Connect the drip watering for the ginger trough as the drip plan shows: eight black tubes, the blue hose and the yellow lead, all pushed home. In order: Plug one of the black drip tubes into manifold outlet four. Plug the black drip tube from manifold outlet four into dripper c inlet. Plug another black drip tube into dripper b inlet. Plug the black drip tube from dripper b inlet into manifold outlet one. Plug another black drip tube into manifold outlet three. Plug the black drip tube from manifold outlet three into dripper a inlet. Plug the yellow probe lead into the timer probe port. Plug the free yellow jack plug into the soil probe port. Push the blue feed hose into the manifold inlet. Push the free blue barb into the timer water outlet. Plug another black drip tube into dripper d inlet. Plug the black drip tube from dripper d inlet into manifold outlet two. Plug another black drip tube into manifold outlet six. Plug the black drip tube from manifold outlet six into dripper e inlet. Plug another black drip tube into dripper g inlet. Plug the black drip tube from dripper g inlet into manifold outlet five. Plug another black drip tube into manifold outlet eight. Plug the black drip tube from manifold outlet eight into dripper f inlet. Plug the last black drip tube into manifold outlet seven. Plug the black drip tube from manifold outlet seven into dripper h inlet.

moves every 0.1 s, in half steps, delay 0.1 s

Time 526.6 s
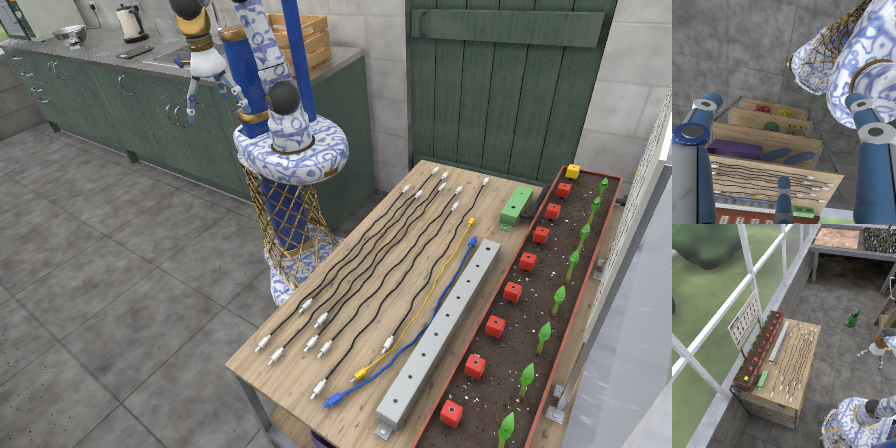C538 R412596509501600500582500557142t500418647i571541647m429541647e428540589

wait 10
B502498500
B508493500
B515486500
B523479500
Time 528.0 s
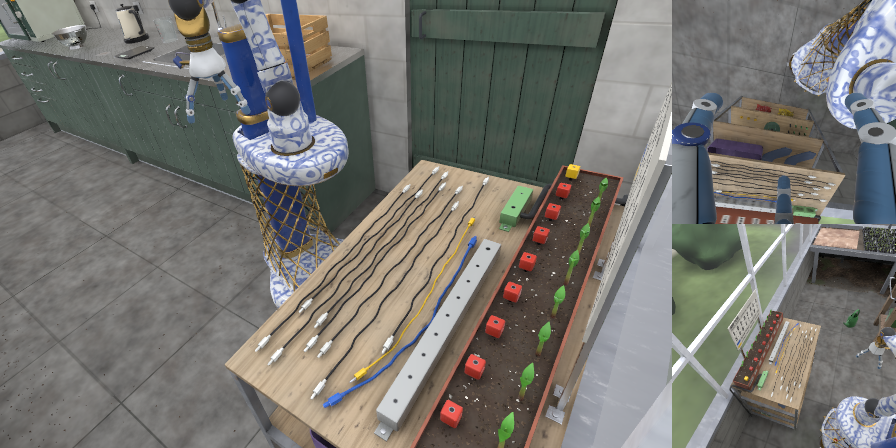C538 R412596505501600499582500557142t500418647i571541647m429541647e427540585

B530472500
B537466499
B542462499
B546458500
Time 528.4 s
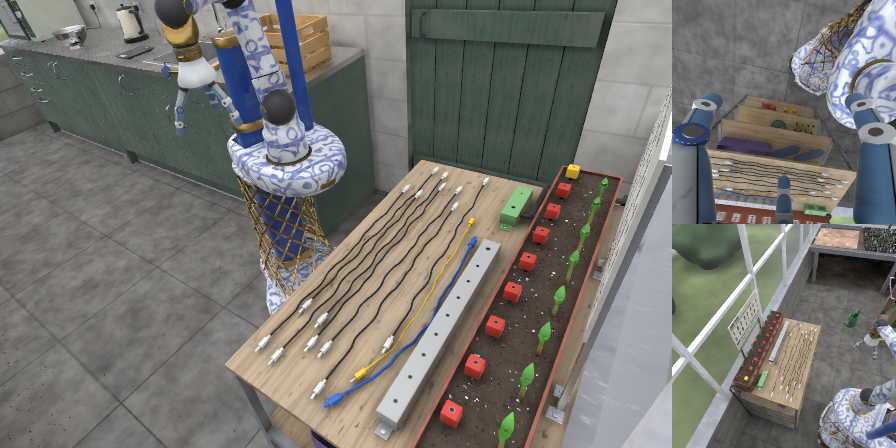C538 R409596486501600499582500557142t500418647i571541647m429541647e425540565

B549455500
B551453500
B551453499
B550454499
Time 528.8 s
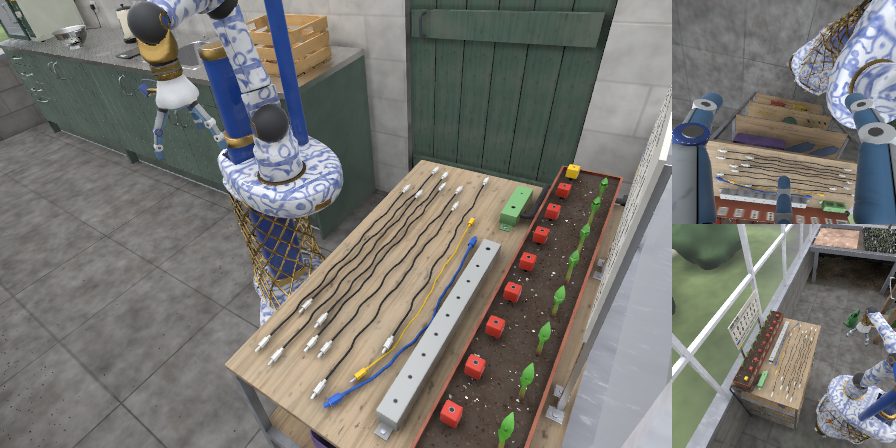C538 R405596457501600500582500557142t500418647i571541647m429541647e421540537

B548457500
B544460500
B539464500
B533469499
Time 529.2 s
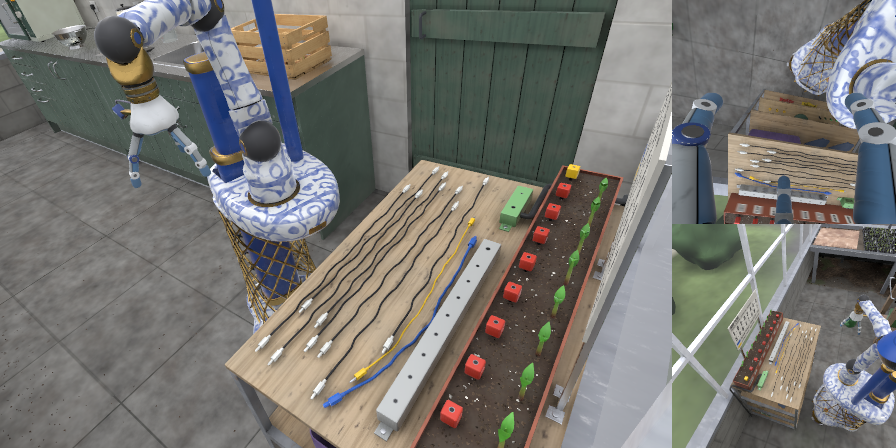C538 R402596432501600500582500557142t500418647i571541647m429541647e417540512

B527475499
B520482500
B512490500
hold
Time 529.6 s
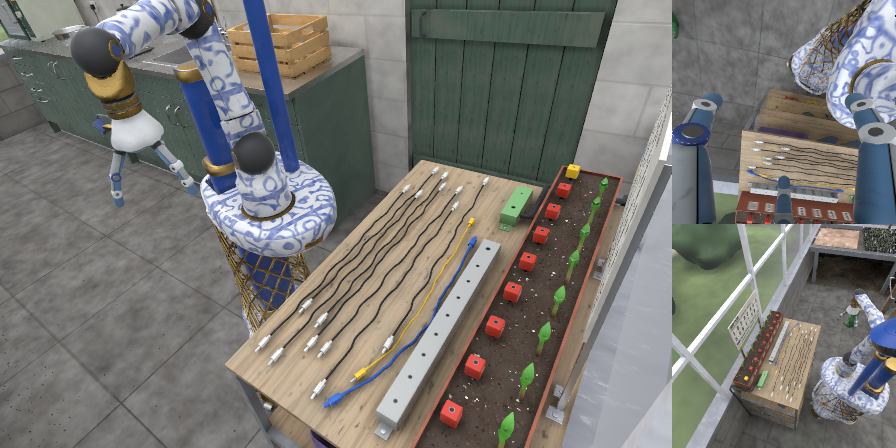C538 R400596420501600500582500557142t500418647i571541647m429541647e416540500

hold
hold
hold
hold
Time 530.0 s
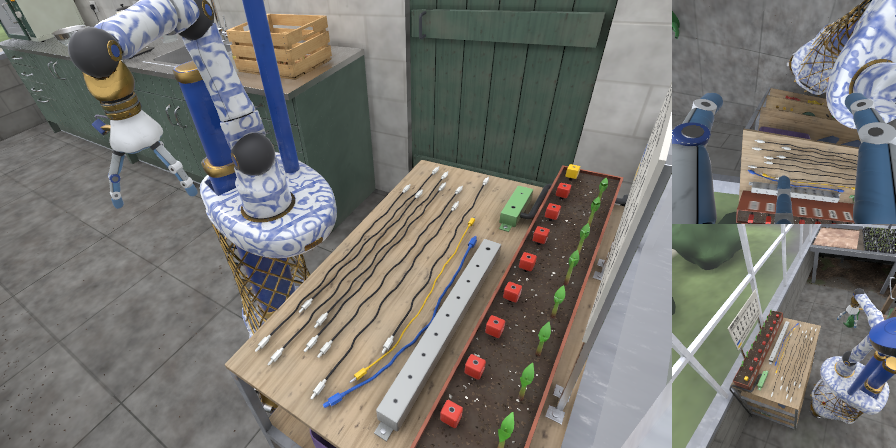C538 R400596420501600500582500557142t500418647i571541647m429541647e416540500

hold
R514504492500502500500t500504500i496498500m504498500
R536512482500504500500t500510500i492495500m508495500
R569522466500508500500t500512500i490494500m510494500
R594530454500510500500t500510500i491495500m509495500
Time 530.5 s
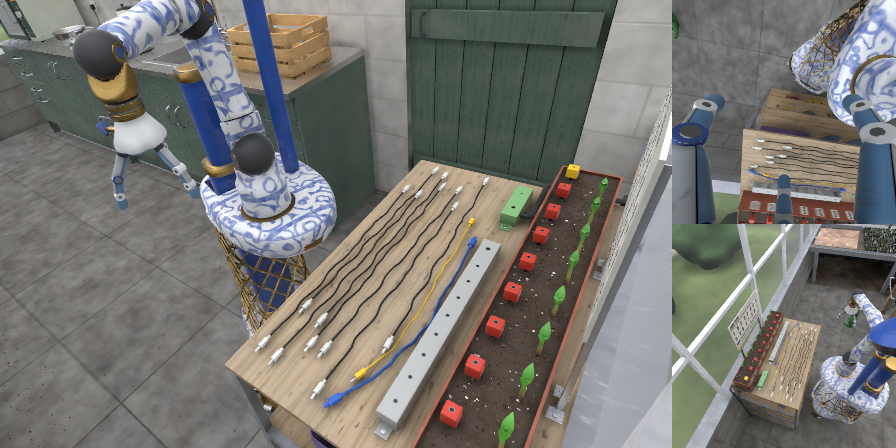C538 R405598418500600500584500555134t500425647i565537647m435537647e418540497

R605534448500514500500t500507500i491495500m509495500
R609536446499516498500t500506500i491495500m509495500
R610536448499518498500t500505500i491495500m509495500
R610538448499520498500t500506500i491495500m509495500
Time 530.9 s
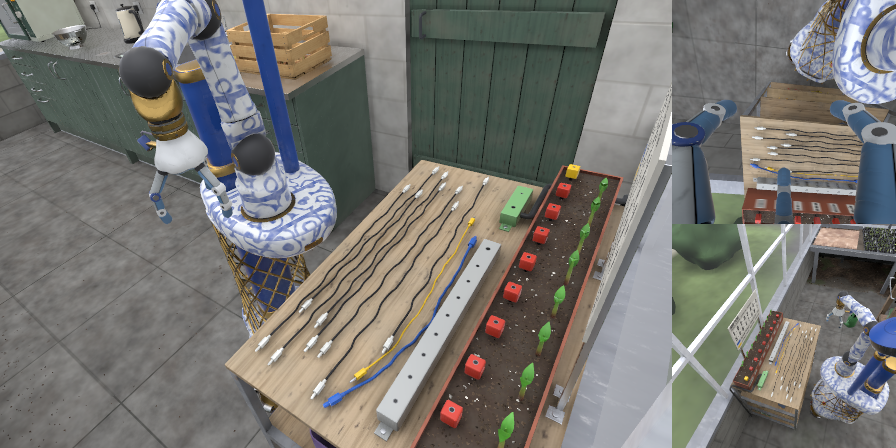C538 R427605407500600500589500546110t500435647i554531647m446531647e426538486

R609538446499522498500t500507500i491495500m509495500
R607538447497522500500t500508500i491494500m509494500
R608540445497526500500t500508500i490494499m510494499
R609542446499528498500t500508500i490494495m510494495
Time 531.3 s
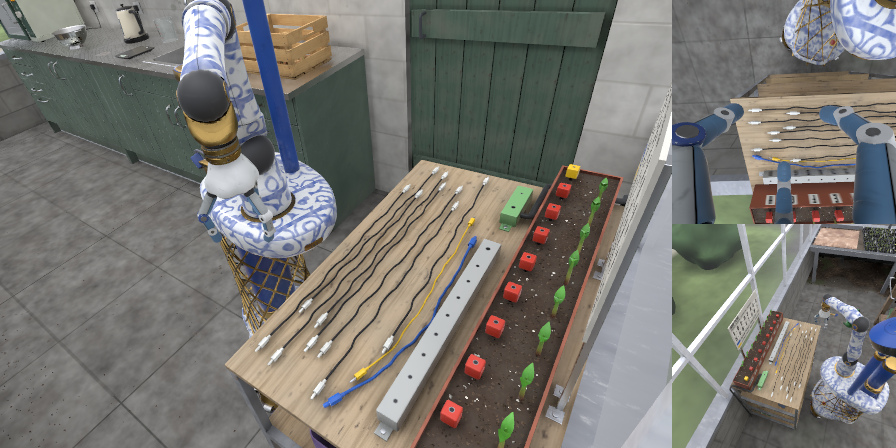C538 R450613396499600500595501532088t500444647i543525647m457525647e438540473

R606542446499530498500t500508500i490494491m510494491
R606542446498532497500t500508500i489494487m511494487
R606544446496536498500t500510495i490495490m510495490
R606548446497540500500t500512490i490495494m510495494
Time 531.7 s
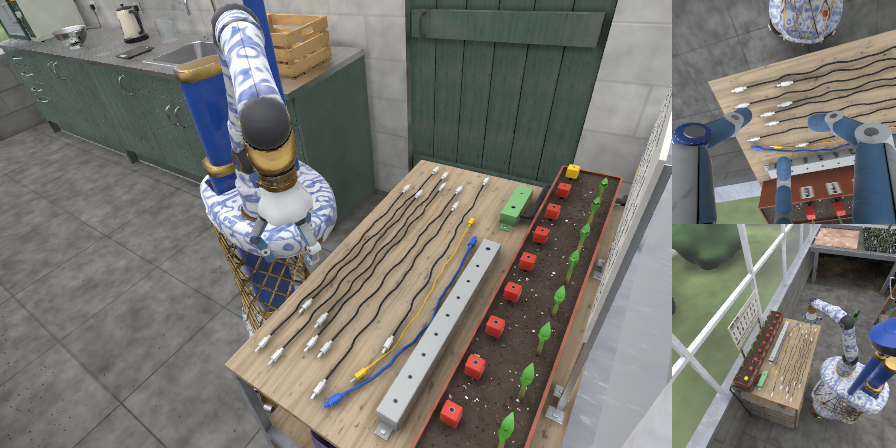C538 R472622385500600500600500509060t500454647i529517636m471517636e452546460

R604550447499544498500t500512487i491495498m509495498
R603554448499548498500t500512490m505497499
R597562450497554500500t500509495i496497500m504497500e575568447
R589566453497556500500t500507498i496497500m504497500e570572454
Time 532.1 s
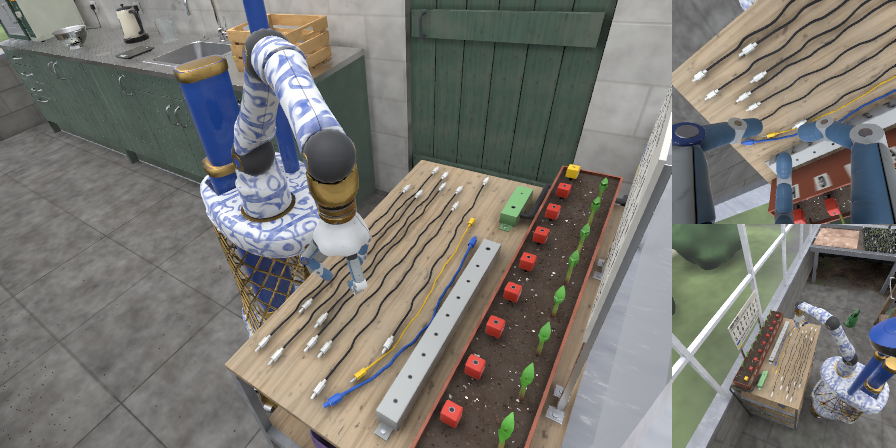C538 R494633374499600501597501477036t500469634i520512633m480512632e468559447

R564560465498548497500t500505499i497498500e549558466
R535548480498534497500t500504500
R513526491496518498500t500504500
Ri498499499m502499499
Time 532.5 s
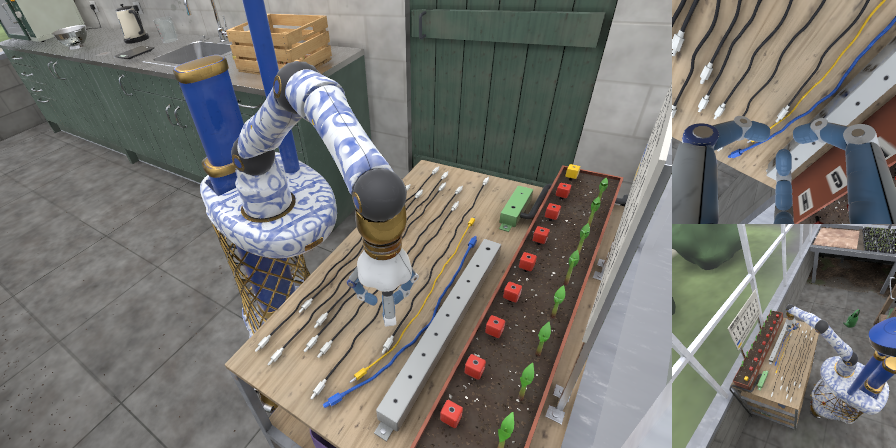C538 R505644368499600501586501449026t500476633i517510633m483510633e476568442

Rt500508496i490494494m510494494
R498500501500500500500t500503500i500501500m500500501
R500504500t500505498i494497497m506497497
R503520500t500499502i505503503m495503503
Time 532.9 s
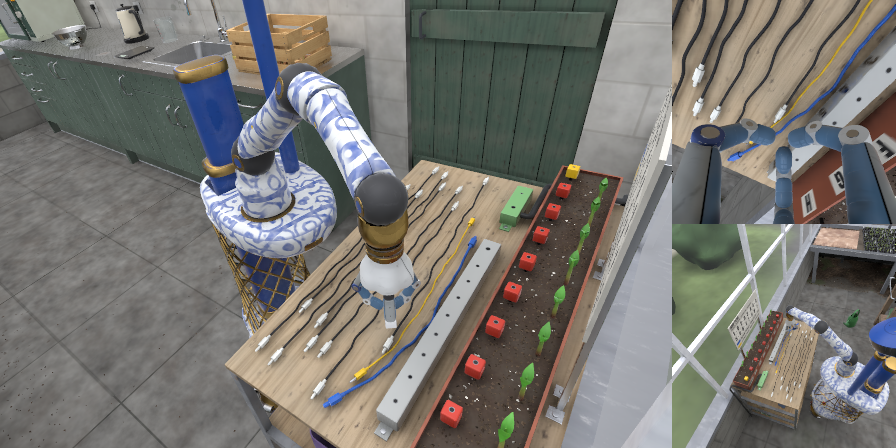C538 R505645368500600500585500448015t500482631i512507630m488507631e476568442

R505540504
R506554505500498500500
R505560507502496499500
R503564505502494499500
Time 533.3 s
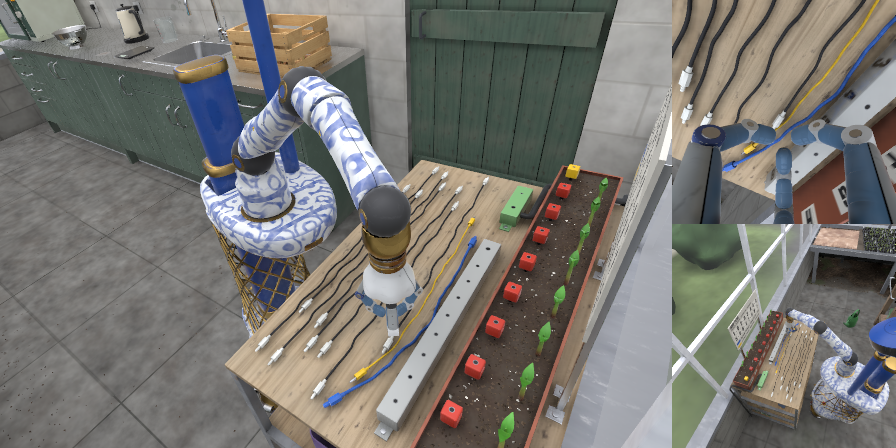C538 R506655368500600500586500449021t500481632i516509632m484509632e478571441

R502562503
R501548502
R500532503499498498500
R495518503
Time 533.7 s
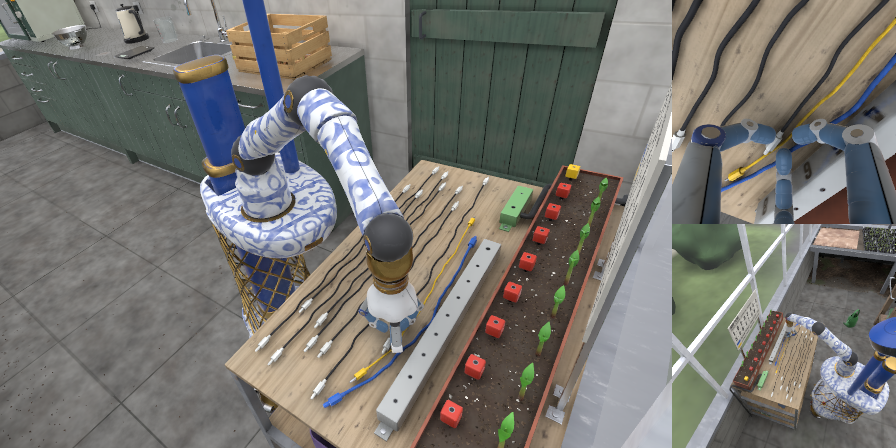C538 R507665369500600501587501451021t500481632i516509632m484509633e479574439

R492510506
R491508504
R493510505
R495508503
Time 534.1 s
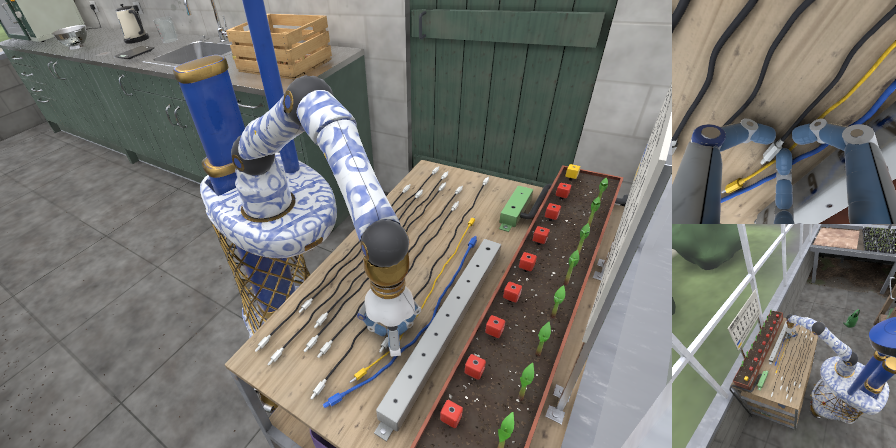C538 R506667369501600500587499451022t500481632i516509632m484511632e479573439

hold
hold
Rm499497501
R497508502m499496501
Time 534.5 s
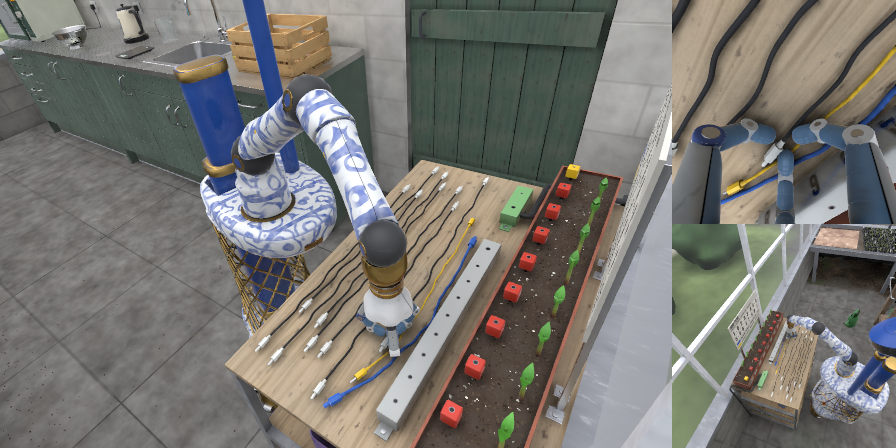C538 R505668370501600500587499451022t500481632i516509632m484512632e479573439

R497510502
R497512502m499496502
Rm499495502
Rm498495503
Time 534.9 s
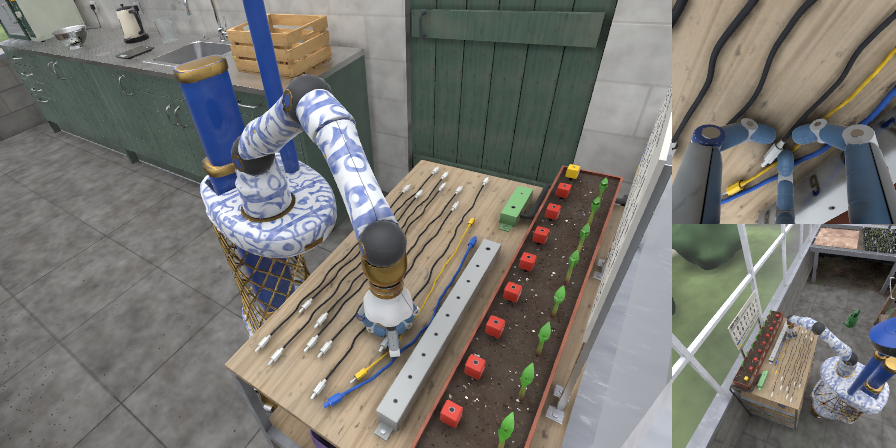C538 R505668369501600499587499451022t500481632i516509632m484511631e479573439

hold
Rm498494503
Rt500504500i497498500m497497502
Rt500505500i496498500m498499501
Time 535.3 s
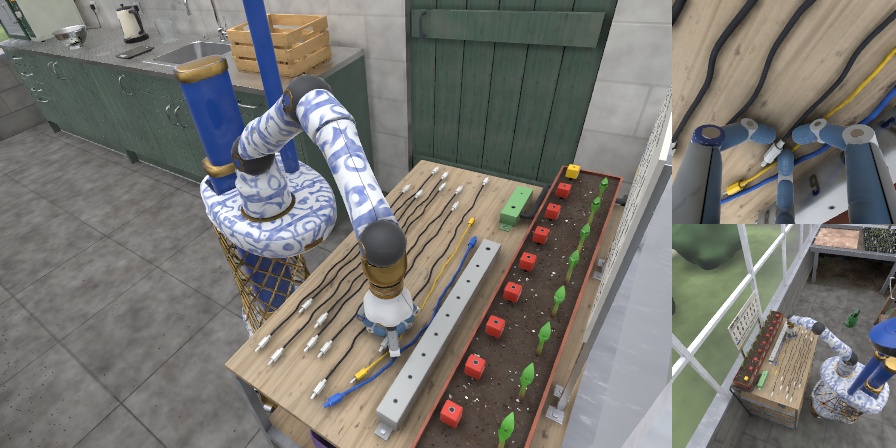C538 R505668369501600499587499451022t500481632i516509632m485511632e479573439

Ri496498500
Rt500504500i496498500
Rt500504500i496498500m497499502
Ri496497500
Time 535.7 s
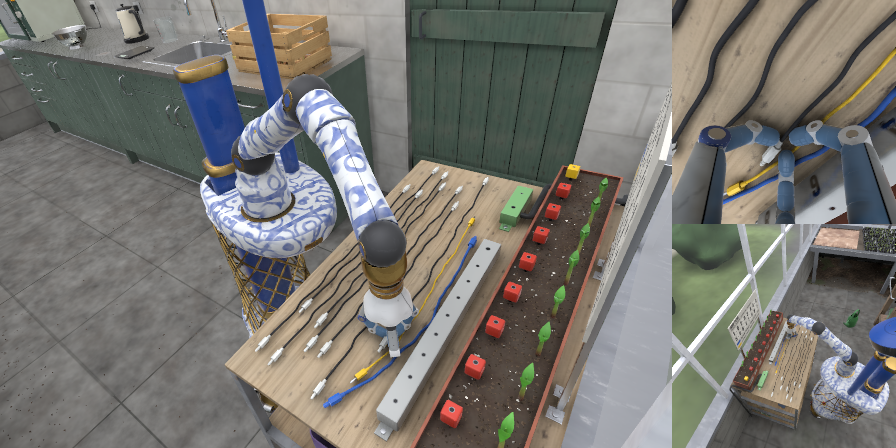C538 R505668370501600499587499451016t500487632i512507632m484512631e479573439

Rt500504500i496497500
Rt500504500i496497500m497499502
Rt500499500i496497500
Ri496497500
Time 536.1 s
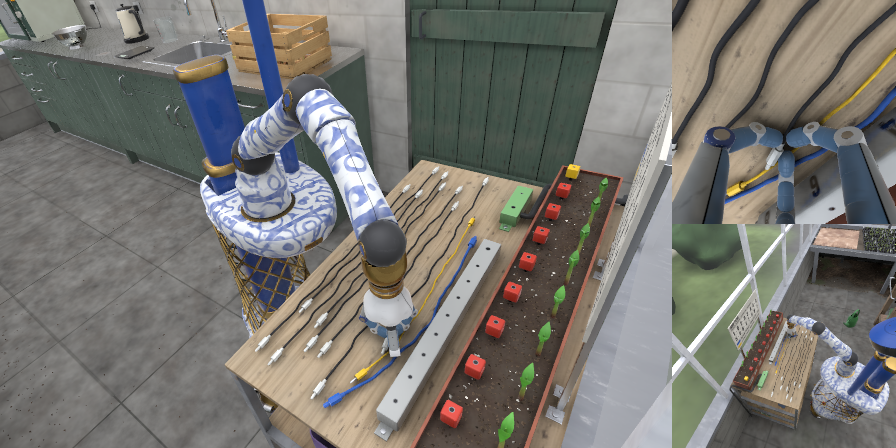C538 R505668370501600499587499451012t500490633i510506633m483513631e479573439

Rt500501499i498498498m499498501
Rt500510494i489493491m509492495
Rt500517488i482489481m517487487
Rt500519486i478487477m521485483
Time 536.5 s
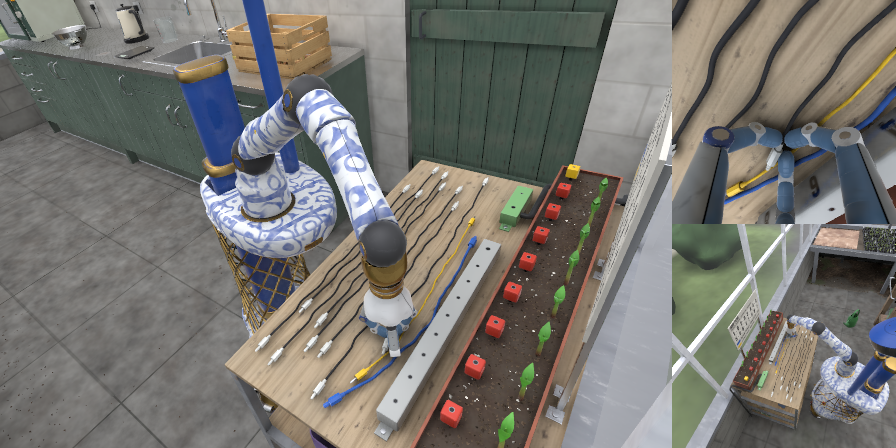C538 R505668370501600500587499451009t500491631i508505631m485512629e479573439

Rm516488487
R498506501501500502500m510490492e484496487
R500506500t500516488i478486479m505492498e463492475
R500504500t500515489m500496506e452490470
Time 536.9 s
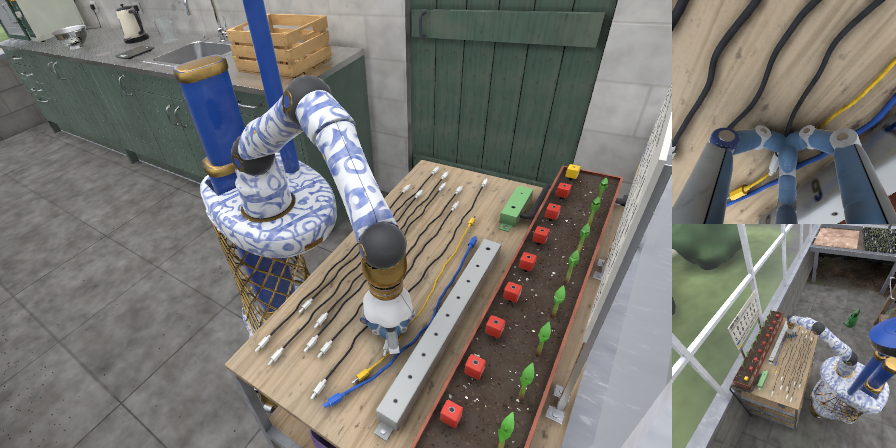C538 R505669370500600500587500451000t500496629i504505629m503502615e475572437

R503504500t500515489i479486480m499497507e452494470
Rt500516488i479485479m499497506e451498468
Rt500517487i478485478m500497504e453502467
Rt500518486i477484477m500497503e453506467
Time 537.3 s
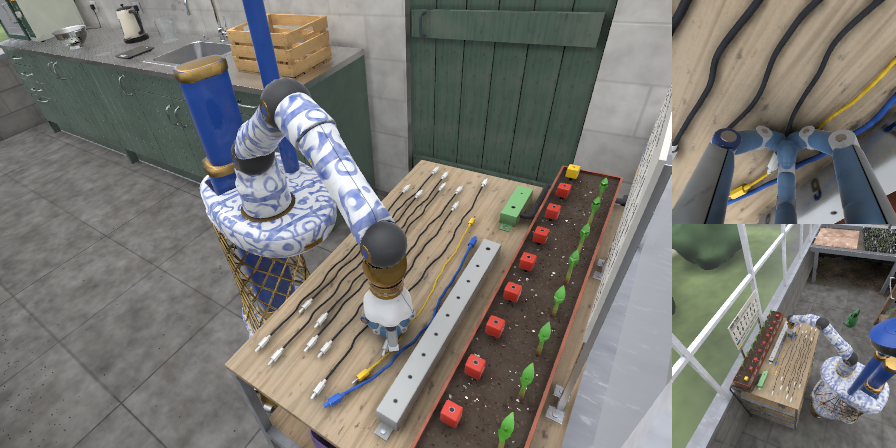C538 R505668370500600500587500451000t500496631i504505631m505500617e465571431

R503508500t500518485i477483476m500497502e453510467
Rm501497502e452516465
R504502499502500499500t500519483i477481474e457516469
R506484498500500497500e468504486
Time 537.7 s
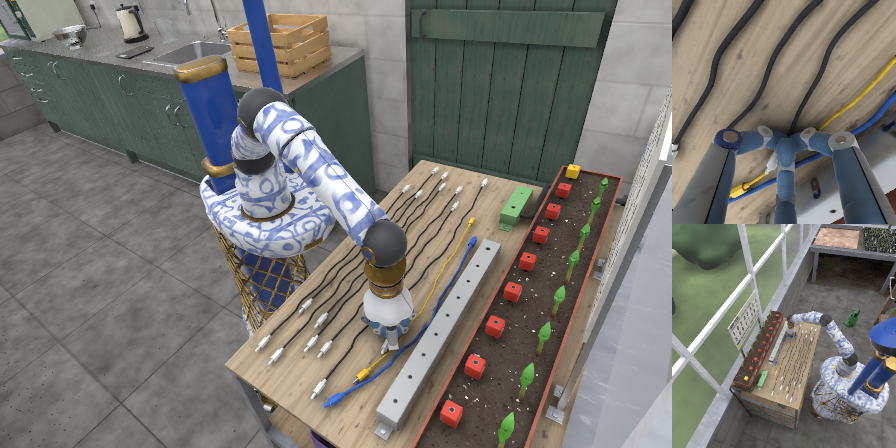C538 R505668370500600500587500451000t500497632i503508632m507498618e455573425

R506460498498502494500t500520483i476480473m501497501
R509430506499514481500t500519484i477480475m499498501
R510416515501528470500t500516488i481482481m496500505
R513424518502536464500t500512490i484483485m492503507
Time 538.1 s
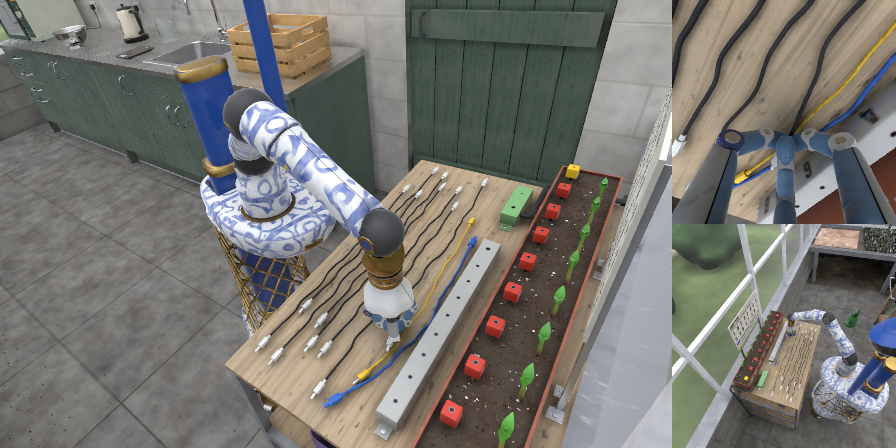C538 R507658371509600499583492445000t500498634i503509634m508497619e449566428

R515440519503538462500t500514488i482482482m495501505
R516454520503538459500t500516485i479480477m498499502
R516464520503540459500t500518483i477479474m501498500
R519470521503540459500t500519481i475478470m502497498
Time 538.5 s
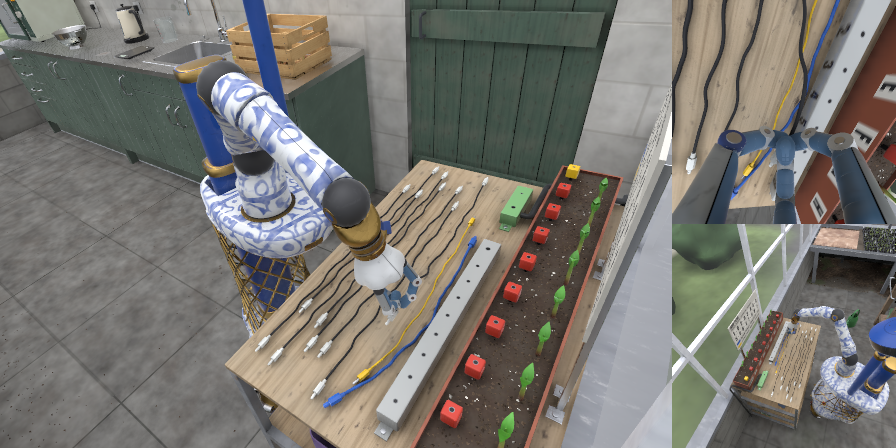C538 R511646375535594494561473425000t500498635i503509636m507498620e439556436

R521476520501538460500t500521479i474477467m504496497
R520480515501538460500
R519484513502538457500
R518488512502538457500m501499500
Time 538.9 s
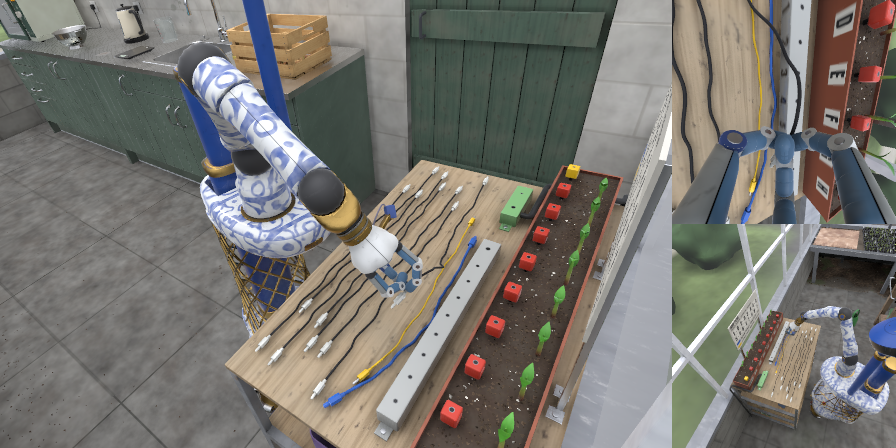C538 R516641378556581482528461412000t500499634i503510636m510494617e431552442

R520490511501540460500
R520492508501540460500
R522494507501538460500
R519494503500538458500e429566437
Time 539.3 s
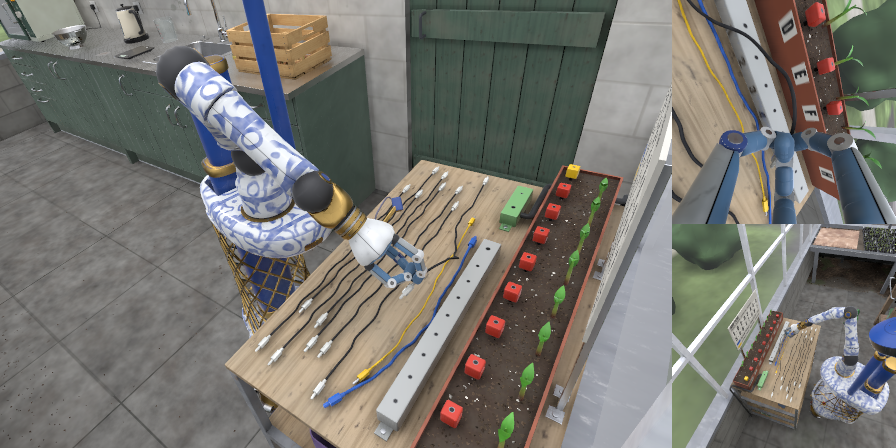C538 R521639379569563464490459409000t500499634i503510636m511494617e418557437

R521496502500538458500i474476466e442580428
R523496498500538458500
R524500496500538458500
R524504493500538458500
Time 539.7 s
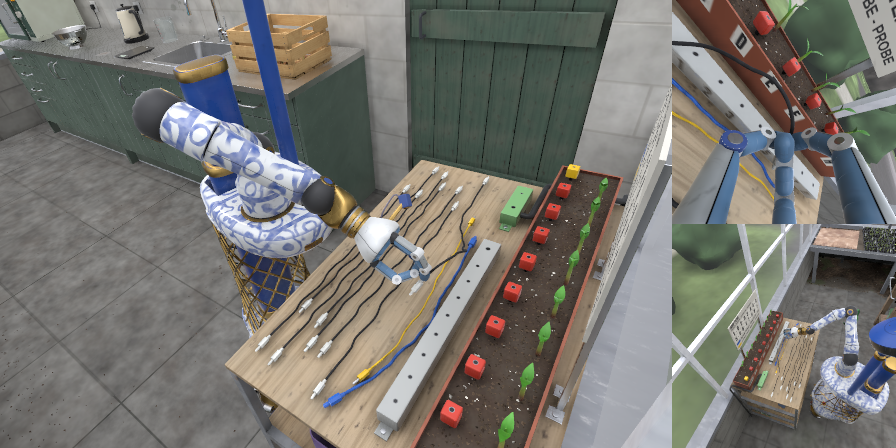C538 R525638379571543445455467417000t500499634i503510636m511494617e410573423

R526508489500538458500
R529512482500538458500
R533518477499536464500
R531522474500522478500
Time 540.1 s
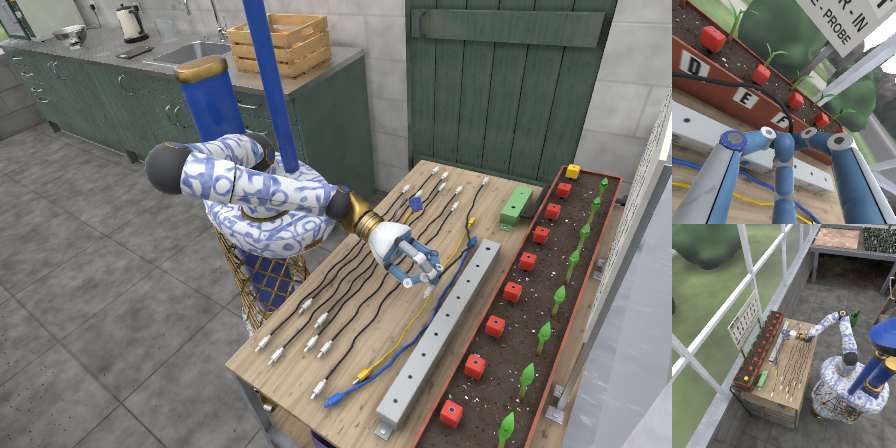C538 R530639375563524426427485433000t500500634i503510636m511494617e419593410

R526522477499508491500
R514514485t500518482i475478469m498501502
Rt500516484i477479472m496502504
Rt500513488i481481479m493504507
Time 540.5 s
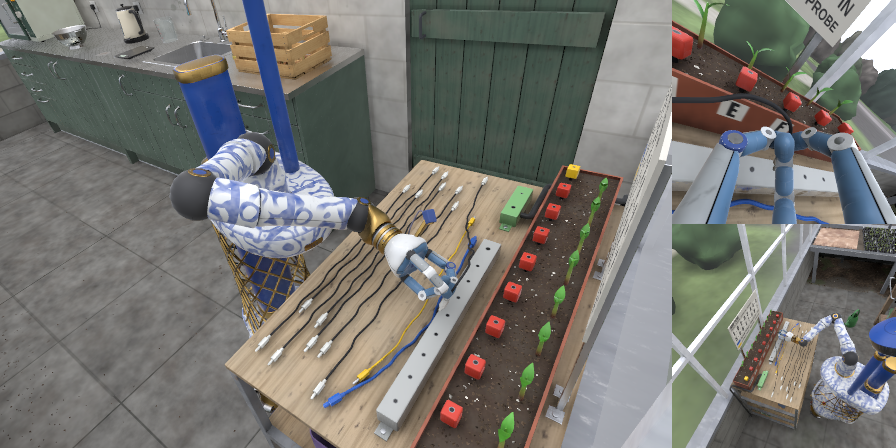C538 R534643371560519422422490438000t500499634i503510636m510494618e423598408

Rt500510491i484483484m491505509
hold
Rt500511489i484482483m494503506
Ri484482482
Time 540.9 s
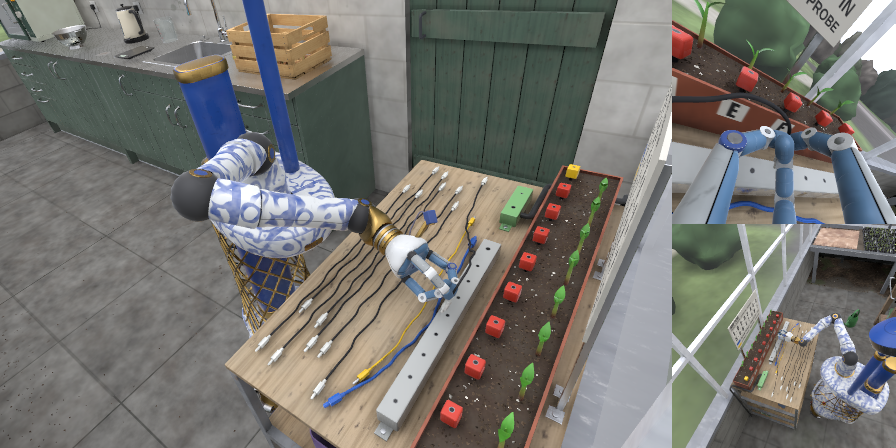C538 R534643371560519422422490438000t500498635i503510637m507497621e423598408

Rt500512488i483482481m495502504
Rt500513488
Ri482482480m496502504
Rt500514487i481481479
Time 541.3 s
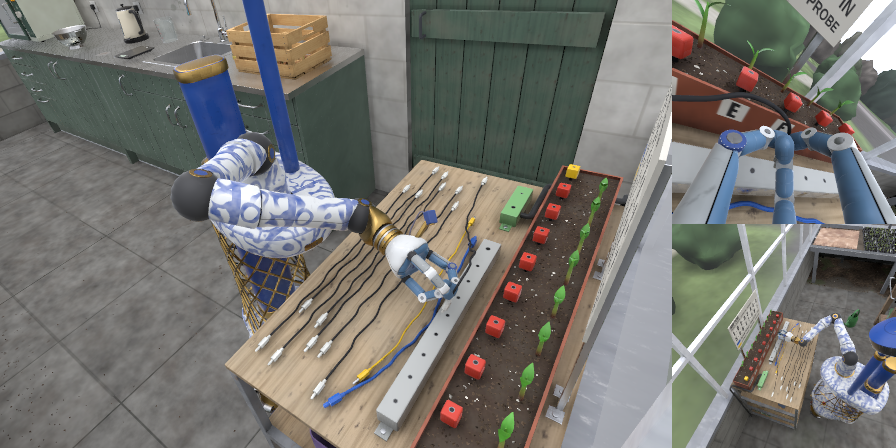C538 R534643371560519422422490438000t500498635i503510637m507497620e423598408

R487496509m497501504
R473490521500498503500t500514486i481481478e473490507
R464488522500486514500t500515486i480480477m498501503e453464520
R464490515501474529500t500516485i479480476m499500502
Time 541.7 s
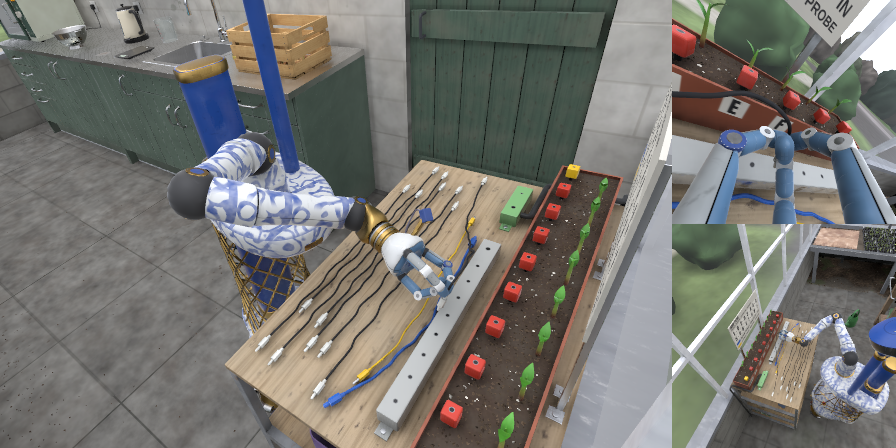C538 R531642374561520423424489437000t500498635i503510637m507497620e418595409

R465494510499464537500t500518482i477479472m501499500
R469498507501460540500t500519481i475478469m502498499
R471502503501460540500t500521478i474477465m504497497
R474502501501462540500
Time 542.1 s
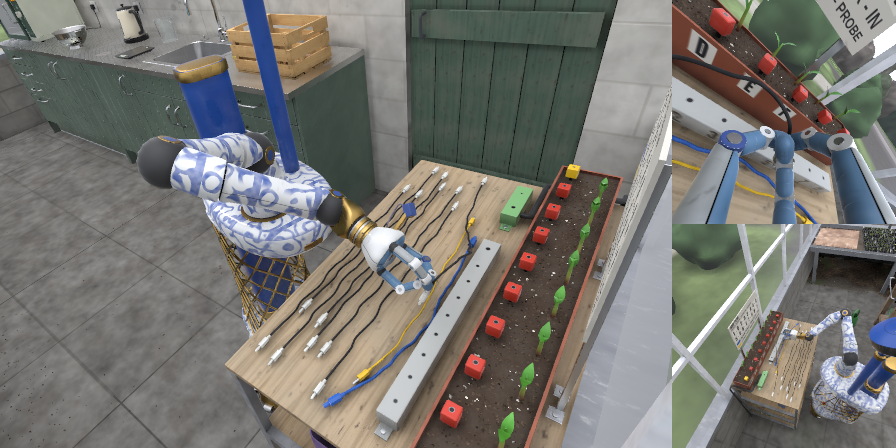C538 R524641376570538439447471420000t500498635i502510636m509496619e409576421

R476504500503462542500
R477506499503462542500m500499500
R480506499503460542500m500500501
R479508498501462540500
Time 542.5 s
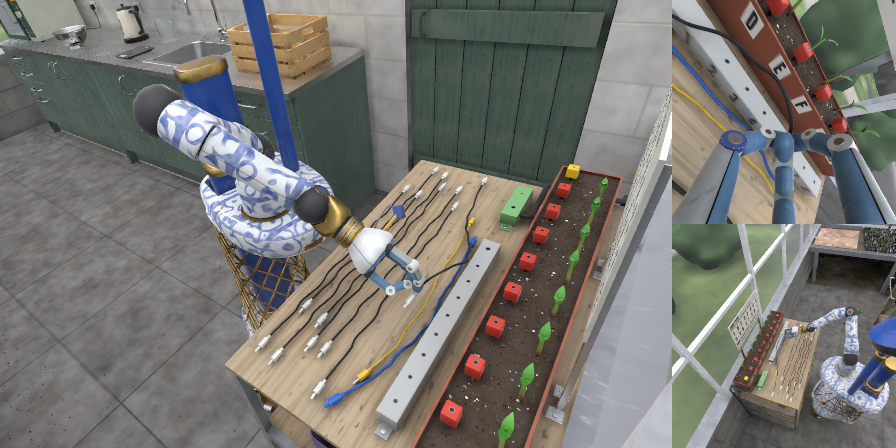C538 R519643377570558459480461410000t500499635i502510636m511493617e417559434

R481508497501462540500i475476467
R481510497501462540500
R483510497503462542500
R486512498501462543500
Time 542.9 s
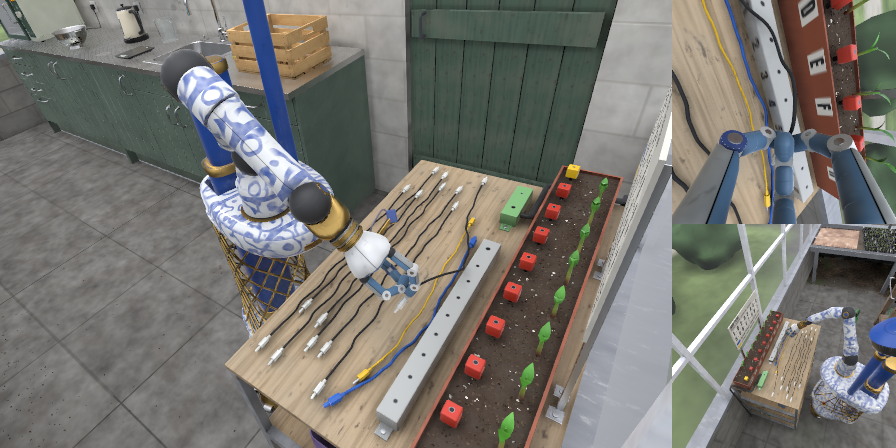C538 R515645377560577478517461410000t500499635i501510635m511494618e431553440

R486516498500462542500
R486520498500464542500
R488522496500464542500
R491522497500462542500
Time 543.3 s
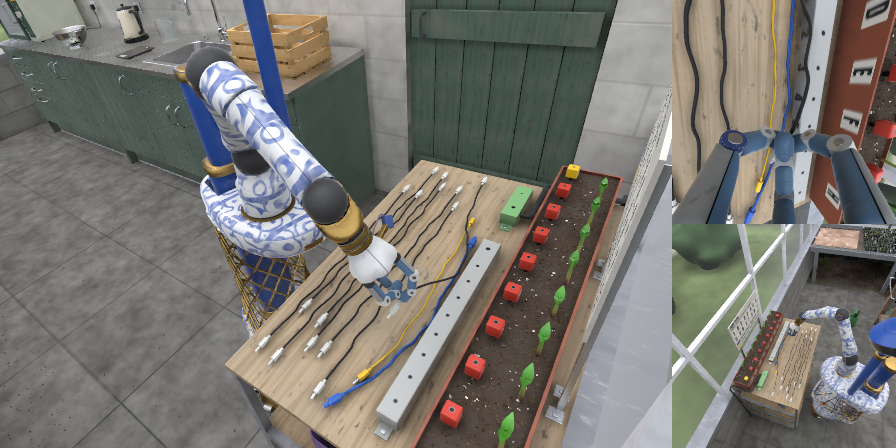C538 R511648377539592491551471419000t500499635i501510635m511494618e441556437

R492526499500462542500
R492530499501464540500
R493542500502466538500
R492556499500470532500
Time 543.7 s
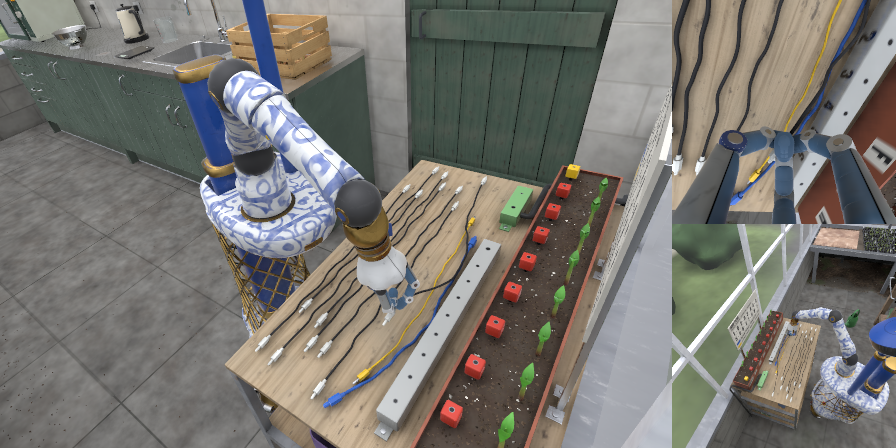C538 R508654376512599499576490436000t500499635i500510635m511494618e451562432

R494556499499482520500
R498544501
R500524500500498503500
hold
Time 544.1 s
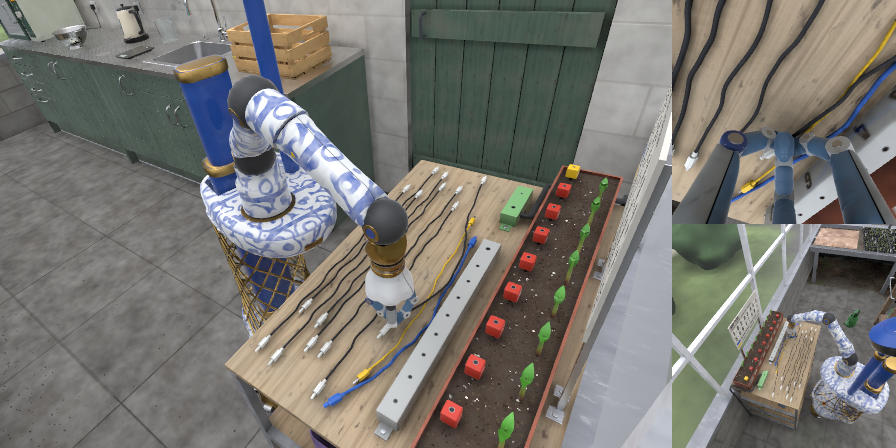C538 R506664376500600500583500445000t500500634i497511634m511494618e456567429

hold
hold
hold
hold
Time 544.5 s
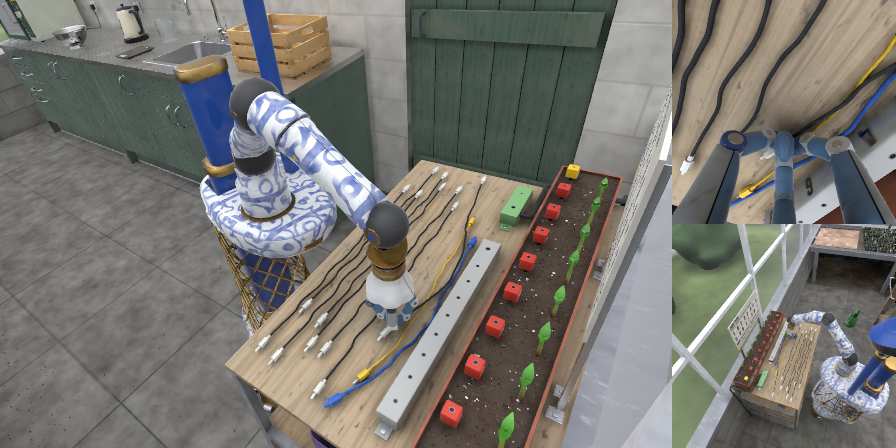C538 R506664376500600500584500445000t500500634i497511634m511494618e456567429

hold
Rt500519480i479477470
Rt500510486i485481478m494504505
Rt500494495i502491491m481511511
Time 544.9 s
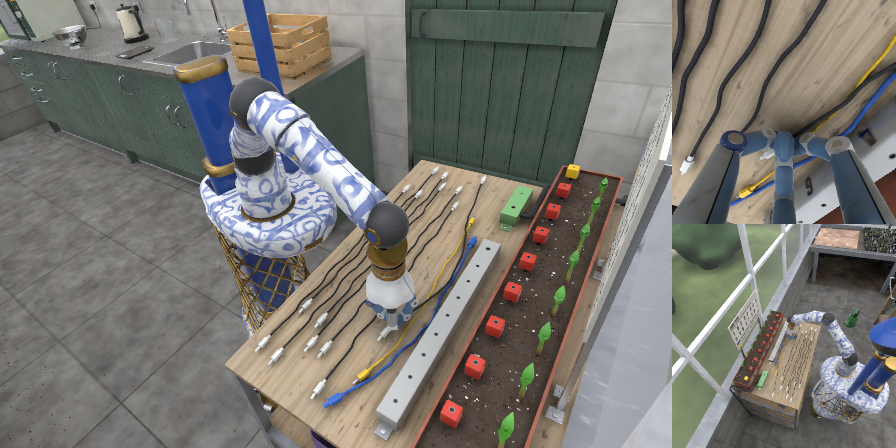C538 R506664376500600500584500445000t500500634i497511634m511494618e456567429

Rt500482498i516500498m474515514
Rt500481500i520503500m475515514
Rt500486500i518504502
Rt500495500i509501501
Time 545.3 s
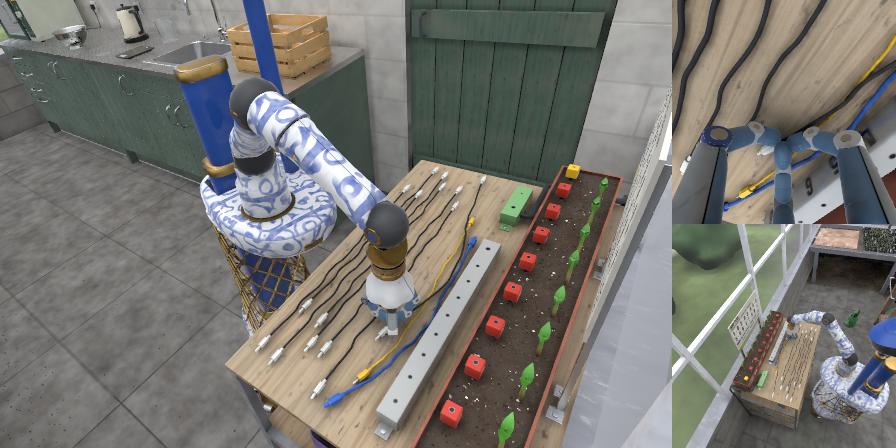C538 R506664376500600500584500445015t500482633i512510632m489506630e456567429

hold
Rt500501500i500499500
hold
hold
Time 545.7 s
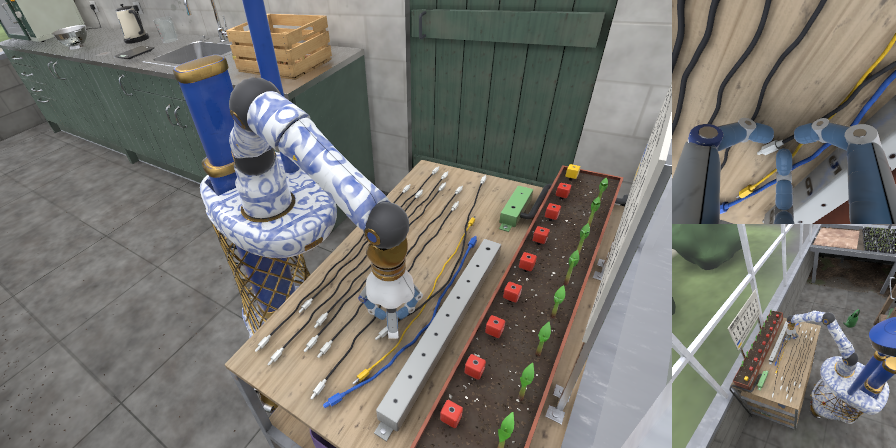C538 R506664376500600500584500445024t500479633i518511633m483510632e456567429

hold
hold
hold
hold
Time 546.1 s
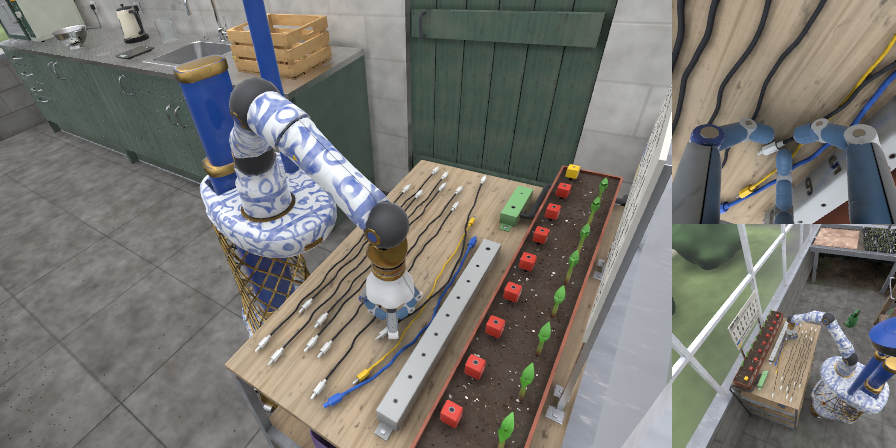C538 R506664376500600500584500445024t500480633i517510632m483510632e456567429

hold
hold
hold
hold
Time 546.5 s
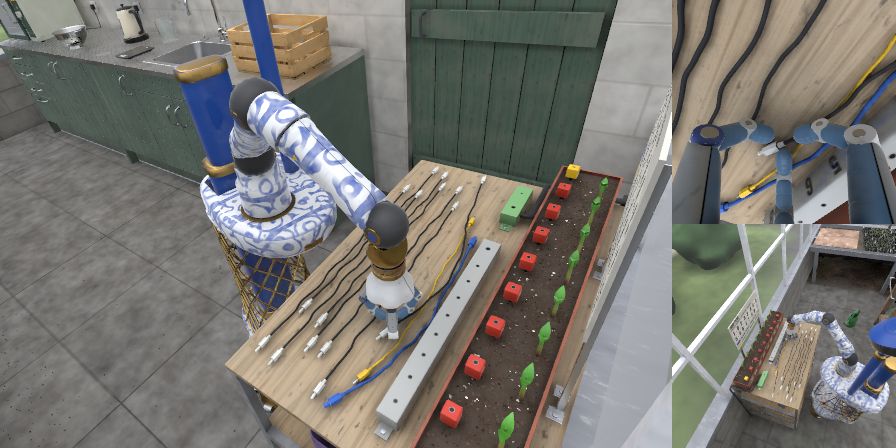C538 R506664376500600500584500445024t500480633i517510632m483510632e456567429

hold
hold
hold
hold
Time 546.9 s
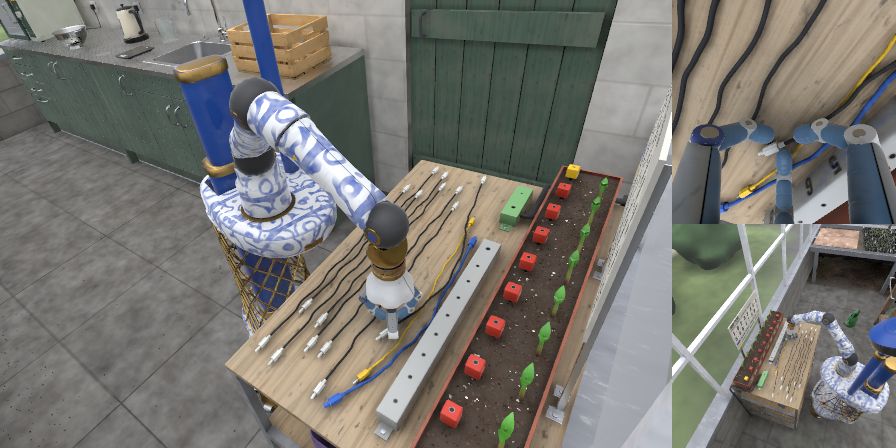C538 R506664376500600500584500445024t500480633i517510632m483510632e456567429

hold
hold
hold
hold
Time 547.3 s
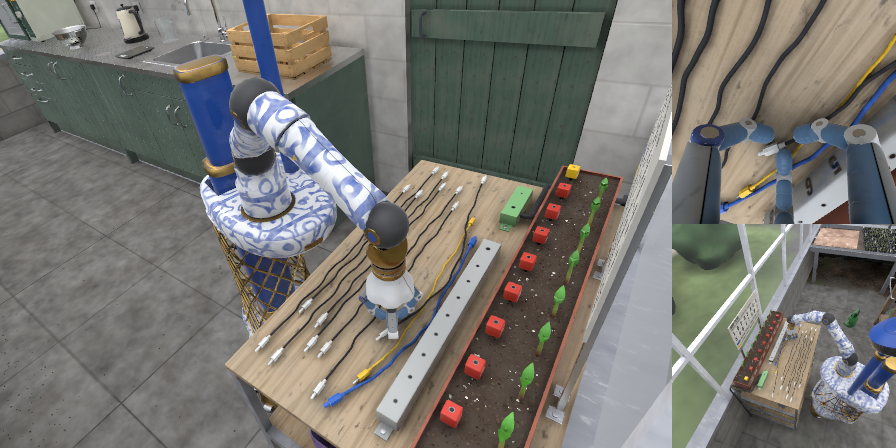C538 R506664376500600500584500445024t500480633i517510632m483510632e456567429

hold
hold
hold
hold
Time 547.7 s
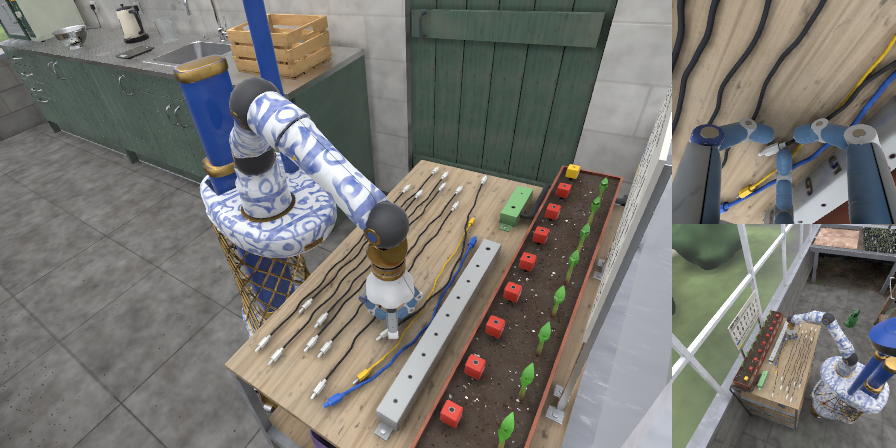C538 R506664376500600500584500445024t500480633i517510632m483510632e456567429

hold
hold
hold
hold
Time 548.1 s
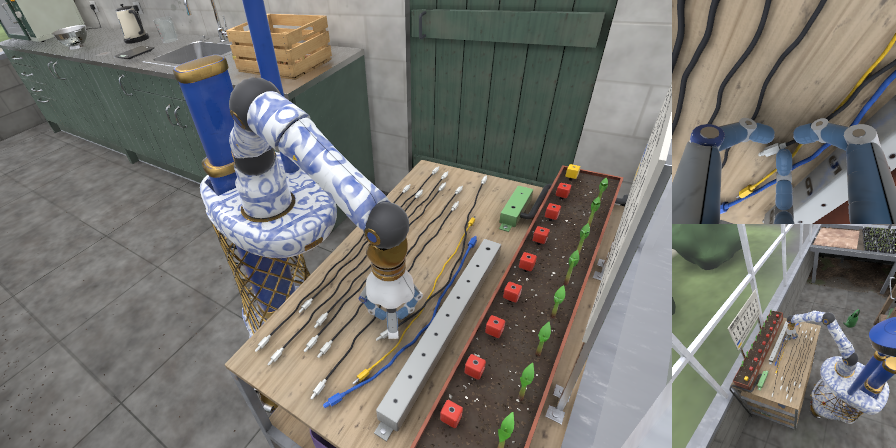C538 R506664376500600500584500445024t500480633i517510632m483510632e456567429

hold
hold
hold
hold
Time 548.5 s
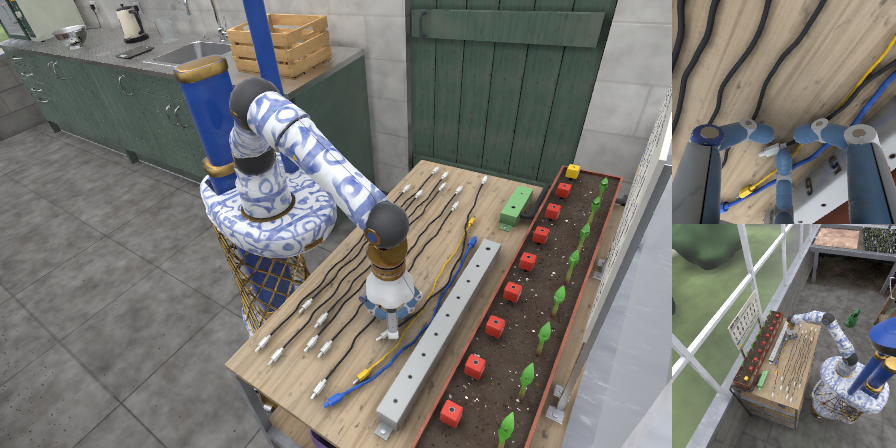C538 R506664376500600500584500445024t500480633i517510632m483510632e456567429

hold
hold
hold
hold
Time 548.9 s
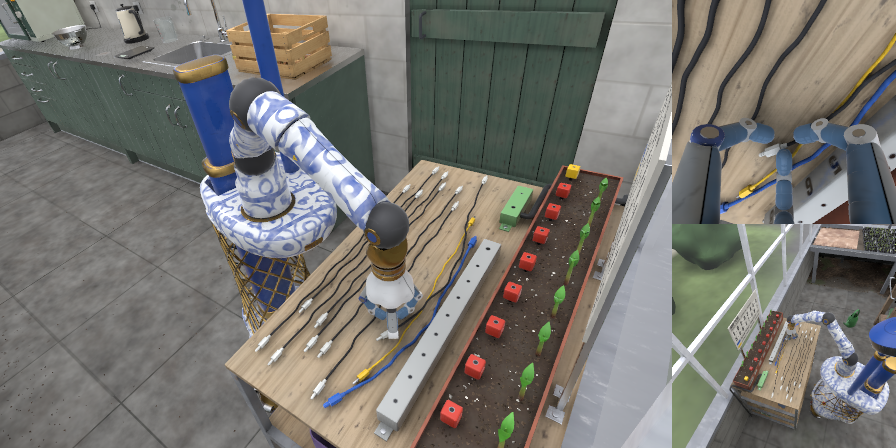C538 R506664376500600500584500445024t500480633i517510632m483510632e456567429

hold
hold
hold
hold
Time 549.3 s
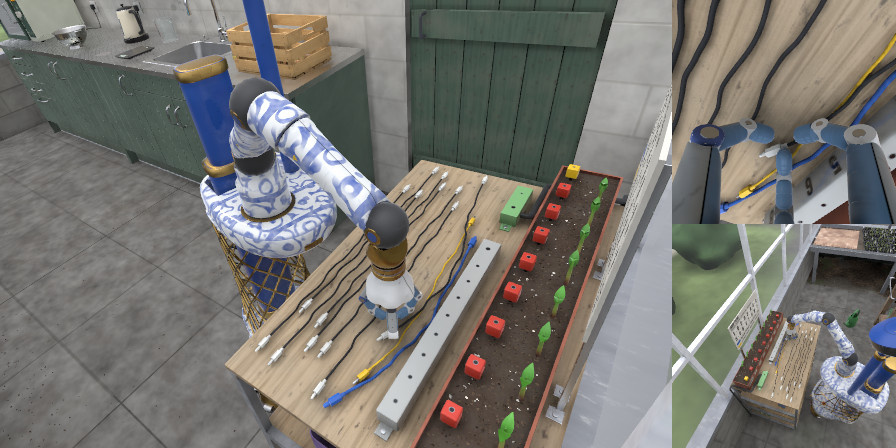C538 R506664376500600500584500445024t500480633i517510632m483510632e456567429

hold
hold
hold
hold
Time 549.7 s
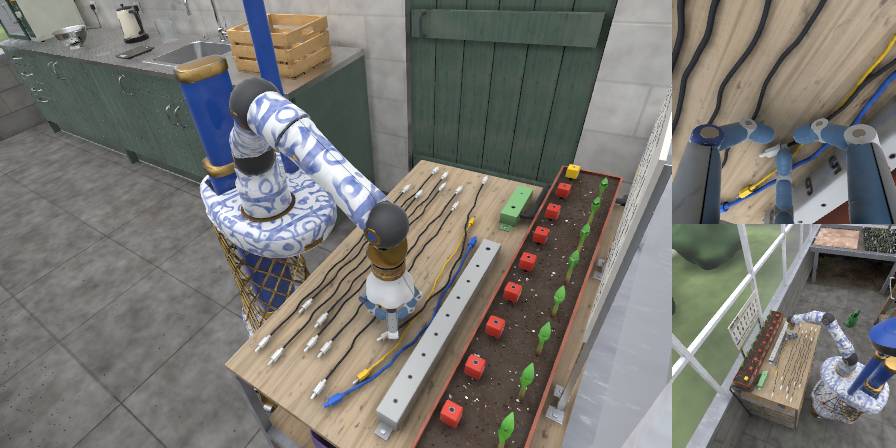C538 R506664376500600500584500445024t500480633i517510632m483510632e456567429

hold
hold
hold
hold
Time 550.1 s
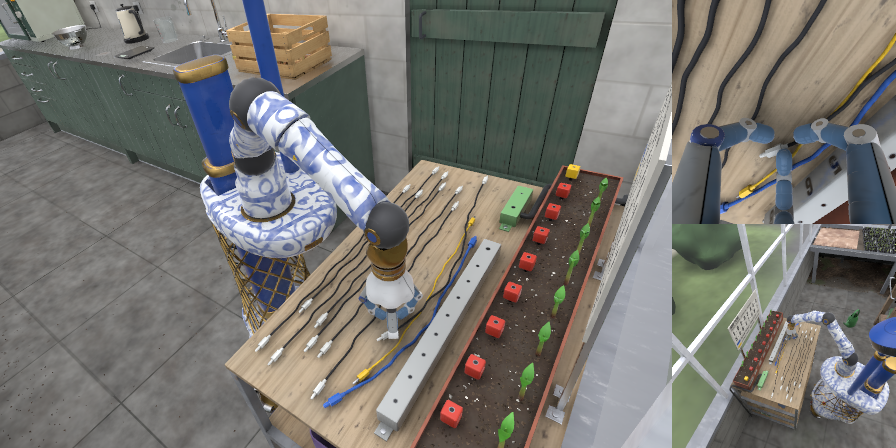C538 R506664376500600500584500445024t500480633i517510632m483510632e456567429

hold
hold
hold
hold
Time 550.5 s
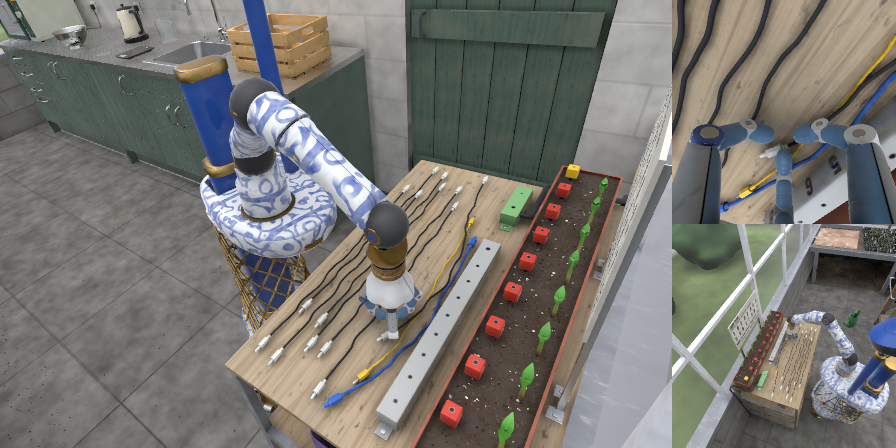C538 R506664376500600500584500445024t500480633i517510632m483510632e456567429

hold
R502494499502508496500t500501500i499499500m501499500
R502488496504518495500t500504498i496497498m504497498
R500488493507526493500t500502499i498499499m502499499
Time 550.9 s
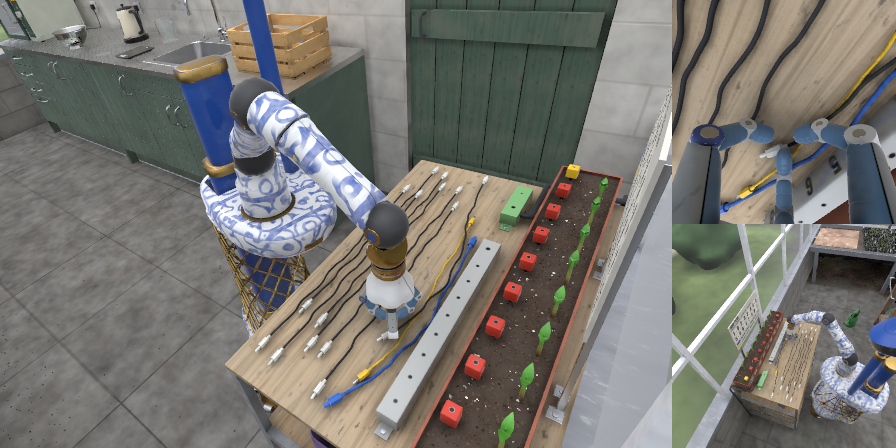C538 R507664376501600501581499442023t500480633i517510632m484510632e455567429

R500494490509530492500t500500501i500500501m499500500
R500500490510532490500t500499501
R501506492508530490500m498501501
R501514494505522494500i501500500
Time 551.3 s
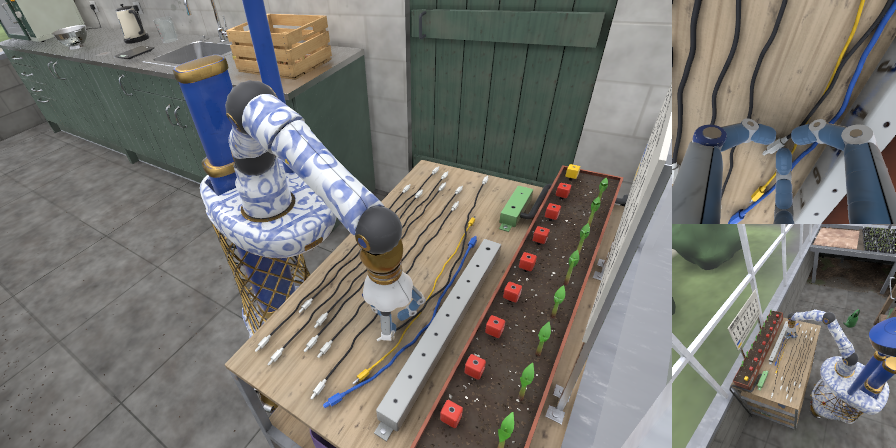C538 R507663374508599506567499426021t500481633i516509633m484509632e454569427

R500520497504514495500
R502520499
R500514500
R501512502m498501503
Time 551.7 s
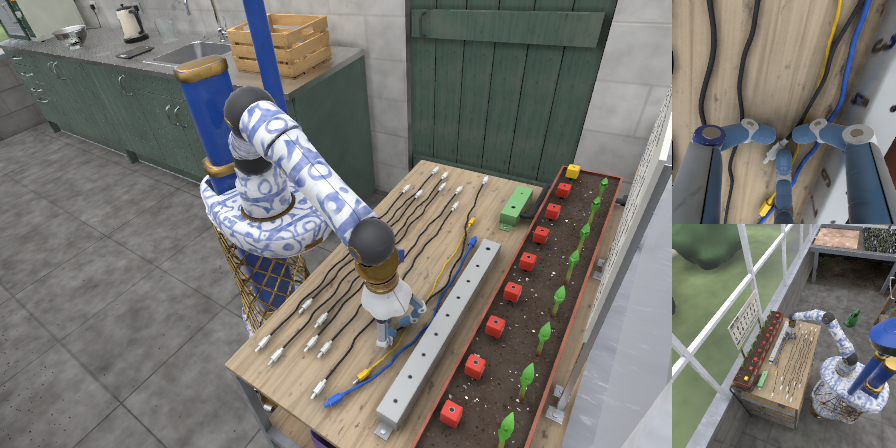C538 R507666373512599507560498420020t500481633i516509633m485508630e453570426

Rm497502504
Rm497503506
Rm496503506
R501508502501500502500m495504507e497506495
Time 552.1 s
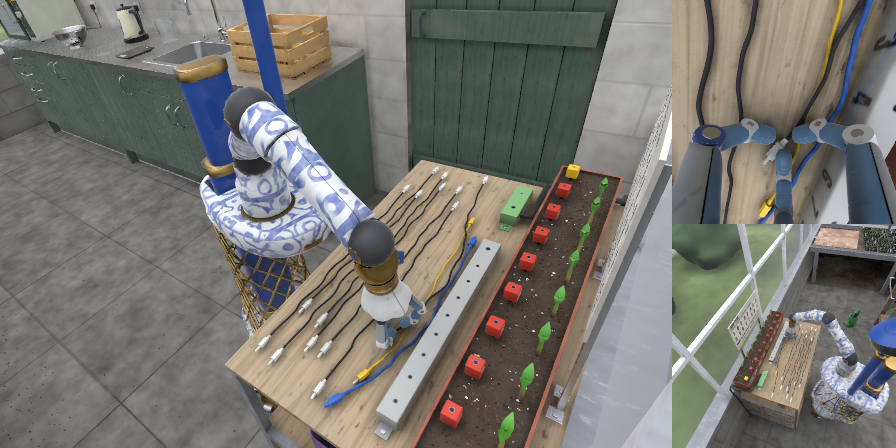C538 R507666373512599507560498420020t500481633i517509633m486508629e453570426

R503502500497506507500m495504507
R505496497494514512500m494504508
R507496493491518516500m493504507
R506502491491516516500m494503506
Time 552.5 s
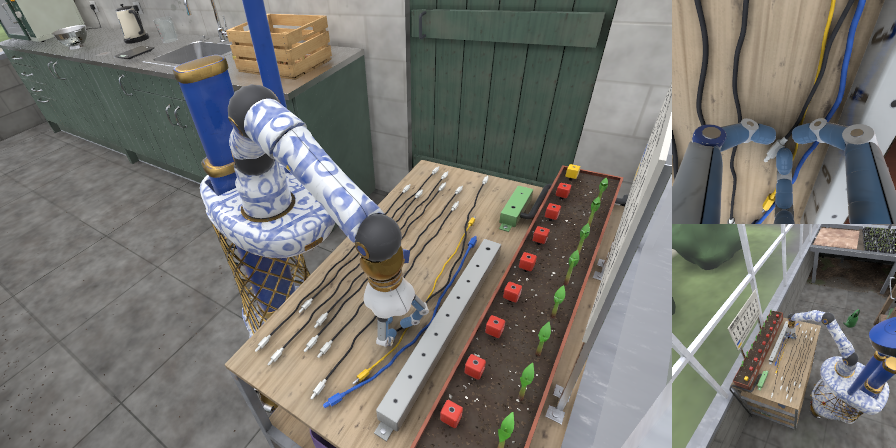C538 R508665372505600502553499415022t500481633i517509633m483510634e457570428

R504508495495510511500m495502503
R502508499m502498497
R496506505m504498496
R492506513m504498496
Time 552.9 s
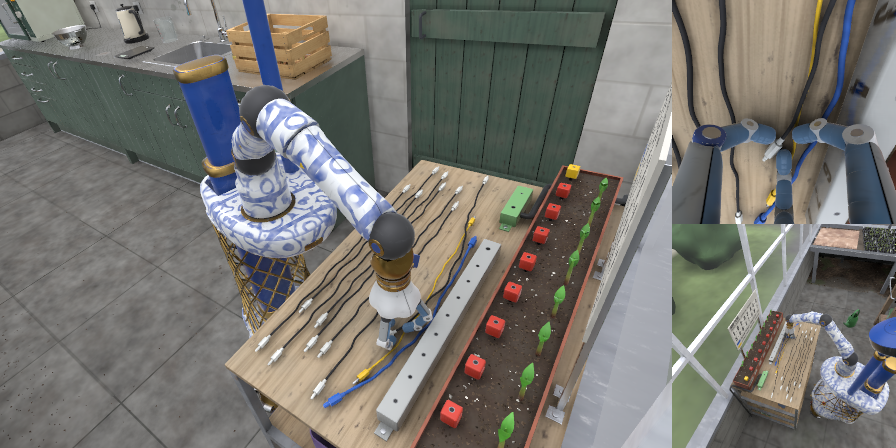C538 R508667372500600500549500413023t500481633i517509633m482511635e460571428

R489504520
R490504521
R495504513
R500508503
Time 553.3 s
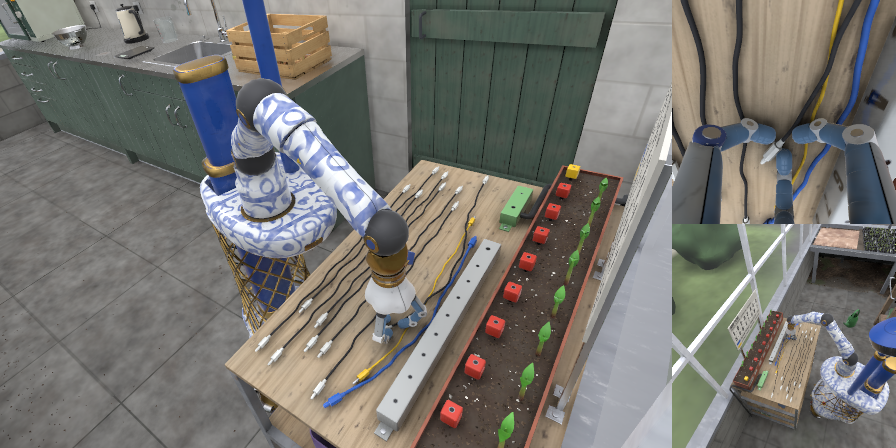C538 R506667375500600500549500413022t500481633i517509633m483510633e458568430

hold
hold
hold
Ri500501500
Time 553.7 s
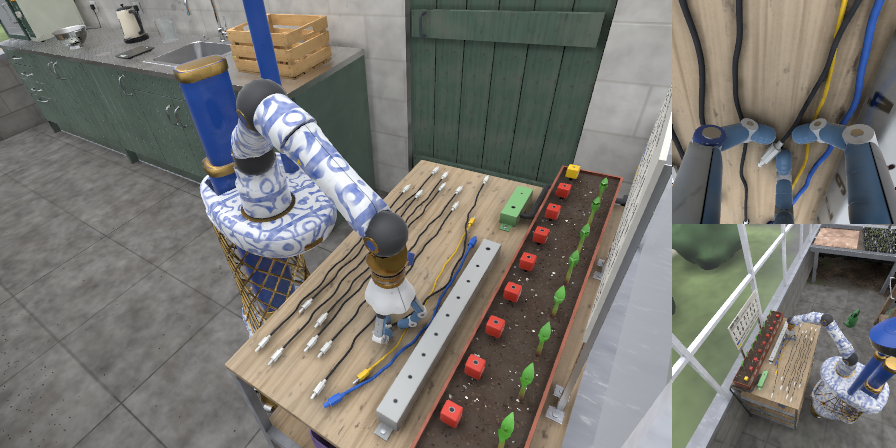C538 R506668375500600500549500413022t500481632i516509632m484509632e459568430

hold
hold
Rt500499500
hold
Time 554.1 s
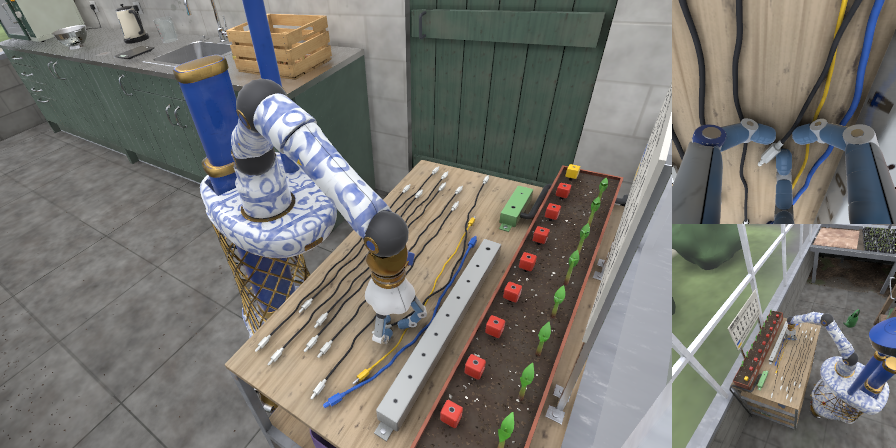C538 R506668375500600500549500413022t500481632i516510632m484509632e459568430

Rt500501500i499499500m501500500
Rt500505500i496498500m504498500
hold
Rt500504500i496498500m504498500
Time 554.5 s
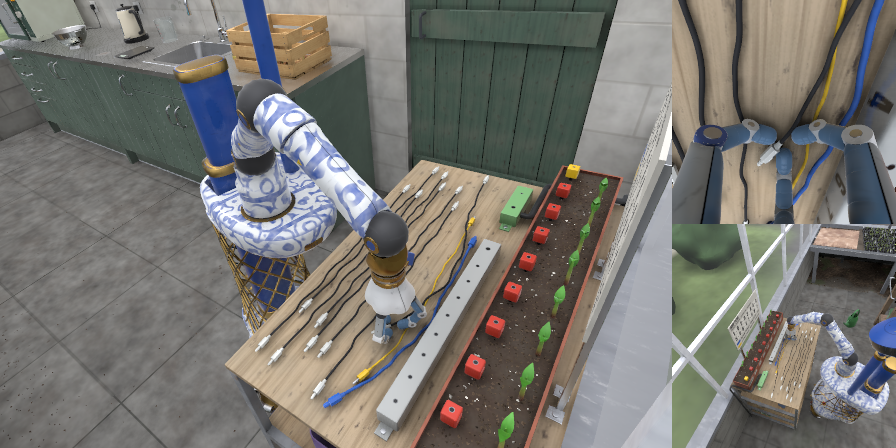C538 R506668375500600500549500413016t500485632i514508632m486508632e459568430

Rt500504500i496497500m504498500
Rt500504500i496497500m504498500
Rt500504500i496497500m504497500
Rt500498500i496497500m504497500
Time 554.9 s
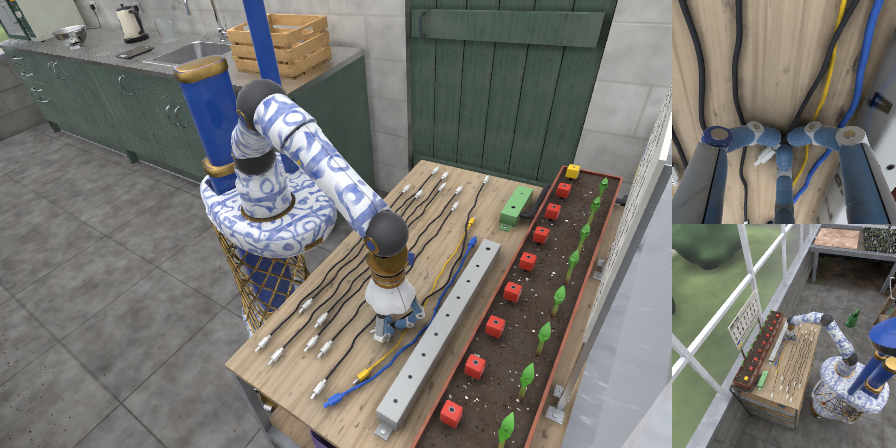C538 R507668375500600500549500413008t500488633i511506633m490506632e459568430

Ri496497500m504497500
Ri495497500m504497500
Ri495497500m504497500
Ri495497500m504497500
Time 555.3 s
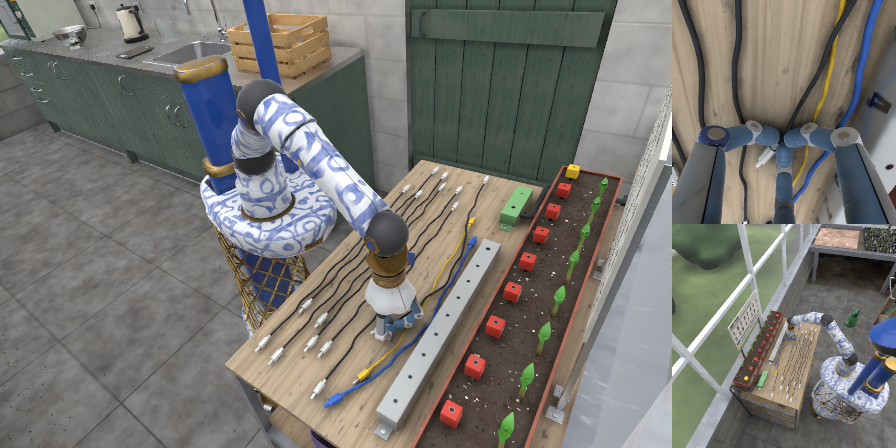C538 R507668375500600500549500413004t500485633i507504633m494504633e459568430

Ri495497500m500500499
Ri494497499
Ri494497499m500501499
Rt500506497i492496494m509496494
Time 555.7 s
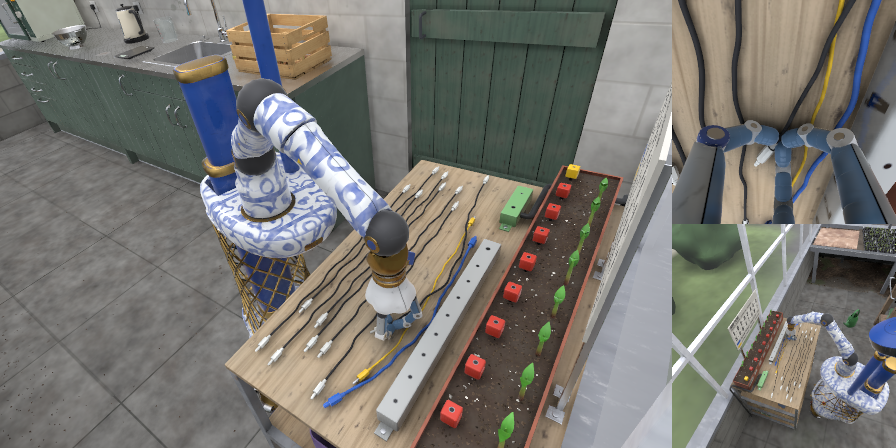C538 R507668375500600500549499413004t500485633i505503634m492503633e459568430

Rt500513491i484491484m518491485
Rt500519486i477487474m525487475
Rt500519485i476487473m525487474
Rt500518486
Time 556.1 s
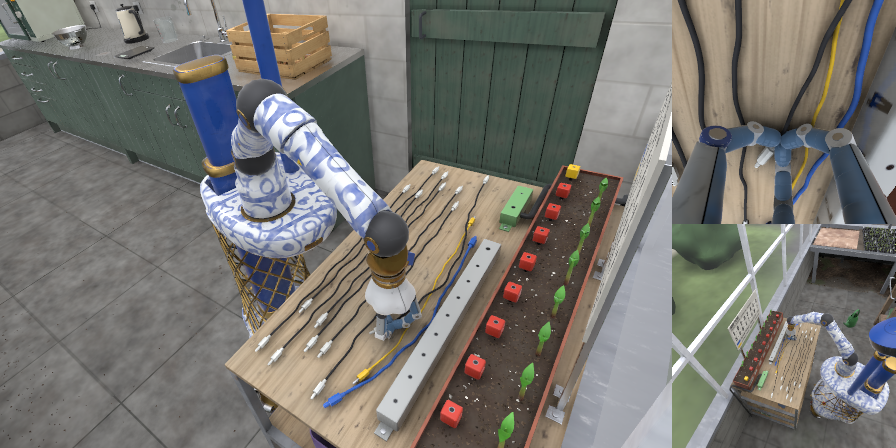C538 R507668375500600500549500413000t500488632i504502632m494502632e459569429

hold
Rt500518486
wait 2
R500490500
R500472500
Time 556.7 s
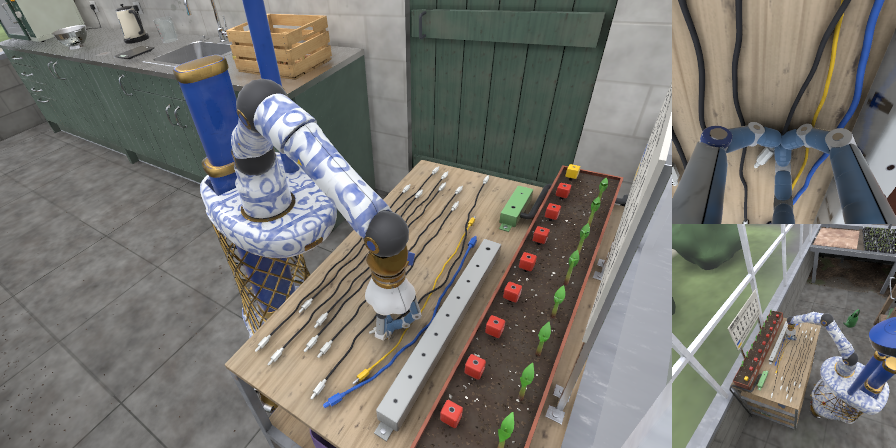C538 R506668375500600500549500413000t500488632i504502632m494502632e459568430

R503442505498508490500t500516488i478488478m523488478
R510414510493520473500t500512491i482490483m519491484
R514412517491530462500t500509494i486492488m515493489
R518428519490534458500t500511493i484491486m517492487
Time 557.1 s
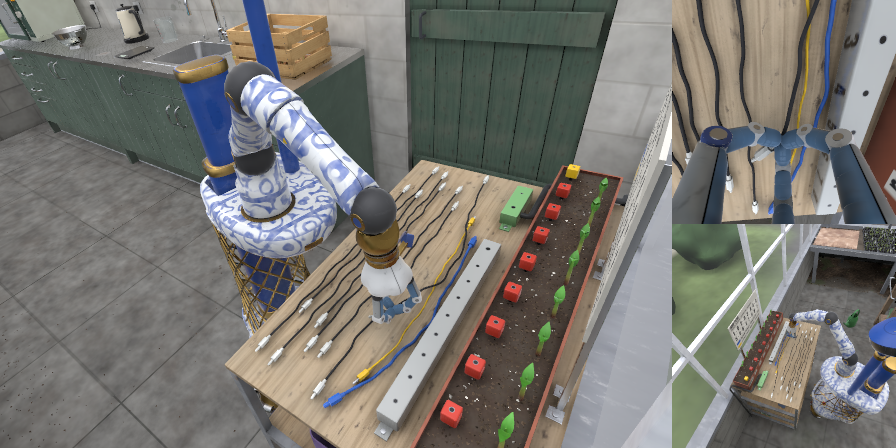C538 R509653377516599494537489408000t500488632i505503633m494502633e451558437

R521448517489534456500t500513491i481489483m519491483
R520458515488534455500t500515489i479488479m521489480
R522468514490534454500t500517487i477487476m523488477
R524474513490534454500t500519485i475486472m525487473
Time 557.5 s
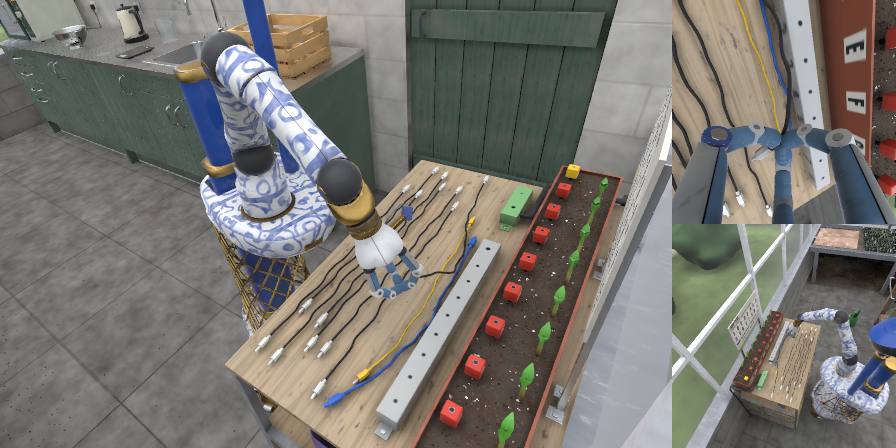C538 R514643380543588479507474404000t500488632i505502633m495501633e442549448

R524482510488532455500
R523486508488534455500
R522492504489534456500
R523494501489534456500
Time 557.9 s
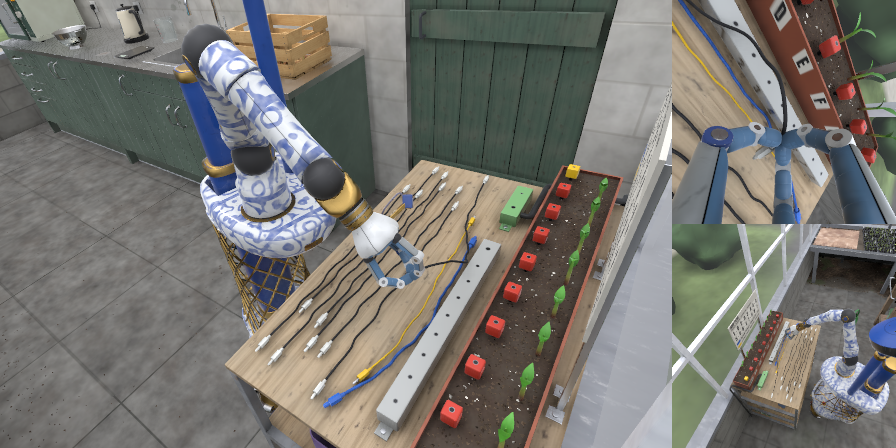C538 R520640381560569460475469408000t500488632i504503633m495502633e432548448

R525494497488534455500e417562412
R527492493487534453500e434580402
R530496491486532451500e464594399
R530502487486532451500e492602401
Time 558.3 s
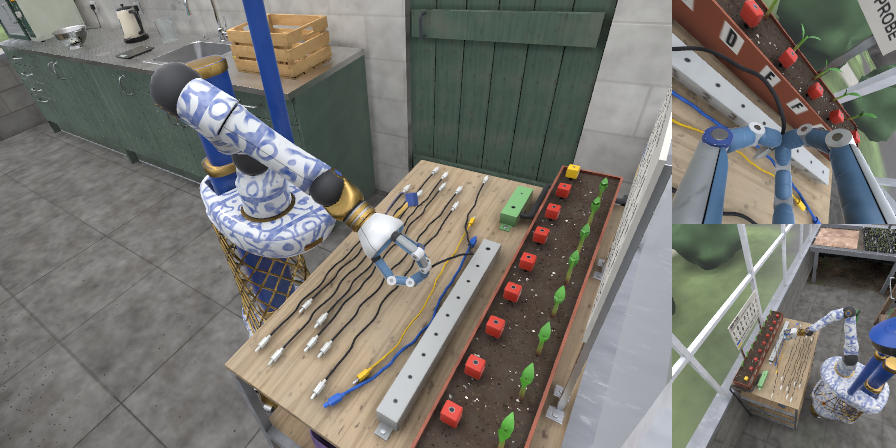C538 R525639379565545439445474421000t500489632i505502633m495502633e420562430

R533506482488534452500e519610404
R536514475490534454500e544616413
R535520470492524467500
R531524471494510485500
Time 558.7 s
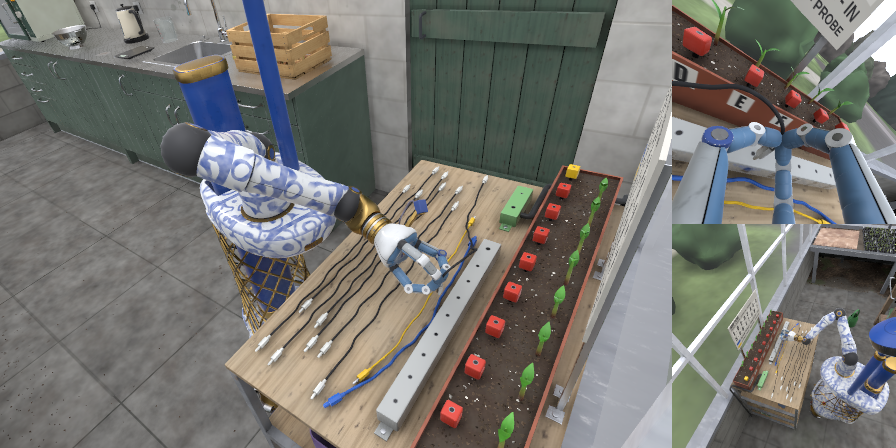C538 R532641373560522423423489437000t500489632i505502633m495502633e426583414

R518518480497504495500t500517487i477487475m523488476
Rt500518485i475486472m525487473
R502500499t500516487i477487476m523488477
Rt500513491i481489482m519490483
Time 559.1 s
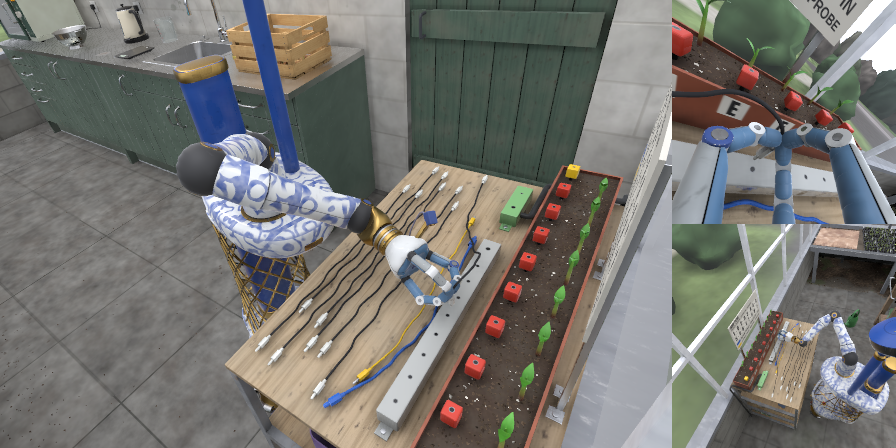C538 R534643371559519422422489438000t500489632i505502633m495502633e429587412

Rt500509494i485492488m515493489
Ri486492488m514493489
hold
hold
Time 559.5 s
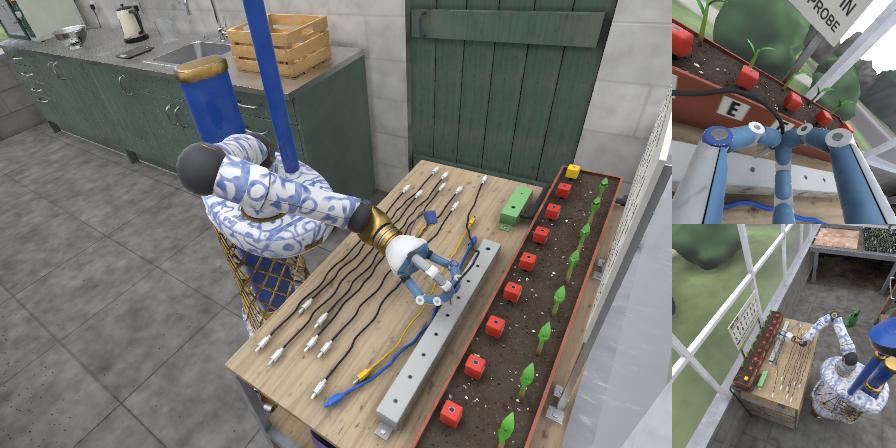C538 R534643371559519422422489438000t500488633i505502634m495502633e429587412

hold
R500500500
hold
hold
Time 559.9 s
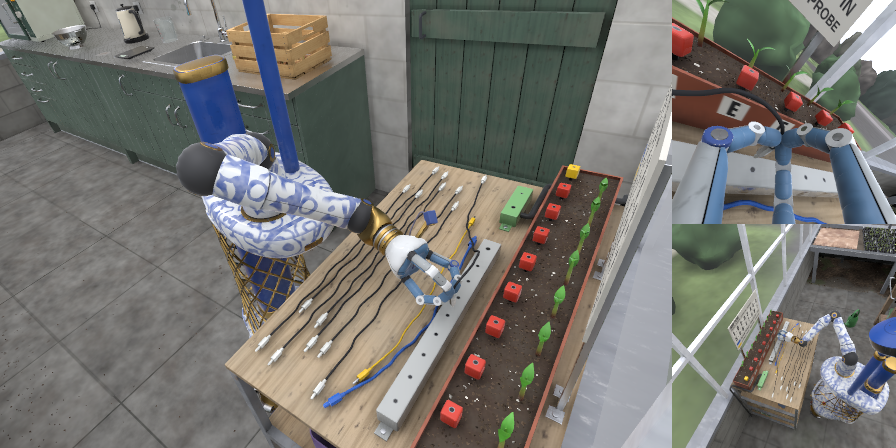C538 R534643371559519422422489438000t500488633i505502634m495502633e429587412

R496506501494500502500
R491512504491500504500
R491516504491500504500
R492516503492500503500
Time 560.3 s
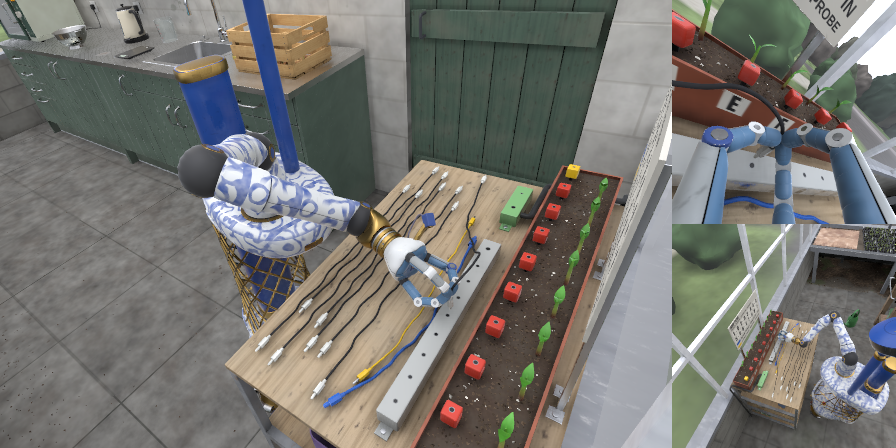C538 R532645371559516421423484439000t500488633i505502634m495502633e430588411

R497516500
R499514496
R501512494
R499512496
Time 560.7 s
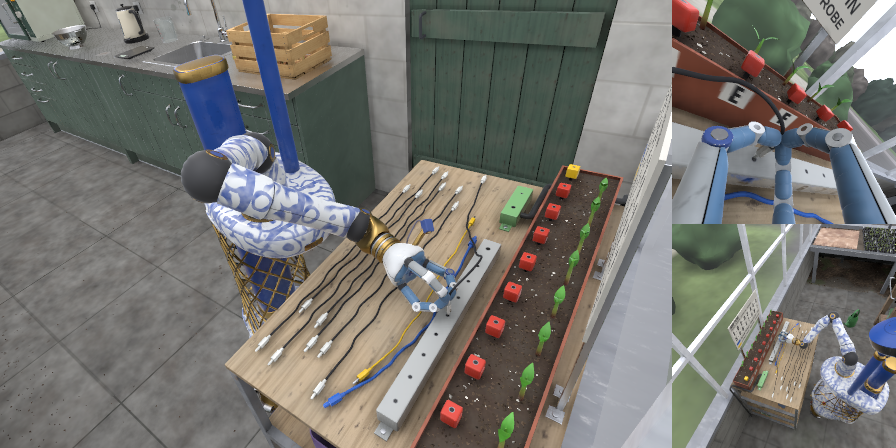C538 R532648371559515421423483439000t500488633i505502634m495502633e430591410

R499510496
R499508498
R501510502t500511492i484491485m516492486
R502512506t500508494i487493489m513494490
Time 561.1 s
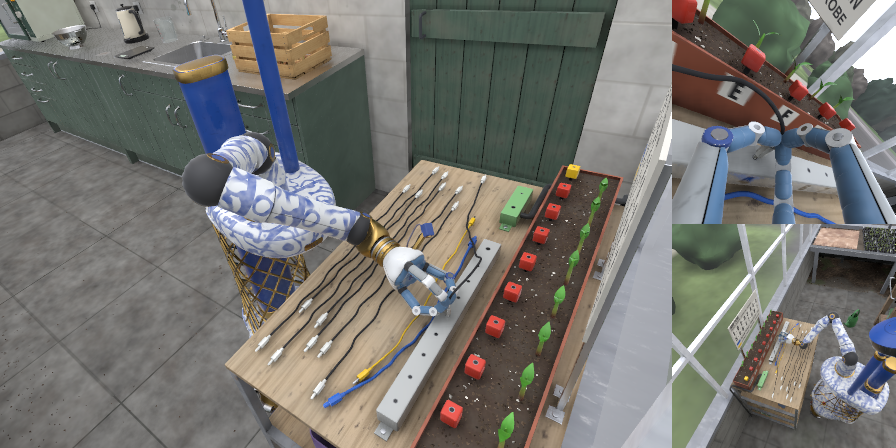C538 R532649370559515421423483439000t500488633i505502634m495502633e431592409

Rt500505497i490495493m509496494
R502508503t500504498i492496495m507497496
Rt500504497
hold
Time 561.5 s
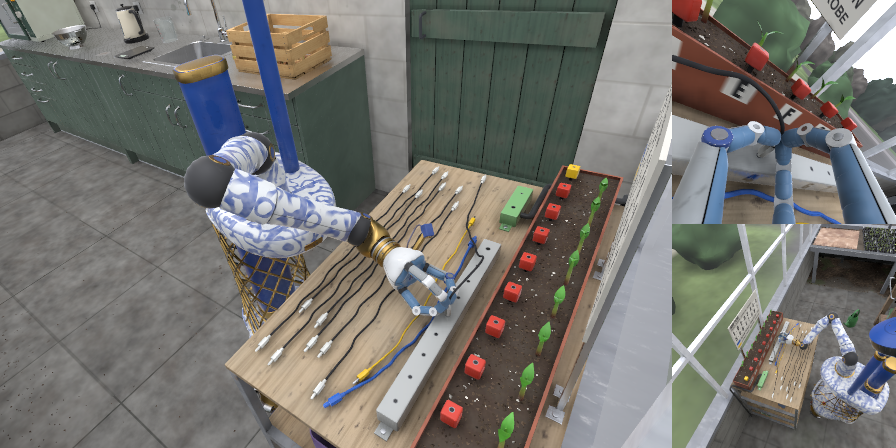C538 R532650371559515421422483439000t500487634i506503635m495502634e431593409

hold
R500512503
R500518503
R501520502i491496493m507496494
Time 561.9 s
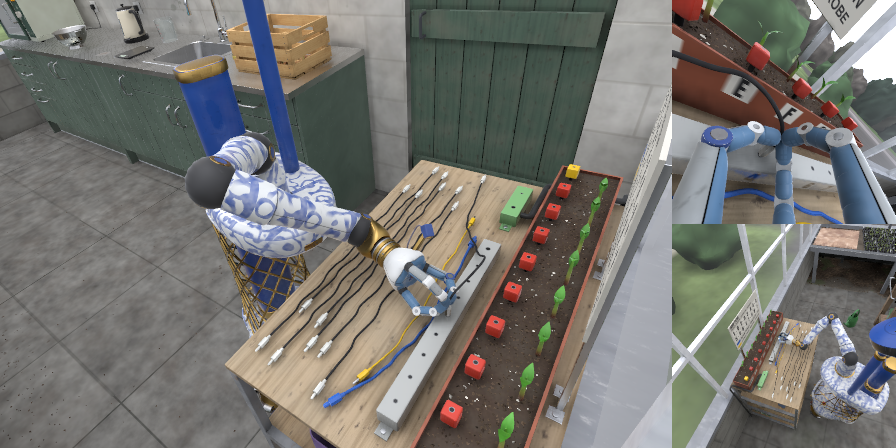C538 R532651371559515421422483439001t500487633i507502635m496503634e432594409

R502520499t500506496i489496492m507495494
R501520502i487496491m507494494
R498518504t500507496i486496491m507494494
R496516501t500507495i485496490m507493493
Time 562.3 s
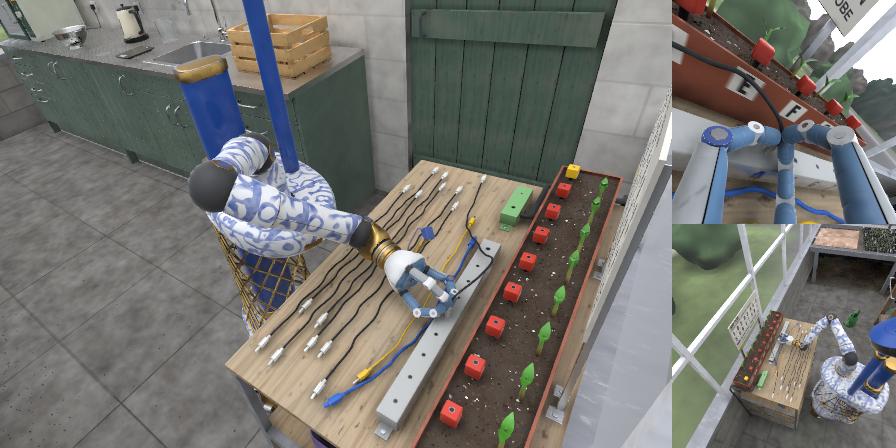C538 R533653372559515421422483439002t500487633i509501635m498504633e432595408

R493514497i484495489m508493492
Rt500508494m509492491
R494512499t500509494i482495488
Rt500510493i482494487m510492490
Ri481494487
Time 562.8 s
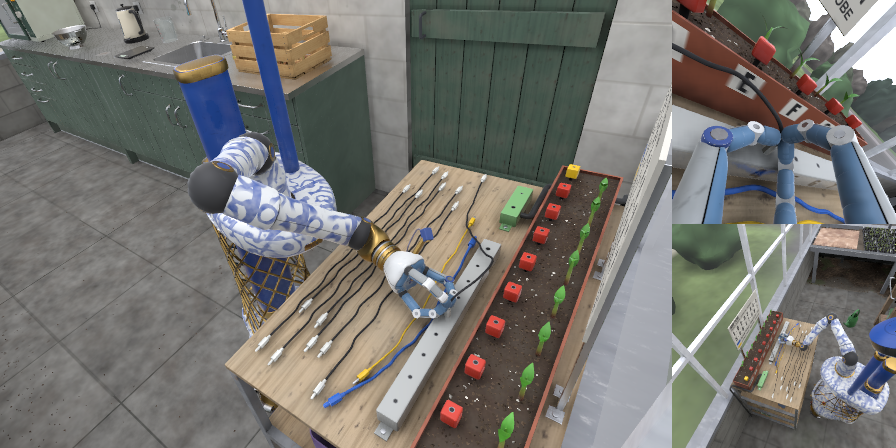C538 R532653372559515421423483439001t500487634i509500635m498504633e432595408

Ri481494486m511491489
Rt500511492i480494485m512491488
hold
Rt500512491i479493484m513490487
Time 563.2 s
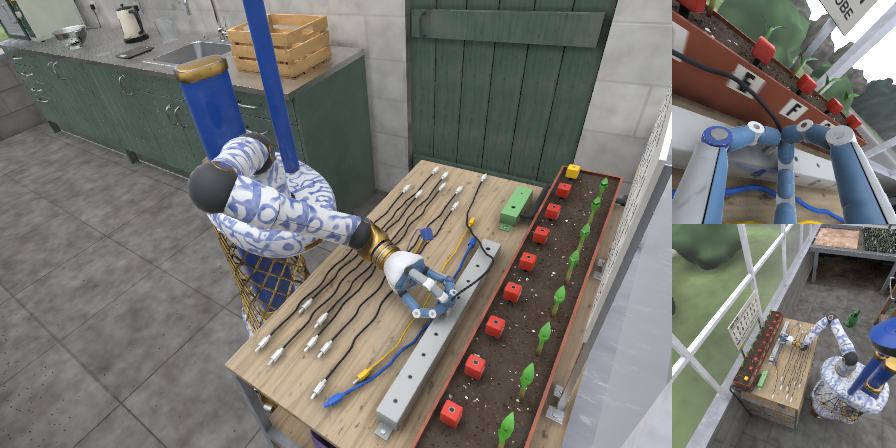C538 R532653372559515421423483439001t500487634i509500635m498504633e432595408

R496508498
R497504500t500513490i478493482m514489485
R499500498t500514490m514489484
R499496498i477493481m515489483
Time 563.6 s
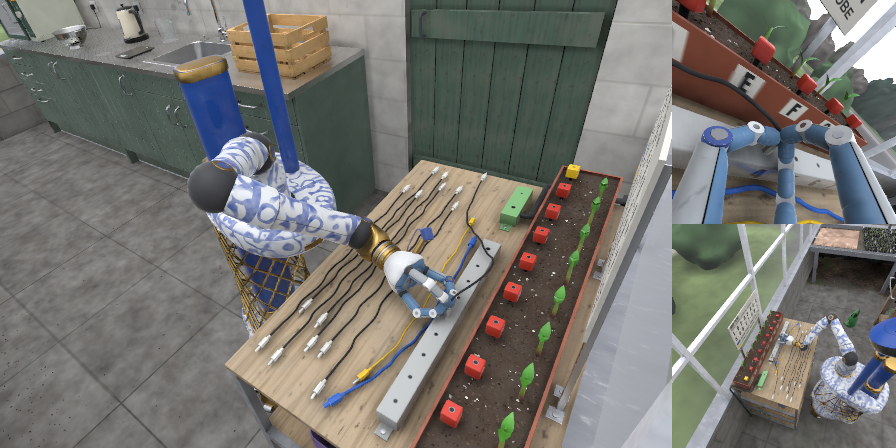C538 R532653372559515421423483439000t500487633i508499634m499503633e432595408

Rt500515489i477492480
R497498500i476492480m516488482
Rt500516488i476492479m517488481
Ri475491478
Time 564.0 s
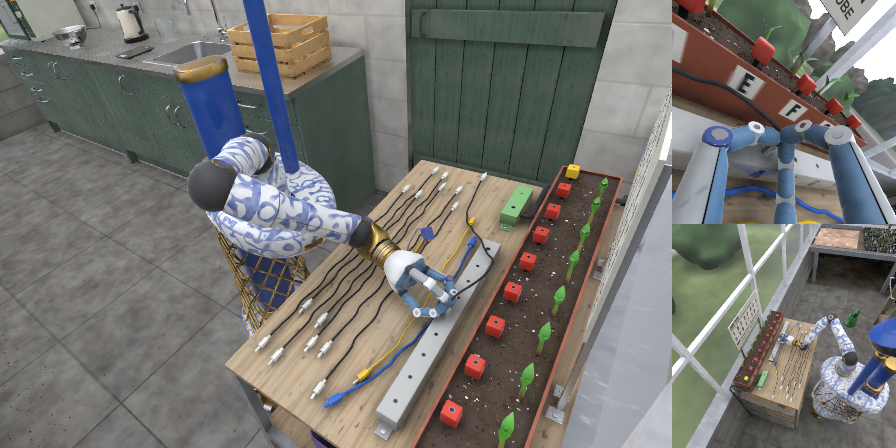C538 R532653371559515421423483439000t500488634i508499634m499503633e432594409

Rt500517487i475491477m518487480
Ri474491477m518487479
Rt500518486i473491475m519486478
R497498500m519486477
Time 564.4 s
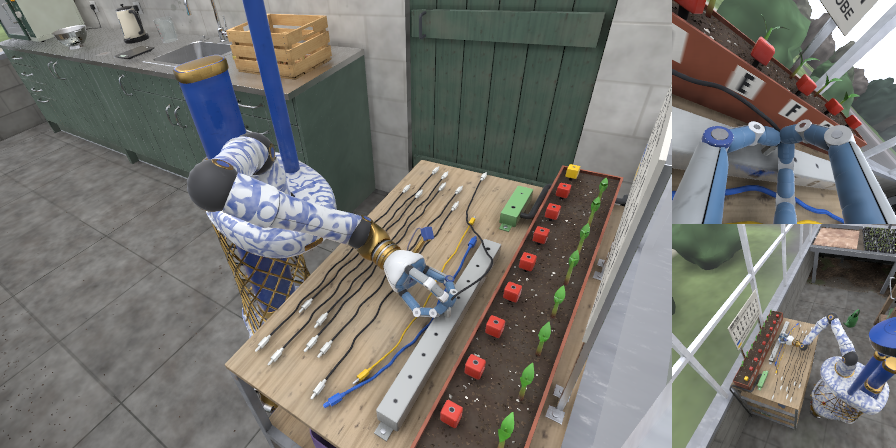C538 R532653371559515421423483439000t500488634i508499634m499503633e432594409

Rt500519485i472490474m520486476
Ri472490473
Rt500520484i472490472m521485475
Ri471489471m522485474
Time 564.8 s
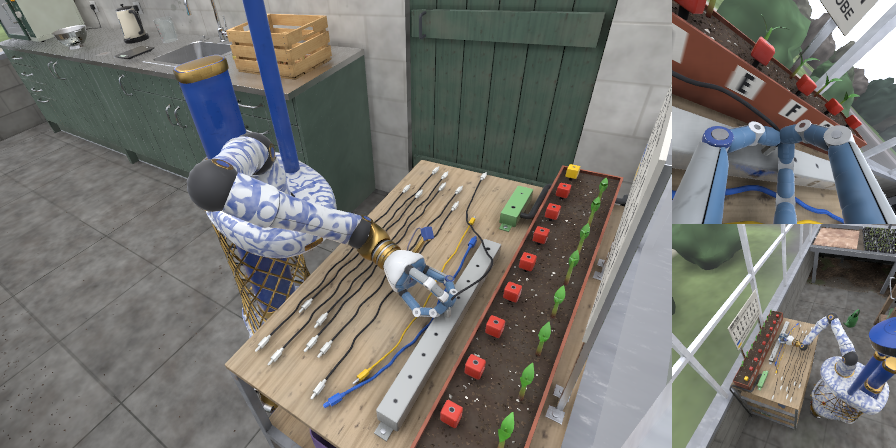C538 R532653372559516421423483439000t500488634i508498634m499503633e432594409

Rt500520483i471489470m522485473
Rt500521482m522484472
R499498498
R499496498
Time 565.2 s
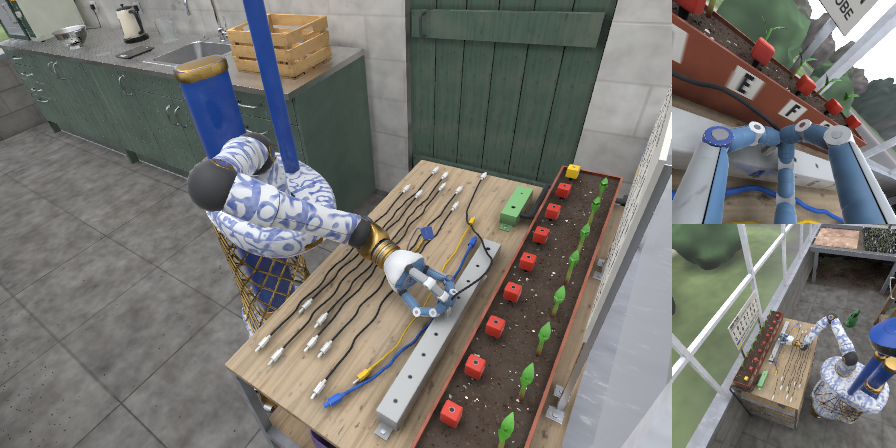C538 R532653372559515421423483439000t500488634i508498634m499503633e432594409

hold
hold
hold
R498496501
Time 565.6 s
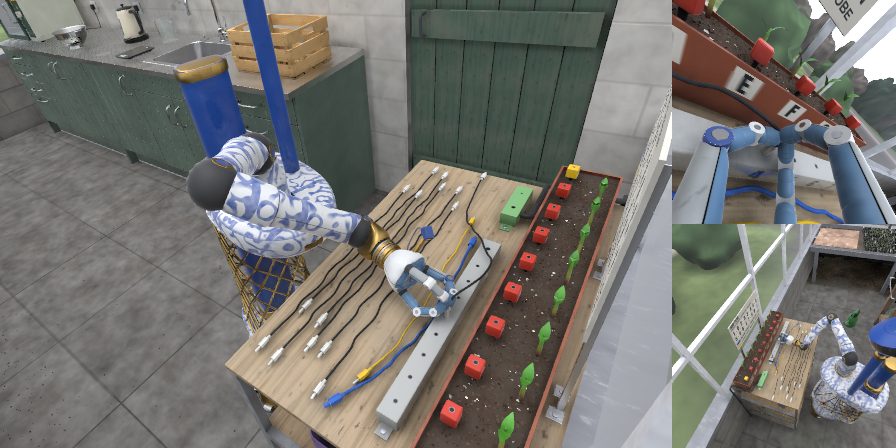C538 R532652371559516421423483439000t500488634i508498634m499503633e432594409

hold
hold
hold
Rt500518484i474489473m520486476
Rt500509491i486496486m507493488
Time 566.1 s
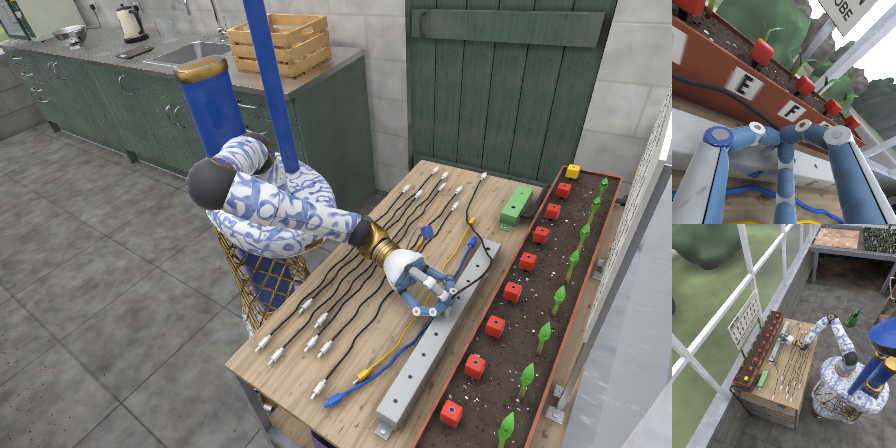C538 R532652372559516421423483439000t500488634i508498634m499503633e432594409

Rt500497497i502507496m491503498
Rt500493499i509511499m485506500
Rt500492501i511510500m486506502
Ri508507501
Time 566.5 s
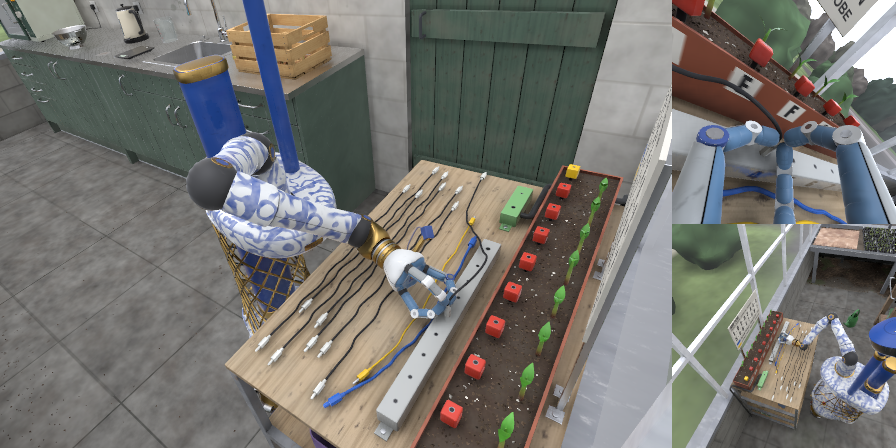C538 R532652371559515421423483439016t500482632i514507632m488507632e432593409

R500500500t500498501i503503501
hold
R496498505i499500500e492504499
R490494517t500501499m498501500
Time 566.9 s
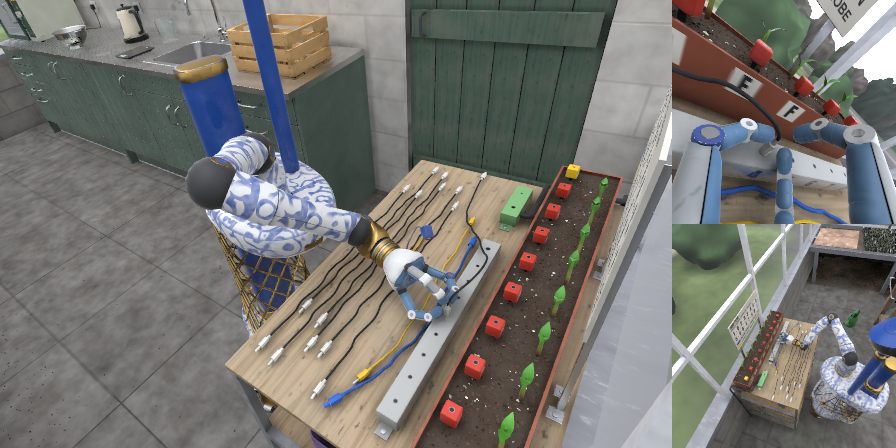C538 R532652372559516421423483439023t500480633i517510633m484509633e431594409

R484488536509506499500m499500500
R484480557523516498500
R491478572534526500500
R503478578540530499500
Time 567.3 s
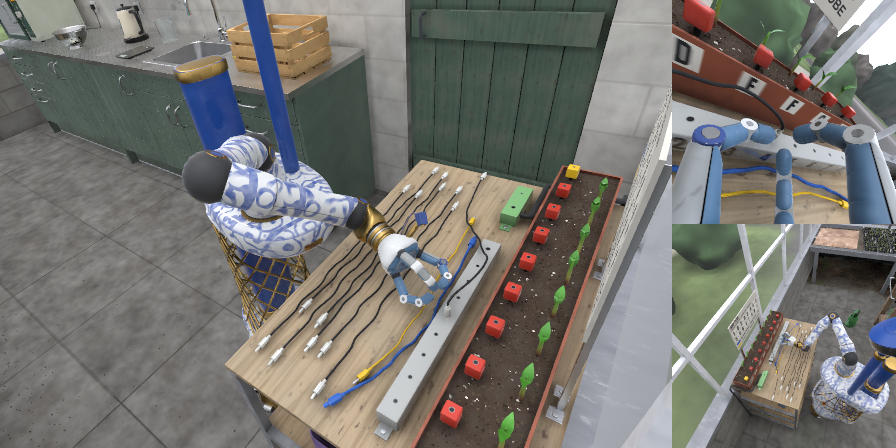C538 R529649382551526418417492445022t500481632i517510633m483510633e432588411

R516482586543532499500
R525482592544532501500e571494511
R536482601543532502500e587502513
R543484607543532499500e599508519
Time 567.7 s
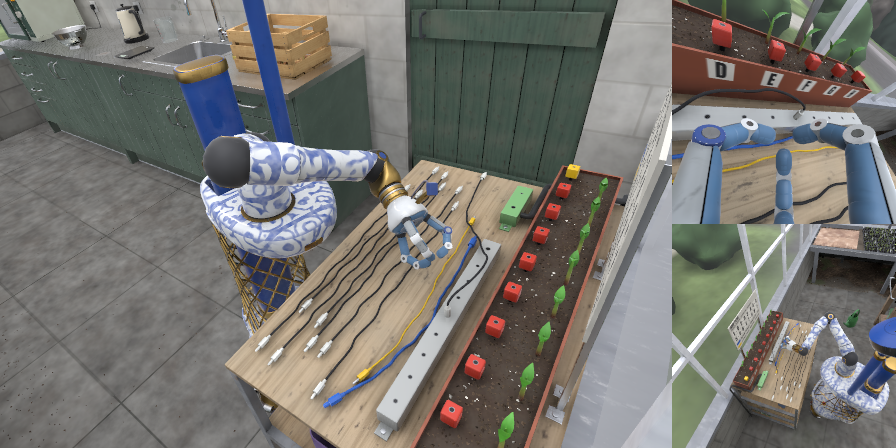C538 R533645401534551421407507465022t500481632i517510633m483509633e446586414

R549486612543532499500e603508526
R553488612542530500500e601490544
R556490612540530501500e595466563
R558488611537528501500e590472566
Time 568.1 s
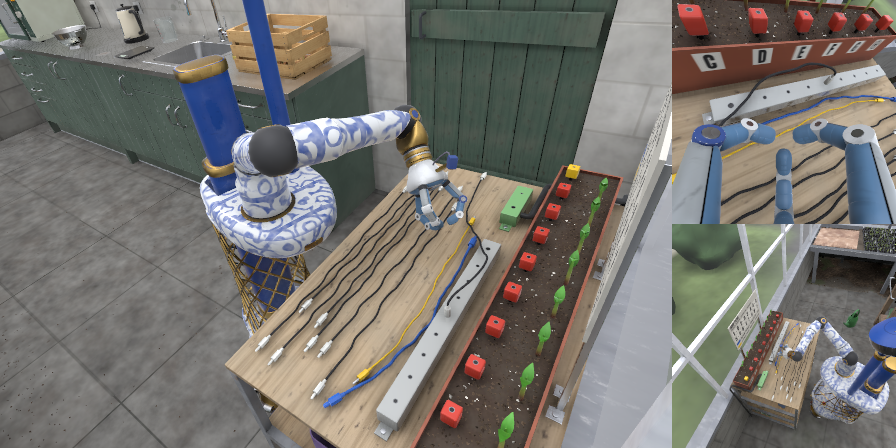C538 R544644425518572433402514489022t500481632i517510633m483509633e466583422

R559488610536526499500e584490561
R562492606533524499500e578494563
R563494605533524499500
R562494606532522497500
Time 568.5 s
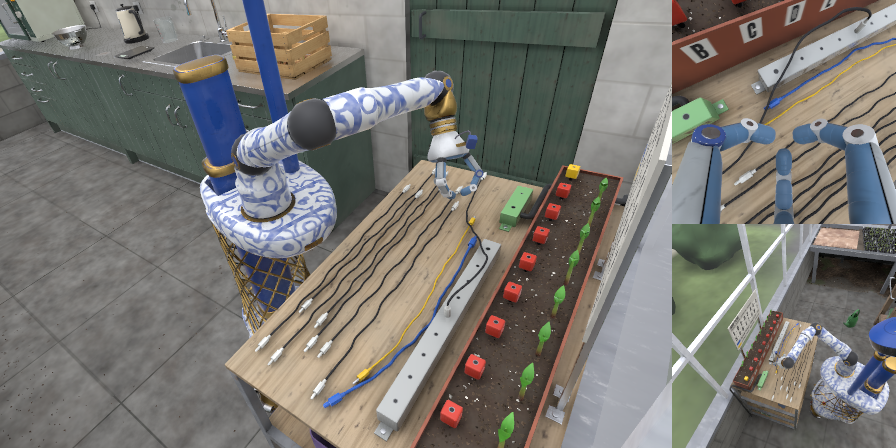C538 R556642448507587451402515512022t500481632i517510633m483509633e483582436

R562498603532522497500
R565498604530522498500
R565502604530522498500e565538569
R566504602532522497500e560542573
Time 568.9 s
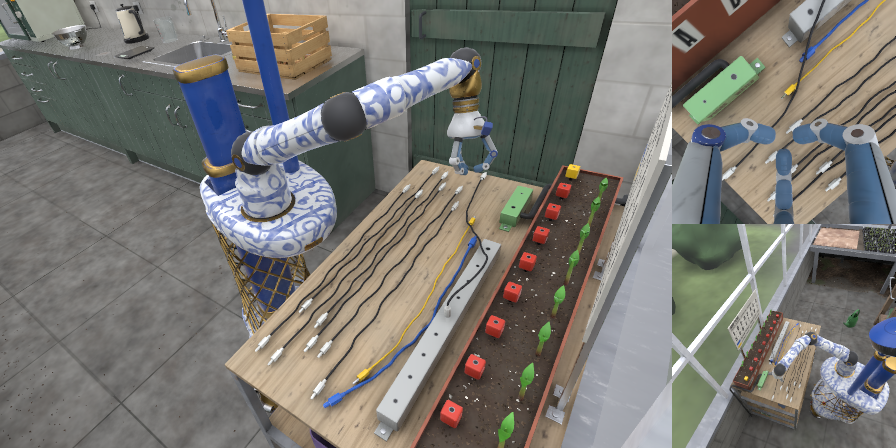C538 R570642471501596471405511531022t500481632i517510633m483509633e498588450

R565508601532524497500e555542579
R567512600535526498500
R556518583530522498500
R537522553522516497500
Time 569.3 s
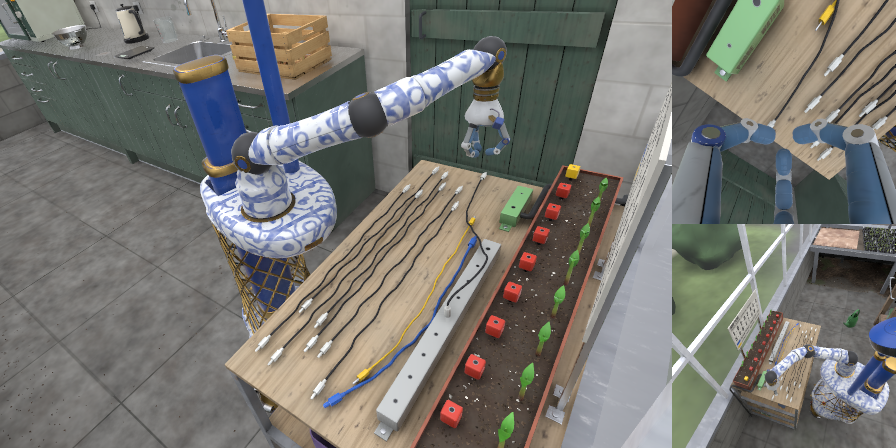C538 R583644492498600494412501548022t500481632i517510633m483509633e509597468

R520518525512508496500
R508508509505504497500
hold
hold
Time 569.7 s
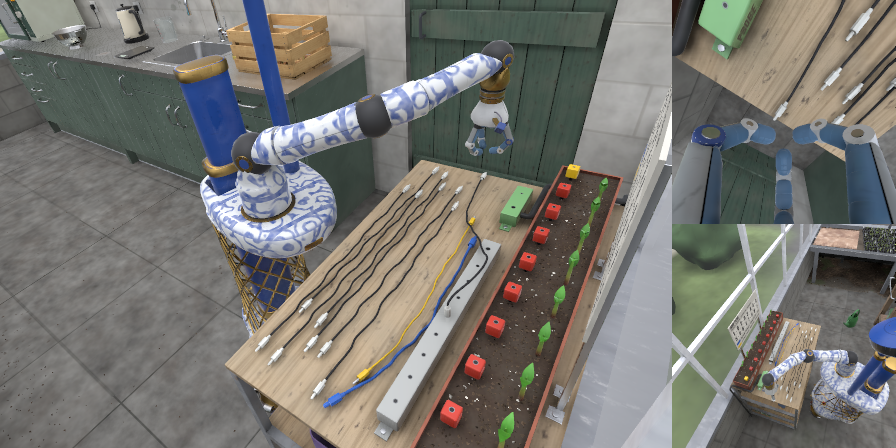C538 R585647495500600500415500552022t500481632i517510633m483509633e510599470

hold
hold
R495520493
R489542488
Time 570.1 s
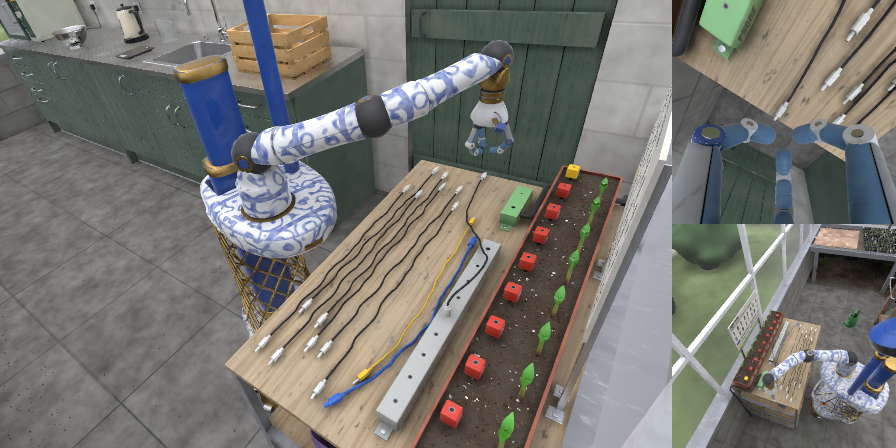C538 R585648495500600500415500552022t500481632i517510633m483509633e510599468

R487556485500498500500
R488560486
R492566491
R495564493
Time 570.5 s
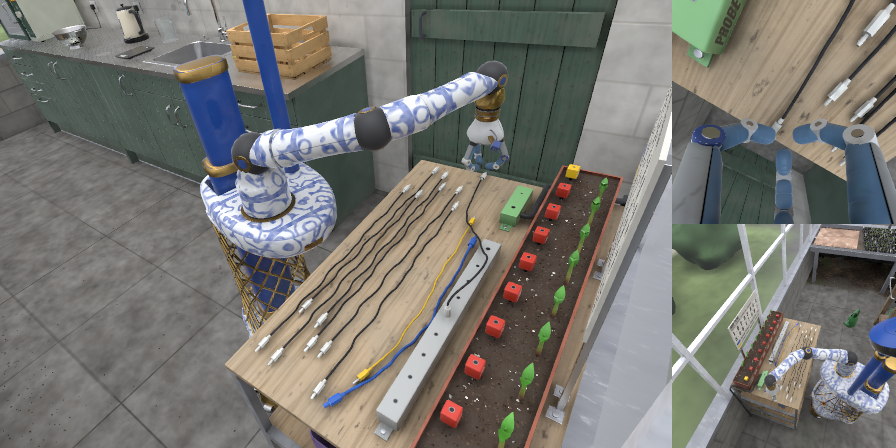C538 R583661492500600500414500551022t500481632i517510633m483509633e509604461

R498548497
R497528500
R498512501
R500504500
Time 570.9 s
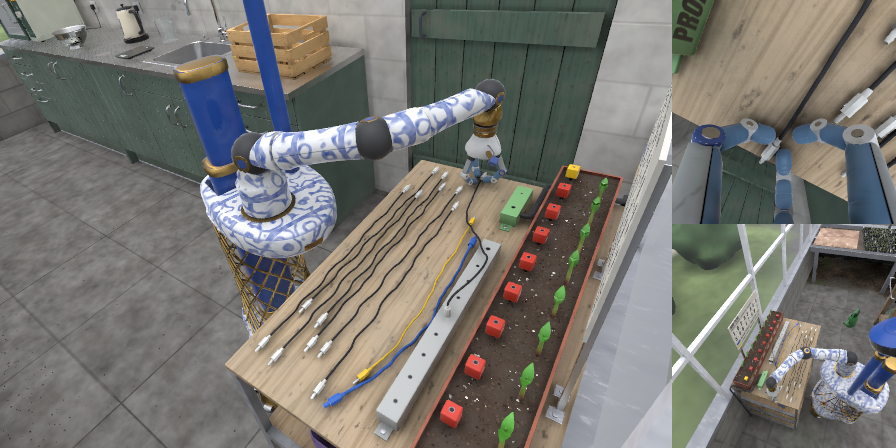C538 R583668492500600500414500551022t500481632i517510633m483509633e509607459

hold
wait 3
R500500500
R500502503
R500504503
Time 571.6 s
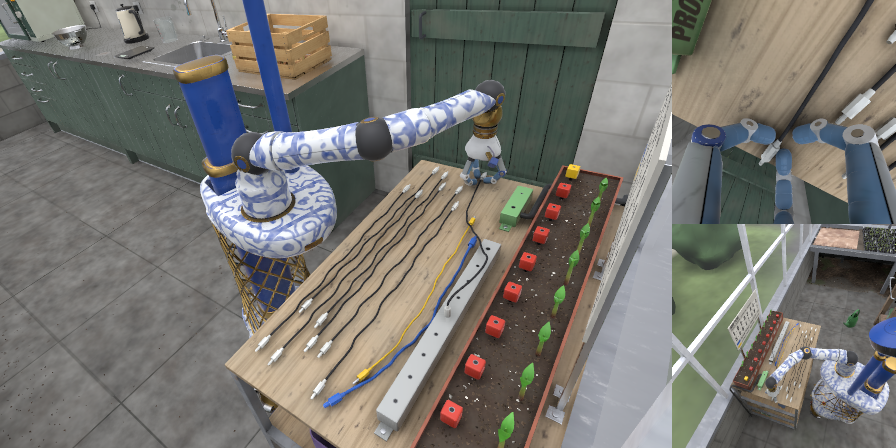C538 R583669492500600500414500551022t500481632i517510633m483509633e509607459

R500506503
R500500500
Rt500500501
hold
R499500498
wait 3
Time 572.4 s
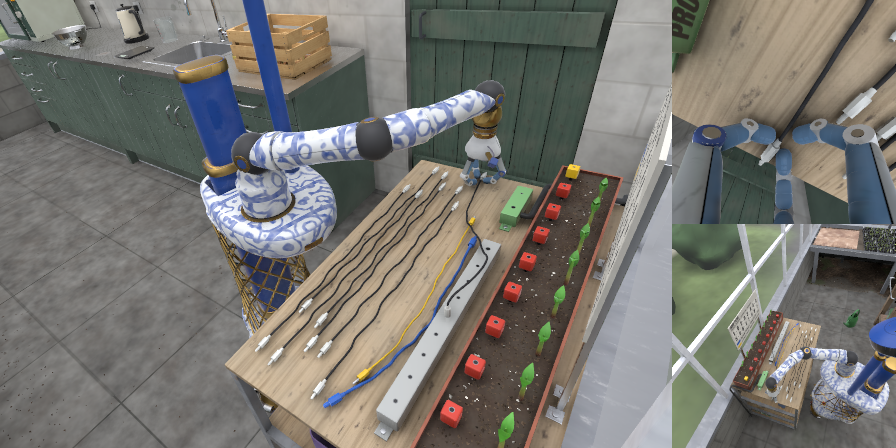C538 R583669492500600500414500551022t500481632i516510632m483509632e509607459

Rt500505500i496498500m504498500
hold
Ri496498500m504498500
Rt500504500i496497500m504498500
Rt500504500i496497500m504498500
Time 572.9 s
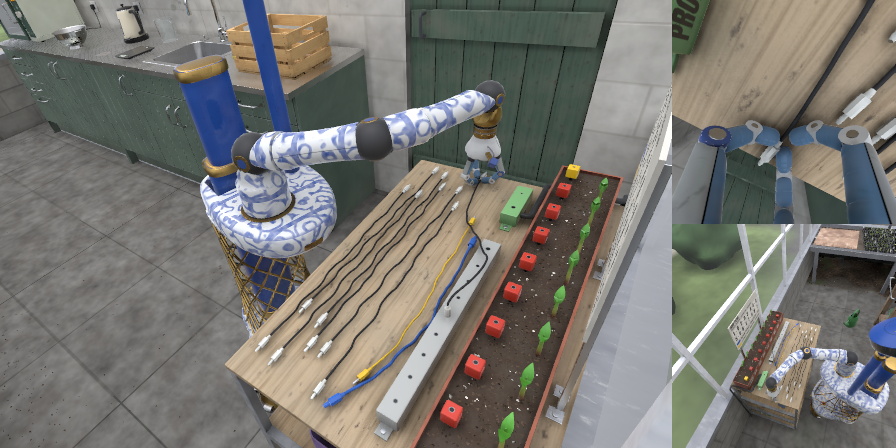C538 R583669492500600500414500551012t500486632i512507632m487507632e509607459

Rt500499500i496497500m499500500
Ri495497500m499500500
hold
Ri495497500
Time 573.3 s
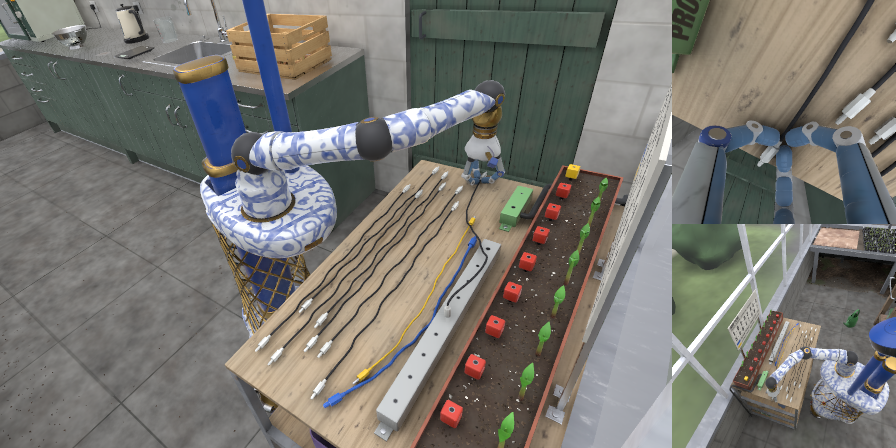C538 R583669492500600500414500551010t500485633i508505633m487507633e509607459

Ri495497500
Ri495497500
Ri495497500
Ri495497499
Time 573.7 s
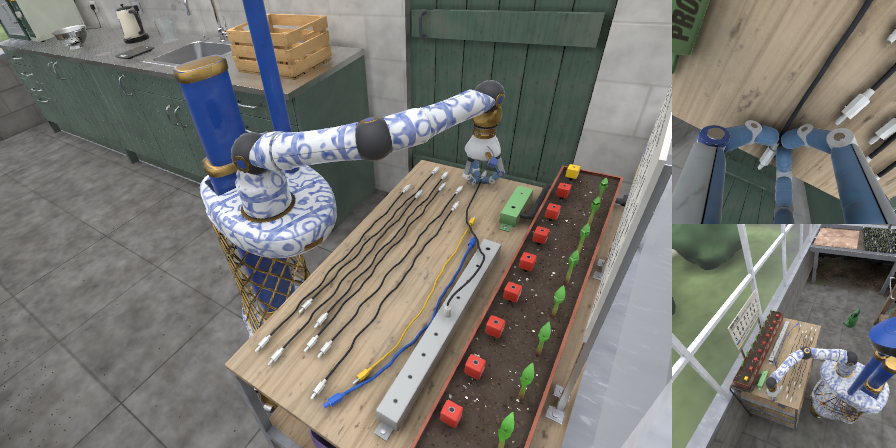C538 R583669492500600500414500551007t500485633i504502633m487507633e509607459

Rt500508495i490494491m510494493
Rt500516489i482490481m519489484
Rt500520485i478487473m523487478
R500490500
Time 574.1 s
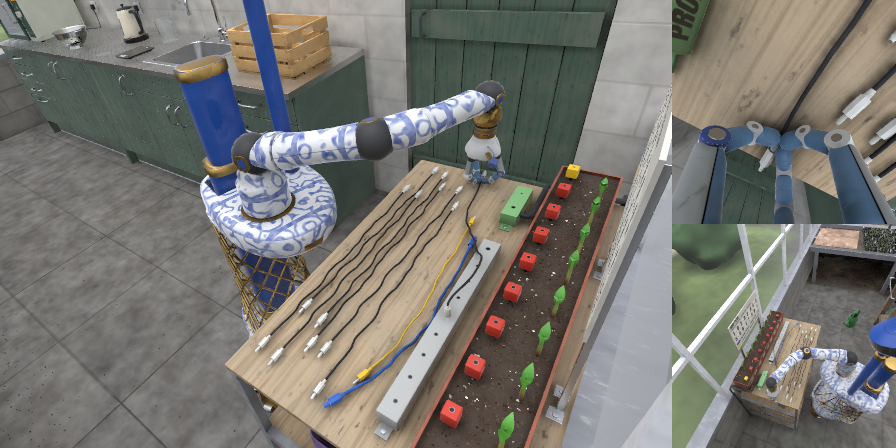C538 R583669492500600500414500551001t500487632i503502632m492505630e509607459

R499476498t500515489i481489480m517491485
R494444492494496499500t500512493i485491487m512493490
R489408481489490498500t500509495i488492490m509495493
R480390465478482496500
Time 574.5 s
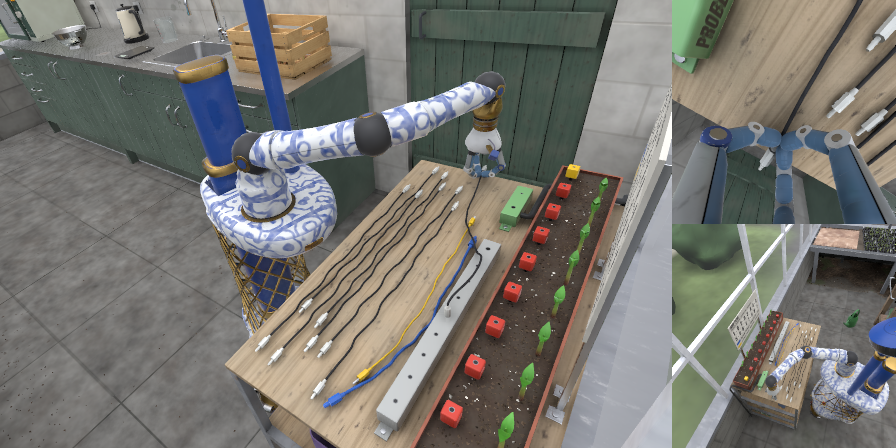C538 R582658490501600496413503549001t500488632i503503632m492505631e507601459

R472394449468472496500t500512493i485490487m512493490
R467410435461468493500t500514490i483489483m514491487
R465424429459466494500t500515489i481488481m517490485
R466438426457466494500t500517487i479486477m519489482e454448466
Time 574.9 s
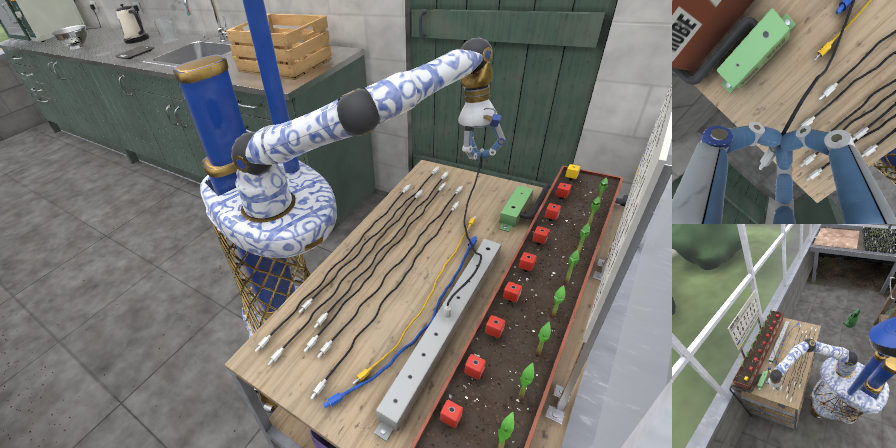C538 R575638477509596472405517526001t500488632i503503633m492505631e499586455

R467450428457466494500t500519485i477485474m521488479
R469458427459466494500i476485473m522487478
R472464425459466494500t500518486i478486476m520488480
R475470425459466494500t500516488i480487479m518490483
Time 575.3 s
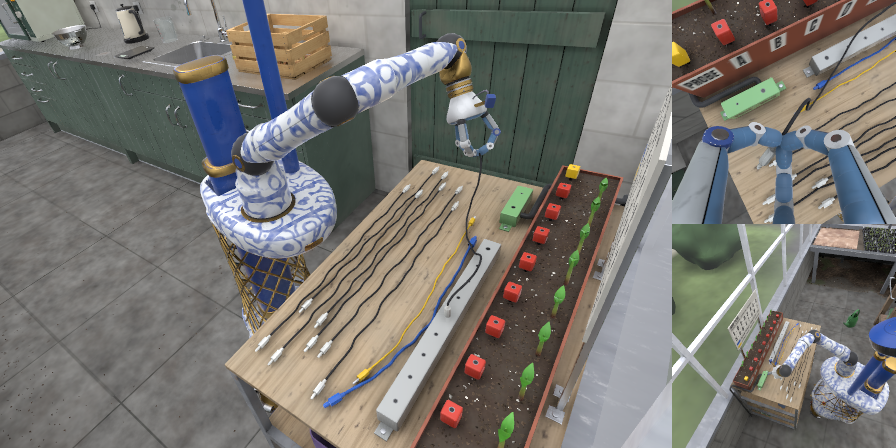C538 R569628461524582449403525495000t500489633i502503632m492504632e488576447

R477474426458466493500t500513491i484489485m514492488
R480478426458466493500t500510493i487491489m510494491e436470464
R484482428459466494500
R490486429459466494500t500510493m511494491
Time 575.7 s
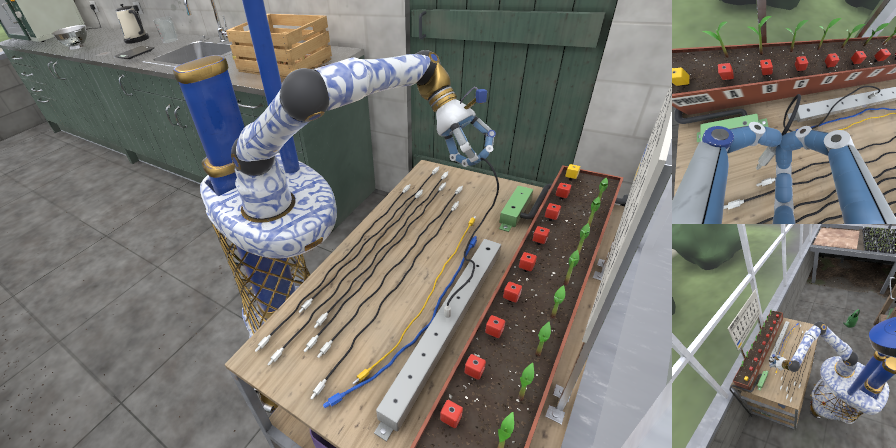C538 R566623445542563435410523464001t500488633i502503633m492504632e474569439

R492488430458466493500
R497490429460466491500t500511492i486490487m512493490
R500494430460466491500t500513490i484489484m515492487e444496468
R507494429460466491500t500515489i482488482m517491485e449506465
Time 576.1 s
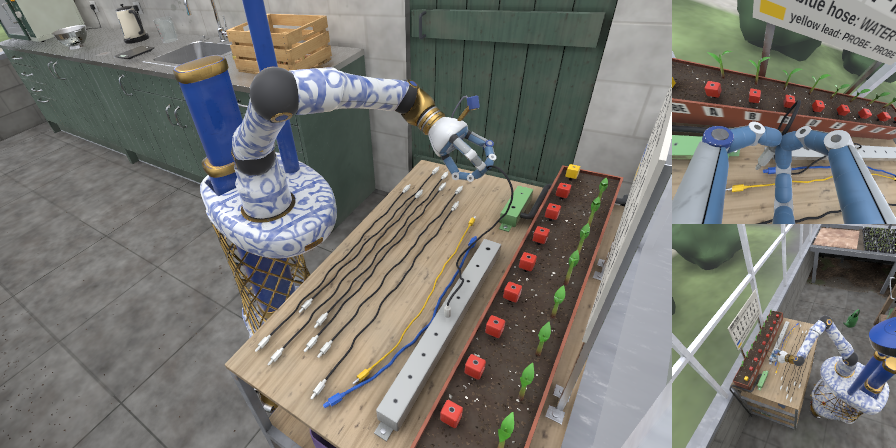C538 R566620430562540432423513437000t500488633i502503633m491504632e462566434

R514498432460464491500t500517487i480487478m519490482
R524500430460464491500t500518485i478485475m521489479
R533502428460464491500t500520483i476484472m523488476
R552508425469474495500
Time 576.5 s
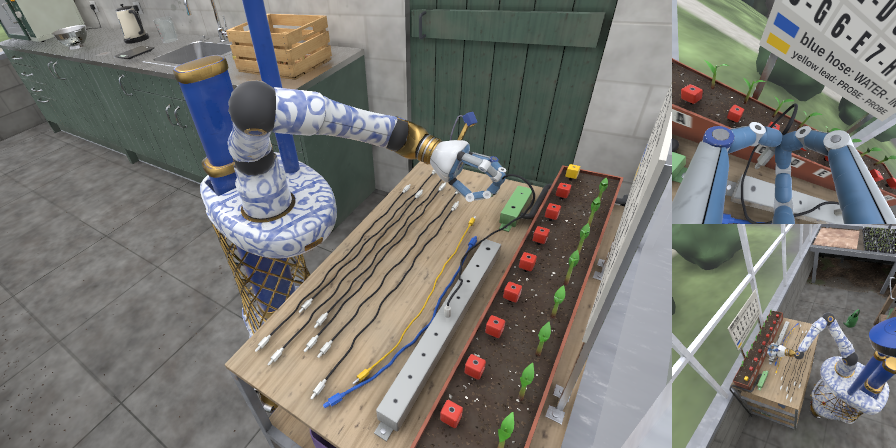C538 R571620415579518442442494419000t500489633i502503632m492504632e454570426

R572516421485486496500e525560463
R574518434e537558472
R556516454
R530508477499500498500
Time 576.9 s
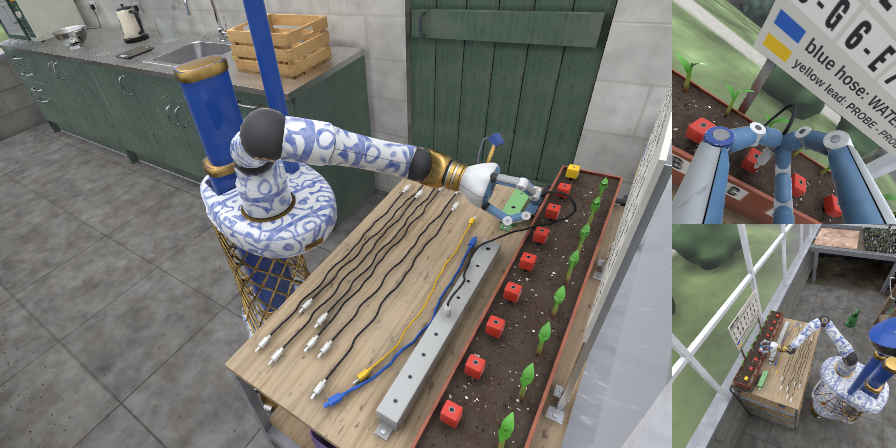C538 R584623402583513446447489416000t500489633i501503632m491504632e460580421

R513502491
Rt500518485i478485475m521489479
Rt500515489i482488482m517491485
Rt500511492i486490488m513494490
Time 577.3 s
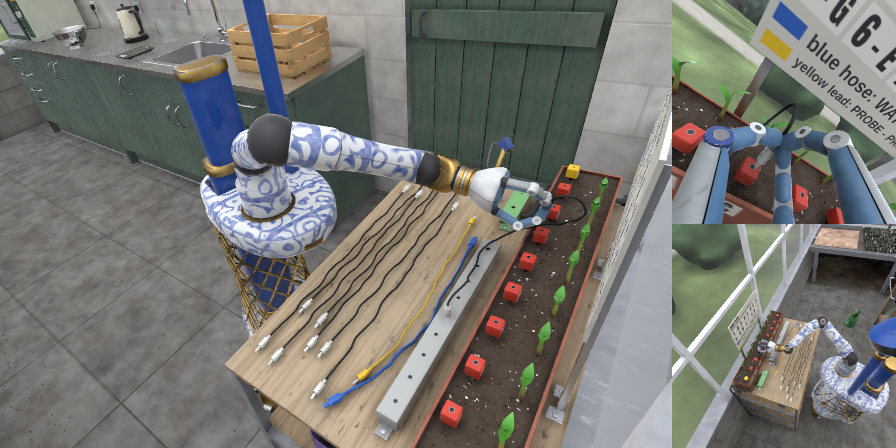C538 R585623401583512445447489416000t500489633i501503632m491504632e461582421

Rt500510493i487491489m512495491
hold
hold
R500500500494500495500
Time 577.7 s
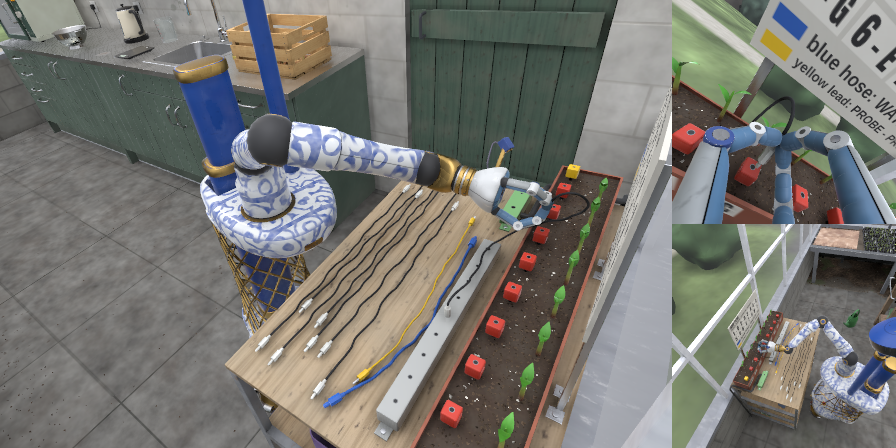C538 R586623401583512445447489416000t500489634i501503633m491504632e461582421

R501500502486500488500
R500502503479500483500t500512492i486490487m513493490
R500502503476500480500
R500504503480500482500t500514490i484488484m516492487
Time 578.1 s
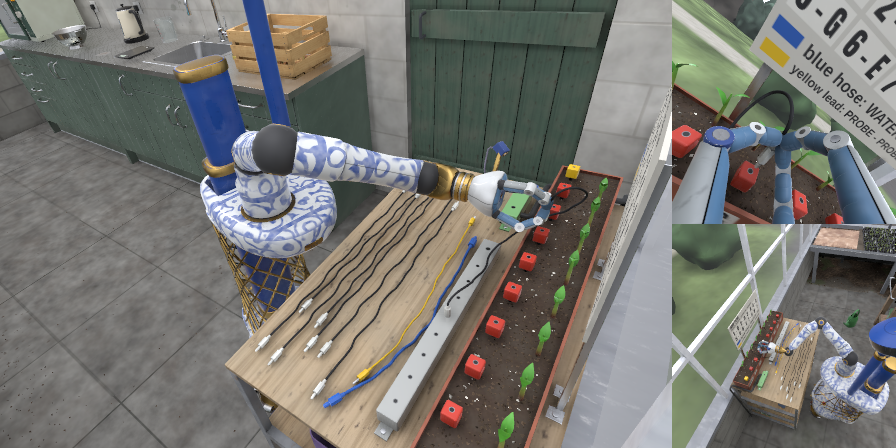C538 R586623401584496445445484418000t500489634i501503633m491504632e463588418

R500504500486500488500t500515488i482487481m518491484
R500502500491500494500i482487482m518491485
Rt500511492i487490488m513494490
R500500500
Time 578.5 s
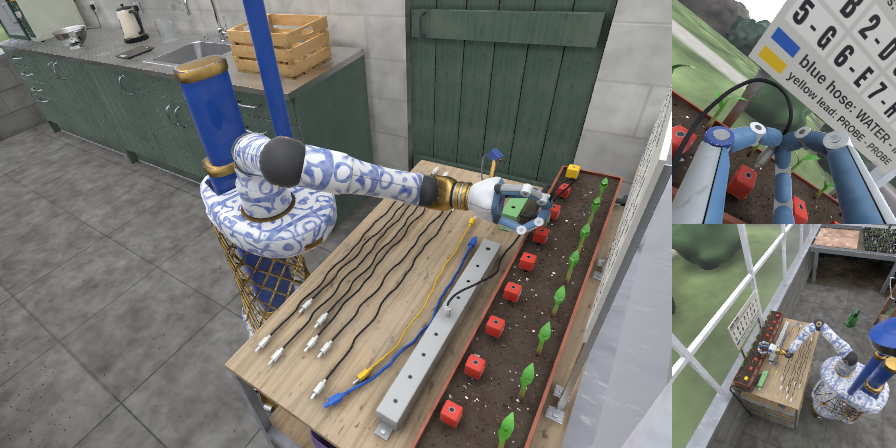C538 R586624401583488446444481419000t500489634i501503633m491504632e465592417

hold
hold
hold
hold
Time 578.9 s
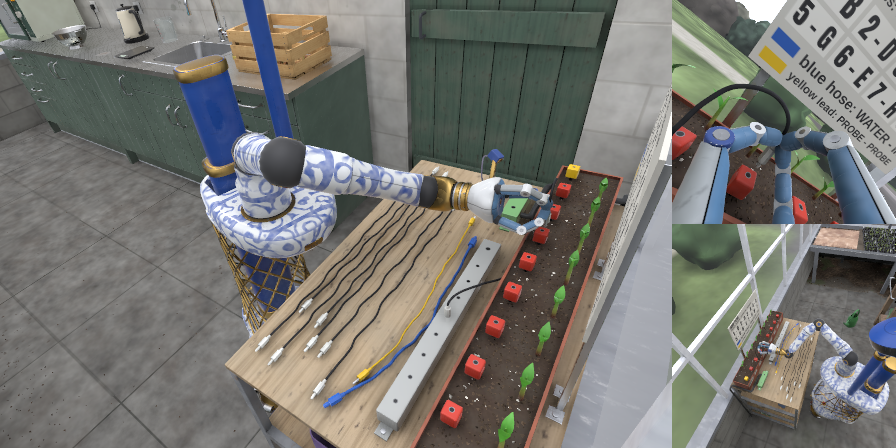C538 R586624401583488446444481419000t500489634i501503633m491504633e465592417

R496502505
R492504510
R492506510
R496508505
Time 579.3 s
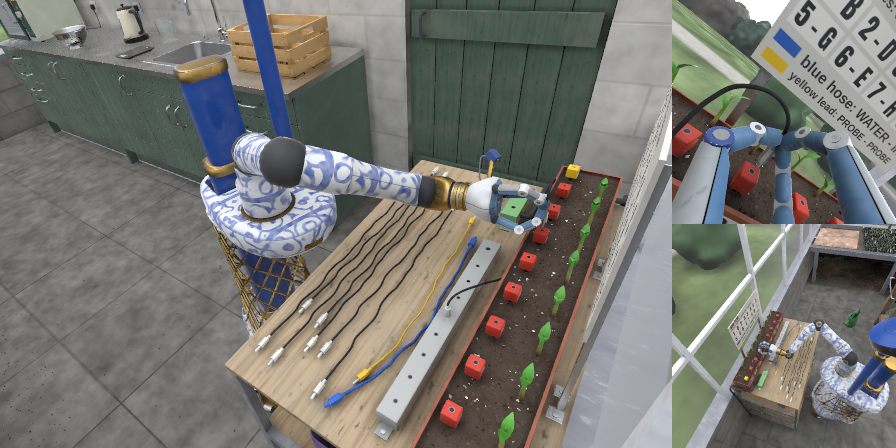C538 R585624403583488446444481419000t500489634i501503633m491504633e465592417

R502514499
R504518492
R503518493
R502516499
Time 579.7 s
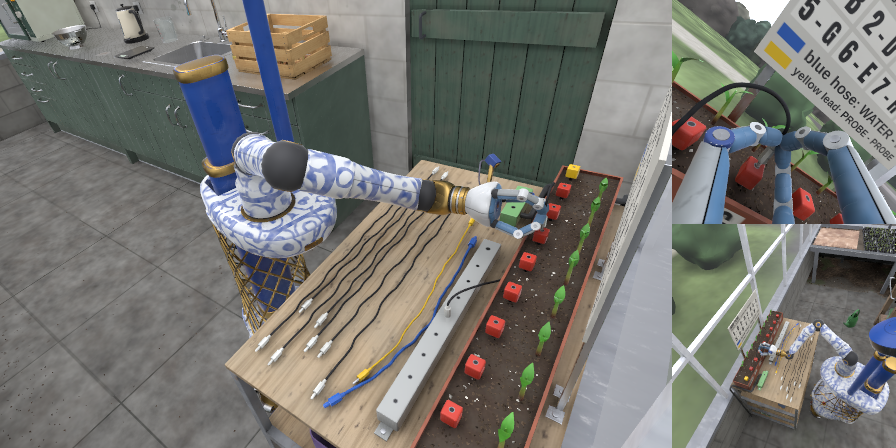C538 R585628402583488446444481419000t500489634i501503633m491504633e466594417

R500512500t500509493i489491490m511495492
Rt500506496i492493494m507497496
Rt500505497i494495496m505498497
R500504500
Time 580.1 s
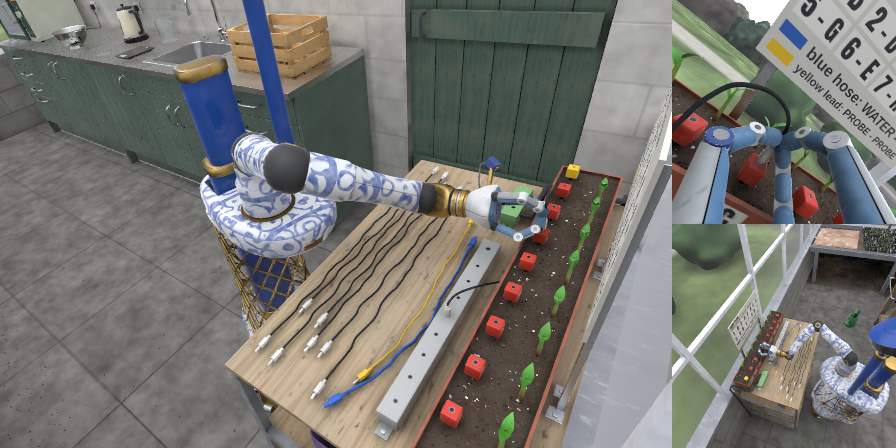C538 R585629402583488446444481419001t500488634i501503634m490504633e466595417

R500506500
R499512498t500506496i494494495
R500518497
R502520496
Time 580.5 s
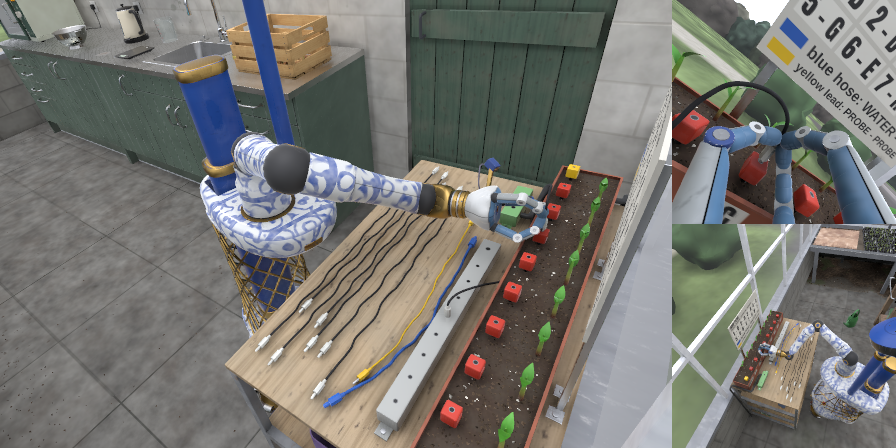C538 R585630402583487446444481419001t500488634i503503635m491505633e466596416

R502520496i492494493m506496496
R500520500t500507495i490494491m506496496
R497518502t500508495i488494490m505495496
R496518498t500509494i486493489m505495495
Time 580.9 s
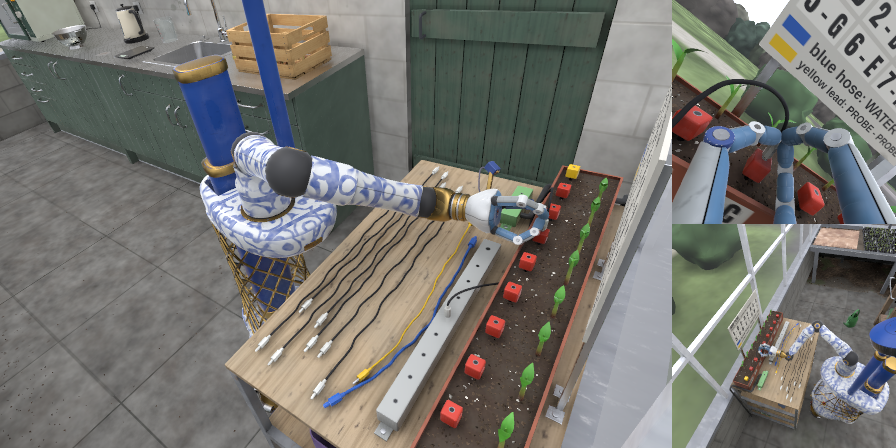C538 R585631402583487446444481419002t500488635i506502637m495505632e467597416

R495518493i485493488m506494495
Rt500510492i484493487m506494494
hold
Rt500511492i483492486m507494494
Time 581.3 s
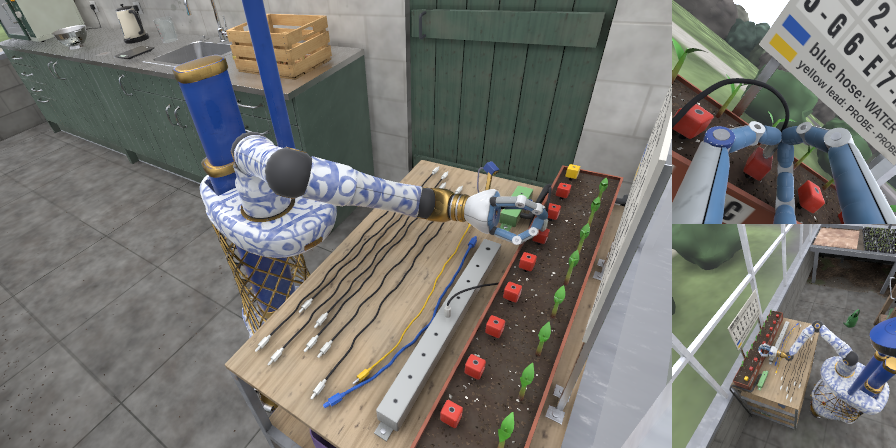C538 R585631402583487446444481419001t500488635i506502637m495505631e467597416

Rt500512491i482492485m508493493
hold
R495520493t500513490i481491483m509493491
R494524492t500514490i480491483m510492491
R496524491t500514489i480490482m510492490
Rt500515489i479490481m511492490
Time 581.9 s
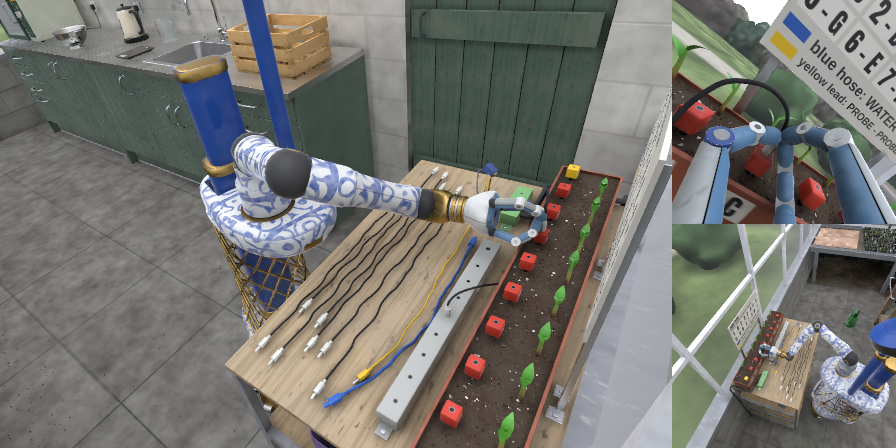C538 R584632402583487446444481419001t500488635i506502636m495504631e467598416

Rt500515488i479490480m512492489
Ri478489479m512491488
Rt500516487m513491487
R497510495t500517487i477489478
R495504493t500517486i476488477m514490486
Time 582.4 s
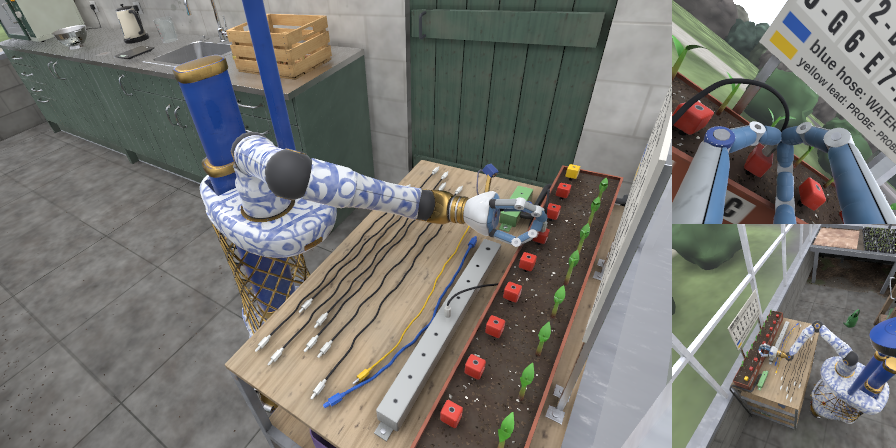C538 R584632402583487446444482419000t500488635i506502636m495504631e467598416

R495500493t500518486i476488476
R497496495t500518485i475488475m515490485
Ri475488474m516490484
R497498495t500519485i474488474
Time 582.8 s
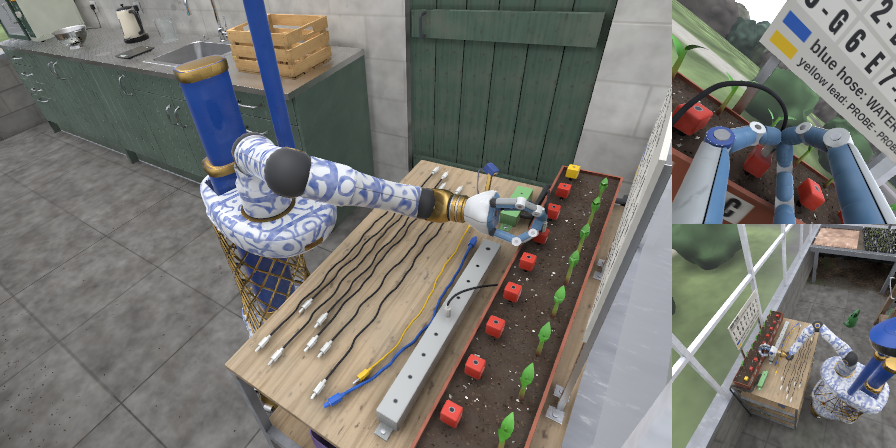C538 R584632402583488446445481419000t500488635i506501636m495504631e466597416

Rt500519484i474487473m517489483
Rt500520483i473487472m517489482
Ri473487471m518489482
R497498495t500521482i473487470m518489481
R497496495i472487469m519488480
Rt500522481i472486468m519488479
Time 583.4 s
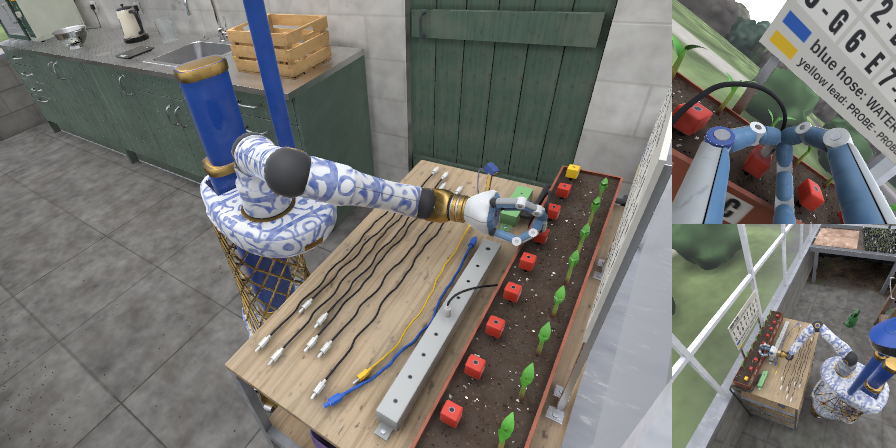C538 R584632401583488446445481419000t500488635i506501636m495503631e466596416

Ri471486468m520488479
Rt500522480i471486467m520488478
Ri471486466
R500498500500500500500t500523480
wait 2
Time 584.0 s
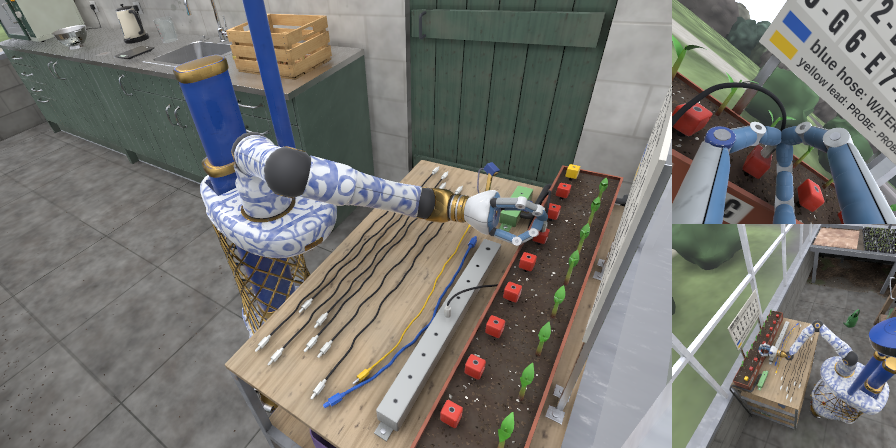C538 R585632402583488446445481419000t500489635i506501636m496504631e466596416

hold
R500500500500500500500
hold
hold
hold
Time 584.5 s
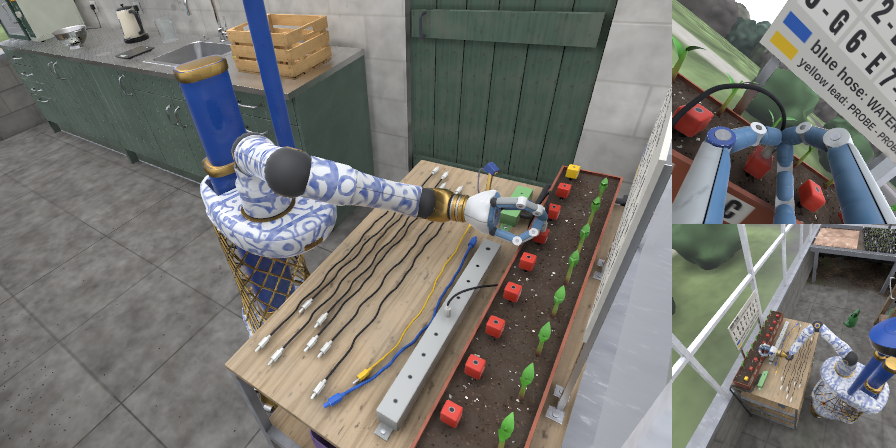C538 R585632402583488446445482419000t500489635i506501636m496504631e466596416

hold
Rt500519483i474488472m517489482
Rt500508491i488496486m506495492
Rt500496496i505505495m492503500
Rt500492498i510508497m488506502
Rt500492499i512509498
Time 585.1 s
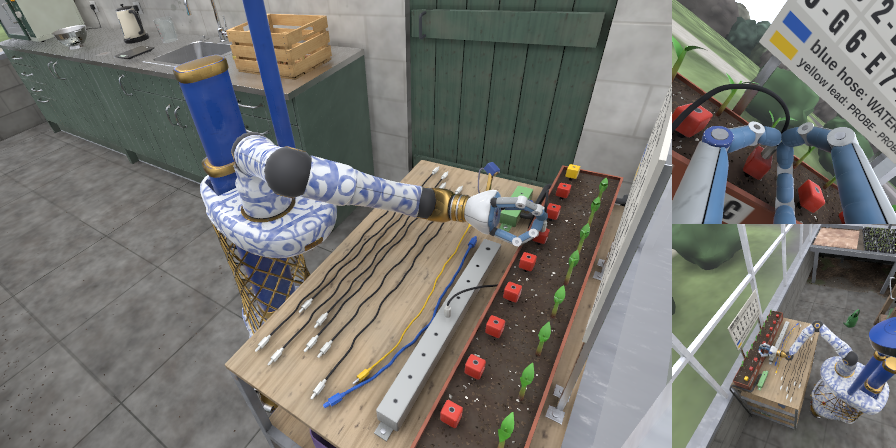C538 R585632402583488446445482419008t500486632i509505631m491506630e466596416

Ri509506501
Rt500498500i503502501
hold
R491496504t500501500
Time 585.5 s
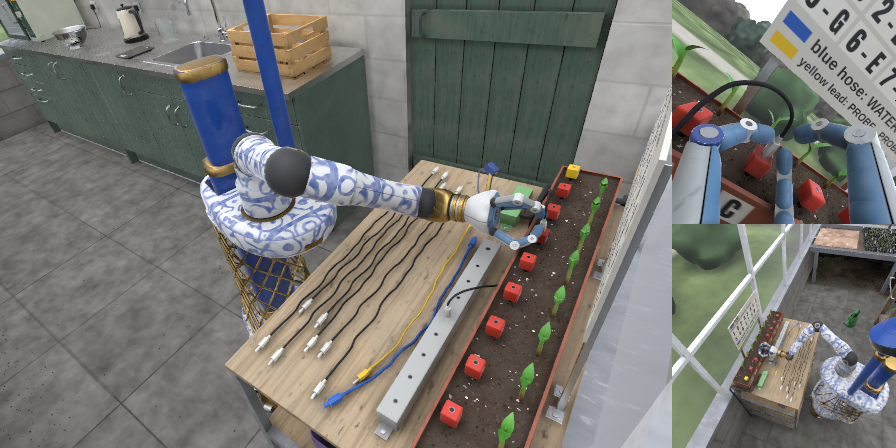C538 R585632402583488446445481419023t500480632i517510633m484510633e466596416

R478492513
R451488532500502500500
R427486556503502500500
R421484565516510501500
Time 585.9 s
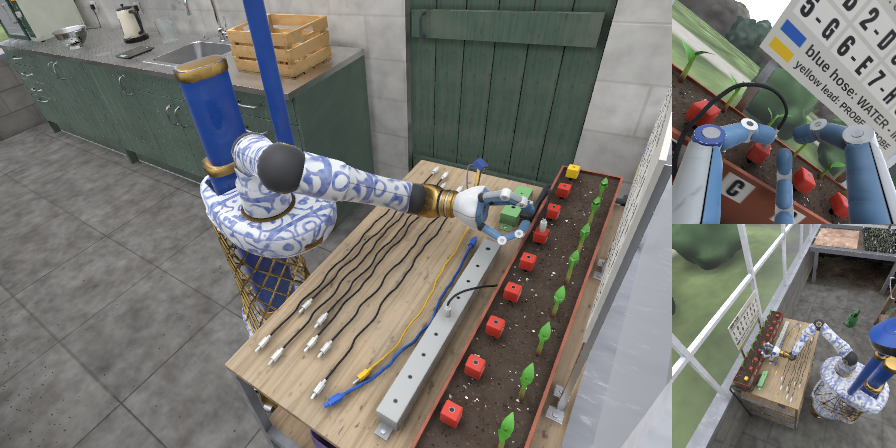C538 R575630408583489445444482419022t500481632i516510633m484510633e461591416

R435488560531522503500
R453496555539530504500
R463498552543532506500
R469500551545532505500e532506512
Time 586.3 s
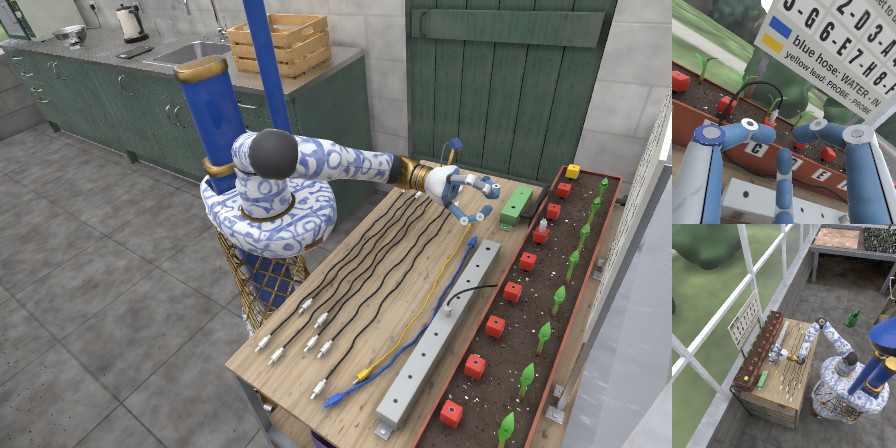C538 R564629420572507431431500428022t500481632i516510633m484510633e462587418

R474502550545534505500e540514511
R478504549546534507500e542514515
R483504549546532507500e540494526
R486506546546532507500e538472537
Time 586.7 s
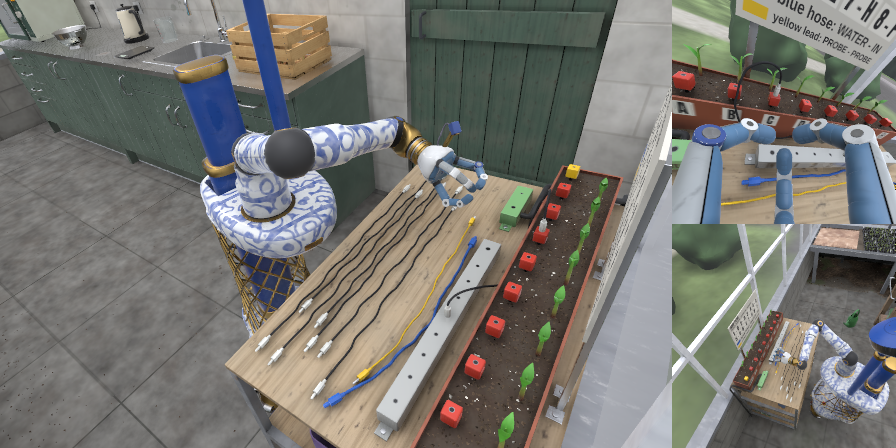C538 R558630430555534423416518448022t500481632i516510633m484510633e469588421

R489506547545532505500e533462543
R492508547546532507500e527462542
R493508546546532507500e524466542
R496508547546532507500e519468538
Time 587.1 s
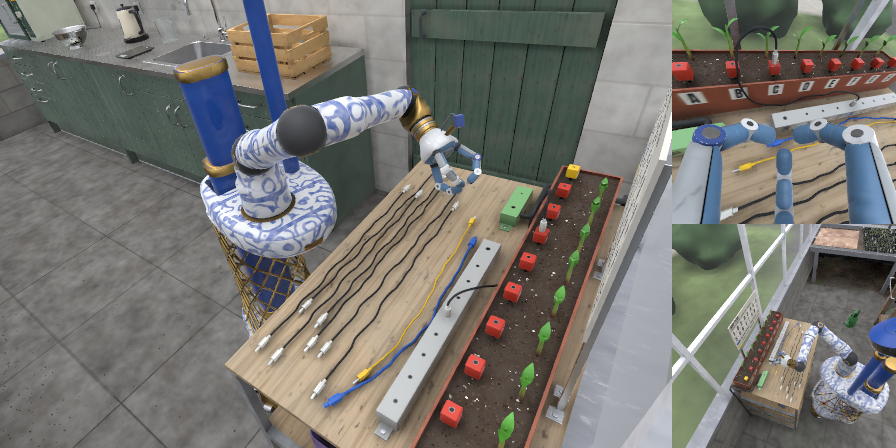C538 R556633440536560428407527476022t500481632i516510633m484510633e475580430

R499510544546532507500e517478532
R501510543545532505500
R503512542545530505500
R504516541546530507500
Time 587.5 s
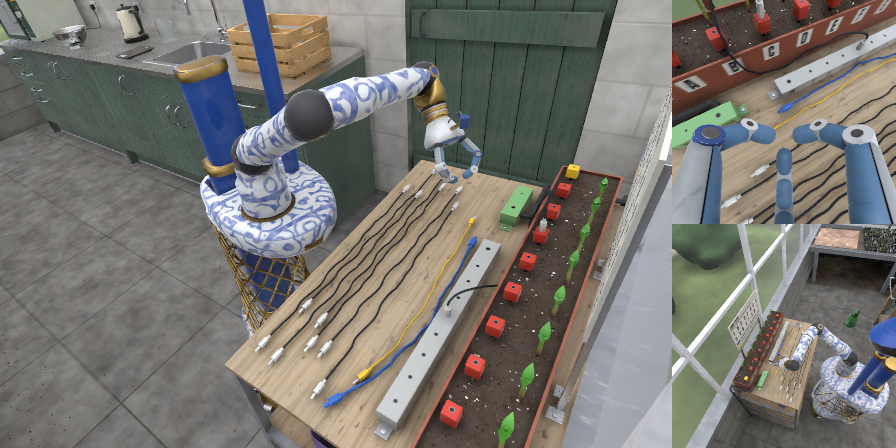C538 R555636450519582446404527507022t500481632i516510633m484510633e480579434

R506518540546530507500e519514506
R507518539545532505500e513510505
R509520538545532505500
R511524534545530505500
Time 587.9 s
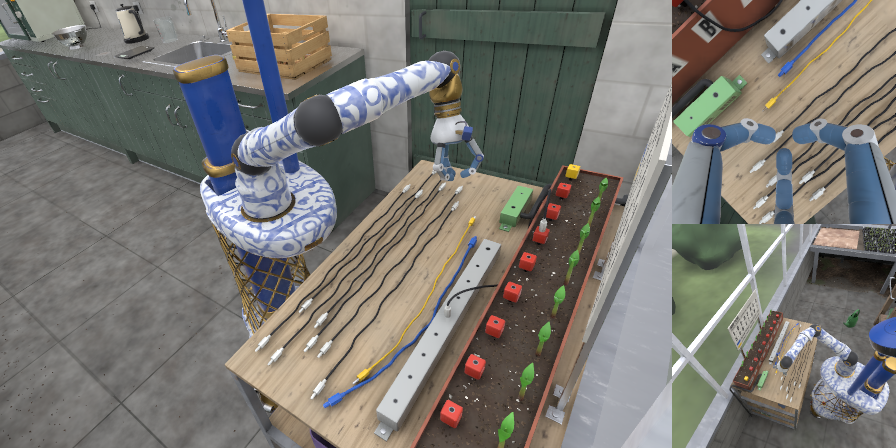C538 R557640459505596473408516536022t500481632i516510633m484510633e483583435

R512526531545530505500
R507526524537524504500
R505526514526516502500
R502518506513510501500
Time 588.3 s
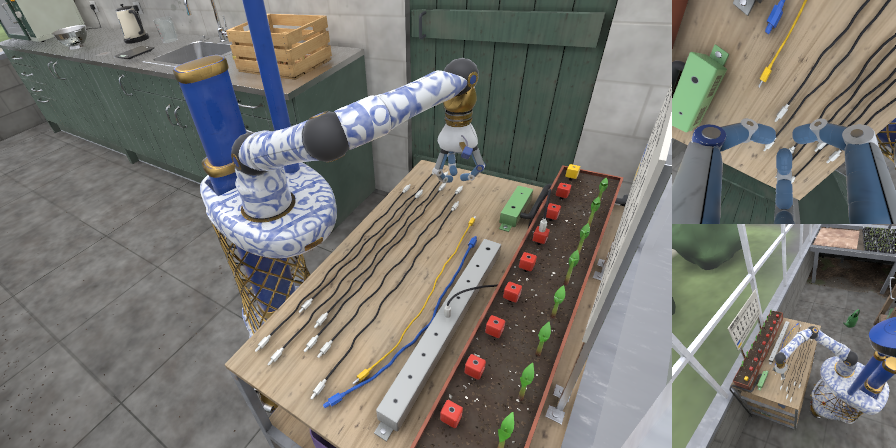C538 R558646465500600498416501554022t500481632i516510633m484510633e485590432

hold
hold
hold
hold
R499504498
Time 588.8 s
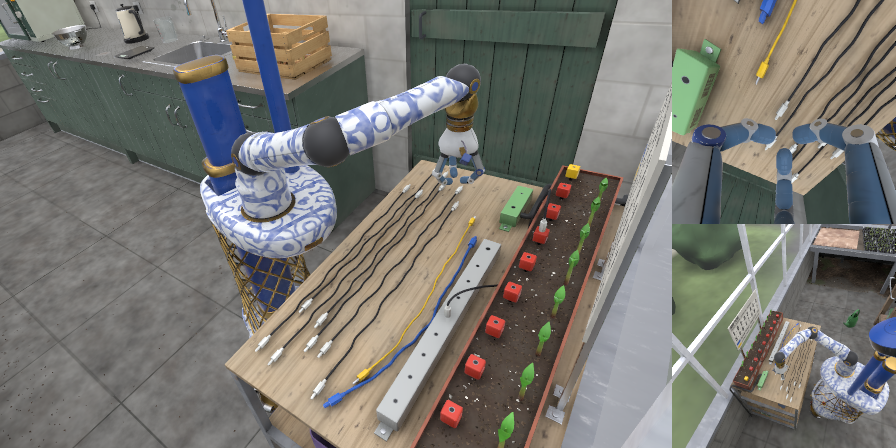C538 R559647465500600500417500556022t500481632i516510633m484510633e485591431

R495522493500498500500
R491542487
R490556485502498499500e493534476
R491564487502496499500
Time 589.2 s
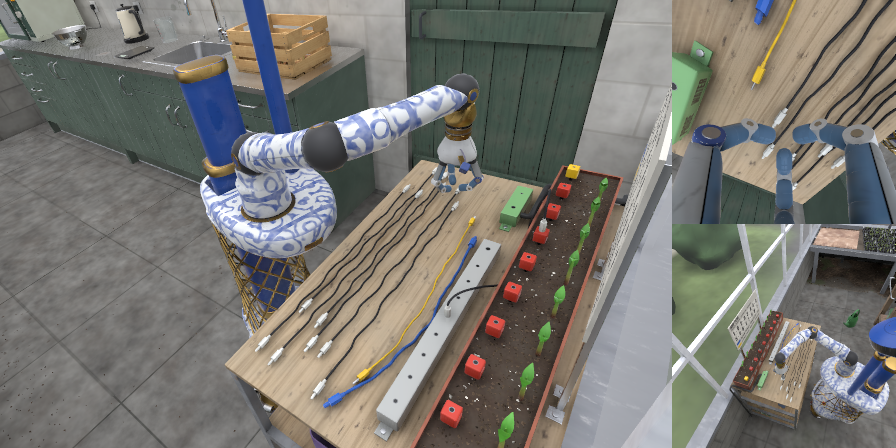C538 R557655463500600500416500555022t500481632i516510633m484510633e484595428

R493568490
R494566495500498500500
R496550498
R499528498
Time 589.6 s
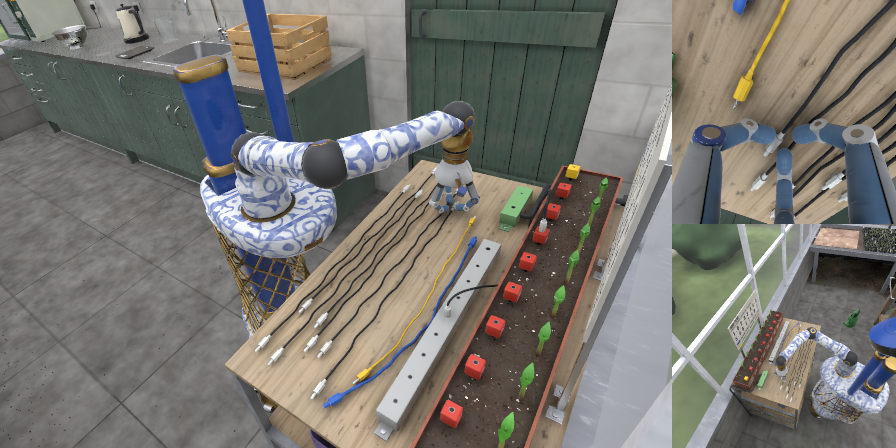C538 R556668461500600500415500553022t500481632i516510633m484510633e483601425

R500512500
R500504500
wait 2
Rt500504500i496498500m504497500
hold
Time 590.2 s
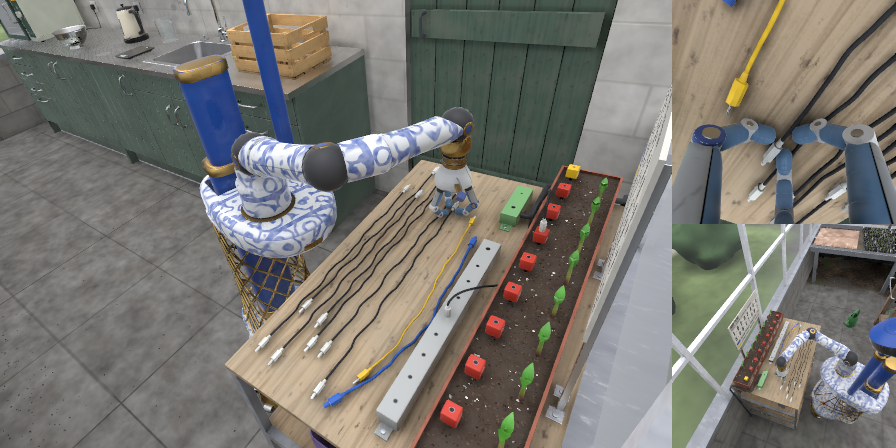C538 R556669461500600500415500553022t500481632i516509632m484510632e483602425

Rt500504500i496498500
Rt500504500i496498500m504498500
Ri496498500m504498500
Rt500499500i496498500m500500501
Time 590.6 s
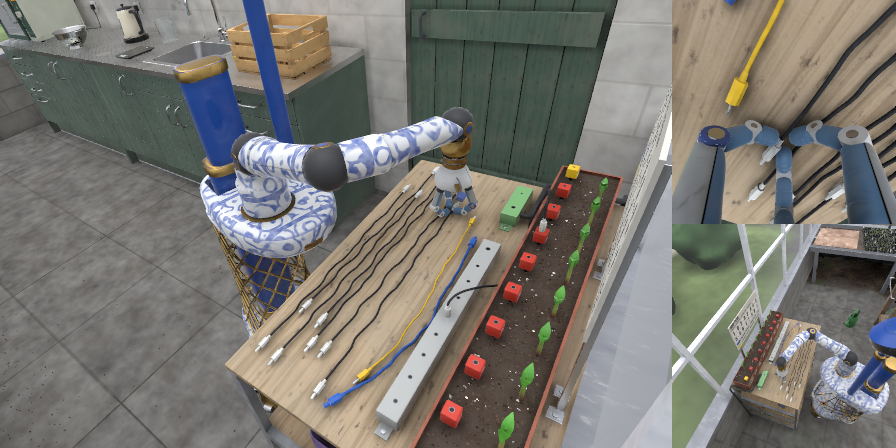C538 R556669462500600501415500553013t500486632i512507632m487508633e483602425

Ri496497500
Ri496497500m499500500
Ri496497500
Ri496498500
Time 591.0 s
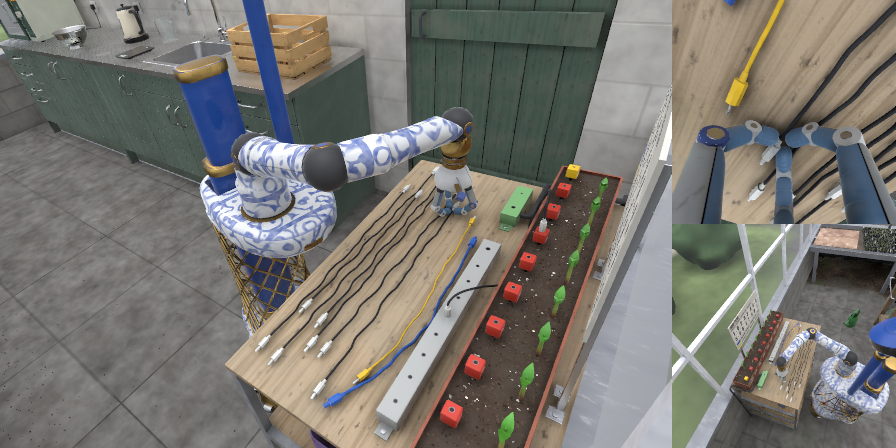C538 R556669462500600501415500553011t500485632i508505632m487507632e483602425

Ri496498500
Ri496498500
Ri496497500
Ri496497500
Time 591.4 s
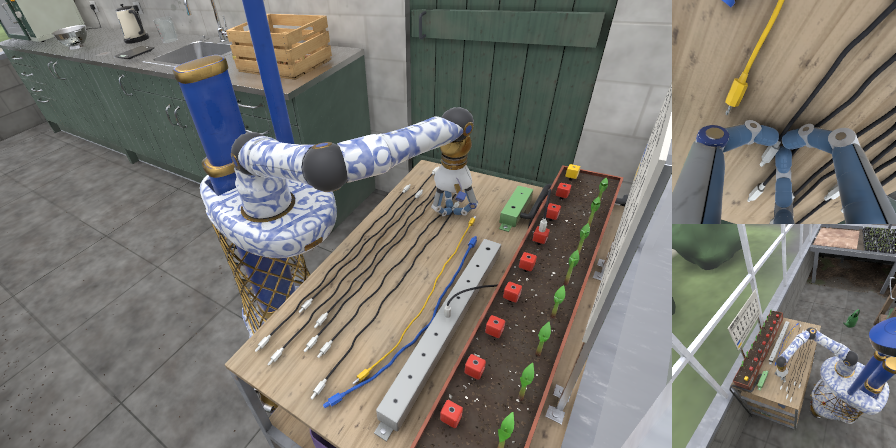C538 R556669461500600500415500553009t500485632i505503633m486507632e483602425

Ri496497500
Rt500504498i496497496m505498497
Rt500512493i487492487m515492489
Rt500518487i480488477m522488480
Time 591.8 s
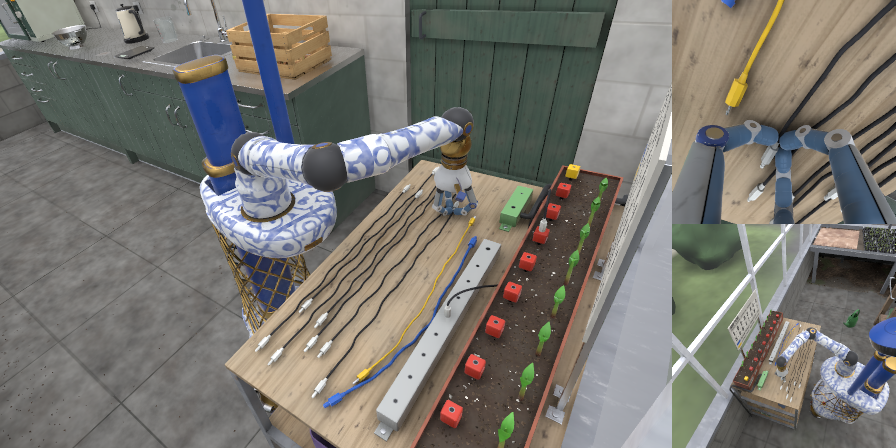C538 R556669461500600500415500553005t500485632i503502632m488507631e483602425

R500492500t500519487i478487475m521488481
R500476500
R500442497496496498500t500514491i481489482m516491486
R500406493489488498500t500510493i484491487m512493490e496454515
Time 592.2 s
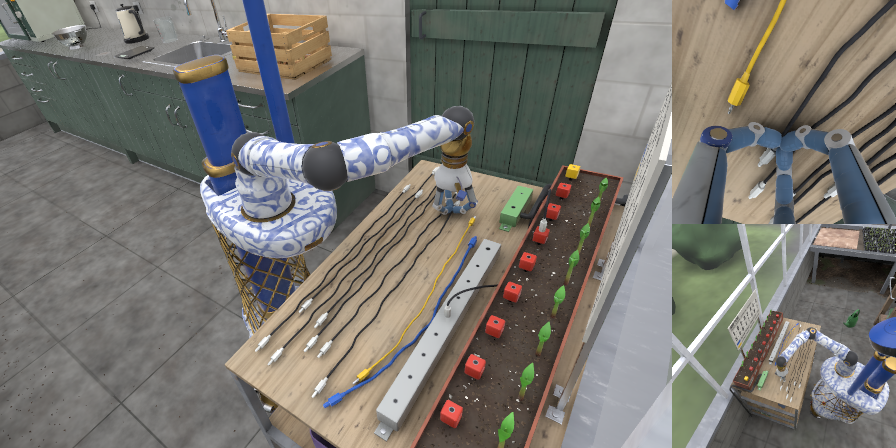C538 R556666461500600500415500553000t500489631i502502631m492505630e483598426

R500388490478480496500t500508496i488492491m508495494
R502392486467472494500t500510494i485491488m511493491
R502408482458466493500t500512492i483489485m513491488
R503424481458464493500t500515489i481488481m516490485
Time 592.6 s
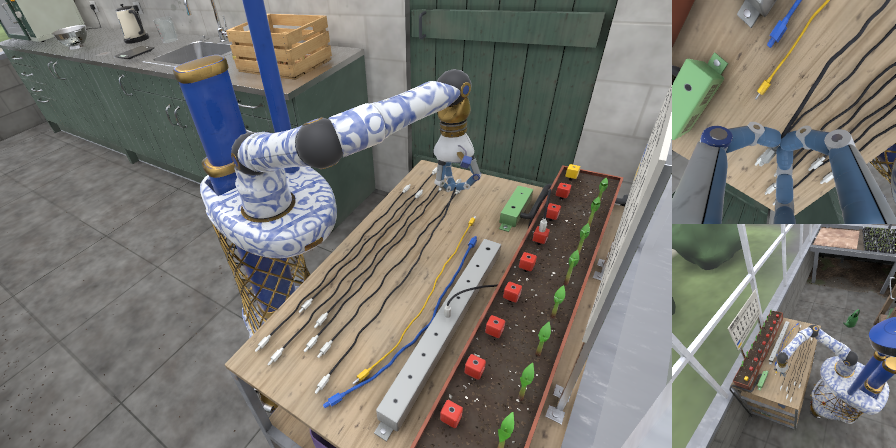C538 R556644458506598483408512537001t500488632i502502632m492505631e481585432

R507440478458464493500t500516488i479487478m518489483e488458521
R510450476458464493500i480487479m517489483
R509460474458464493500t500516488i479487478m518489483
R512466475459464490500i480487479
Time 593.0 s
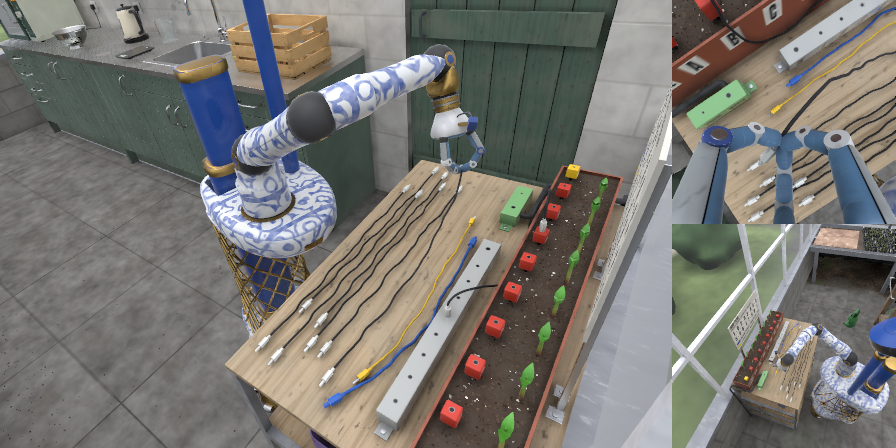C538 R558631453519588457403524506000t500488632i502502632m492505631e478576435

R513472474459464490500t500514490i482488482m515491486
R515476473460466491500t500510493i486491488m511494491
R518478473460464491500t500509494i487492490m509494492e476482497
R519482472460464491500t500511493i485490487m512493490e475488493
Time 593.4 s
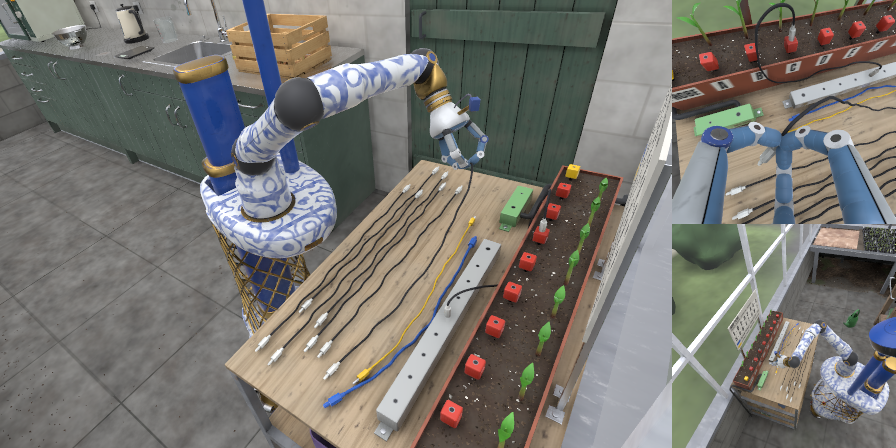C538 R562625447537571441407527474000t500488632i502502632m492505631e473571436

R521486471459464490500t500513491i483489484m514491487e475490493
R525488470459464490500t500515489i481488481m517490485e474490491
R528490471459464490500t500517487i479487478m519489482e478494489
R530492467460464491500t500519485i477486474m521488479e478500486
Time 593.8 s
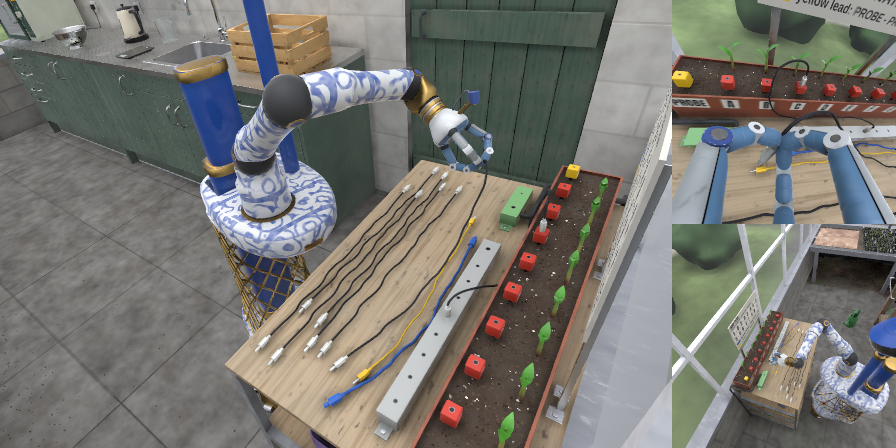C538 R567621440557549435420520444000t500488633i501502632m492505631e468569434

R535496466460464491500t500519484i477485473m522488478e480506482
R539498465459464490500e484512477
R547500462459464490500e489522474
R554502458459464490500m522488478e493532469
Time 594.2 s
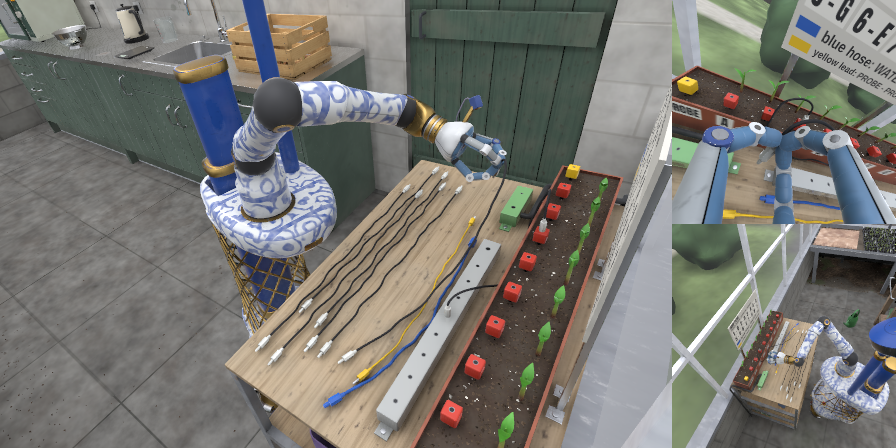C538 R576620433576526440438503422000t500489633i501502632m492504631e465572430

R569508452468470493500t500519484i477485473
R588516441484482494500
R588520444
R565518460499498498500
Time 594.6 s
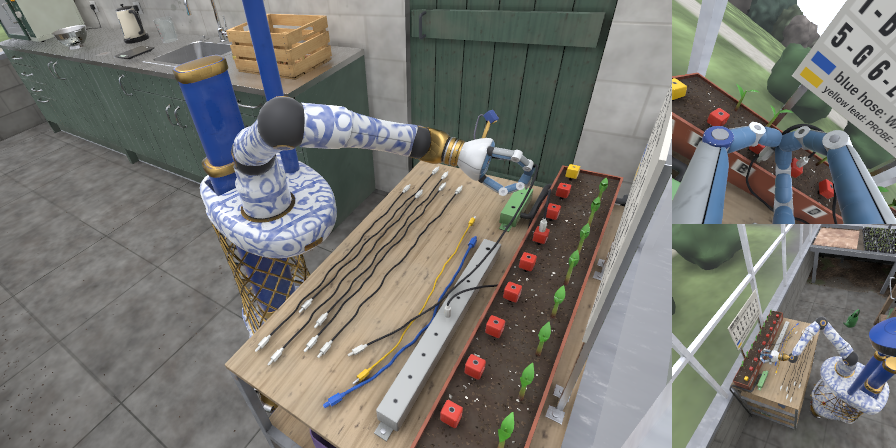C538 R594622421586513451452490413000t500489633i501502632m491504631e470581426

R534508479
R513504491
Rt500518485i478486476m521489480
Rt500515489i482488482m517491485
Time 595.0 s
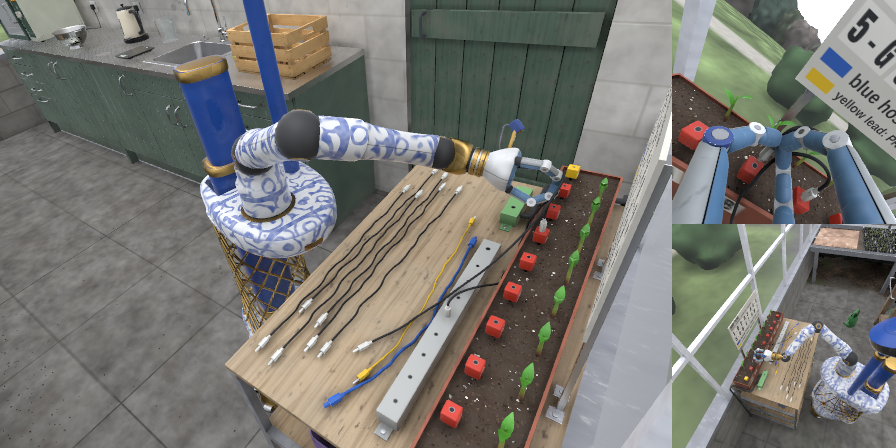C538 R598623418586512451452489413000t500489633i501502632m491504631e473584426

Ri482488483m517491486
Rt500512491i485490486m514493489
Rt500510493i487491489m511494492
Rt500508495i491493493m508496495
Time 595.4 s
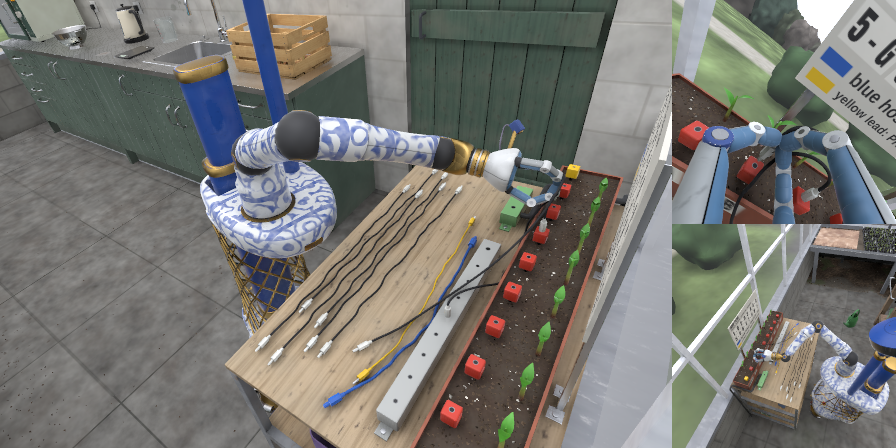C538 R598623418586512451452490413000t500488633i501502633m491504632e473584426

R500502500t500505497i494495496m505498497
R499510498m505498497
R500518497
R503522493
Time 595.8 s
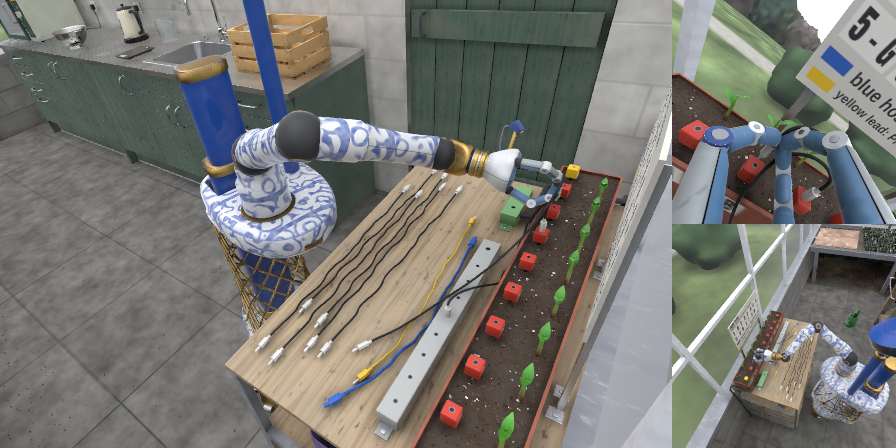C538 R598625418586512451452490413001t500487634i501502634m490505633e474585426

R504520495
R500518497
R500514500
R500512500
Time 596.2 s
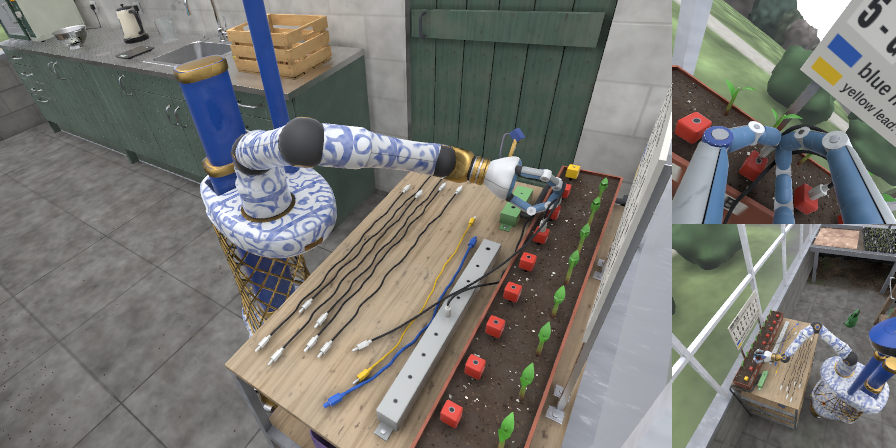C538 R598628417586512451452490413002t500487634i501503634m490505633e475587425

hold
Rt500506496i493494494
Ri492494493m506497495
Rt500507495i492493492m507496495
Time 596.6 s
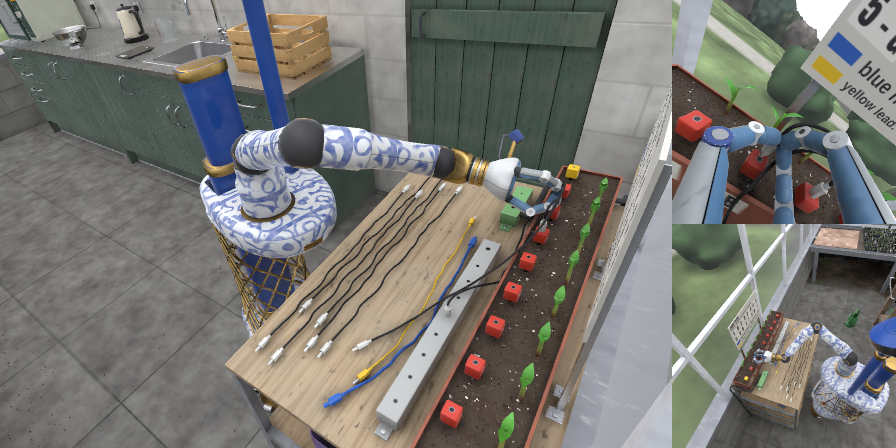C538 R598628417586512451452490413002t500488634i501503634m490505633e475588425

Rt500508495i491493492m508496495
Ri490492491m508495494
Rt500509494m509495493
R502498499i489492490m510494493
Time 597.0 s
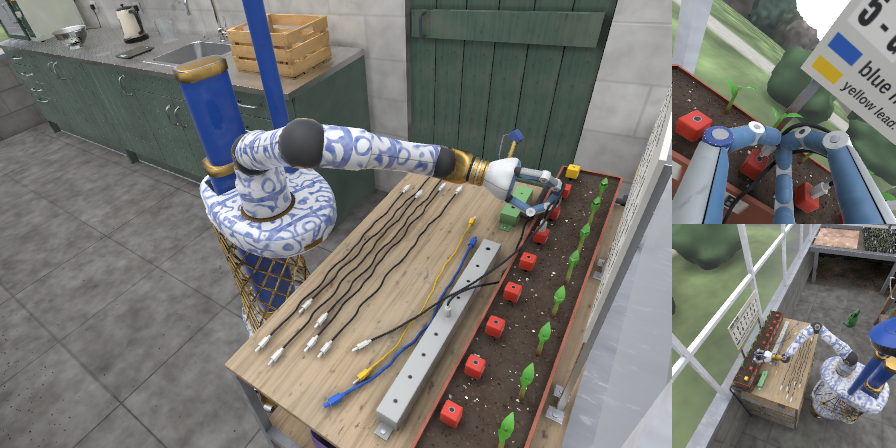C538 R598628417586512451452490413002t500488634i501503634m490505633e475588425

R502488499t500510493i488491489m510494492e494496499
R500478500m511494492
R500472500i488491488
Rt500509494i490492490m509495493
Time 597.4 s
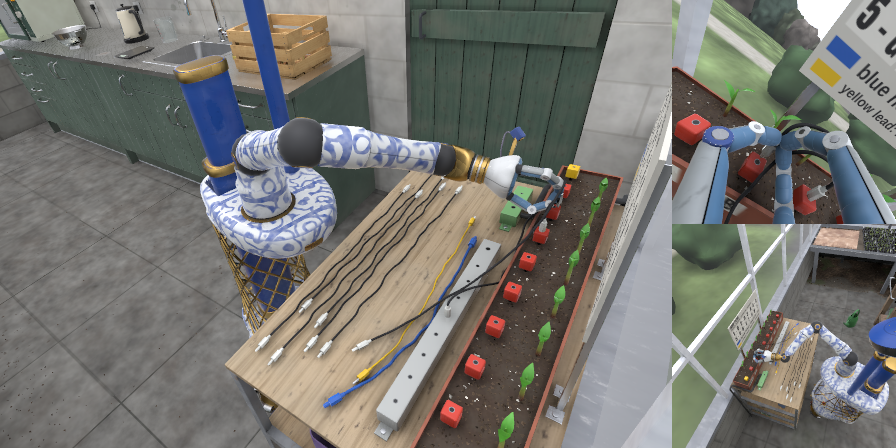C538 R599626417586512451452490413001t500488634i501503634m490505632e473586425

R500492500t500506496i493494494m506497496
Rt500505497i494494495m505498497
hold
hold
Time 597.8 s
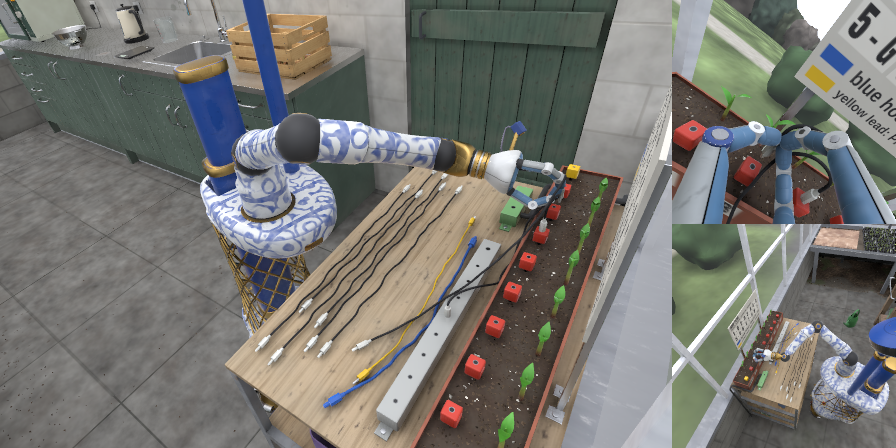C538 R599624417586512451452490413002t500488634i501503634m490505633e473585426

hold
R495504506
R491508511
R492510510
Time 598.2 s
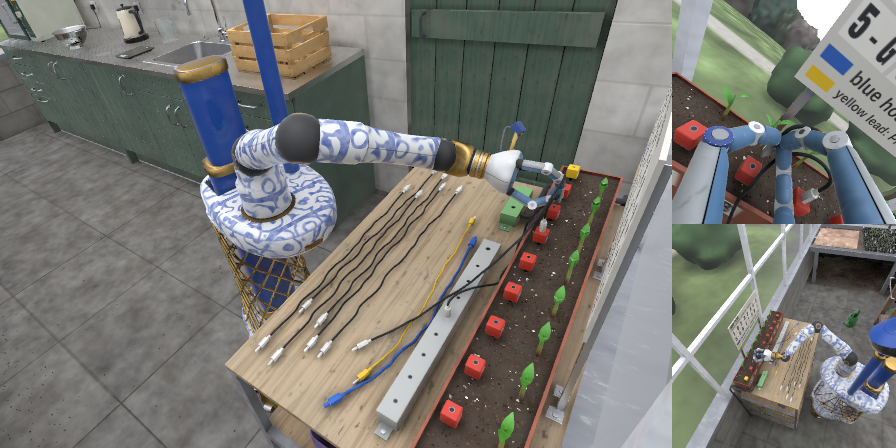C538 R598625418586512451452490413002t500488634i501503634m490505633e473585425

R496510508
R500510503
R502512496
R503512493
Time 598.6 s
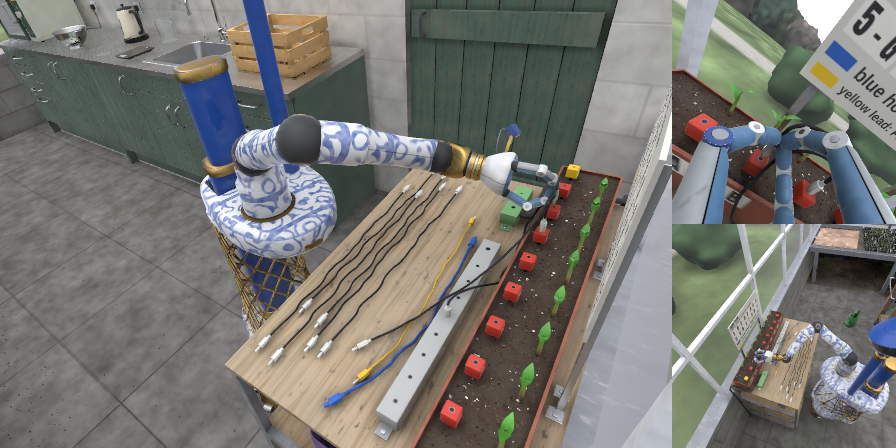C538 R597627419586512451452490413002t500488634i501503634m490505633e474586425

R503514493
R500514497
R500516500
R500514500
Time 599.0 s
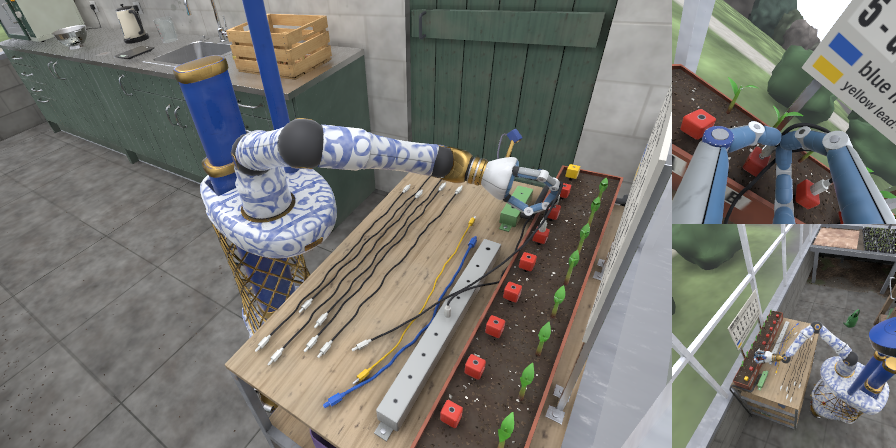C538 R598629418586512451452490413002t500488634i501503634m490506633e474588425

Rt500506496
Ri493494493m506497496
R500506500t500507496m506496496
R500508500t500507495i492493492m507496495
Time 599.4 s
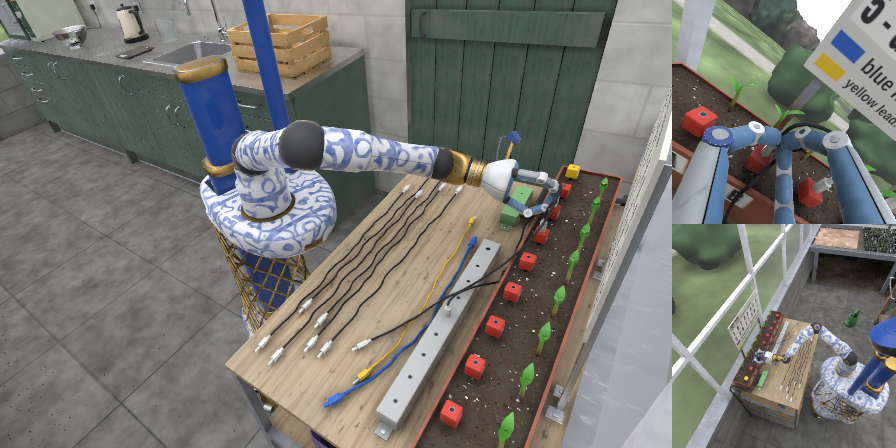C538 R598630418586512451452490413002t500488634i501503634m490506633e474588424

R502512499t500508495i491493492m508495495
R503518498i490492491m509495494
R505520497t500509494i490492490m509495493
R506522498i489491490m510494493
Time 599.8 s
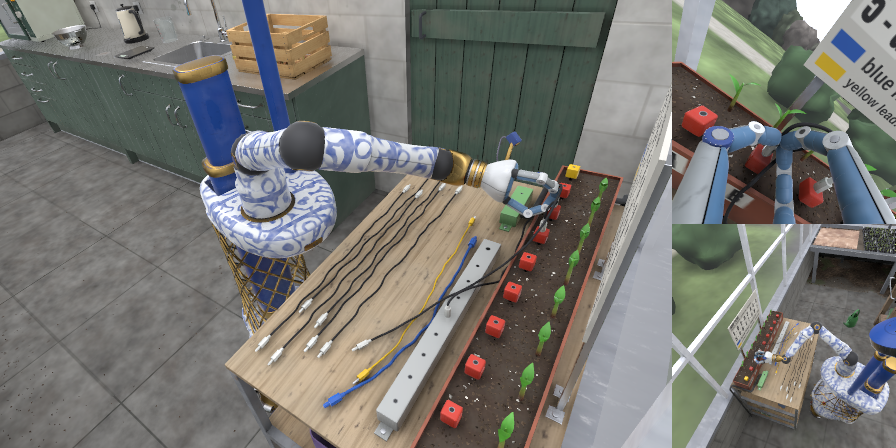C538 R598631418586511451452490413002t500488634i502503634m491506633e475589424

R504522502t500510493i488491489m510494492
R500516503i487490488m511493492
R498518501t500511493m511493491
R498518497t500511492i486490486m512492490
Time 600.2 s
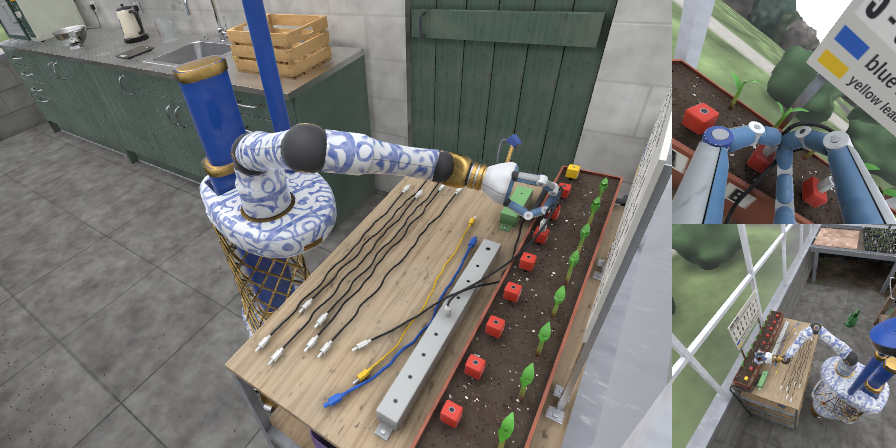C538 R598632418586511451452490413002t500488634i502503634m491506633e475590424

R498518497t500512491
Ri485489485m513492489
Rt500513490i484489484m514491488
Rt500514490i483488483
Rm515490487
R499512498t500515489i482488482m515490486
R502504499i482487481m516490486
R502500499t500516488i481487480m517489484
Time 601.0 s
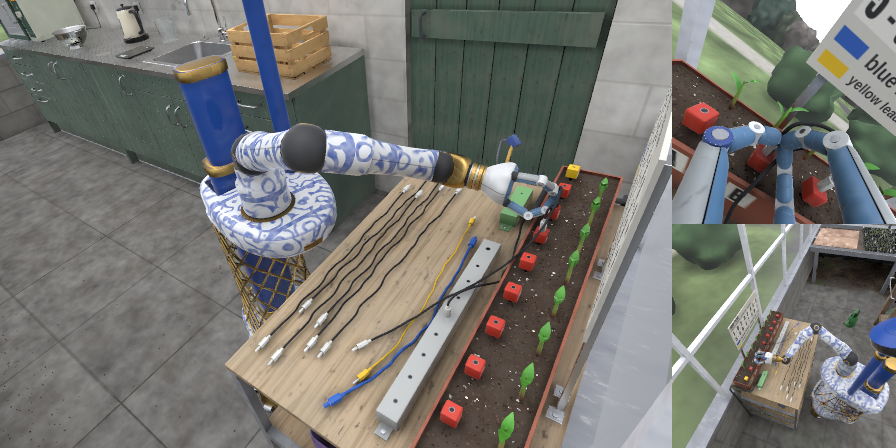C538 R598632418586512451452490413001t500488634i502503634m491506633e475590424

R502496499i481487479
Rt500517487m518489483
Ri480486478
Ri479486477m519489482
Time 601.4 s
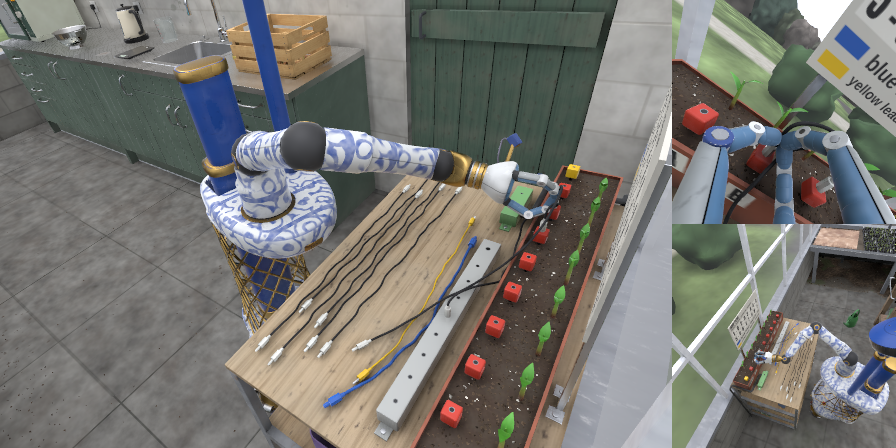C538 R598631418586512451452490413001t500488634i501503634m491505633e475589425

Rt500518486i479486476m520488481
Ri478486475m520488480
R500498500t500519485m521488479
Ri478485474m521487479
Ri478485475m521488480
Rt500517487i480486478m519489482
hold
Rt500518485i478485474m521488479
R502498499t500521482i476484470m523486475
R502496499
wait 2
R500500500
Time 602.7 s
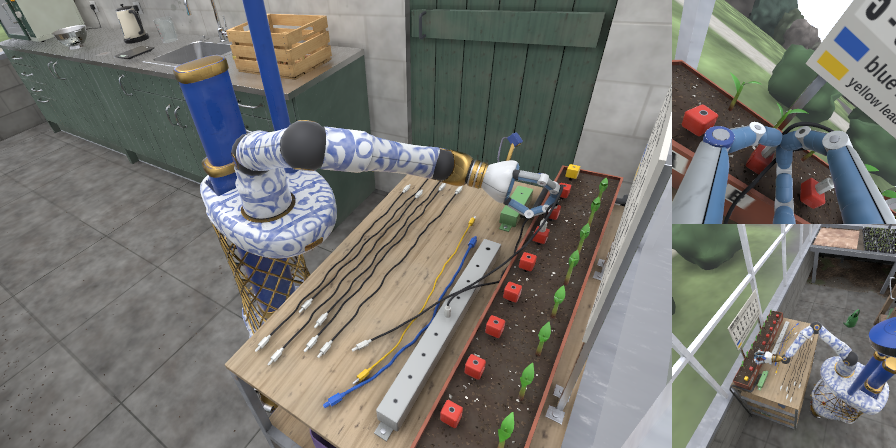C538 R598631418586512451452490413000t500489633i501503634m492505633e475588425

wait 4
Rt500516486i481487477m519489481
Rt500505494i497496491m506496492
Rt500494499i512505498m495503499
Rt500492500i515507499m492504500
R498498501t500492501i517507501m490505502
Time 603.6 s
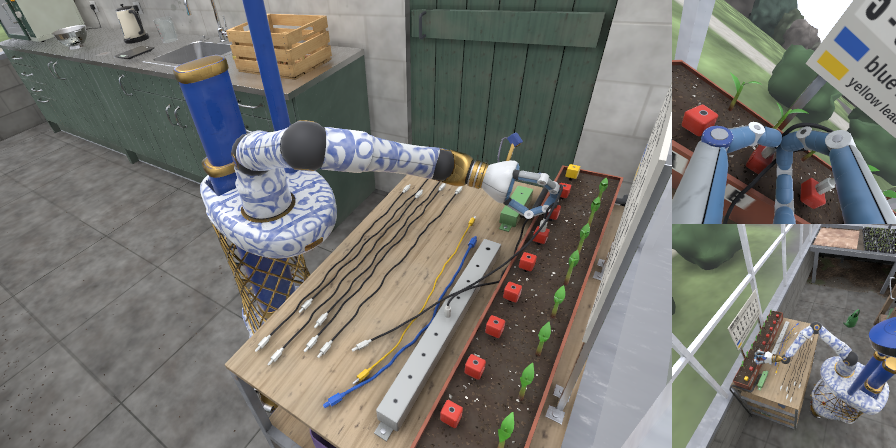C538 R598631418586512451452490413005t500486632i506504631m491506630e475589425

Rt500496501i510505502m491504503
Rt500499500i503501501m493503502
hold
R489498505
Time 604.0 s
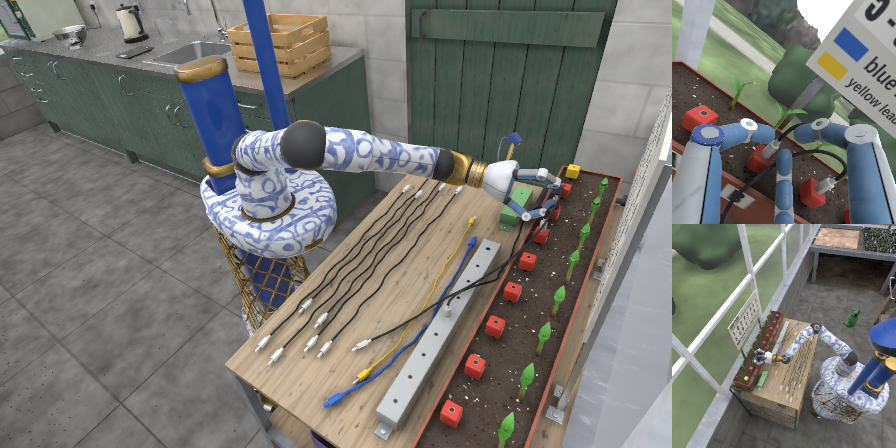C538 R598631418586512451452490413024t500480633i518510632m482510632e475588425

R473494514
R437488522500500503500i499500500m499500501
R400484528501498504500m502499500
R381484517501490519500m503498499
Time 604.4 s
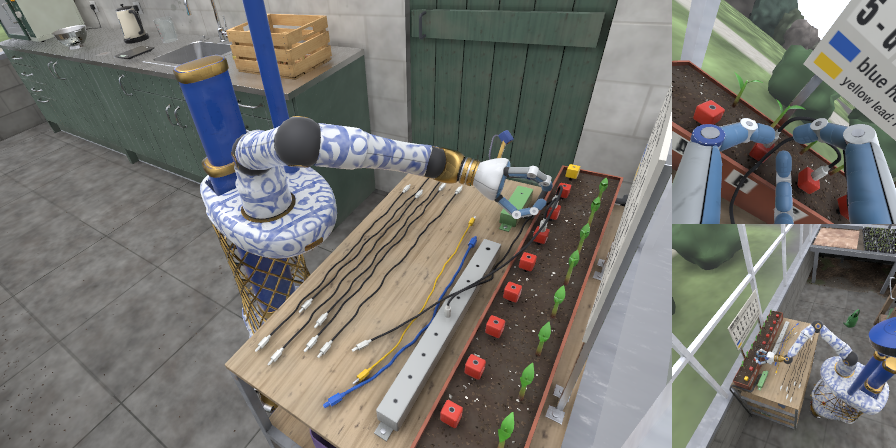C538 R589629422586513451452489413025t500480633i517510633m480511633e467581424

R378488497502482538500m503499499e371396524
R384494476503476549500
R386500462503474554500
R390506450503474554500
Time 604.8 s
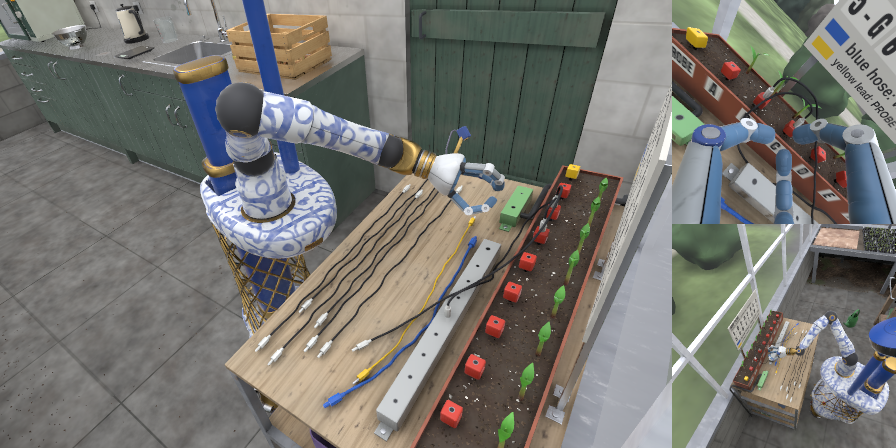C538 R564628421585536463468480407023t500481633i516510632m483510633e440559433

R393510441505474553500m501499500
R395512429505474553500
R396508424505474553500
R397506418504476551500
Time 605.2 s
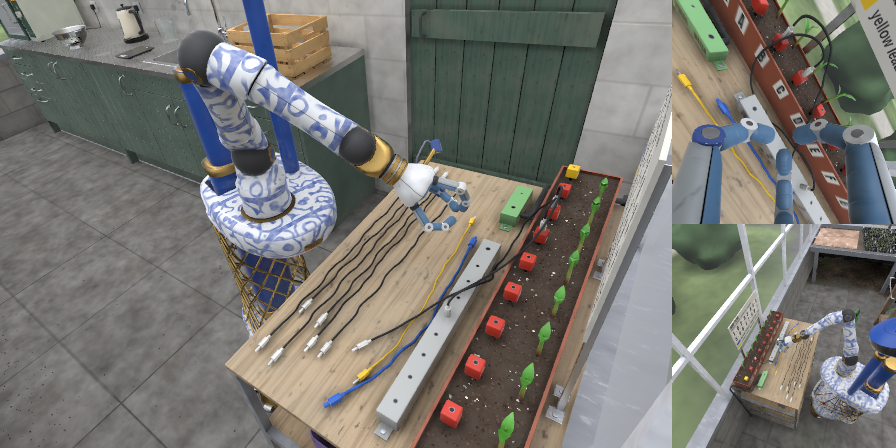C538 R542631409572566479494475403022t500481633i516510632m484509633e436546454

R399510414504478551500
R400518409504478551500
R403520407504478551500e513528442
R408524406503478549500
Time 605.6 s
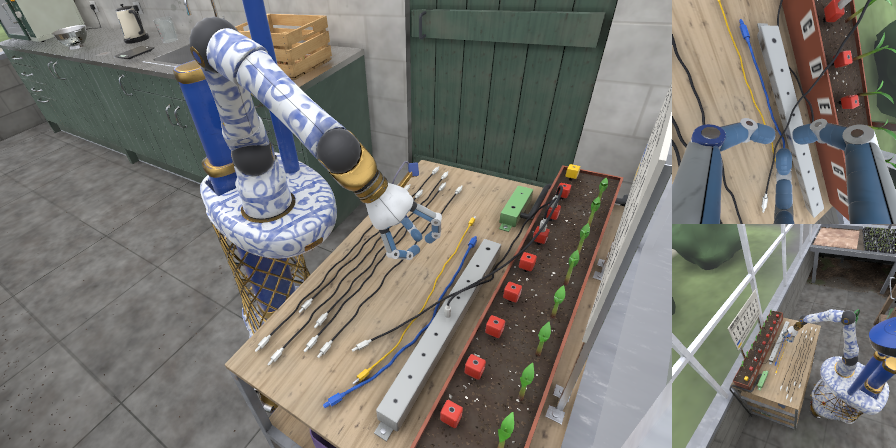C538 R520634392548587491519479404022t500481633i516510632m484509632e439548450

R410526402503478549500
R415532403503476549500
R422538408501476550500
R442538431500482542500
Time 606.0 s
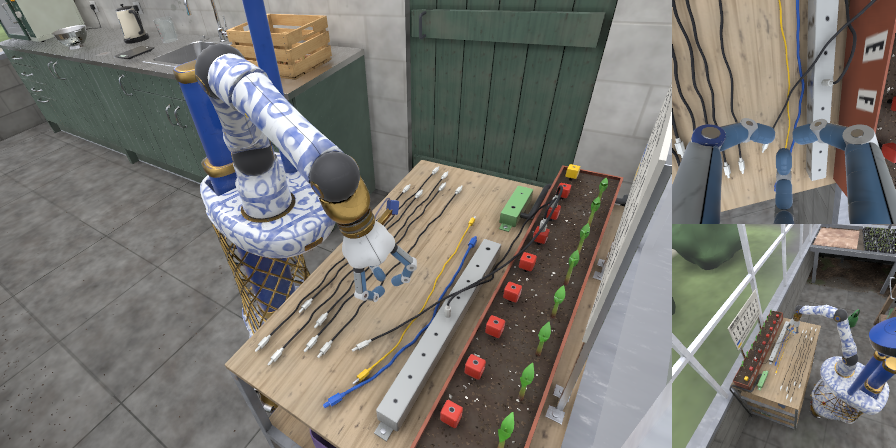C538 R501640372517598499540492409022t500481633i516510632m484509632e445559434

R466532458501488529500
R484520480499494516500
hold
R497500500500500503500
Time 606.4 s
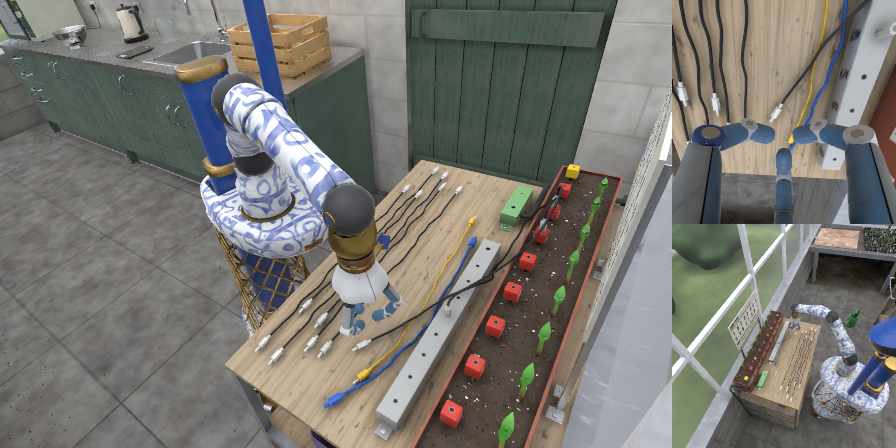C538 R494646364500600500548500412022t500481633i516510632m484509632e449565429

hold
R500500500
R500502500
R502518503
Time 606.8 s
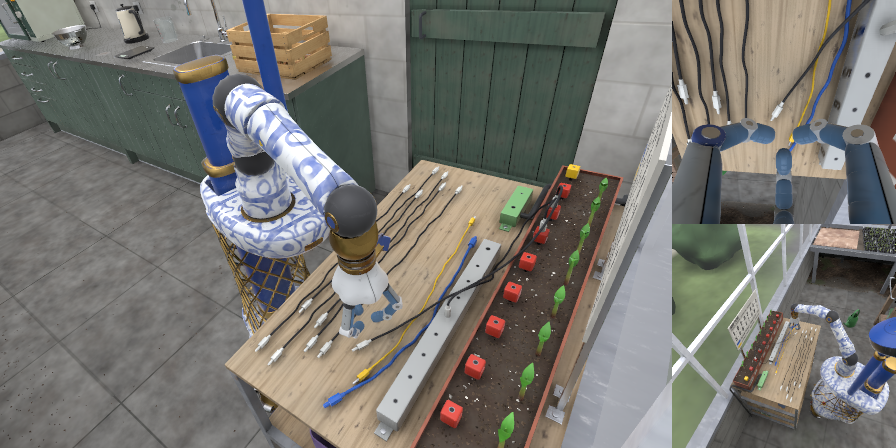C538 R494646365499600500548500412022t500481633i516510632m484509632e449565429

R506540505500498500500
R508556509499496498500
R508564509499494498500
R506568508
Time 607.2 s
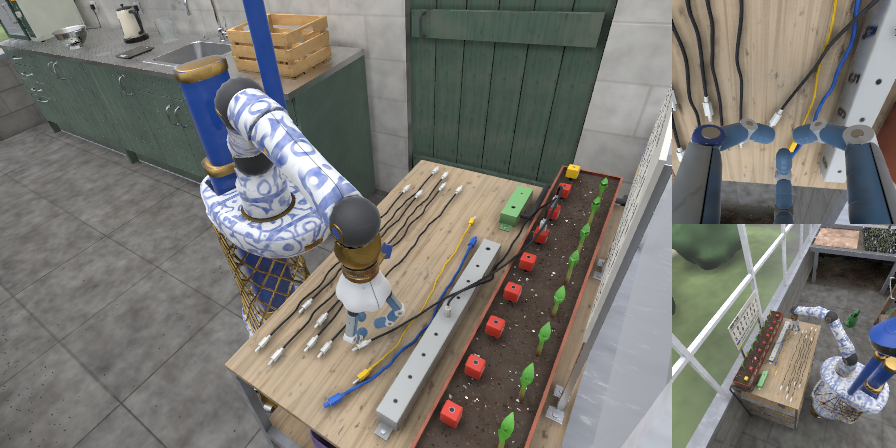C538 R495655366500600500549500413022t500481633i516510632m484509632e450567428

R505568504500496500500
R502552503
R501532502
R500514500
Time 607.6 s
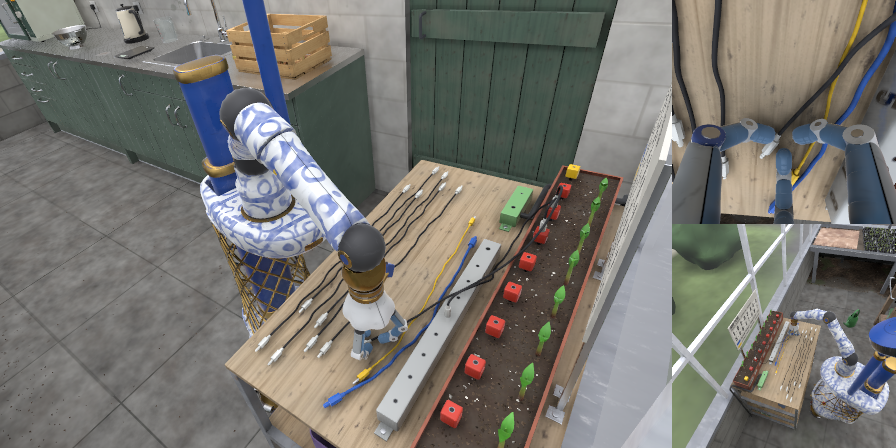C538 R496667366500600500551500414022t500481633i516510632m484509632e452571425

hold
hold
Rt500504500i497498500m504498500
Rt500505500i496498500
Rm504498500
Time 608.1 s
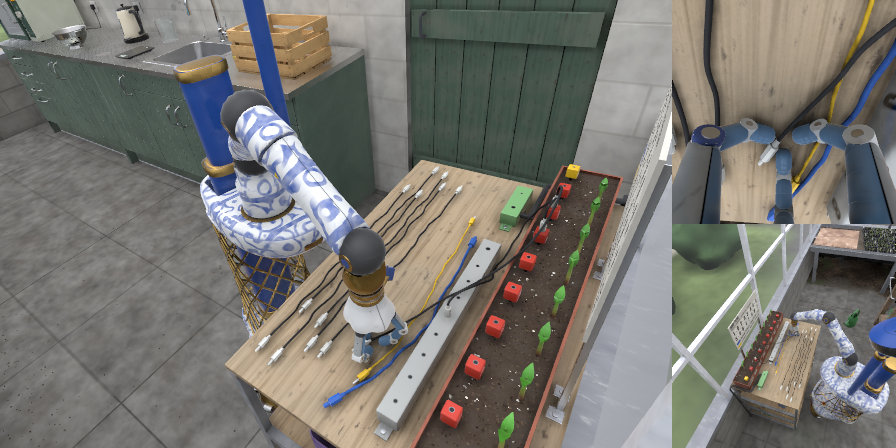C538 R496668366500600500551500414019t500482632i515509632m485508632e452571425

Rt500504500i496498500m504498500
Rt500504500i496498500m504498500
Rt500499500i496498500
Ri496497500m499500500
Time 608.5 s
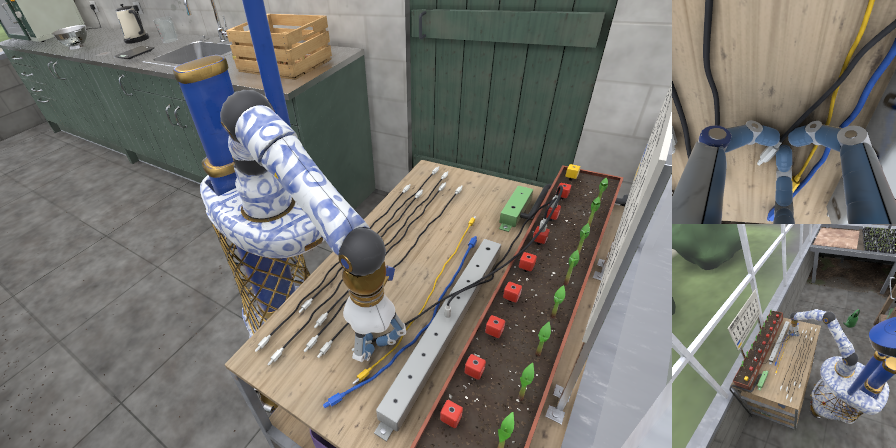C538 R496668366500600500551500414010t500487633i511507632m489507633e452571425

Ri496497500
Ri496497500
R498502501i496497500
Ri496497500
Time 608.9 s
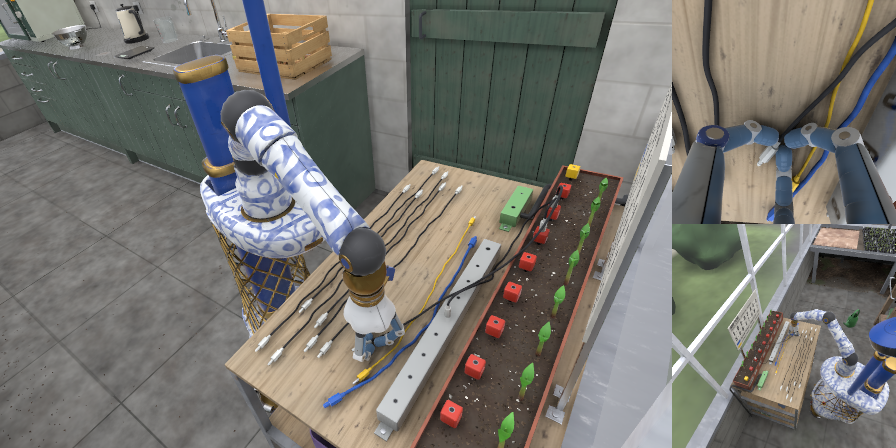C538 R496668366500600500551500414009t500485632i506504632m488507632e452571425

Ri496497500
R497502500500500500500i496497500
Ri496497500
Rt500502499i498499498m502499499
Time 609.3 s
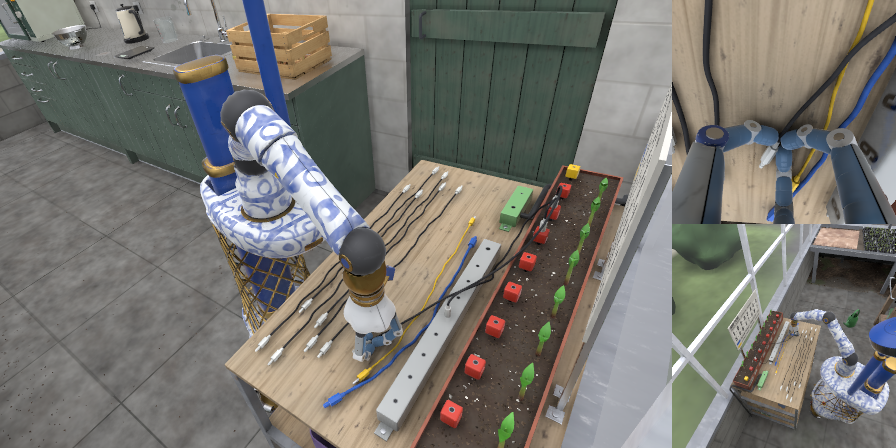C538 R496668366500600499551499414007t500484632i503502633m488507632e452571425

Rt500510494i489494489m512493491
Rt500517489i481489480m520488483
Rt500518487i479487476m521488480
R501494502t500514491i482490483m515491487
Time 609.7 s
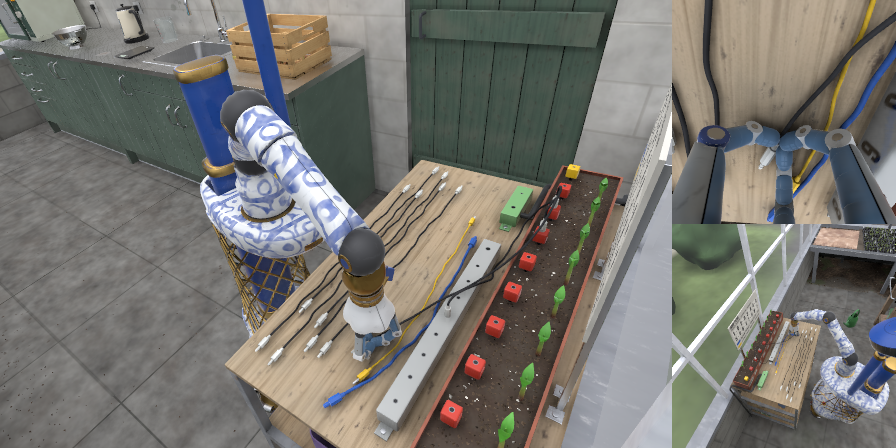C538 R496668366500600500551500414001t500487631i503502631m492505630e452571425

R503480500t500510494i486492488m511494491
R508458509499504496500t500507496i488493492m508495494
R524430527496514483500t500508495i488493491
R538414547492522471500m509494493e461432556
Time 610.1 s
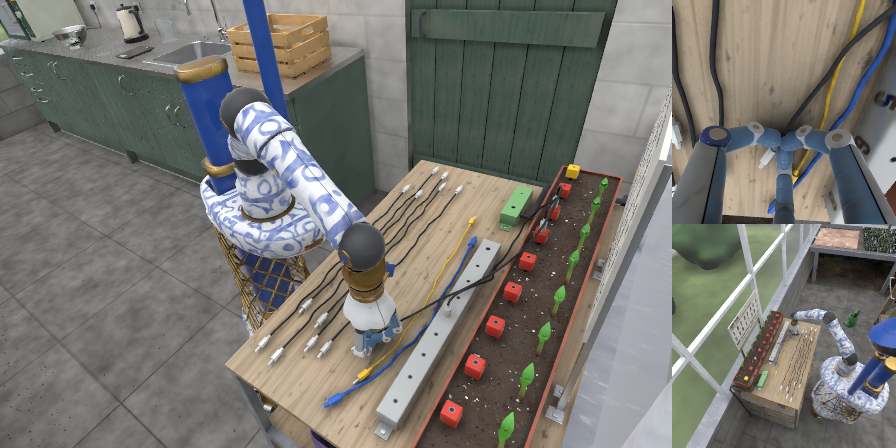C538 R497663368502600499549498413001t500487632i503502632m492505631e450565429

R549422561492528464500t500510494i487492489m510494492
R555440564491530460500t500512492i484490486m513492489
R560454565491532460500t500513491i482489483m515491486
R561462567490532458500t500515489i480488480m517489484
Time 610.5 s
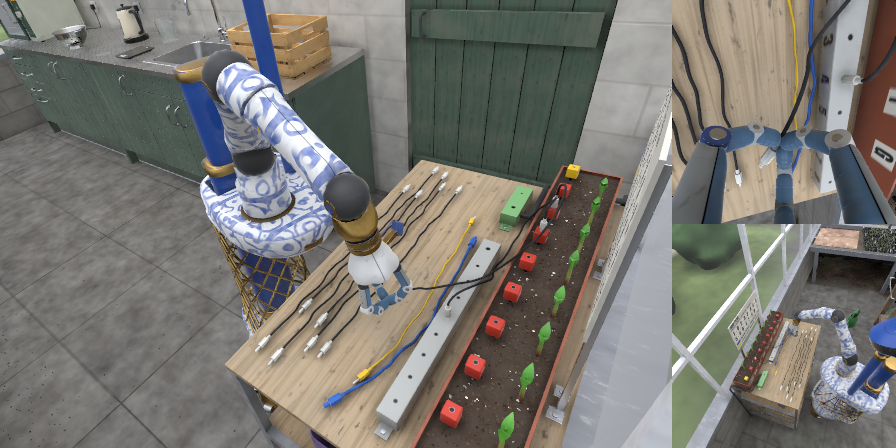C538 R509648380527596489528481406001t500488632i503502632m492505631e443552444

R562470564492530457500t500517488i478487477m519488481
R559478561492530457500t500518486i476486474m521488478
R559482557490532458500t500518486m521488478
R559486554490532458500
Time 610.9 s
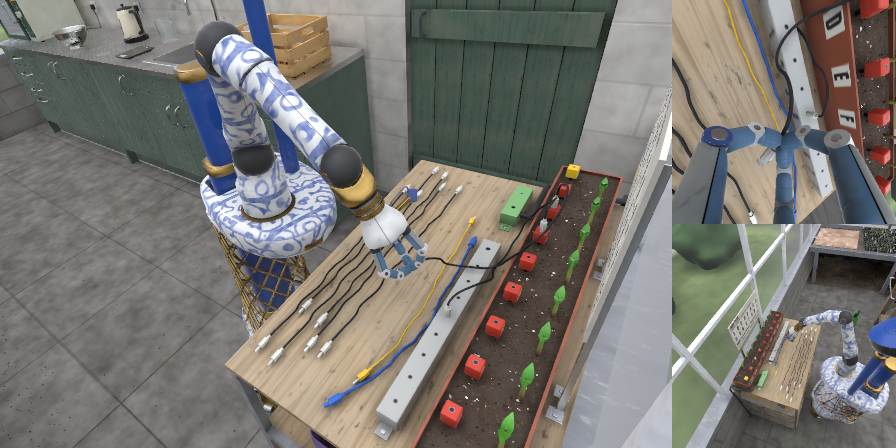C538 R522642392550583474499471404000t500489631i503502632m493504631e441545456

R559490549490530458500
R554492543490530458500
R553496538490532458500t500518486
R553498534490532458500
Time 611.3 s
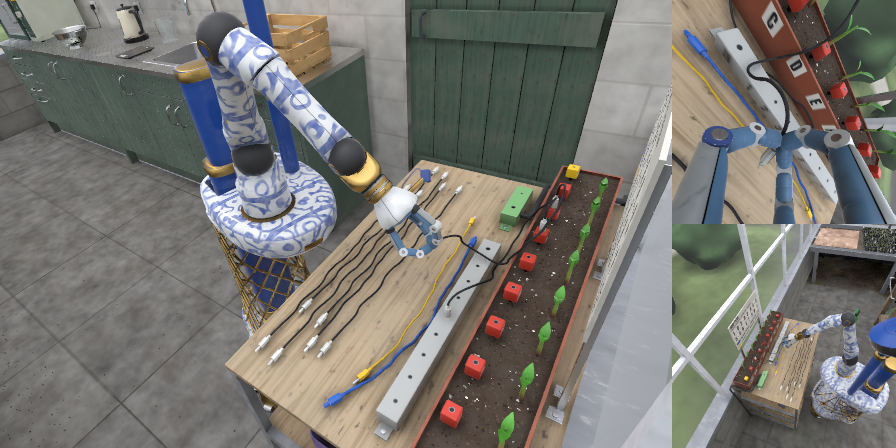C538 R534639401563563456468469410000t500489631i503502632m493504631e442545457

R550500526490530458500
R548502520489530459500i476486474m521488478e559536452
R547506511489532459500
R545512505489532459500
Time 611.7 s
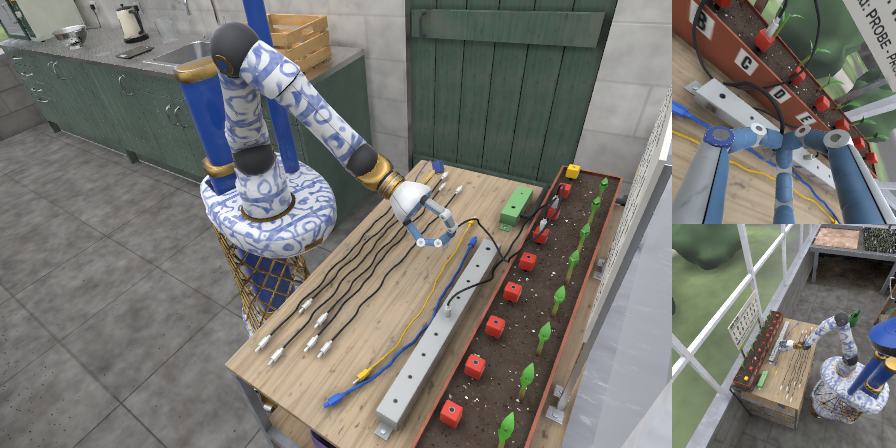C538 R545639406566540437441476423000t500490631i502502632m493504631e454552448

R546516492490530461500
R542522483492524467500
R534526479493514480500
R522520480
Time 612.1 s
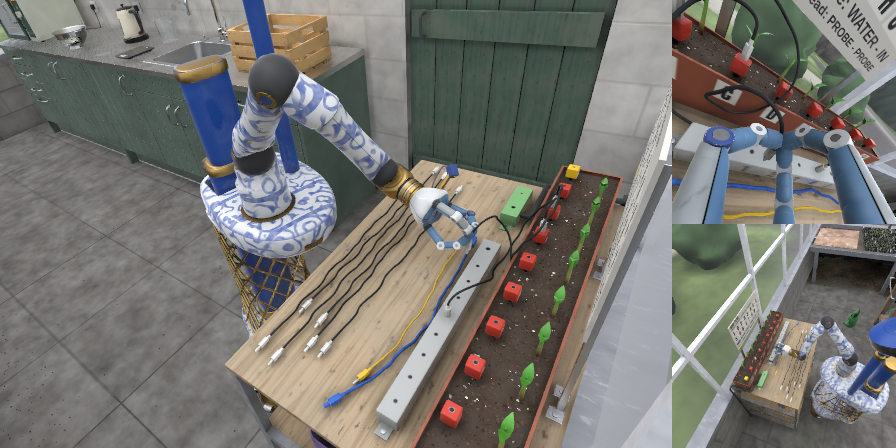C538 R554642403560521423423489437000t500490631i503502632m493504632e468566438

R511510488t500515489i478487477m519489481
Rt500511492i482489483m515491486
Rt500507495i486492489m510494491
hold
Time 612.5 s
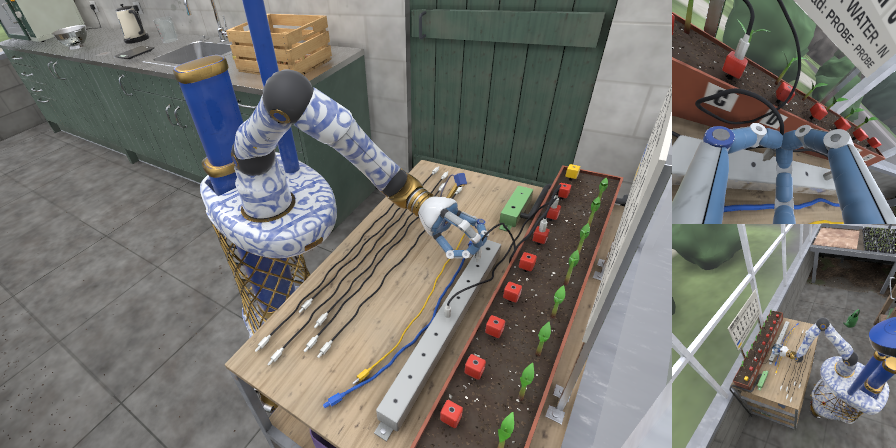C538 R556644401560519422422489438000t500490631i503502633m493504632e470568437

Rt500508495
hold
R500500500502500499500
R501504504505500497500t500506496i489494491m507495494
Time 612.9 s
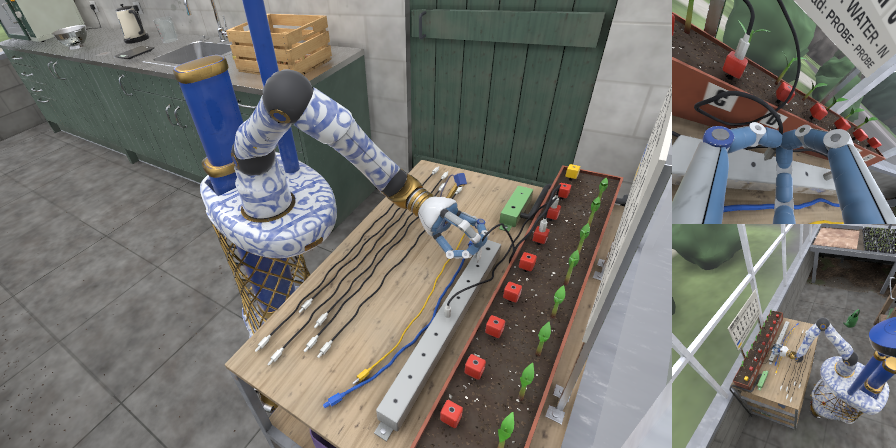C538 R556644401560519422423489438000t500489632i503502633m493505632e470568436

R501508509507500493500t500503498i493496495m504497497
R503510508507500493500m503498497
R501510504505500494500i493496495
R500512500i492495494m504497497
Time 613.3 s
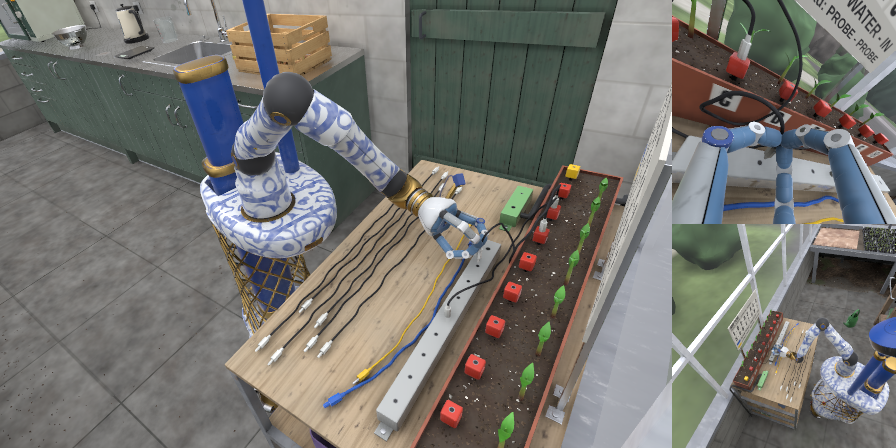C538 R556646402561520423422496437001t500488633i504503635m492505632e470570435

R502512496t500505497i491494493m505496496
R503512493t500506496i490494492m506496495
R501512494i489493491
R498510497t500507496m507495495
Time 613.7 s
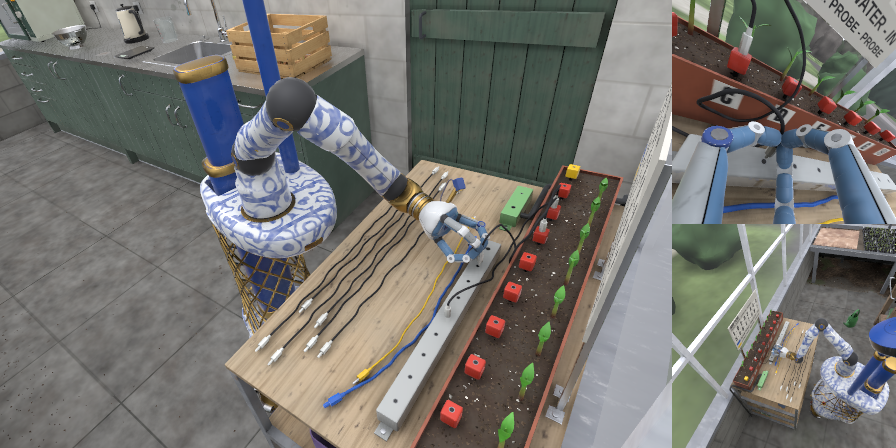C538 R556648401561519423422497437001t500488633i504503635m492505632e471572434

R499508498i488493490m508495494
R499510498t500508495i487492489m508494493
R498512497t500509495m509494493
R498512497t500509494i486492488m509493492
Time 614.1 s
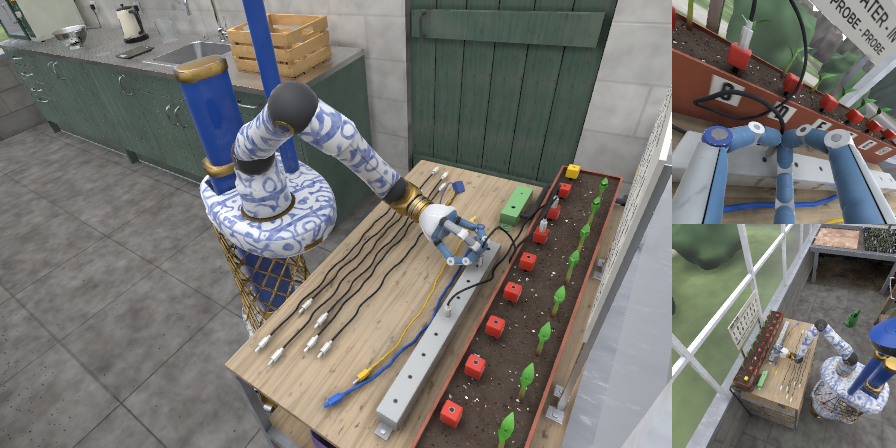C538 R556649401561519423422497437001t500488633i504502635m493506632e472573433

Rt500510494i485491487m510493491
Ri484491486
Rt500511493m511492490
R499508498i483490485
R499500498t500512492i483490484m512491489
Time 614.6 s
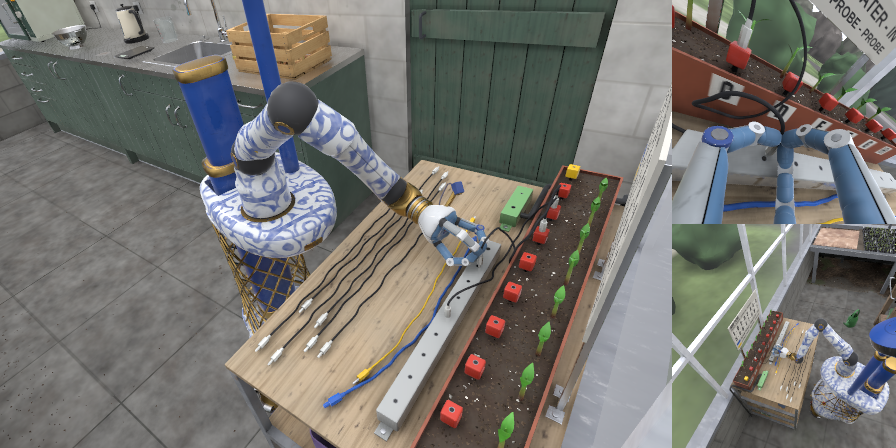C538 R556649401561519423422497437001t500488633i504503635m493506632e471573433

R500488497501500502500i482489483m513491488
R500474497
R499466498t500513491i481489482m514490487
R498476501t500512492i482490483m513491488
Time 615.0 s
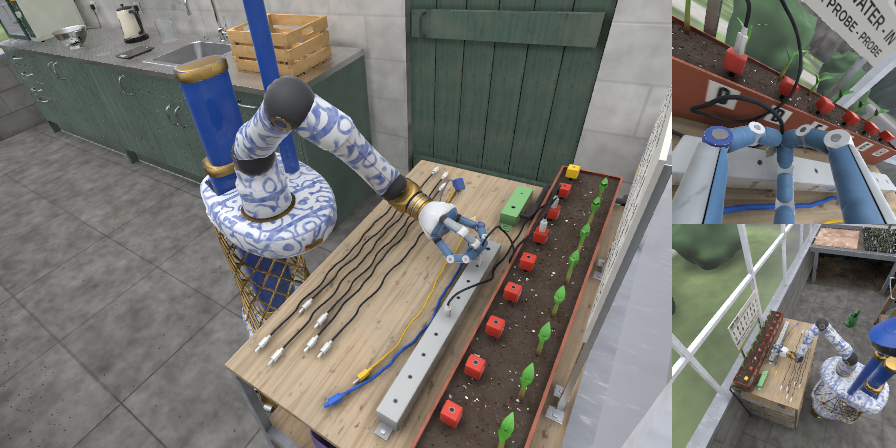C538 R556645401561520423422497437001t500488633i504502634m493506632e469569435

Rt500510494i485491487m511492491
hold
Ri485491486
Rt500510493m511492490
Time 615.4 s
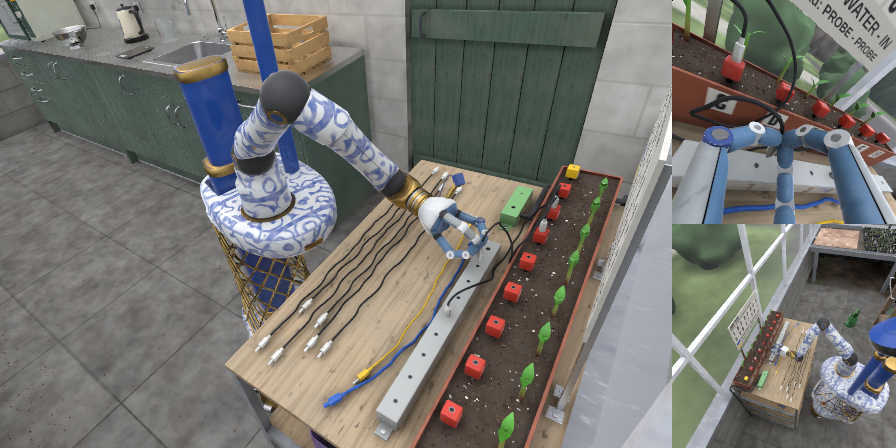C538 R556644401561520423422497437001t500488633i504502635m493506633e469568436

R501500502i484491486
R500504507
R499510513
R499512513
R500514510
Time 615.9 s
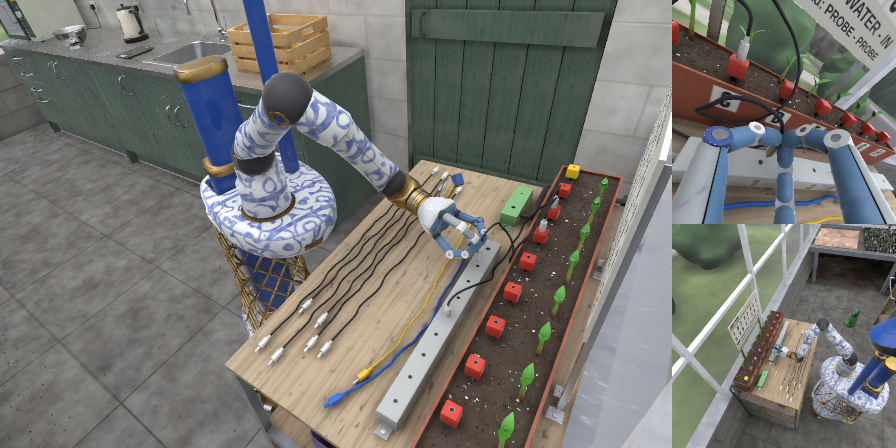C538 R556646403561520423422497437001t500488633i504502635m493506633e470569436

R501514502
R502512496
R501512494
R499512496
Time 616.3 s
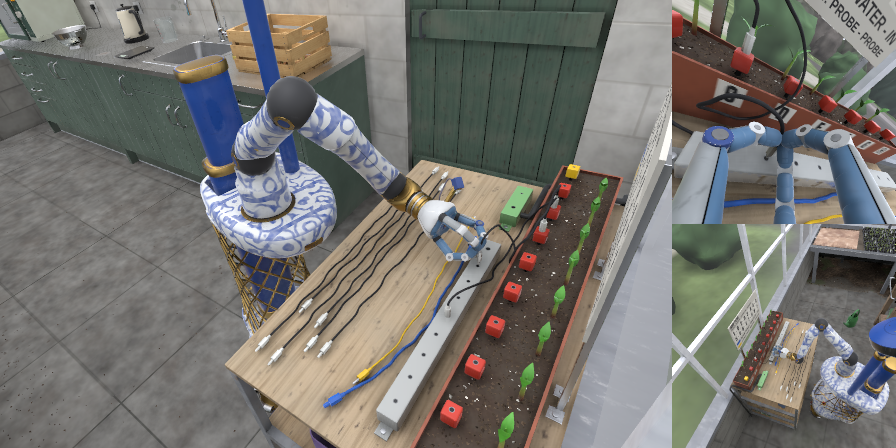C538 R556648403561519423422497437001t500488633i504502635m493506633e471572435

R499510496
R499508498
R499510498t500511493i483490485m512492489
R498512497t500513491i481489482m514490487
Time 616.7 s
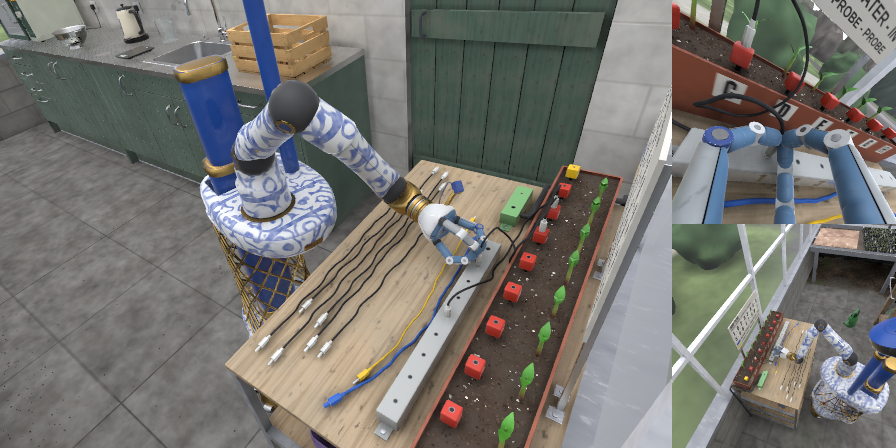C538 R556650402561519423422497437001t500488633i504502635m493506633e472573434

R498510497t500515489i479487478m516489483
Rt500517487i477486475m519488481
Rt500518486i475485472m520487478
R499506498t500520484i473484469m522485475
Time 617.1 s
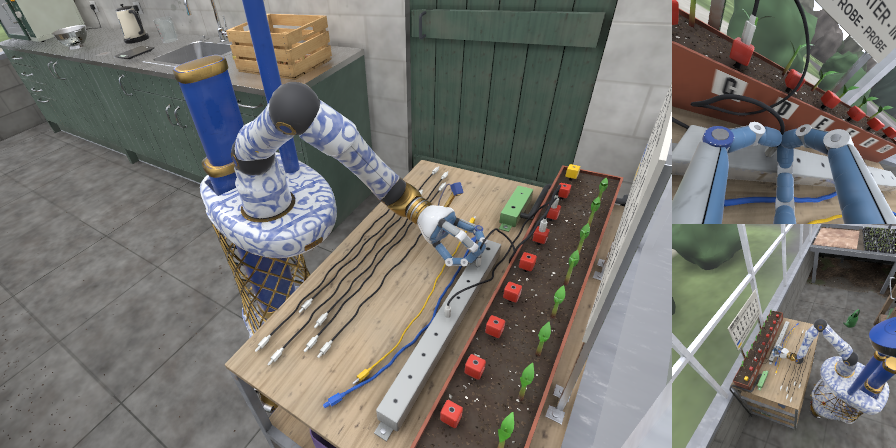C538 R555651402561519423422497437000t500489633i503502634m493506633e472573433

hold
R498512497
R498516497
R499520496
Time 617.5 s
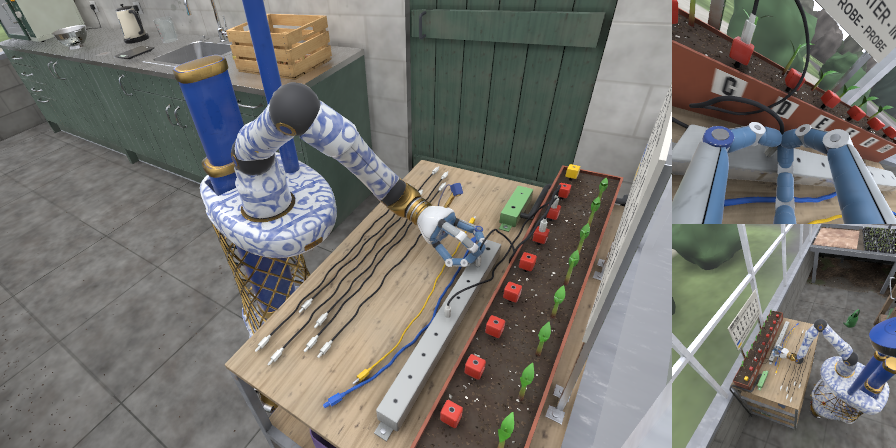C538 R555651402561519423422497437000t500489633i503502634m493506633e472574433

R502522496
R503518500
R498516504
R497518502m522485475
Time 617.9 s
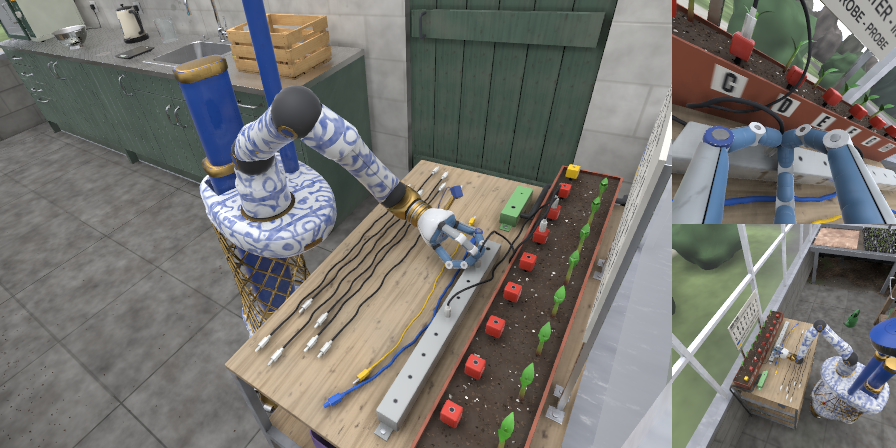C538 R555652402561519423422497437000t500489633i504502634m494506633e473575433

R494520499
hold
R494520499
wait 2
R497512500
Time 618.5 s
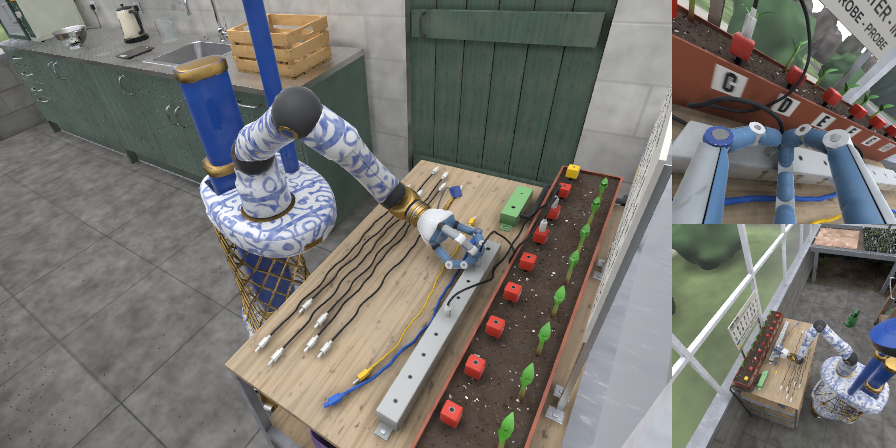C538 R555652402561518423422497437000t500488633i504502635m494506633e473575432

R500504500
R500498500
R499494498
R497494500
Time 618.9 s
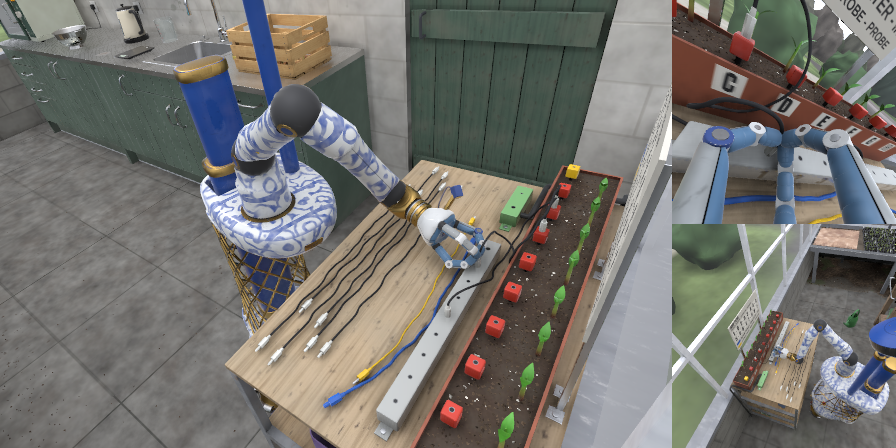C538 R555652402561520423422497437000t500489633i503502634m494505633e472574433

hold
Rt500520484
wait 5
R498500501i474485469
Rt500516487i479488476m518488480
Rt500504495i495497490m505496492
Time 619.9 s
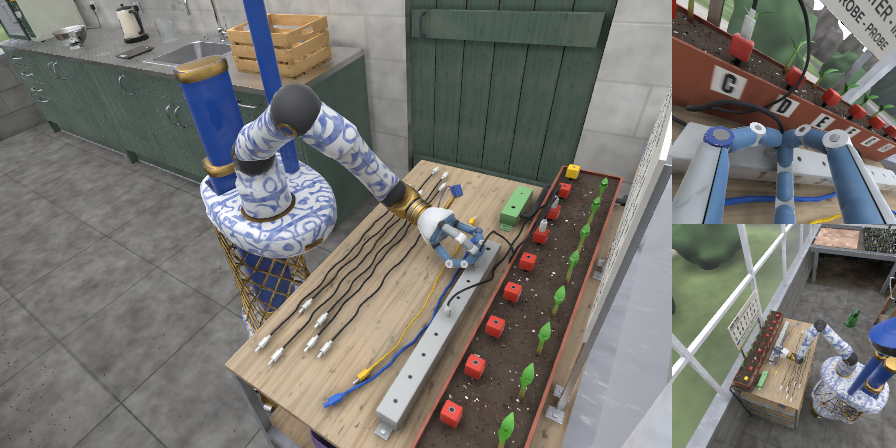C538 R555652402561519423422497437000t500489633i503502634m494505633e472574433

Rt500494499i510506497m493503498
Rt500492500i514507498m490504500
R498498501t500492501i514508500
Ri508505501
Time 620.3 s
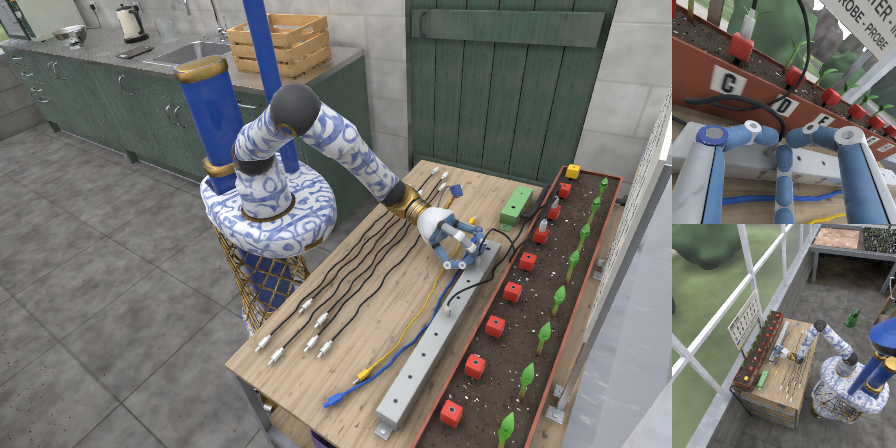C538 R555651402561519423422497437017t500482632i514508632m487508631e472574433

Rt500499500i502502501m495502502
Ri500500501m495502502
R495498506t500501500m494502502
R484492516
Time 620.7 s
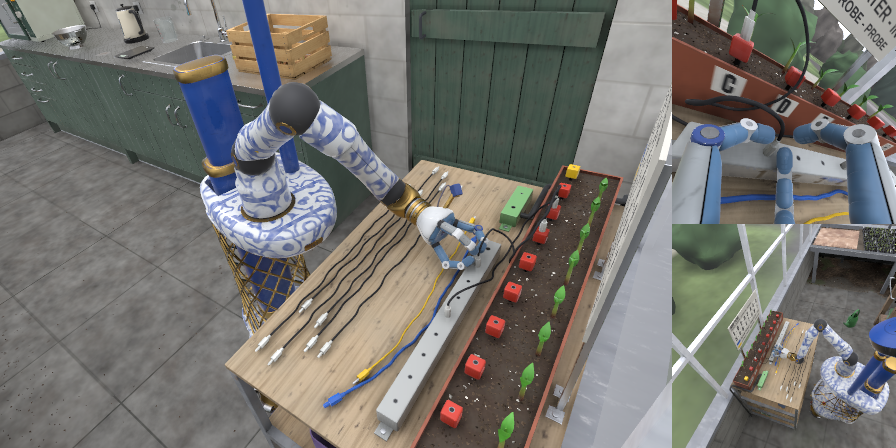C538 R554651402561520423422497437023t500481632i517510633m484510633e472573434

R472484522500488510500m498501500
R461478525498476526500m501500500
R454478515500468534500m502499499
R453480506499464537500
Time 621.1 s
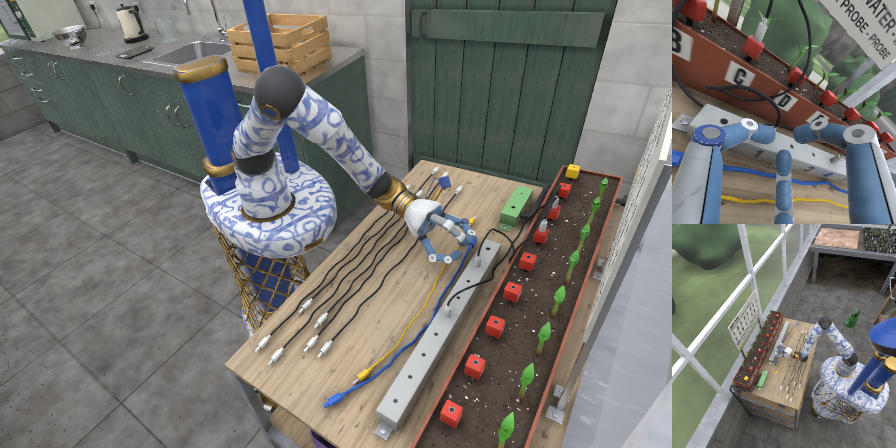C538 R547648407568529432433486427023t500481632i517510633m482510633e462562439

R451482495500462539500
R447482491500462539500
R444484483500462539500
R442484477500462539500
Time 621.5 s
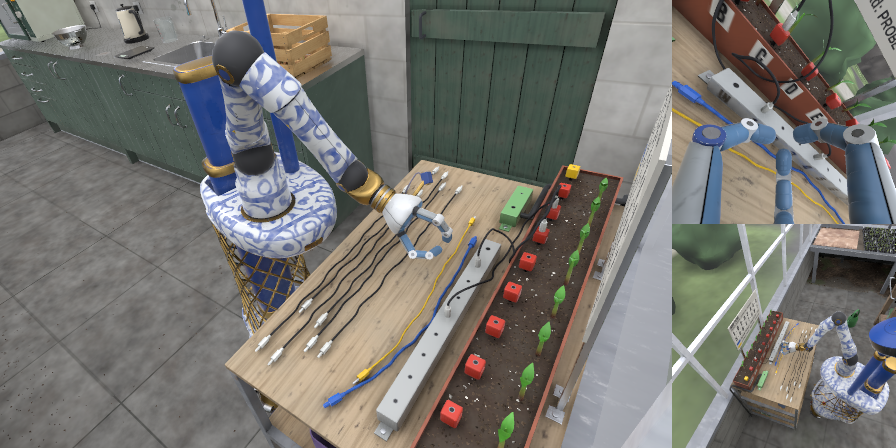C538 R537645406573548451461470413023t500481632i517510633m483509633e445549449

R441486471500460539500
R437488466501460540500
R433488456499462540500
R429486450497464538500
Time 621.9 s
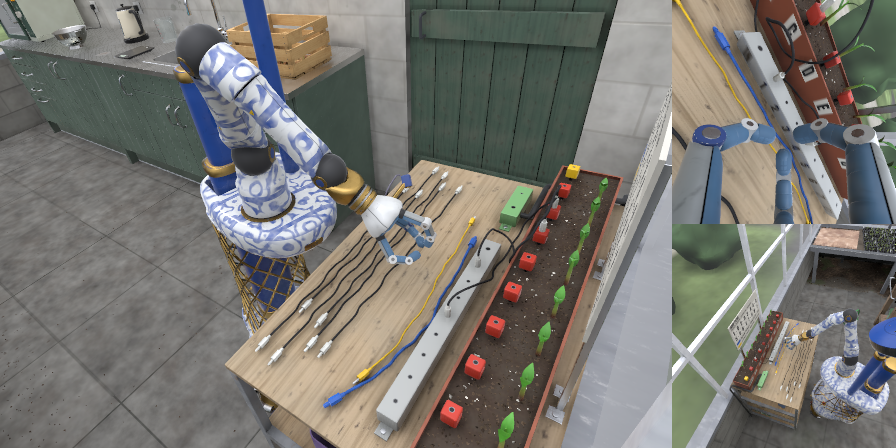C538 R524643400567568470495464407023t500481632i517510633m483509632e426548448

R428484445499464537500e395556437
R427486444499462537500
R426490442499462537500
R423494439500462539500
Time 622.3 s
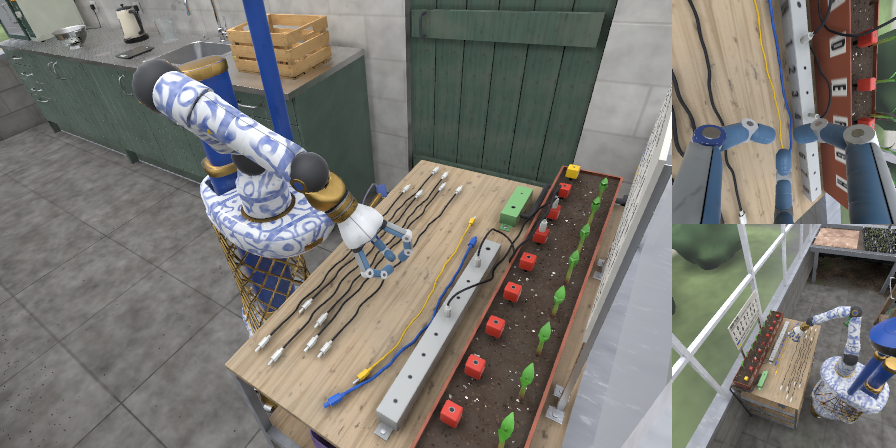C538 R507641390552584485529466411023t500481632i517510633m483509632e409559437

R422496437500462539500
R424500436499462540500
R424502436499464540500e519532460
R425506435499464540500e526532460
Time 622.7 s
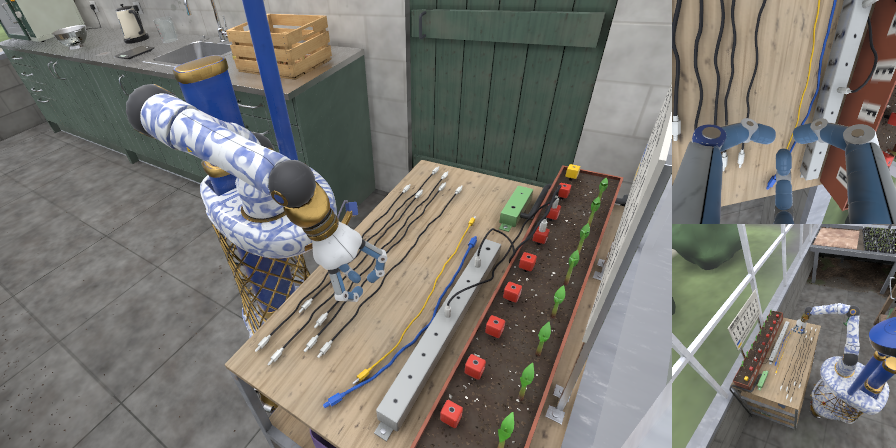C538 R490641378530595496560478423023t500481632i517510633m483509632e409566429

R429512437499464540500e534530462
R436518442499464540500
R453520457498472533500
R473522472498482521500
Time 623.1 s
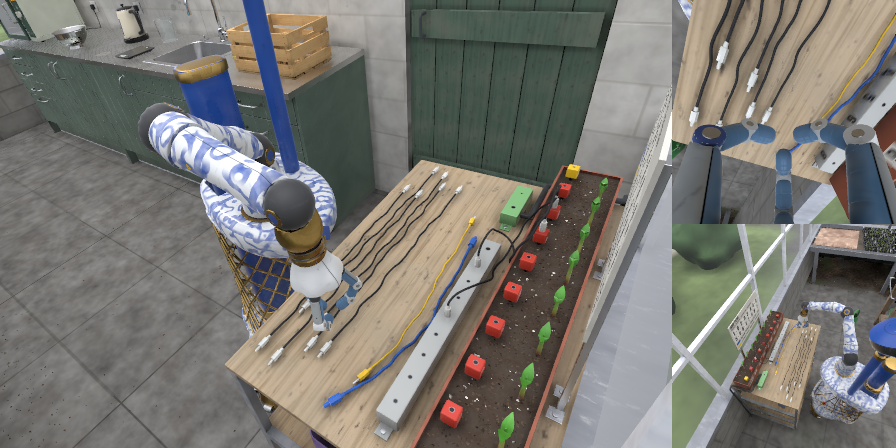C538 R476644366505600501580496440023t500481632i517510633m483509632e415572422

R489516488498490511500
hold
hold
hold
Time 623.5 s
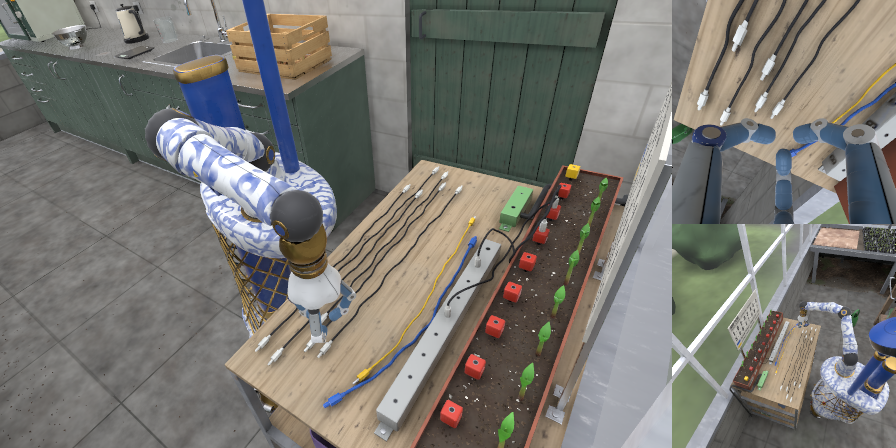C538 R475646365500600500583500444023t500481632i517510633m483509632e417573421

R502520506
R505544514
R507560517
R506564515e495520486
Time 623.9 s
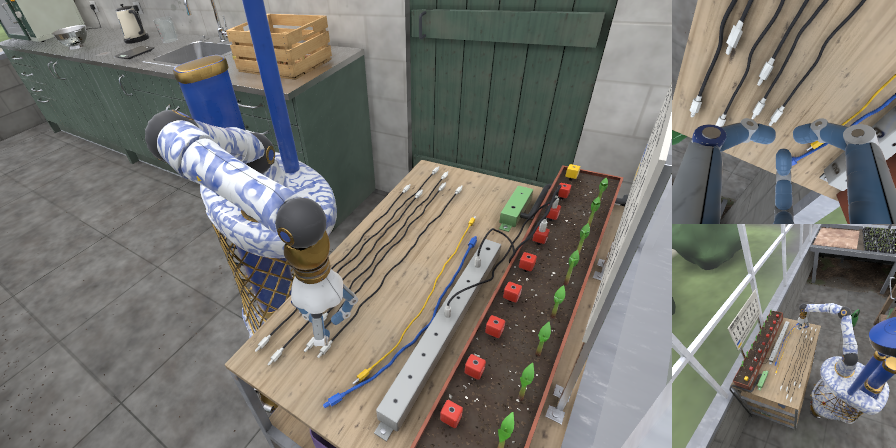C538 R476654367500600500583500444023t500481632i517510633m483509632e417574420

R504566512e494526485
R503564508e499526484
R502548503
R501530502
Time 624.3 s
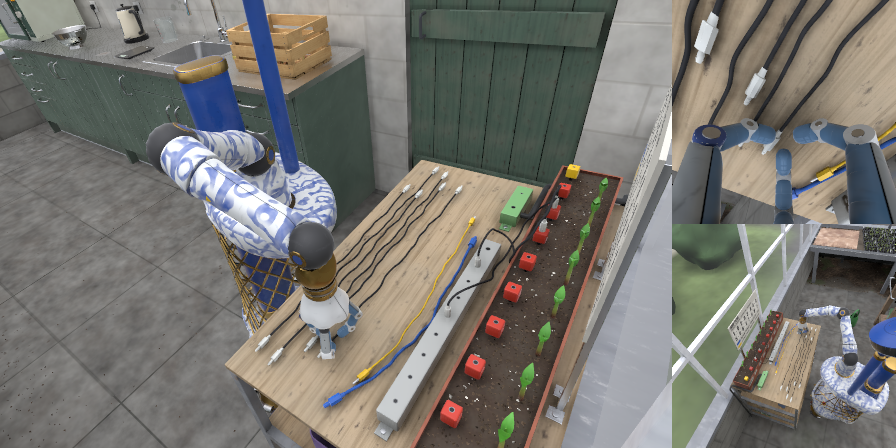C538 R476667369500600500583500444023t500481632i517510633m483509632e416579417

R500512500
hold
hold
hold
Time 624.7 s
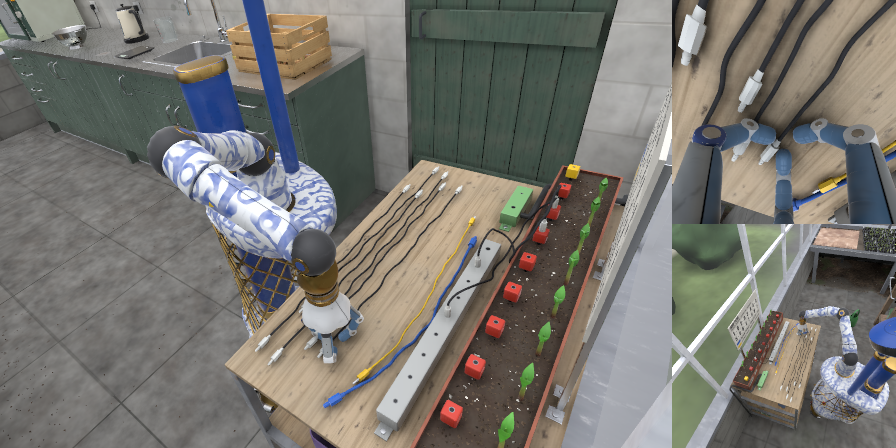C538 R476668369500600500583500444022t500482632i517510633m483509632e417580417

R499506498t500499501
R499508498
R499508498
hold
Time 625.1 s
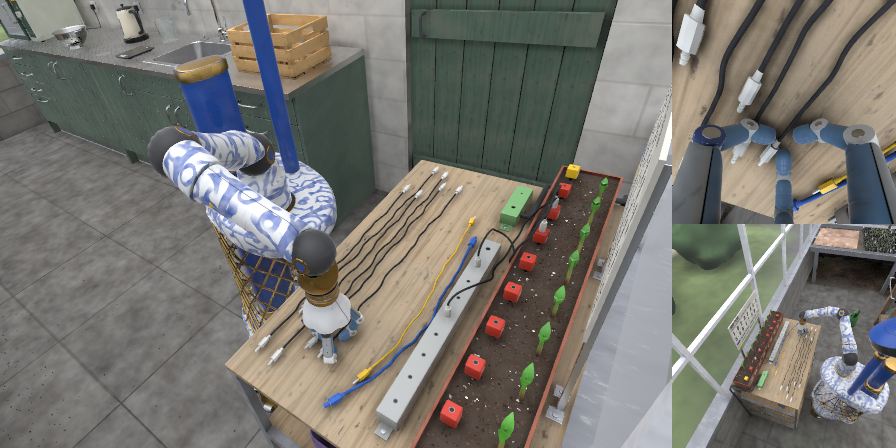C538 R476669369500600500583500444022t500482632i517510632m483509632e417580417

hold
Rt500504501i496498501m504498501
Ri496498500
Rt500504500m504498500
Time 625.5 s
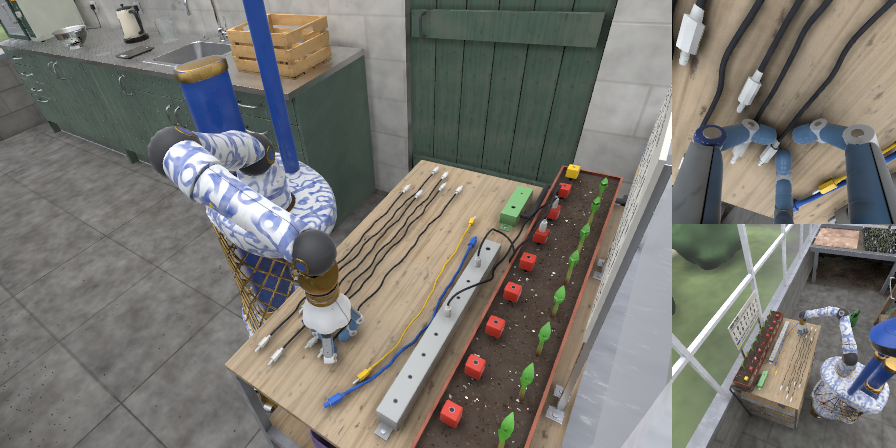C538 R476669369499600500583500444017t500484633i515509633m485508633e417580417

Rt500504500i496497500m505498500
Rt500504500i496498500m504498500
Rt500501500i496498500m502499500
Rt500498500i496498500m499500500
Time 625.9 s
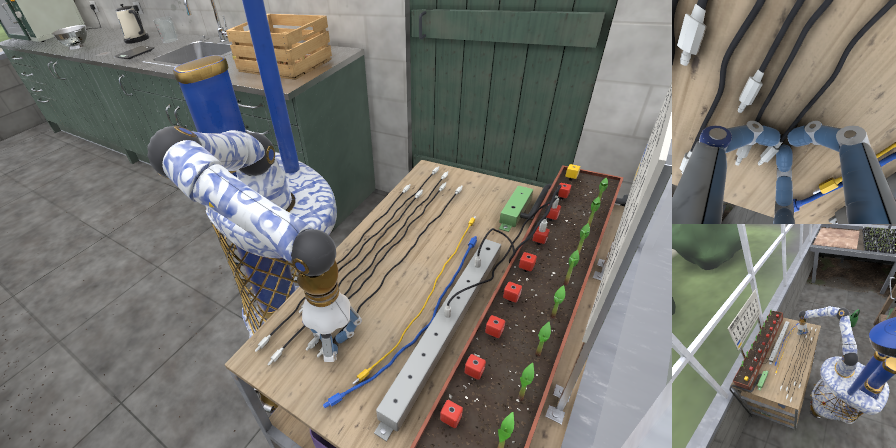C538 R476669369499600500583500444010t500487632i511507632m488507633e417580417

Ri496497500
Ri496498500
Ri496498501
Ri496498501
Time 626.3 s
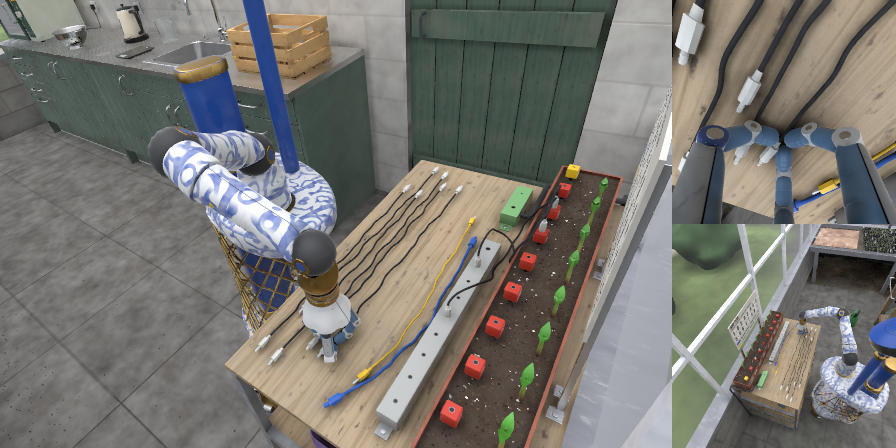C538 R476669369500600500583500444009t500485632i508504632m488507632e417580417

hold
Ri496498501
Ri496497500
Ri496497500
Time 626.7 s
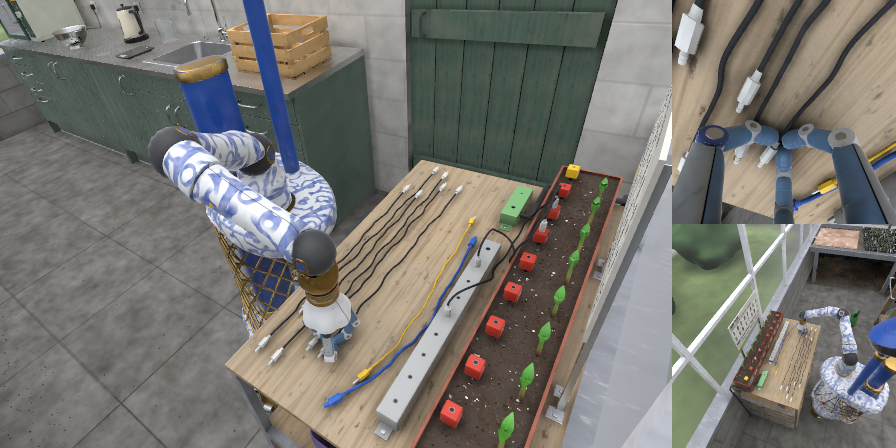C538 R477669369500600500583500444007t500484632i505503632m488507632e417580417

Ri496497500
Ri499500500
Rt500508496i491495492m510495494
Rt500515491i483490483m518490485
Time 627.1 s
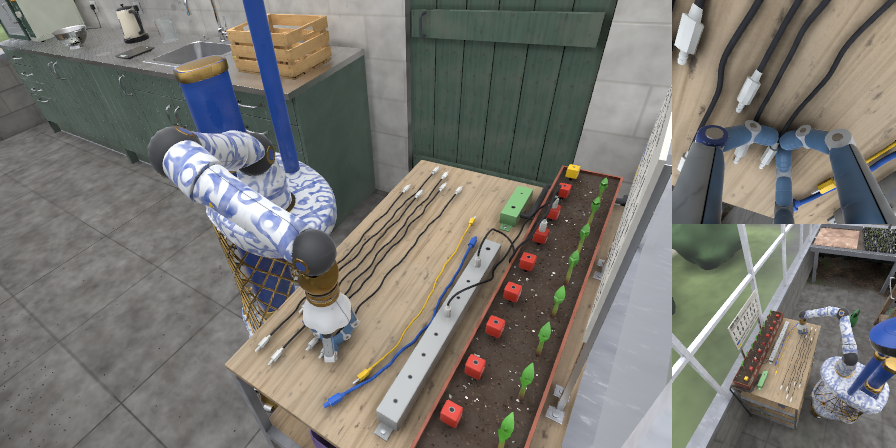C538 R477669369500600500583500444005t500485632i503502632m489507632e417580417

Rt500519486i478487475m523487478
R499494498t500518487m520488481
R502476499
R512448506500508493500t500515489i479488479m518490483
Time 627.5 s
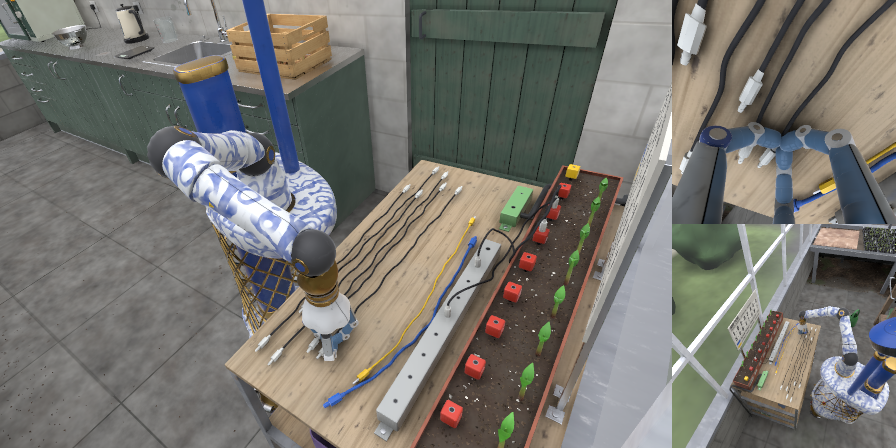C538 R476667369500600500583500444000t500488631i503502631m493504630e417579417

R529422517499520481500t500512492i482490484m514492487e478464528
R543416526498530470500t500509495i486492490m510494492e467462533
R551428531500534461500i485491488m511493491
R557446533500536458500t500512492i483490485m513492488
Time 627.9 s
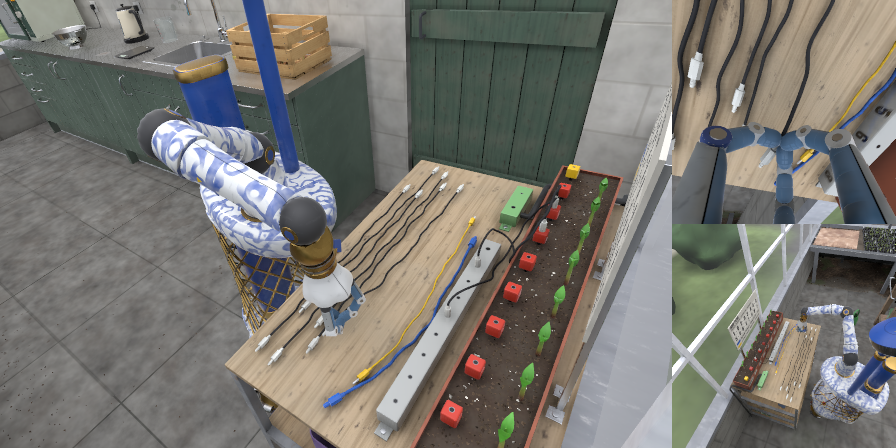C538 R485652373518598497569485429001t500488632i503502632m493505631e411571424

R560458534500538458500t500514490i481488481m516490485
R560466534501538460500t500516488i479487478m518489482
R560470534500536458500t500517487i477486476m520488480
R559476532500536458500t500518486i476486474m521488478
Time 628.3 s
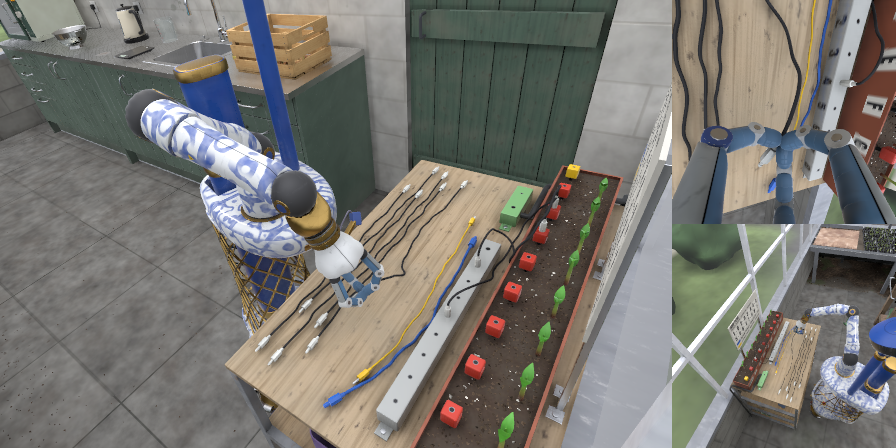C538 R498644380543589488541468415000t500489631i503502632m493504631e407565431

R559480529500536458500
R558486528500538458500t500518486
R556490524499538457500
R555494523500536458500
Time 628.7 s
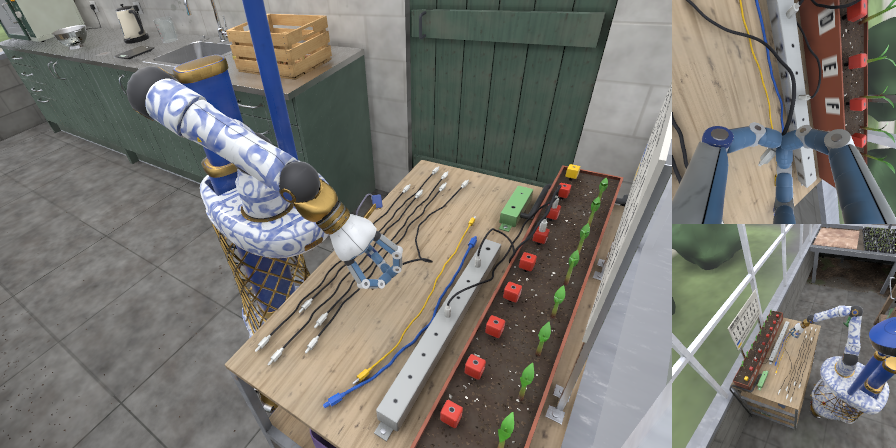C538 R511640385562574472506460408000t500489631i503502632m493505631e411556440

R554496521500536458500
R553498517500538458500
R550498512499538460500i475485473
R546498507497538461500m521488478
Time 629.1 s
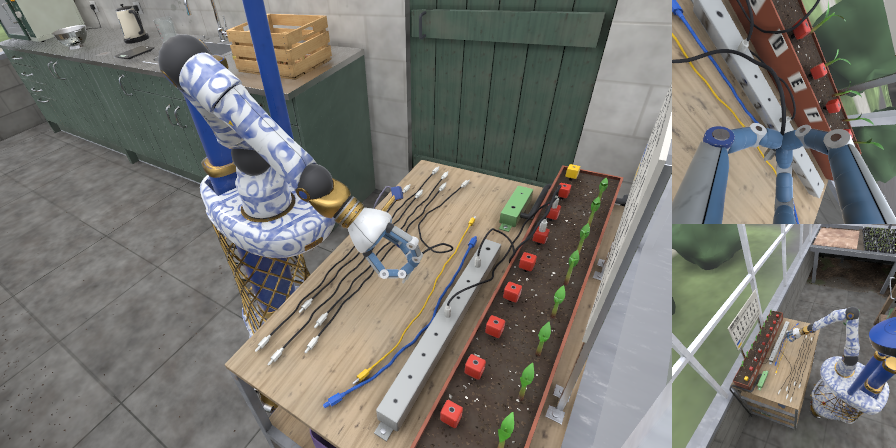C538 R523639388571554455471464411000t500490631i503502632m493504631e430549448

R543500502497540461500
R540504499497540461500
R540508494497540461500t500517487
R539514490497538461500
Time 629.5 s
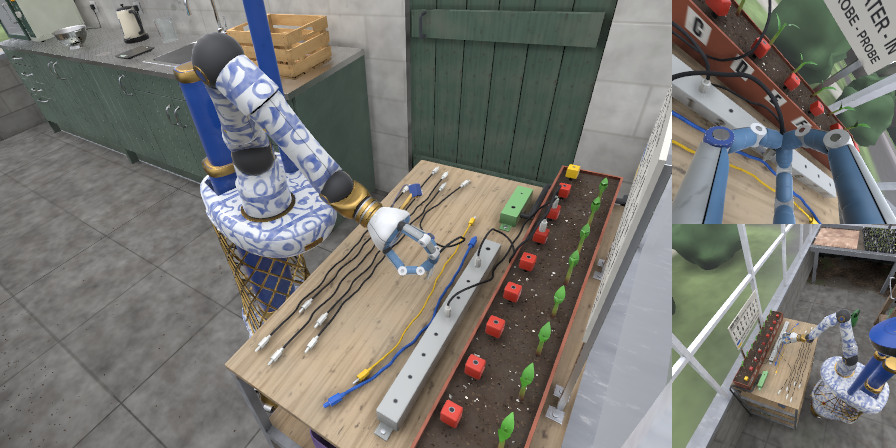C538 R532639387569533435440476424000t500490631i503501632m493504631e443553443

R539518483498538462500
R536522478499530471500m521487477
R531526474499516484500
R520520479
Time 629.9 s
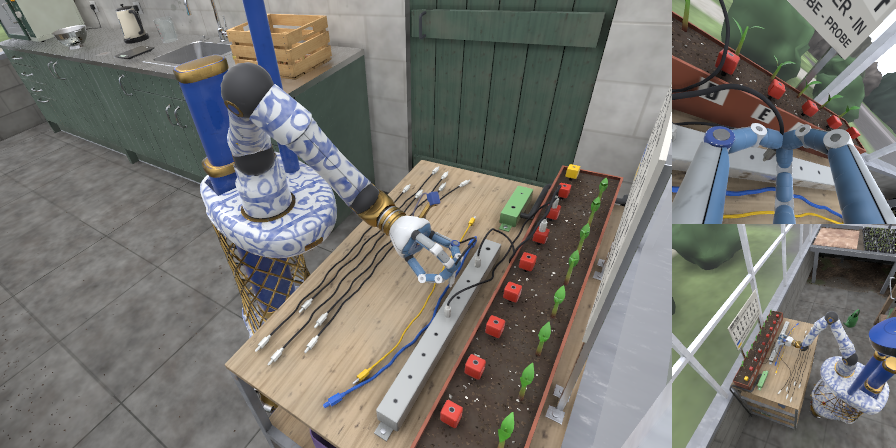C538 R540643381560519422422490438000t500491631i503502633m494504632e454564432

R508510490t500516488i476486475m520488479
R502502499t500513491i479488481m516490485
Rt500509494i484491487m511493490
Rt500508495i485492488m510494491
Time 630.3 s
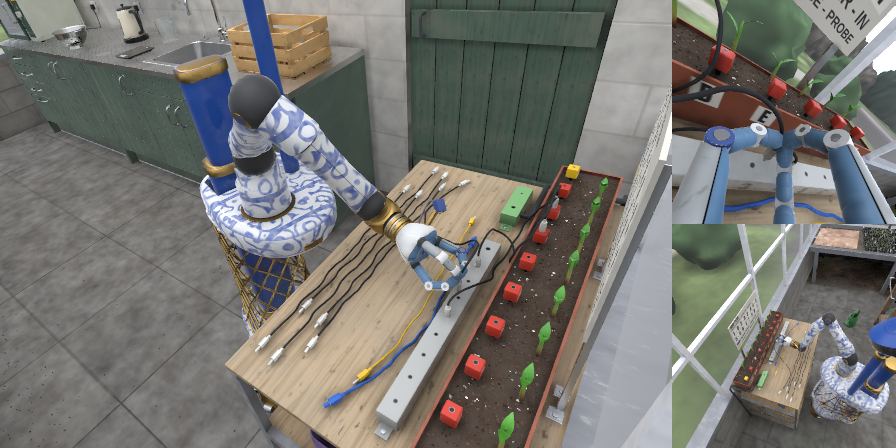C538 R540644381560519422422490438000t500490632i503502633m493504632e456566430

hold
Ri485491487
hold
hold
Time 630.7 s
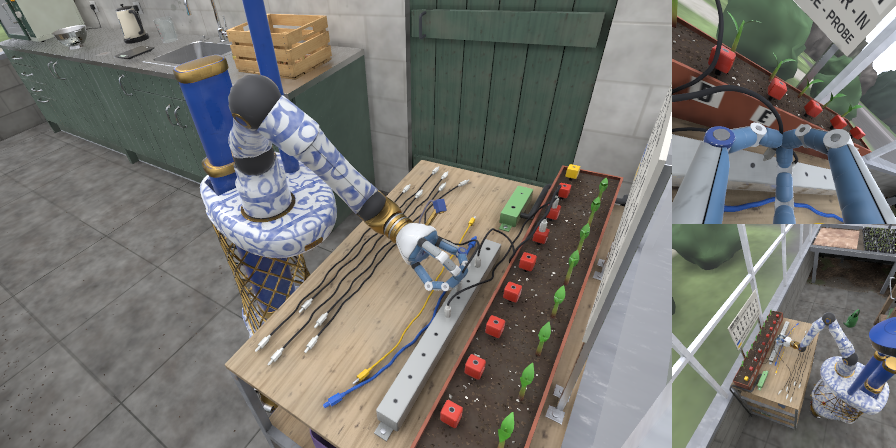C538 R540644381560519422422490438000t500490632i503502634m493505632e456566430

R502504506
R504510512
R504514512
R503514508
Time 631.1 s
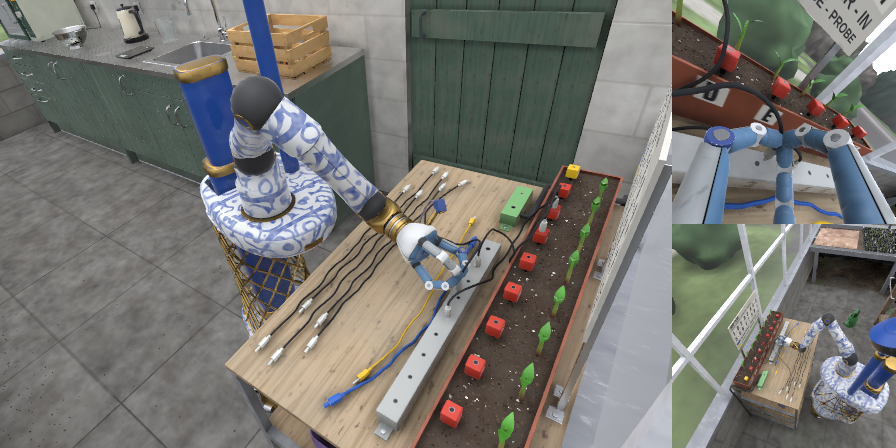C538 R541646382560519422422489438000t500490632i503502634m493505632e457567430

R500516500
R501518494
R501516494
R499510498
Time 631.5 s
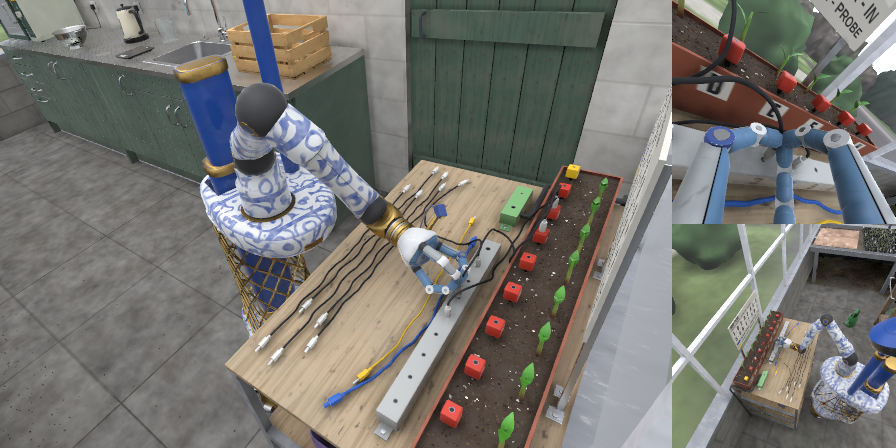C538 R541649382560519422422490438000t500490632i503502634m493505632e458570428

R496508498t500507495i486492489m509494492
R493512497t500505497i490494492m505496495
R495510496t500503498i492496495m503497497
hold
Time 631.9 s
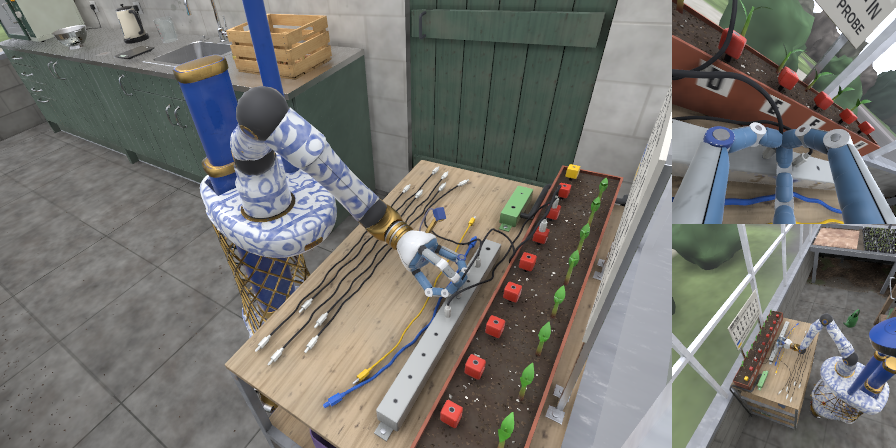C538 R541650382560518422422490438000t500489632i503502634m492505633e458571427

hold
Rm504497496
Rt500506497i490494492m505496496
Ri489493491m506496495
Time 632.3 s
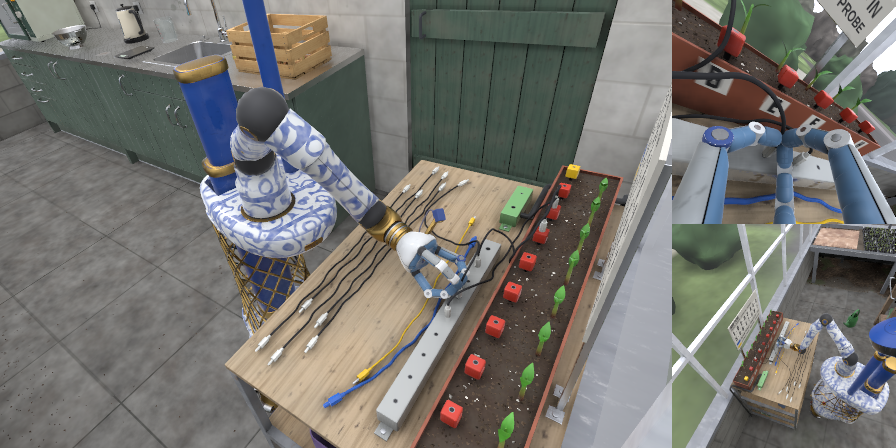C538 R541650381560519422422490438001t500488633i504503635m492505633e458571427

R497506500t500507496
R497512500i488493490m507495494
R497518500t500508495i487492489m508494493
R500520497i486492488
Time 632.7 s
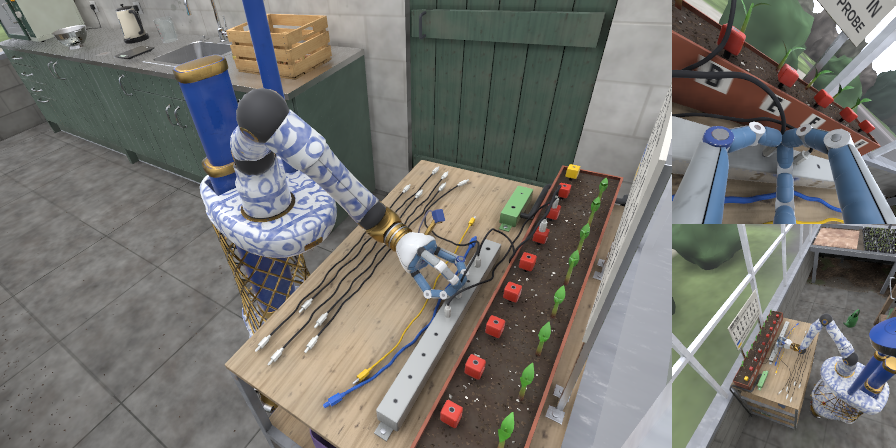C538 R540651381560518422422490438001t500488633i504503635m493506633e459572426

R502520499t500509494m509493492
R500520503i485491487
R498514504t500510494i484491486m510492491
R494516499t500510493i483490485
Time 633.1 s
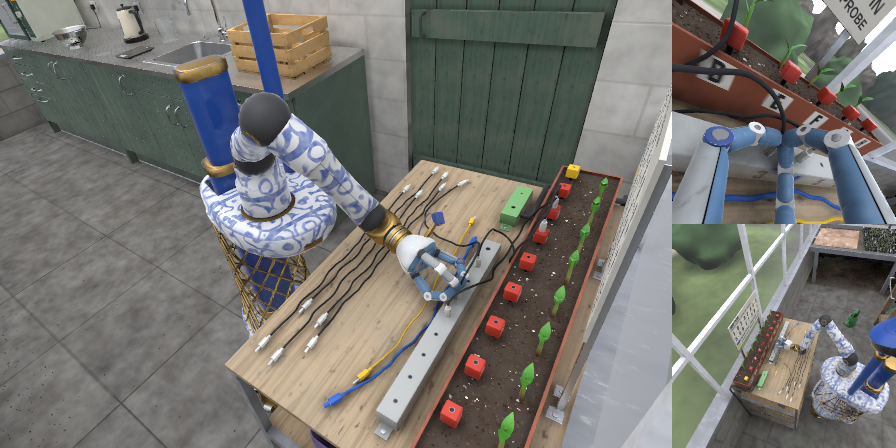C538 R540652382560518422422490438001t500488633i504503635m493506632e459573425

R493516497t500511493m511492490
Rt500511492i482490483m511491489
Rt500512492i481489483m512491489
Rt500513491i481489482m513491488
Ri480489481m513490487
R496512498t500514490i480488480m514490486
R497506500i479488480
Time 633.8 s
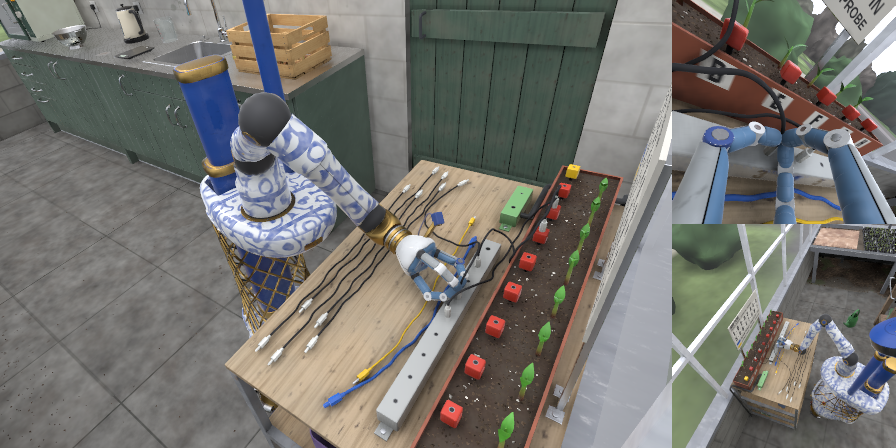C538 R540652382560518422422490438001t500488633i504502635m494506633e459573425

R499500498i479488479m515489485
R499496498t500515489i478487478m516489484
R499494498i478487477m516489483
Rt500516488i477487476m517489482
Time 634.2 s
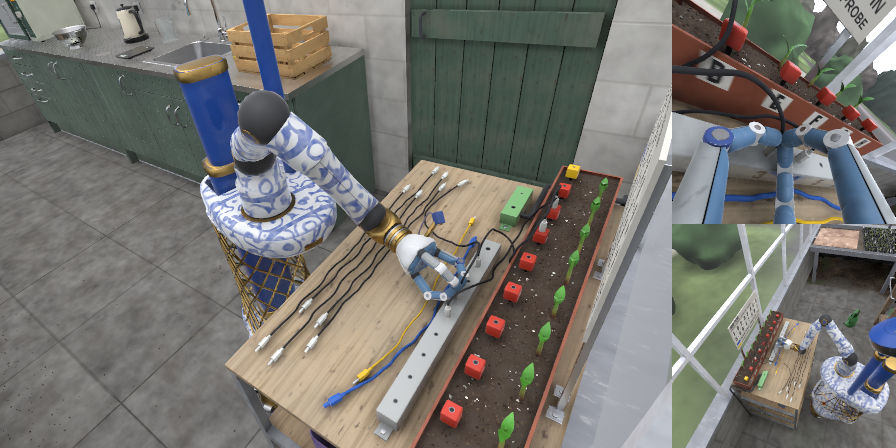C538 R540652381560519422422490438000t500489633i504502635m493505633e459572426

Rm518489482
Rt500517487i476487475m518488481
Ri476486474m519488480
Rt500515488i479488477m517489483
Rt500506494i491495488m507495491
Rt500496499i507504496m495502498
Rt500492500i512507498m490505500
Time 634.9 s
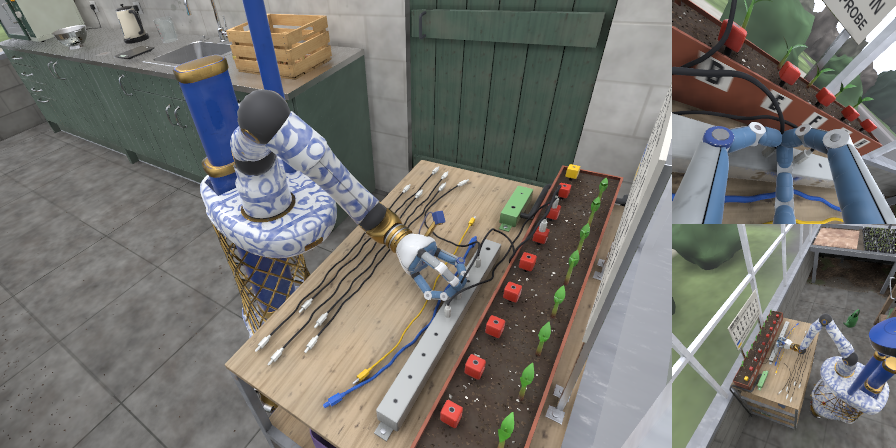C538 R540652381560519422422490438001t500488632i504502634m493505632e459572426

Rt500492501i514507498
Ri510506501
Ri504502501
Rt500501500m496501502
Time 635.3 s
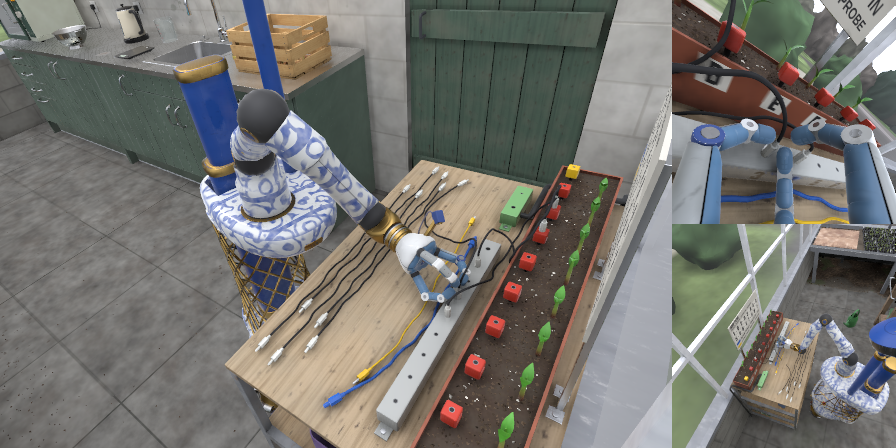C538 R540651381560519422422489438022t500480632i517510632m486509631e458572426

R495498506
R488494518t500501500i499500500m495501502
R482486534509508499500m498500501
R479480551522522497500
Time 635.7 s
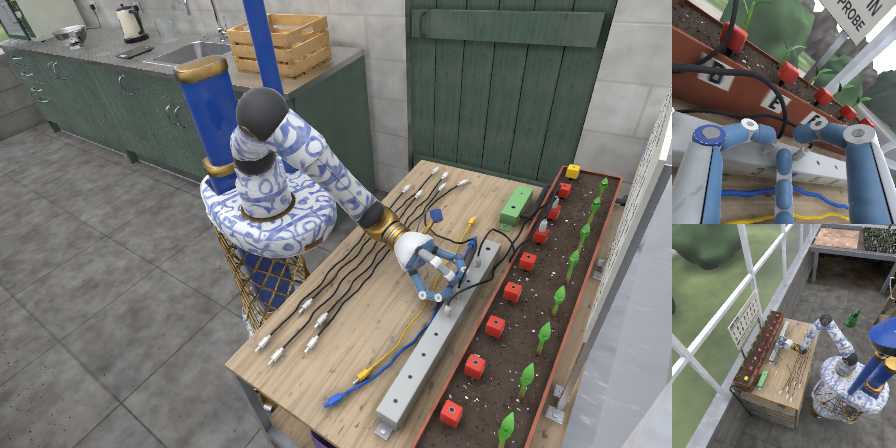C538 R538651384559519422422490438023t500481632i517510633m482510633e458569428

R484478565534534493500m501500499
R493480571539538493500
R503482574540540491500
R509484579540540491500
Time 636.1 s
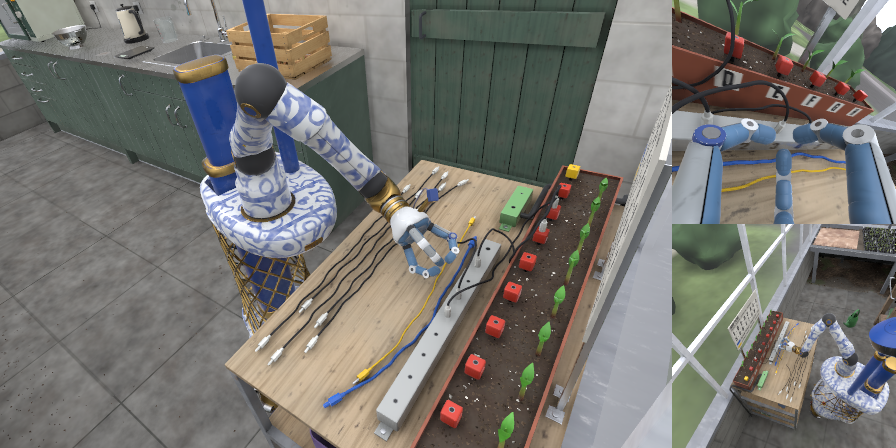C538 R535647397542536417410507457022t500481632i516510633m483510632e459561438

R516484586540542491500
R522484592541542493500e527496525
R529488597543540492500e530506515
R532490602543540492500e538514513
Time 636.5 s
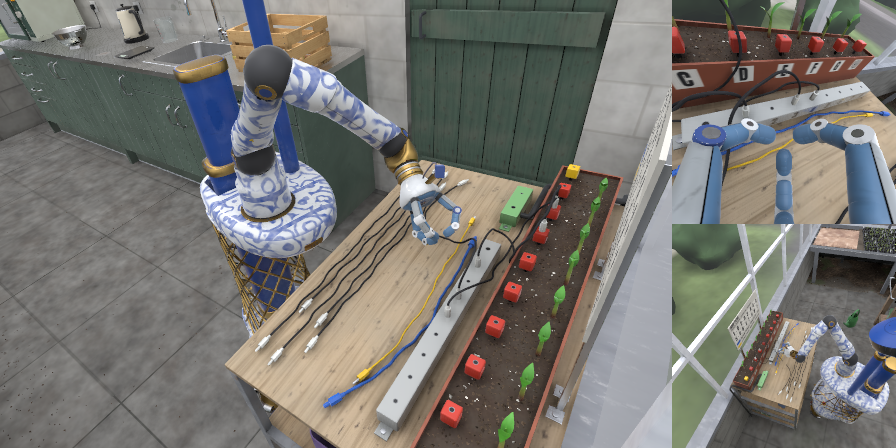C538 R538644415522558421403522489022t500481632i516510633m483510632e465559444

R537488606540540491500e545518512
R542490610540540491500e552524512
R544492613543540492500e556528514
R547494616543540492500e559534518
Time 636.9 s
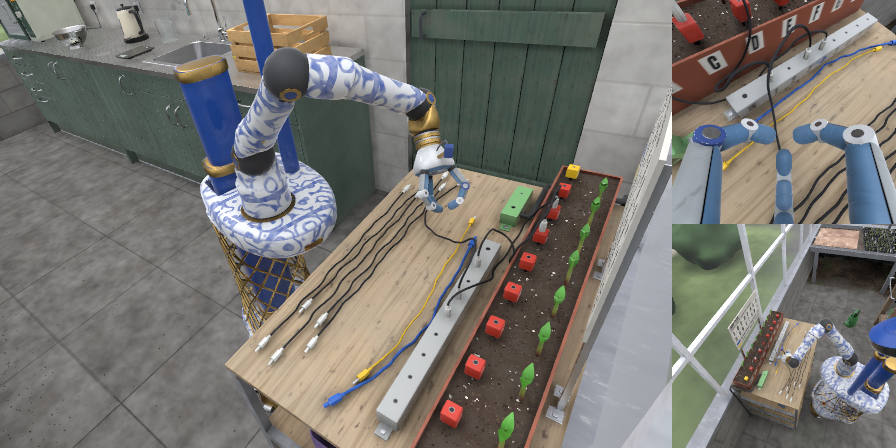C538 R546643438507578437407527523022t500481632i516510633m483510632e475563447

R551494618540540491500e561538521
R553496619540538491500
R555500618542538490500
R555504618542540490500
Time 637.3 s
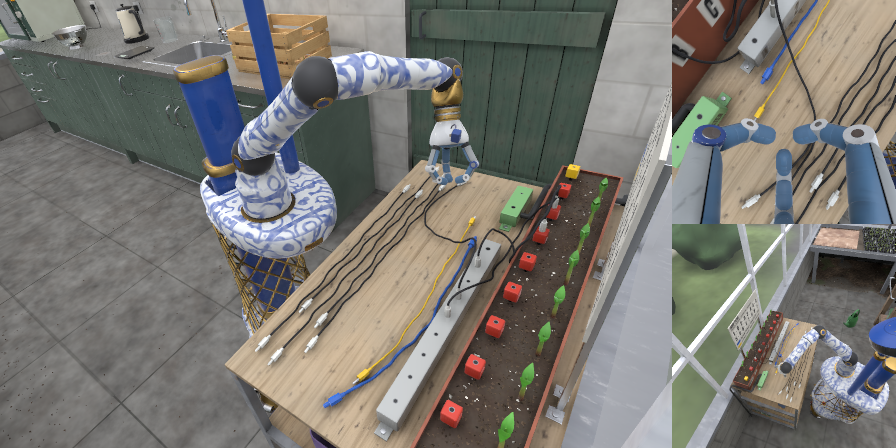C538 R558642466497594466422519559022t500481632i516510633m483510632e487571452

R554510613542540490500
R554516606541538489500
R543518582535532490500
R527520552524524493500
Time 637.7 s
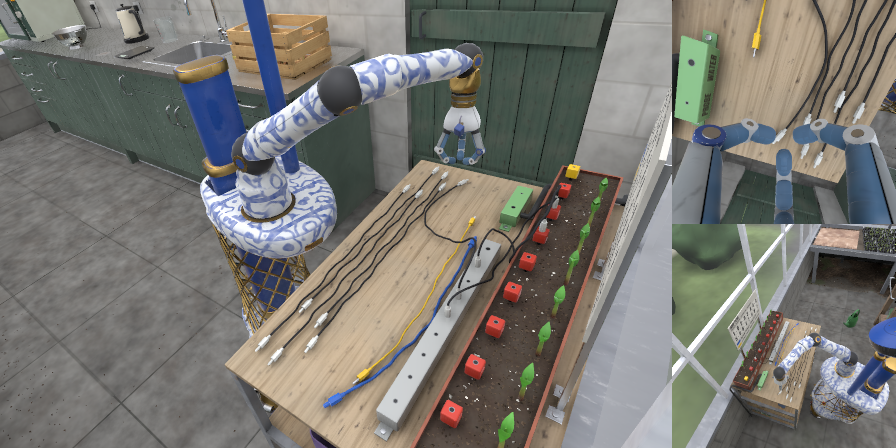C538 R568645487498600491439506579022t500481632i516510633m483510632e496579458

R513518525514514495500
hold
R501502502
R500498500502500499500
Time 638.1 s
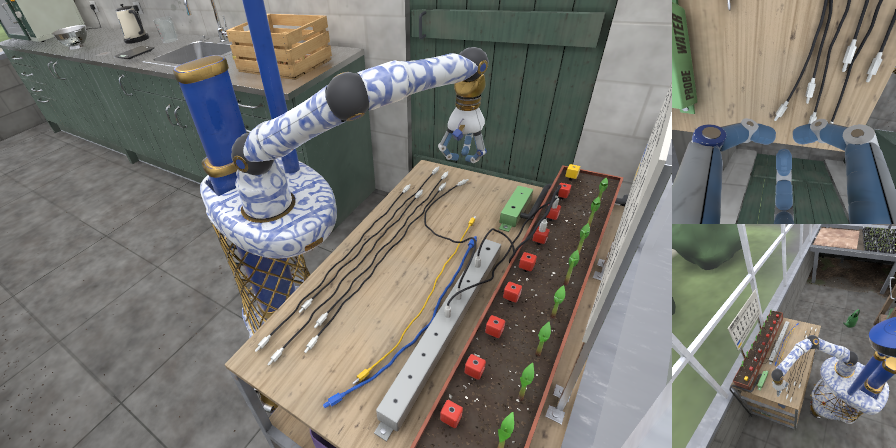C538 R570648492499600499446500584022t500481632i516510633m483510632e497581457

hold
R496510498
R491528494500498500500
R486544490500496500500e497514475
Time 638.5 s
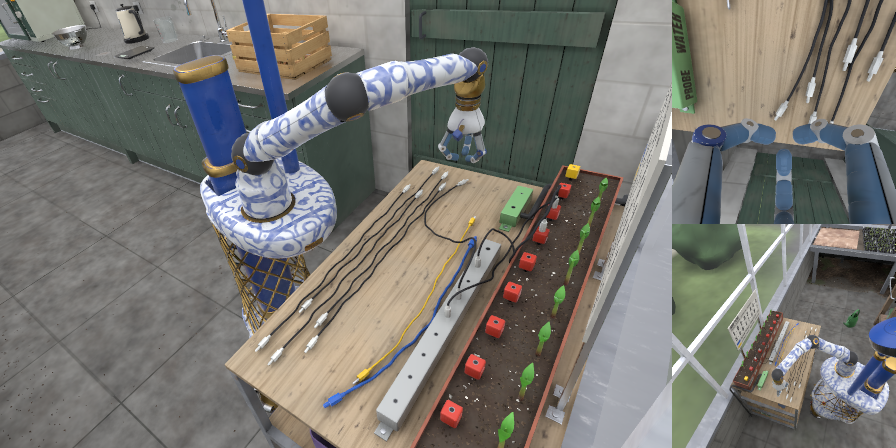C538 R570649492500600500446500584022t500481632i516510633m483510632e497581456

R484552491502496499500
R487556492502496499500
R491558497501496502500
R493550497501496502500
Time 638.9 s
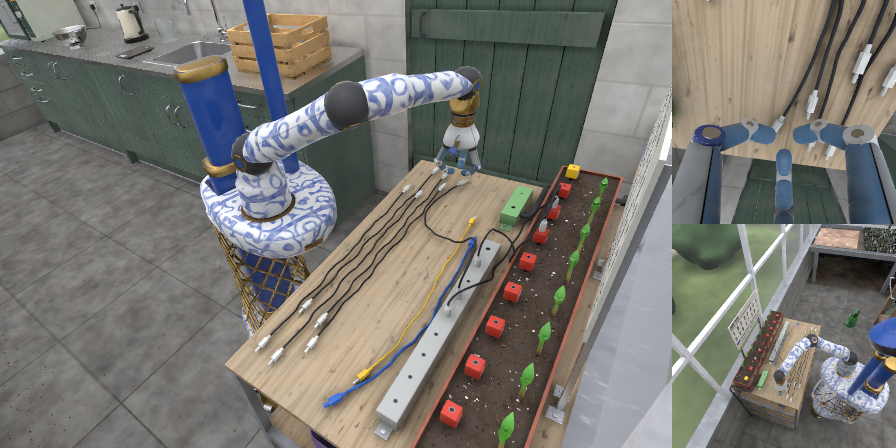C538 R567660490500600500444500583022t500481632i516510633m483510632e497585451

R497538500
R499522498
R502514499
R502510496
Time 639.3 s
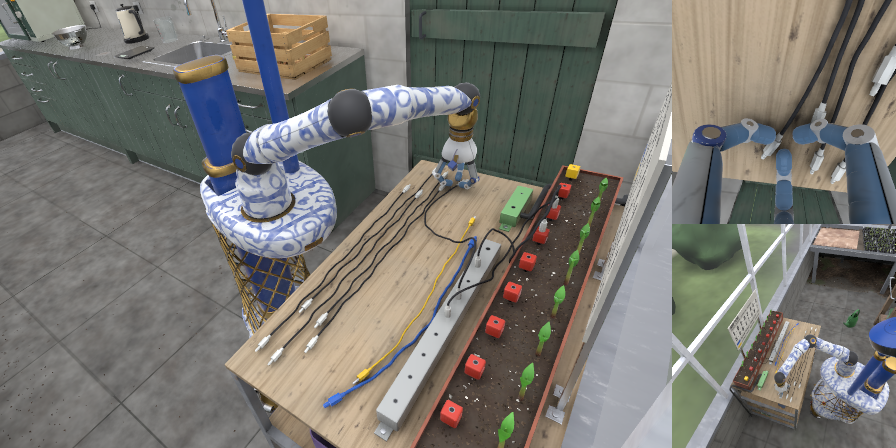C538 R567667490499600501443499582022t500481632i516509632m483510632e498587451

R502514496
R502516496
R502516499i502500502
hold
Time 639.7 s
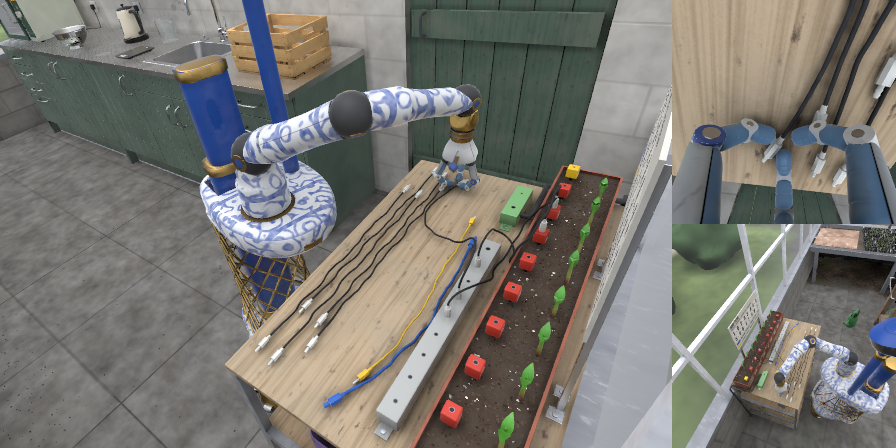C538 R567668489498600501443498582021t500481632i515509630m483510632e498588451

Ri502501503
Ri502502504
hold
Ri503502505
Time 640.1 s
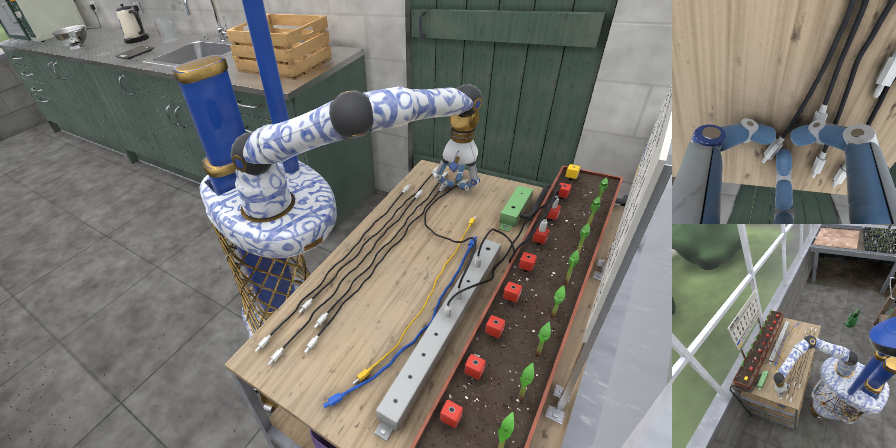C538 R567668489498600501443498582021t500481632i515508631m483510632e499588451

R504510495
R505510494
R506514491i504502504
R504516492
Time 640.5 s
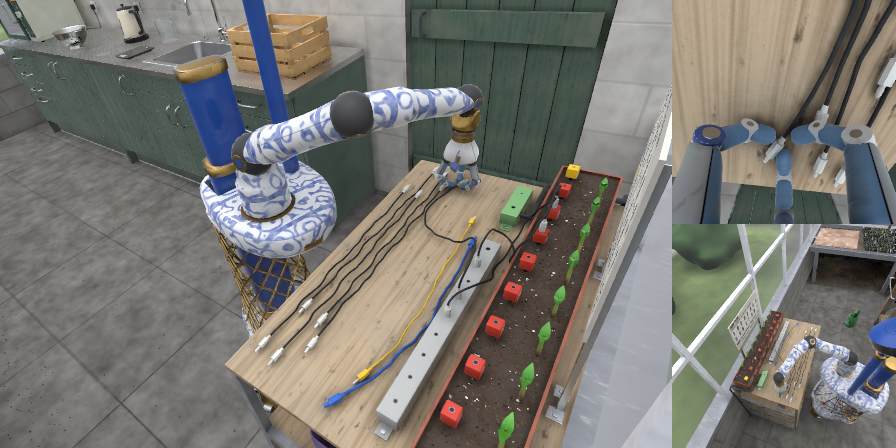C538 R567668489498600501443498582021t500481632i515509633m483510632e499588451

hold
hold
Ri505502503
hold
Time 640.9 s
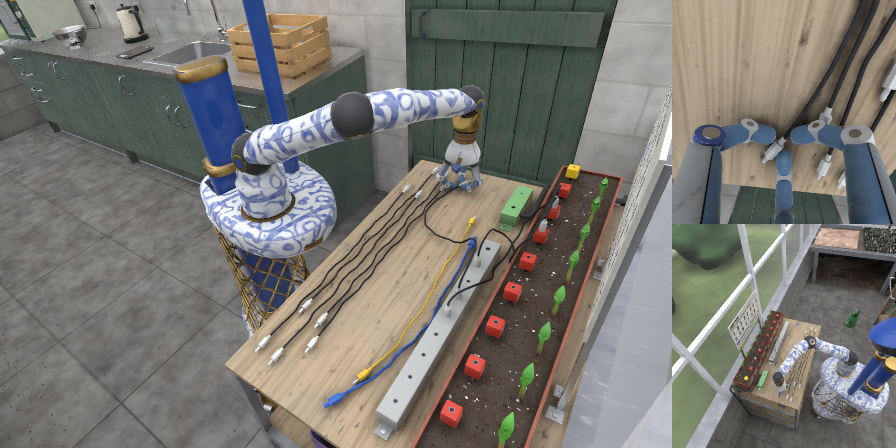C538 R568668488498600501443498582020t500481632i514507632m483510632e499589451

hold
Ri506505504
R498510501i505506503
Ri505506504m500500501
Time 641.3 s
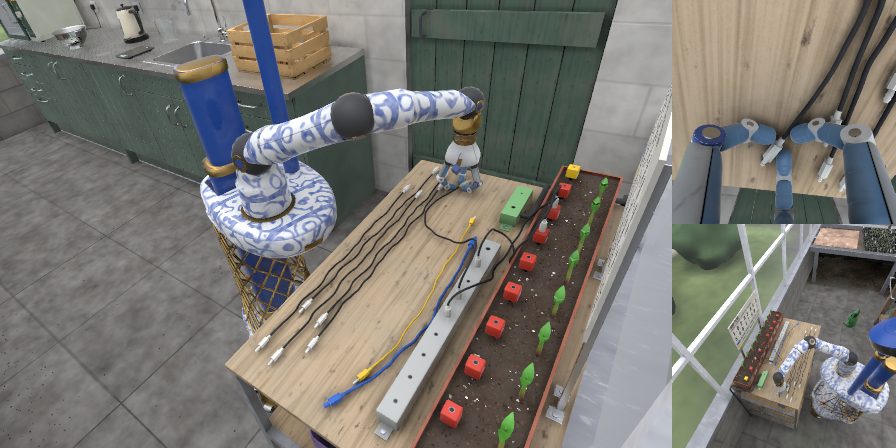C538 R568669488499600501443499582021t500481632i516507632m483510632e499589451

Rt500499501
Ri505507504
hold
hold
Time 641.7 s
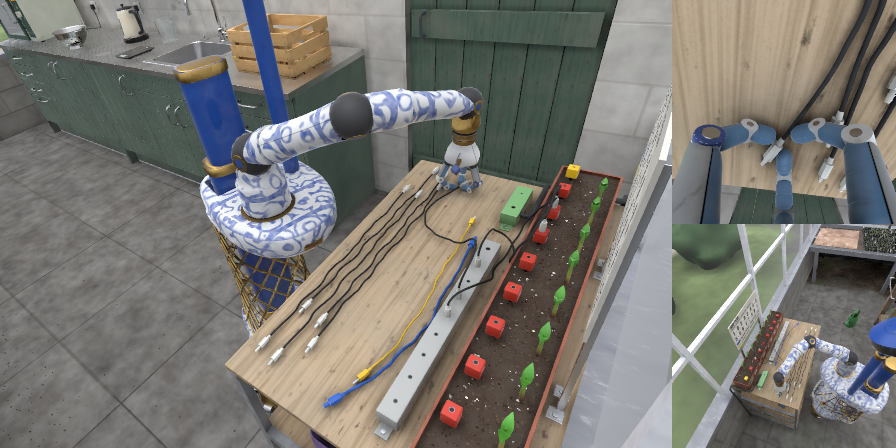C538 R568669488500600501443499582021t500481632i516508632m483510632e498588451

Rt500499502i505507504
Rm500500502
hold
Rt500498502i504506504
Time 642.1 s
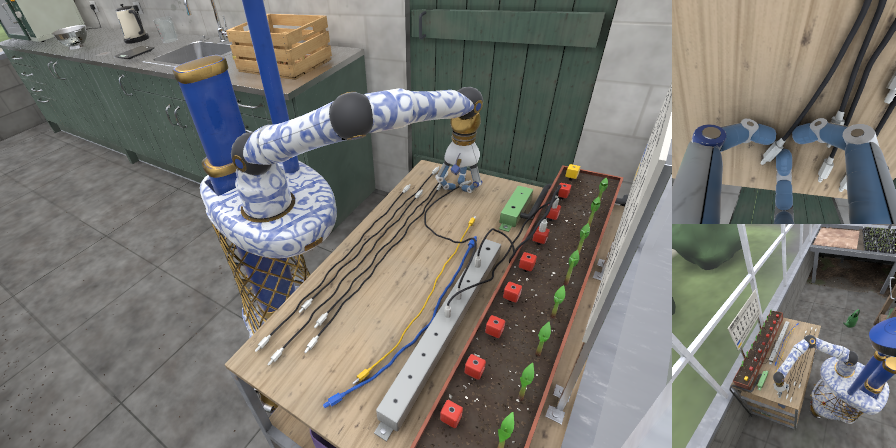C538 R568669488500600501443499582022t500482632i517510632m483510632e498588451

R498510501500500500500
hold
Ri503505504
Ri503504504
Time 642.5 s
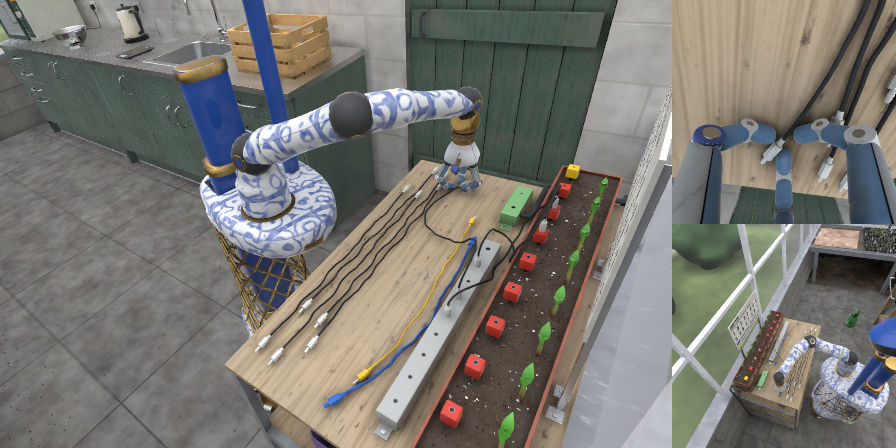C538 R568669488500600500443500582023t500481632i517511633m484509633e498588450

hold
Rt500500501i502503503m501499501
Rt500504500i496498501m505498500
Ri496497500
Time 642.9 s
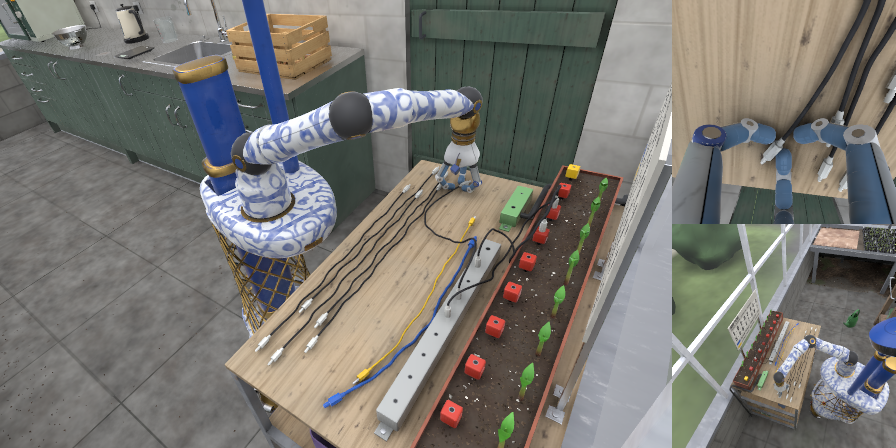C538 R568669488500600500443500582022t500481633i517510633m484509633e498588450

R500510500t500504500m505498500
Rt500504500i496497500m504498500
Rt500498501i496498501m499500501
Ri496498501
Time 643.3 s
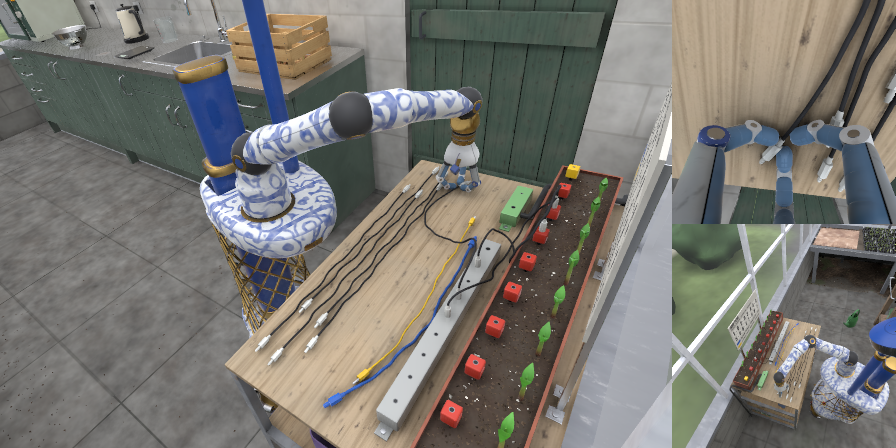C538 R568669488500600500443500582013t500486632i513507632m488508632e498588450

Ri496498500
Ri496498501
Ri496498501
Ri496498501
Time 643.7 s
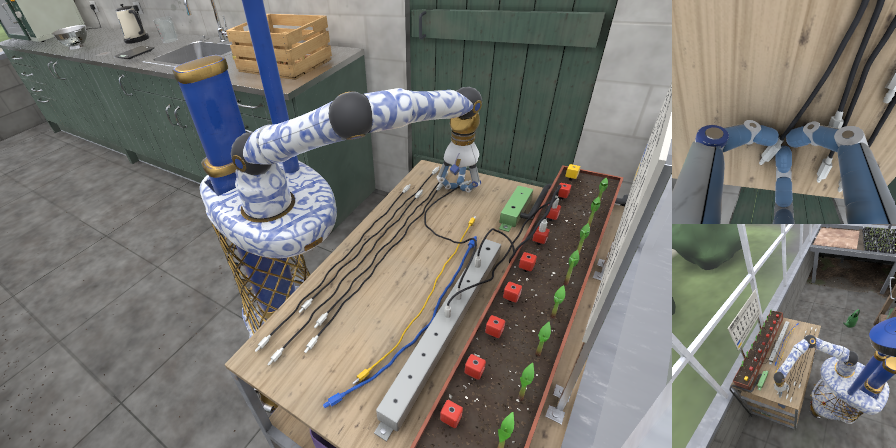C538 R568669488500600501443499582011t500484632i509505632m487507632e498588450

Ri496498501
Ri496498501
Ri496498501
Ri496498501
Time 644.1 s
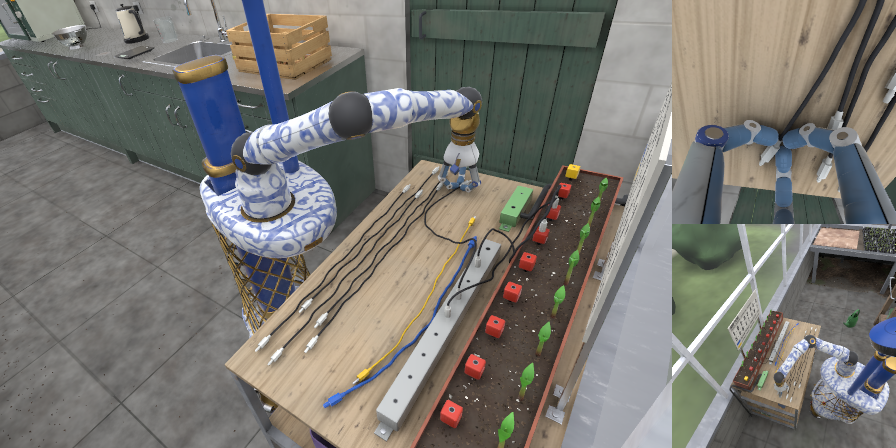C538 R568669488500600501443499582009t500484632i506503632m487507632e498588450

Ri496498501
Ri496498501
Rt500501500i497498500m501500500
Rt500508496i490494492m511494493
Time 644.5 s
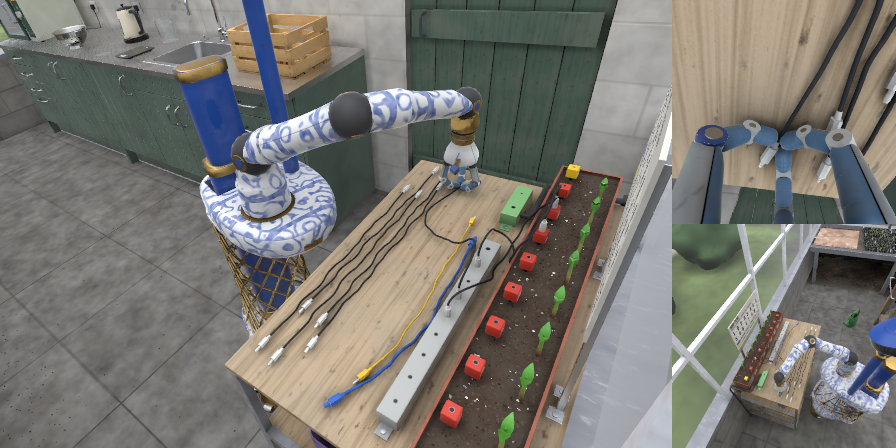C538 R568669488500600500443500582007t500484632i503502632m487507632e498588450

Rt500515490i483490481m519490484
R502506499t500519487i479487475m523487479
R500490500i479487477m520489481
R500468500
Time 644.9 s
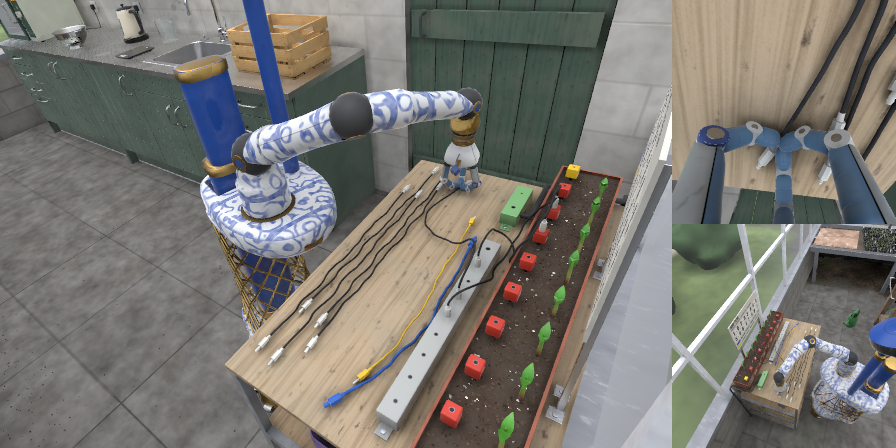C538 R568669487500600500443500582000t500487630i502501630m492504630e498588450

R501430494494492499500t500515490i480489480m518490484
R501398487486482500500t500512492i483490485m514492488
R502390482473472499500t500513491i482489483m516491486
R503400476466466500500t500516489i479488479m518489483
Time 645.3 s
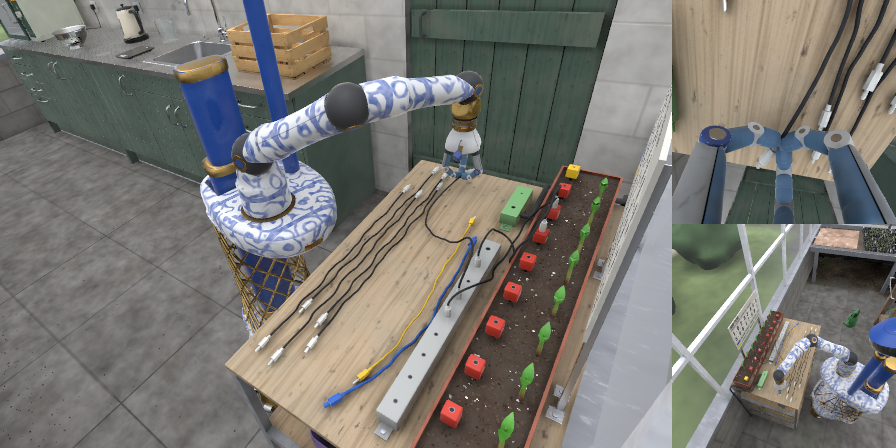C538 R568653486501600494436505577000t500488631i502502631m492505630e495579455

R503418473460462499500t500518487i478487476m520488480
R504434471458460500500i477486475m521488479e493470532
R505448469458458500500e490476524
R508456465457458498500
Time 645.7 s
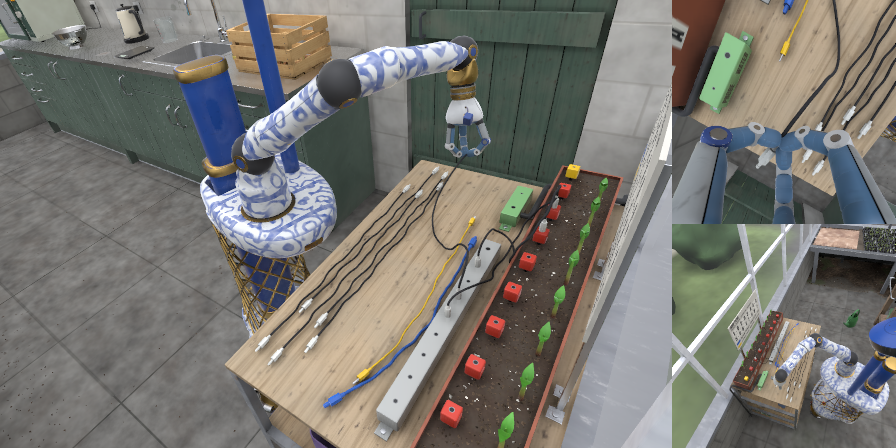C538 R569637479507594467418524552000t500488631i501502631m492505631e493572461

R509462467457460498500t500518486
R509466467457460498500
R512472468460460499500m522488479
R512476465460460499500
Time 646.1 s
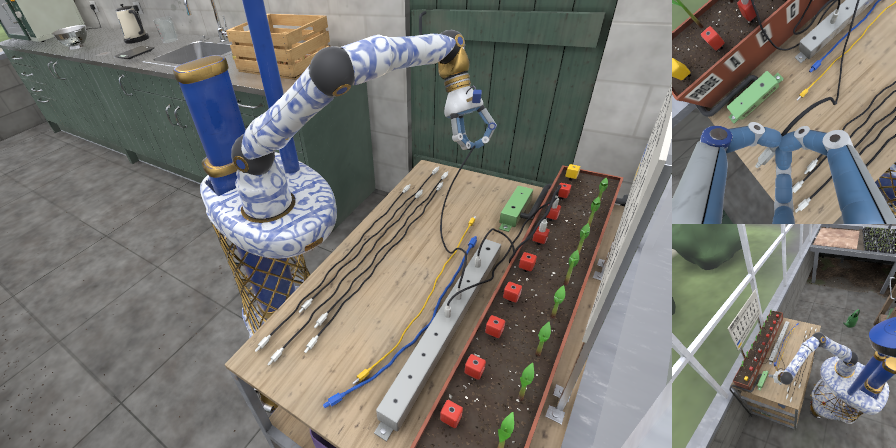C538 R571629471521581445408535517000t500488632i501501631m492504631e489567464

R515480465460460499500t500516488i479487478m520489482
R516484467459458497500t500514490i482489483m517491486
R518486466459458497500t500515489i481488481m518490484
R519488465460460499500t500517487i479487478m520489482
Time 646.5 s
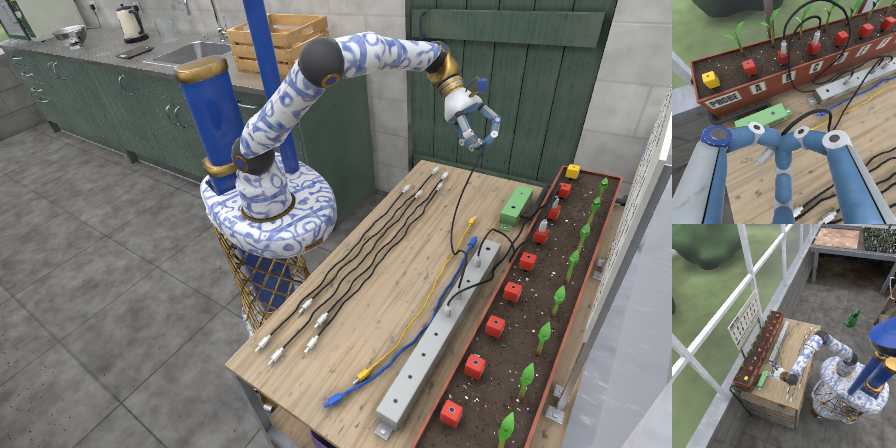C538 R575624464540562433409535478000t500488633i501501632m491504631e484562464

R524490464460460499500t500519484i477486474m522488478e480488485
R525490463462460497500m523488478
R528492463462460497500
R531496464462458497500t500520484
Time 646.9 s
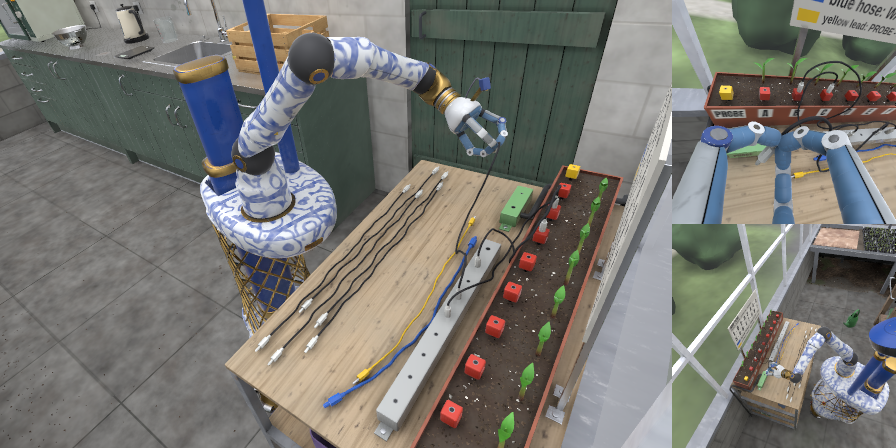C538 R581621456560542432420525445000t500488633i501501632m491504631e480560461

R535498463461458496500
R539498461459458497500
R546502461460458499500
R554504458462458497500t500518485i479487477m522489480
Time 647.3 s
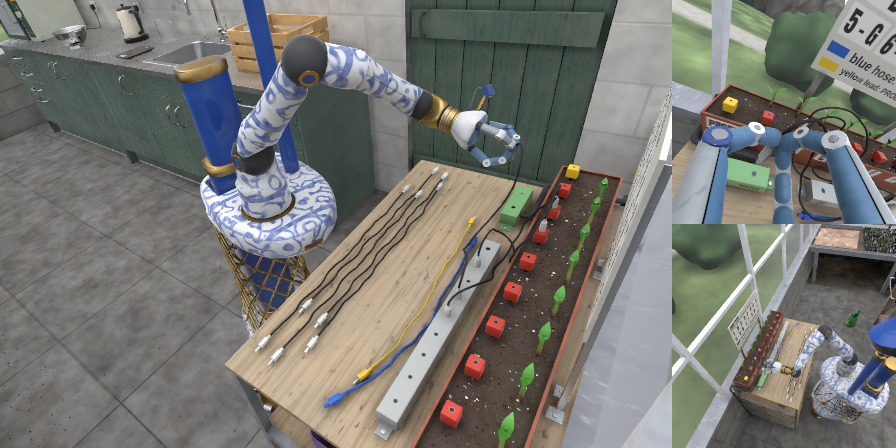C538 R589620449579522443441505419000t500488633i500501632m491504631e478561456

R572510450472470498500t500516488i482488481m519490484
R591516442486484498500t500513490i484490485m516492488
R588518451t500511492i487492489m514494491
R561514465499498498500t500509494i491494492m510496494
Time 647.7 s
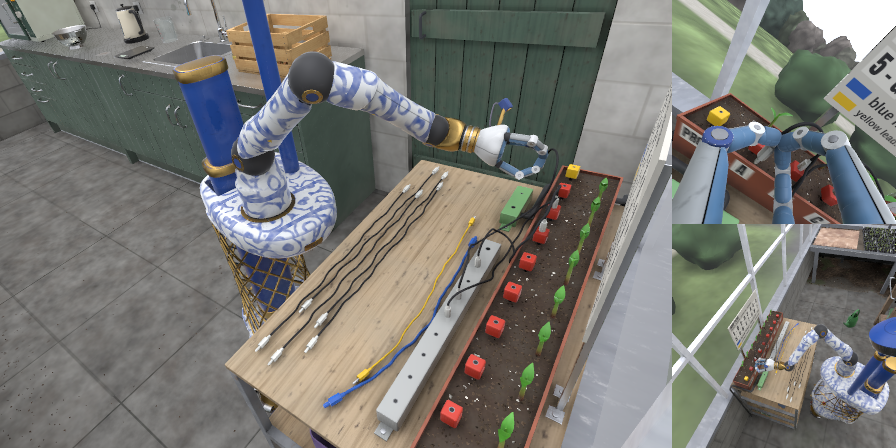C538 R607623437588513455456490411000t500488634i500501632m491504632e485571449

R532506483t500506496i494495495m507498496
Rt500505496i496496496m506498497
R503500498
hold
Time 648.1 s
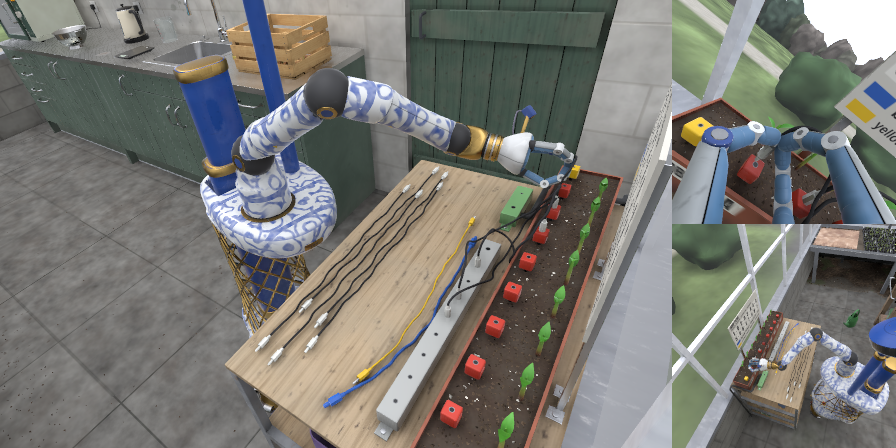C538 R611624435589513455456490411001t500487634i500501633m489504632e488574449

hold
R494506499
R491512497
R495518493
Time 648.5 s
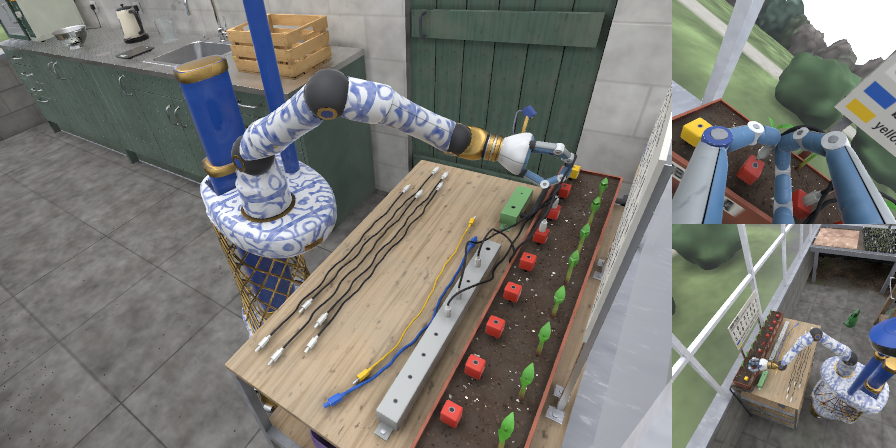C538 R611625435589512455456490411001t500487634i500501633m489504632e488575448

R501520492
R504516495e504516488
R502510499e502512489
R501510502e504508495
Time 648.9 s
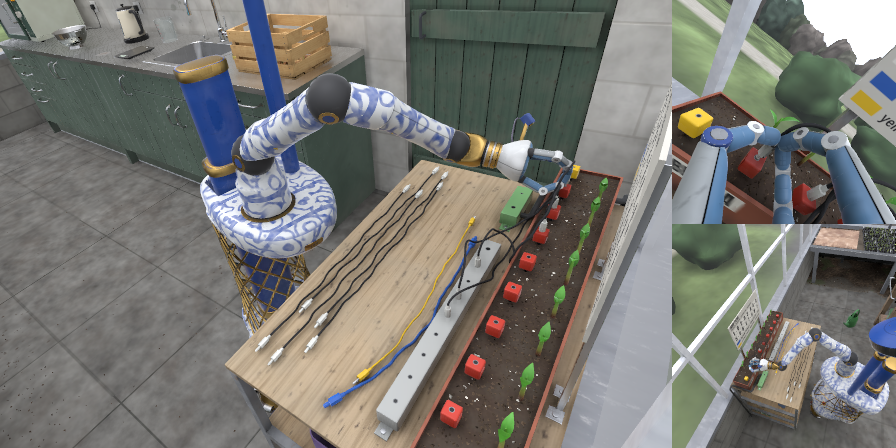C538 R611628434589512455456490411001t500487634i500502633m489505632e489577446

R503512505e506506501
R503510505i495495495
Rt500506496i494494494m508497496
Rt500507496i493494494m508496495
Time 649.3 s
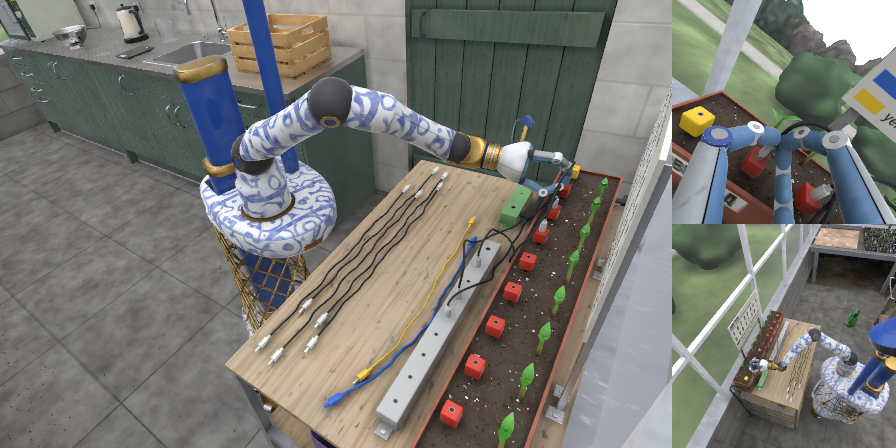C538 R611629434589512455456490411002t500487633i501502633m490505633e489578447

R500506500i492494493m509496495
Rt500508495i491493492m510495494
R501512502m510495493
R502520503t500509494i490492491m511494493
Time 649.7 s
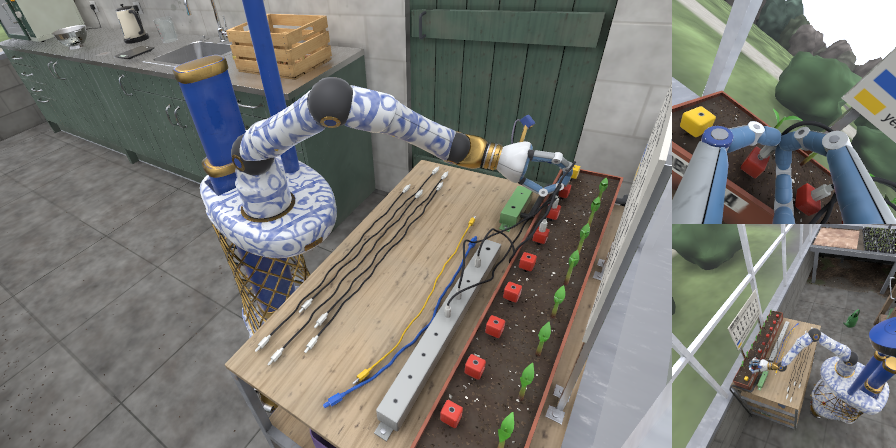C538 R611629434589512455456490411001t500487634i501502633m490505633e489578446

R502524503t500508495i491493492m510495494
R503524500t500506496i493494494m507496496
R501524502t500507496i492493493m507496495
R500524503t500508495i490493491m507495494
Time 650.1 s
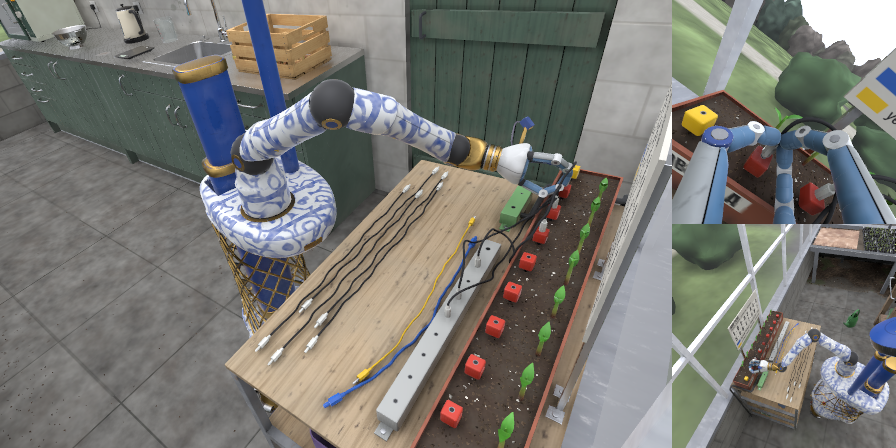C538 R612630435589511455456490411002t500487634i503502634m492506633e490580446

R497524502t500509494i489493490m508494493
R496526498i488492490
R497524495t500510493i487492489m509493492
hold
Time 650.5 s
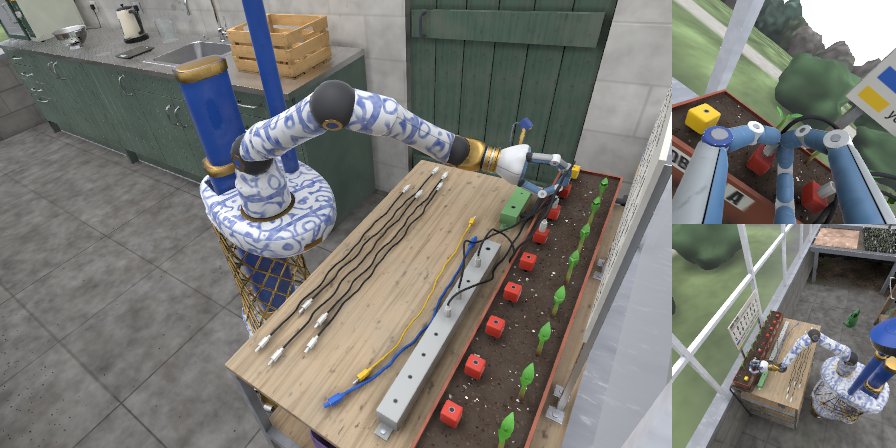C538 R611632435589511455456490411002t500487634i503502634m492506633e490580446

Rt500511492i486491488m510493491
hold
Rt500512492i485491487m512492490
R502510496t500513491i484490486m512492489
R503504498
R503500498t500514490i483489484m513491488
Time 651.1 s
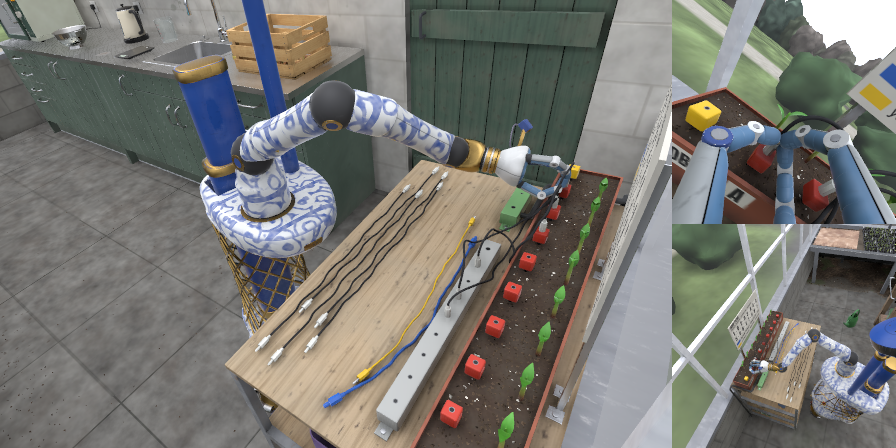C538 R611632435589512455456490411001t500487634i503502634m492506633e490580446

R503496498
Ri482489483m515490487
Rt500515489i482489482m515490486
Ri482488481m516490485
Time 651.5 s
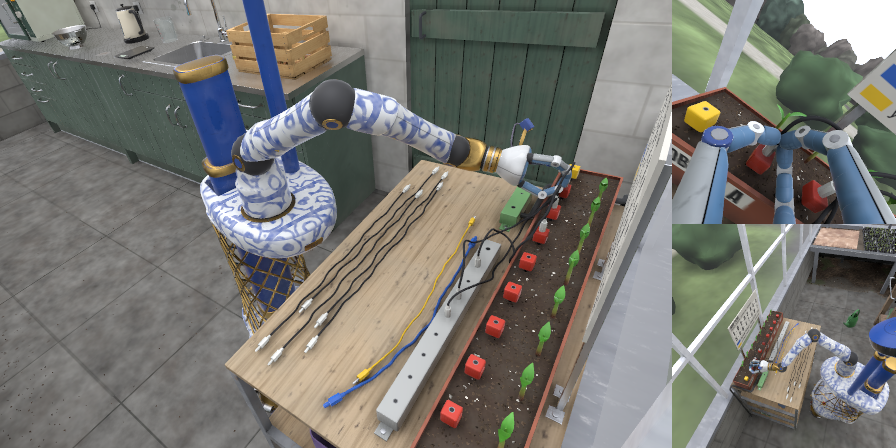C538 R611631435589512455456490411001t500487634i502502634m492505633e490579446

Rt500516488i481488480m517490484
hold
Rt500511491i488492487m511493489
Rt500501496i503500495m501499496
Rt500495499i513506499m493504500
Rt500493500i515508500m492504501
R498498501t500493501i515508501
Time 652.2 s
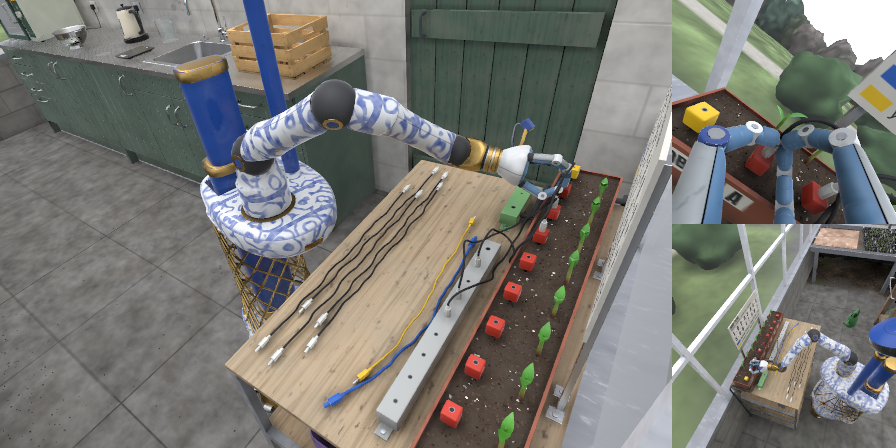C538 R612631435589512455456490411013t500483632i511506632m488508632e490579446

Rt500497500i507504501
Ri502501500
R496500501t500501500
R485498506i499499500
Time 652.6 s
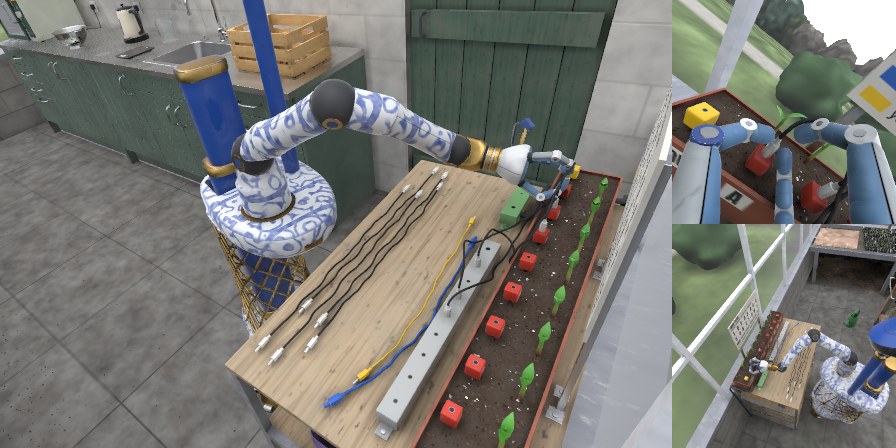C538 R611631435589512455456490411023t500480632i517510632m484509633e490579446

R469492515
R436488530503500500500
R408486542508504501500
R408488540521518505500
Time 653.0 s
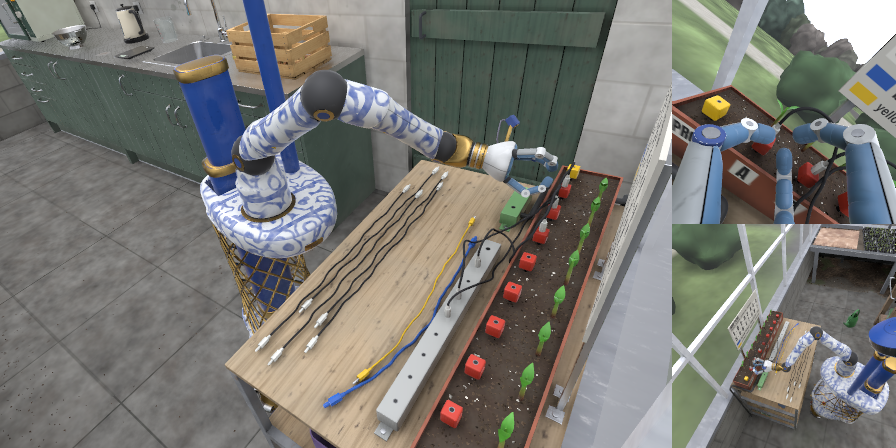C538 R599629440588514455456492411022t500481633i517509632m484510633e483571447

R427492531531530510500
R441498524538536513500
R447500518541538513500
R453504516541540513500
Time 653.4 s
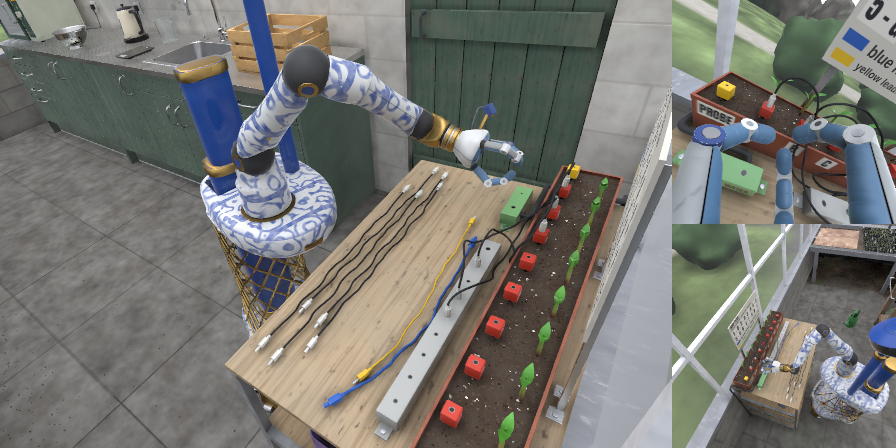C538 R585629445575532442437510423022t500481633i517509632m484510633e478562454

R459506514542540512500e491488511
R462506512542538512500
R464506508542538512500
R469508507541538513500
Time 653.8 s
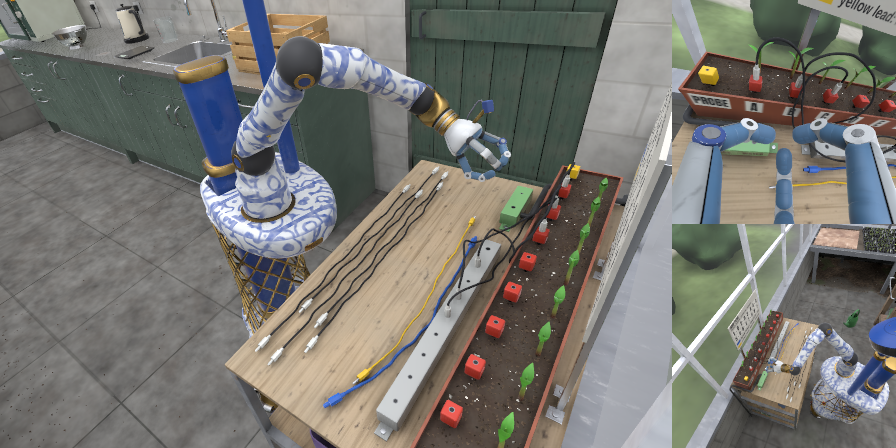C538 R576631448555555438418524448022t500481633i517509632m484510633e476559455

R473510507542538515500
R475512503544538514500
R477512502542538512500
R480514499542536512500
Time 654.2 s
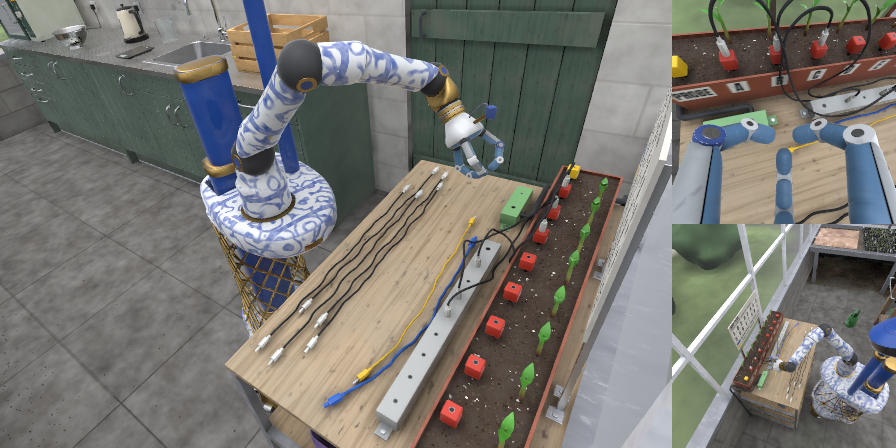C538 R570634449534577446406528480022t500481633i517509632m484510633e477561453

R482516498542536512500
R485518496540536511500
R488520496540536511500e517536469
R489522495542536512500
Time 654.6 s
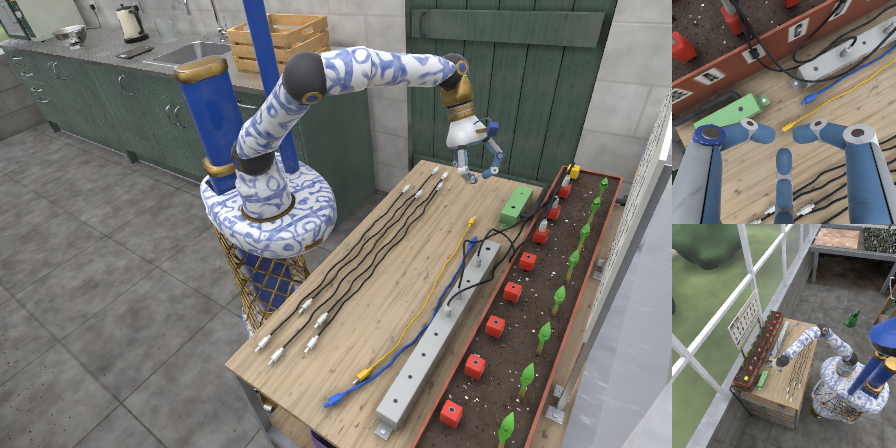C538 R566638449516592465403521512022t500481633i517509632m484510633e480567447

R490524492542538512500
R492528491540538511500
R495530493537534511500
R497528495530526508500
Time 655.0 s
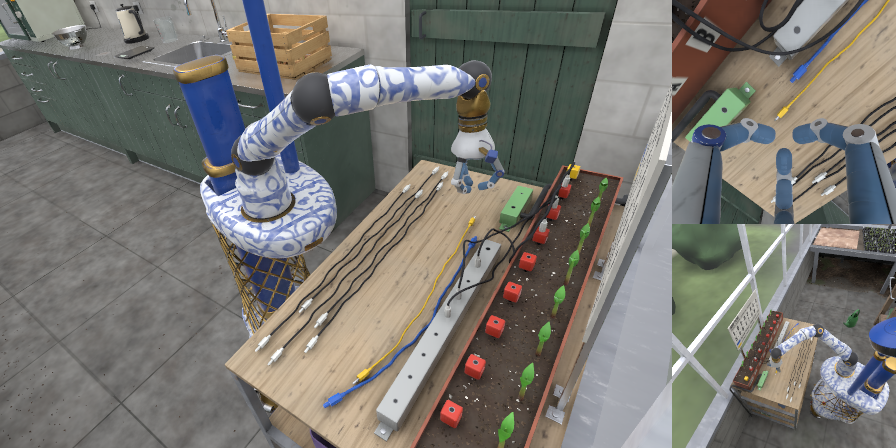C538 R564644448502600491409506542022t500481633i517509632m484510633e483576441

R498524497518516505500
R499514498508508501500
R500506500503502500500
hold
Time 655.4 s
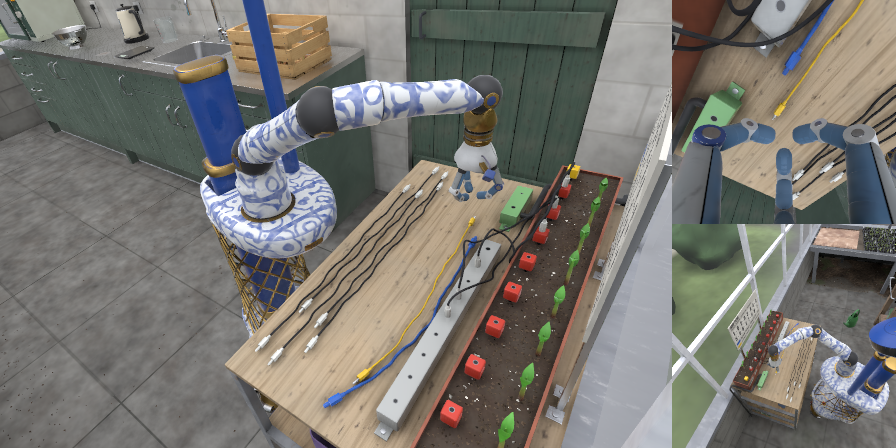C538 R564647448500600500413500549022t500481633i517509632m484510633e484579439

hold
R495520493
R492542489
R490558485500502500500
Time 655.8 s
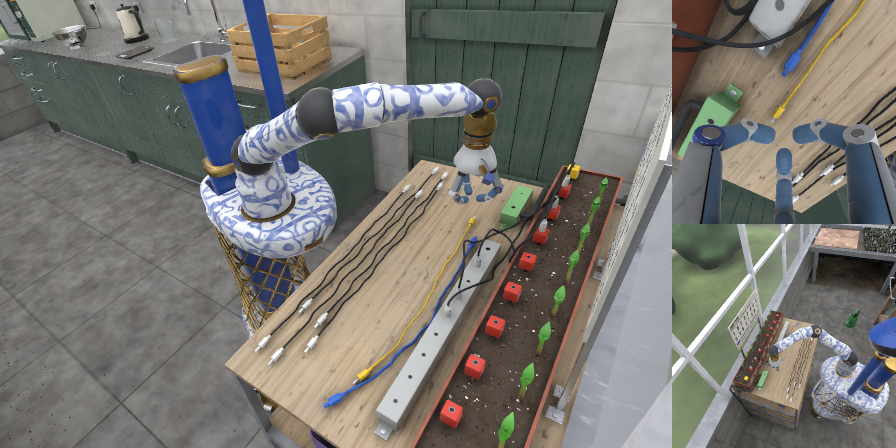C538 R563652447500600500413500548022t500481633i517509632m484510633e483580437

R491564487
R493568490500502500500
R497566495500502500500
R499548498
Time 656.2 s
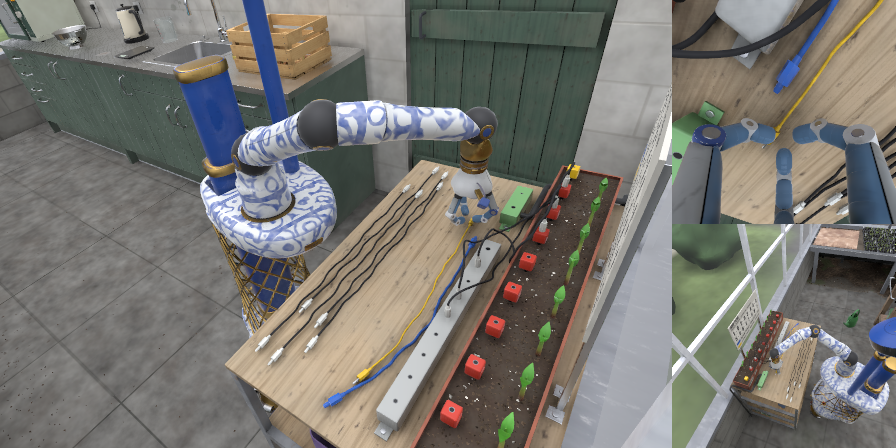C538 R562666445499600500413499550022t500481633i517509632m484510633e484585434

R500528500
R500512500
hold
hold
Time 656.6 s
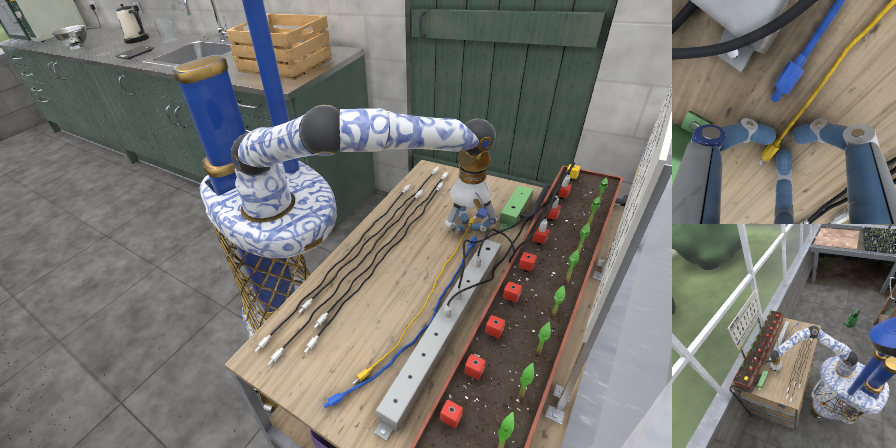C538 R562669445500600500413500550022t500481632i517509632m484510632e484586434

Rt500504501i496498501m504498501
hold
hold
Rt500504500i496498500m504497500
Ri496498500m504497500
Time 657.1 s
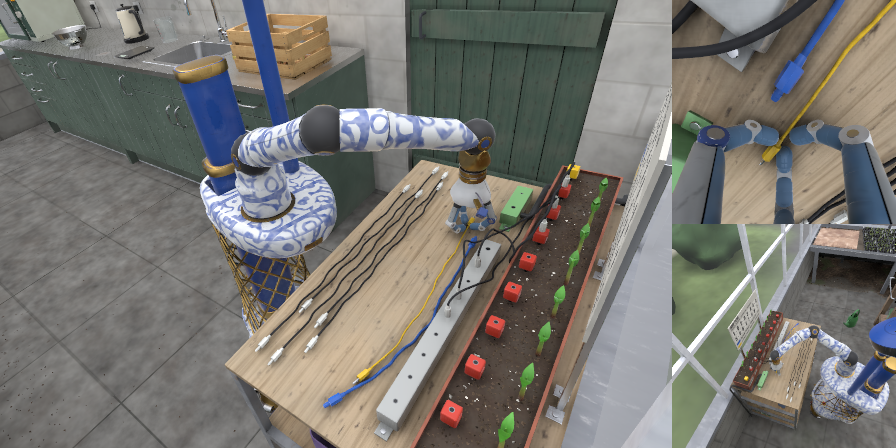C538 R562669445500600500413500550014t500485632i513507632m487508632e484586434

Rt500501500i496498500
Rt500498500i496498500m499500500
Ri496498500
R499506498t500498501i496498501
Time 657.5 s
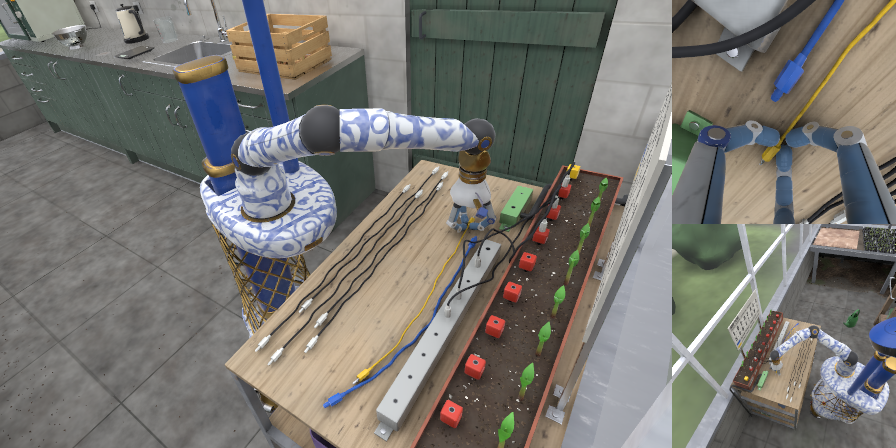C538 R562669445500600500413500550010t500485631i509505632m488507632e484586434

hold
Ri497498501
Ri496498501
hold
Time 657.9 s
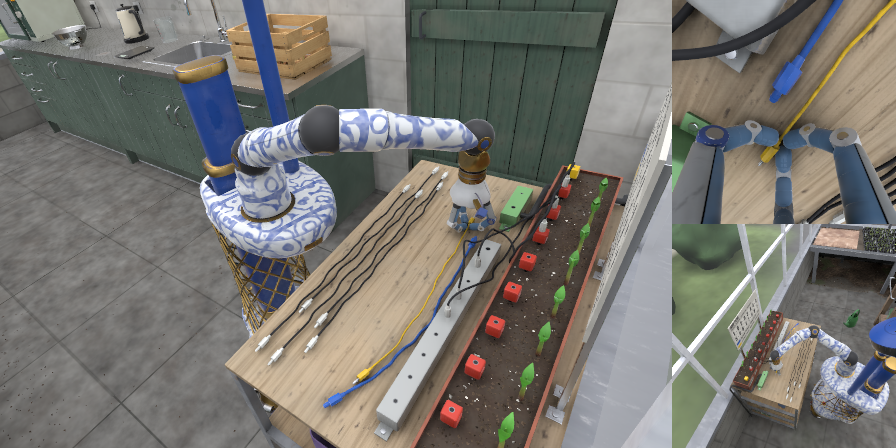C538 R562669444500600500413500550008t500485632i506503632m487507632e484586434

Ri496498501
Ri496498501
Ri496497501
Rt500503499i496497497m504498498
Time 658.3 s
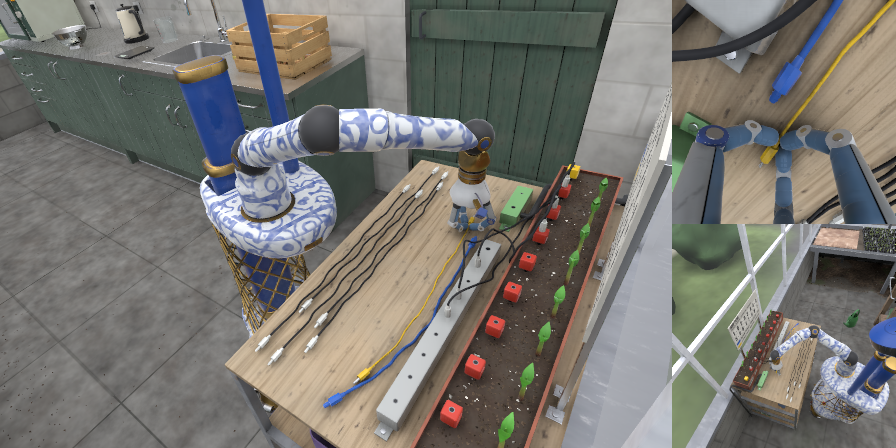C538 R562669444500600500413500550006t500485632i503502632m487507632e484586434

Rt500511494i488492488m514492490
Rt500517488i481489478m521488481
Rt500518487i479488476m521488480
R500494503i479488477
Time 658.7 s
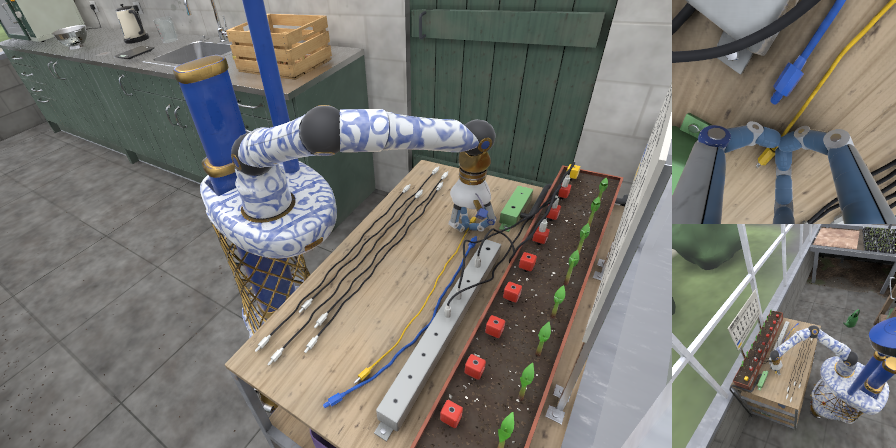C538 R562669444500600500413500550000t500489630i502500630m492504629e484586434

R499474506t500516489
R496446522493494500500t500514490i480489480m519490484
R485422549480486499500t500511493i484491485m515492488
R480418577470478499500t500512492i483490484m515492487
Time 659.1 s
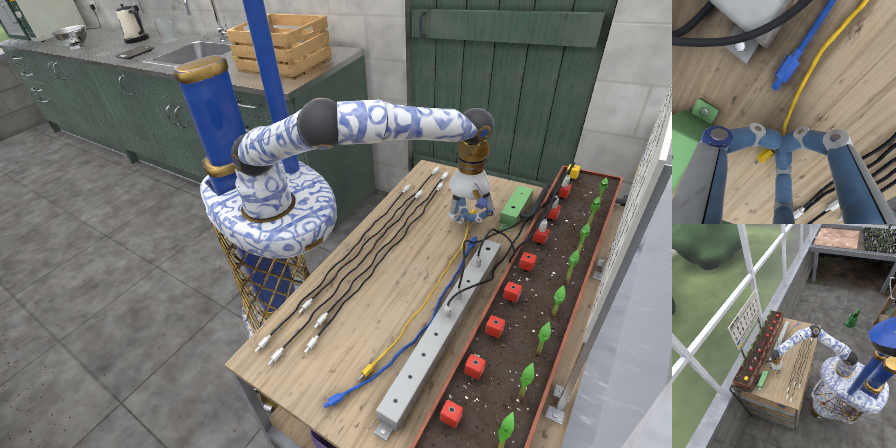C538 R561659449500600494411503546000t500489630i501500631m493504630e483579438

R479428595463472499500t500514490i480489481m517490484e501434572
R482442600458470500500t500516488i479488477m519489481e512446580
R488454598456468499500t500517487i477487475m521488479e519458587
R494464592456468499500e526472587
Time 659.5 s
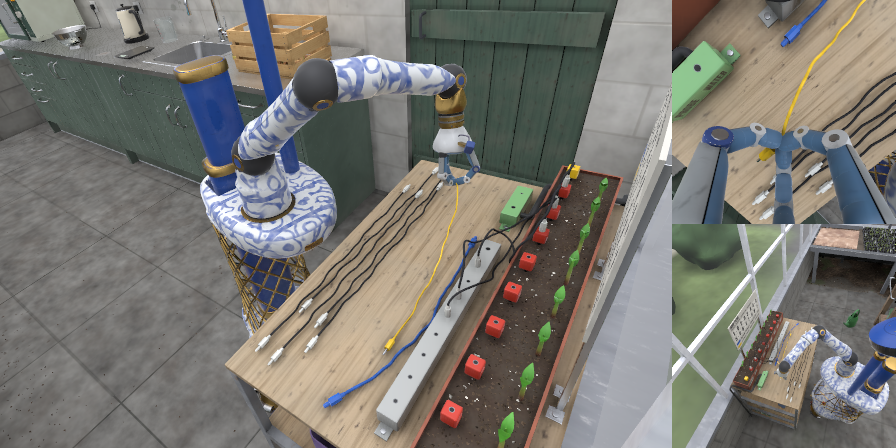C538 R557646469506594466404514523000t500490631i501500631m493504631e484567454

R500472580456468499500t500516488i478488477m520489481
R509478569456468499500t500515489i480489480m518490483
R517484556456468499500t500514490i481490482m517491485
R525488543456468499500t500511493i484491486m514492489
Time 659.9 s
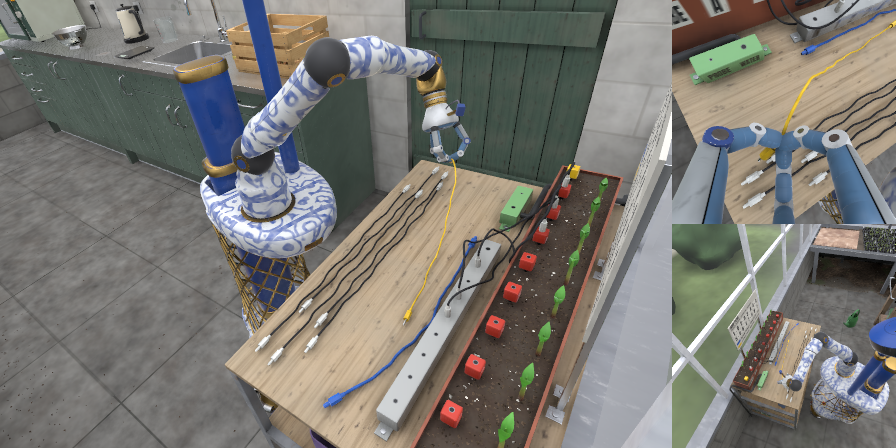C538 R559641483517578440402518495000t500489632i501500631m492504631e490565470

R532492529456468499500t500509494i487493489m511494491
R539496514457468498500t500507495i490494492m508496494
R548498498456468496500t500505497i493496495m505498497
R558500482456468496500t500504498i494497497m504498498
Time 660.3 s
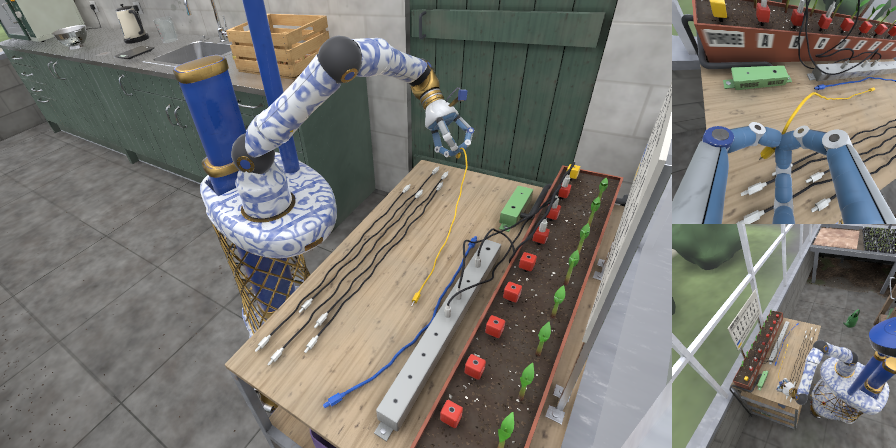C538 R568639486533556424406513468000t500488633i502501633m491504632e496569481

R568504468456468499500
R577508449456468499500i494496496
R584510432457468498500
R587514418463470496500
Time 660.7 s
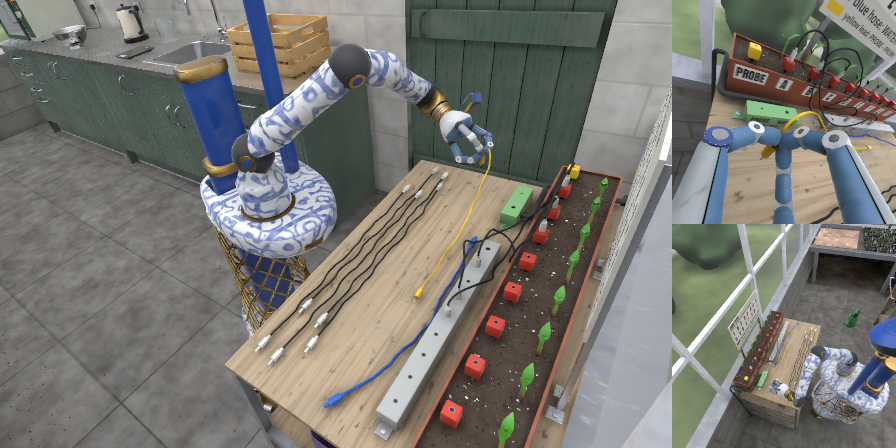C538 R584639476551531419415499447001t500487634i501501633m491505633e501575483

R586520411472476498500
R570522419483484500500e519540465
R548520440
R524514464
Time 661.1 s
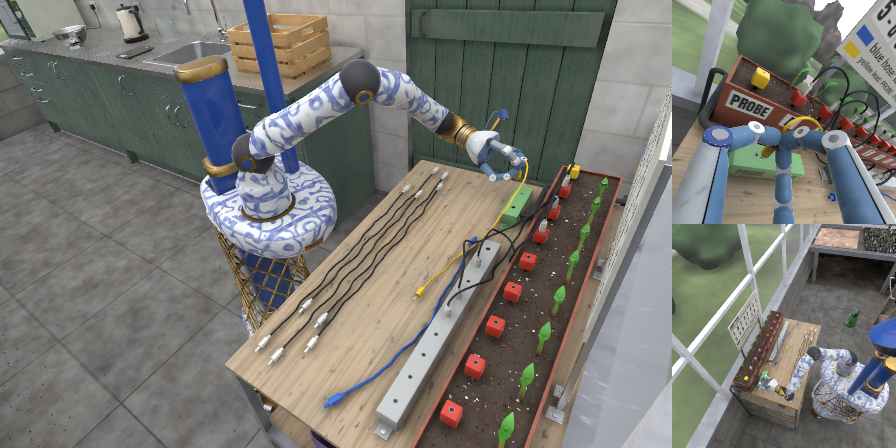C538 R599643461559519422422491438001t500487634i501501633m490505633e505583477

R509508484
hold
hold
hold
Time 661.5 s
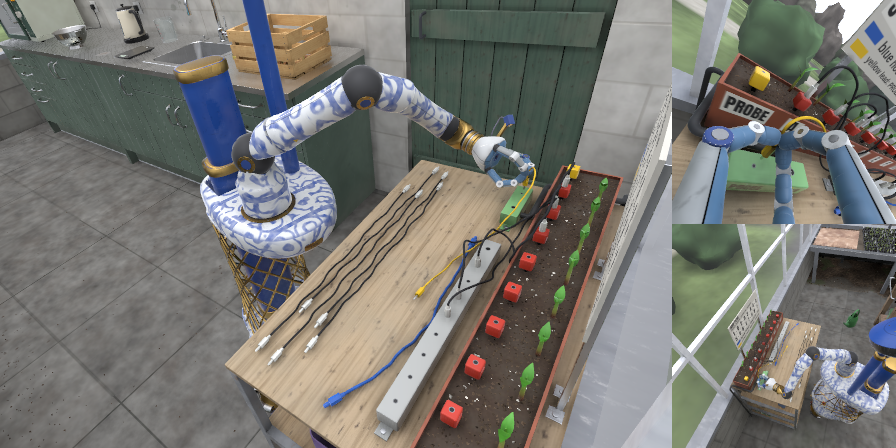C538 R600644459560519422422491438001t500487634i501501633m490505633e505584476

hold
R498504504
R497508509
R495510511
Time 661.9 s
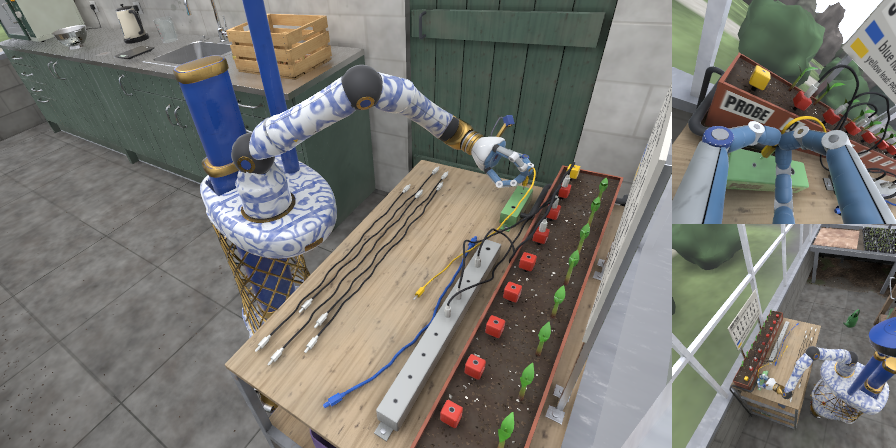C538 R600645460560519423422491438001t500487634i501501633m490505633e505584477

R497508507
R498510501
R499512496
R500512493
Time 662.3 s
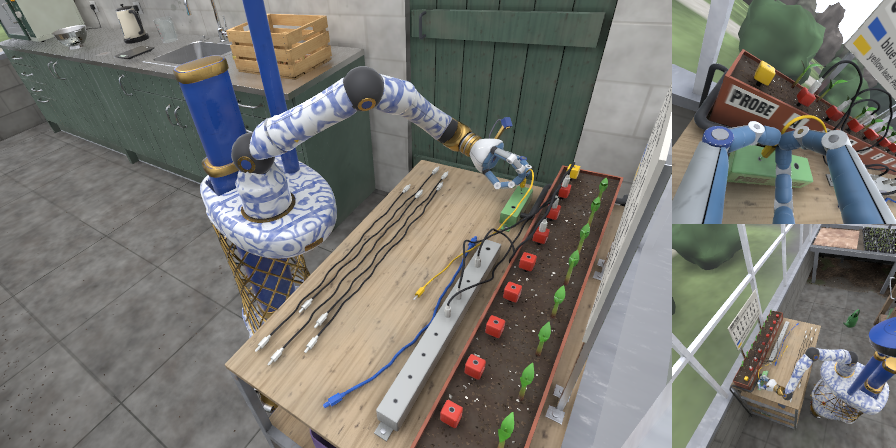C538 R600647461560519422422491438001t500487634i501501633m490505633e506586477

R501512494
R500516497
R502516499
R502512499
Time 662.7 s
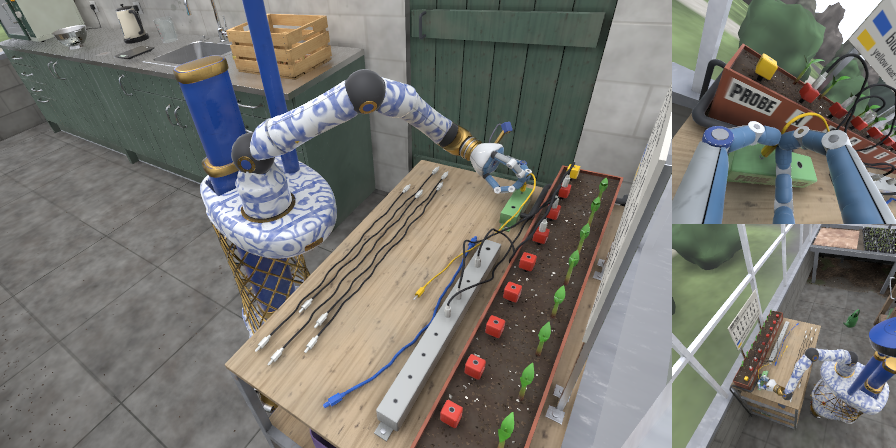C538 R600650460560519422422491438001t500487634i501501634m491505633e507587477

hold
R499504498
hold
hold
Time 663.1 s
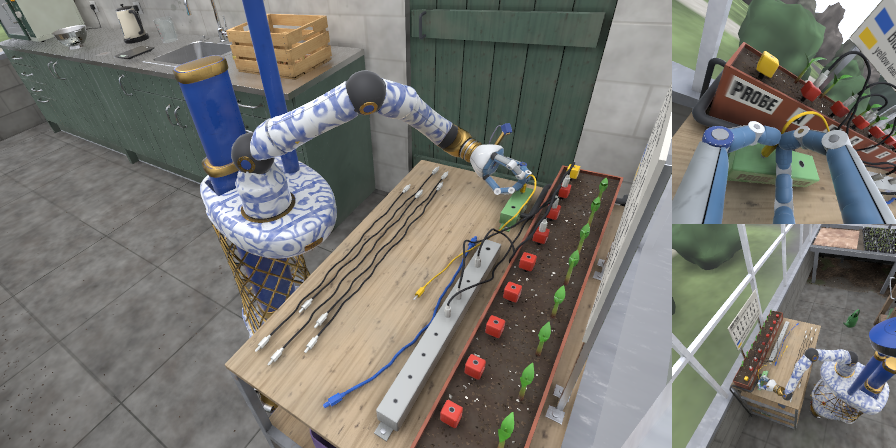C538 R600650460560519422422492438001t500487634i501501634m491505633e507588477

R500512500
R498518501
R500522500
R502522496t500506496i491495493m505497496
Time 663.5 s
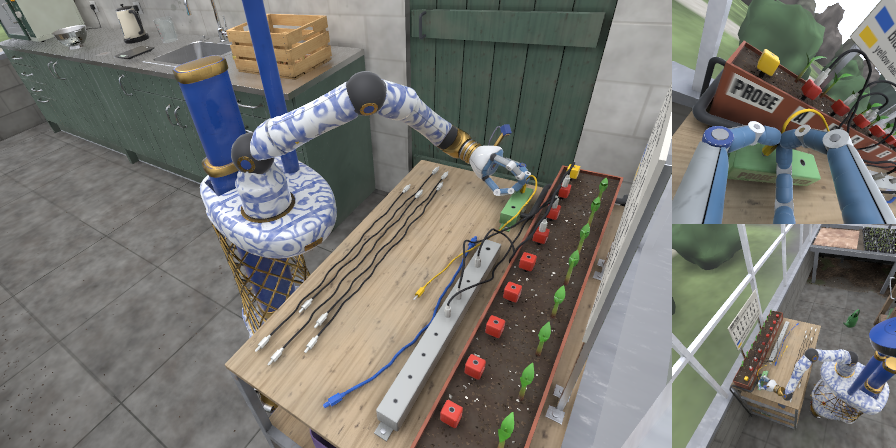C538 R600651460560519422422492438002t500487634i504502635m493505632e507589477

R502522499t500507495m505496496
R500522503i488494491m505496495
R498524501500500503500t500508494m506495495
R495524496t500509494i487493491
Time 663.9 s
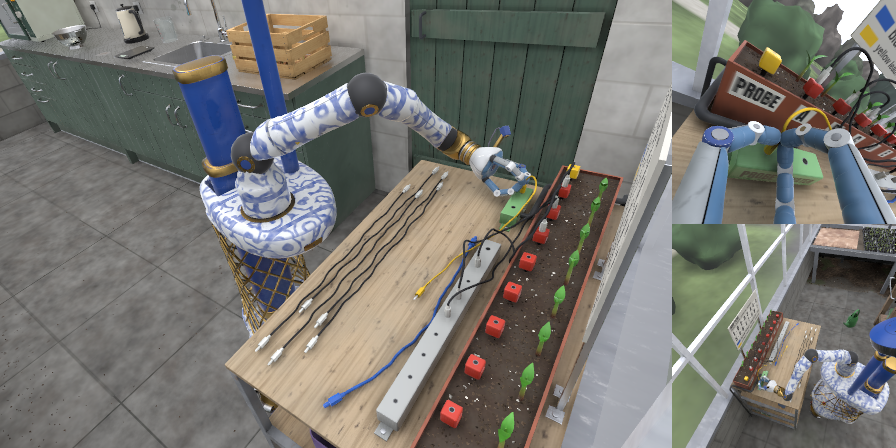C538 R599652460560518422422492438001t500487635i505501635m494505632e508590478

Rt500510493i486493490m506494494
hold
Rt500511492i485493488m507494492
Rt500512492i484492488m508494492
R499514496t500512491i483492486m509493491
R502510496
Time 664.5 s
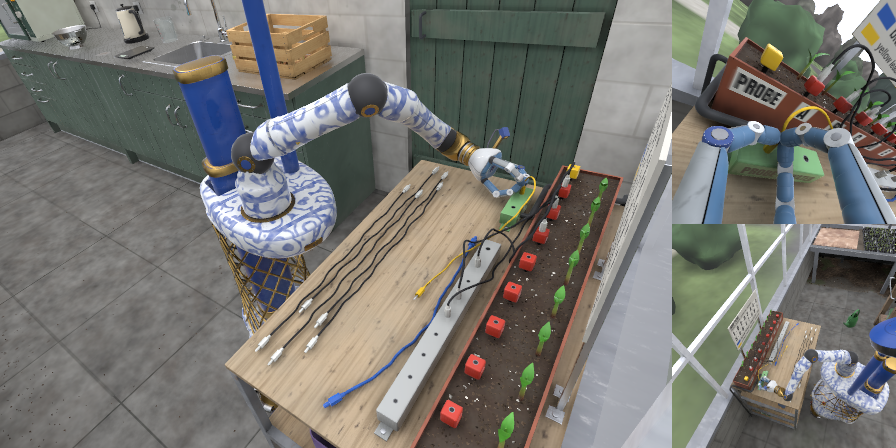C538 R599653460560518422422492438001t500487635i505501635m495505632e508589478

R502504496t500513490i482491485m510492490
R502498496
R502496496t500514490i481491484m511492489
R502496496t500515489i480490483m512492488
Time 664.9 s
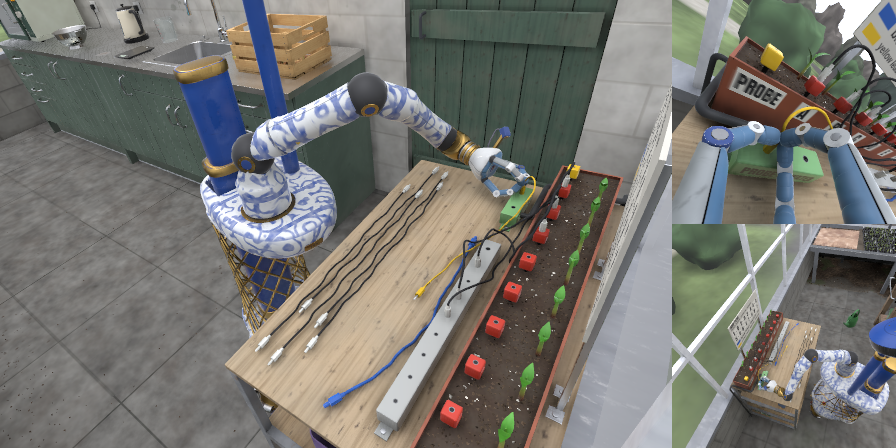C538 R599652460560519422422491438001t500487634i504501634m494504632e507589477

Ri480490482m513491487
Rt500515488
Rt500516488i479490481m514491486
hold
Rt500511491i486494487m509494491
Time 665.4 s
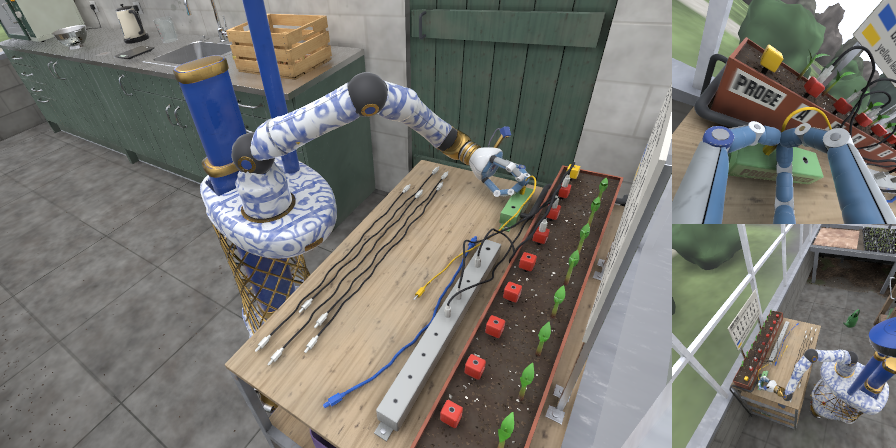C538 R600652460560519422422491438000t500488634i504501634m494504632e507589477

Rt500501496i501502495m498500497
Rt500494498i511508498m491505500
Rt500493499i513509499m489505501
Rt500493500i513508501m488506503
Rt500497500i506504501m489505503
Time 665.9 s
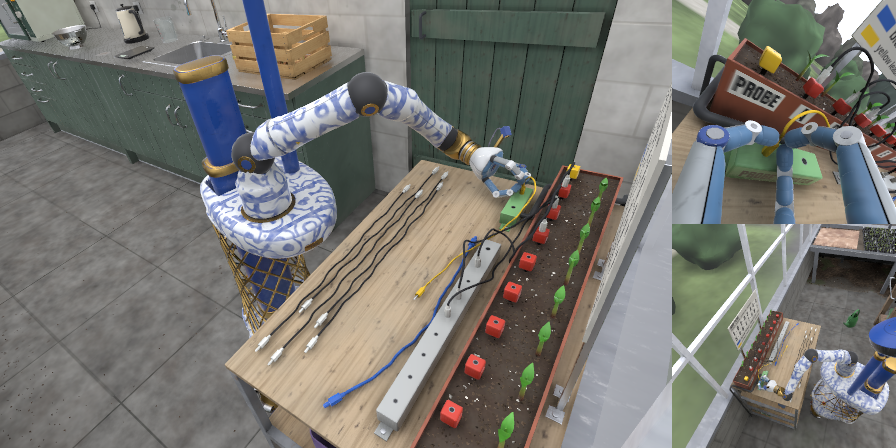C538 R600651460560519422422491438015t500482632i514508632m489507630e507589477

Ri501501501m490504504
R498504501m490503504
R490500510i499499500m490502504
R481494518500498503500m491501504
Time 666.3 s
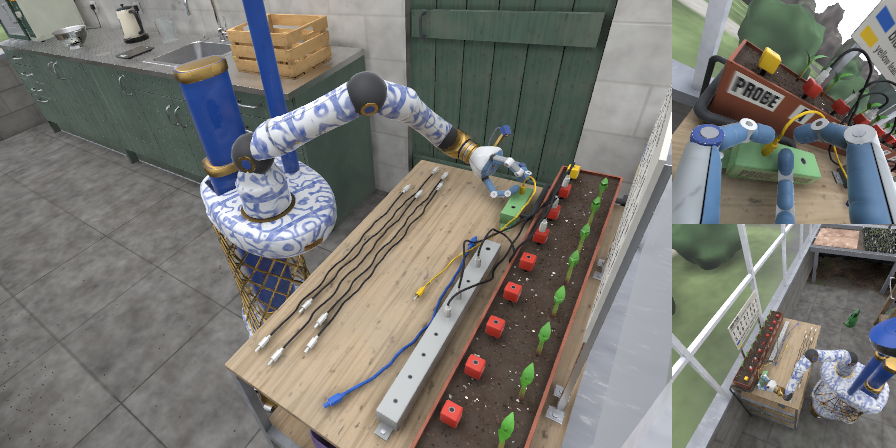C538 R599651460560519422422491438024t500480632i517510633m483511632e507588478

R467484523500486514500m499499501
R457476518503472529500m504498499
R450476501503466539500t500501500m506498498
R449478487503464542500
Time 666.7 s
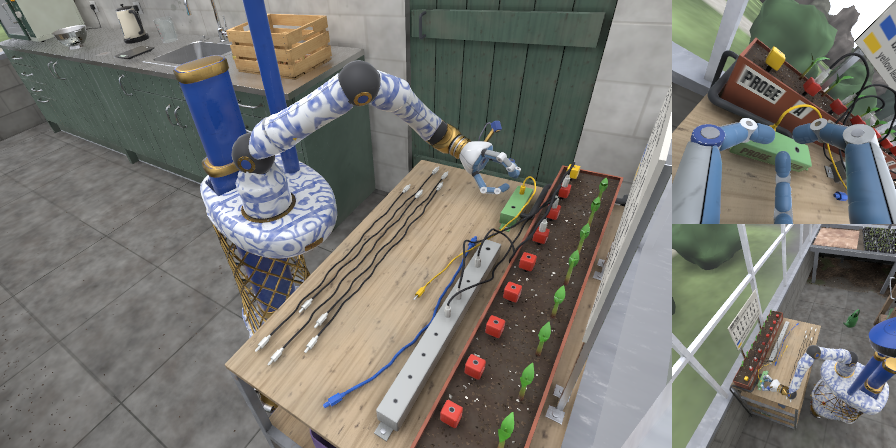C538 R592648464566528431433481428025t500480632i517509633m480510634e498574473

R446480474504464544500
R442482462505464543500
R440484452505462543500
R437486444505462545500
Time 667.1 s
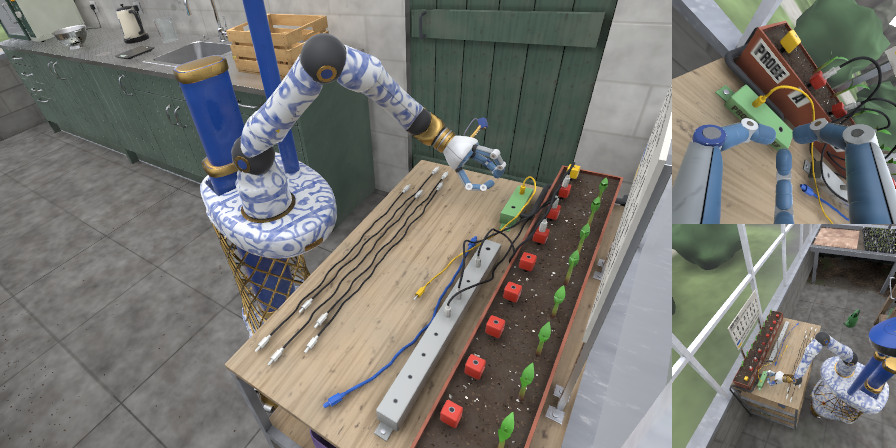C538 R581645459570550449462467414022t500481632i517509632m483510633e479557466

R435486438504464544500
R435488435505466543500
R439490433506468537500e434474482
R445488436506470533500e441494443
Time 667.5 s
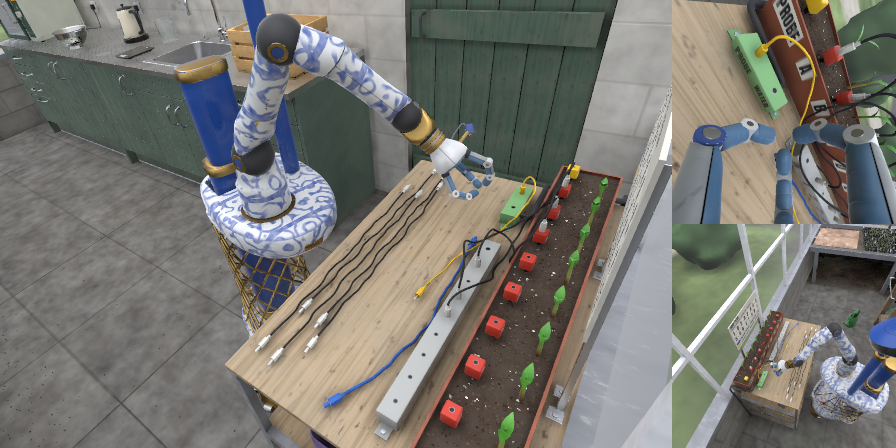C538 R567643447563571468495462408022t500481632i517509632m483510633e462548464

R446492430506470533500e442512409
R440492420506468537500e437532385
R430492410506464540500
R424492402506462540500
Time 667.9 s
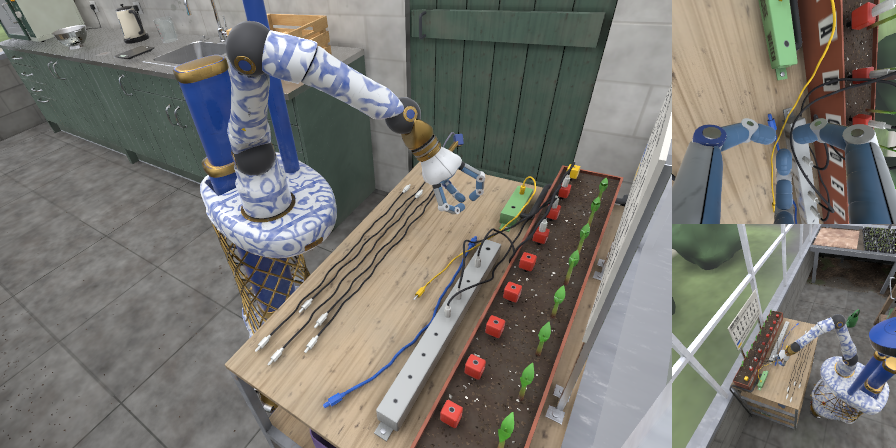C538 R554642431549585481524466409022t500481632i517509632m483510633e450553444

R424494397506462540500
R427500395506464540500
R428506397504464541500
R432512399503464542500
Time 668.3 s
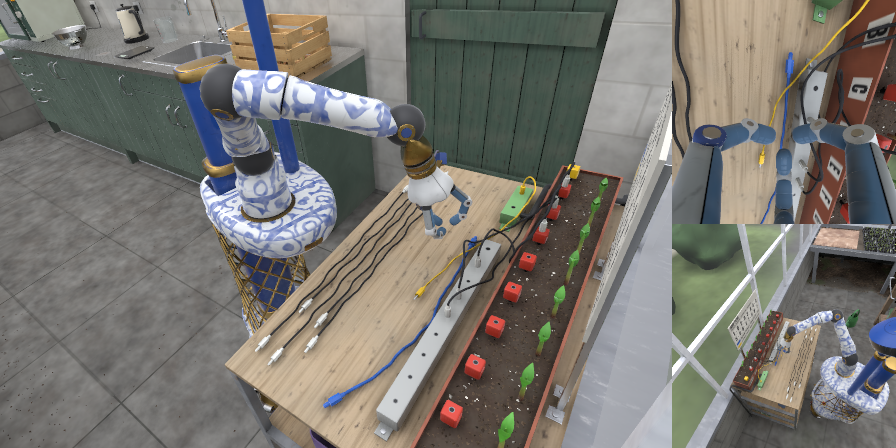C538 R538642410526596494555480419022t500481632i517509632m483510633e443565427

R440518410504466541500
R458522436503474532500
R476522466501484519500
R491512487500492510500
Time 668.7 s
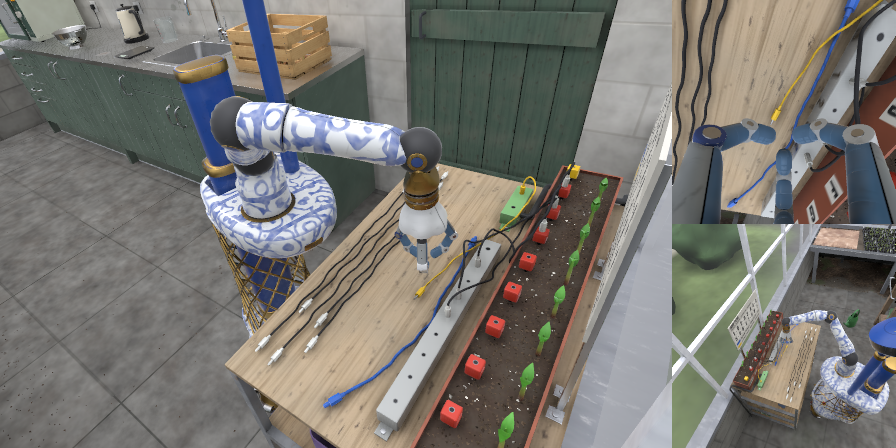C538 R526646395503600500574498432022t500481632i517509632m483510633e448574421

R497504495
hold
hold
R507520507
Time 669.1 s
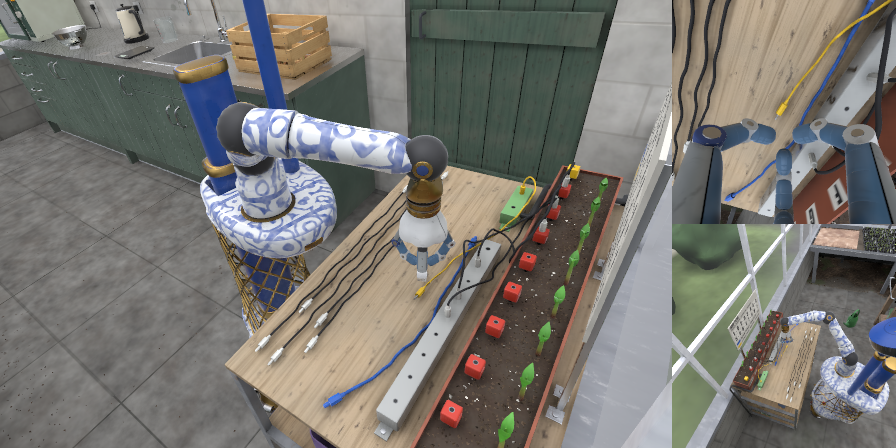C538 R525647394500600500575500434022t500481632i517509632m483510633e449575421

R514544512500498500500
R515560514500494500500
R512564514499492498500e514518492
R508568511499492498500
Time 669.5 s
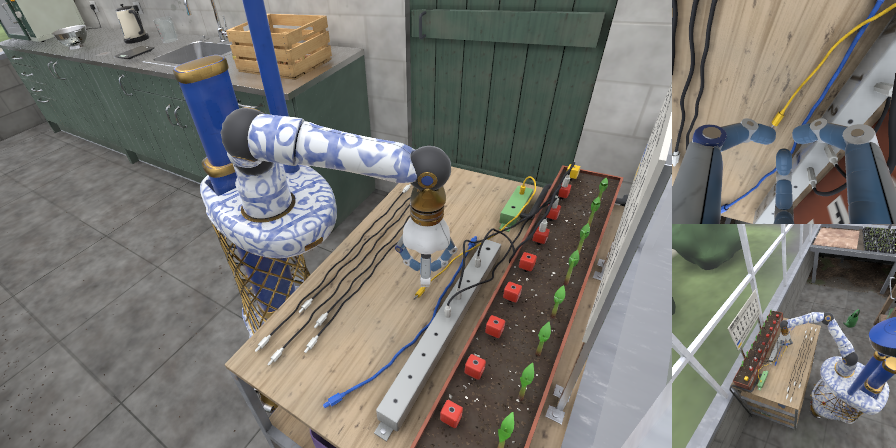C538 R527656396500600500577500436022t500481632i517509632m483510633e452578419

R506564505500492500500
R504548502
R501530502
R498512501
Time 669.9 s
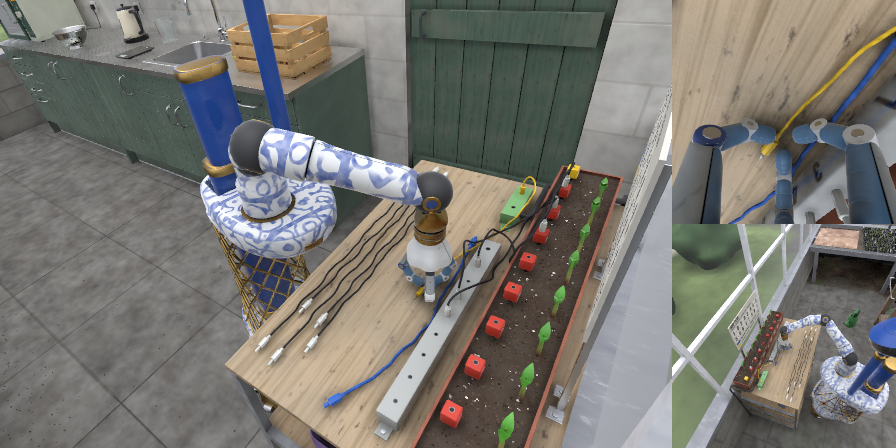C538 R529668397499600500579500439022t500481632i517509632m483510633e454583417

hold
hold
Rt500504501i496498501m504498501
hold
Rt500504500
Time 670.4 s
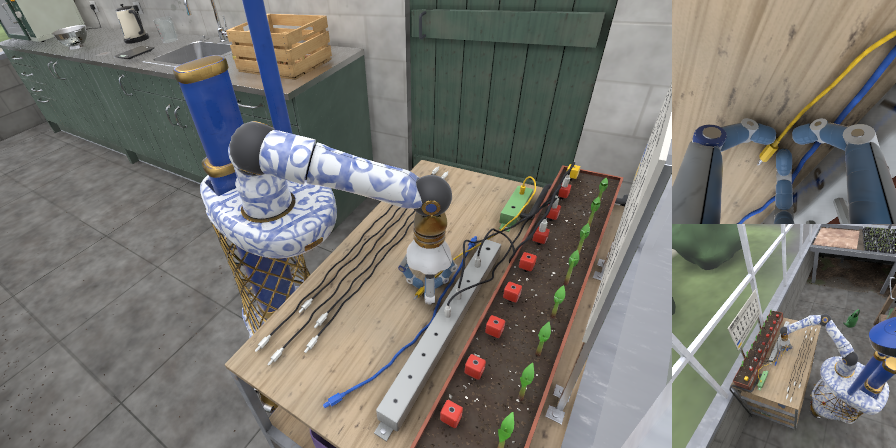C538 R529669397500600499579500439019t500483633i515509632m485509632e454583417

R500504500t500504500i496498500m504497500
Rt500504500i496497500m504497500
Rt500504500i496498500m504497500
Rt500499500i496498500m499500500
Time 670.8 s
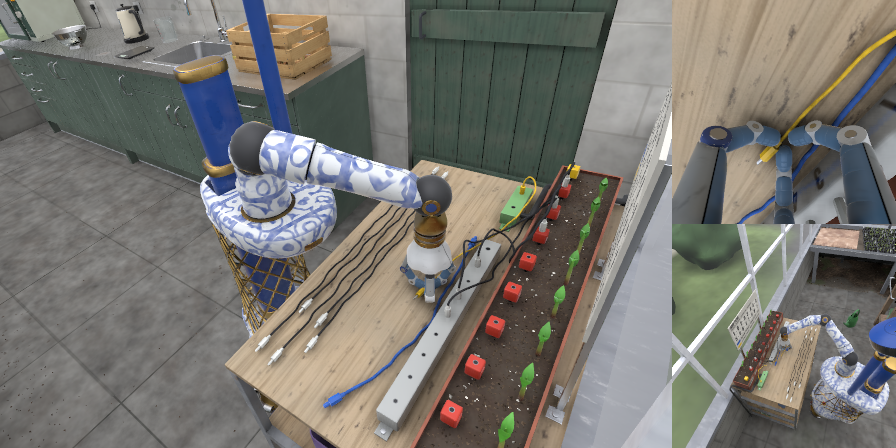C538 R529668397500600499579500439010t500487633i511506633m488507633e454583417

Ri495497500m499500500
hold
Ri496497500
Ri496497500
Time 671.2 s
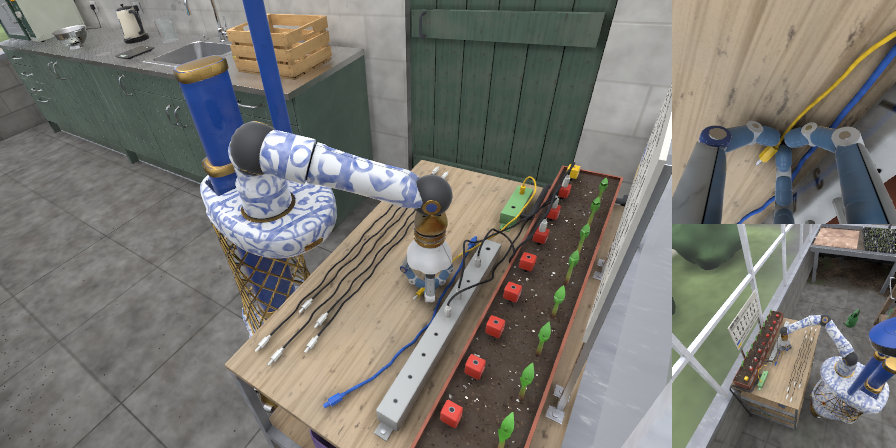C538 R529669397500600500580500439008t500486633i508504633m488507633e454583417

Ri496497500
Ri496497500
Ri495497500
hold
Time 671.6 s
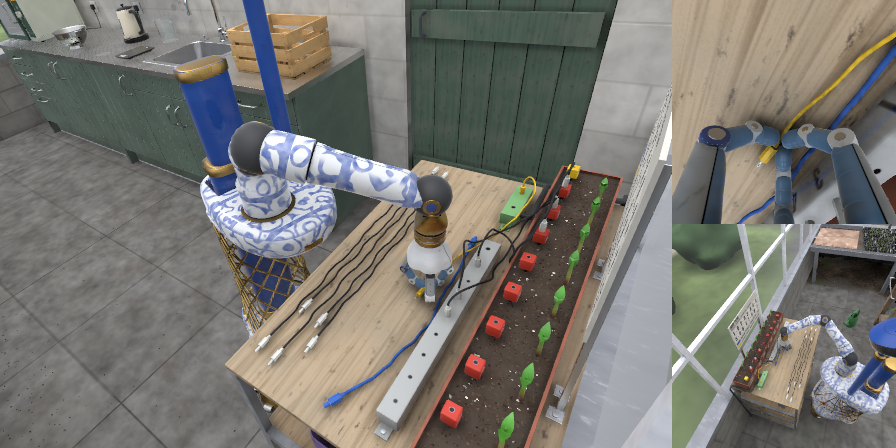C538 R529668397500600500580500439007t500486633i505503633m488507633e454583417

Rt500504498i496498496m505498497
Rt500512492i487493487m515492489
Rt500518487i480488477m522488480
R499492498t500519486i478487475m521488479
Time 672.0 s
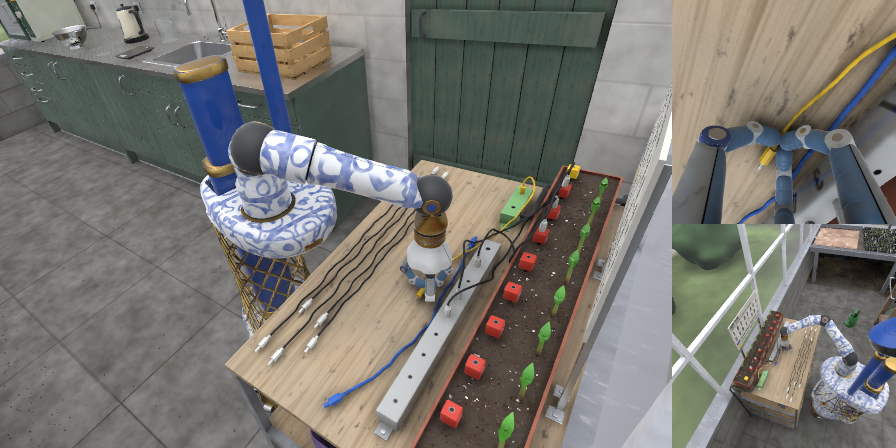C538 R529669397500600500579500439001t500488632i503502631m492505630e454583417

R500474500m520488480
R507442510499504496500t500516488i479487479m519489482
R517408525499510488500t500513491i482489484m515491487
R528390544502516479500t500509494i486492489m510494491
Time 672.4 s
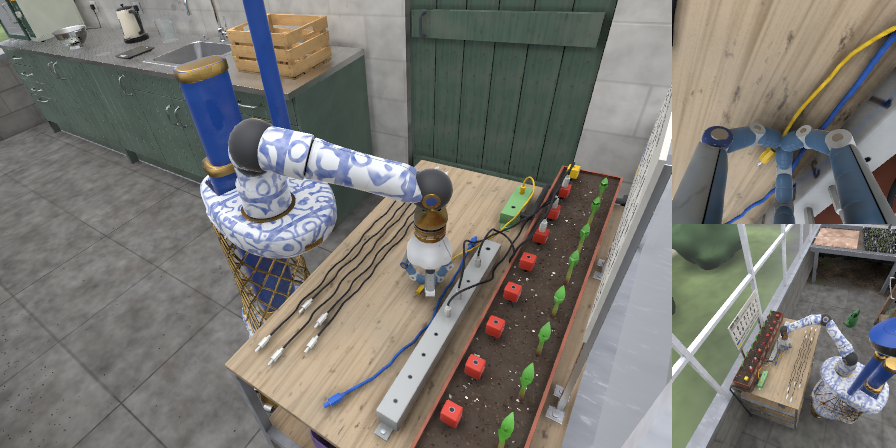C538 R530661398502600499578498438000t500489631i503502631m493504631e452577420

R541394559504522471500t500510493i485491488m511493490
R553408573505528465500t500512492i483490485m514492488
R563422583506530459500t500514490i481488482m516490485e472444544
R569434588506532457500t500516488i479487479m518489482e477444548
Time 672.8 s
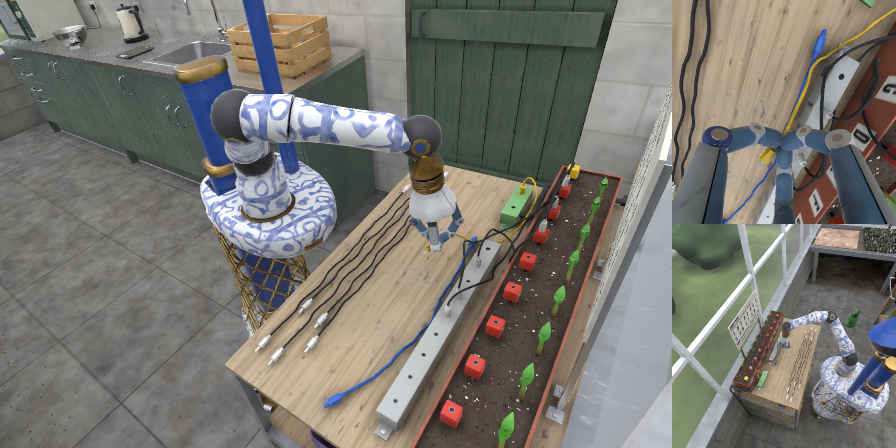C538 R540640411524597499564483425000t500489632i503502632m493505631e445565428

R573444591507534454500t500518486i477486475m520488479e486446554
R577454590506534452500i476486474m521488478e496446561
R576464588506534452500e510446578
R576472581507532454500i477487476m520489480e527446595
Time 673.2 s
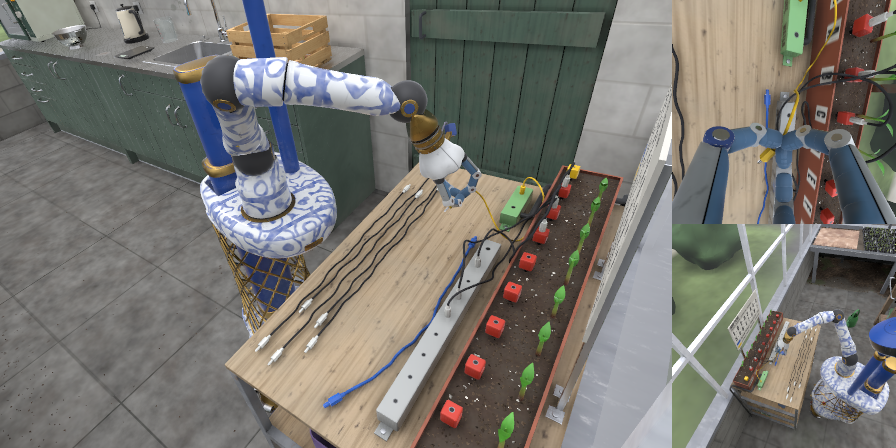C538 R556628430553585492537469412000t500491631i502501632m493504631e445554442

R573480573506532457500t500514490i480489480m518490483e542448612
R565484562504528461500t500511492i482490484m515491487e548458618
R548486545503520469500t500509494i485492488m512493490e539472602
R534490528501514477500t500507496i488493491m509495493e531484583
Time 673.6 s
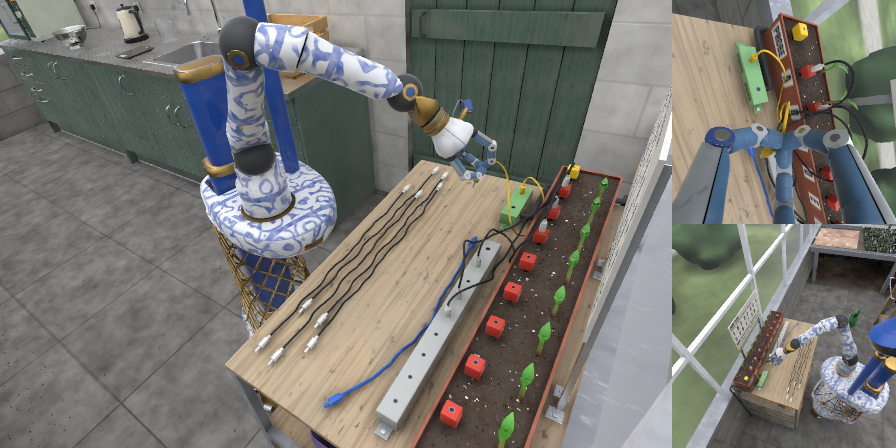C538 R572623444572567482508466406000t500491631i502501632m493504631e454546463

R526492521502514482500t500505498i491495494m506497496e528490568
R528492522500512483500t500503499i494497497m504498498e525496553
R526492523500512483500i494497496e520502522
R535492526502514479500e523512491
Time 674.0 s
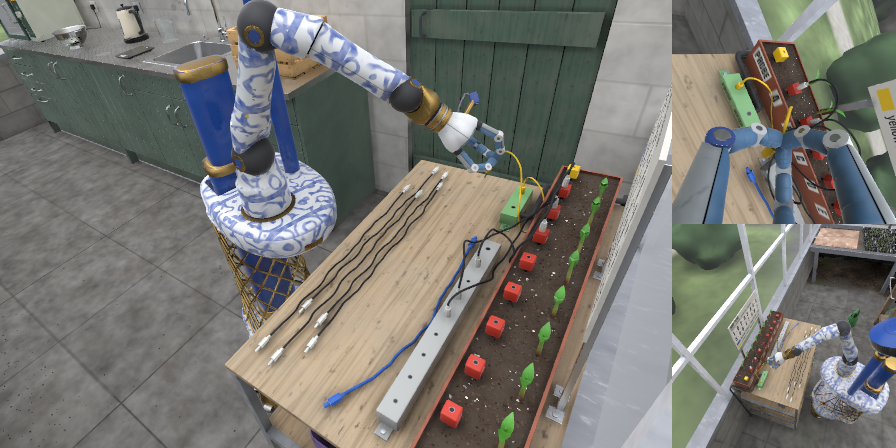C538 R577622449578558476496467406000t500490633i502502634m491504633e460545473

R558490535504524468500t500504497e545526471
R578490546505530458500
R585494545506534452500
R587498534505534451500
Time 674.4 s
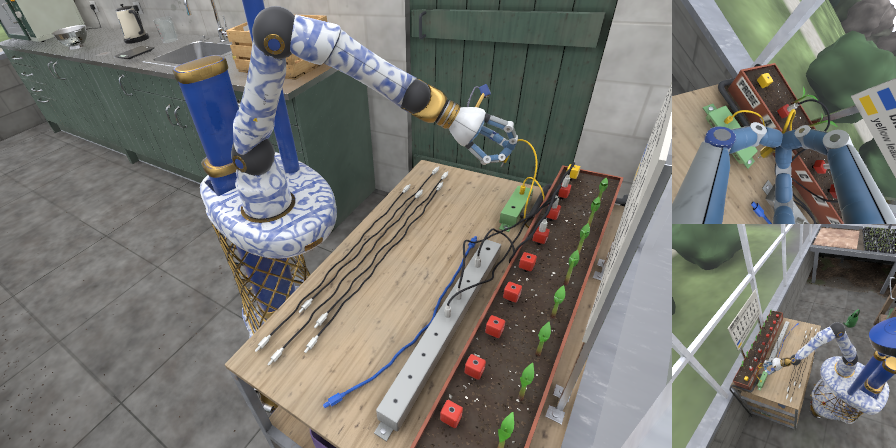C538 R590620456584540463472474408000t500490633i502502634m491504633e473552468

R593502521503534452500
R599510506503530459500i493495494m506497496
R607518482502520474500t500506496
R601522466499508488500i491494493m507496495
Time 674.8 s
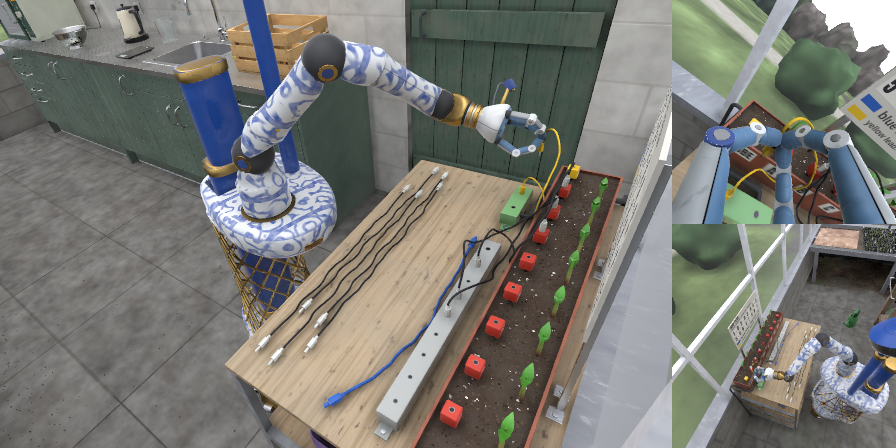C538 R611620458582517445446490416000t500489634i502502634m491504633e495571470

R574518463499502496500t500507495i491494492m508496494
R541512474t500508495i490493492
R517506486t500508494i489493491m509495493
Rt500509494i489492490m510495493
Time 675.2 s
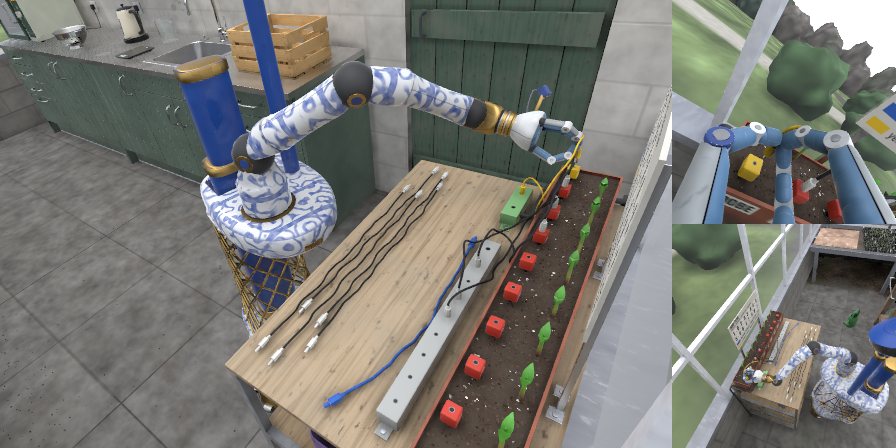C538 R624623452581514443444491418000t500489634i502502634m491504633e502580470

Ri488492489m510494492
Rt500510493m511494491
Ri487491488m512494491
Rt500511492i486491487m512493490
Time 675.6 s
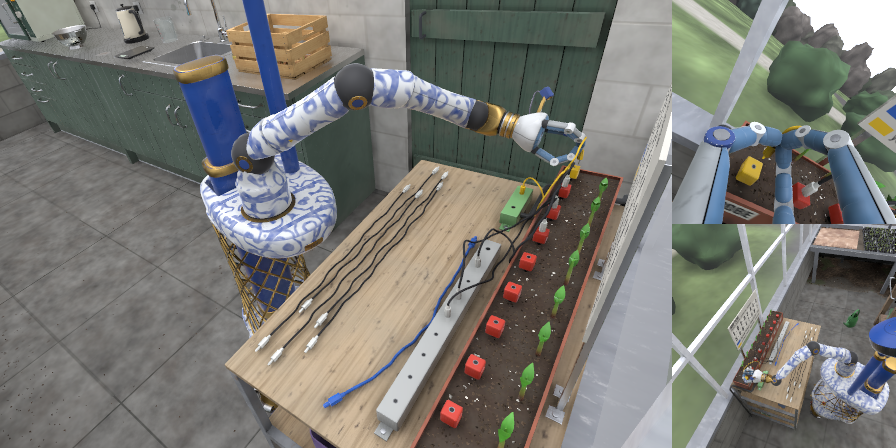C538 R624623452581514444444491417000t500489634i502502634m492504633e502581469

R498500501m513493490
R496502505507500503500t500512491i485490486m513493489
R496504508515500507500i484490485m514492488
R495506506516500506500t500513490i484490484
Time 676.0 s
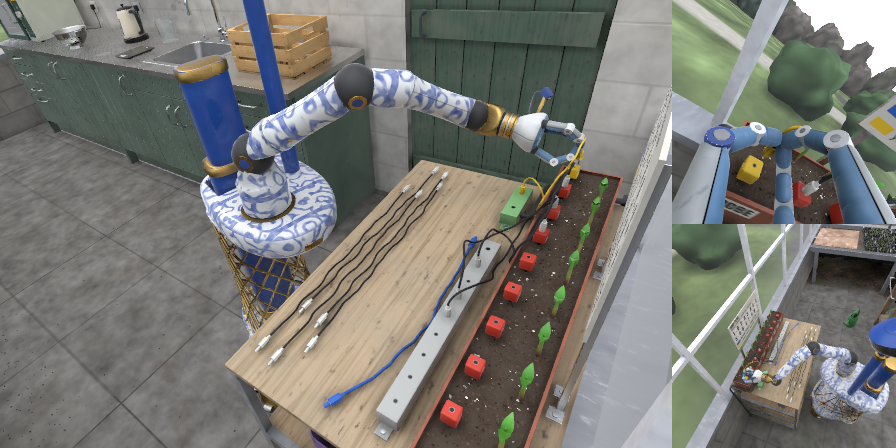C538 R624624452581517444445493417000t500489634i502502634m492504633e501580469

R496506505512500504500t500511492i486491487m512494490
R498508501
R500506497501500502500
R502508496
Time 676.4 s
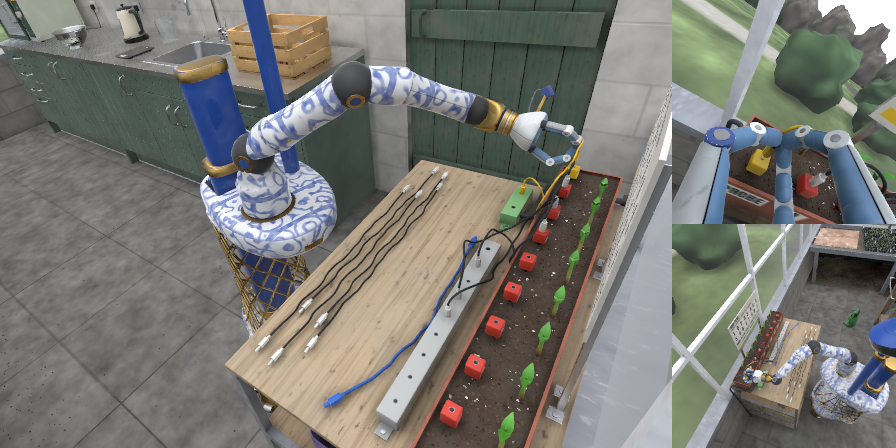C538 R623625453581523446445497417000t500489634i502502634m492504633e501579468

R500506497
R500508497
R502508496
R502510496
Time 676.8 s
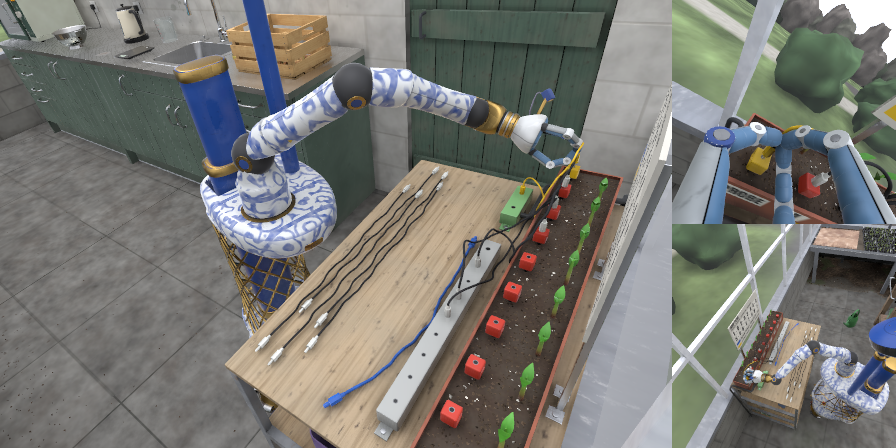C538 R624627452581523445445497417000t500489634i502502634m492504633e501580468

R502510499t500509494i489492490m509495493
R500512497t500506496i492494494m506497496
R502514496t500505497i493495495m505498497
R502514496
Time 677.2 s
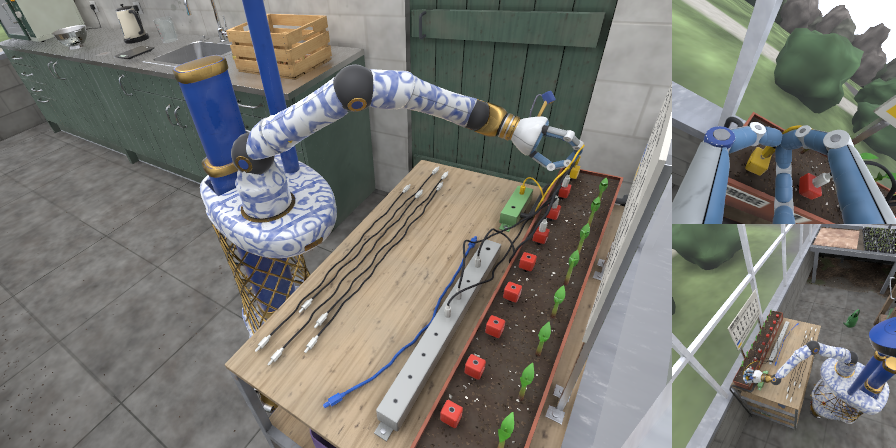C538 R624628452581522445445497417000t500489634i503503634m492505633e502581468

hold
hold
R502516499
R502524499
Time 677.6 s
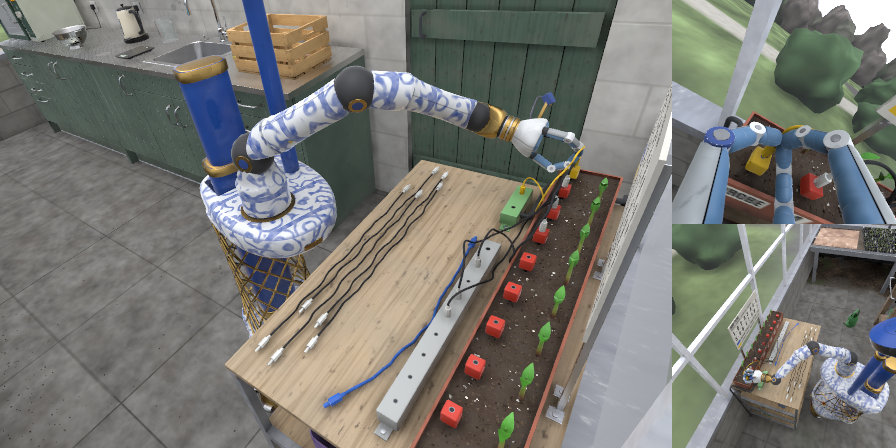C538 R624628452581522446445497417000t500489634i503503634m492505633e502582468

R503528498
R505530497
R504528499t500506496i489495492m503496497
R501528502t500507496i487495491m503495497
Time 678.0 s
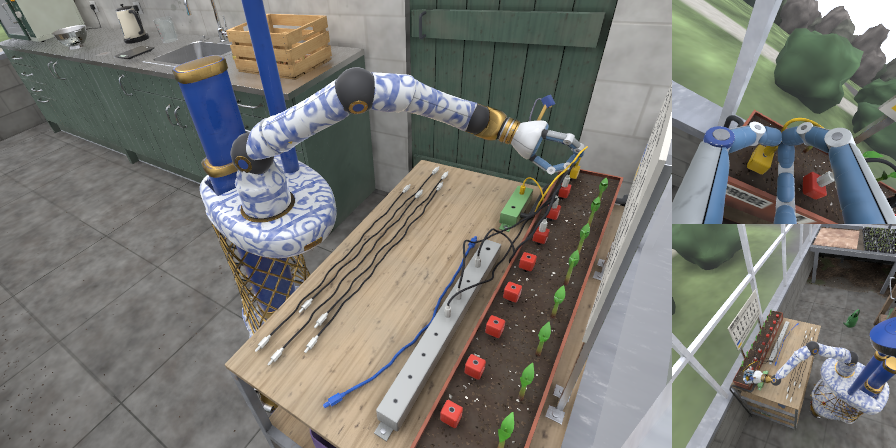C538 R624630452581522445445498417001t500488634i507502636m495506631e503583468

R500530500t500507495m503495496
R498532497t500508495i486494490m504495496
Rt500509494i485494489m505495495
R499532496
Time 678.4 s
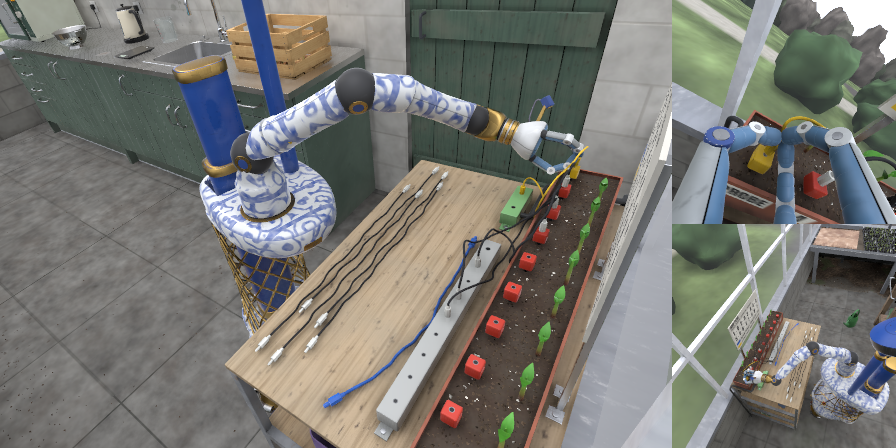C538 R624630452581521445445498417001t500488634i507501636m495505631e502583468

Rt500510493i483493488m506494495
hold
Rt500511492i482493486m507494494
R500530500
Rt500512491i481492484m508493492
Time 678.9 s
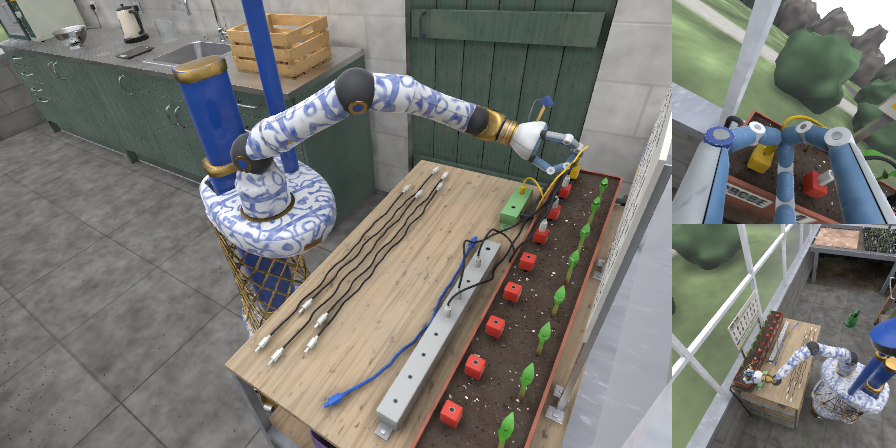C538 R624630452581521445444498417001t500488634i507501636m496504631e502582468

R500528500
Rt500513490i480492483m509493491
Ri479491482m510492491
hold
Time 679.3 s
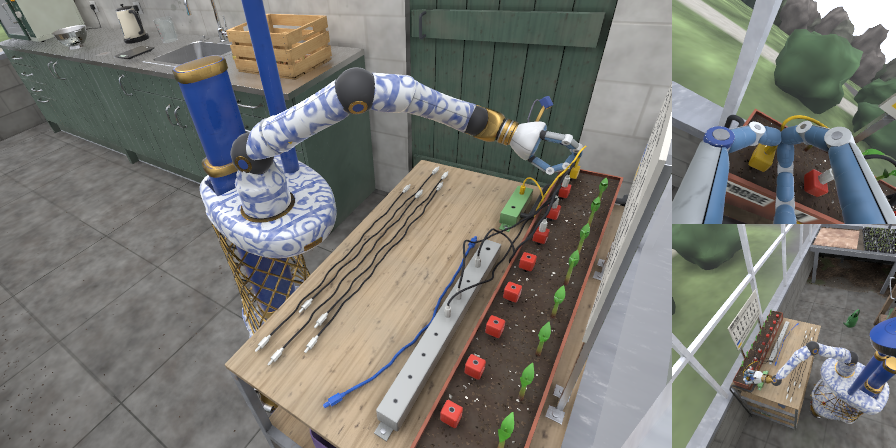C538 R624630452581521445445498417000t500488634i507500635m496504630e502582468

Rt500514489i478491481m511492490
R498524501t500515489i477490480m511492489
R497524502t500515488m512491488
R496520498t500516488i476490479
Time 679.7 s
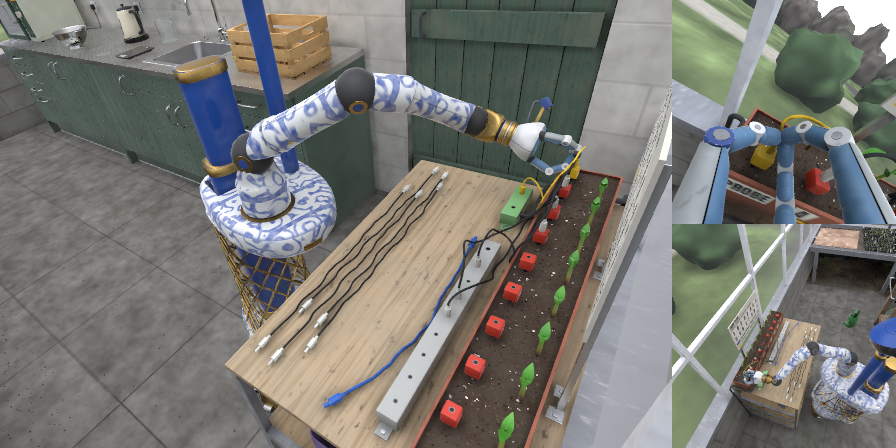C538 R623631452581522445445498417000t500488634i507500635m496504630e502582468

R495516493t500516487i475490477m513491487
R498516490t500517487i475489477
R499516488t500518486i474489476m514490486
R504516488i474489475
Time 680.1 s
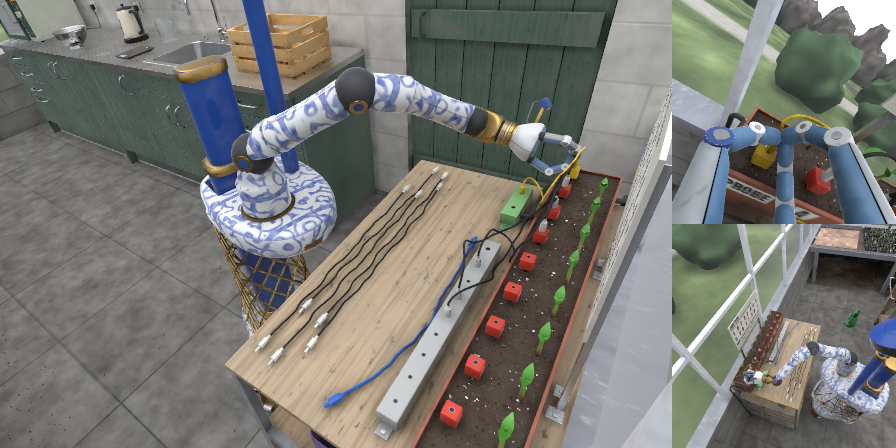C538 R623631452581522446445498417000t500488634i507500635m496504630e502582468

R508518490t500519485i473489474m515490485
R508518494i473488473m515490484
R508518497t500519484m516489483
R504518499i472488472
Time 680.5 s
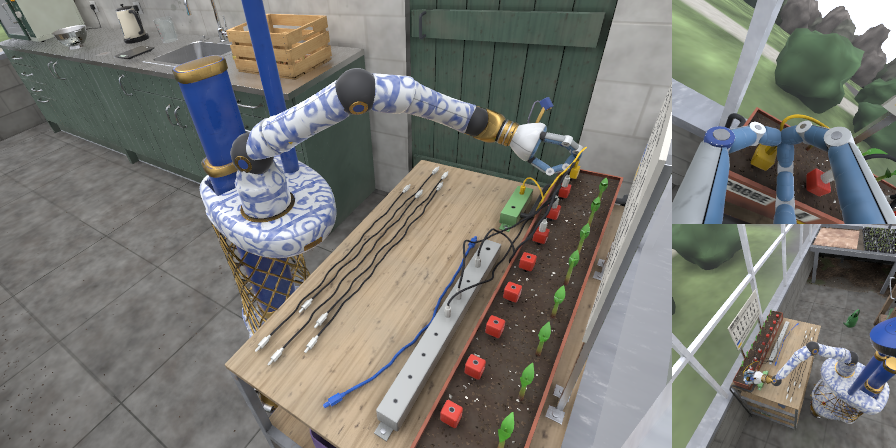C538 R624631452581522446445498417000t500489634i507500635m497504630e503583468

R501518502t500520484i471487471
R498518501t500520483i471487470m517488482
R496518501t500521482i470487469m518488481
R497516495i470486468m518487480
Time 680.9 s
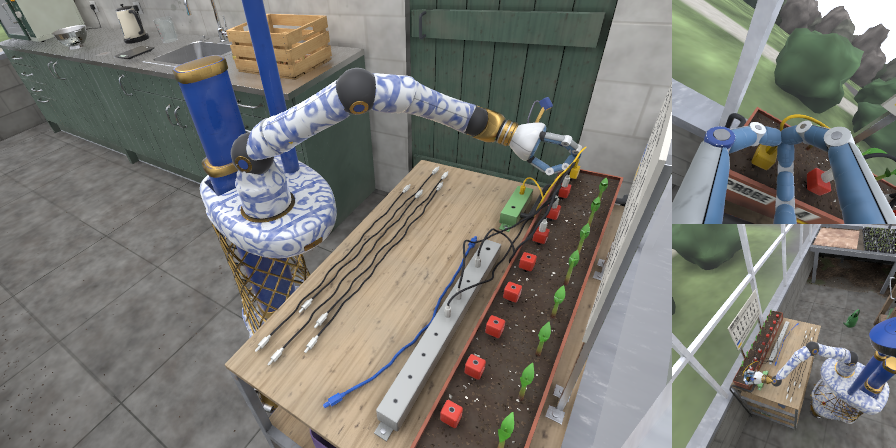C538 R624631453581522445445498417000t500489634i507500635m497504630e502583468

R501516492
hold
hold
R503512493
R503506493
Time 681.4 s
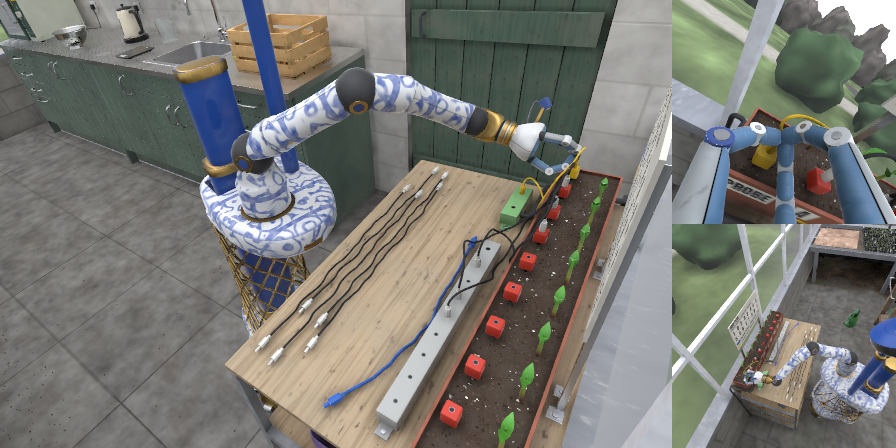C538 R624631453581522446445498417000t500489634i507500635m497504630e502583468

R503502493
R501498494
hold
hold
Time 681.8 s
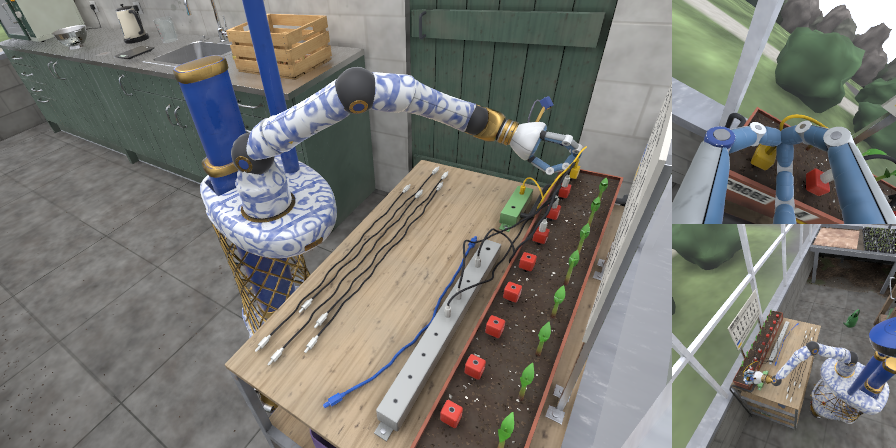C538 R624631452581523446445497417000t500489634i507500635m496503630e502582468

hold
R501498494
R501496494
hold
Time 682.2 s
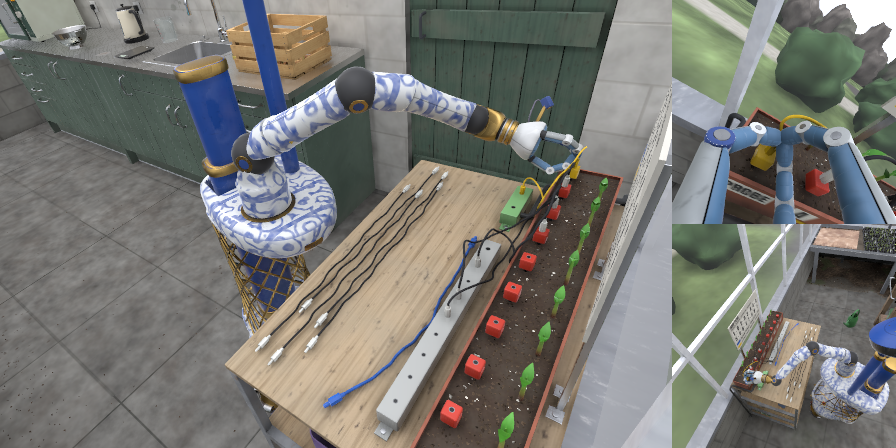C538 R624631452581523446445497417000t500489634i507500635m496503630e502582468

hold
R499496496
Rm519488479
R499496496
hold
hold
R499500498500500500500
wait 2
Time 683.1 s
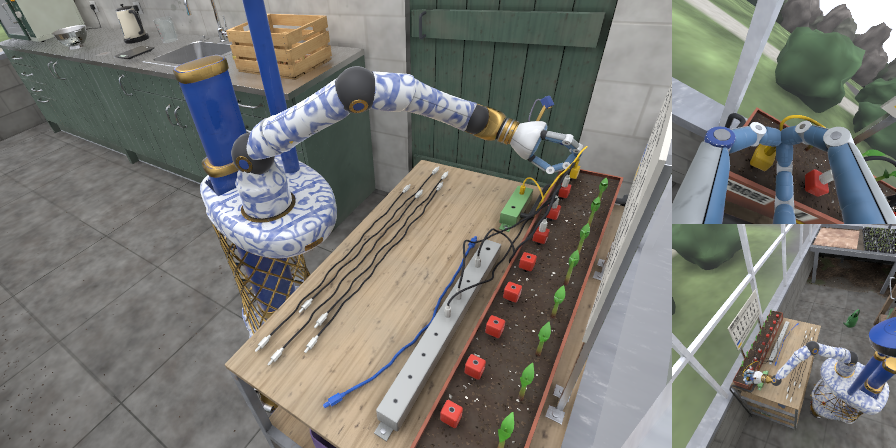C538 R624631452581523446445497417000t500489634i507500635m496503630e502582468

hold
R500500500
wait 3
Ri471487469m518489480
Rt500514488i480492480m511493488
Rt500501496i497502493m497501498
Rt500492499i509509497m488506502
Rt500491499i511510498m488506503
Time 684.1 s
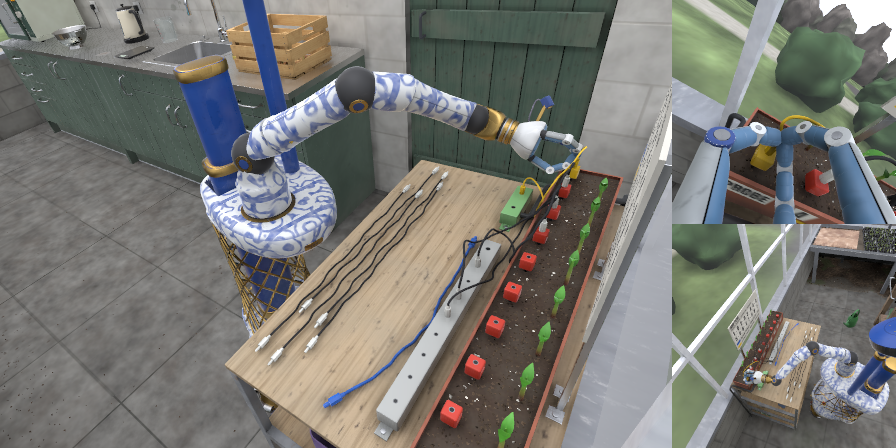C538 R624631452581523446445497417001t500489633i507501633m495504629e502582468

Rt500491500i511509500
Rt500497500i505504501m493503502
Ri501501501m497501501
R498498501m499500500
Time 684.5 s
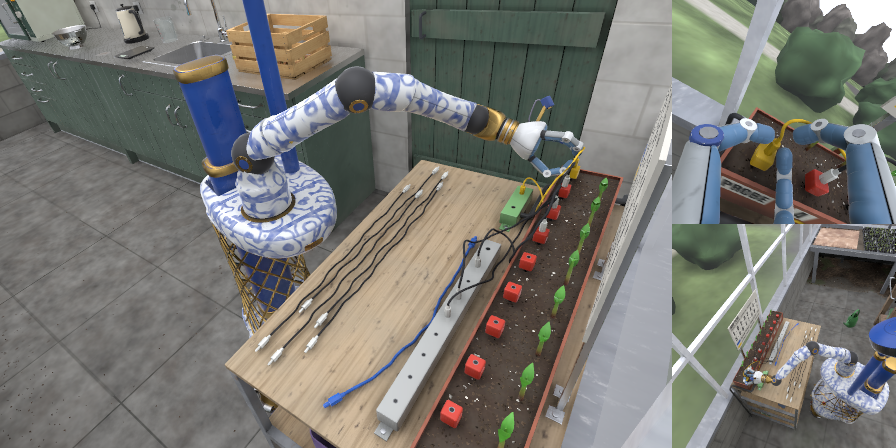C538 R624631452581523446445497417024t500480632i517510632m483510632e502582468

R491494504t500501500
R479488512
R463482524
R451474532
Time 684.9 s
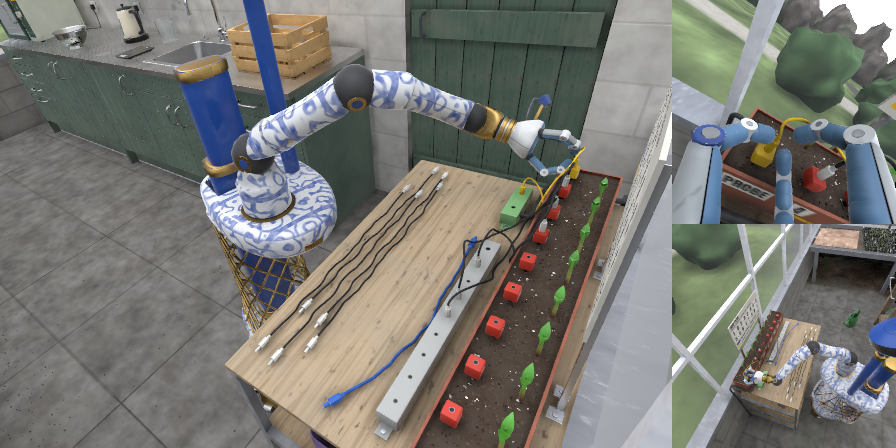C538 R621629454581523446445497417023t500481632i517510633m483510632e499578468

R448466534498500501500
R451462532
R461464525
R473470517
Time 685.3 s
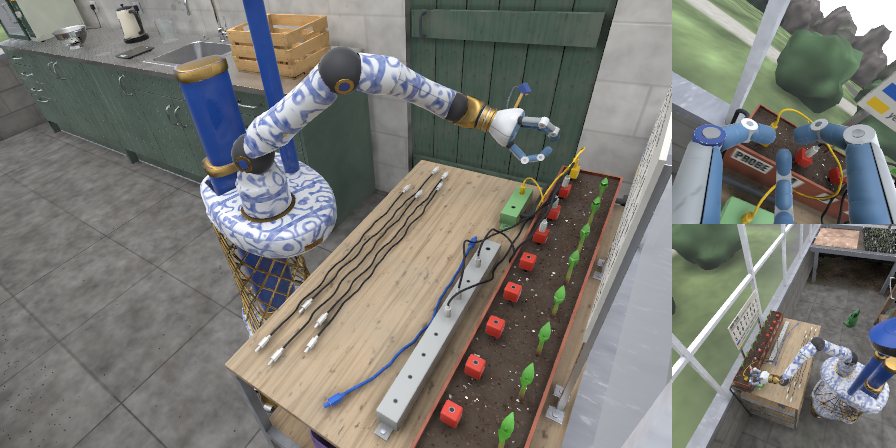C538 R611622461581523446445496416023t500481632i517510633m483510632e493568470

R487482509
R497492502
hold
hold
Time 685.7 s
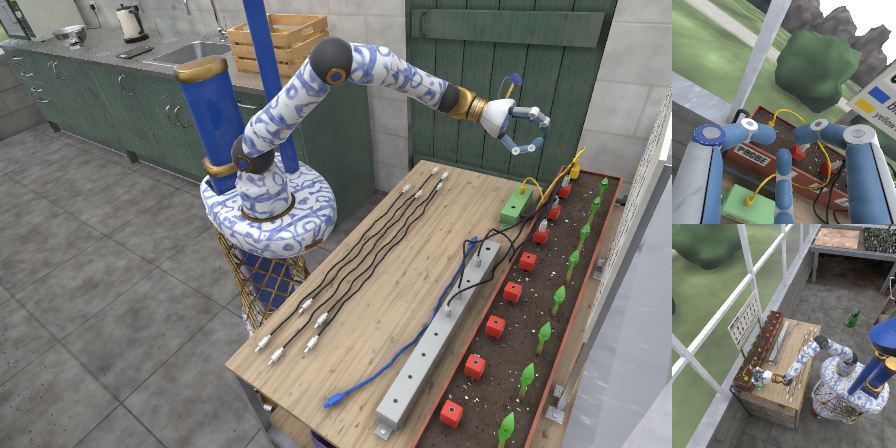C538 R608619463581523446445497416023t500481632i517510633m483510632e491566471

R498500501509502503500t500496500i503501500m497502500
R496502498517504507500t500490500i508504500m492505500
R490504492532506514500t500486502i512507503m488507503
R481508487544506521500t500486506i515509509m485509509
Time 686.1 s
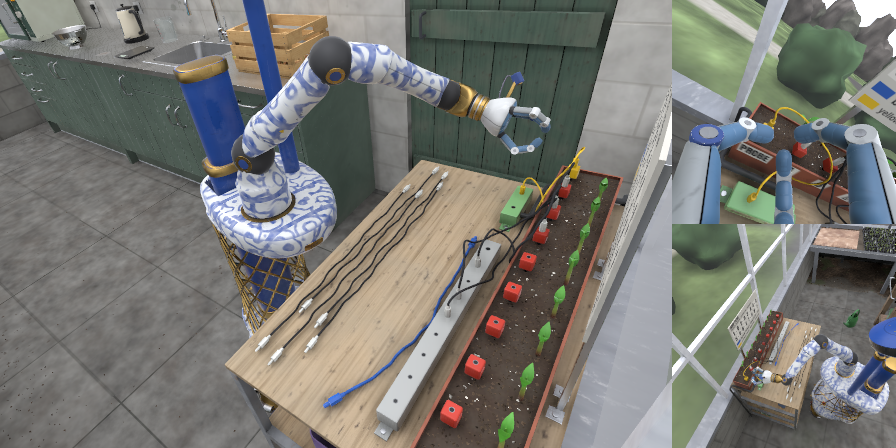C538 R608620462579530447444502417033t500475633i521512633m479512632e489565470

R473510482550506523500t500483514i516509514m484509514
R467512481553508524500
R464514479553508524500t500492507
R458516475552506522500i502501501
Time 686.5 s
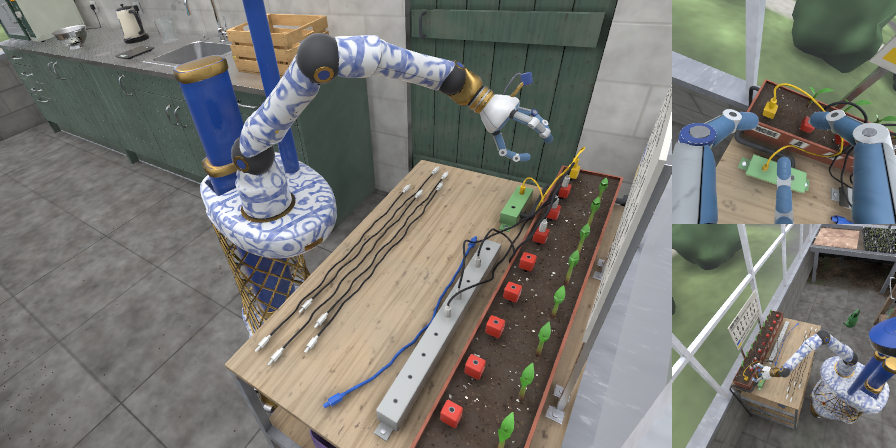C538 R601624459568563462437524426073t500456647i539522647m461522647e483561462

R452520470550506523500
R446524467552506525500
R440526463553506524500
R431530458553508524500
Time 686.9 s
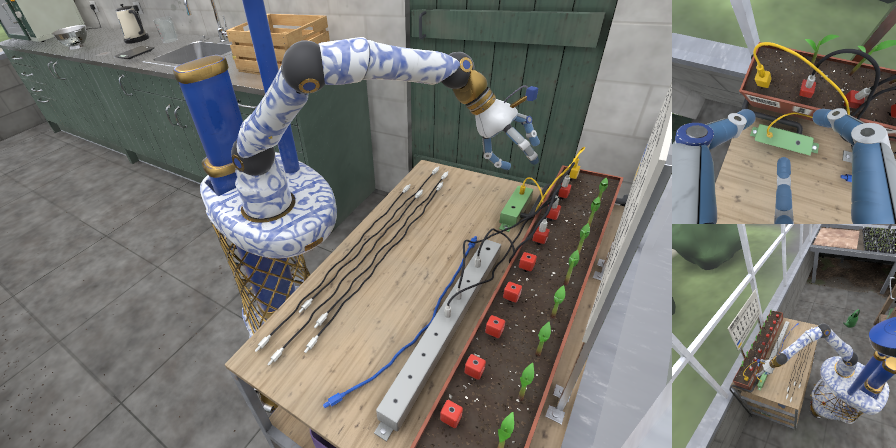C538 R591628454557580482430536439074t500455647i539523646m461522647e476563449

R421534453552508525500
R412538447552506525500
R403542441550504523500
R400544440544504521500
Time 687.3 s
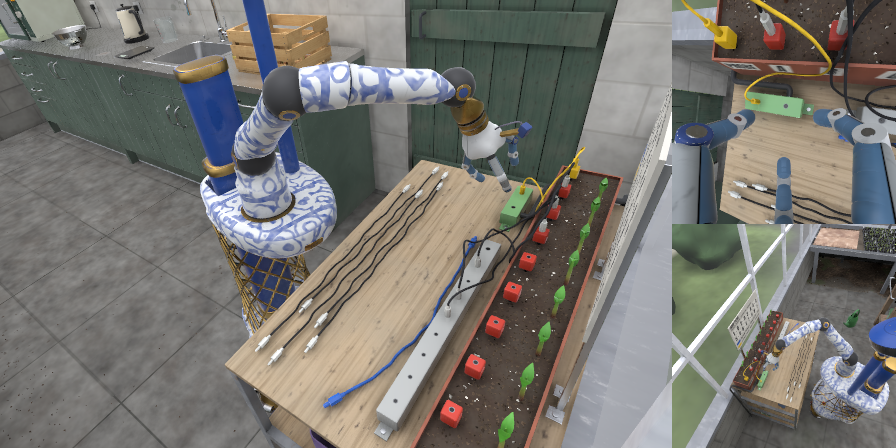C538 R574635445543590511421544457075t500455647i540523646m461522647e465571431

R417536451530504515500
R440526466520502511500
R469516483
R488508494
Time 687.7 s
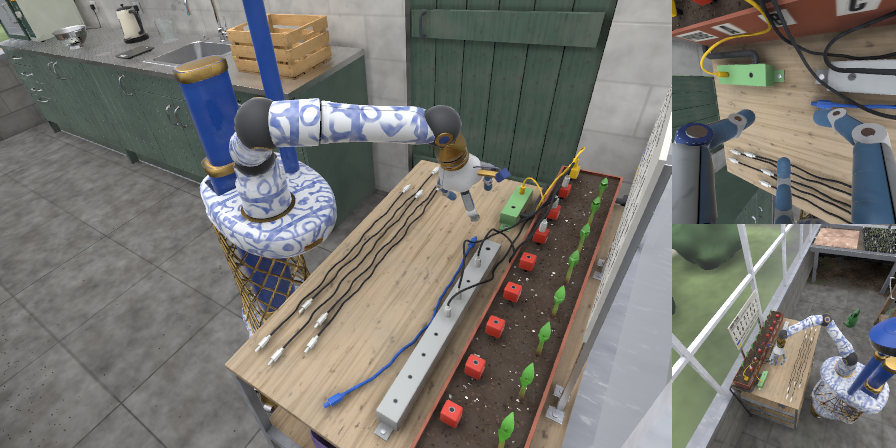C538 R559642436536589528416544468075t500455647i540523646m461522647e455576422

R497502500501500502500
R500500500501500502500
hold
hold
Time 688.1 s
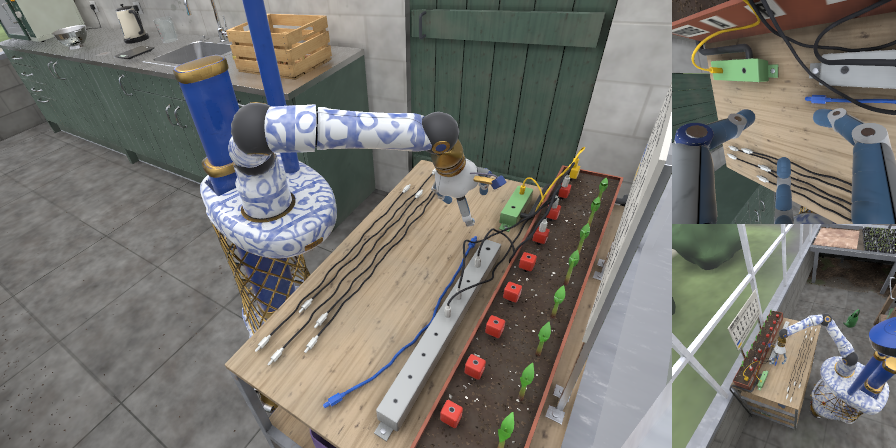C538 R558642436535589529416544468075t500455647i540523646m461522647e456576422

R497524500
R499548498
R500560497498498501500
R504556495
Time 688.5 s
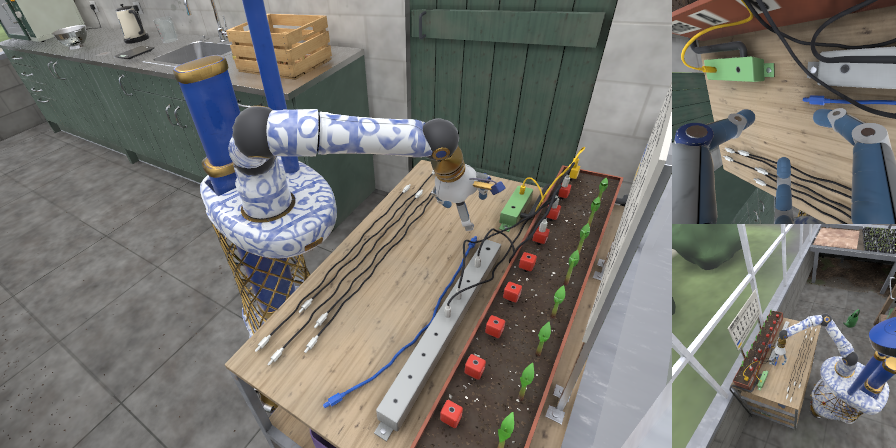C538 R558649436535589529416543468075t500455647i540523646m461522647e457579420

R509542492
R515526487
R516516489
R511514492
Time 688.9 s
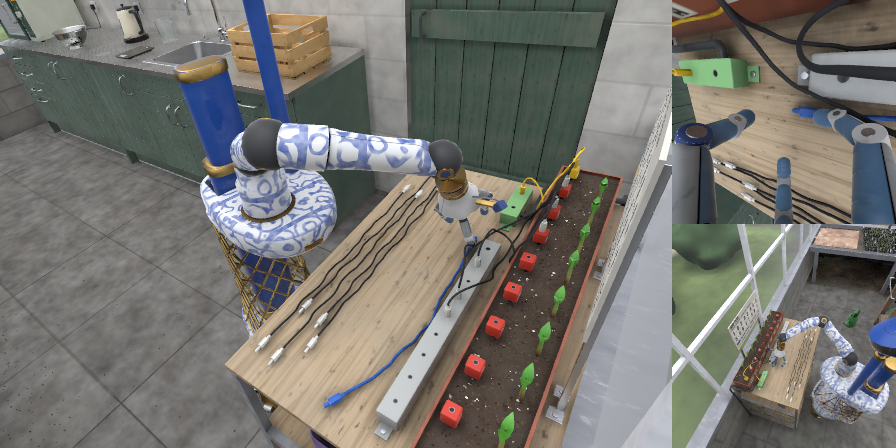C538 R560657434534590528416542467075t500455647i539523646m461522647e460584419

R505516497
R503518498
R502514499
R500510500i504499501
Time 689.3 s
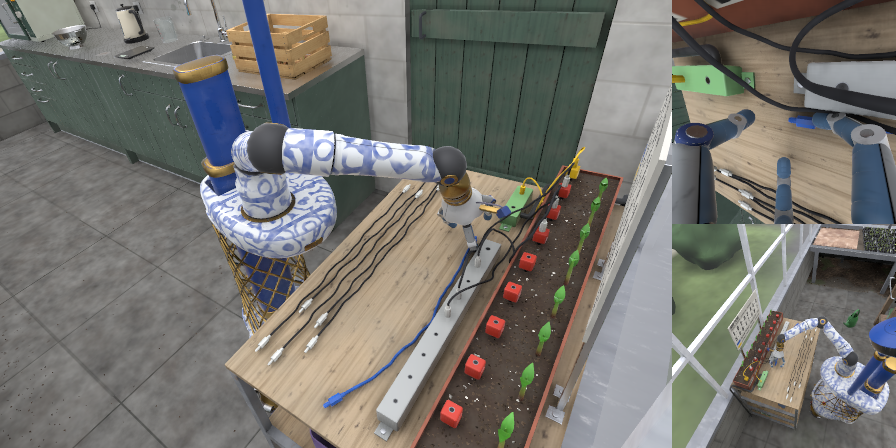C538 R561660433534590528415542468073t500455647i536524646m461522647e461585419

R495506503i505498501
R489502508
R480500516i505499501
R473500521503500500500i503501500
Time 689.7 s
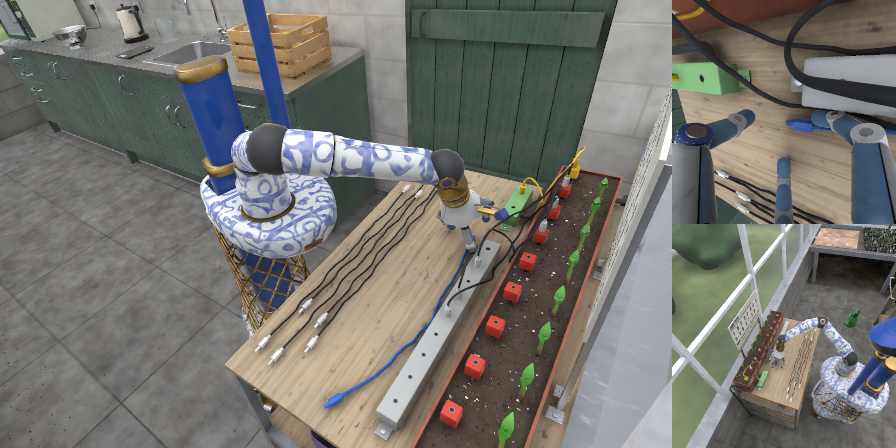C538 R560661434534590528416542467075t500455647i541520647m461522647e459584419

R472500522i501503500
R478500518i500503500
R485500510i499503500
Ri498503500
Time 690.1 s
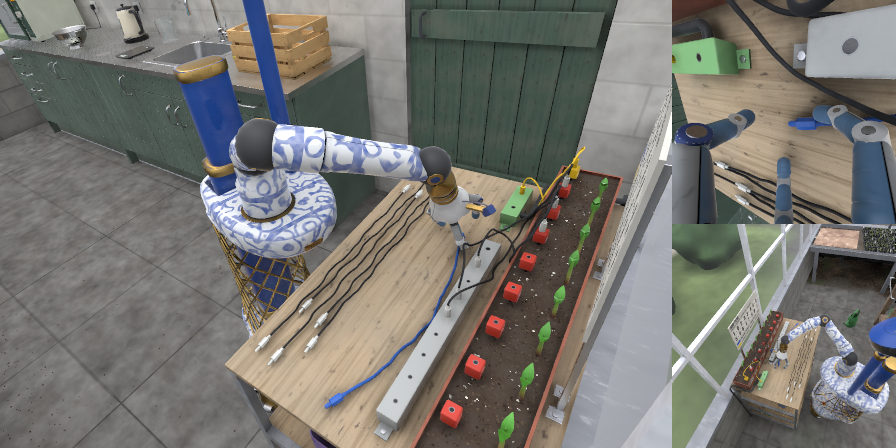C538 R555661438534590528415543468076t500455647i543520647m461522647e455581419

Ri498504500
Ri497504500
Ri497504500
R500500500t500502500i497503500m502499499
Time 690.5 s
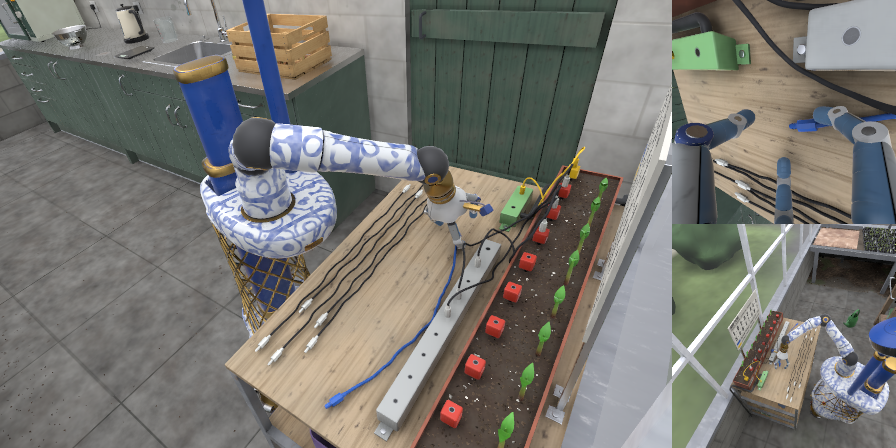C538 R554661438534590528415543468075t500455647i541522647m461522647e455581419

R500486500500502503500t500507494i493498495m507496492
R500470500498508504500t500511490i489495489m511494487
R499460498496522512500t500511487i489493487m510495488
R498462497493536522500t500511491i491494490m509495492
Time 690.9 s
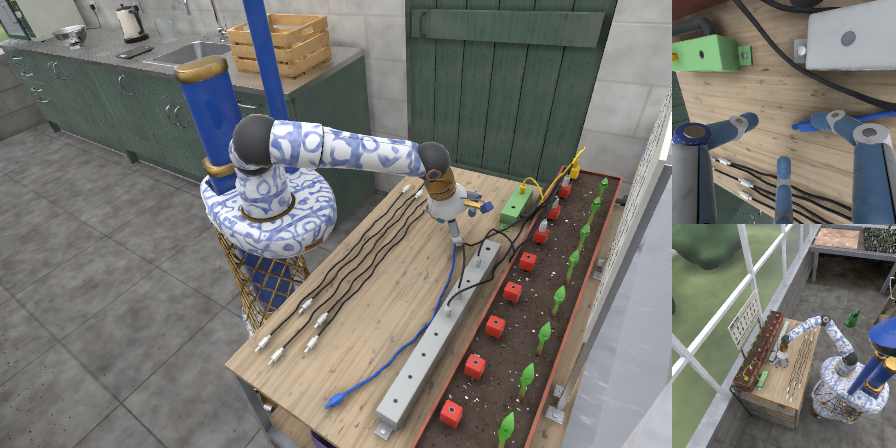C538 R554657438533591526413540471055t500464639i531519639m470517638e456577422

R499468496491544526500i491494495m509495497
R499474496489546527500i491495499m506496499
R498478494491546528500t500502500i496497500m505497500
R500482493491546528500t500504500i496498500m503498500
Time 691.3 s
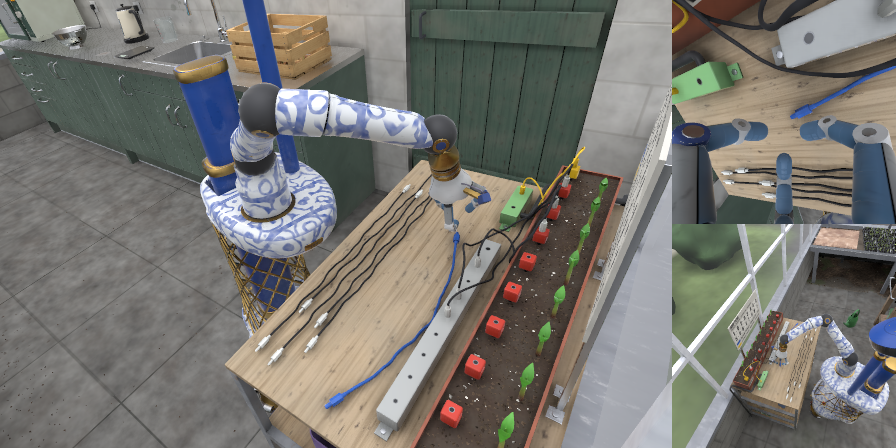C538 R553651437522597512403523499035t500473633i521512633m479512633e462568432

R500486493489546527500t500506500
R499488491489544527500t500504499i498499499m502499499
R499490491492538523500t500508496i491495494m509495494
R498494490494528516500t500501500i499500500m501500500
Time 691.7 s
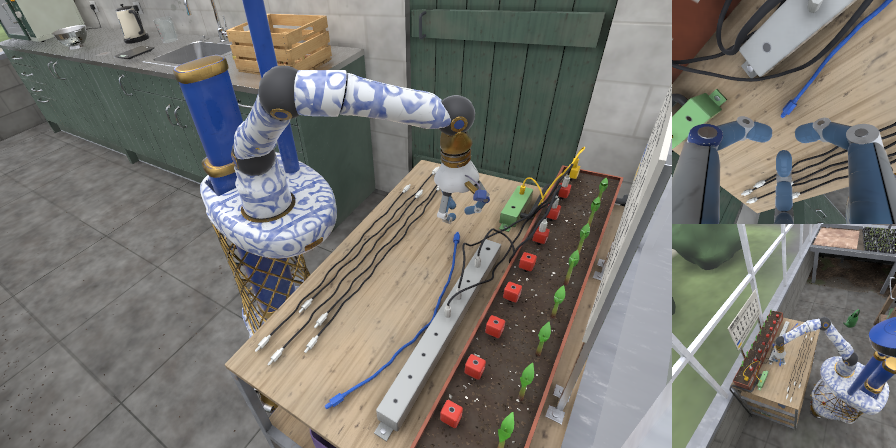C538 R553648435506600502405505530027t500478632i518511632m482511632e471567439

R498498494497514509500t500504498i493496497m507496497
Rt500498502i504502503m496502503
R500500500498500501500
R499500498
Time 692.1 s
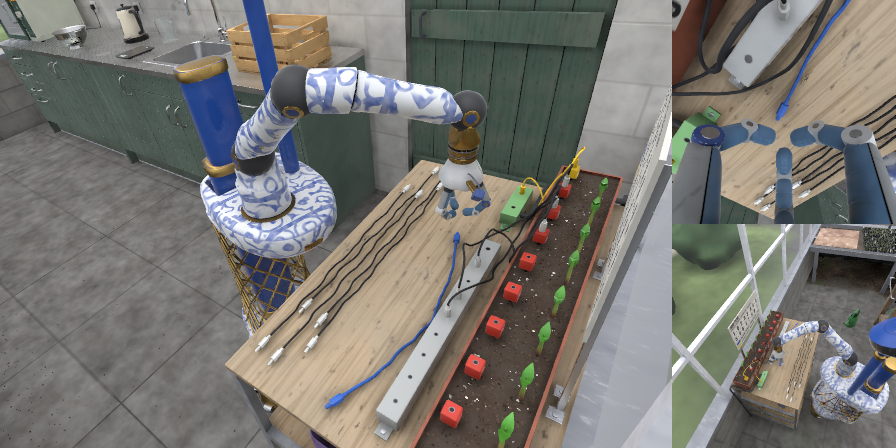C538 R552648434500600500408500539019t500481631i515509631m486508631e473568440

hold
hold
R497520492500496500500
R492542486500492500500
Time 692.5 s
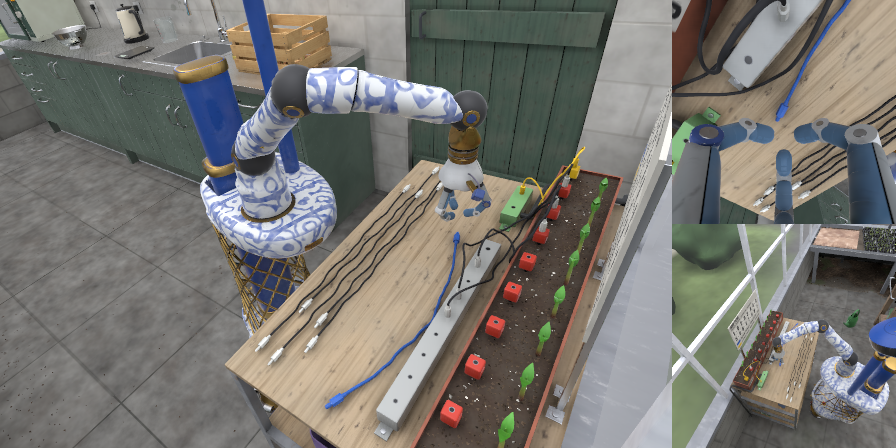C538 R552648433500600500408500539025t500479632i518510632m482510632e474568440

R491558480500488500500
R490562482500484500500
R495564489502482499500
R497564492500486500500
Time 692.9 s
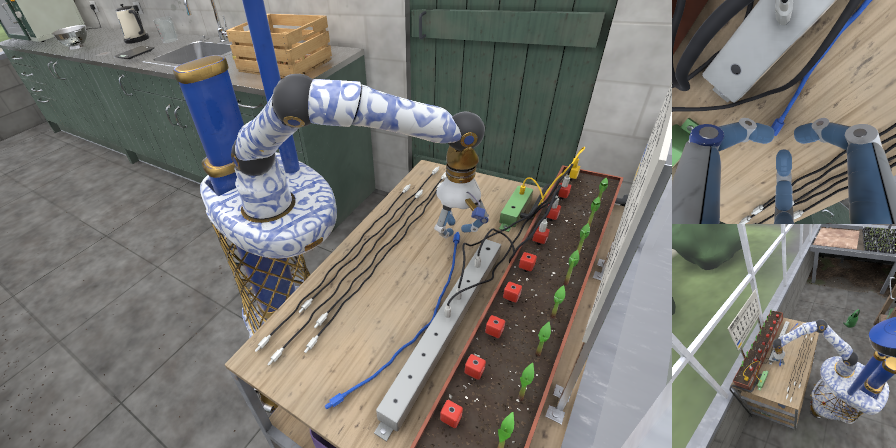C538 R551660430500600500404500530025t500479632i518510632m482510633e474573435

R498548497500492500500
R499528498
R498512501
hold
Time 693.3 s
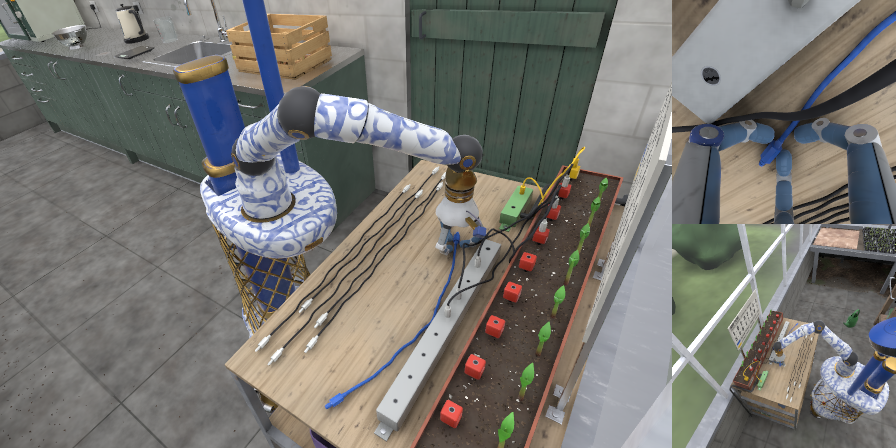C538 R550669429500600500403500525025t500480632i518510632m482510632e476576434

Rt500499501
hold
Rt500503501i498499501m502499501
Rt500504501i496498501m504498501
hold
R499506498t500504500i496498500m504498500
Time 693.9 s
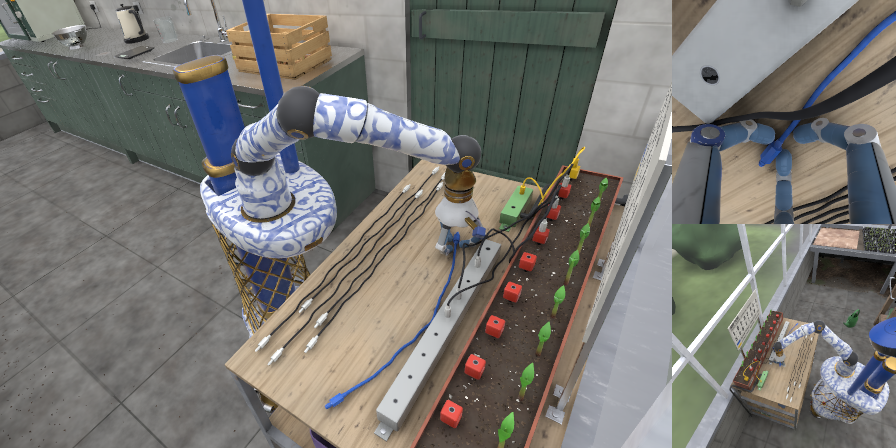C538 R550668429500600500403500525021t500482632i516509632m484509632e475576434

Ri496498500m504498500
Rt500499500i496498500m500500501
Ri496498500m499500500
Ri496498500
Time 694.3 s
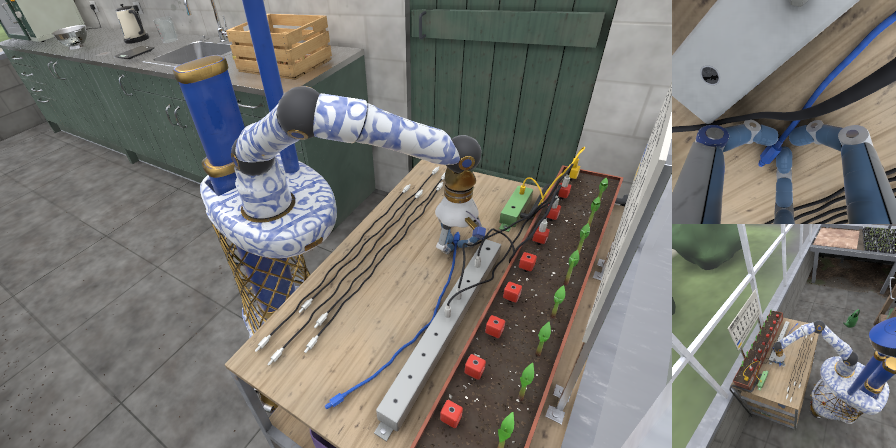C538 R550669429500600500403500525015t500484632i512507632m486508632e475576434

Ri496498501
hold
Ri497498501
Rt500499501i496498501
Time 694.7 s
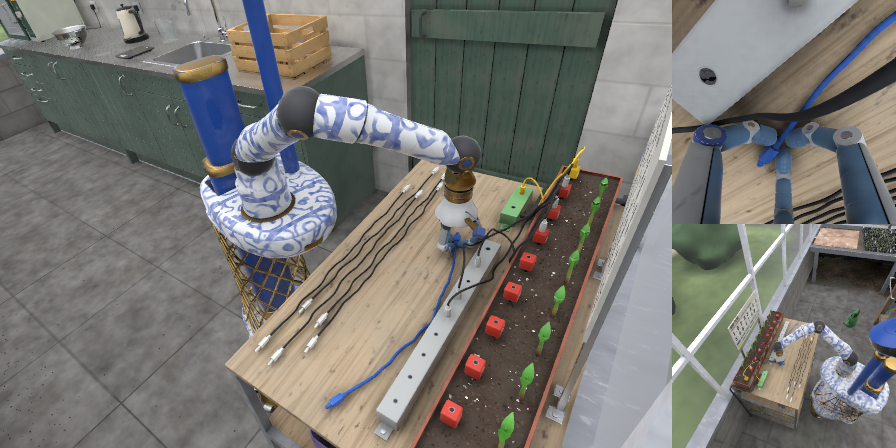C538 R550669429500600500403500525013t500483631i508505632m485508632e475576434

hold
Ri496498501
Ri496498501
Ri496497501
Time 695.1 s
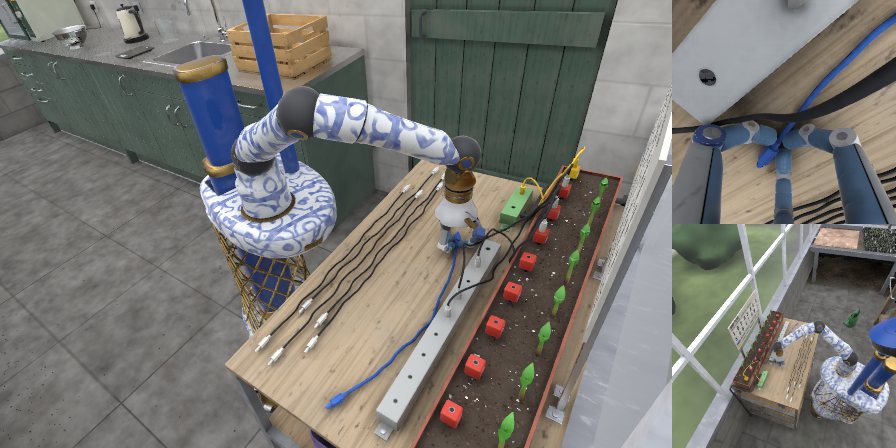C538 R550669429500600500403500525011t500483632i505503632m485508632e475576434

hold
Ri496497501
Rt500507497i492495493m509496495
Rt500514492i484490484m518490487
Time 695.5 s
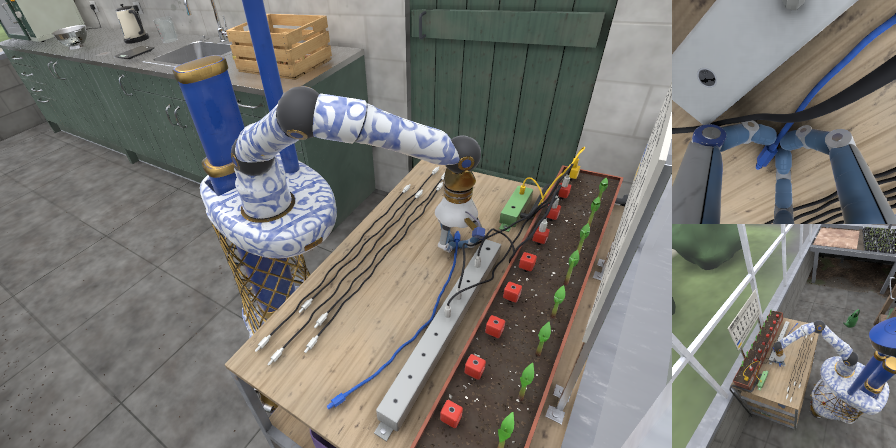C538 R550668429500600500403500525009t500482632i503502632m485508632e475576434

R502502503t500520487i479487474m523487479
R500486503i479487476m519489482
R501464502497498500500
R500432500486492498500t500514491i482488482m515491487
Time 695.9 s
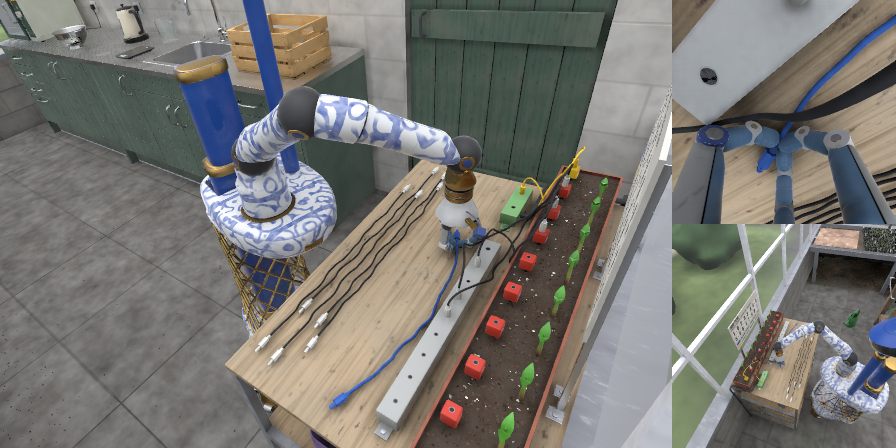C538 R550667429500600500403500524002t500486630i501502630m491506630e475574434

R501410502472484495500t500511494i486491488m511493491
R501414504462478495500t500509495i488492490m509494493
R502434503457474494500t500511494i485490487m511493491
R503452500457474494500t500513492i483489484m514491488
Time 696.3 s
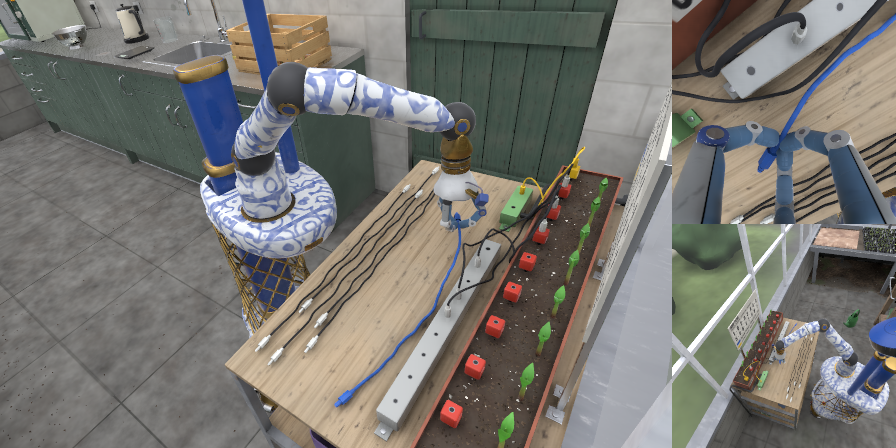C538 R551650429505598479401507512002t500486631i501502631m491506630e470562445

R503462498457474494500m513491488
R505470497455474492500t500510494i487491489m509494492
R507478495455474492500t500512493i485490486m512492490
R507484493455474492500t500514491i483489483m514491487
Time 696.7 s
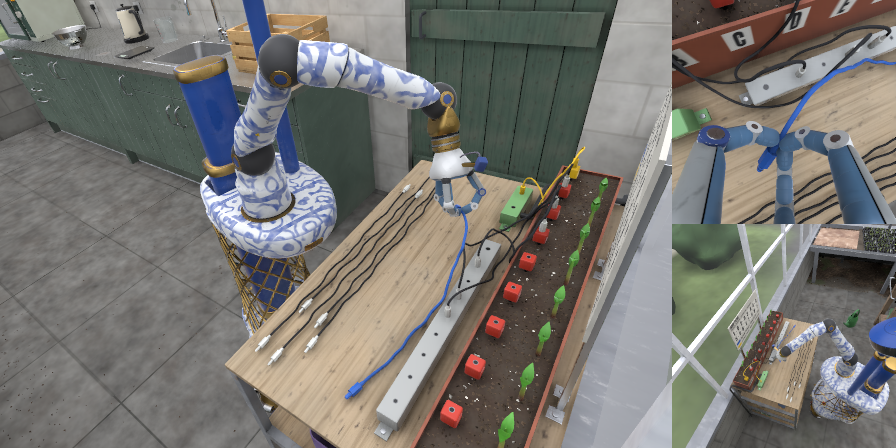C538 R552643428516586451401513489002t500486632i501502632m491506631e468555455

R509488492454474493500t500516490i481487480m516490485
R512490489454474493500t500514491i483488483m514491487
R514494488455472492500t500515490i481487480m517490485
R514496485455472492500t500517488i479486477m519488482
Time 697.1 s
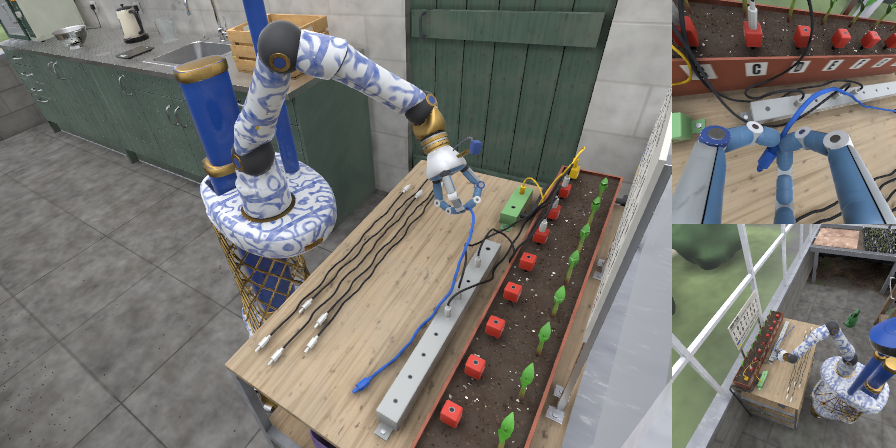C538 R554640425531565431406510467002t500487632i501502632m491506631e469552461

R515500483455474492500t500519486i477485474m520487479
R520504479455474492500
R522508475455472492500m521487479
R527516469457474491500
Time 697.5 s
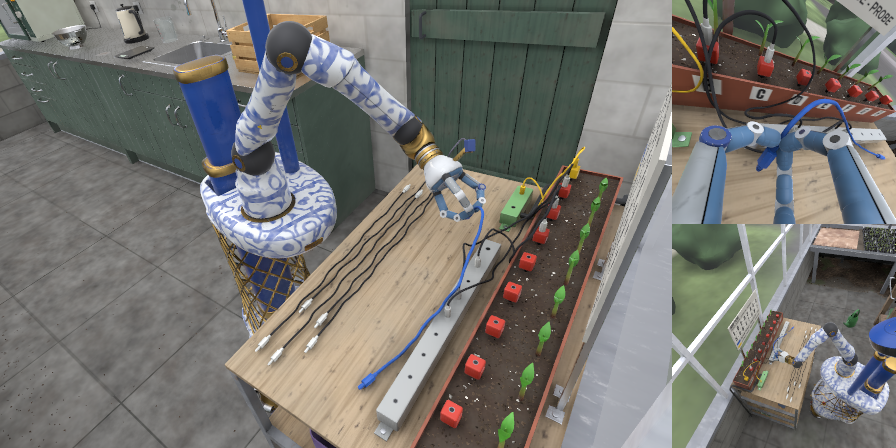C538 R558639420548540422414501448001t500487632i501502632m491506631e474556460

R531522464462476490500
R528526466475484496500
R519524472
R510514483t500517488i478485476m520488481
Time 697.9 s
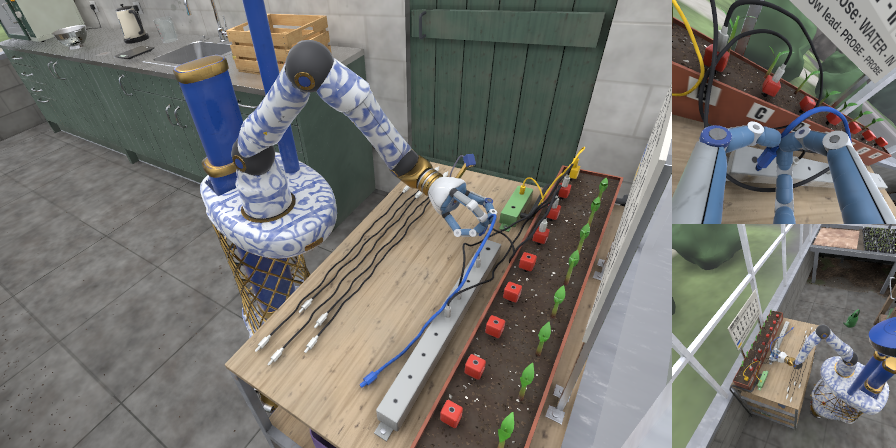C538 R564643414560520422422491438001t500487632i501502632m491506631e482564455

R504506492t500516489i480486479m518489483
Rt500512492i484489485m514492488
Rt500509494i488491489m510494492
hold
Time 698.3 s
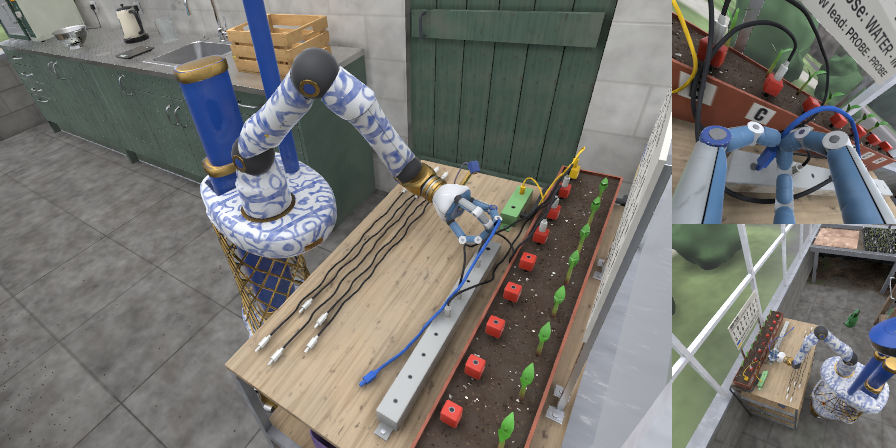C538 R565644412560520422422491438001t500487632i501502632m491506632e483565454

hold
Rt500510494
hold
hold
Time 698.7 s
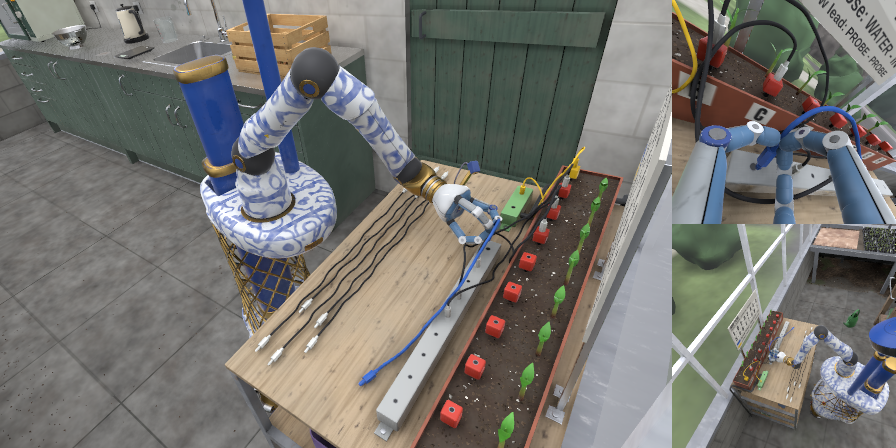C538 R565644412560520422422491438002t500487632i501502633m491506632e482565454

hold
R500502503492500489500
R497504507484500480500
R499508508485500481500t500511493i486490487m511493490
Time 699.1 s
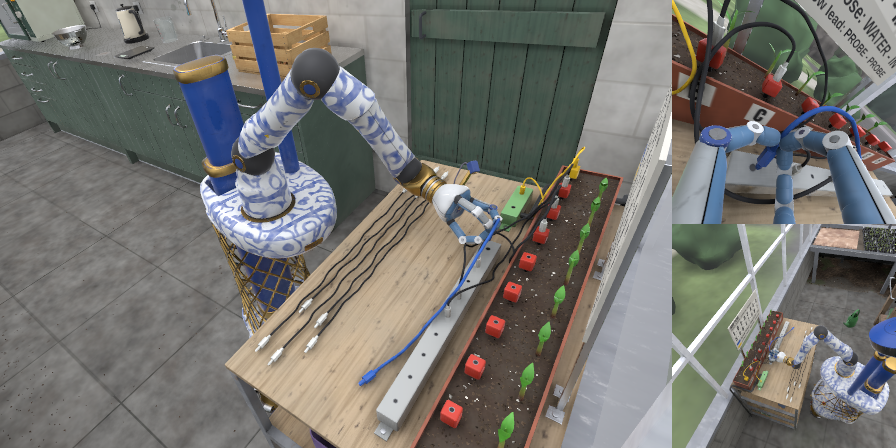C538 R565644412560514422422492438002t500487632i501502633m491506632e485568453

R499508506488500486500t500513492i484489484m514491488
R500508503t500512492i485489485m513492489
R500508497t500510494i487491489m510494492
R500508497
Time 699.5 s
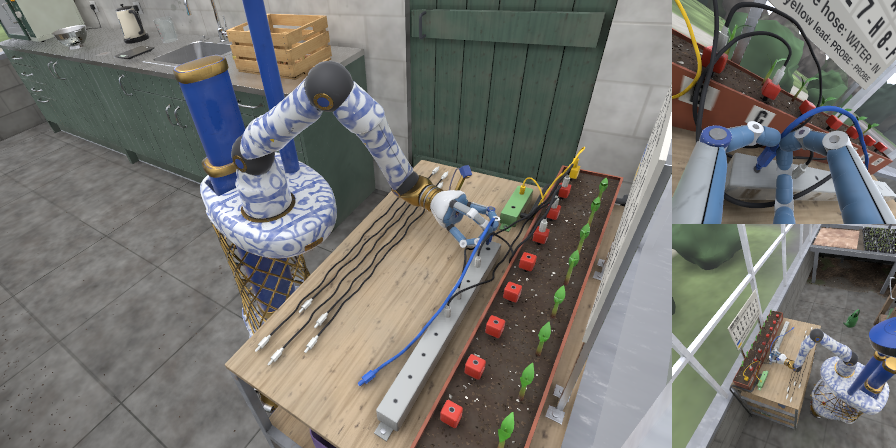C538 R565646413561504421421494439002t500487632i501503633m491506632e489573453

R500508497
R500508497
R499508496
R499510496i487491488m511493491
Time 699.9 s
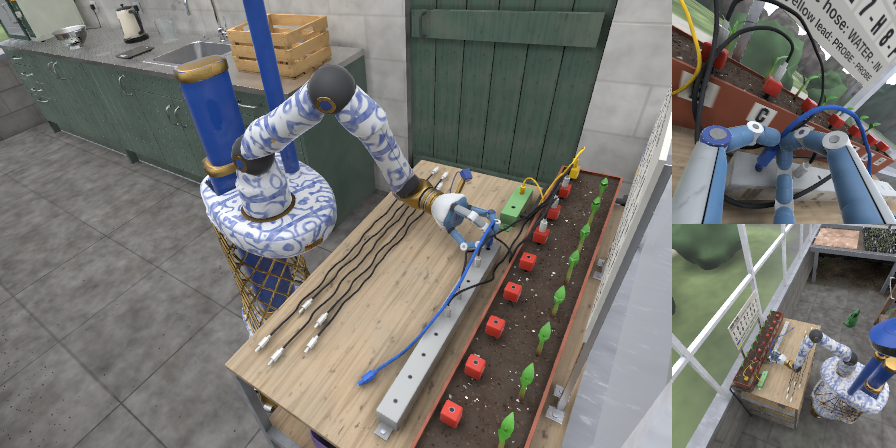C538 R565648412561504421421494439002t500487633i501503633m491506632e490574452

R499508498
R498510501
R498510504t500512492i485489485m513492489
R497510502t500514490i483488482m515491486
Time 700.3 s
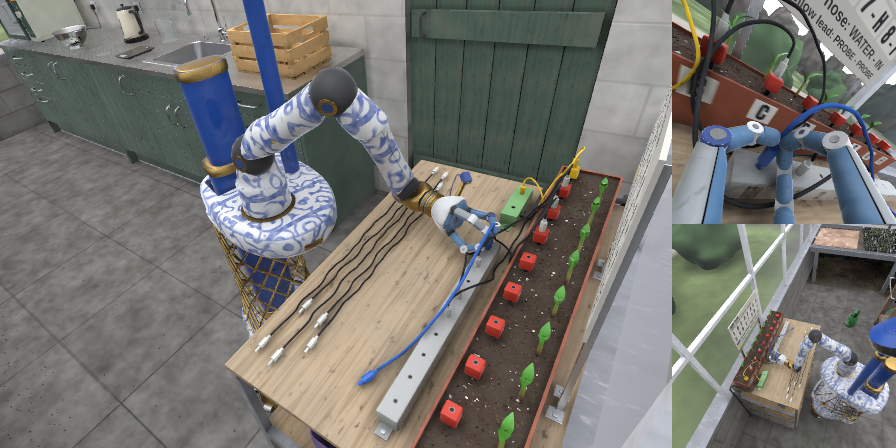C538 R565649412561503421421494439002t500487633i501503633m491506632e491575452

Rt500516489i481487479m517489484
R500504500t500517487i479486476m519488481
Rt500519486i477485473m521487479
Rt500519485i476484472m522487477
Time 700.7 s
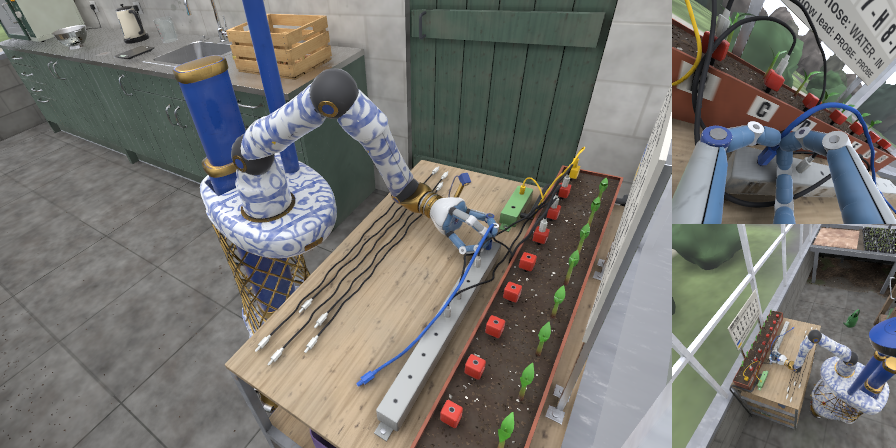C538 R565650412561503421421494439001t500487632i501503633m491506632e491576451

hold
R501506502505500504500t500519485
R500508503511500509500
R500512503523500518500
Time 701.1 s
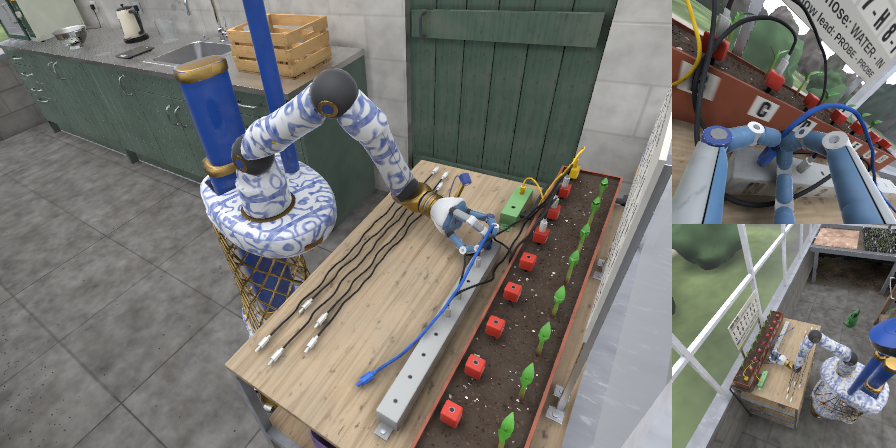C538 R565650412561506421421495439001t500488632i501503633m491506632e489574452

R501516502530500525500
R503520500528498522500
R504522499519498513500
R504522502510500508500
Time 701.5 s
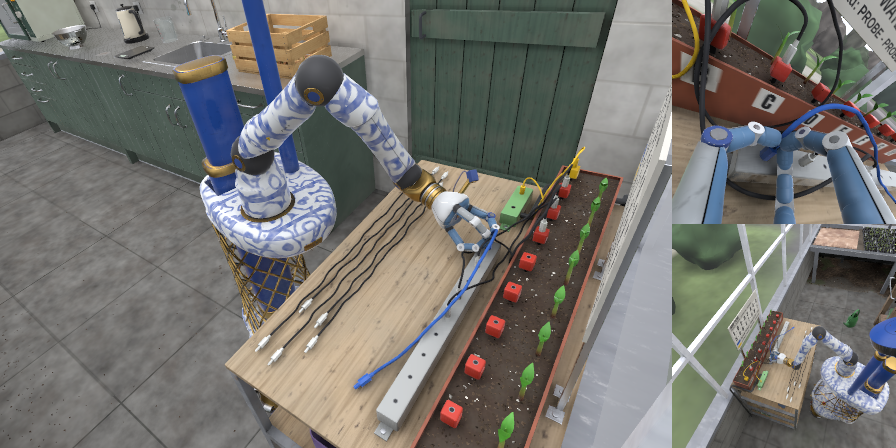C538 R565652412559527424422495438001t500488632i501503633m491506632e483567452

R499520506
R497522502
R494524499i476484472
hold
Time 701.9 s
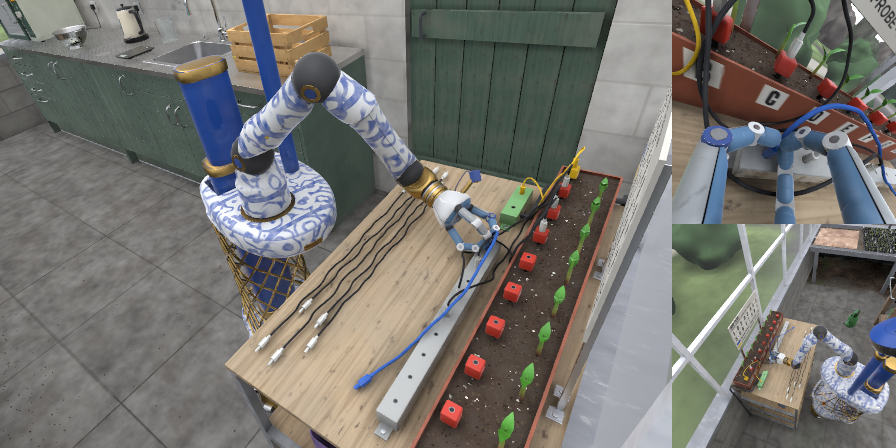C538 R565652413558529424422495438001t500488632i501503633m492506632e483567452

hold
R497512500
R500504500
R500498500
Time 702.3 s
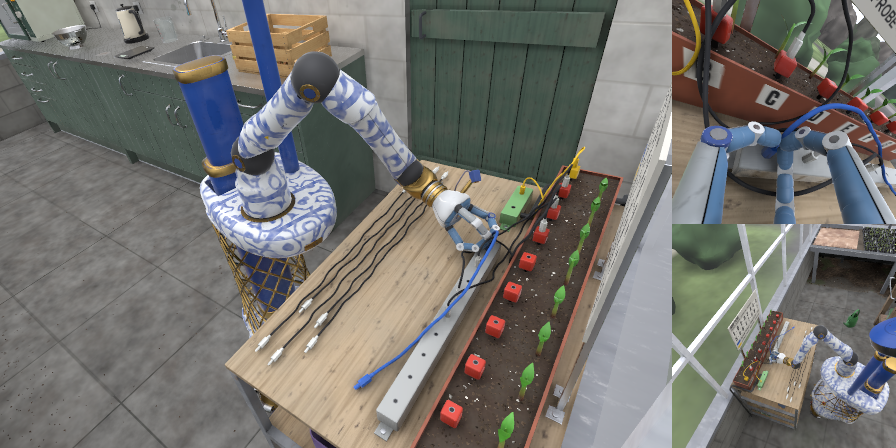C538 R565652413558530425422495438001t500488632i501503633m492506632e483566452

R500492500
hold
Rt500518486i478485474m520487479
Ri477485473m521487478
Rt500519485i476484472m522487477
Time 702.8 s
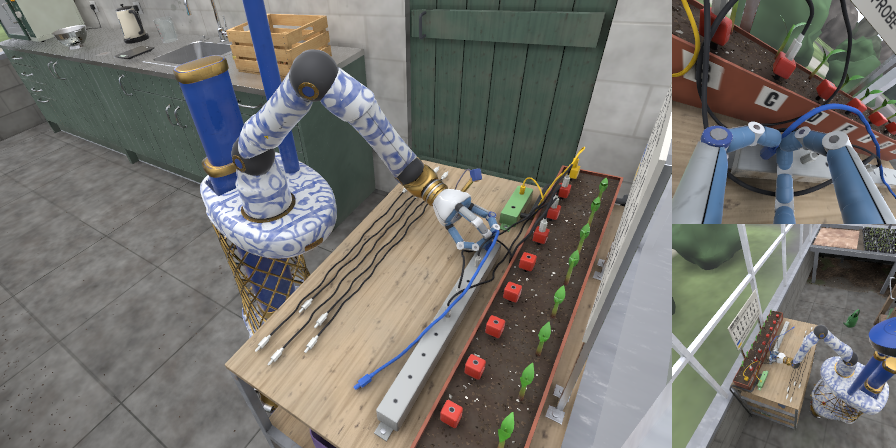C538 R565651413558531425422495438001t500488632i501503633m491506632e482566453

Ri477484472
Rt500513490i485489482m515490485
Rt500501497i502499494m502498495
Rt500492500i516507499m492504500
Rt500491501i519508500m491505501
R498496501t500491502i520508502
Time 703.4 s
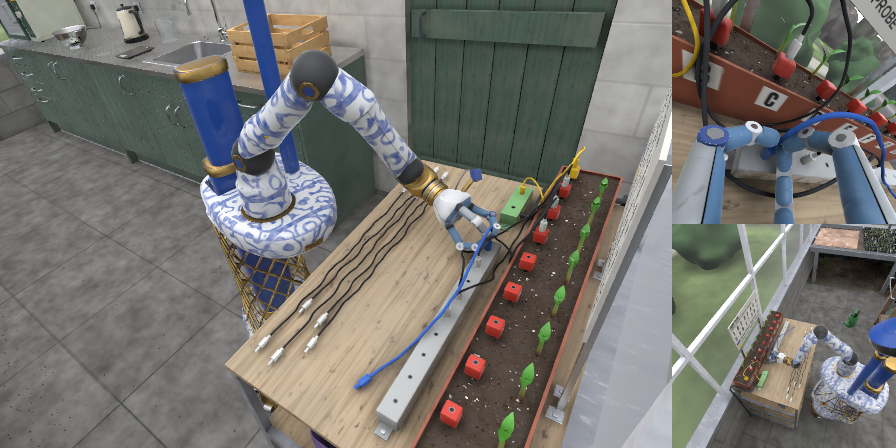C538 R565651413558531425422495438015t500482632i511507631m486508631e482566453

Rt500496501i514506502
Rt500499500i505502501
R498500501t500501500i499499500
R490496510i496498500
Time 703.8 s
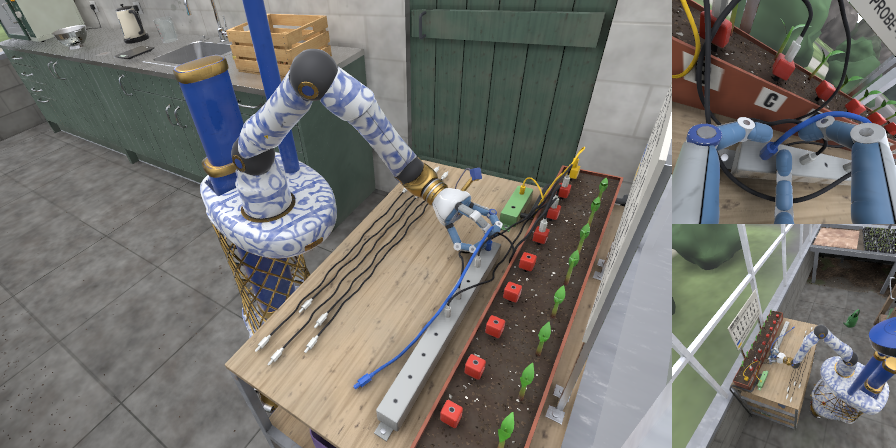C538 R565651413558531425422495438029t500478633i522512633m482510632e482565453

R479490519500498503500
R466482521500486514500
R457480515502472528500
R451478503502462535500
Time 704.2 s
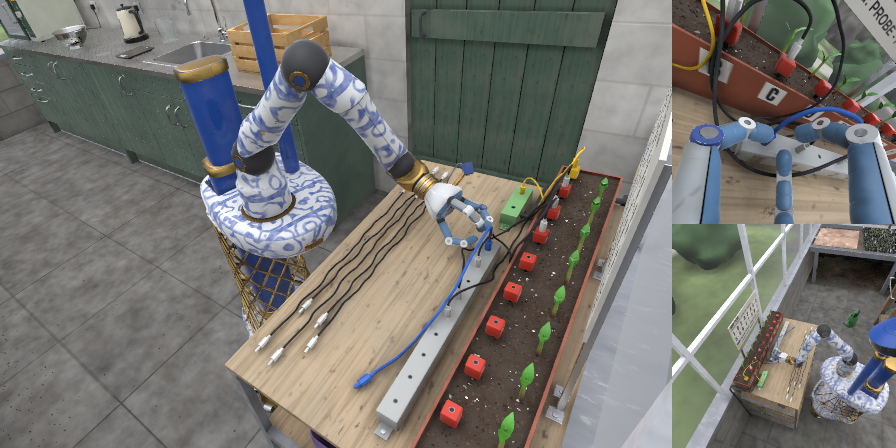C538 R559648417562537431429488430026t500479633i519510632m482510633e474558456

R450480488502460538500
R449482472503458539500
R447484462503458539500
R442484452503458539500
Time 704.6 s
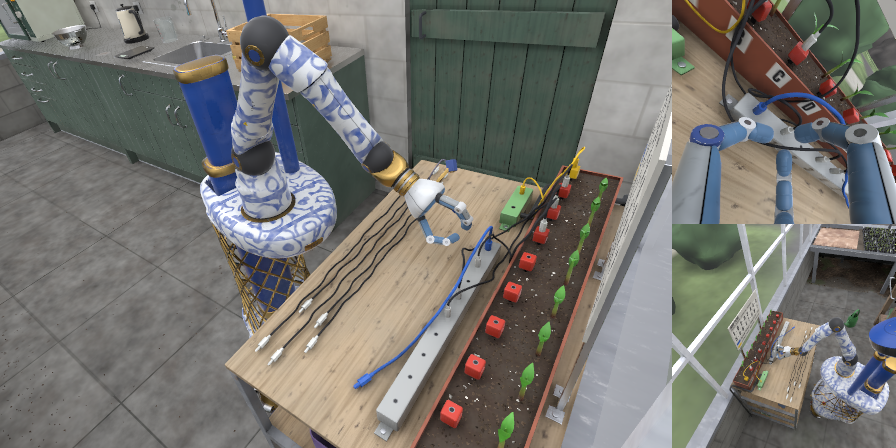C538 R548644413567555450458473413026t500479633i518510632m482510633e457548460

R440486442503460539500
R436488433503460539500
R434488422503460539500
R431488412502460538500e439522433
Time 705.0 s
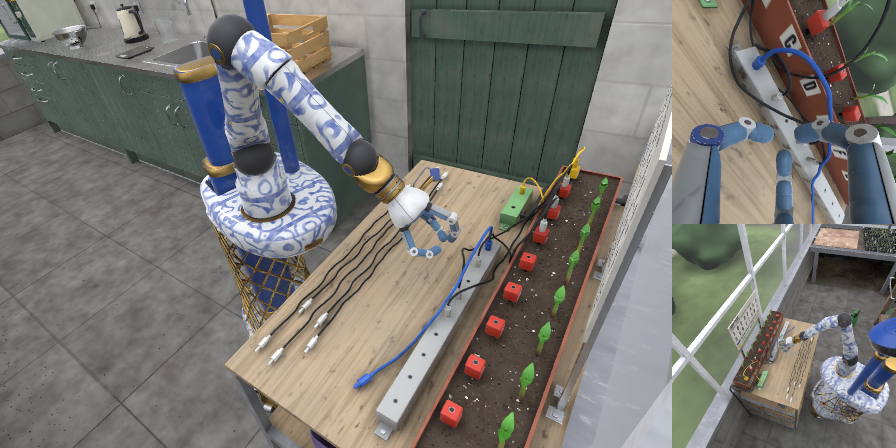C538 R535642400560574470493467406026t500479633i518510632m482510633e442547453

R430490407502460538500e457530435
R430492403503458539500
R426494398503460539500
R426498393502460538500
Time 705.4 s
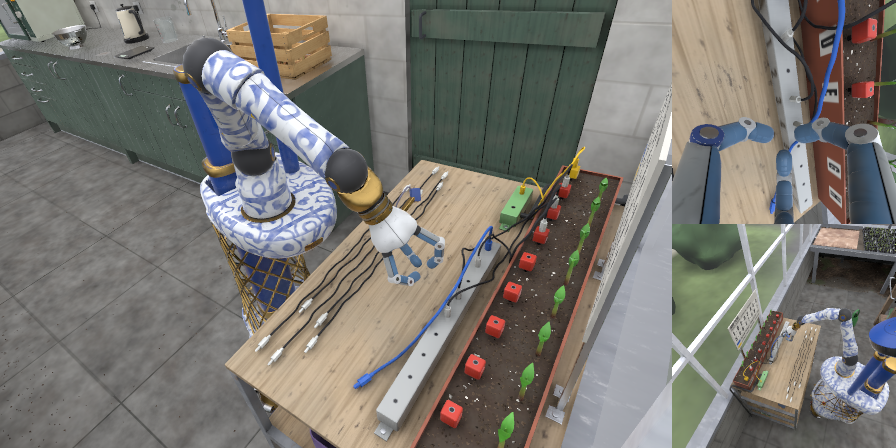C538 R520641381544589486529471409026t500479633i518510632m482510633e436554439

R427502392502460538500
R429506391500462539500
R429510391499462537500
R434516395500462539500
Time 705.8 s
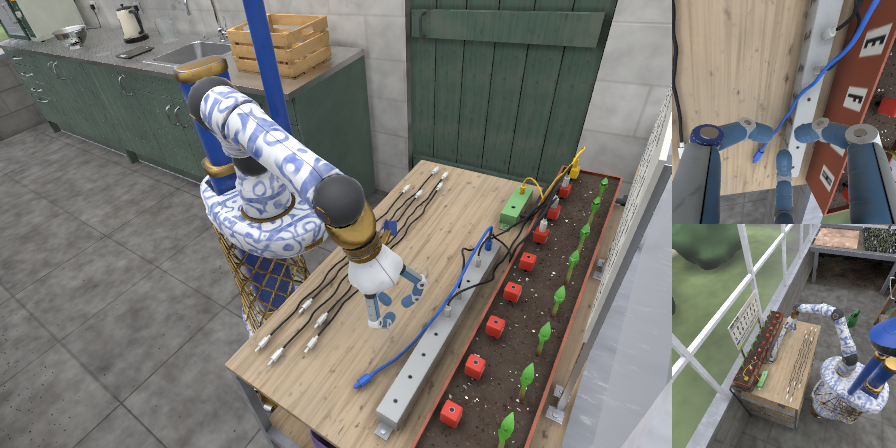C538 R504642360522597497560484421026t500479633i518510632m482510633e440568424

R440522403500464539500
R458526432499472530500
R476524463498482518500
R490514485498492511500
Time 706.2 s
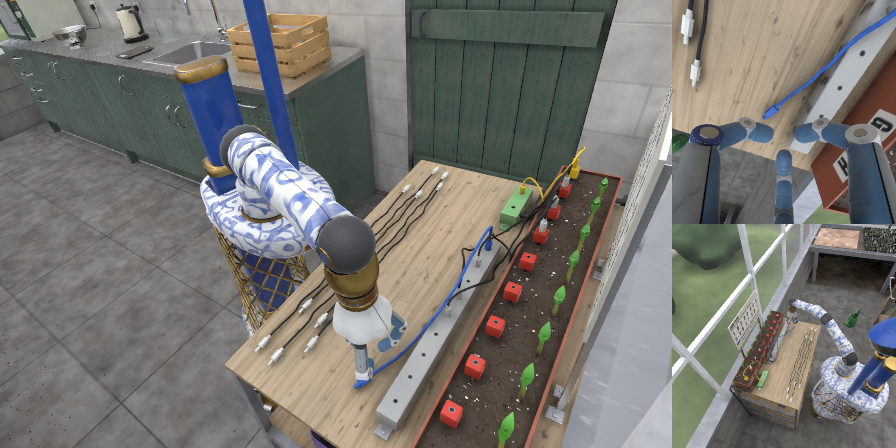C538 R494646346503600500577498436026t500479633i518510632m482511633e451585415

hold
R499502498
hold
hold
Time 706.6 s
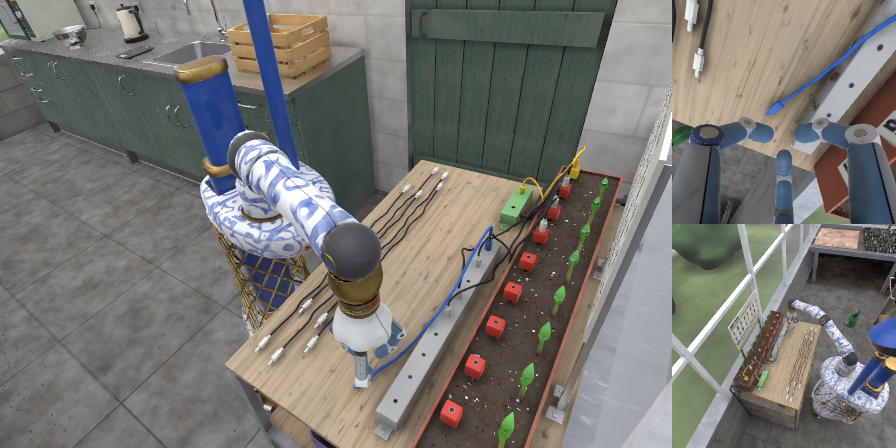C538 R493647345500600500577500436026t500479633i518510632m482511633e452586415

hold
R506518505
R511538512500498500500
R513550515500496500500
R512554514500496500500
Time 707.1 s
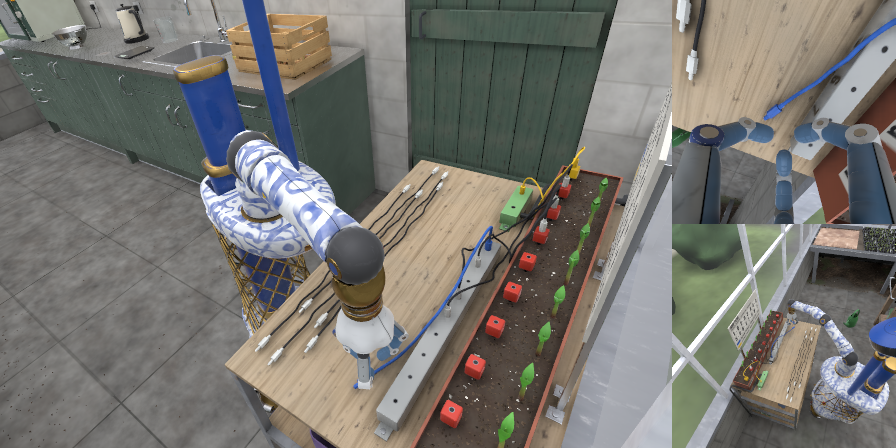C538 R495652346500600500578500437026t500479633i518510632m482511633e451586415

R508558509502496499500
R506558505502496499500e492518491
R502544503e490514492
R501530502499498498500
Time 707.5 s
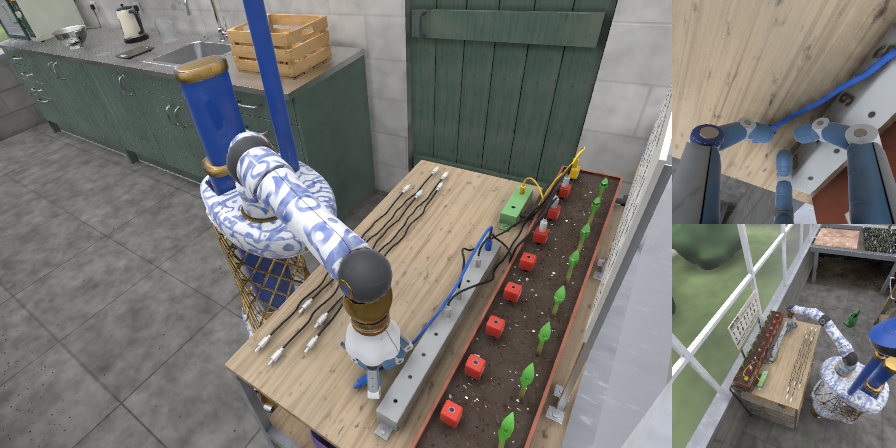C538 R496664348500600500579500439026t500479633i518510632m482511633e450589413

R500516500
R502510499
R502510499
R502512499
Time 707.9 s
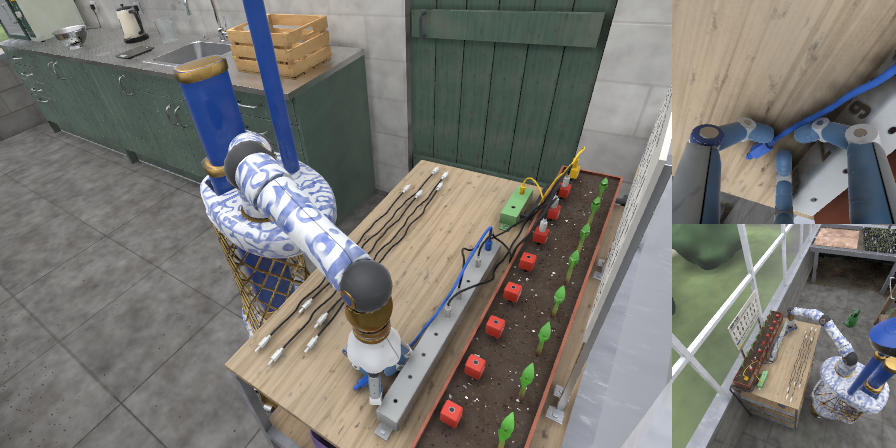C538 R497668348501600500580499440026t500479633i519510632m482510633e450590413

R502510499
hold
Ri499502500
hold
Rm500502501
R498504497
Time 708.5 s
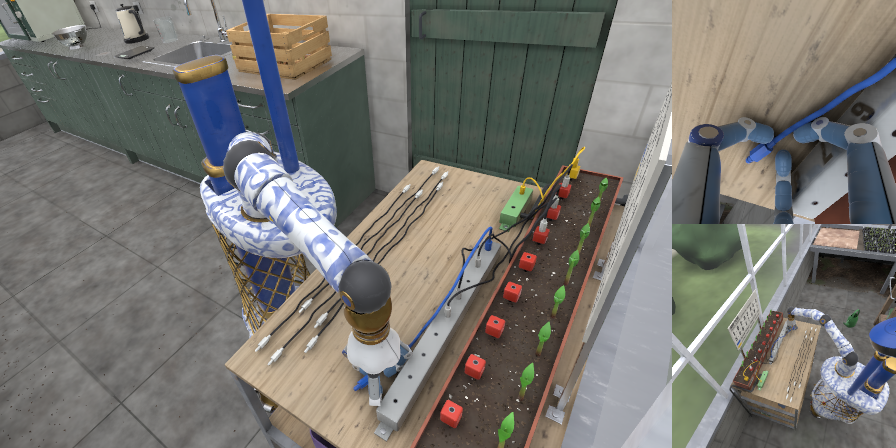C538 R496668348501600499580499440026t500479632i518510632m482510632e450589413

R495502496500500500500i499502501
Rt500500501
R496502498
hold
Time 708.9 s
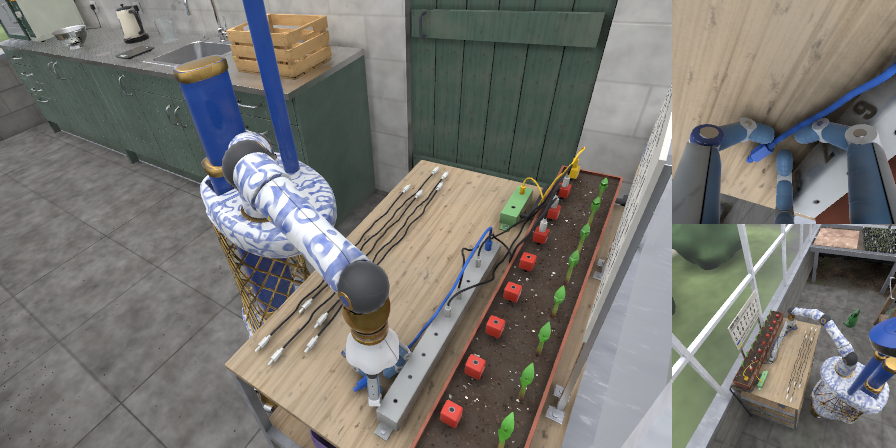C538 R496668348501600499580498440025t500480632i518511633m483511632e449589413

hold
Rt500499501m498501501
hold
Rt500504500i496498500m503497500
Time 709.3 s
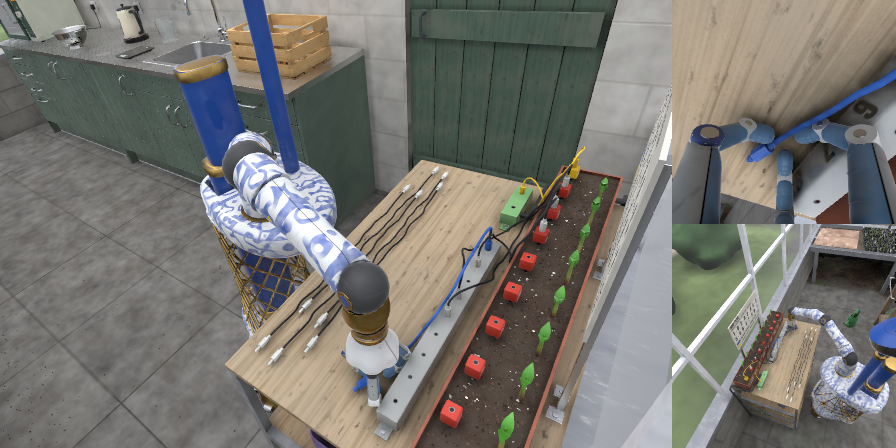C538 R496668348501600499580499440025t500480632i518511633m483511633e449589413

Ri496497500m504497500
Rt500505500i496497500
Rt500504500i496497500m504497500
Ri496497500m504497500
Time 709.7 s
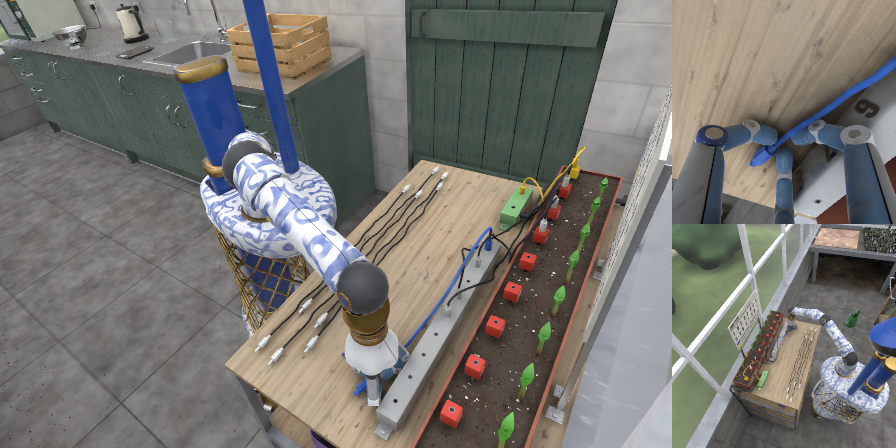C538 R496668347501600499580499440016t500485632i514509633m486508632e449589413

Rt500503500i496497500m504497500
Rt500504500i496497500m504497500
Rt500504500i496497500m504497500
Rt500504500i495497500m504497500
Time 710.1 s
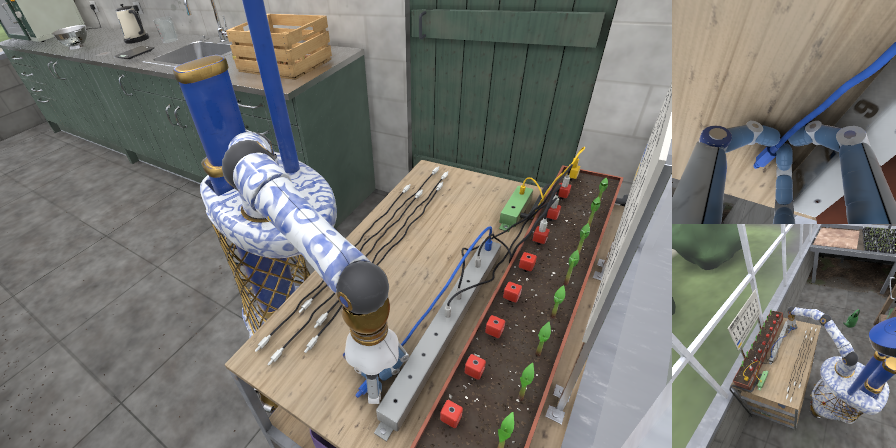C538 R496668348501600499580499440009t500487633i512507633m491506633e449589413

Rt500500499m505497500
Rt500500499i499499499m505496499
Rt500507495i491494493m508495493
Rt500515490i483490484m516490484
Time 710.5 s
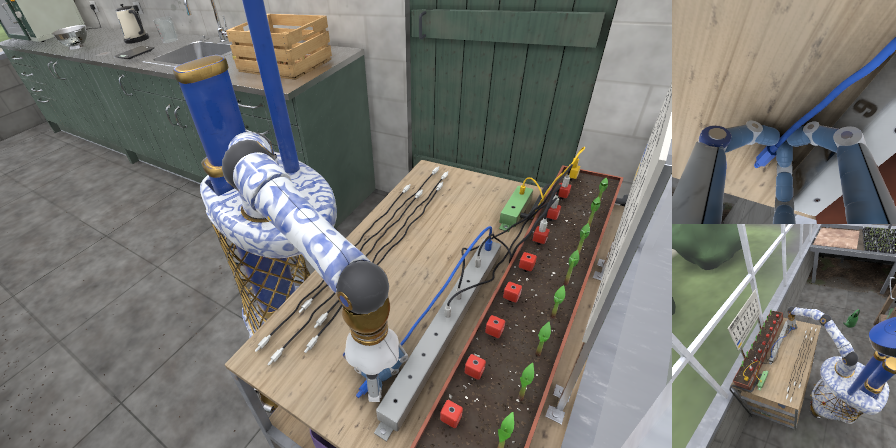C538 R496668347501600499580499440006t500486633i510506633m494505633e449589413

Rt500521485i476486476m522486475
R501494502
R503476505t500515489i482489483m517487482
R514456520499504496500t500512493i486491488m512489487
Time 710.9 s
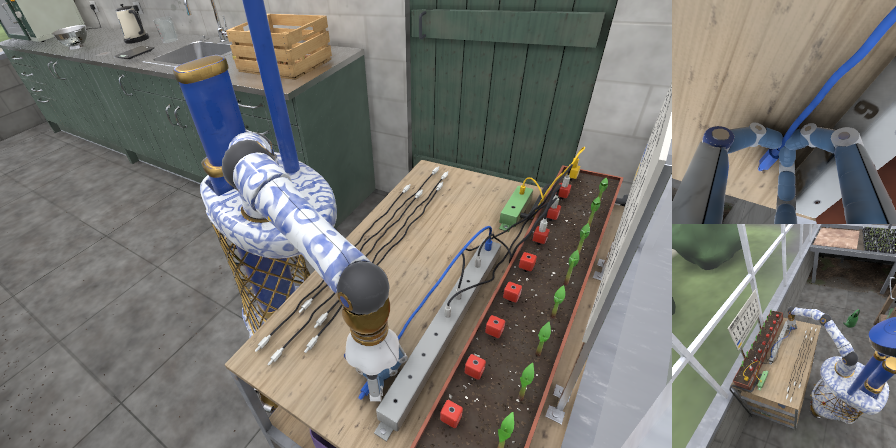C538 R496667348501600499580499440000t500490631i507505630m498505631e449588413

R533436548499514484500t500508496i490494493m507492492
R550426575500522476500
R561434591501526473500t500510494i488492491m509490490
R569448598501526470500t500512492i485490487m512489486
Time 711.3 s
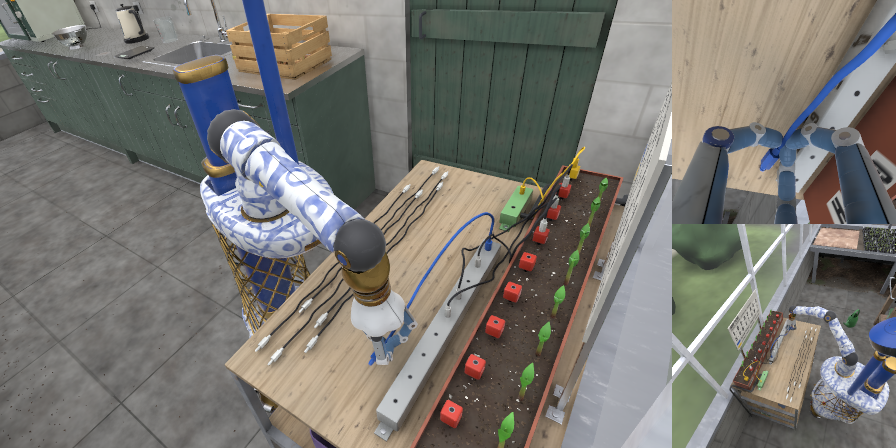C538 R506653361515599497570487430001t500489631i507505631m498506631e444572422

R571460602501528470500t500514490i483489484m514487483
R572466606501528470500t500516489i481488482m516486481e480438558
R574470607502528467500t500517487i479487479m518485478
R575474604502528467500t500518487i478487478m519485477
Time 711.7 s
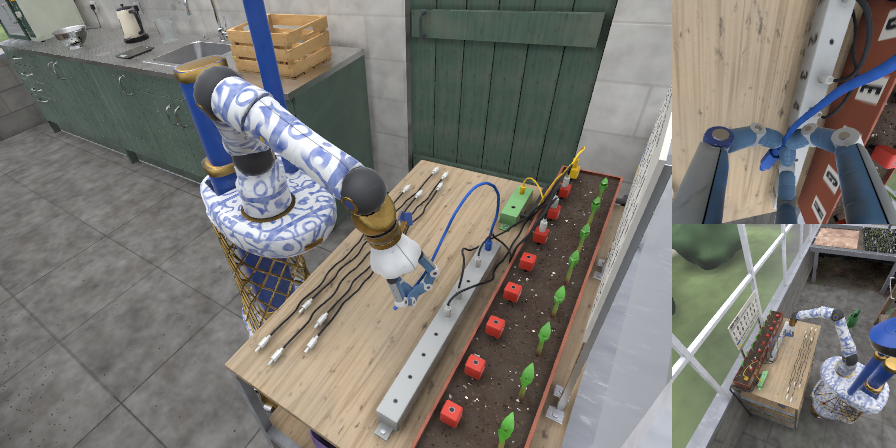C538 R522646382535593491550473418001t500490631i507505631m498506631e440558435

R575478604502528467500
R576482606502528467500
R578484604500530466500
R574488599500528468500
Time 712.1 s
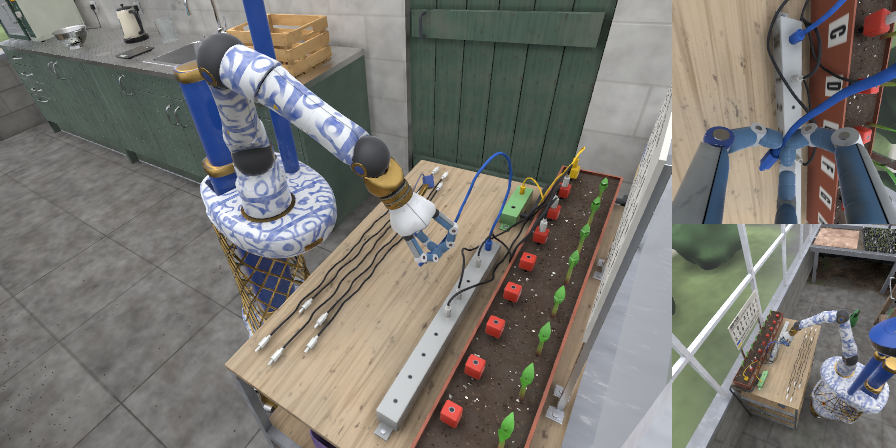C538 R538642403553583481524464410001t500490631i507505631m498506631e444549449

R562492581499524474500
R550494565498520477500
R544496557500518478500
R543496555501518480500
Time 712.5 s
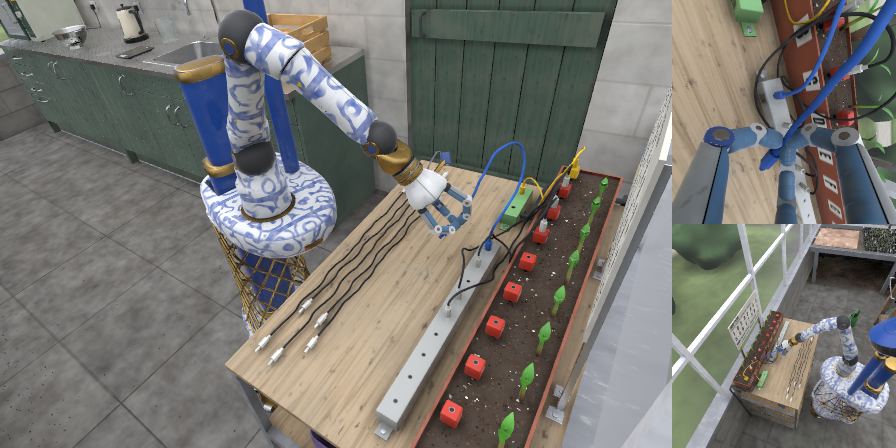C538 R550640418563573472503461408001t500490631i507505631m498506631e453545464

R541496552501518480500
R540494547498518480500
R539494546498520480500e541504566
R550496555497524475500e547512565
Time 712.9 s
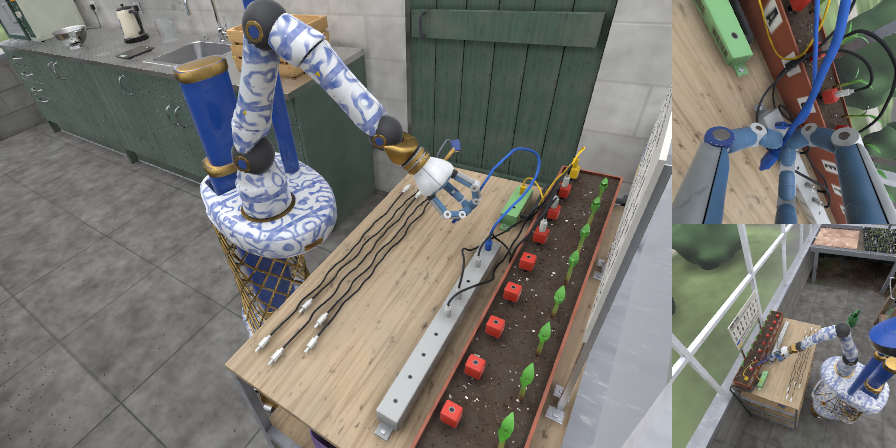C538 R559639428569563463485463408001t500490631i507505631m498506631e462545478

R564500567497532468500
R571502575495538462500
R571504570496540459500
R566506556497540458500
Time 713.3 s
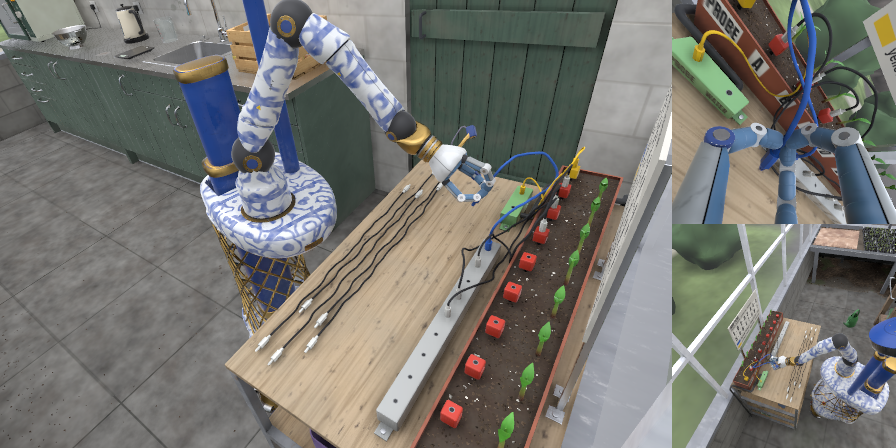C538 R574638442571544445454470416001t500491631i507505631m498506631e476551493

R565510548497538458500
R560516534496538459500
R556522517496538459500
R547528501498528470500
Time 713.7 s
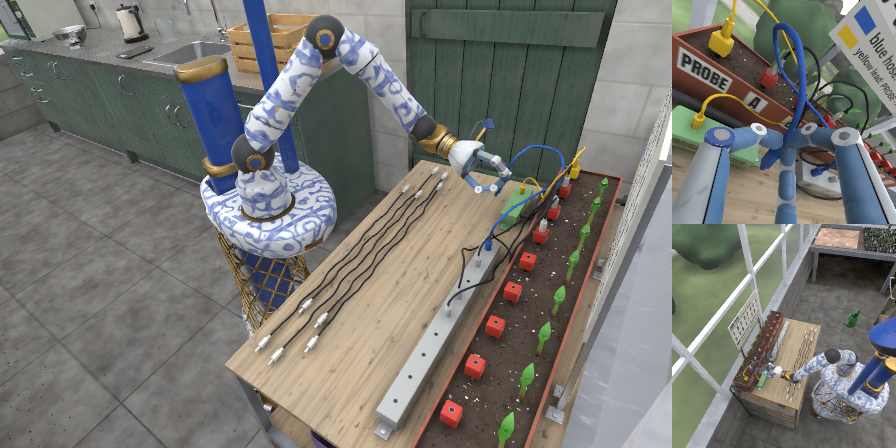C538 R586640448563523425426487434000t500491631i508505631m498506631e492566503

R535530488500512486500
R520522484t500515489i479487480m517486479
Rt500516488i479487479m518485478
R503502498t500513491i482489484m514487483
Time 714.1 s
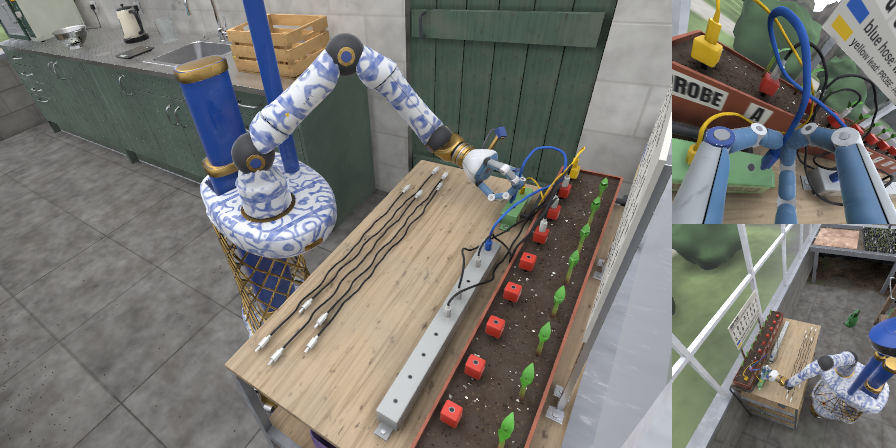C538 R591644445560519422422491438000t500491630i508505631m498506632e498574504

Rt500509495i487492490m510490489
Rt500508496i489493492m507491491
hold
hold
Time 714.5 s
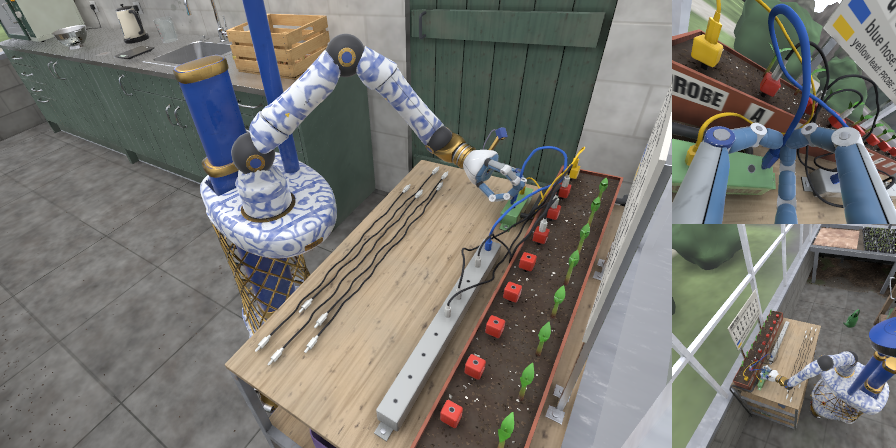C538 R591644446560519422422491438001t500490631i508505632m498506632e498574503

hold
hold
R502504506500500493500
R502508510498500487500
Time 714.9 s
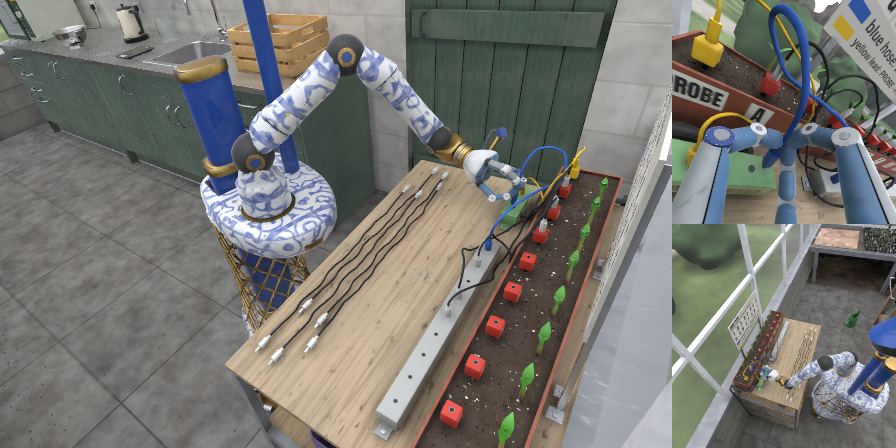C538 R591644446560518422422493438001t500490631i508505632m498506632e498574504

R504510512498500487500
R502510506499500491500
R503510500
R502512496500500497500
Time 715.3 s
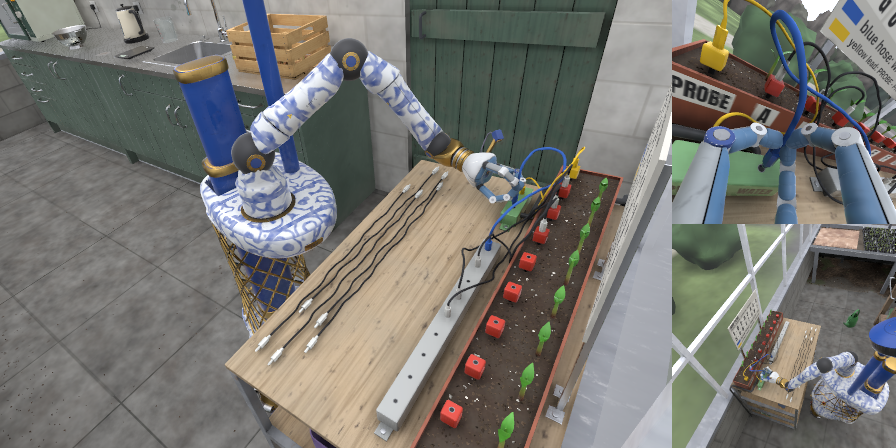C538 R592646447561513422422497438001t500490631i508505632m498506632e500578505

R501512494
R499512496
R499510496
R499508498
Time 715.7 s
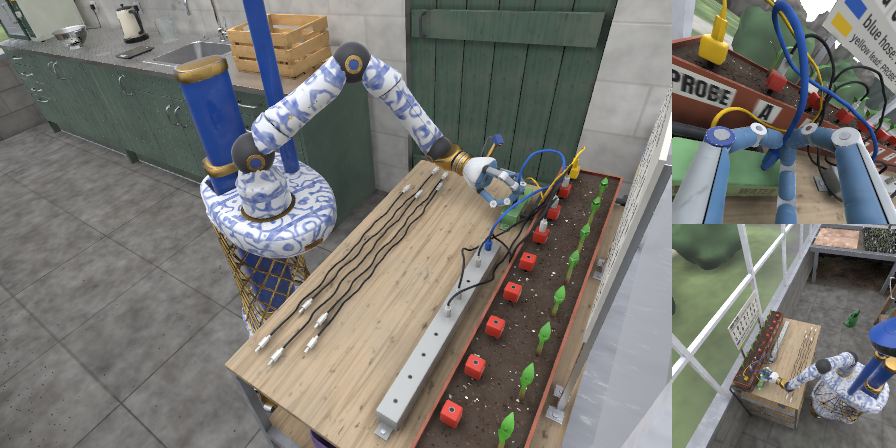C538 R592649447561513422422498438001t500490631i508505632m498506632e501579505

R497512500t500510494i486491489m510489488
R496514501t500512492i484490486m512488485
Rt500513491i482489484m514487483
R499508498t500515489i480488481m516486480
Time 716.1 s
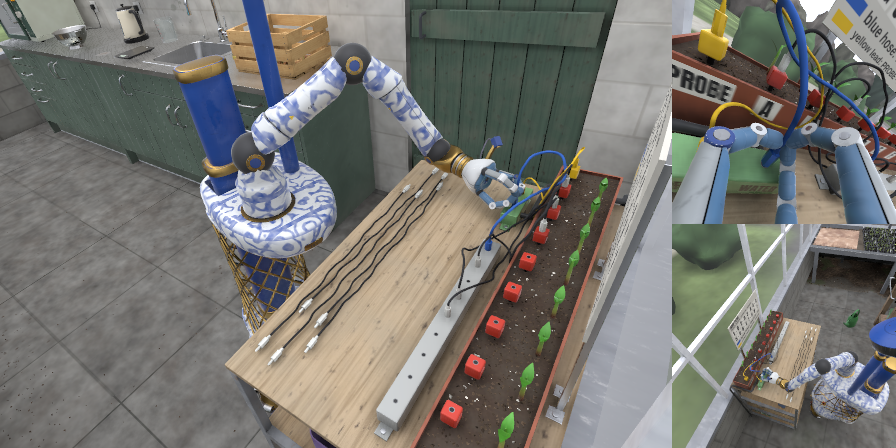C538 R591650447561513422421499438001t500491631i508505632m498506632e502580505

Rt500517488i478487478m518485477
Rt500517487i477486477m519484476
hold
R500508500503500505500
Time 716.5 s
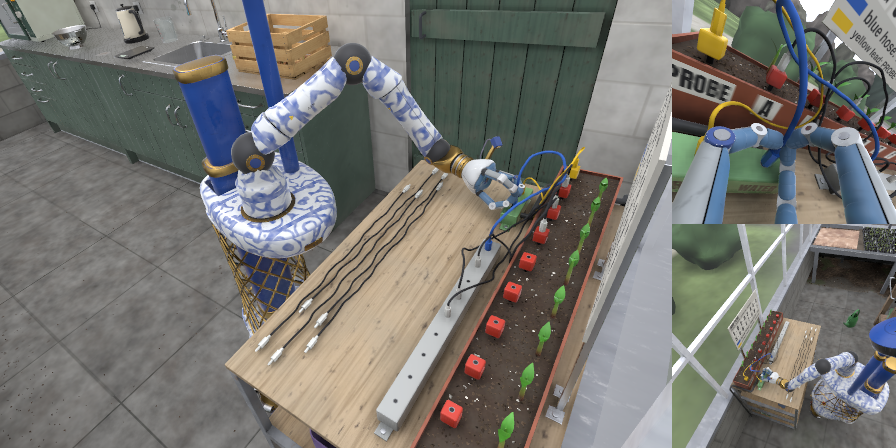C538 R591650446561513422421499438000t500491631i508505631m498506632e502580505

R498512501507500507500
R499516498515500514500
R499520498520500518500
R502524499519500516500
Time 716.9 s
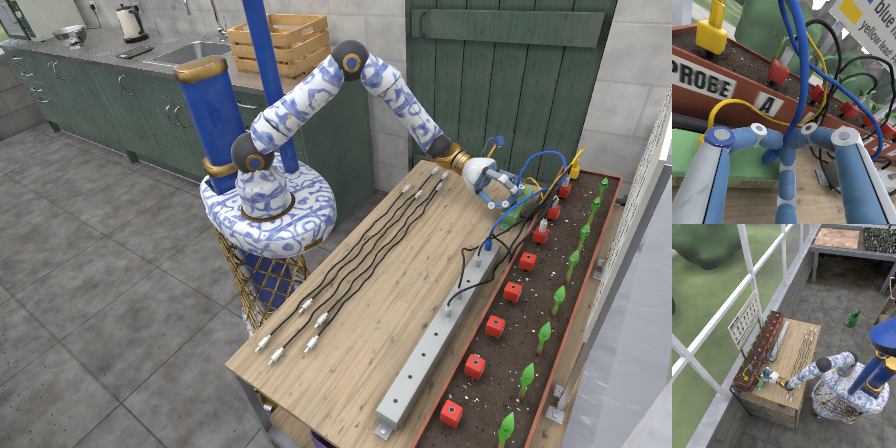C538 R591651446560524424421498438001t500491630i508505631m498506632e500576502

R503526498512498511500
R501522502
R498524504503500505500
R496526501
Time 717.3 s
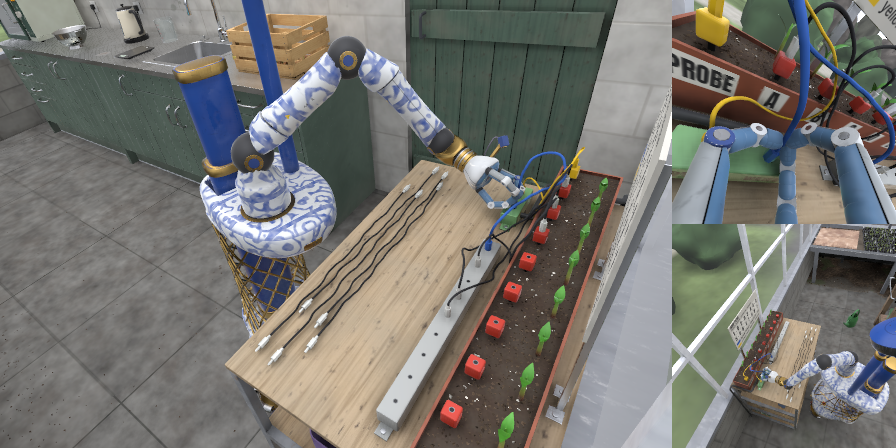C538 R592652447559531425422499438001t500491630i508505631m498506632e499575501

R492526499
hold
hold
R496514498
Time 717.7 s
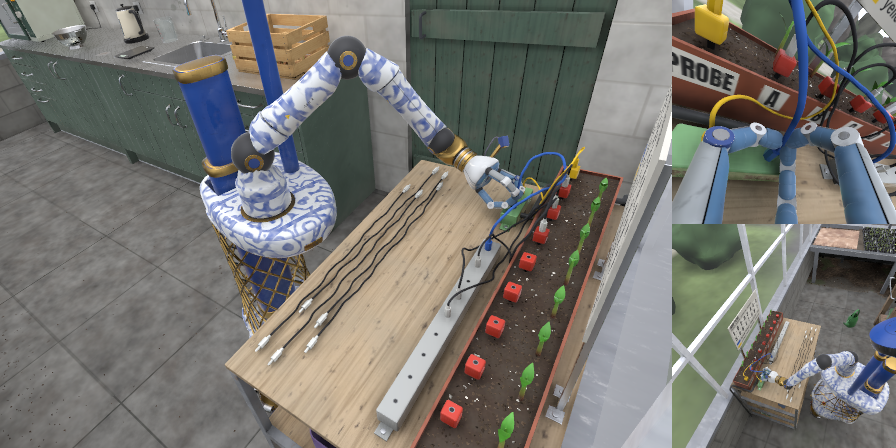C538 R592652447559531425422499438001t500490630i508505631m498506632e499574500

R497506500
R497500500
R497496500
R497496500
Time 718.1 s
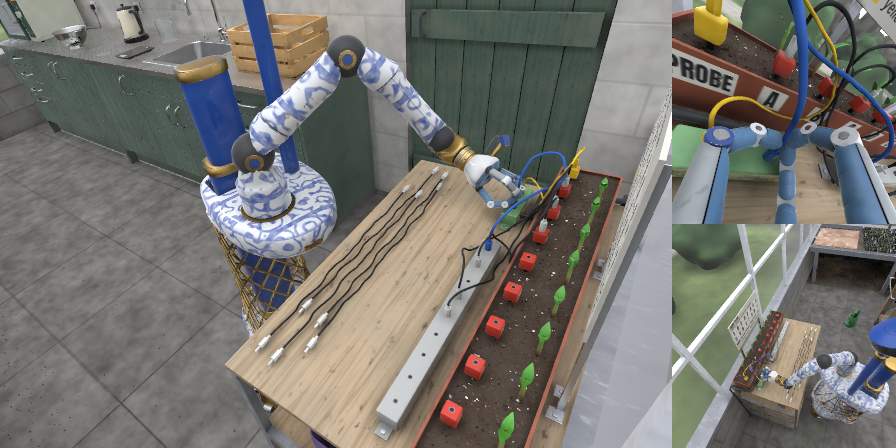C538 R591651447559532425422498438000t500490630i508504631m498506632e498573500

hold
R499498498
hold
hold
hold
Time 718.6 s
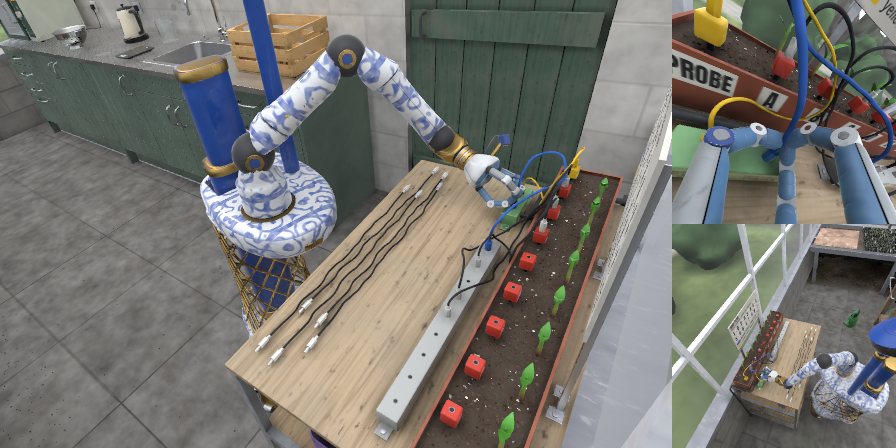C538 R591651446559532425422498438000t500490630i508504631m498505632e498573500

R498496501
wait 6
Rm519485476
Rt500513490i482490483m514488482
Rt500503497i494497494m501496494
Rt500493501i506504500m489503500
Rt500491502i509505501m486505501
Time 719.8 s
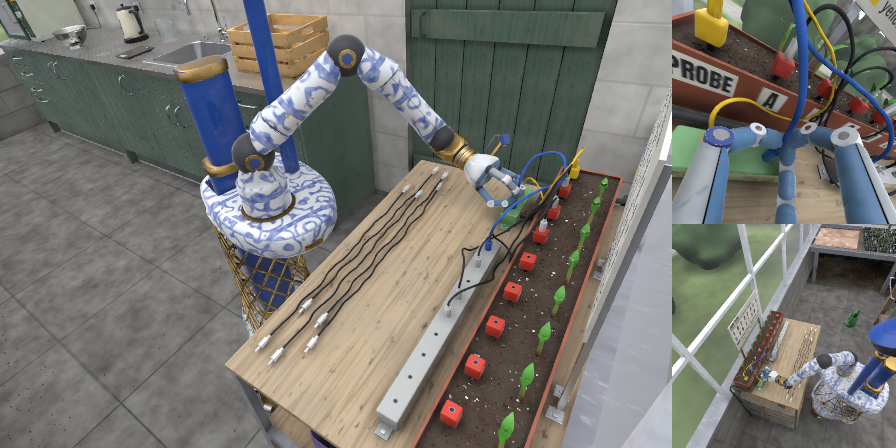C538 R592651447559532425422498438002t500489631i508505631m497506631e498573500

Rt500491502i511505502m485504501
R500502500i507503502m491503502
Rt500499501i502501501m496501501
R498502501t500501500
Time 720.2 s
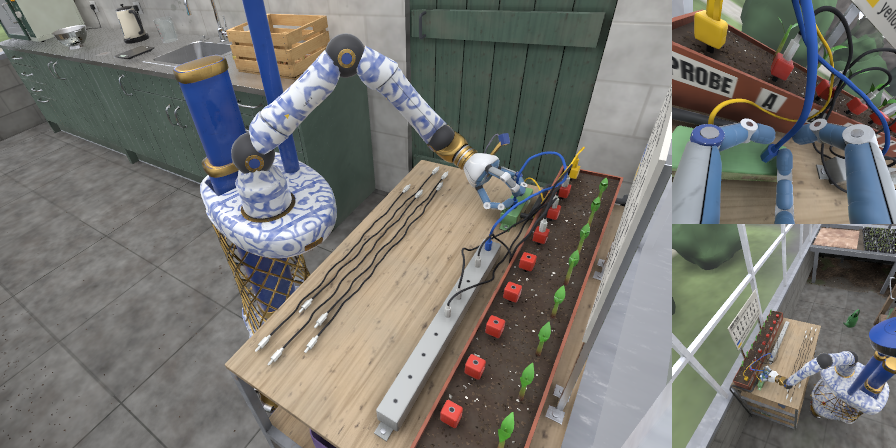C538 R591650447559532425422498438023t500480632i517510632m484510631e498573500

R492500510m498500502
R483494521m497499502
R469484536512510499500m498499501
R458476549530524501500m500499500
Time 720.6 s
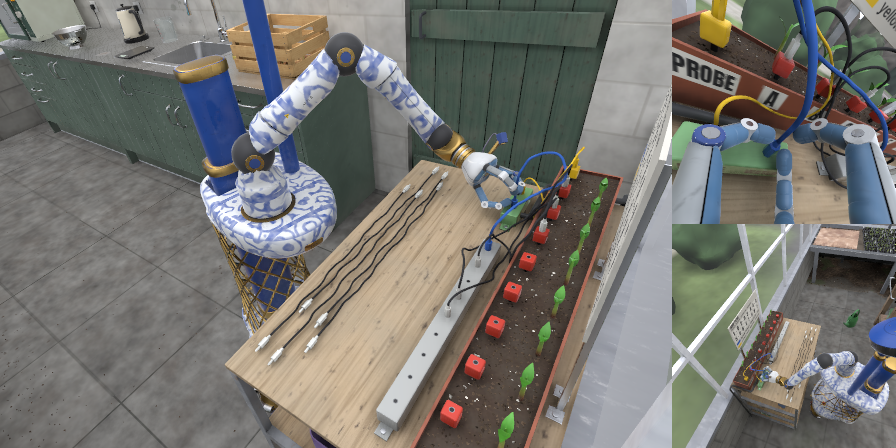C538 R589650449558532425421498438023t500481632i517510633m482510633e495570501

R456476552540534501500m501500499
R458478551544536504500
R460480547545536505500
R459480546545536505500m501500500
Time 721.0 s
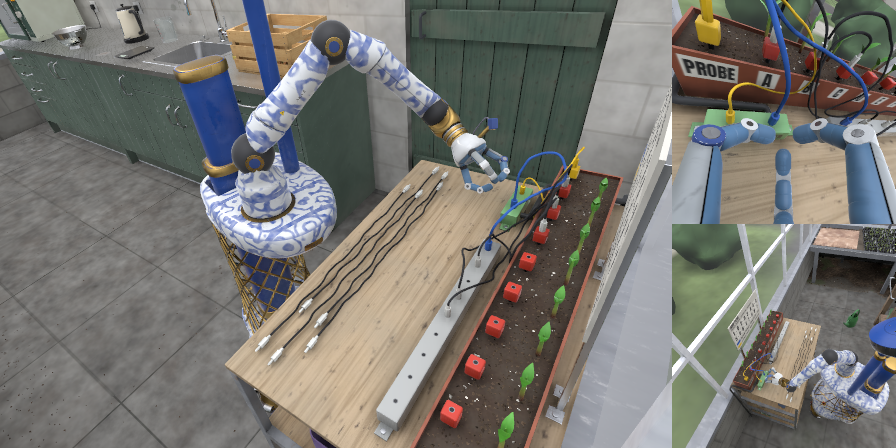C538 R580646460541554427410513459023t500481632i517510633m483509633e489562499

R460484547545538505500
R460486547545538505500
R459486546546536502500
R458488544546536502500
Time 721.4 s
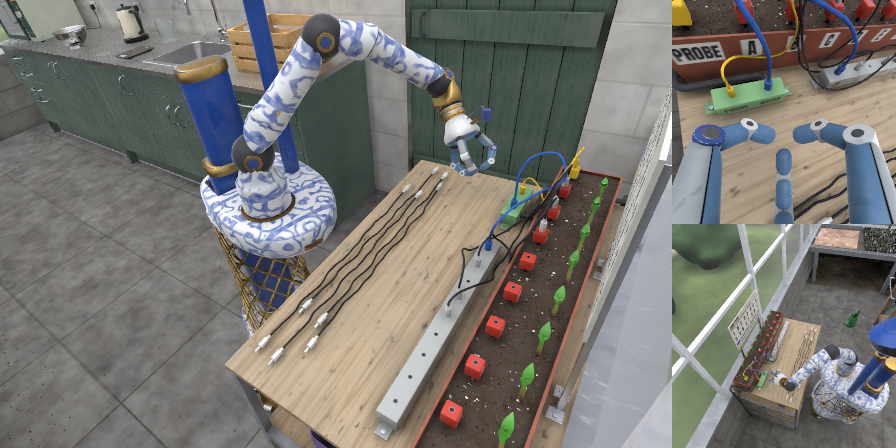C538 R571643470523576439403519488022t500481632i517510633m484509633e485558494

R459490543545536505500
R459494543545536505500
R461496542547536504500
R461500542547538504500e486490456
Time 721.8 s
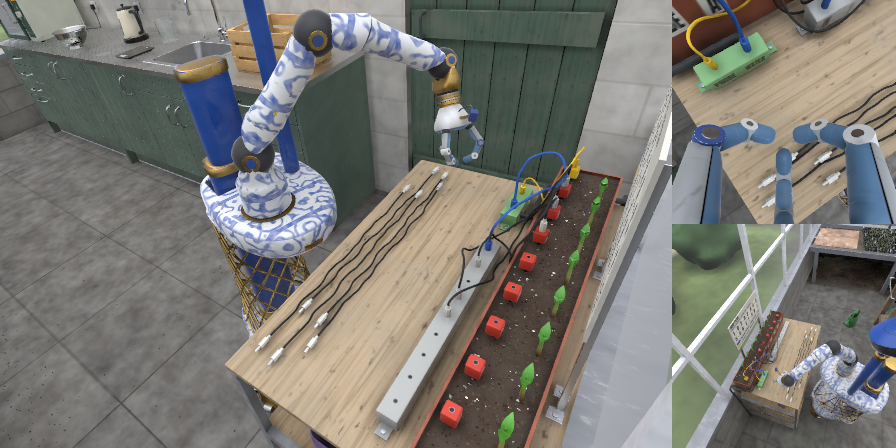C538 R562642480509592462403517518022t500481632i517510633m484509633e481555489

R463508538547538504500e488494445
R467516533545536505500e487496443
R476520524537528504500e493500451
R486522515526518502500e499504460
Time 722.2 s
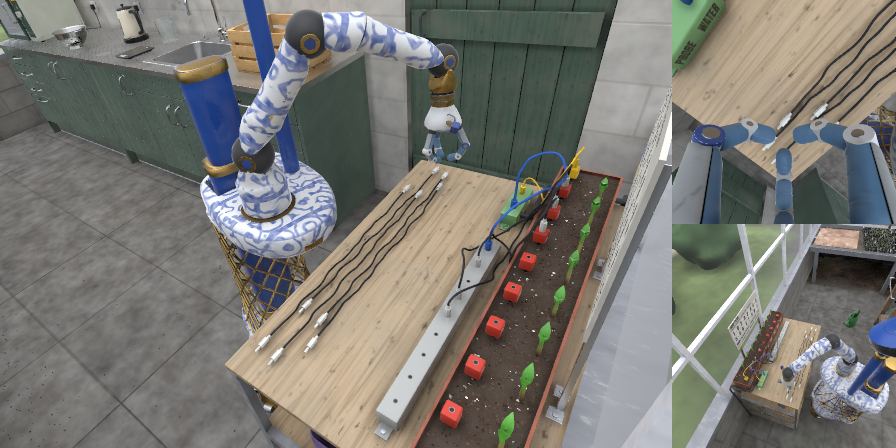C538 R554644488501600491411505545022t500481632i517510633m484509633e479554479

R493516507513510501500e501506473
R498506501506504501500
hold
R500500500
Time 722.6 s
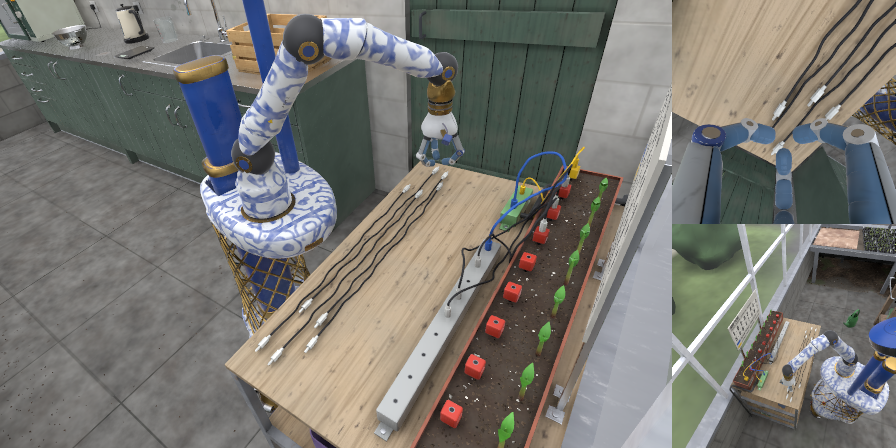C538 R553647490500600499414500551022t500481632i517510633m484509633e479555475

R500502500
R497514495
R495532489500498500500e507508478
R494548485500496500500e514518464
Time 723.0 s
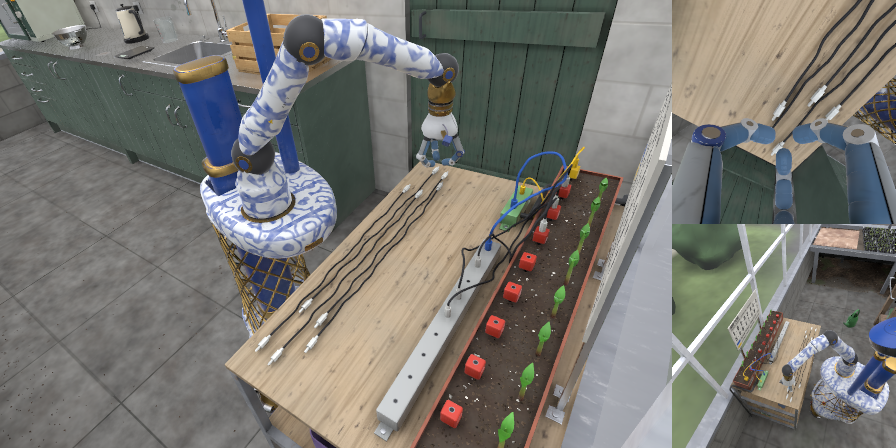C538 R553650489500600500414500550022t500481632i517510633m484509633e480556474

R497554485502496499500e517524459
R498558490502496499500e519528457
R497556492500496500500e522532458
R498546497e519528467
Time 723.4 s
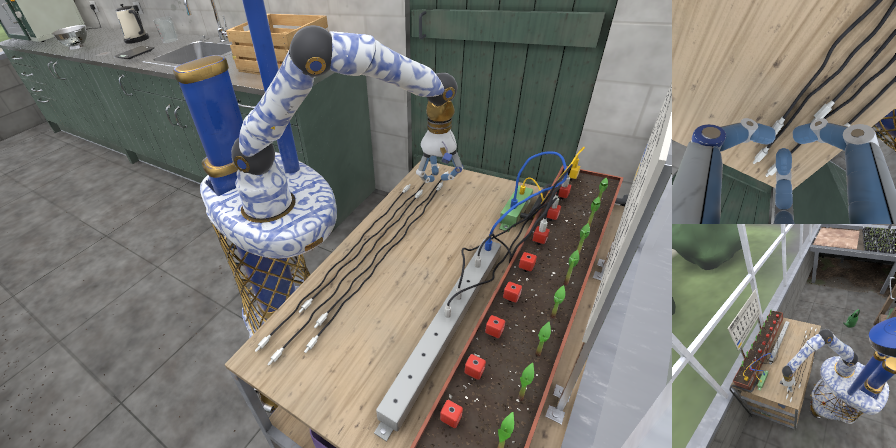C538 R552661487500600500412500548022t500481632i517510633m484509633e484562465

R499532498e512520479
R503518498e510514486
R510510493e508514487
R516506491
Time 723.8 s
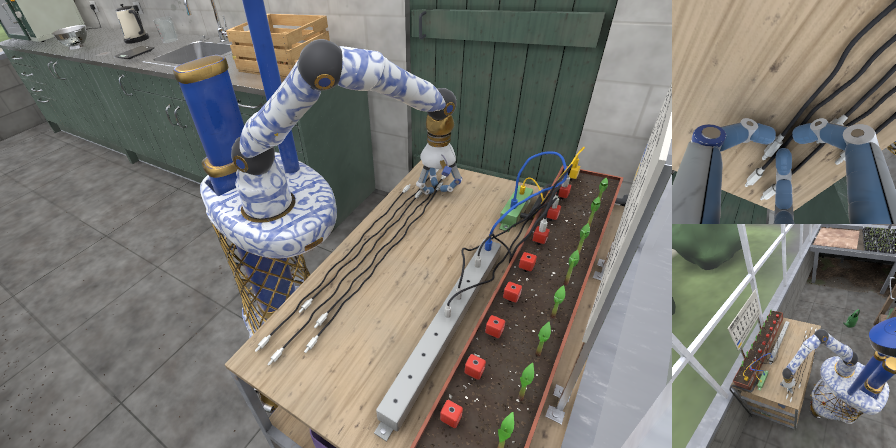C538 R553667486500600500412500547022t500481632i517510633m484509633e487565461

R519504492
R514506492
R505510497
Rm498497501
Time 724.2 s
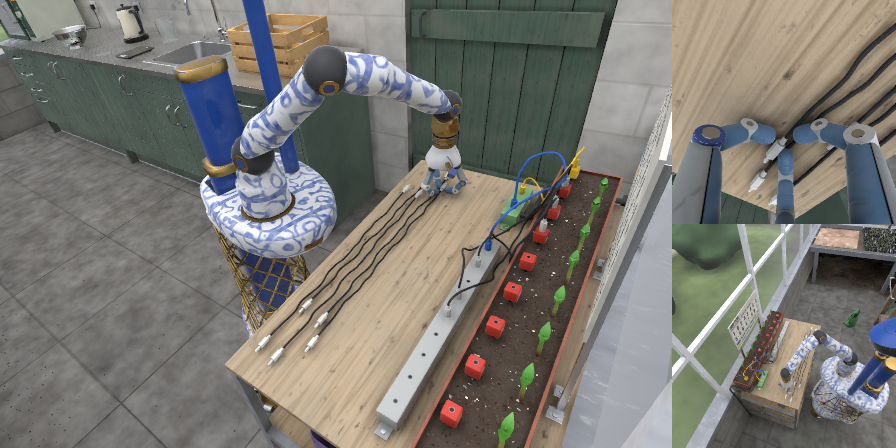C538 R555668485500600500412500547023t500481632i517511633m485512632e488567461

R502510499i499499500
Rm498497501
Rm498496502
Ri499499501
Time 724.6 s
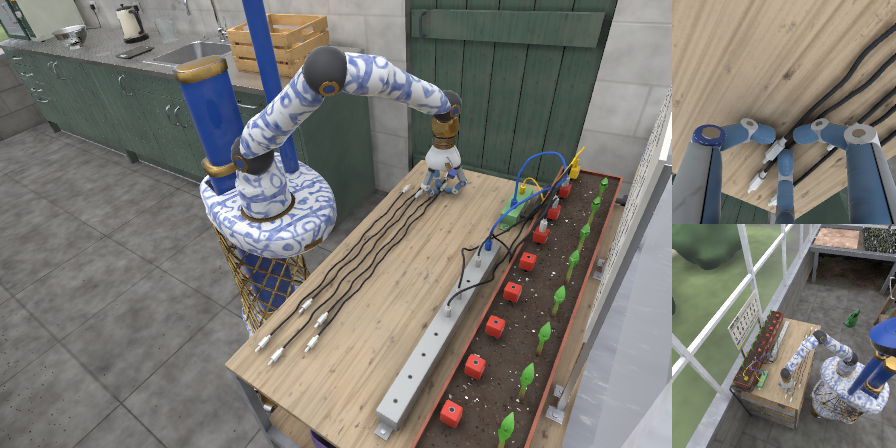C538 R555668485500600500412500547023t500481632i517510632m484511631e488567461

R503510498
R503512498m497496503
Ri499499501m497495503
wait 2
Ri498499501m497495503
R503514498
Rm496494503
Rm496494504
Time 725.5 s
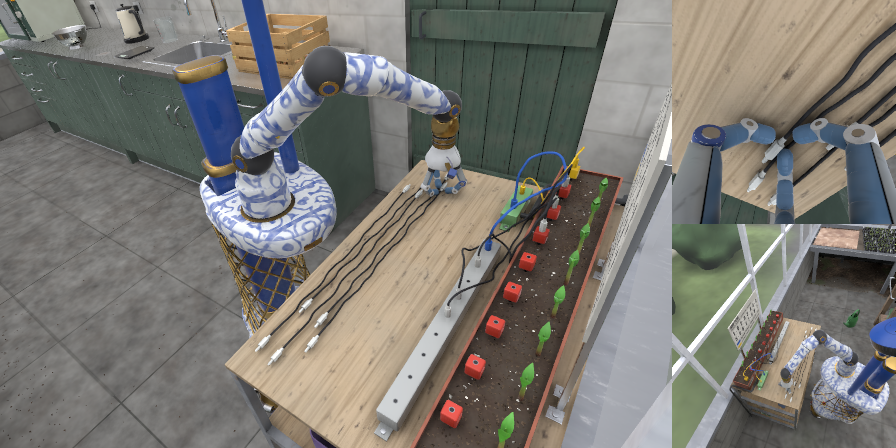C538 R555668485499600500412499547022t500481632i517509632m484510632e488567460

Ri498499502
hold
R505512497
R502502499500504500500i498500501m495495504
R500490500499508498500
R500490500499510498500m495495503
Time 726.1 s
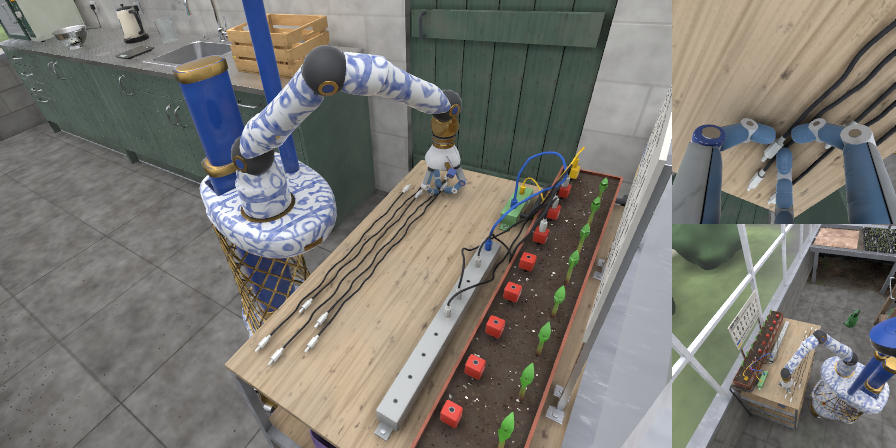C538 R555667485500600500413500549021t500481632i515509634m483507635e487566461

R500494500500510500500i501501499m497497501
R504500495m502502498
R510504490m503504497
R512506489m503504497
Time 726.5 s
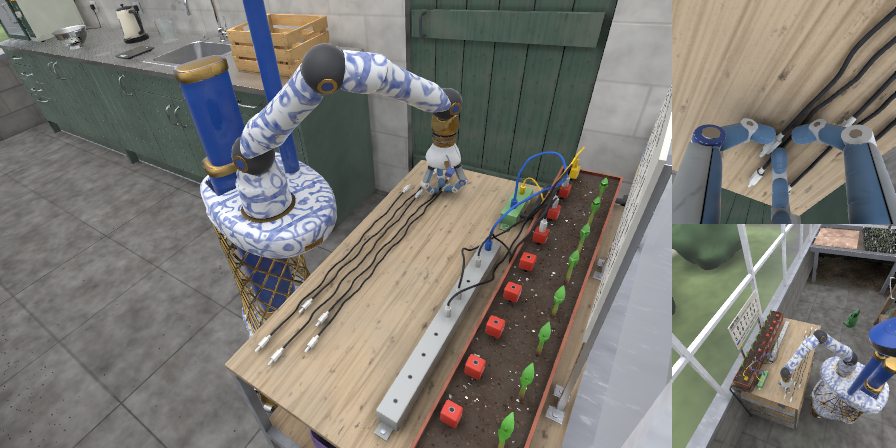C538 R556667484500600500415499553022t500481632i516510633m482508634e488567461

R511508492
R510508493
R507508495
R502506499
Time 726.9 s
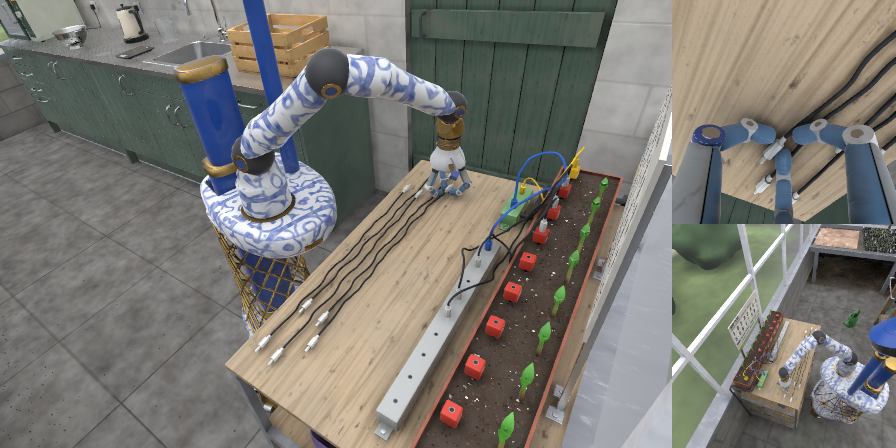C538 R558668483499600500415499553022t500481632i516510632m483509632e489568460

R500506500
R500506500i501499500
Ri501499501
hold
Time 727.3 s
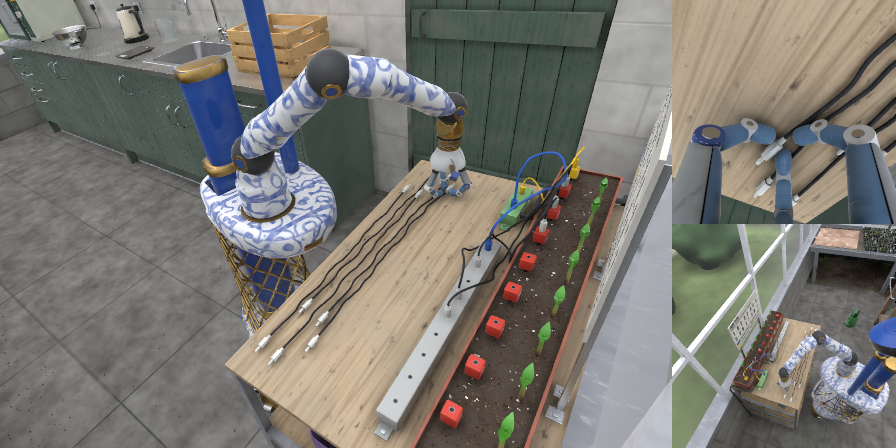C538 R557668483500600500415500553022t500481632i516510631m483509632e489569460

hold
Ri501498502
Rm501501500
hold
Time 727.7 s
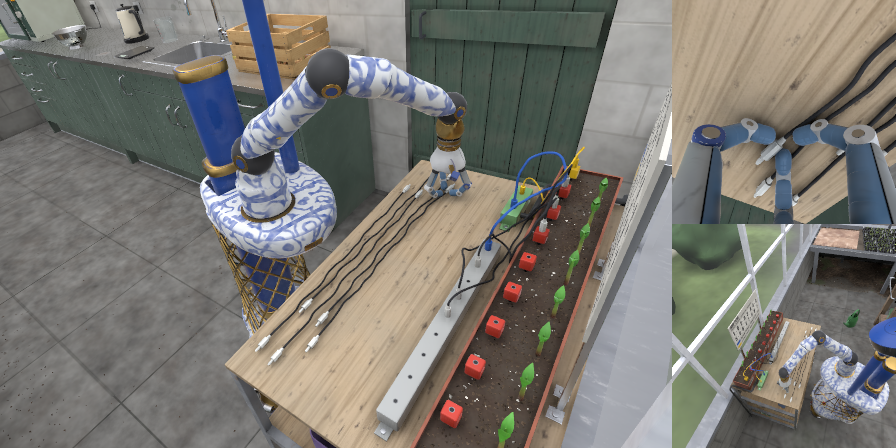C538 R557668483500600500415500553022t500481632i516510632m483509632e489569460

hold
hold
Rt500501500m501499500
Rt500505500i497497501m504497500
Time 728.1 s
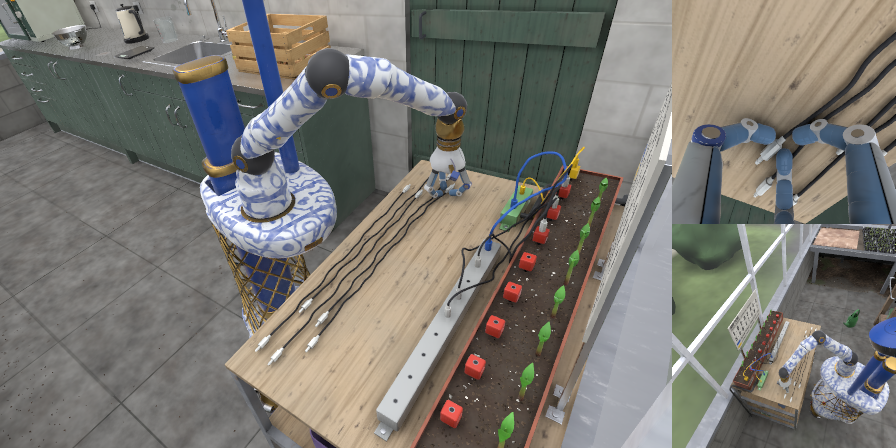C538 R557668483500600500415500553022t500481632i516510632m484510632e489569460

hold
Rt500504500i501500501m504497500
Rt500499500m504498500
Rt500504498i494496497m506496496
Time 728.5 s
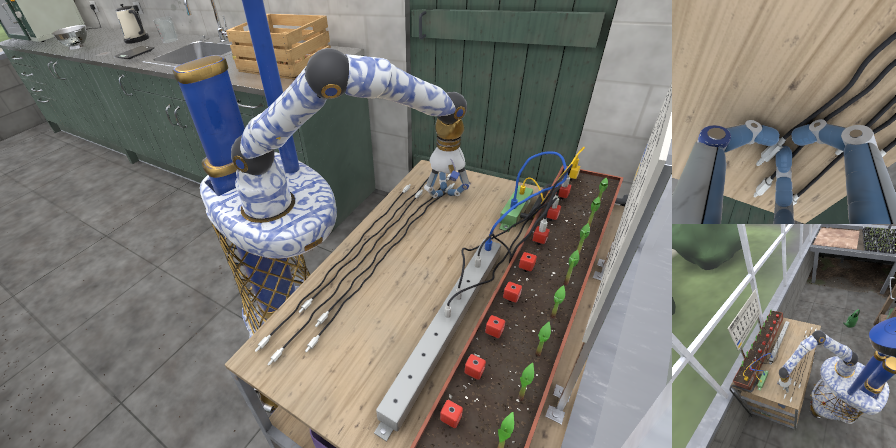C538 R557668483500600500415500553016t500485633i516510632m487507633e489568460

Rt500511492i484490489m515491487
Rt500518487i477486481m521487479
Rt500518487i479487481m521487479
Ri484490486m517488484
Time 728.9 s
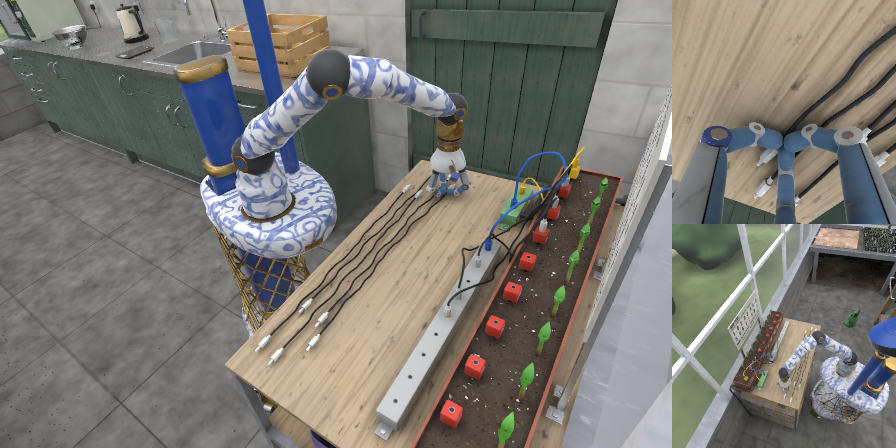C538 R558669483500600500415500553002t500489629i508505627m495506628e489569460

Rt500513491i486491489m514489487
Rt500511493i488493491m512490490
Rt500510495i490494494m510491492
Rt500508496i493496496m507493495
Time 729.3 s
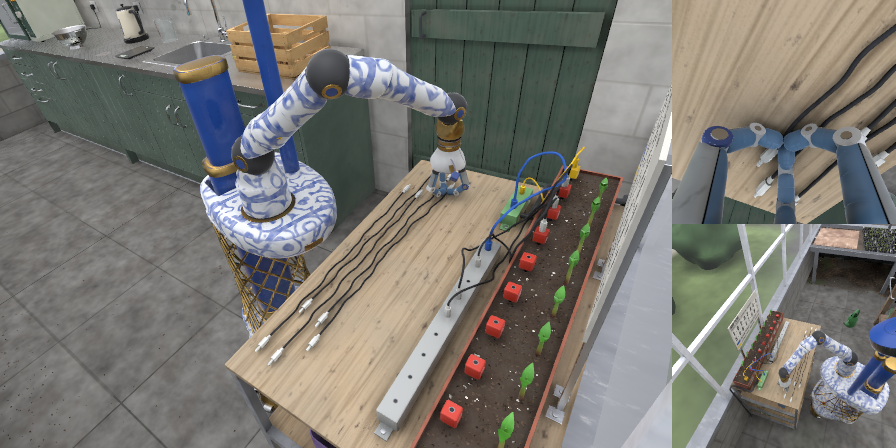C538 R558669483500600500415500553002t500490630i507505629m495506629e489569460

Rt500505498i496497498m504495497
Rt500503499i499499500m501496499
R500492500i500499501m500497500
R499476498t500503499i500499500
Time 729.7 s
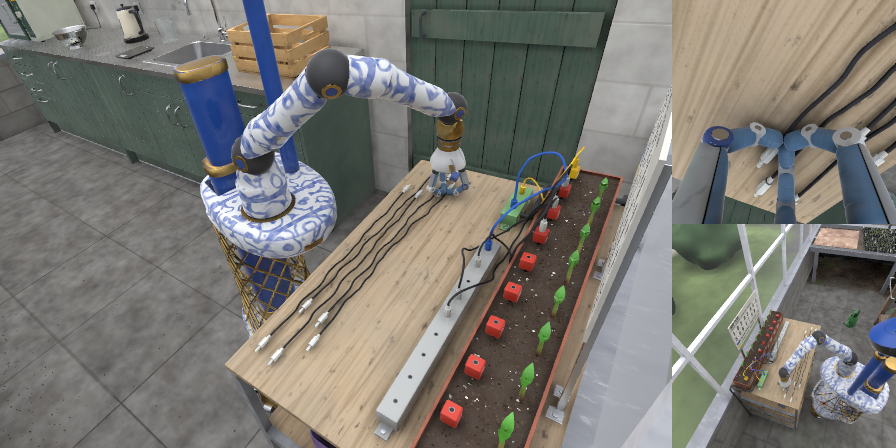C538 R558668482500600500415500553003t500489632i507505630m494506631e489568460

R496440491494496499500i499498500m502496499
R492404479489490498500t500504498i498498499m503496498
R487392460478480496500t500505497i498497498m504495497
R482398442466472497500t500506497i497497497m504495496
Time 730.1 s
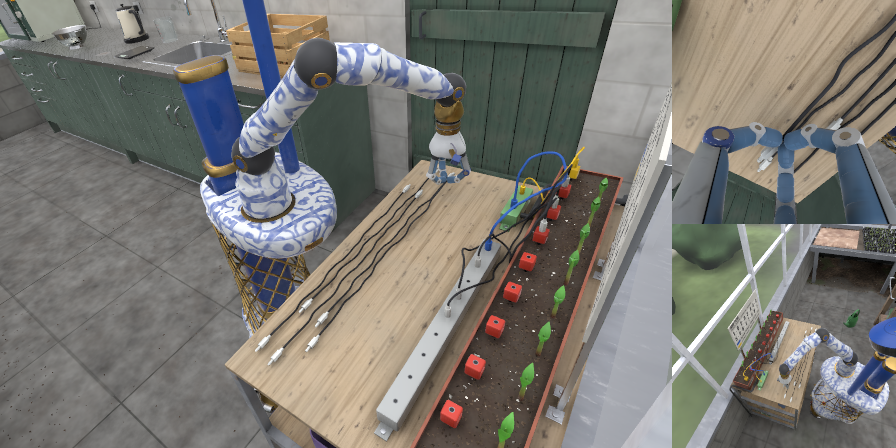C538 R556651478502600492412506546002t500489632i507505631m494506631e481560462

R479412432461468496500i496497497m505494496
R480426426458466495500t500507496i495496496m506494495
R481440420458466495500t500508495m507494494
R483452419458466495500i494495495m507493494
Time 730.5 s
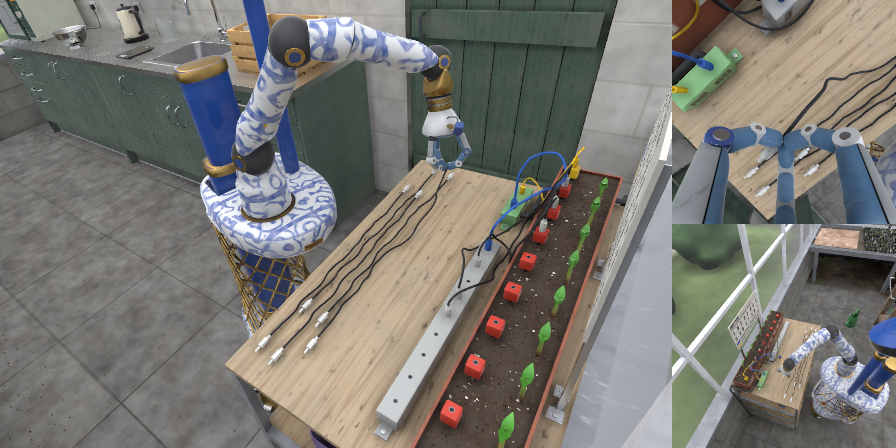C538 R552635462511593465404519521002t500490632i507505631m495506631e470551467

R484460418457466494500t500509495i493495495m508493493
R486466420457466494500t500509494i492494494m509492492
R487472419457466494500
R492476418457466494500t500510493i490493492m510491491
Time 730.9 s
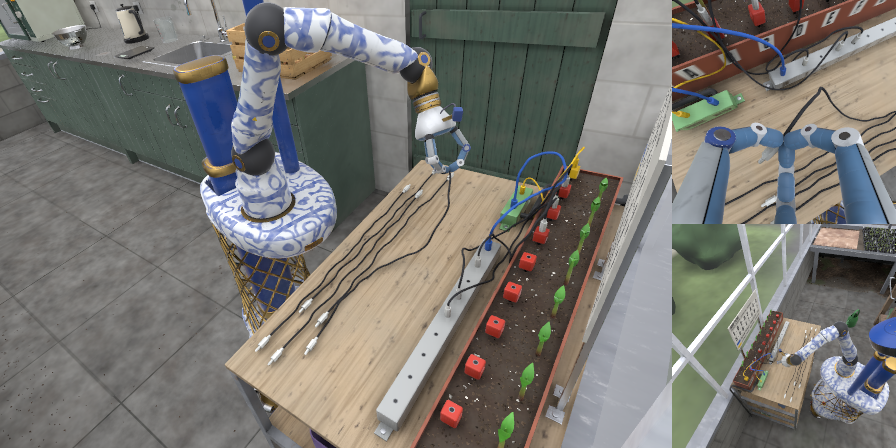C538 R549627444526578443404525490001t500490633i507505631m495506632e459545472

R494480419457466494500
R497482422457466494500t500511492i489493490m511490489
R500486422458466493500
R502488423458464493500t500512491i488492489m513489488
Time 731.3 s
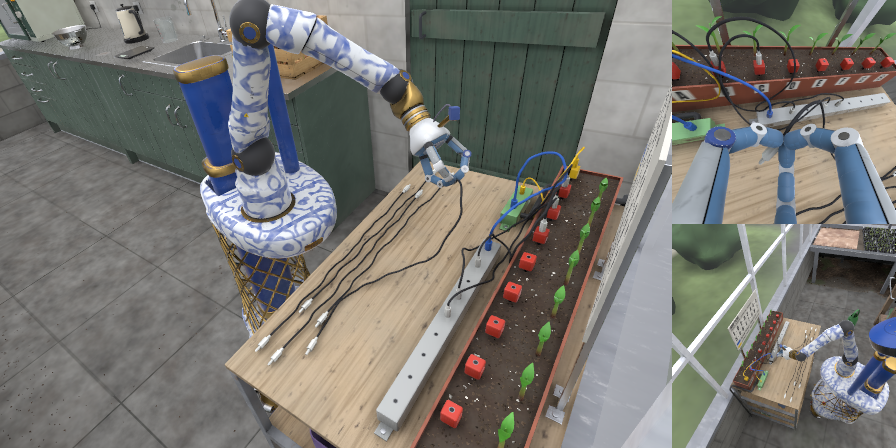C538 R549622427544557431411521460001t500490632i507505631m495506632e453543474

R507492422459464494500
R511494424459464494500t500513491i487491488m514489487
R519498426458464493500
R525502427458464493500t500514489i486491486m515488485
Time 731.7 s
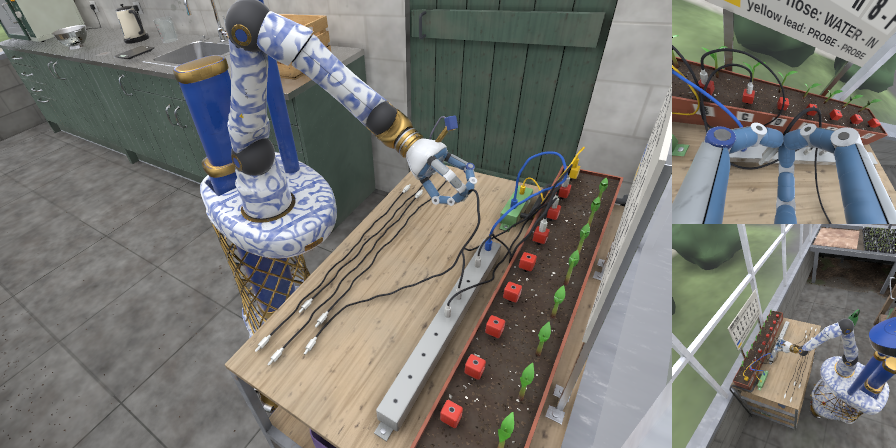C538 R552620411563534430424507435001t500490633i507505631m495506632e454544468

R533504426460464491500t500515489i485490486
R542506424460464491500i484490485m516487484
R557512421470474492500t500516488i484490484m517487483
R574518417485486496500i483489483m517486482
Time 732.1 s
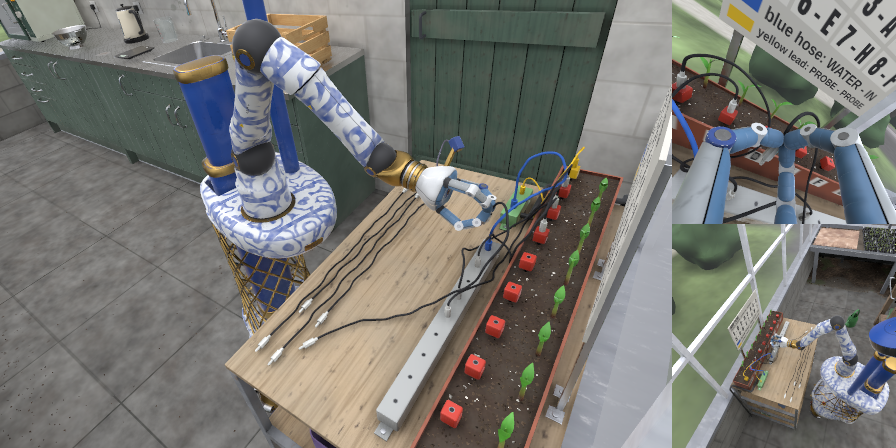C538 R561621395578514439440491420001t500491633i506505631m495506632e459553451

R570520432t500517487m518486481
R551516457t500517486i482489482
R527508479t500518486i481488481m519485480
Rm519485479
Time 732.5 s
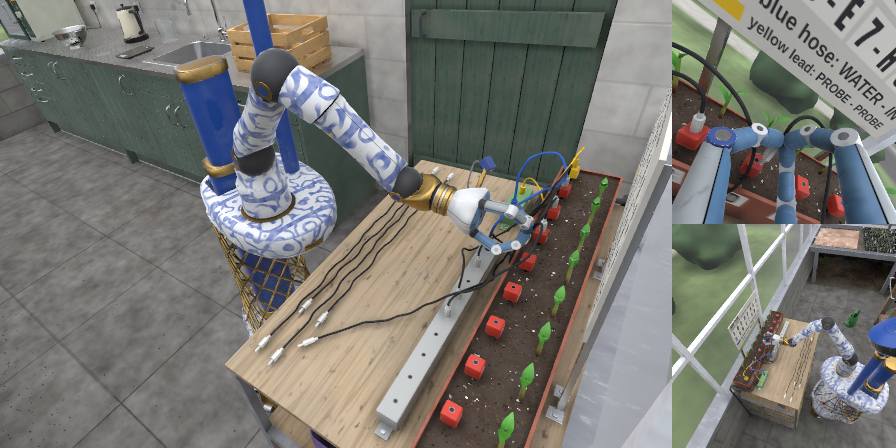C538 R572623385580512441442489419001t500491633i506505631m495506632e466561443

Rt500519485i480488480m520485478
R500500500t500519484i480487478m521484477
Rt500520484i479487478m521484476
Rt500520483i479486477m522483475
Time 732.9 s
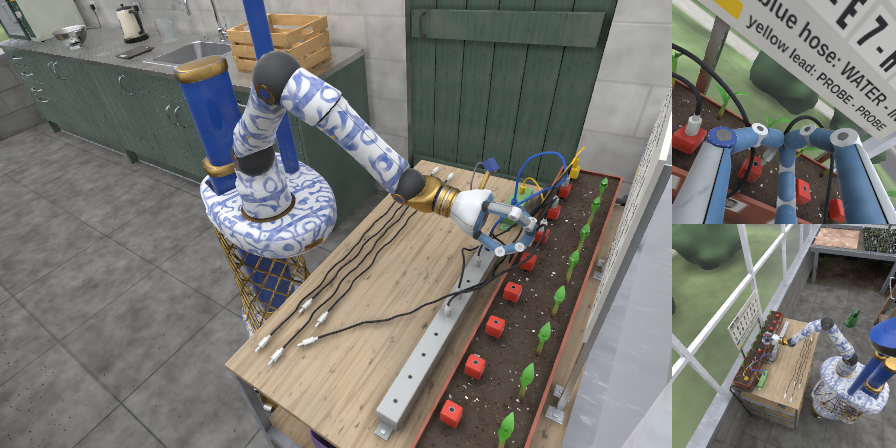C538 R572624384580512441442489419001t500491633i506505632m496507632e466561442

hold
hold
R500504503496500491500
R499508506491500484500
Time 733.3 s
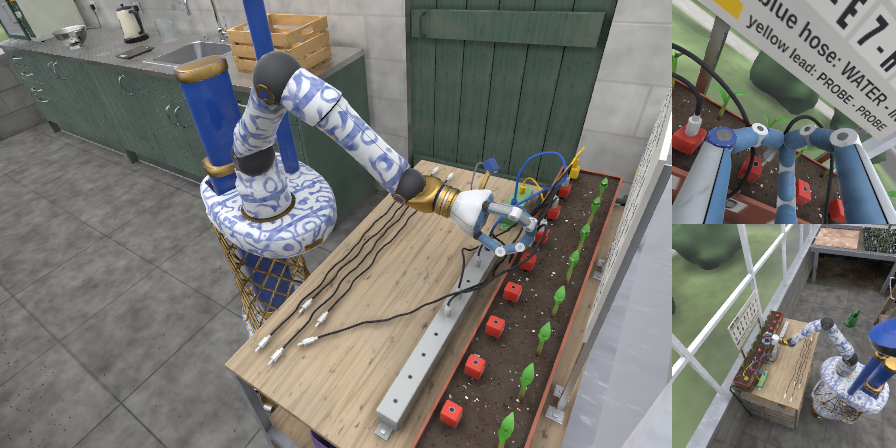C538 R572624385580510441442490419000t500491633i506505632m496507632e466562441

R499510506490500485500
R501510504492500489500
R501510502
R500510497
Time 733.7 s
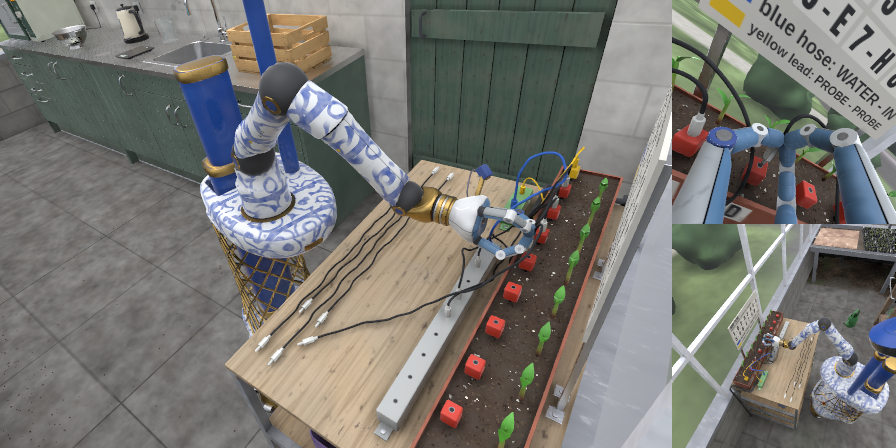C538 R572626385580500441441490420000t500491633i506505632m496507632e469566438

R502508496
R502506496
R502506496
R501508494
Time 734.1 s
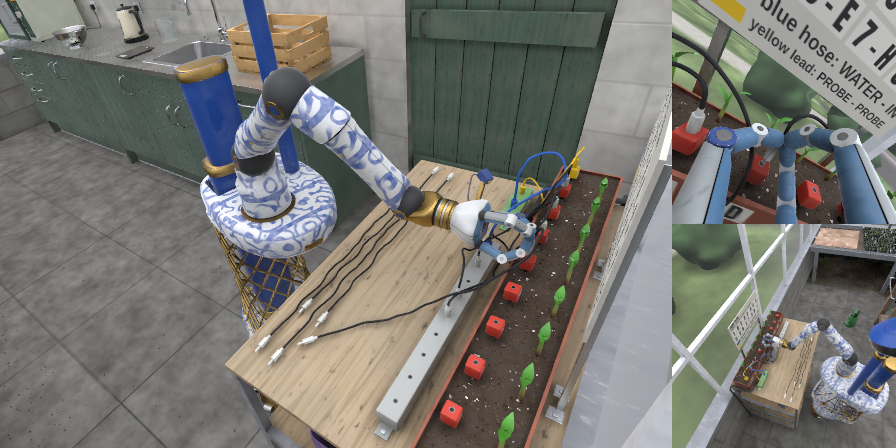C538 R573627385580500441441490420000t500491633i506505632m496507632e470568437

R500510497
R500510500
R498508501
R497510502
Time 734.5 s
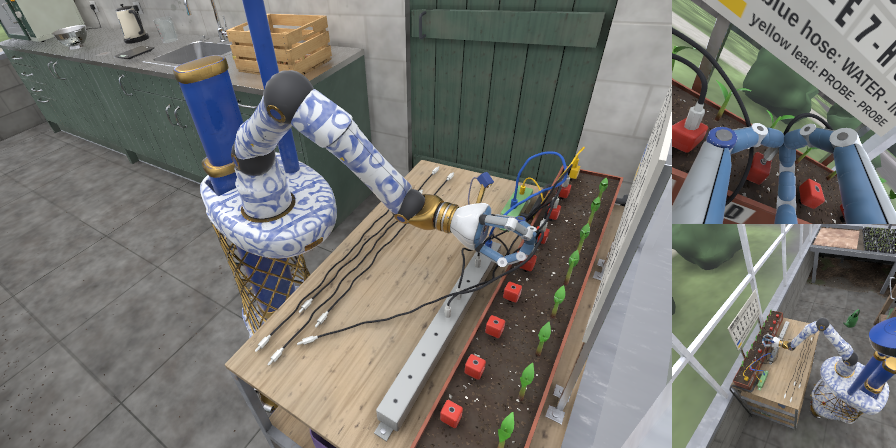C538 R573629384580500441441490420000t500491633i506505632m496507632e470569436

R497510502
hold
Ri478486476
hold
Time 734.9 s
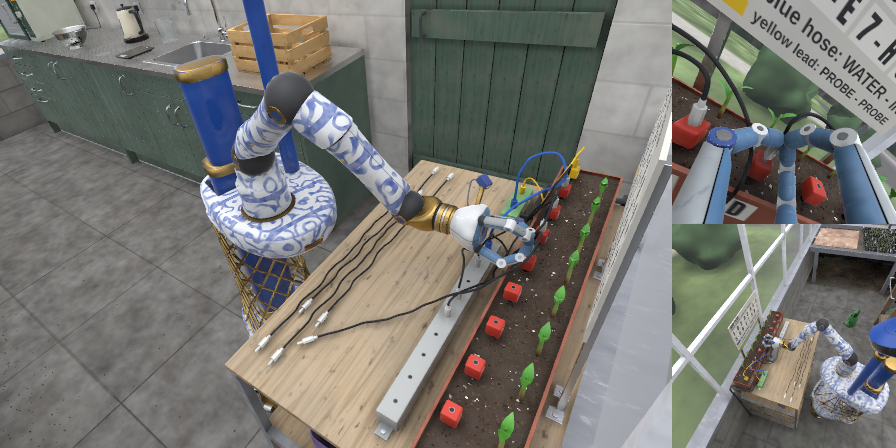C538 R573630384580500441441490420000t500491633i506505632m496507632e470569436

hold
hold
hold
R498508501t500521482
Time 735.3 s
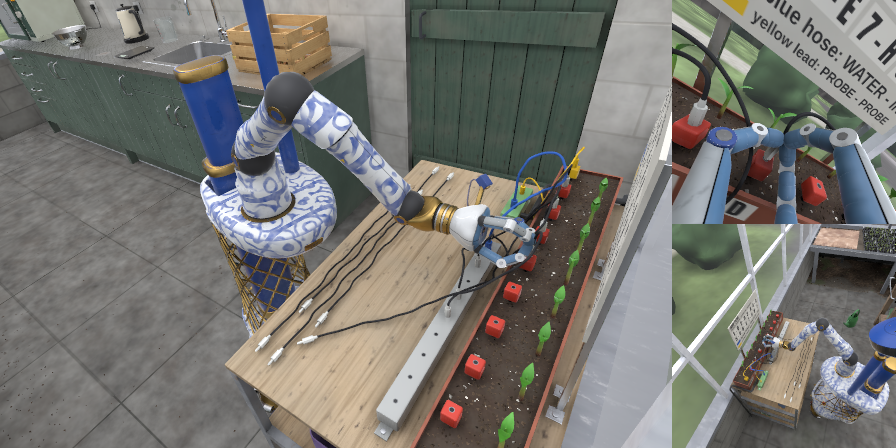C538 R573630385580500441441490420000t500491633i506505632m496507632e470569436

R498514501
R500518500
R502520499
R498522501
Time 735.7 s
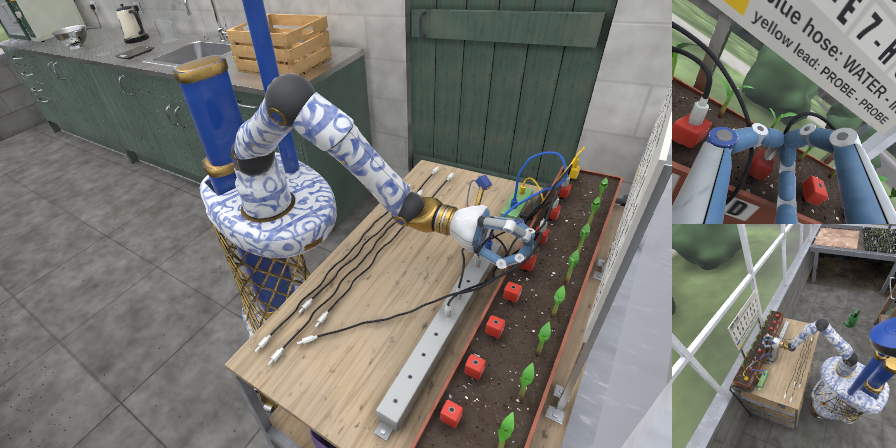C538 R573630385580499441441490420000t500491633i507505632m497507632e471570436

R496522505
R496516501
R494516499
R493516497
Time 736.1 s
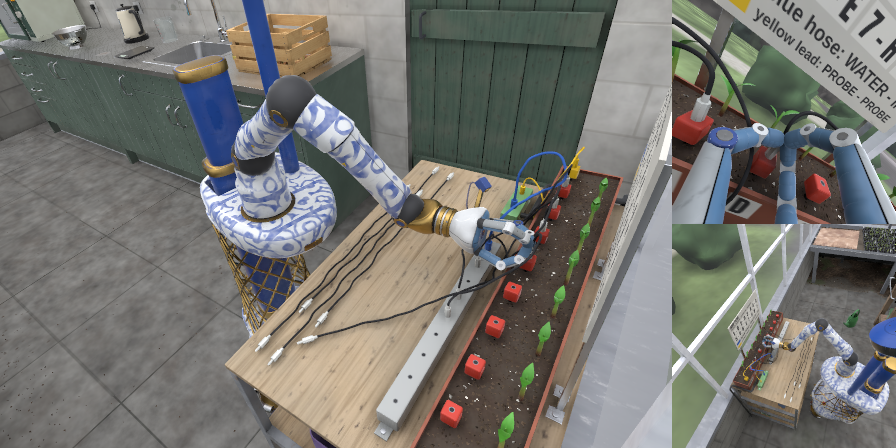C538 R573631385580499441441490420000t500491634i507505632m497507633e471571435

hold
Rm521483474
hold
hold
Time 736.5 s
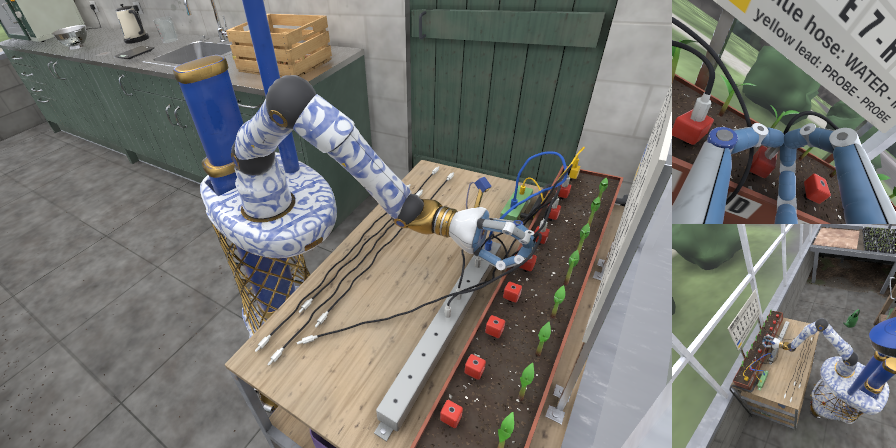C538 R573631385581499441441490420000t500491634i507505632m497507633e471571435

R497510500
R498504501
R498500501
R497496500
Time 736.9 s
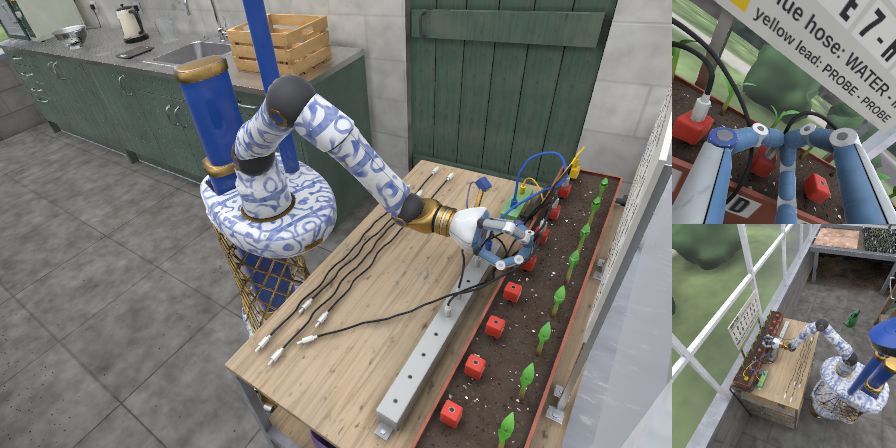C538 R573631385580500441441491420000t500491634i507505632m497507633e471570436

hold
hold
R497496500
hold
hold
R498498501
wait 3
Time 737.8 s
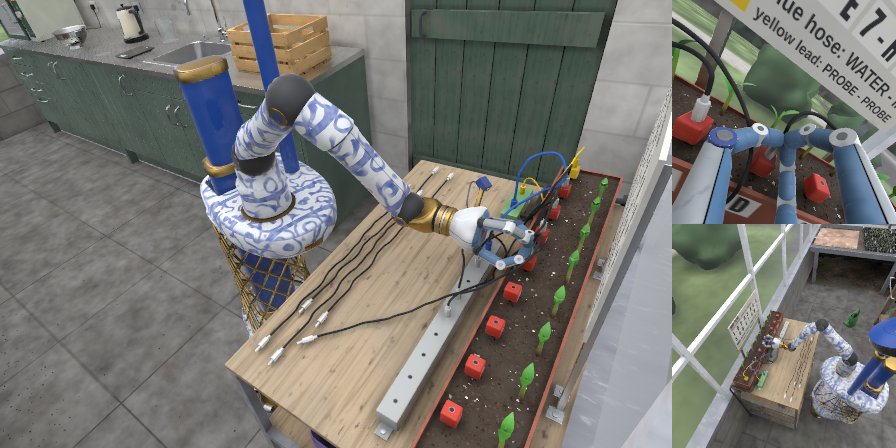C538 R573631385580500441441490420000t500491634i506504632m496507633e471570436

Rt500520483i479487477m521484476
Rt500510490i488492487m511490486
Rt500497497i502500497m496499496
Rt500490500i510505500m488504500
R498500501t500490500i512506501m488504501
Rm490503503
Ri504502501
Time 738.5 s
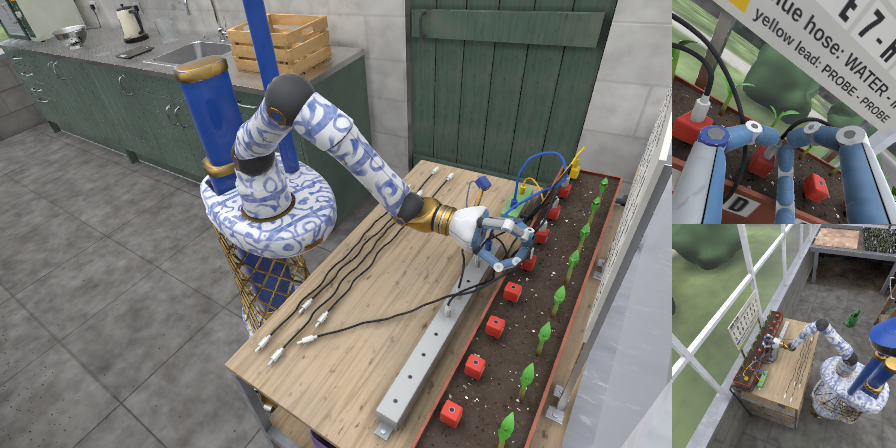C538 R572631385580500441441490420019t500482633i515509632m486510632e471570436

Rt500500499
R497498502
R485496510t500501500m500500499
R464492522i499500500
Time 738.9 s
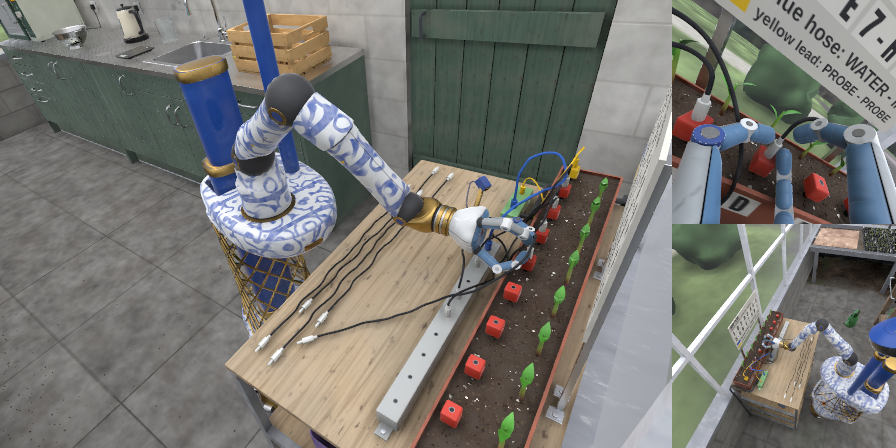C538 R572631385580500441441490420023t500481632i517510632m483510633e470569436

R431488538
R406484544502498506500
R394486537506490523500
R393490525507482539500
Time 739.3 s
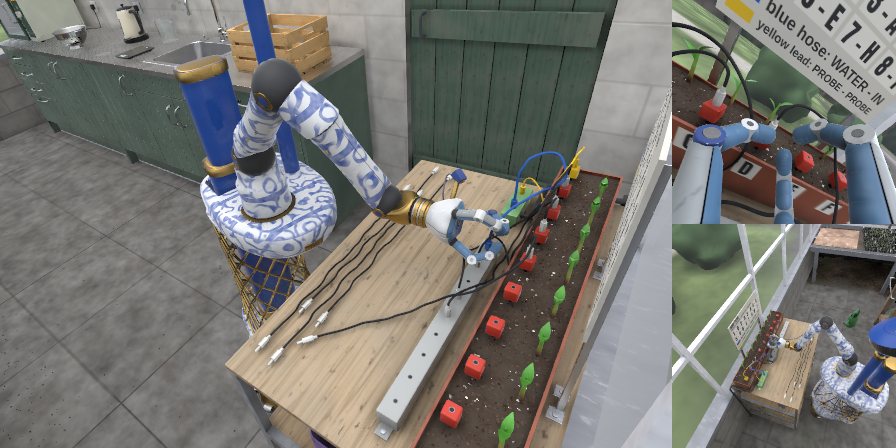C538 R557629393581504442442489419022t500481633i516510632m483510632e459557443

R396496512509478545500
R399500502510478546500
R402502493510478549500
R404506489510478549500
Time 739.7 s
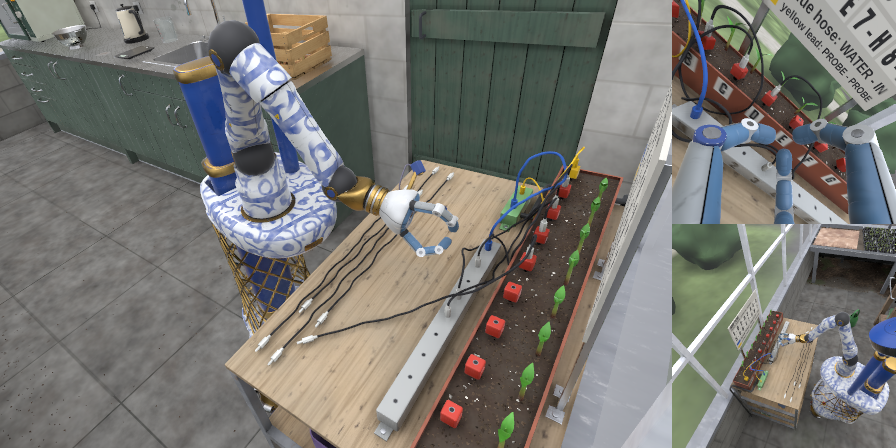C538 R535629396583532455460479411022t500481633i516510632m483510632e441545458

R411508481509480545500
R417508475507482541500
R417510472508482543500e491494518
R411512470509482545500e502498510
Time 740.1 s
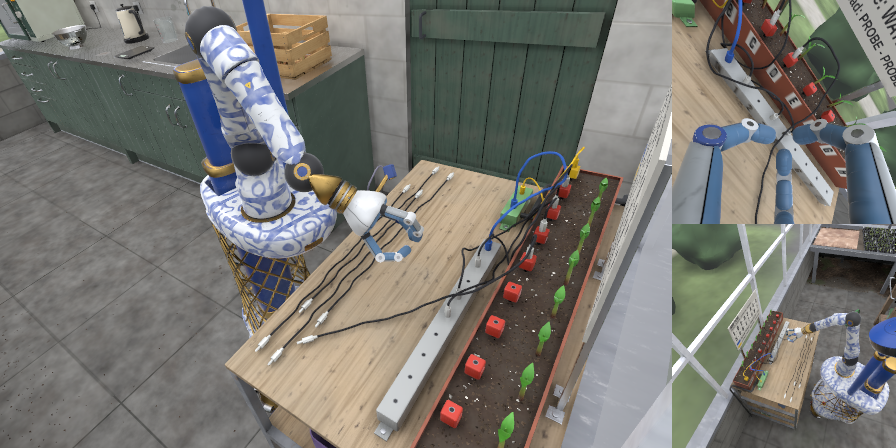C538 R517630392575559468480474405022t500481633i516510632m483510632e435542464

R407516467509480548500
R401518459510480549500
R400520455510480549500e514510468
R401522452508480550500e527514462
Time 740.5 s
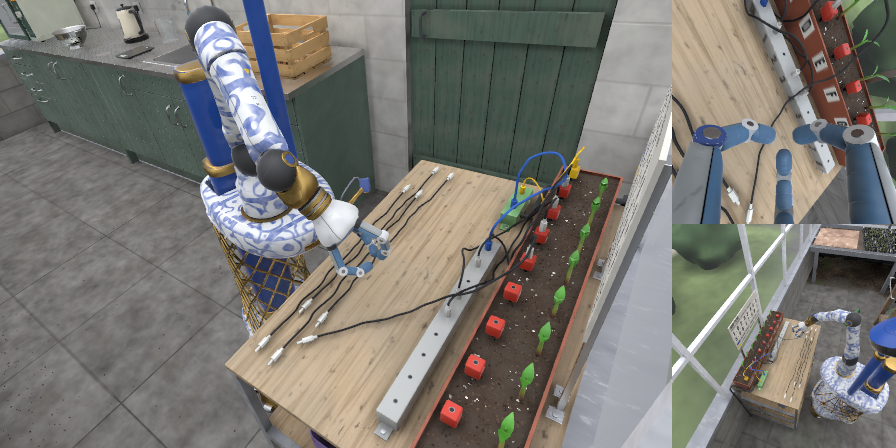C538 R497634385555581482502477403022t500481633i516510632m483510632e436543461

R404524453509480552500e538520457
R405526451509480552500e546526451
R412530451508480550500e559534449
R421536453510478549500e581542451
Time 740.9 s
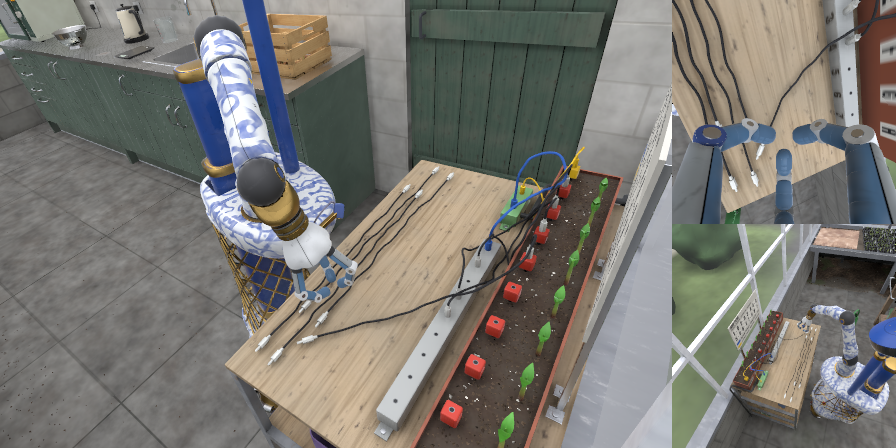C538 R476640376526596494522488403022t500481633i516510632m483510632e445548451

R440534463507482541500e582542460
R467528477503488529500e562532477
R483518490500494517500e535520488
hold
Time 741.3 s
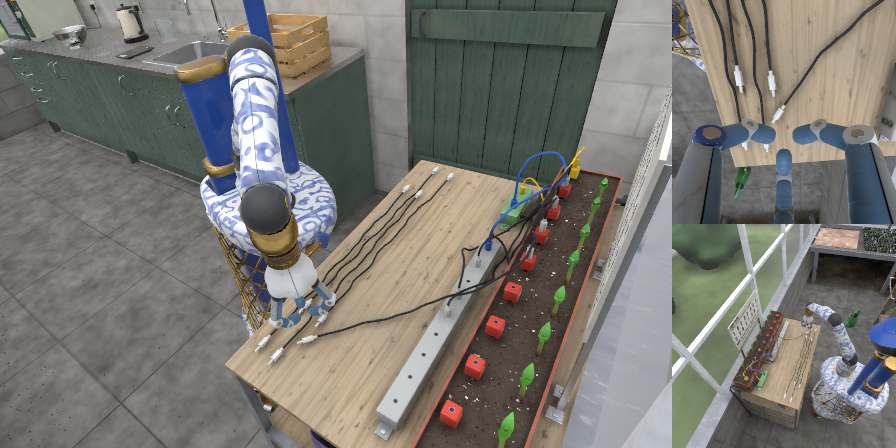C538 R465646370502600500534500406022t500481633i516510632m483510632e457555445

R499502498500500503500
hold
hold
R504514499500498500500
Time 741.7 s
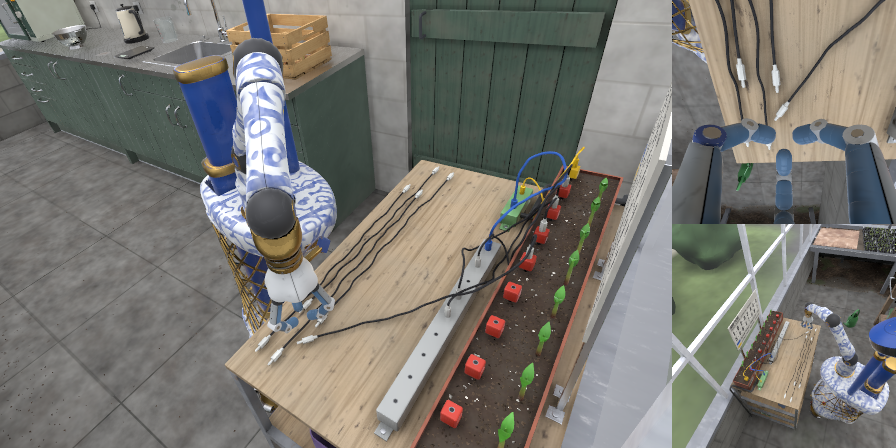C538 R465647370500600500535500406022t500481633i516510632m483510632e457555445

R513534501500494500500e523514494
R518552502500490500500e538522491
R518560502500486500500e544528489
R514566502500486500500e545532488
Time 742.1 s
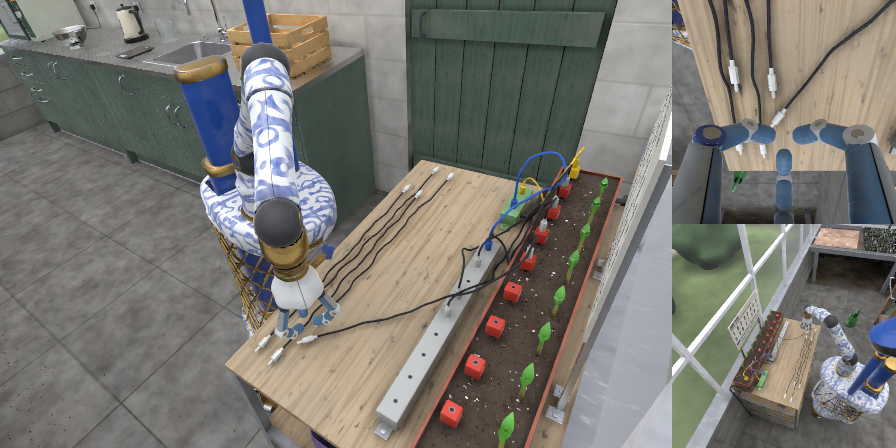C538 R468655370500600500540500408022t500481633i516510632m483510632e464559443

R510568500498488501500e542536487
R504556499498492501500e535530490
R500536500e524520493
R498518501e513510498
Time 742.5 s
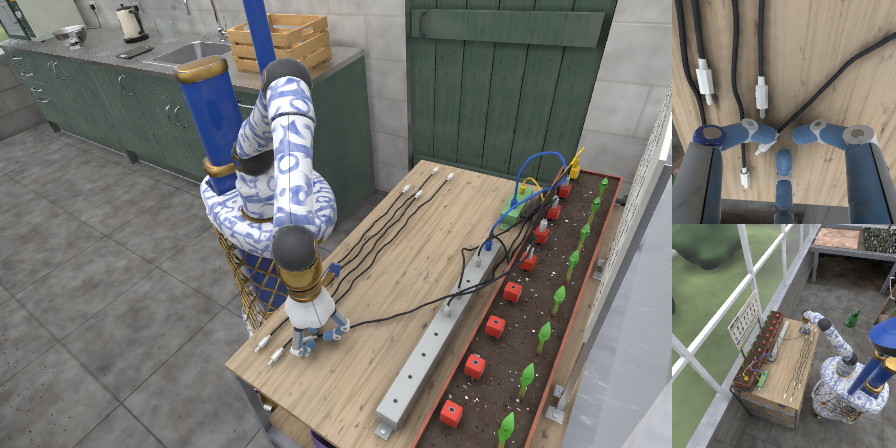C538 R469668370499600500547501411022t500481633i516510632m483510632e471566441

Rm500500501
hold
Ri501500501
hold
Rt500504501i497498501m503498501
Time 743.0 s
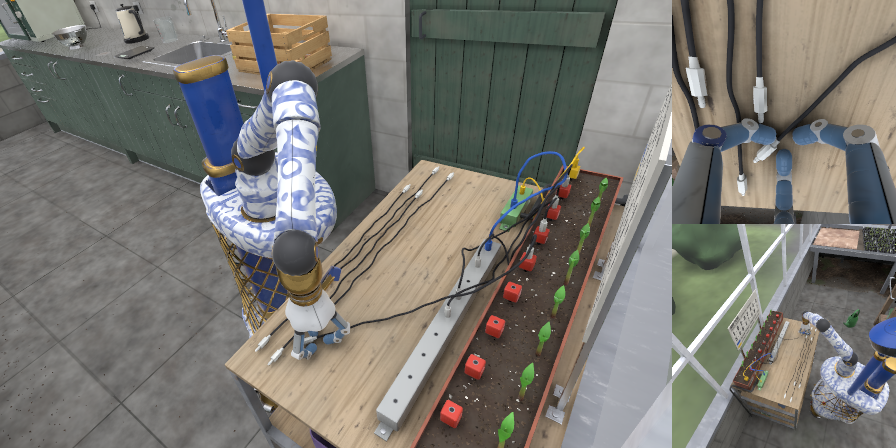C538 R469668370499600499547500412022t500482632i516510632m483510632e472566441

hold
Rm504498501
Rt500504500i496497500m504498500
Rt500504500m504498500
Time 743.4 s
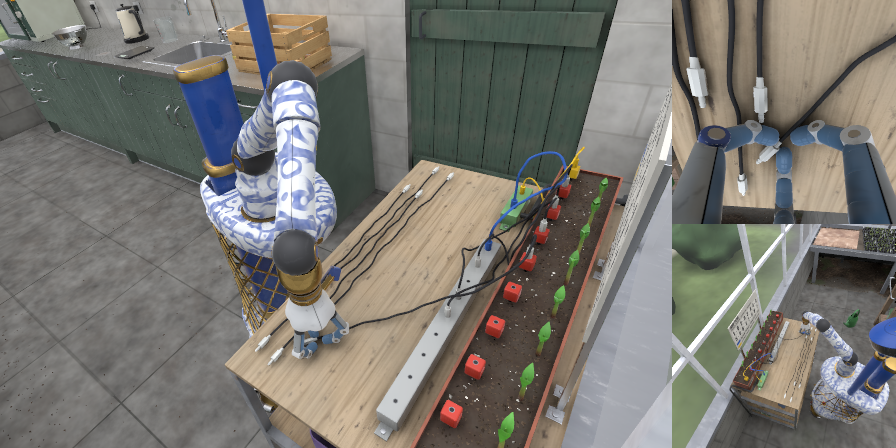C538 R469668370499600500547500412014t500486632i513508632m487508632e472566441

Rt500504500i496498500m504498500
Rt500498501i497498501m499500501
Rt500498500i496498500
Ri496497500
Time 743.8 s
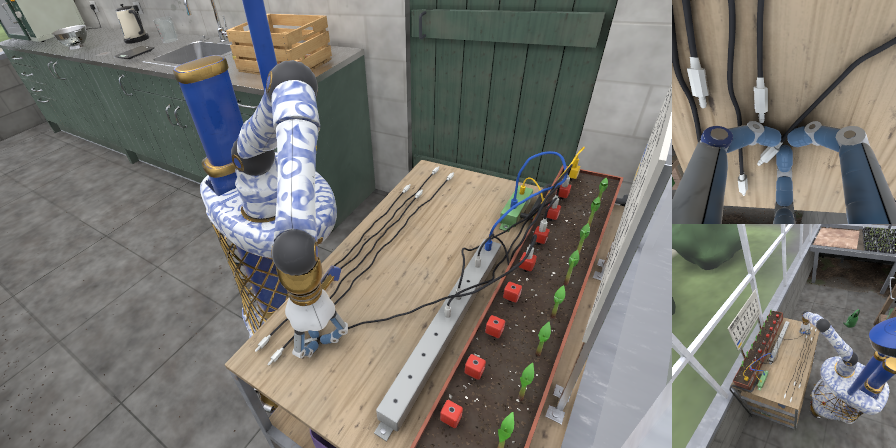C538 R469668370500600500547500412011t500486632i511506632m488507632e472566441

hold
Ri497498501
Ri497498501
Ri496498501
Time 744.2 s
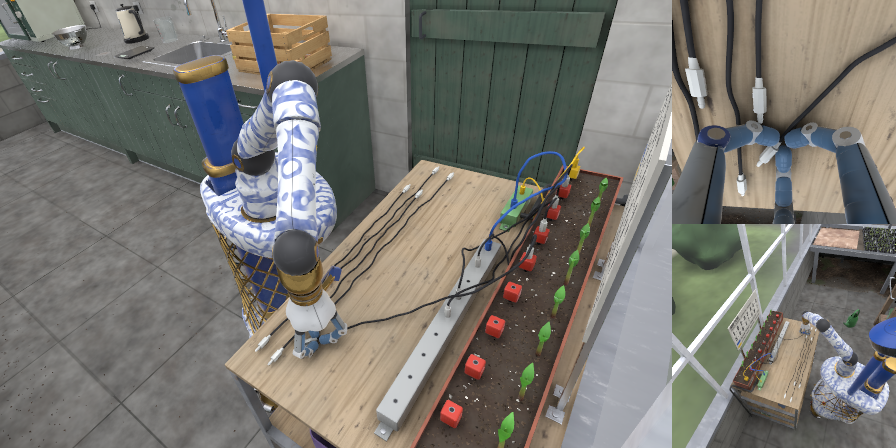C538 R470668370500600499547500412010t500485632i508505632m487507632e472566441

Ri496498501
Ri496498501
Ri496497500
hold
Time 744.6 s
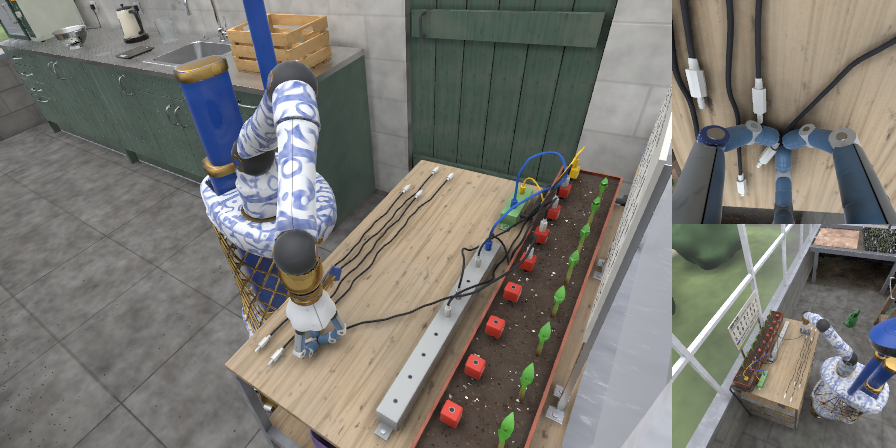C538 R470668370500600499547500412008t500485632i505503632m487507632e472566441

Ri496497500
hold
Ri496497500
Rt500504498i495497496m506498497
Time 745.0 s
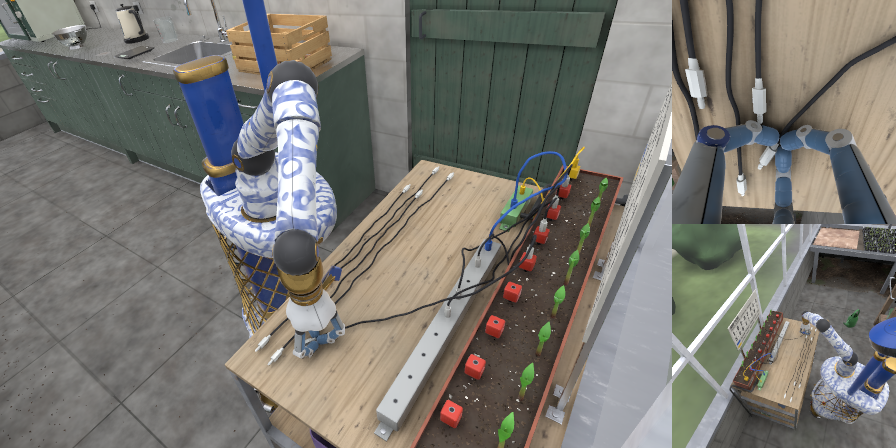C538 R470668370500600499547500412006t500485632i503502632m487507632e472566441

Rt500512493i487492487m515492489
Rt500518487i480488477m522488480
Rt500518487i478487476m520488481
R500492500t500518487
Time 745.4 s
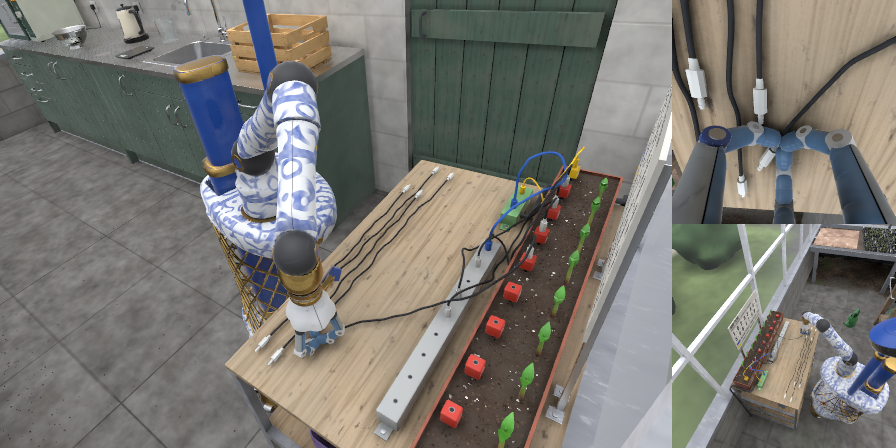C538 R469669370499600500547500412001t500488631i503502630m492505630e472566441

R502474499e511496512
R518444509497506492500t500516488i479487479m517490483e518484536
R545418527494518477500t500513492i483489485m514492488e515466563
R569412542490528465500t500509495i487491490m509494493e494446579
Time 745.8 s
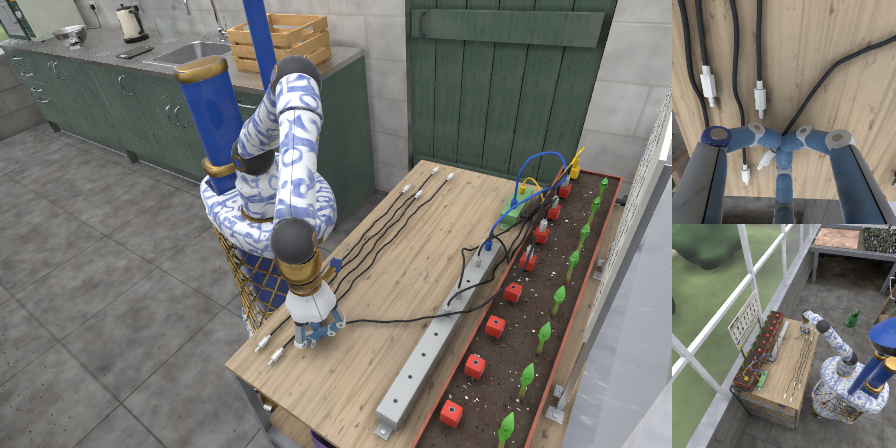C538 R474658372506600497541495409000t500488631i503503631m492505631e474562448

R583426549489532459500t500510494i486491488m511493491
R593446552489532456500t500513492i483489485m513492488
R595458553488532455500t500512492i484489486m513492489
R597468552488534455500t500513491i483489484m514492487
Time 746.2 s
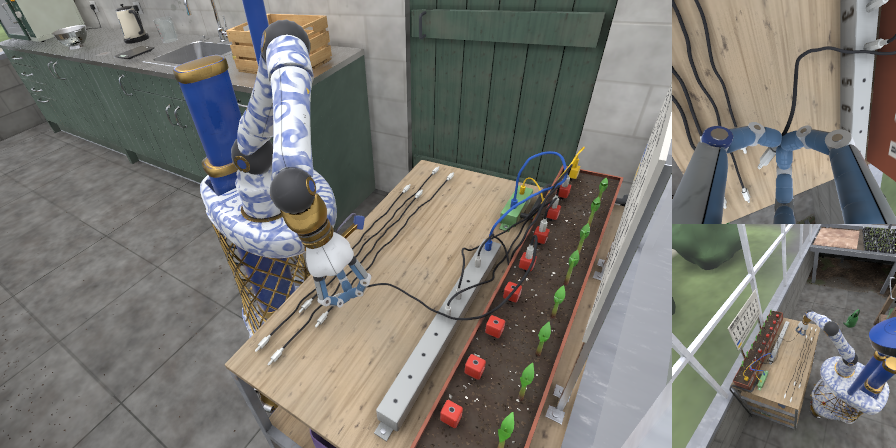C538 R494645383534592484515478404000t500489632i503503632m492505631e467550465

R595474549488534455500t500515489i480487481m516490485
R592480545488532455500t500516488i478486478m518489482
R589484540487532453500t500518486i477485475m520488479
R580488534487532458500t500519485i475485473m521488478
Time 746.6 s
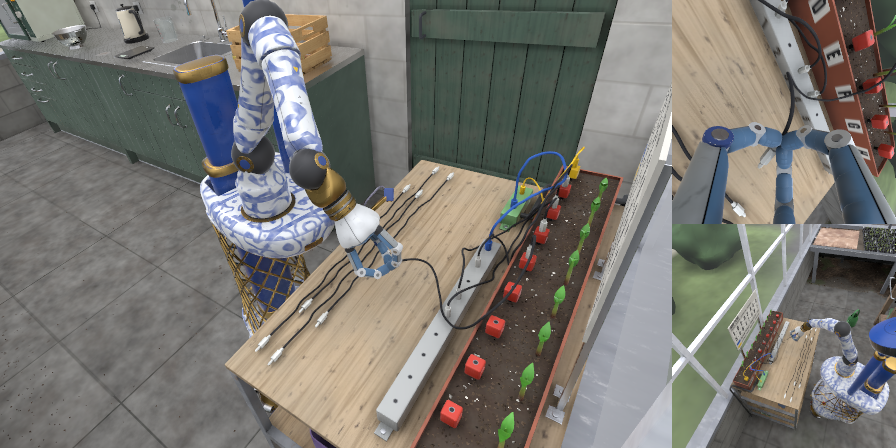C538 R514640391556575465483470406000t500489632i503503632m493504632e457544474

R567494526490528461500
R562498523489526464500m521488477
R565500516488530462500
R567502512486534459500
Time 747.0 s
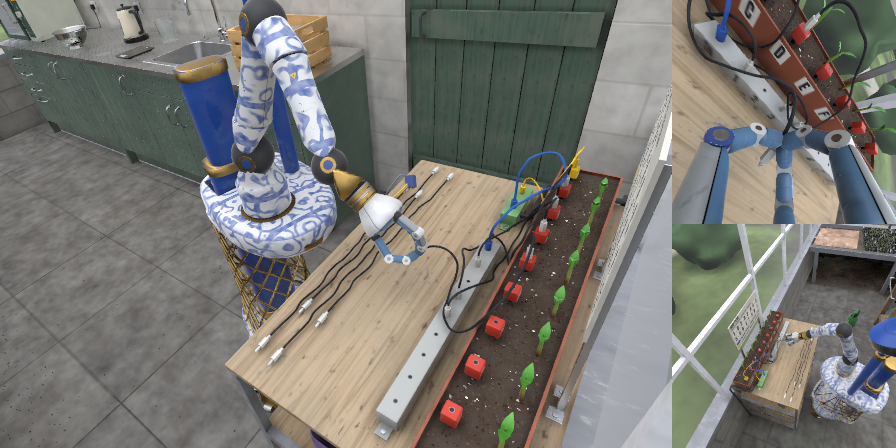C538 R528639396565556449456473414000t500490632i503503632m493505632e462545479

R564504504484534455500
R561506497484534455500
R559512486484534455500
R556518478486532459500t500517487i477485476m519488480
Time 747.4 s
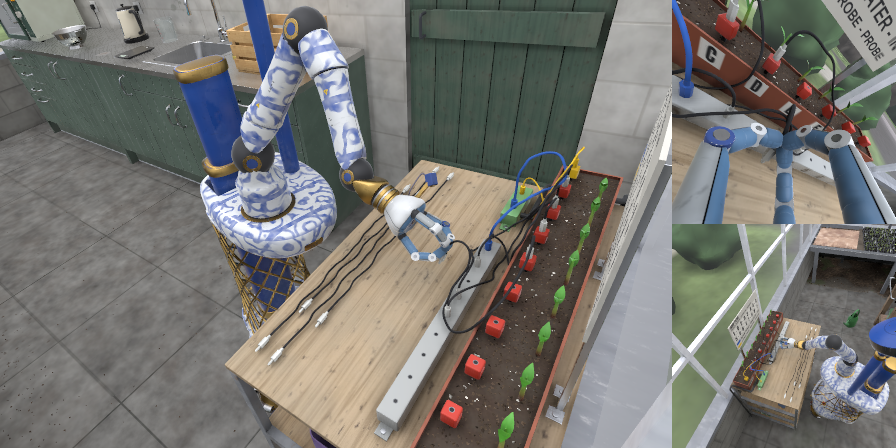C538 R541640396564530429430484430000t500490632i503503633m493505632e484557488

R543524475489520474500t500514489i479486479m517490483
R531524474t500512492i482488484m514491487
R516516481498502497500t500510494i485490487m511493490
Rt500507495i488492490m508495493
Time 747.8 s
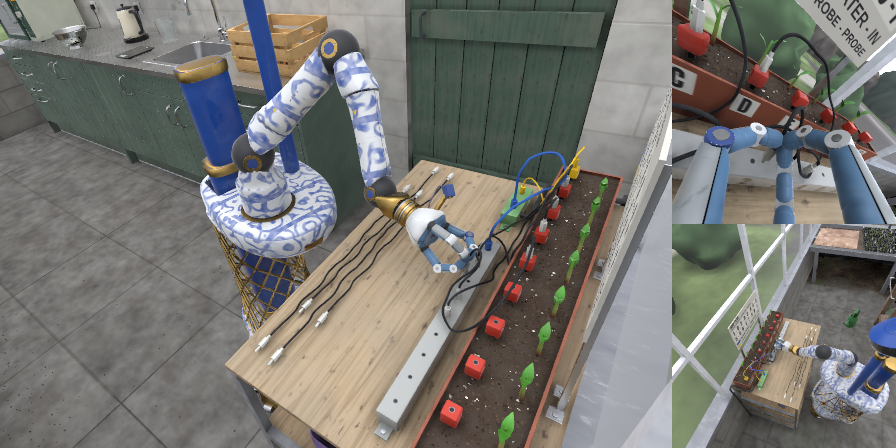C538 R548644391560520422423490438000t500490633i503503634m493505632e495568488

Rt500506496i489492492m506496494
Rt500504498i492494495m503498497
hold
Rt500505497
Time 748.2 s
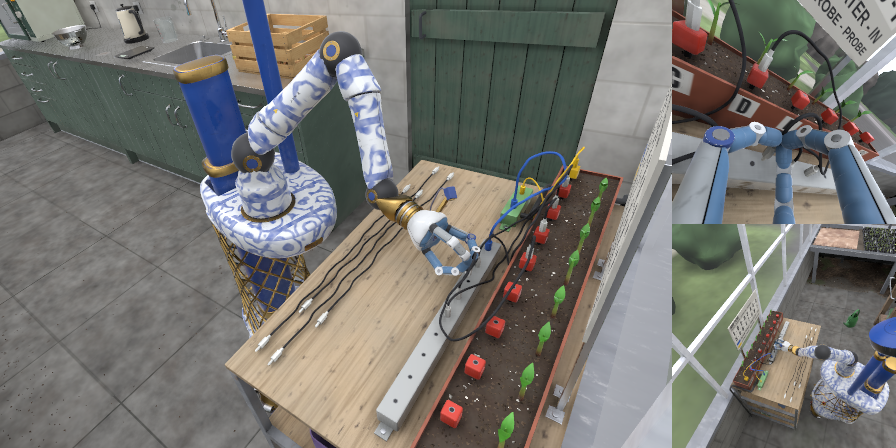C538 R548644391560519422422490438001t500488634i503503635m491505633e495568488

hold
Rt500506496i492494493m505497496
hold
Ri491493493
R502502503t500507496i490493492m506497495
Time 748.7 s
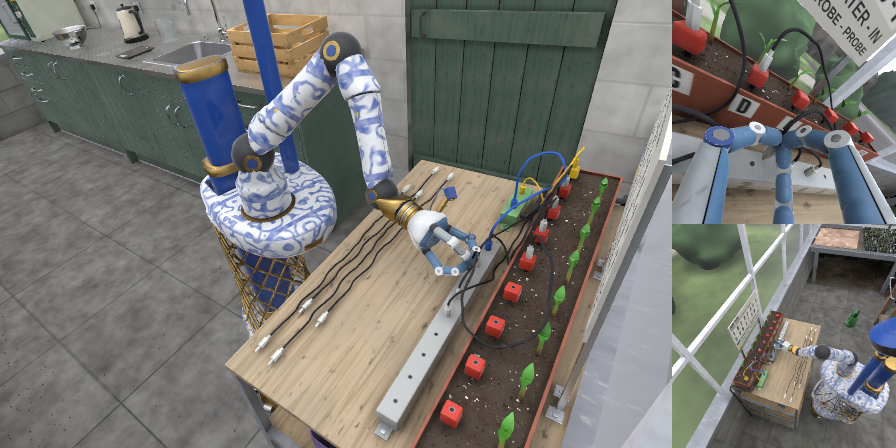C538 R548644391560519422423490438001t500488634i503503635m491505633e495568488

R503508508t500507495i490493491m507496494
R504512509t500508495i489492491m508496494
R503514508t500508494i488492489m508495493
R502516503t500509494i488491489m509495493e513518508
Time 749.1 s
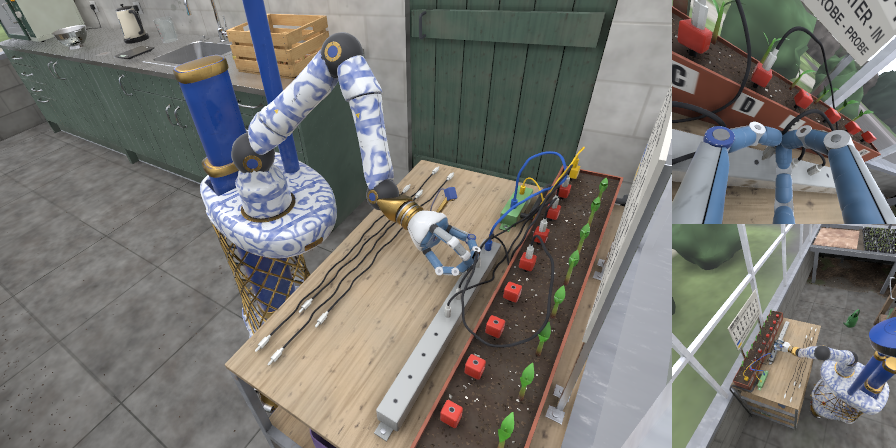C538 R549646392560519422422490438001t500489634i503503635m491505633e497570489

R502518496i487491488m510495492e514520502
R503516493i486491488m510494492
R499512496t500510493i486490487m511494491
R499510498t500509494i487491489m509495493
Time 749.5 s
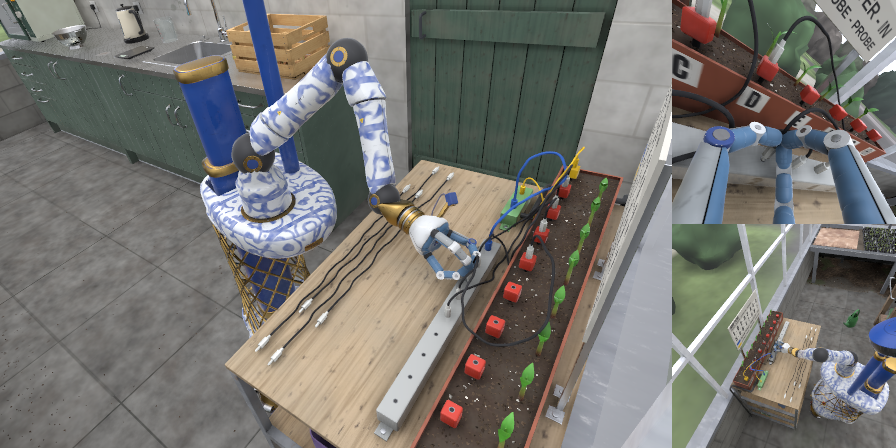C538 R549649392560519422422490438001t500489634i503503635m492505633e499573489

R496512498t500506496i491493493m506497496
R496512498t500505497i492494494m504498497
R497510500m505497496
Rt500506496i491493493
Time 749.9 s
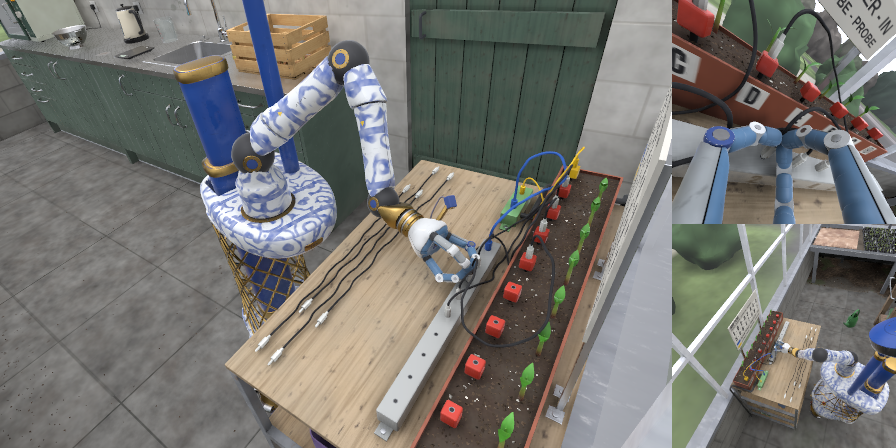C538 R548650391560519422422490438001t500488634i503503635m492505633e499574488

Ri490493492m506496495
Rt500507495i489492491m507496494
R500510500t500508495m508495494
R498516501502500503500t500508494i488492489m508495493
R498522501t500509494i487491489m509494493
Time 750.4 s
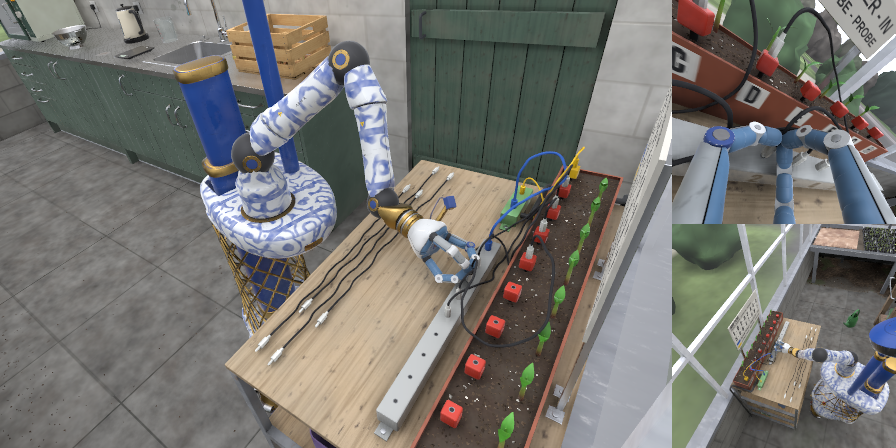C538 R548650391560519422422490438001t500488634i503503635m492505633e500574488

R500524497502500503500i487491488m509494492
R503524498t500510493i486490487m510493491
R501520502i485490487m510493491
R500518503t500511492i484490486m511492490
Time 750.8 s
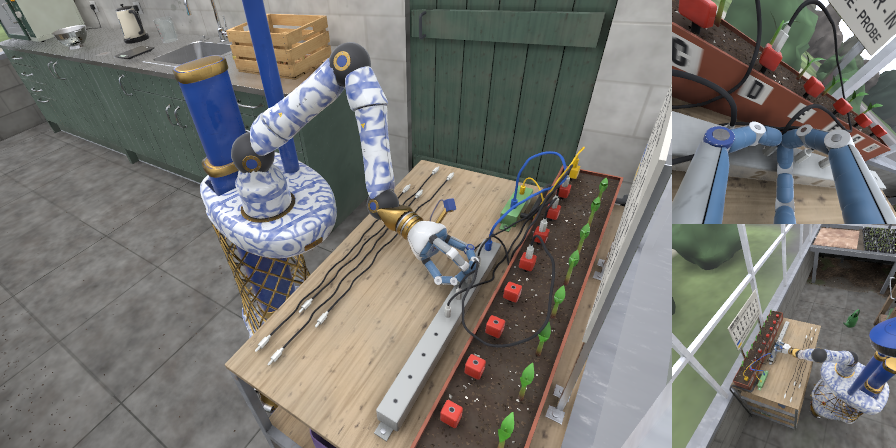C538 R548652392560520422423490438001t500488634i504503635m493506632e500575488

R497520500t500512492i483489485
R495520496t500512491i483489484m512491489
Rt500513491i482489484
Rt500513490i481489483m513491488
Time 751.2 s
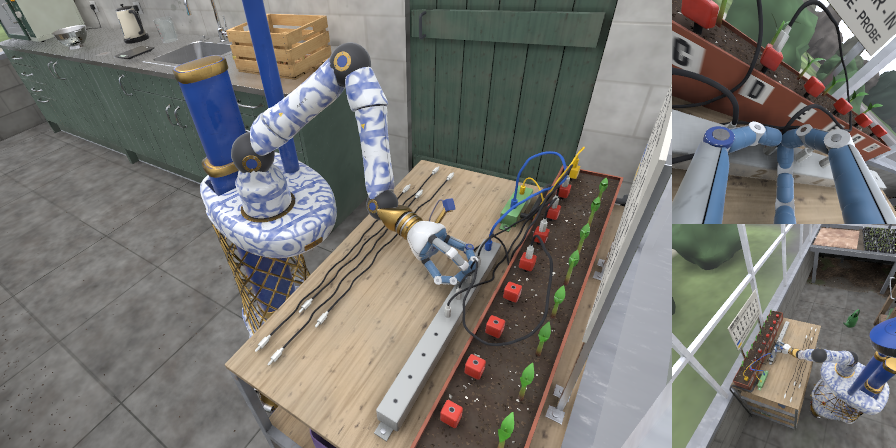C538 R548652392560519423423490437001t500488634i504503635m493506632e500575488

Rt500514490i481488482m513491487
Ri480488481m514490486
R498516497t500515489i480488480
R500508497i479488479m515490485
R500500497t500516488i479487479
R500496497i478487478m516489484
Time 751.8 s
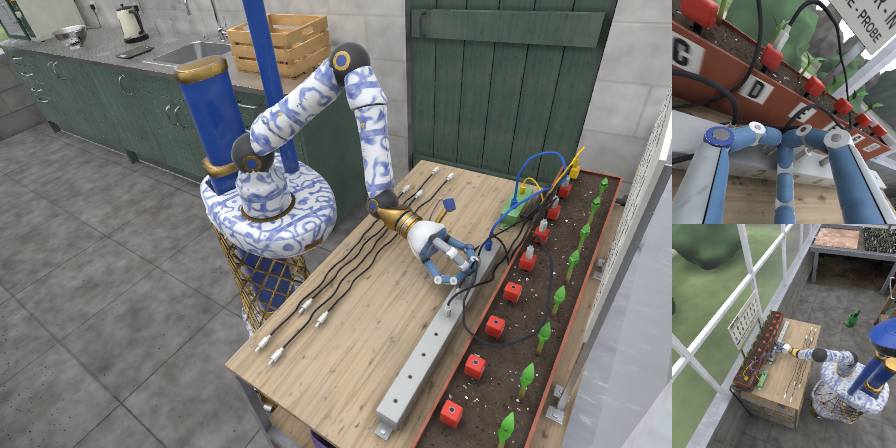C538 R548652392560520423423490437001t500488634i504502635m493505632e500574488

R500494497t500517487i478487477m517489483
Ri477487476m518489482
Rt500517487i477486476
Rt500516488i478487478m517489483
Rt500512491i482490484m512492488
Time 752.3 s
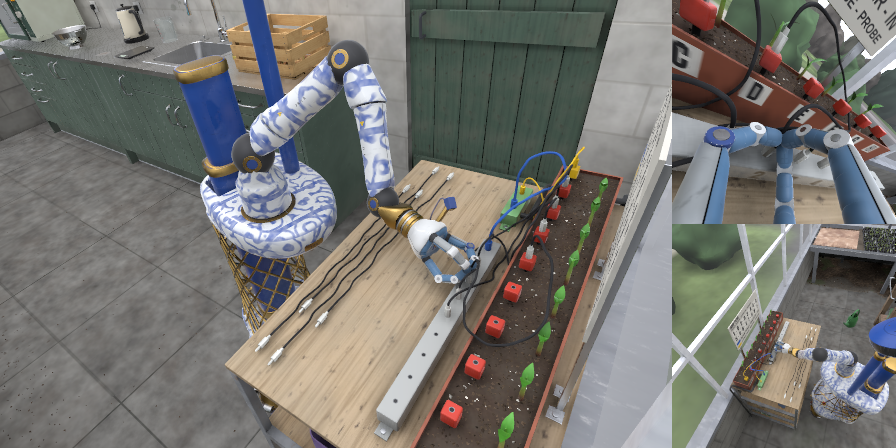C538 R548651392560521423423489438000t500489633i504502634m493505632e499573488

R499498498t500511493i484491487m511493491
hold
R499498498t500512492i483490485m512493489
Rt500514489i481488481m515491486
R499498498t500516488i479487478m517490483
Rt500518486i477486475m519489481
Rt500519484i475485472m521488478
Rt500517486i478487475m518489480
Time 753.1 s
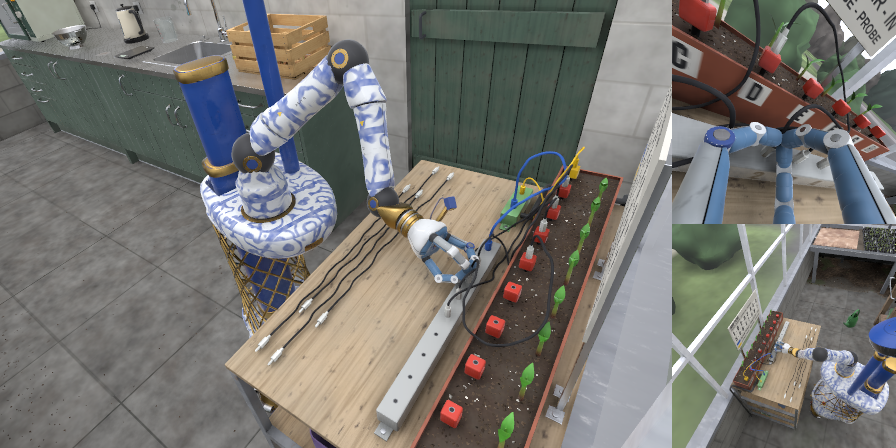C538 R548651392560521423423489438000t500489633i504502634m493504633e499573488

Rt500507492i490494487m508495490
Rt500496498i507504496m496502498
Rt500492500i513507499m491505500
Rt500491501i514507500
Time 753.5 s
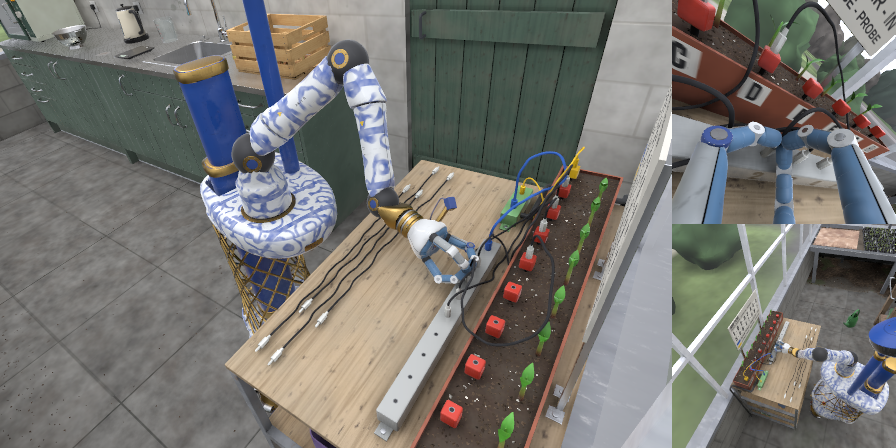C538 R548651391560521422423489438007t500486632i508505631m490506631e499573488

Ri512506502
Ri504502501m497502501
hold
R496498505i499499500
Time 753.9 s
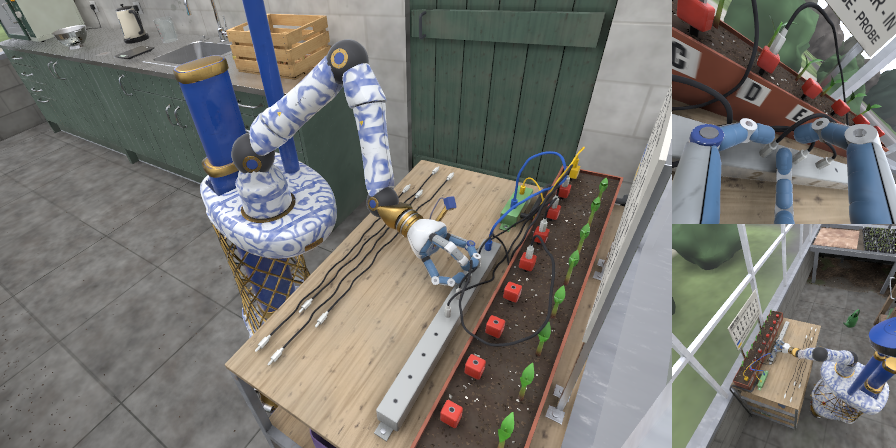C538 R548651391560521422423489438023t500480632i518510633m485509632e499573488

R487492516m498501501
R477484526499492508500e479472515
R466480531499480523500t500501500i499500500m499500500e459452504
R458480527500470532500e440434483
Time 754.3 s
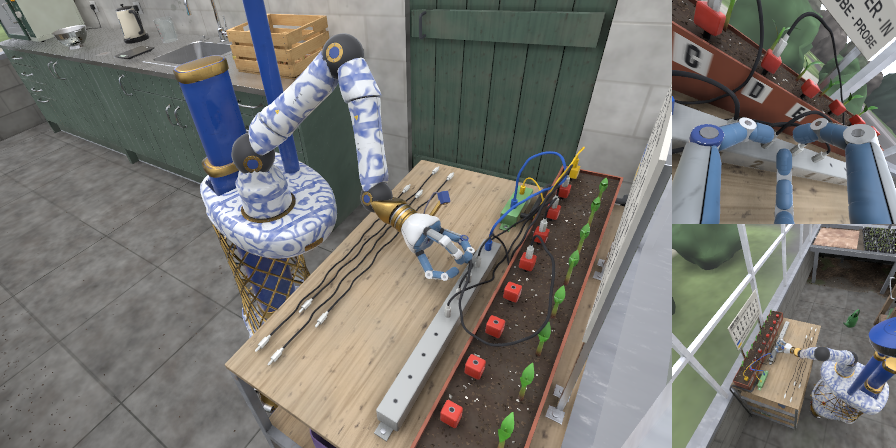C538 R544648396563525426428483433024t500479633i517510633m483510633e494567489

R455480519502464535500m501500500e428430470
R454482510502462538500t500501500
R451484507502462538500
R448484502502462538500
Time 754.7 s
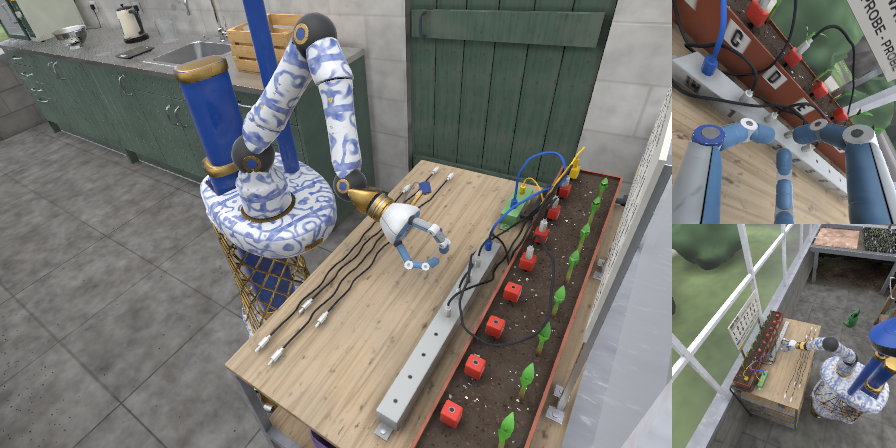C538 R533645400571545446457467416022t500481632i516510633m484510633e479553483

R446484499502460538500
R444486493501460540500
R440486488501462540500
R438486485500462539500e449482482
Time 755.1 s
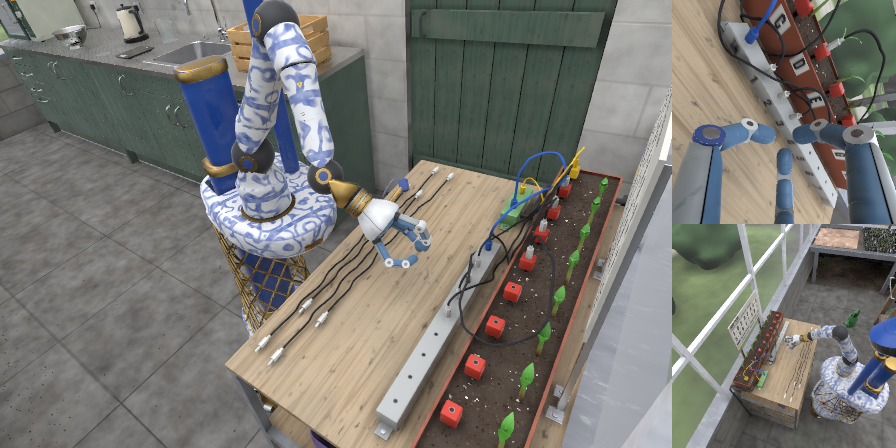C538 R523642399569562463488460409022t500481632i516510633m484510633e461545476

R436488481500462539500e474492487
R434492478501464540500e494500487
R428492474501464540500
R427494473501464540500
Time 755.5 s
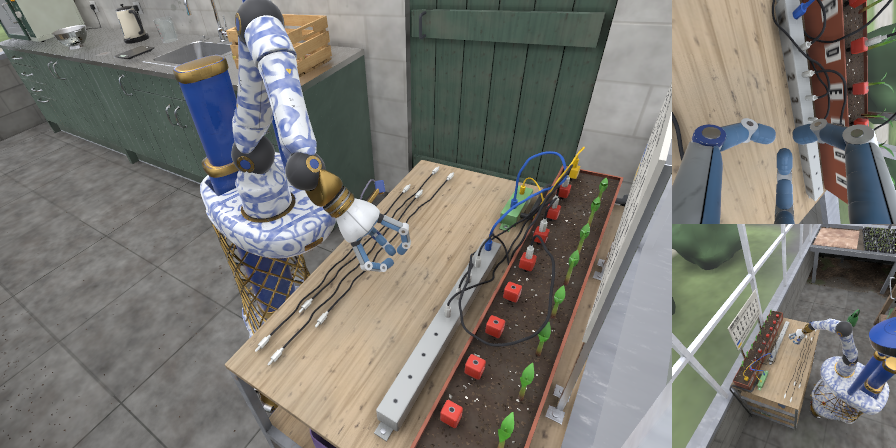C538 R509641396557579479523460411022t500481632i516510633m484510633e458544473

R426496471501464540500
R428498470501464540500
R425500469501462540500
R426502467502462538500
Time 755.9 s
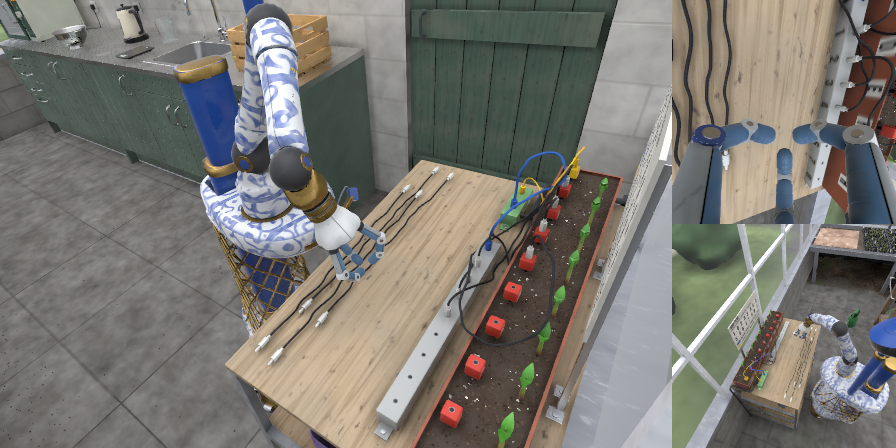C538 R493641391537593492555472421022t500481632i516510633m484510633e463547469

R427506465502464538500
R430510466500464539500
R437516469499462540500
R450520474500468534500
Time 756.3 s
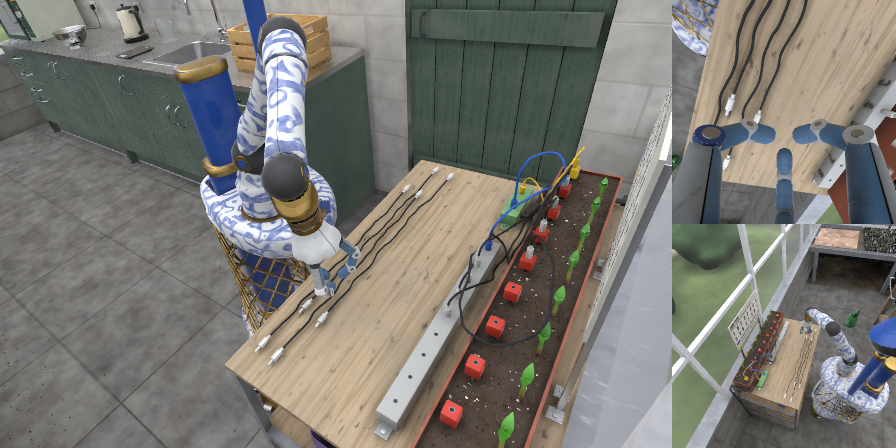C538 R478643384512599499579490440022t500481632i516510633m484510633e470553461

R469522483500478524500
R483518493500488514500
hold
hold
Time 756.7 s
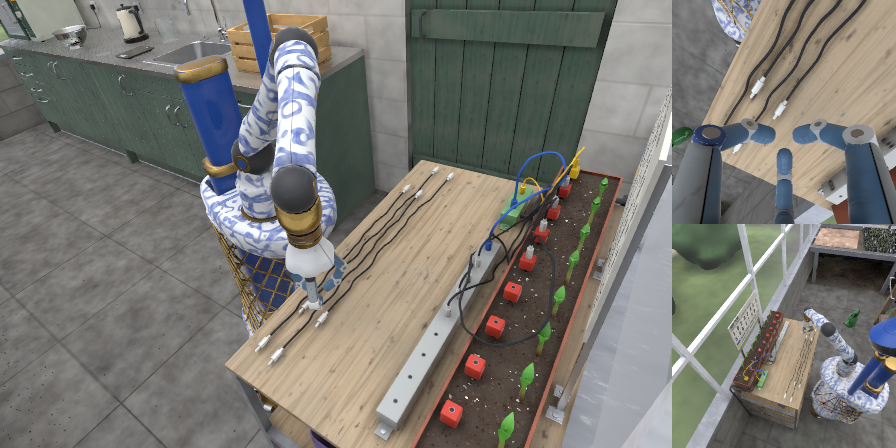C538 R473646382500600500586500448022t500481632i516510633m484510633e474556459

hold
R506522505
R510544510
R510560515
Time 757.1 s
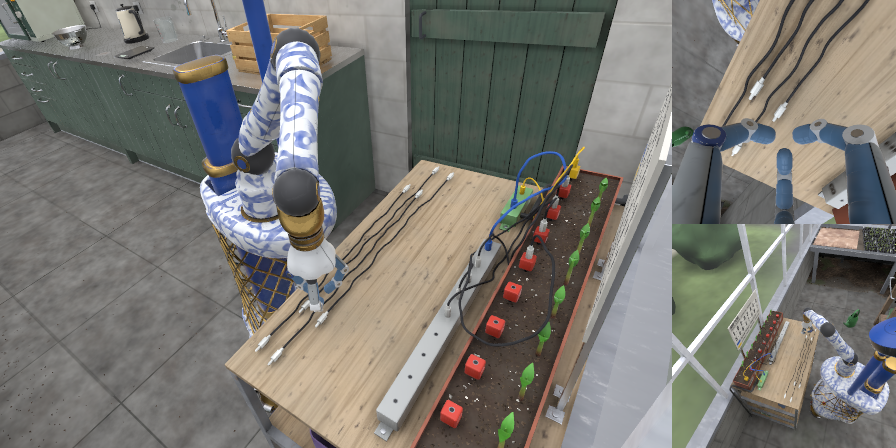C538 R474651383500600500586500448022t500481632i516510633m484510633e475557458

R510564515
R508568511
R505566507
R500550503
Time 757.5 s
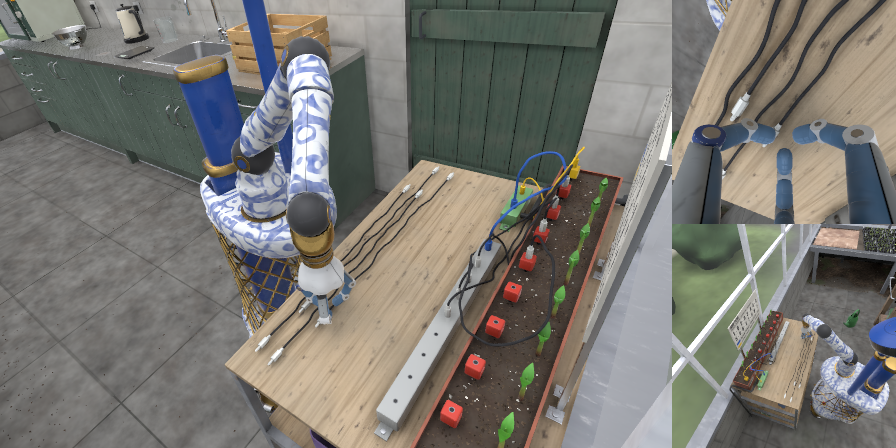C538 R476665385499600500586501448022t500481632i516510633m484510633e479562456

R501528502
R500512500
Rm499500500
hold
Rm499500501
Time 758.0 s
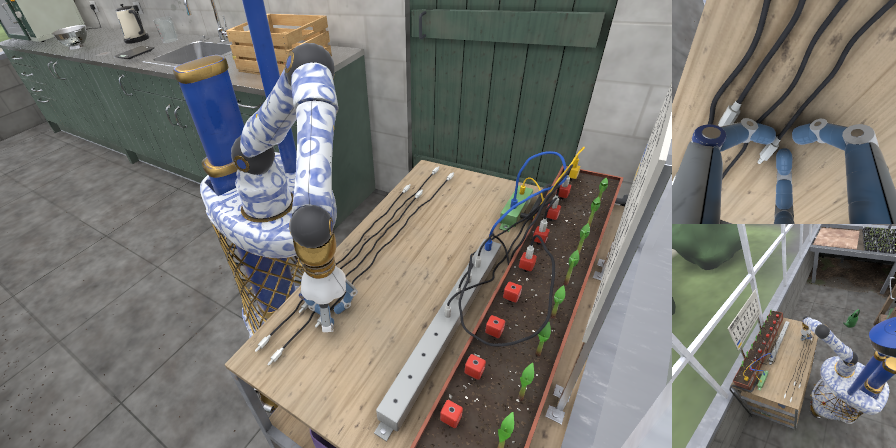C538 R476668385500600500586500448022t500481632i516509632m484510632e480563455

Rt500502501i498499501m501499501
Rt500504501i496498501m503498501
Rt500505500
Rt500505500i496498500m504498500
Rt500504500i496497500m504497500
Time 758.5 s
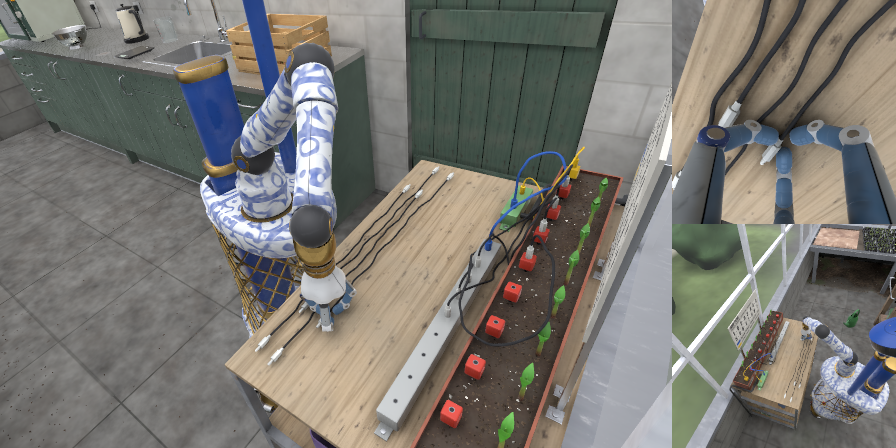C538 R476668385500600499586500448014t500486632i513508632m486508632e480563455

Rt500499500i496498500m500500501
Ri496498500m499500500
Ri496498500
Ri496498500
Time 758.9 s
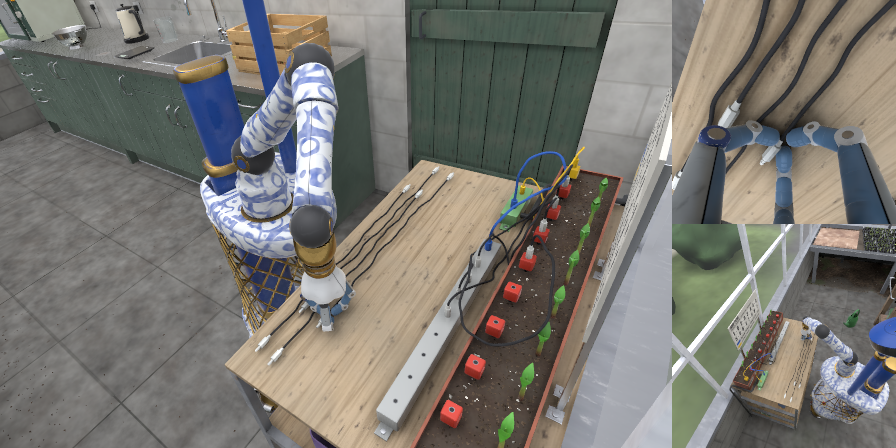C538 R476668385500600500586500448011t500485632i509506632m487508632e480563455

Ri496498501
R498504501i496498501
Ri496498501
Ri496497501
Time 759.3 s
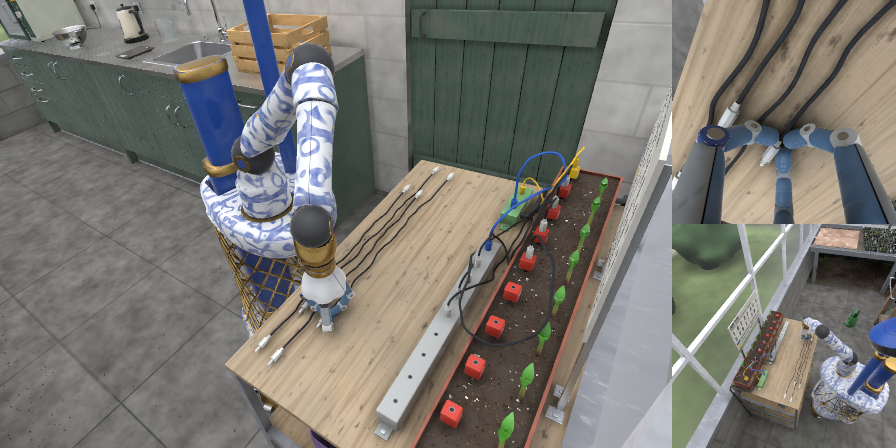C538 R476668385500600500586500448009t500485632i506504632m486508632e480563455

Ri496497500
Ri496497500
Ri496497500
Rt500504498i496497496m505498497
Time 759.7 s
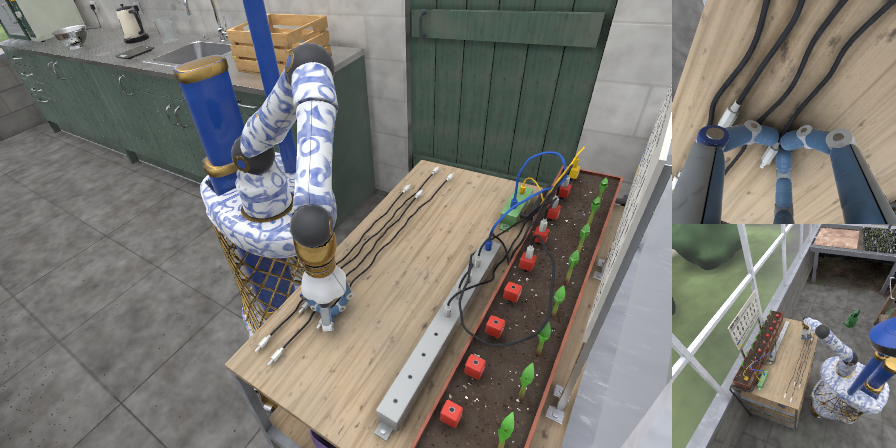C538 R476668385500600500586500448007t500485632i503502632m486508632e480563455

Rt500512493i487492487m514492490
Rt500518487i480488477m521488481
Rt500518487i479487476m520488482
R502498499
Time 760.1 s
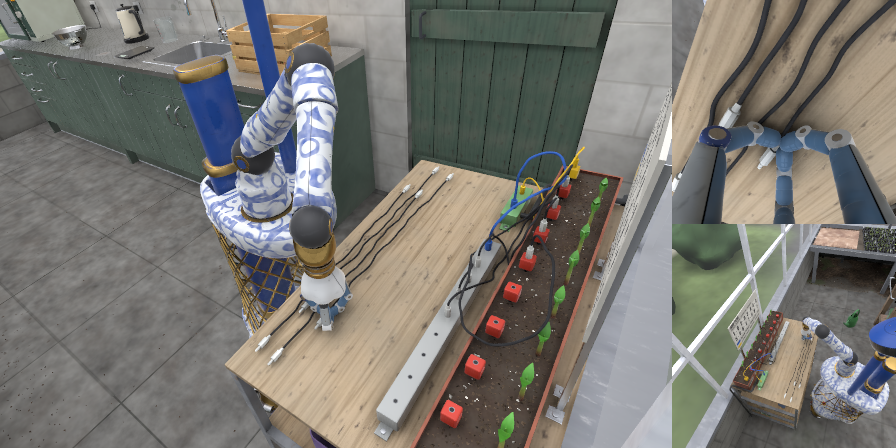C538 R475669385500600500586500448001t500488630i502502630m492505629e480563455

R502482499t500517488i478487477
R504462495499502498500t500516489i479487479m517490484
R511436492498514487500t500512492i483489485m513492489
R521420488501526473500t500509495i487491490m509494493e450460513
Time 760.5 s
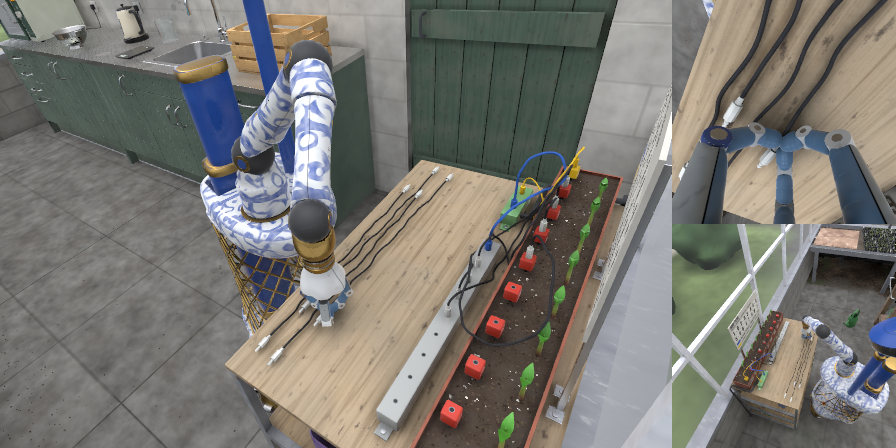C538 R477661385503600499583497445000t500489631i502502631m492505630e478560457

R527424483499534464500
R531438478500538461500t500511493i484490487m511492490
R534454479501538460500t500514491i482488483m514491487
R536462478500538458500t500516489i480487480m516490485
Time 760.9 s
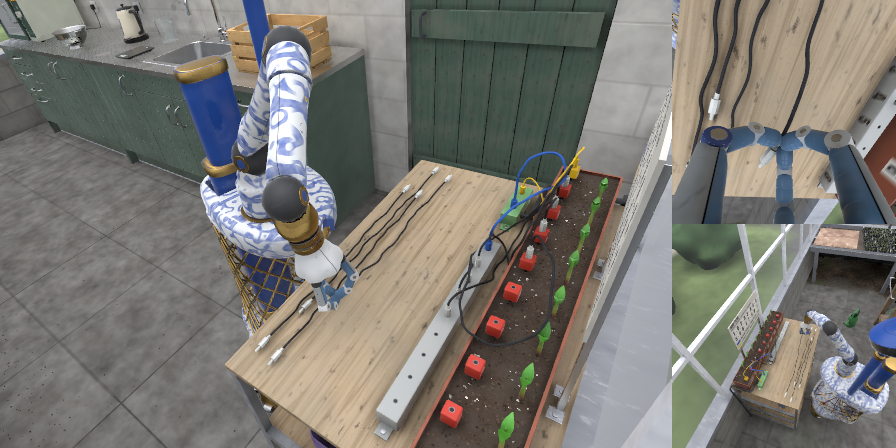C538 R484648381529596495563477426001t500488632i502502632m492505631e468554458

R536470478500538458500t500517487i478486477m518489482
R536476478499538460500t500519485i476485473m520488479
R534482476499538460500
R534484476500538458500
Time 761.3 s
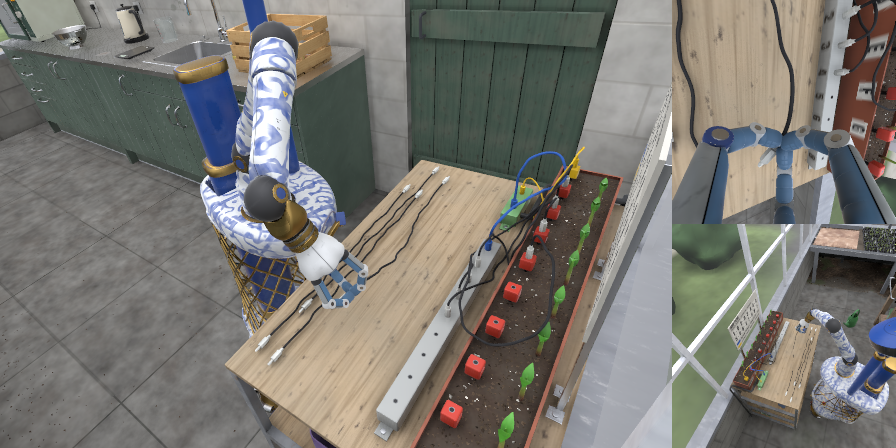C538 R492642375552584483532463413000t500490632i502502632m492505631e463551458

R534488476500538458500
R534490476499538460500m520488479
R534494476499540460500
R534496476499540460500
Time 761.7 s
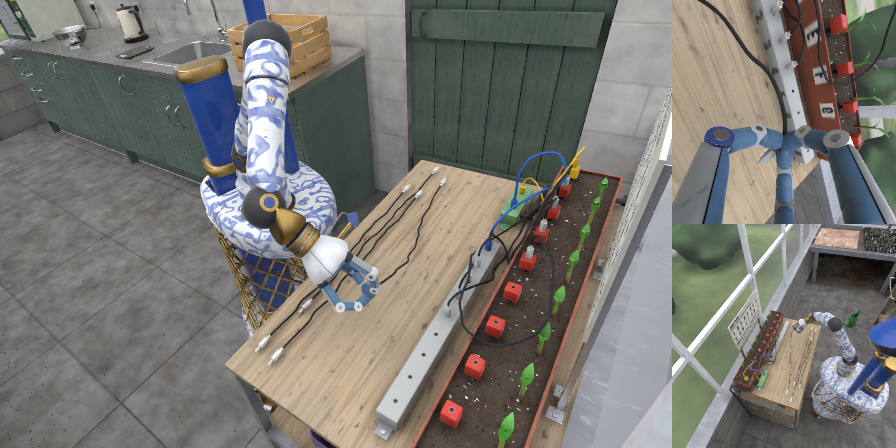C538 R500639370568566467495459409000t500491631i502502632m492505631e461551457

R532498475499538460500t500517487
R531500474499538460500
R529504472499540460500
R531506474500540461500
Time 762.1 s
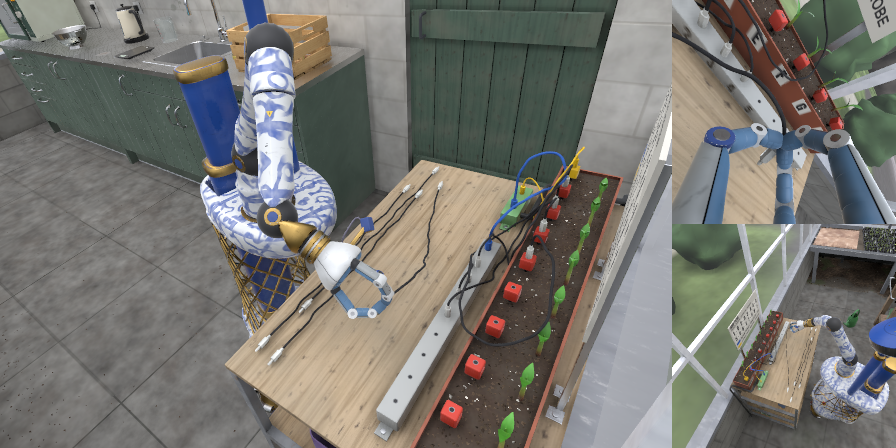C538 R507638364572545447459466415000t500491631i502502632m493505631e463553455

R531508474500540461500e548530488
R531510471499540460500
R532516466497538461500
R533522463498536465500
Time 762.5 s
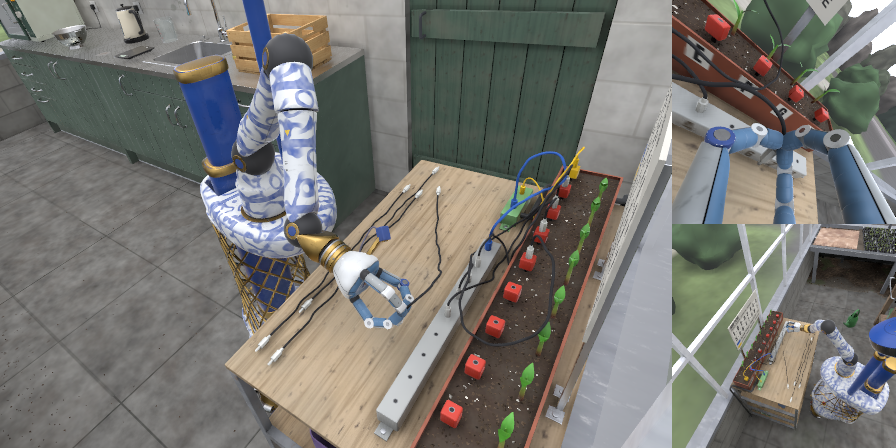C538 R513639357565525429431482430000t500491631i502502632m493505631e473559452

R528526466500524478500
R525524473
R513516484
hold
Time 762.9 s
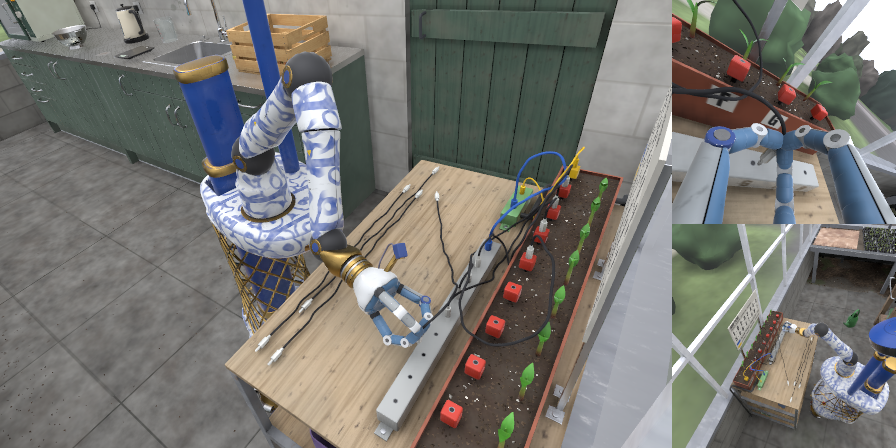C538 R518643351560519422422489438000t500491631i502502632m493505631e479566449

R500502500t500514490i479487479m517489483
Rt500512492i481489483m514491487
hold
Ri481488482m515491486
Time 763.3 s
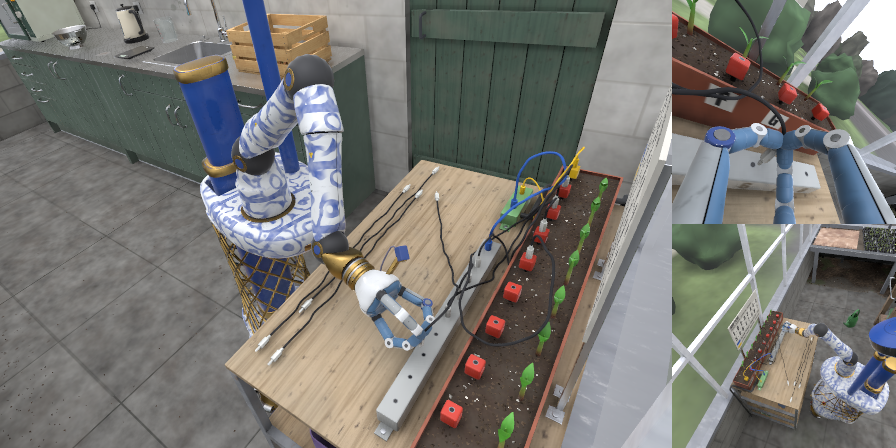C538 R518643351560519422422489438000t500491631i502502633m493505632e480566448

Ri480488481
hold
R502506503496500498500
R503516505488500496500
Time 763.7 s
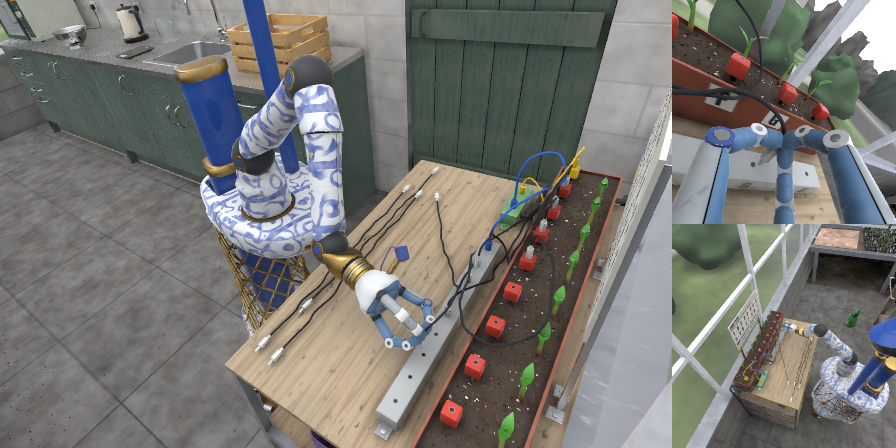C538 R518644351560518422422489438000t500491632i502502633m493505632e480567448

R504520502488500496500e528534491
R503518498t500514490i479487479m517489484
R501514494t500513491i480488481m515490485
R501512494
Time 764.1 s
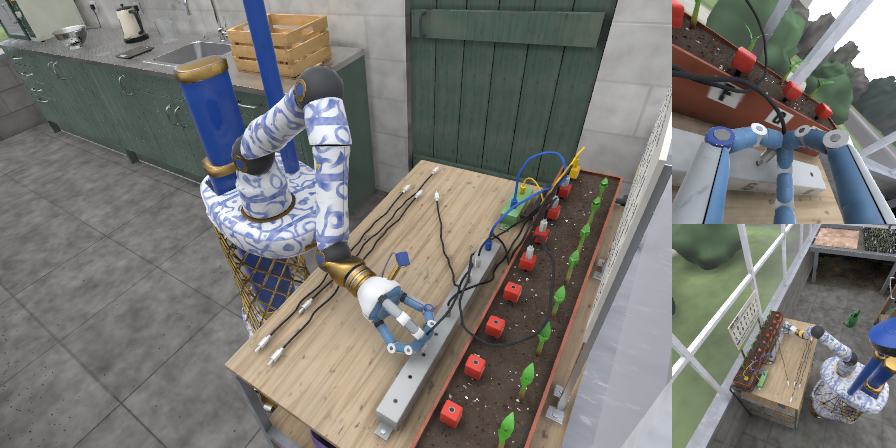C538 R519647351560513421422487439000t500491632i502501633m493505632e484572446

R500512497
R499508498
R498508501t500514490i480488480m516490484
R500512503t500515489i478487477m518489482
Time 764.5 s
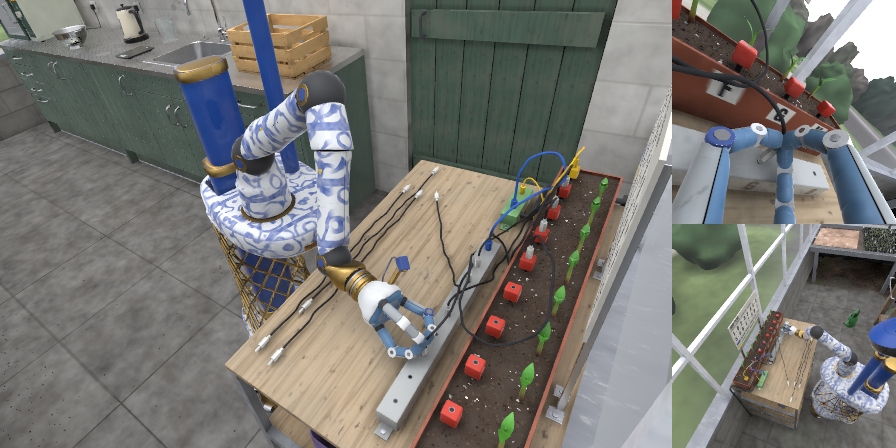C538 R519649350560513421422487439000t500491632i502502633m493505632e485574445

R501512504t500517487i476486474m520488479
Rt500518485i475485471m521487477
hold
hold
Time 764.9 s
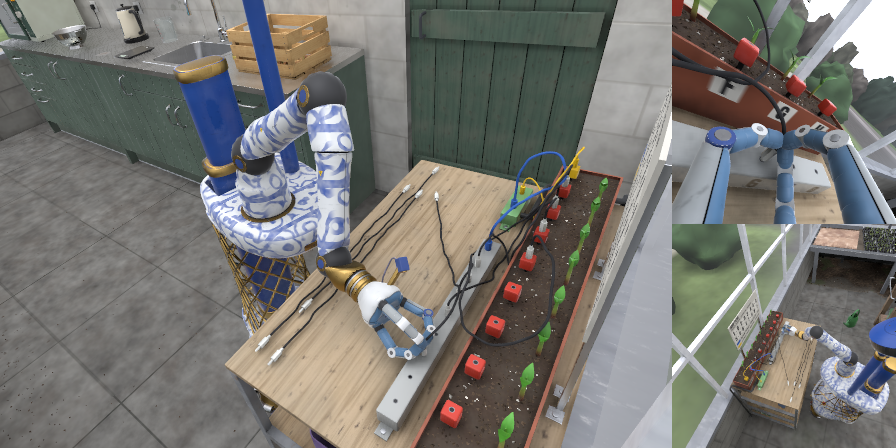C538 R519650351560513421422487439000t500491631i502502633m493506632e485574445

hold
hold
hold
R501508502501500502500
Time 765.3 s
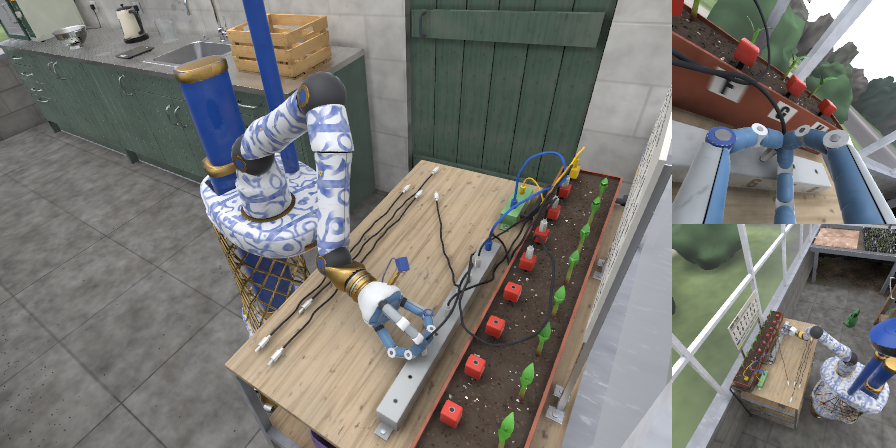C538 R519650351560513421422487439000t500491631i502502633m493506632e485574445

R501510502505500504500
R501514502510500508500
R500518500513500508500t500517486i475485473m519487478
R502520499510500508500t500515488i478487477m516488481
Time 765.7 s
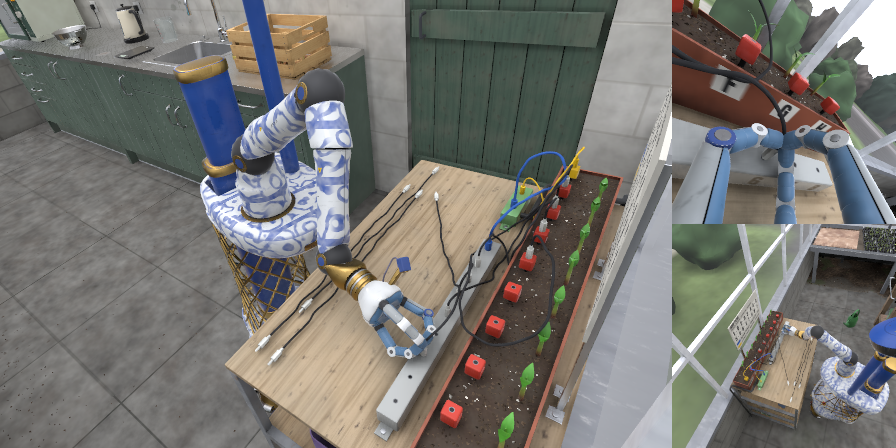C538 R519650351560518422423487438000t500491631i502502633m495506632e484572446

R503524498507500507500t500513491i480488481m513489485
R503522500t500511492i482489484m511491487
R501520504t500511493i483489486m510491489
R498522501t500509494i485491488m507492491
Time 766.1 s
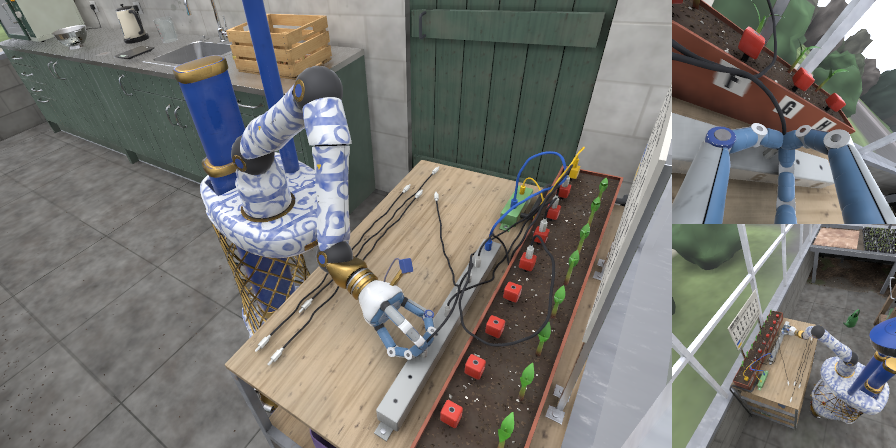C538 R519652351559521422423487438000t500491632i503503633m496506632e484572446

R496522498
Rt500509494i486491490m506492492
Rt500510493i485490489m507492491
Rt500511493i484490488
Rt500512492i484490487m509492490
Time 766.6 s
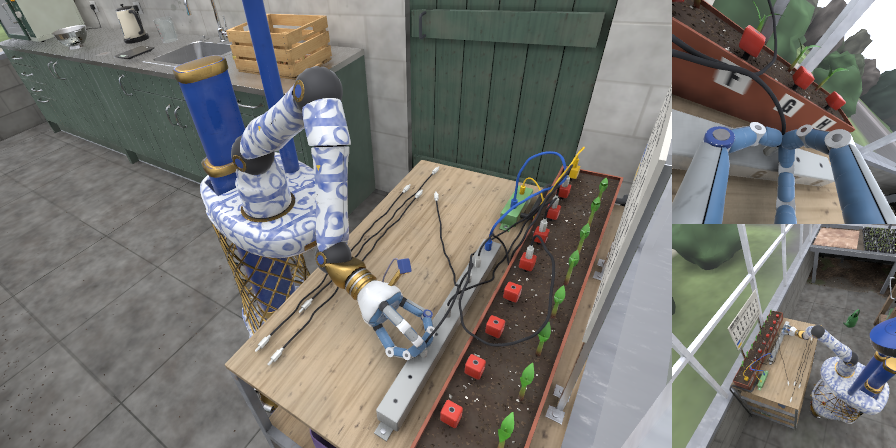C538 R518652351559521422423487438000t500489633i504503633m494506632e483572446

Ri483489486m510491489
R502512496t500513491i482489485m511491489
R505506497m512490488
R505500497t500511492i485491488m509493491
R503496498501500502500t500508495i488493492m505495495
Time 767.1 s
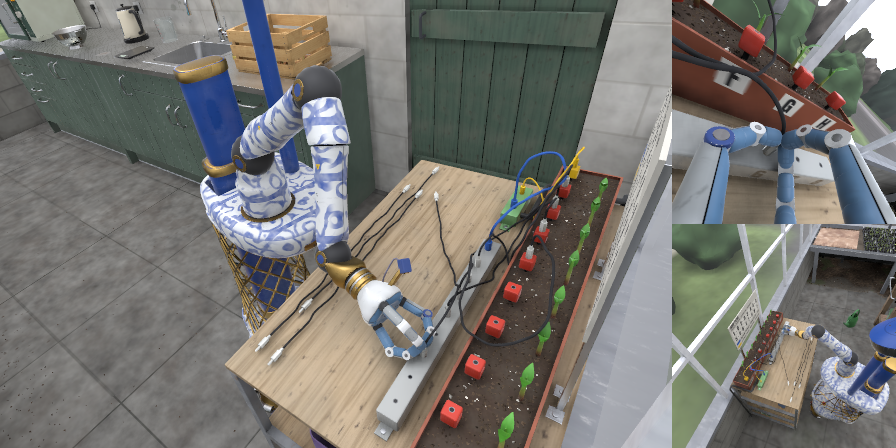C538 R518652351559522422423487438000t500489634i503503633m494506632e483571446

Rt500505496i492495495m502497497
hold
hold
R503498498t500506496
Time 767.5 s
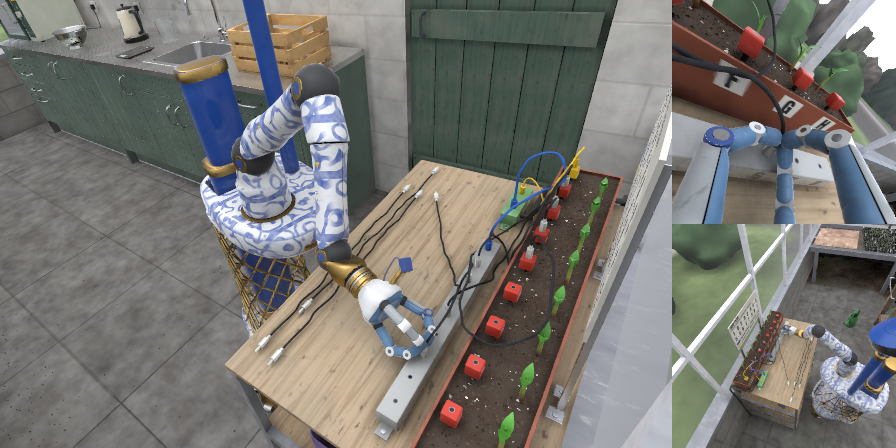C538 R518651351559523422423487438001t500488634i503503634m492505632e482570447

R503496498
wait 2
Ri492495495
Rt500503497i497498496m501499498
Rt500497498i506503498m496502500
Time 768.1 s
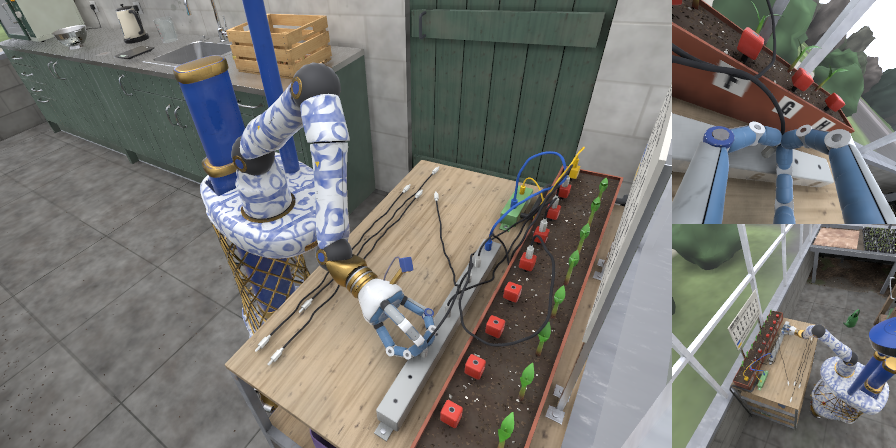C538 R519651351559523422423487438002t500488634i504503634m492505632e482570447

Rt500493499i512506499m492504501
Rt500493500i514506500
Rm494503501
Ri504502500
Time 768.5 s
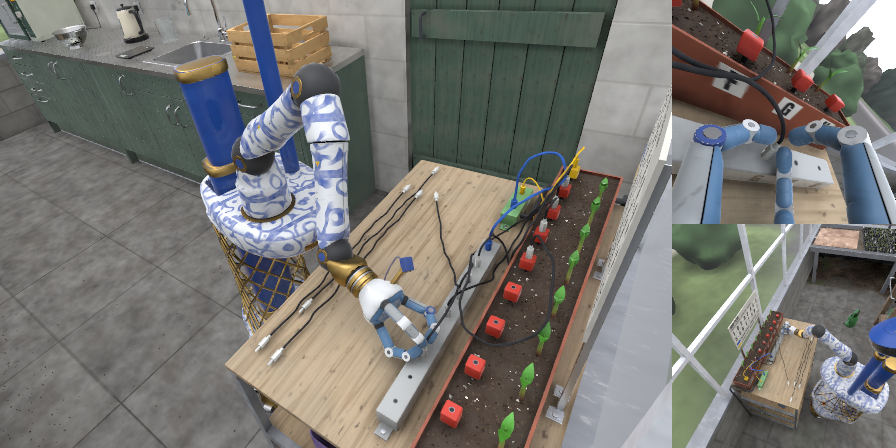C538 R519650351559523422423487438020t500481633i516509633m486509632e482570447

Ri501501500
R497500502m497501501e505502504
R489496512
R482490527503502500500m497501501
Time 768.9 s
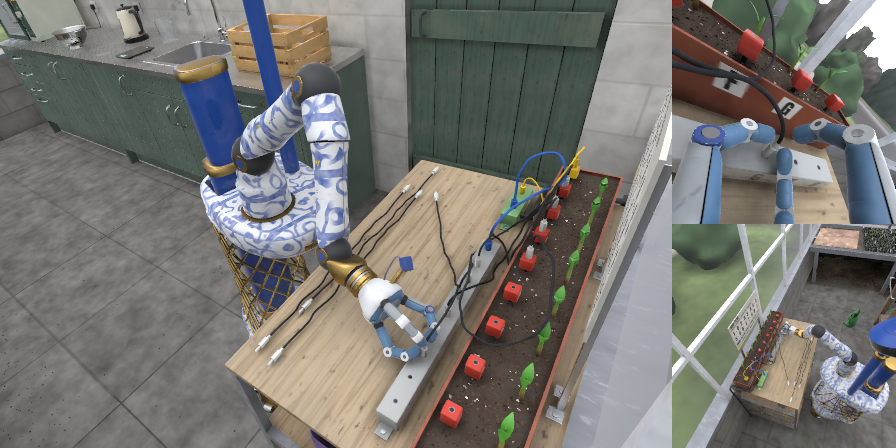C538 R518650352559523422423487438022t500481633i517509633m484510632e483570448

R479482551517510503500
R482474576532518507500m501500500
R491472596540524509500
R500476605544526511500
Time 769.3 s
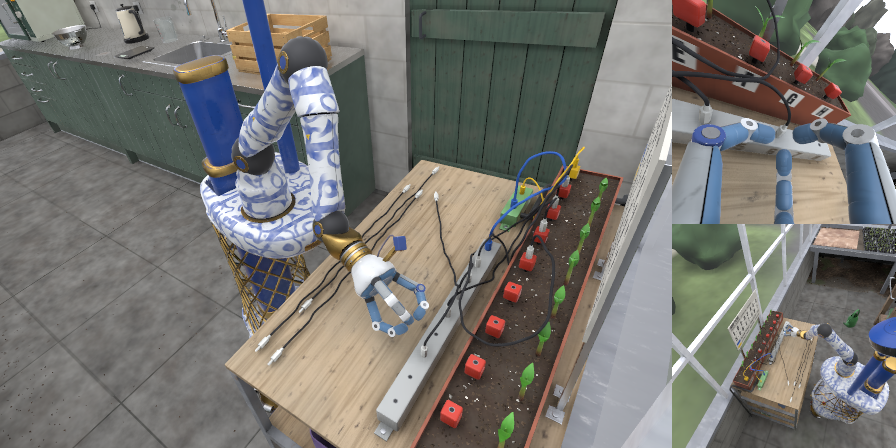C538 R514646366549539422417495445023t500481633i517510633m483510633e474556461

R512480611544526511500e456444611
R520482616544526511500e475464618
R526488611540524509500
R529492601536520506500
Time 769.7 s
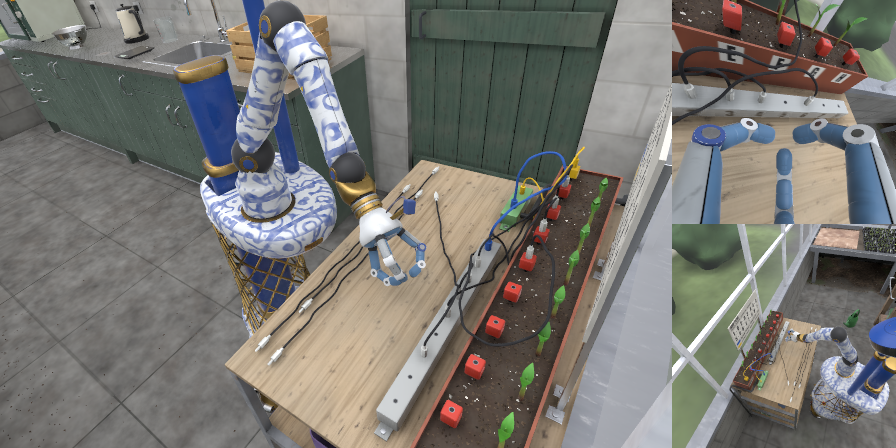C538 R517644390533564431408504460022t500481633i517510633m484510633e468547484

R534490601533518506500
R539486609533520506500e544546637
R541486615532520507500e534550622
R541490615533520509500e523548596
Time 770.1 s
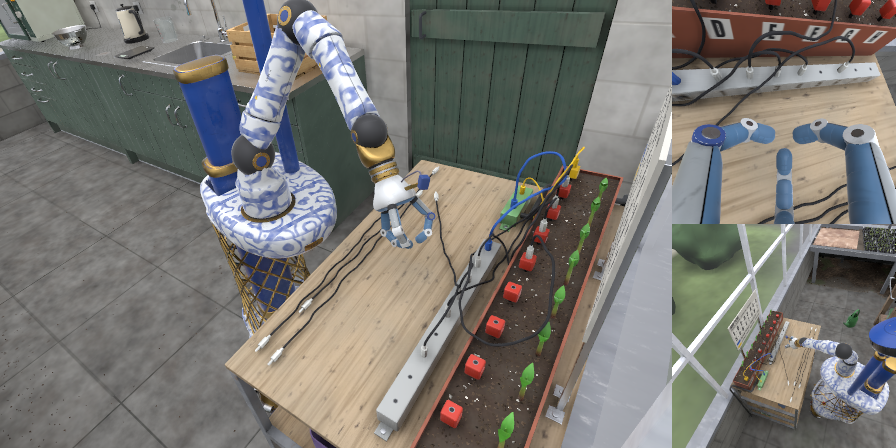C538 R524642413522580445404509474022t500481633i517510633m484510633e475554510

R544494616533520509500e516540572
R544496616532520507500
R546498614531518505500
R547500616532518507500
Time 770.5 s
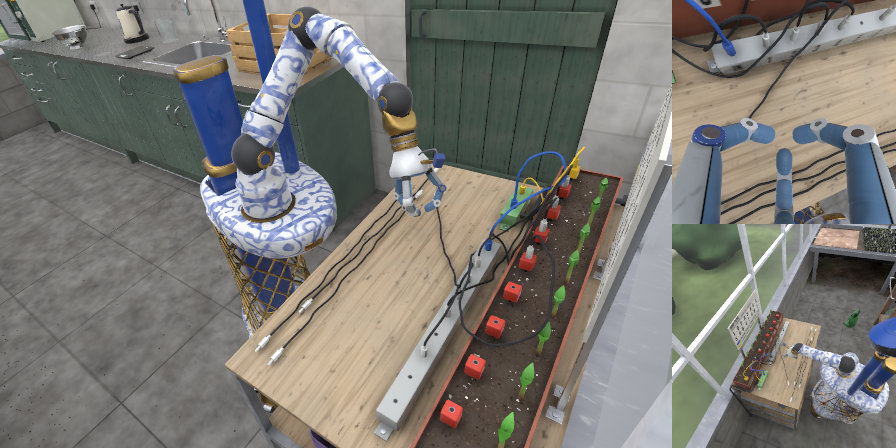C538 R533642438512592462401509489022t500481633i517510633m484510633e477561523

R548502615532518507500
R548506615532518507500
R548510615533518506500e522526511
R549514612535518505500e528526505
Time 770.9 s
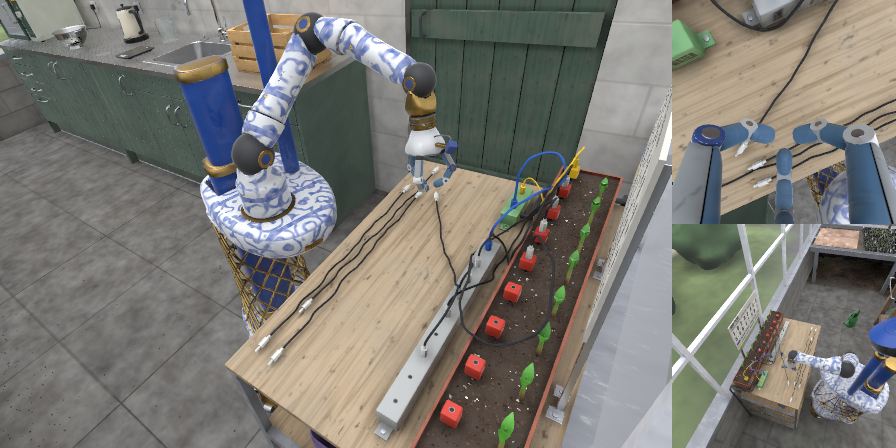C538 R542643462504598482400505503022t500481633i517510633m484510633e480566527

R542520595532516504500
R527522564525512504500
R517518535517508503500
R508510514
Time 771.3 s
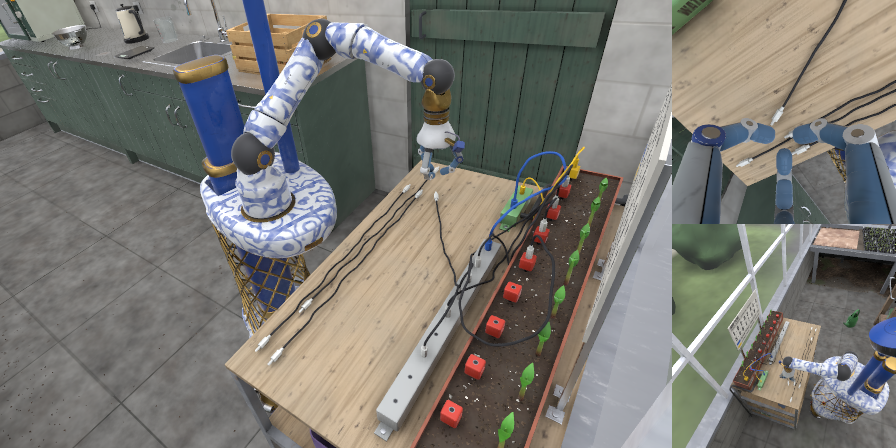C538 R549647477500600499401500513022t500481633i517510633m484510633e485569526

hold
hold
hold
R497520492
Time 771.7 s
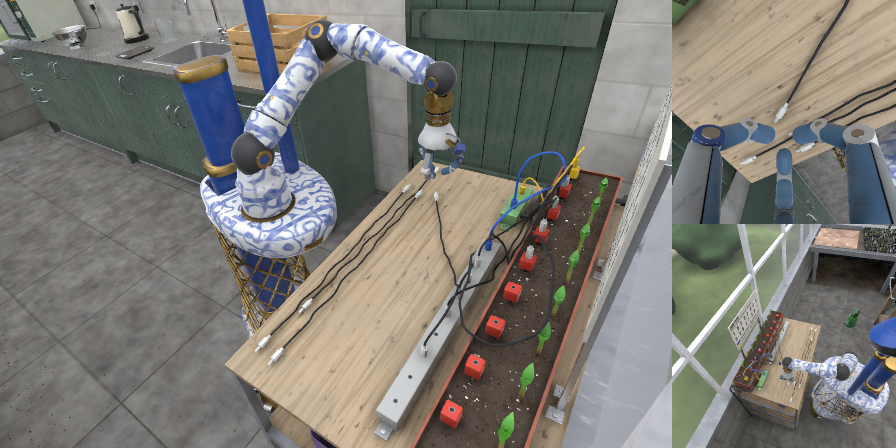C538 R549647478500600500401500513022t500481633i517510633m484510633e485569526

R494542487500498500500
R492558486500496500500
R494562487500496500500
R495564489500496500500
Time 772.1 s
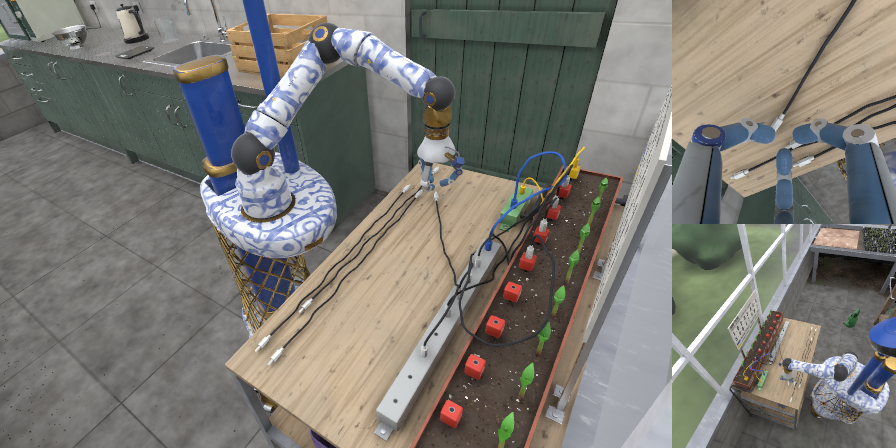C538 R548658475500600500401500511022t500481633i517510633m484510633e488572525

R497562492500496500500
R499548498
R497528500
R497512500499500498500
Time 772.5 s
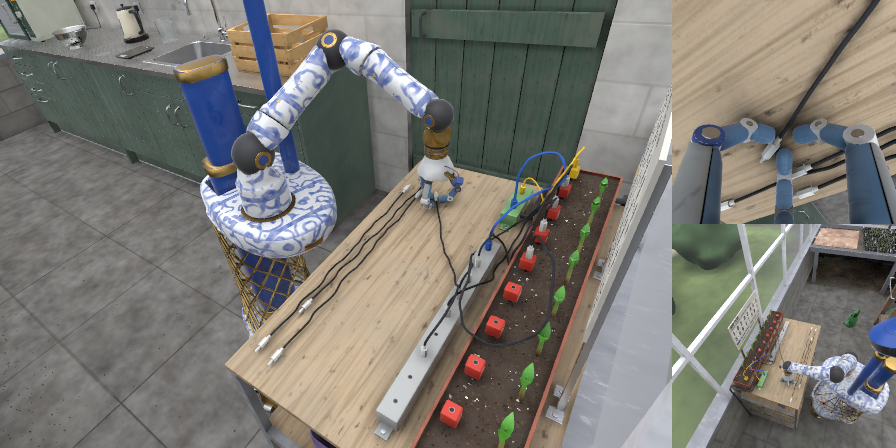C538 R548668474500600500400500509022t500481632i517510632m484510632e491576524

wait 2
Rt500502501i498499501m502499501
Rt500504501i496498501m504498501
hold
Rt500504500i496498500m504498500
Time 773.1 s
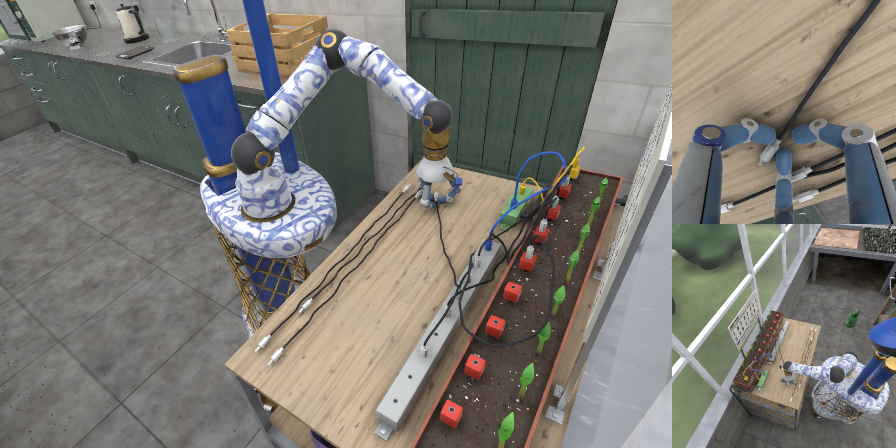C538 R547668474500600500400500509018t500483632i515508633m486508632e491576525

Rt500504500i496498500m504498500
Rt500504500i496498500m504498500
Rt500499500i496498500m500500501
Ri496498500
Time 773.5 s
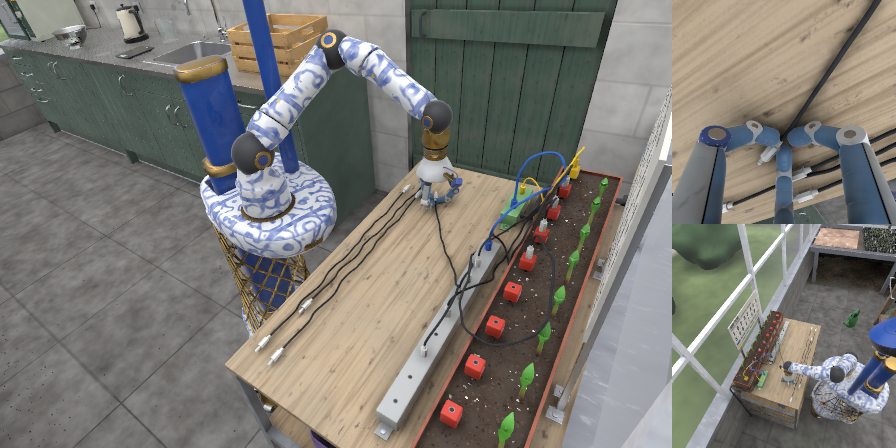C538 R547668474500600500400500509010t500486632i511506632m489507632e491576525

Ri496498500
Rt500499501i496498501
Ri496498501
Ri496498501
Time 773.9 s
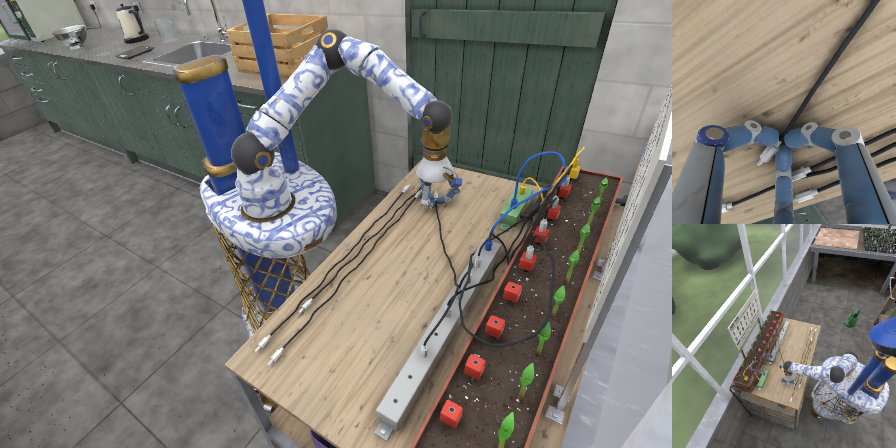C538 R547668474500600500400500509009t500485632i508504632m488506632e491576525

Ri496498500
Ri496498500
Ri496497500
Ri496497500
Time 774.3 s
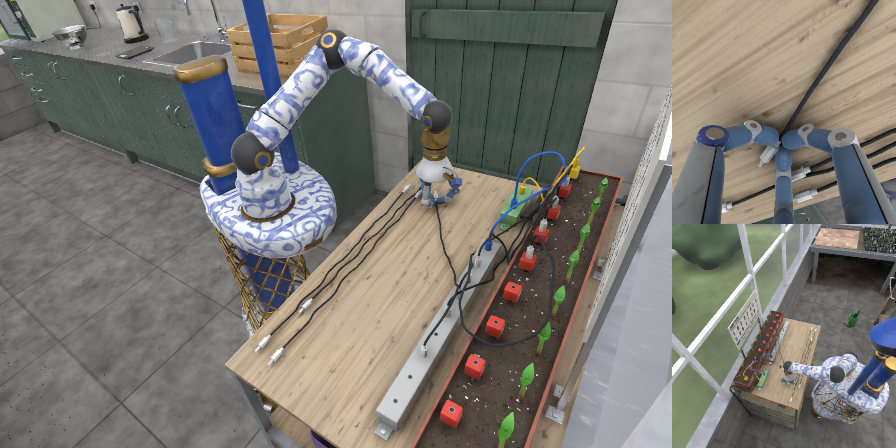C538 R547668474500600500400500509007t500485632i505503632m488506632e491576525

Ri496497500
Rt500504498i496497496m505498497
Rt500511493i487492487m514492489
Rt500518487i480488477m521488480
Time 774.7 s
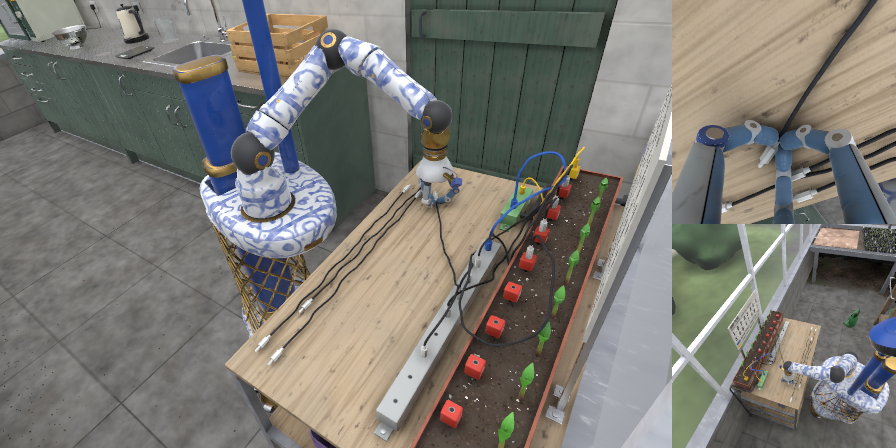C538 R547668474500600500400500509004t500485632i503502632m490506632e491576525

R501502502t500518487i478487476m521488480
R500486500e496500505
R500462497499500498500t500517488
R496426488493496497500t500516489i479488479m518489482
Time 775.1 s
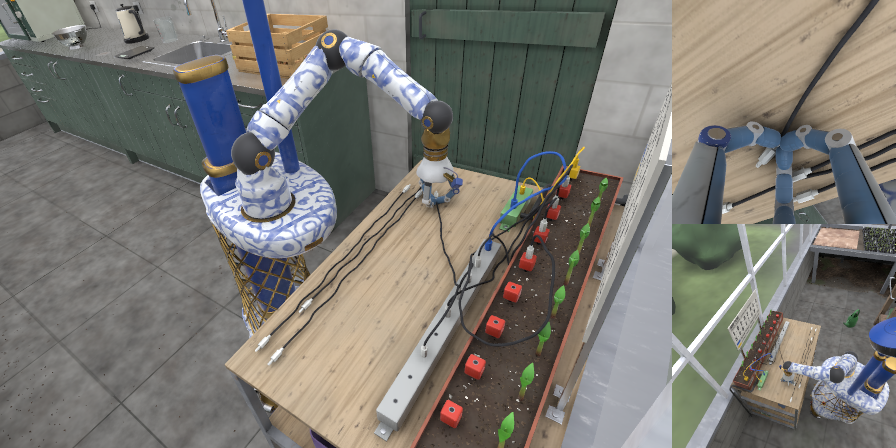C538 R547667474500600500400500509000t500487631i503502631m493505630e490575525

R491400472487492495500t500513492i482490484m514491487
R485392454478486493500t500513491i482489483m515491486
R481400435469480490500t500515489i479488480m517489483e453466513
R478412420462476487500t500517487i478487476m519488480
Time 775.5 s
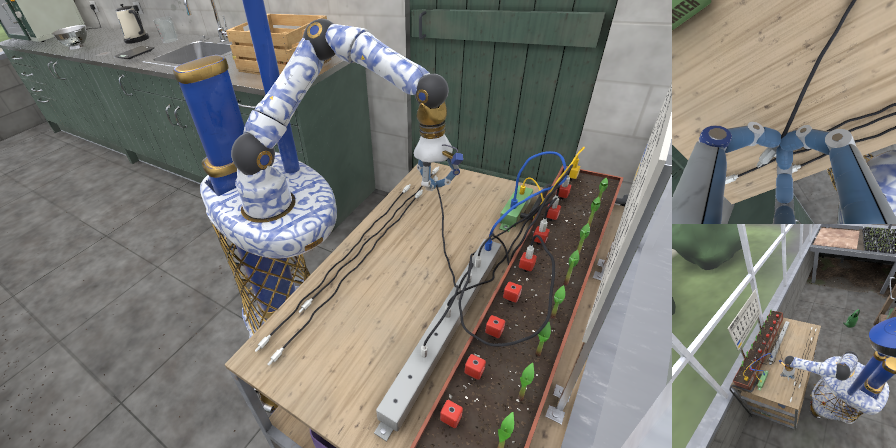C538 R545647466506599488400506502000t500488631i503502631m493505631e480566526

R477424411459476487500t500518487i477486475m520488479
R477436404456474486500
R478448398455474488500
R480456397454474486500i477486475
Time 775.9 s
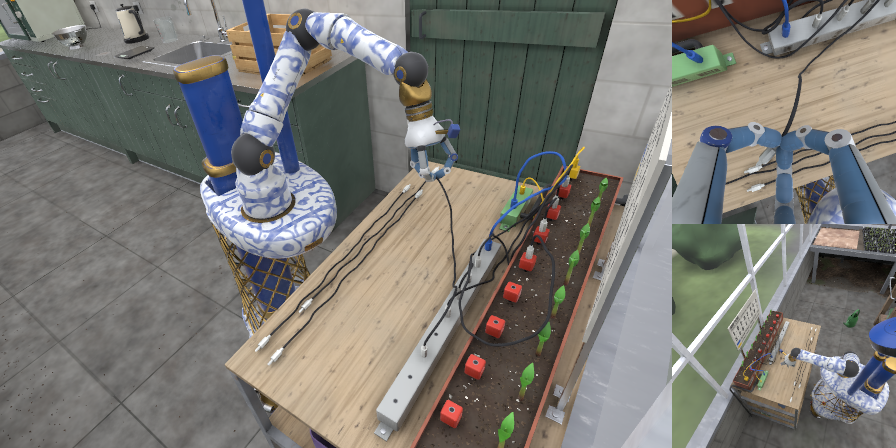C538 R541632447520591463403514481000t500488631i503502631m493505631e472560527

R482464398454474486500t500518486m521487479
R486470400454474486500
R489476400455474485500i477486475
R494482400455472485500
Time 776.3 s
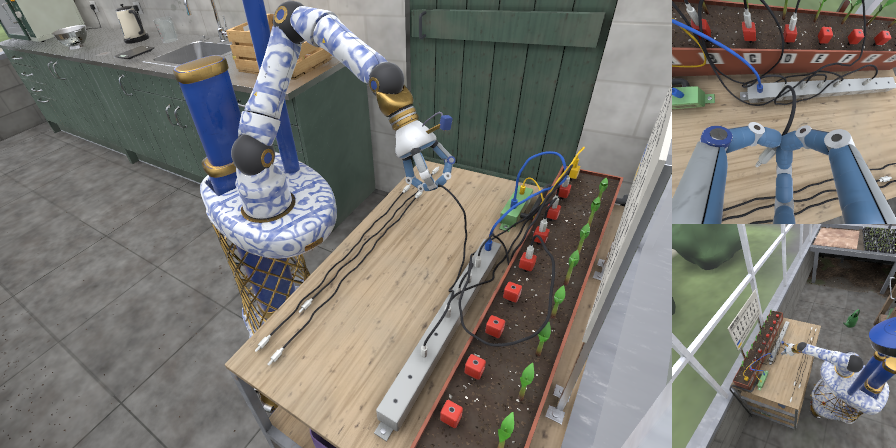C538 R538624425537573442410514459000t500488632i502502631m493505631e466553520

R497488402455472485500
R501490404455474485500e467456362
R506488408454474483500e493480381
R517488413456472482500m522488478e530504406
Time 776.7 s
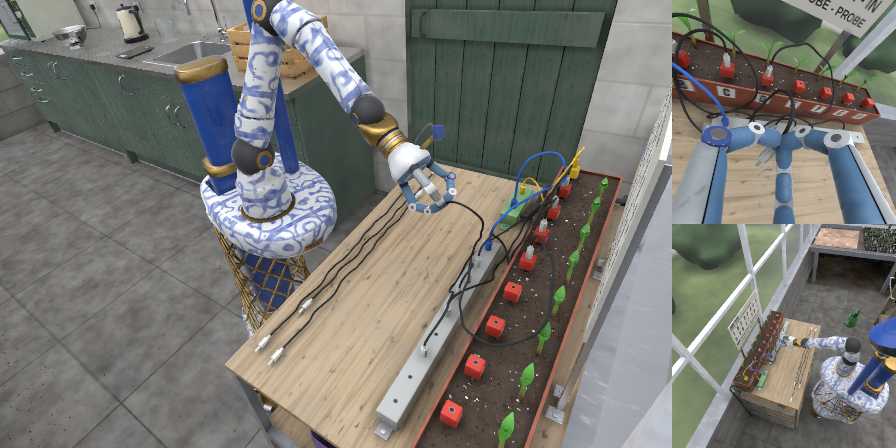C538 R538621404555548432420506440000t500488632i502502632m492504631e461544494

R525494414457472481500t500519485i477486474e567526422
R536502409459472483500t500518486i478486476m521488479e597550425
R546510405463472485500t500516488i480488480m518489483e608572425
R559518406476480490500t500513491i483489484m516491487e596578428
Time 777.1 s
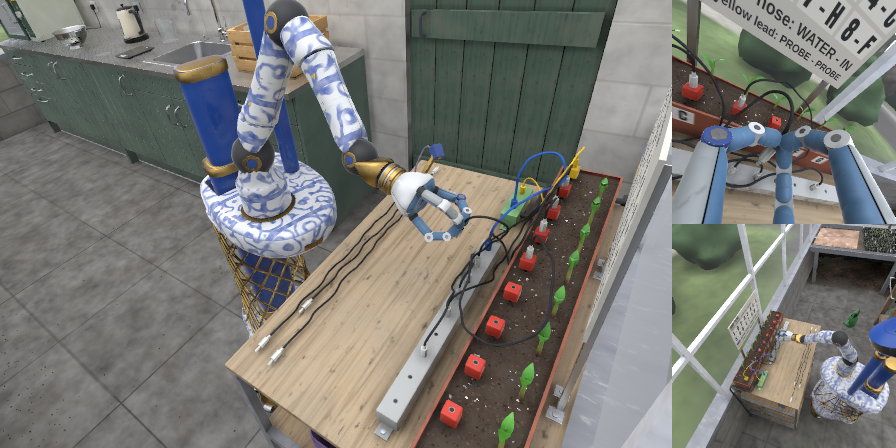C538 R546619382573517434434492425000t500488632i502502632m492504631e478554479

R568522412t500511492i485491487m513493489e576574437
R559518434t500509494i488492491m510494493
R542514459t500507496i492494494m507496495
R521508481t500504497i495496496m504498497
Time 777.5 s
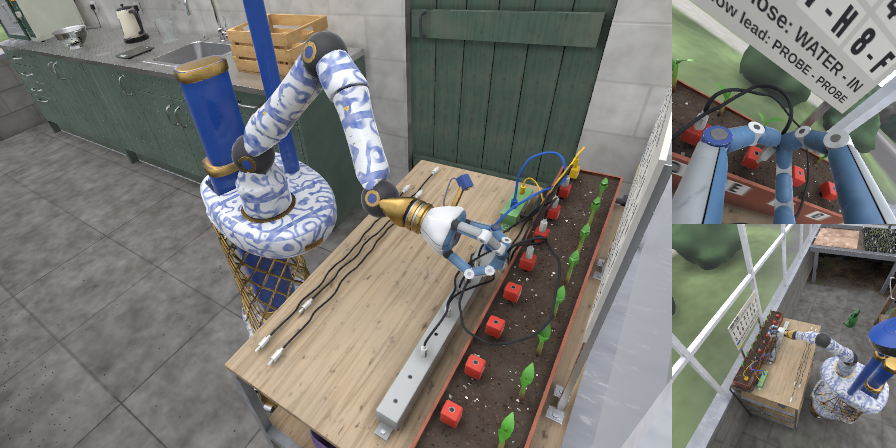C538 R558622369576512436437490423000t500487633i502502633m492504632e489565469

Rt500505497
hold
hold
R499510506
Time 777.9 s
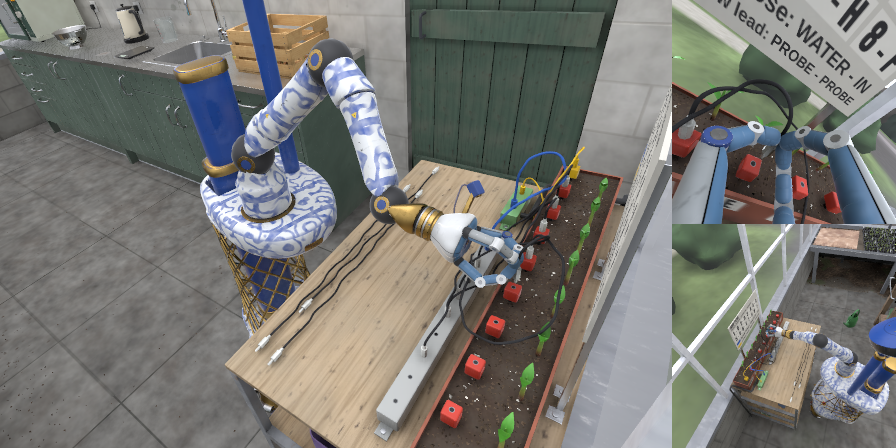C538 R559623367576512436437490423002t500487634i502502633m491505632e490566468

R497520509
R499524506
R502522496
R504520495
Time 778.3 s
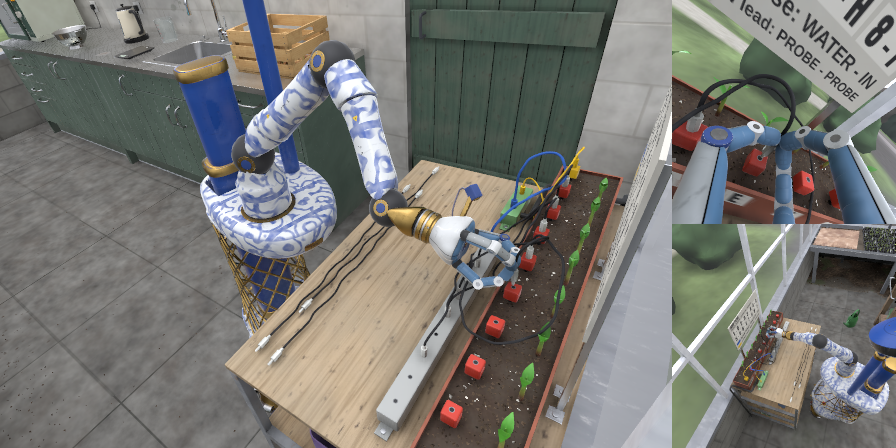C538 R559627368576512436437490423002t500487634i502502633m491505632e492568468

R500518497i494495495m506497496
Rt500506496i493495494m507496496
Rt500507496i492494494
Rt500507495i491494493m508496495
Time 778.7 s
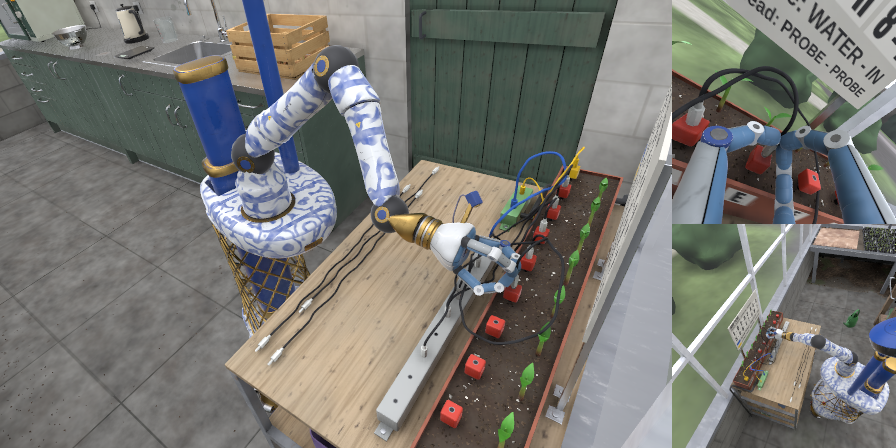C538 R559629368576512436437490423002t500487634i502502633m491505632e493569467

Rt500508495i491493492m508495494
R500506497i490493491m509495493
R500512497t500509494i489493491m510494493
R502518496i489492490
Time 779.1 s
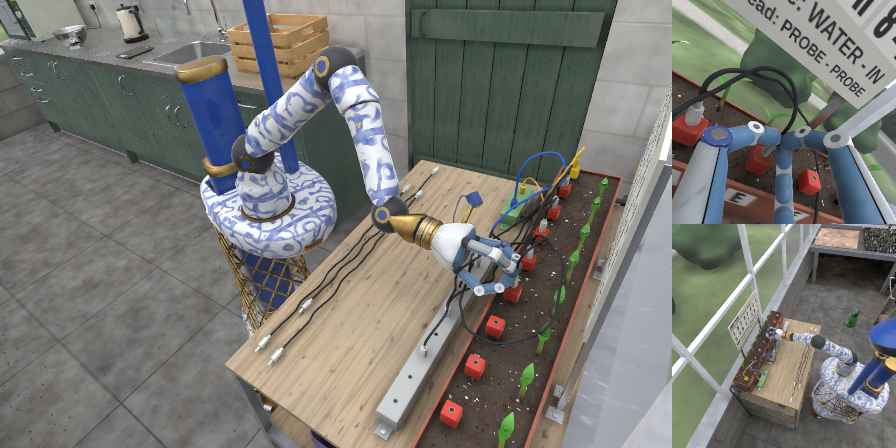C538 R559629367576512436437490423001t500487634i502502633m491505632e493570467

R502520496t500510493i488492489m511494492
R503522498i487491488m511493491
R503522500t500511493m512493491e512514504
R501516504t500511492i486491487m512492490
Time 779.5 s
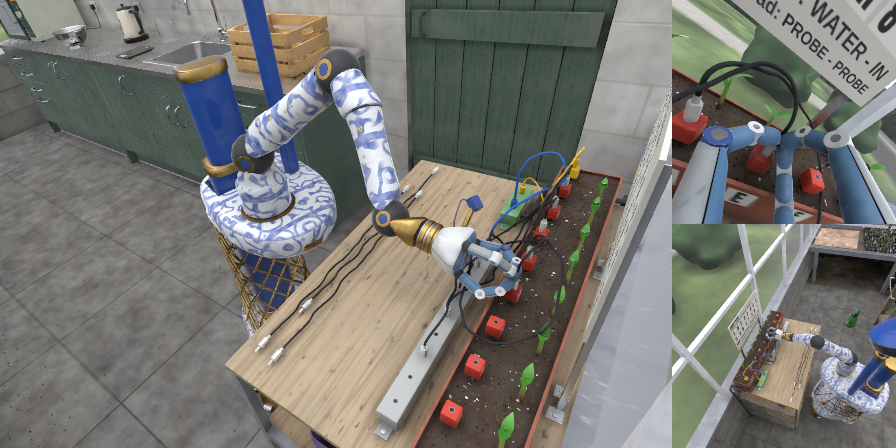C538 R560630367576511436437490423001t500487634i502502634m492505632e494571467

R498518501t500512491i485490486m513492489
R495518496t500512491i484490485
Rt500513491m514491488
Rt500513490i483489483m515491487
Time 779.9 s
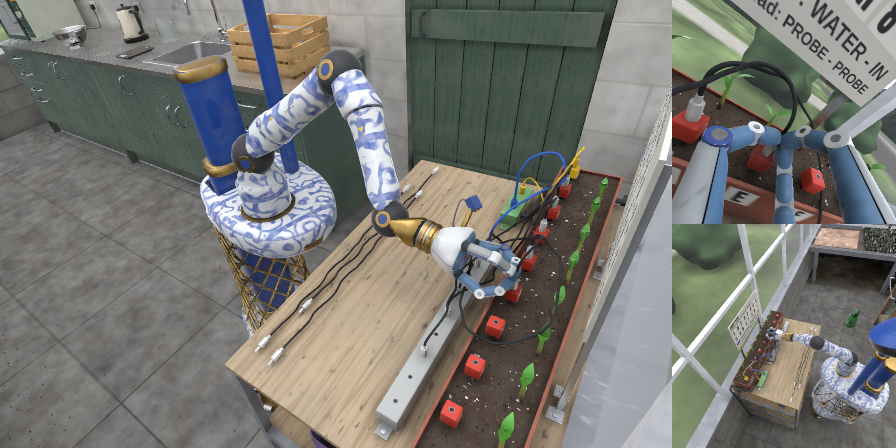C538 R559631367576511436437490423001t500487634i502503634m492505632e494572467

Rt500514490
Rt500515489i482488482m516490486
Ri481488481m517490485
R499512498t500516488i481488480m517489484
R500504497i480487480m518489484
R502500499i480487479m518489483
R500496497t500517487i479487478m519488482
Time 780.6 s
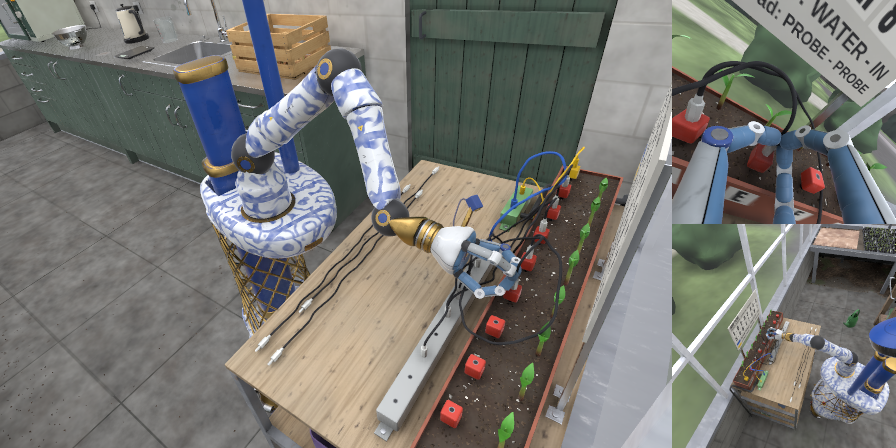C538 R559630367576512436437490423001t500487634i502502634m492505632e494571467

Rt500518486i479487477m520488481
R499498498
Rt500518485i478486476m521488480
Rt500517487i479487478m519489482
Rt500516488i481488481m518490484
R500498500
R500496500
hold
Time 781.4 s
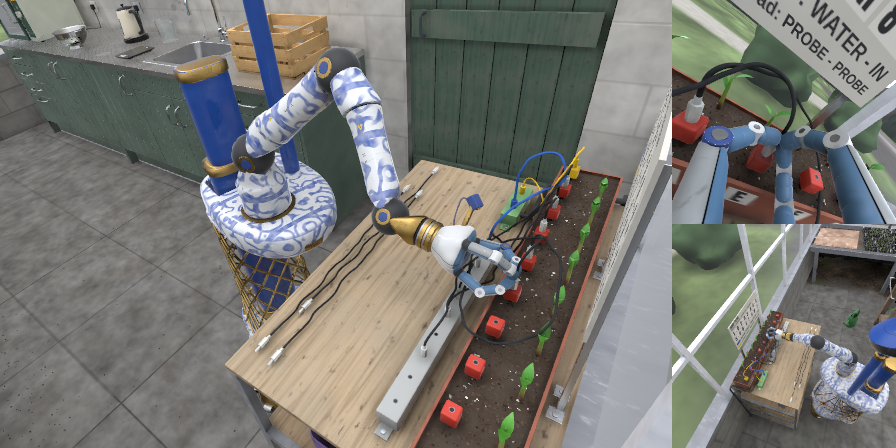C538 R559630367576512436437490423000t500488634i502502633m492504633e493570467

Rt500518486i479487477m520489481
Rt500519484i477486474m522488478
Rt500521482i475485471m523487475
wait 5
Rt500516486i481488478m519489481
R498500501t500505494i497497492m506496493
Rt500495498i511506498m494504499
Rt500493500i515507500m491505501
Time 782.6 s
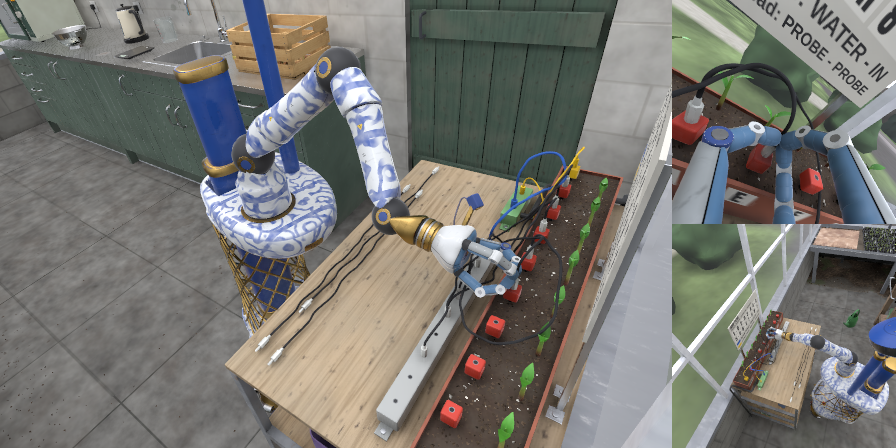C538 R559630367576512436437490423001t500487633i503503632m492505632e494570467

R500498500t500492501i516508501m492505502
R500500500t500496501i509505502
Rt500499500i503502501
hold
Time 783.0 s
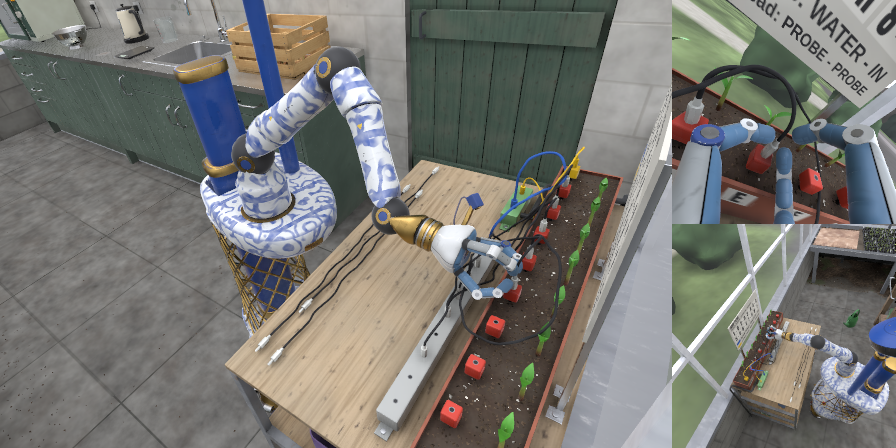C538 R560630367576512436437490423023t500480633i518510632m484509633e493570467

R490498507i499499500
R478494518
R447488537
R416484551500498503500e459450529
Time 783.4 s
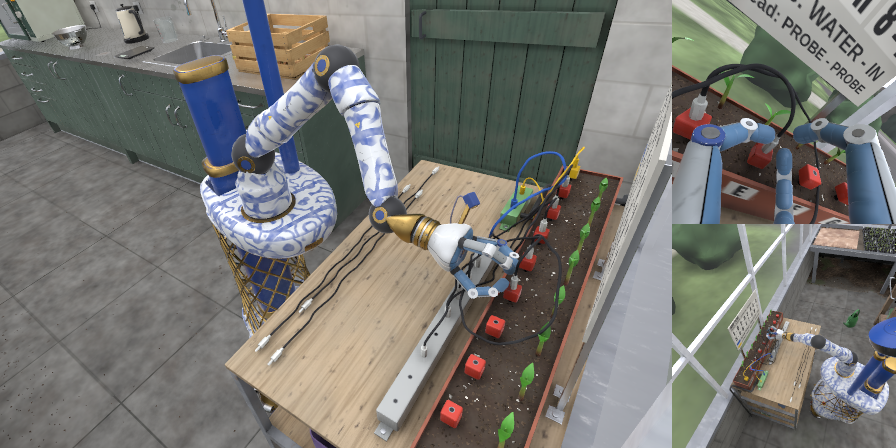C538 R556629370576512436437490423023t500480633i517510633m484510633e490566469

R401486550498488514500
R403490539496476529500
R406494522497468538500
R409498512498464543500
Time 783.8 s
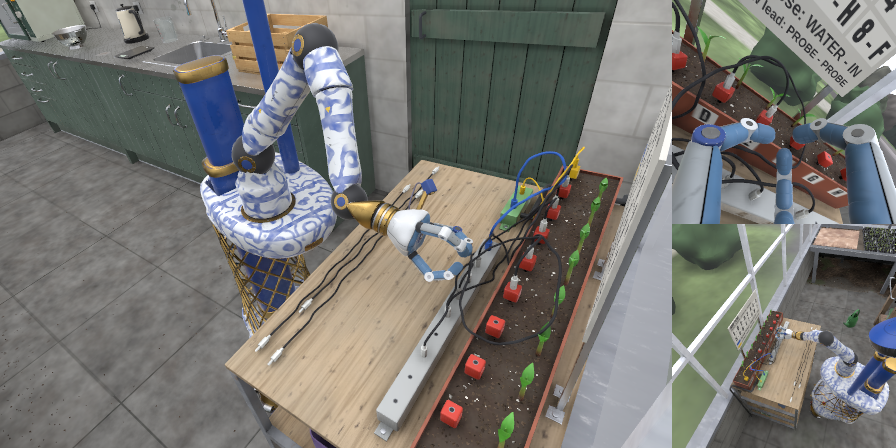C538 R536627379580522444447480417022t500481633i517509633m484510633e476554471

R411500506498464543500e438468485
R411502501498464543500e454478486
R411504494498464546500e466488482
R409506488498464546500e480496478
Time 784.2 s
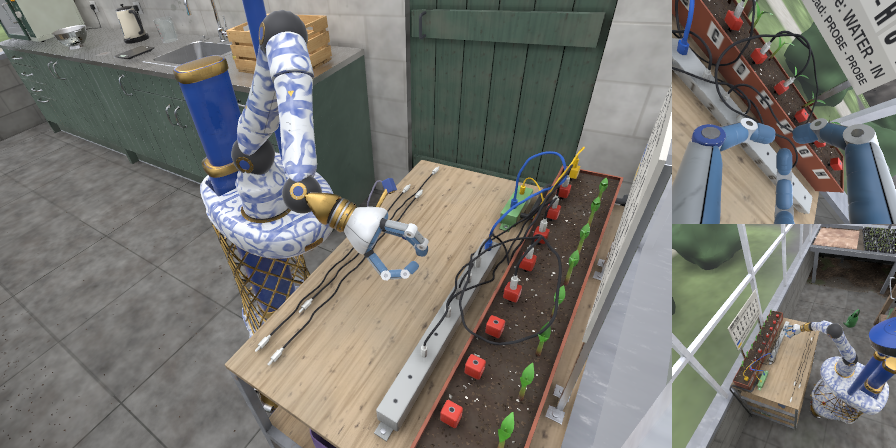C538 R518628381581545463477466409022t500481633i517509633m484510633e466549467

R408508484499464544500
R408512484499464544500
R407514479496464544500
R408514476496466544500
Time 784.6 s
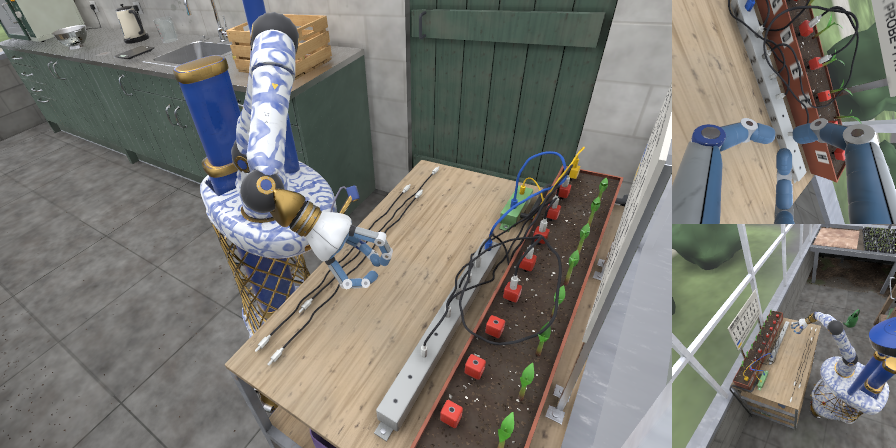C538 R499630378570568481512462408022t500481633i517509633m484510633e465551461

R410514472496466544500
R409516471496466544500
R409520468498466543500
R411522467498466543500
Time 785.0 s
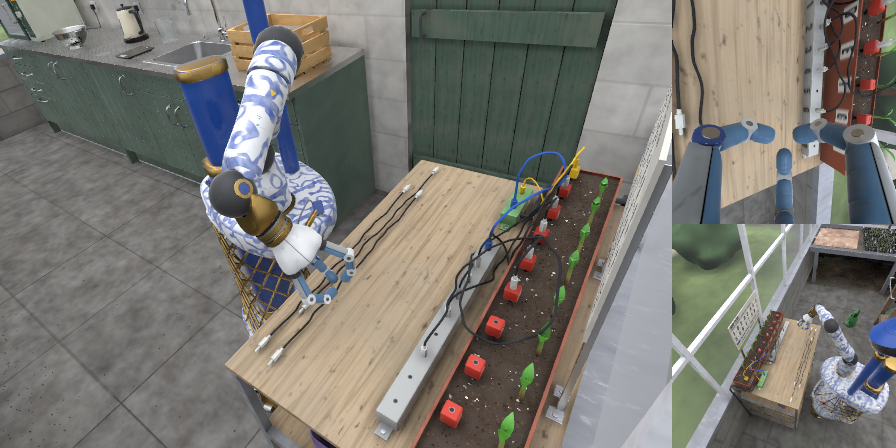C538 R479634373550586493545468416022t500481633i517509633m484510633e467556452

R414524465496466544500
R417526465495464545500
R421530467496466544500
R429534469496466544500
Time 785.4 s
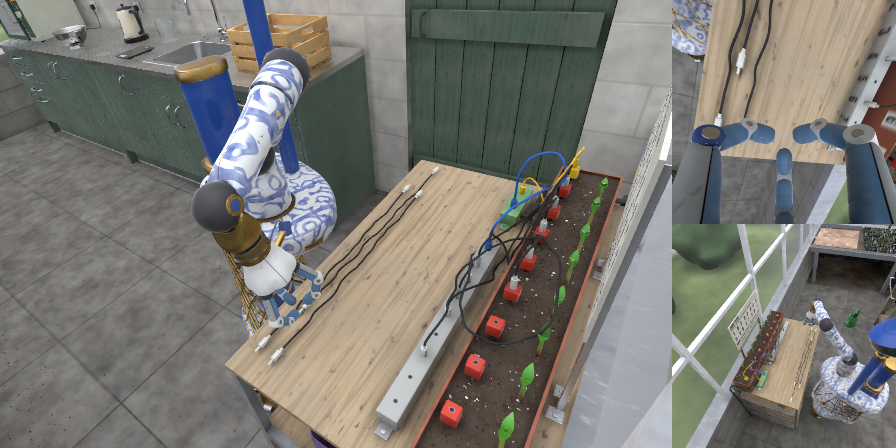C538 R461640367522598500571484432022t500481633i517509633m484510633e470564442

R450534477495474535500
R470528485496482522500
R485518493498490511500
hold
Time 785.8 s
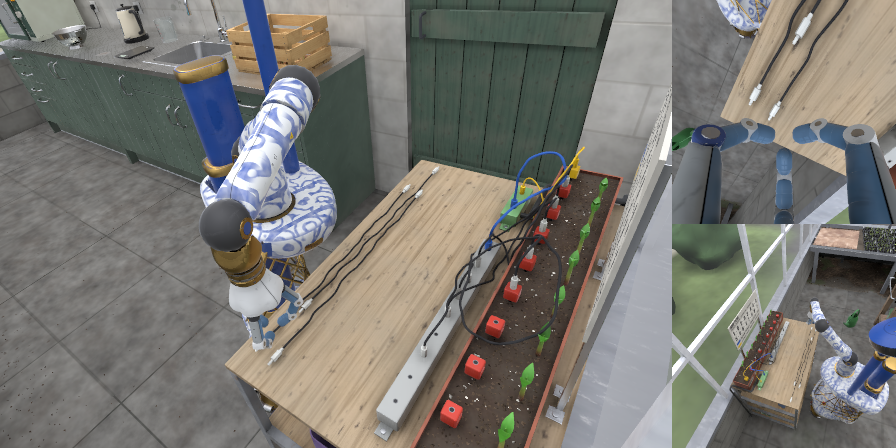C538 R451646363501600500583499445022t500481633i517509633m484510633e473569439

R500502500500500503500
hold
hold
R502516506
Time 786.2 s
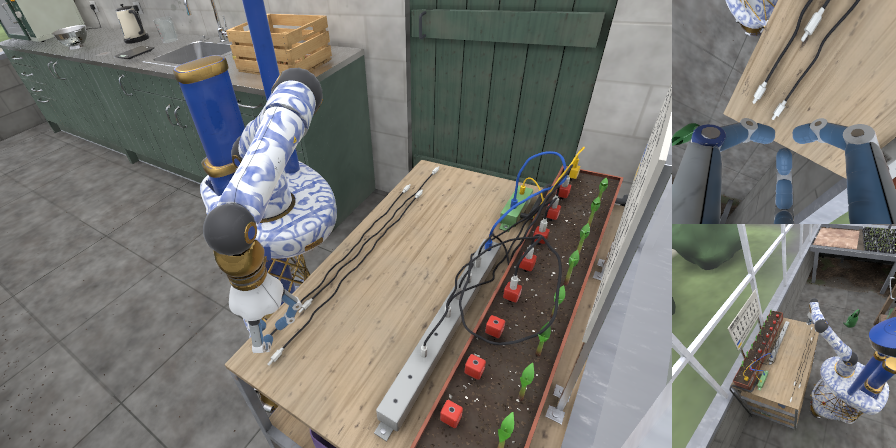C538 R451647362500600500584500445022t500481633i517509633m484510633e474569439

R505538511
R508556514500498500500
R508564514
R505566511
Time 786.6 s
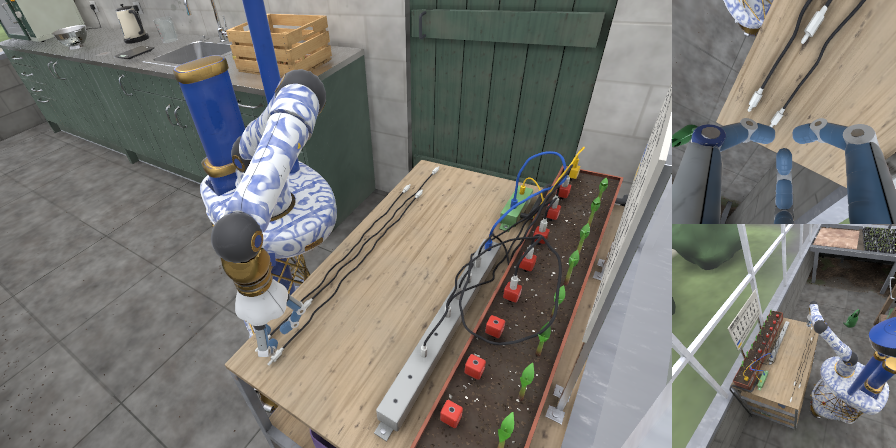C538 R452655365500600500584500446022t500481633i517509633m484510633e476571439

R503566508500498500500
R501552504
R500532503
R500514500
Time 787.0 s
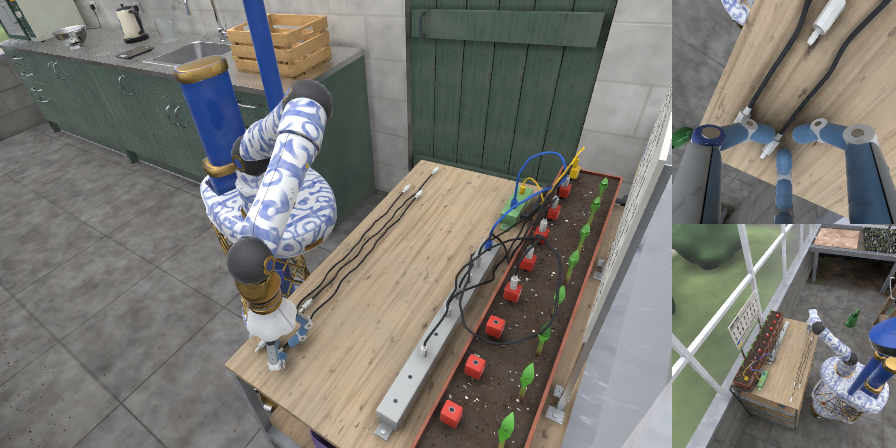C538 R453668366500600500585500447022t500481633i517509633m484510633e478575437

hold
R500504500
hold
Rt500501501i499500501m500499501
Rt500505501i496498501m503498501
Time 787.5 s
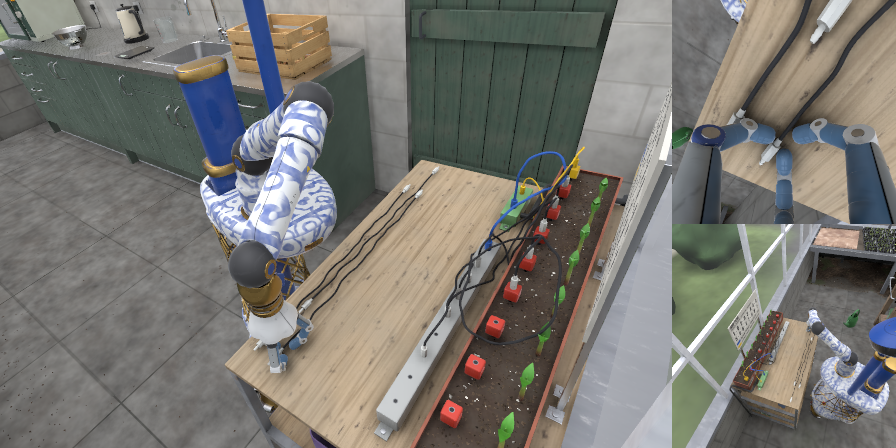C538 R453668366500600500585500447022t500481632i517509632m484510632e478575437

Rt500505500
Ri496498500m504497500
Rt500504500i496498500m504497500
Rt500504500i496498500m504498500
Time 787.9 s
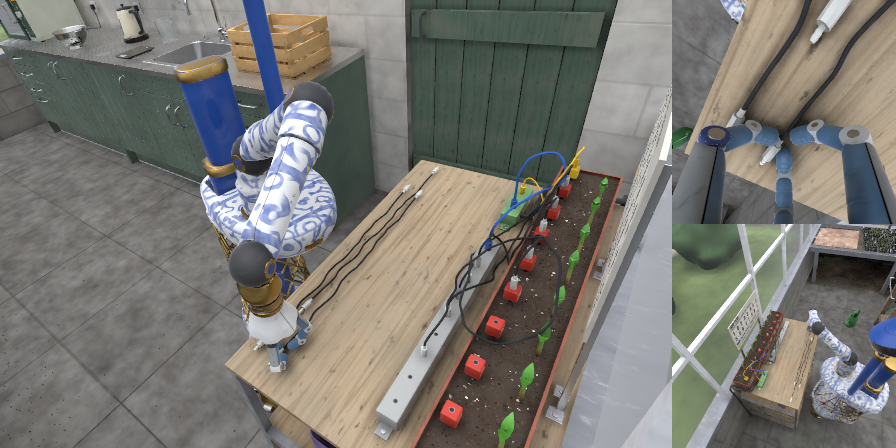C538 R453668366500600500585500447014t500485632i513507632m487508632e478575437

Rt500499500i496498500m499500500
Ri496498500
Ri496497500
Ri496498500
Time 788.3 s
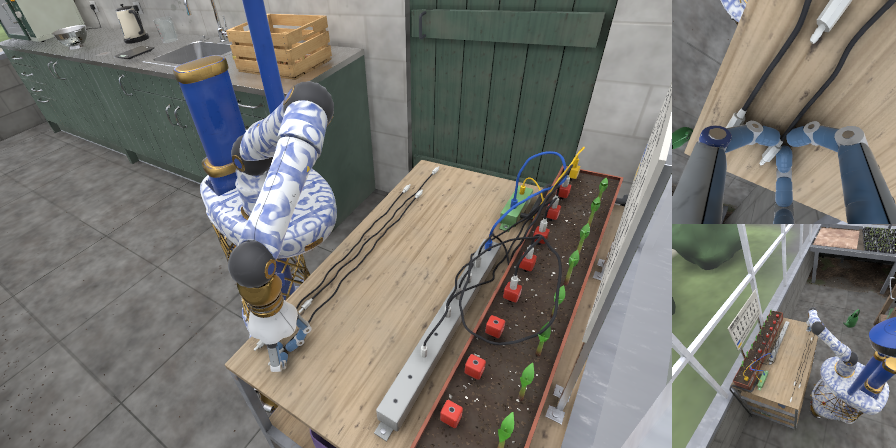C538 R453668366500600500585500447011t500485632i510506632m487507632e478575437

Ri496498501
Ri496498501
hold
Ri496497500
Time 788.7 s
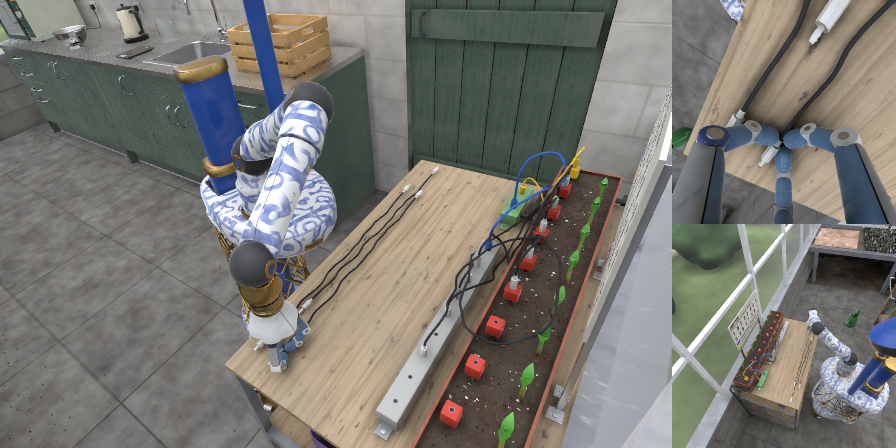C538 R453668366500600500585500447009t500485632i506504632m486507632e478575437

Ri496497500
hold
Ri496497500
Ri498499500
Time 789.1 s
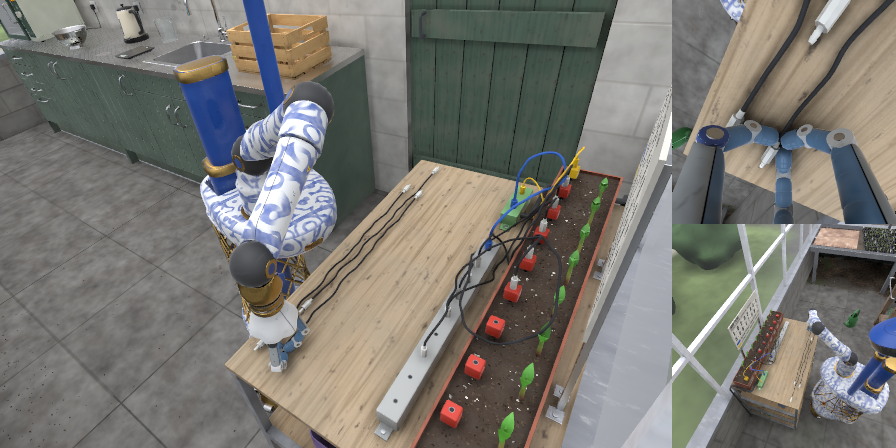C538 R453668366500600500585500447008t500485632i504502632m486507632e478575437

Rt500506497i492496494m508496496
Rt500514491i484491484m517491487
Rt500519486i478487475m523487479
R499488498t500518487m519488482
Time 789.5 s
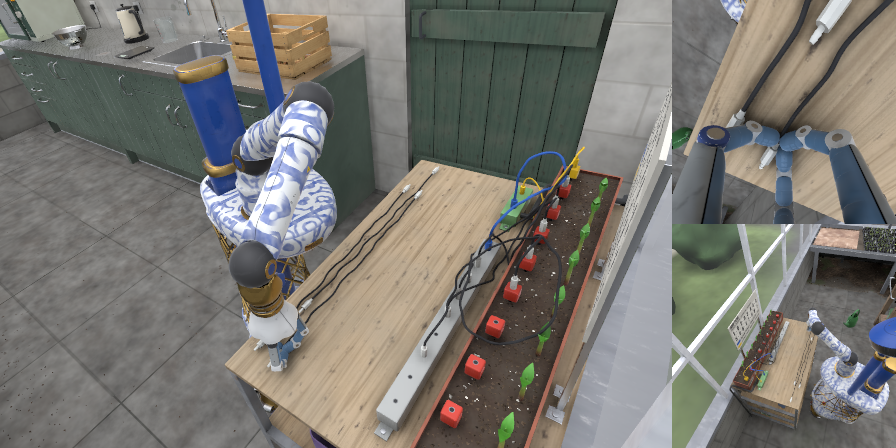C538 R453668366500600500585500447002t500487631i503502631m492505629e478575437

R500468500i478487477
R509430499501506494500t500515490i480488481m516490485
R519396499500514486500t500511493i484490486m512493490
R530386498502524474500t500510494i486491489m509494492
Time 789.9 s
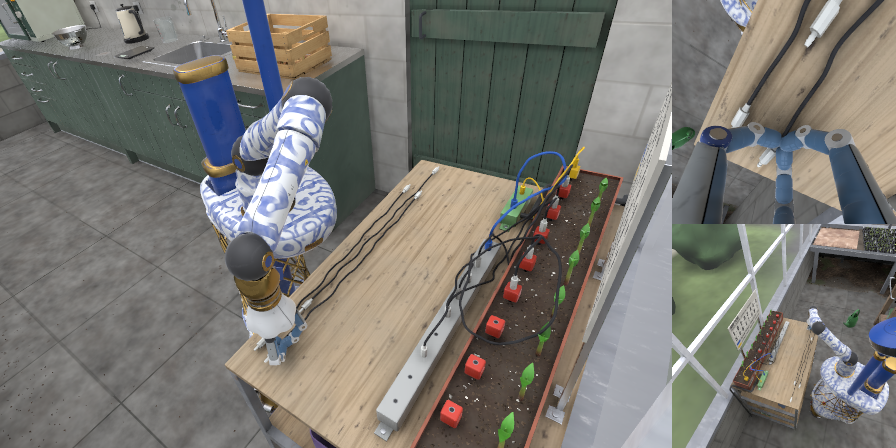C538 R454658366503600500583498444000t500488631i503502631m492505630e476570440

R543394499502532464500t500512492i483490485m512492489
R551410496503536459500t500514490i481488482m515491486
R554426497502536457500t500516489i479487479m517489484
R555442496501536456500t500517487i477486476m519488481
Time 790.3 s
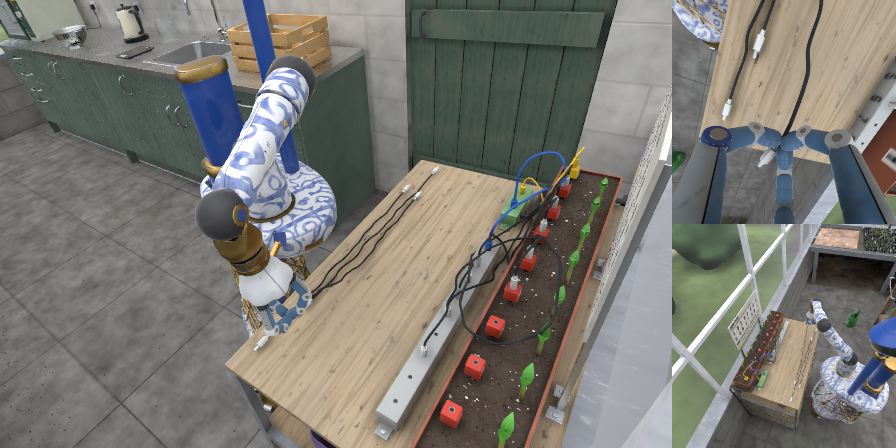C538 R464638365527596497565480427000t500488631i503502632m492505631e469562444

R560452495502536454500t500518486i476486474m520488479
R559458493504536456500t500518486
R559464490502536457500
R562472491501536456500i476485474
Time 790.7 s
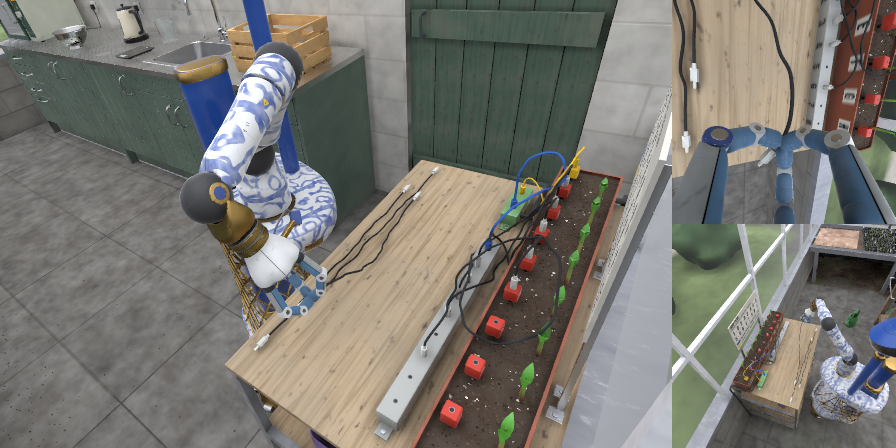C538 R476628364553584488536465414000t500489631i503502632m493505631e465557448

R561476489501538456500
R560480488502538457500
R561484487502536457500t500518486
R562488484501536456500
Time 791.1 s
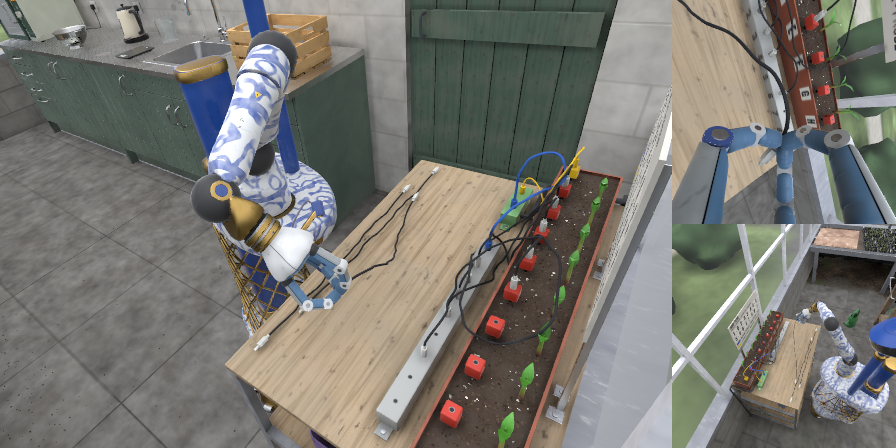C538 R490622361571565472501460408000t500490631i503502632m493505631e463553453

R561490482499538457500t500517487
R561492479500538458500
R562494477502538457500e523508508
R564500473501538456500i475486474
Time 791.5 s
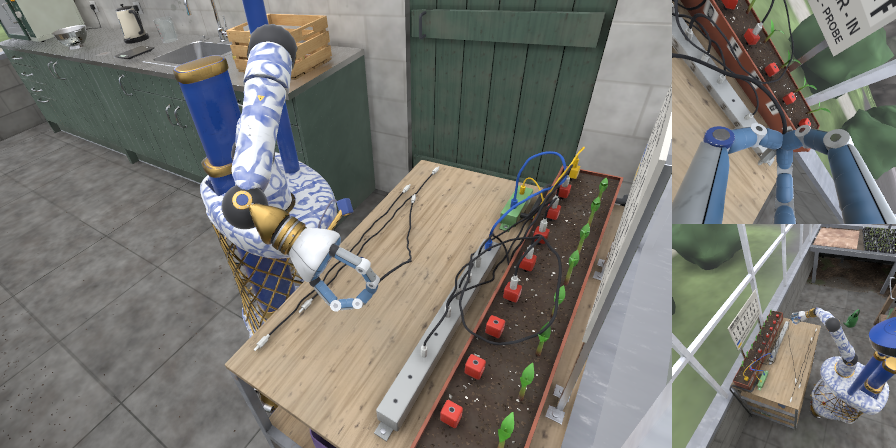C538 R503619356578542453465466412000t500491631i503501632m493505631e466553456

R565502467499538457500
R567504460500538458500m520487478
R570508454500538458500i475486473e560544492
R580514440499528471500e565558481
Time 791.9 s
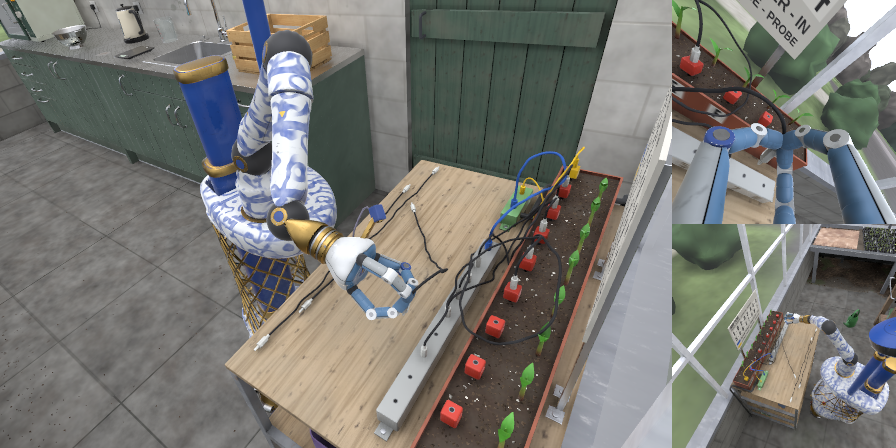C538 R516619348572519434436483425000t500491631i503501632m493505631e475559454

R585520426500514486500e558566464
R571520434e540558463
R547516455e525542473
R521508478
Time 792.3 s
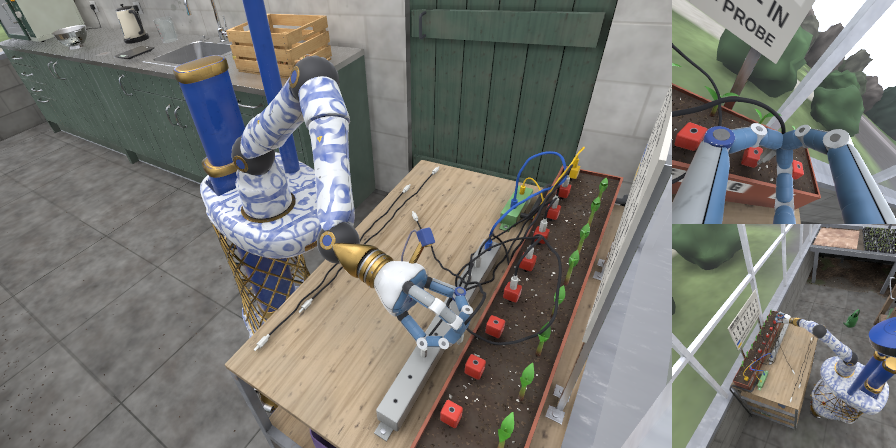C538 R532622335568513428429489431000t500491631i503501632m493505631e483571448

R509502492
Rt500515489i478487477m518489482
Rt500512492i481489482m514491486
hold
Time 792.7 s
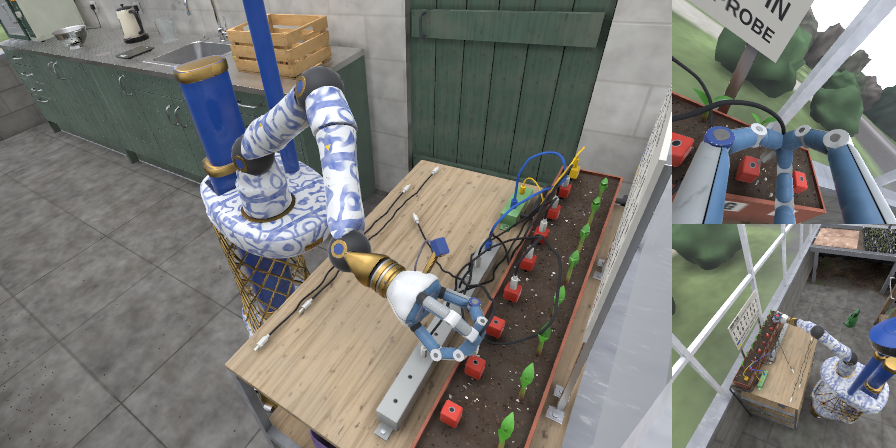C538 R534623333568512428428489431000t500491631i503501632m493505631e484572447

hold
hold
R501502502
R502508503
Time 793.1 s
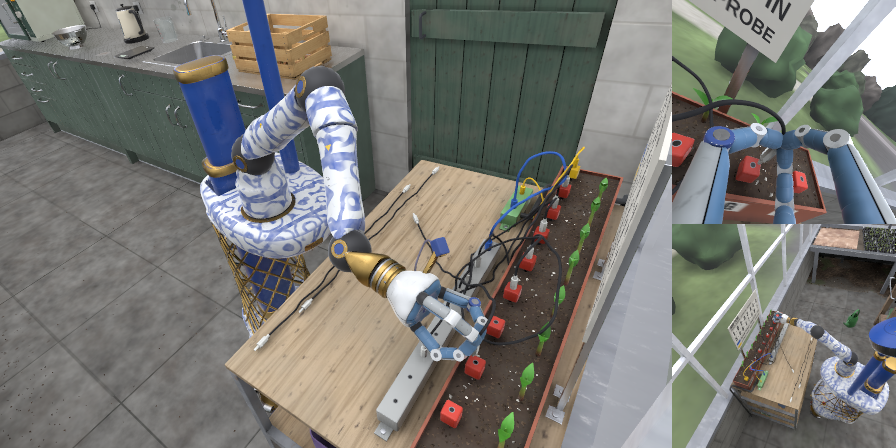C538 R534623333568512427428489431000t500490631i503501632m493505631e484572447

R503514505
R503518500
R504518495
R503514493
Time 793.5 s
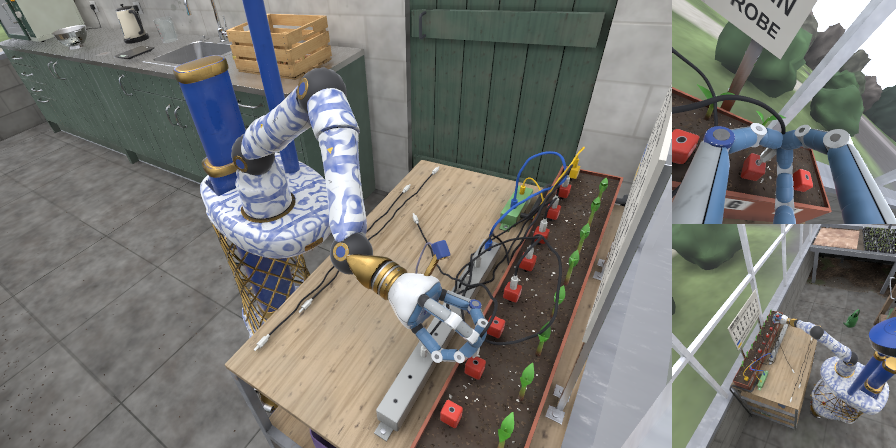C538 R534626333568512427428489431000t500490631i503501632m493505631e485574446

R500510497
R498508501
R498510504t500514490i478488479m516489483
R498510501t500516488i477487476m518488481
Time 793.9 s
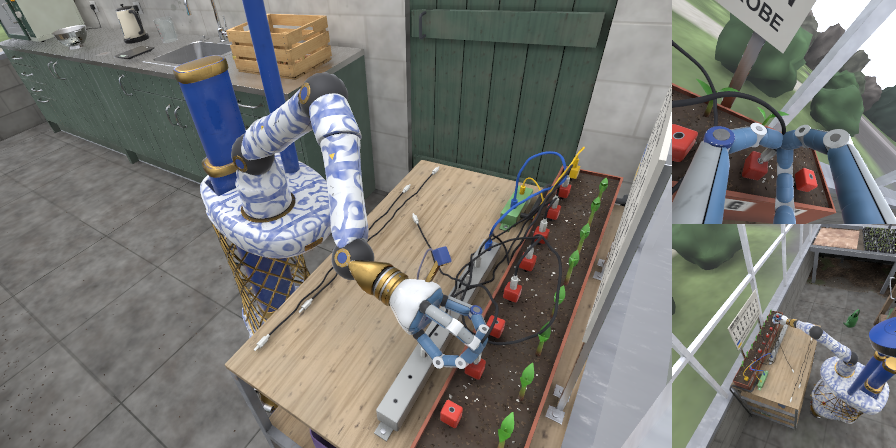C538 R534628333568512428428489431000t500490631i503501633m493505631e486575445

Rt500517486i475486472m520487477
hold
Rt500515489i477487477m518488482
Rt500513491i480488481m515490485
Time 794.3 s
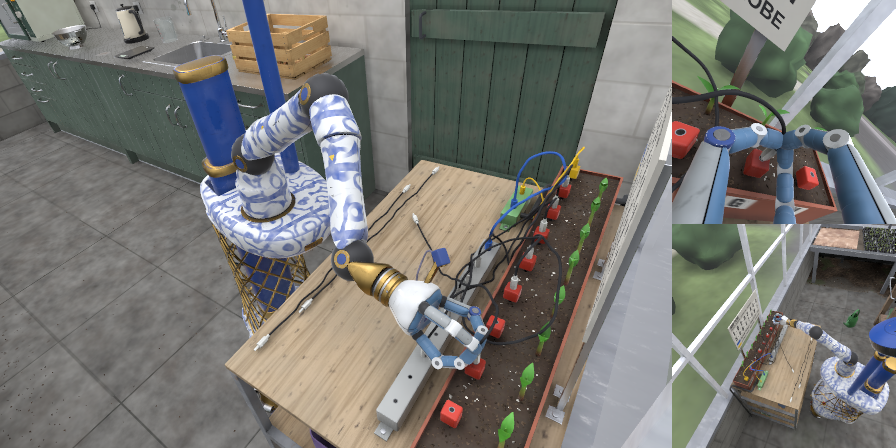C538 R534628333568512428428489431000t500491631i503501632m493505631e486575445

R501512502t500510493i482490485m512491488
R503518500t500508495i485492488m509493491
R503522498i486492489m508493492
R505524497i485491488m509493491
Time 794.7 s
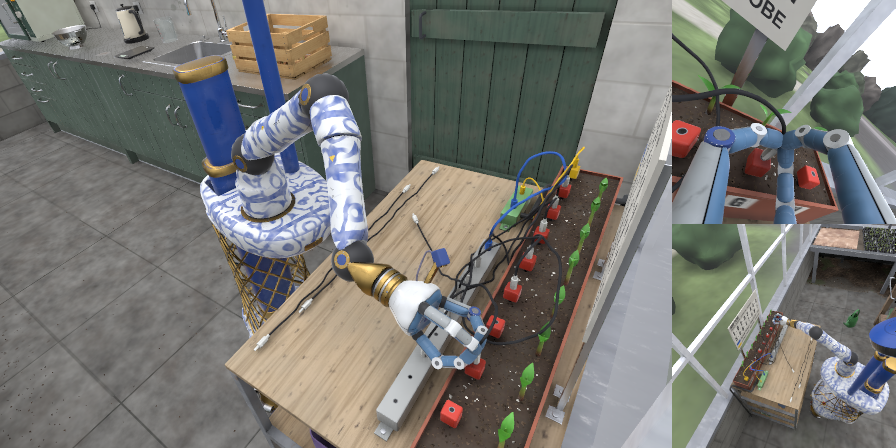C538 R534629333568511427428489431000t500490632i503502633m494506632e486576445

R503526500t500509494i484491487m509492490
R501526504t500510493i483490486m510491489
R500526503t500511493i483490485
R498522497t500511492i482489484m511491487e509512499
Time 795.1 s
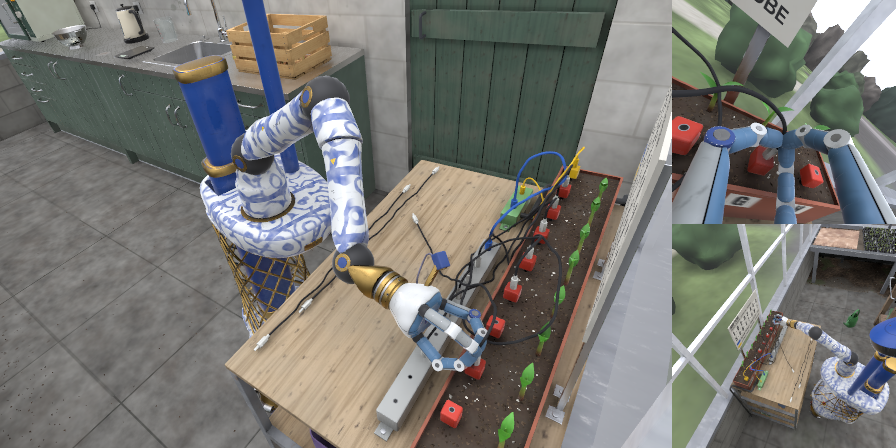C538 R534630333568511428428489431000t500490632i503502633m495506632e486576445

R497522495t500512492i481489483m512490487
Rt500512491m512490486
Rt500513491i480488482m513489486
Ri480488481m513489485
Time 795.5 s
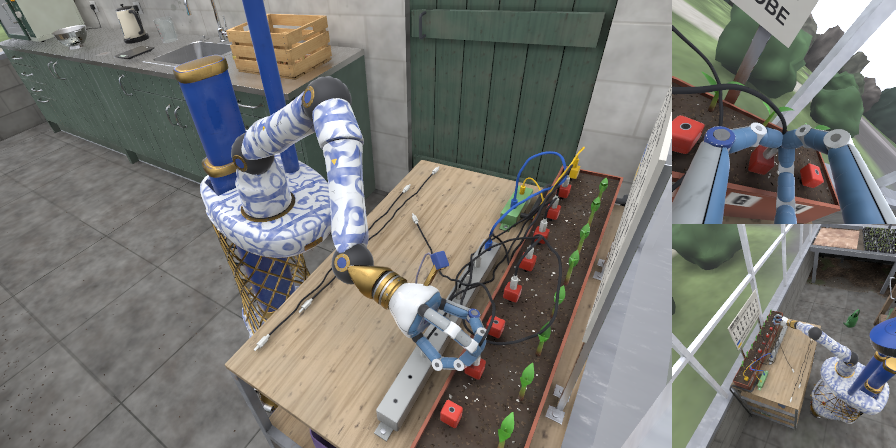C538 R534630333568511428429489431000t500490632i503502633m495506632e487577445

Rt500514490i479488480m514489484
Rt500515489i479488479m514489483
Ri478487479m515488483
Ri478487478m515488482
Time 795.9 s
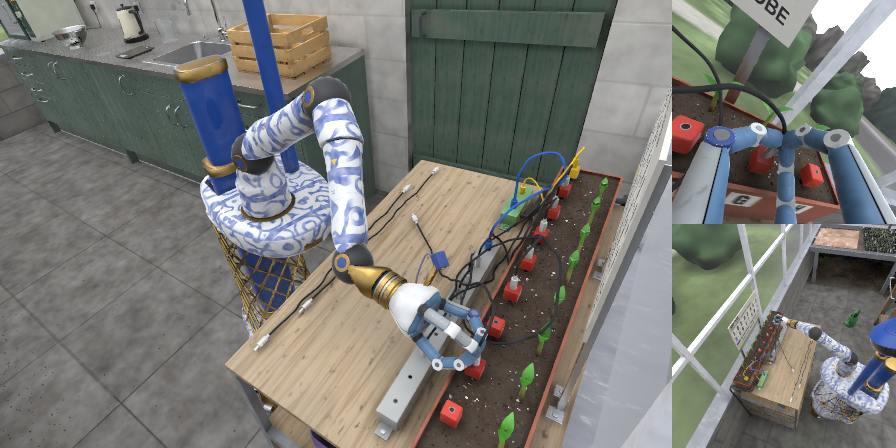C538 R534630333568511428428489431000t500489633i503502633m495506632e487577445

R502512496t500516487
R502504496t500516488i478487479m514488483
R504500495t500514489i480488482m512489485
R502496496t500512492i483490486m510491489
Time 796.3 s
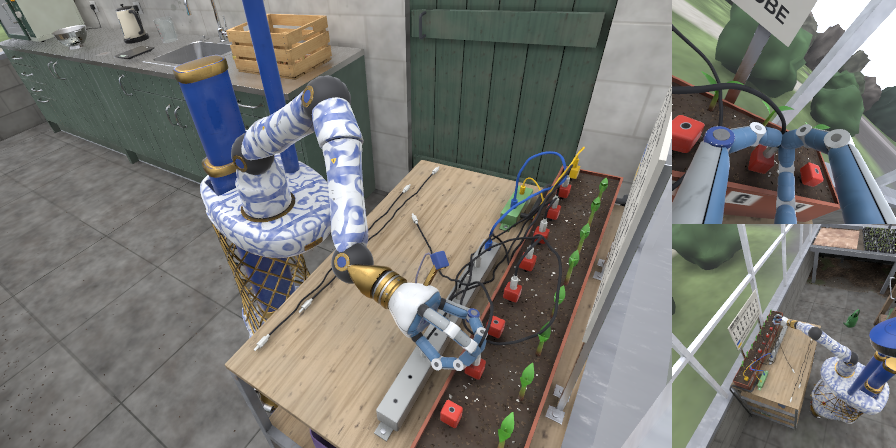C538 R534630333568512428428490431000t500489633i504502633m495506632e487576445

Rt500509494i486492490m507494492
R500498497t500506496i490494493m504496495
Rt500505497i492495495m502497497
hold
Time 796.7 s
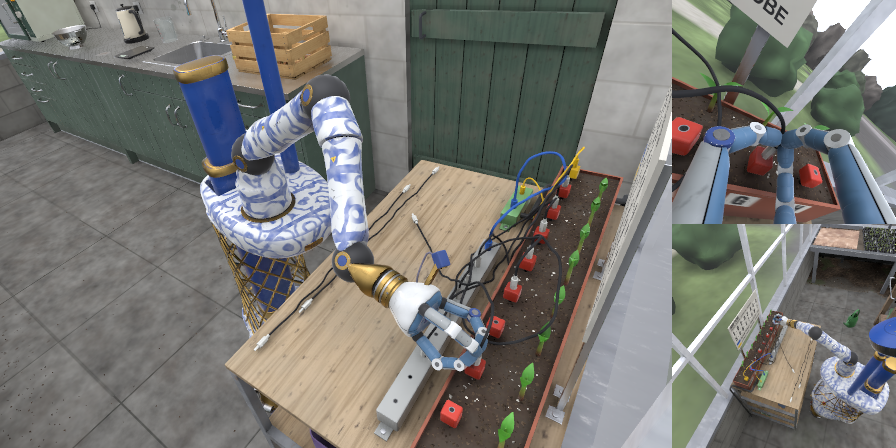C538 R534630333568512428428489431001t500488634i504502634m493506632e486576445

hold
R502498499
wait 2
R502496499
hold
R502496499
hold
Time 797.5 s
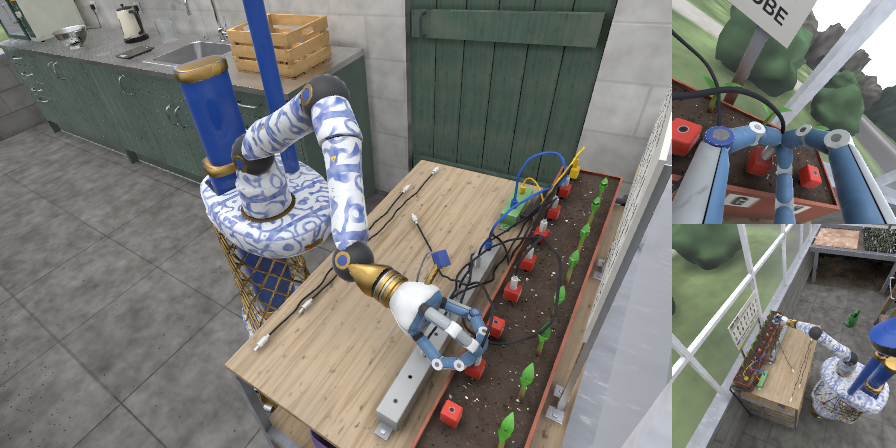C538 R534629333568512428428489431001t500488634i504503635m492505632e486576445

hold
R500500500
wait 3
Rt500505496i492495494
Rt500501497i499499496m499500498
Rt500496498i508504497m494503499
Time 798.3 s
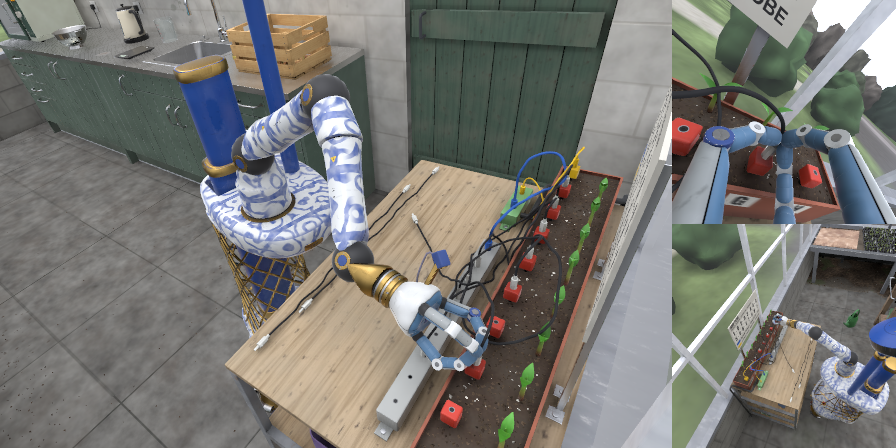C538 R534630333568512428428489431002t500488634i504503635m492505632e486576445

Rt500493499i512507498m492504500
Rt500493500i513507499
Ri508504500
Rt500499500i503502500m498501501
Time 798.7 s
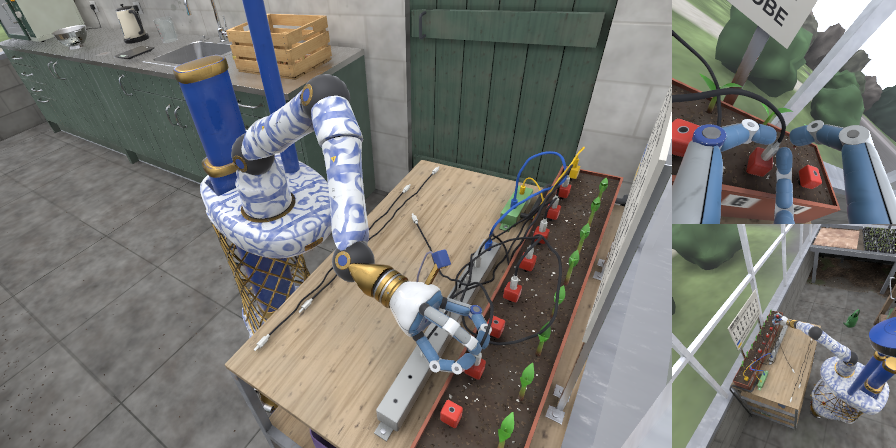C538 R535629333568512428428489431021t500481633i516509632m485509632e486576445

hold
R496498505
R486494515
R469490536501500502500
R450486569e482448544
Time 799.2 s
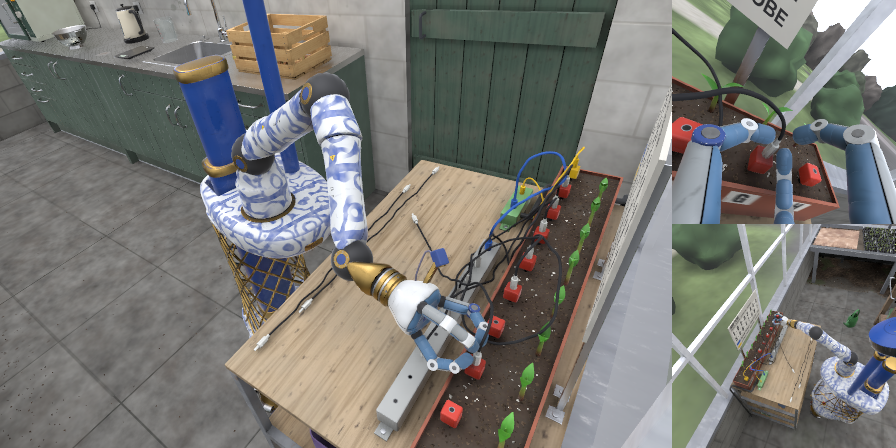C538 R532629335568512427428489431022t500481633i516510632m484510633e485572447

R442484599507504503500e471428567
R449486616522510511500e448408590
R461492622537514518500e424400604
R472498627545518520500
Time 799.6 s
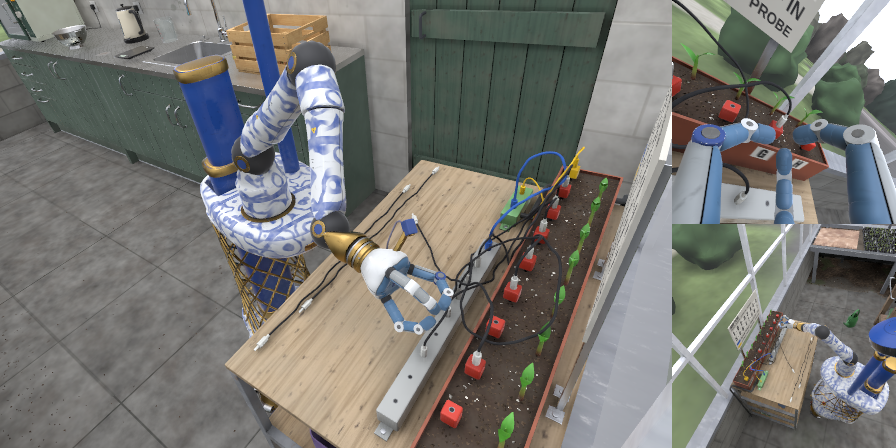C538 R521627356563523426425493434022t500481633i516510632m484510633e475555465

R483502629546520521500
R493506629548520523500
R498510626546520521500
R505512619543518519500
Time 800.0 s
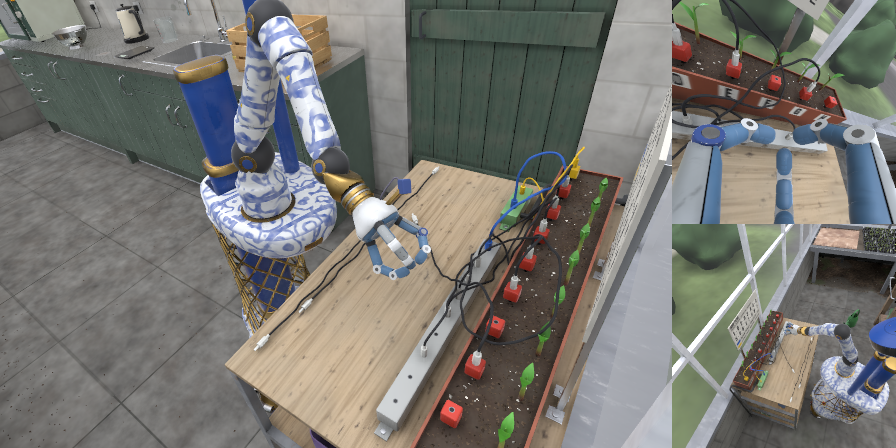C538 R518628382548554431417502444022t500481633i516510632m484510633e456543483

R510512612540516519500
R516512613540516519500
R519516621543518519500e499502547
R522518626545520520500
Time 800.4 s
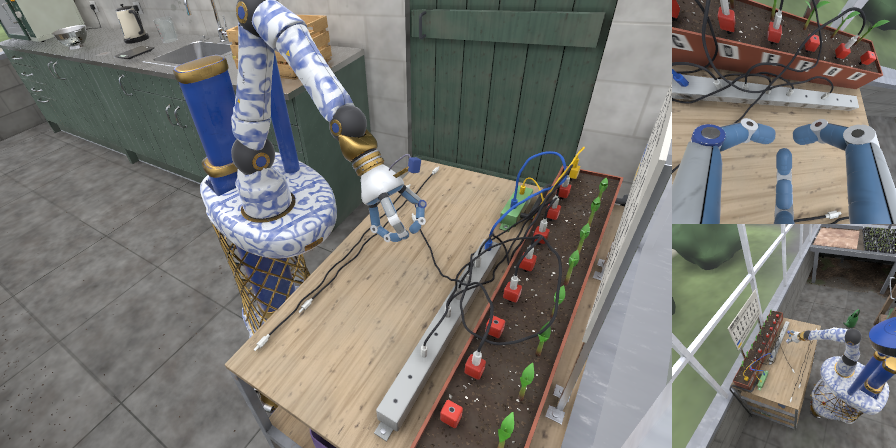C538 R520632407533577445411506455022t500481633i516510632m484510633e455542496

R522520626544520521500
R526524625544518521500
R529528626545518520500
R530534620548520520500
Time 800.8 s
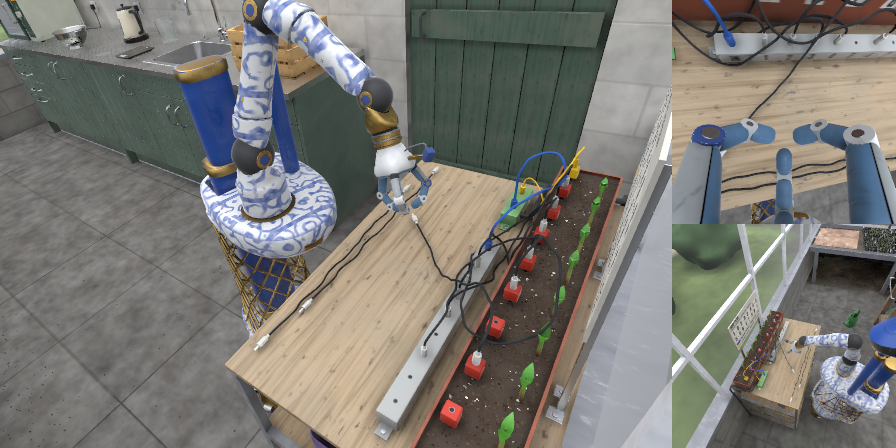C538 R524637434515594468405505469022t500481633i516510632m484510633e460544501

R531540615548520520500
R525538585539516517500
R515534550527510511500
R506520523515506504500
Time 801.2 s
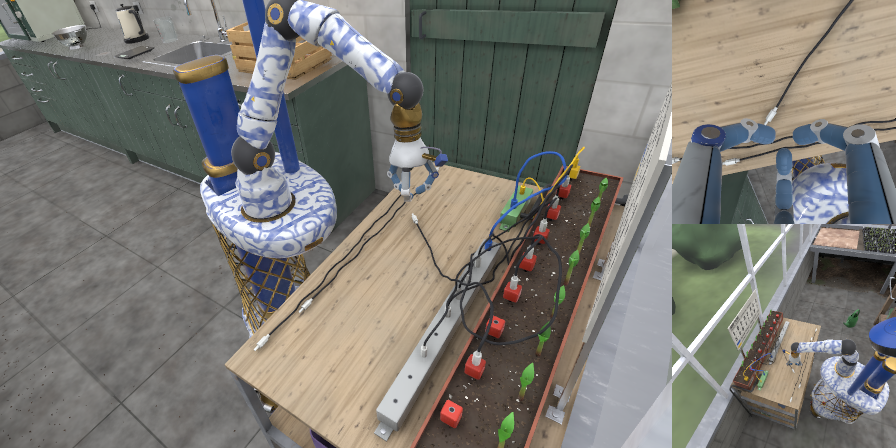C538 R530645455501600495402500482022t500481633i516510632m484510633e471550503

R503508508
hold
hold
R501520492
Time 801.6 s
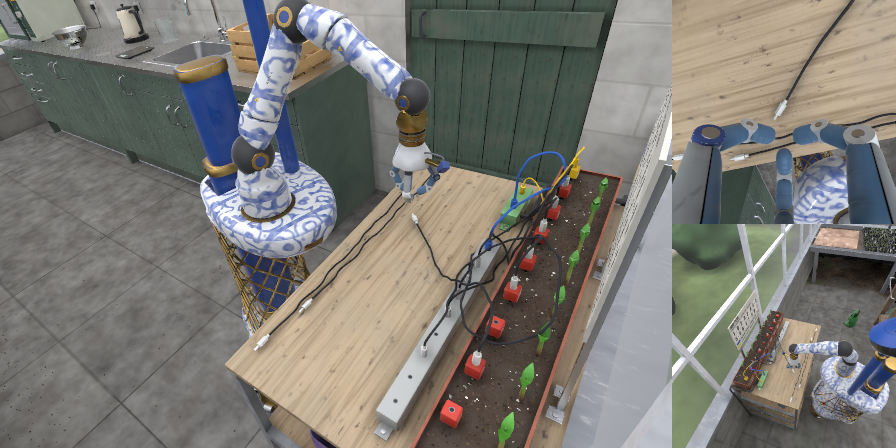C538 R530647457500600499401499484022t500481633i516510632m484510633e472550502

R501542484503498500500
R503558481503496500500
R502562482502494499500
R501566487
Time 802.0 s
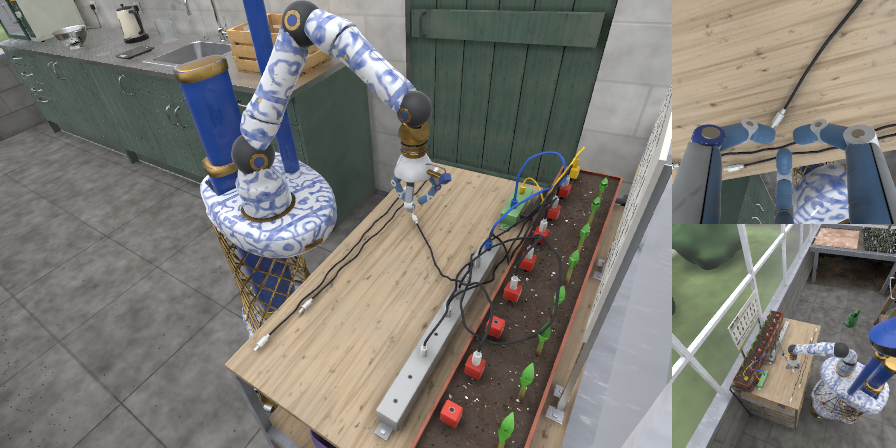C538 R531658453499600501402499481022t500481633i516510632m484510633e479555500

R500564493499496498500
R498548497
R497528500
R497512500
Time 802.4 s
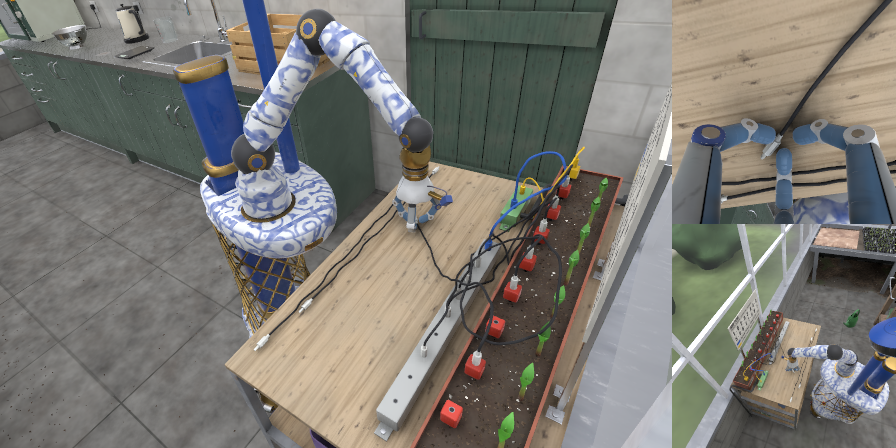C538 R531668452499600500402499479022t500481633i516510632m484510633e484558499

hold
R500504500
Rt500500501i500499501
Rt500503501i499498501m502499501
Rt500505501i497497501m504498501
Ri496497500
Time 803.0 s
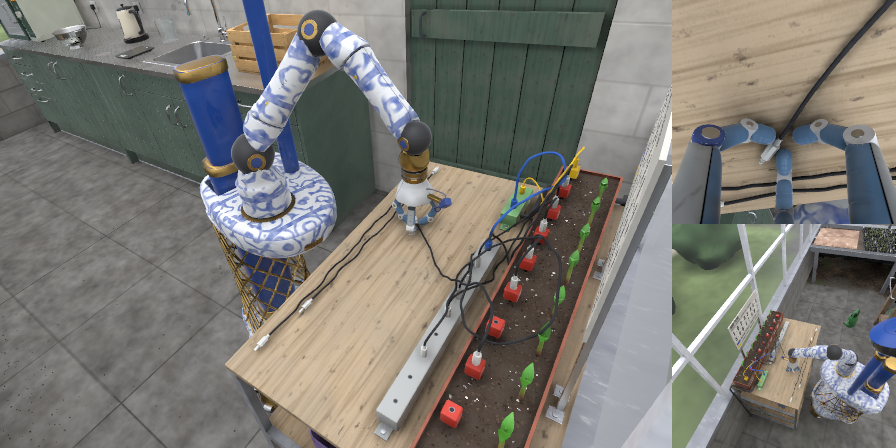C538 R531668452500600500402500479020t500482632i516509632m484509632e484558499

Rt500504500i496498500m504497500
Rt500504500i496498500m504497500
Rt500499500i496498500m500499500
Ri496498500m499500500
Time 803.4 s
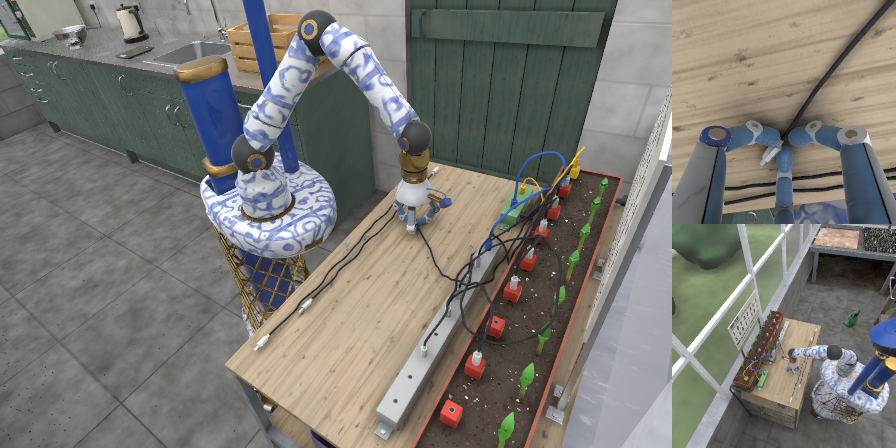C538 R531668452500600500402500479011t500487632i512507632m488508632e484558499

Ri496498500
Ri496498501
Ri496498501
Ri496498501
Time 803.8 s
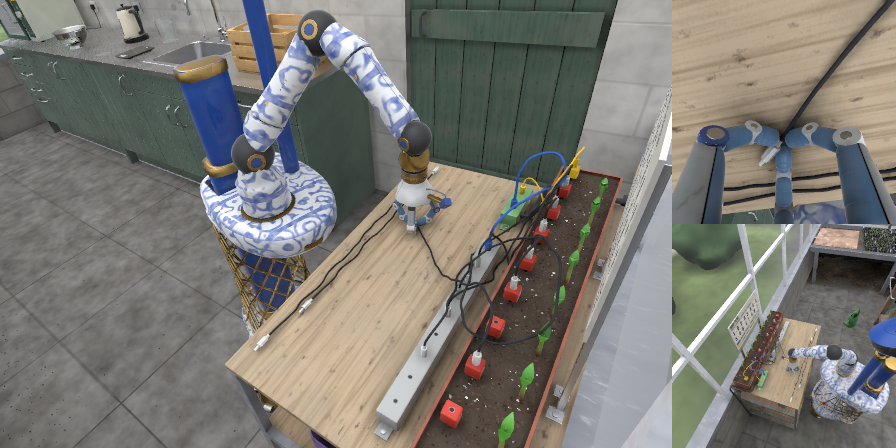C538 R531668452500600500402500480010t500485632i508505632m487507632e484558499

Ri496498501
Ri496497501
Ri496497500
Ri496497500
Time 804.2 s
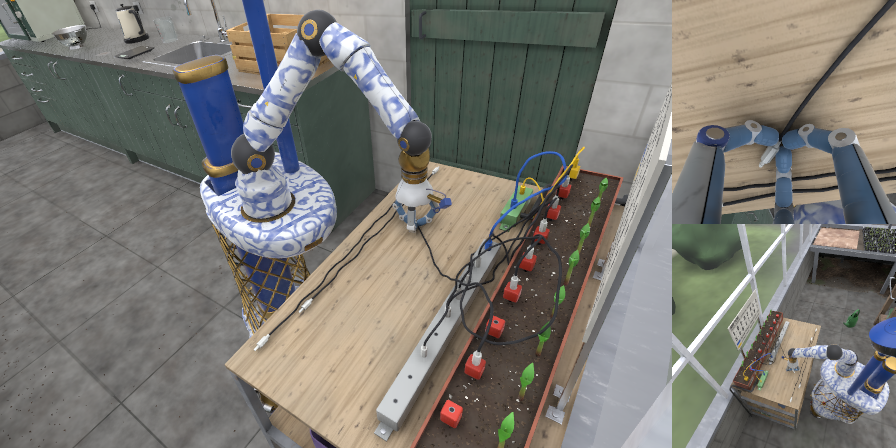C538 R531668452500600500402500480008t500485632i505503632m487507632e484558499

Ri496497500
Rt500504498i495497496m505497497
Rt500511493i487492487m514492489
Rt500518488i480488478m522488481
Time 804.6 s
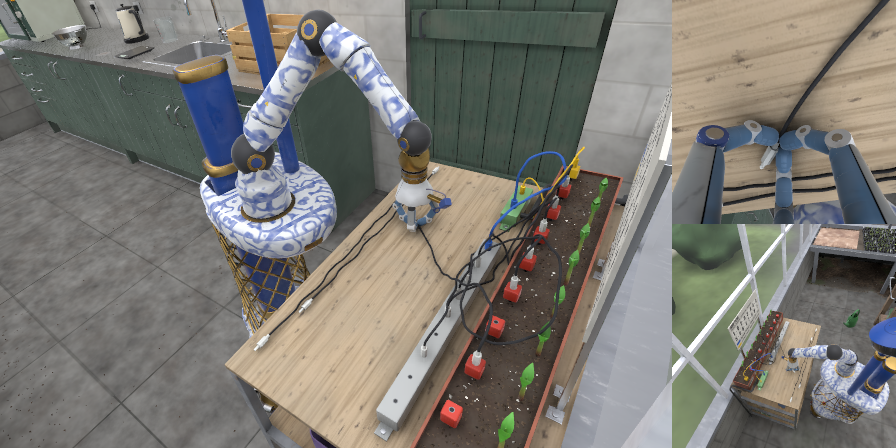C538 R531668452500600500402500480005t500485632i503502632m489507631e484558499

Rt500518487i478487475m520488481
R498498501i478487476m519489482
R497484500t500517488
R498462494t500516489i479488479m518490483
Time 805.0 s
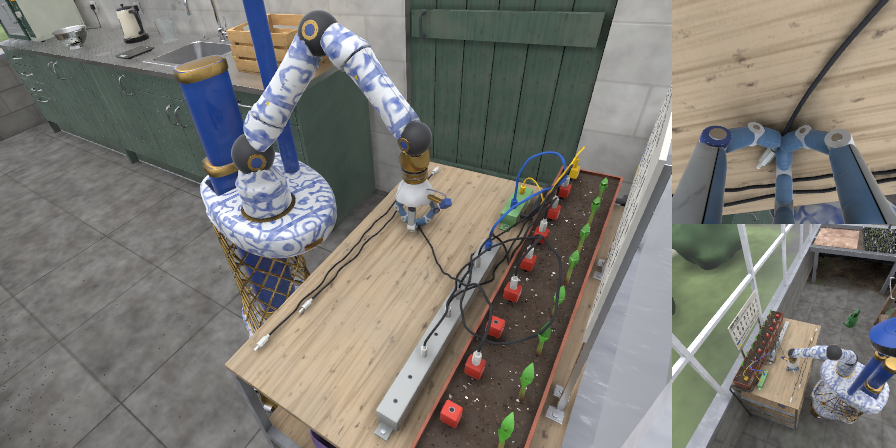C538 R531668452500600500402500479000t500488631i503502631m492505630e484558499

R493434469488494494500t500512492i483490485m514492488
R484414443476490490500t500509495i486492490m510494493e442462511
R476418417466488487500t500510494i485491488m511493491
R476432400460486484500t500512492i483489485m513492488
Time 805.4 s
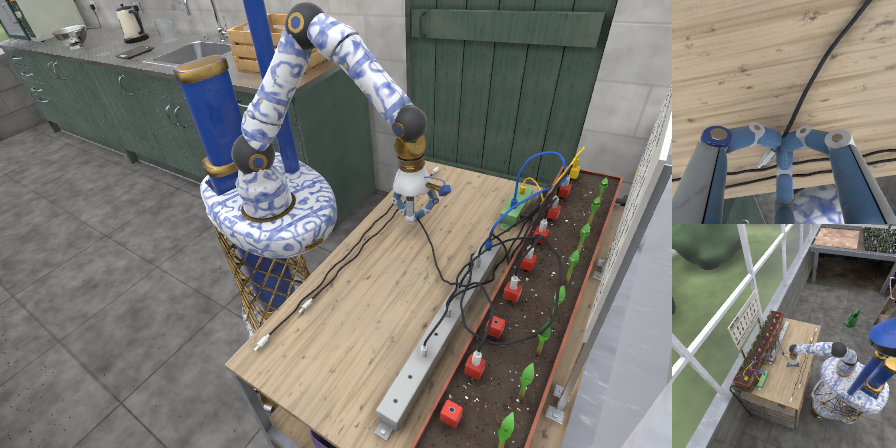C538 R528654443505599489403503475001t500488632i503503632m492505631e473551500

R474450386457484484500t500515490i481488481m516490485
R474460382454484483500t500516488i479487478m518489482
R475470381451484483500t500518486i477486475m520488480
R479476378450484481500i476485474m521487479
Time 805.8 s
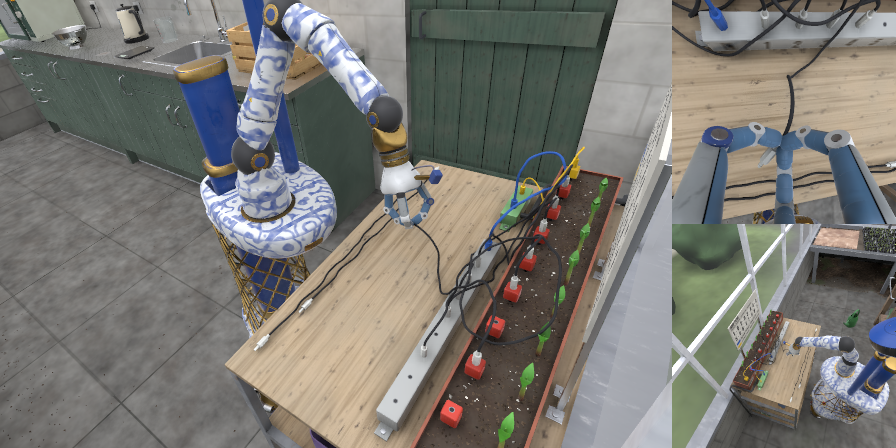C538 R523644419520590462407505463000t500489632i502502632m492505631e465546497

R481482379449482479500t500518486
R484488382449482479500m521488478
R487492390449482479500m521488478
R492496394449482479500t500519485i476485473e518514417
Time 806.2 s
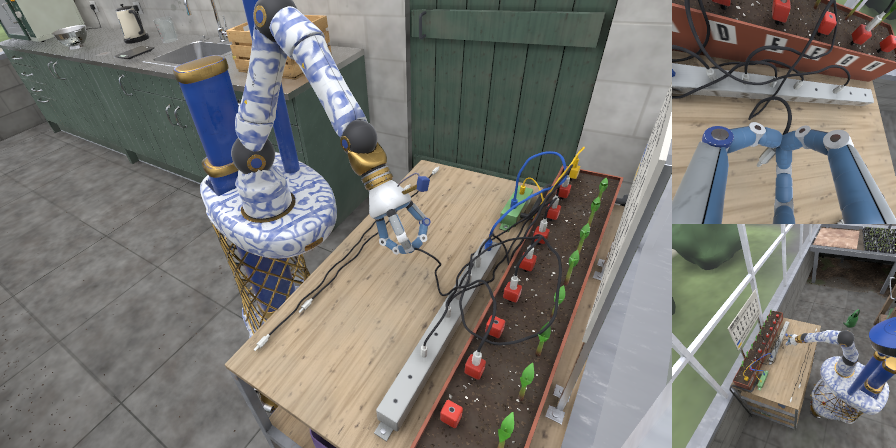C538 R520640394537568437413502451000t500489632i502502632m492504631e463545483

R499500401449482479500e548532422
R509506411451482478500e573552423
R517514415452482477500e588572419
R521522422456482479500
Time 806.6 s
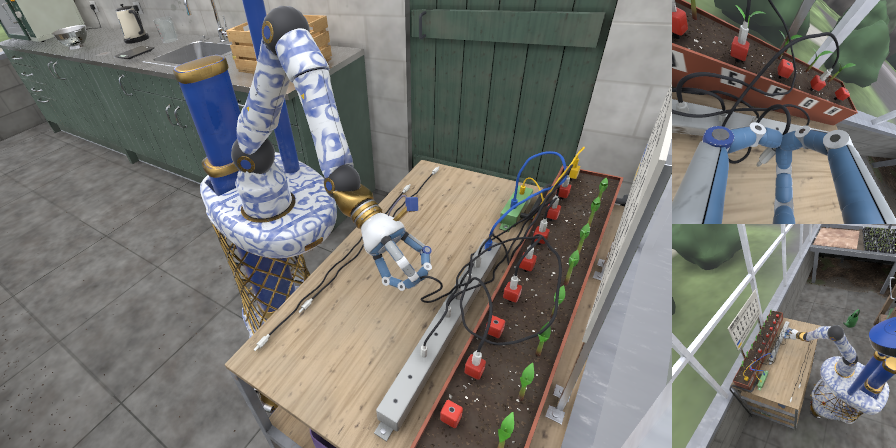C538 R521639373553537423419494442000t500489632i502502632m492504631e476555467

R522526441472488488500
R519524460
R511514480t500517487i478486476m520489480
R504506495499500498500t500514489i481488481m517490484
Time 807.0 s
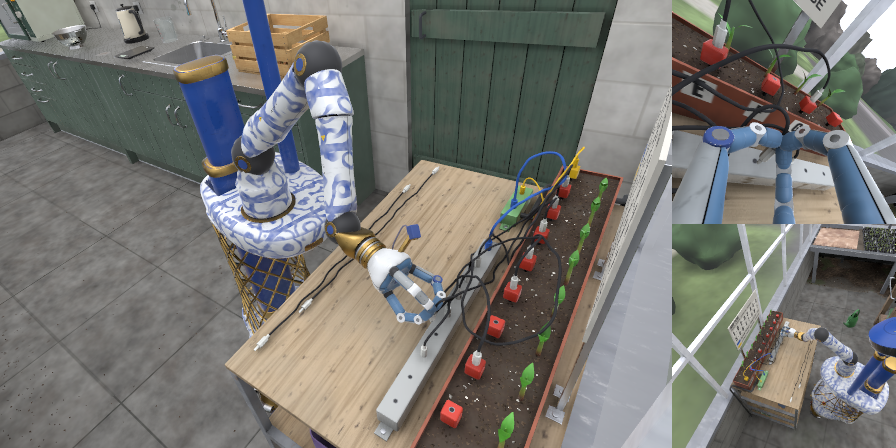C538 R526643361560520423423490437000t500489632i502502632m492504631e485565458

R500500500t500512492i484490485m514492488
Rt500509494i487491489m511494491
Rt500507496i490493492m508496494
Rt500505497i493495495m504498496
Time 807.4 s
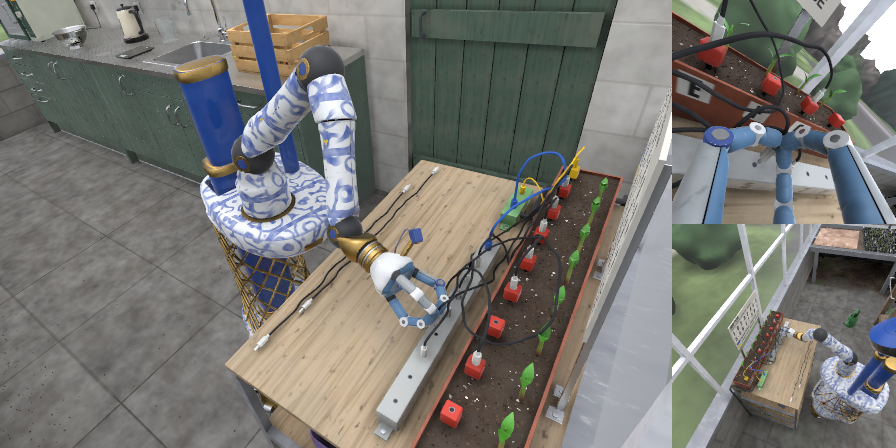C538 R526643361560520422423490437000t500489633i502502633m492505632e485566458

Rt500504497i494495495m504498497
Rt500504497i494495495
R498504501495500496500
R498508504490500492500
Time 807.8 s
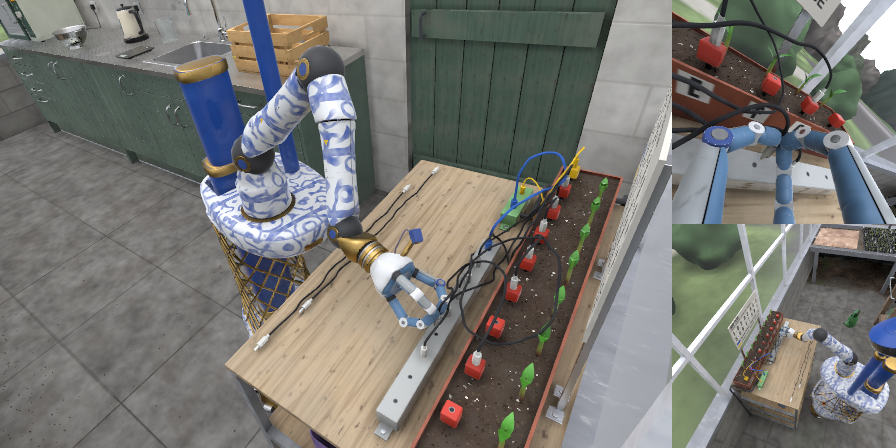C538 R526643361560519422423490438002t500488633i502503634m490505632e486566458

R498512504490500492500
R498512504493500493500
R499512498495500496500
R501512494
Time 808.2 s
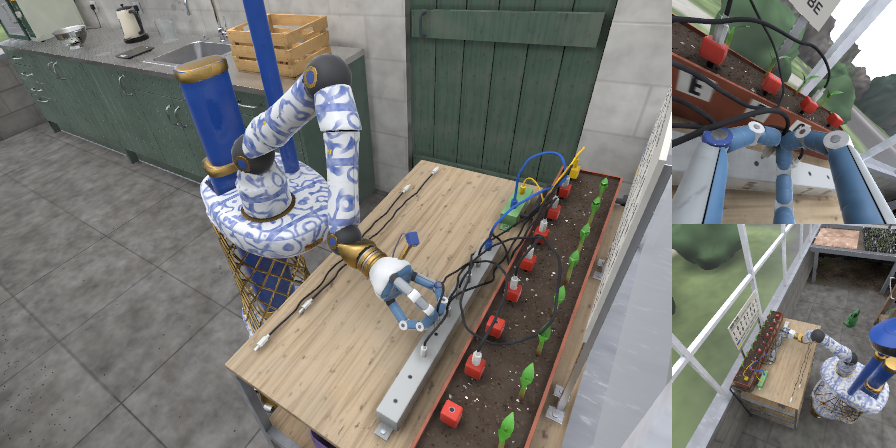C538 R525646362561511421422490438002t500488633i502503634m490505632e489571455

R501512494499500498500e512516496
R499514496
R500512497
R500508497
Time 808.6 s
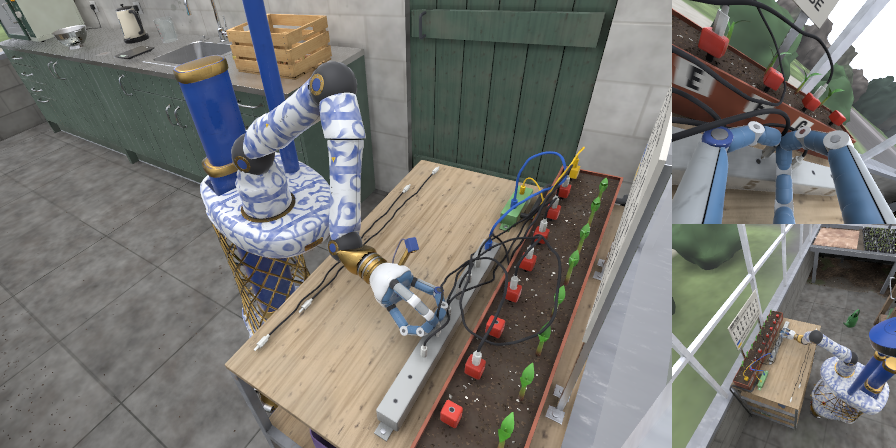C538 R526648361561510421422490438002t500488633i502503634m490505632e491574454

R498510501
R500514503
R500512503
Rt500506496i492494493m505496496
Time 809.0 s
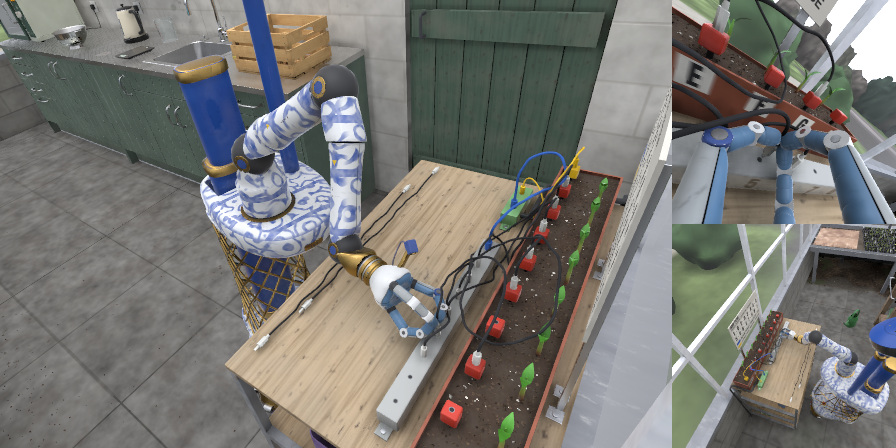C538 R525649361561509421422490438002t500487633i503503634m491506632e491575454

Rt500507496m505496496
Ri490493492m506495495
Rt500508495
R500502500i489492491m507494494
R500490500t500509494i488492490m508494493
R500478500m509494493
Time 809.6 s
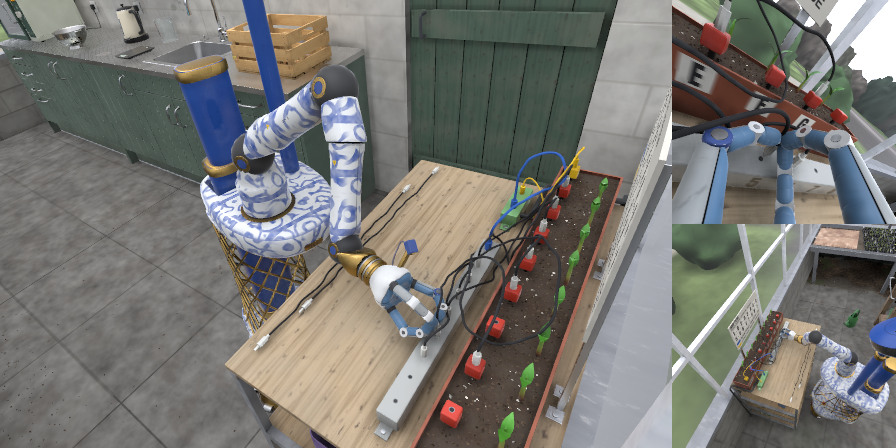C538 R525649361561510421422490438002t500488633i503503634m491506632e491574454

R500466500t500510494i487491489
R500474500t500510493i486491488m510494492
Rt500511493i486491487m511493491
R502498499t500511492i485490486
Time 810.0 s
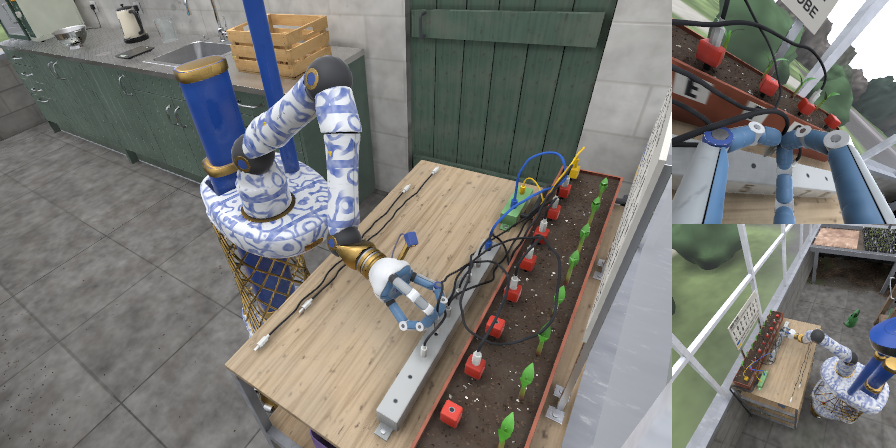C538 R525644361561510421422490438001t500488633i503503634m491506632e488570456

Rt500512492m512492490
Ri484489485m513492489
Rt500513491i483489484
R498502504i483489483m514491487
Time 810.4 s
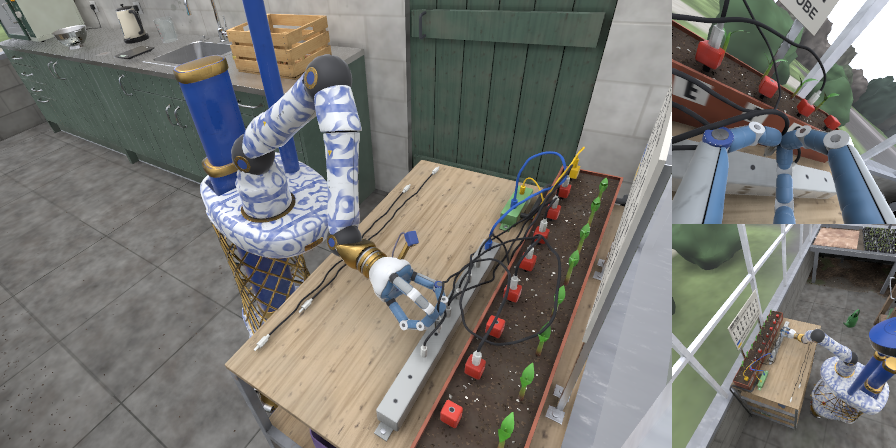C538 R525644361561510421422490438001t500488633i502503634m492505632e488570456

R496508512t500514490i482488482m515491487
R497512517
R499514516t500515489i481488481m516490486
R499514508i480487480m516490485
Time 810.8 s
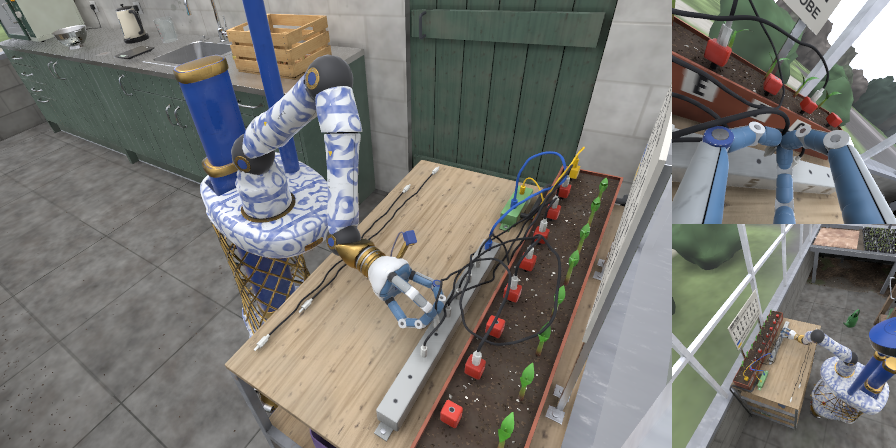C538 R525646364561510421422490438001t500488633i502503634m492506632e489571456

R500512500t500515488i480487479m517490484e512514499
R501512494
R501514494
R499512496
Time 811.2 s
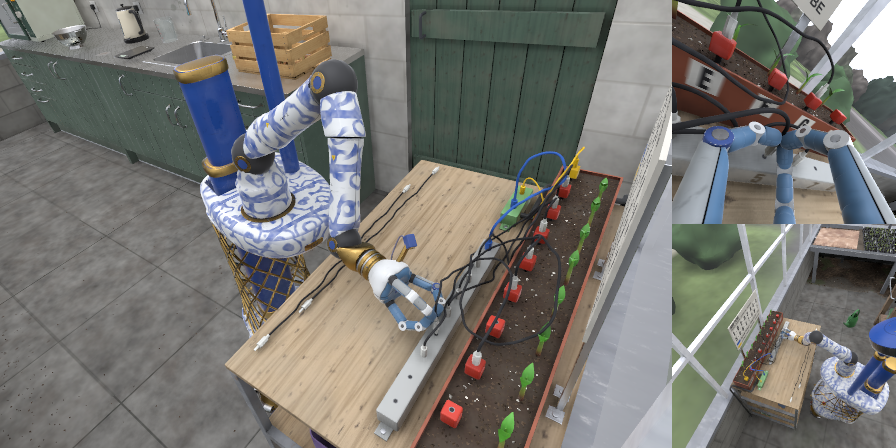C538 R525649363561510421422490438001t500488633i502503634m492506632e491573455

R499510496
R499510496t500517487i478486477m519488482
R498512494t500518486i477485474m520487480
R498514494t500519485i476485473m520487479
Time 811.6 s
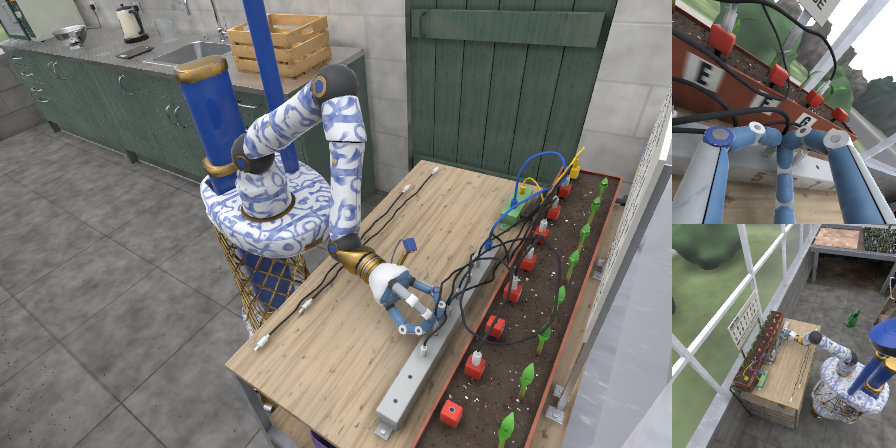C538 R525650363561510421422490438001t500488633i502503634m492506632e492575454

Ri476485472m521487478
Rt500520484i475484471m521487477
Rm522486477
Rt500520483i474484470m522486476
R500510497502500503500
R502514496506500505500
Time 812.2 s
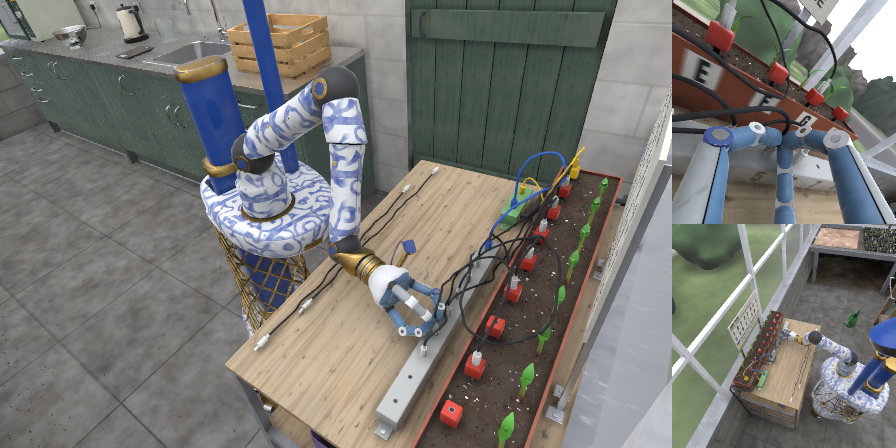C538 R525650362561510421422490438001t500488633i502503634m492506632e492575454

R504518495507500507500
R503520493
R502520496503500505500
R500518500
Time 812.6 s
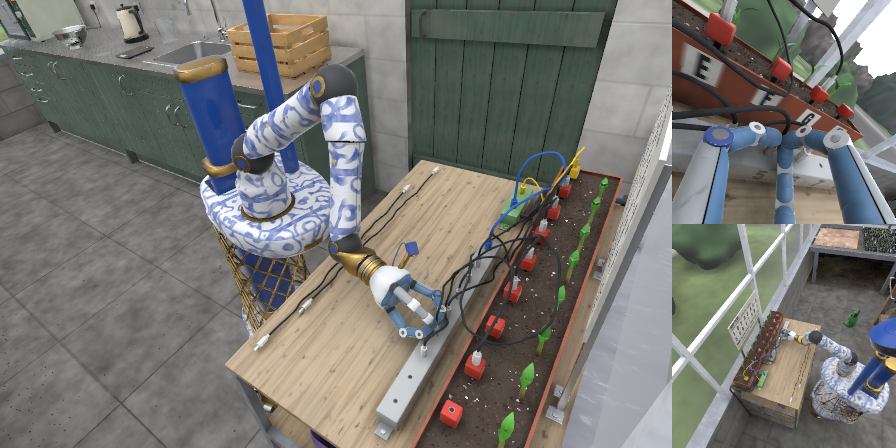C538 R525652362561514422422490438001t500488633i503503634m493506633e491574454

R500518503
R497520500
R493520497m522486475
hold
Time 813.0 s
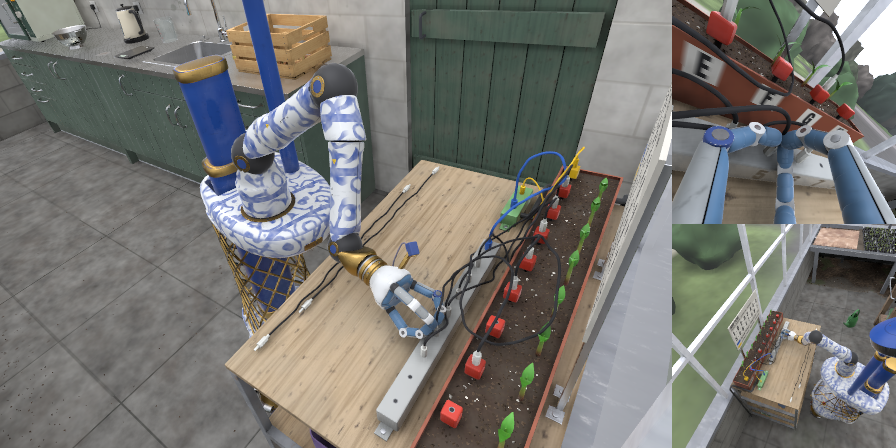C538 R525652362561514422423490437000t500488633i503503634m493506633e491574454

Rt500521483
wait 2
R499512498
R499506498
R499500498
R499496498
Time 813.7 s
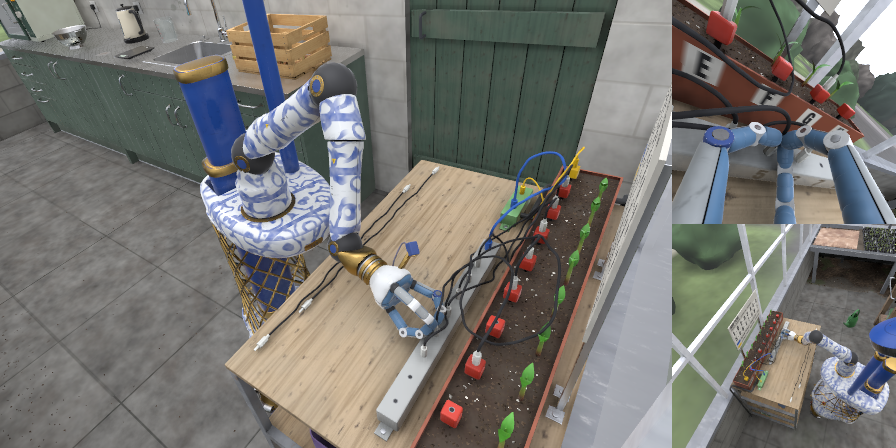C538 R525652362561515422423490437001t500489633i503503634m493506633e490573454

R499494498
hold
hold
hold
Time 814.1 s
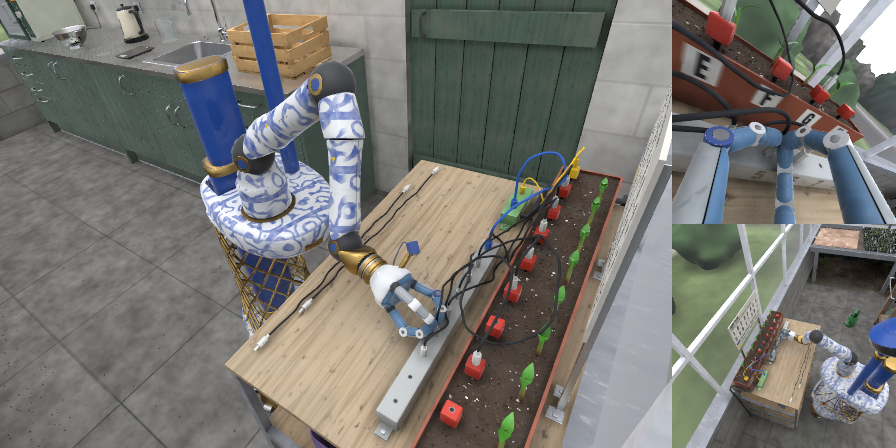C538 R525651362561516422423490438000t500489633i502503634m492505633e490573454

R500500500
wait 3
Rt500519484i476485472m521487477
Rt500511490i487491484m513492486
Rt500499497i505501495m499500496
Rt500492500i514506499m491504500
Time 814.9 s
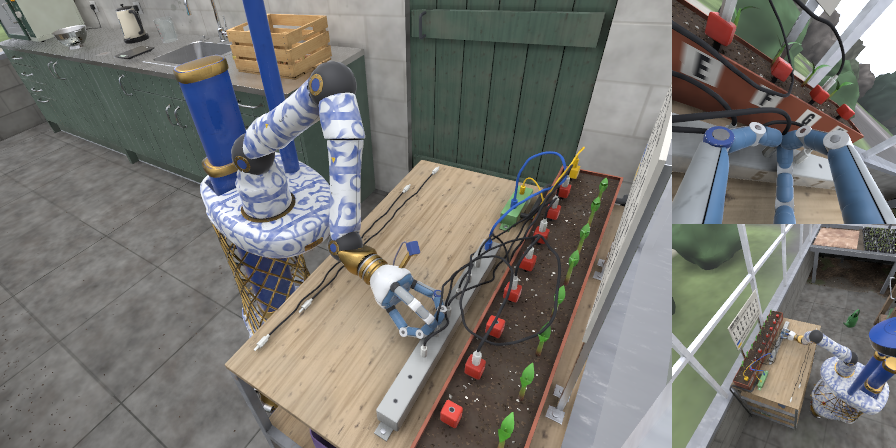C538 R525651362561516422423490438001t500489633i503503634m492506632e490573454

Rt500491501i516507500
Rt500492502i514507502
Rt500494501i505503501m494503502
Rm494502502
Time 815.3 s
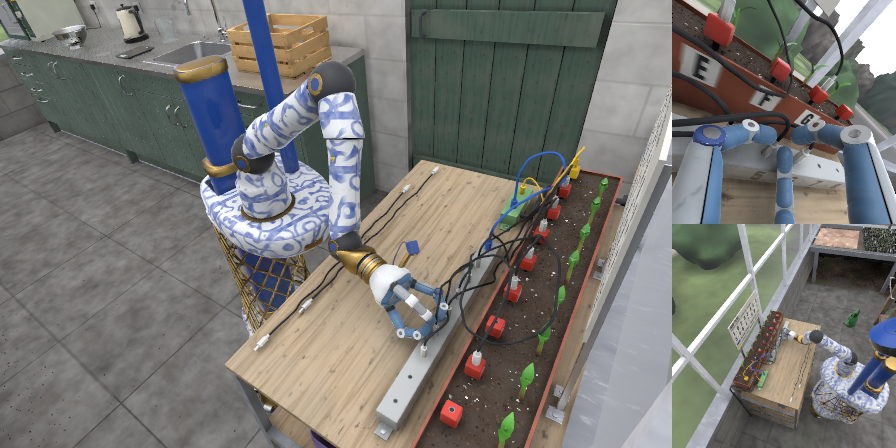C538 R525651362561516422422490438021t500481633i518510632m487508631e490573454

R496500505i498499500m493502502
R489496515
R479488526500494507500
R466480536500480522500t500500501m501500500
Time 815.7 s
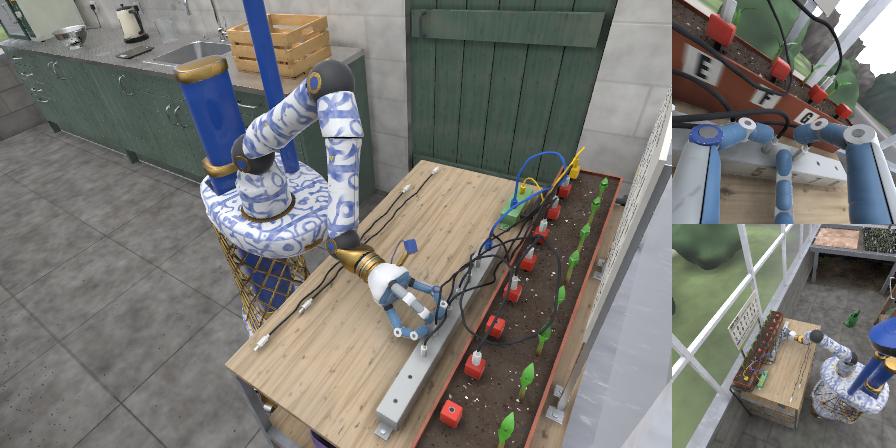C538 R524650364561516422423489437026t500478633i517510633m481510633e488570456

R459476539501468533500t500502500m503499500
R456478535501462540500t500503499
R457480533503460542500e438446516
R455482529503460542500
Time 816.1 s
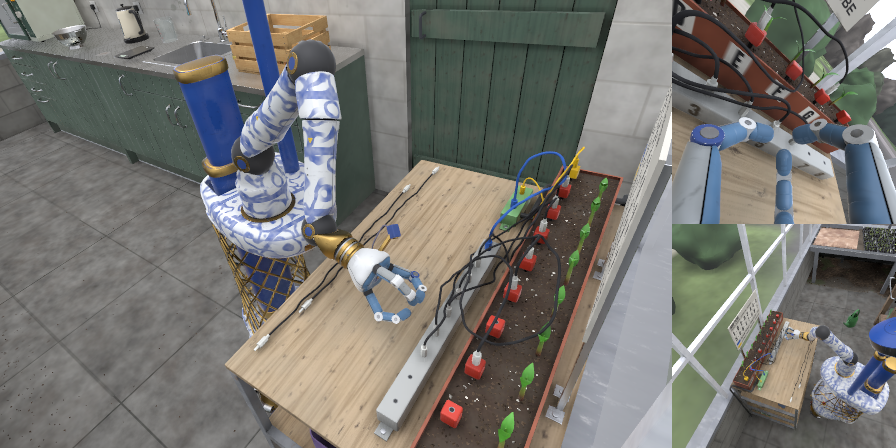C538 R516646372570532437443473423023t500480633i516510632m483510633e477558459

R452482529503460542500
R449482525502458545500
R447484522502458545500
R446486521502460545500
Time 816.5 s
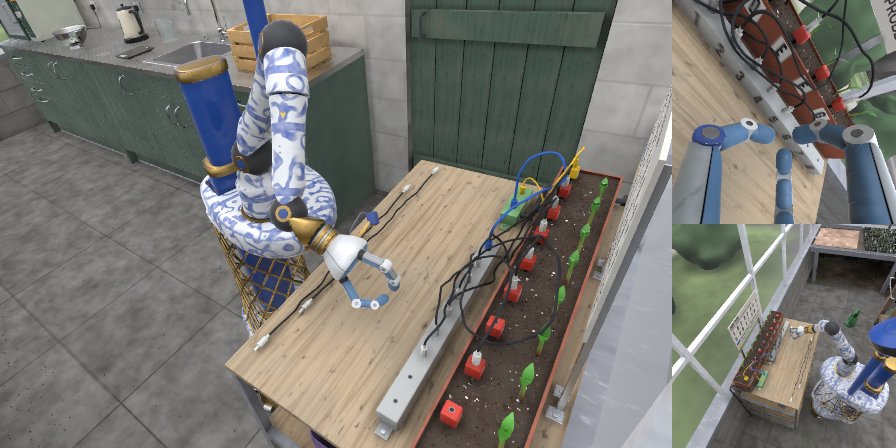C538 R506643378572555457477461411022t500481632i516510632m484510633e464550462

R444488522502460545500e476484514
R442488521502460545500e488490514
R440490520504460544500
R439494518504460544500
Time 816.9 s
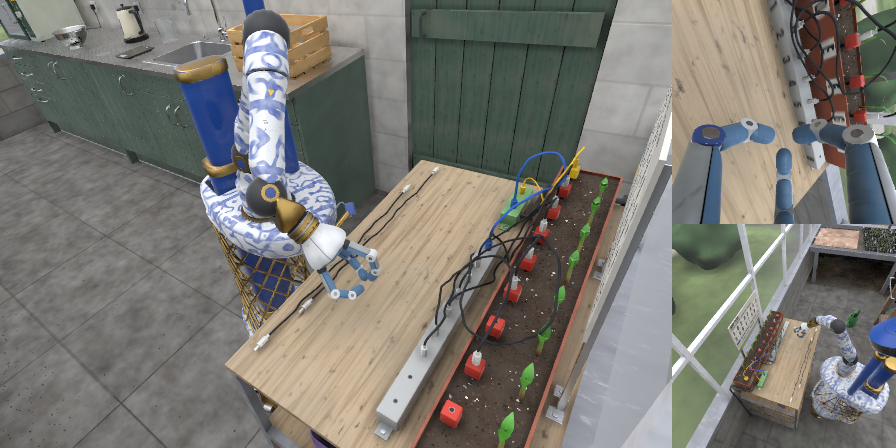C538 R494641383561576477515460410022t500481632i516510632m484510633e460547465

R438496516502460545500
R438496516501462543500
R435498516501462543500
R437502515502460545500
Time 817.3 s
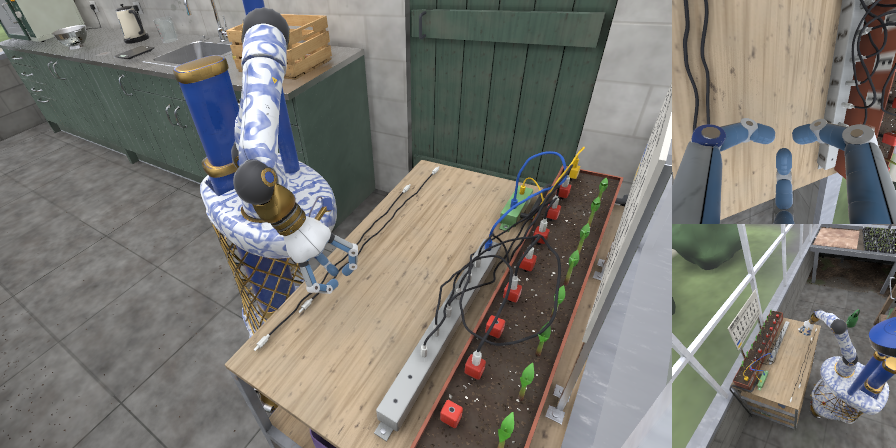C538 R480641388540591491549470418022t500481632i516510632m484510633e461547466

R440508515502460545500
R446514513502460545500
R454518510501464540500
R470520506502474530500e539518500
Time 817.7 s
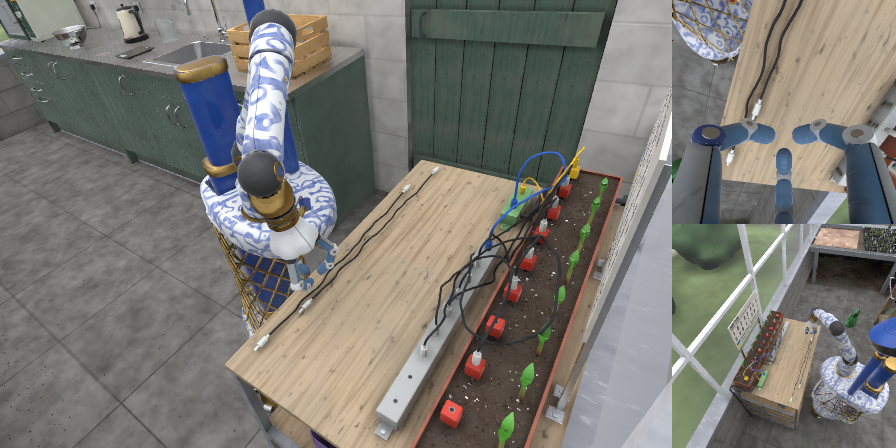C538 R468643391511599499576491436022t500481632i516509632m484510633e466549466

R482520503501486519500e533518499
Re520512501
R498504501500498503500
R500500500
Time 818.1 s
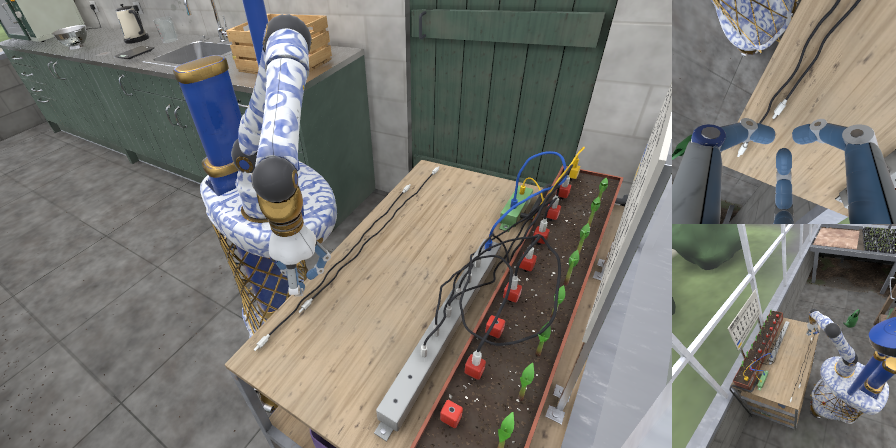C538 R464646392500600500582500443022t500481632i516510632m484510633e471552466

hold
R503506500
R507522507
R512540514
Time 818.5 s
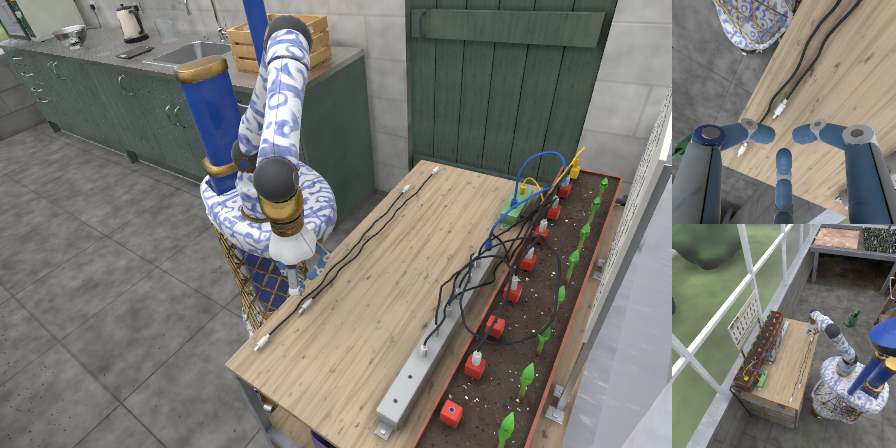C538 R464648392500600500583500444022t500481632i516509632m484510633e471552466

R511552516500498500500
R509556513
R507560510500498500500
R505554507500498500500
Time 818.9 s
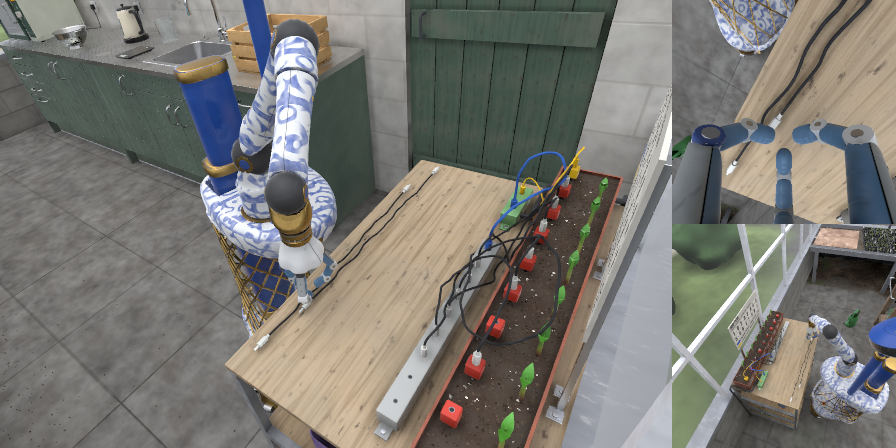C538 R467659395500600500583500444022t500481632i516510632m484510633e476556464

R501540504
R500524500
R503514498
R507510495
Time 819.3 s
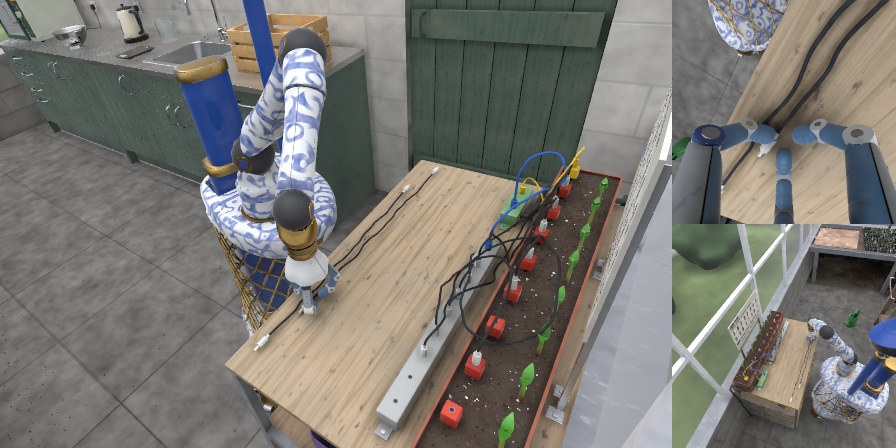C538 R467667395499600500584501445022t500481632i516509632m484510633e478558461

R505510497
R503510498
R502506499
hold
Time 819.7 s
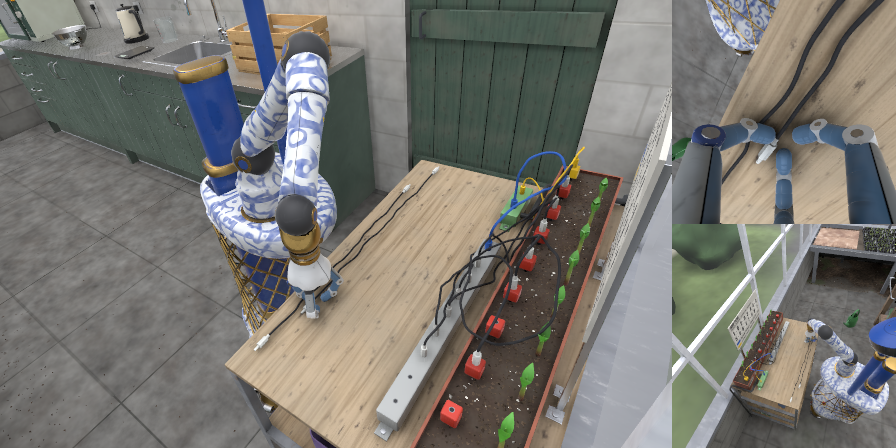C538 R468668394499600500584500445022t500481632i516509632m484509632e479559460

hold
Rt500504500i496498500m504498500
hold
Rt500504500
Rt500504500i496498500m504498500
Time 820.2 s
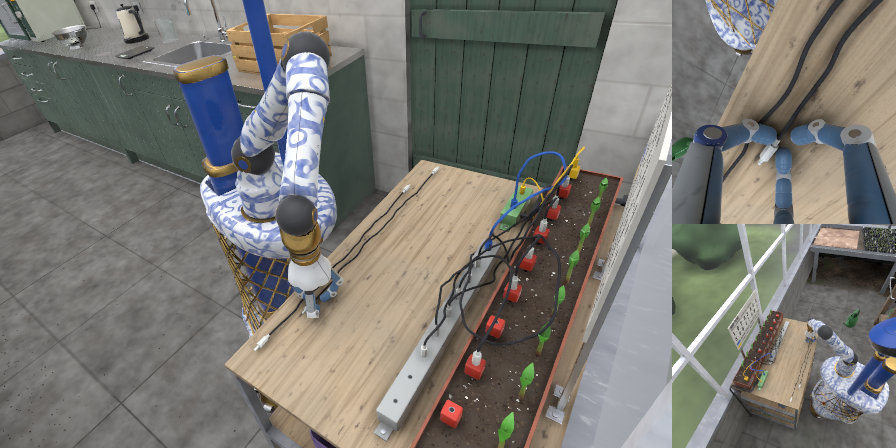C538 R468668394499600500584500445015t500484632i513508632m486507632e479559460

Ri496498501m504498501
Rt500499501m501500501
Rt500498500i496498500m499501500
Ri496497500
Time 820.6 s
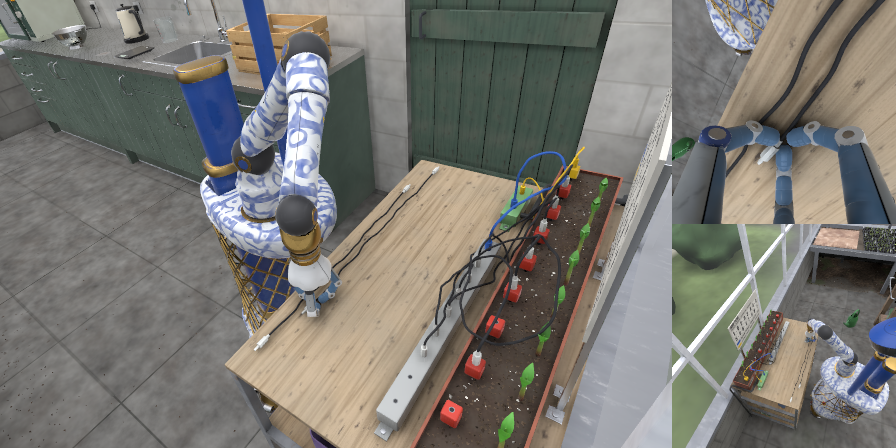C538 R468668394500600500584500445010t500485633i510506633m489506633e479559460

Ri496497500
Ri496498500
Ri496498501
Ri496498501
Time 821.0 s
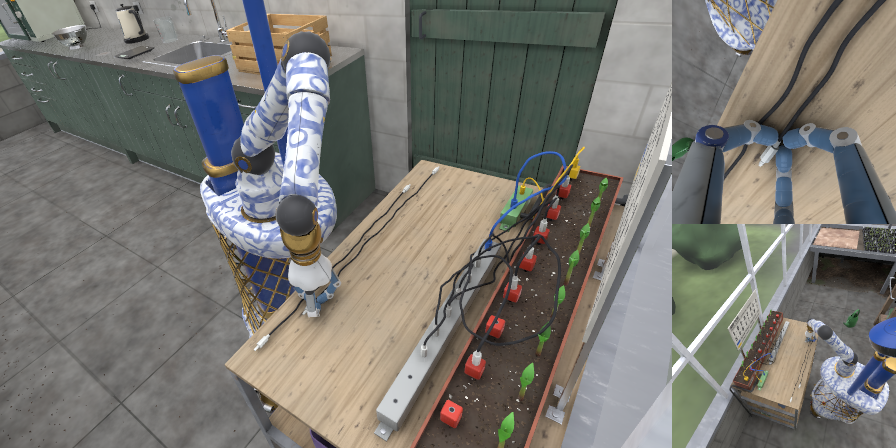C538 R469668394500600500584500445009t500484632i506503632m488507632e479559460

Ri496498501
Ri496497500
Rt500506497i494496495m506496496
Rt500513492i485491485m516491488
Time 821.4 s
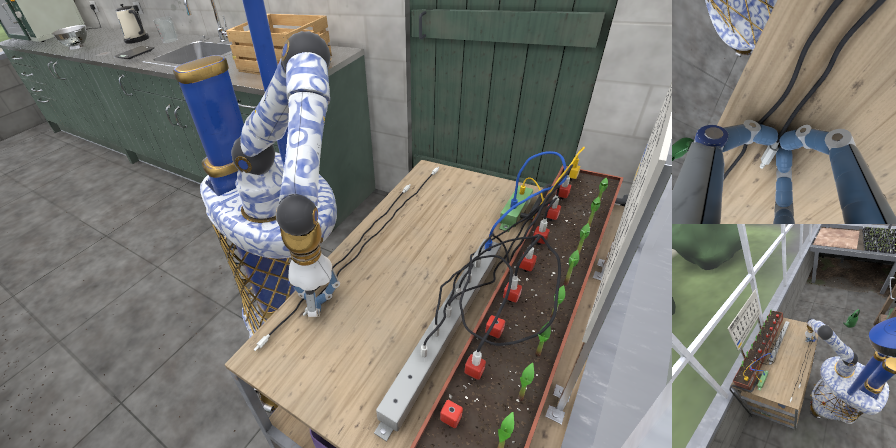C538 R469668395500600500584500445007t500484632i503502633m488507632e479559461

Rt500519486i479488475m522487479
Rt500519486i478487475m520488481
R500494500t500516489i481489480m517490484
R500478497t500511493i484491486m513493489
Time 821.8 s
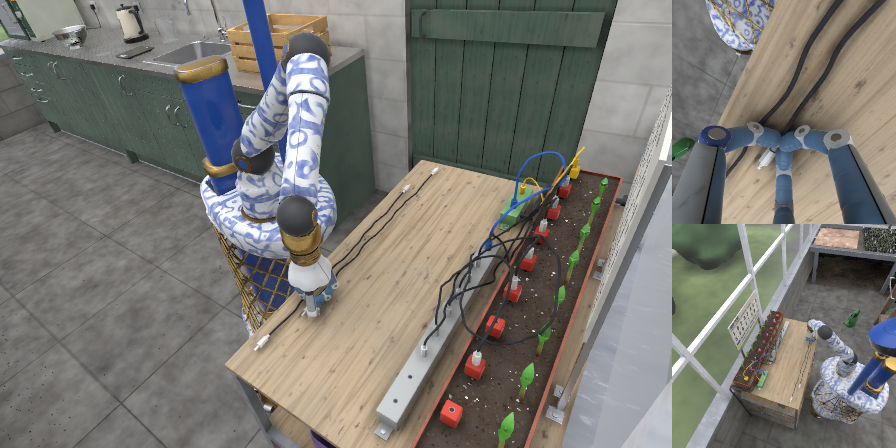C538 R468669394499600500584500445000t500488631i502501631m492505630e479559461

R503456491499504496500t500508496i489493492m508495494
R510430476500518483500e462470505
R517418461499528471500t500509495i487492490m510494493
R522428451499534464500t500512492i485491486m513492489
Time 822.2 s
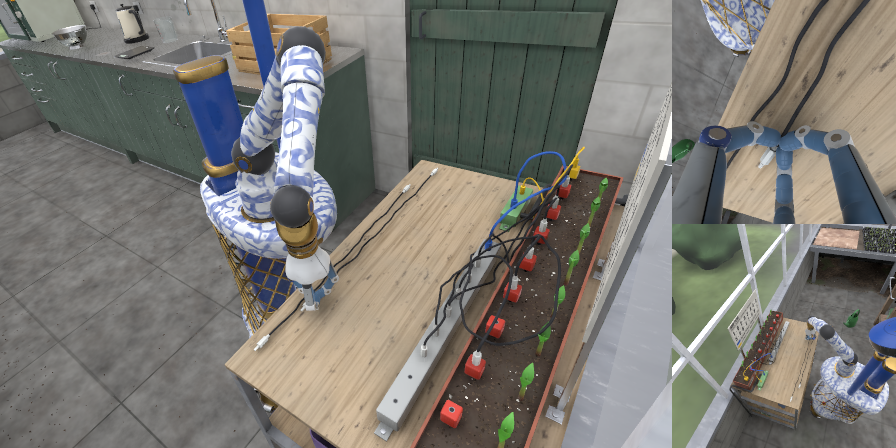C538 R470657391507600499579494439001t500487632i502502632m492505631e472554462

R526444446500538461500t500514490i482489482m515491486
R527458445500538458500t500516489i480488480m517489484
R526466443497538458500t500517487i478487476m519488481
R526472443499538460500t500519485i476486473m521487478
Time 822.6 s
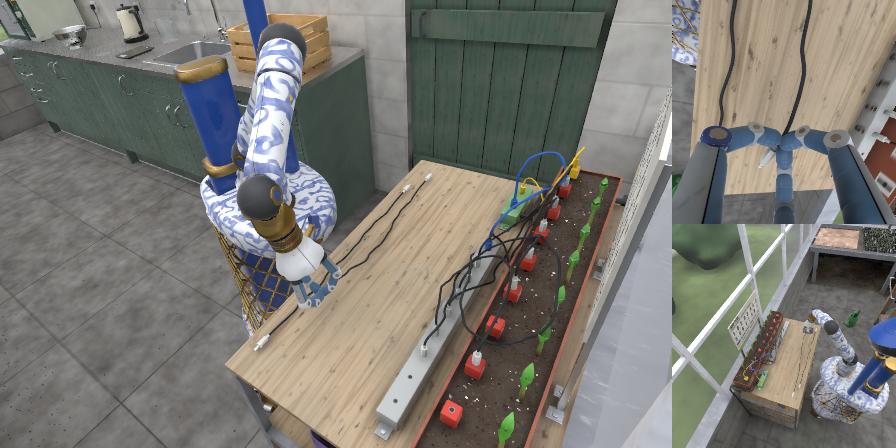C538 R476646380534594494556475421000t500488632i502502632m492505631e466553456

R527476445499538460500
R527482445499538460500t500518486
R527486445497538458500t500518486
R527490445497540458500
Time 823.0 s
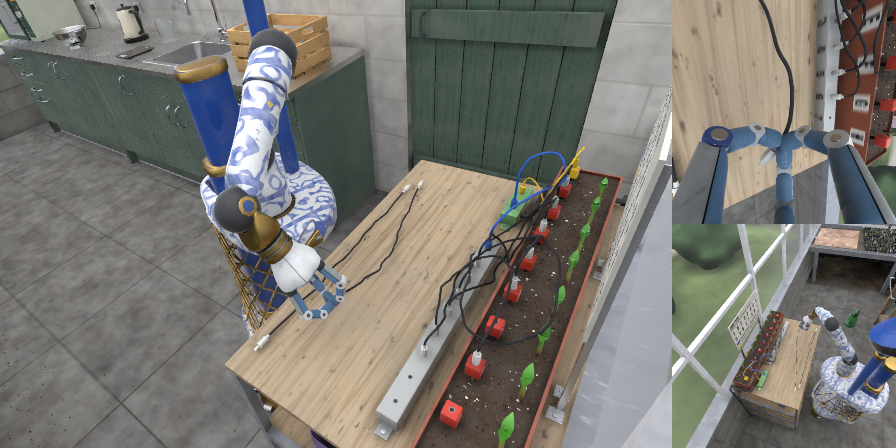C538 R482641368555581481523463410000t500490631i502501632m493504631e463555450

R526494446499540460500m521488478
R527494447499540460500
R526496450499538460500
R527500452497538461500
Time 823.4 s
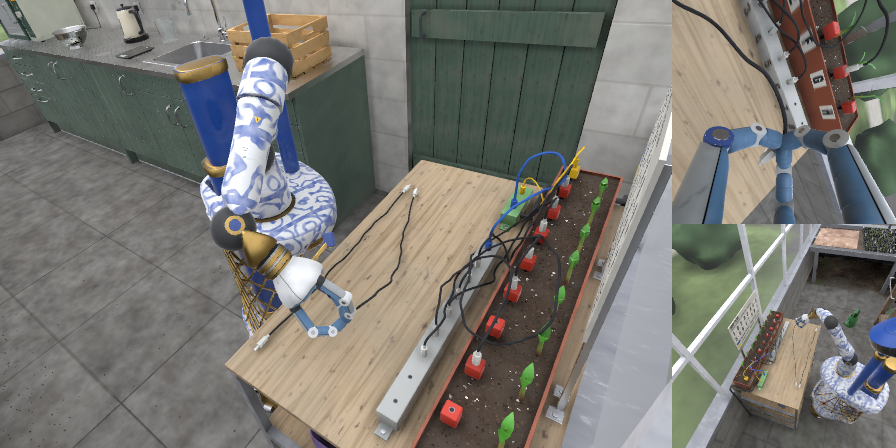C538 R488638356569563463487461409000t500491631i502500631m493504631e462557446

R527502452497540461500i476487474
R527504455499540460500
R525506456499540460500
R526510457499540460500e529530482
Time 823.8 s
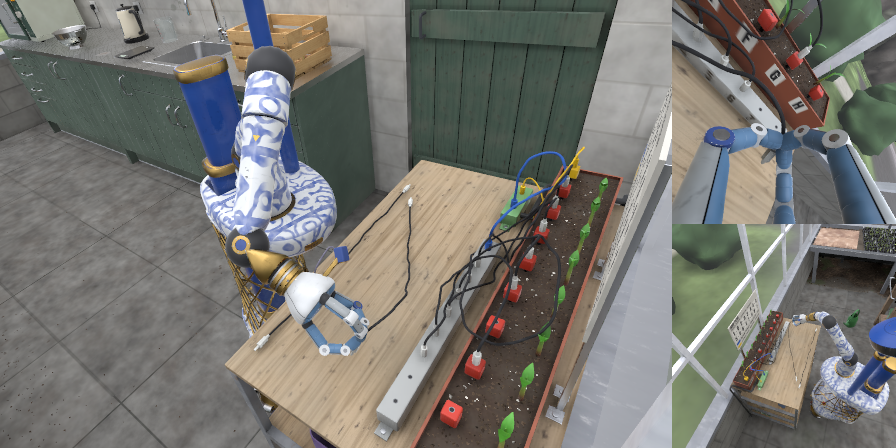C538 R494638346571542444453469417000t500491631i502500632m493504631e464560442

R528514456497540461500
R530518455498538462500
R529520458497532468500
R526524465499520481500
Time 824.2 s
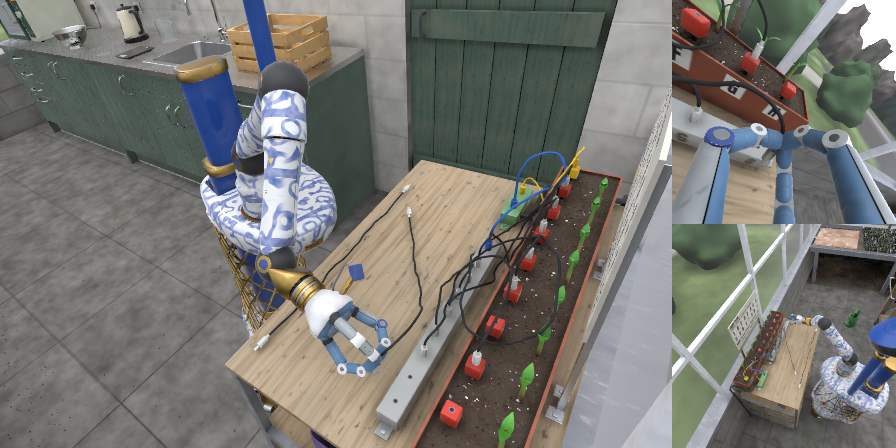C538 R500639335563523426427486433000t500491631i502501632m493504631e470568437

R521522474t500517486m521487478
R510514486
Rt500517487i476486474m521488479
R501500502t500514490i479488480m517490484
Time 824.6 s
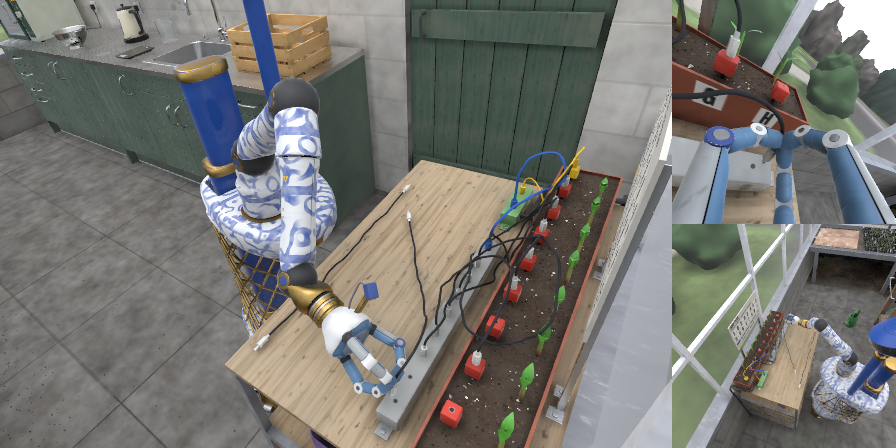C538 R503643331560519422422490438000t500490631i502501632m493504631e472572435

R501500502t500510493i484491486m513492489
Rt500509494i486492488m510494491
Ri486492488
Rt500508495i488493490m509495493
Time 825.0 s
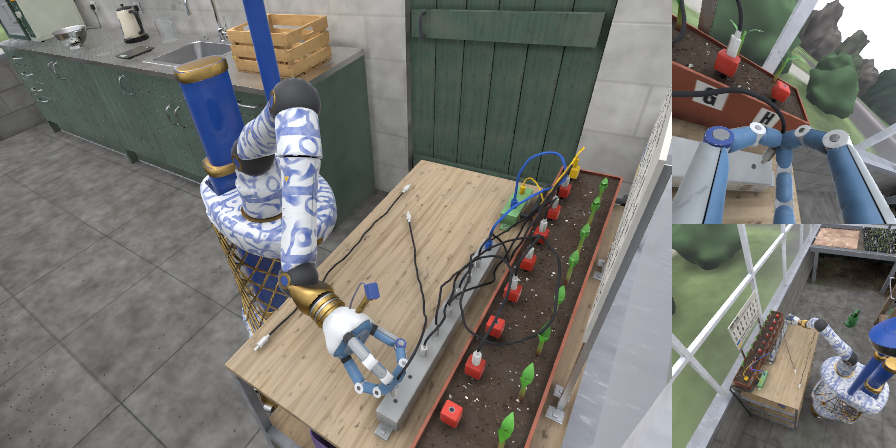C538 R503643331560519422422490438000t500489633i502502634m493505632e472572435

Rm508495493
R500506503501500494500m509494492
R500512507501500492500t500509493i487492488m510494491
R500514507501500492500t500510493i486491488m511493491
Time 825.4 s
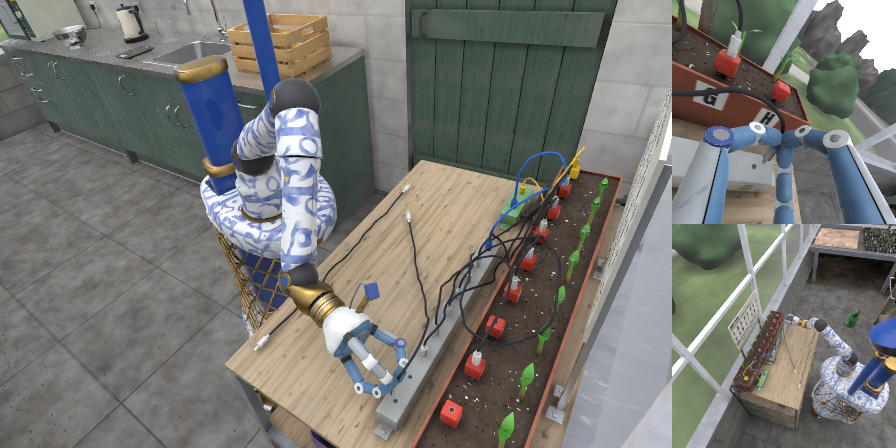C538 R503644331560518422422492438000t500488634i503502634m492505633e472573434

R501514504501500494500i485491487
R500514500m512493490
R499512496t500511492
R500512493e508514494
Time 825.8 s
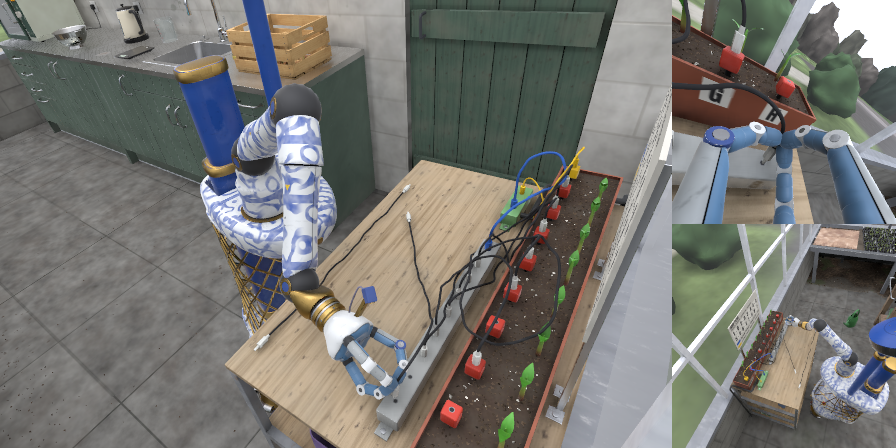C538 R503646332561517422422495438000t500489634i503502634m492505633e473575433

R499512496
R500510497
R500510500t500509494i487492489m510494492
R497512500t500507496i490494492m506496495
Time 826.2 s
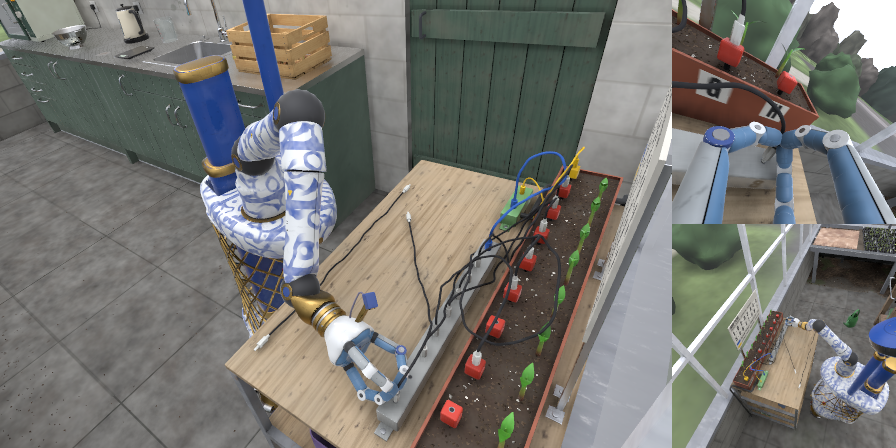C538 R503648331561516422422495438000t500489633i503502634m492505633e474577432

R496512498t500505497i493495495m504497497
R496512498i493495494
hold
hold
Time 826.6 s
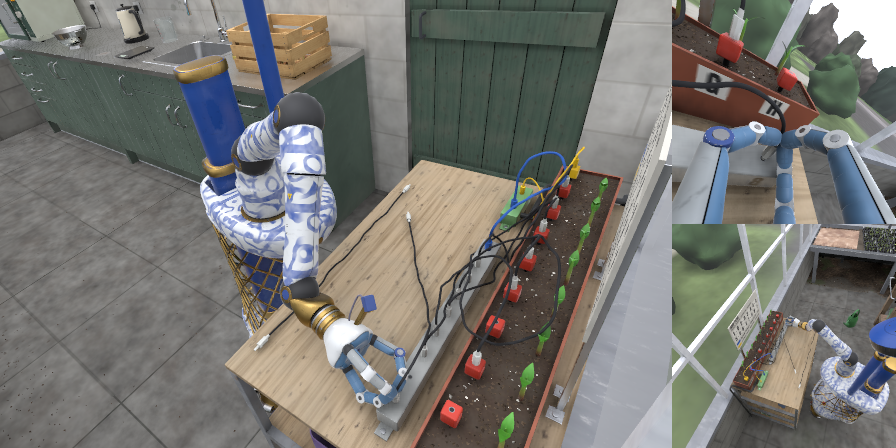C538 R503649331561516422422495438001t500488634i503502635m492506633e474578431

hold
R500508503503500500500
R500510503505500504500
R500514503510500508500
R500518500511500509500i491495493m505496496
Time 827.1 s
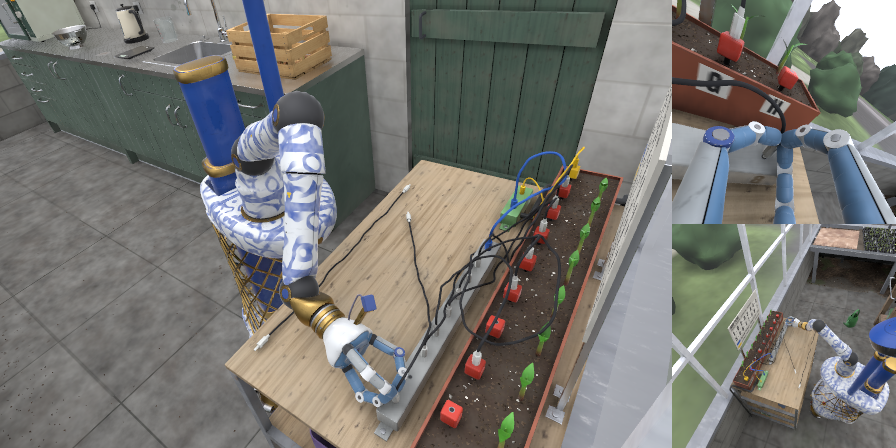C538 R503650331561520423422495438001t500488634i504502635m493506633e473576432

R500522497511500509500t500506496
R502522496507500507500t500507495i488494491m505495496
R500522500i486494490m504495496
R498524504t500508494i485494489m505495495
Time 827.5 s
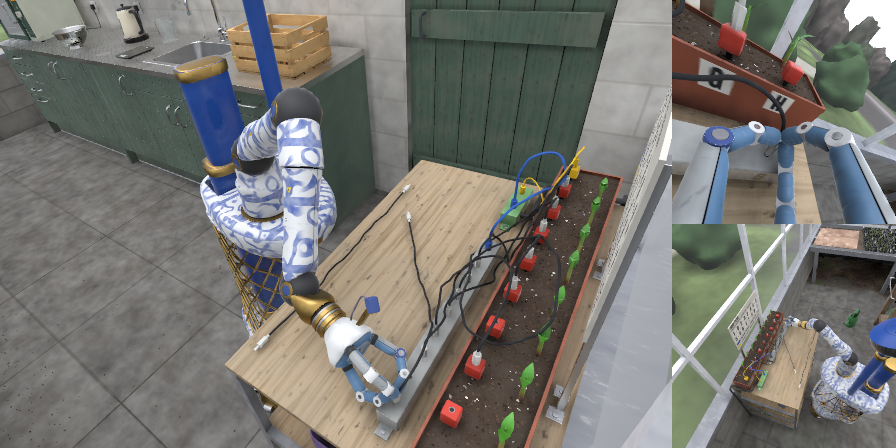C538 R503651331560524424422495437002t500487634i507501636m495505631e473575432

R494526502t500509494i484494489
R492528499t500510493i484493488m505494495
Ri483493487m506494494
hold
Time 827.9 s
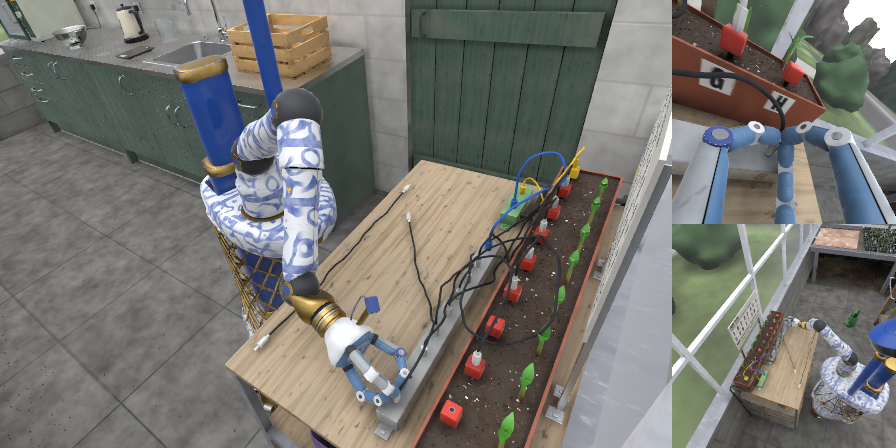C538 R503651331560524424422496437001t500487634i507501636m496505631e473576432

Rt500511492i482492486m507494493
Rt500512491i481492485m508493492
R492526499
R488526501t500513490i480491483m509493491
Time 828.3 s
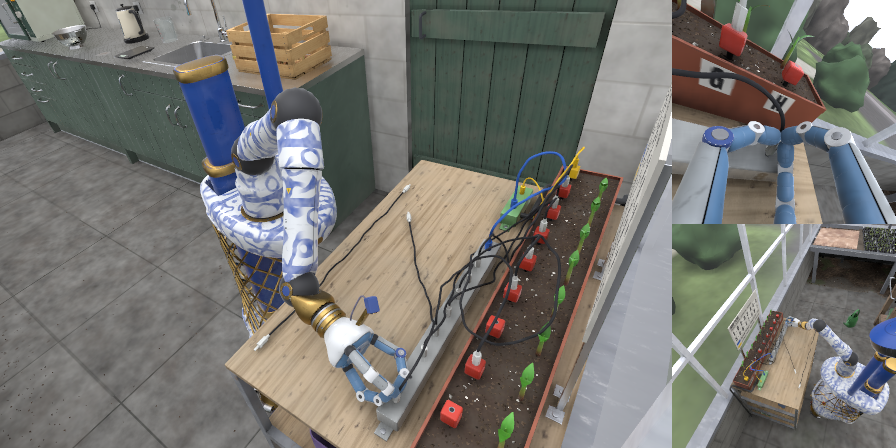C538 R503651331560524424422496437001t500487634i507501635m496504631e473576432

R487524502
R488524501t500514489i479491482m510492490
Rt500515489i478490481m511492490
Rm512492489
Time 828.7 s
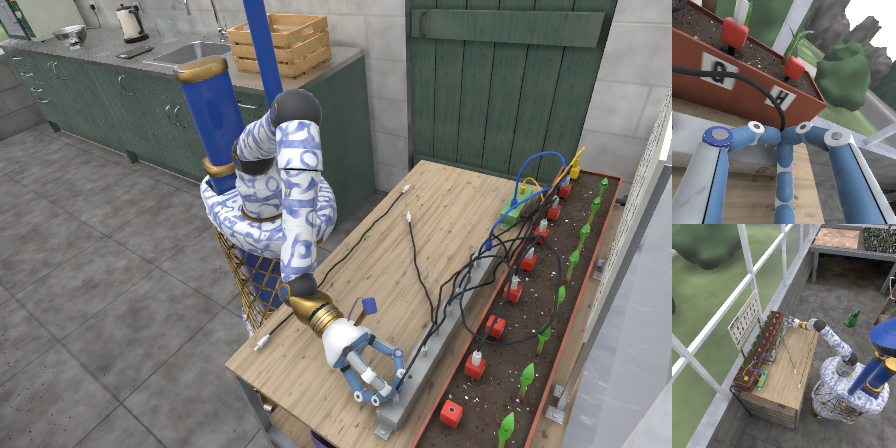C538 R502652332560525424422496437001t500487634i506501635m495503630e472576432

Rt500516488i477490479
Rm513492488
Rt500517487i476489478m513492487
Ri475489477m514491486
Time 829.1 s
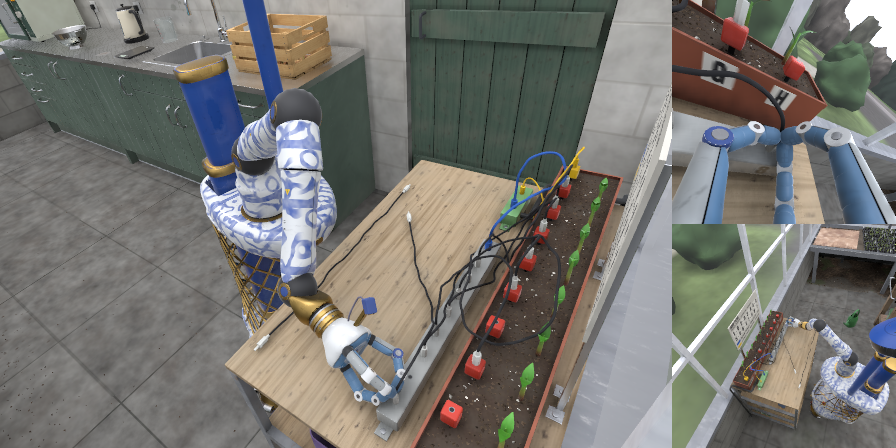C538 R502652332560525424422496437001t500487635i506501635m496503631e472576432

R493514497t500518486i475489476
R493510497i474488475m515491485
R492504496t500519485m515490484
R492500496i473488474m516490484
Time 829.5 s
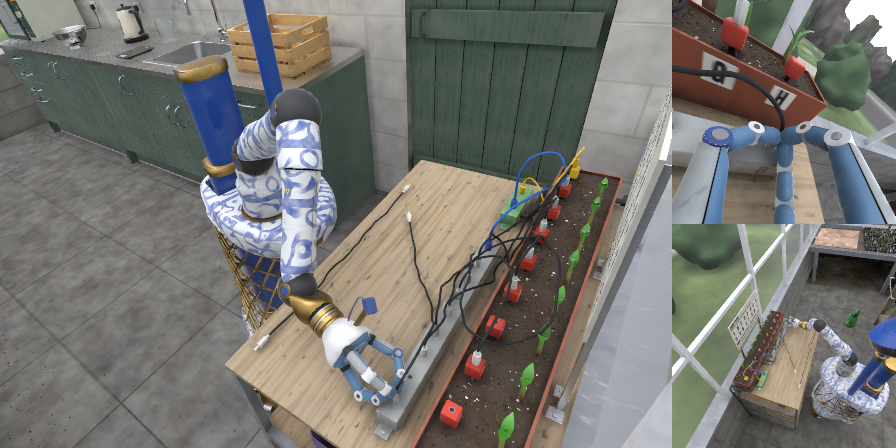C538 R502652332560525424422496437000t500487635i506500635m496503631e472575432

R493496497t500520484i473488473m516490483
Ri472487472m517490482
Rt500520483i472487471m518489481
Rt500521482i472487470m518489480
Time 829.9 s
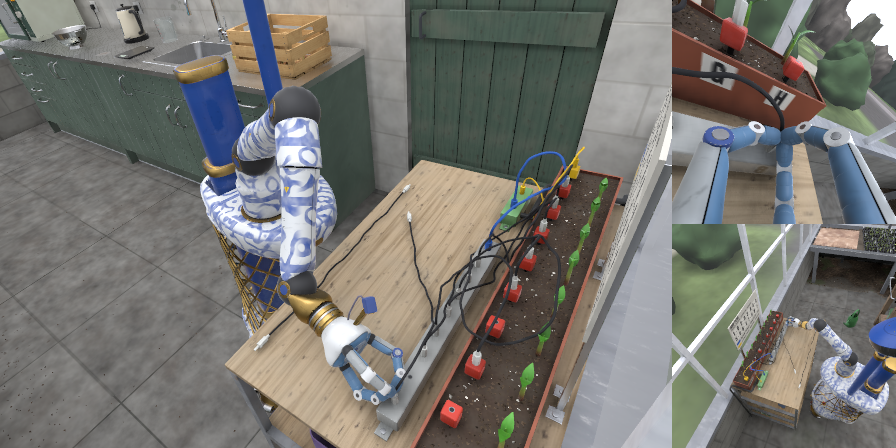C538 R502652332560526424422495437000t500488635i506500635m496503631e472575432

Ri471487469m519489480
Rt500522481i471487468m519489478
R495498496m520488478
R495496496
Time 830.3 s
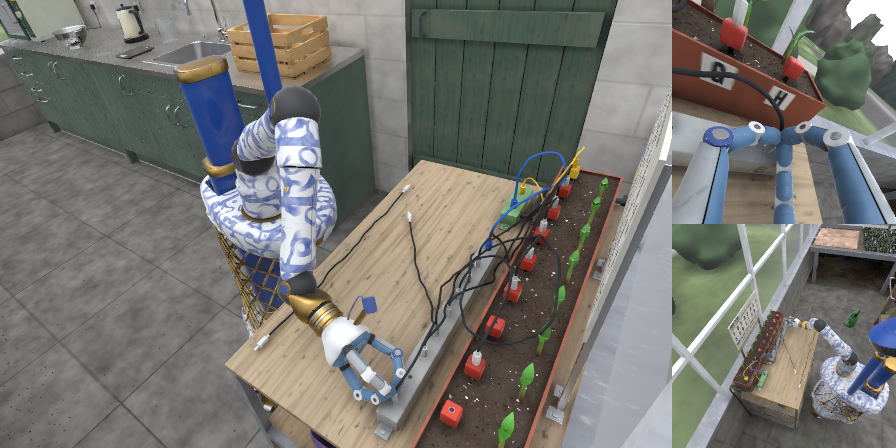C538 R502652332560526424422495437000t500488635i506500635m496503631e472575432

hold
hold
R500500500500500500500
Rt500522481
hold
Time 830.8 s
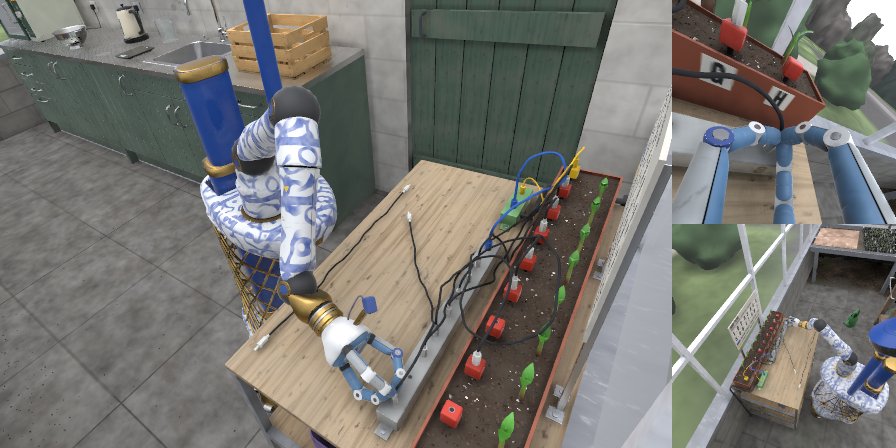C538 R502652332560526424422496437000t500488635i506500635m496503631e472574432

hold
R500500500500500500500
hold
hold
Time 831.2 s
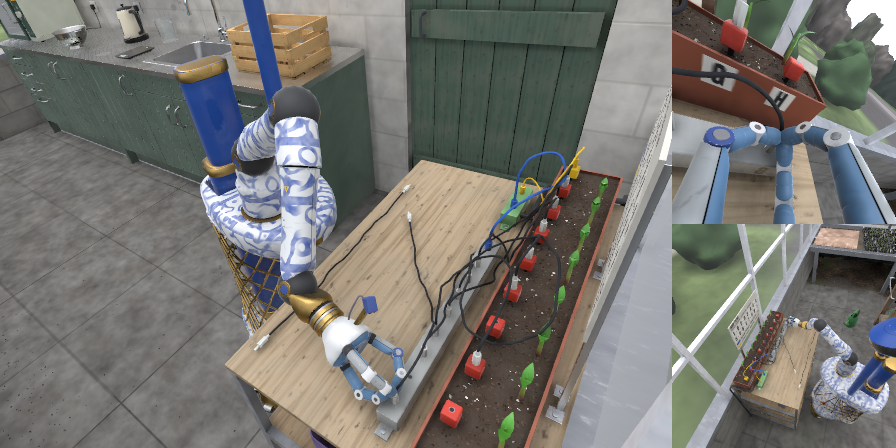C538 R502652332560526424422496437000t500488635i506500635m496503631e472574432

hold
Rt500522481
Rt500520483i473488472m518489481
Rt500510491i486495485m507495491
Rt500497496i504505495m493503499
Rt500493498i510509497m488506501
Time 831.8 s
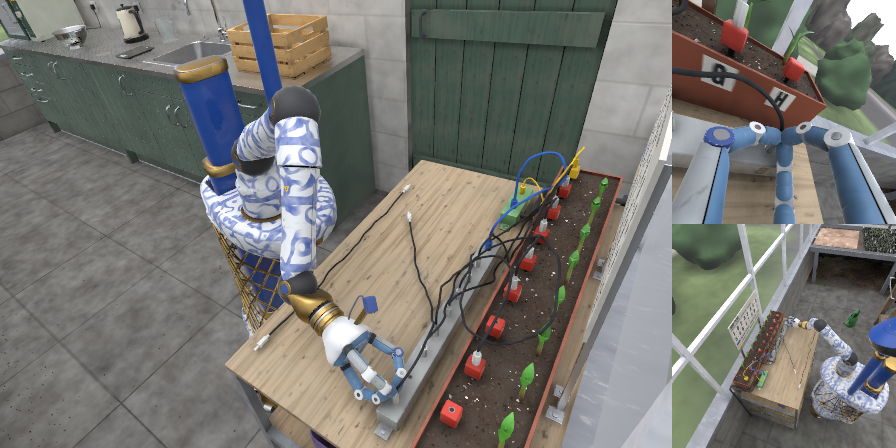C538 R502652332560526424422496437001t500488633i507502634m495504630e472574432

Rt500492499i511509498
hold
Rt500498500i504502501m496503502
Rm497502501
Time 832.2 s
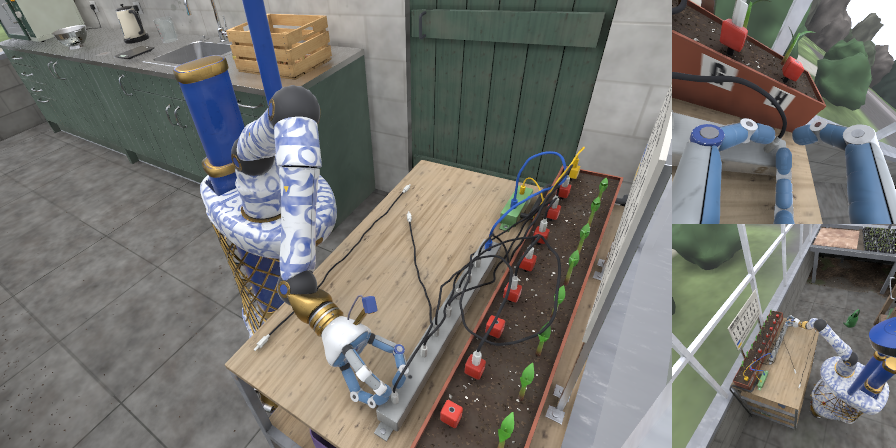C538 R502652332560526424422496437022t500480632i517510632m484509632e472574432

R495496506t500501500
R486492515498500501500m498501501
R479484536508504504500
R478476566523512508500i499500500m501499500
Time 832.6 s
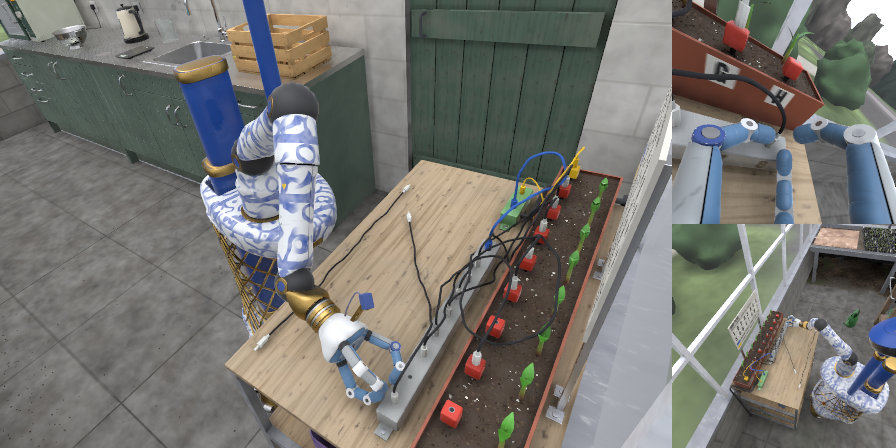C538 R499650335559528424422496438023t500481632i517510632m482510633e471571435

R484472592538518513500
R494474607545522515500
R506476613545522515500
R515480619544520514500
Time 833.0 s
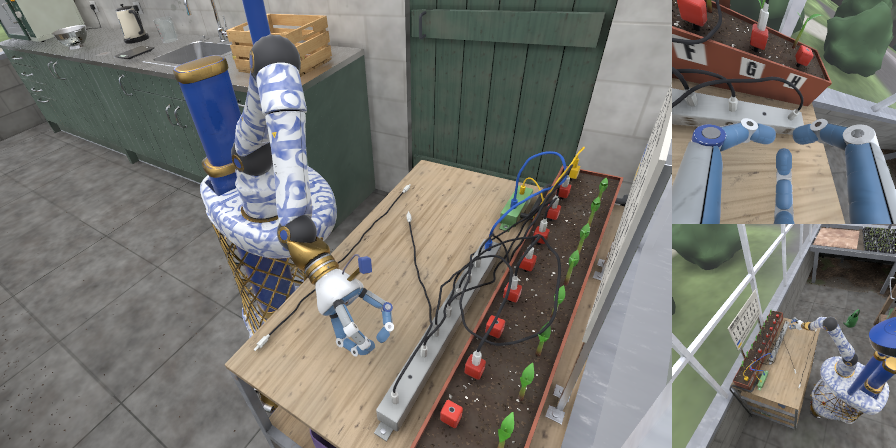C538 R497646356545553428414505450022t500481632i516510632m484509633e462552455

R520482620541520513500
R526486621539518514500
R530488620536518514500
R532490619535518512500
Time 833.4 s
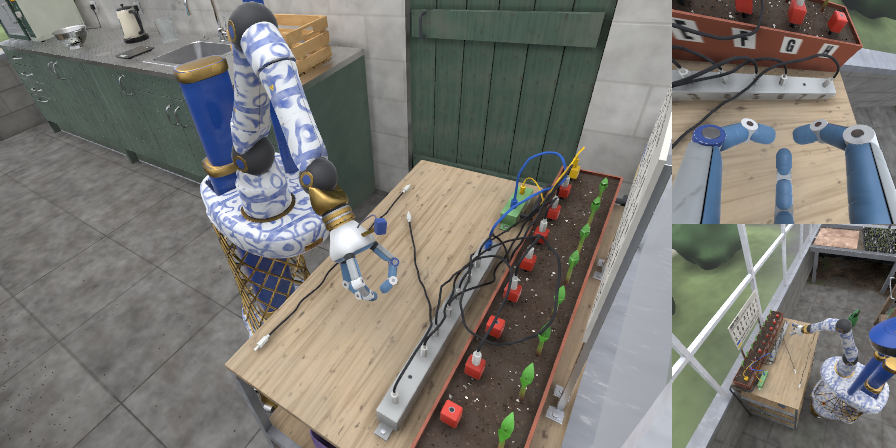C538 R502643381531574440407509464022t500481632i516510632m484509633e453543472

R535492620534516510500e470486541
R535492620532516512500e472490527
R535492617531516513500
R539496619530514511500
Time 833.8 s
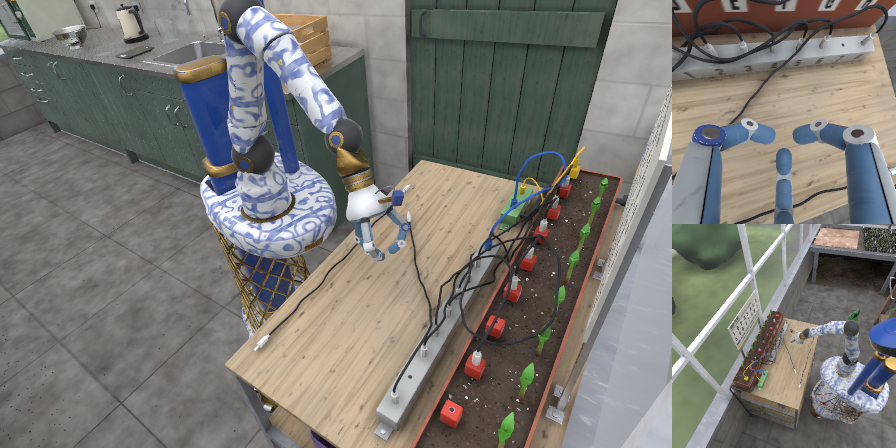C538 R509642406519588456403509477022t500481632i516510632m484509633e448541479

R540498616530514508500
R540500616531514510500
R542500617531514510500
R542504617531514510500
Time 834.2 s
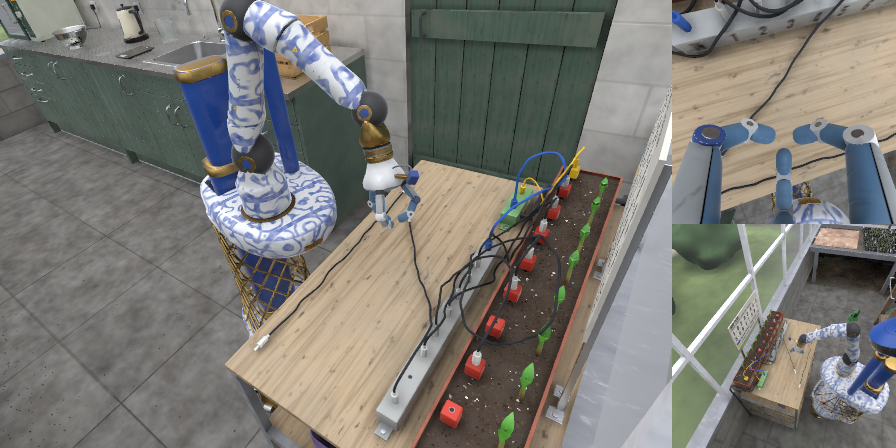C538 R517642431510596473401507488022t500481632i516510632m484509633e450541482

R541508615531516510500
R543514614531516510500
R537518599530514508500
R525522568523510506500
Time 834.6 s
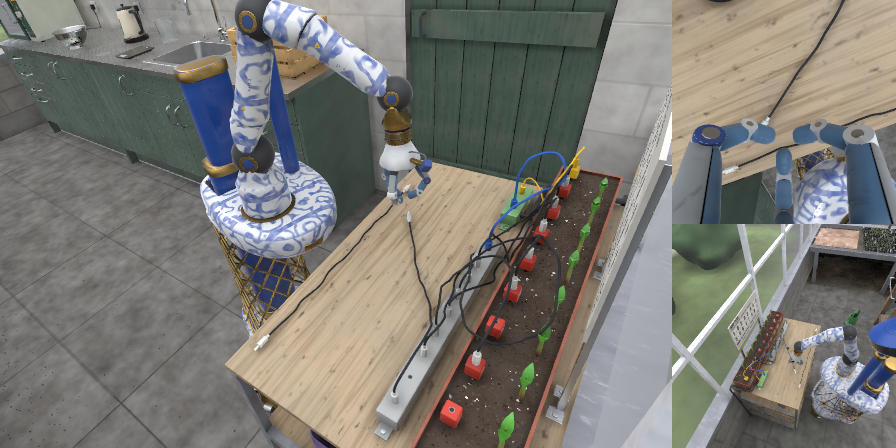C538 R525645454501600493400501500022t500481632i516510632m484509633e458543484

R514518537515506504500
R506510515
hold
hold
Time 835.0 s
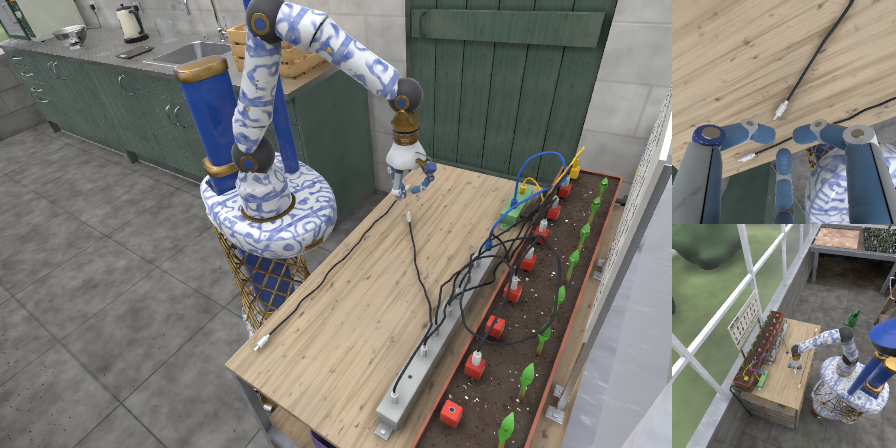C538 R527647459499600499400499502022t500481632i516510632m484509633e461544483

hold
R499520491
R497542482
R498556477502498499500
R498562480
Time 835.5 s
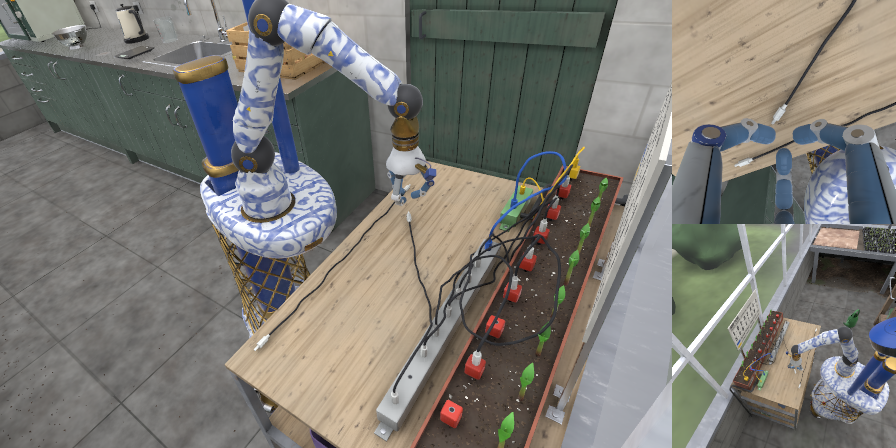C538 R527653457499600500400499502022t500481632i516510632m484509633e465546482

R497564485
R497562492500498500500
R499548498
R499530498
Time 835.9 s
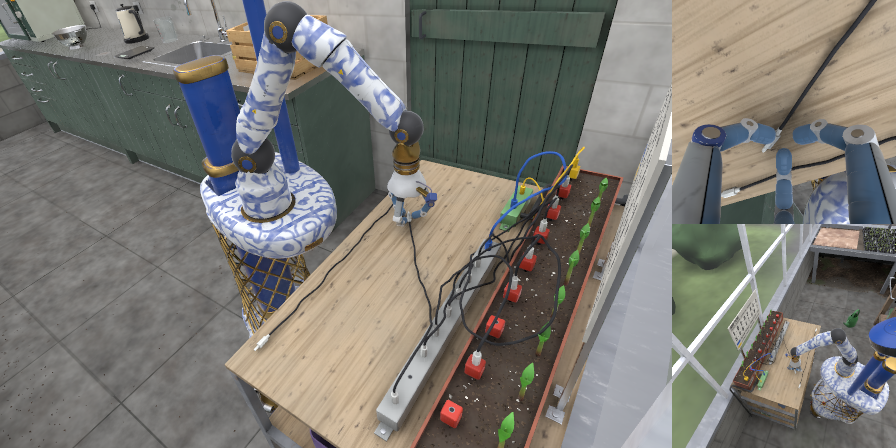C538 R526666454499600500400499501022t500481632i516510632m484509633e472550479

hold
hold
R500504500t500500501
Ri501500501
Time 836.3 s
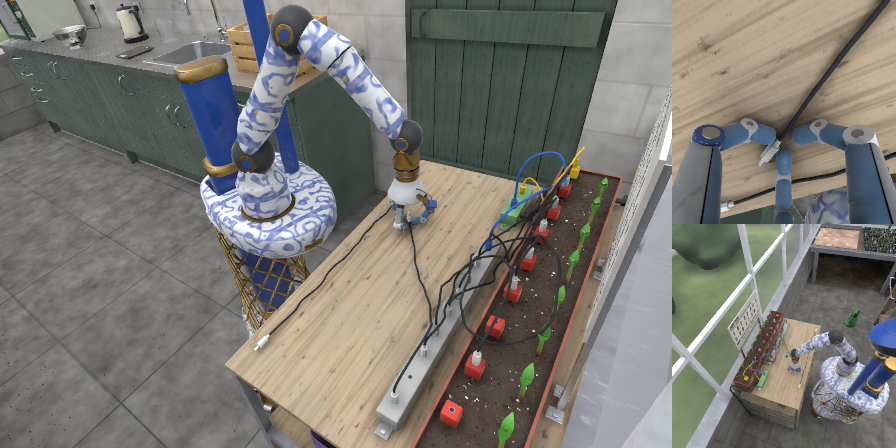C538 R526668454500600500400500500021t500481632i516510632m484509632e473550479

Rt500502501i498498501m502499501
Rt500504501i496497501m504498501
hold
Rt500504500i496497500m504498500
Rt500504500i496497500m504498500
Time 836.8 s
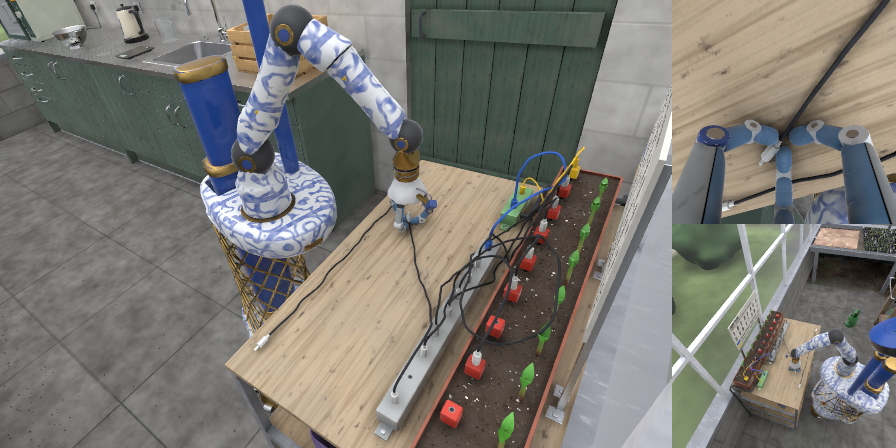C538 R526668454500600500400500500014t500485632i513507633m487507633e473550479

Rt500504500i496498500m504498500
Rt500499500i496498500m499500500
Ri496498500m499500500
Ri495497500
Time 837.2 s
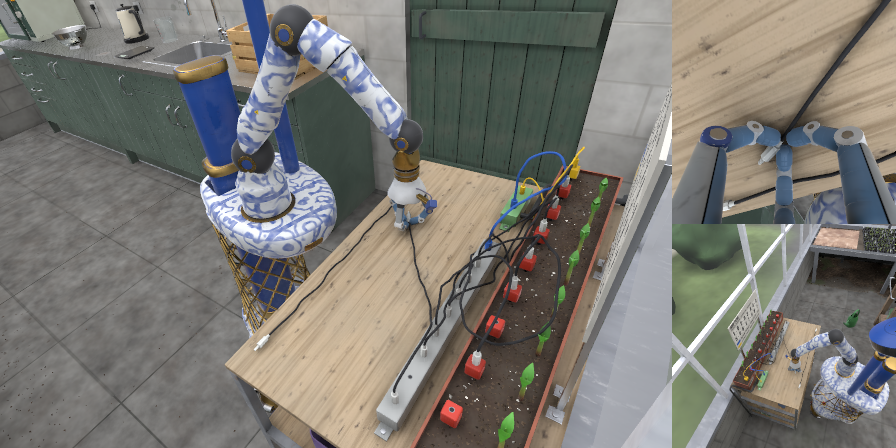C538 R526668454500600500400500500010t500486632i510505632m488507632e473550479

hold
Ri496498500
Ri496498500
Ri496498500
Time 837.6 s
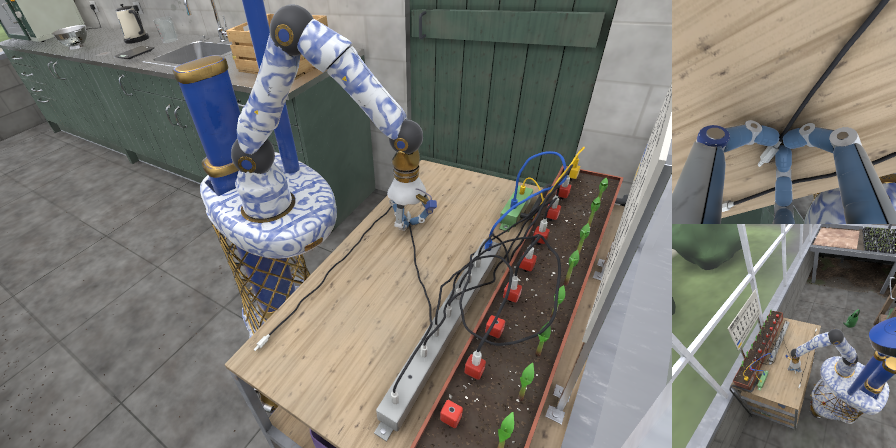C538 R526668454500600500400500500008t500485632i506504632m488507632e473550479

Ri496498500
Ri496498500
Ri496497500
Ri496497500
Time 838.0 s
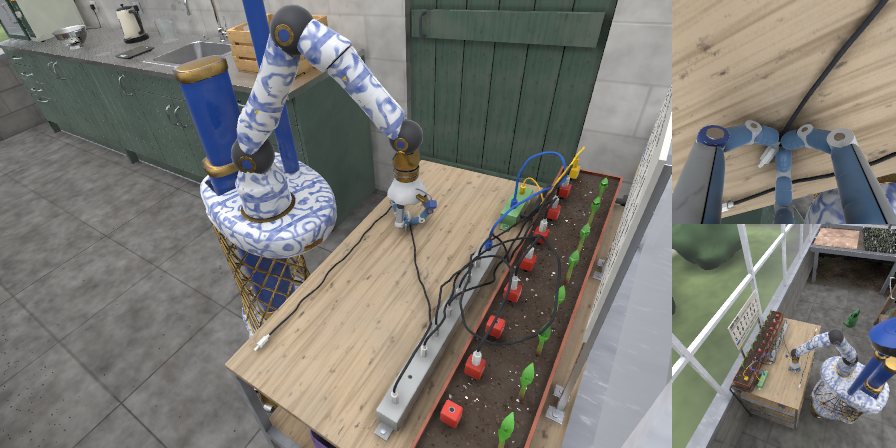C538 R526668454500600500400500500007t500485632i504503633m488507632e473550479

Ri499499500m501500500
Rt500508496i491494492m510495493
Rt500515490i483490482m519490484
Rt500519486i478487474m523487478
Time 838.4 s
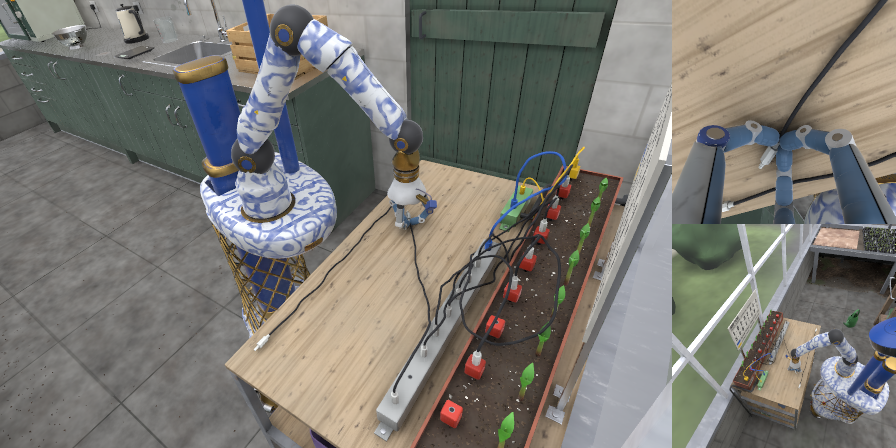C538 R526668454500600500400500500002t500487631i503502631m492505630e473550479

R498502501m520488481e507502517
Ri478487477e514504537
Rt500517488e518508546
Ri477487477e520510550
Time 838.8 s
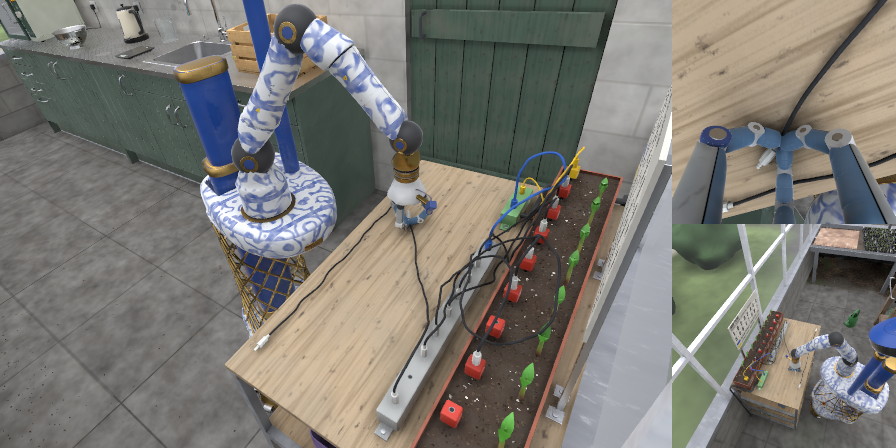C538 R526669454500600500400500500000t500488631i503502631m493505630e475551485

R499502498e521512551
Ri477487476m519488480e522516553
Rt500517487e523522557
Re525526561
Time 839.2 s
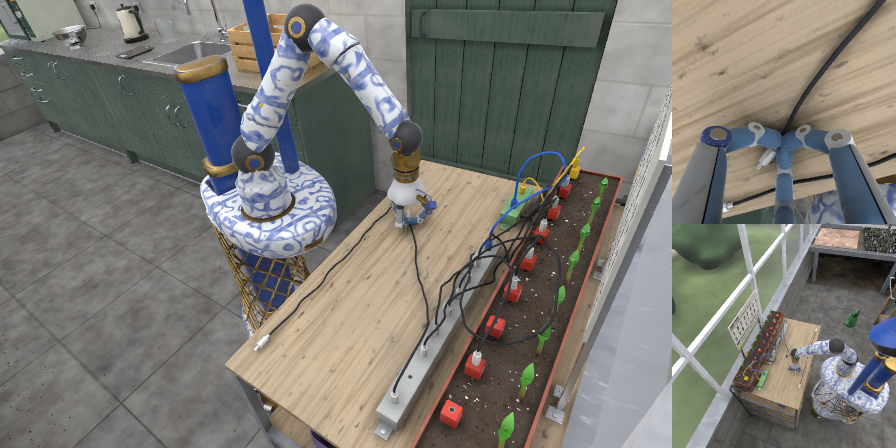C538 R526669454500600501400500500000t500488631i503502631m493505630e479554496

R499498498e524528559
R499484498e510514539
R499462496m520488480
R499424484493496497500t500515490i480488481m516490484
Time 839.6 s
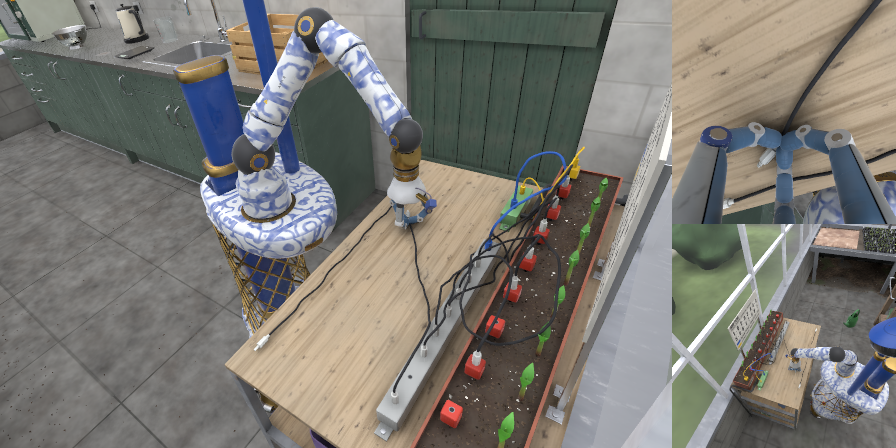C538 R526665454500600500400500500000t500489631i503502631m493505630e481557504

R497394471484492494500t500513492i482490484m514491487
R490386451474486491500t500515490i480488481m516490484
R489394432465482488500t500517488i478487478m519488482
R488408413458478485500t500518485i476486474m520487478
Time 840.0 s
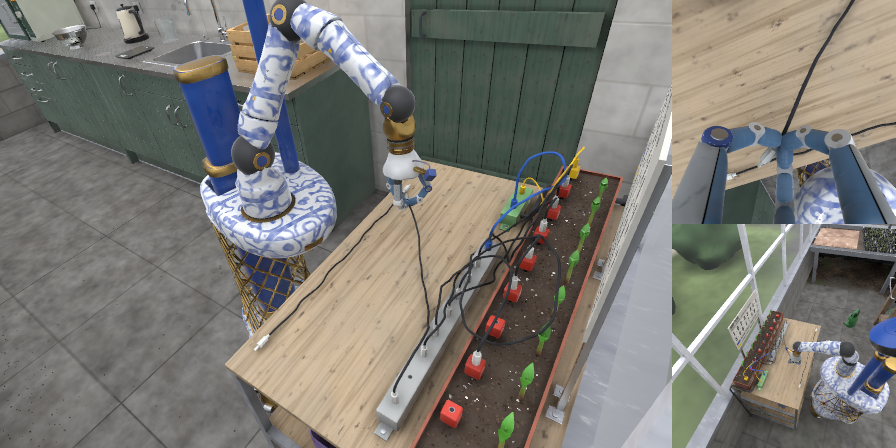C538 R525643444508598484401506491000t500489632i503502632m493505631e466548504

R489422403455476485500
R490436398453474484500t500518486m521487478
R493448395450474484500
R495458394450474484500
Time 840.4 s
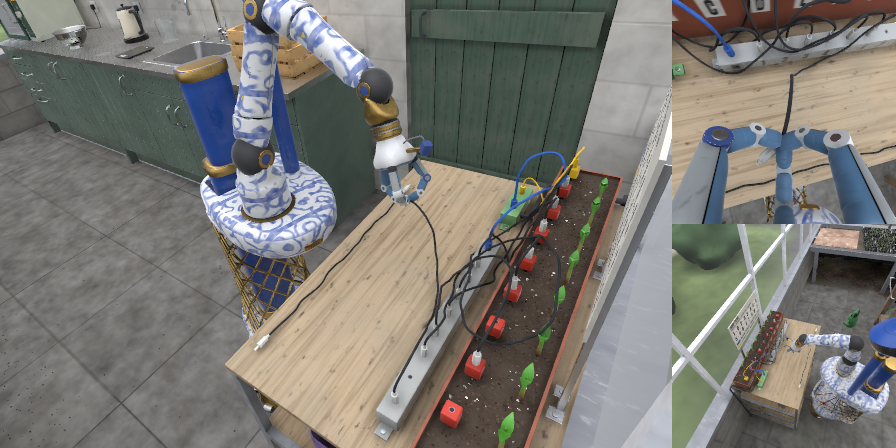C538 R523629422524587456405511470000t500490631i502501632m493504631e454543502

R499466393450476481500i476486474
R502476394450474481500
R506482396451474483500
R509486404454476483500t500517487i478487477m520489481
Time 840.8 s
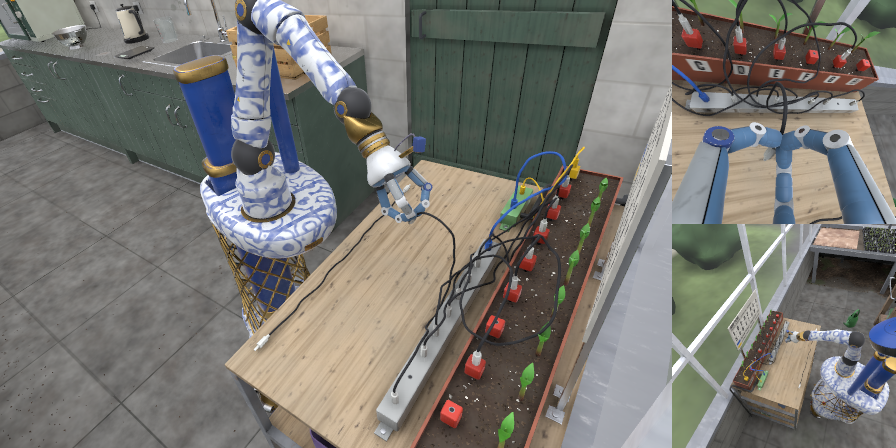C538 R524622396545561435415508448000t500489632i502502632m492504632e454542495

R513488410457478484500t500515489i481488481m517490484
R518490410456478482500t500512491i483490485m515491487e551518437
R524494405455474480500t500511492i485490486m513492489e587538437
R535502400455472480500t500512492m514492488
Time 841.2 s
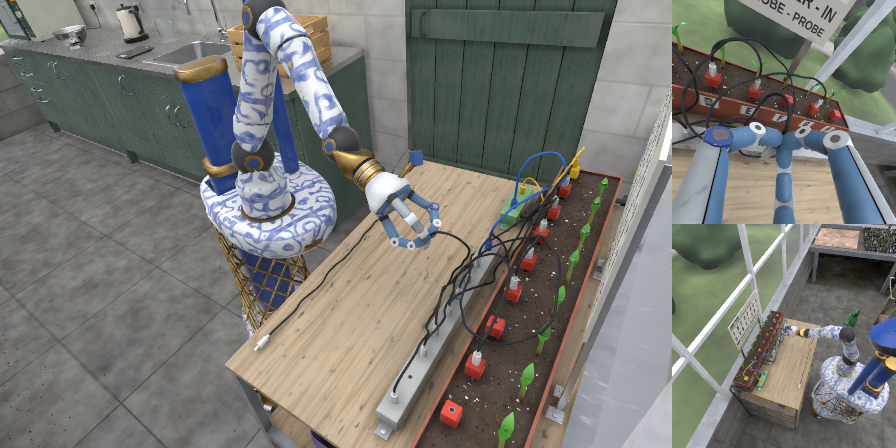C538 R527619379559536428423500436000t500489633i502503633m492505633e464546482

R544508396455472480500t500513491i484489484m515491487
R556516395465480485500t500513490i483488483m516491486
R568522399482490491500t500514490e584590422
R565520418t500514489i482488482m517490485e558574443
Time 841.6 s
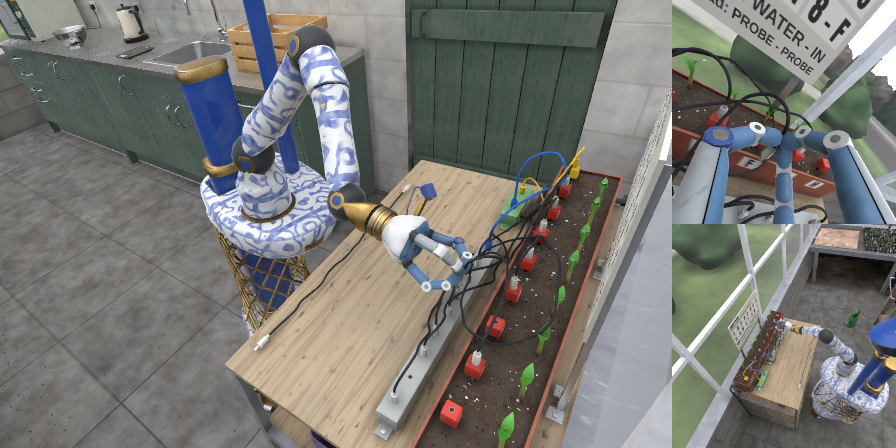C538 R539620357571514431432490427000t500489633i502503633m492505633e485563465

R548516447t500515489i481487481m517490484e534550464
R525510473t500515488i481487480m518490483
R510504490t500516488m519489483
Ri480487479m519489482
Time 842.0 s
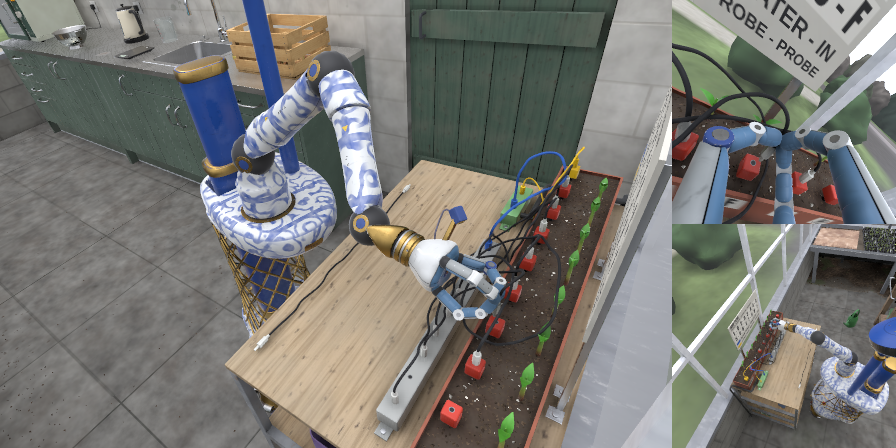C538 R546623350572512432432490427000t500489633i501503633m492505633e490570460

Rt500513490i483489483m516491486
Rt500510493i487490488m512493490
R501506502
R502514503
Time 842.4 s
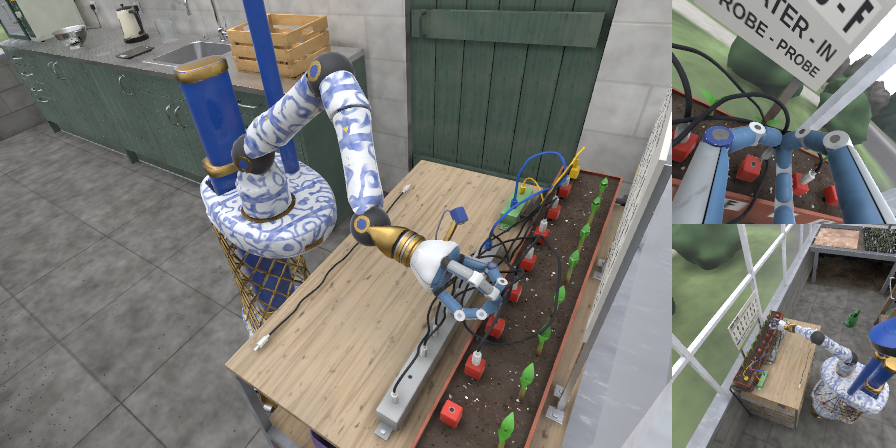C538 R546623350572512431432490427000t500488634i501503634m492505633e490570460

R504520502
R502522496
R501518494
R500512497
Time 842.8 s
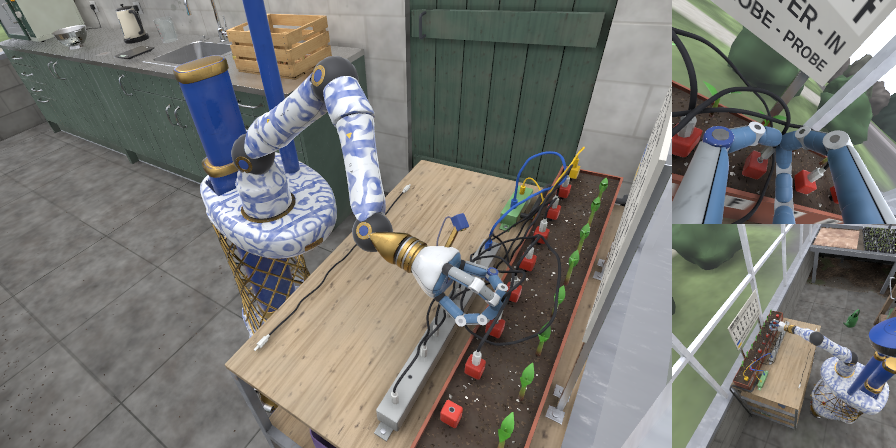C538 R547627350572512431432490427000t500488634i501503634m492505633e492573458

R500510500t500512492i485490486m514492489
R497512502t500514490i483488483m516491486
R498512504t500516488i481487480m518490483
R500510503t500517486i479486477m520488480
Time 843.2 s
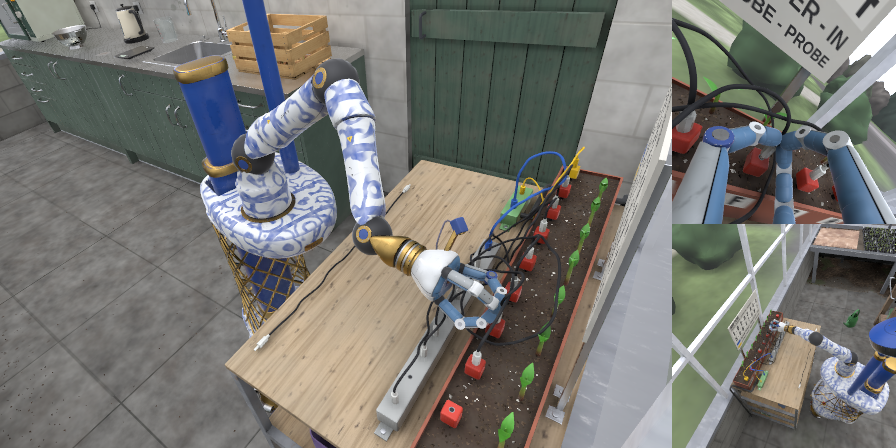C538 R547628350572512431432490427000t500488634i501503634m492505633e492573458

Rt500519485i477485474m522487478
Rt500520483i476484471m524486475
hold
R500510503
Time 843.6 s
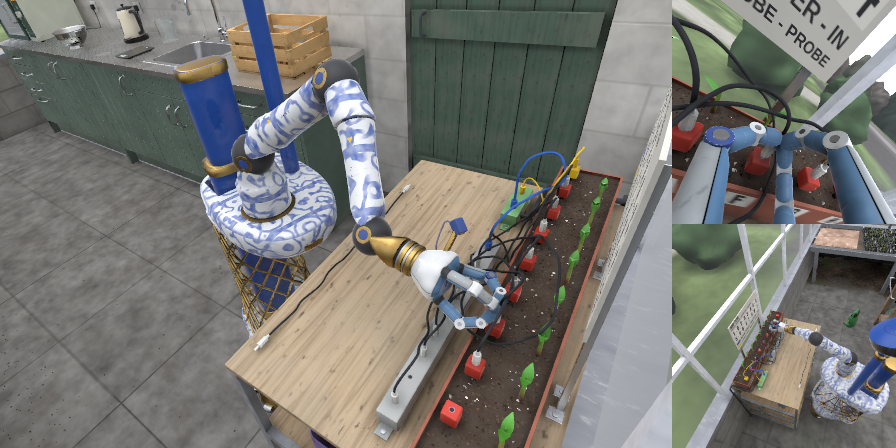C538 R547629350572512431432490427000t500489634i501503633m492505633e492573458

R500516503
R501520502
R502524499
R502524499
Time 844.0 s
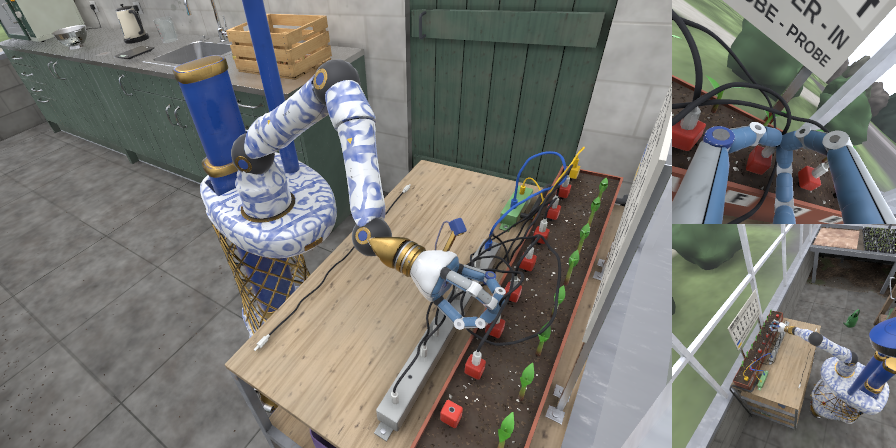C538 R547630351572511431432490427000t500489633i502503633m492505633e493574458

R500518503
R498520504
R496522501e508510501
R494522499t500521483
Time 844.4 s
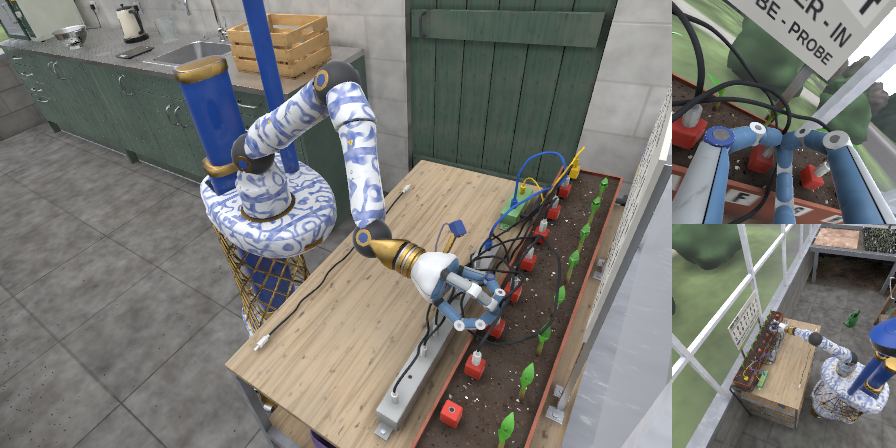C538 R547630351572511432432490427000t500489634i502503634m492505633e493575458

hold
R494522499
Rt500521482i475484470
hold
R497516500
R499508498
R500502500
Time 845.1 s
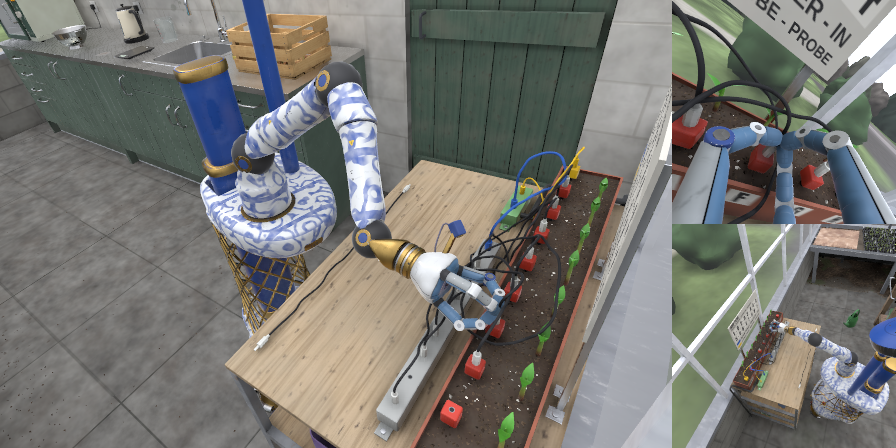C538 R547630351572511432432490427000t500489634i502503634m492505633e493574458

R500498500
R497496500
R497496500t500519484i477485474m522487477
Rt500516488i481487480m518489483
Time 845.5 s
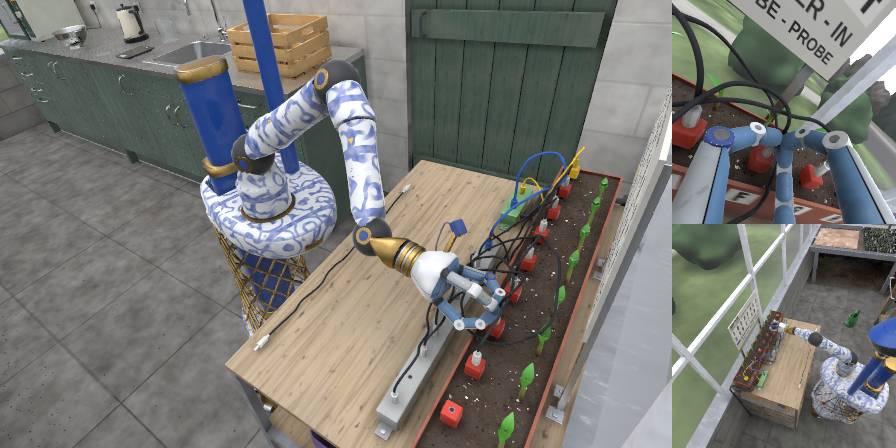C538 R547630351572512432432490427000t500489634i501503634m492505633e492573458

Rt500517486i479486477m520488480
Rt500519484i477485474m522487477
Rt500517486i481487478m519489481
Rt500507493i495495490m508495491
Rt500496498i510504497m496502498
Rt500492500i515507500m492505500
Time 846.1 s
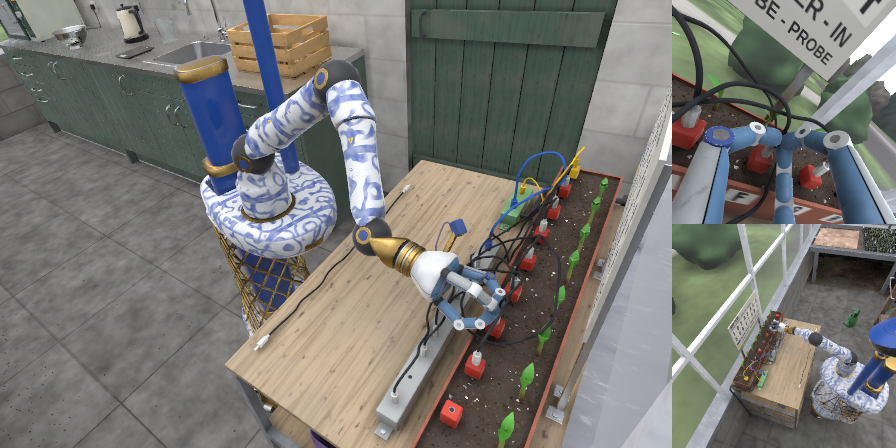C538 R547630351572512431432490427002t500488632i503503632m491505631e492573458

Rt500491500i516507500
Rt500494501i510505502
Rt500499500i504502501
Ri500500501
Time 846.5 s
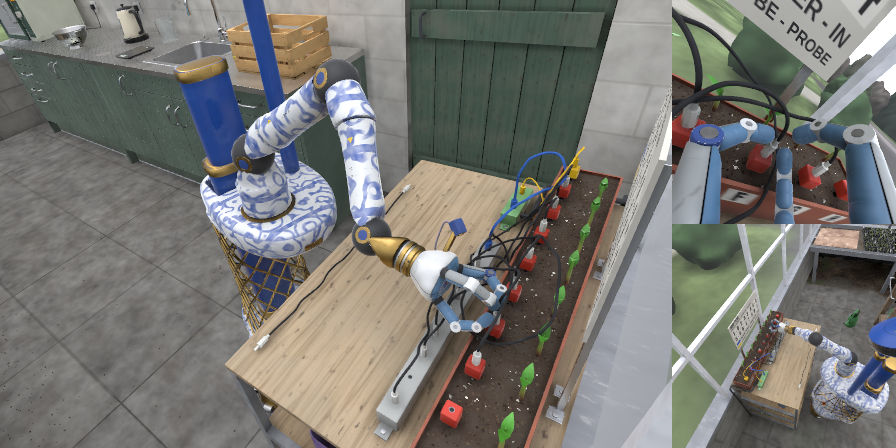C538 R546629351572512431432490427023t500480633i517510633m484510633e492573458

R495498506
R484496516
R456490535e486470522
R425486557498498501500e471452532
R408486564499490513500e454442525
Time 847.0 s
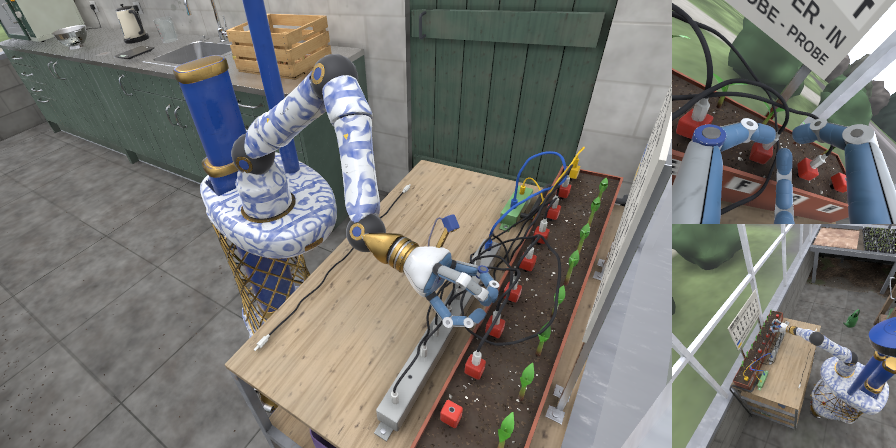C538 R540628356572512431432490427022t500481633i517509633m484510633e489567462

R407488555499476527500e439440511
R411492540497466538500e436448499
R412498532498462543500e438458492
R415500525498462543500e448468488
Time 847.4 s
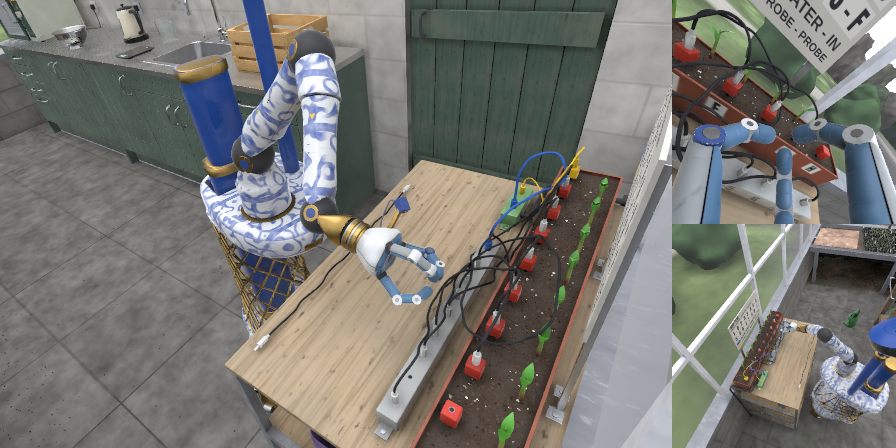C538 R521627367578526443449476418022t500481633i517509633m484510633e477556464

R414502521498462543500e458478485
R414504513499462544500e469488483
R415506511499462544500e477496482
R414508509499462544500e487502478
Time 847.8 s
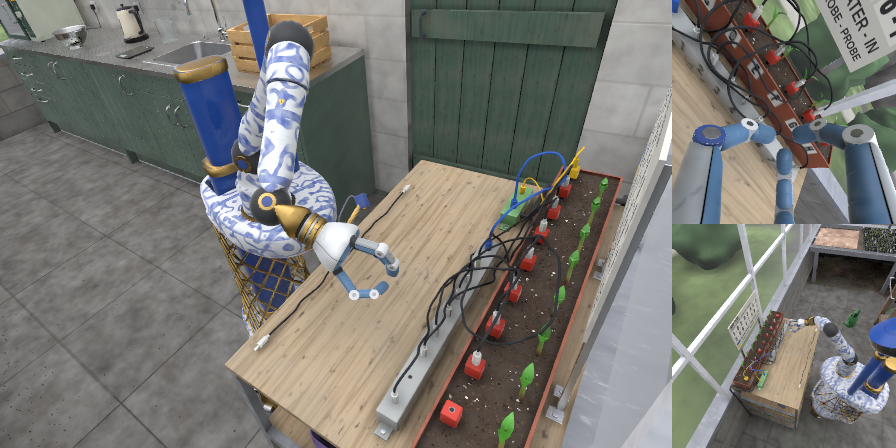C538 R504628371579550463481463409022t500481633i517509633m484510633e470553461

R413510505499462544500e495508472
R413512502498464543500e500514468
R412514500498464543500
R412514500498464546500
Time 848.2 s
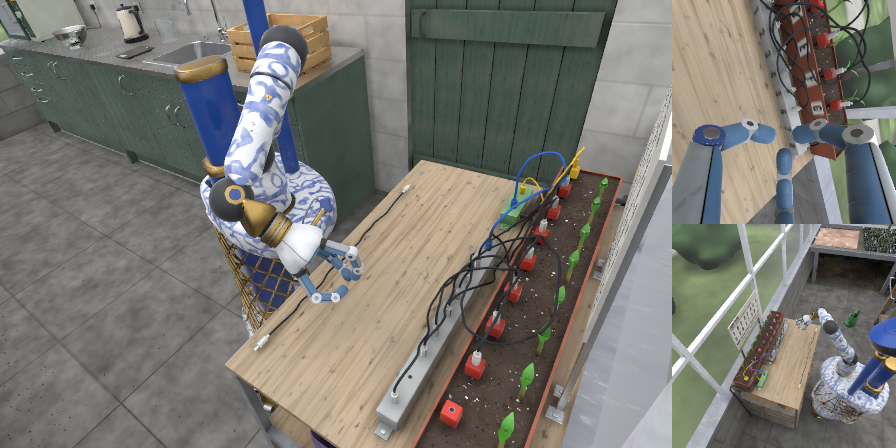C538 R485631373567572481516460410022t500481633i517509633m484510633e469555455

R414516496498462546500
R415518493498462543500
R414522492498464543500
R417524492498464546500
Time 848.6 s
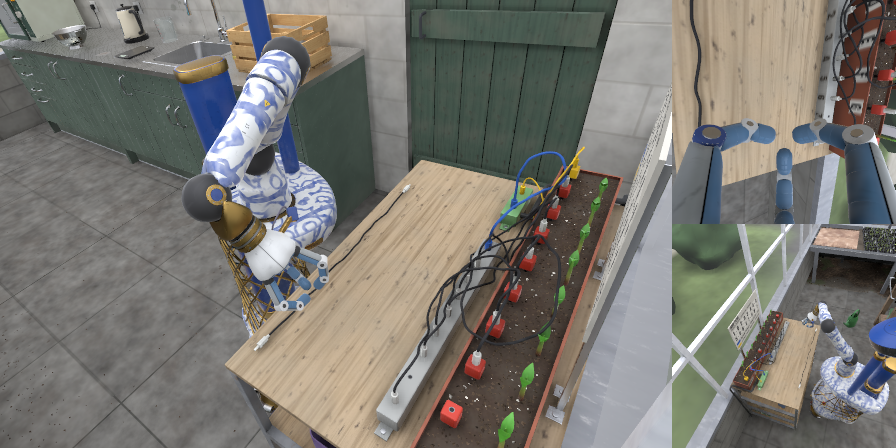C538 R467635373545589494550469419022t500481633i517509633m484510633e470559448

R420526490498464546500
R426530488496464544500
R432534489496464544500
R447532493497470538500
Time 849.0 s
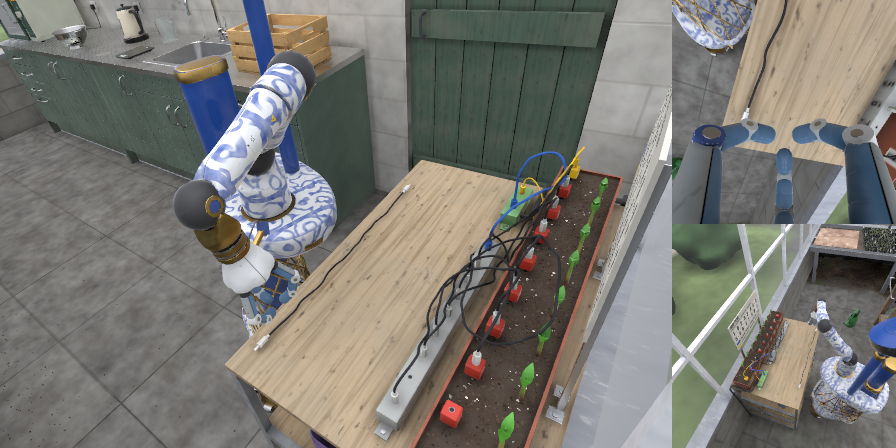C538 R450641371517599500576487436022t500481633i517509633m484510633e473565444

R468528496498478526500
R483520497499488516500
hold
hold
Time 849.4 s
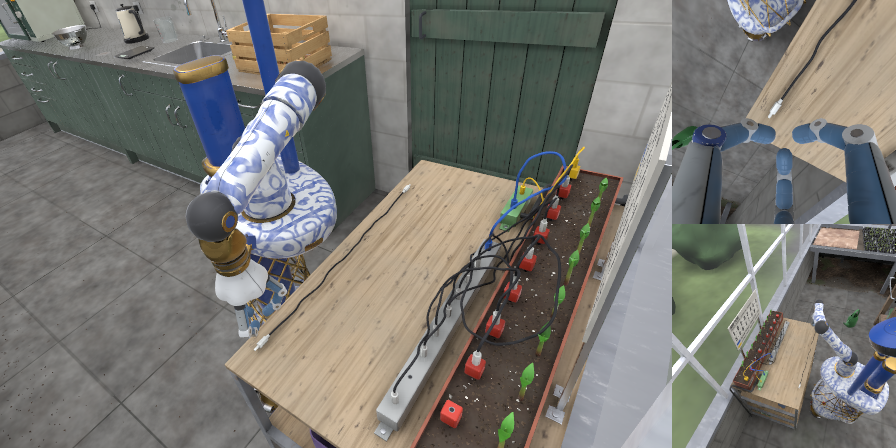C538 R444646370500600500585500447022t500481633i517509633m484510633e476568443

hold
hold
R502522506
R503544515
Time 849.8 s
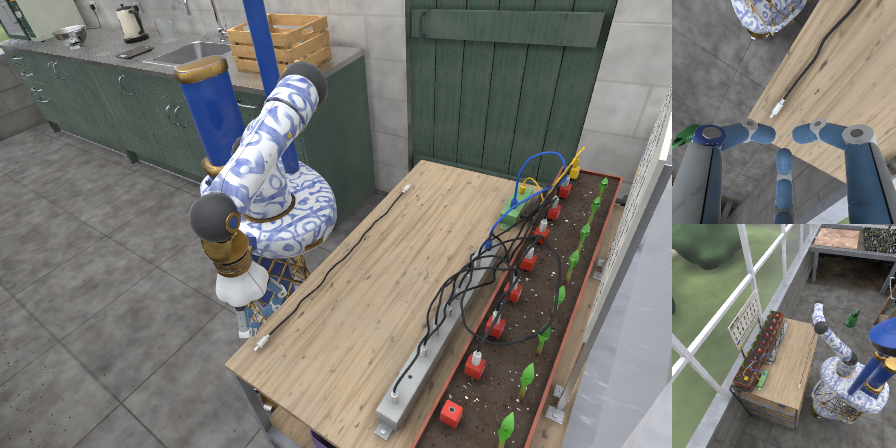C538 R444648371500600500585500447022t500481633i517509633m484510633e477568443

R505560518500502500500
R506564515
R504568512500502500500
R501566509
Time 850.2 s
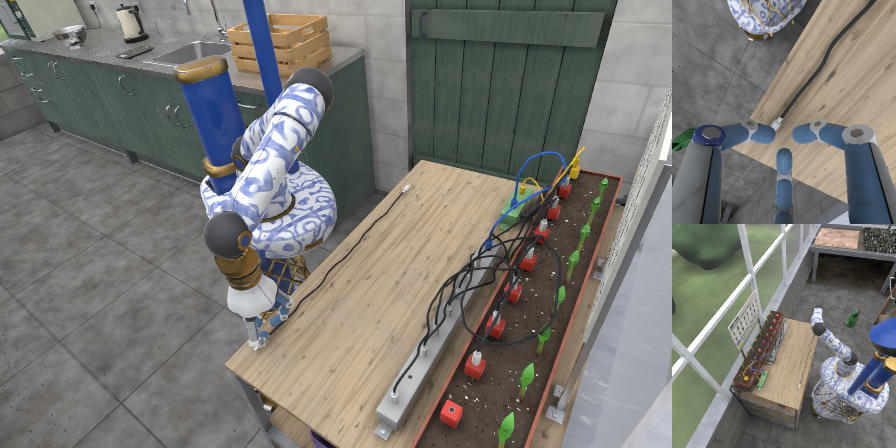C538 R445661374500600500584500446022t500481633i517509633m484510633e480572442

R501548504
R500528500
R500512500
hold
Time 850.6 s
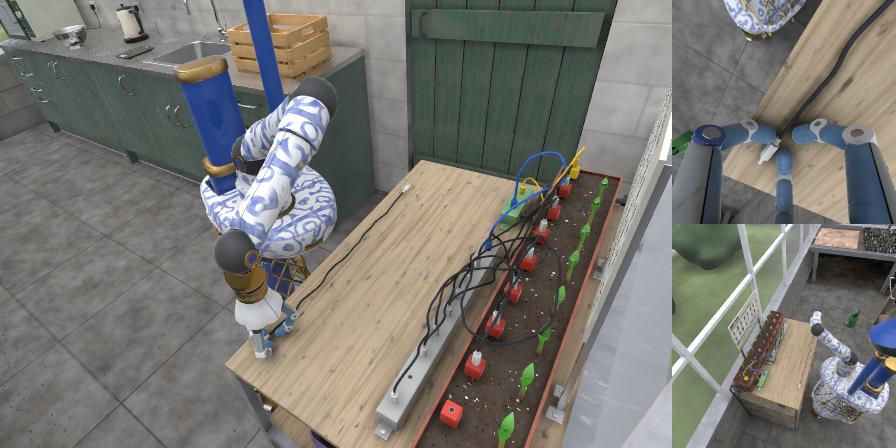C538 R445668374500600500584500446022t500481632i516509632m484510632e481574440

R500506500
hold
Rt500502500i498499500m501498500
Rt500505500i496498500m503497500
hold
Ri496498501m503498501
Rt500503501i496498501m503498501
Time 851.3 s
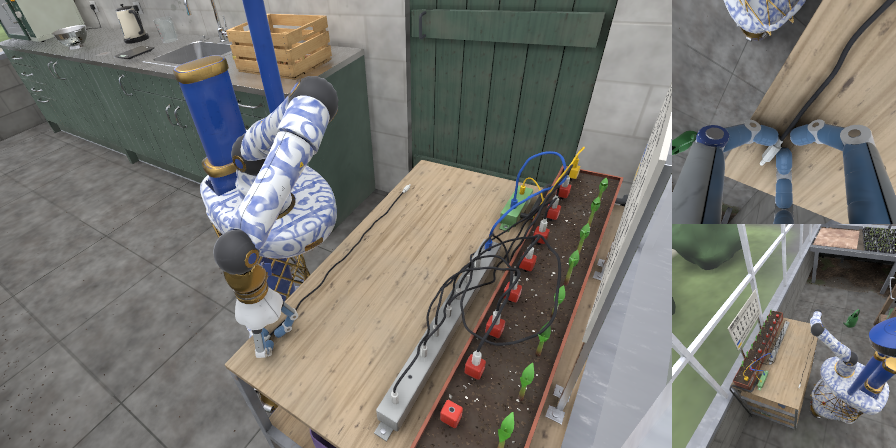C538 R445668374500600500584500446015t500485632i513508632m486508632e481574440

Rt500498501m499500501
Ri496498500
Ri496497500
Ri496498500
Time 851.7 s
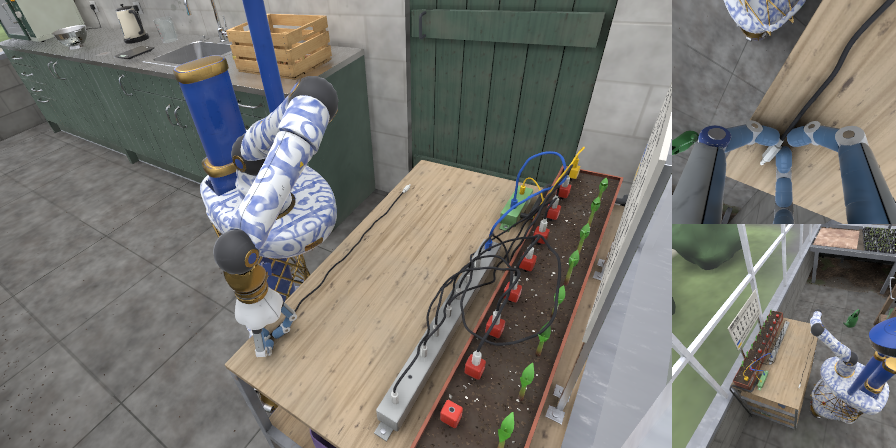C538 R445668374500600500584500446012t500485632i510506632m486507632e481574440

Ri496498501m499501501
Ri496498501
hold
R498504501500502500500i496498501
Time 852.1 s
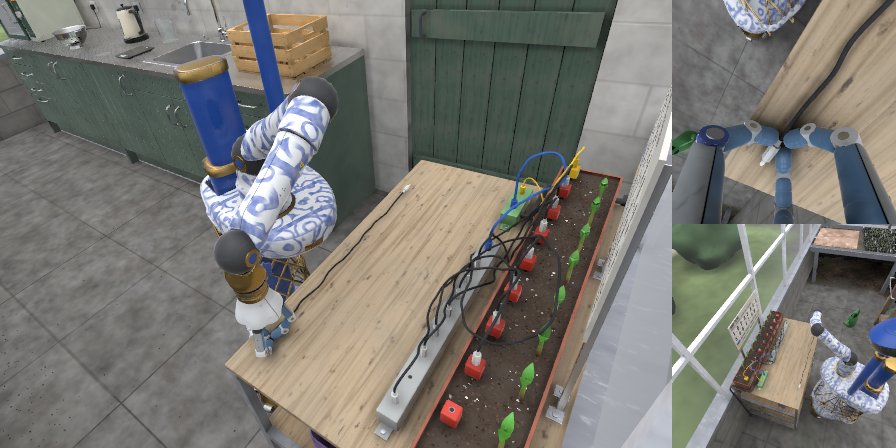C538 R445668374500600500584500446010t500484632i506504632m486507632e481574440

Ri496497501
Ri496497500
Ri496497500
Rt500507496i492495493m509495495
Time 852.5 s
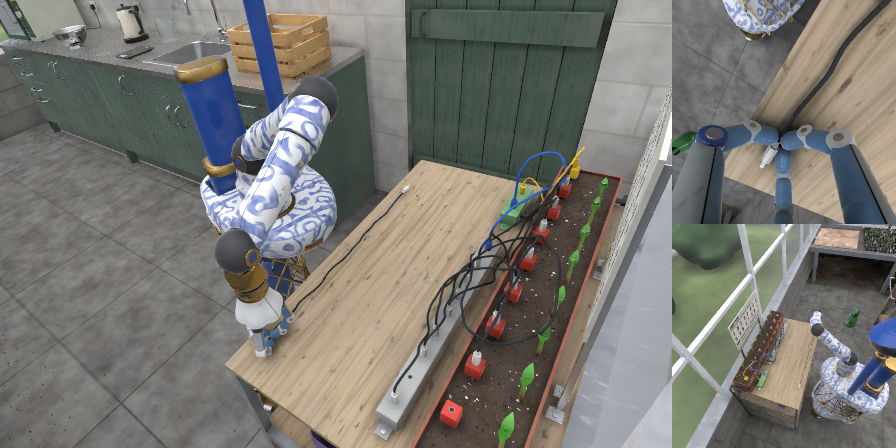C538 R445668374500600500584500445008t500484632i503502633m486508632e481574441

Rt500514490i484490483m518490486
R499502498t500520485i479487474m523487478
R500486497t500519487i479487476m519489482
R505464497500500497500t500516489i480488479m517490484
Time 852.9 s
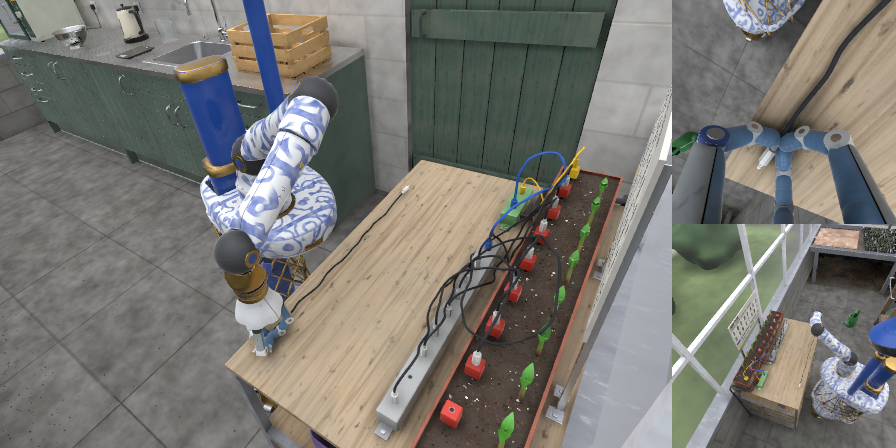C538 R445668374500600500584500445000t500487630i502501630m491505629e481574441

R520434493500512486500t500513492i484490485m513493489
R537418486499526474500t500509495i487492490m509495493
R549424483500534466500t500510494i487492489m510494492
R558438482500536461500t500512492i484490485m513492489
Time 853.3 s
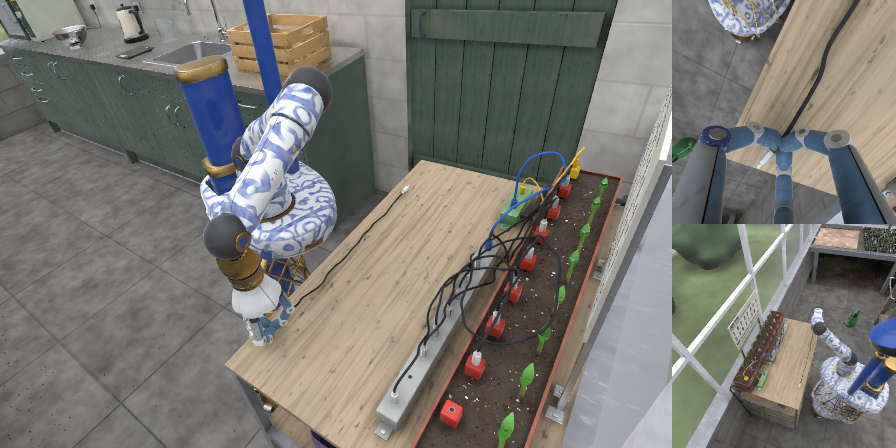C538 R450655372512599498576490436001t500487632i502502631m491505630e476567443

R561452479500538458500t500515490i482488482m515491486
R563462478500538458500t500516489i480487479m517490484
R563470478500538458500t500518487i478486476m519489481
R563474478499538460500i477486475m520488480
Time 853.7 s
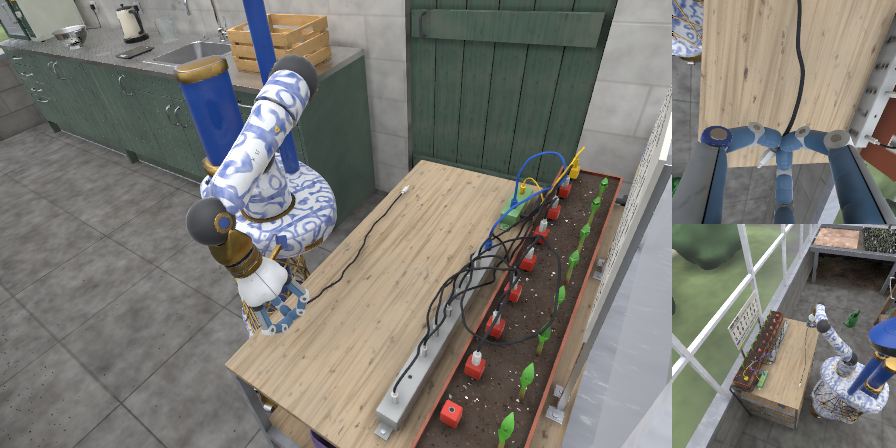C538 R464645368538592492551472419000t500488631i502502631m492505631e471563444

R562480477499538460500
R562484477499538460500t500518486
R559486476499538460500i477486474m520488479
R560488478497538458500t500517487
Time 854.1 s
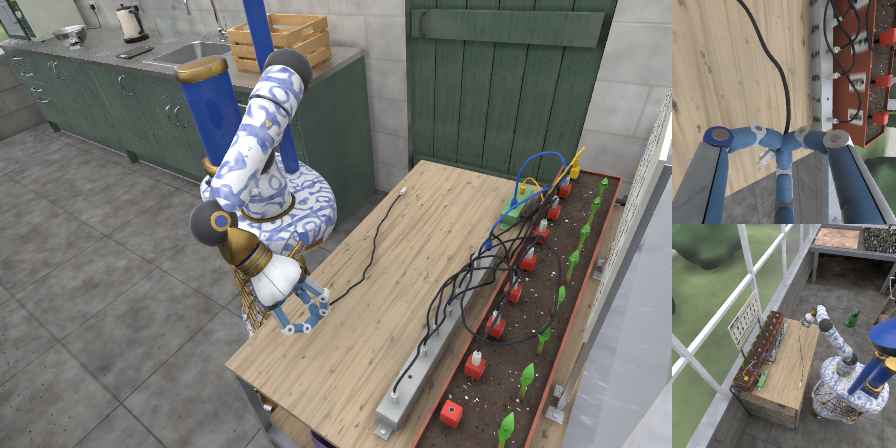C538 R477641363558578478517461409000t500490631i502502631m492505631e470561446

R557492477497540458500e504496509
R554496477499540460500i476486474
R553498475499538460500
R551500475499538460500m520488480
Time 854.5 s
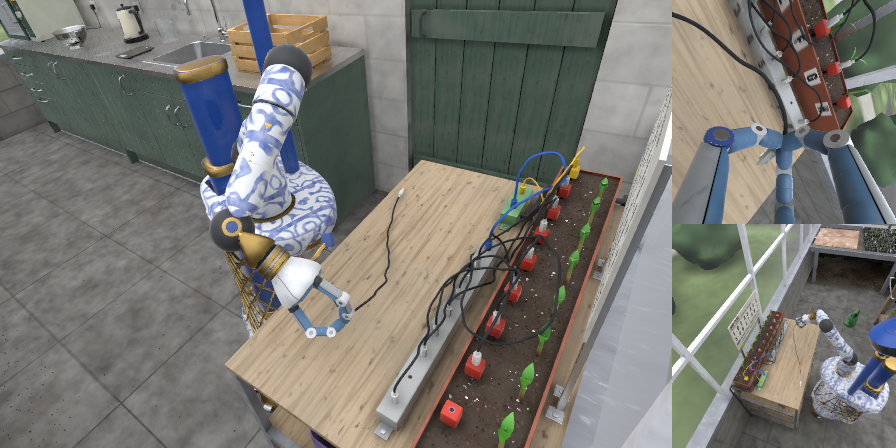C538 R489639357570559460481461410000t500491630i502501631m492504630e471560448

R548502474499540460500
R548504474499540460500
R545506474499540460500i476486474m520488479e532522500
R543508470499540460500t500517487e539530500
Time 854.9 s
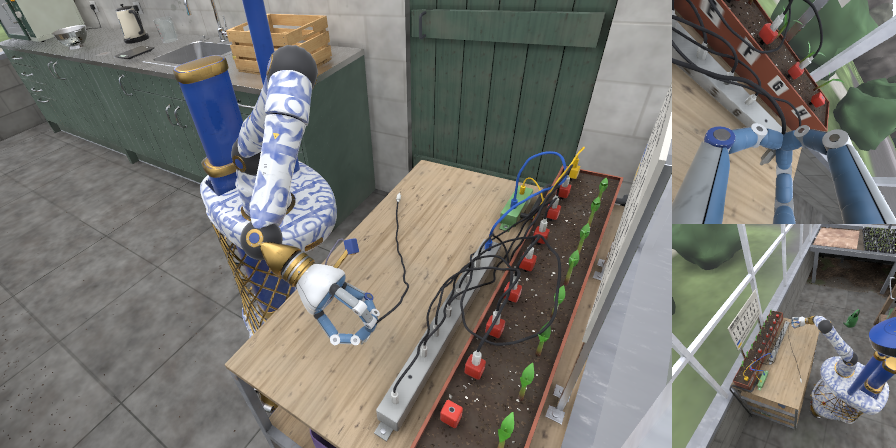C538 R499638351571538440447471420000t500491631i502501632m493504631e475563448

R543512467500538461500e542536497
R539518465499536464500
R533522467498524477500
R527522472
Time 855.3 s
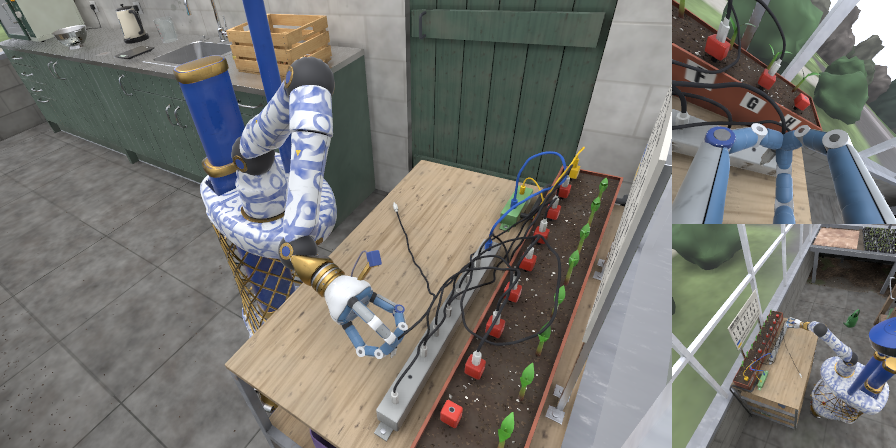C538 R508640344561520424424489436000t500491631i502501632m493504631e482570447

R515514483
Rt500516488i477487476m519489481
Rt500512491i480489482m515491486
Rt500509495i485491488m511494491
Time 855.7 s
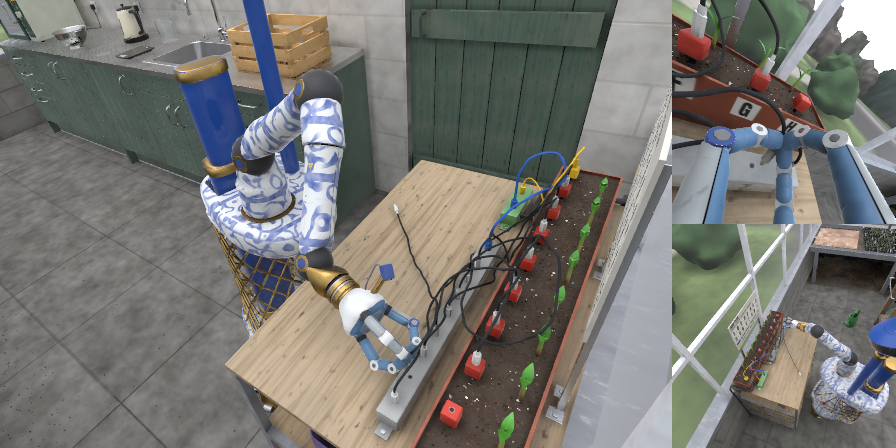C538 R510643341560519422422490438000t500491631i502501632m493505631e483573445

Rt500507495i486492489m509494492
R500500500t500508495
hold
hold
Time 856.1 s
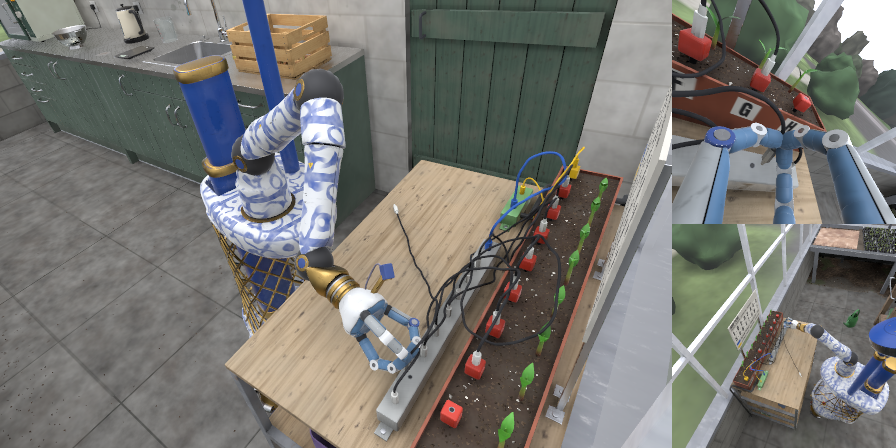C538 R510643341560519422422490438000t500491632i502501633m492505632e483573445

hold
hold
R502506503499500496500
R502512506499500491500
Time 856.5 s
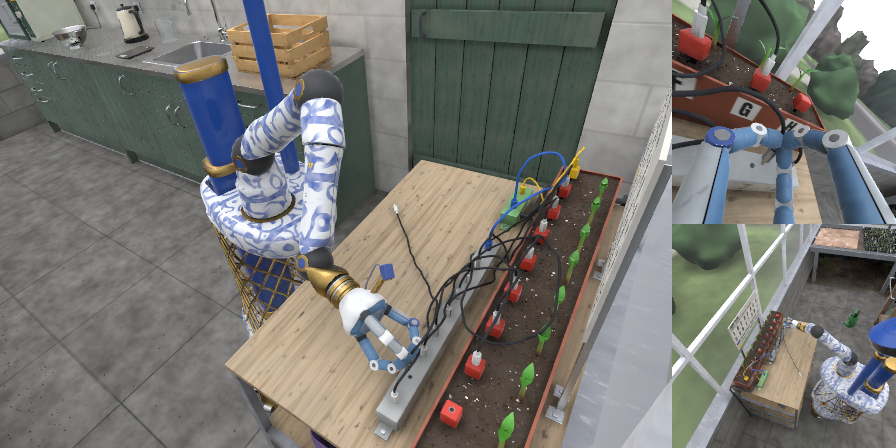C538 R510643341560519422422490438000t500490632i502501633m492505632e484573445

R502514506499500491500
R502514503498500494500
R502512499498500497500
R502512496
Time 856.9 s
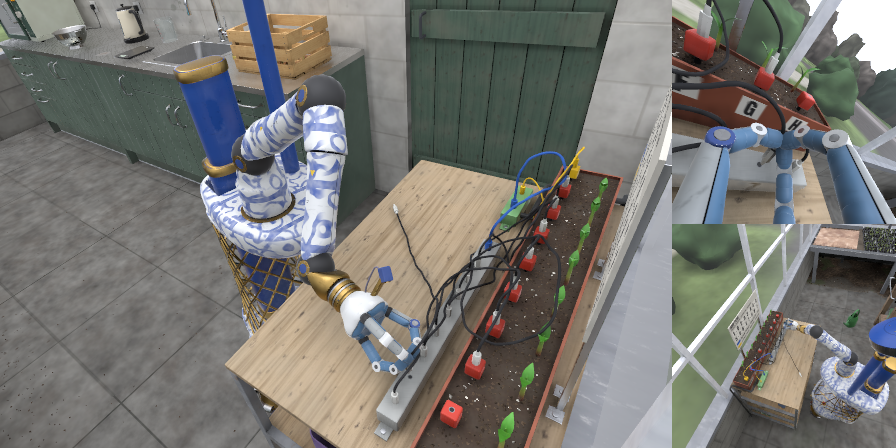C538 R511646342561515422422493438000t500491632i502501633m492505632e485576443

R501514494
R499512496
R499510498
R499510498t500509494i485491487m511493491
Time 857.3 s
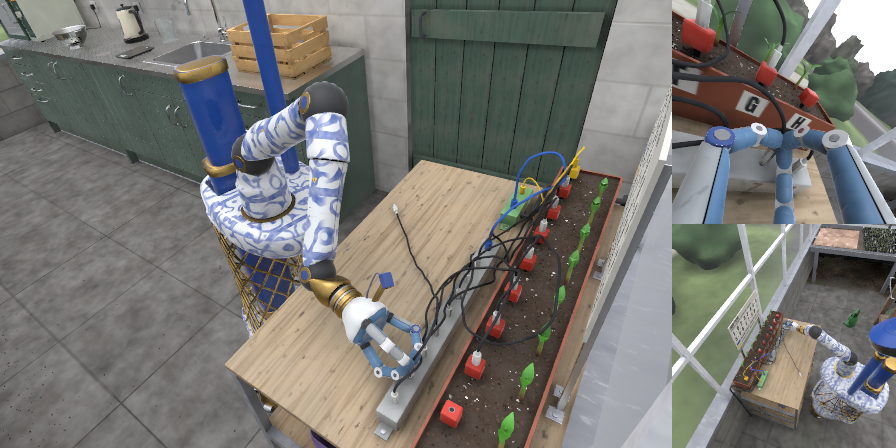C538 R511648341561514422422493438000t500490632i502501633m492505632e485578441

R499512498t500511492i483490484m514492488e509512499
R497514500t500513490i481489480m516491485
Rt500515489i479488478m518489483
hold
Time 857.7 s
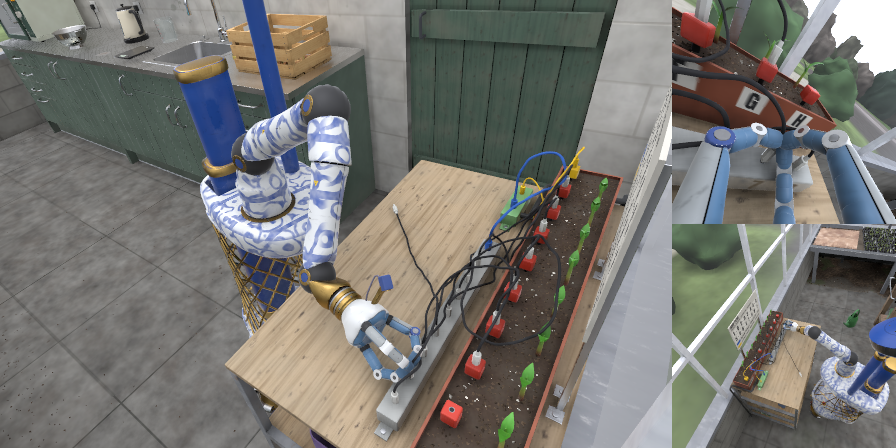C538 R511649341561514422422493438000t500491632i502501633m492505632e486580441

Rt500513490i481489480m516490485
Rt500514490i480488480
Ri479488479m517490484
Rt500515489i479488478m518489483
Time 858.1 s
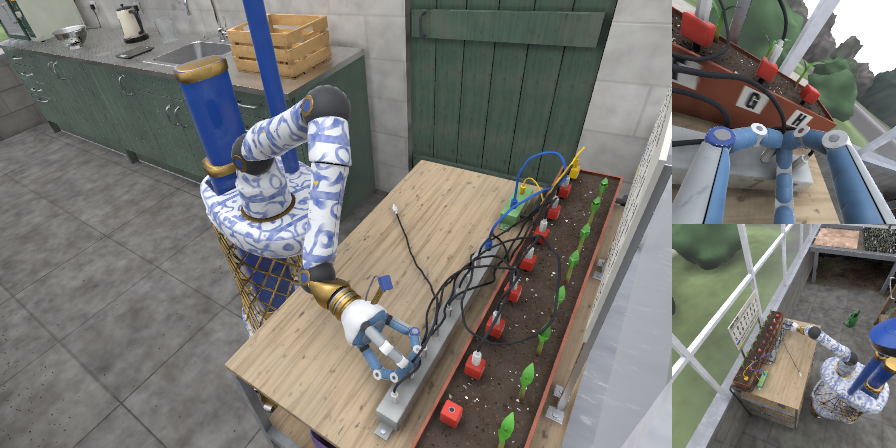C538 R511649341561514422422493438000t500491632i502501633m492505632e486580441

Rt500515488i478488477m518489482
Rm519489482
R500510500504500502500t500516488i478487476m519488481
R498512501506500505500t500516487i477487475m520488480
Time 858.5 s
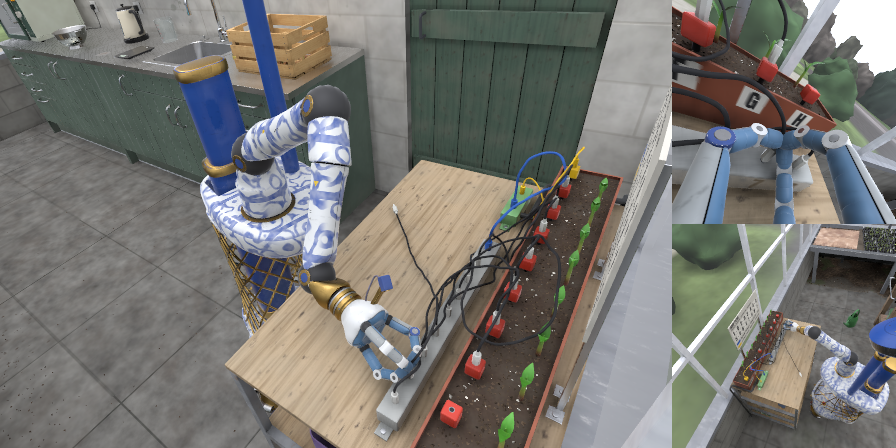C538 R511649341561514422422493438000t500491632i502501633m492505632e486579441

R500514500512500511500t500515488i478487477m518489482
R502520499517500515500t500513490i481489481m516491485
R500524497516500513500t500510493i484491485m513492489
R502524496511500509500t500508495i487492489m509494492
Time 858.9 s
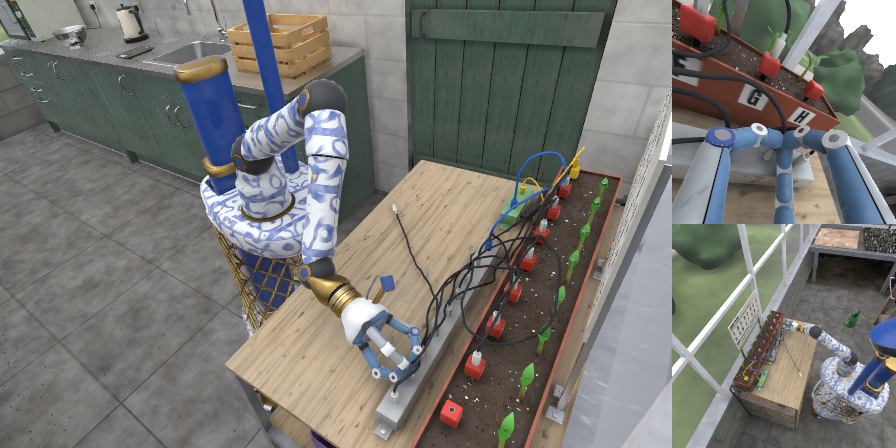C538 R511651341560525424423494437000t500491632i502501633m492505632e484576443

R502522499t500505497i490494493m506496495
R501524502t500503499i494496496m502498498
R498526501
R495524496i493495495m502496497
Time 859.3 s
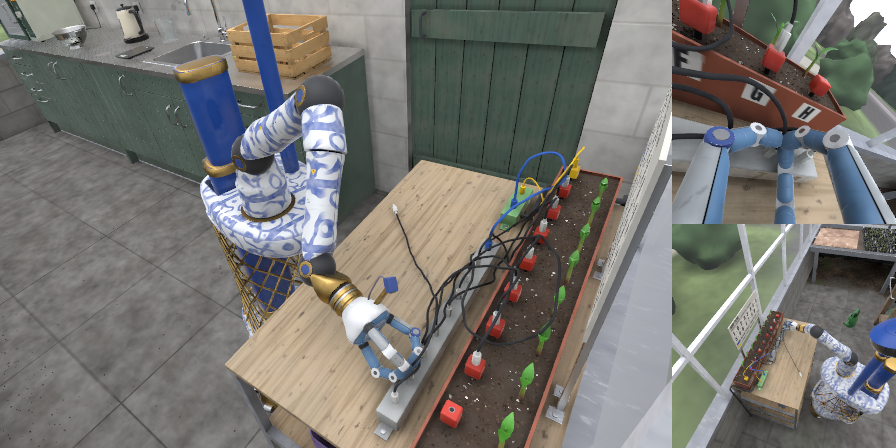C538 R511652341559528424423494437000t500489632i503503634m493507632e484575443

R497522495t500505497i491494493m503495496
Rt500507496i489494492
Ri487494492m504496497
Rt500508495i487494491m504495496
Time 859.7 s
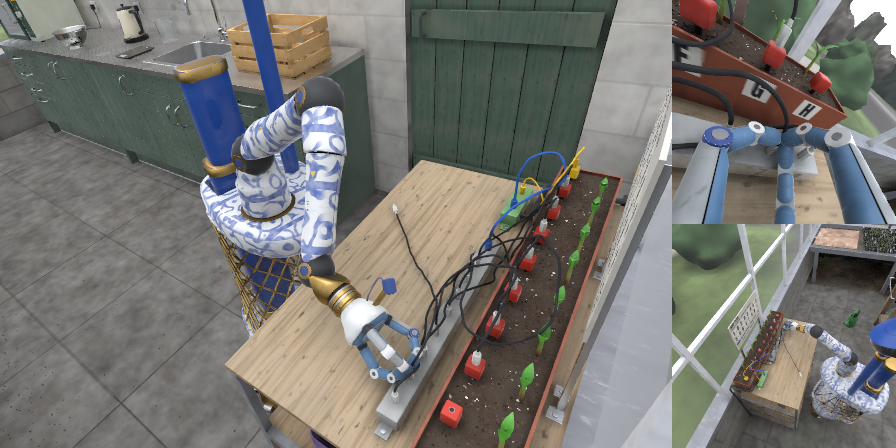C538 R510652341559528425423494437001t500488633i505501634m494506631e484576442

Rt500509495i486494491m505495496
R502512496t500509494i485493489m506495495
R503506498
R505500497t500510494i484492488m507494494
R502496496
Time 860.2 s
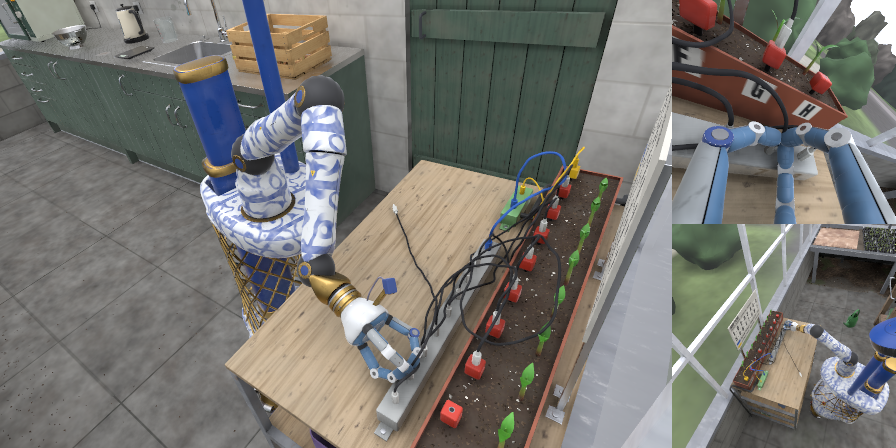C538 R510652341559529425423494437001t500488633i505501634m494505631e483575443

R502496496501500502500t500511493i483492487m508493493
Ri483492486m509493492
Rt500512492i482491485m510493491
Ri481491484m510492490
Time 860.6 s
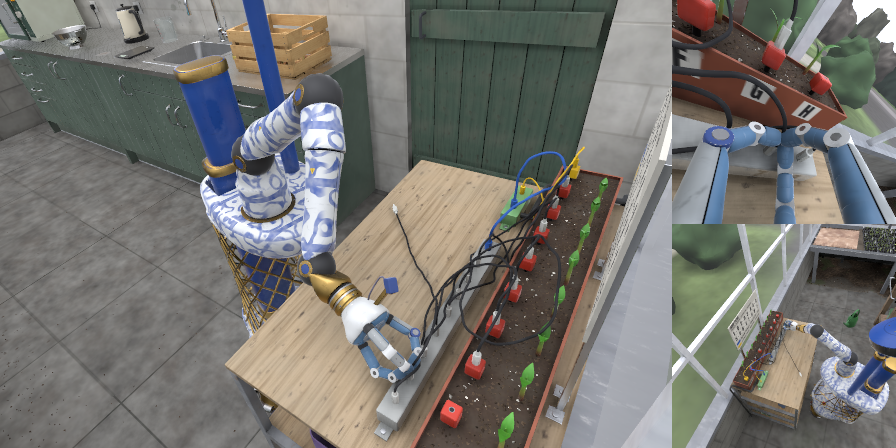C538 R511652341559530425423493437000t500488633i505501634m494505631e483574443

R500500500t500513491i481491483m511492490
Rm512492489
hold
Rm511492490
R500500500t500511492i484492487m508494493
Rt500508494i487494491m504496496
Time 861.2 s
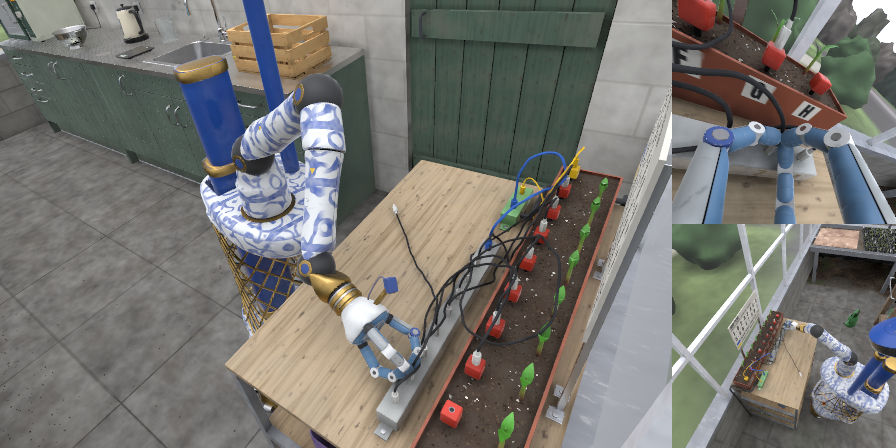C538 R510652341559530425423494437001t500488634i505501635m494505631e483574443

Rt500507495i489495492m503497497
Rt500508494i488494491m504496496
Rt500507495i489495492m503497497
Rt500506495i491496493m502497497
Rt500501497i499501496m497500499
Rt500495498i508506497m492503500
Rt500494499i511507498m491505501
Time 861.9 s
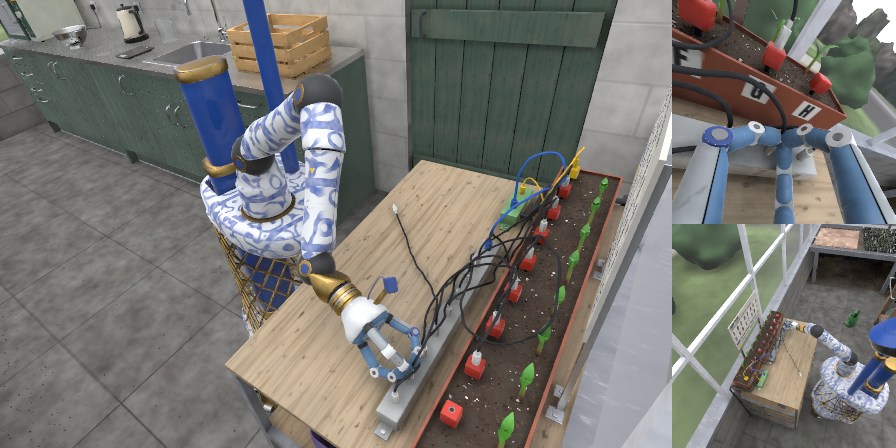C538 R510652341559530425423493437005t500487633i506504633m491505631e483574443

Rt500493500i513507500m492504502
Rt500495500i507504501m493504503
Rt500496500m493503503
hold
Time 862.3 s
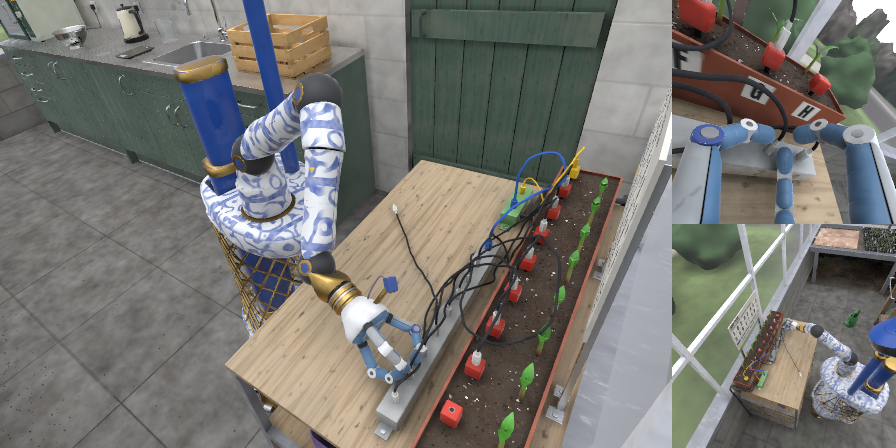C538 R510651341559530425423493437022t500480632i517510633m486509631e483574443

R496500505m493502503
R489494515t500500501i500499500
R480484541509504503500m497501502
R472472575527512511500t500502500m502499499
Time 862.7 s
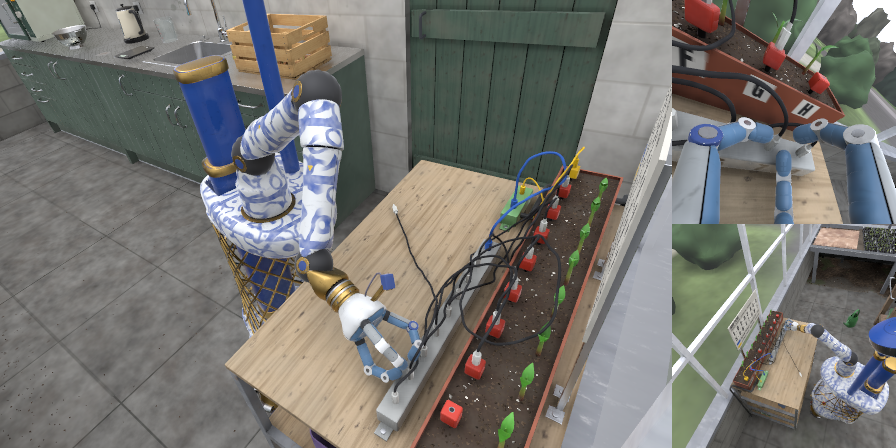C538 R508650345558532425422494438026t500479633i517509633m480511634e481570446

R474470606540518516500m503499499e439394598
R483472622545520520500e422396608
R494476628545518520500t500501500m502499499e409412600
R503480630544518518500
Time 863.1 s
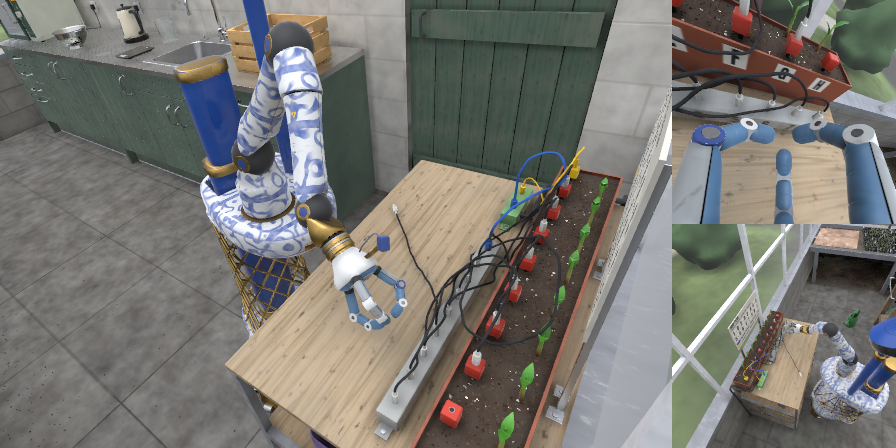C538 R504645369543559432415502448023t500481633i517509633m483510633e467549467

R508482631541518517500
R511486631539516517500
R514488632535514515500
R517490632535514515500
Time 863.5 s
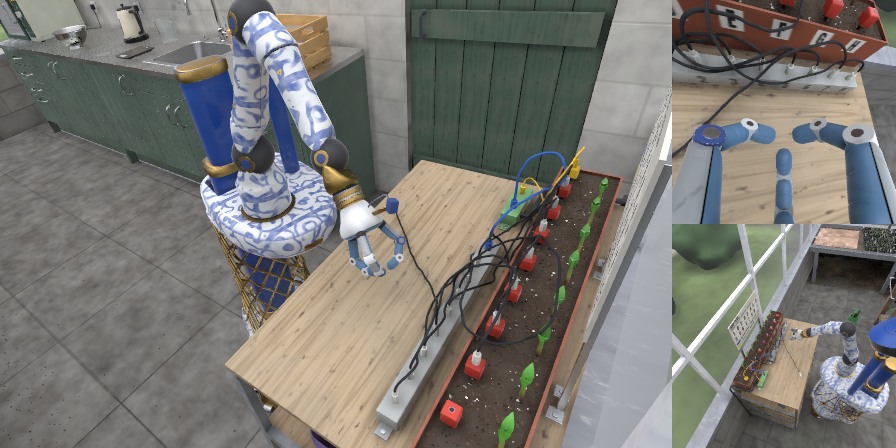C538 R506643396529579446409506459022t500481633i517509633m484509632e450541479

R518492634535514515500
R519494633534514513500
R520496630531514513500
R521496629531514513500
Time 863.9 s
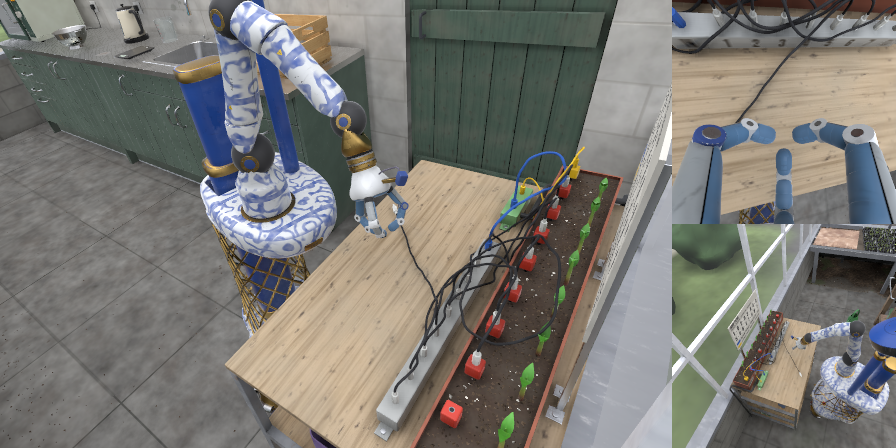C538 R510642427516592465405506471022t500481633i517509633m484509632e442539483

R524500629532512514500
R525502631534512513500
R526506628534514513500
R525512627534514513500
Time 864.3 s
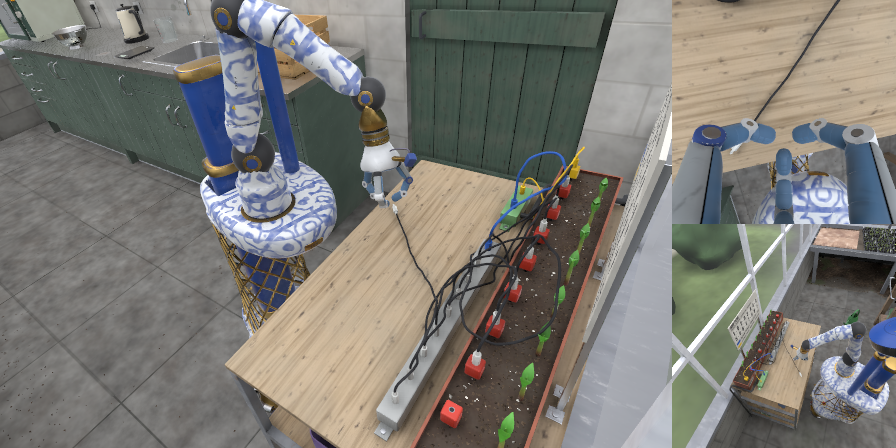C538 R515642451507598482402503480022t500481633i517509633m484509632e445540486

R522520609531512510500
R517524576526510509500
R507520541516506506500
R504510517
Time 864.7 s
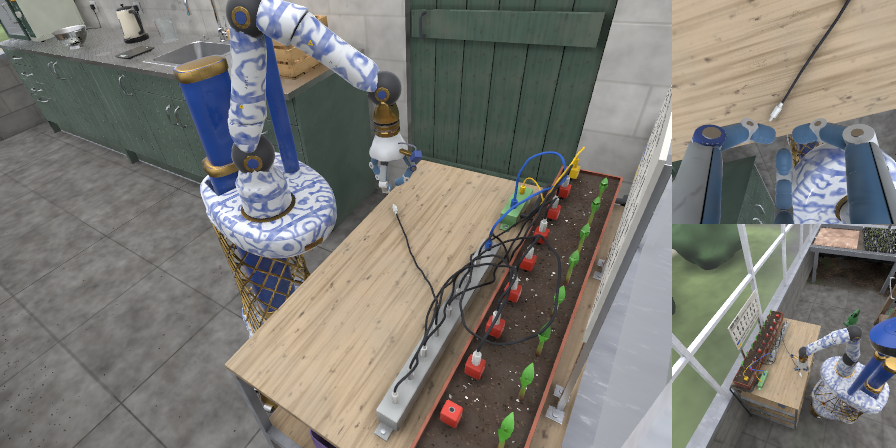C538 R518647468500600498401500486022t500481633i517509633m484509632e452541488

R501502504503502500500
hold
hold
R499520491
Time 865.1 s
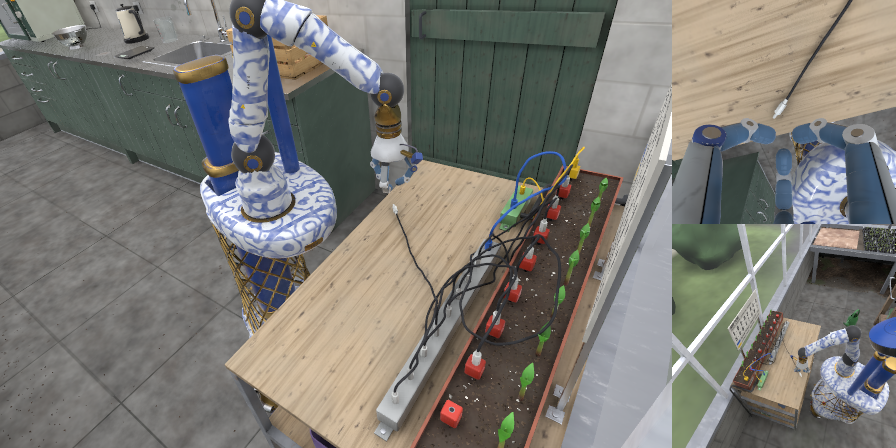C538 R519647469500600500401500487022t500481633i517509633m484509632e452541488

R500542483
R502558479
R503562481502498499500
R501566487
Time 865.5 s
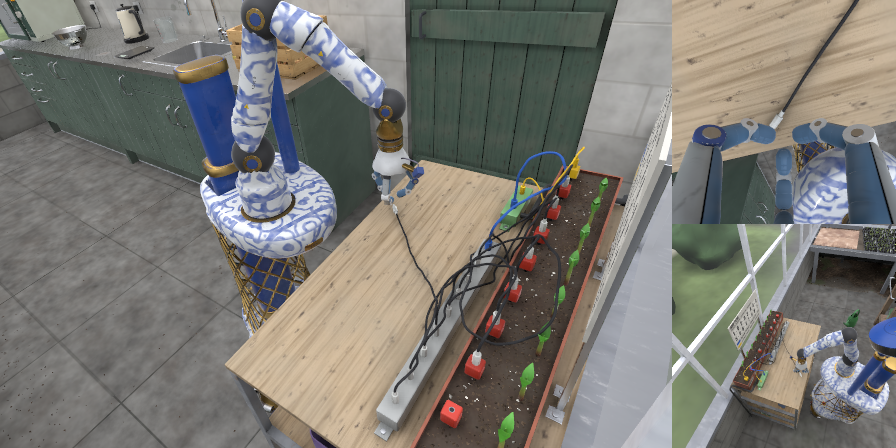C538 R519658465499600500401500487022t500481633i517509633m484509632e460544487

R499564491
R499548496
R499528498
R500512500
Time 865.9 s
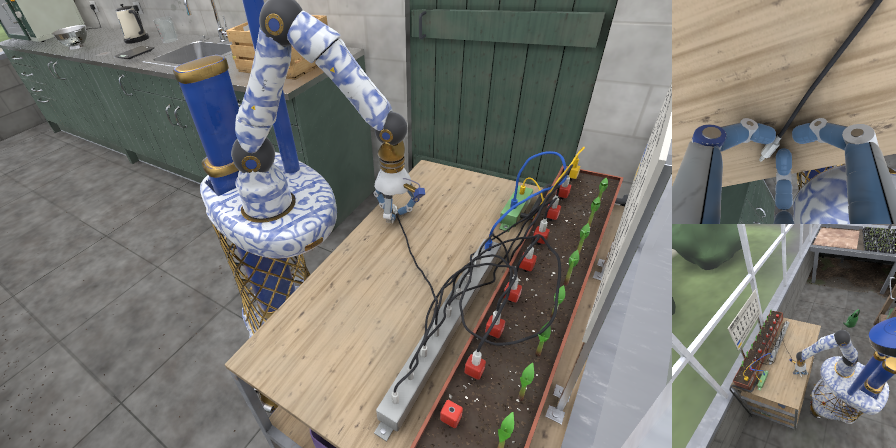C538 R519668464500600500401500486022t500481632i517509632m484509632e468547486

hold
hold
Rt500504500i496498500m504498500
hold
hold
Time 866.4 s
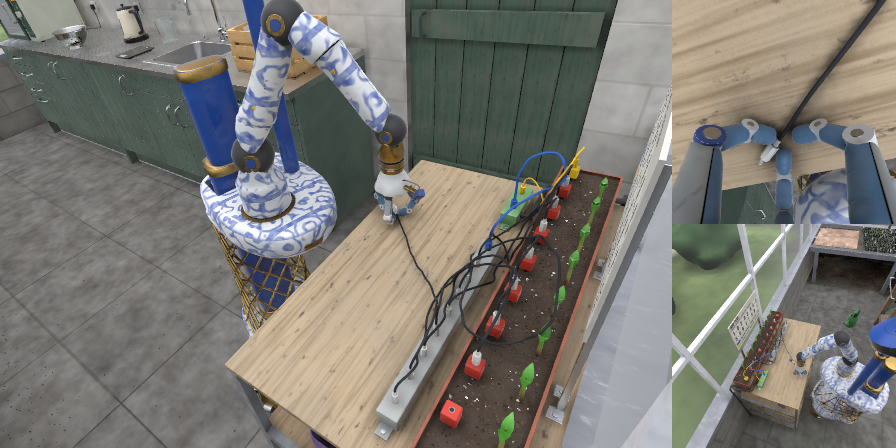C538 R519668464500600500401500486017t500484632i514508632m486508632e468547486

Rt500503501i496498501m504498501
Rt500503501i496498501m504498501
Rt500503501
Rt500499500i496498500m499500500
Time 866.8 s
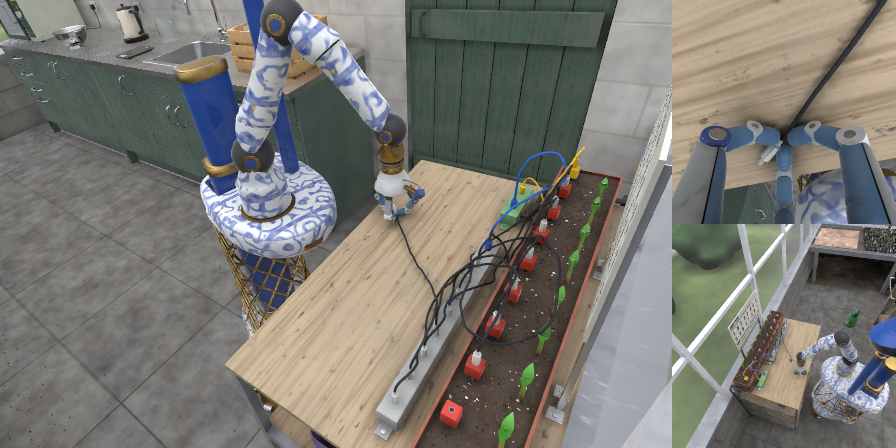C538 R519668464500600500401500486010t500487633i511506633m489507633e468547486

Rt500498500i495497500
hold
R498504501i496497500
Ri496498500
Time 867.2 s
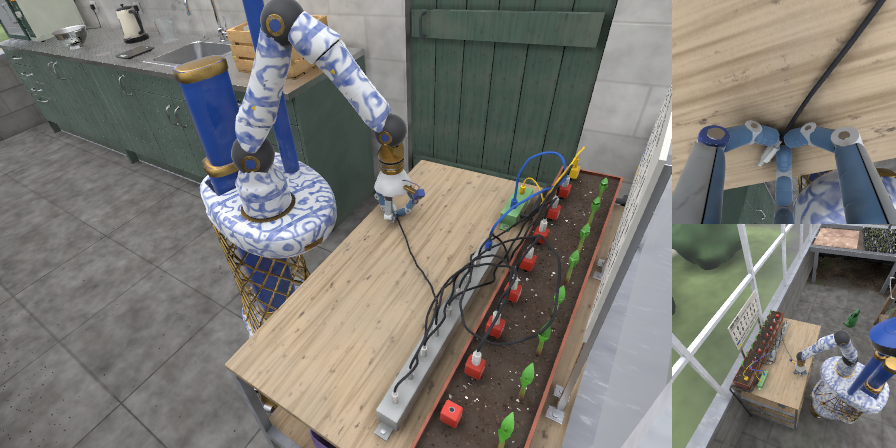C538 R519668464500600500401500486009t500485632i507504632m488507632e468547486

Ri496498500
Ri496498500
Ri496498500
Ri496498500
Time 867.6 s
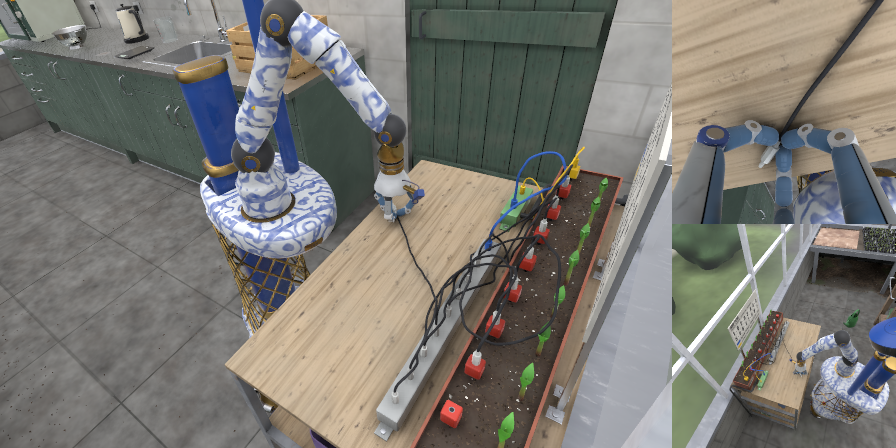C538 R519668464500600500401500486007t500485632i505503633m488507632e468547486

Ri496498500
Rt500504498i495498496m505498497
Rt500511493i487493487m514492489
Rt500518487i480488477m521488480
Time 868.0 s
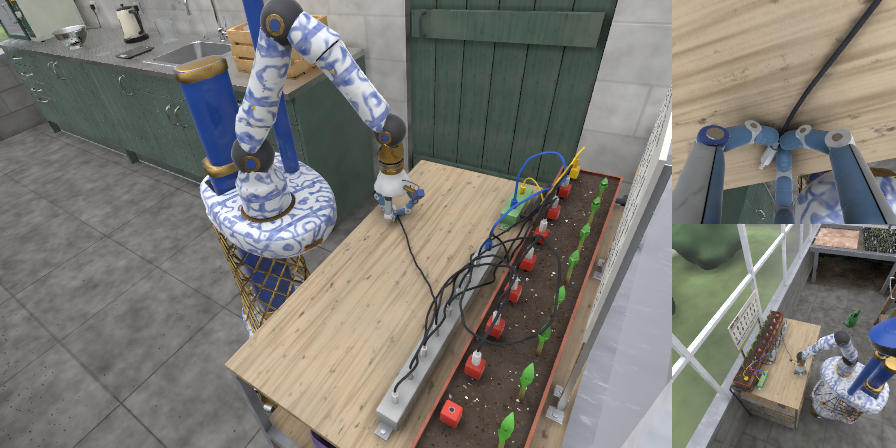C538 R519669464500600500401500486003t500486631i503502631m491506630e468547486

Rt500518486i478487475m520488480
R500492500t500517488i478487477
R500474497t500514491i481489483m516491486
R498444487499498498500t500510494i485492488m512493491
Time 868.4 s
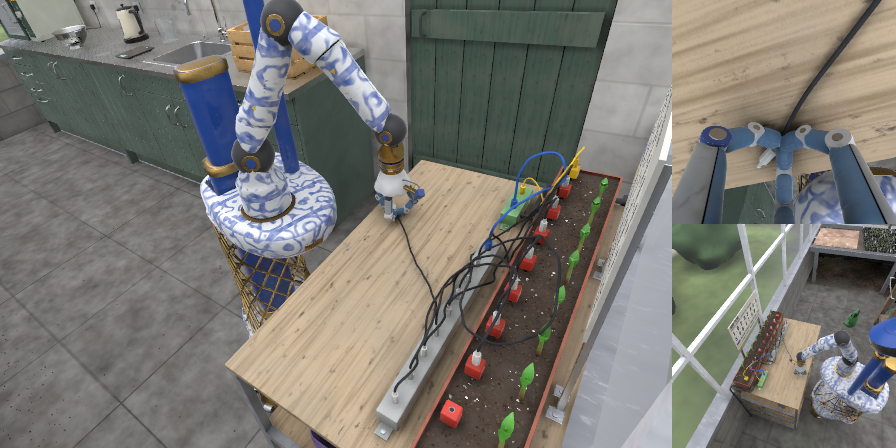C538 R519667464500600500401500486000t500488631i503502631m493505630e466546486

R491412470492496496500t500507496i488493492m508495494
R486396449484494494500t500509495i487492490m510494493
R483400427475490493500t500511492i484491486m512492489
R480416409470488489500t500514491i482489483m515491487
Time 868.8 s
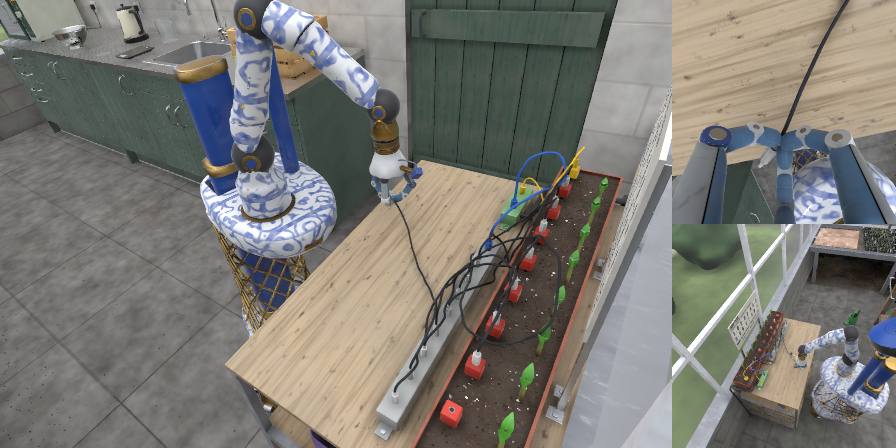C538 R516647454505599490402503482001t500488632i503502632m493505631e450541486

R478428398468488488500t500515489i480488480m517489484
R478438391468488488500t500517487i478487477m519488481
R478448384465486488500t500518485i476486474m521487478
R478456381465486488500
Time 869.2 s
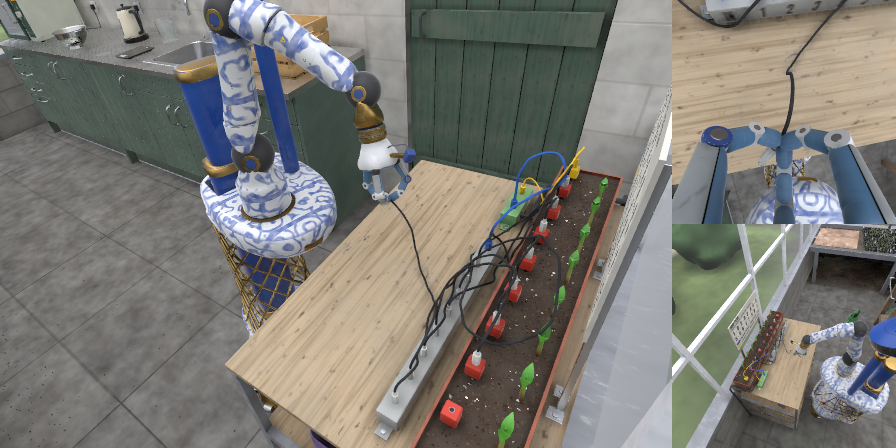C538 R512634431516594469404507472000t500488632i503502632m493504631e438539484

R479460378464486486500
R480466377464486486500t500518486
R482472376461486486500
R484476375461486486500
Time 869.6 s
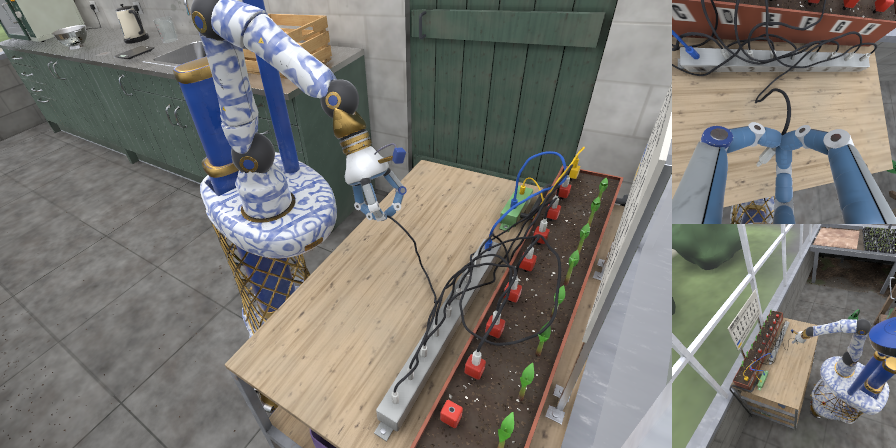C538 R508626405528581449408507461000t500489632i502502632m493504631e434539483

R485480374460486484500
R487484370460484484500
R490488370461484483500t500518486
R493488368459484483500
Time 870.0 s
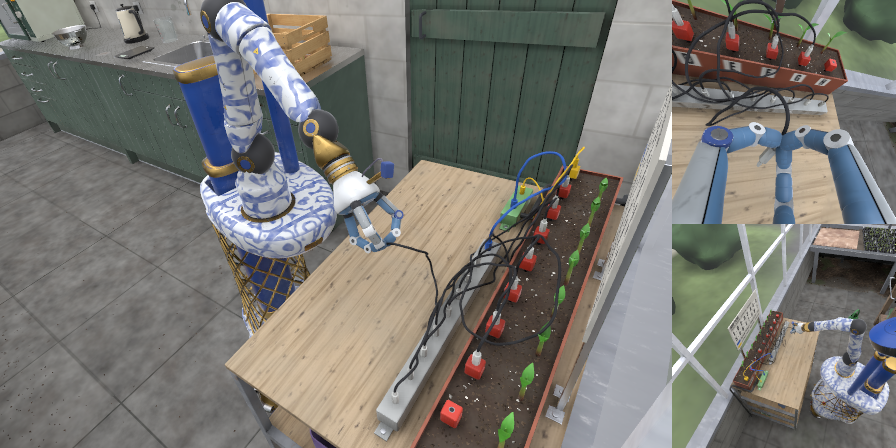C538 R506623379542562434414504450000t500489632i502502632m493504631e444540479

R497484363456484482500e625540449
R501490365456484482500e631560426
R508498368456484482500t500516488i479487478m519489482e622580405
R513502369456484482500t500514490i481489482m516491485e603596389
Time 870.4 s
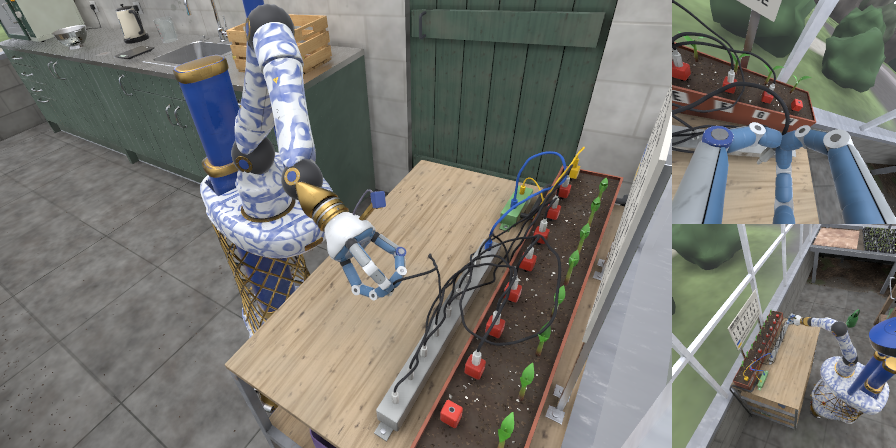C538 R507619351556534425420497440000t500489632i502502632m492504631e468551464

R525506371459484483500t500511492i484490486m514492488e580608384
R536514377468488486500t500509494i487492489m511494491e555608391
R550520387483494493500t500507496i490494493m507496494e535598410
R552520407t500504498i493496496m504498497e520578435
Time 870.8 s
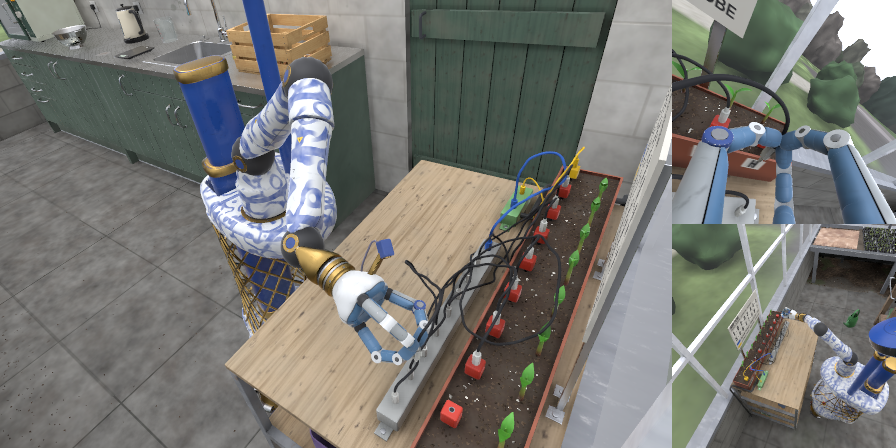C538 R515620325565514425426490434000t500488633i502502633m492505632e480572443

R541516437i494496496m504498497
R524512468i493495495
R511506488t500506496i492494494m506496496
Ri492494493m507496495
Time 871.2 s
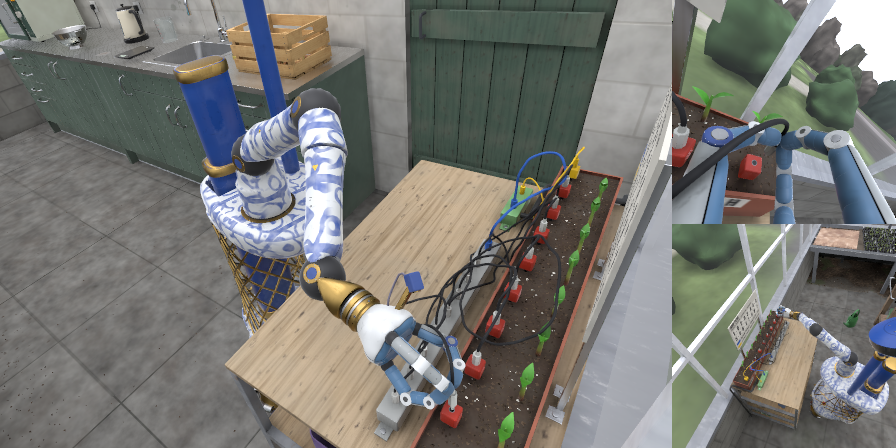C538 R521623316565513425426490434002t500488633i502503634m491505633e481579437

R500500500t500507495i491493492m508495494
Rt500508495i490493491
Rm509495493
R500502503t500509494i489492490m510494493
R499506508i488492489m510494492
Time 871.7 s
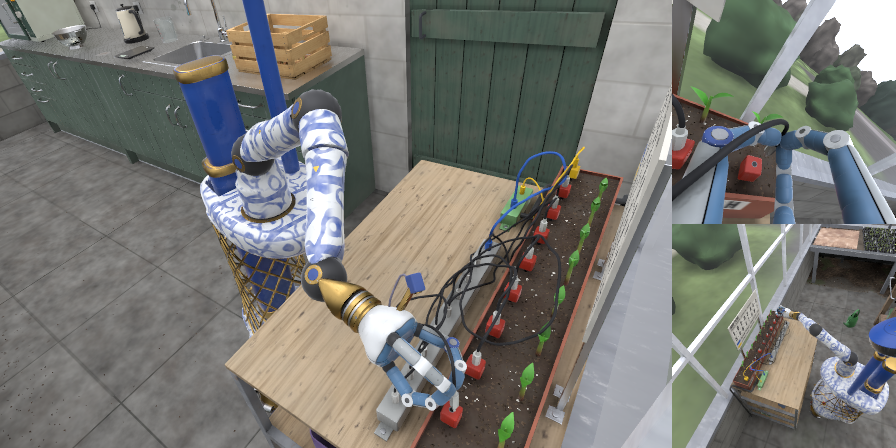C538 R521623316565513425425490434001t500488633i502503634m491505632e482579437

R499508513t500510493m511494491
R498510511i487491488m512493491
R499514506t500511493
R502518499
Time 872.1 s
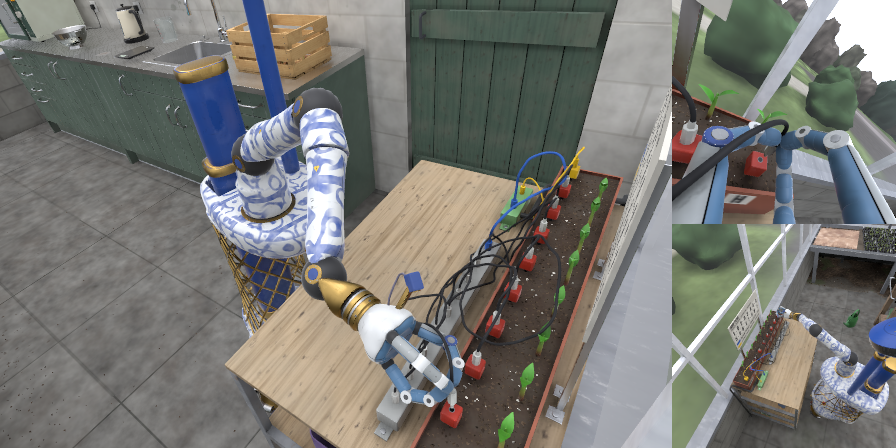C538 R520625318565513425425490434001t500488633i502502634m491505632e482579437

R503518493
R501514494
R498510497i486491487
R498512497t500512491i485490485m514492488
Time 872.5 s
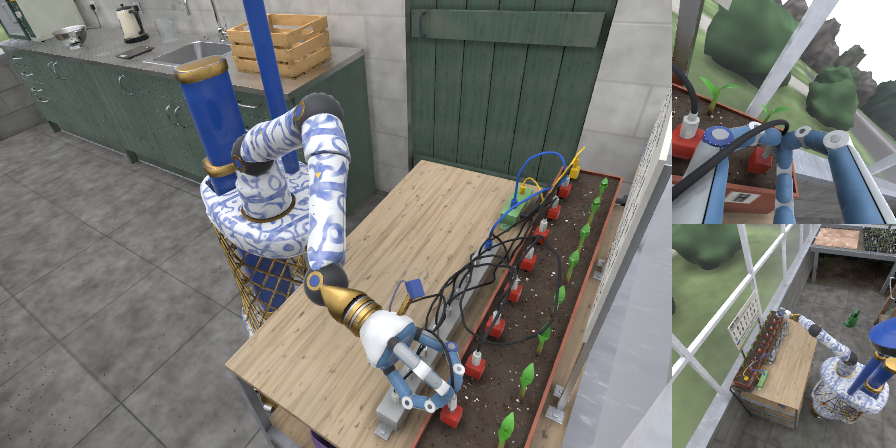C538 R521628318565512425425490434001t500488634i502503634m492505632e482581436

R498514494t500514489i482488482m516490486
Rm517490485
Rt500515489i481488481
Rt500515488i481488480m518490484
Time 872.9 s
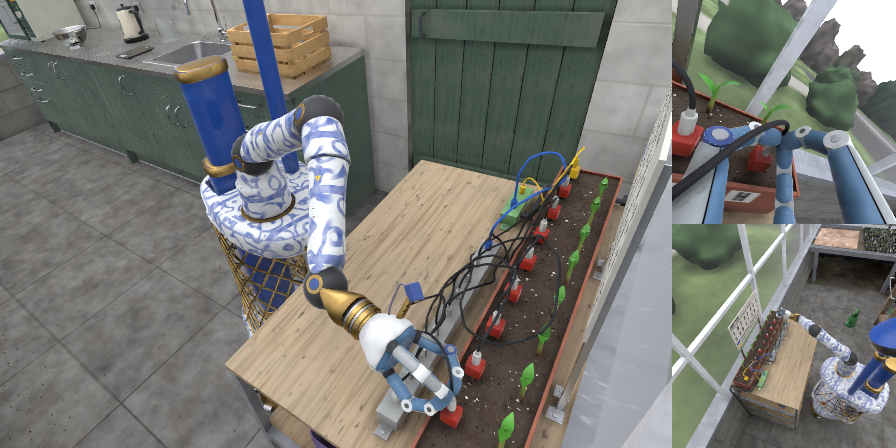C538 R521628317565512425425490434001t500488633i502503634m492505632e482582435

Rt500516488i480487479m518489483
R499508496t500516487i480487478
R499514496t500517487i479487478m519488482
R499518496i479486477m520488481
R501522494t500518486i478486476m520488480
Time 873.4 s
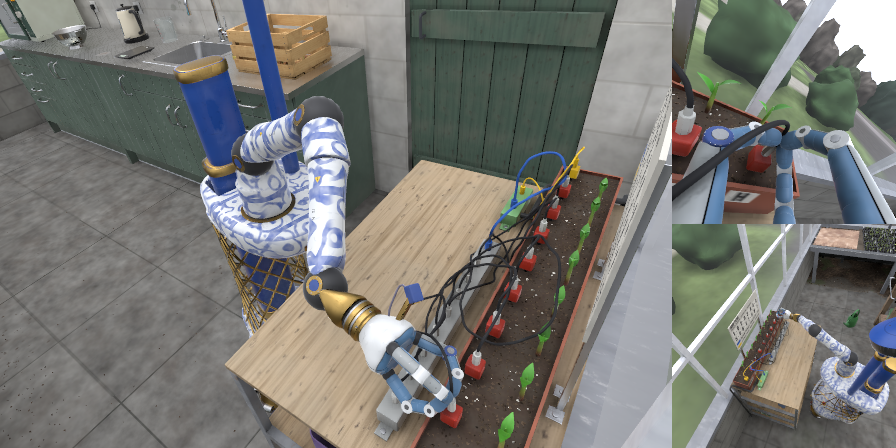C538 R520629317565512425425490434000t500488633i502503634m492505632e482582435

R503524493i477486475
R502524499t500519485i477485474m521487479e512514499
R500524503i476485473m521487478e511510502
R497524500t500519484i476485472m522486477
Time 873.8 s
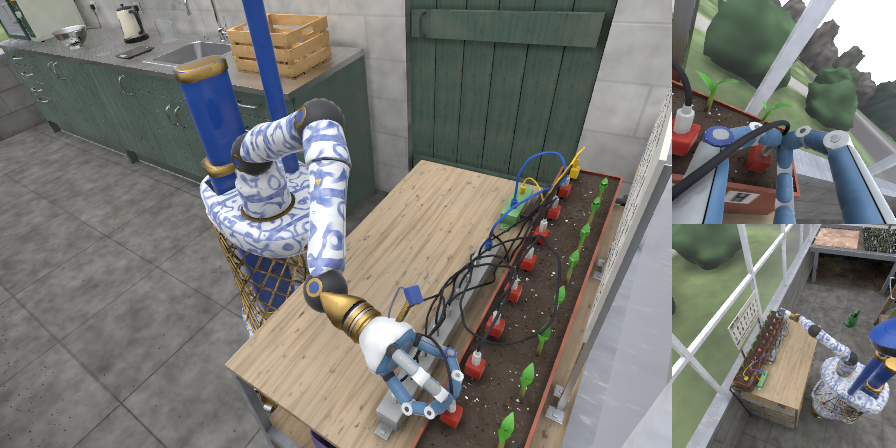C538 R521630317565512425426490434000t500489633i502503634m492505632e483584435

R495518496t500520483i475484471m522486476
R495518496m523486476
hold
Rm523486475
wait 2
R498510497
R500504497
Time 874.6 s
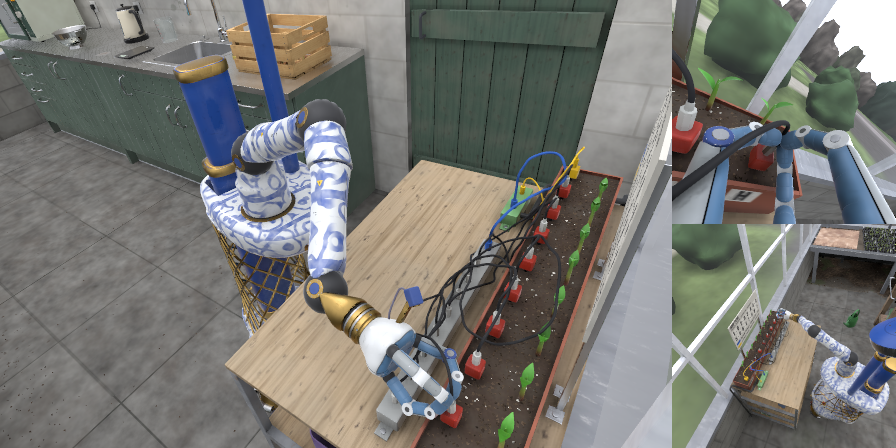C538 R521630317565512425426490434000t500488634i502503634m493505633e483584435

R500500497
R499496498
hold
Rm523486476
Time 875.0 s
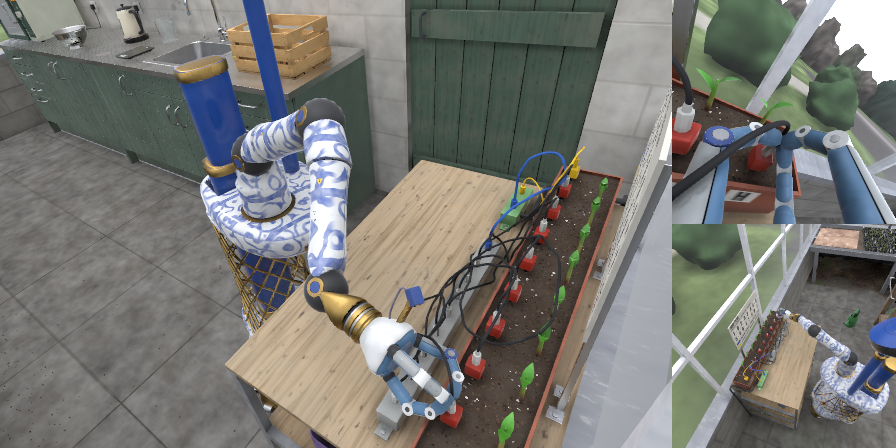C538 R521630316565513425425490434000t500488633i502502633m492505633e483583435

Rt500517487i479487478m519489482
hold
Rt500520484i476485473m522487477
R500498500t500521483i475484471m523486475
R500496500
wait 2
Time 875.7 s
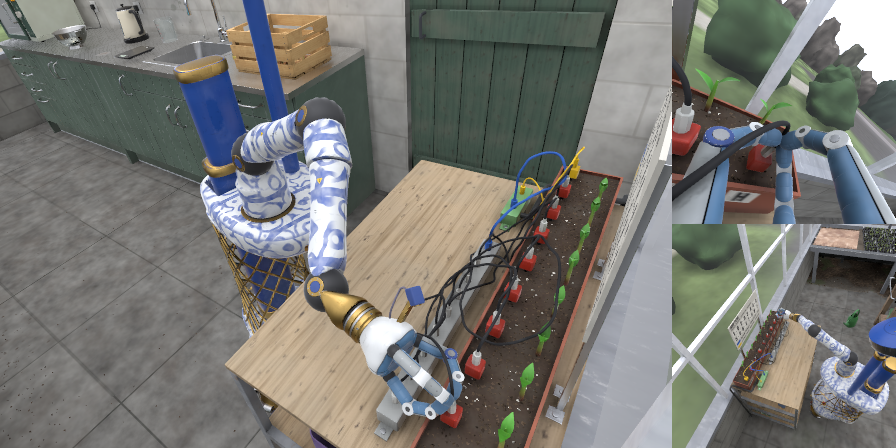C538 R521629316565513425425490434000t500489634i502502633m492504633e483583435

hold
Rt500517486i480487477m519489480
Rt500505493i495496490m507496491
Rt500493499i512506498m493504499
Rt500490500i516508499m490506500
Rt500490501i518509501
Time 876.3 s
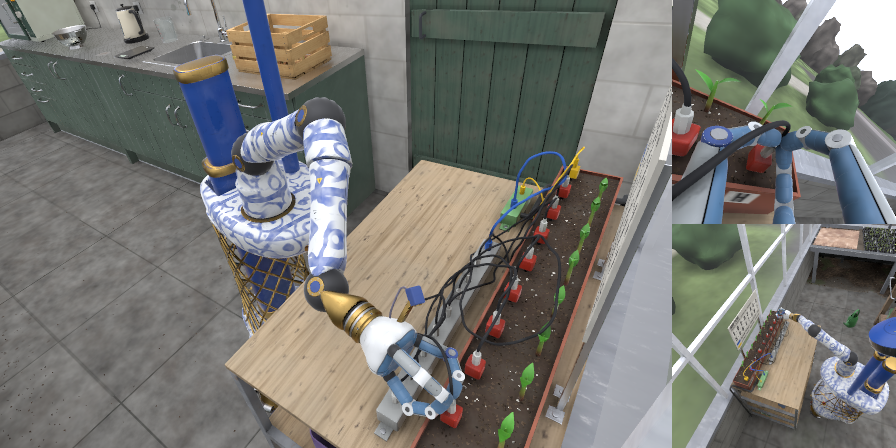C538 R521629316565513425425490434006t500486632i506504630m490505630e483583435

Rt500494501i511505502
R500502500t500499500i504502501
Ri500500501
R493498507
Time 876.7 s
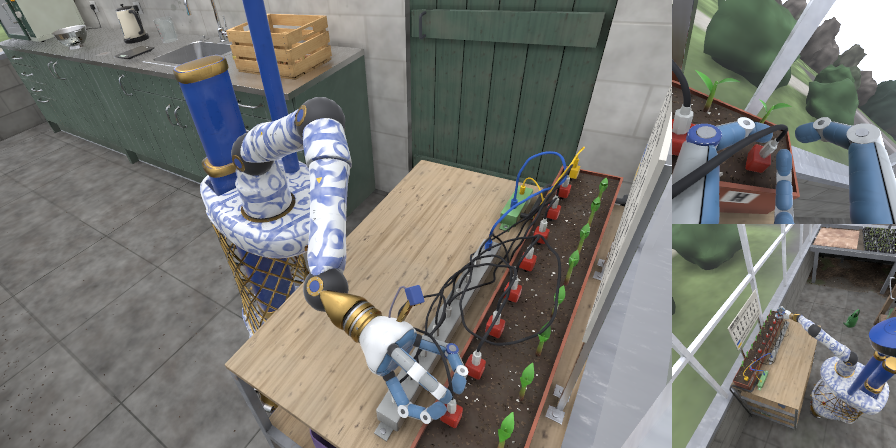C538 R520629316565513425425490434027t500478633i519511632m482510632e483583435

R484494519
R462484546501500502500
R438476575504500502500e485434549
R425470596509502503500e476418563
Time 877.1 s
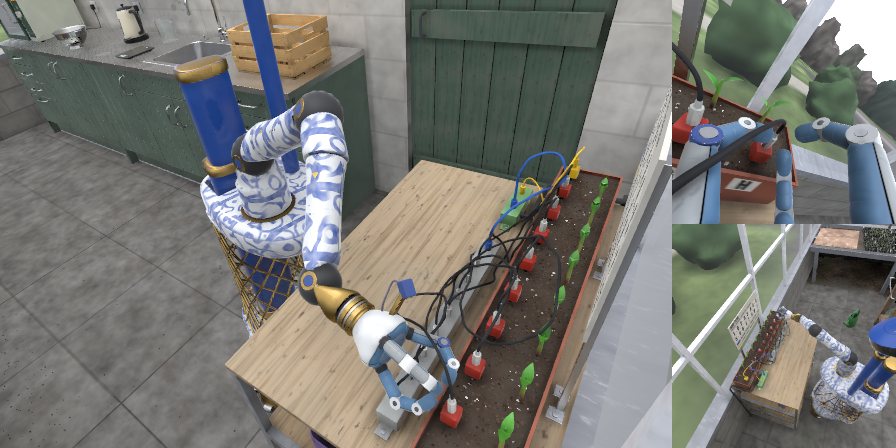C538 R515627323564513425425490434026t500479633i519511633m482510632e481574441

R423470600516502506500e459410570
R426470600521500505500e443408572
R428472604521500505500e429412576
R431474607519500506500e413414582
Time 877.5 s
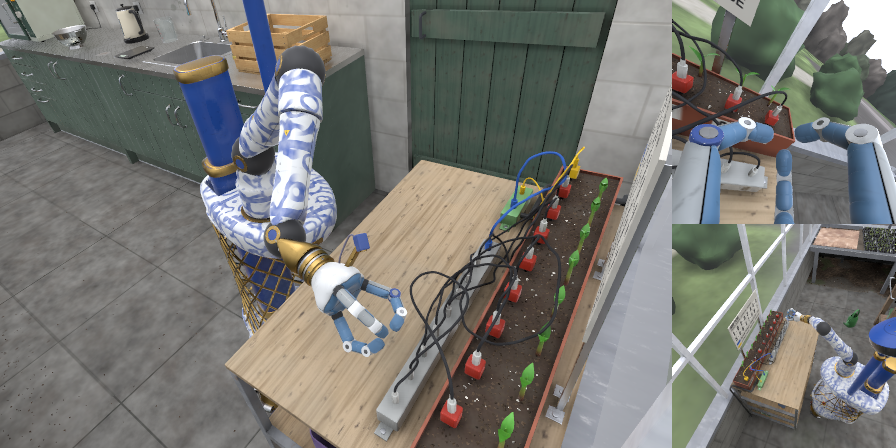C538 R499622344563523426424495435026t500479633i519511633m482510632e470555456

R435474609516500506500e395420588
R446480591513500505500e399438575
R464488564509500503500e416460554
R482496534
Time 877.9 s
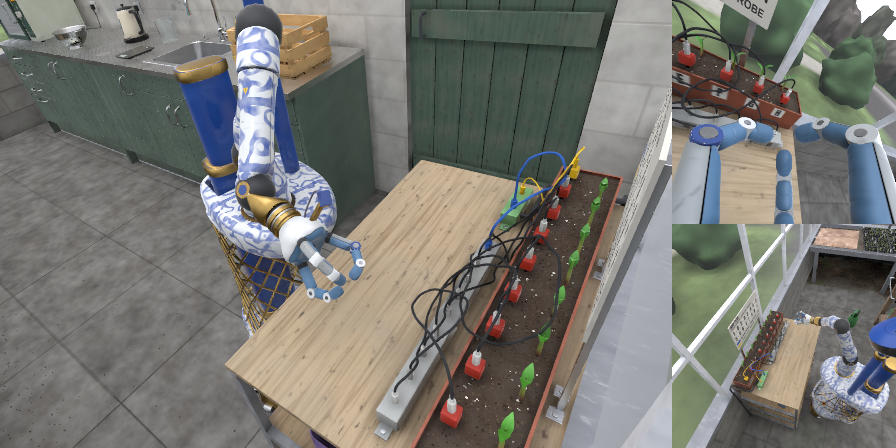C538 R486617364561532428424499435026t500479633i519511633m482510632e451543471

R493498515
hold
hold
hold
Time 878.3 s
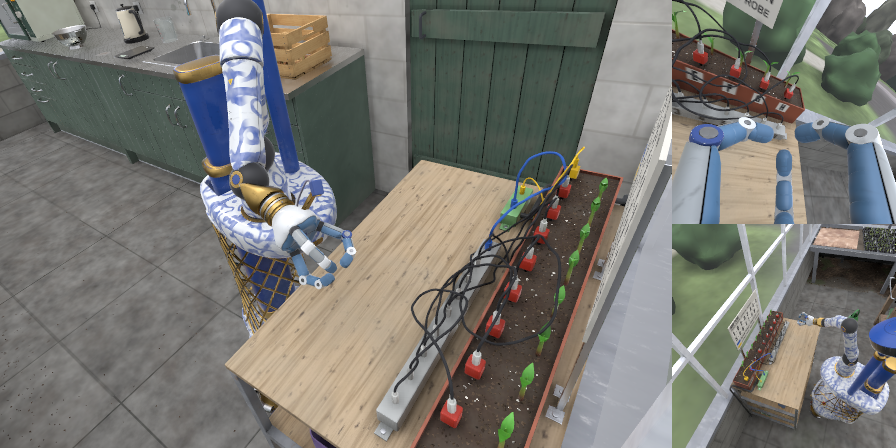C538 R485617367561533428424499435026t500479633i519511633m482510632e448542473

hold
hold
hold
hold
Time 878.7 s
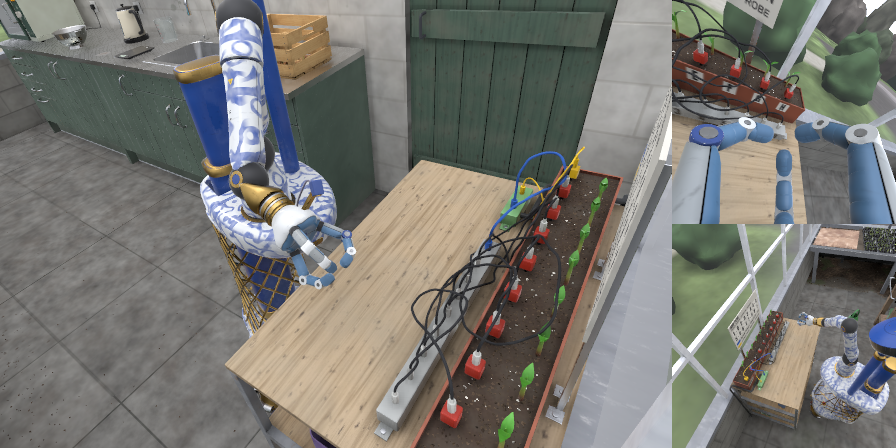C538 R485617367561534428424499435026t500479633i519511633m482510632e448542473

hold
hold
hold
hold
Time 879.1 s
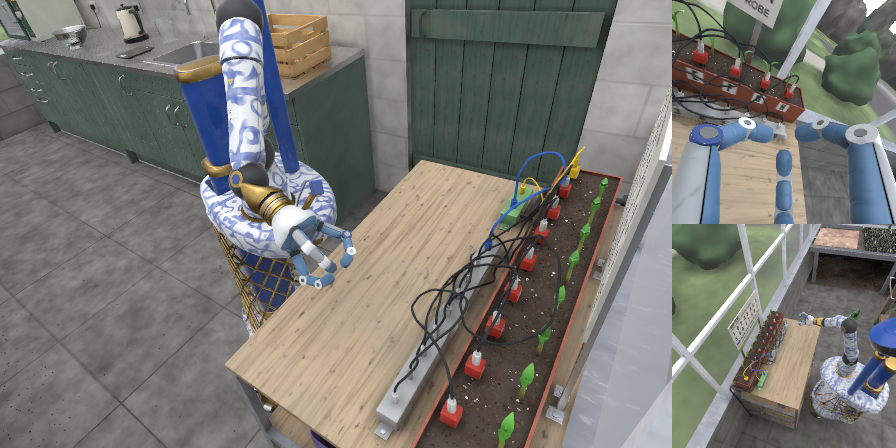C538 R485617367561534428424499435026t500479633i519511633m482510632e448542473

done
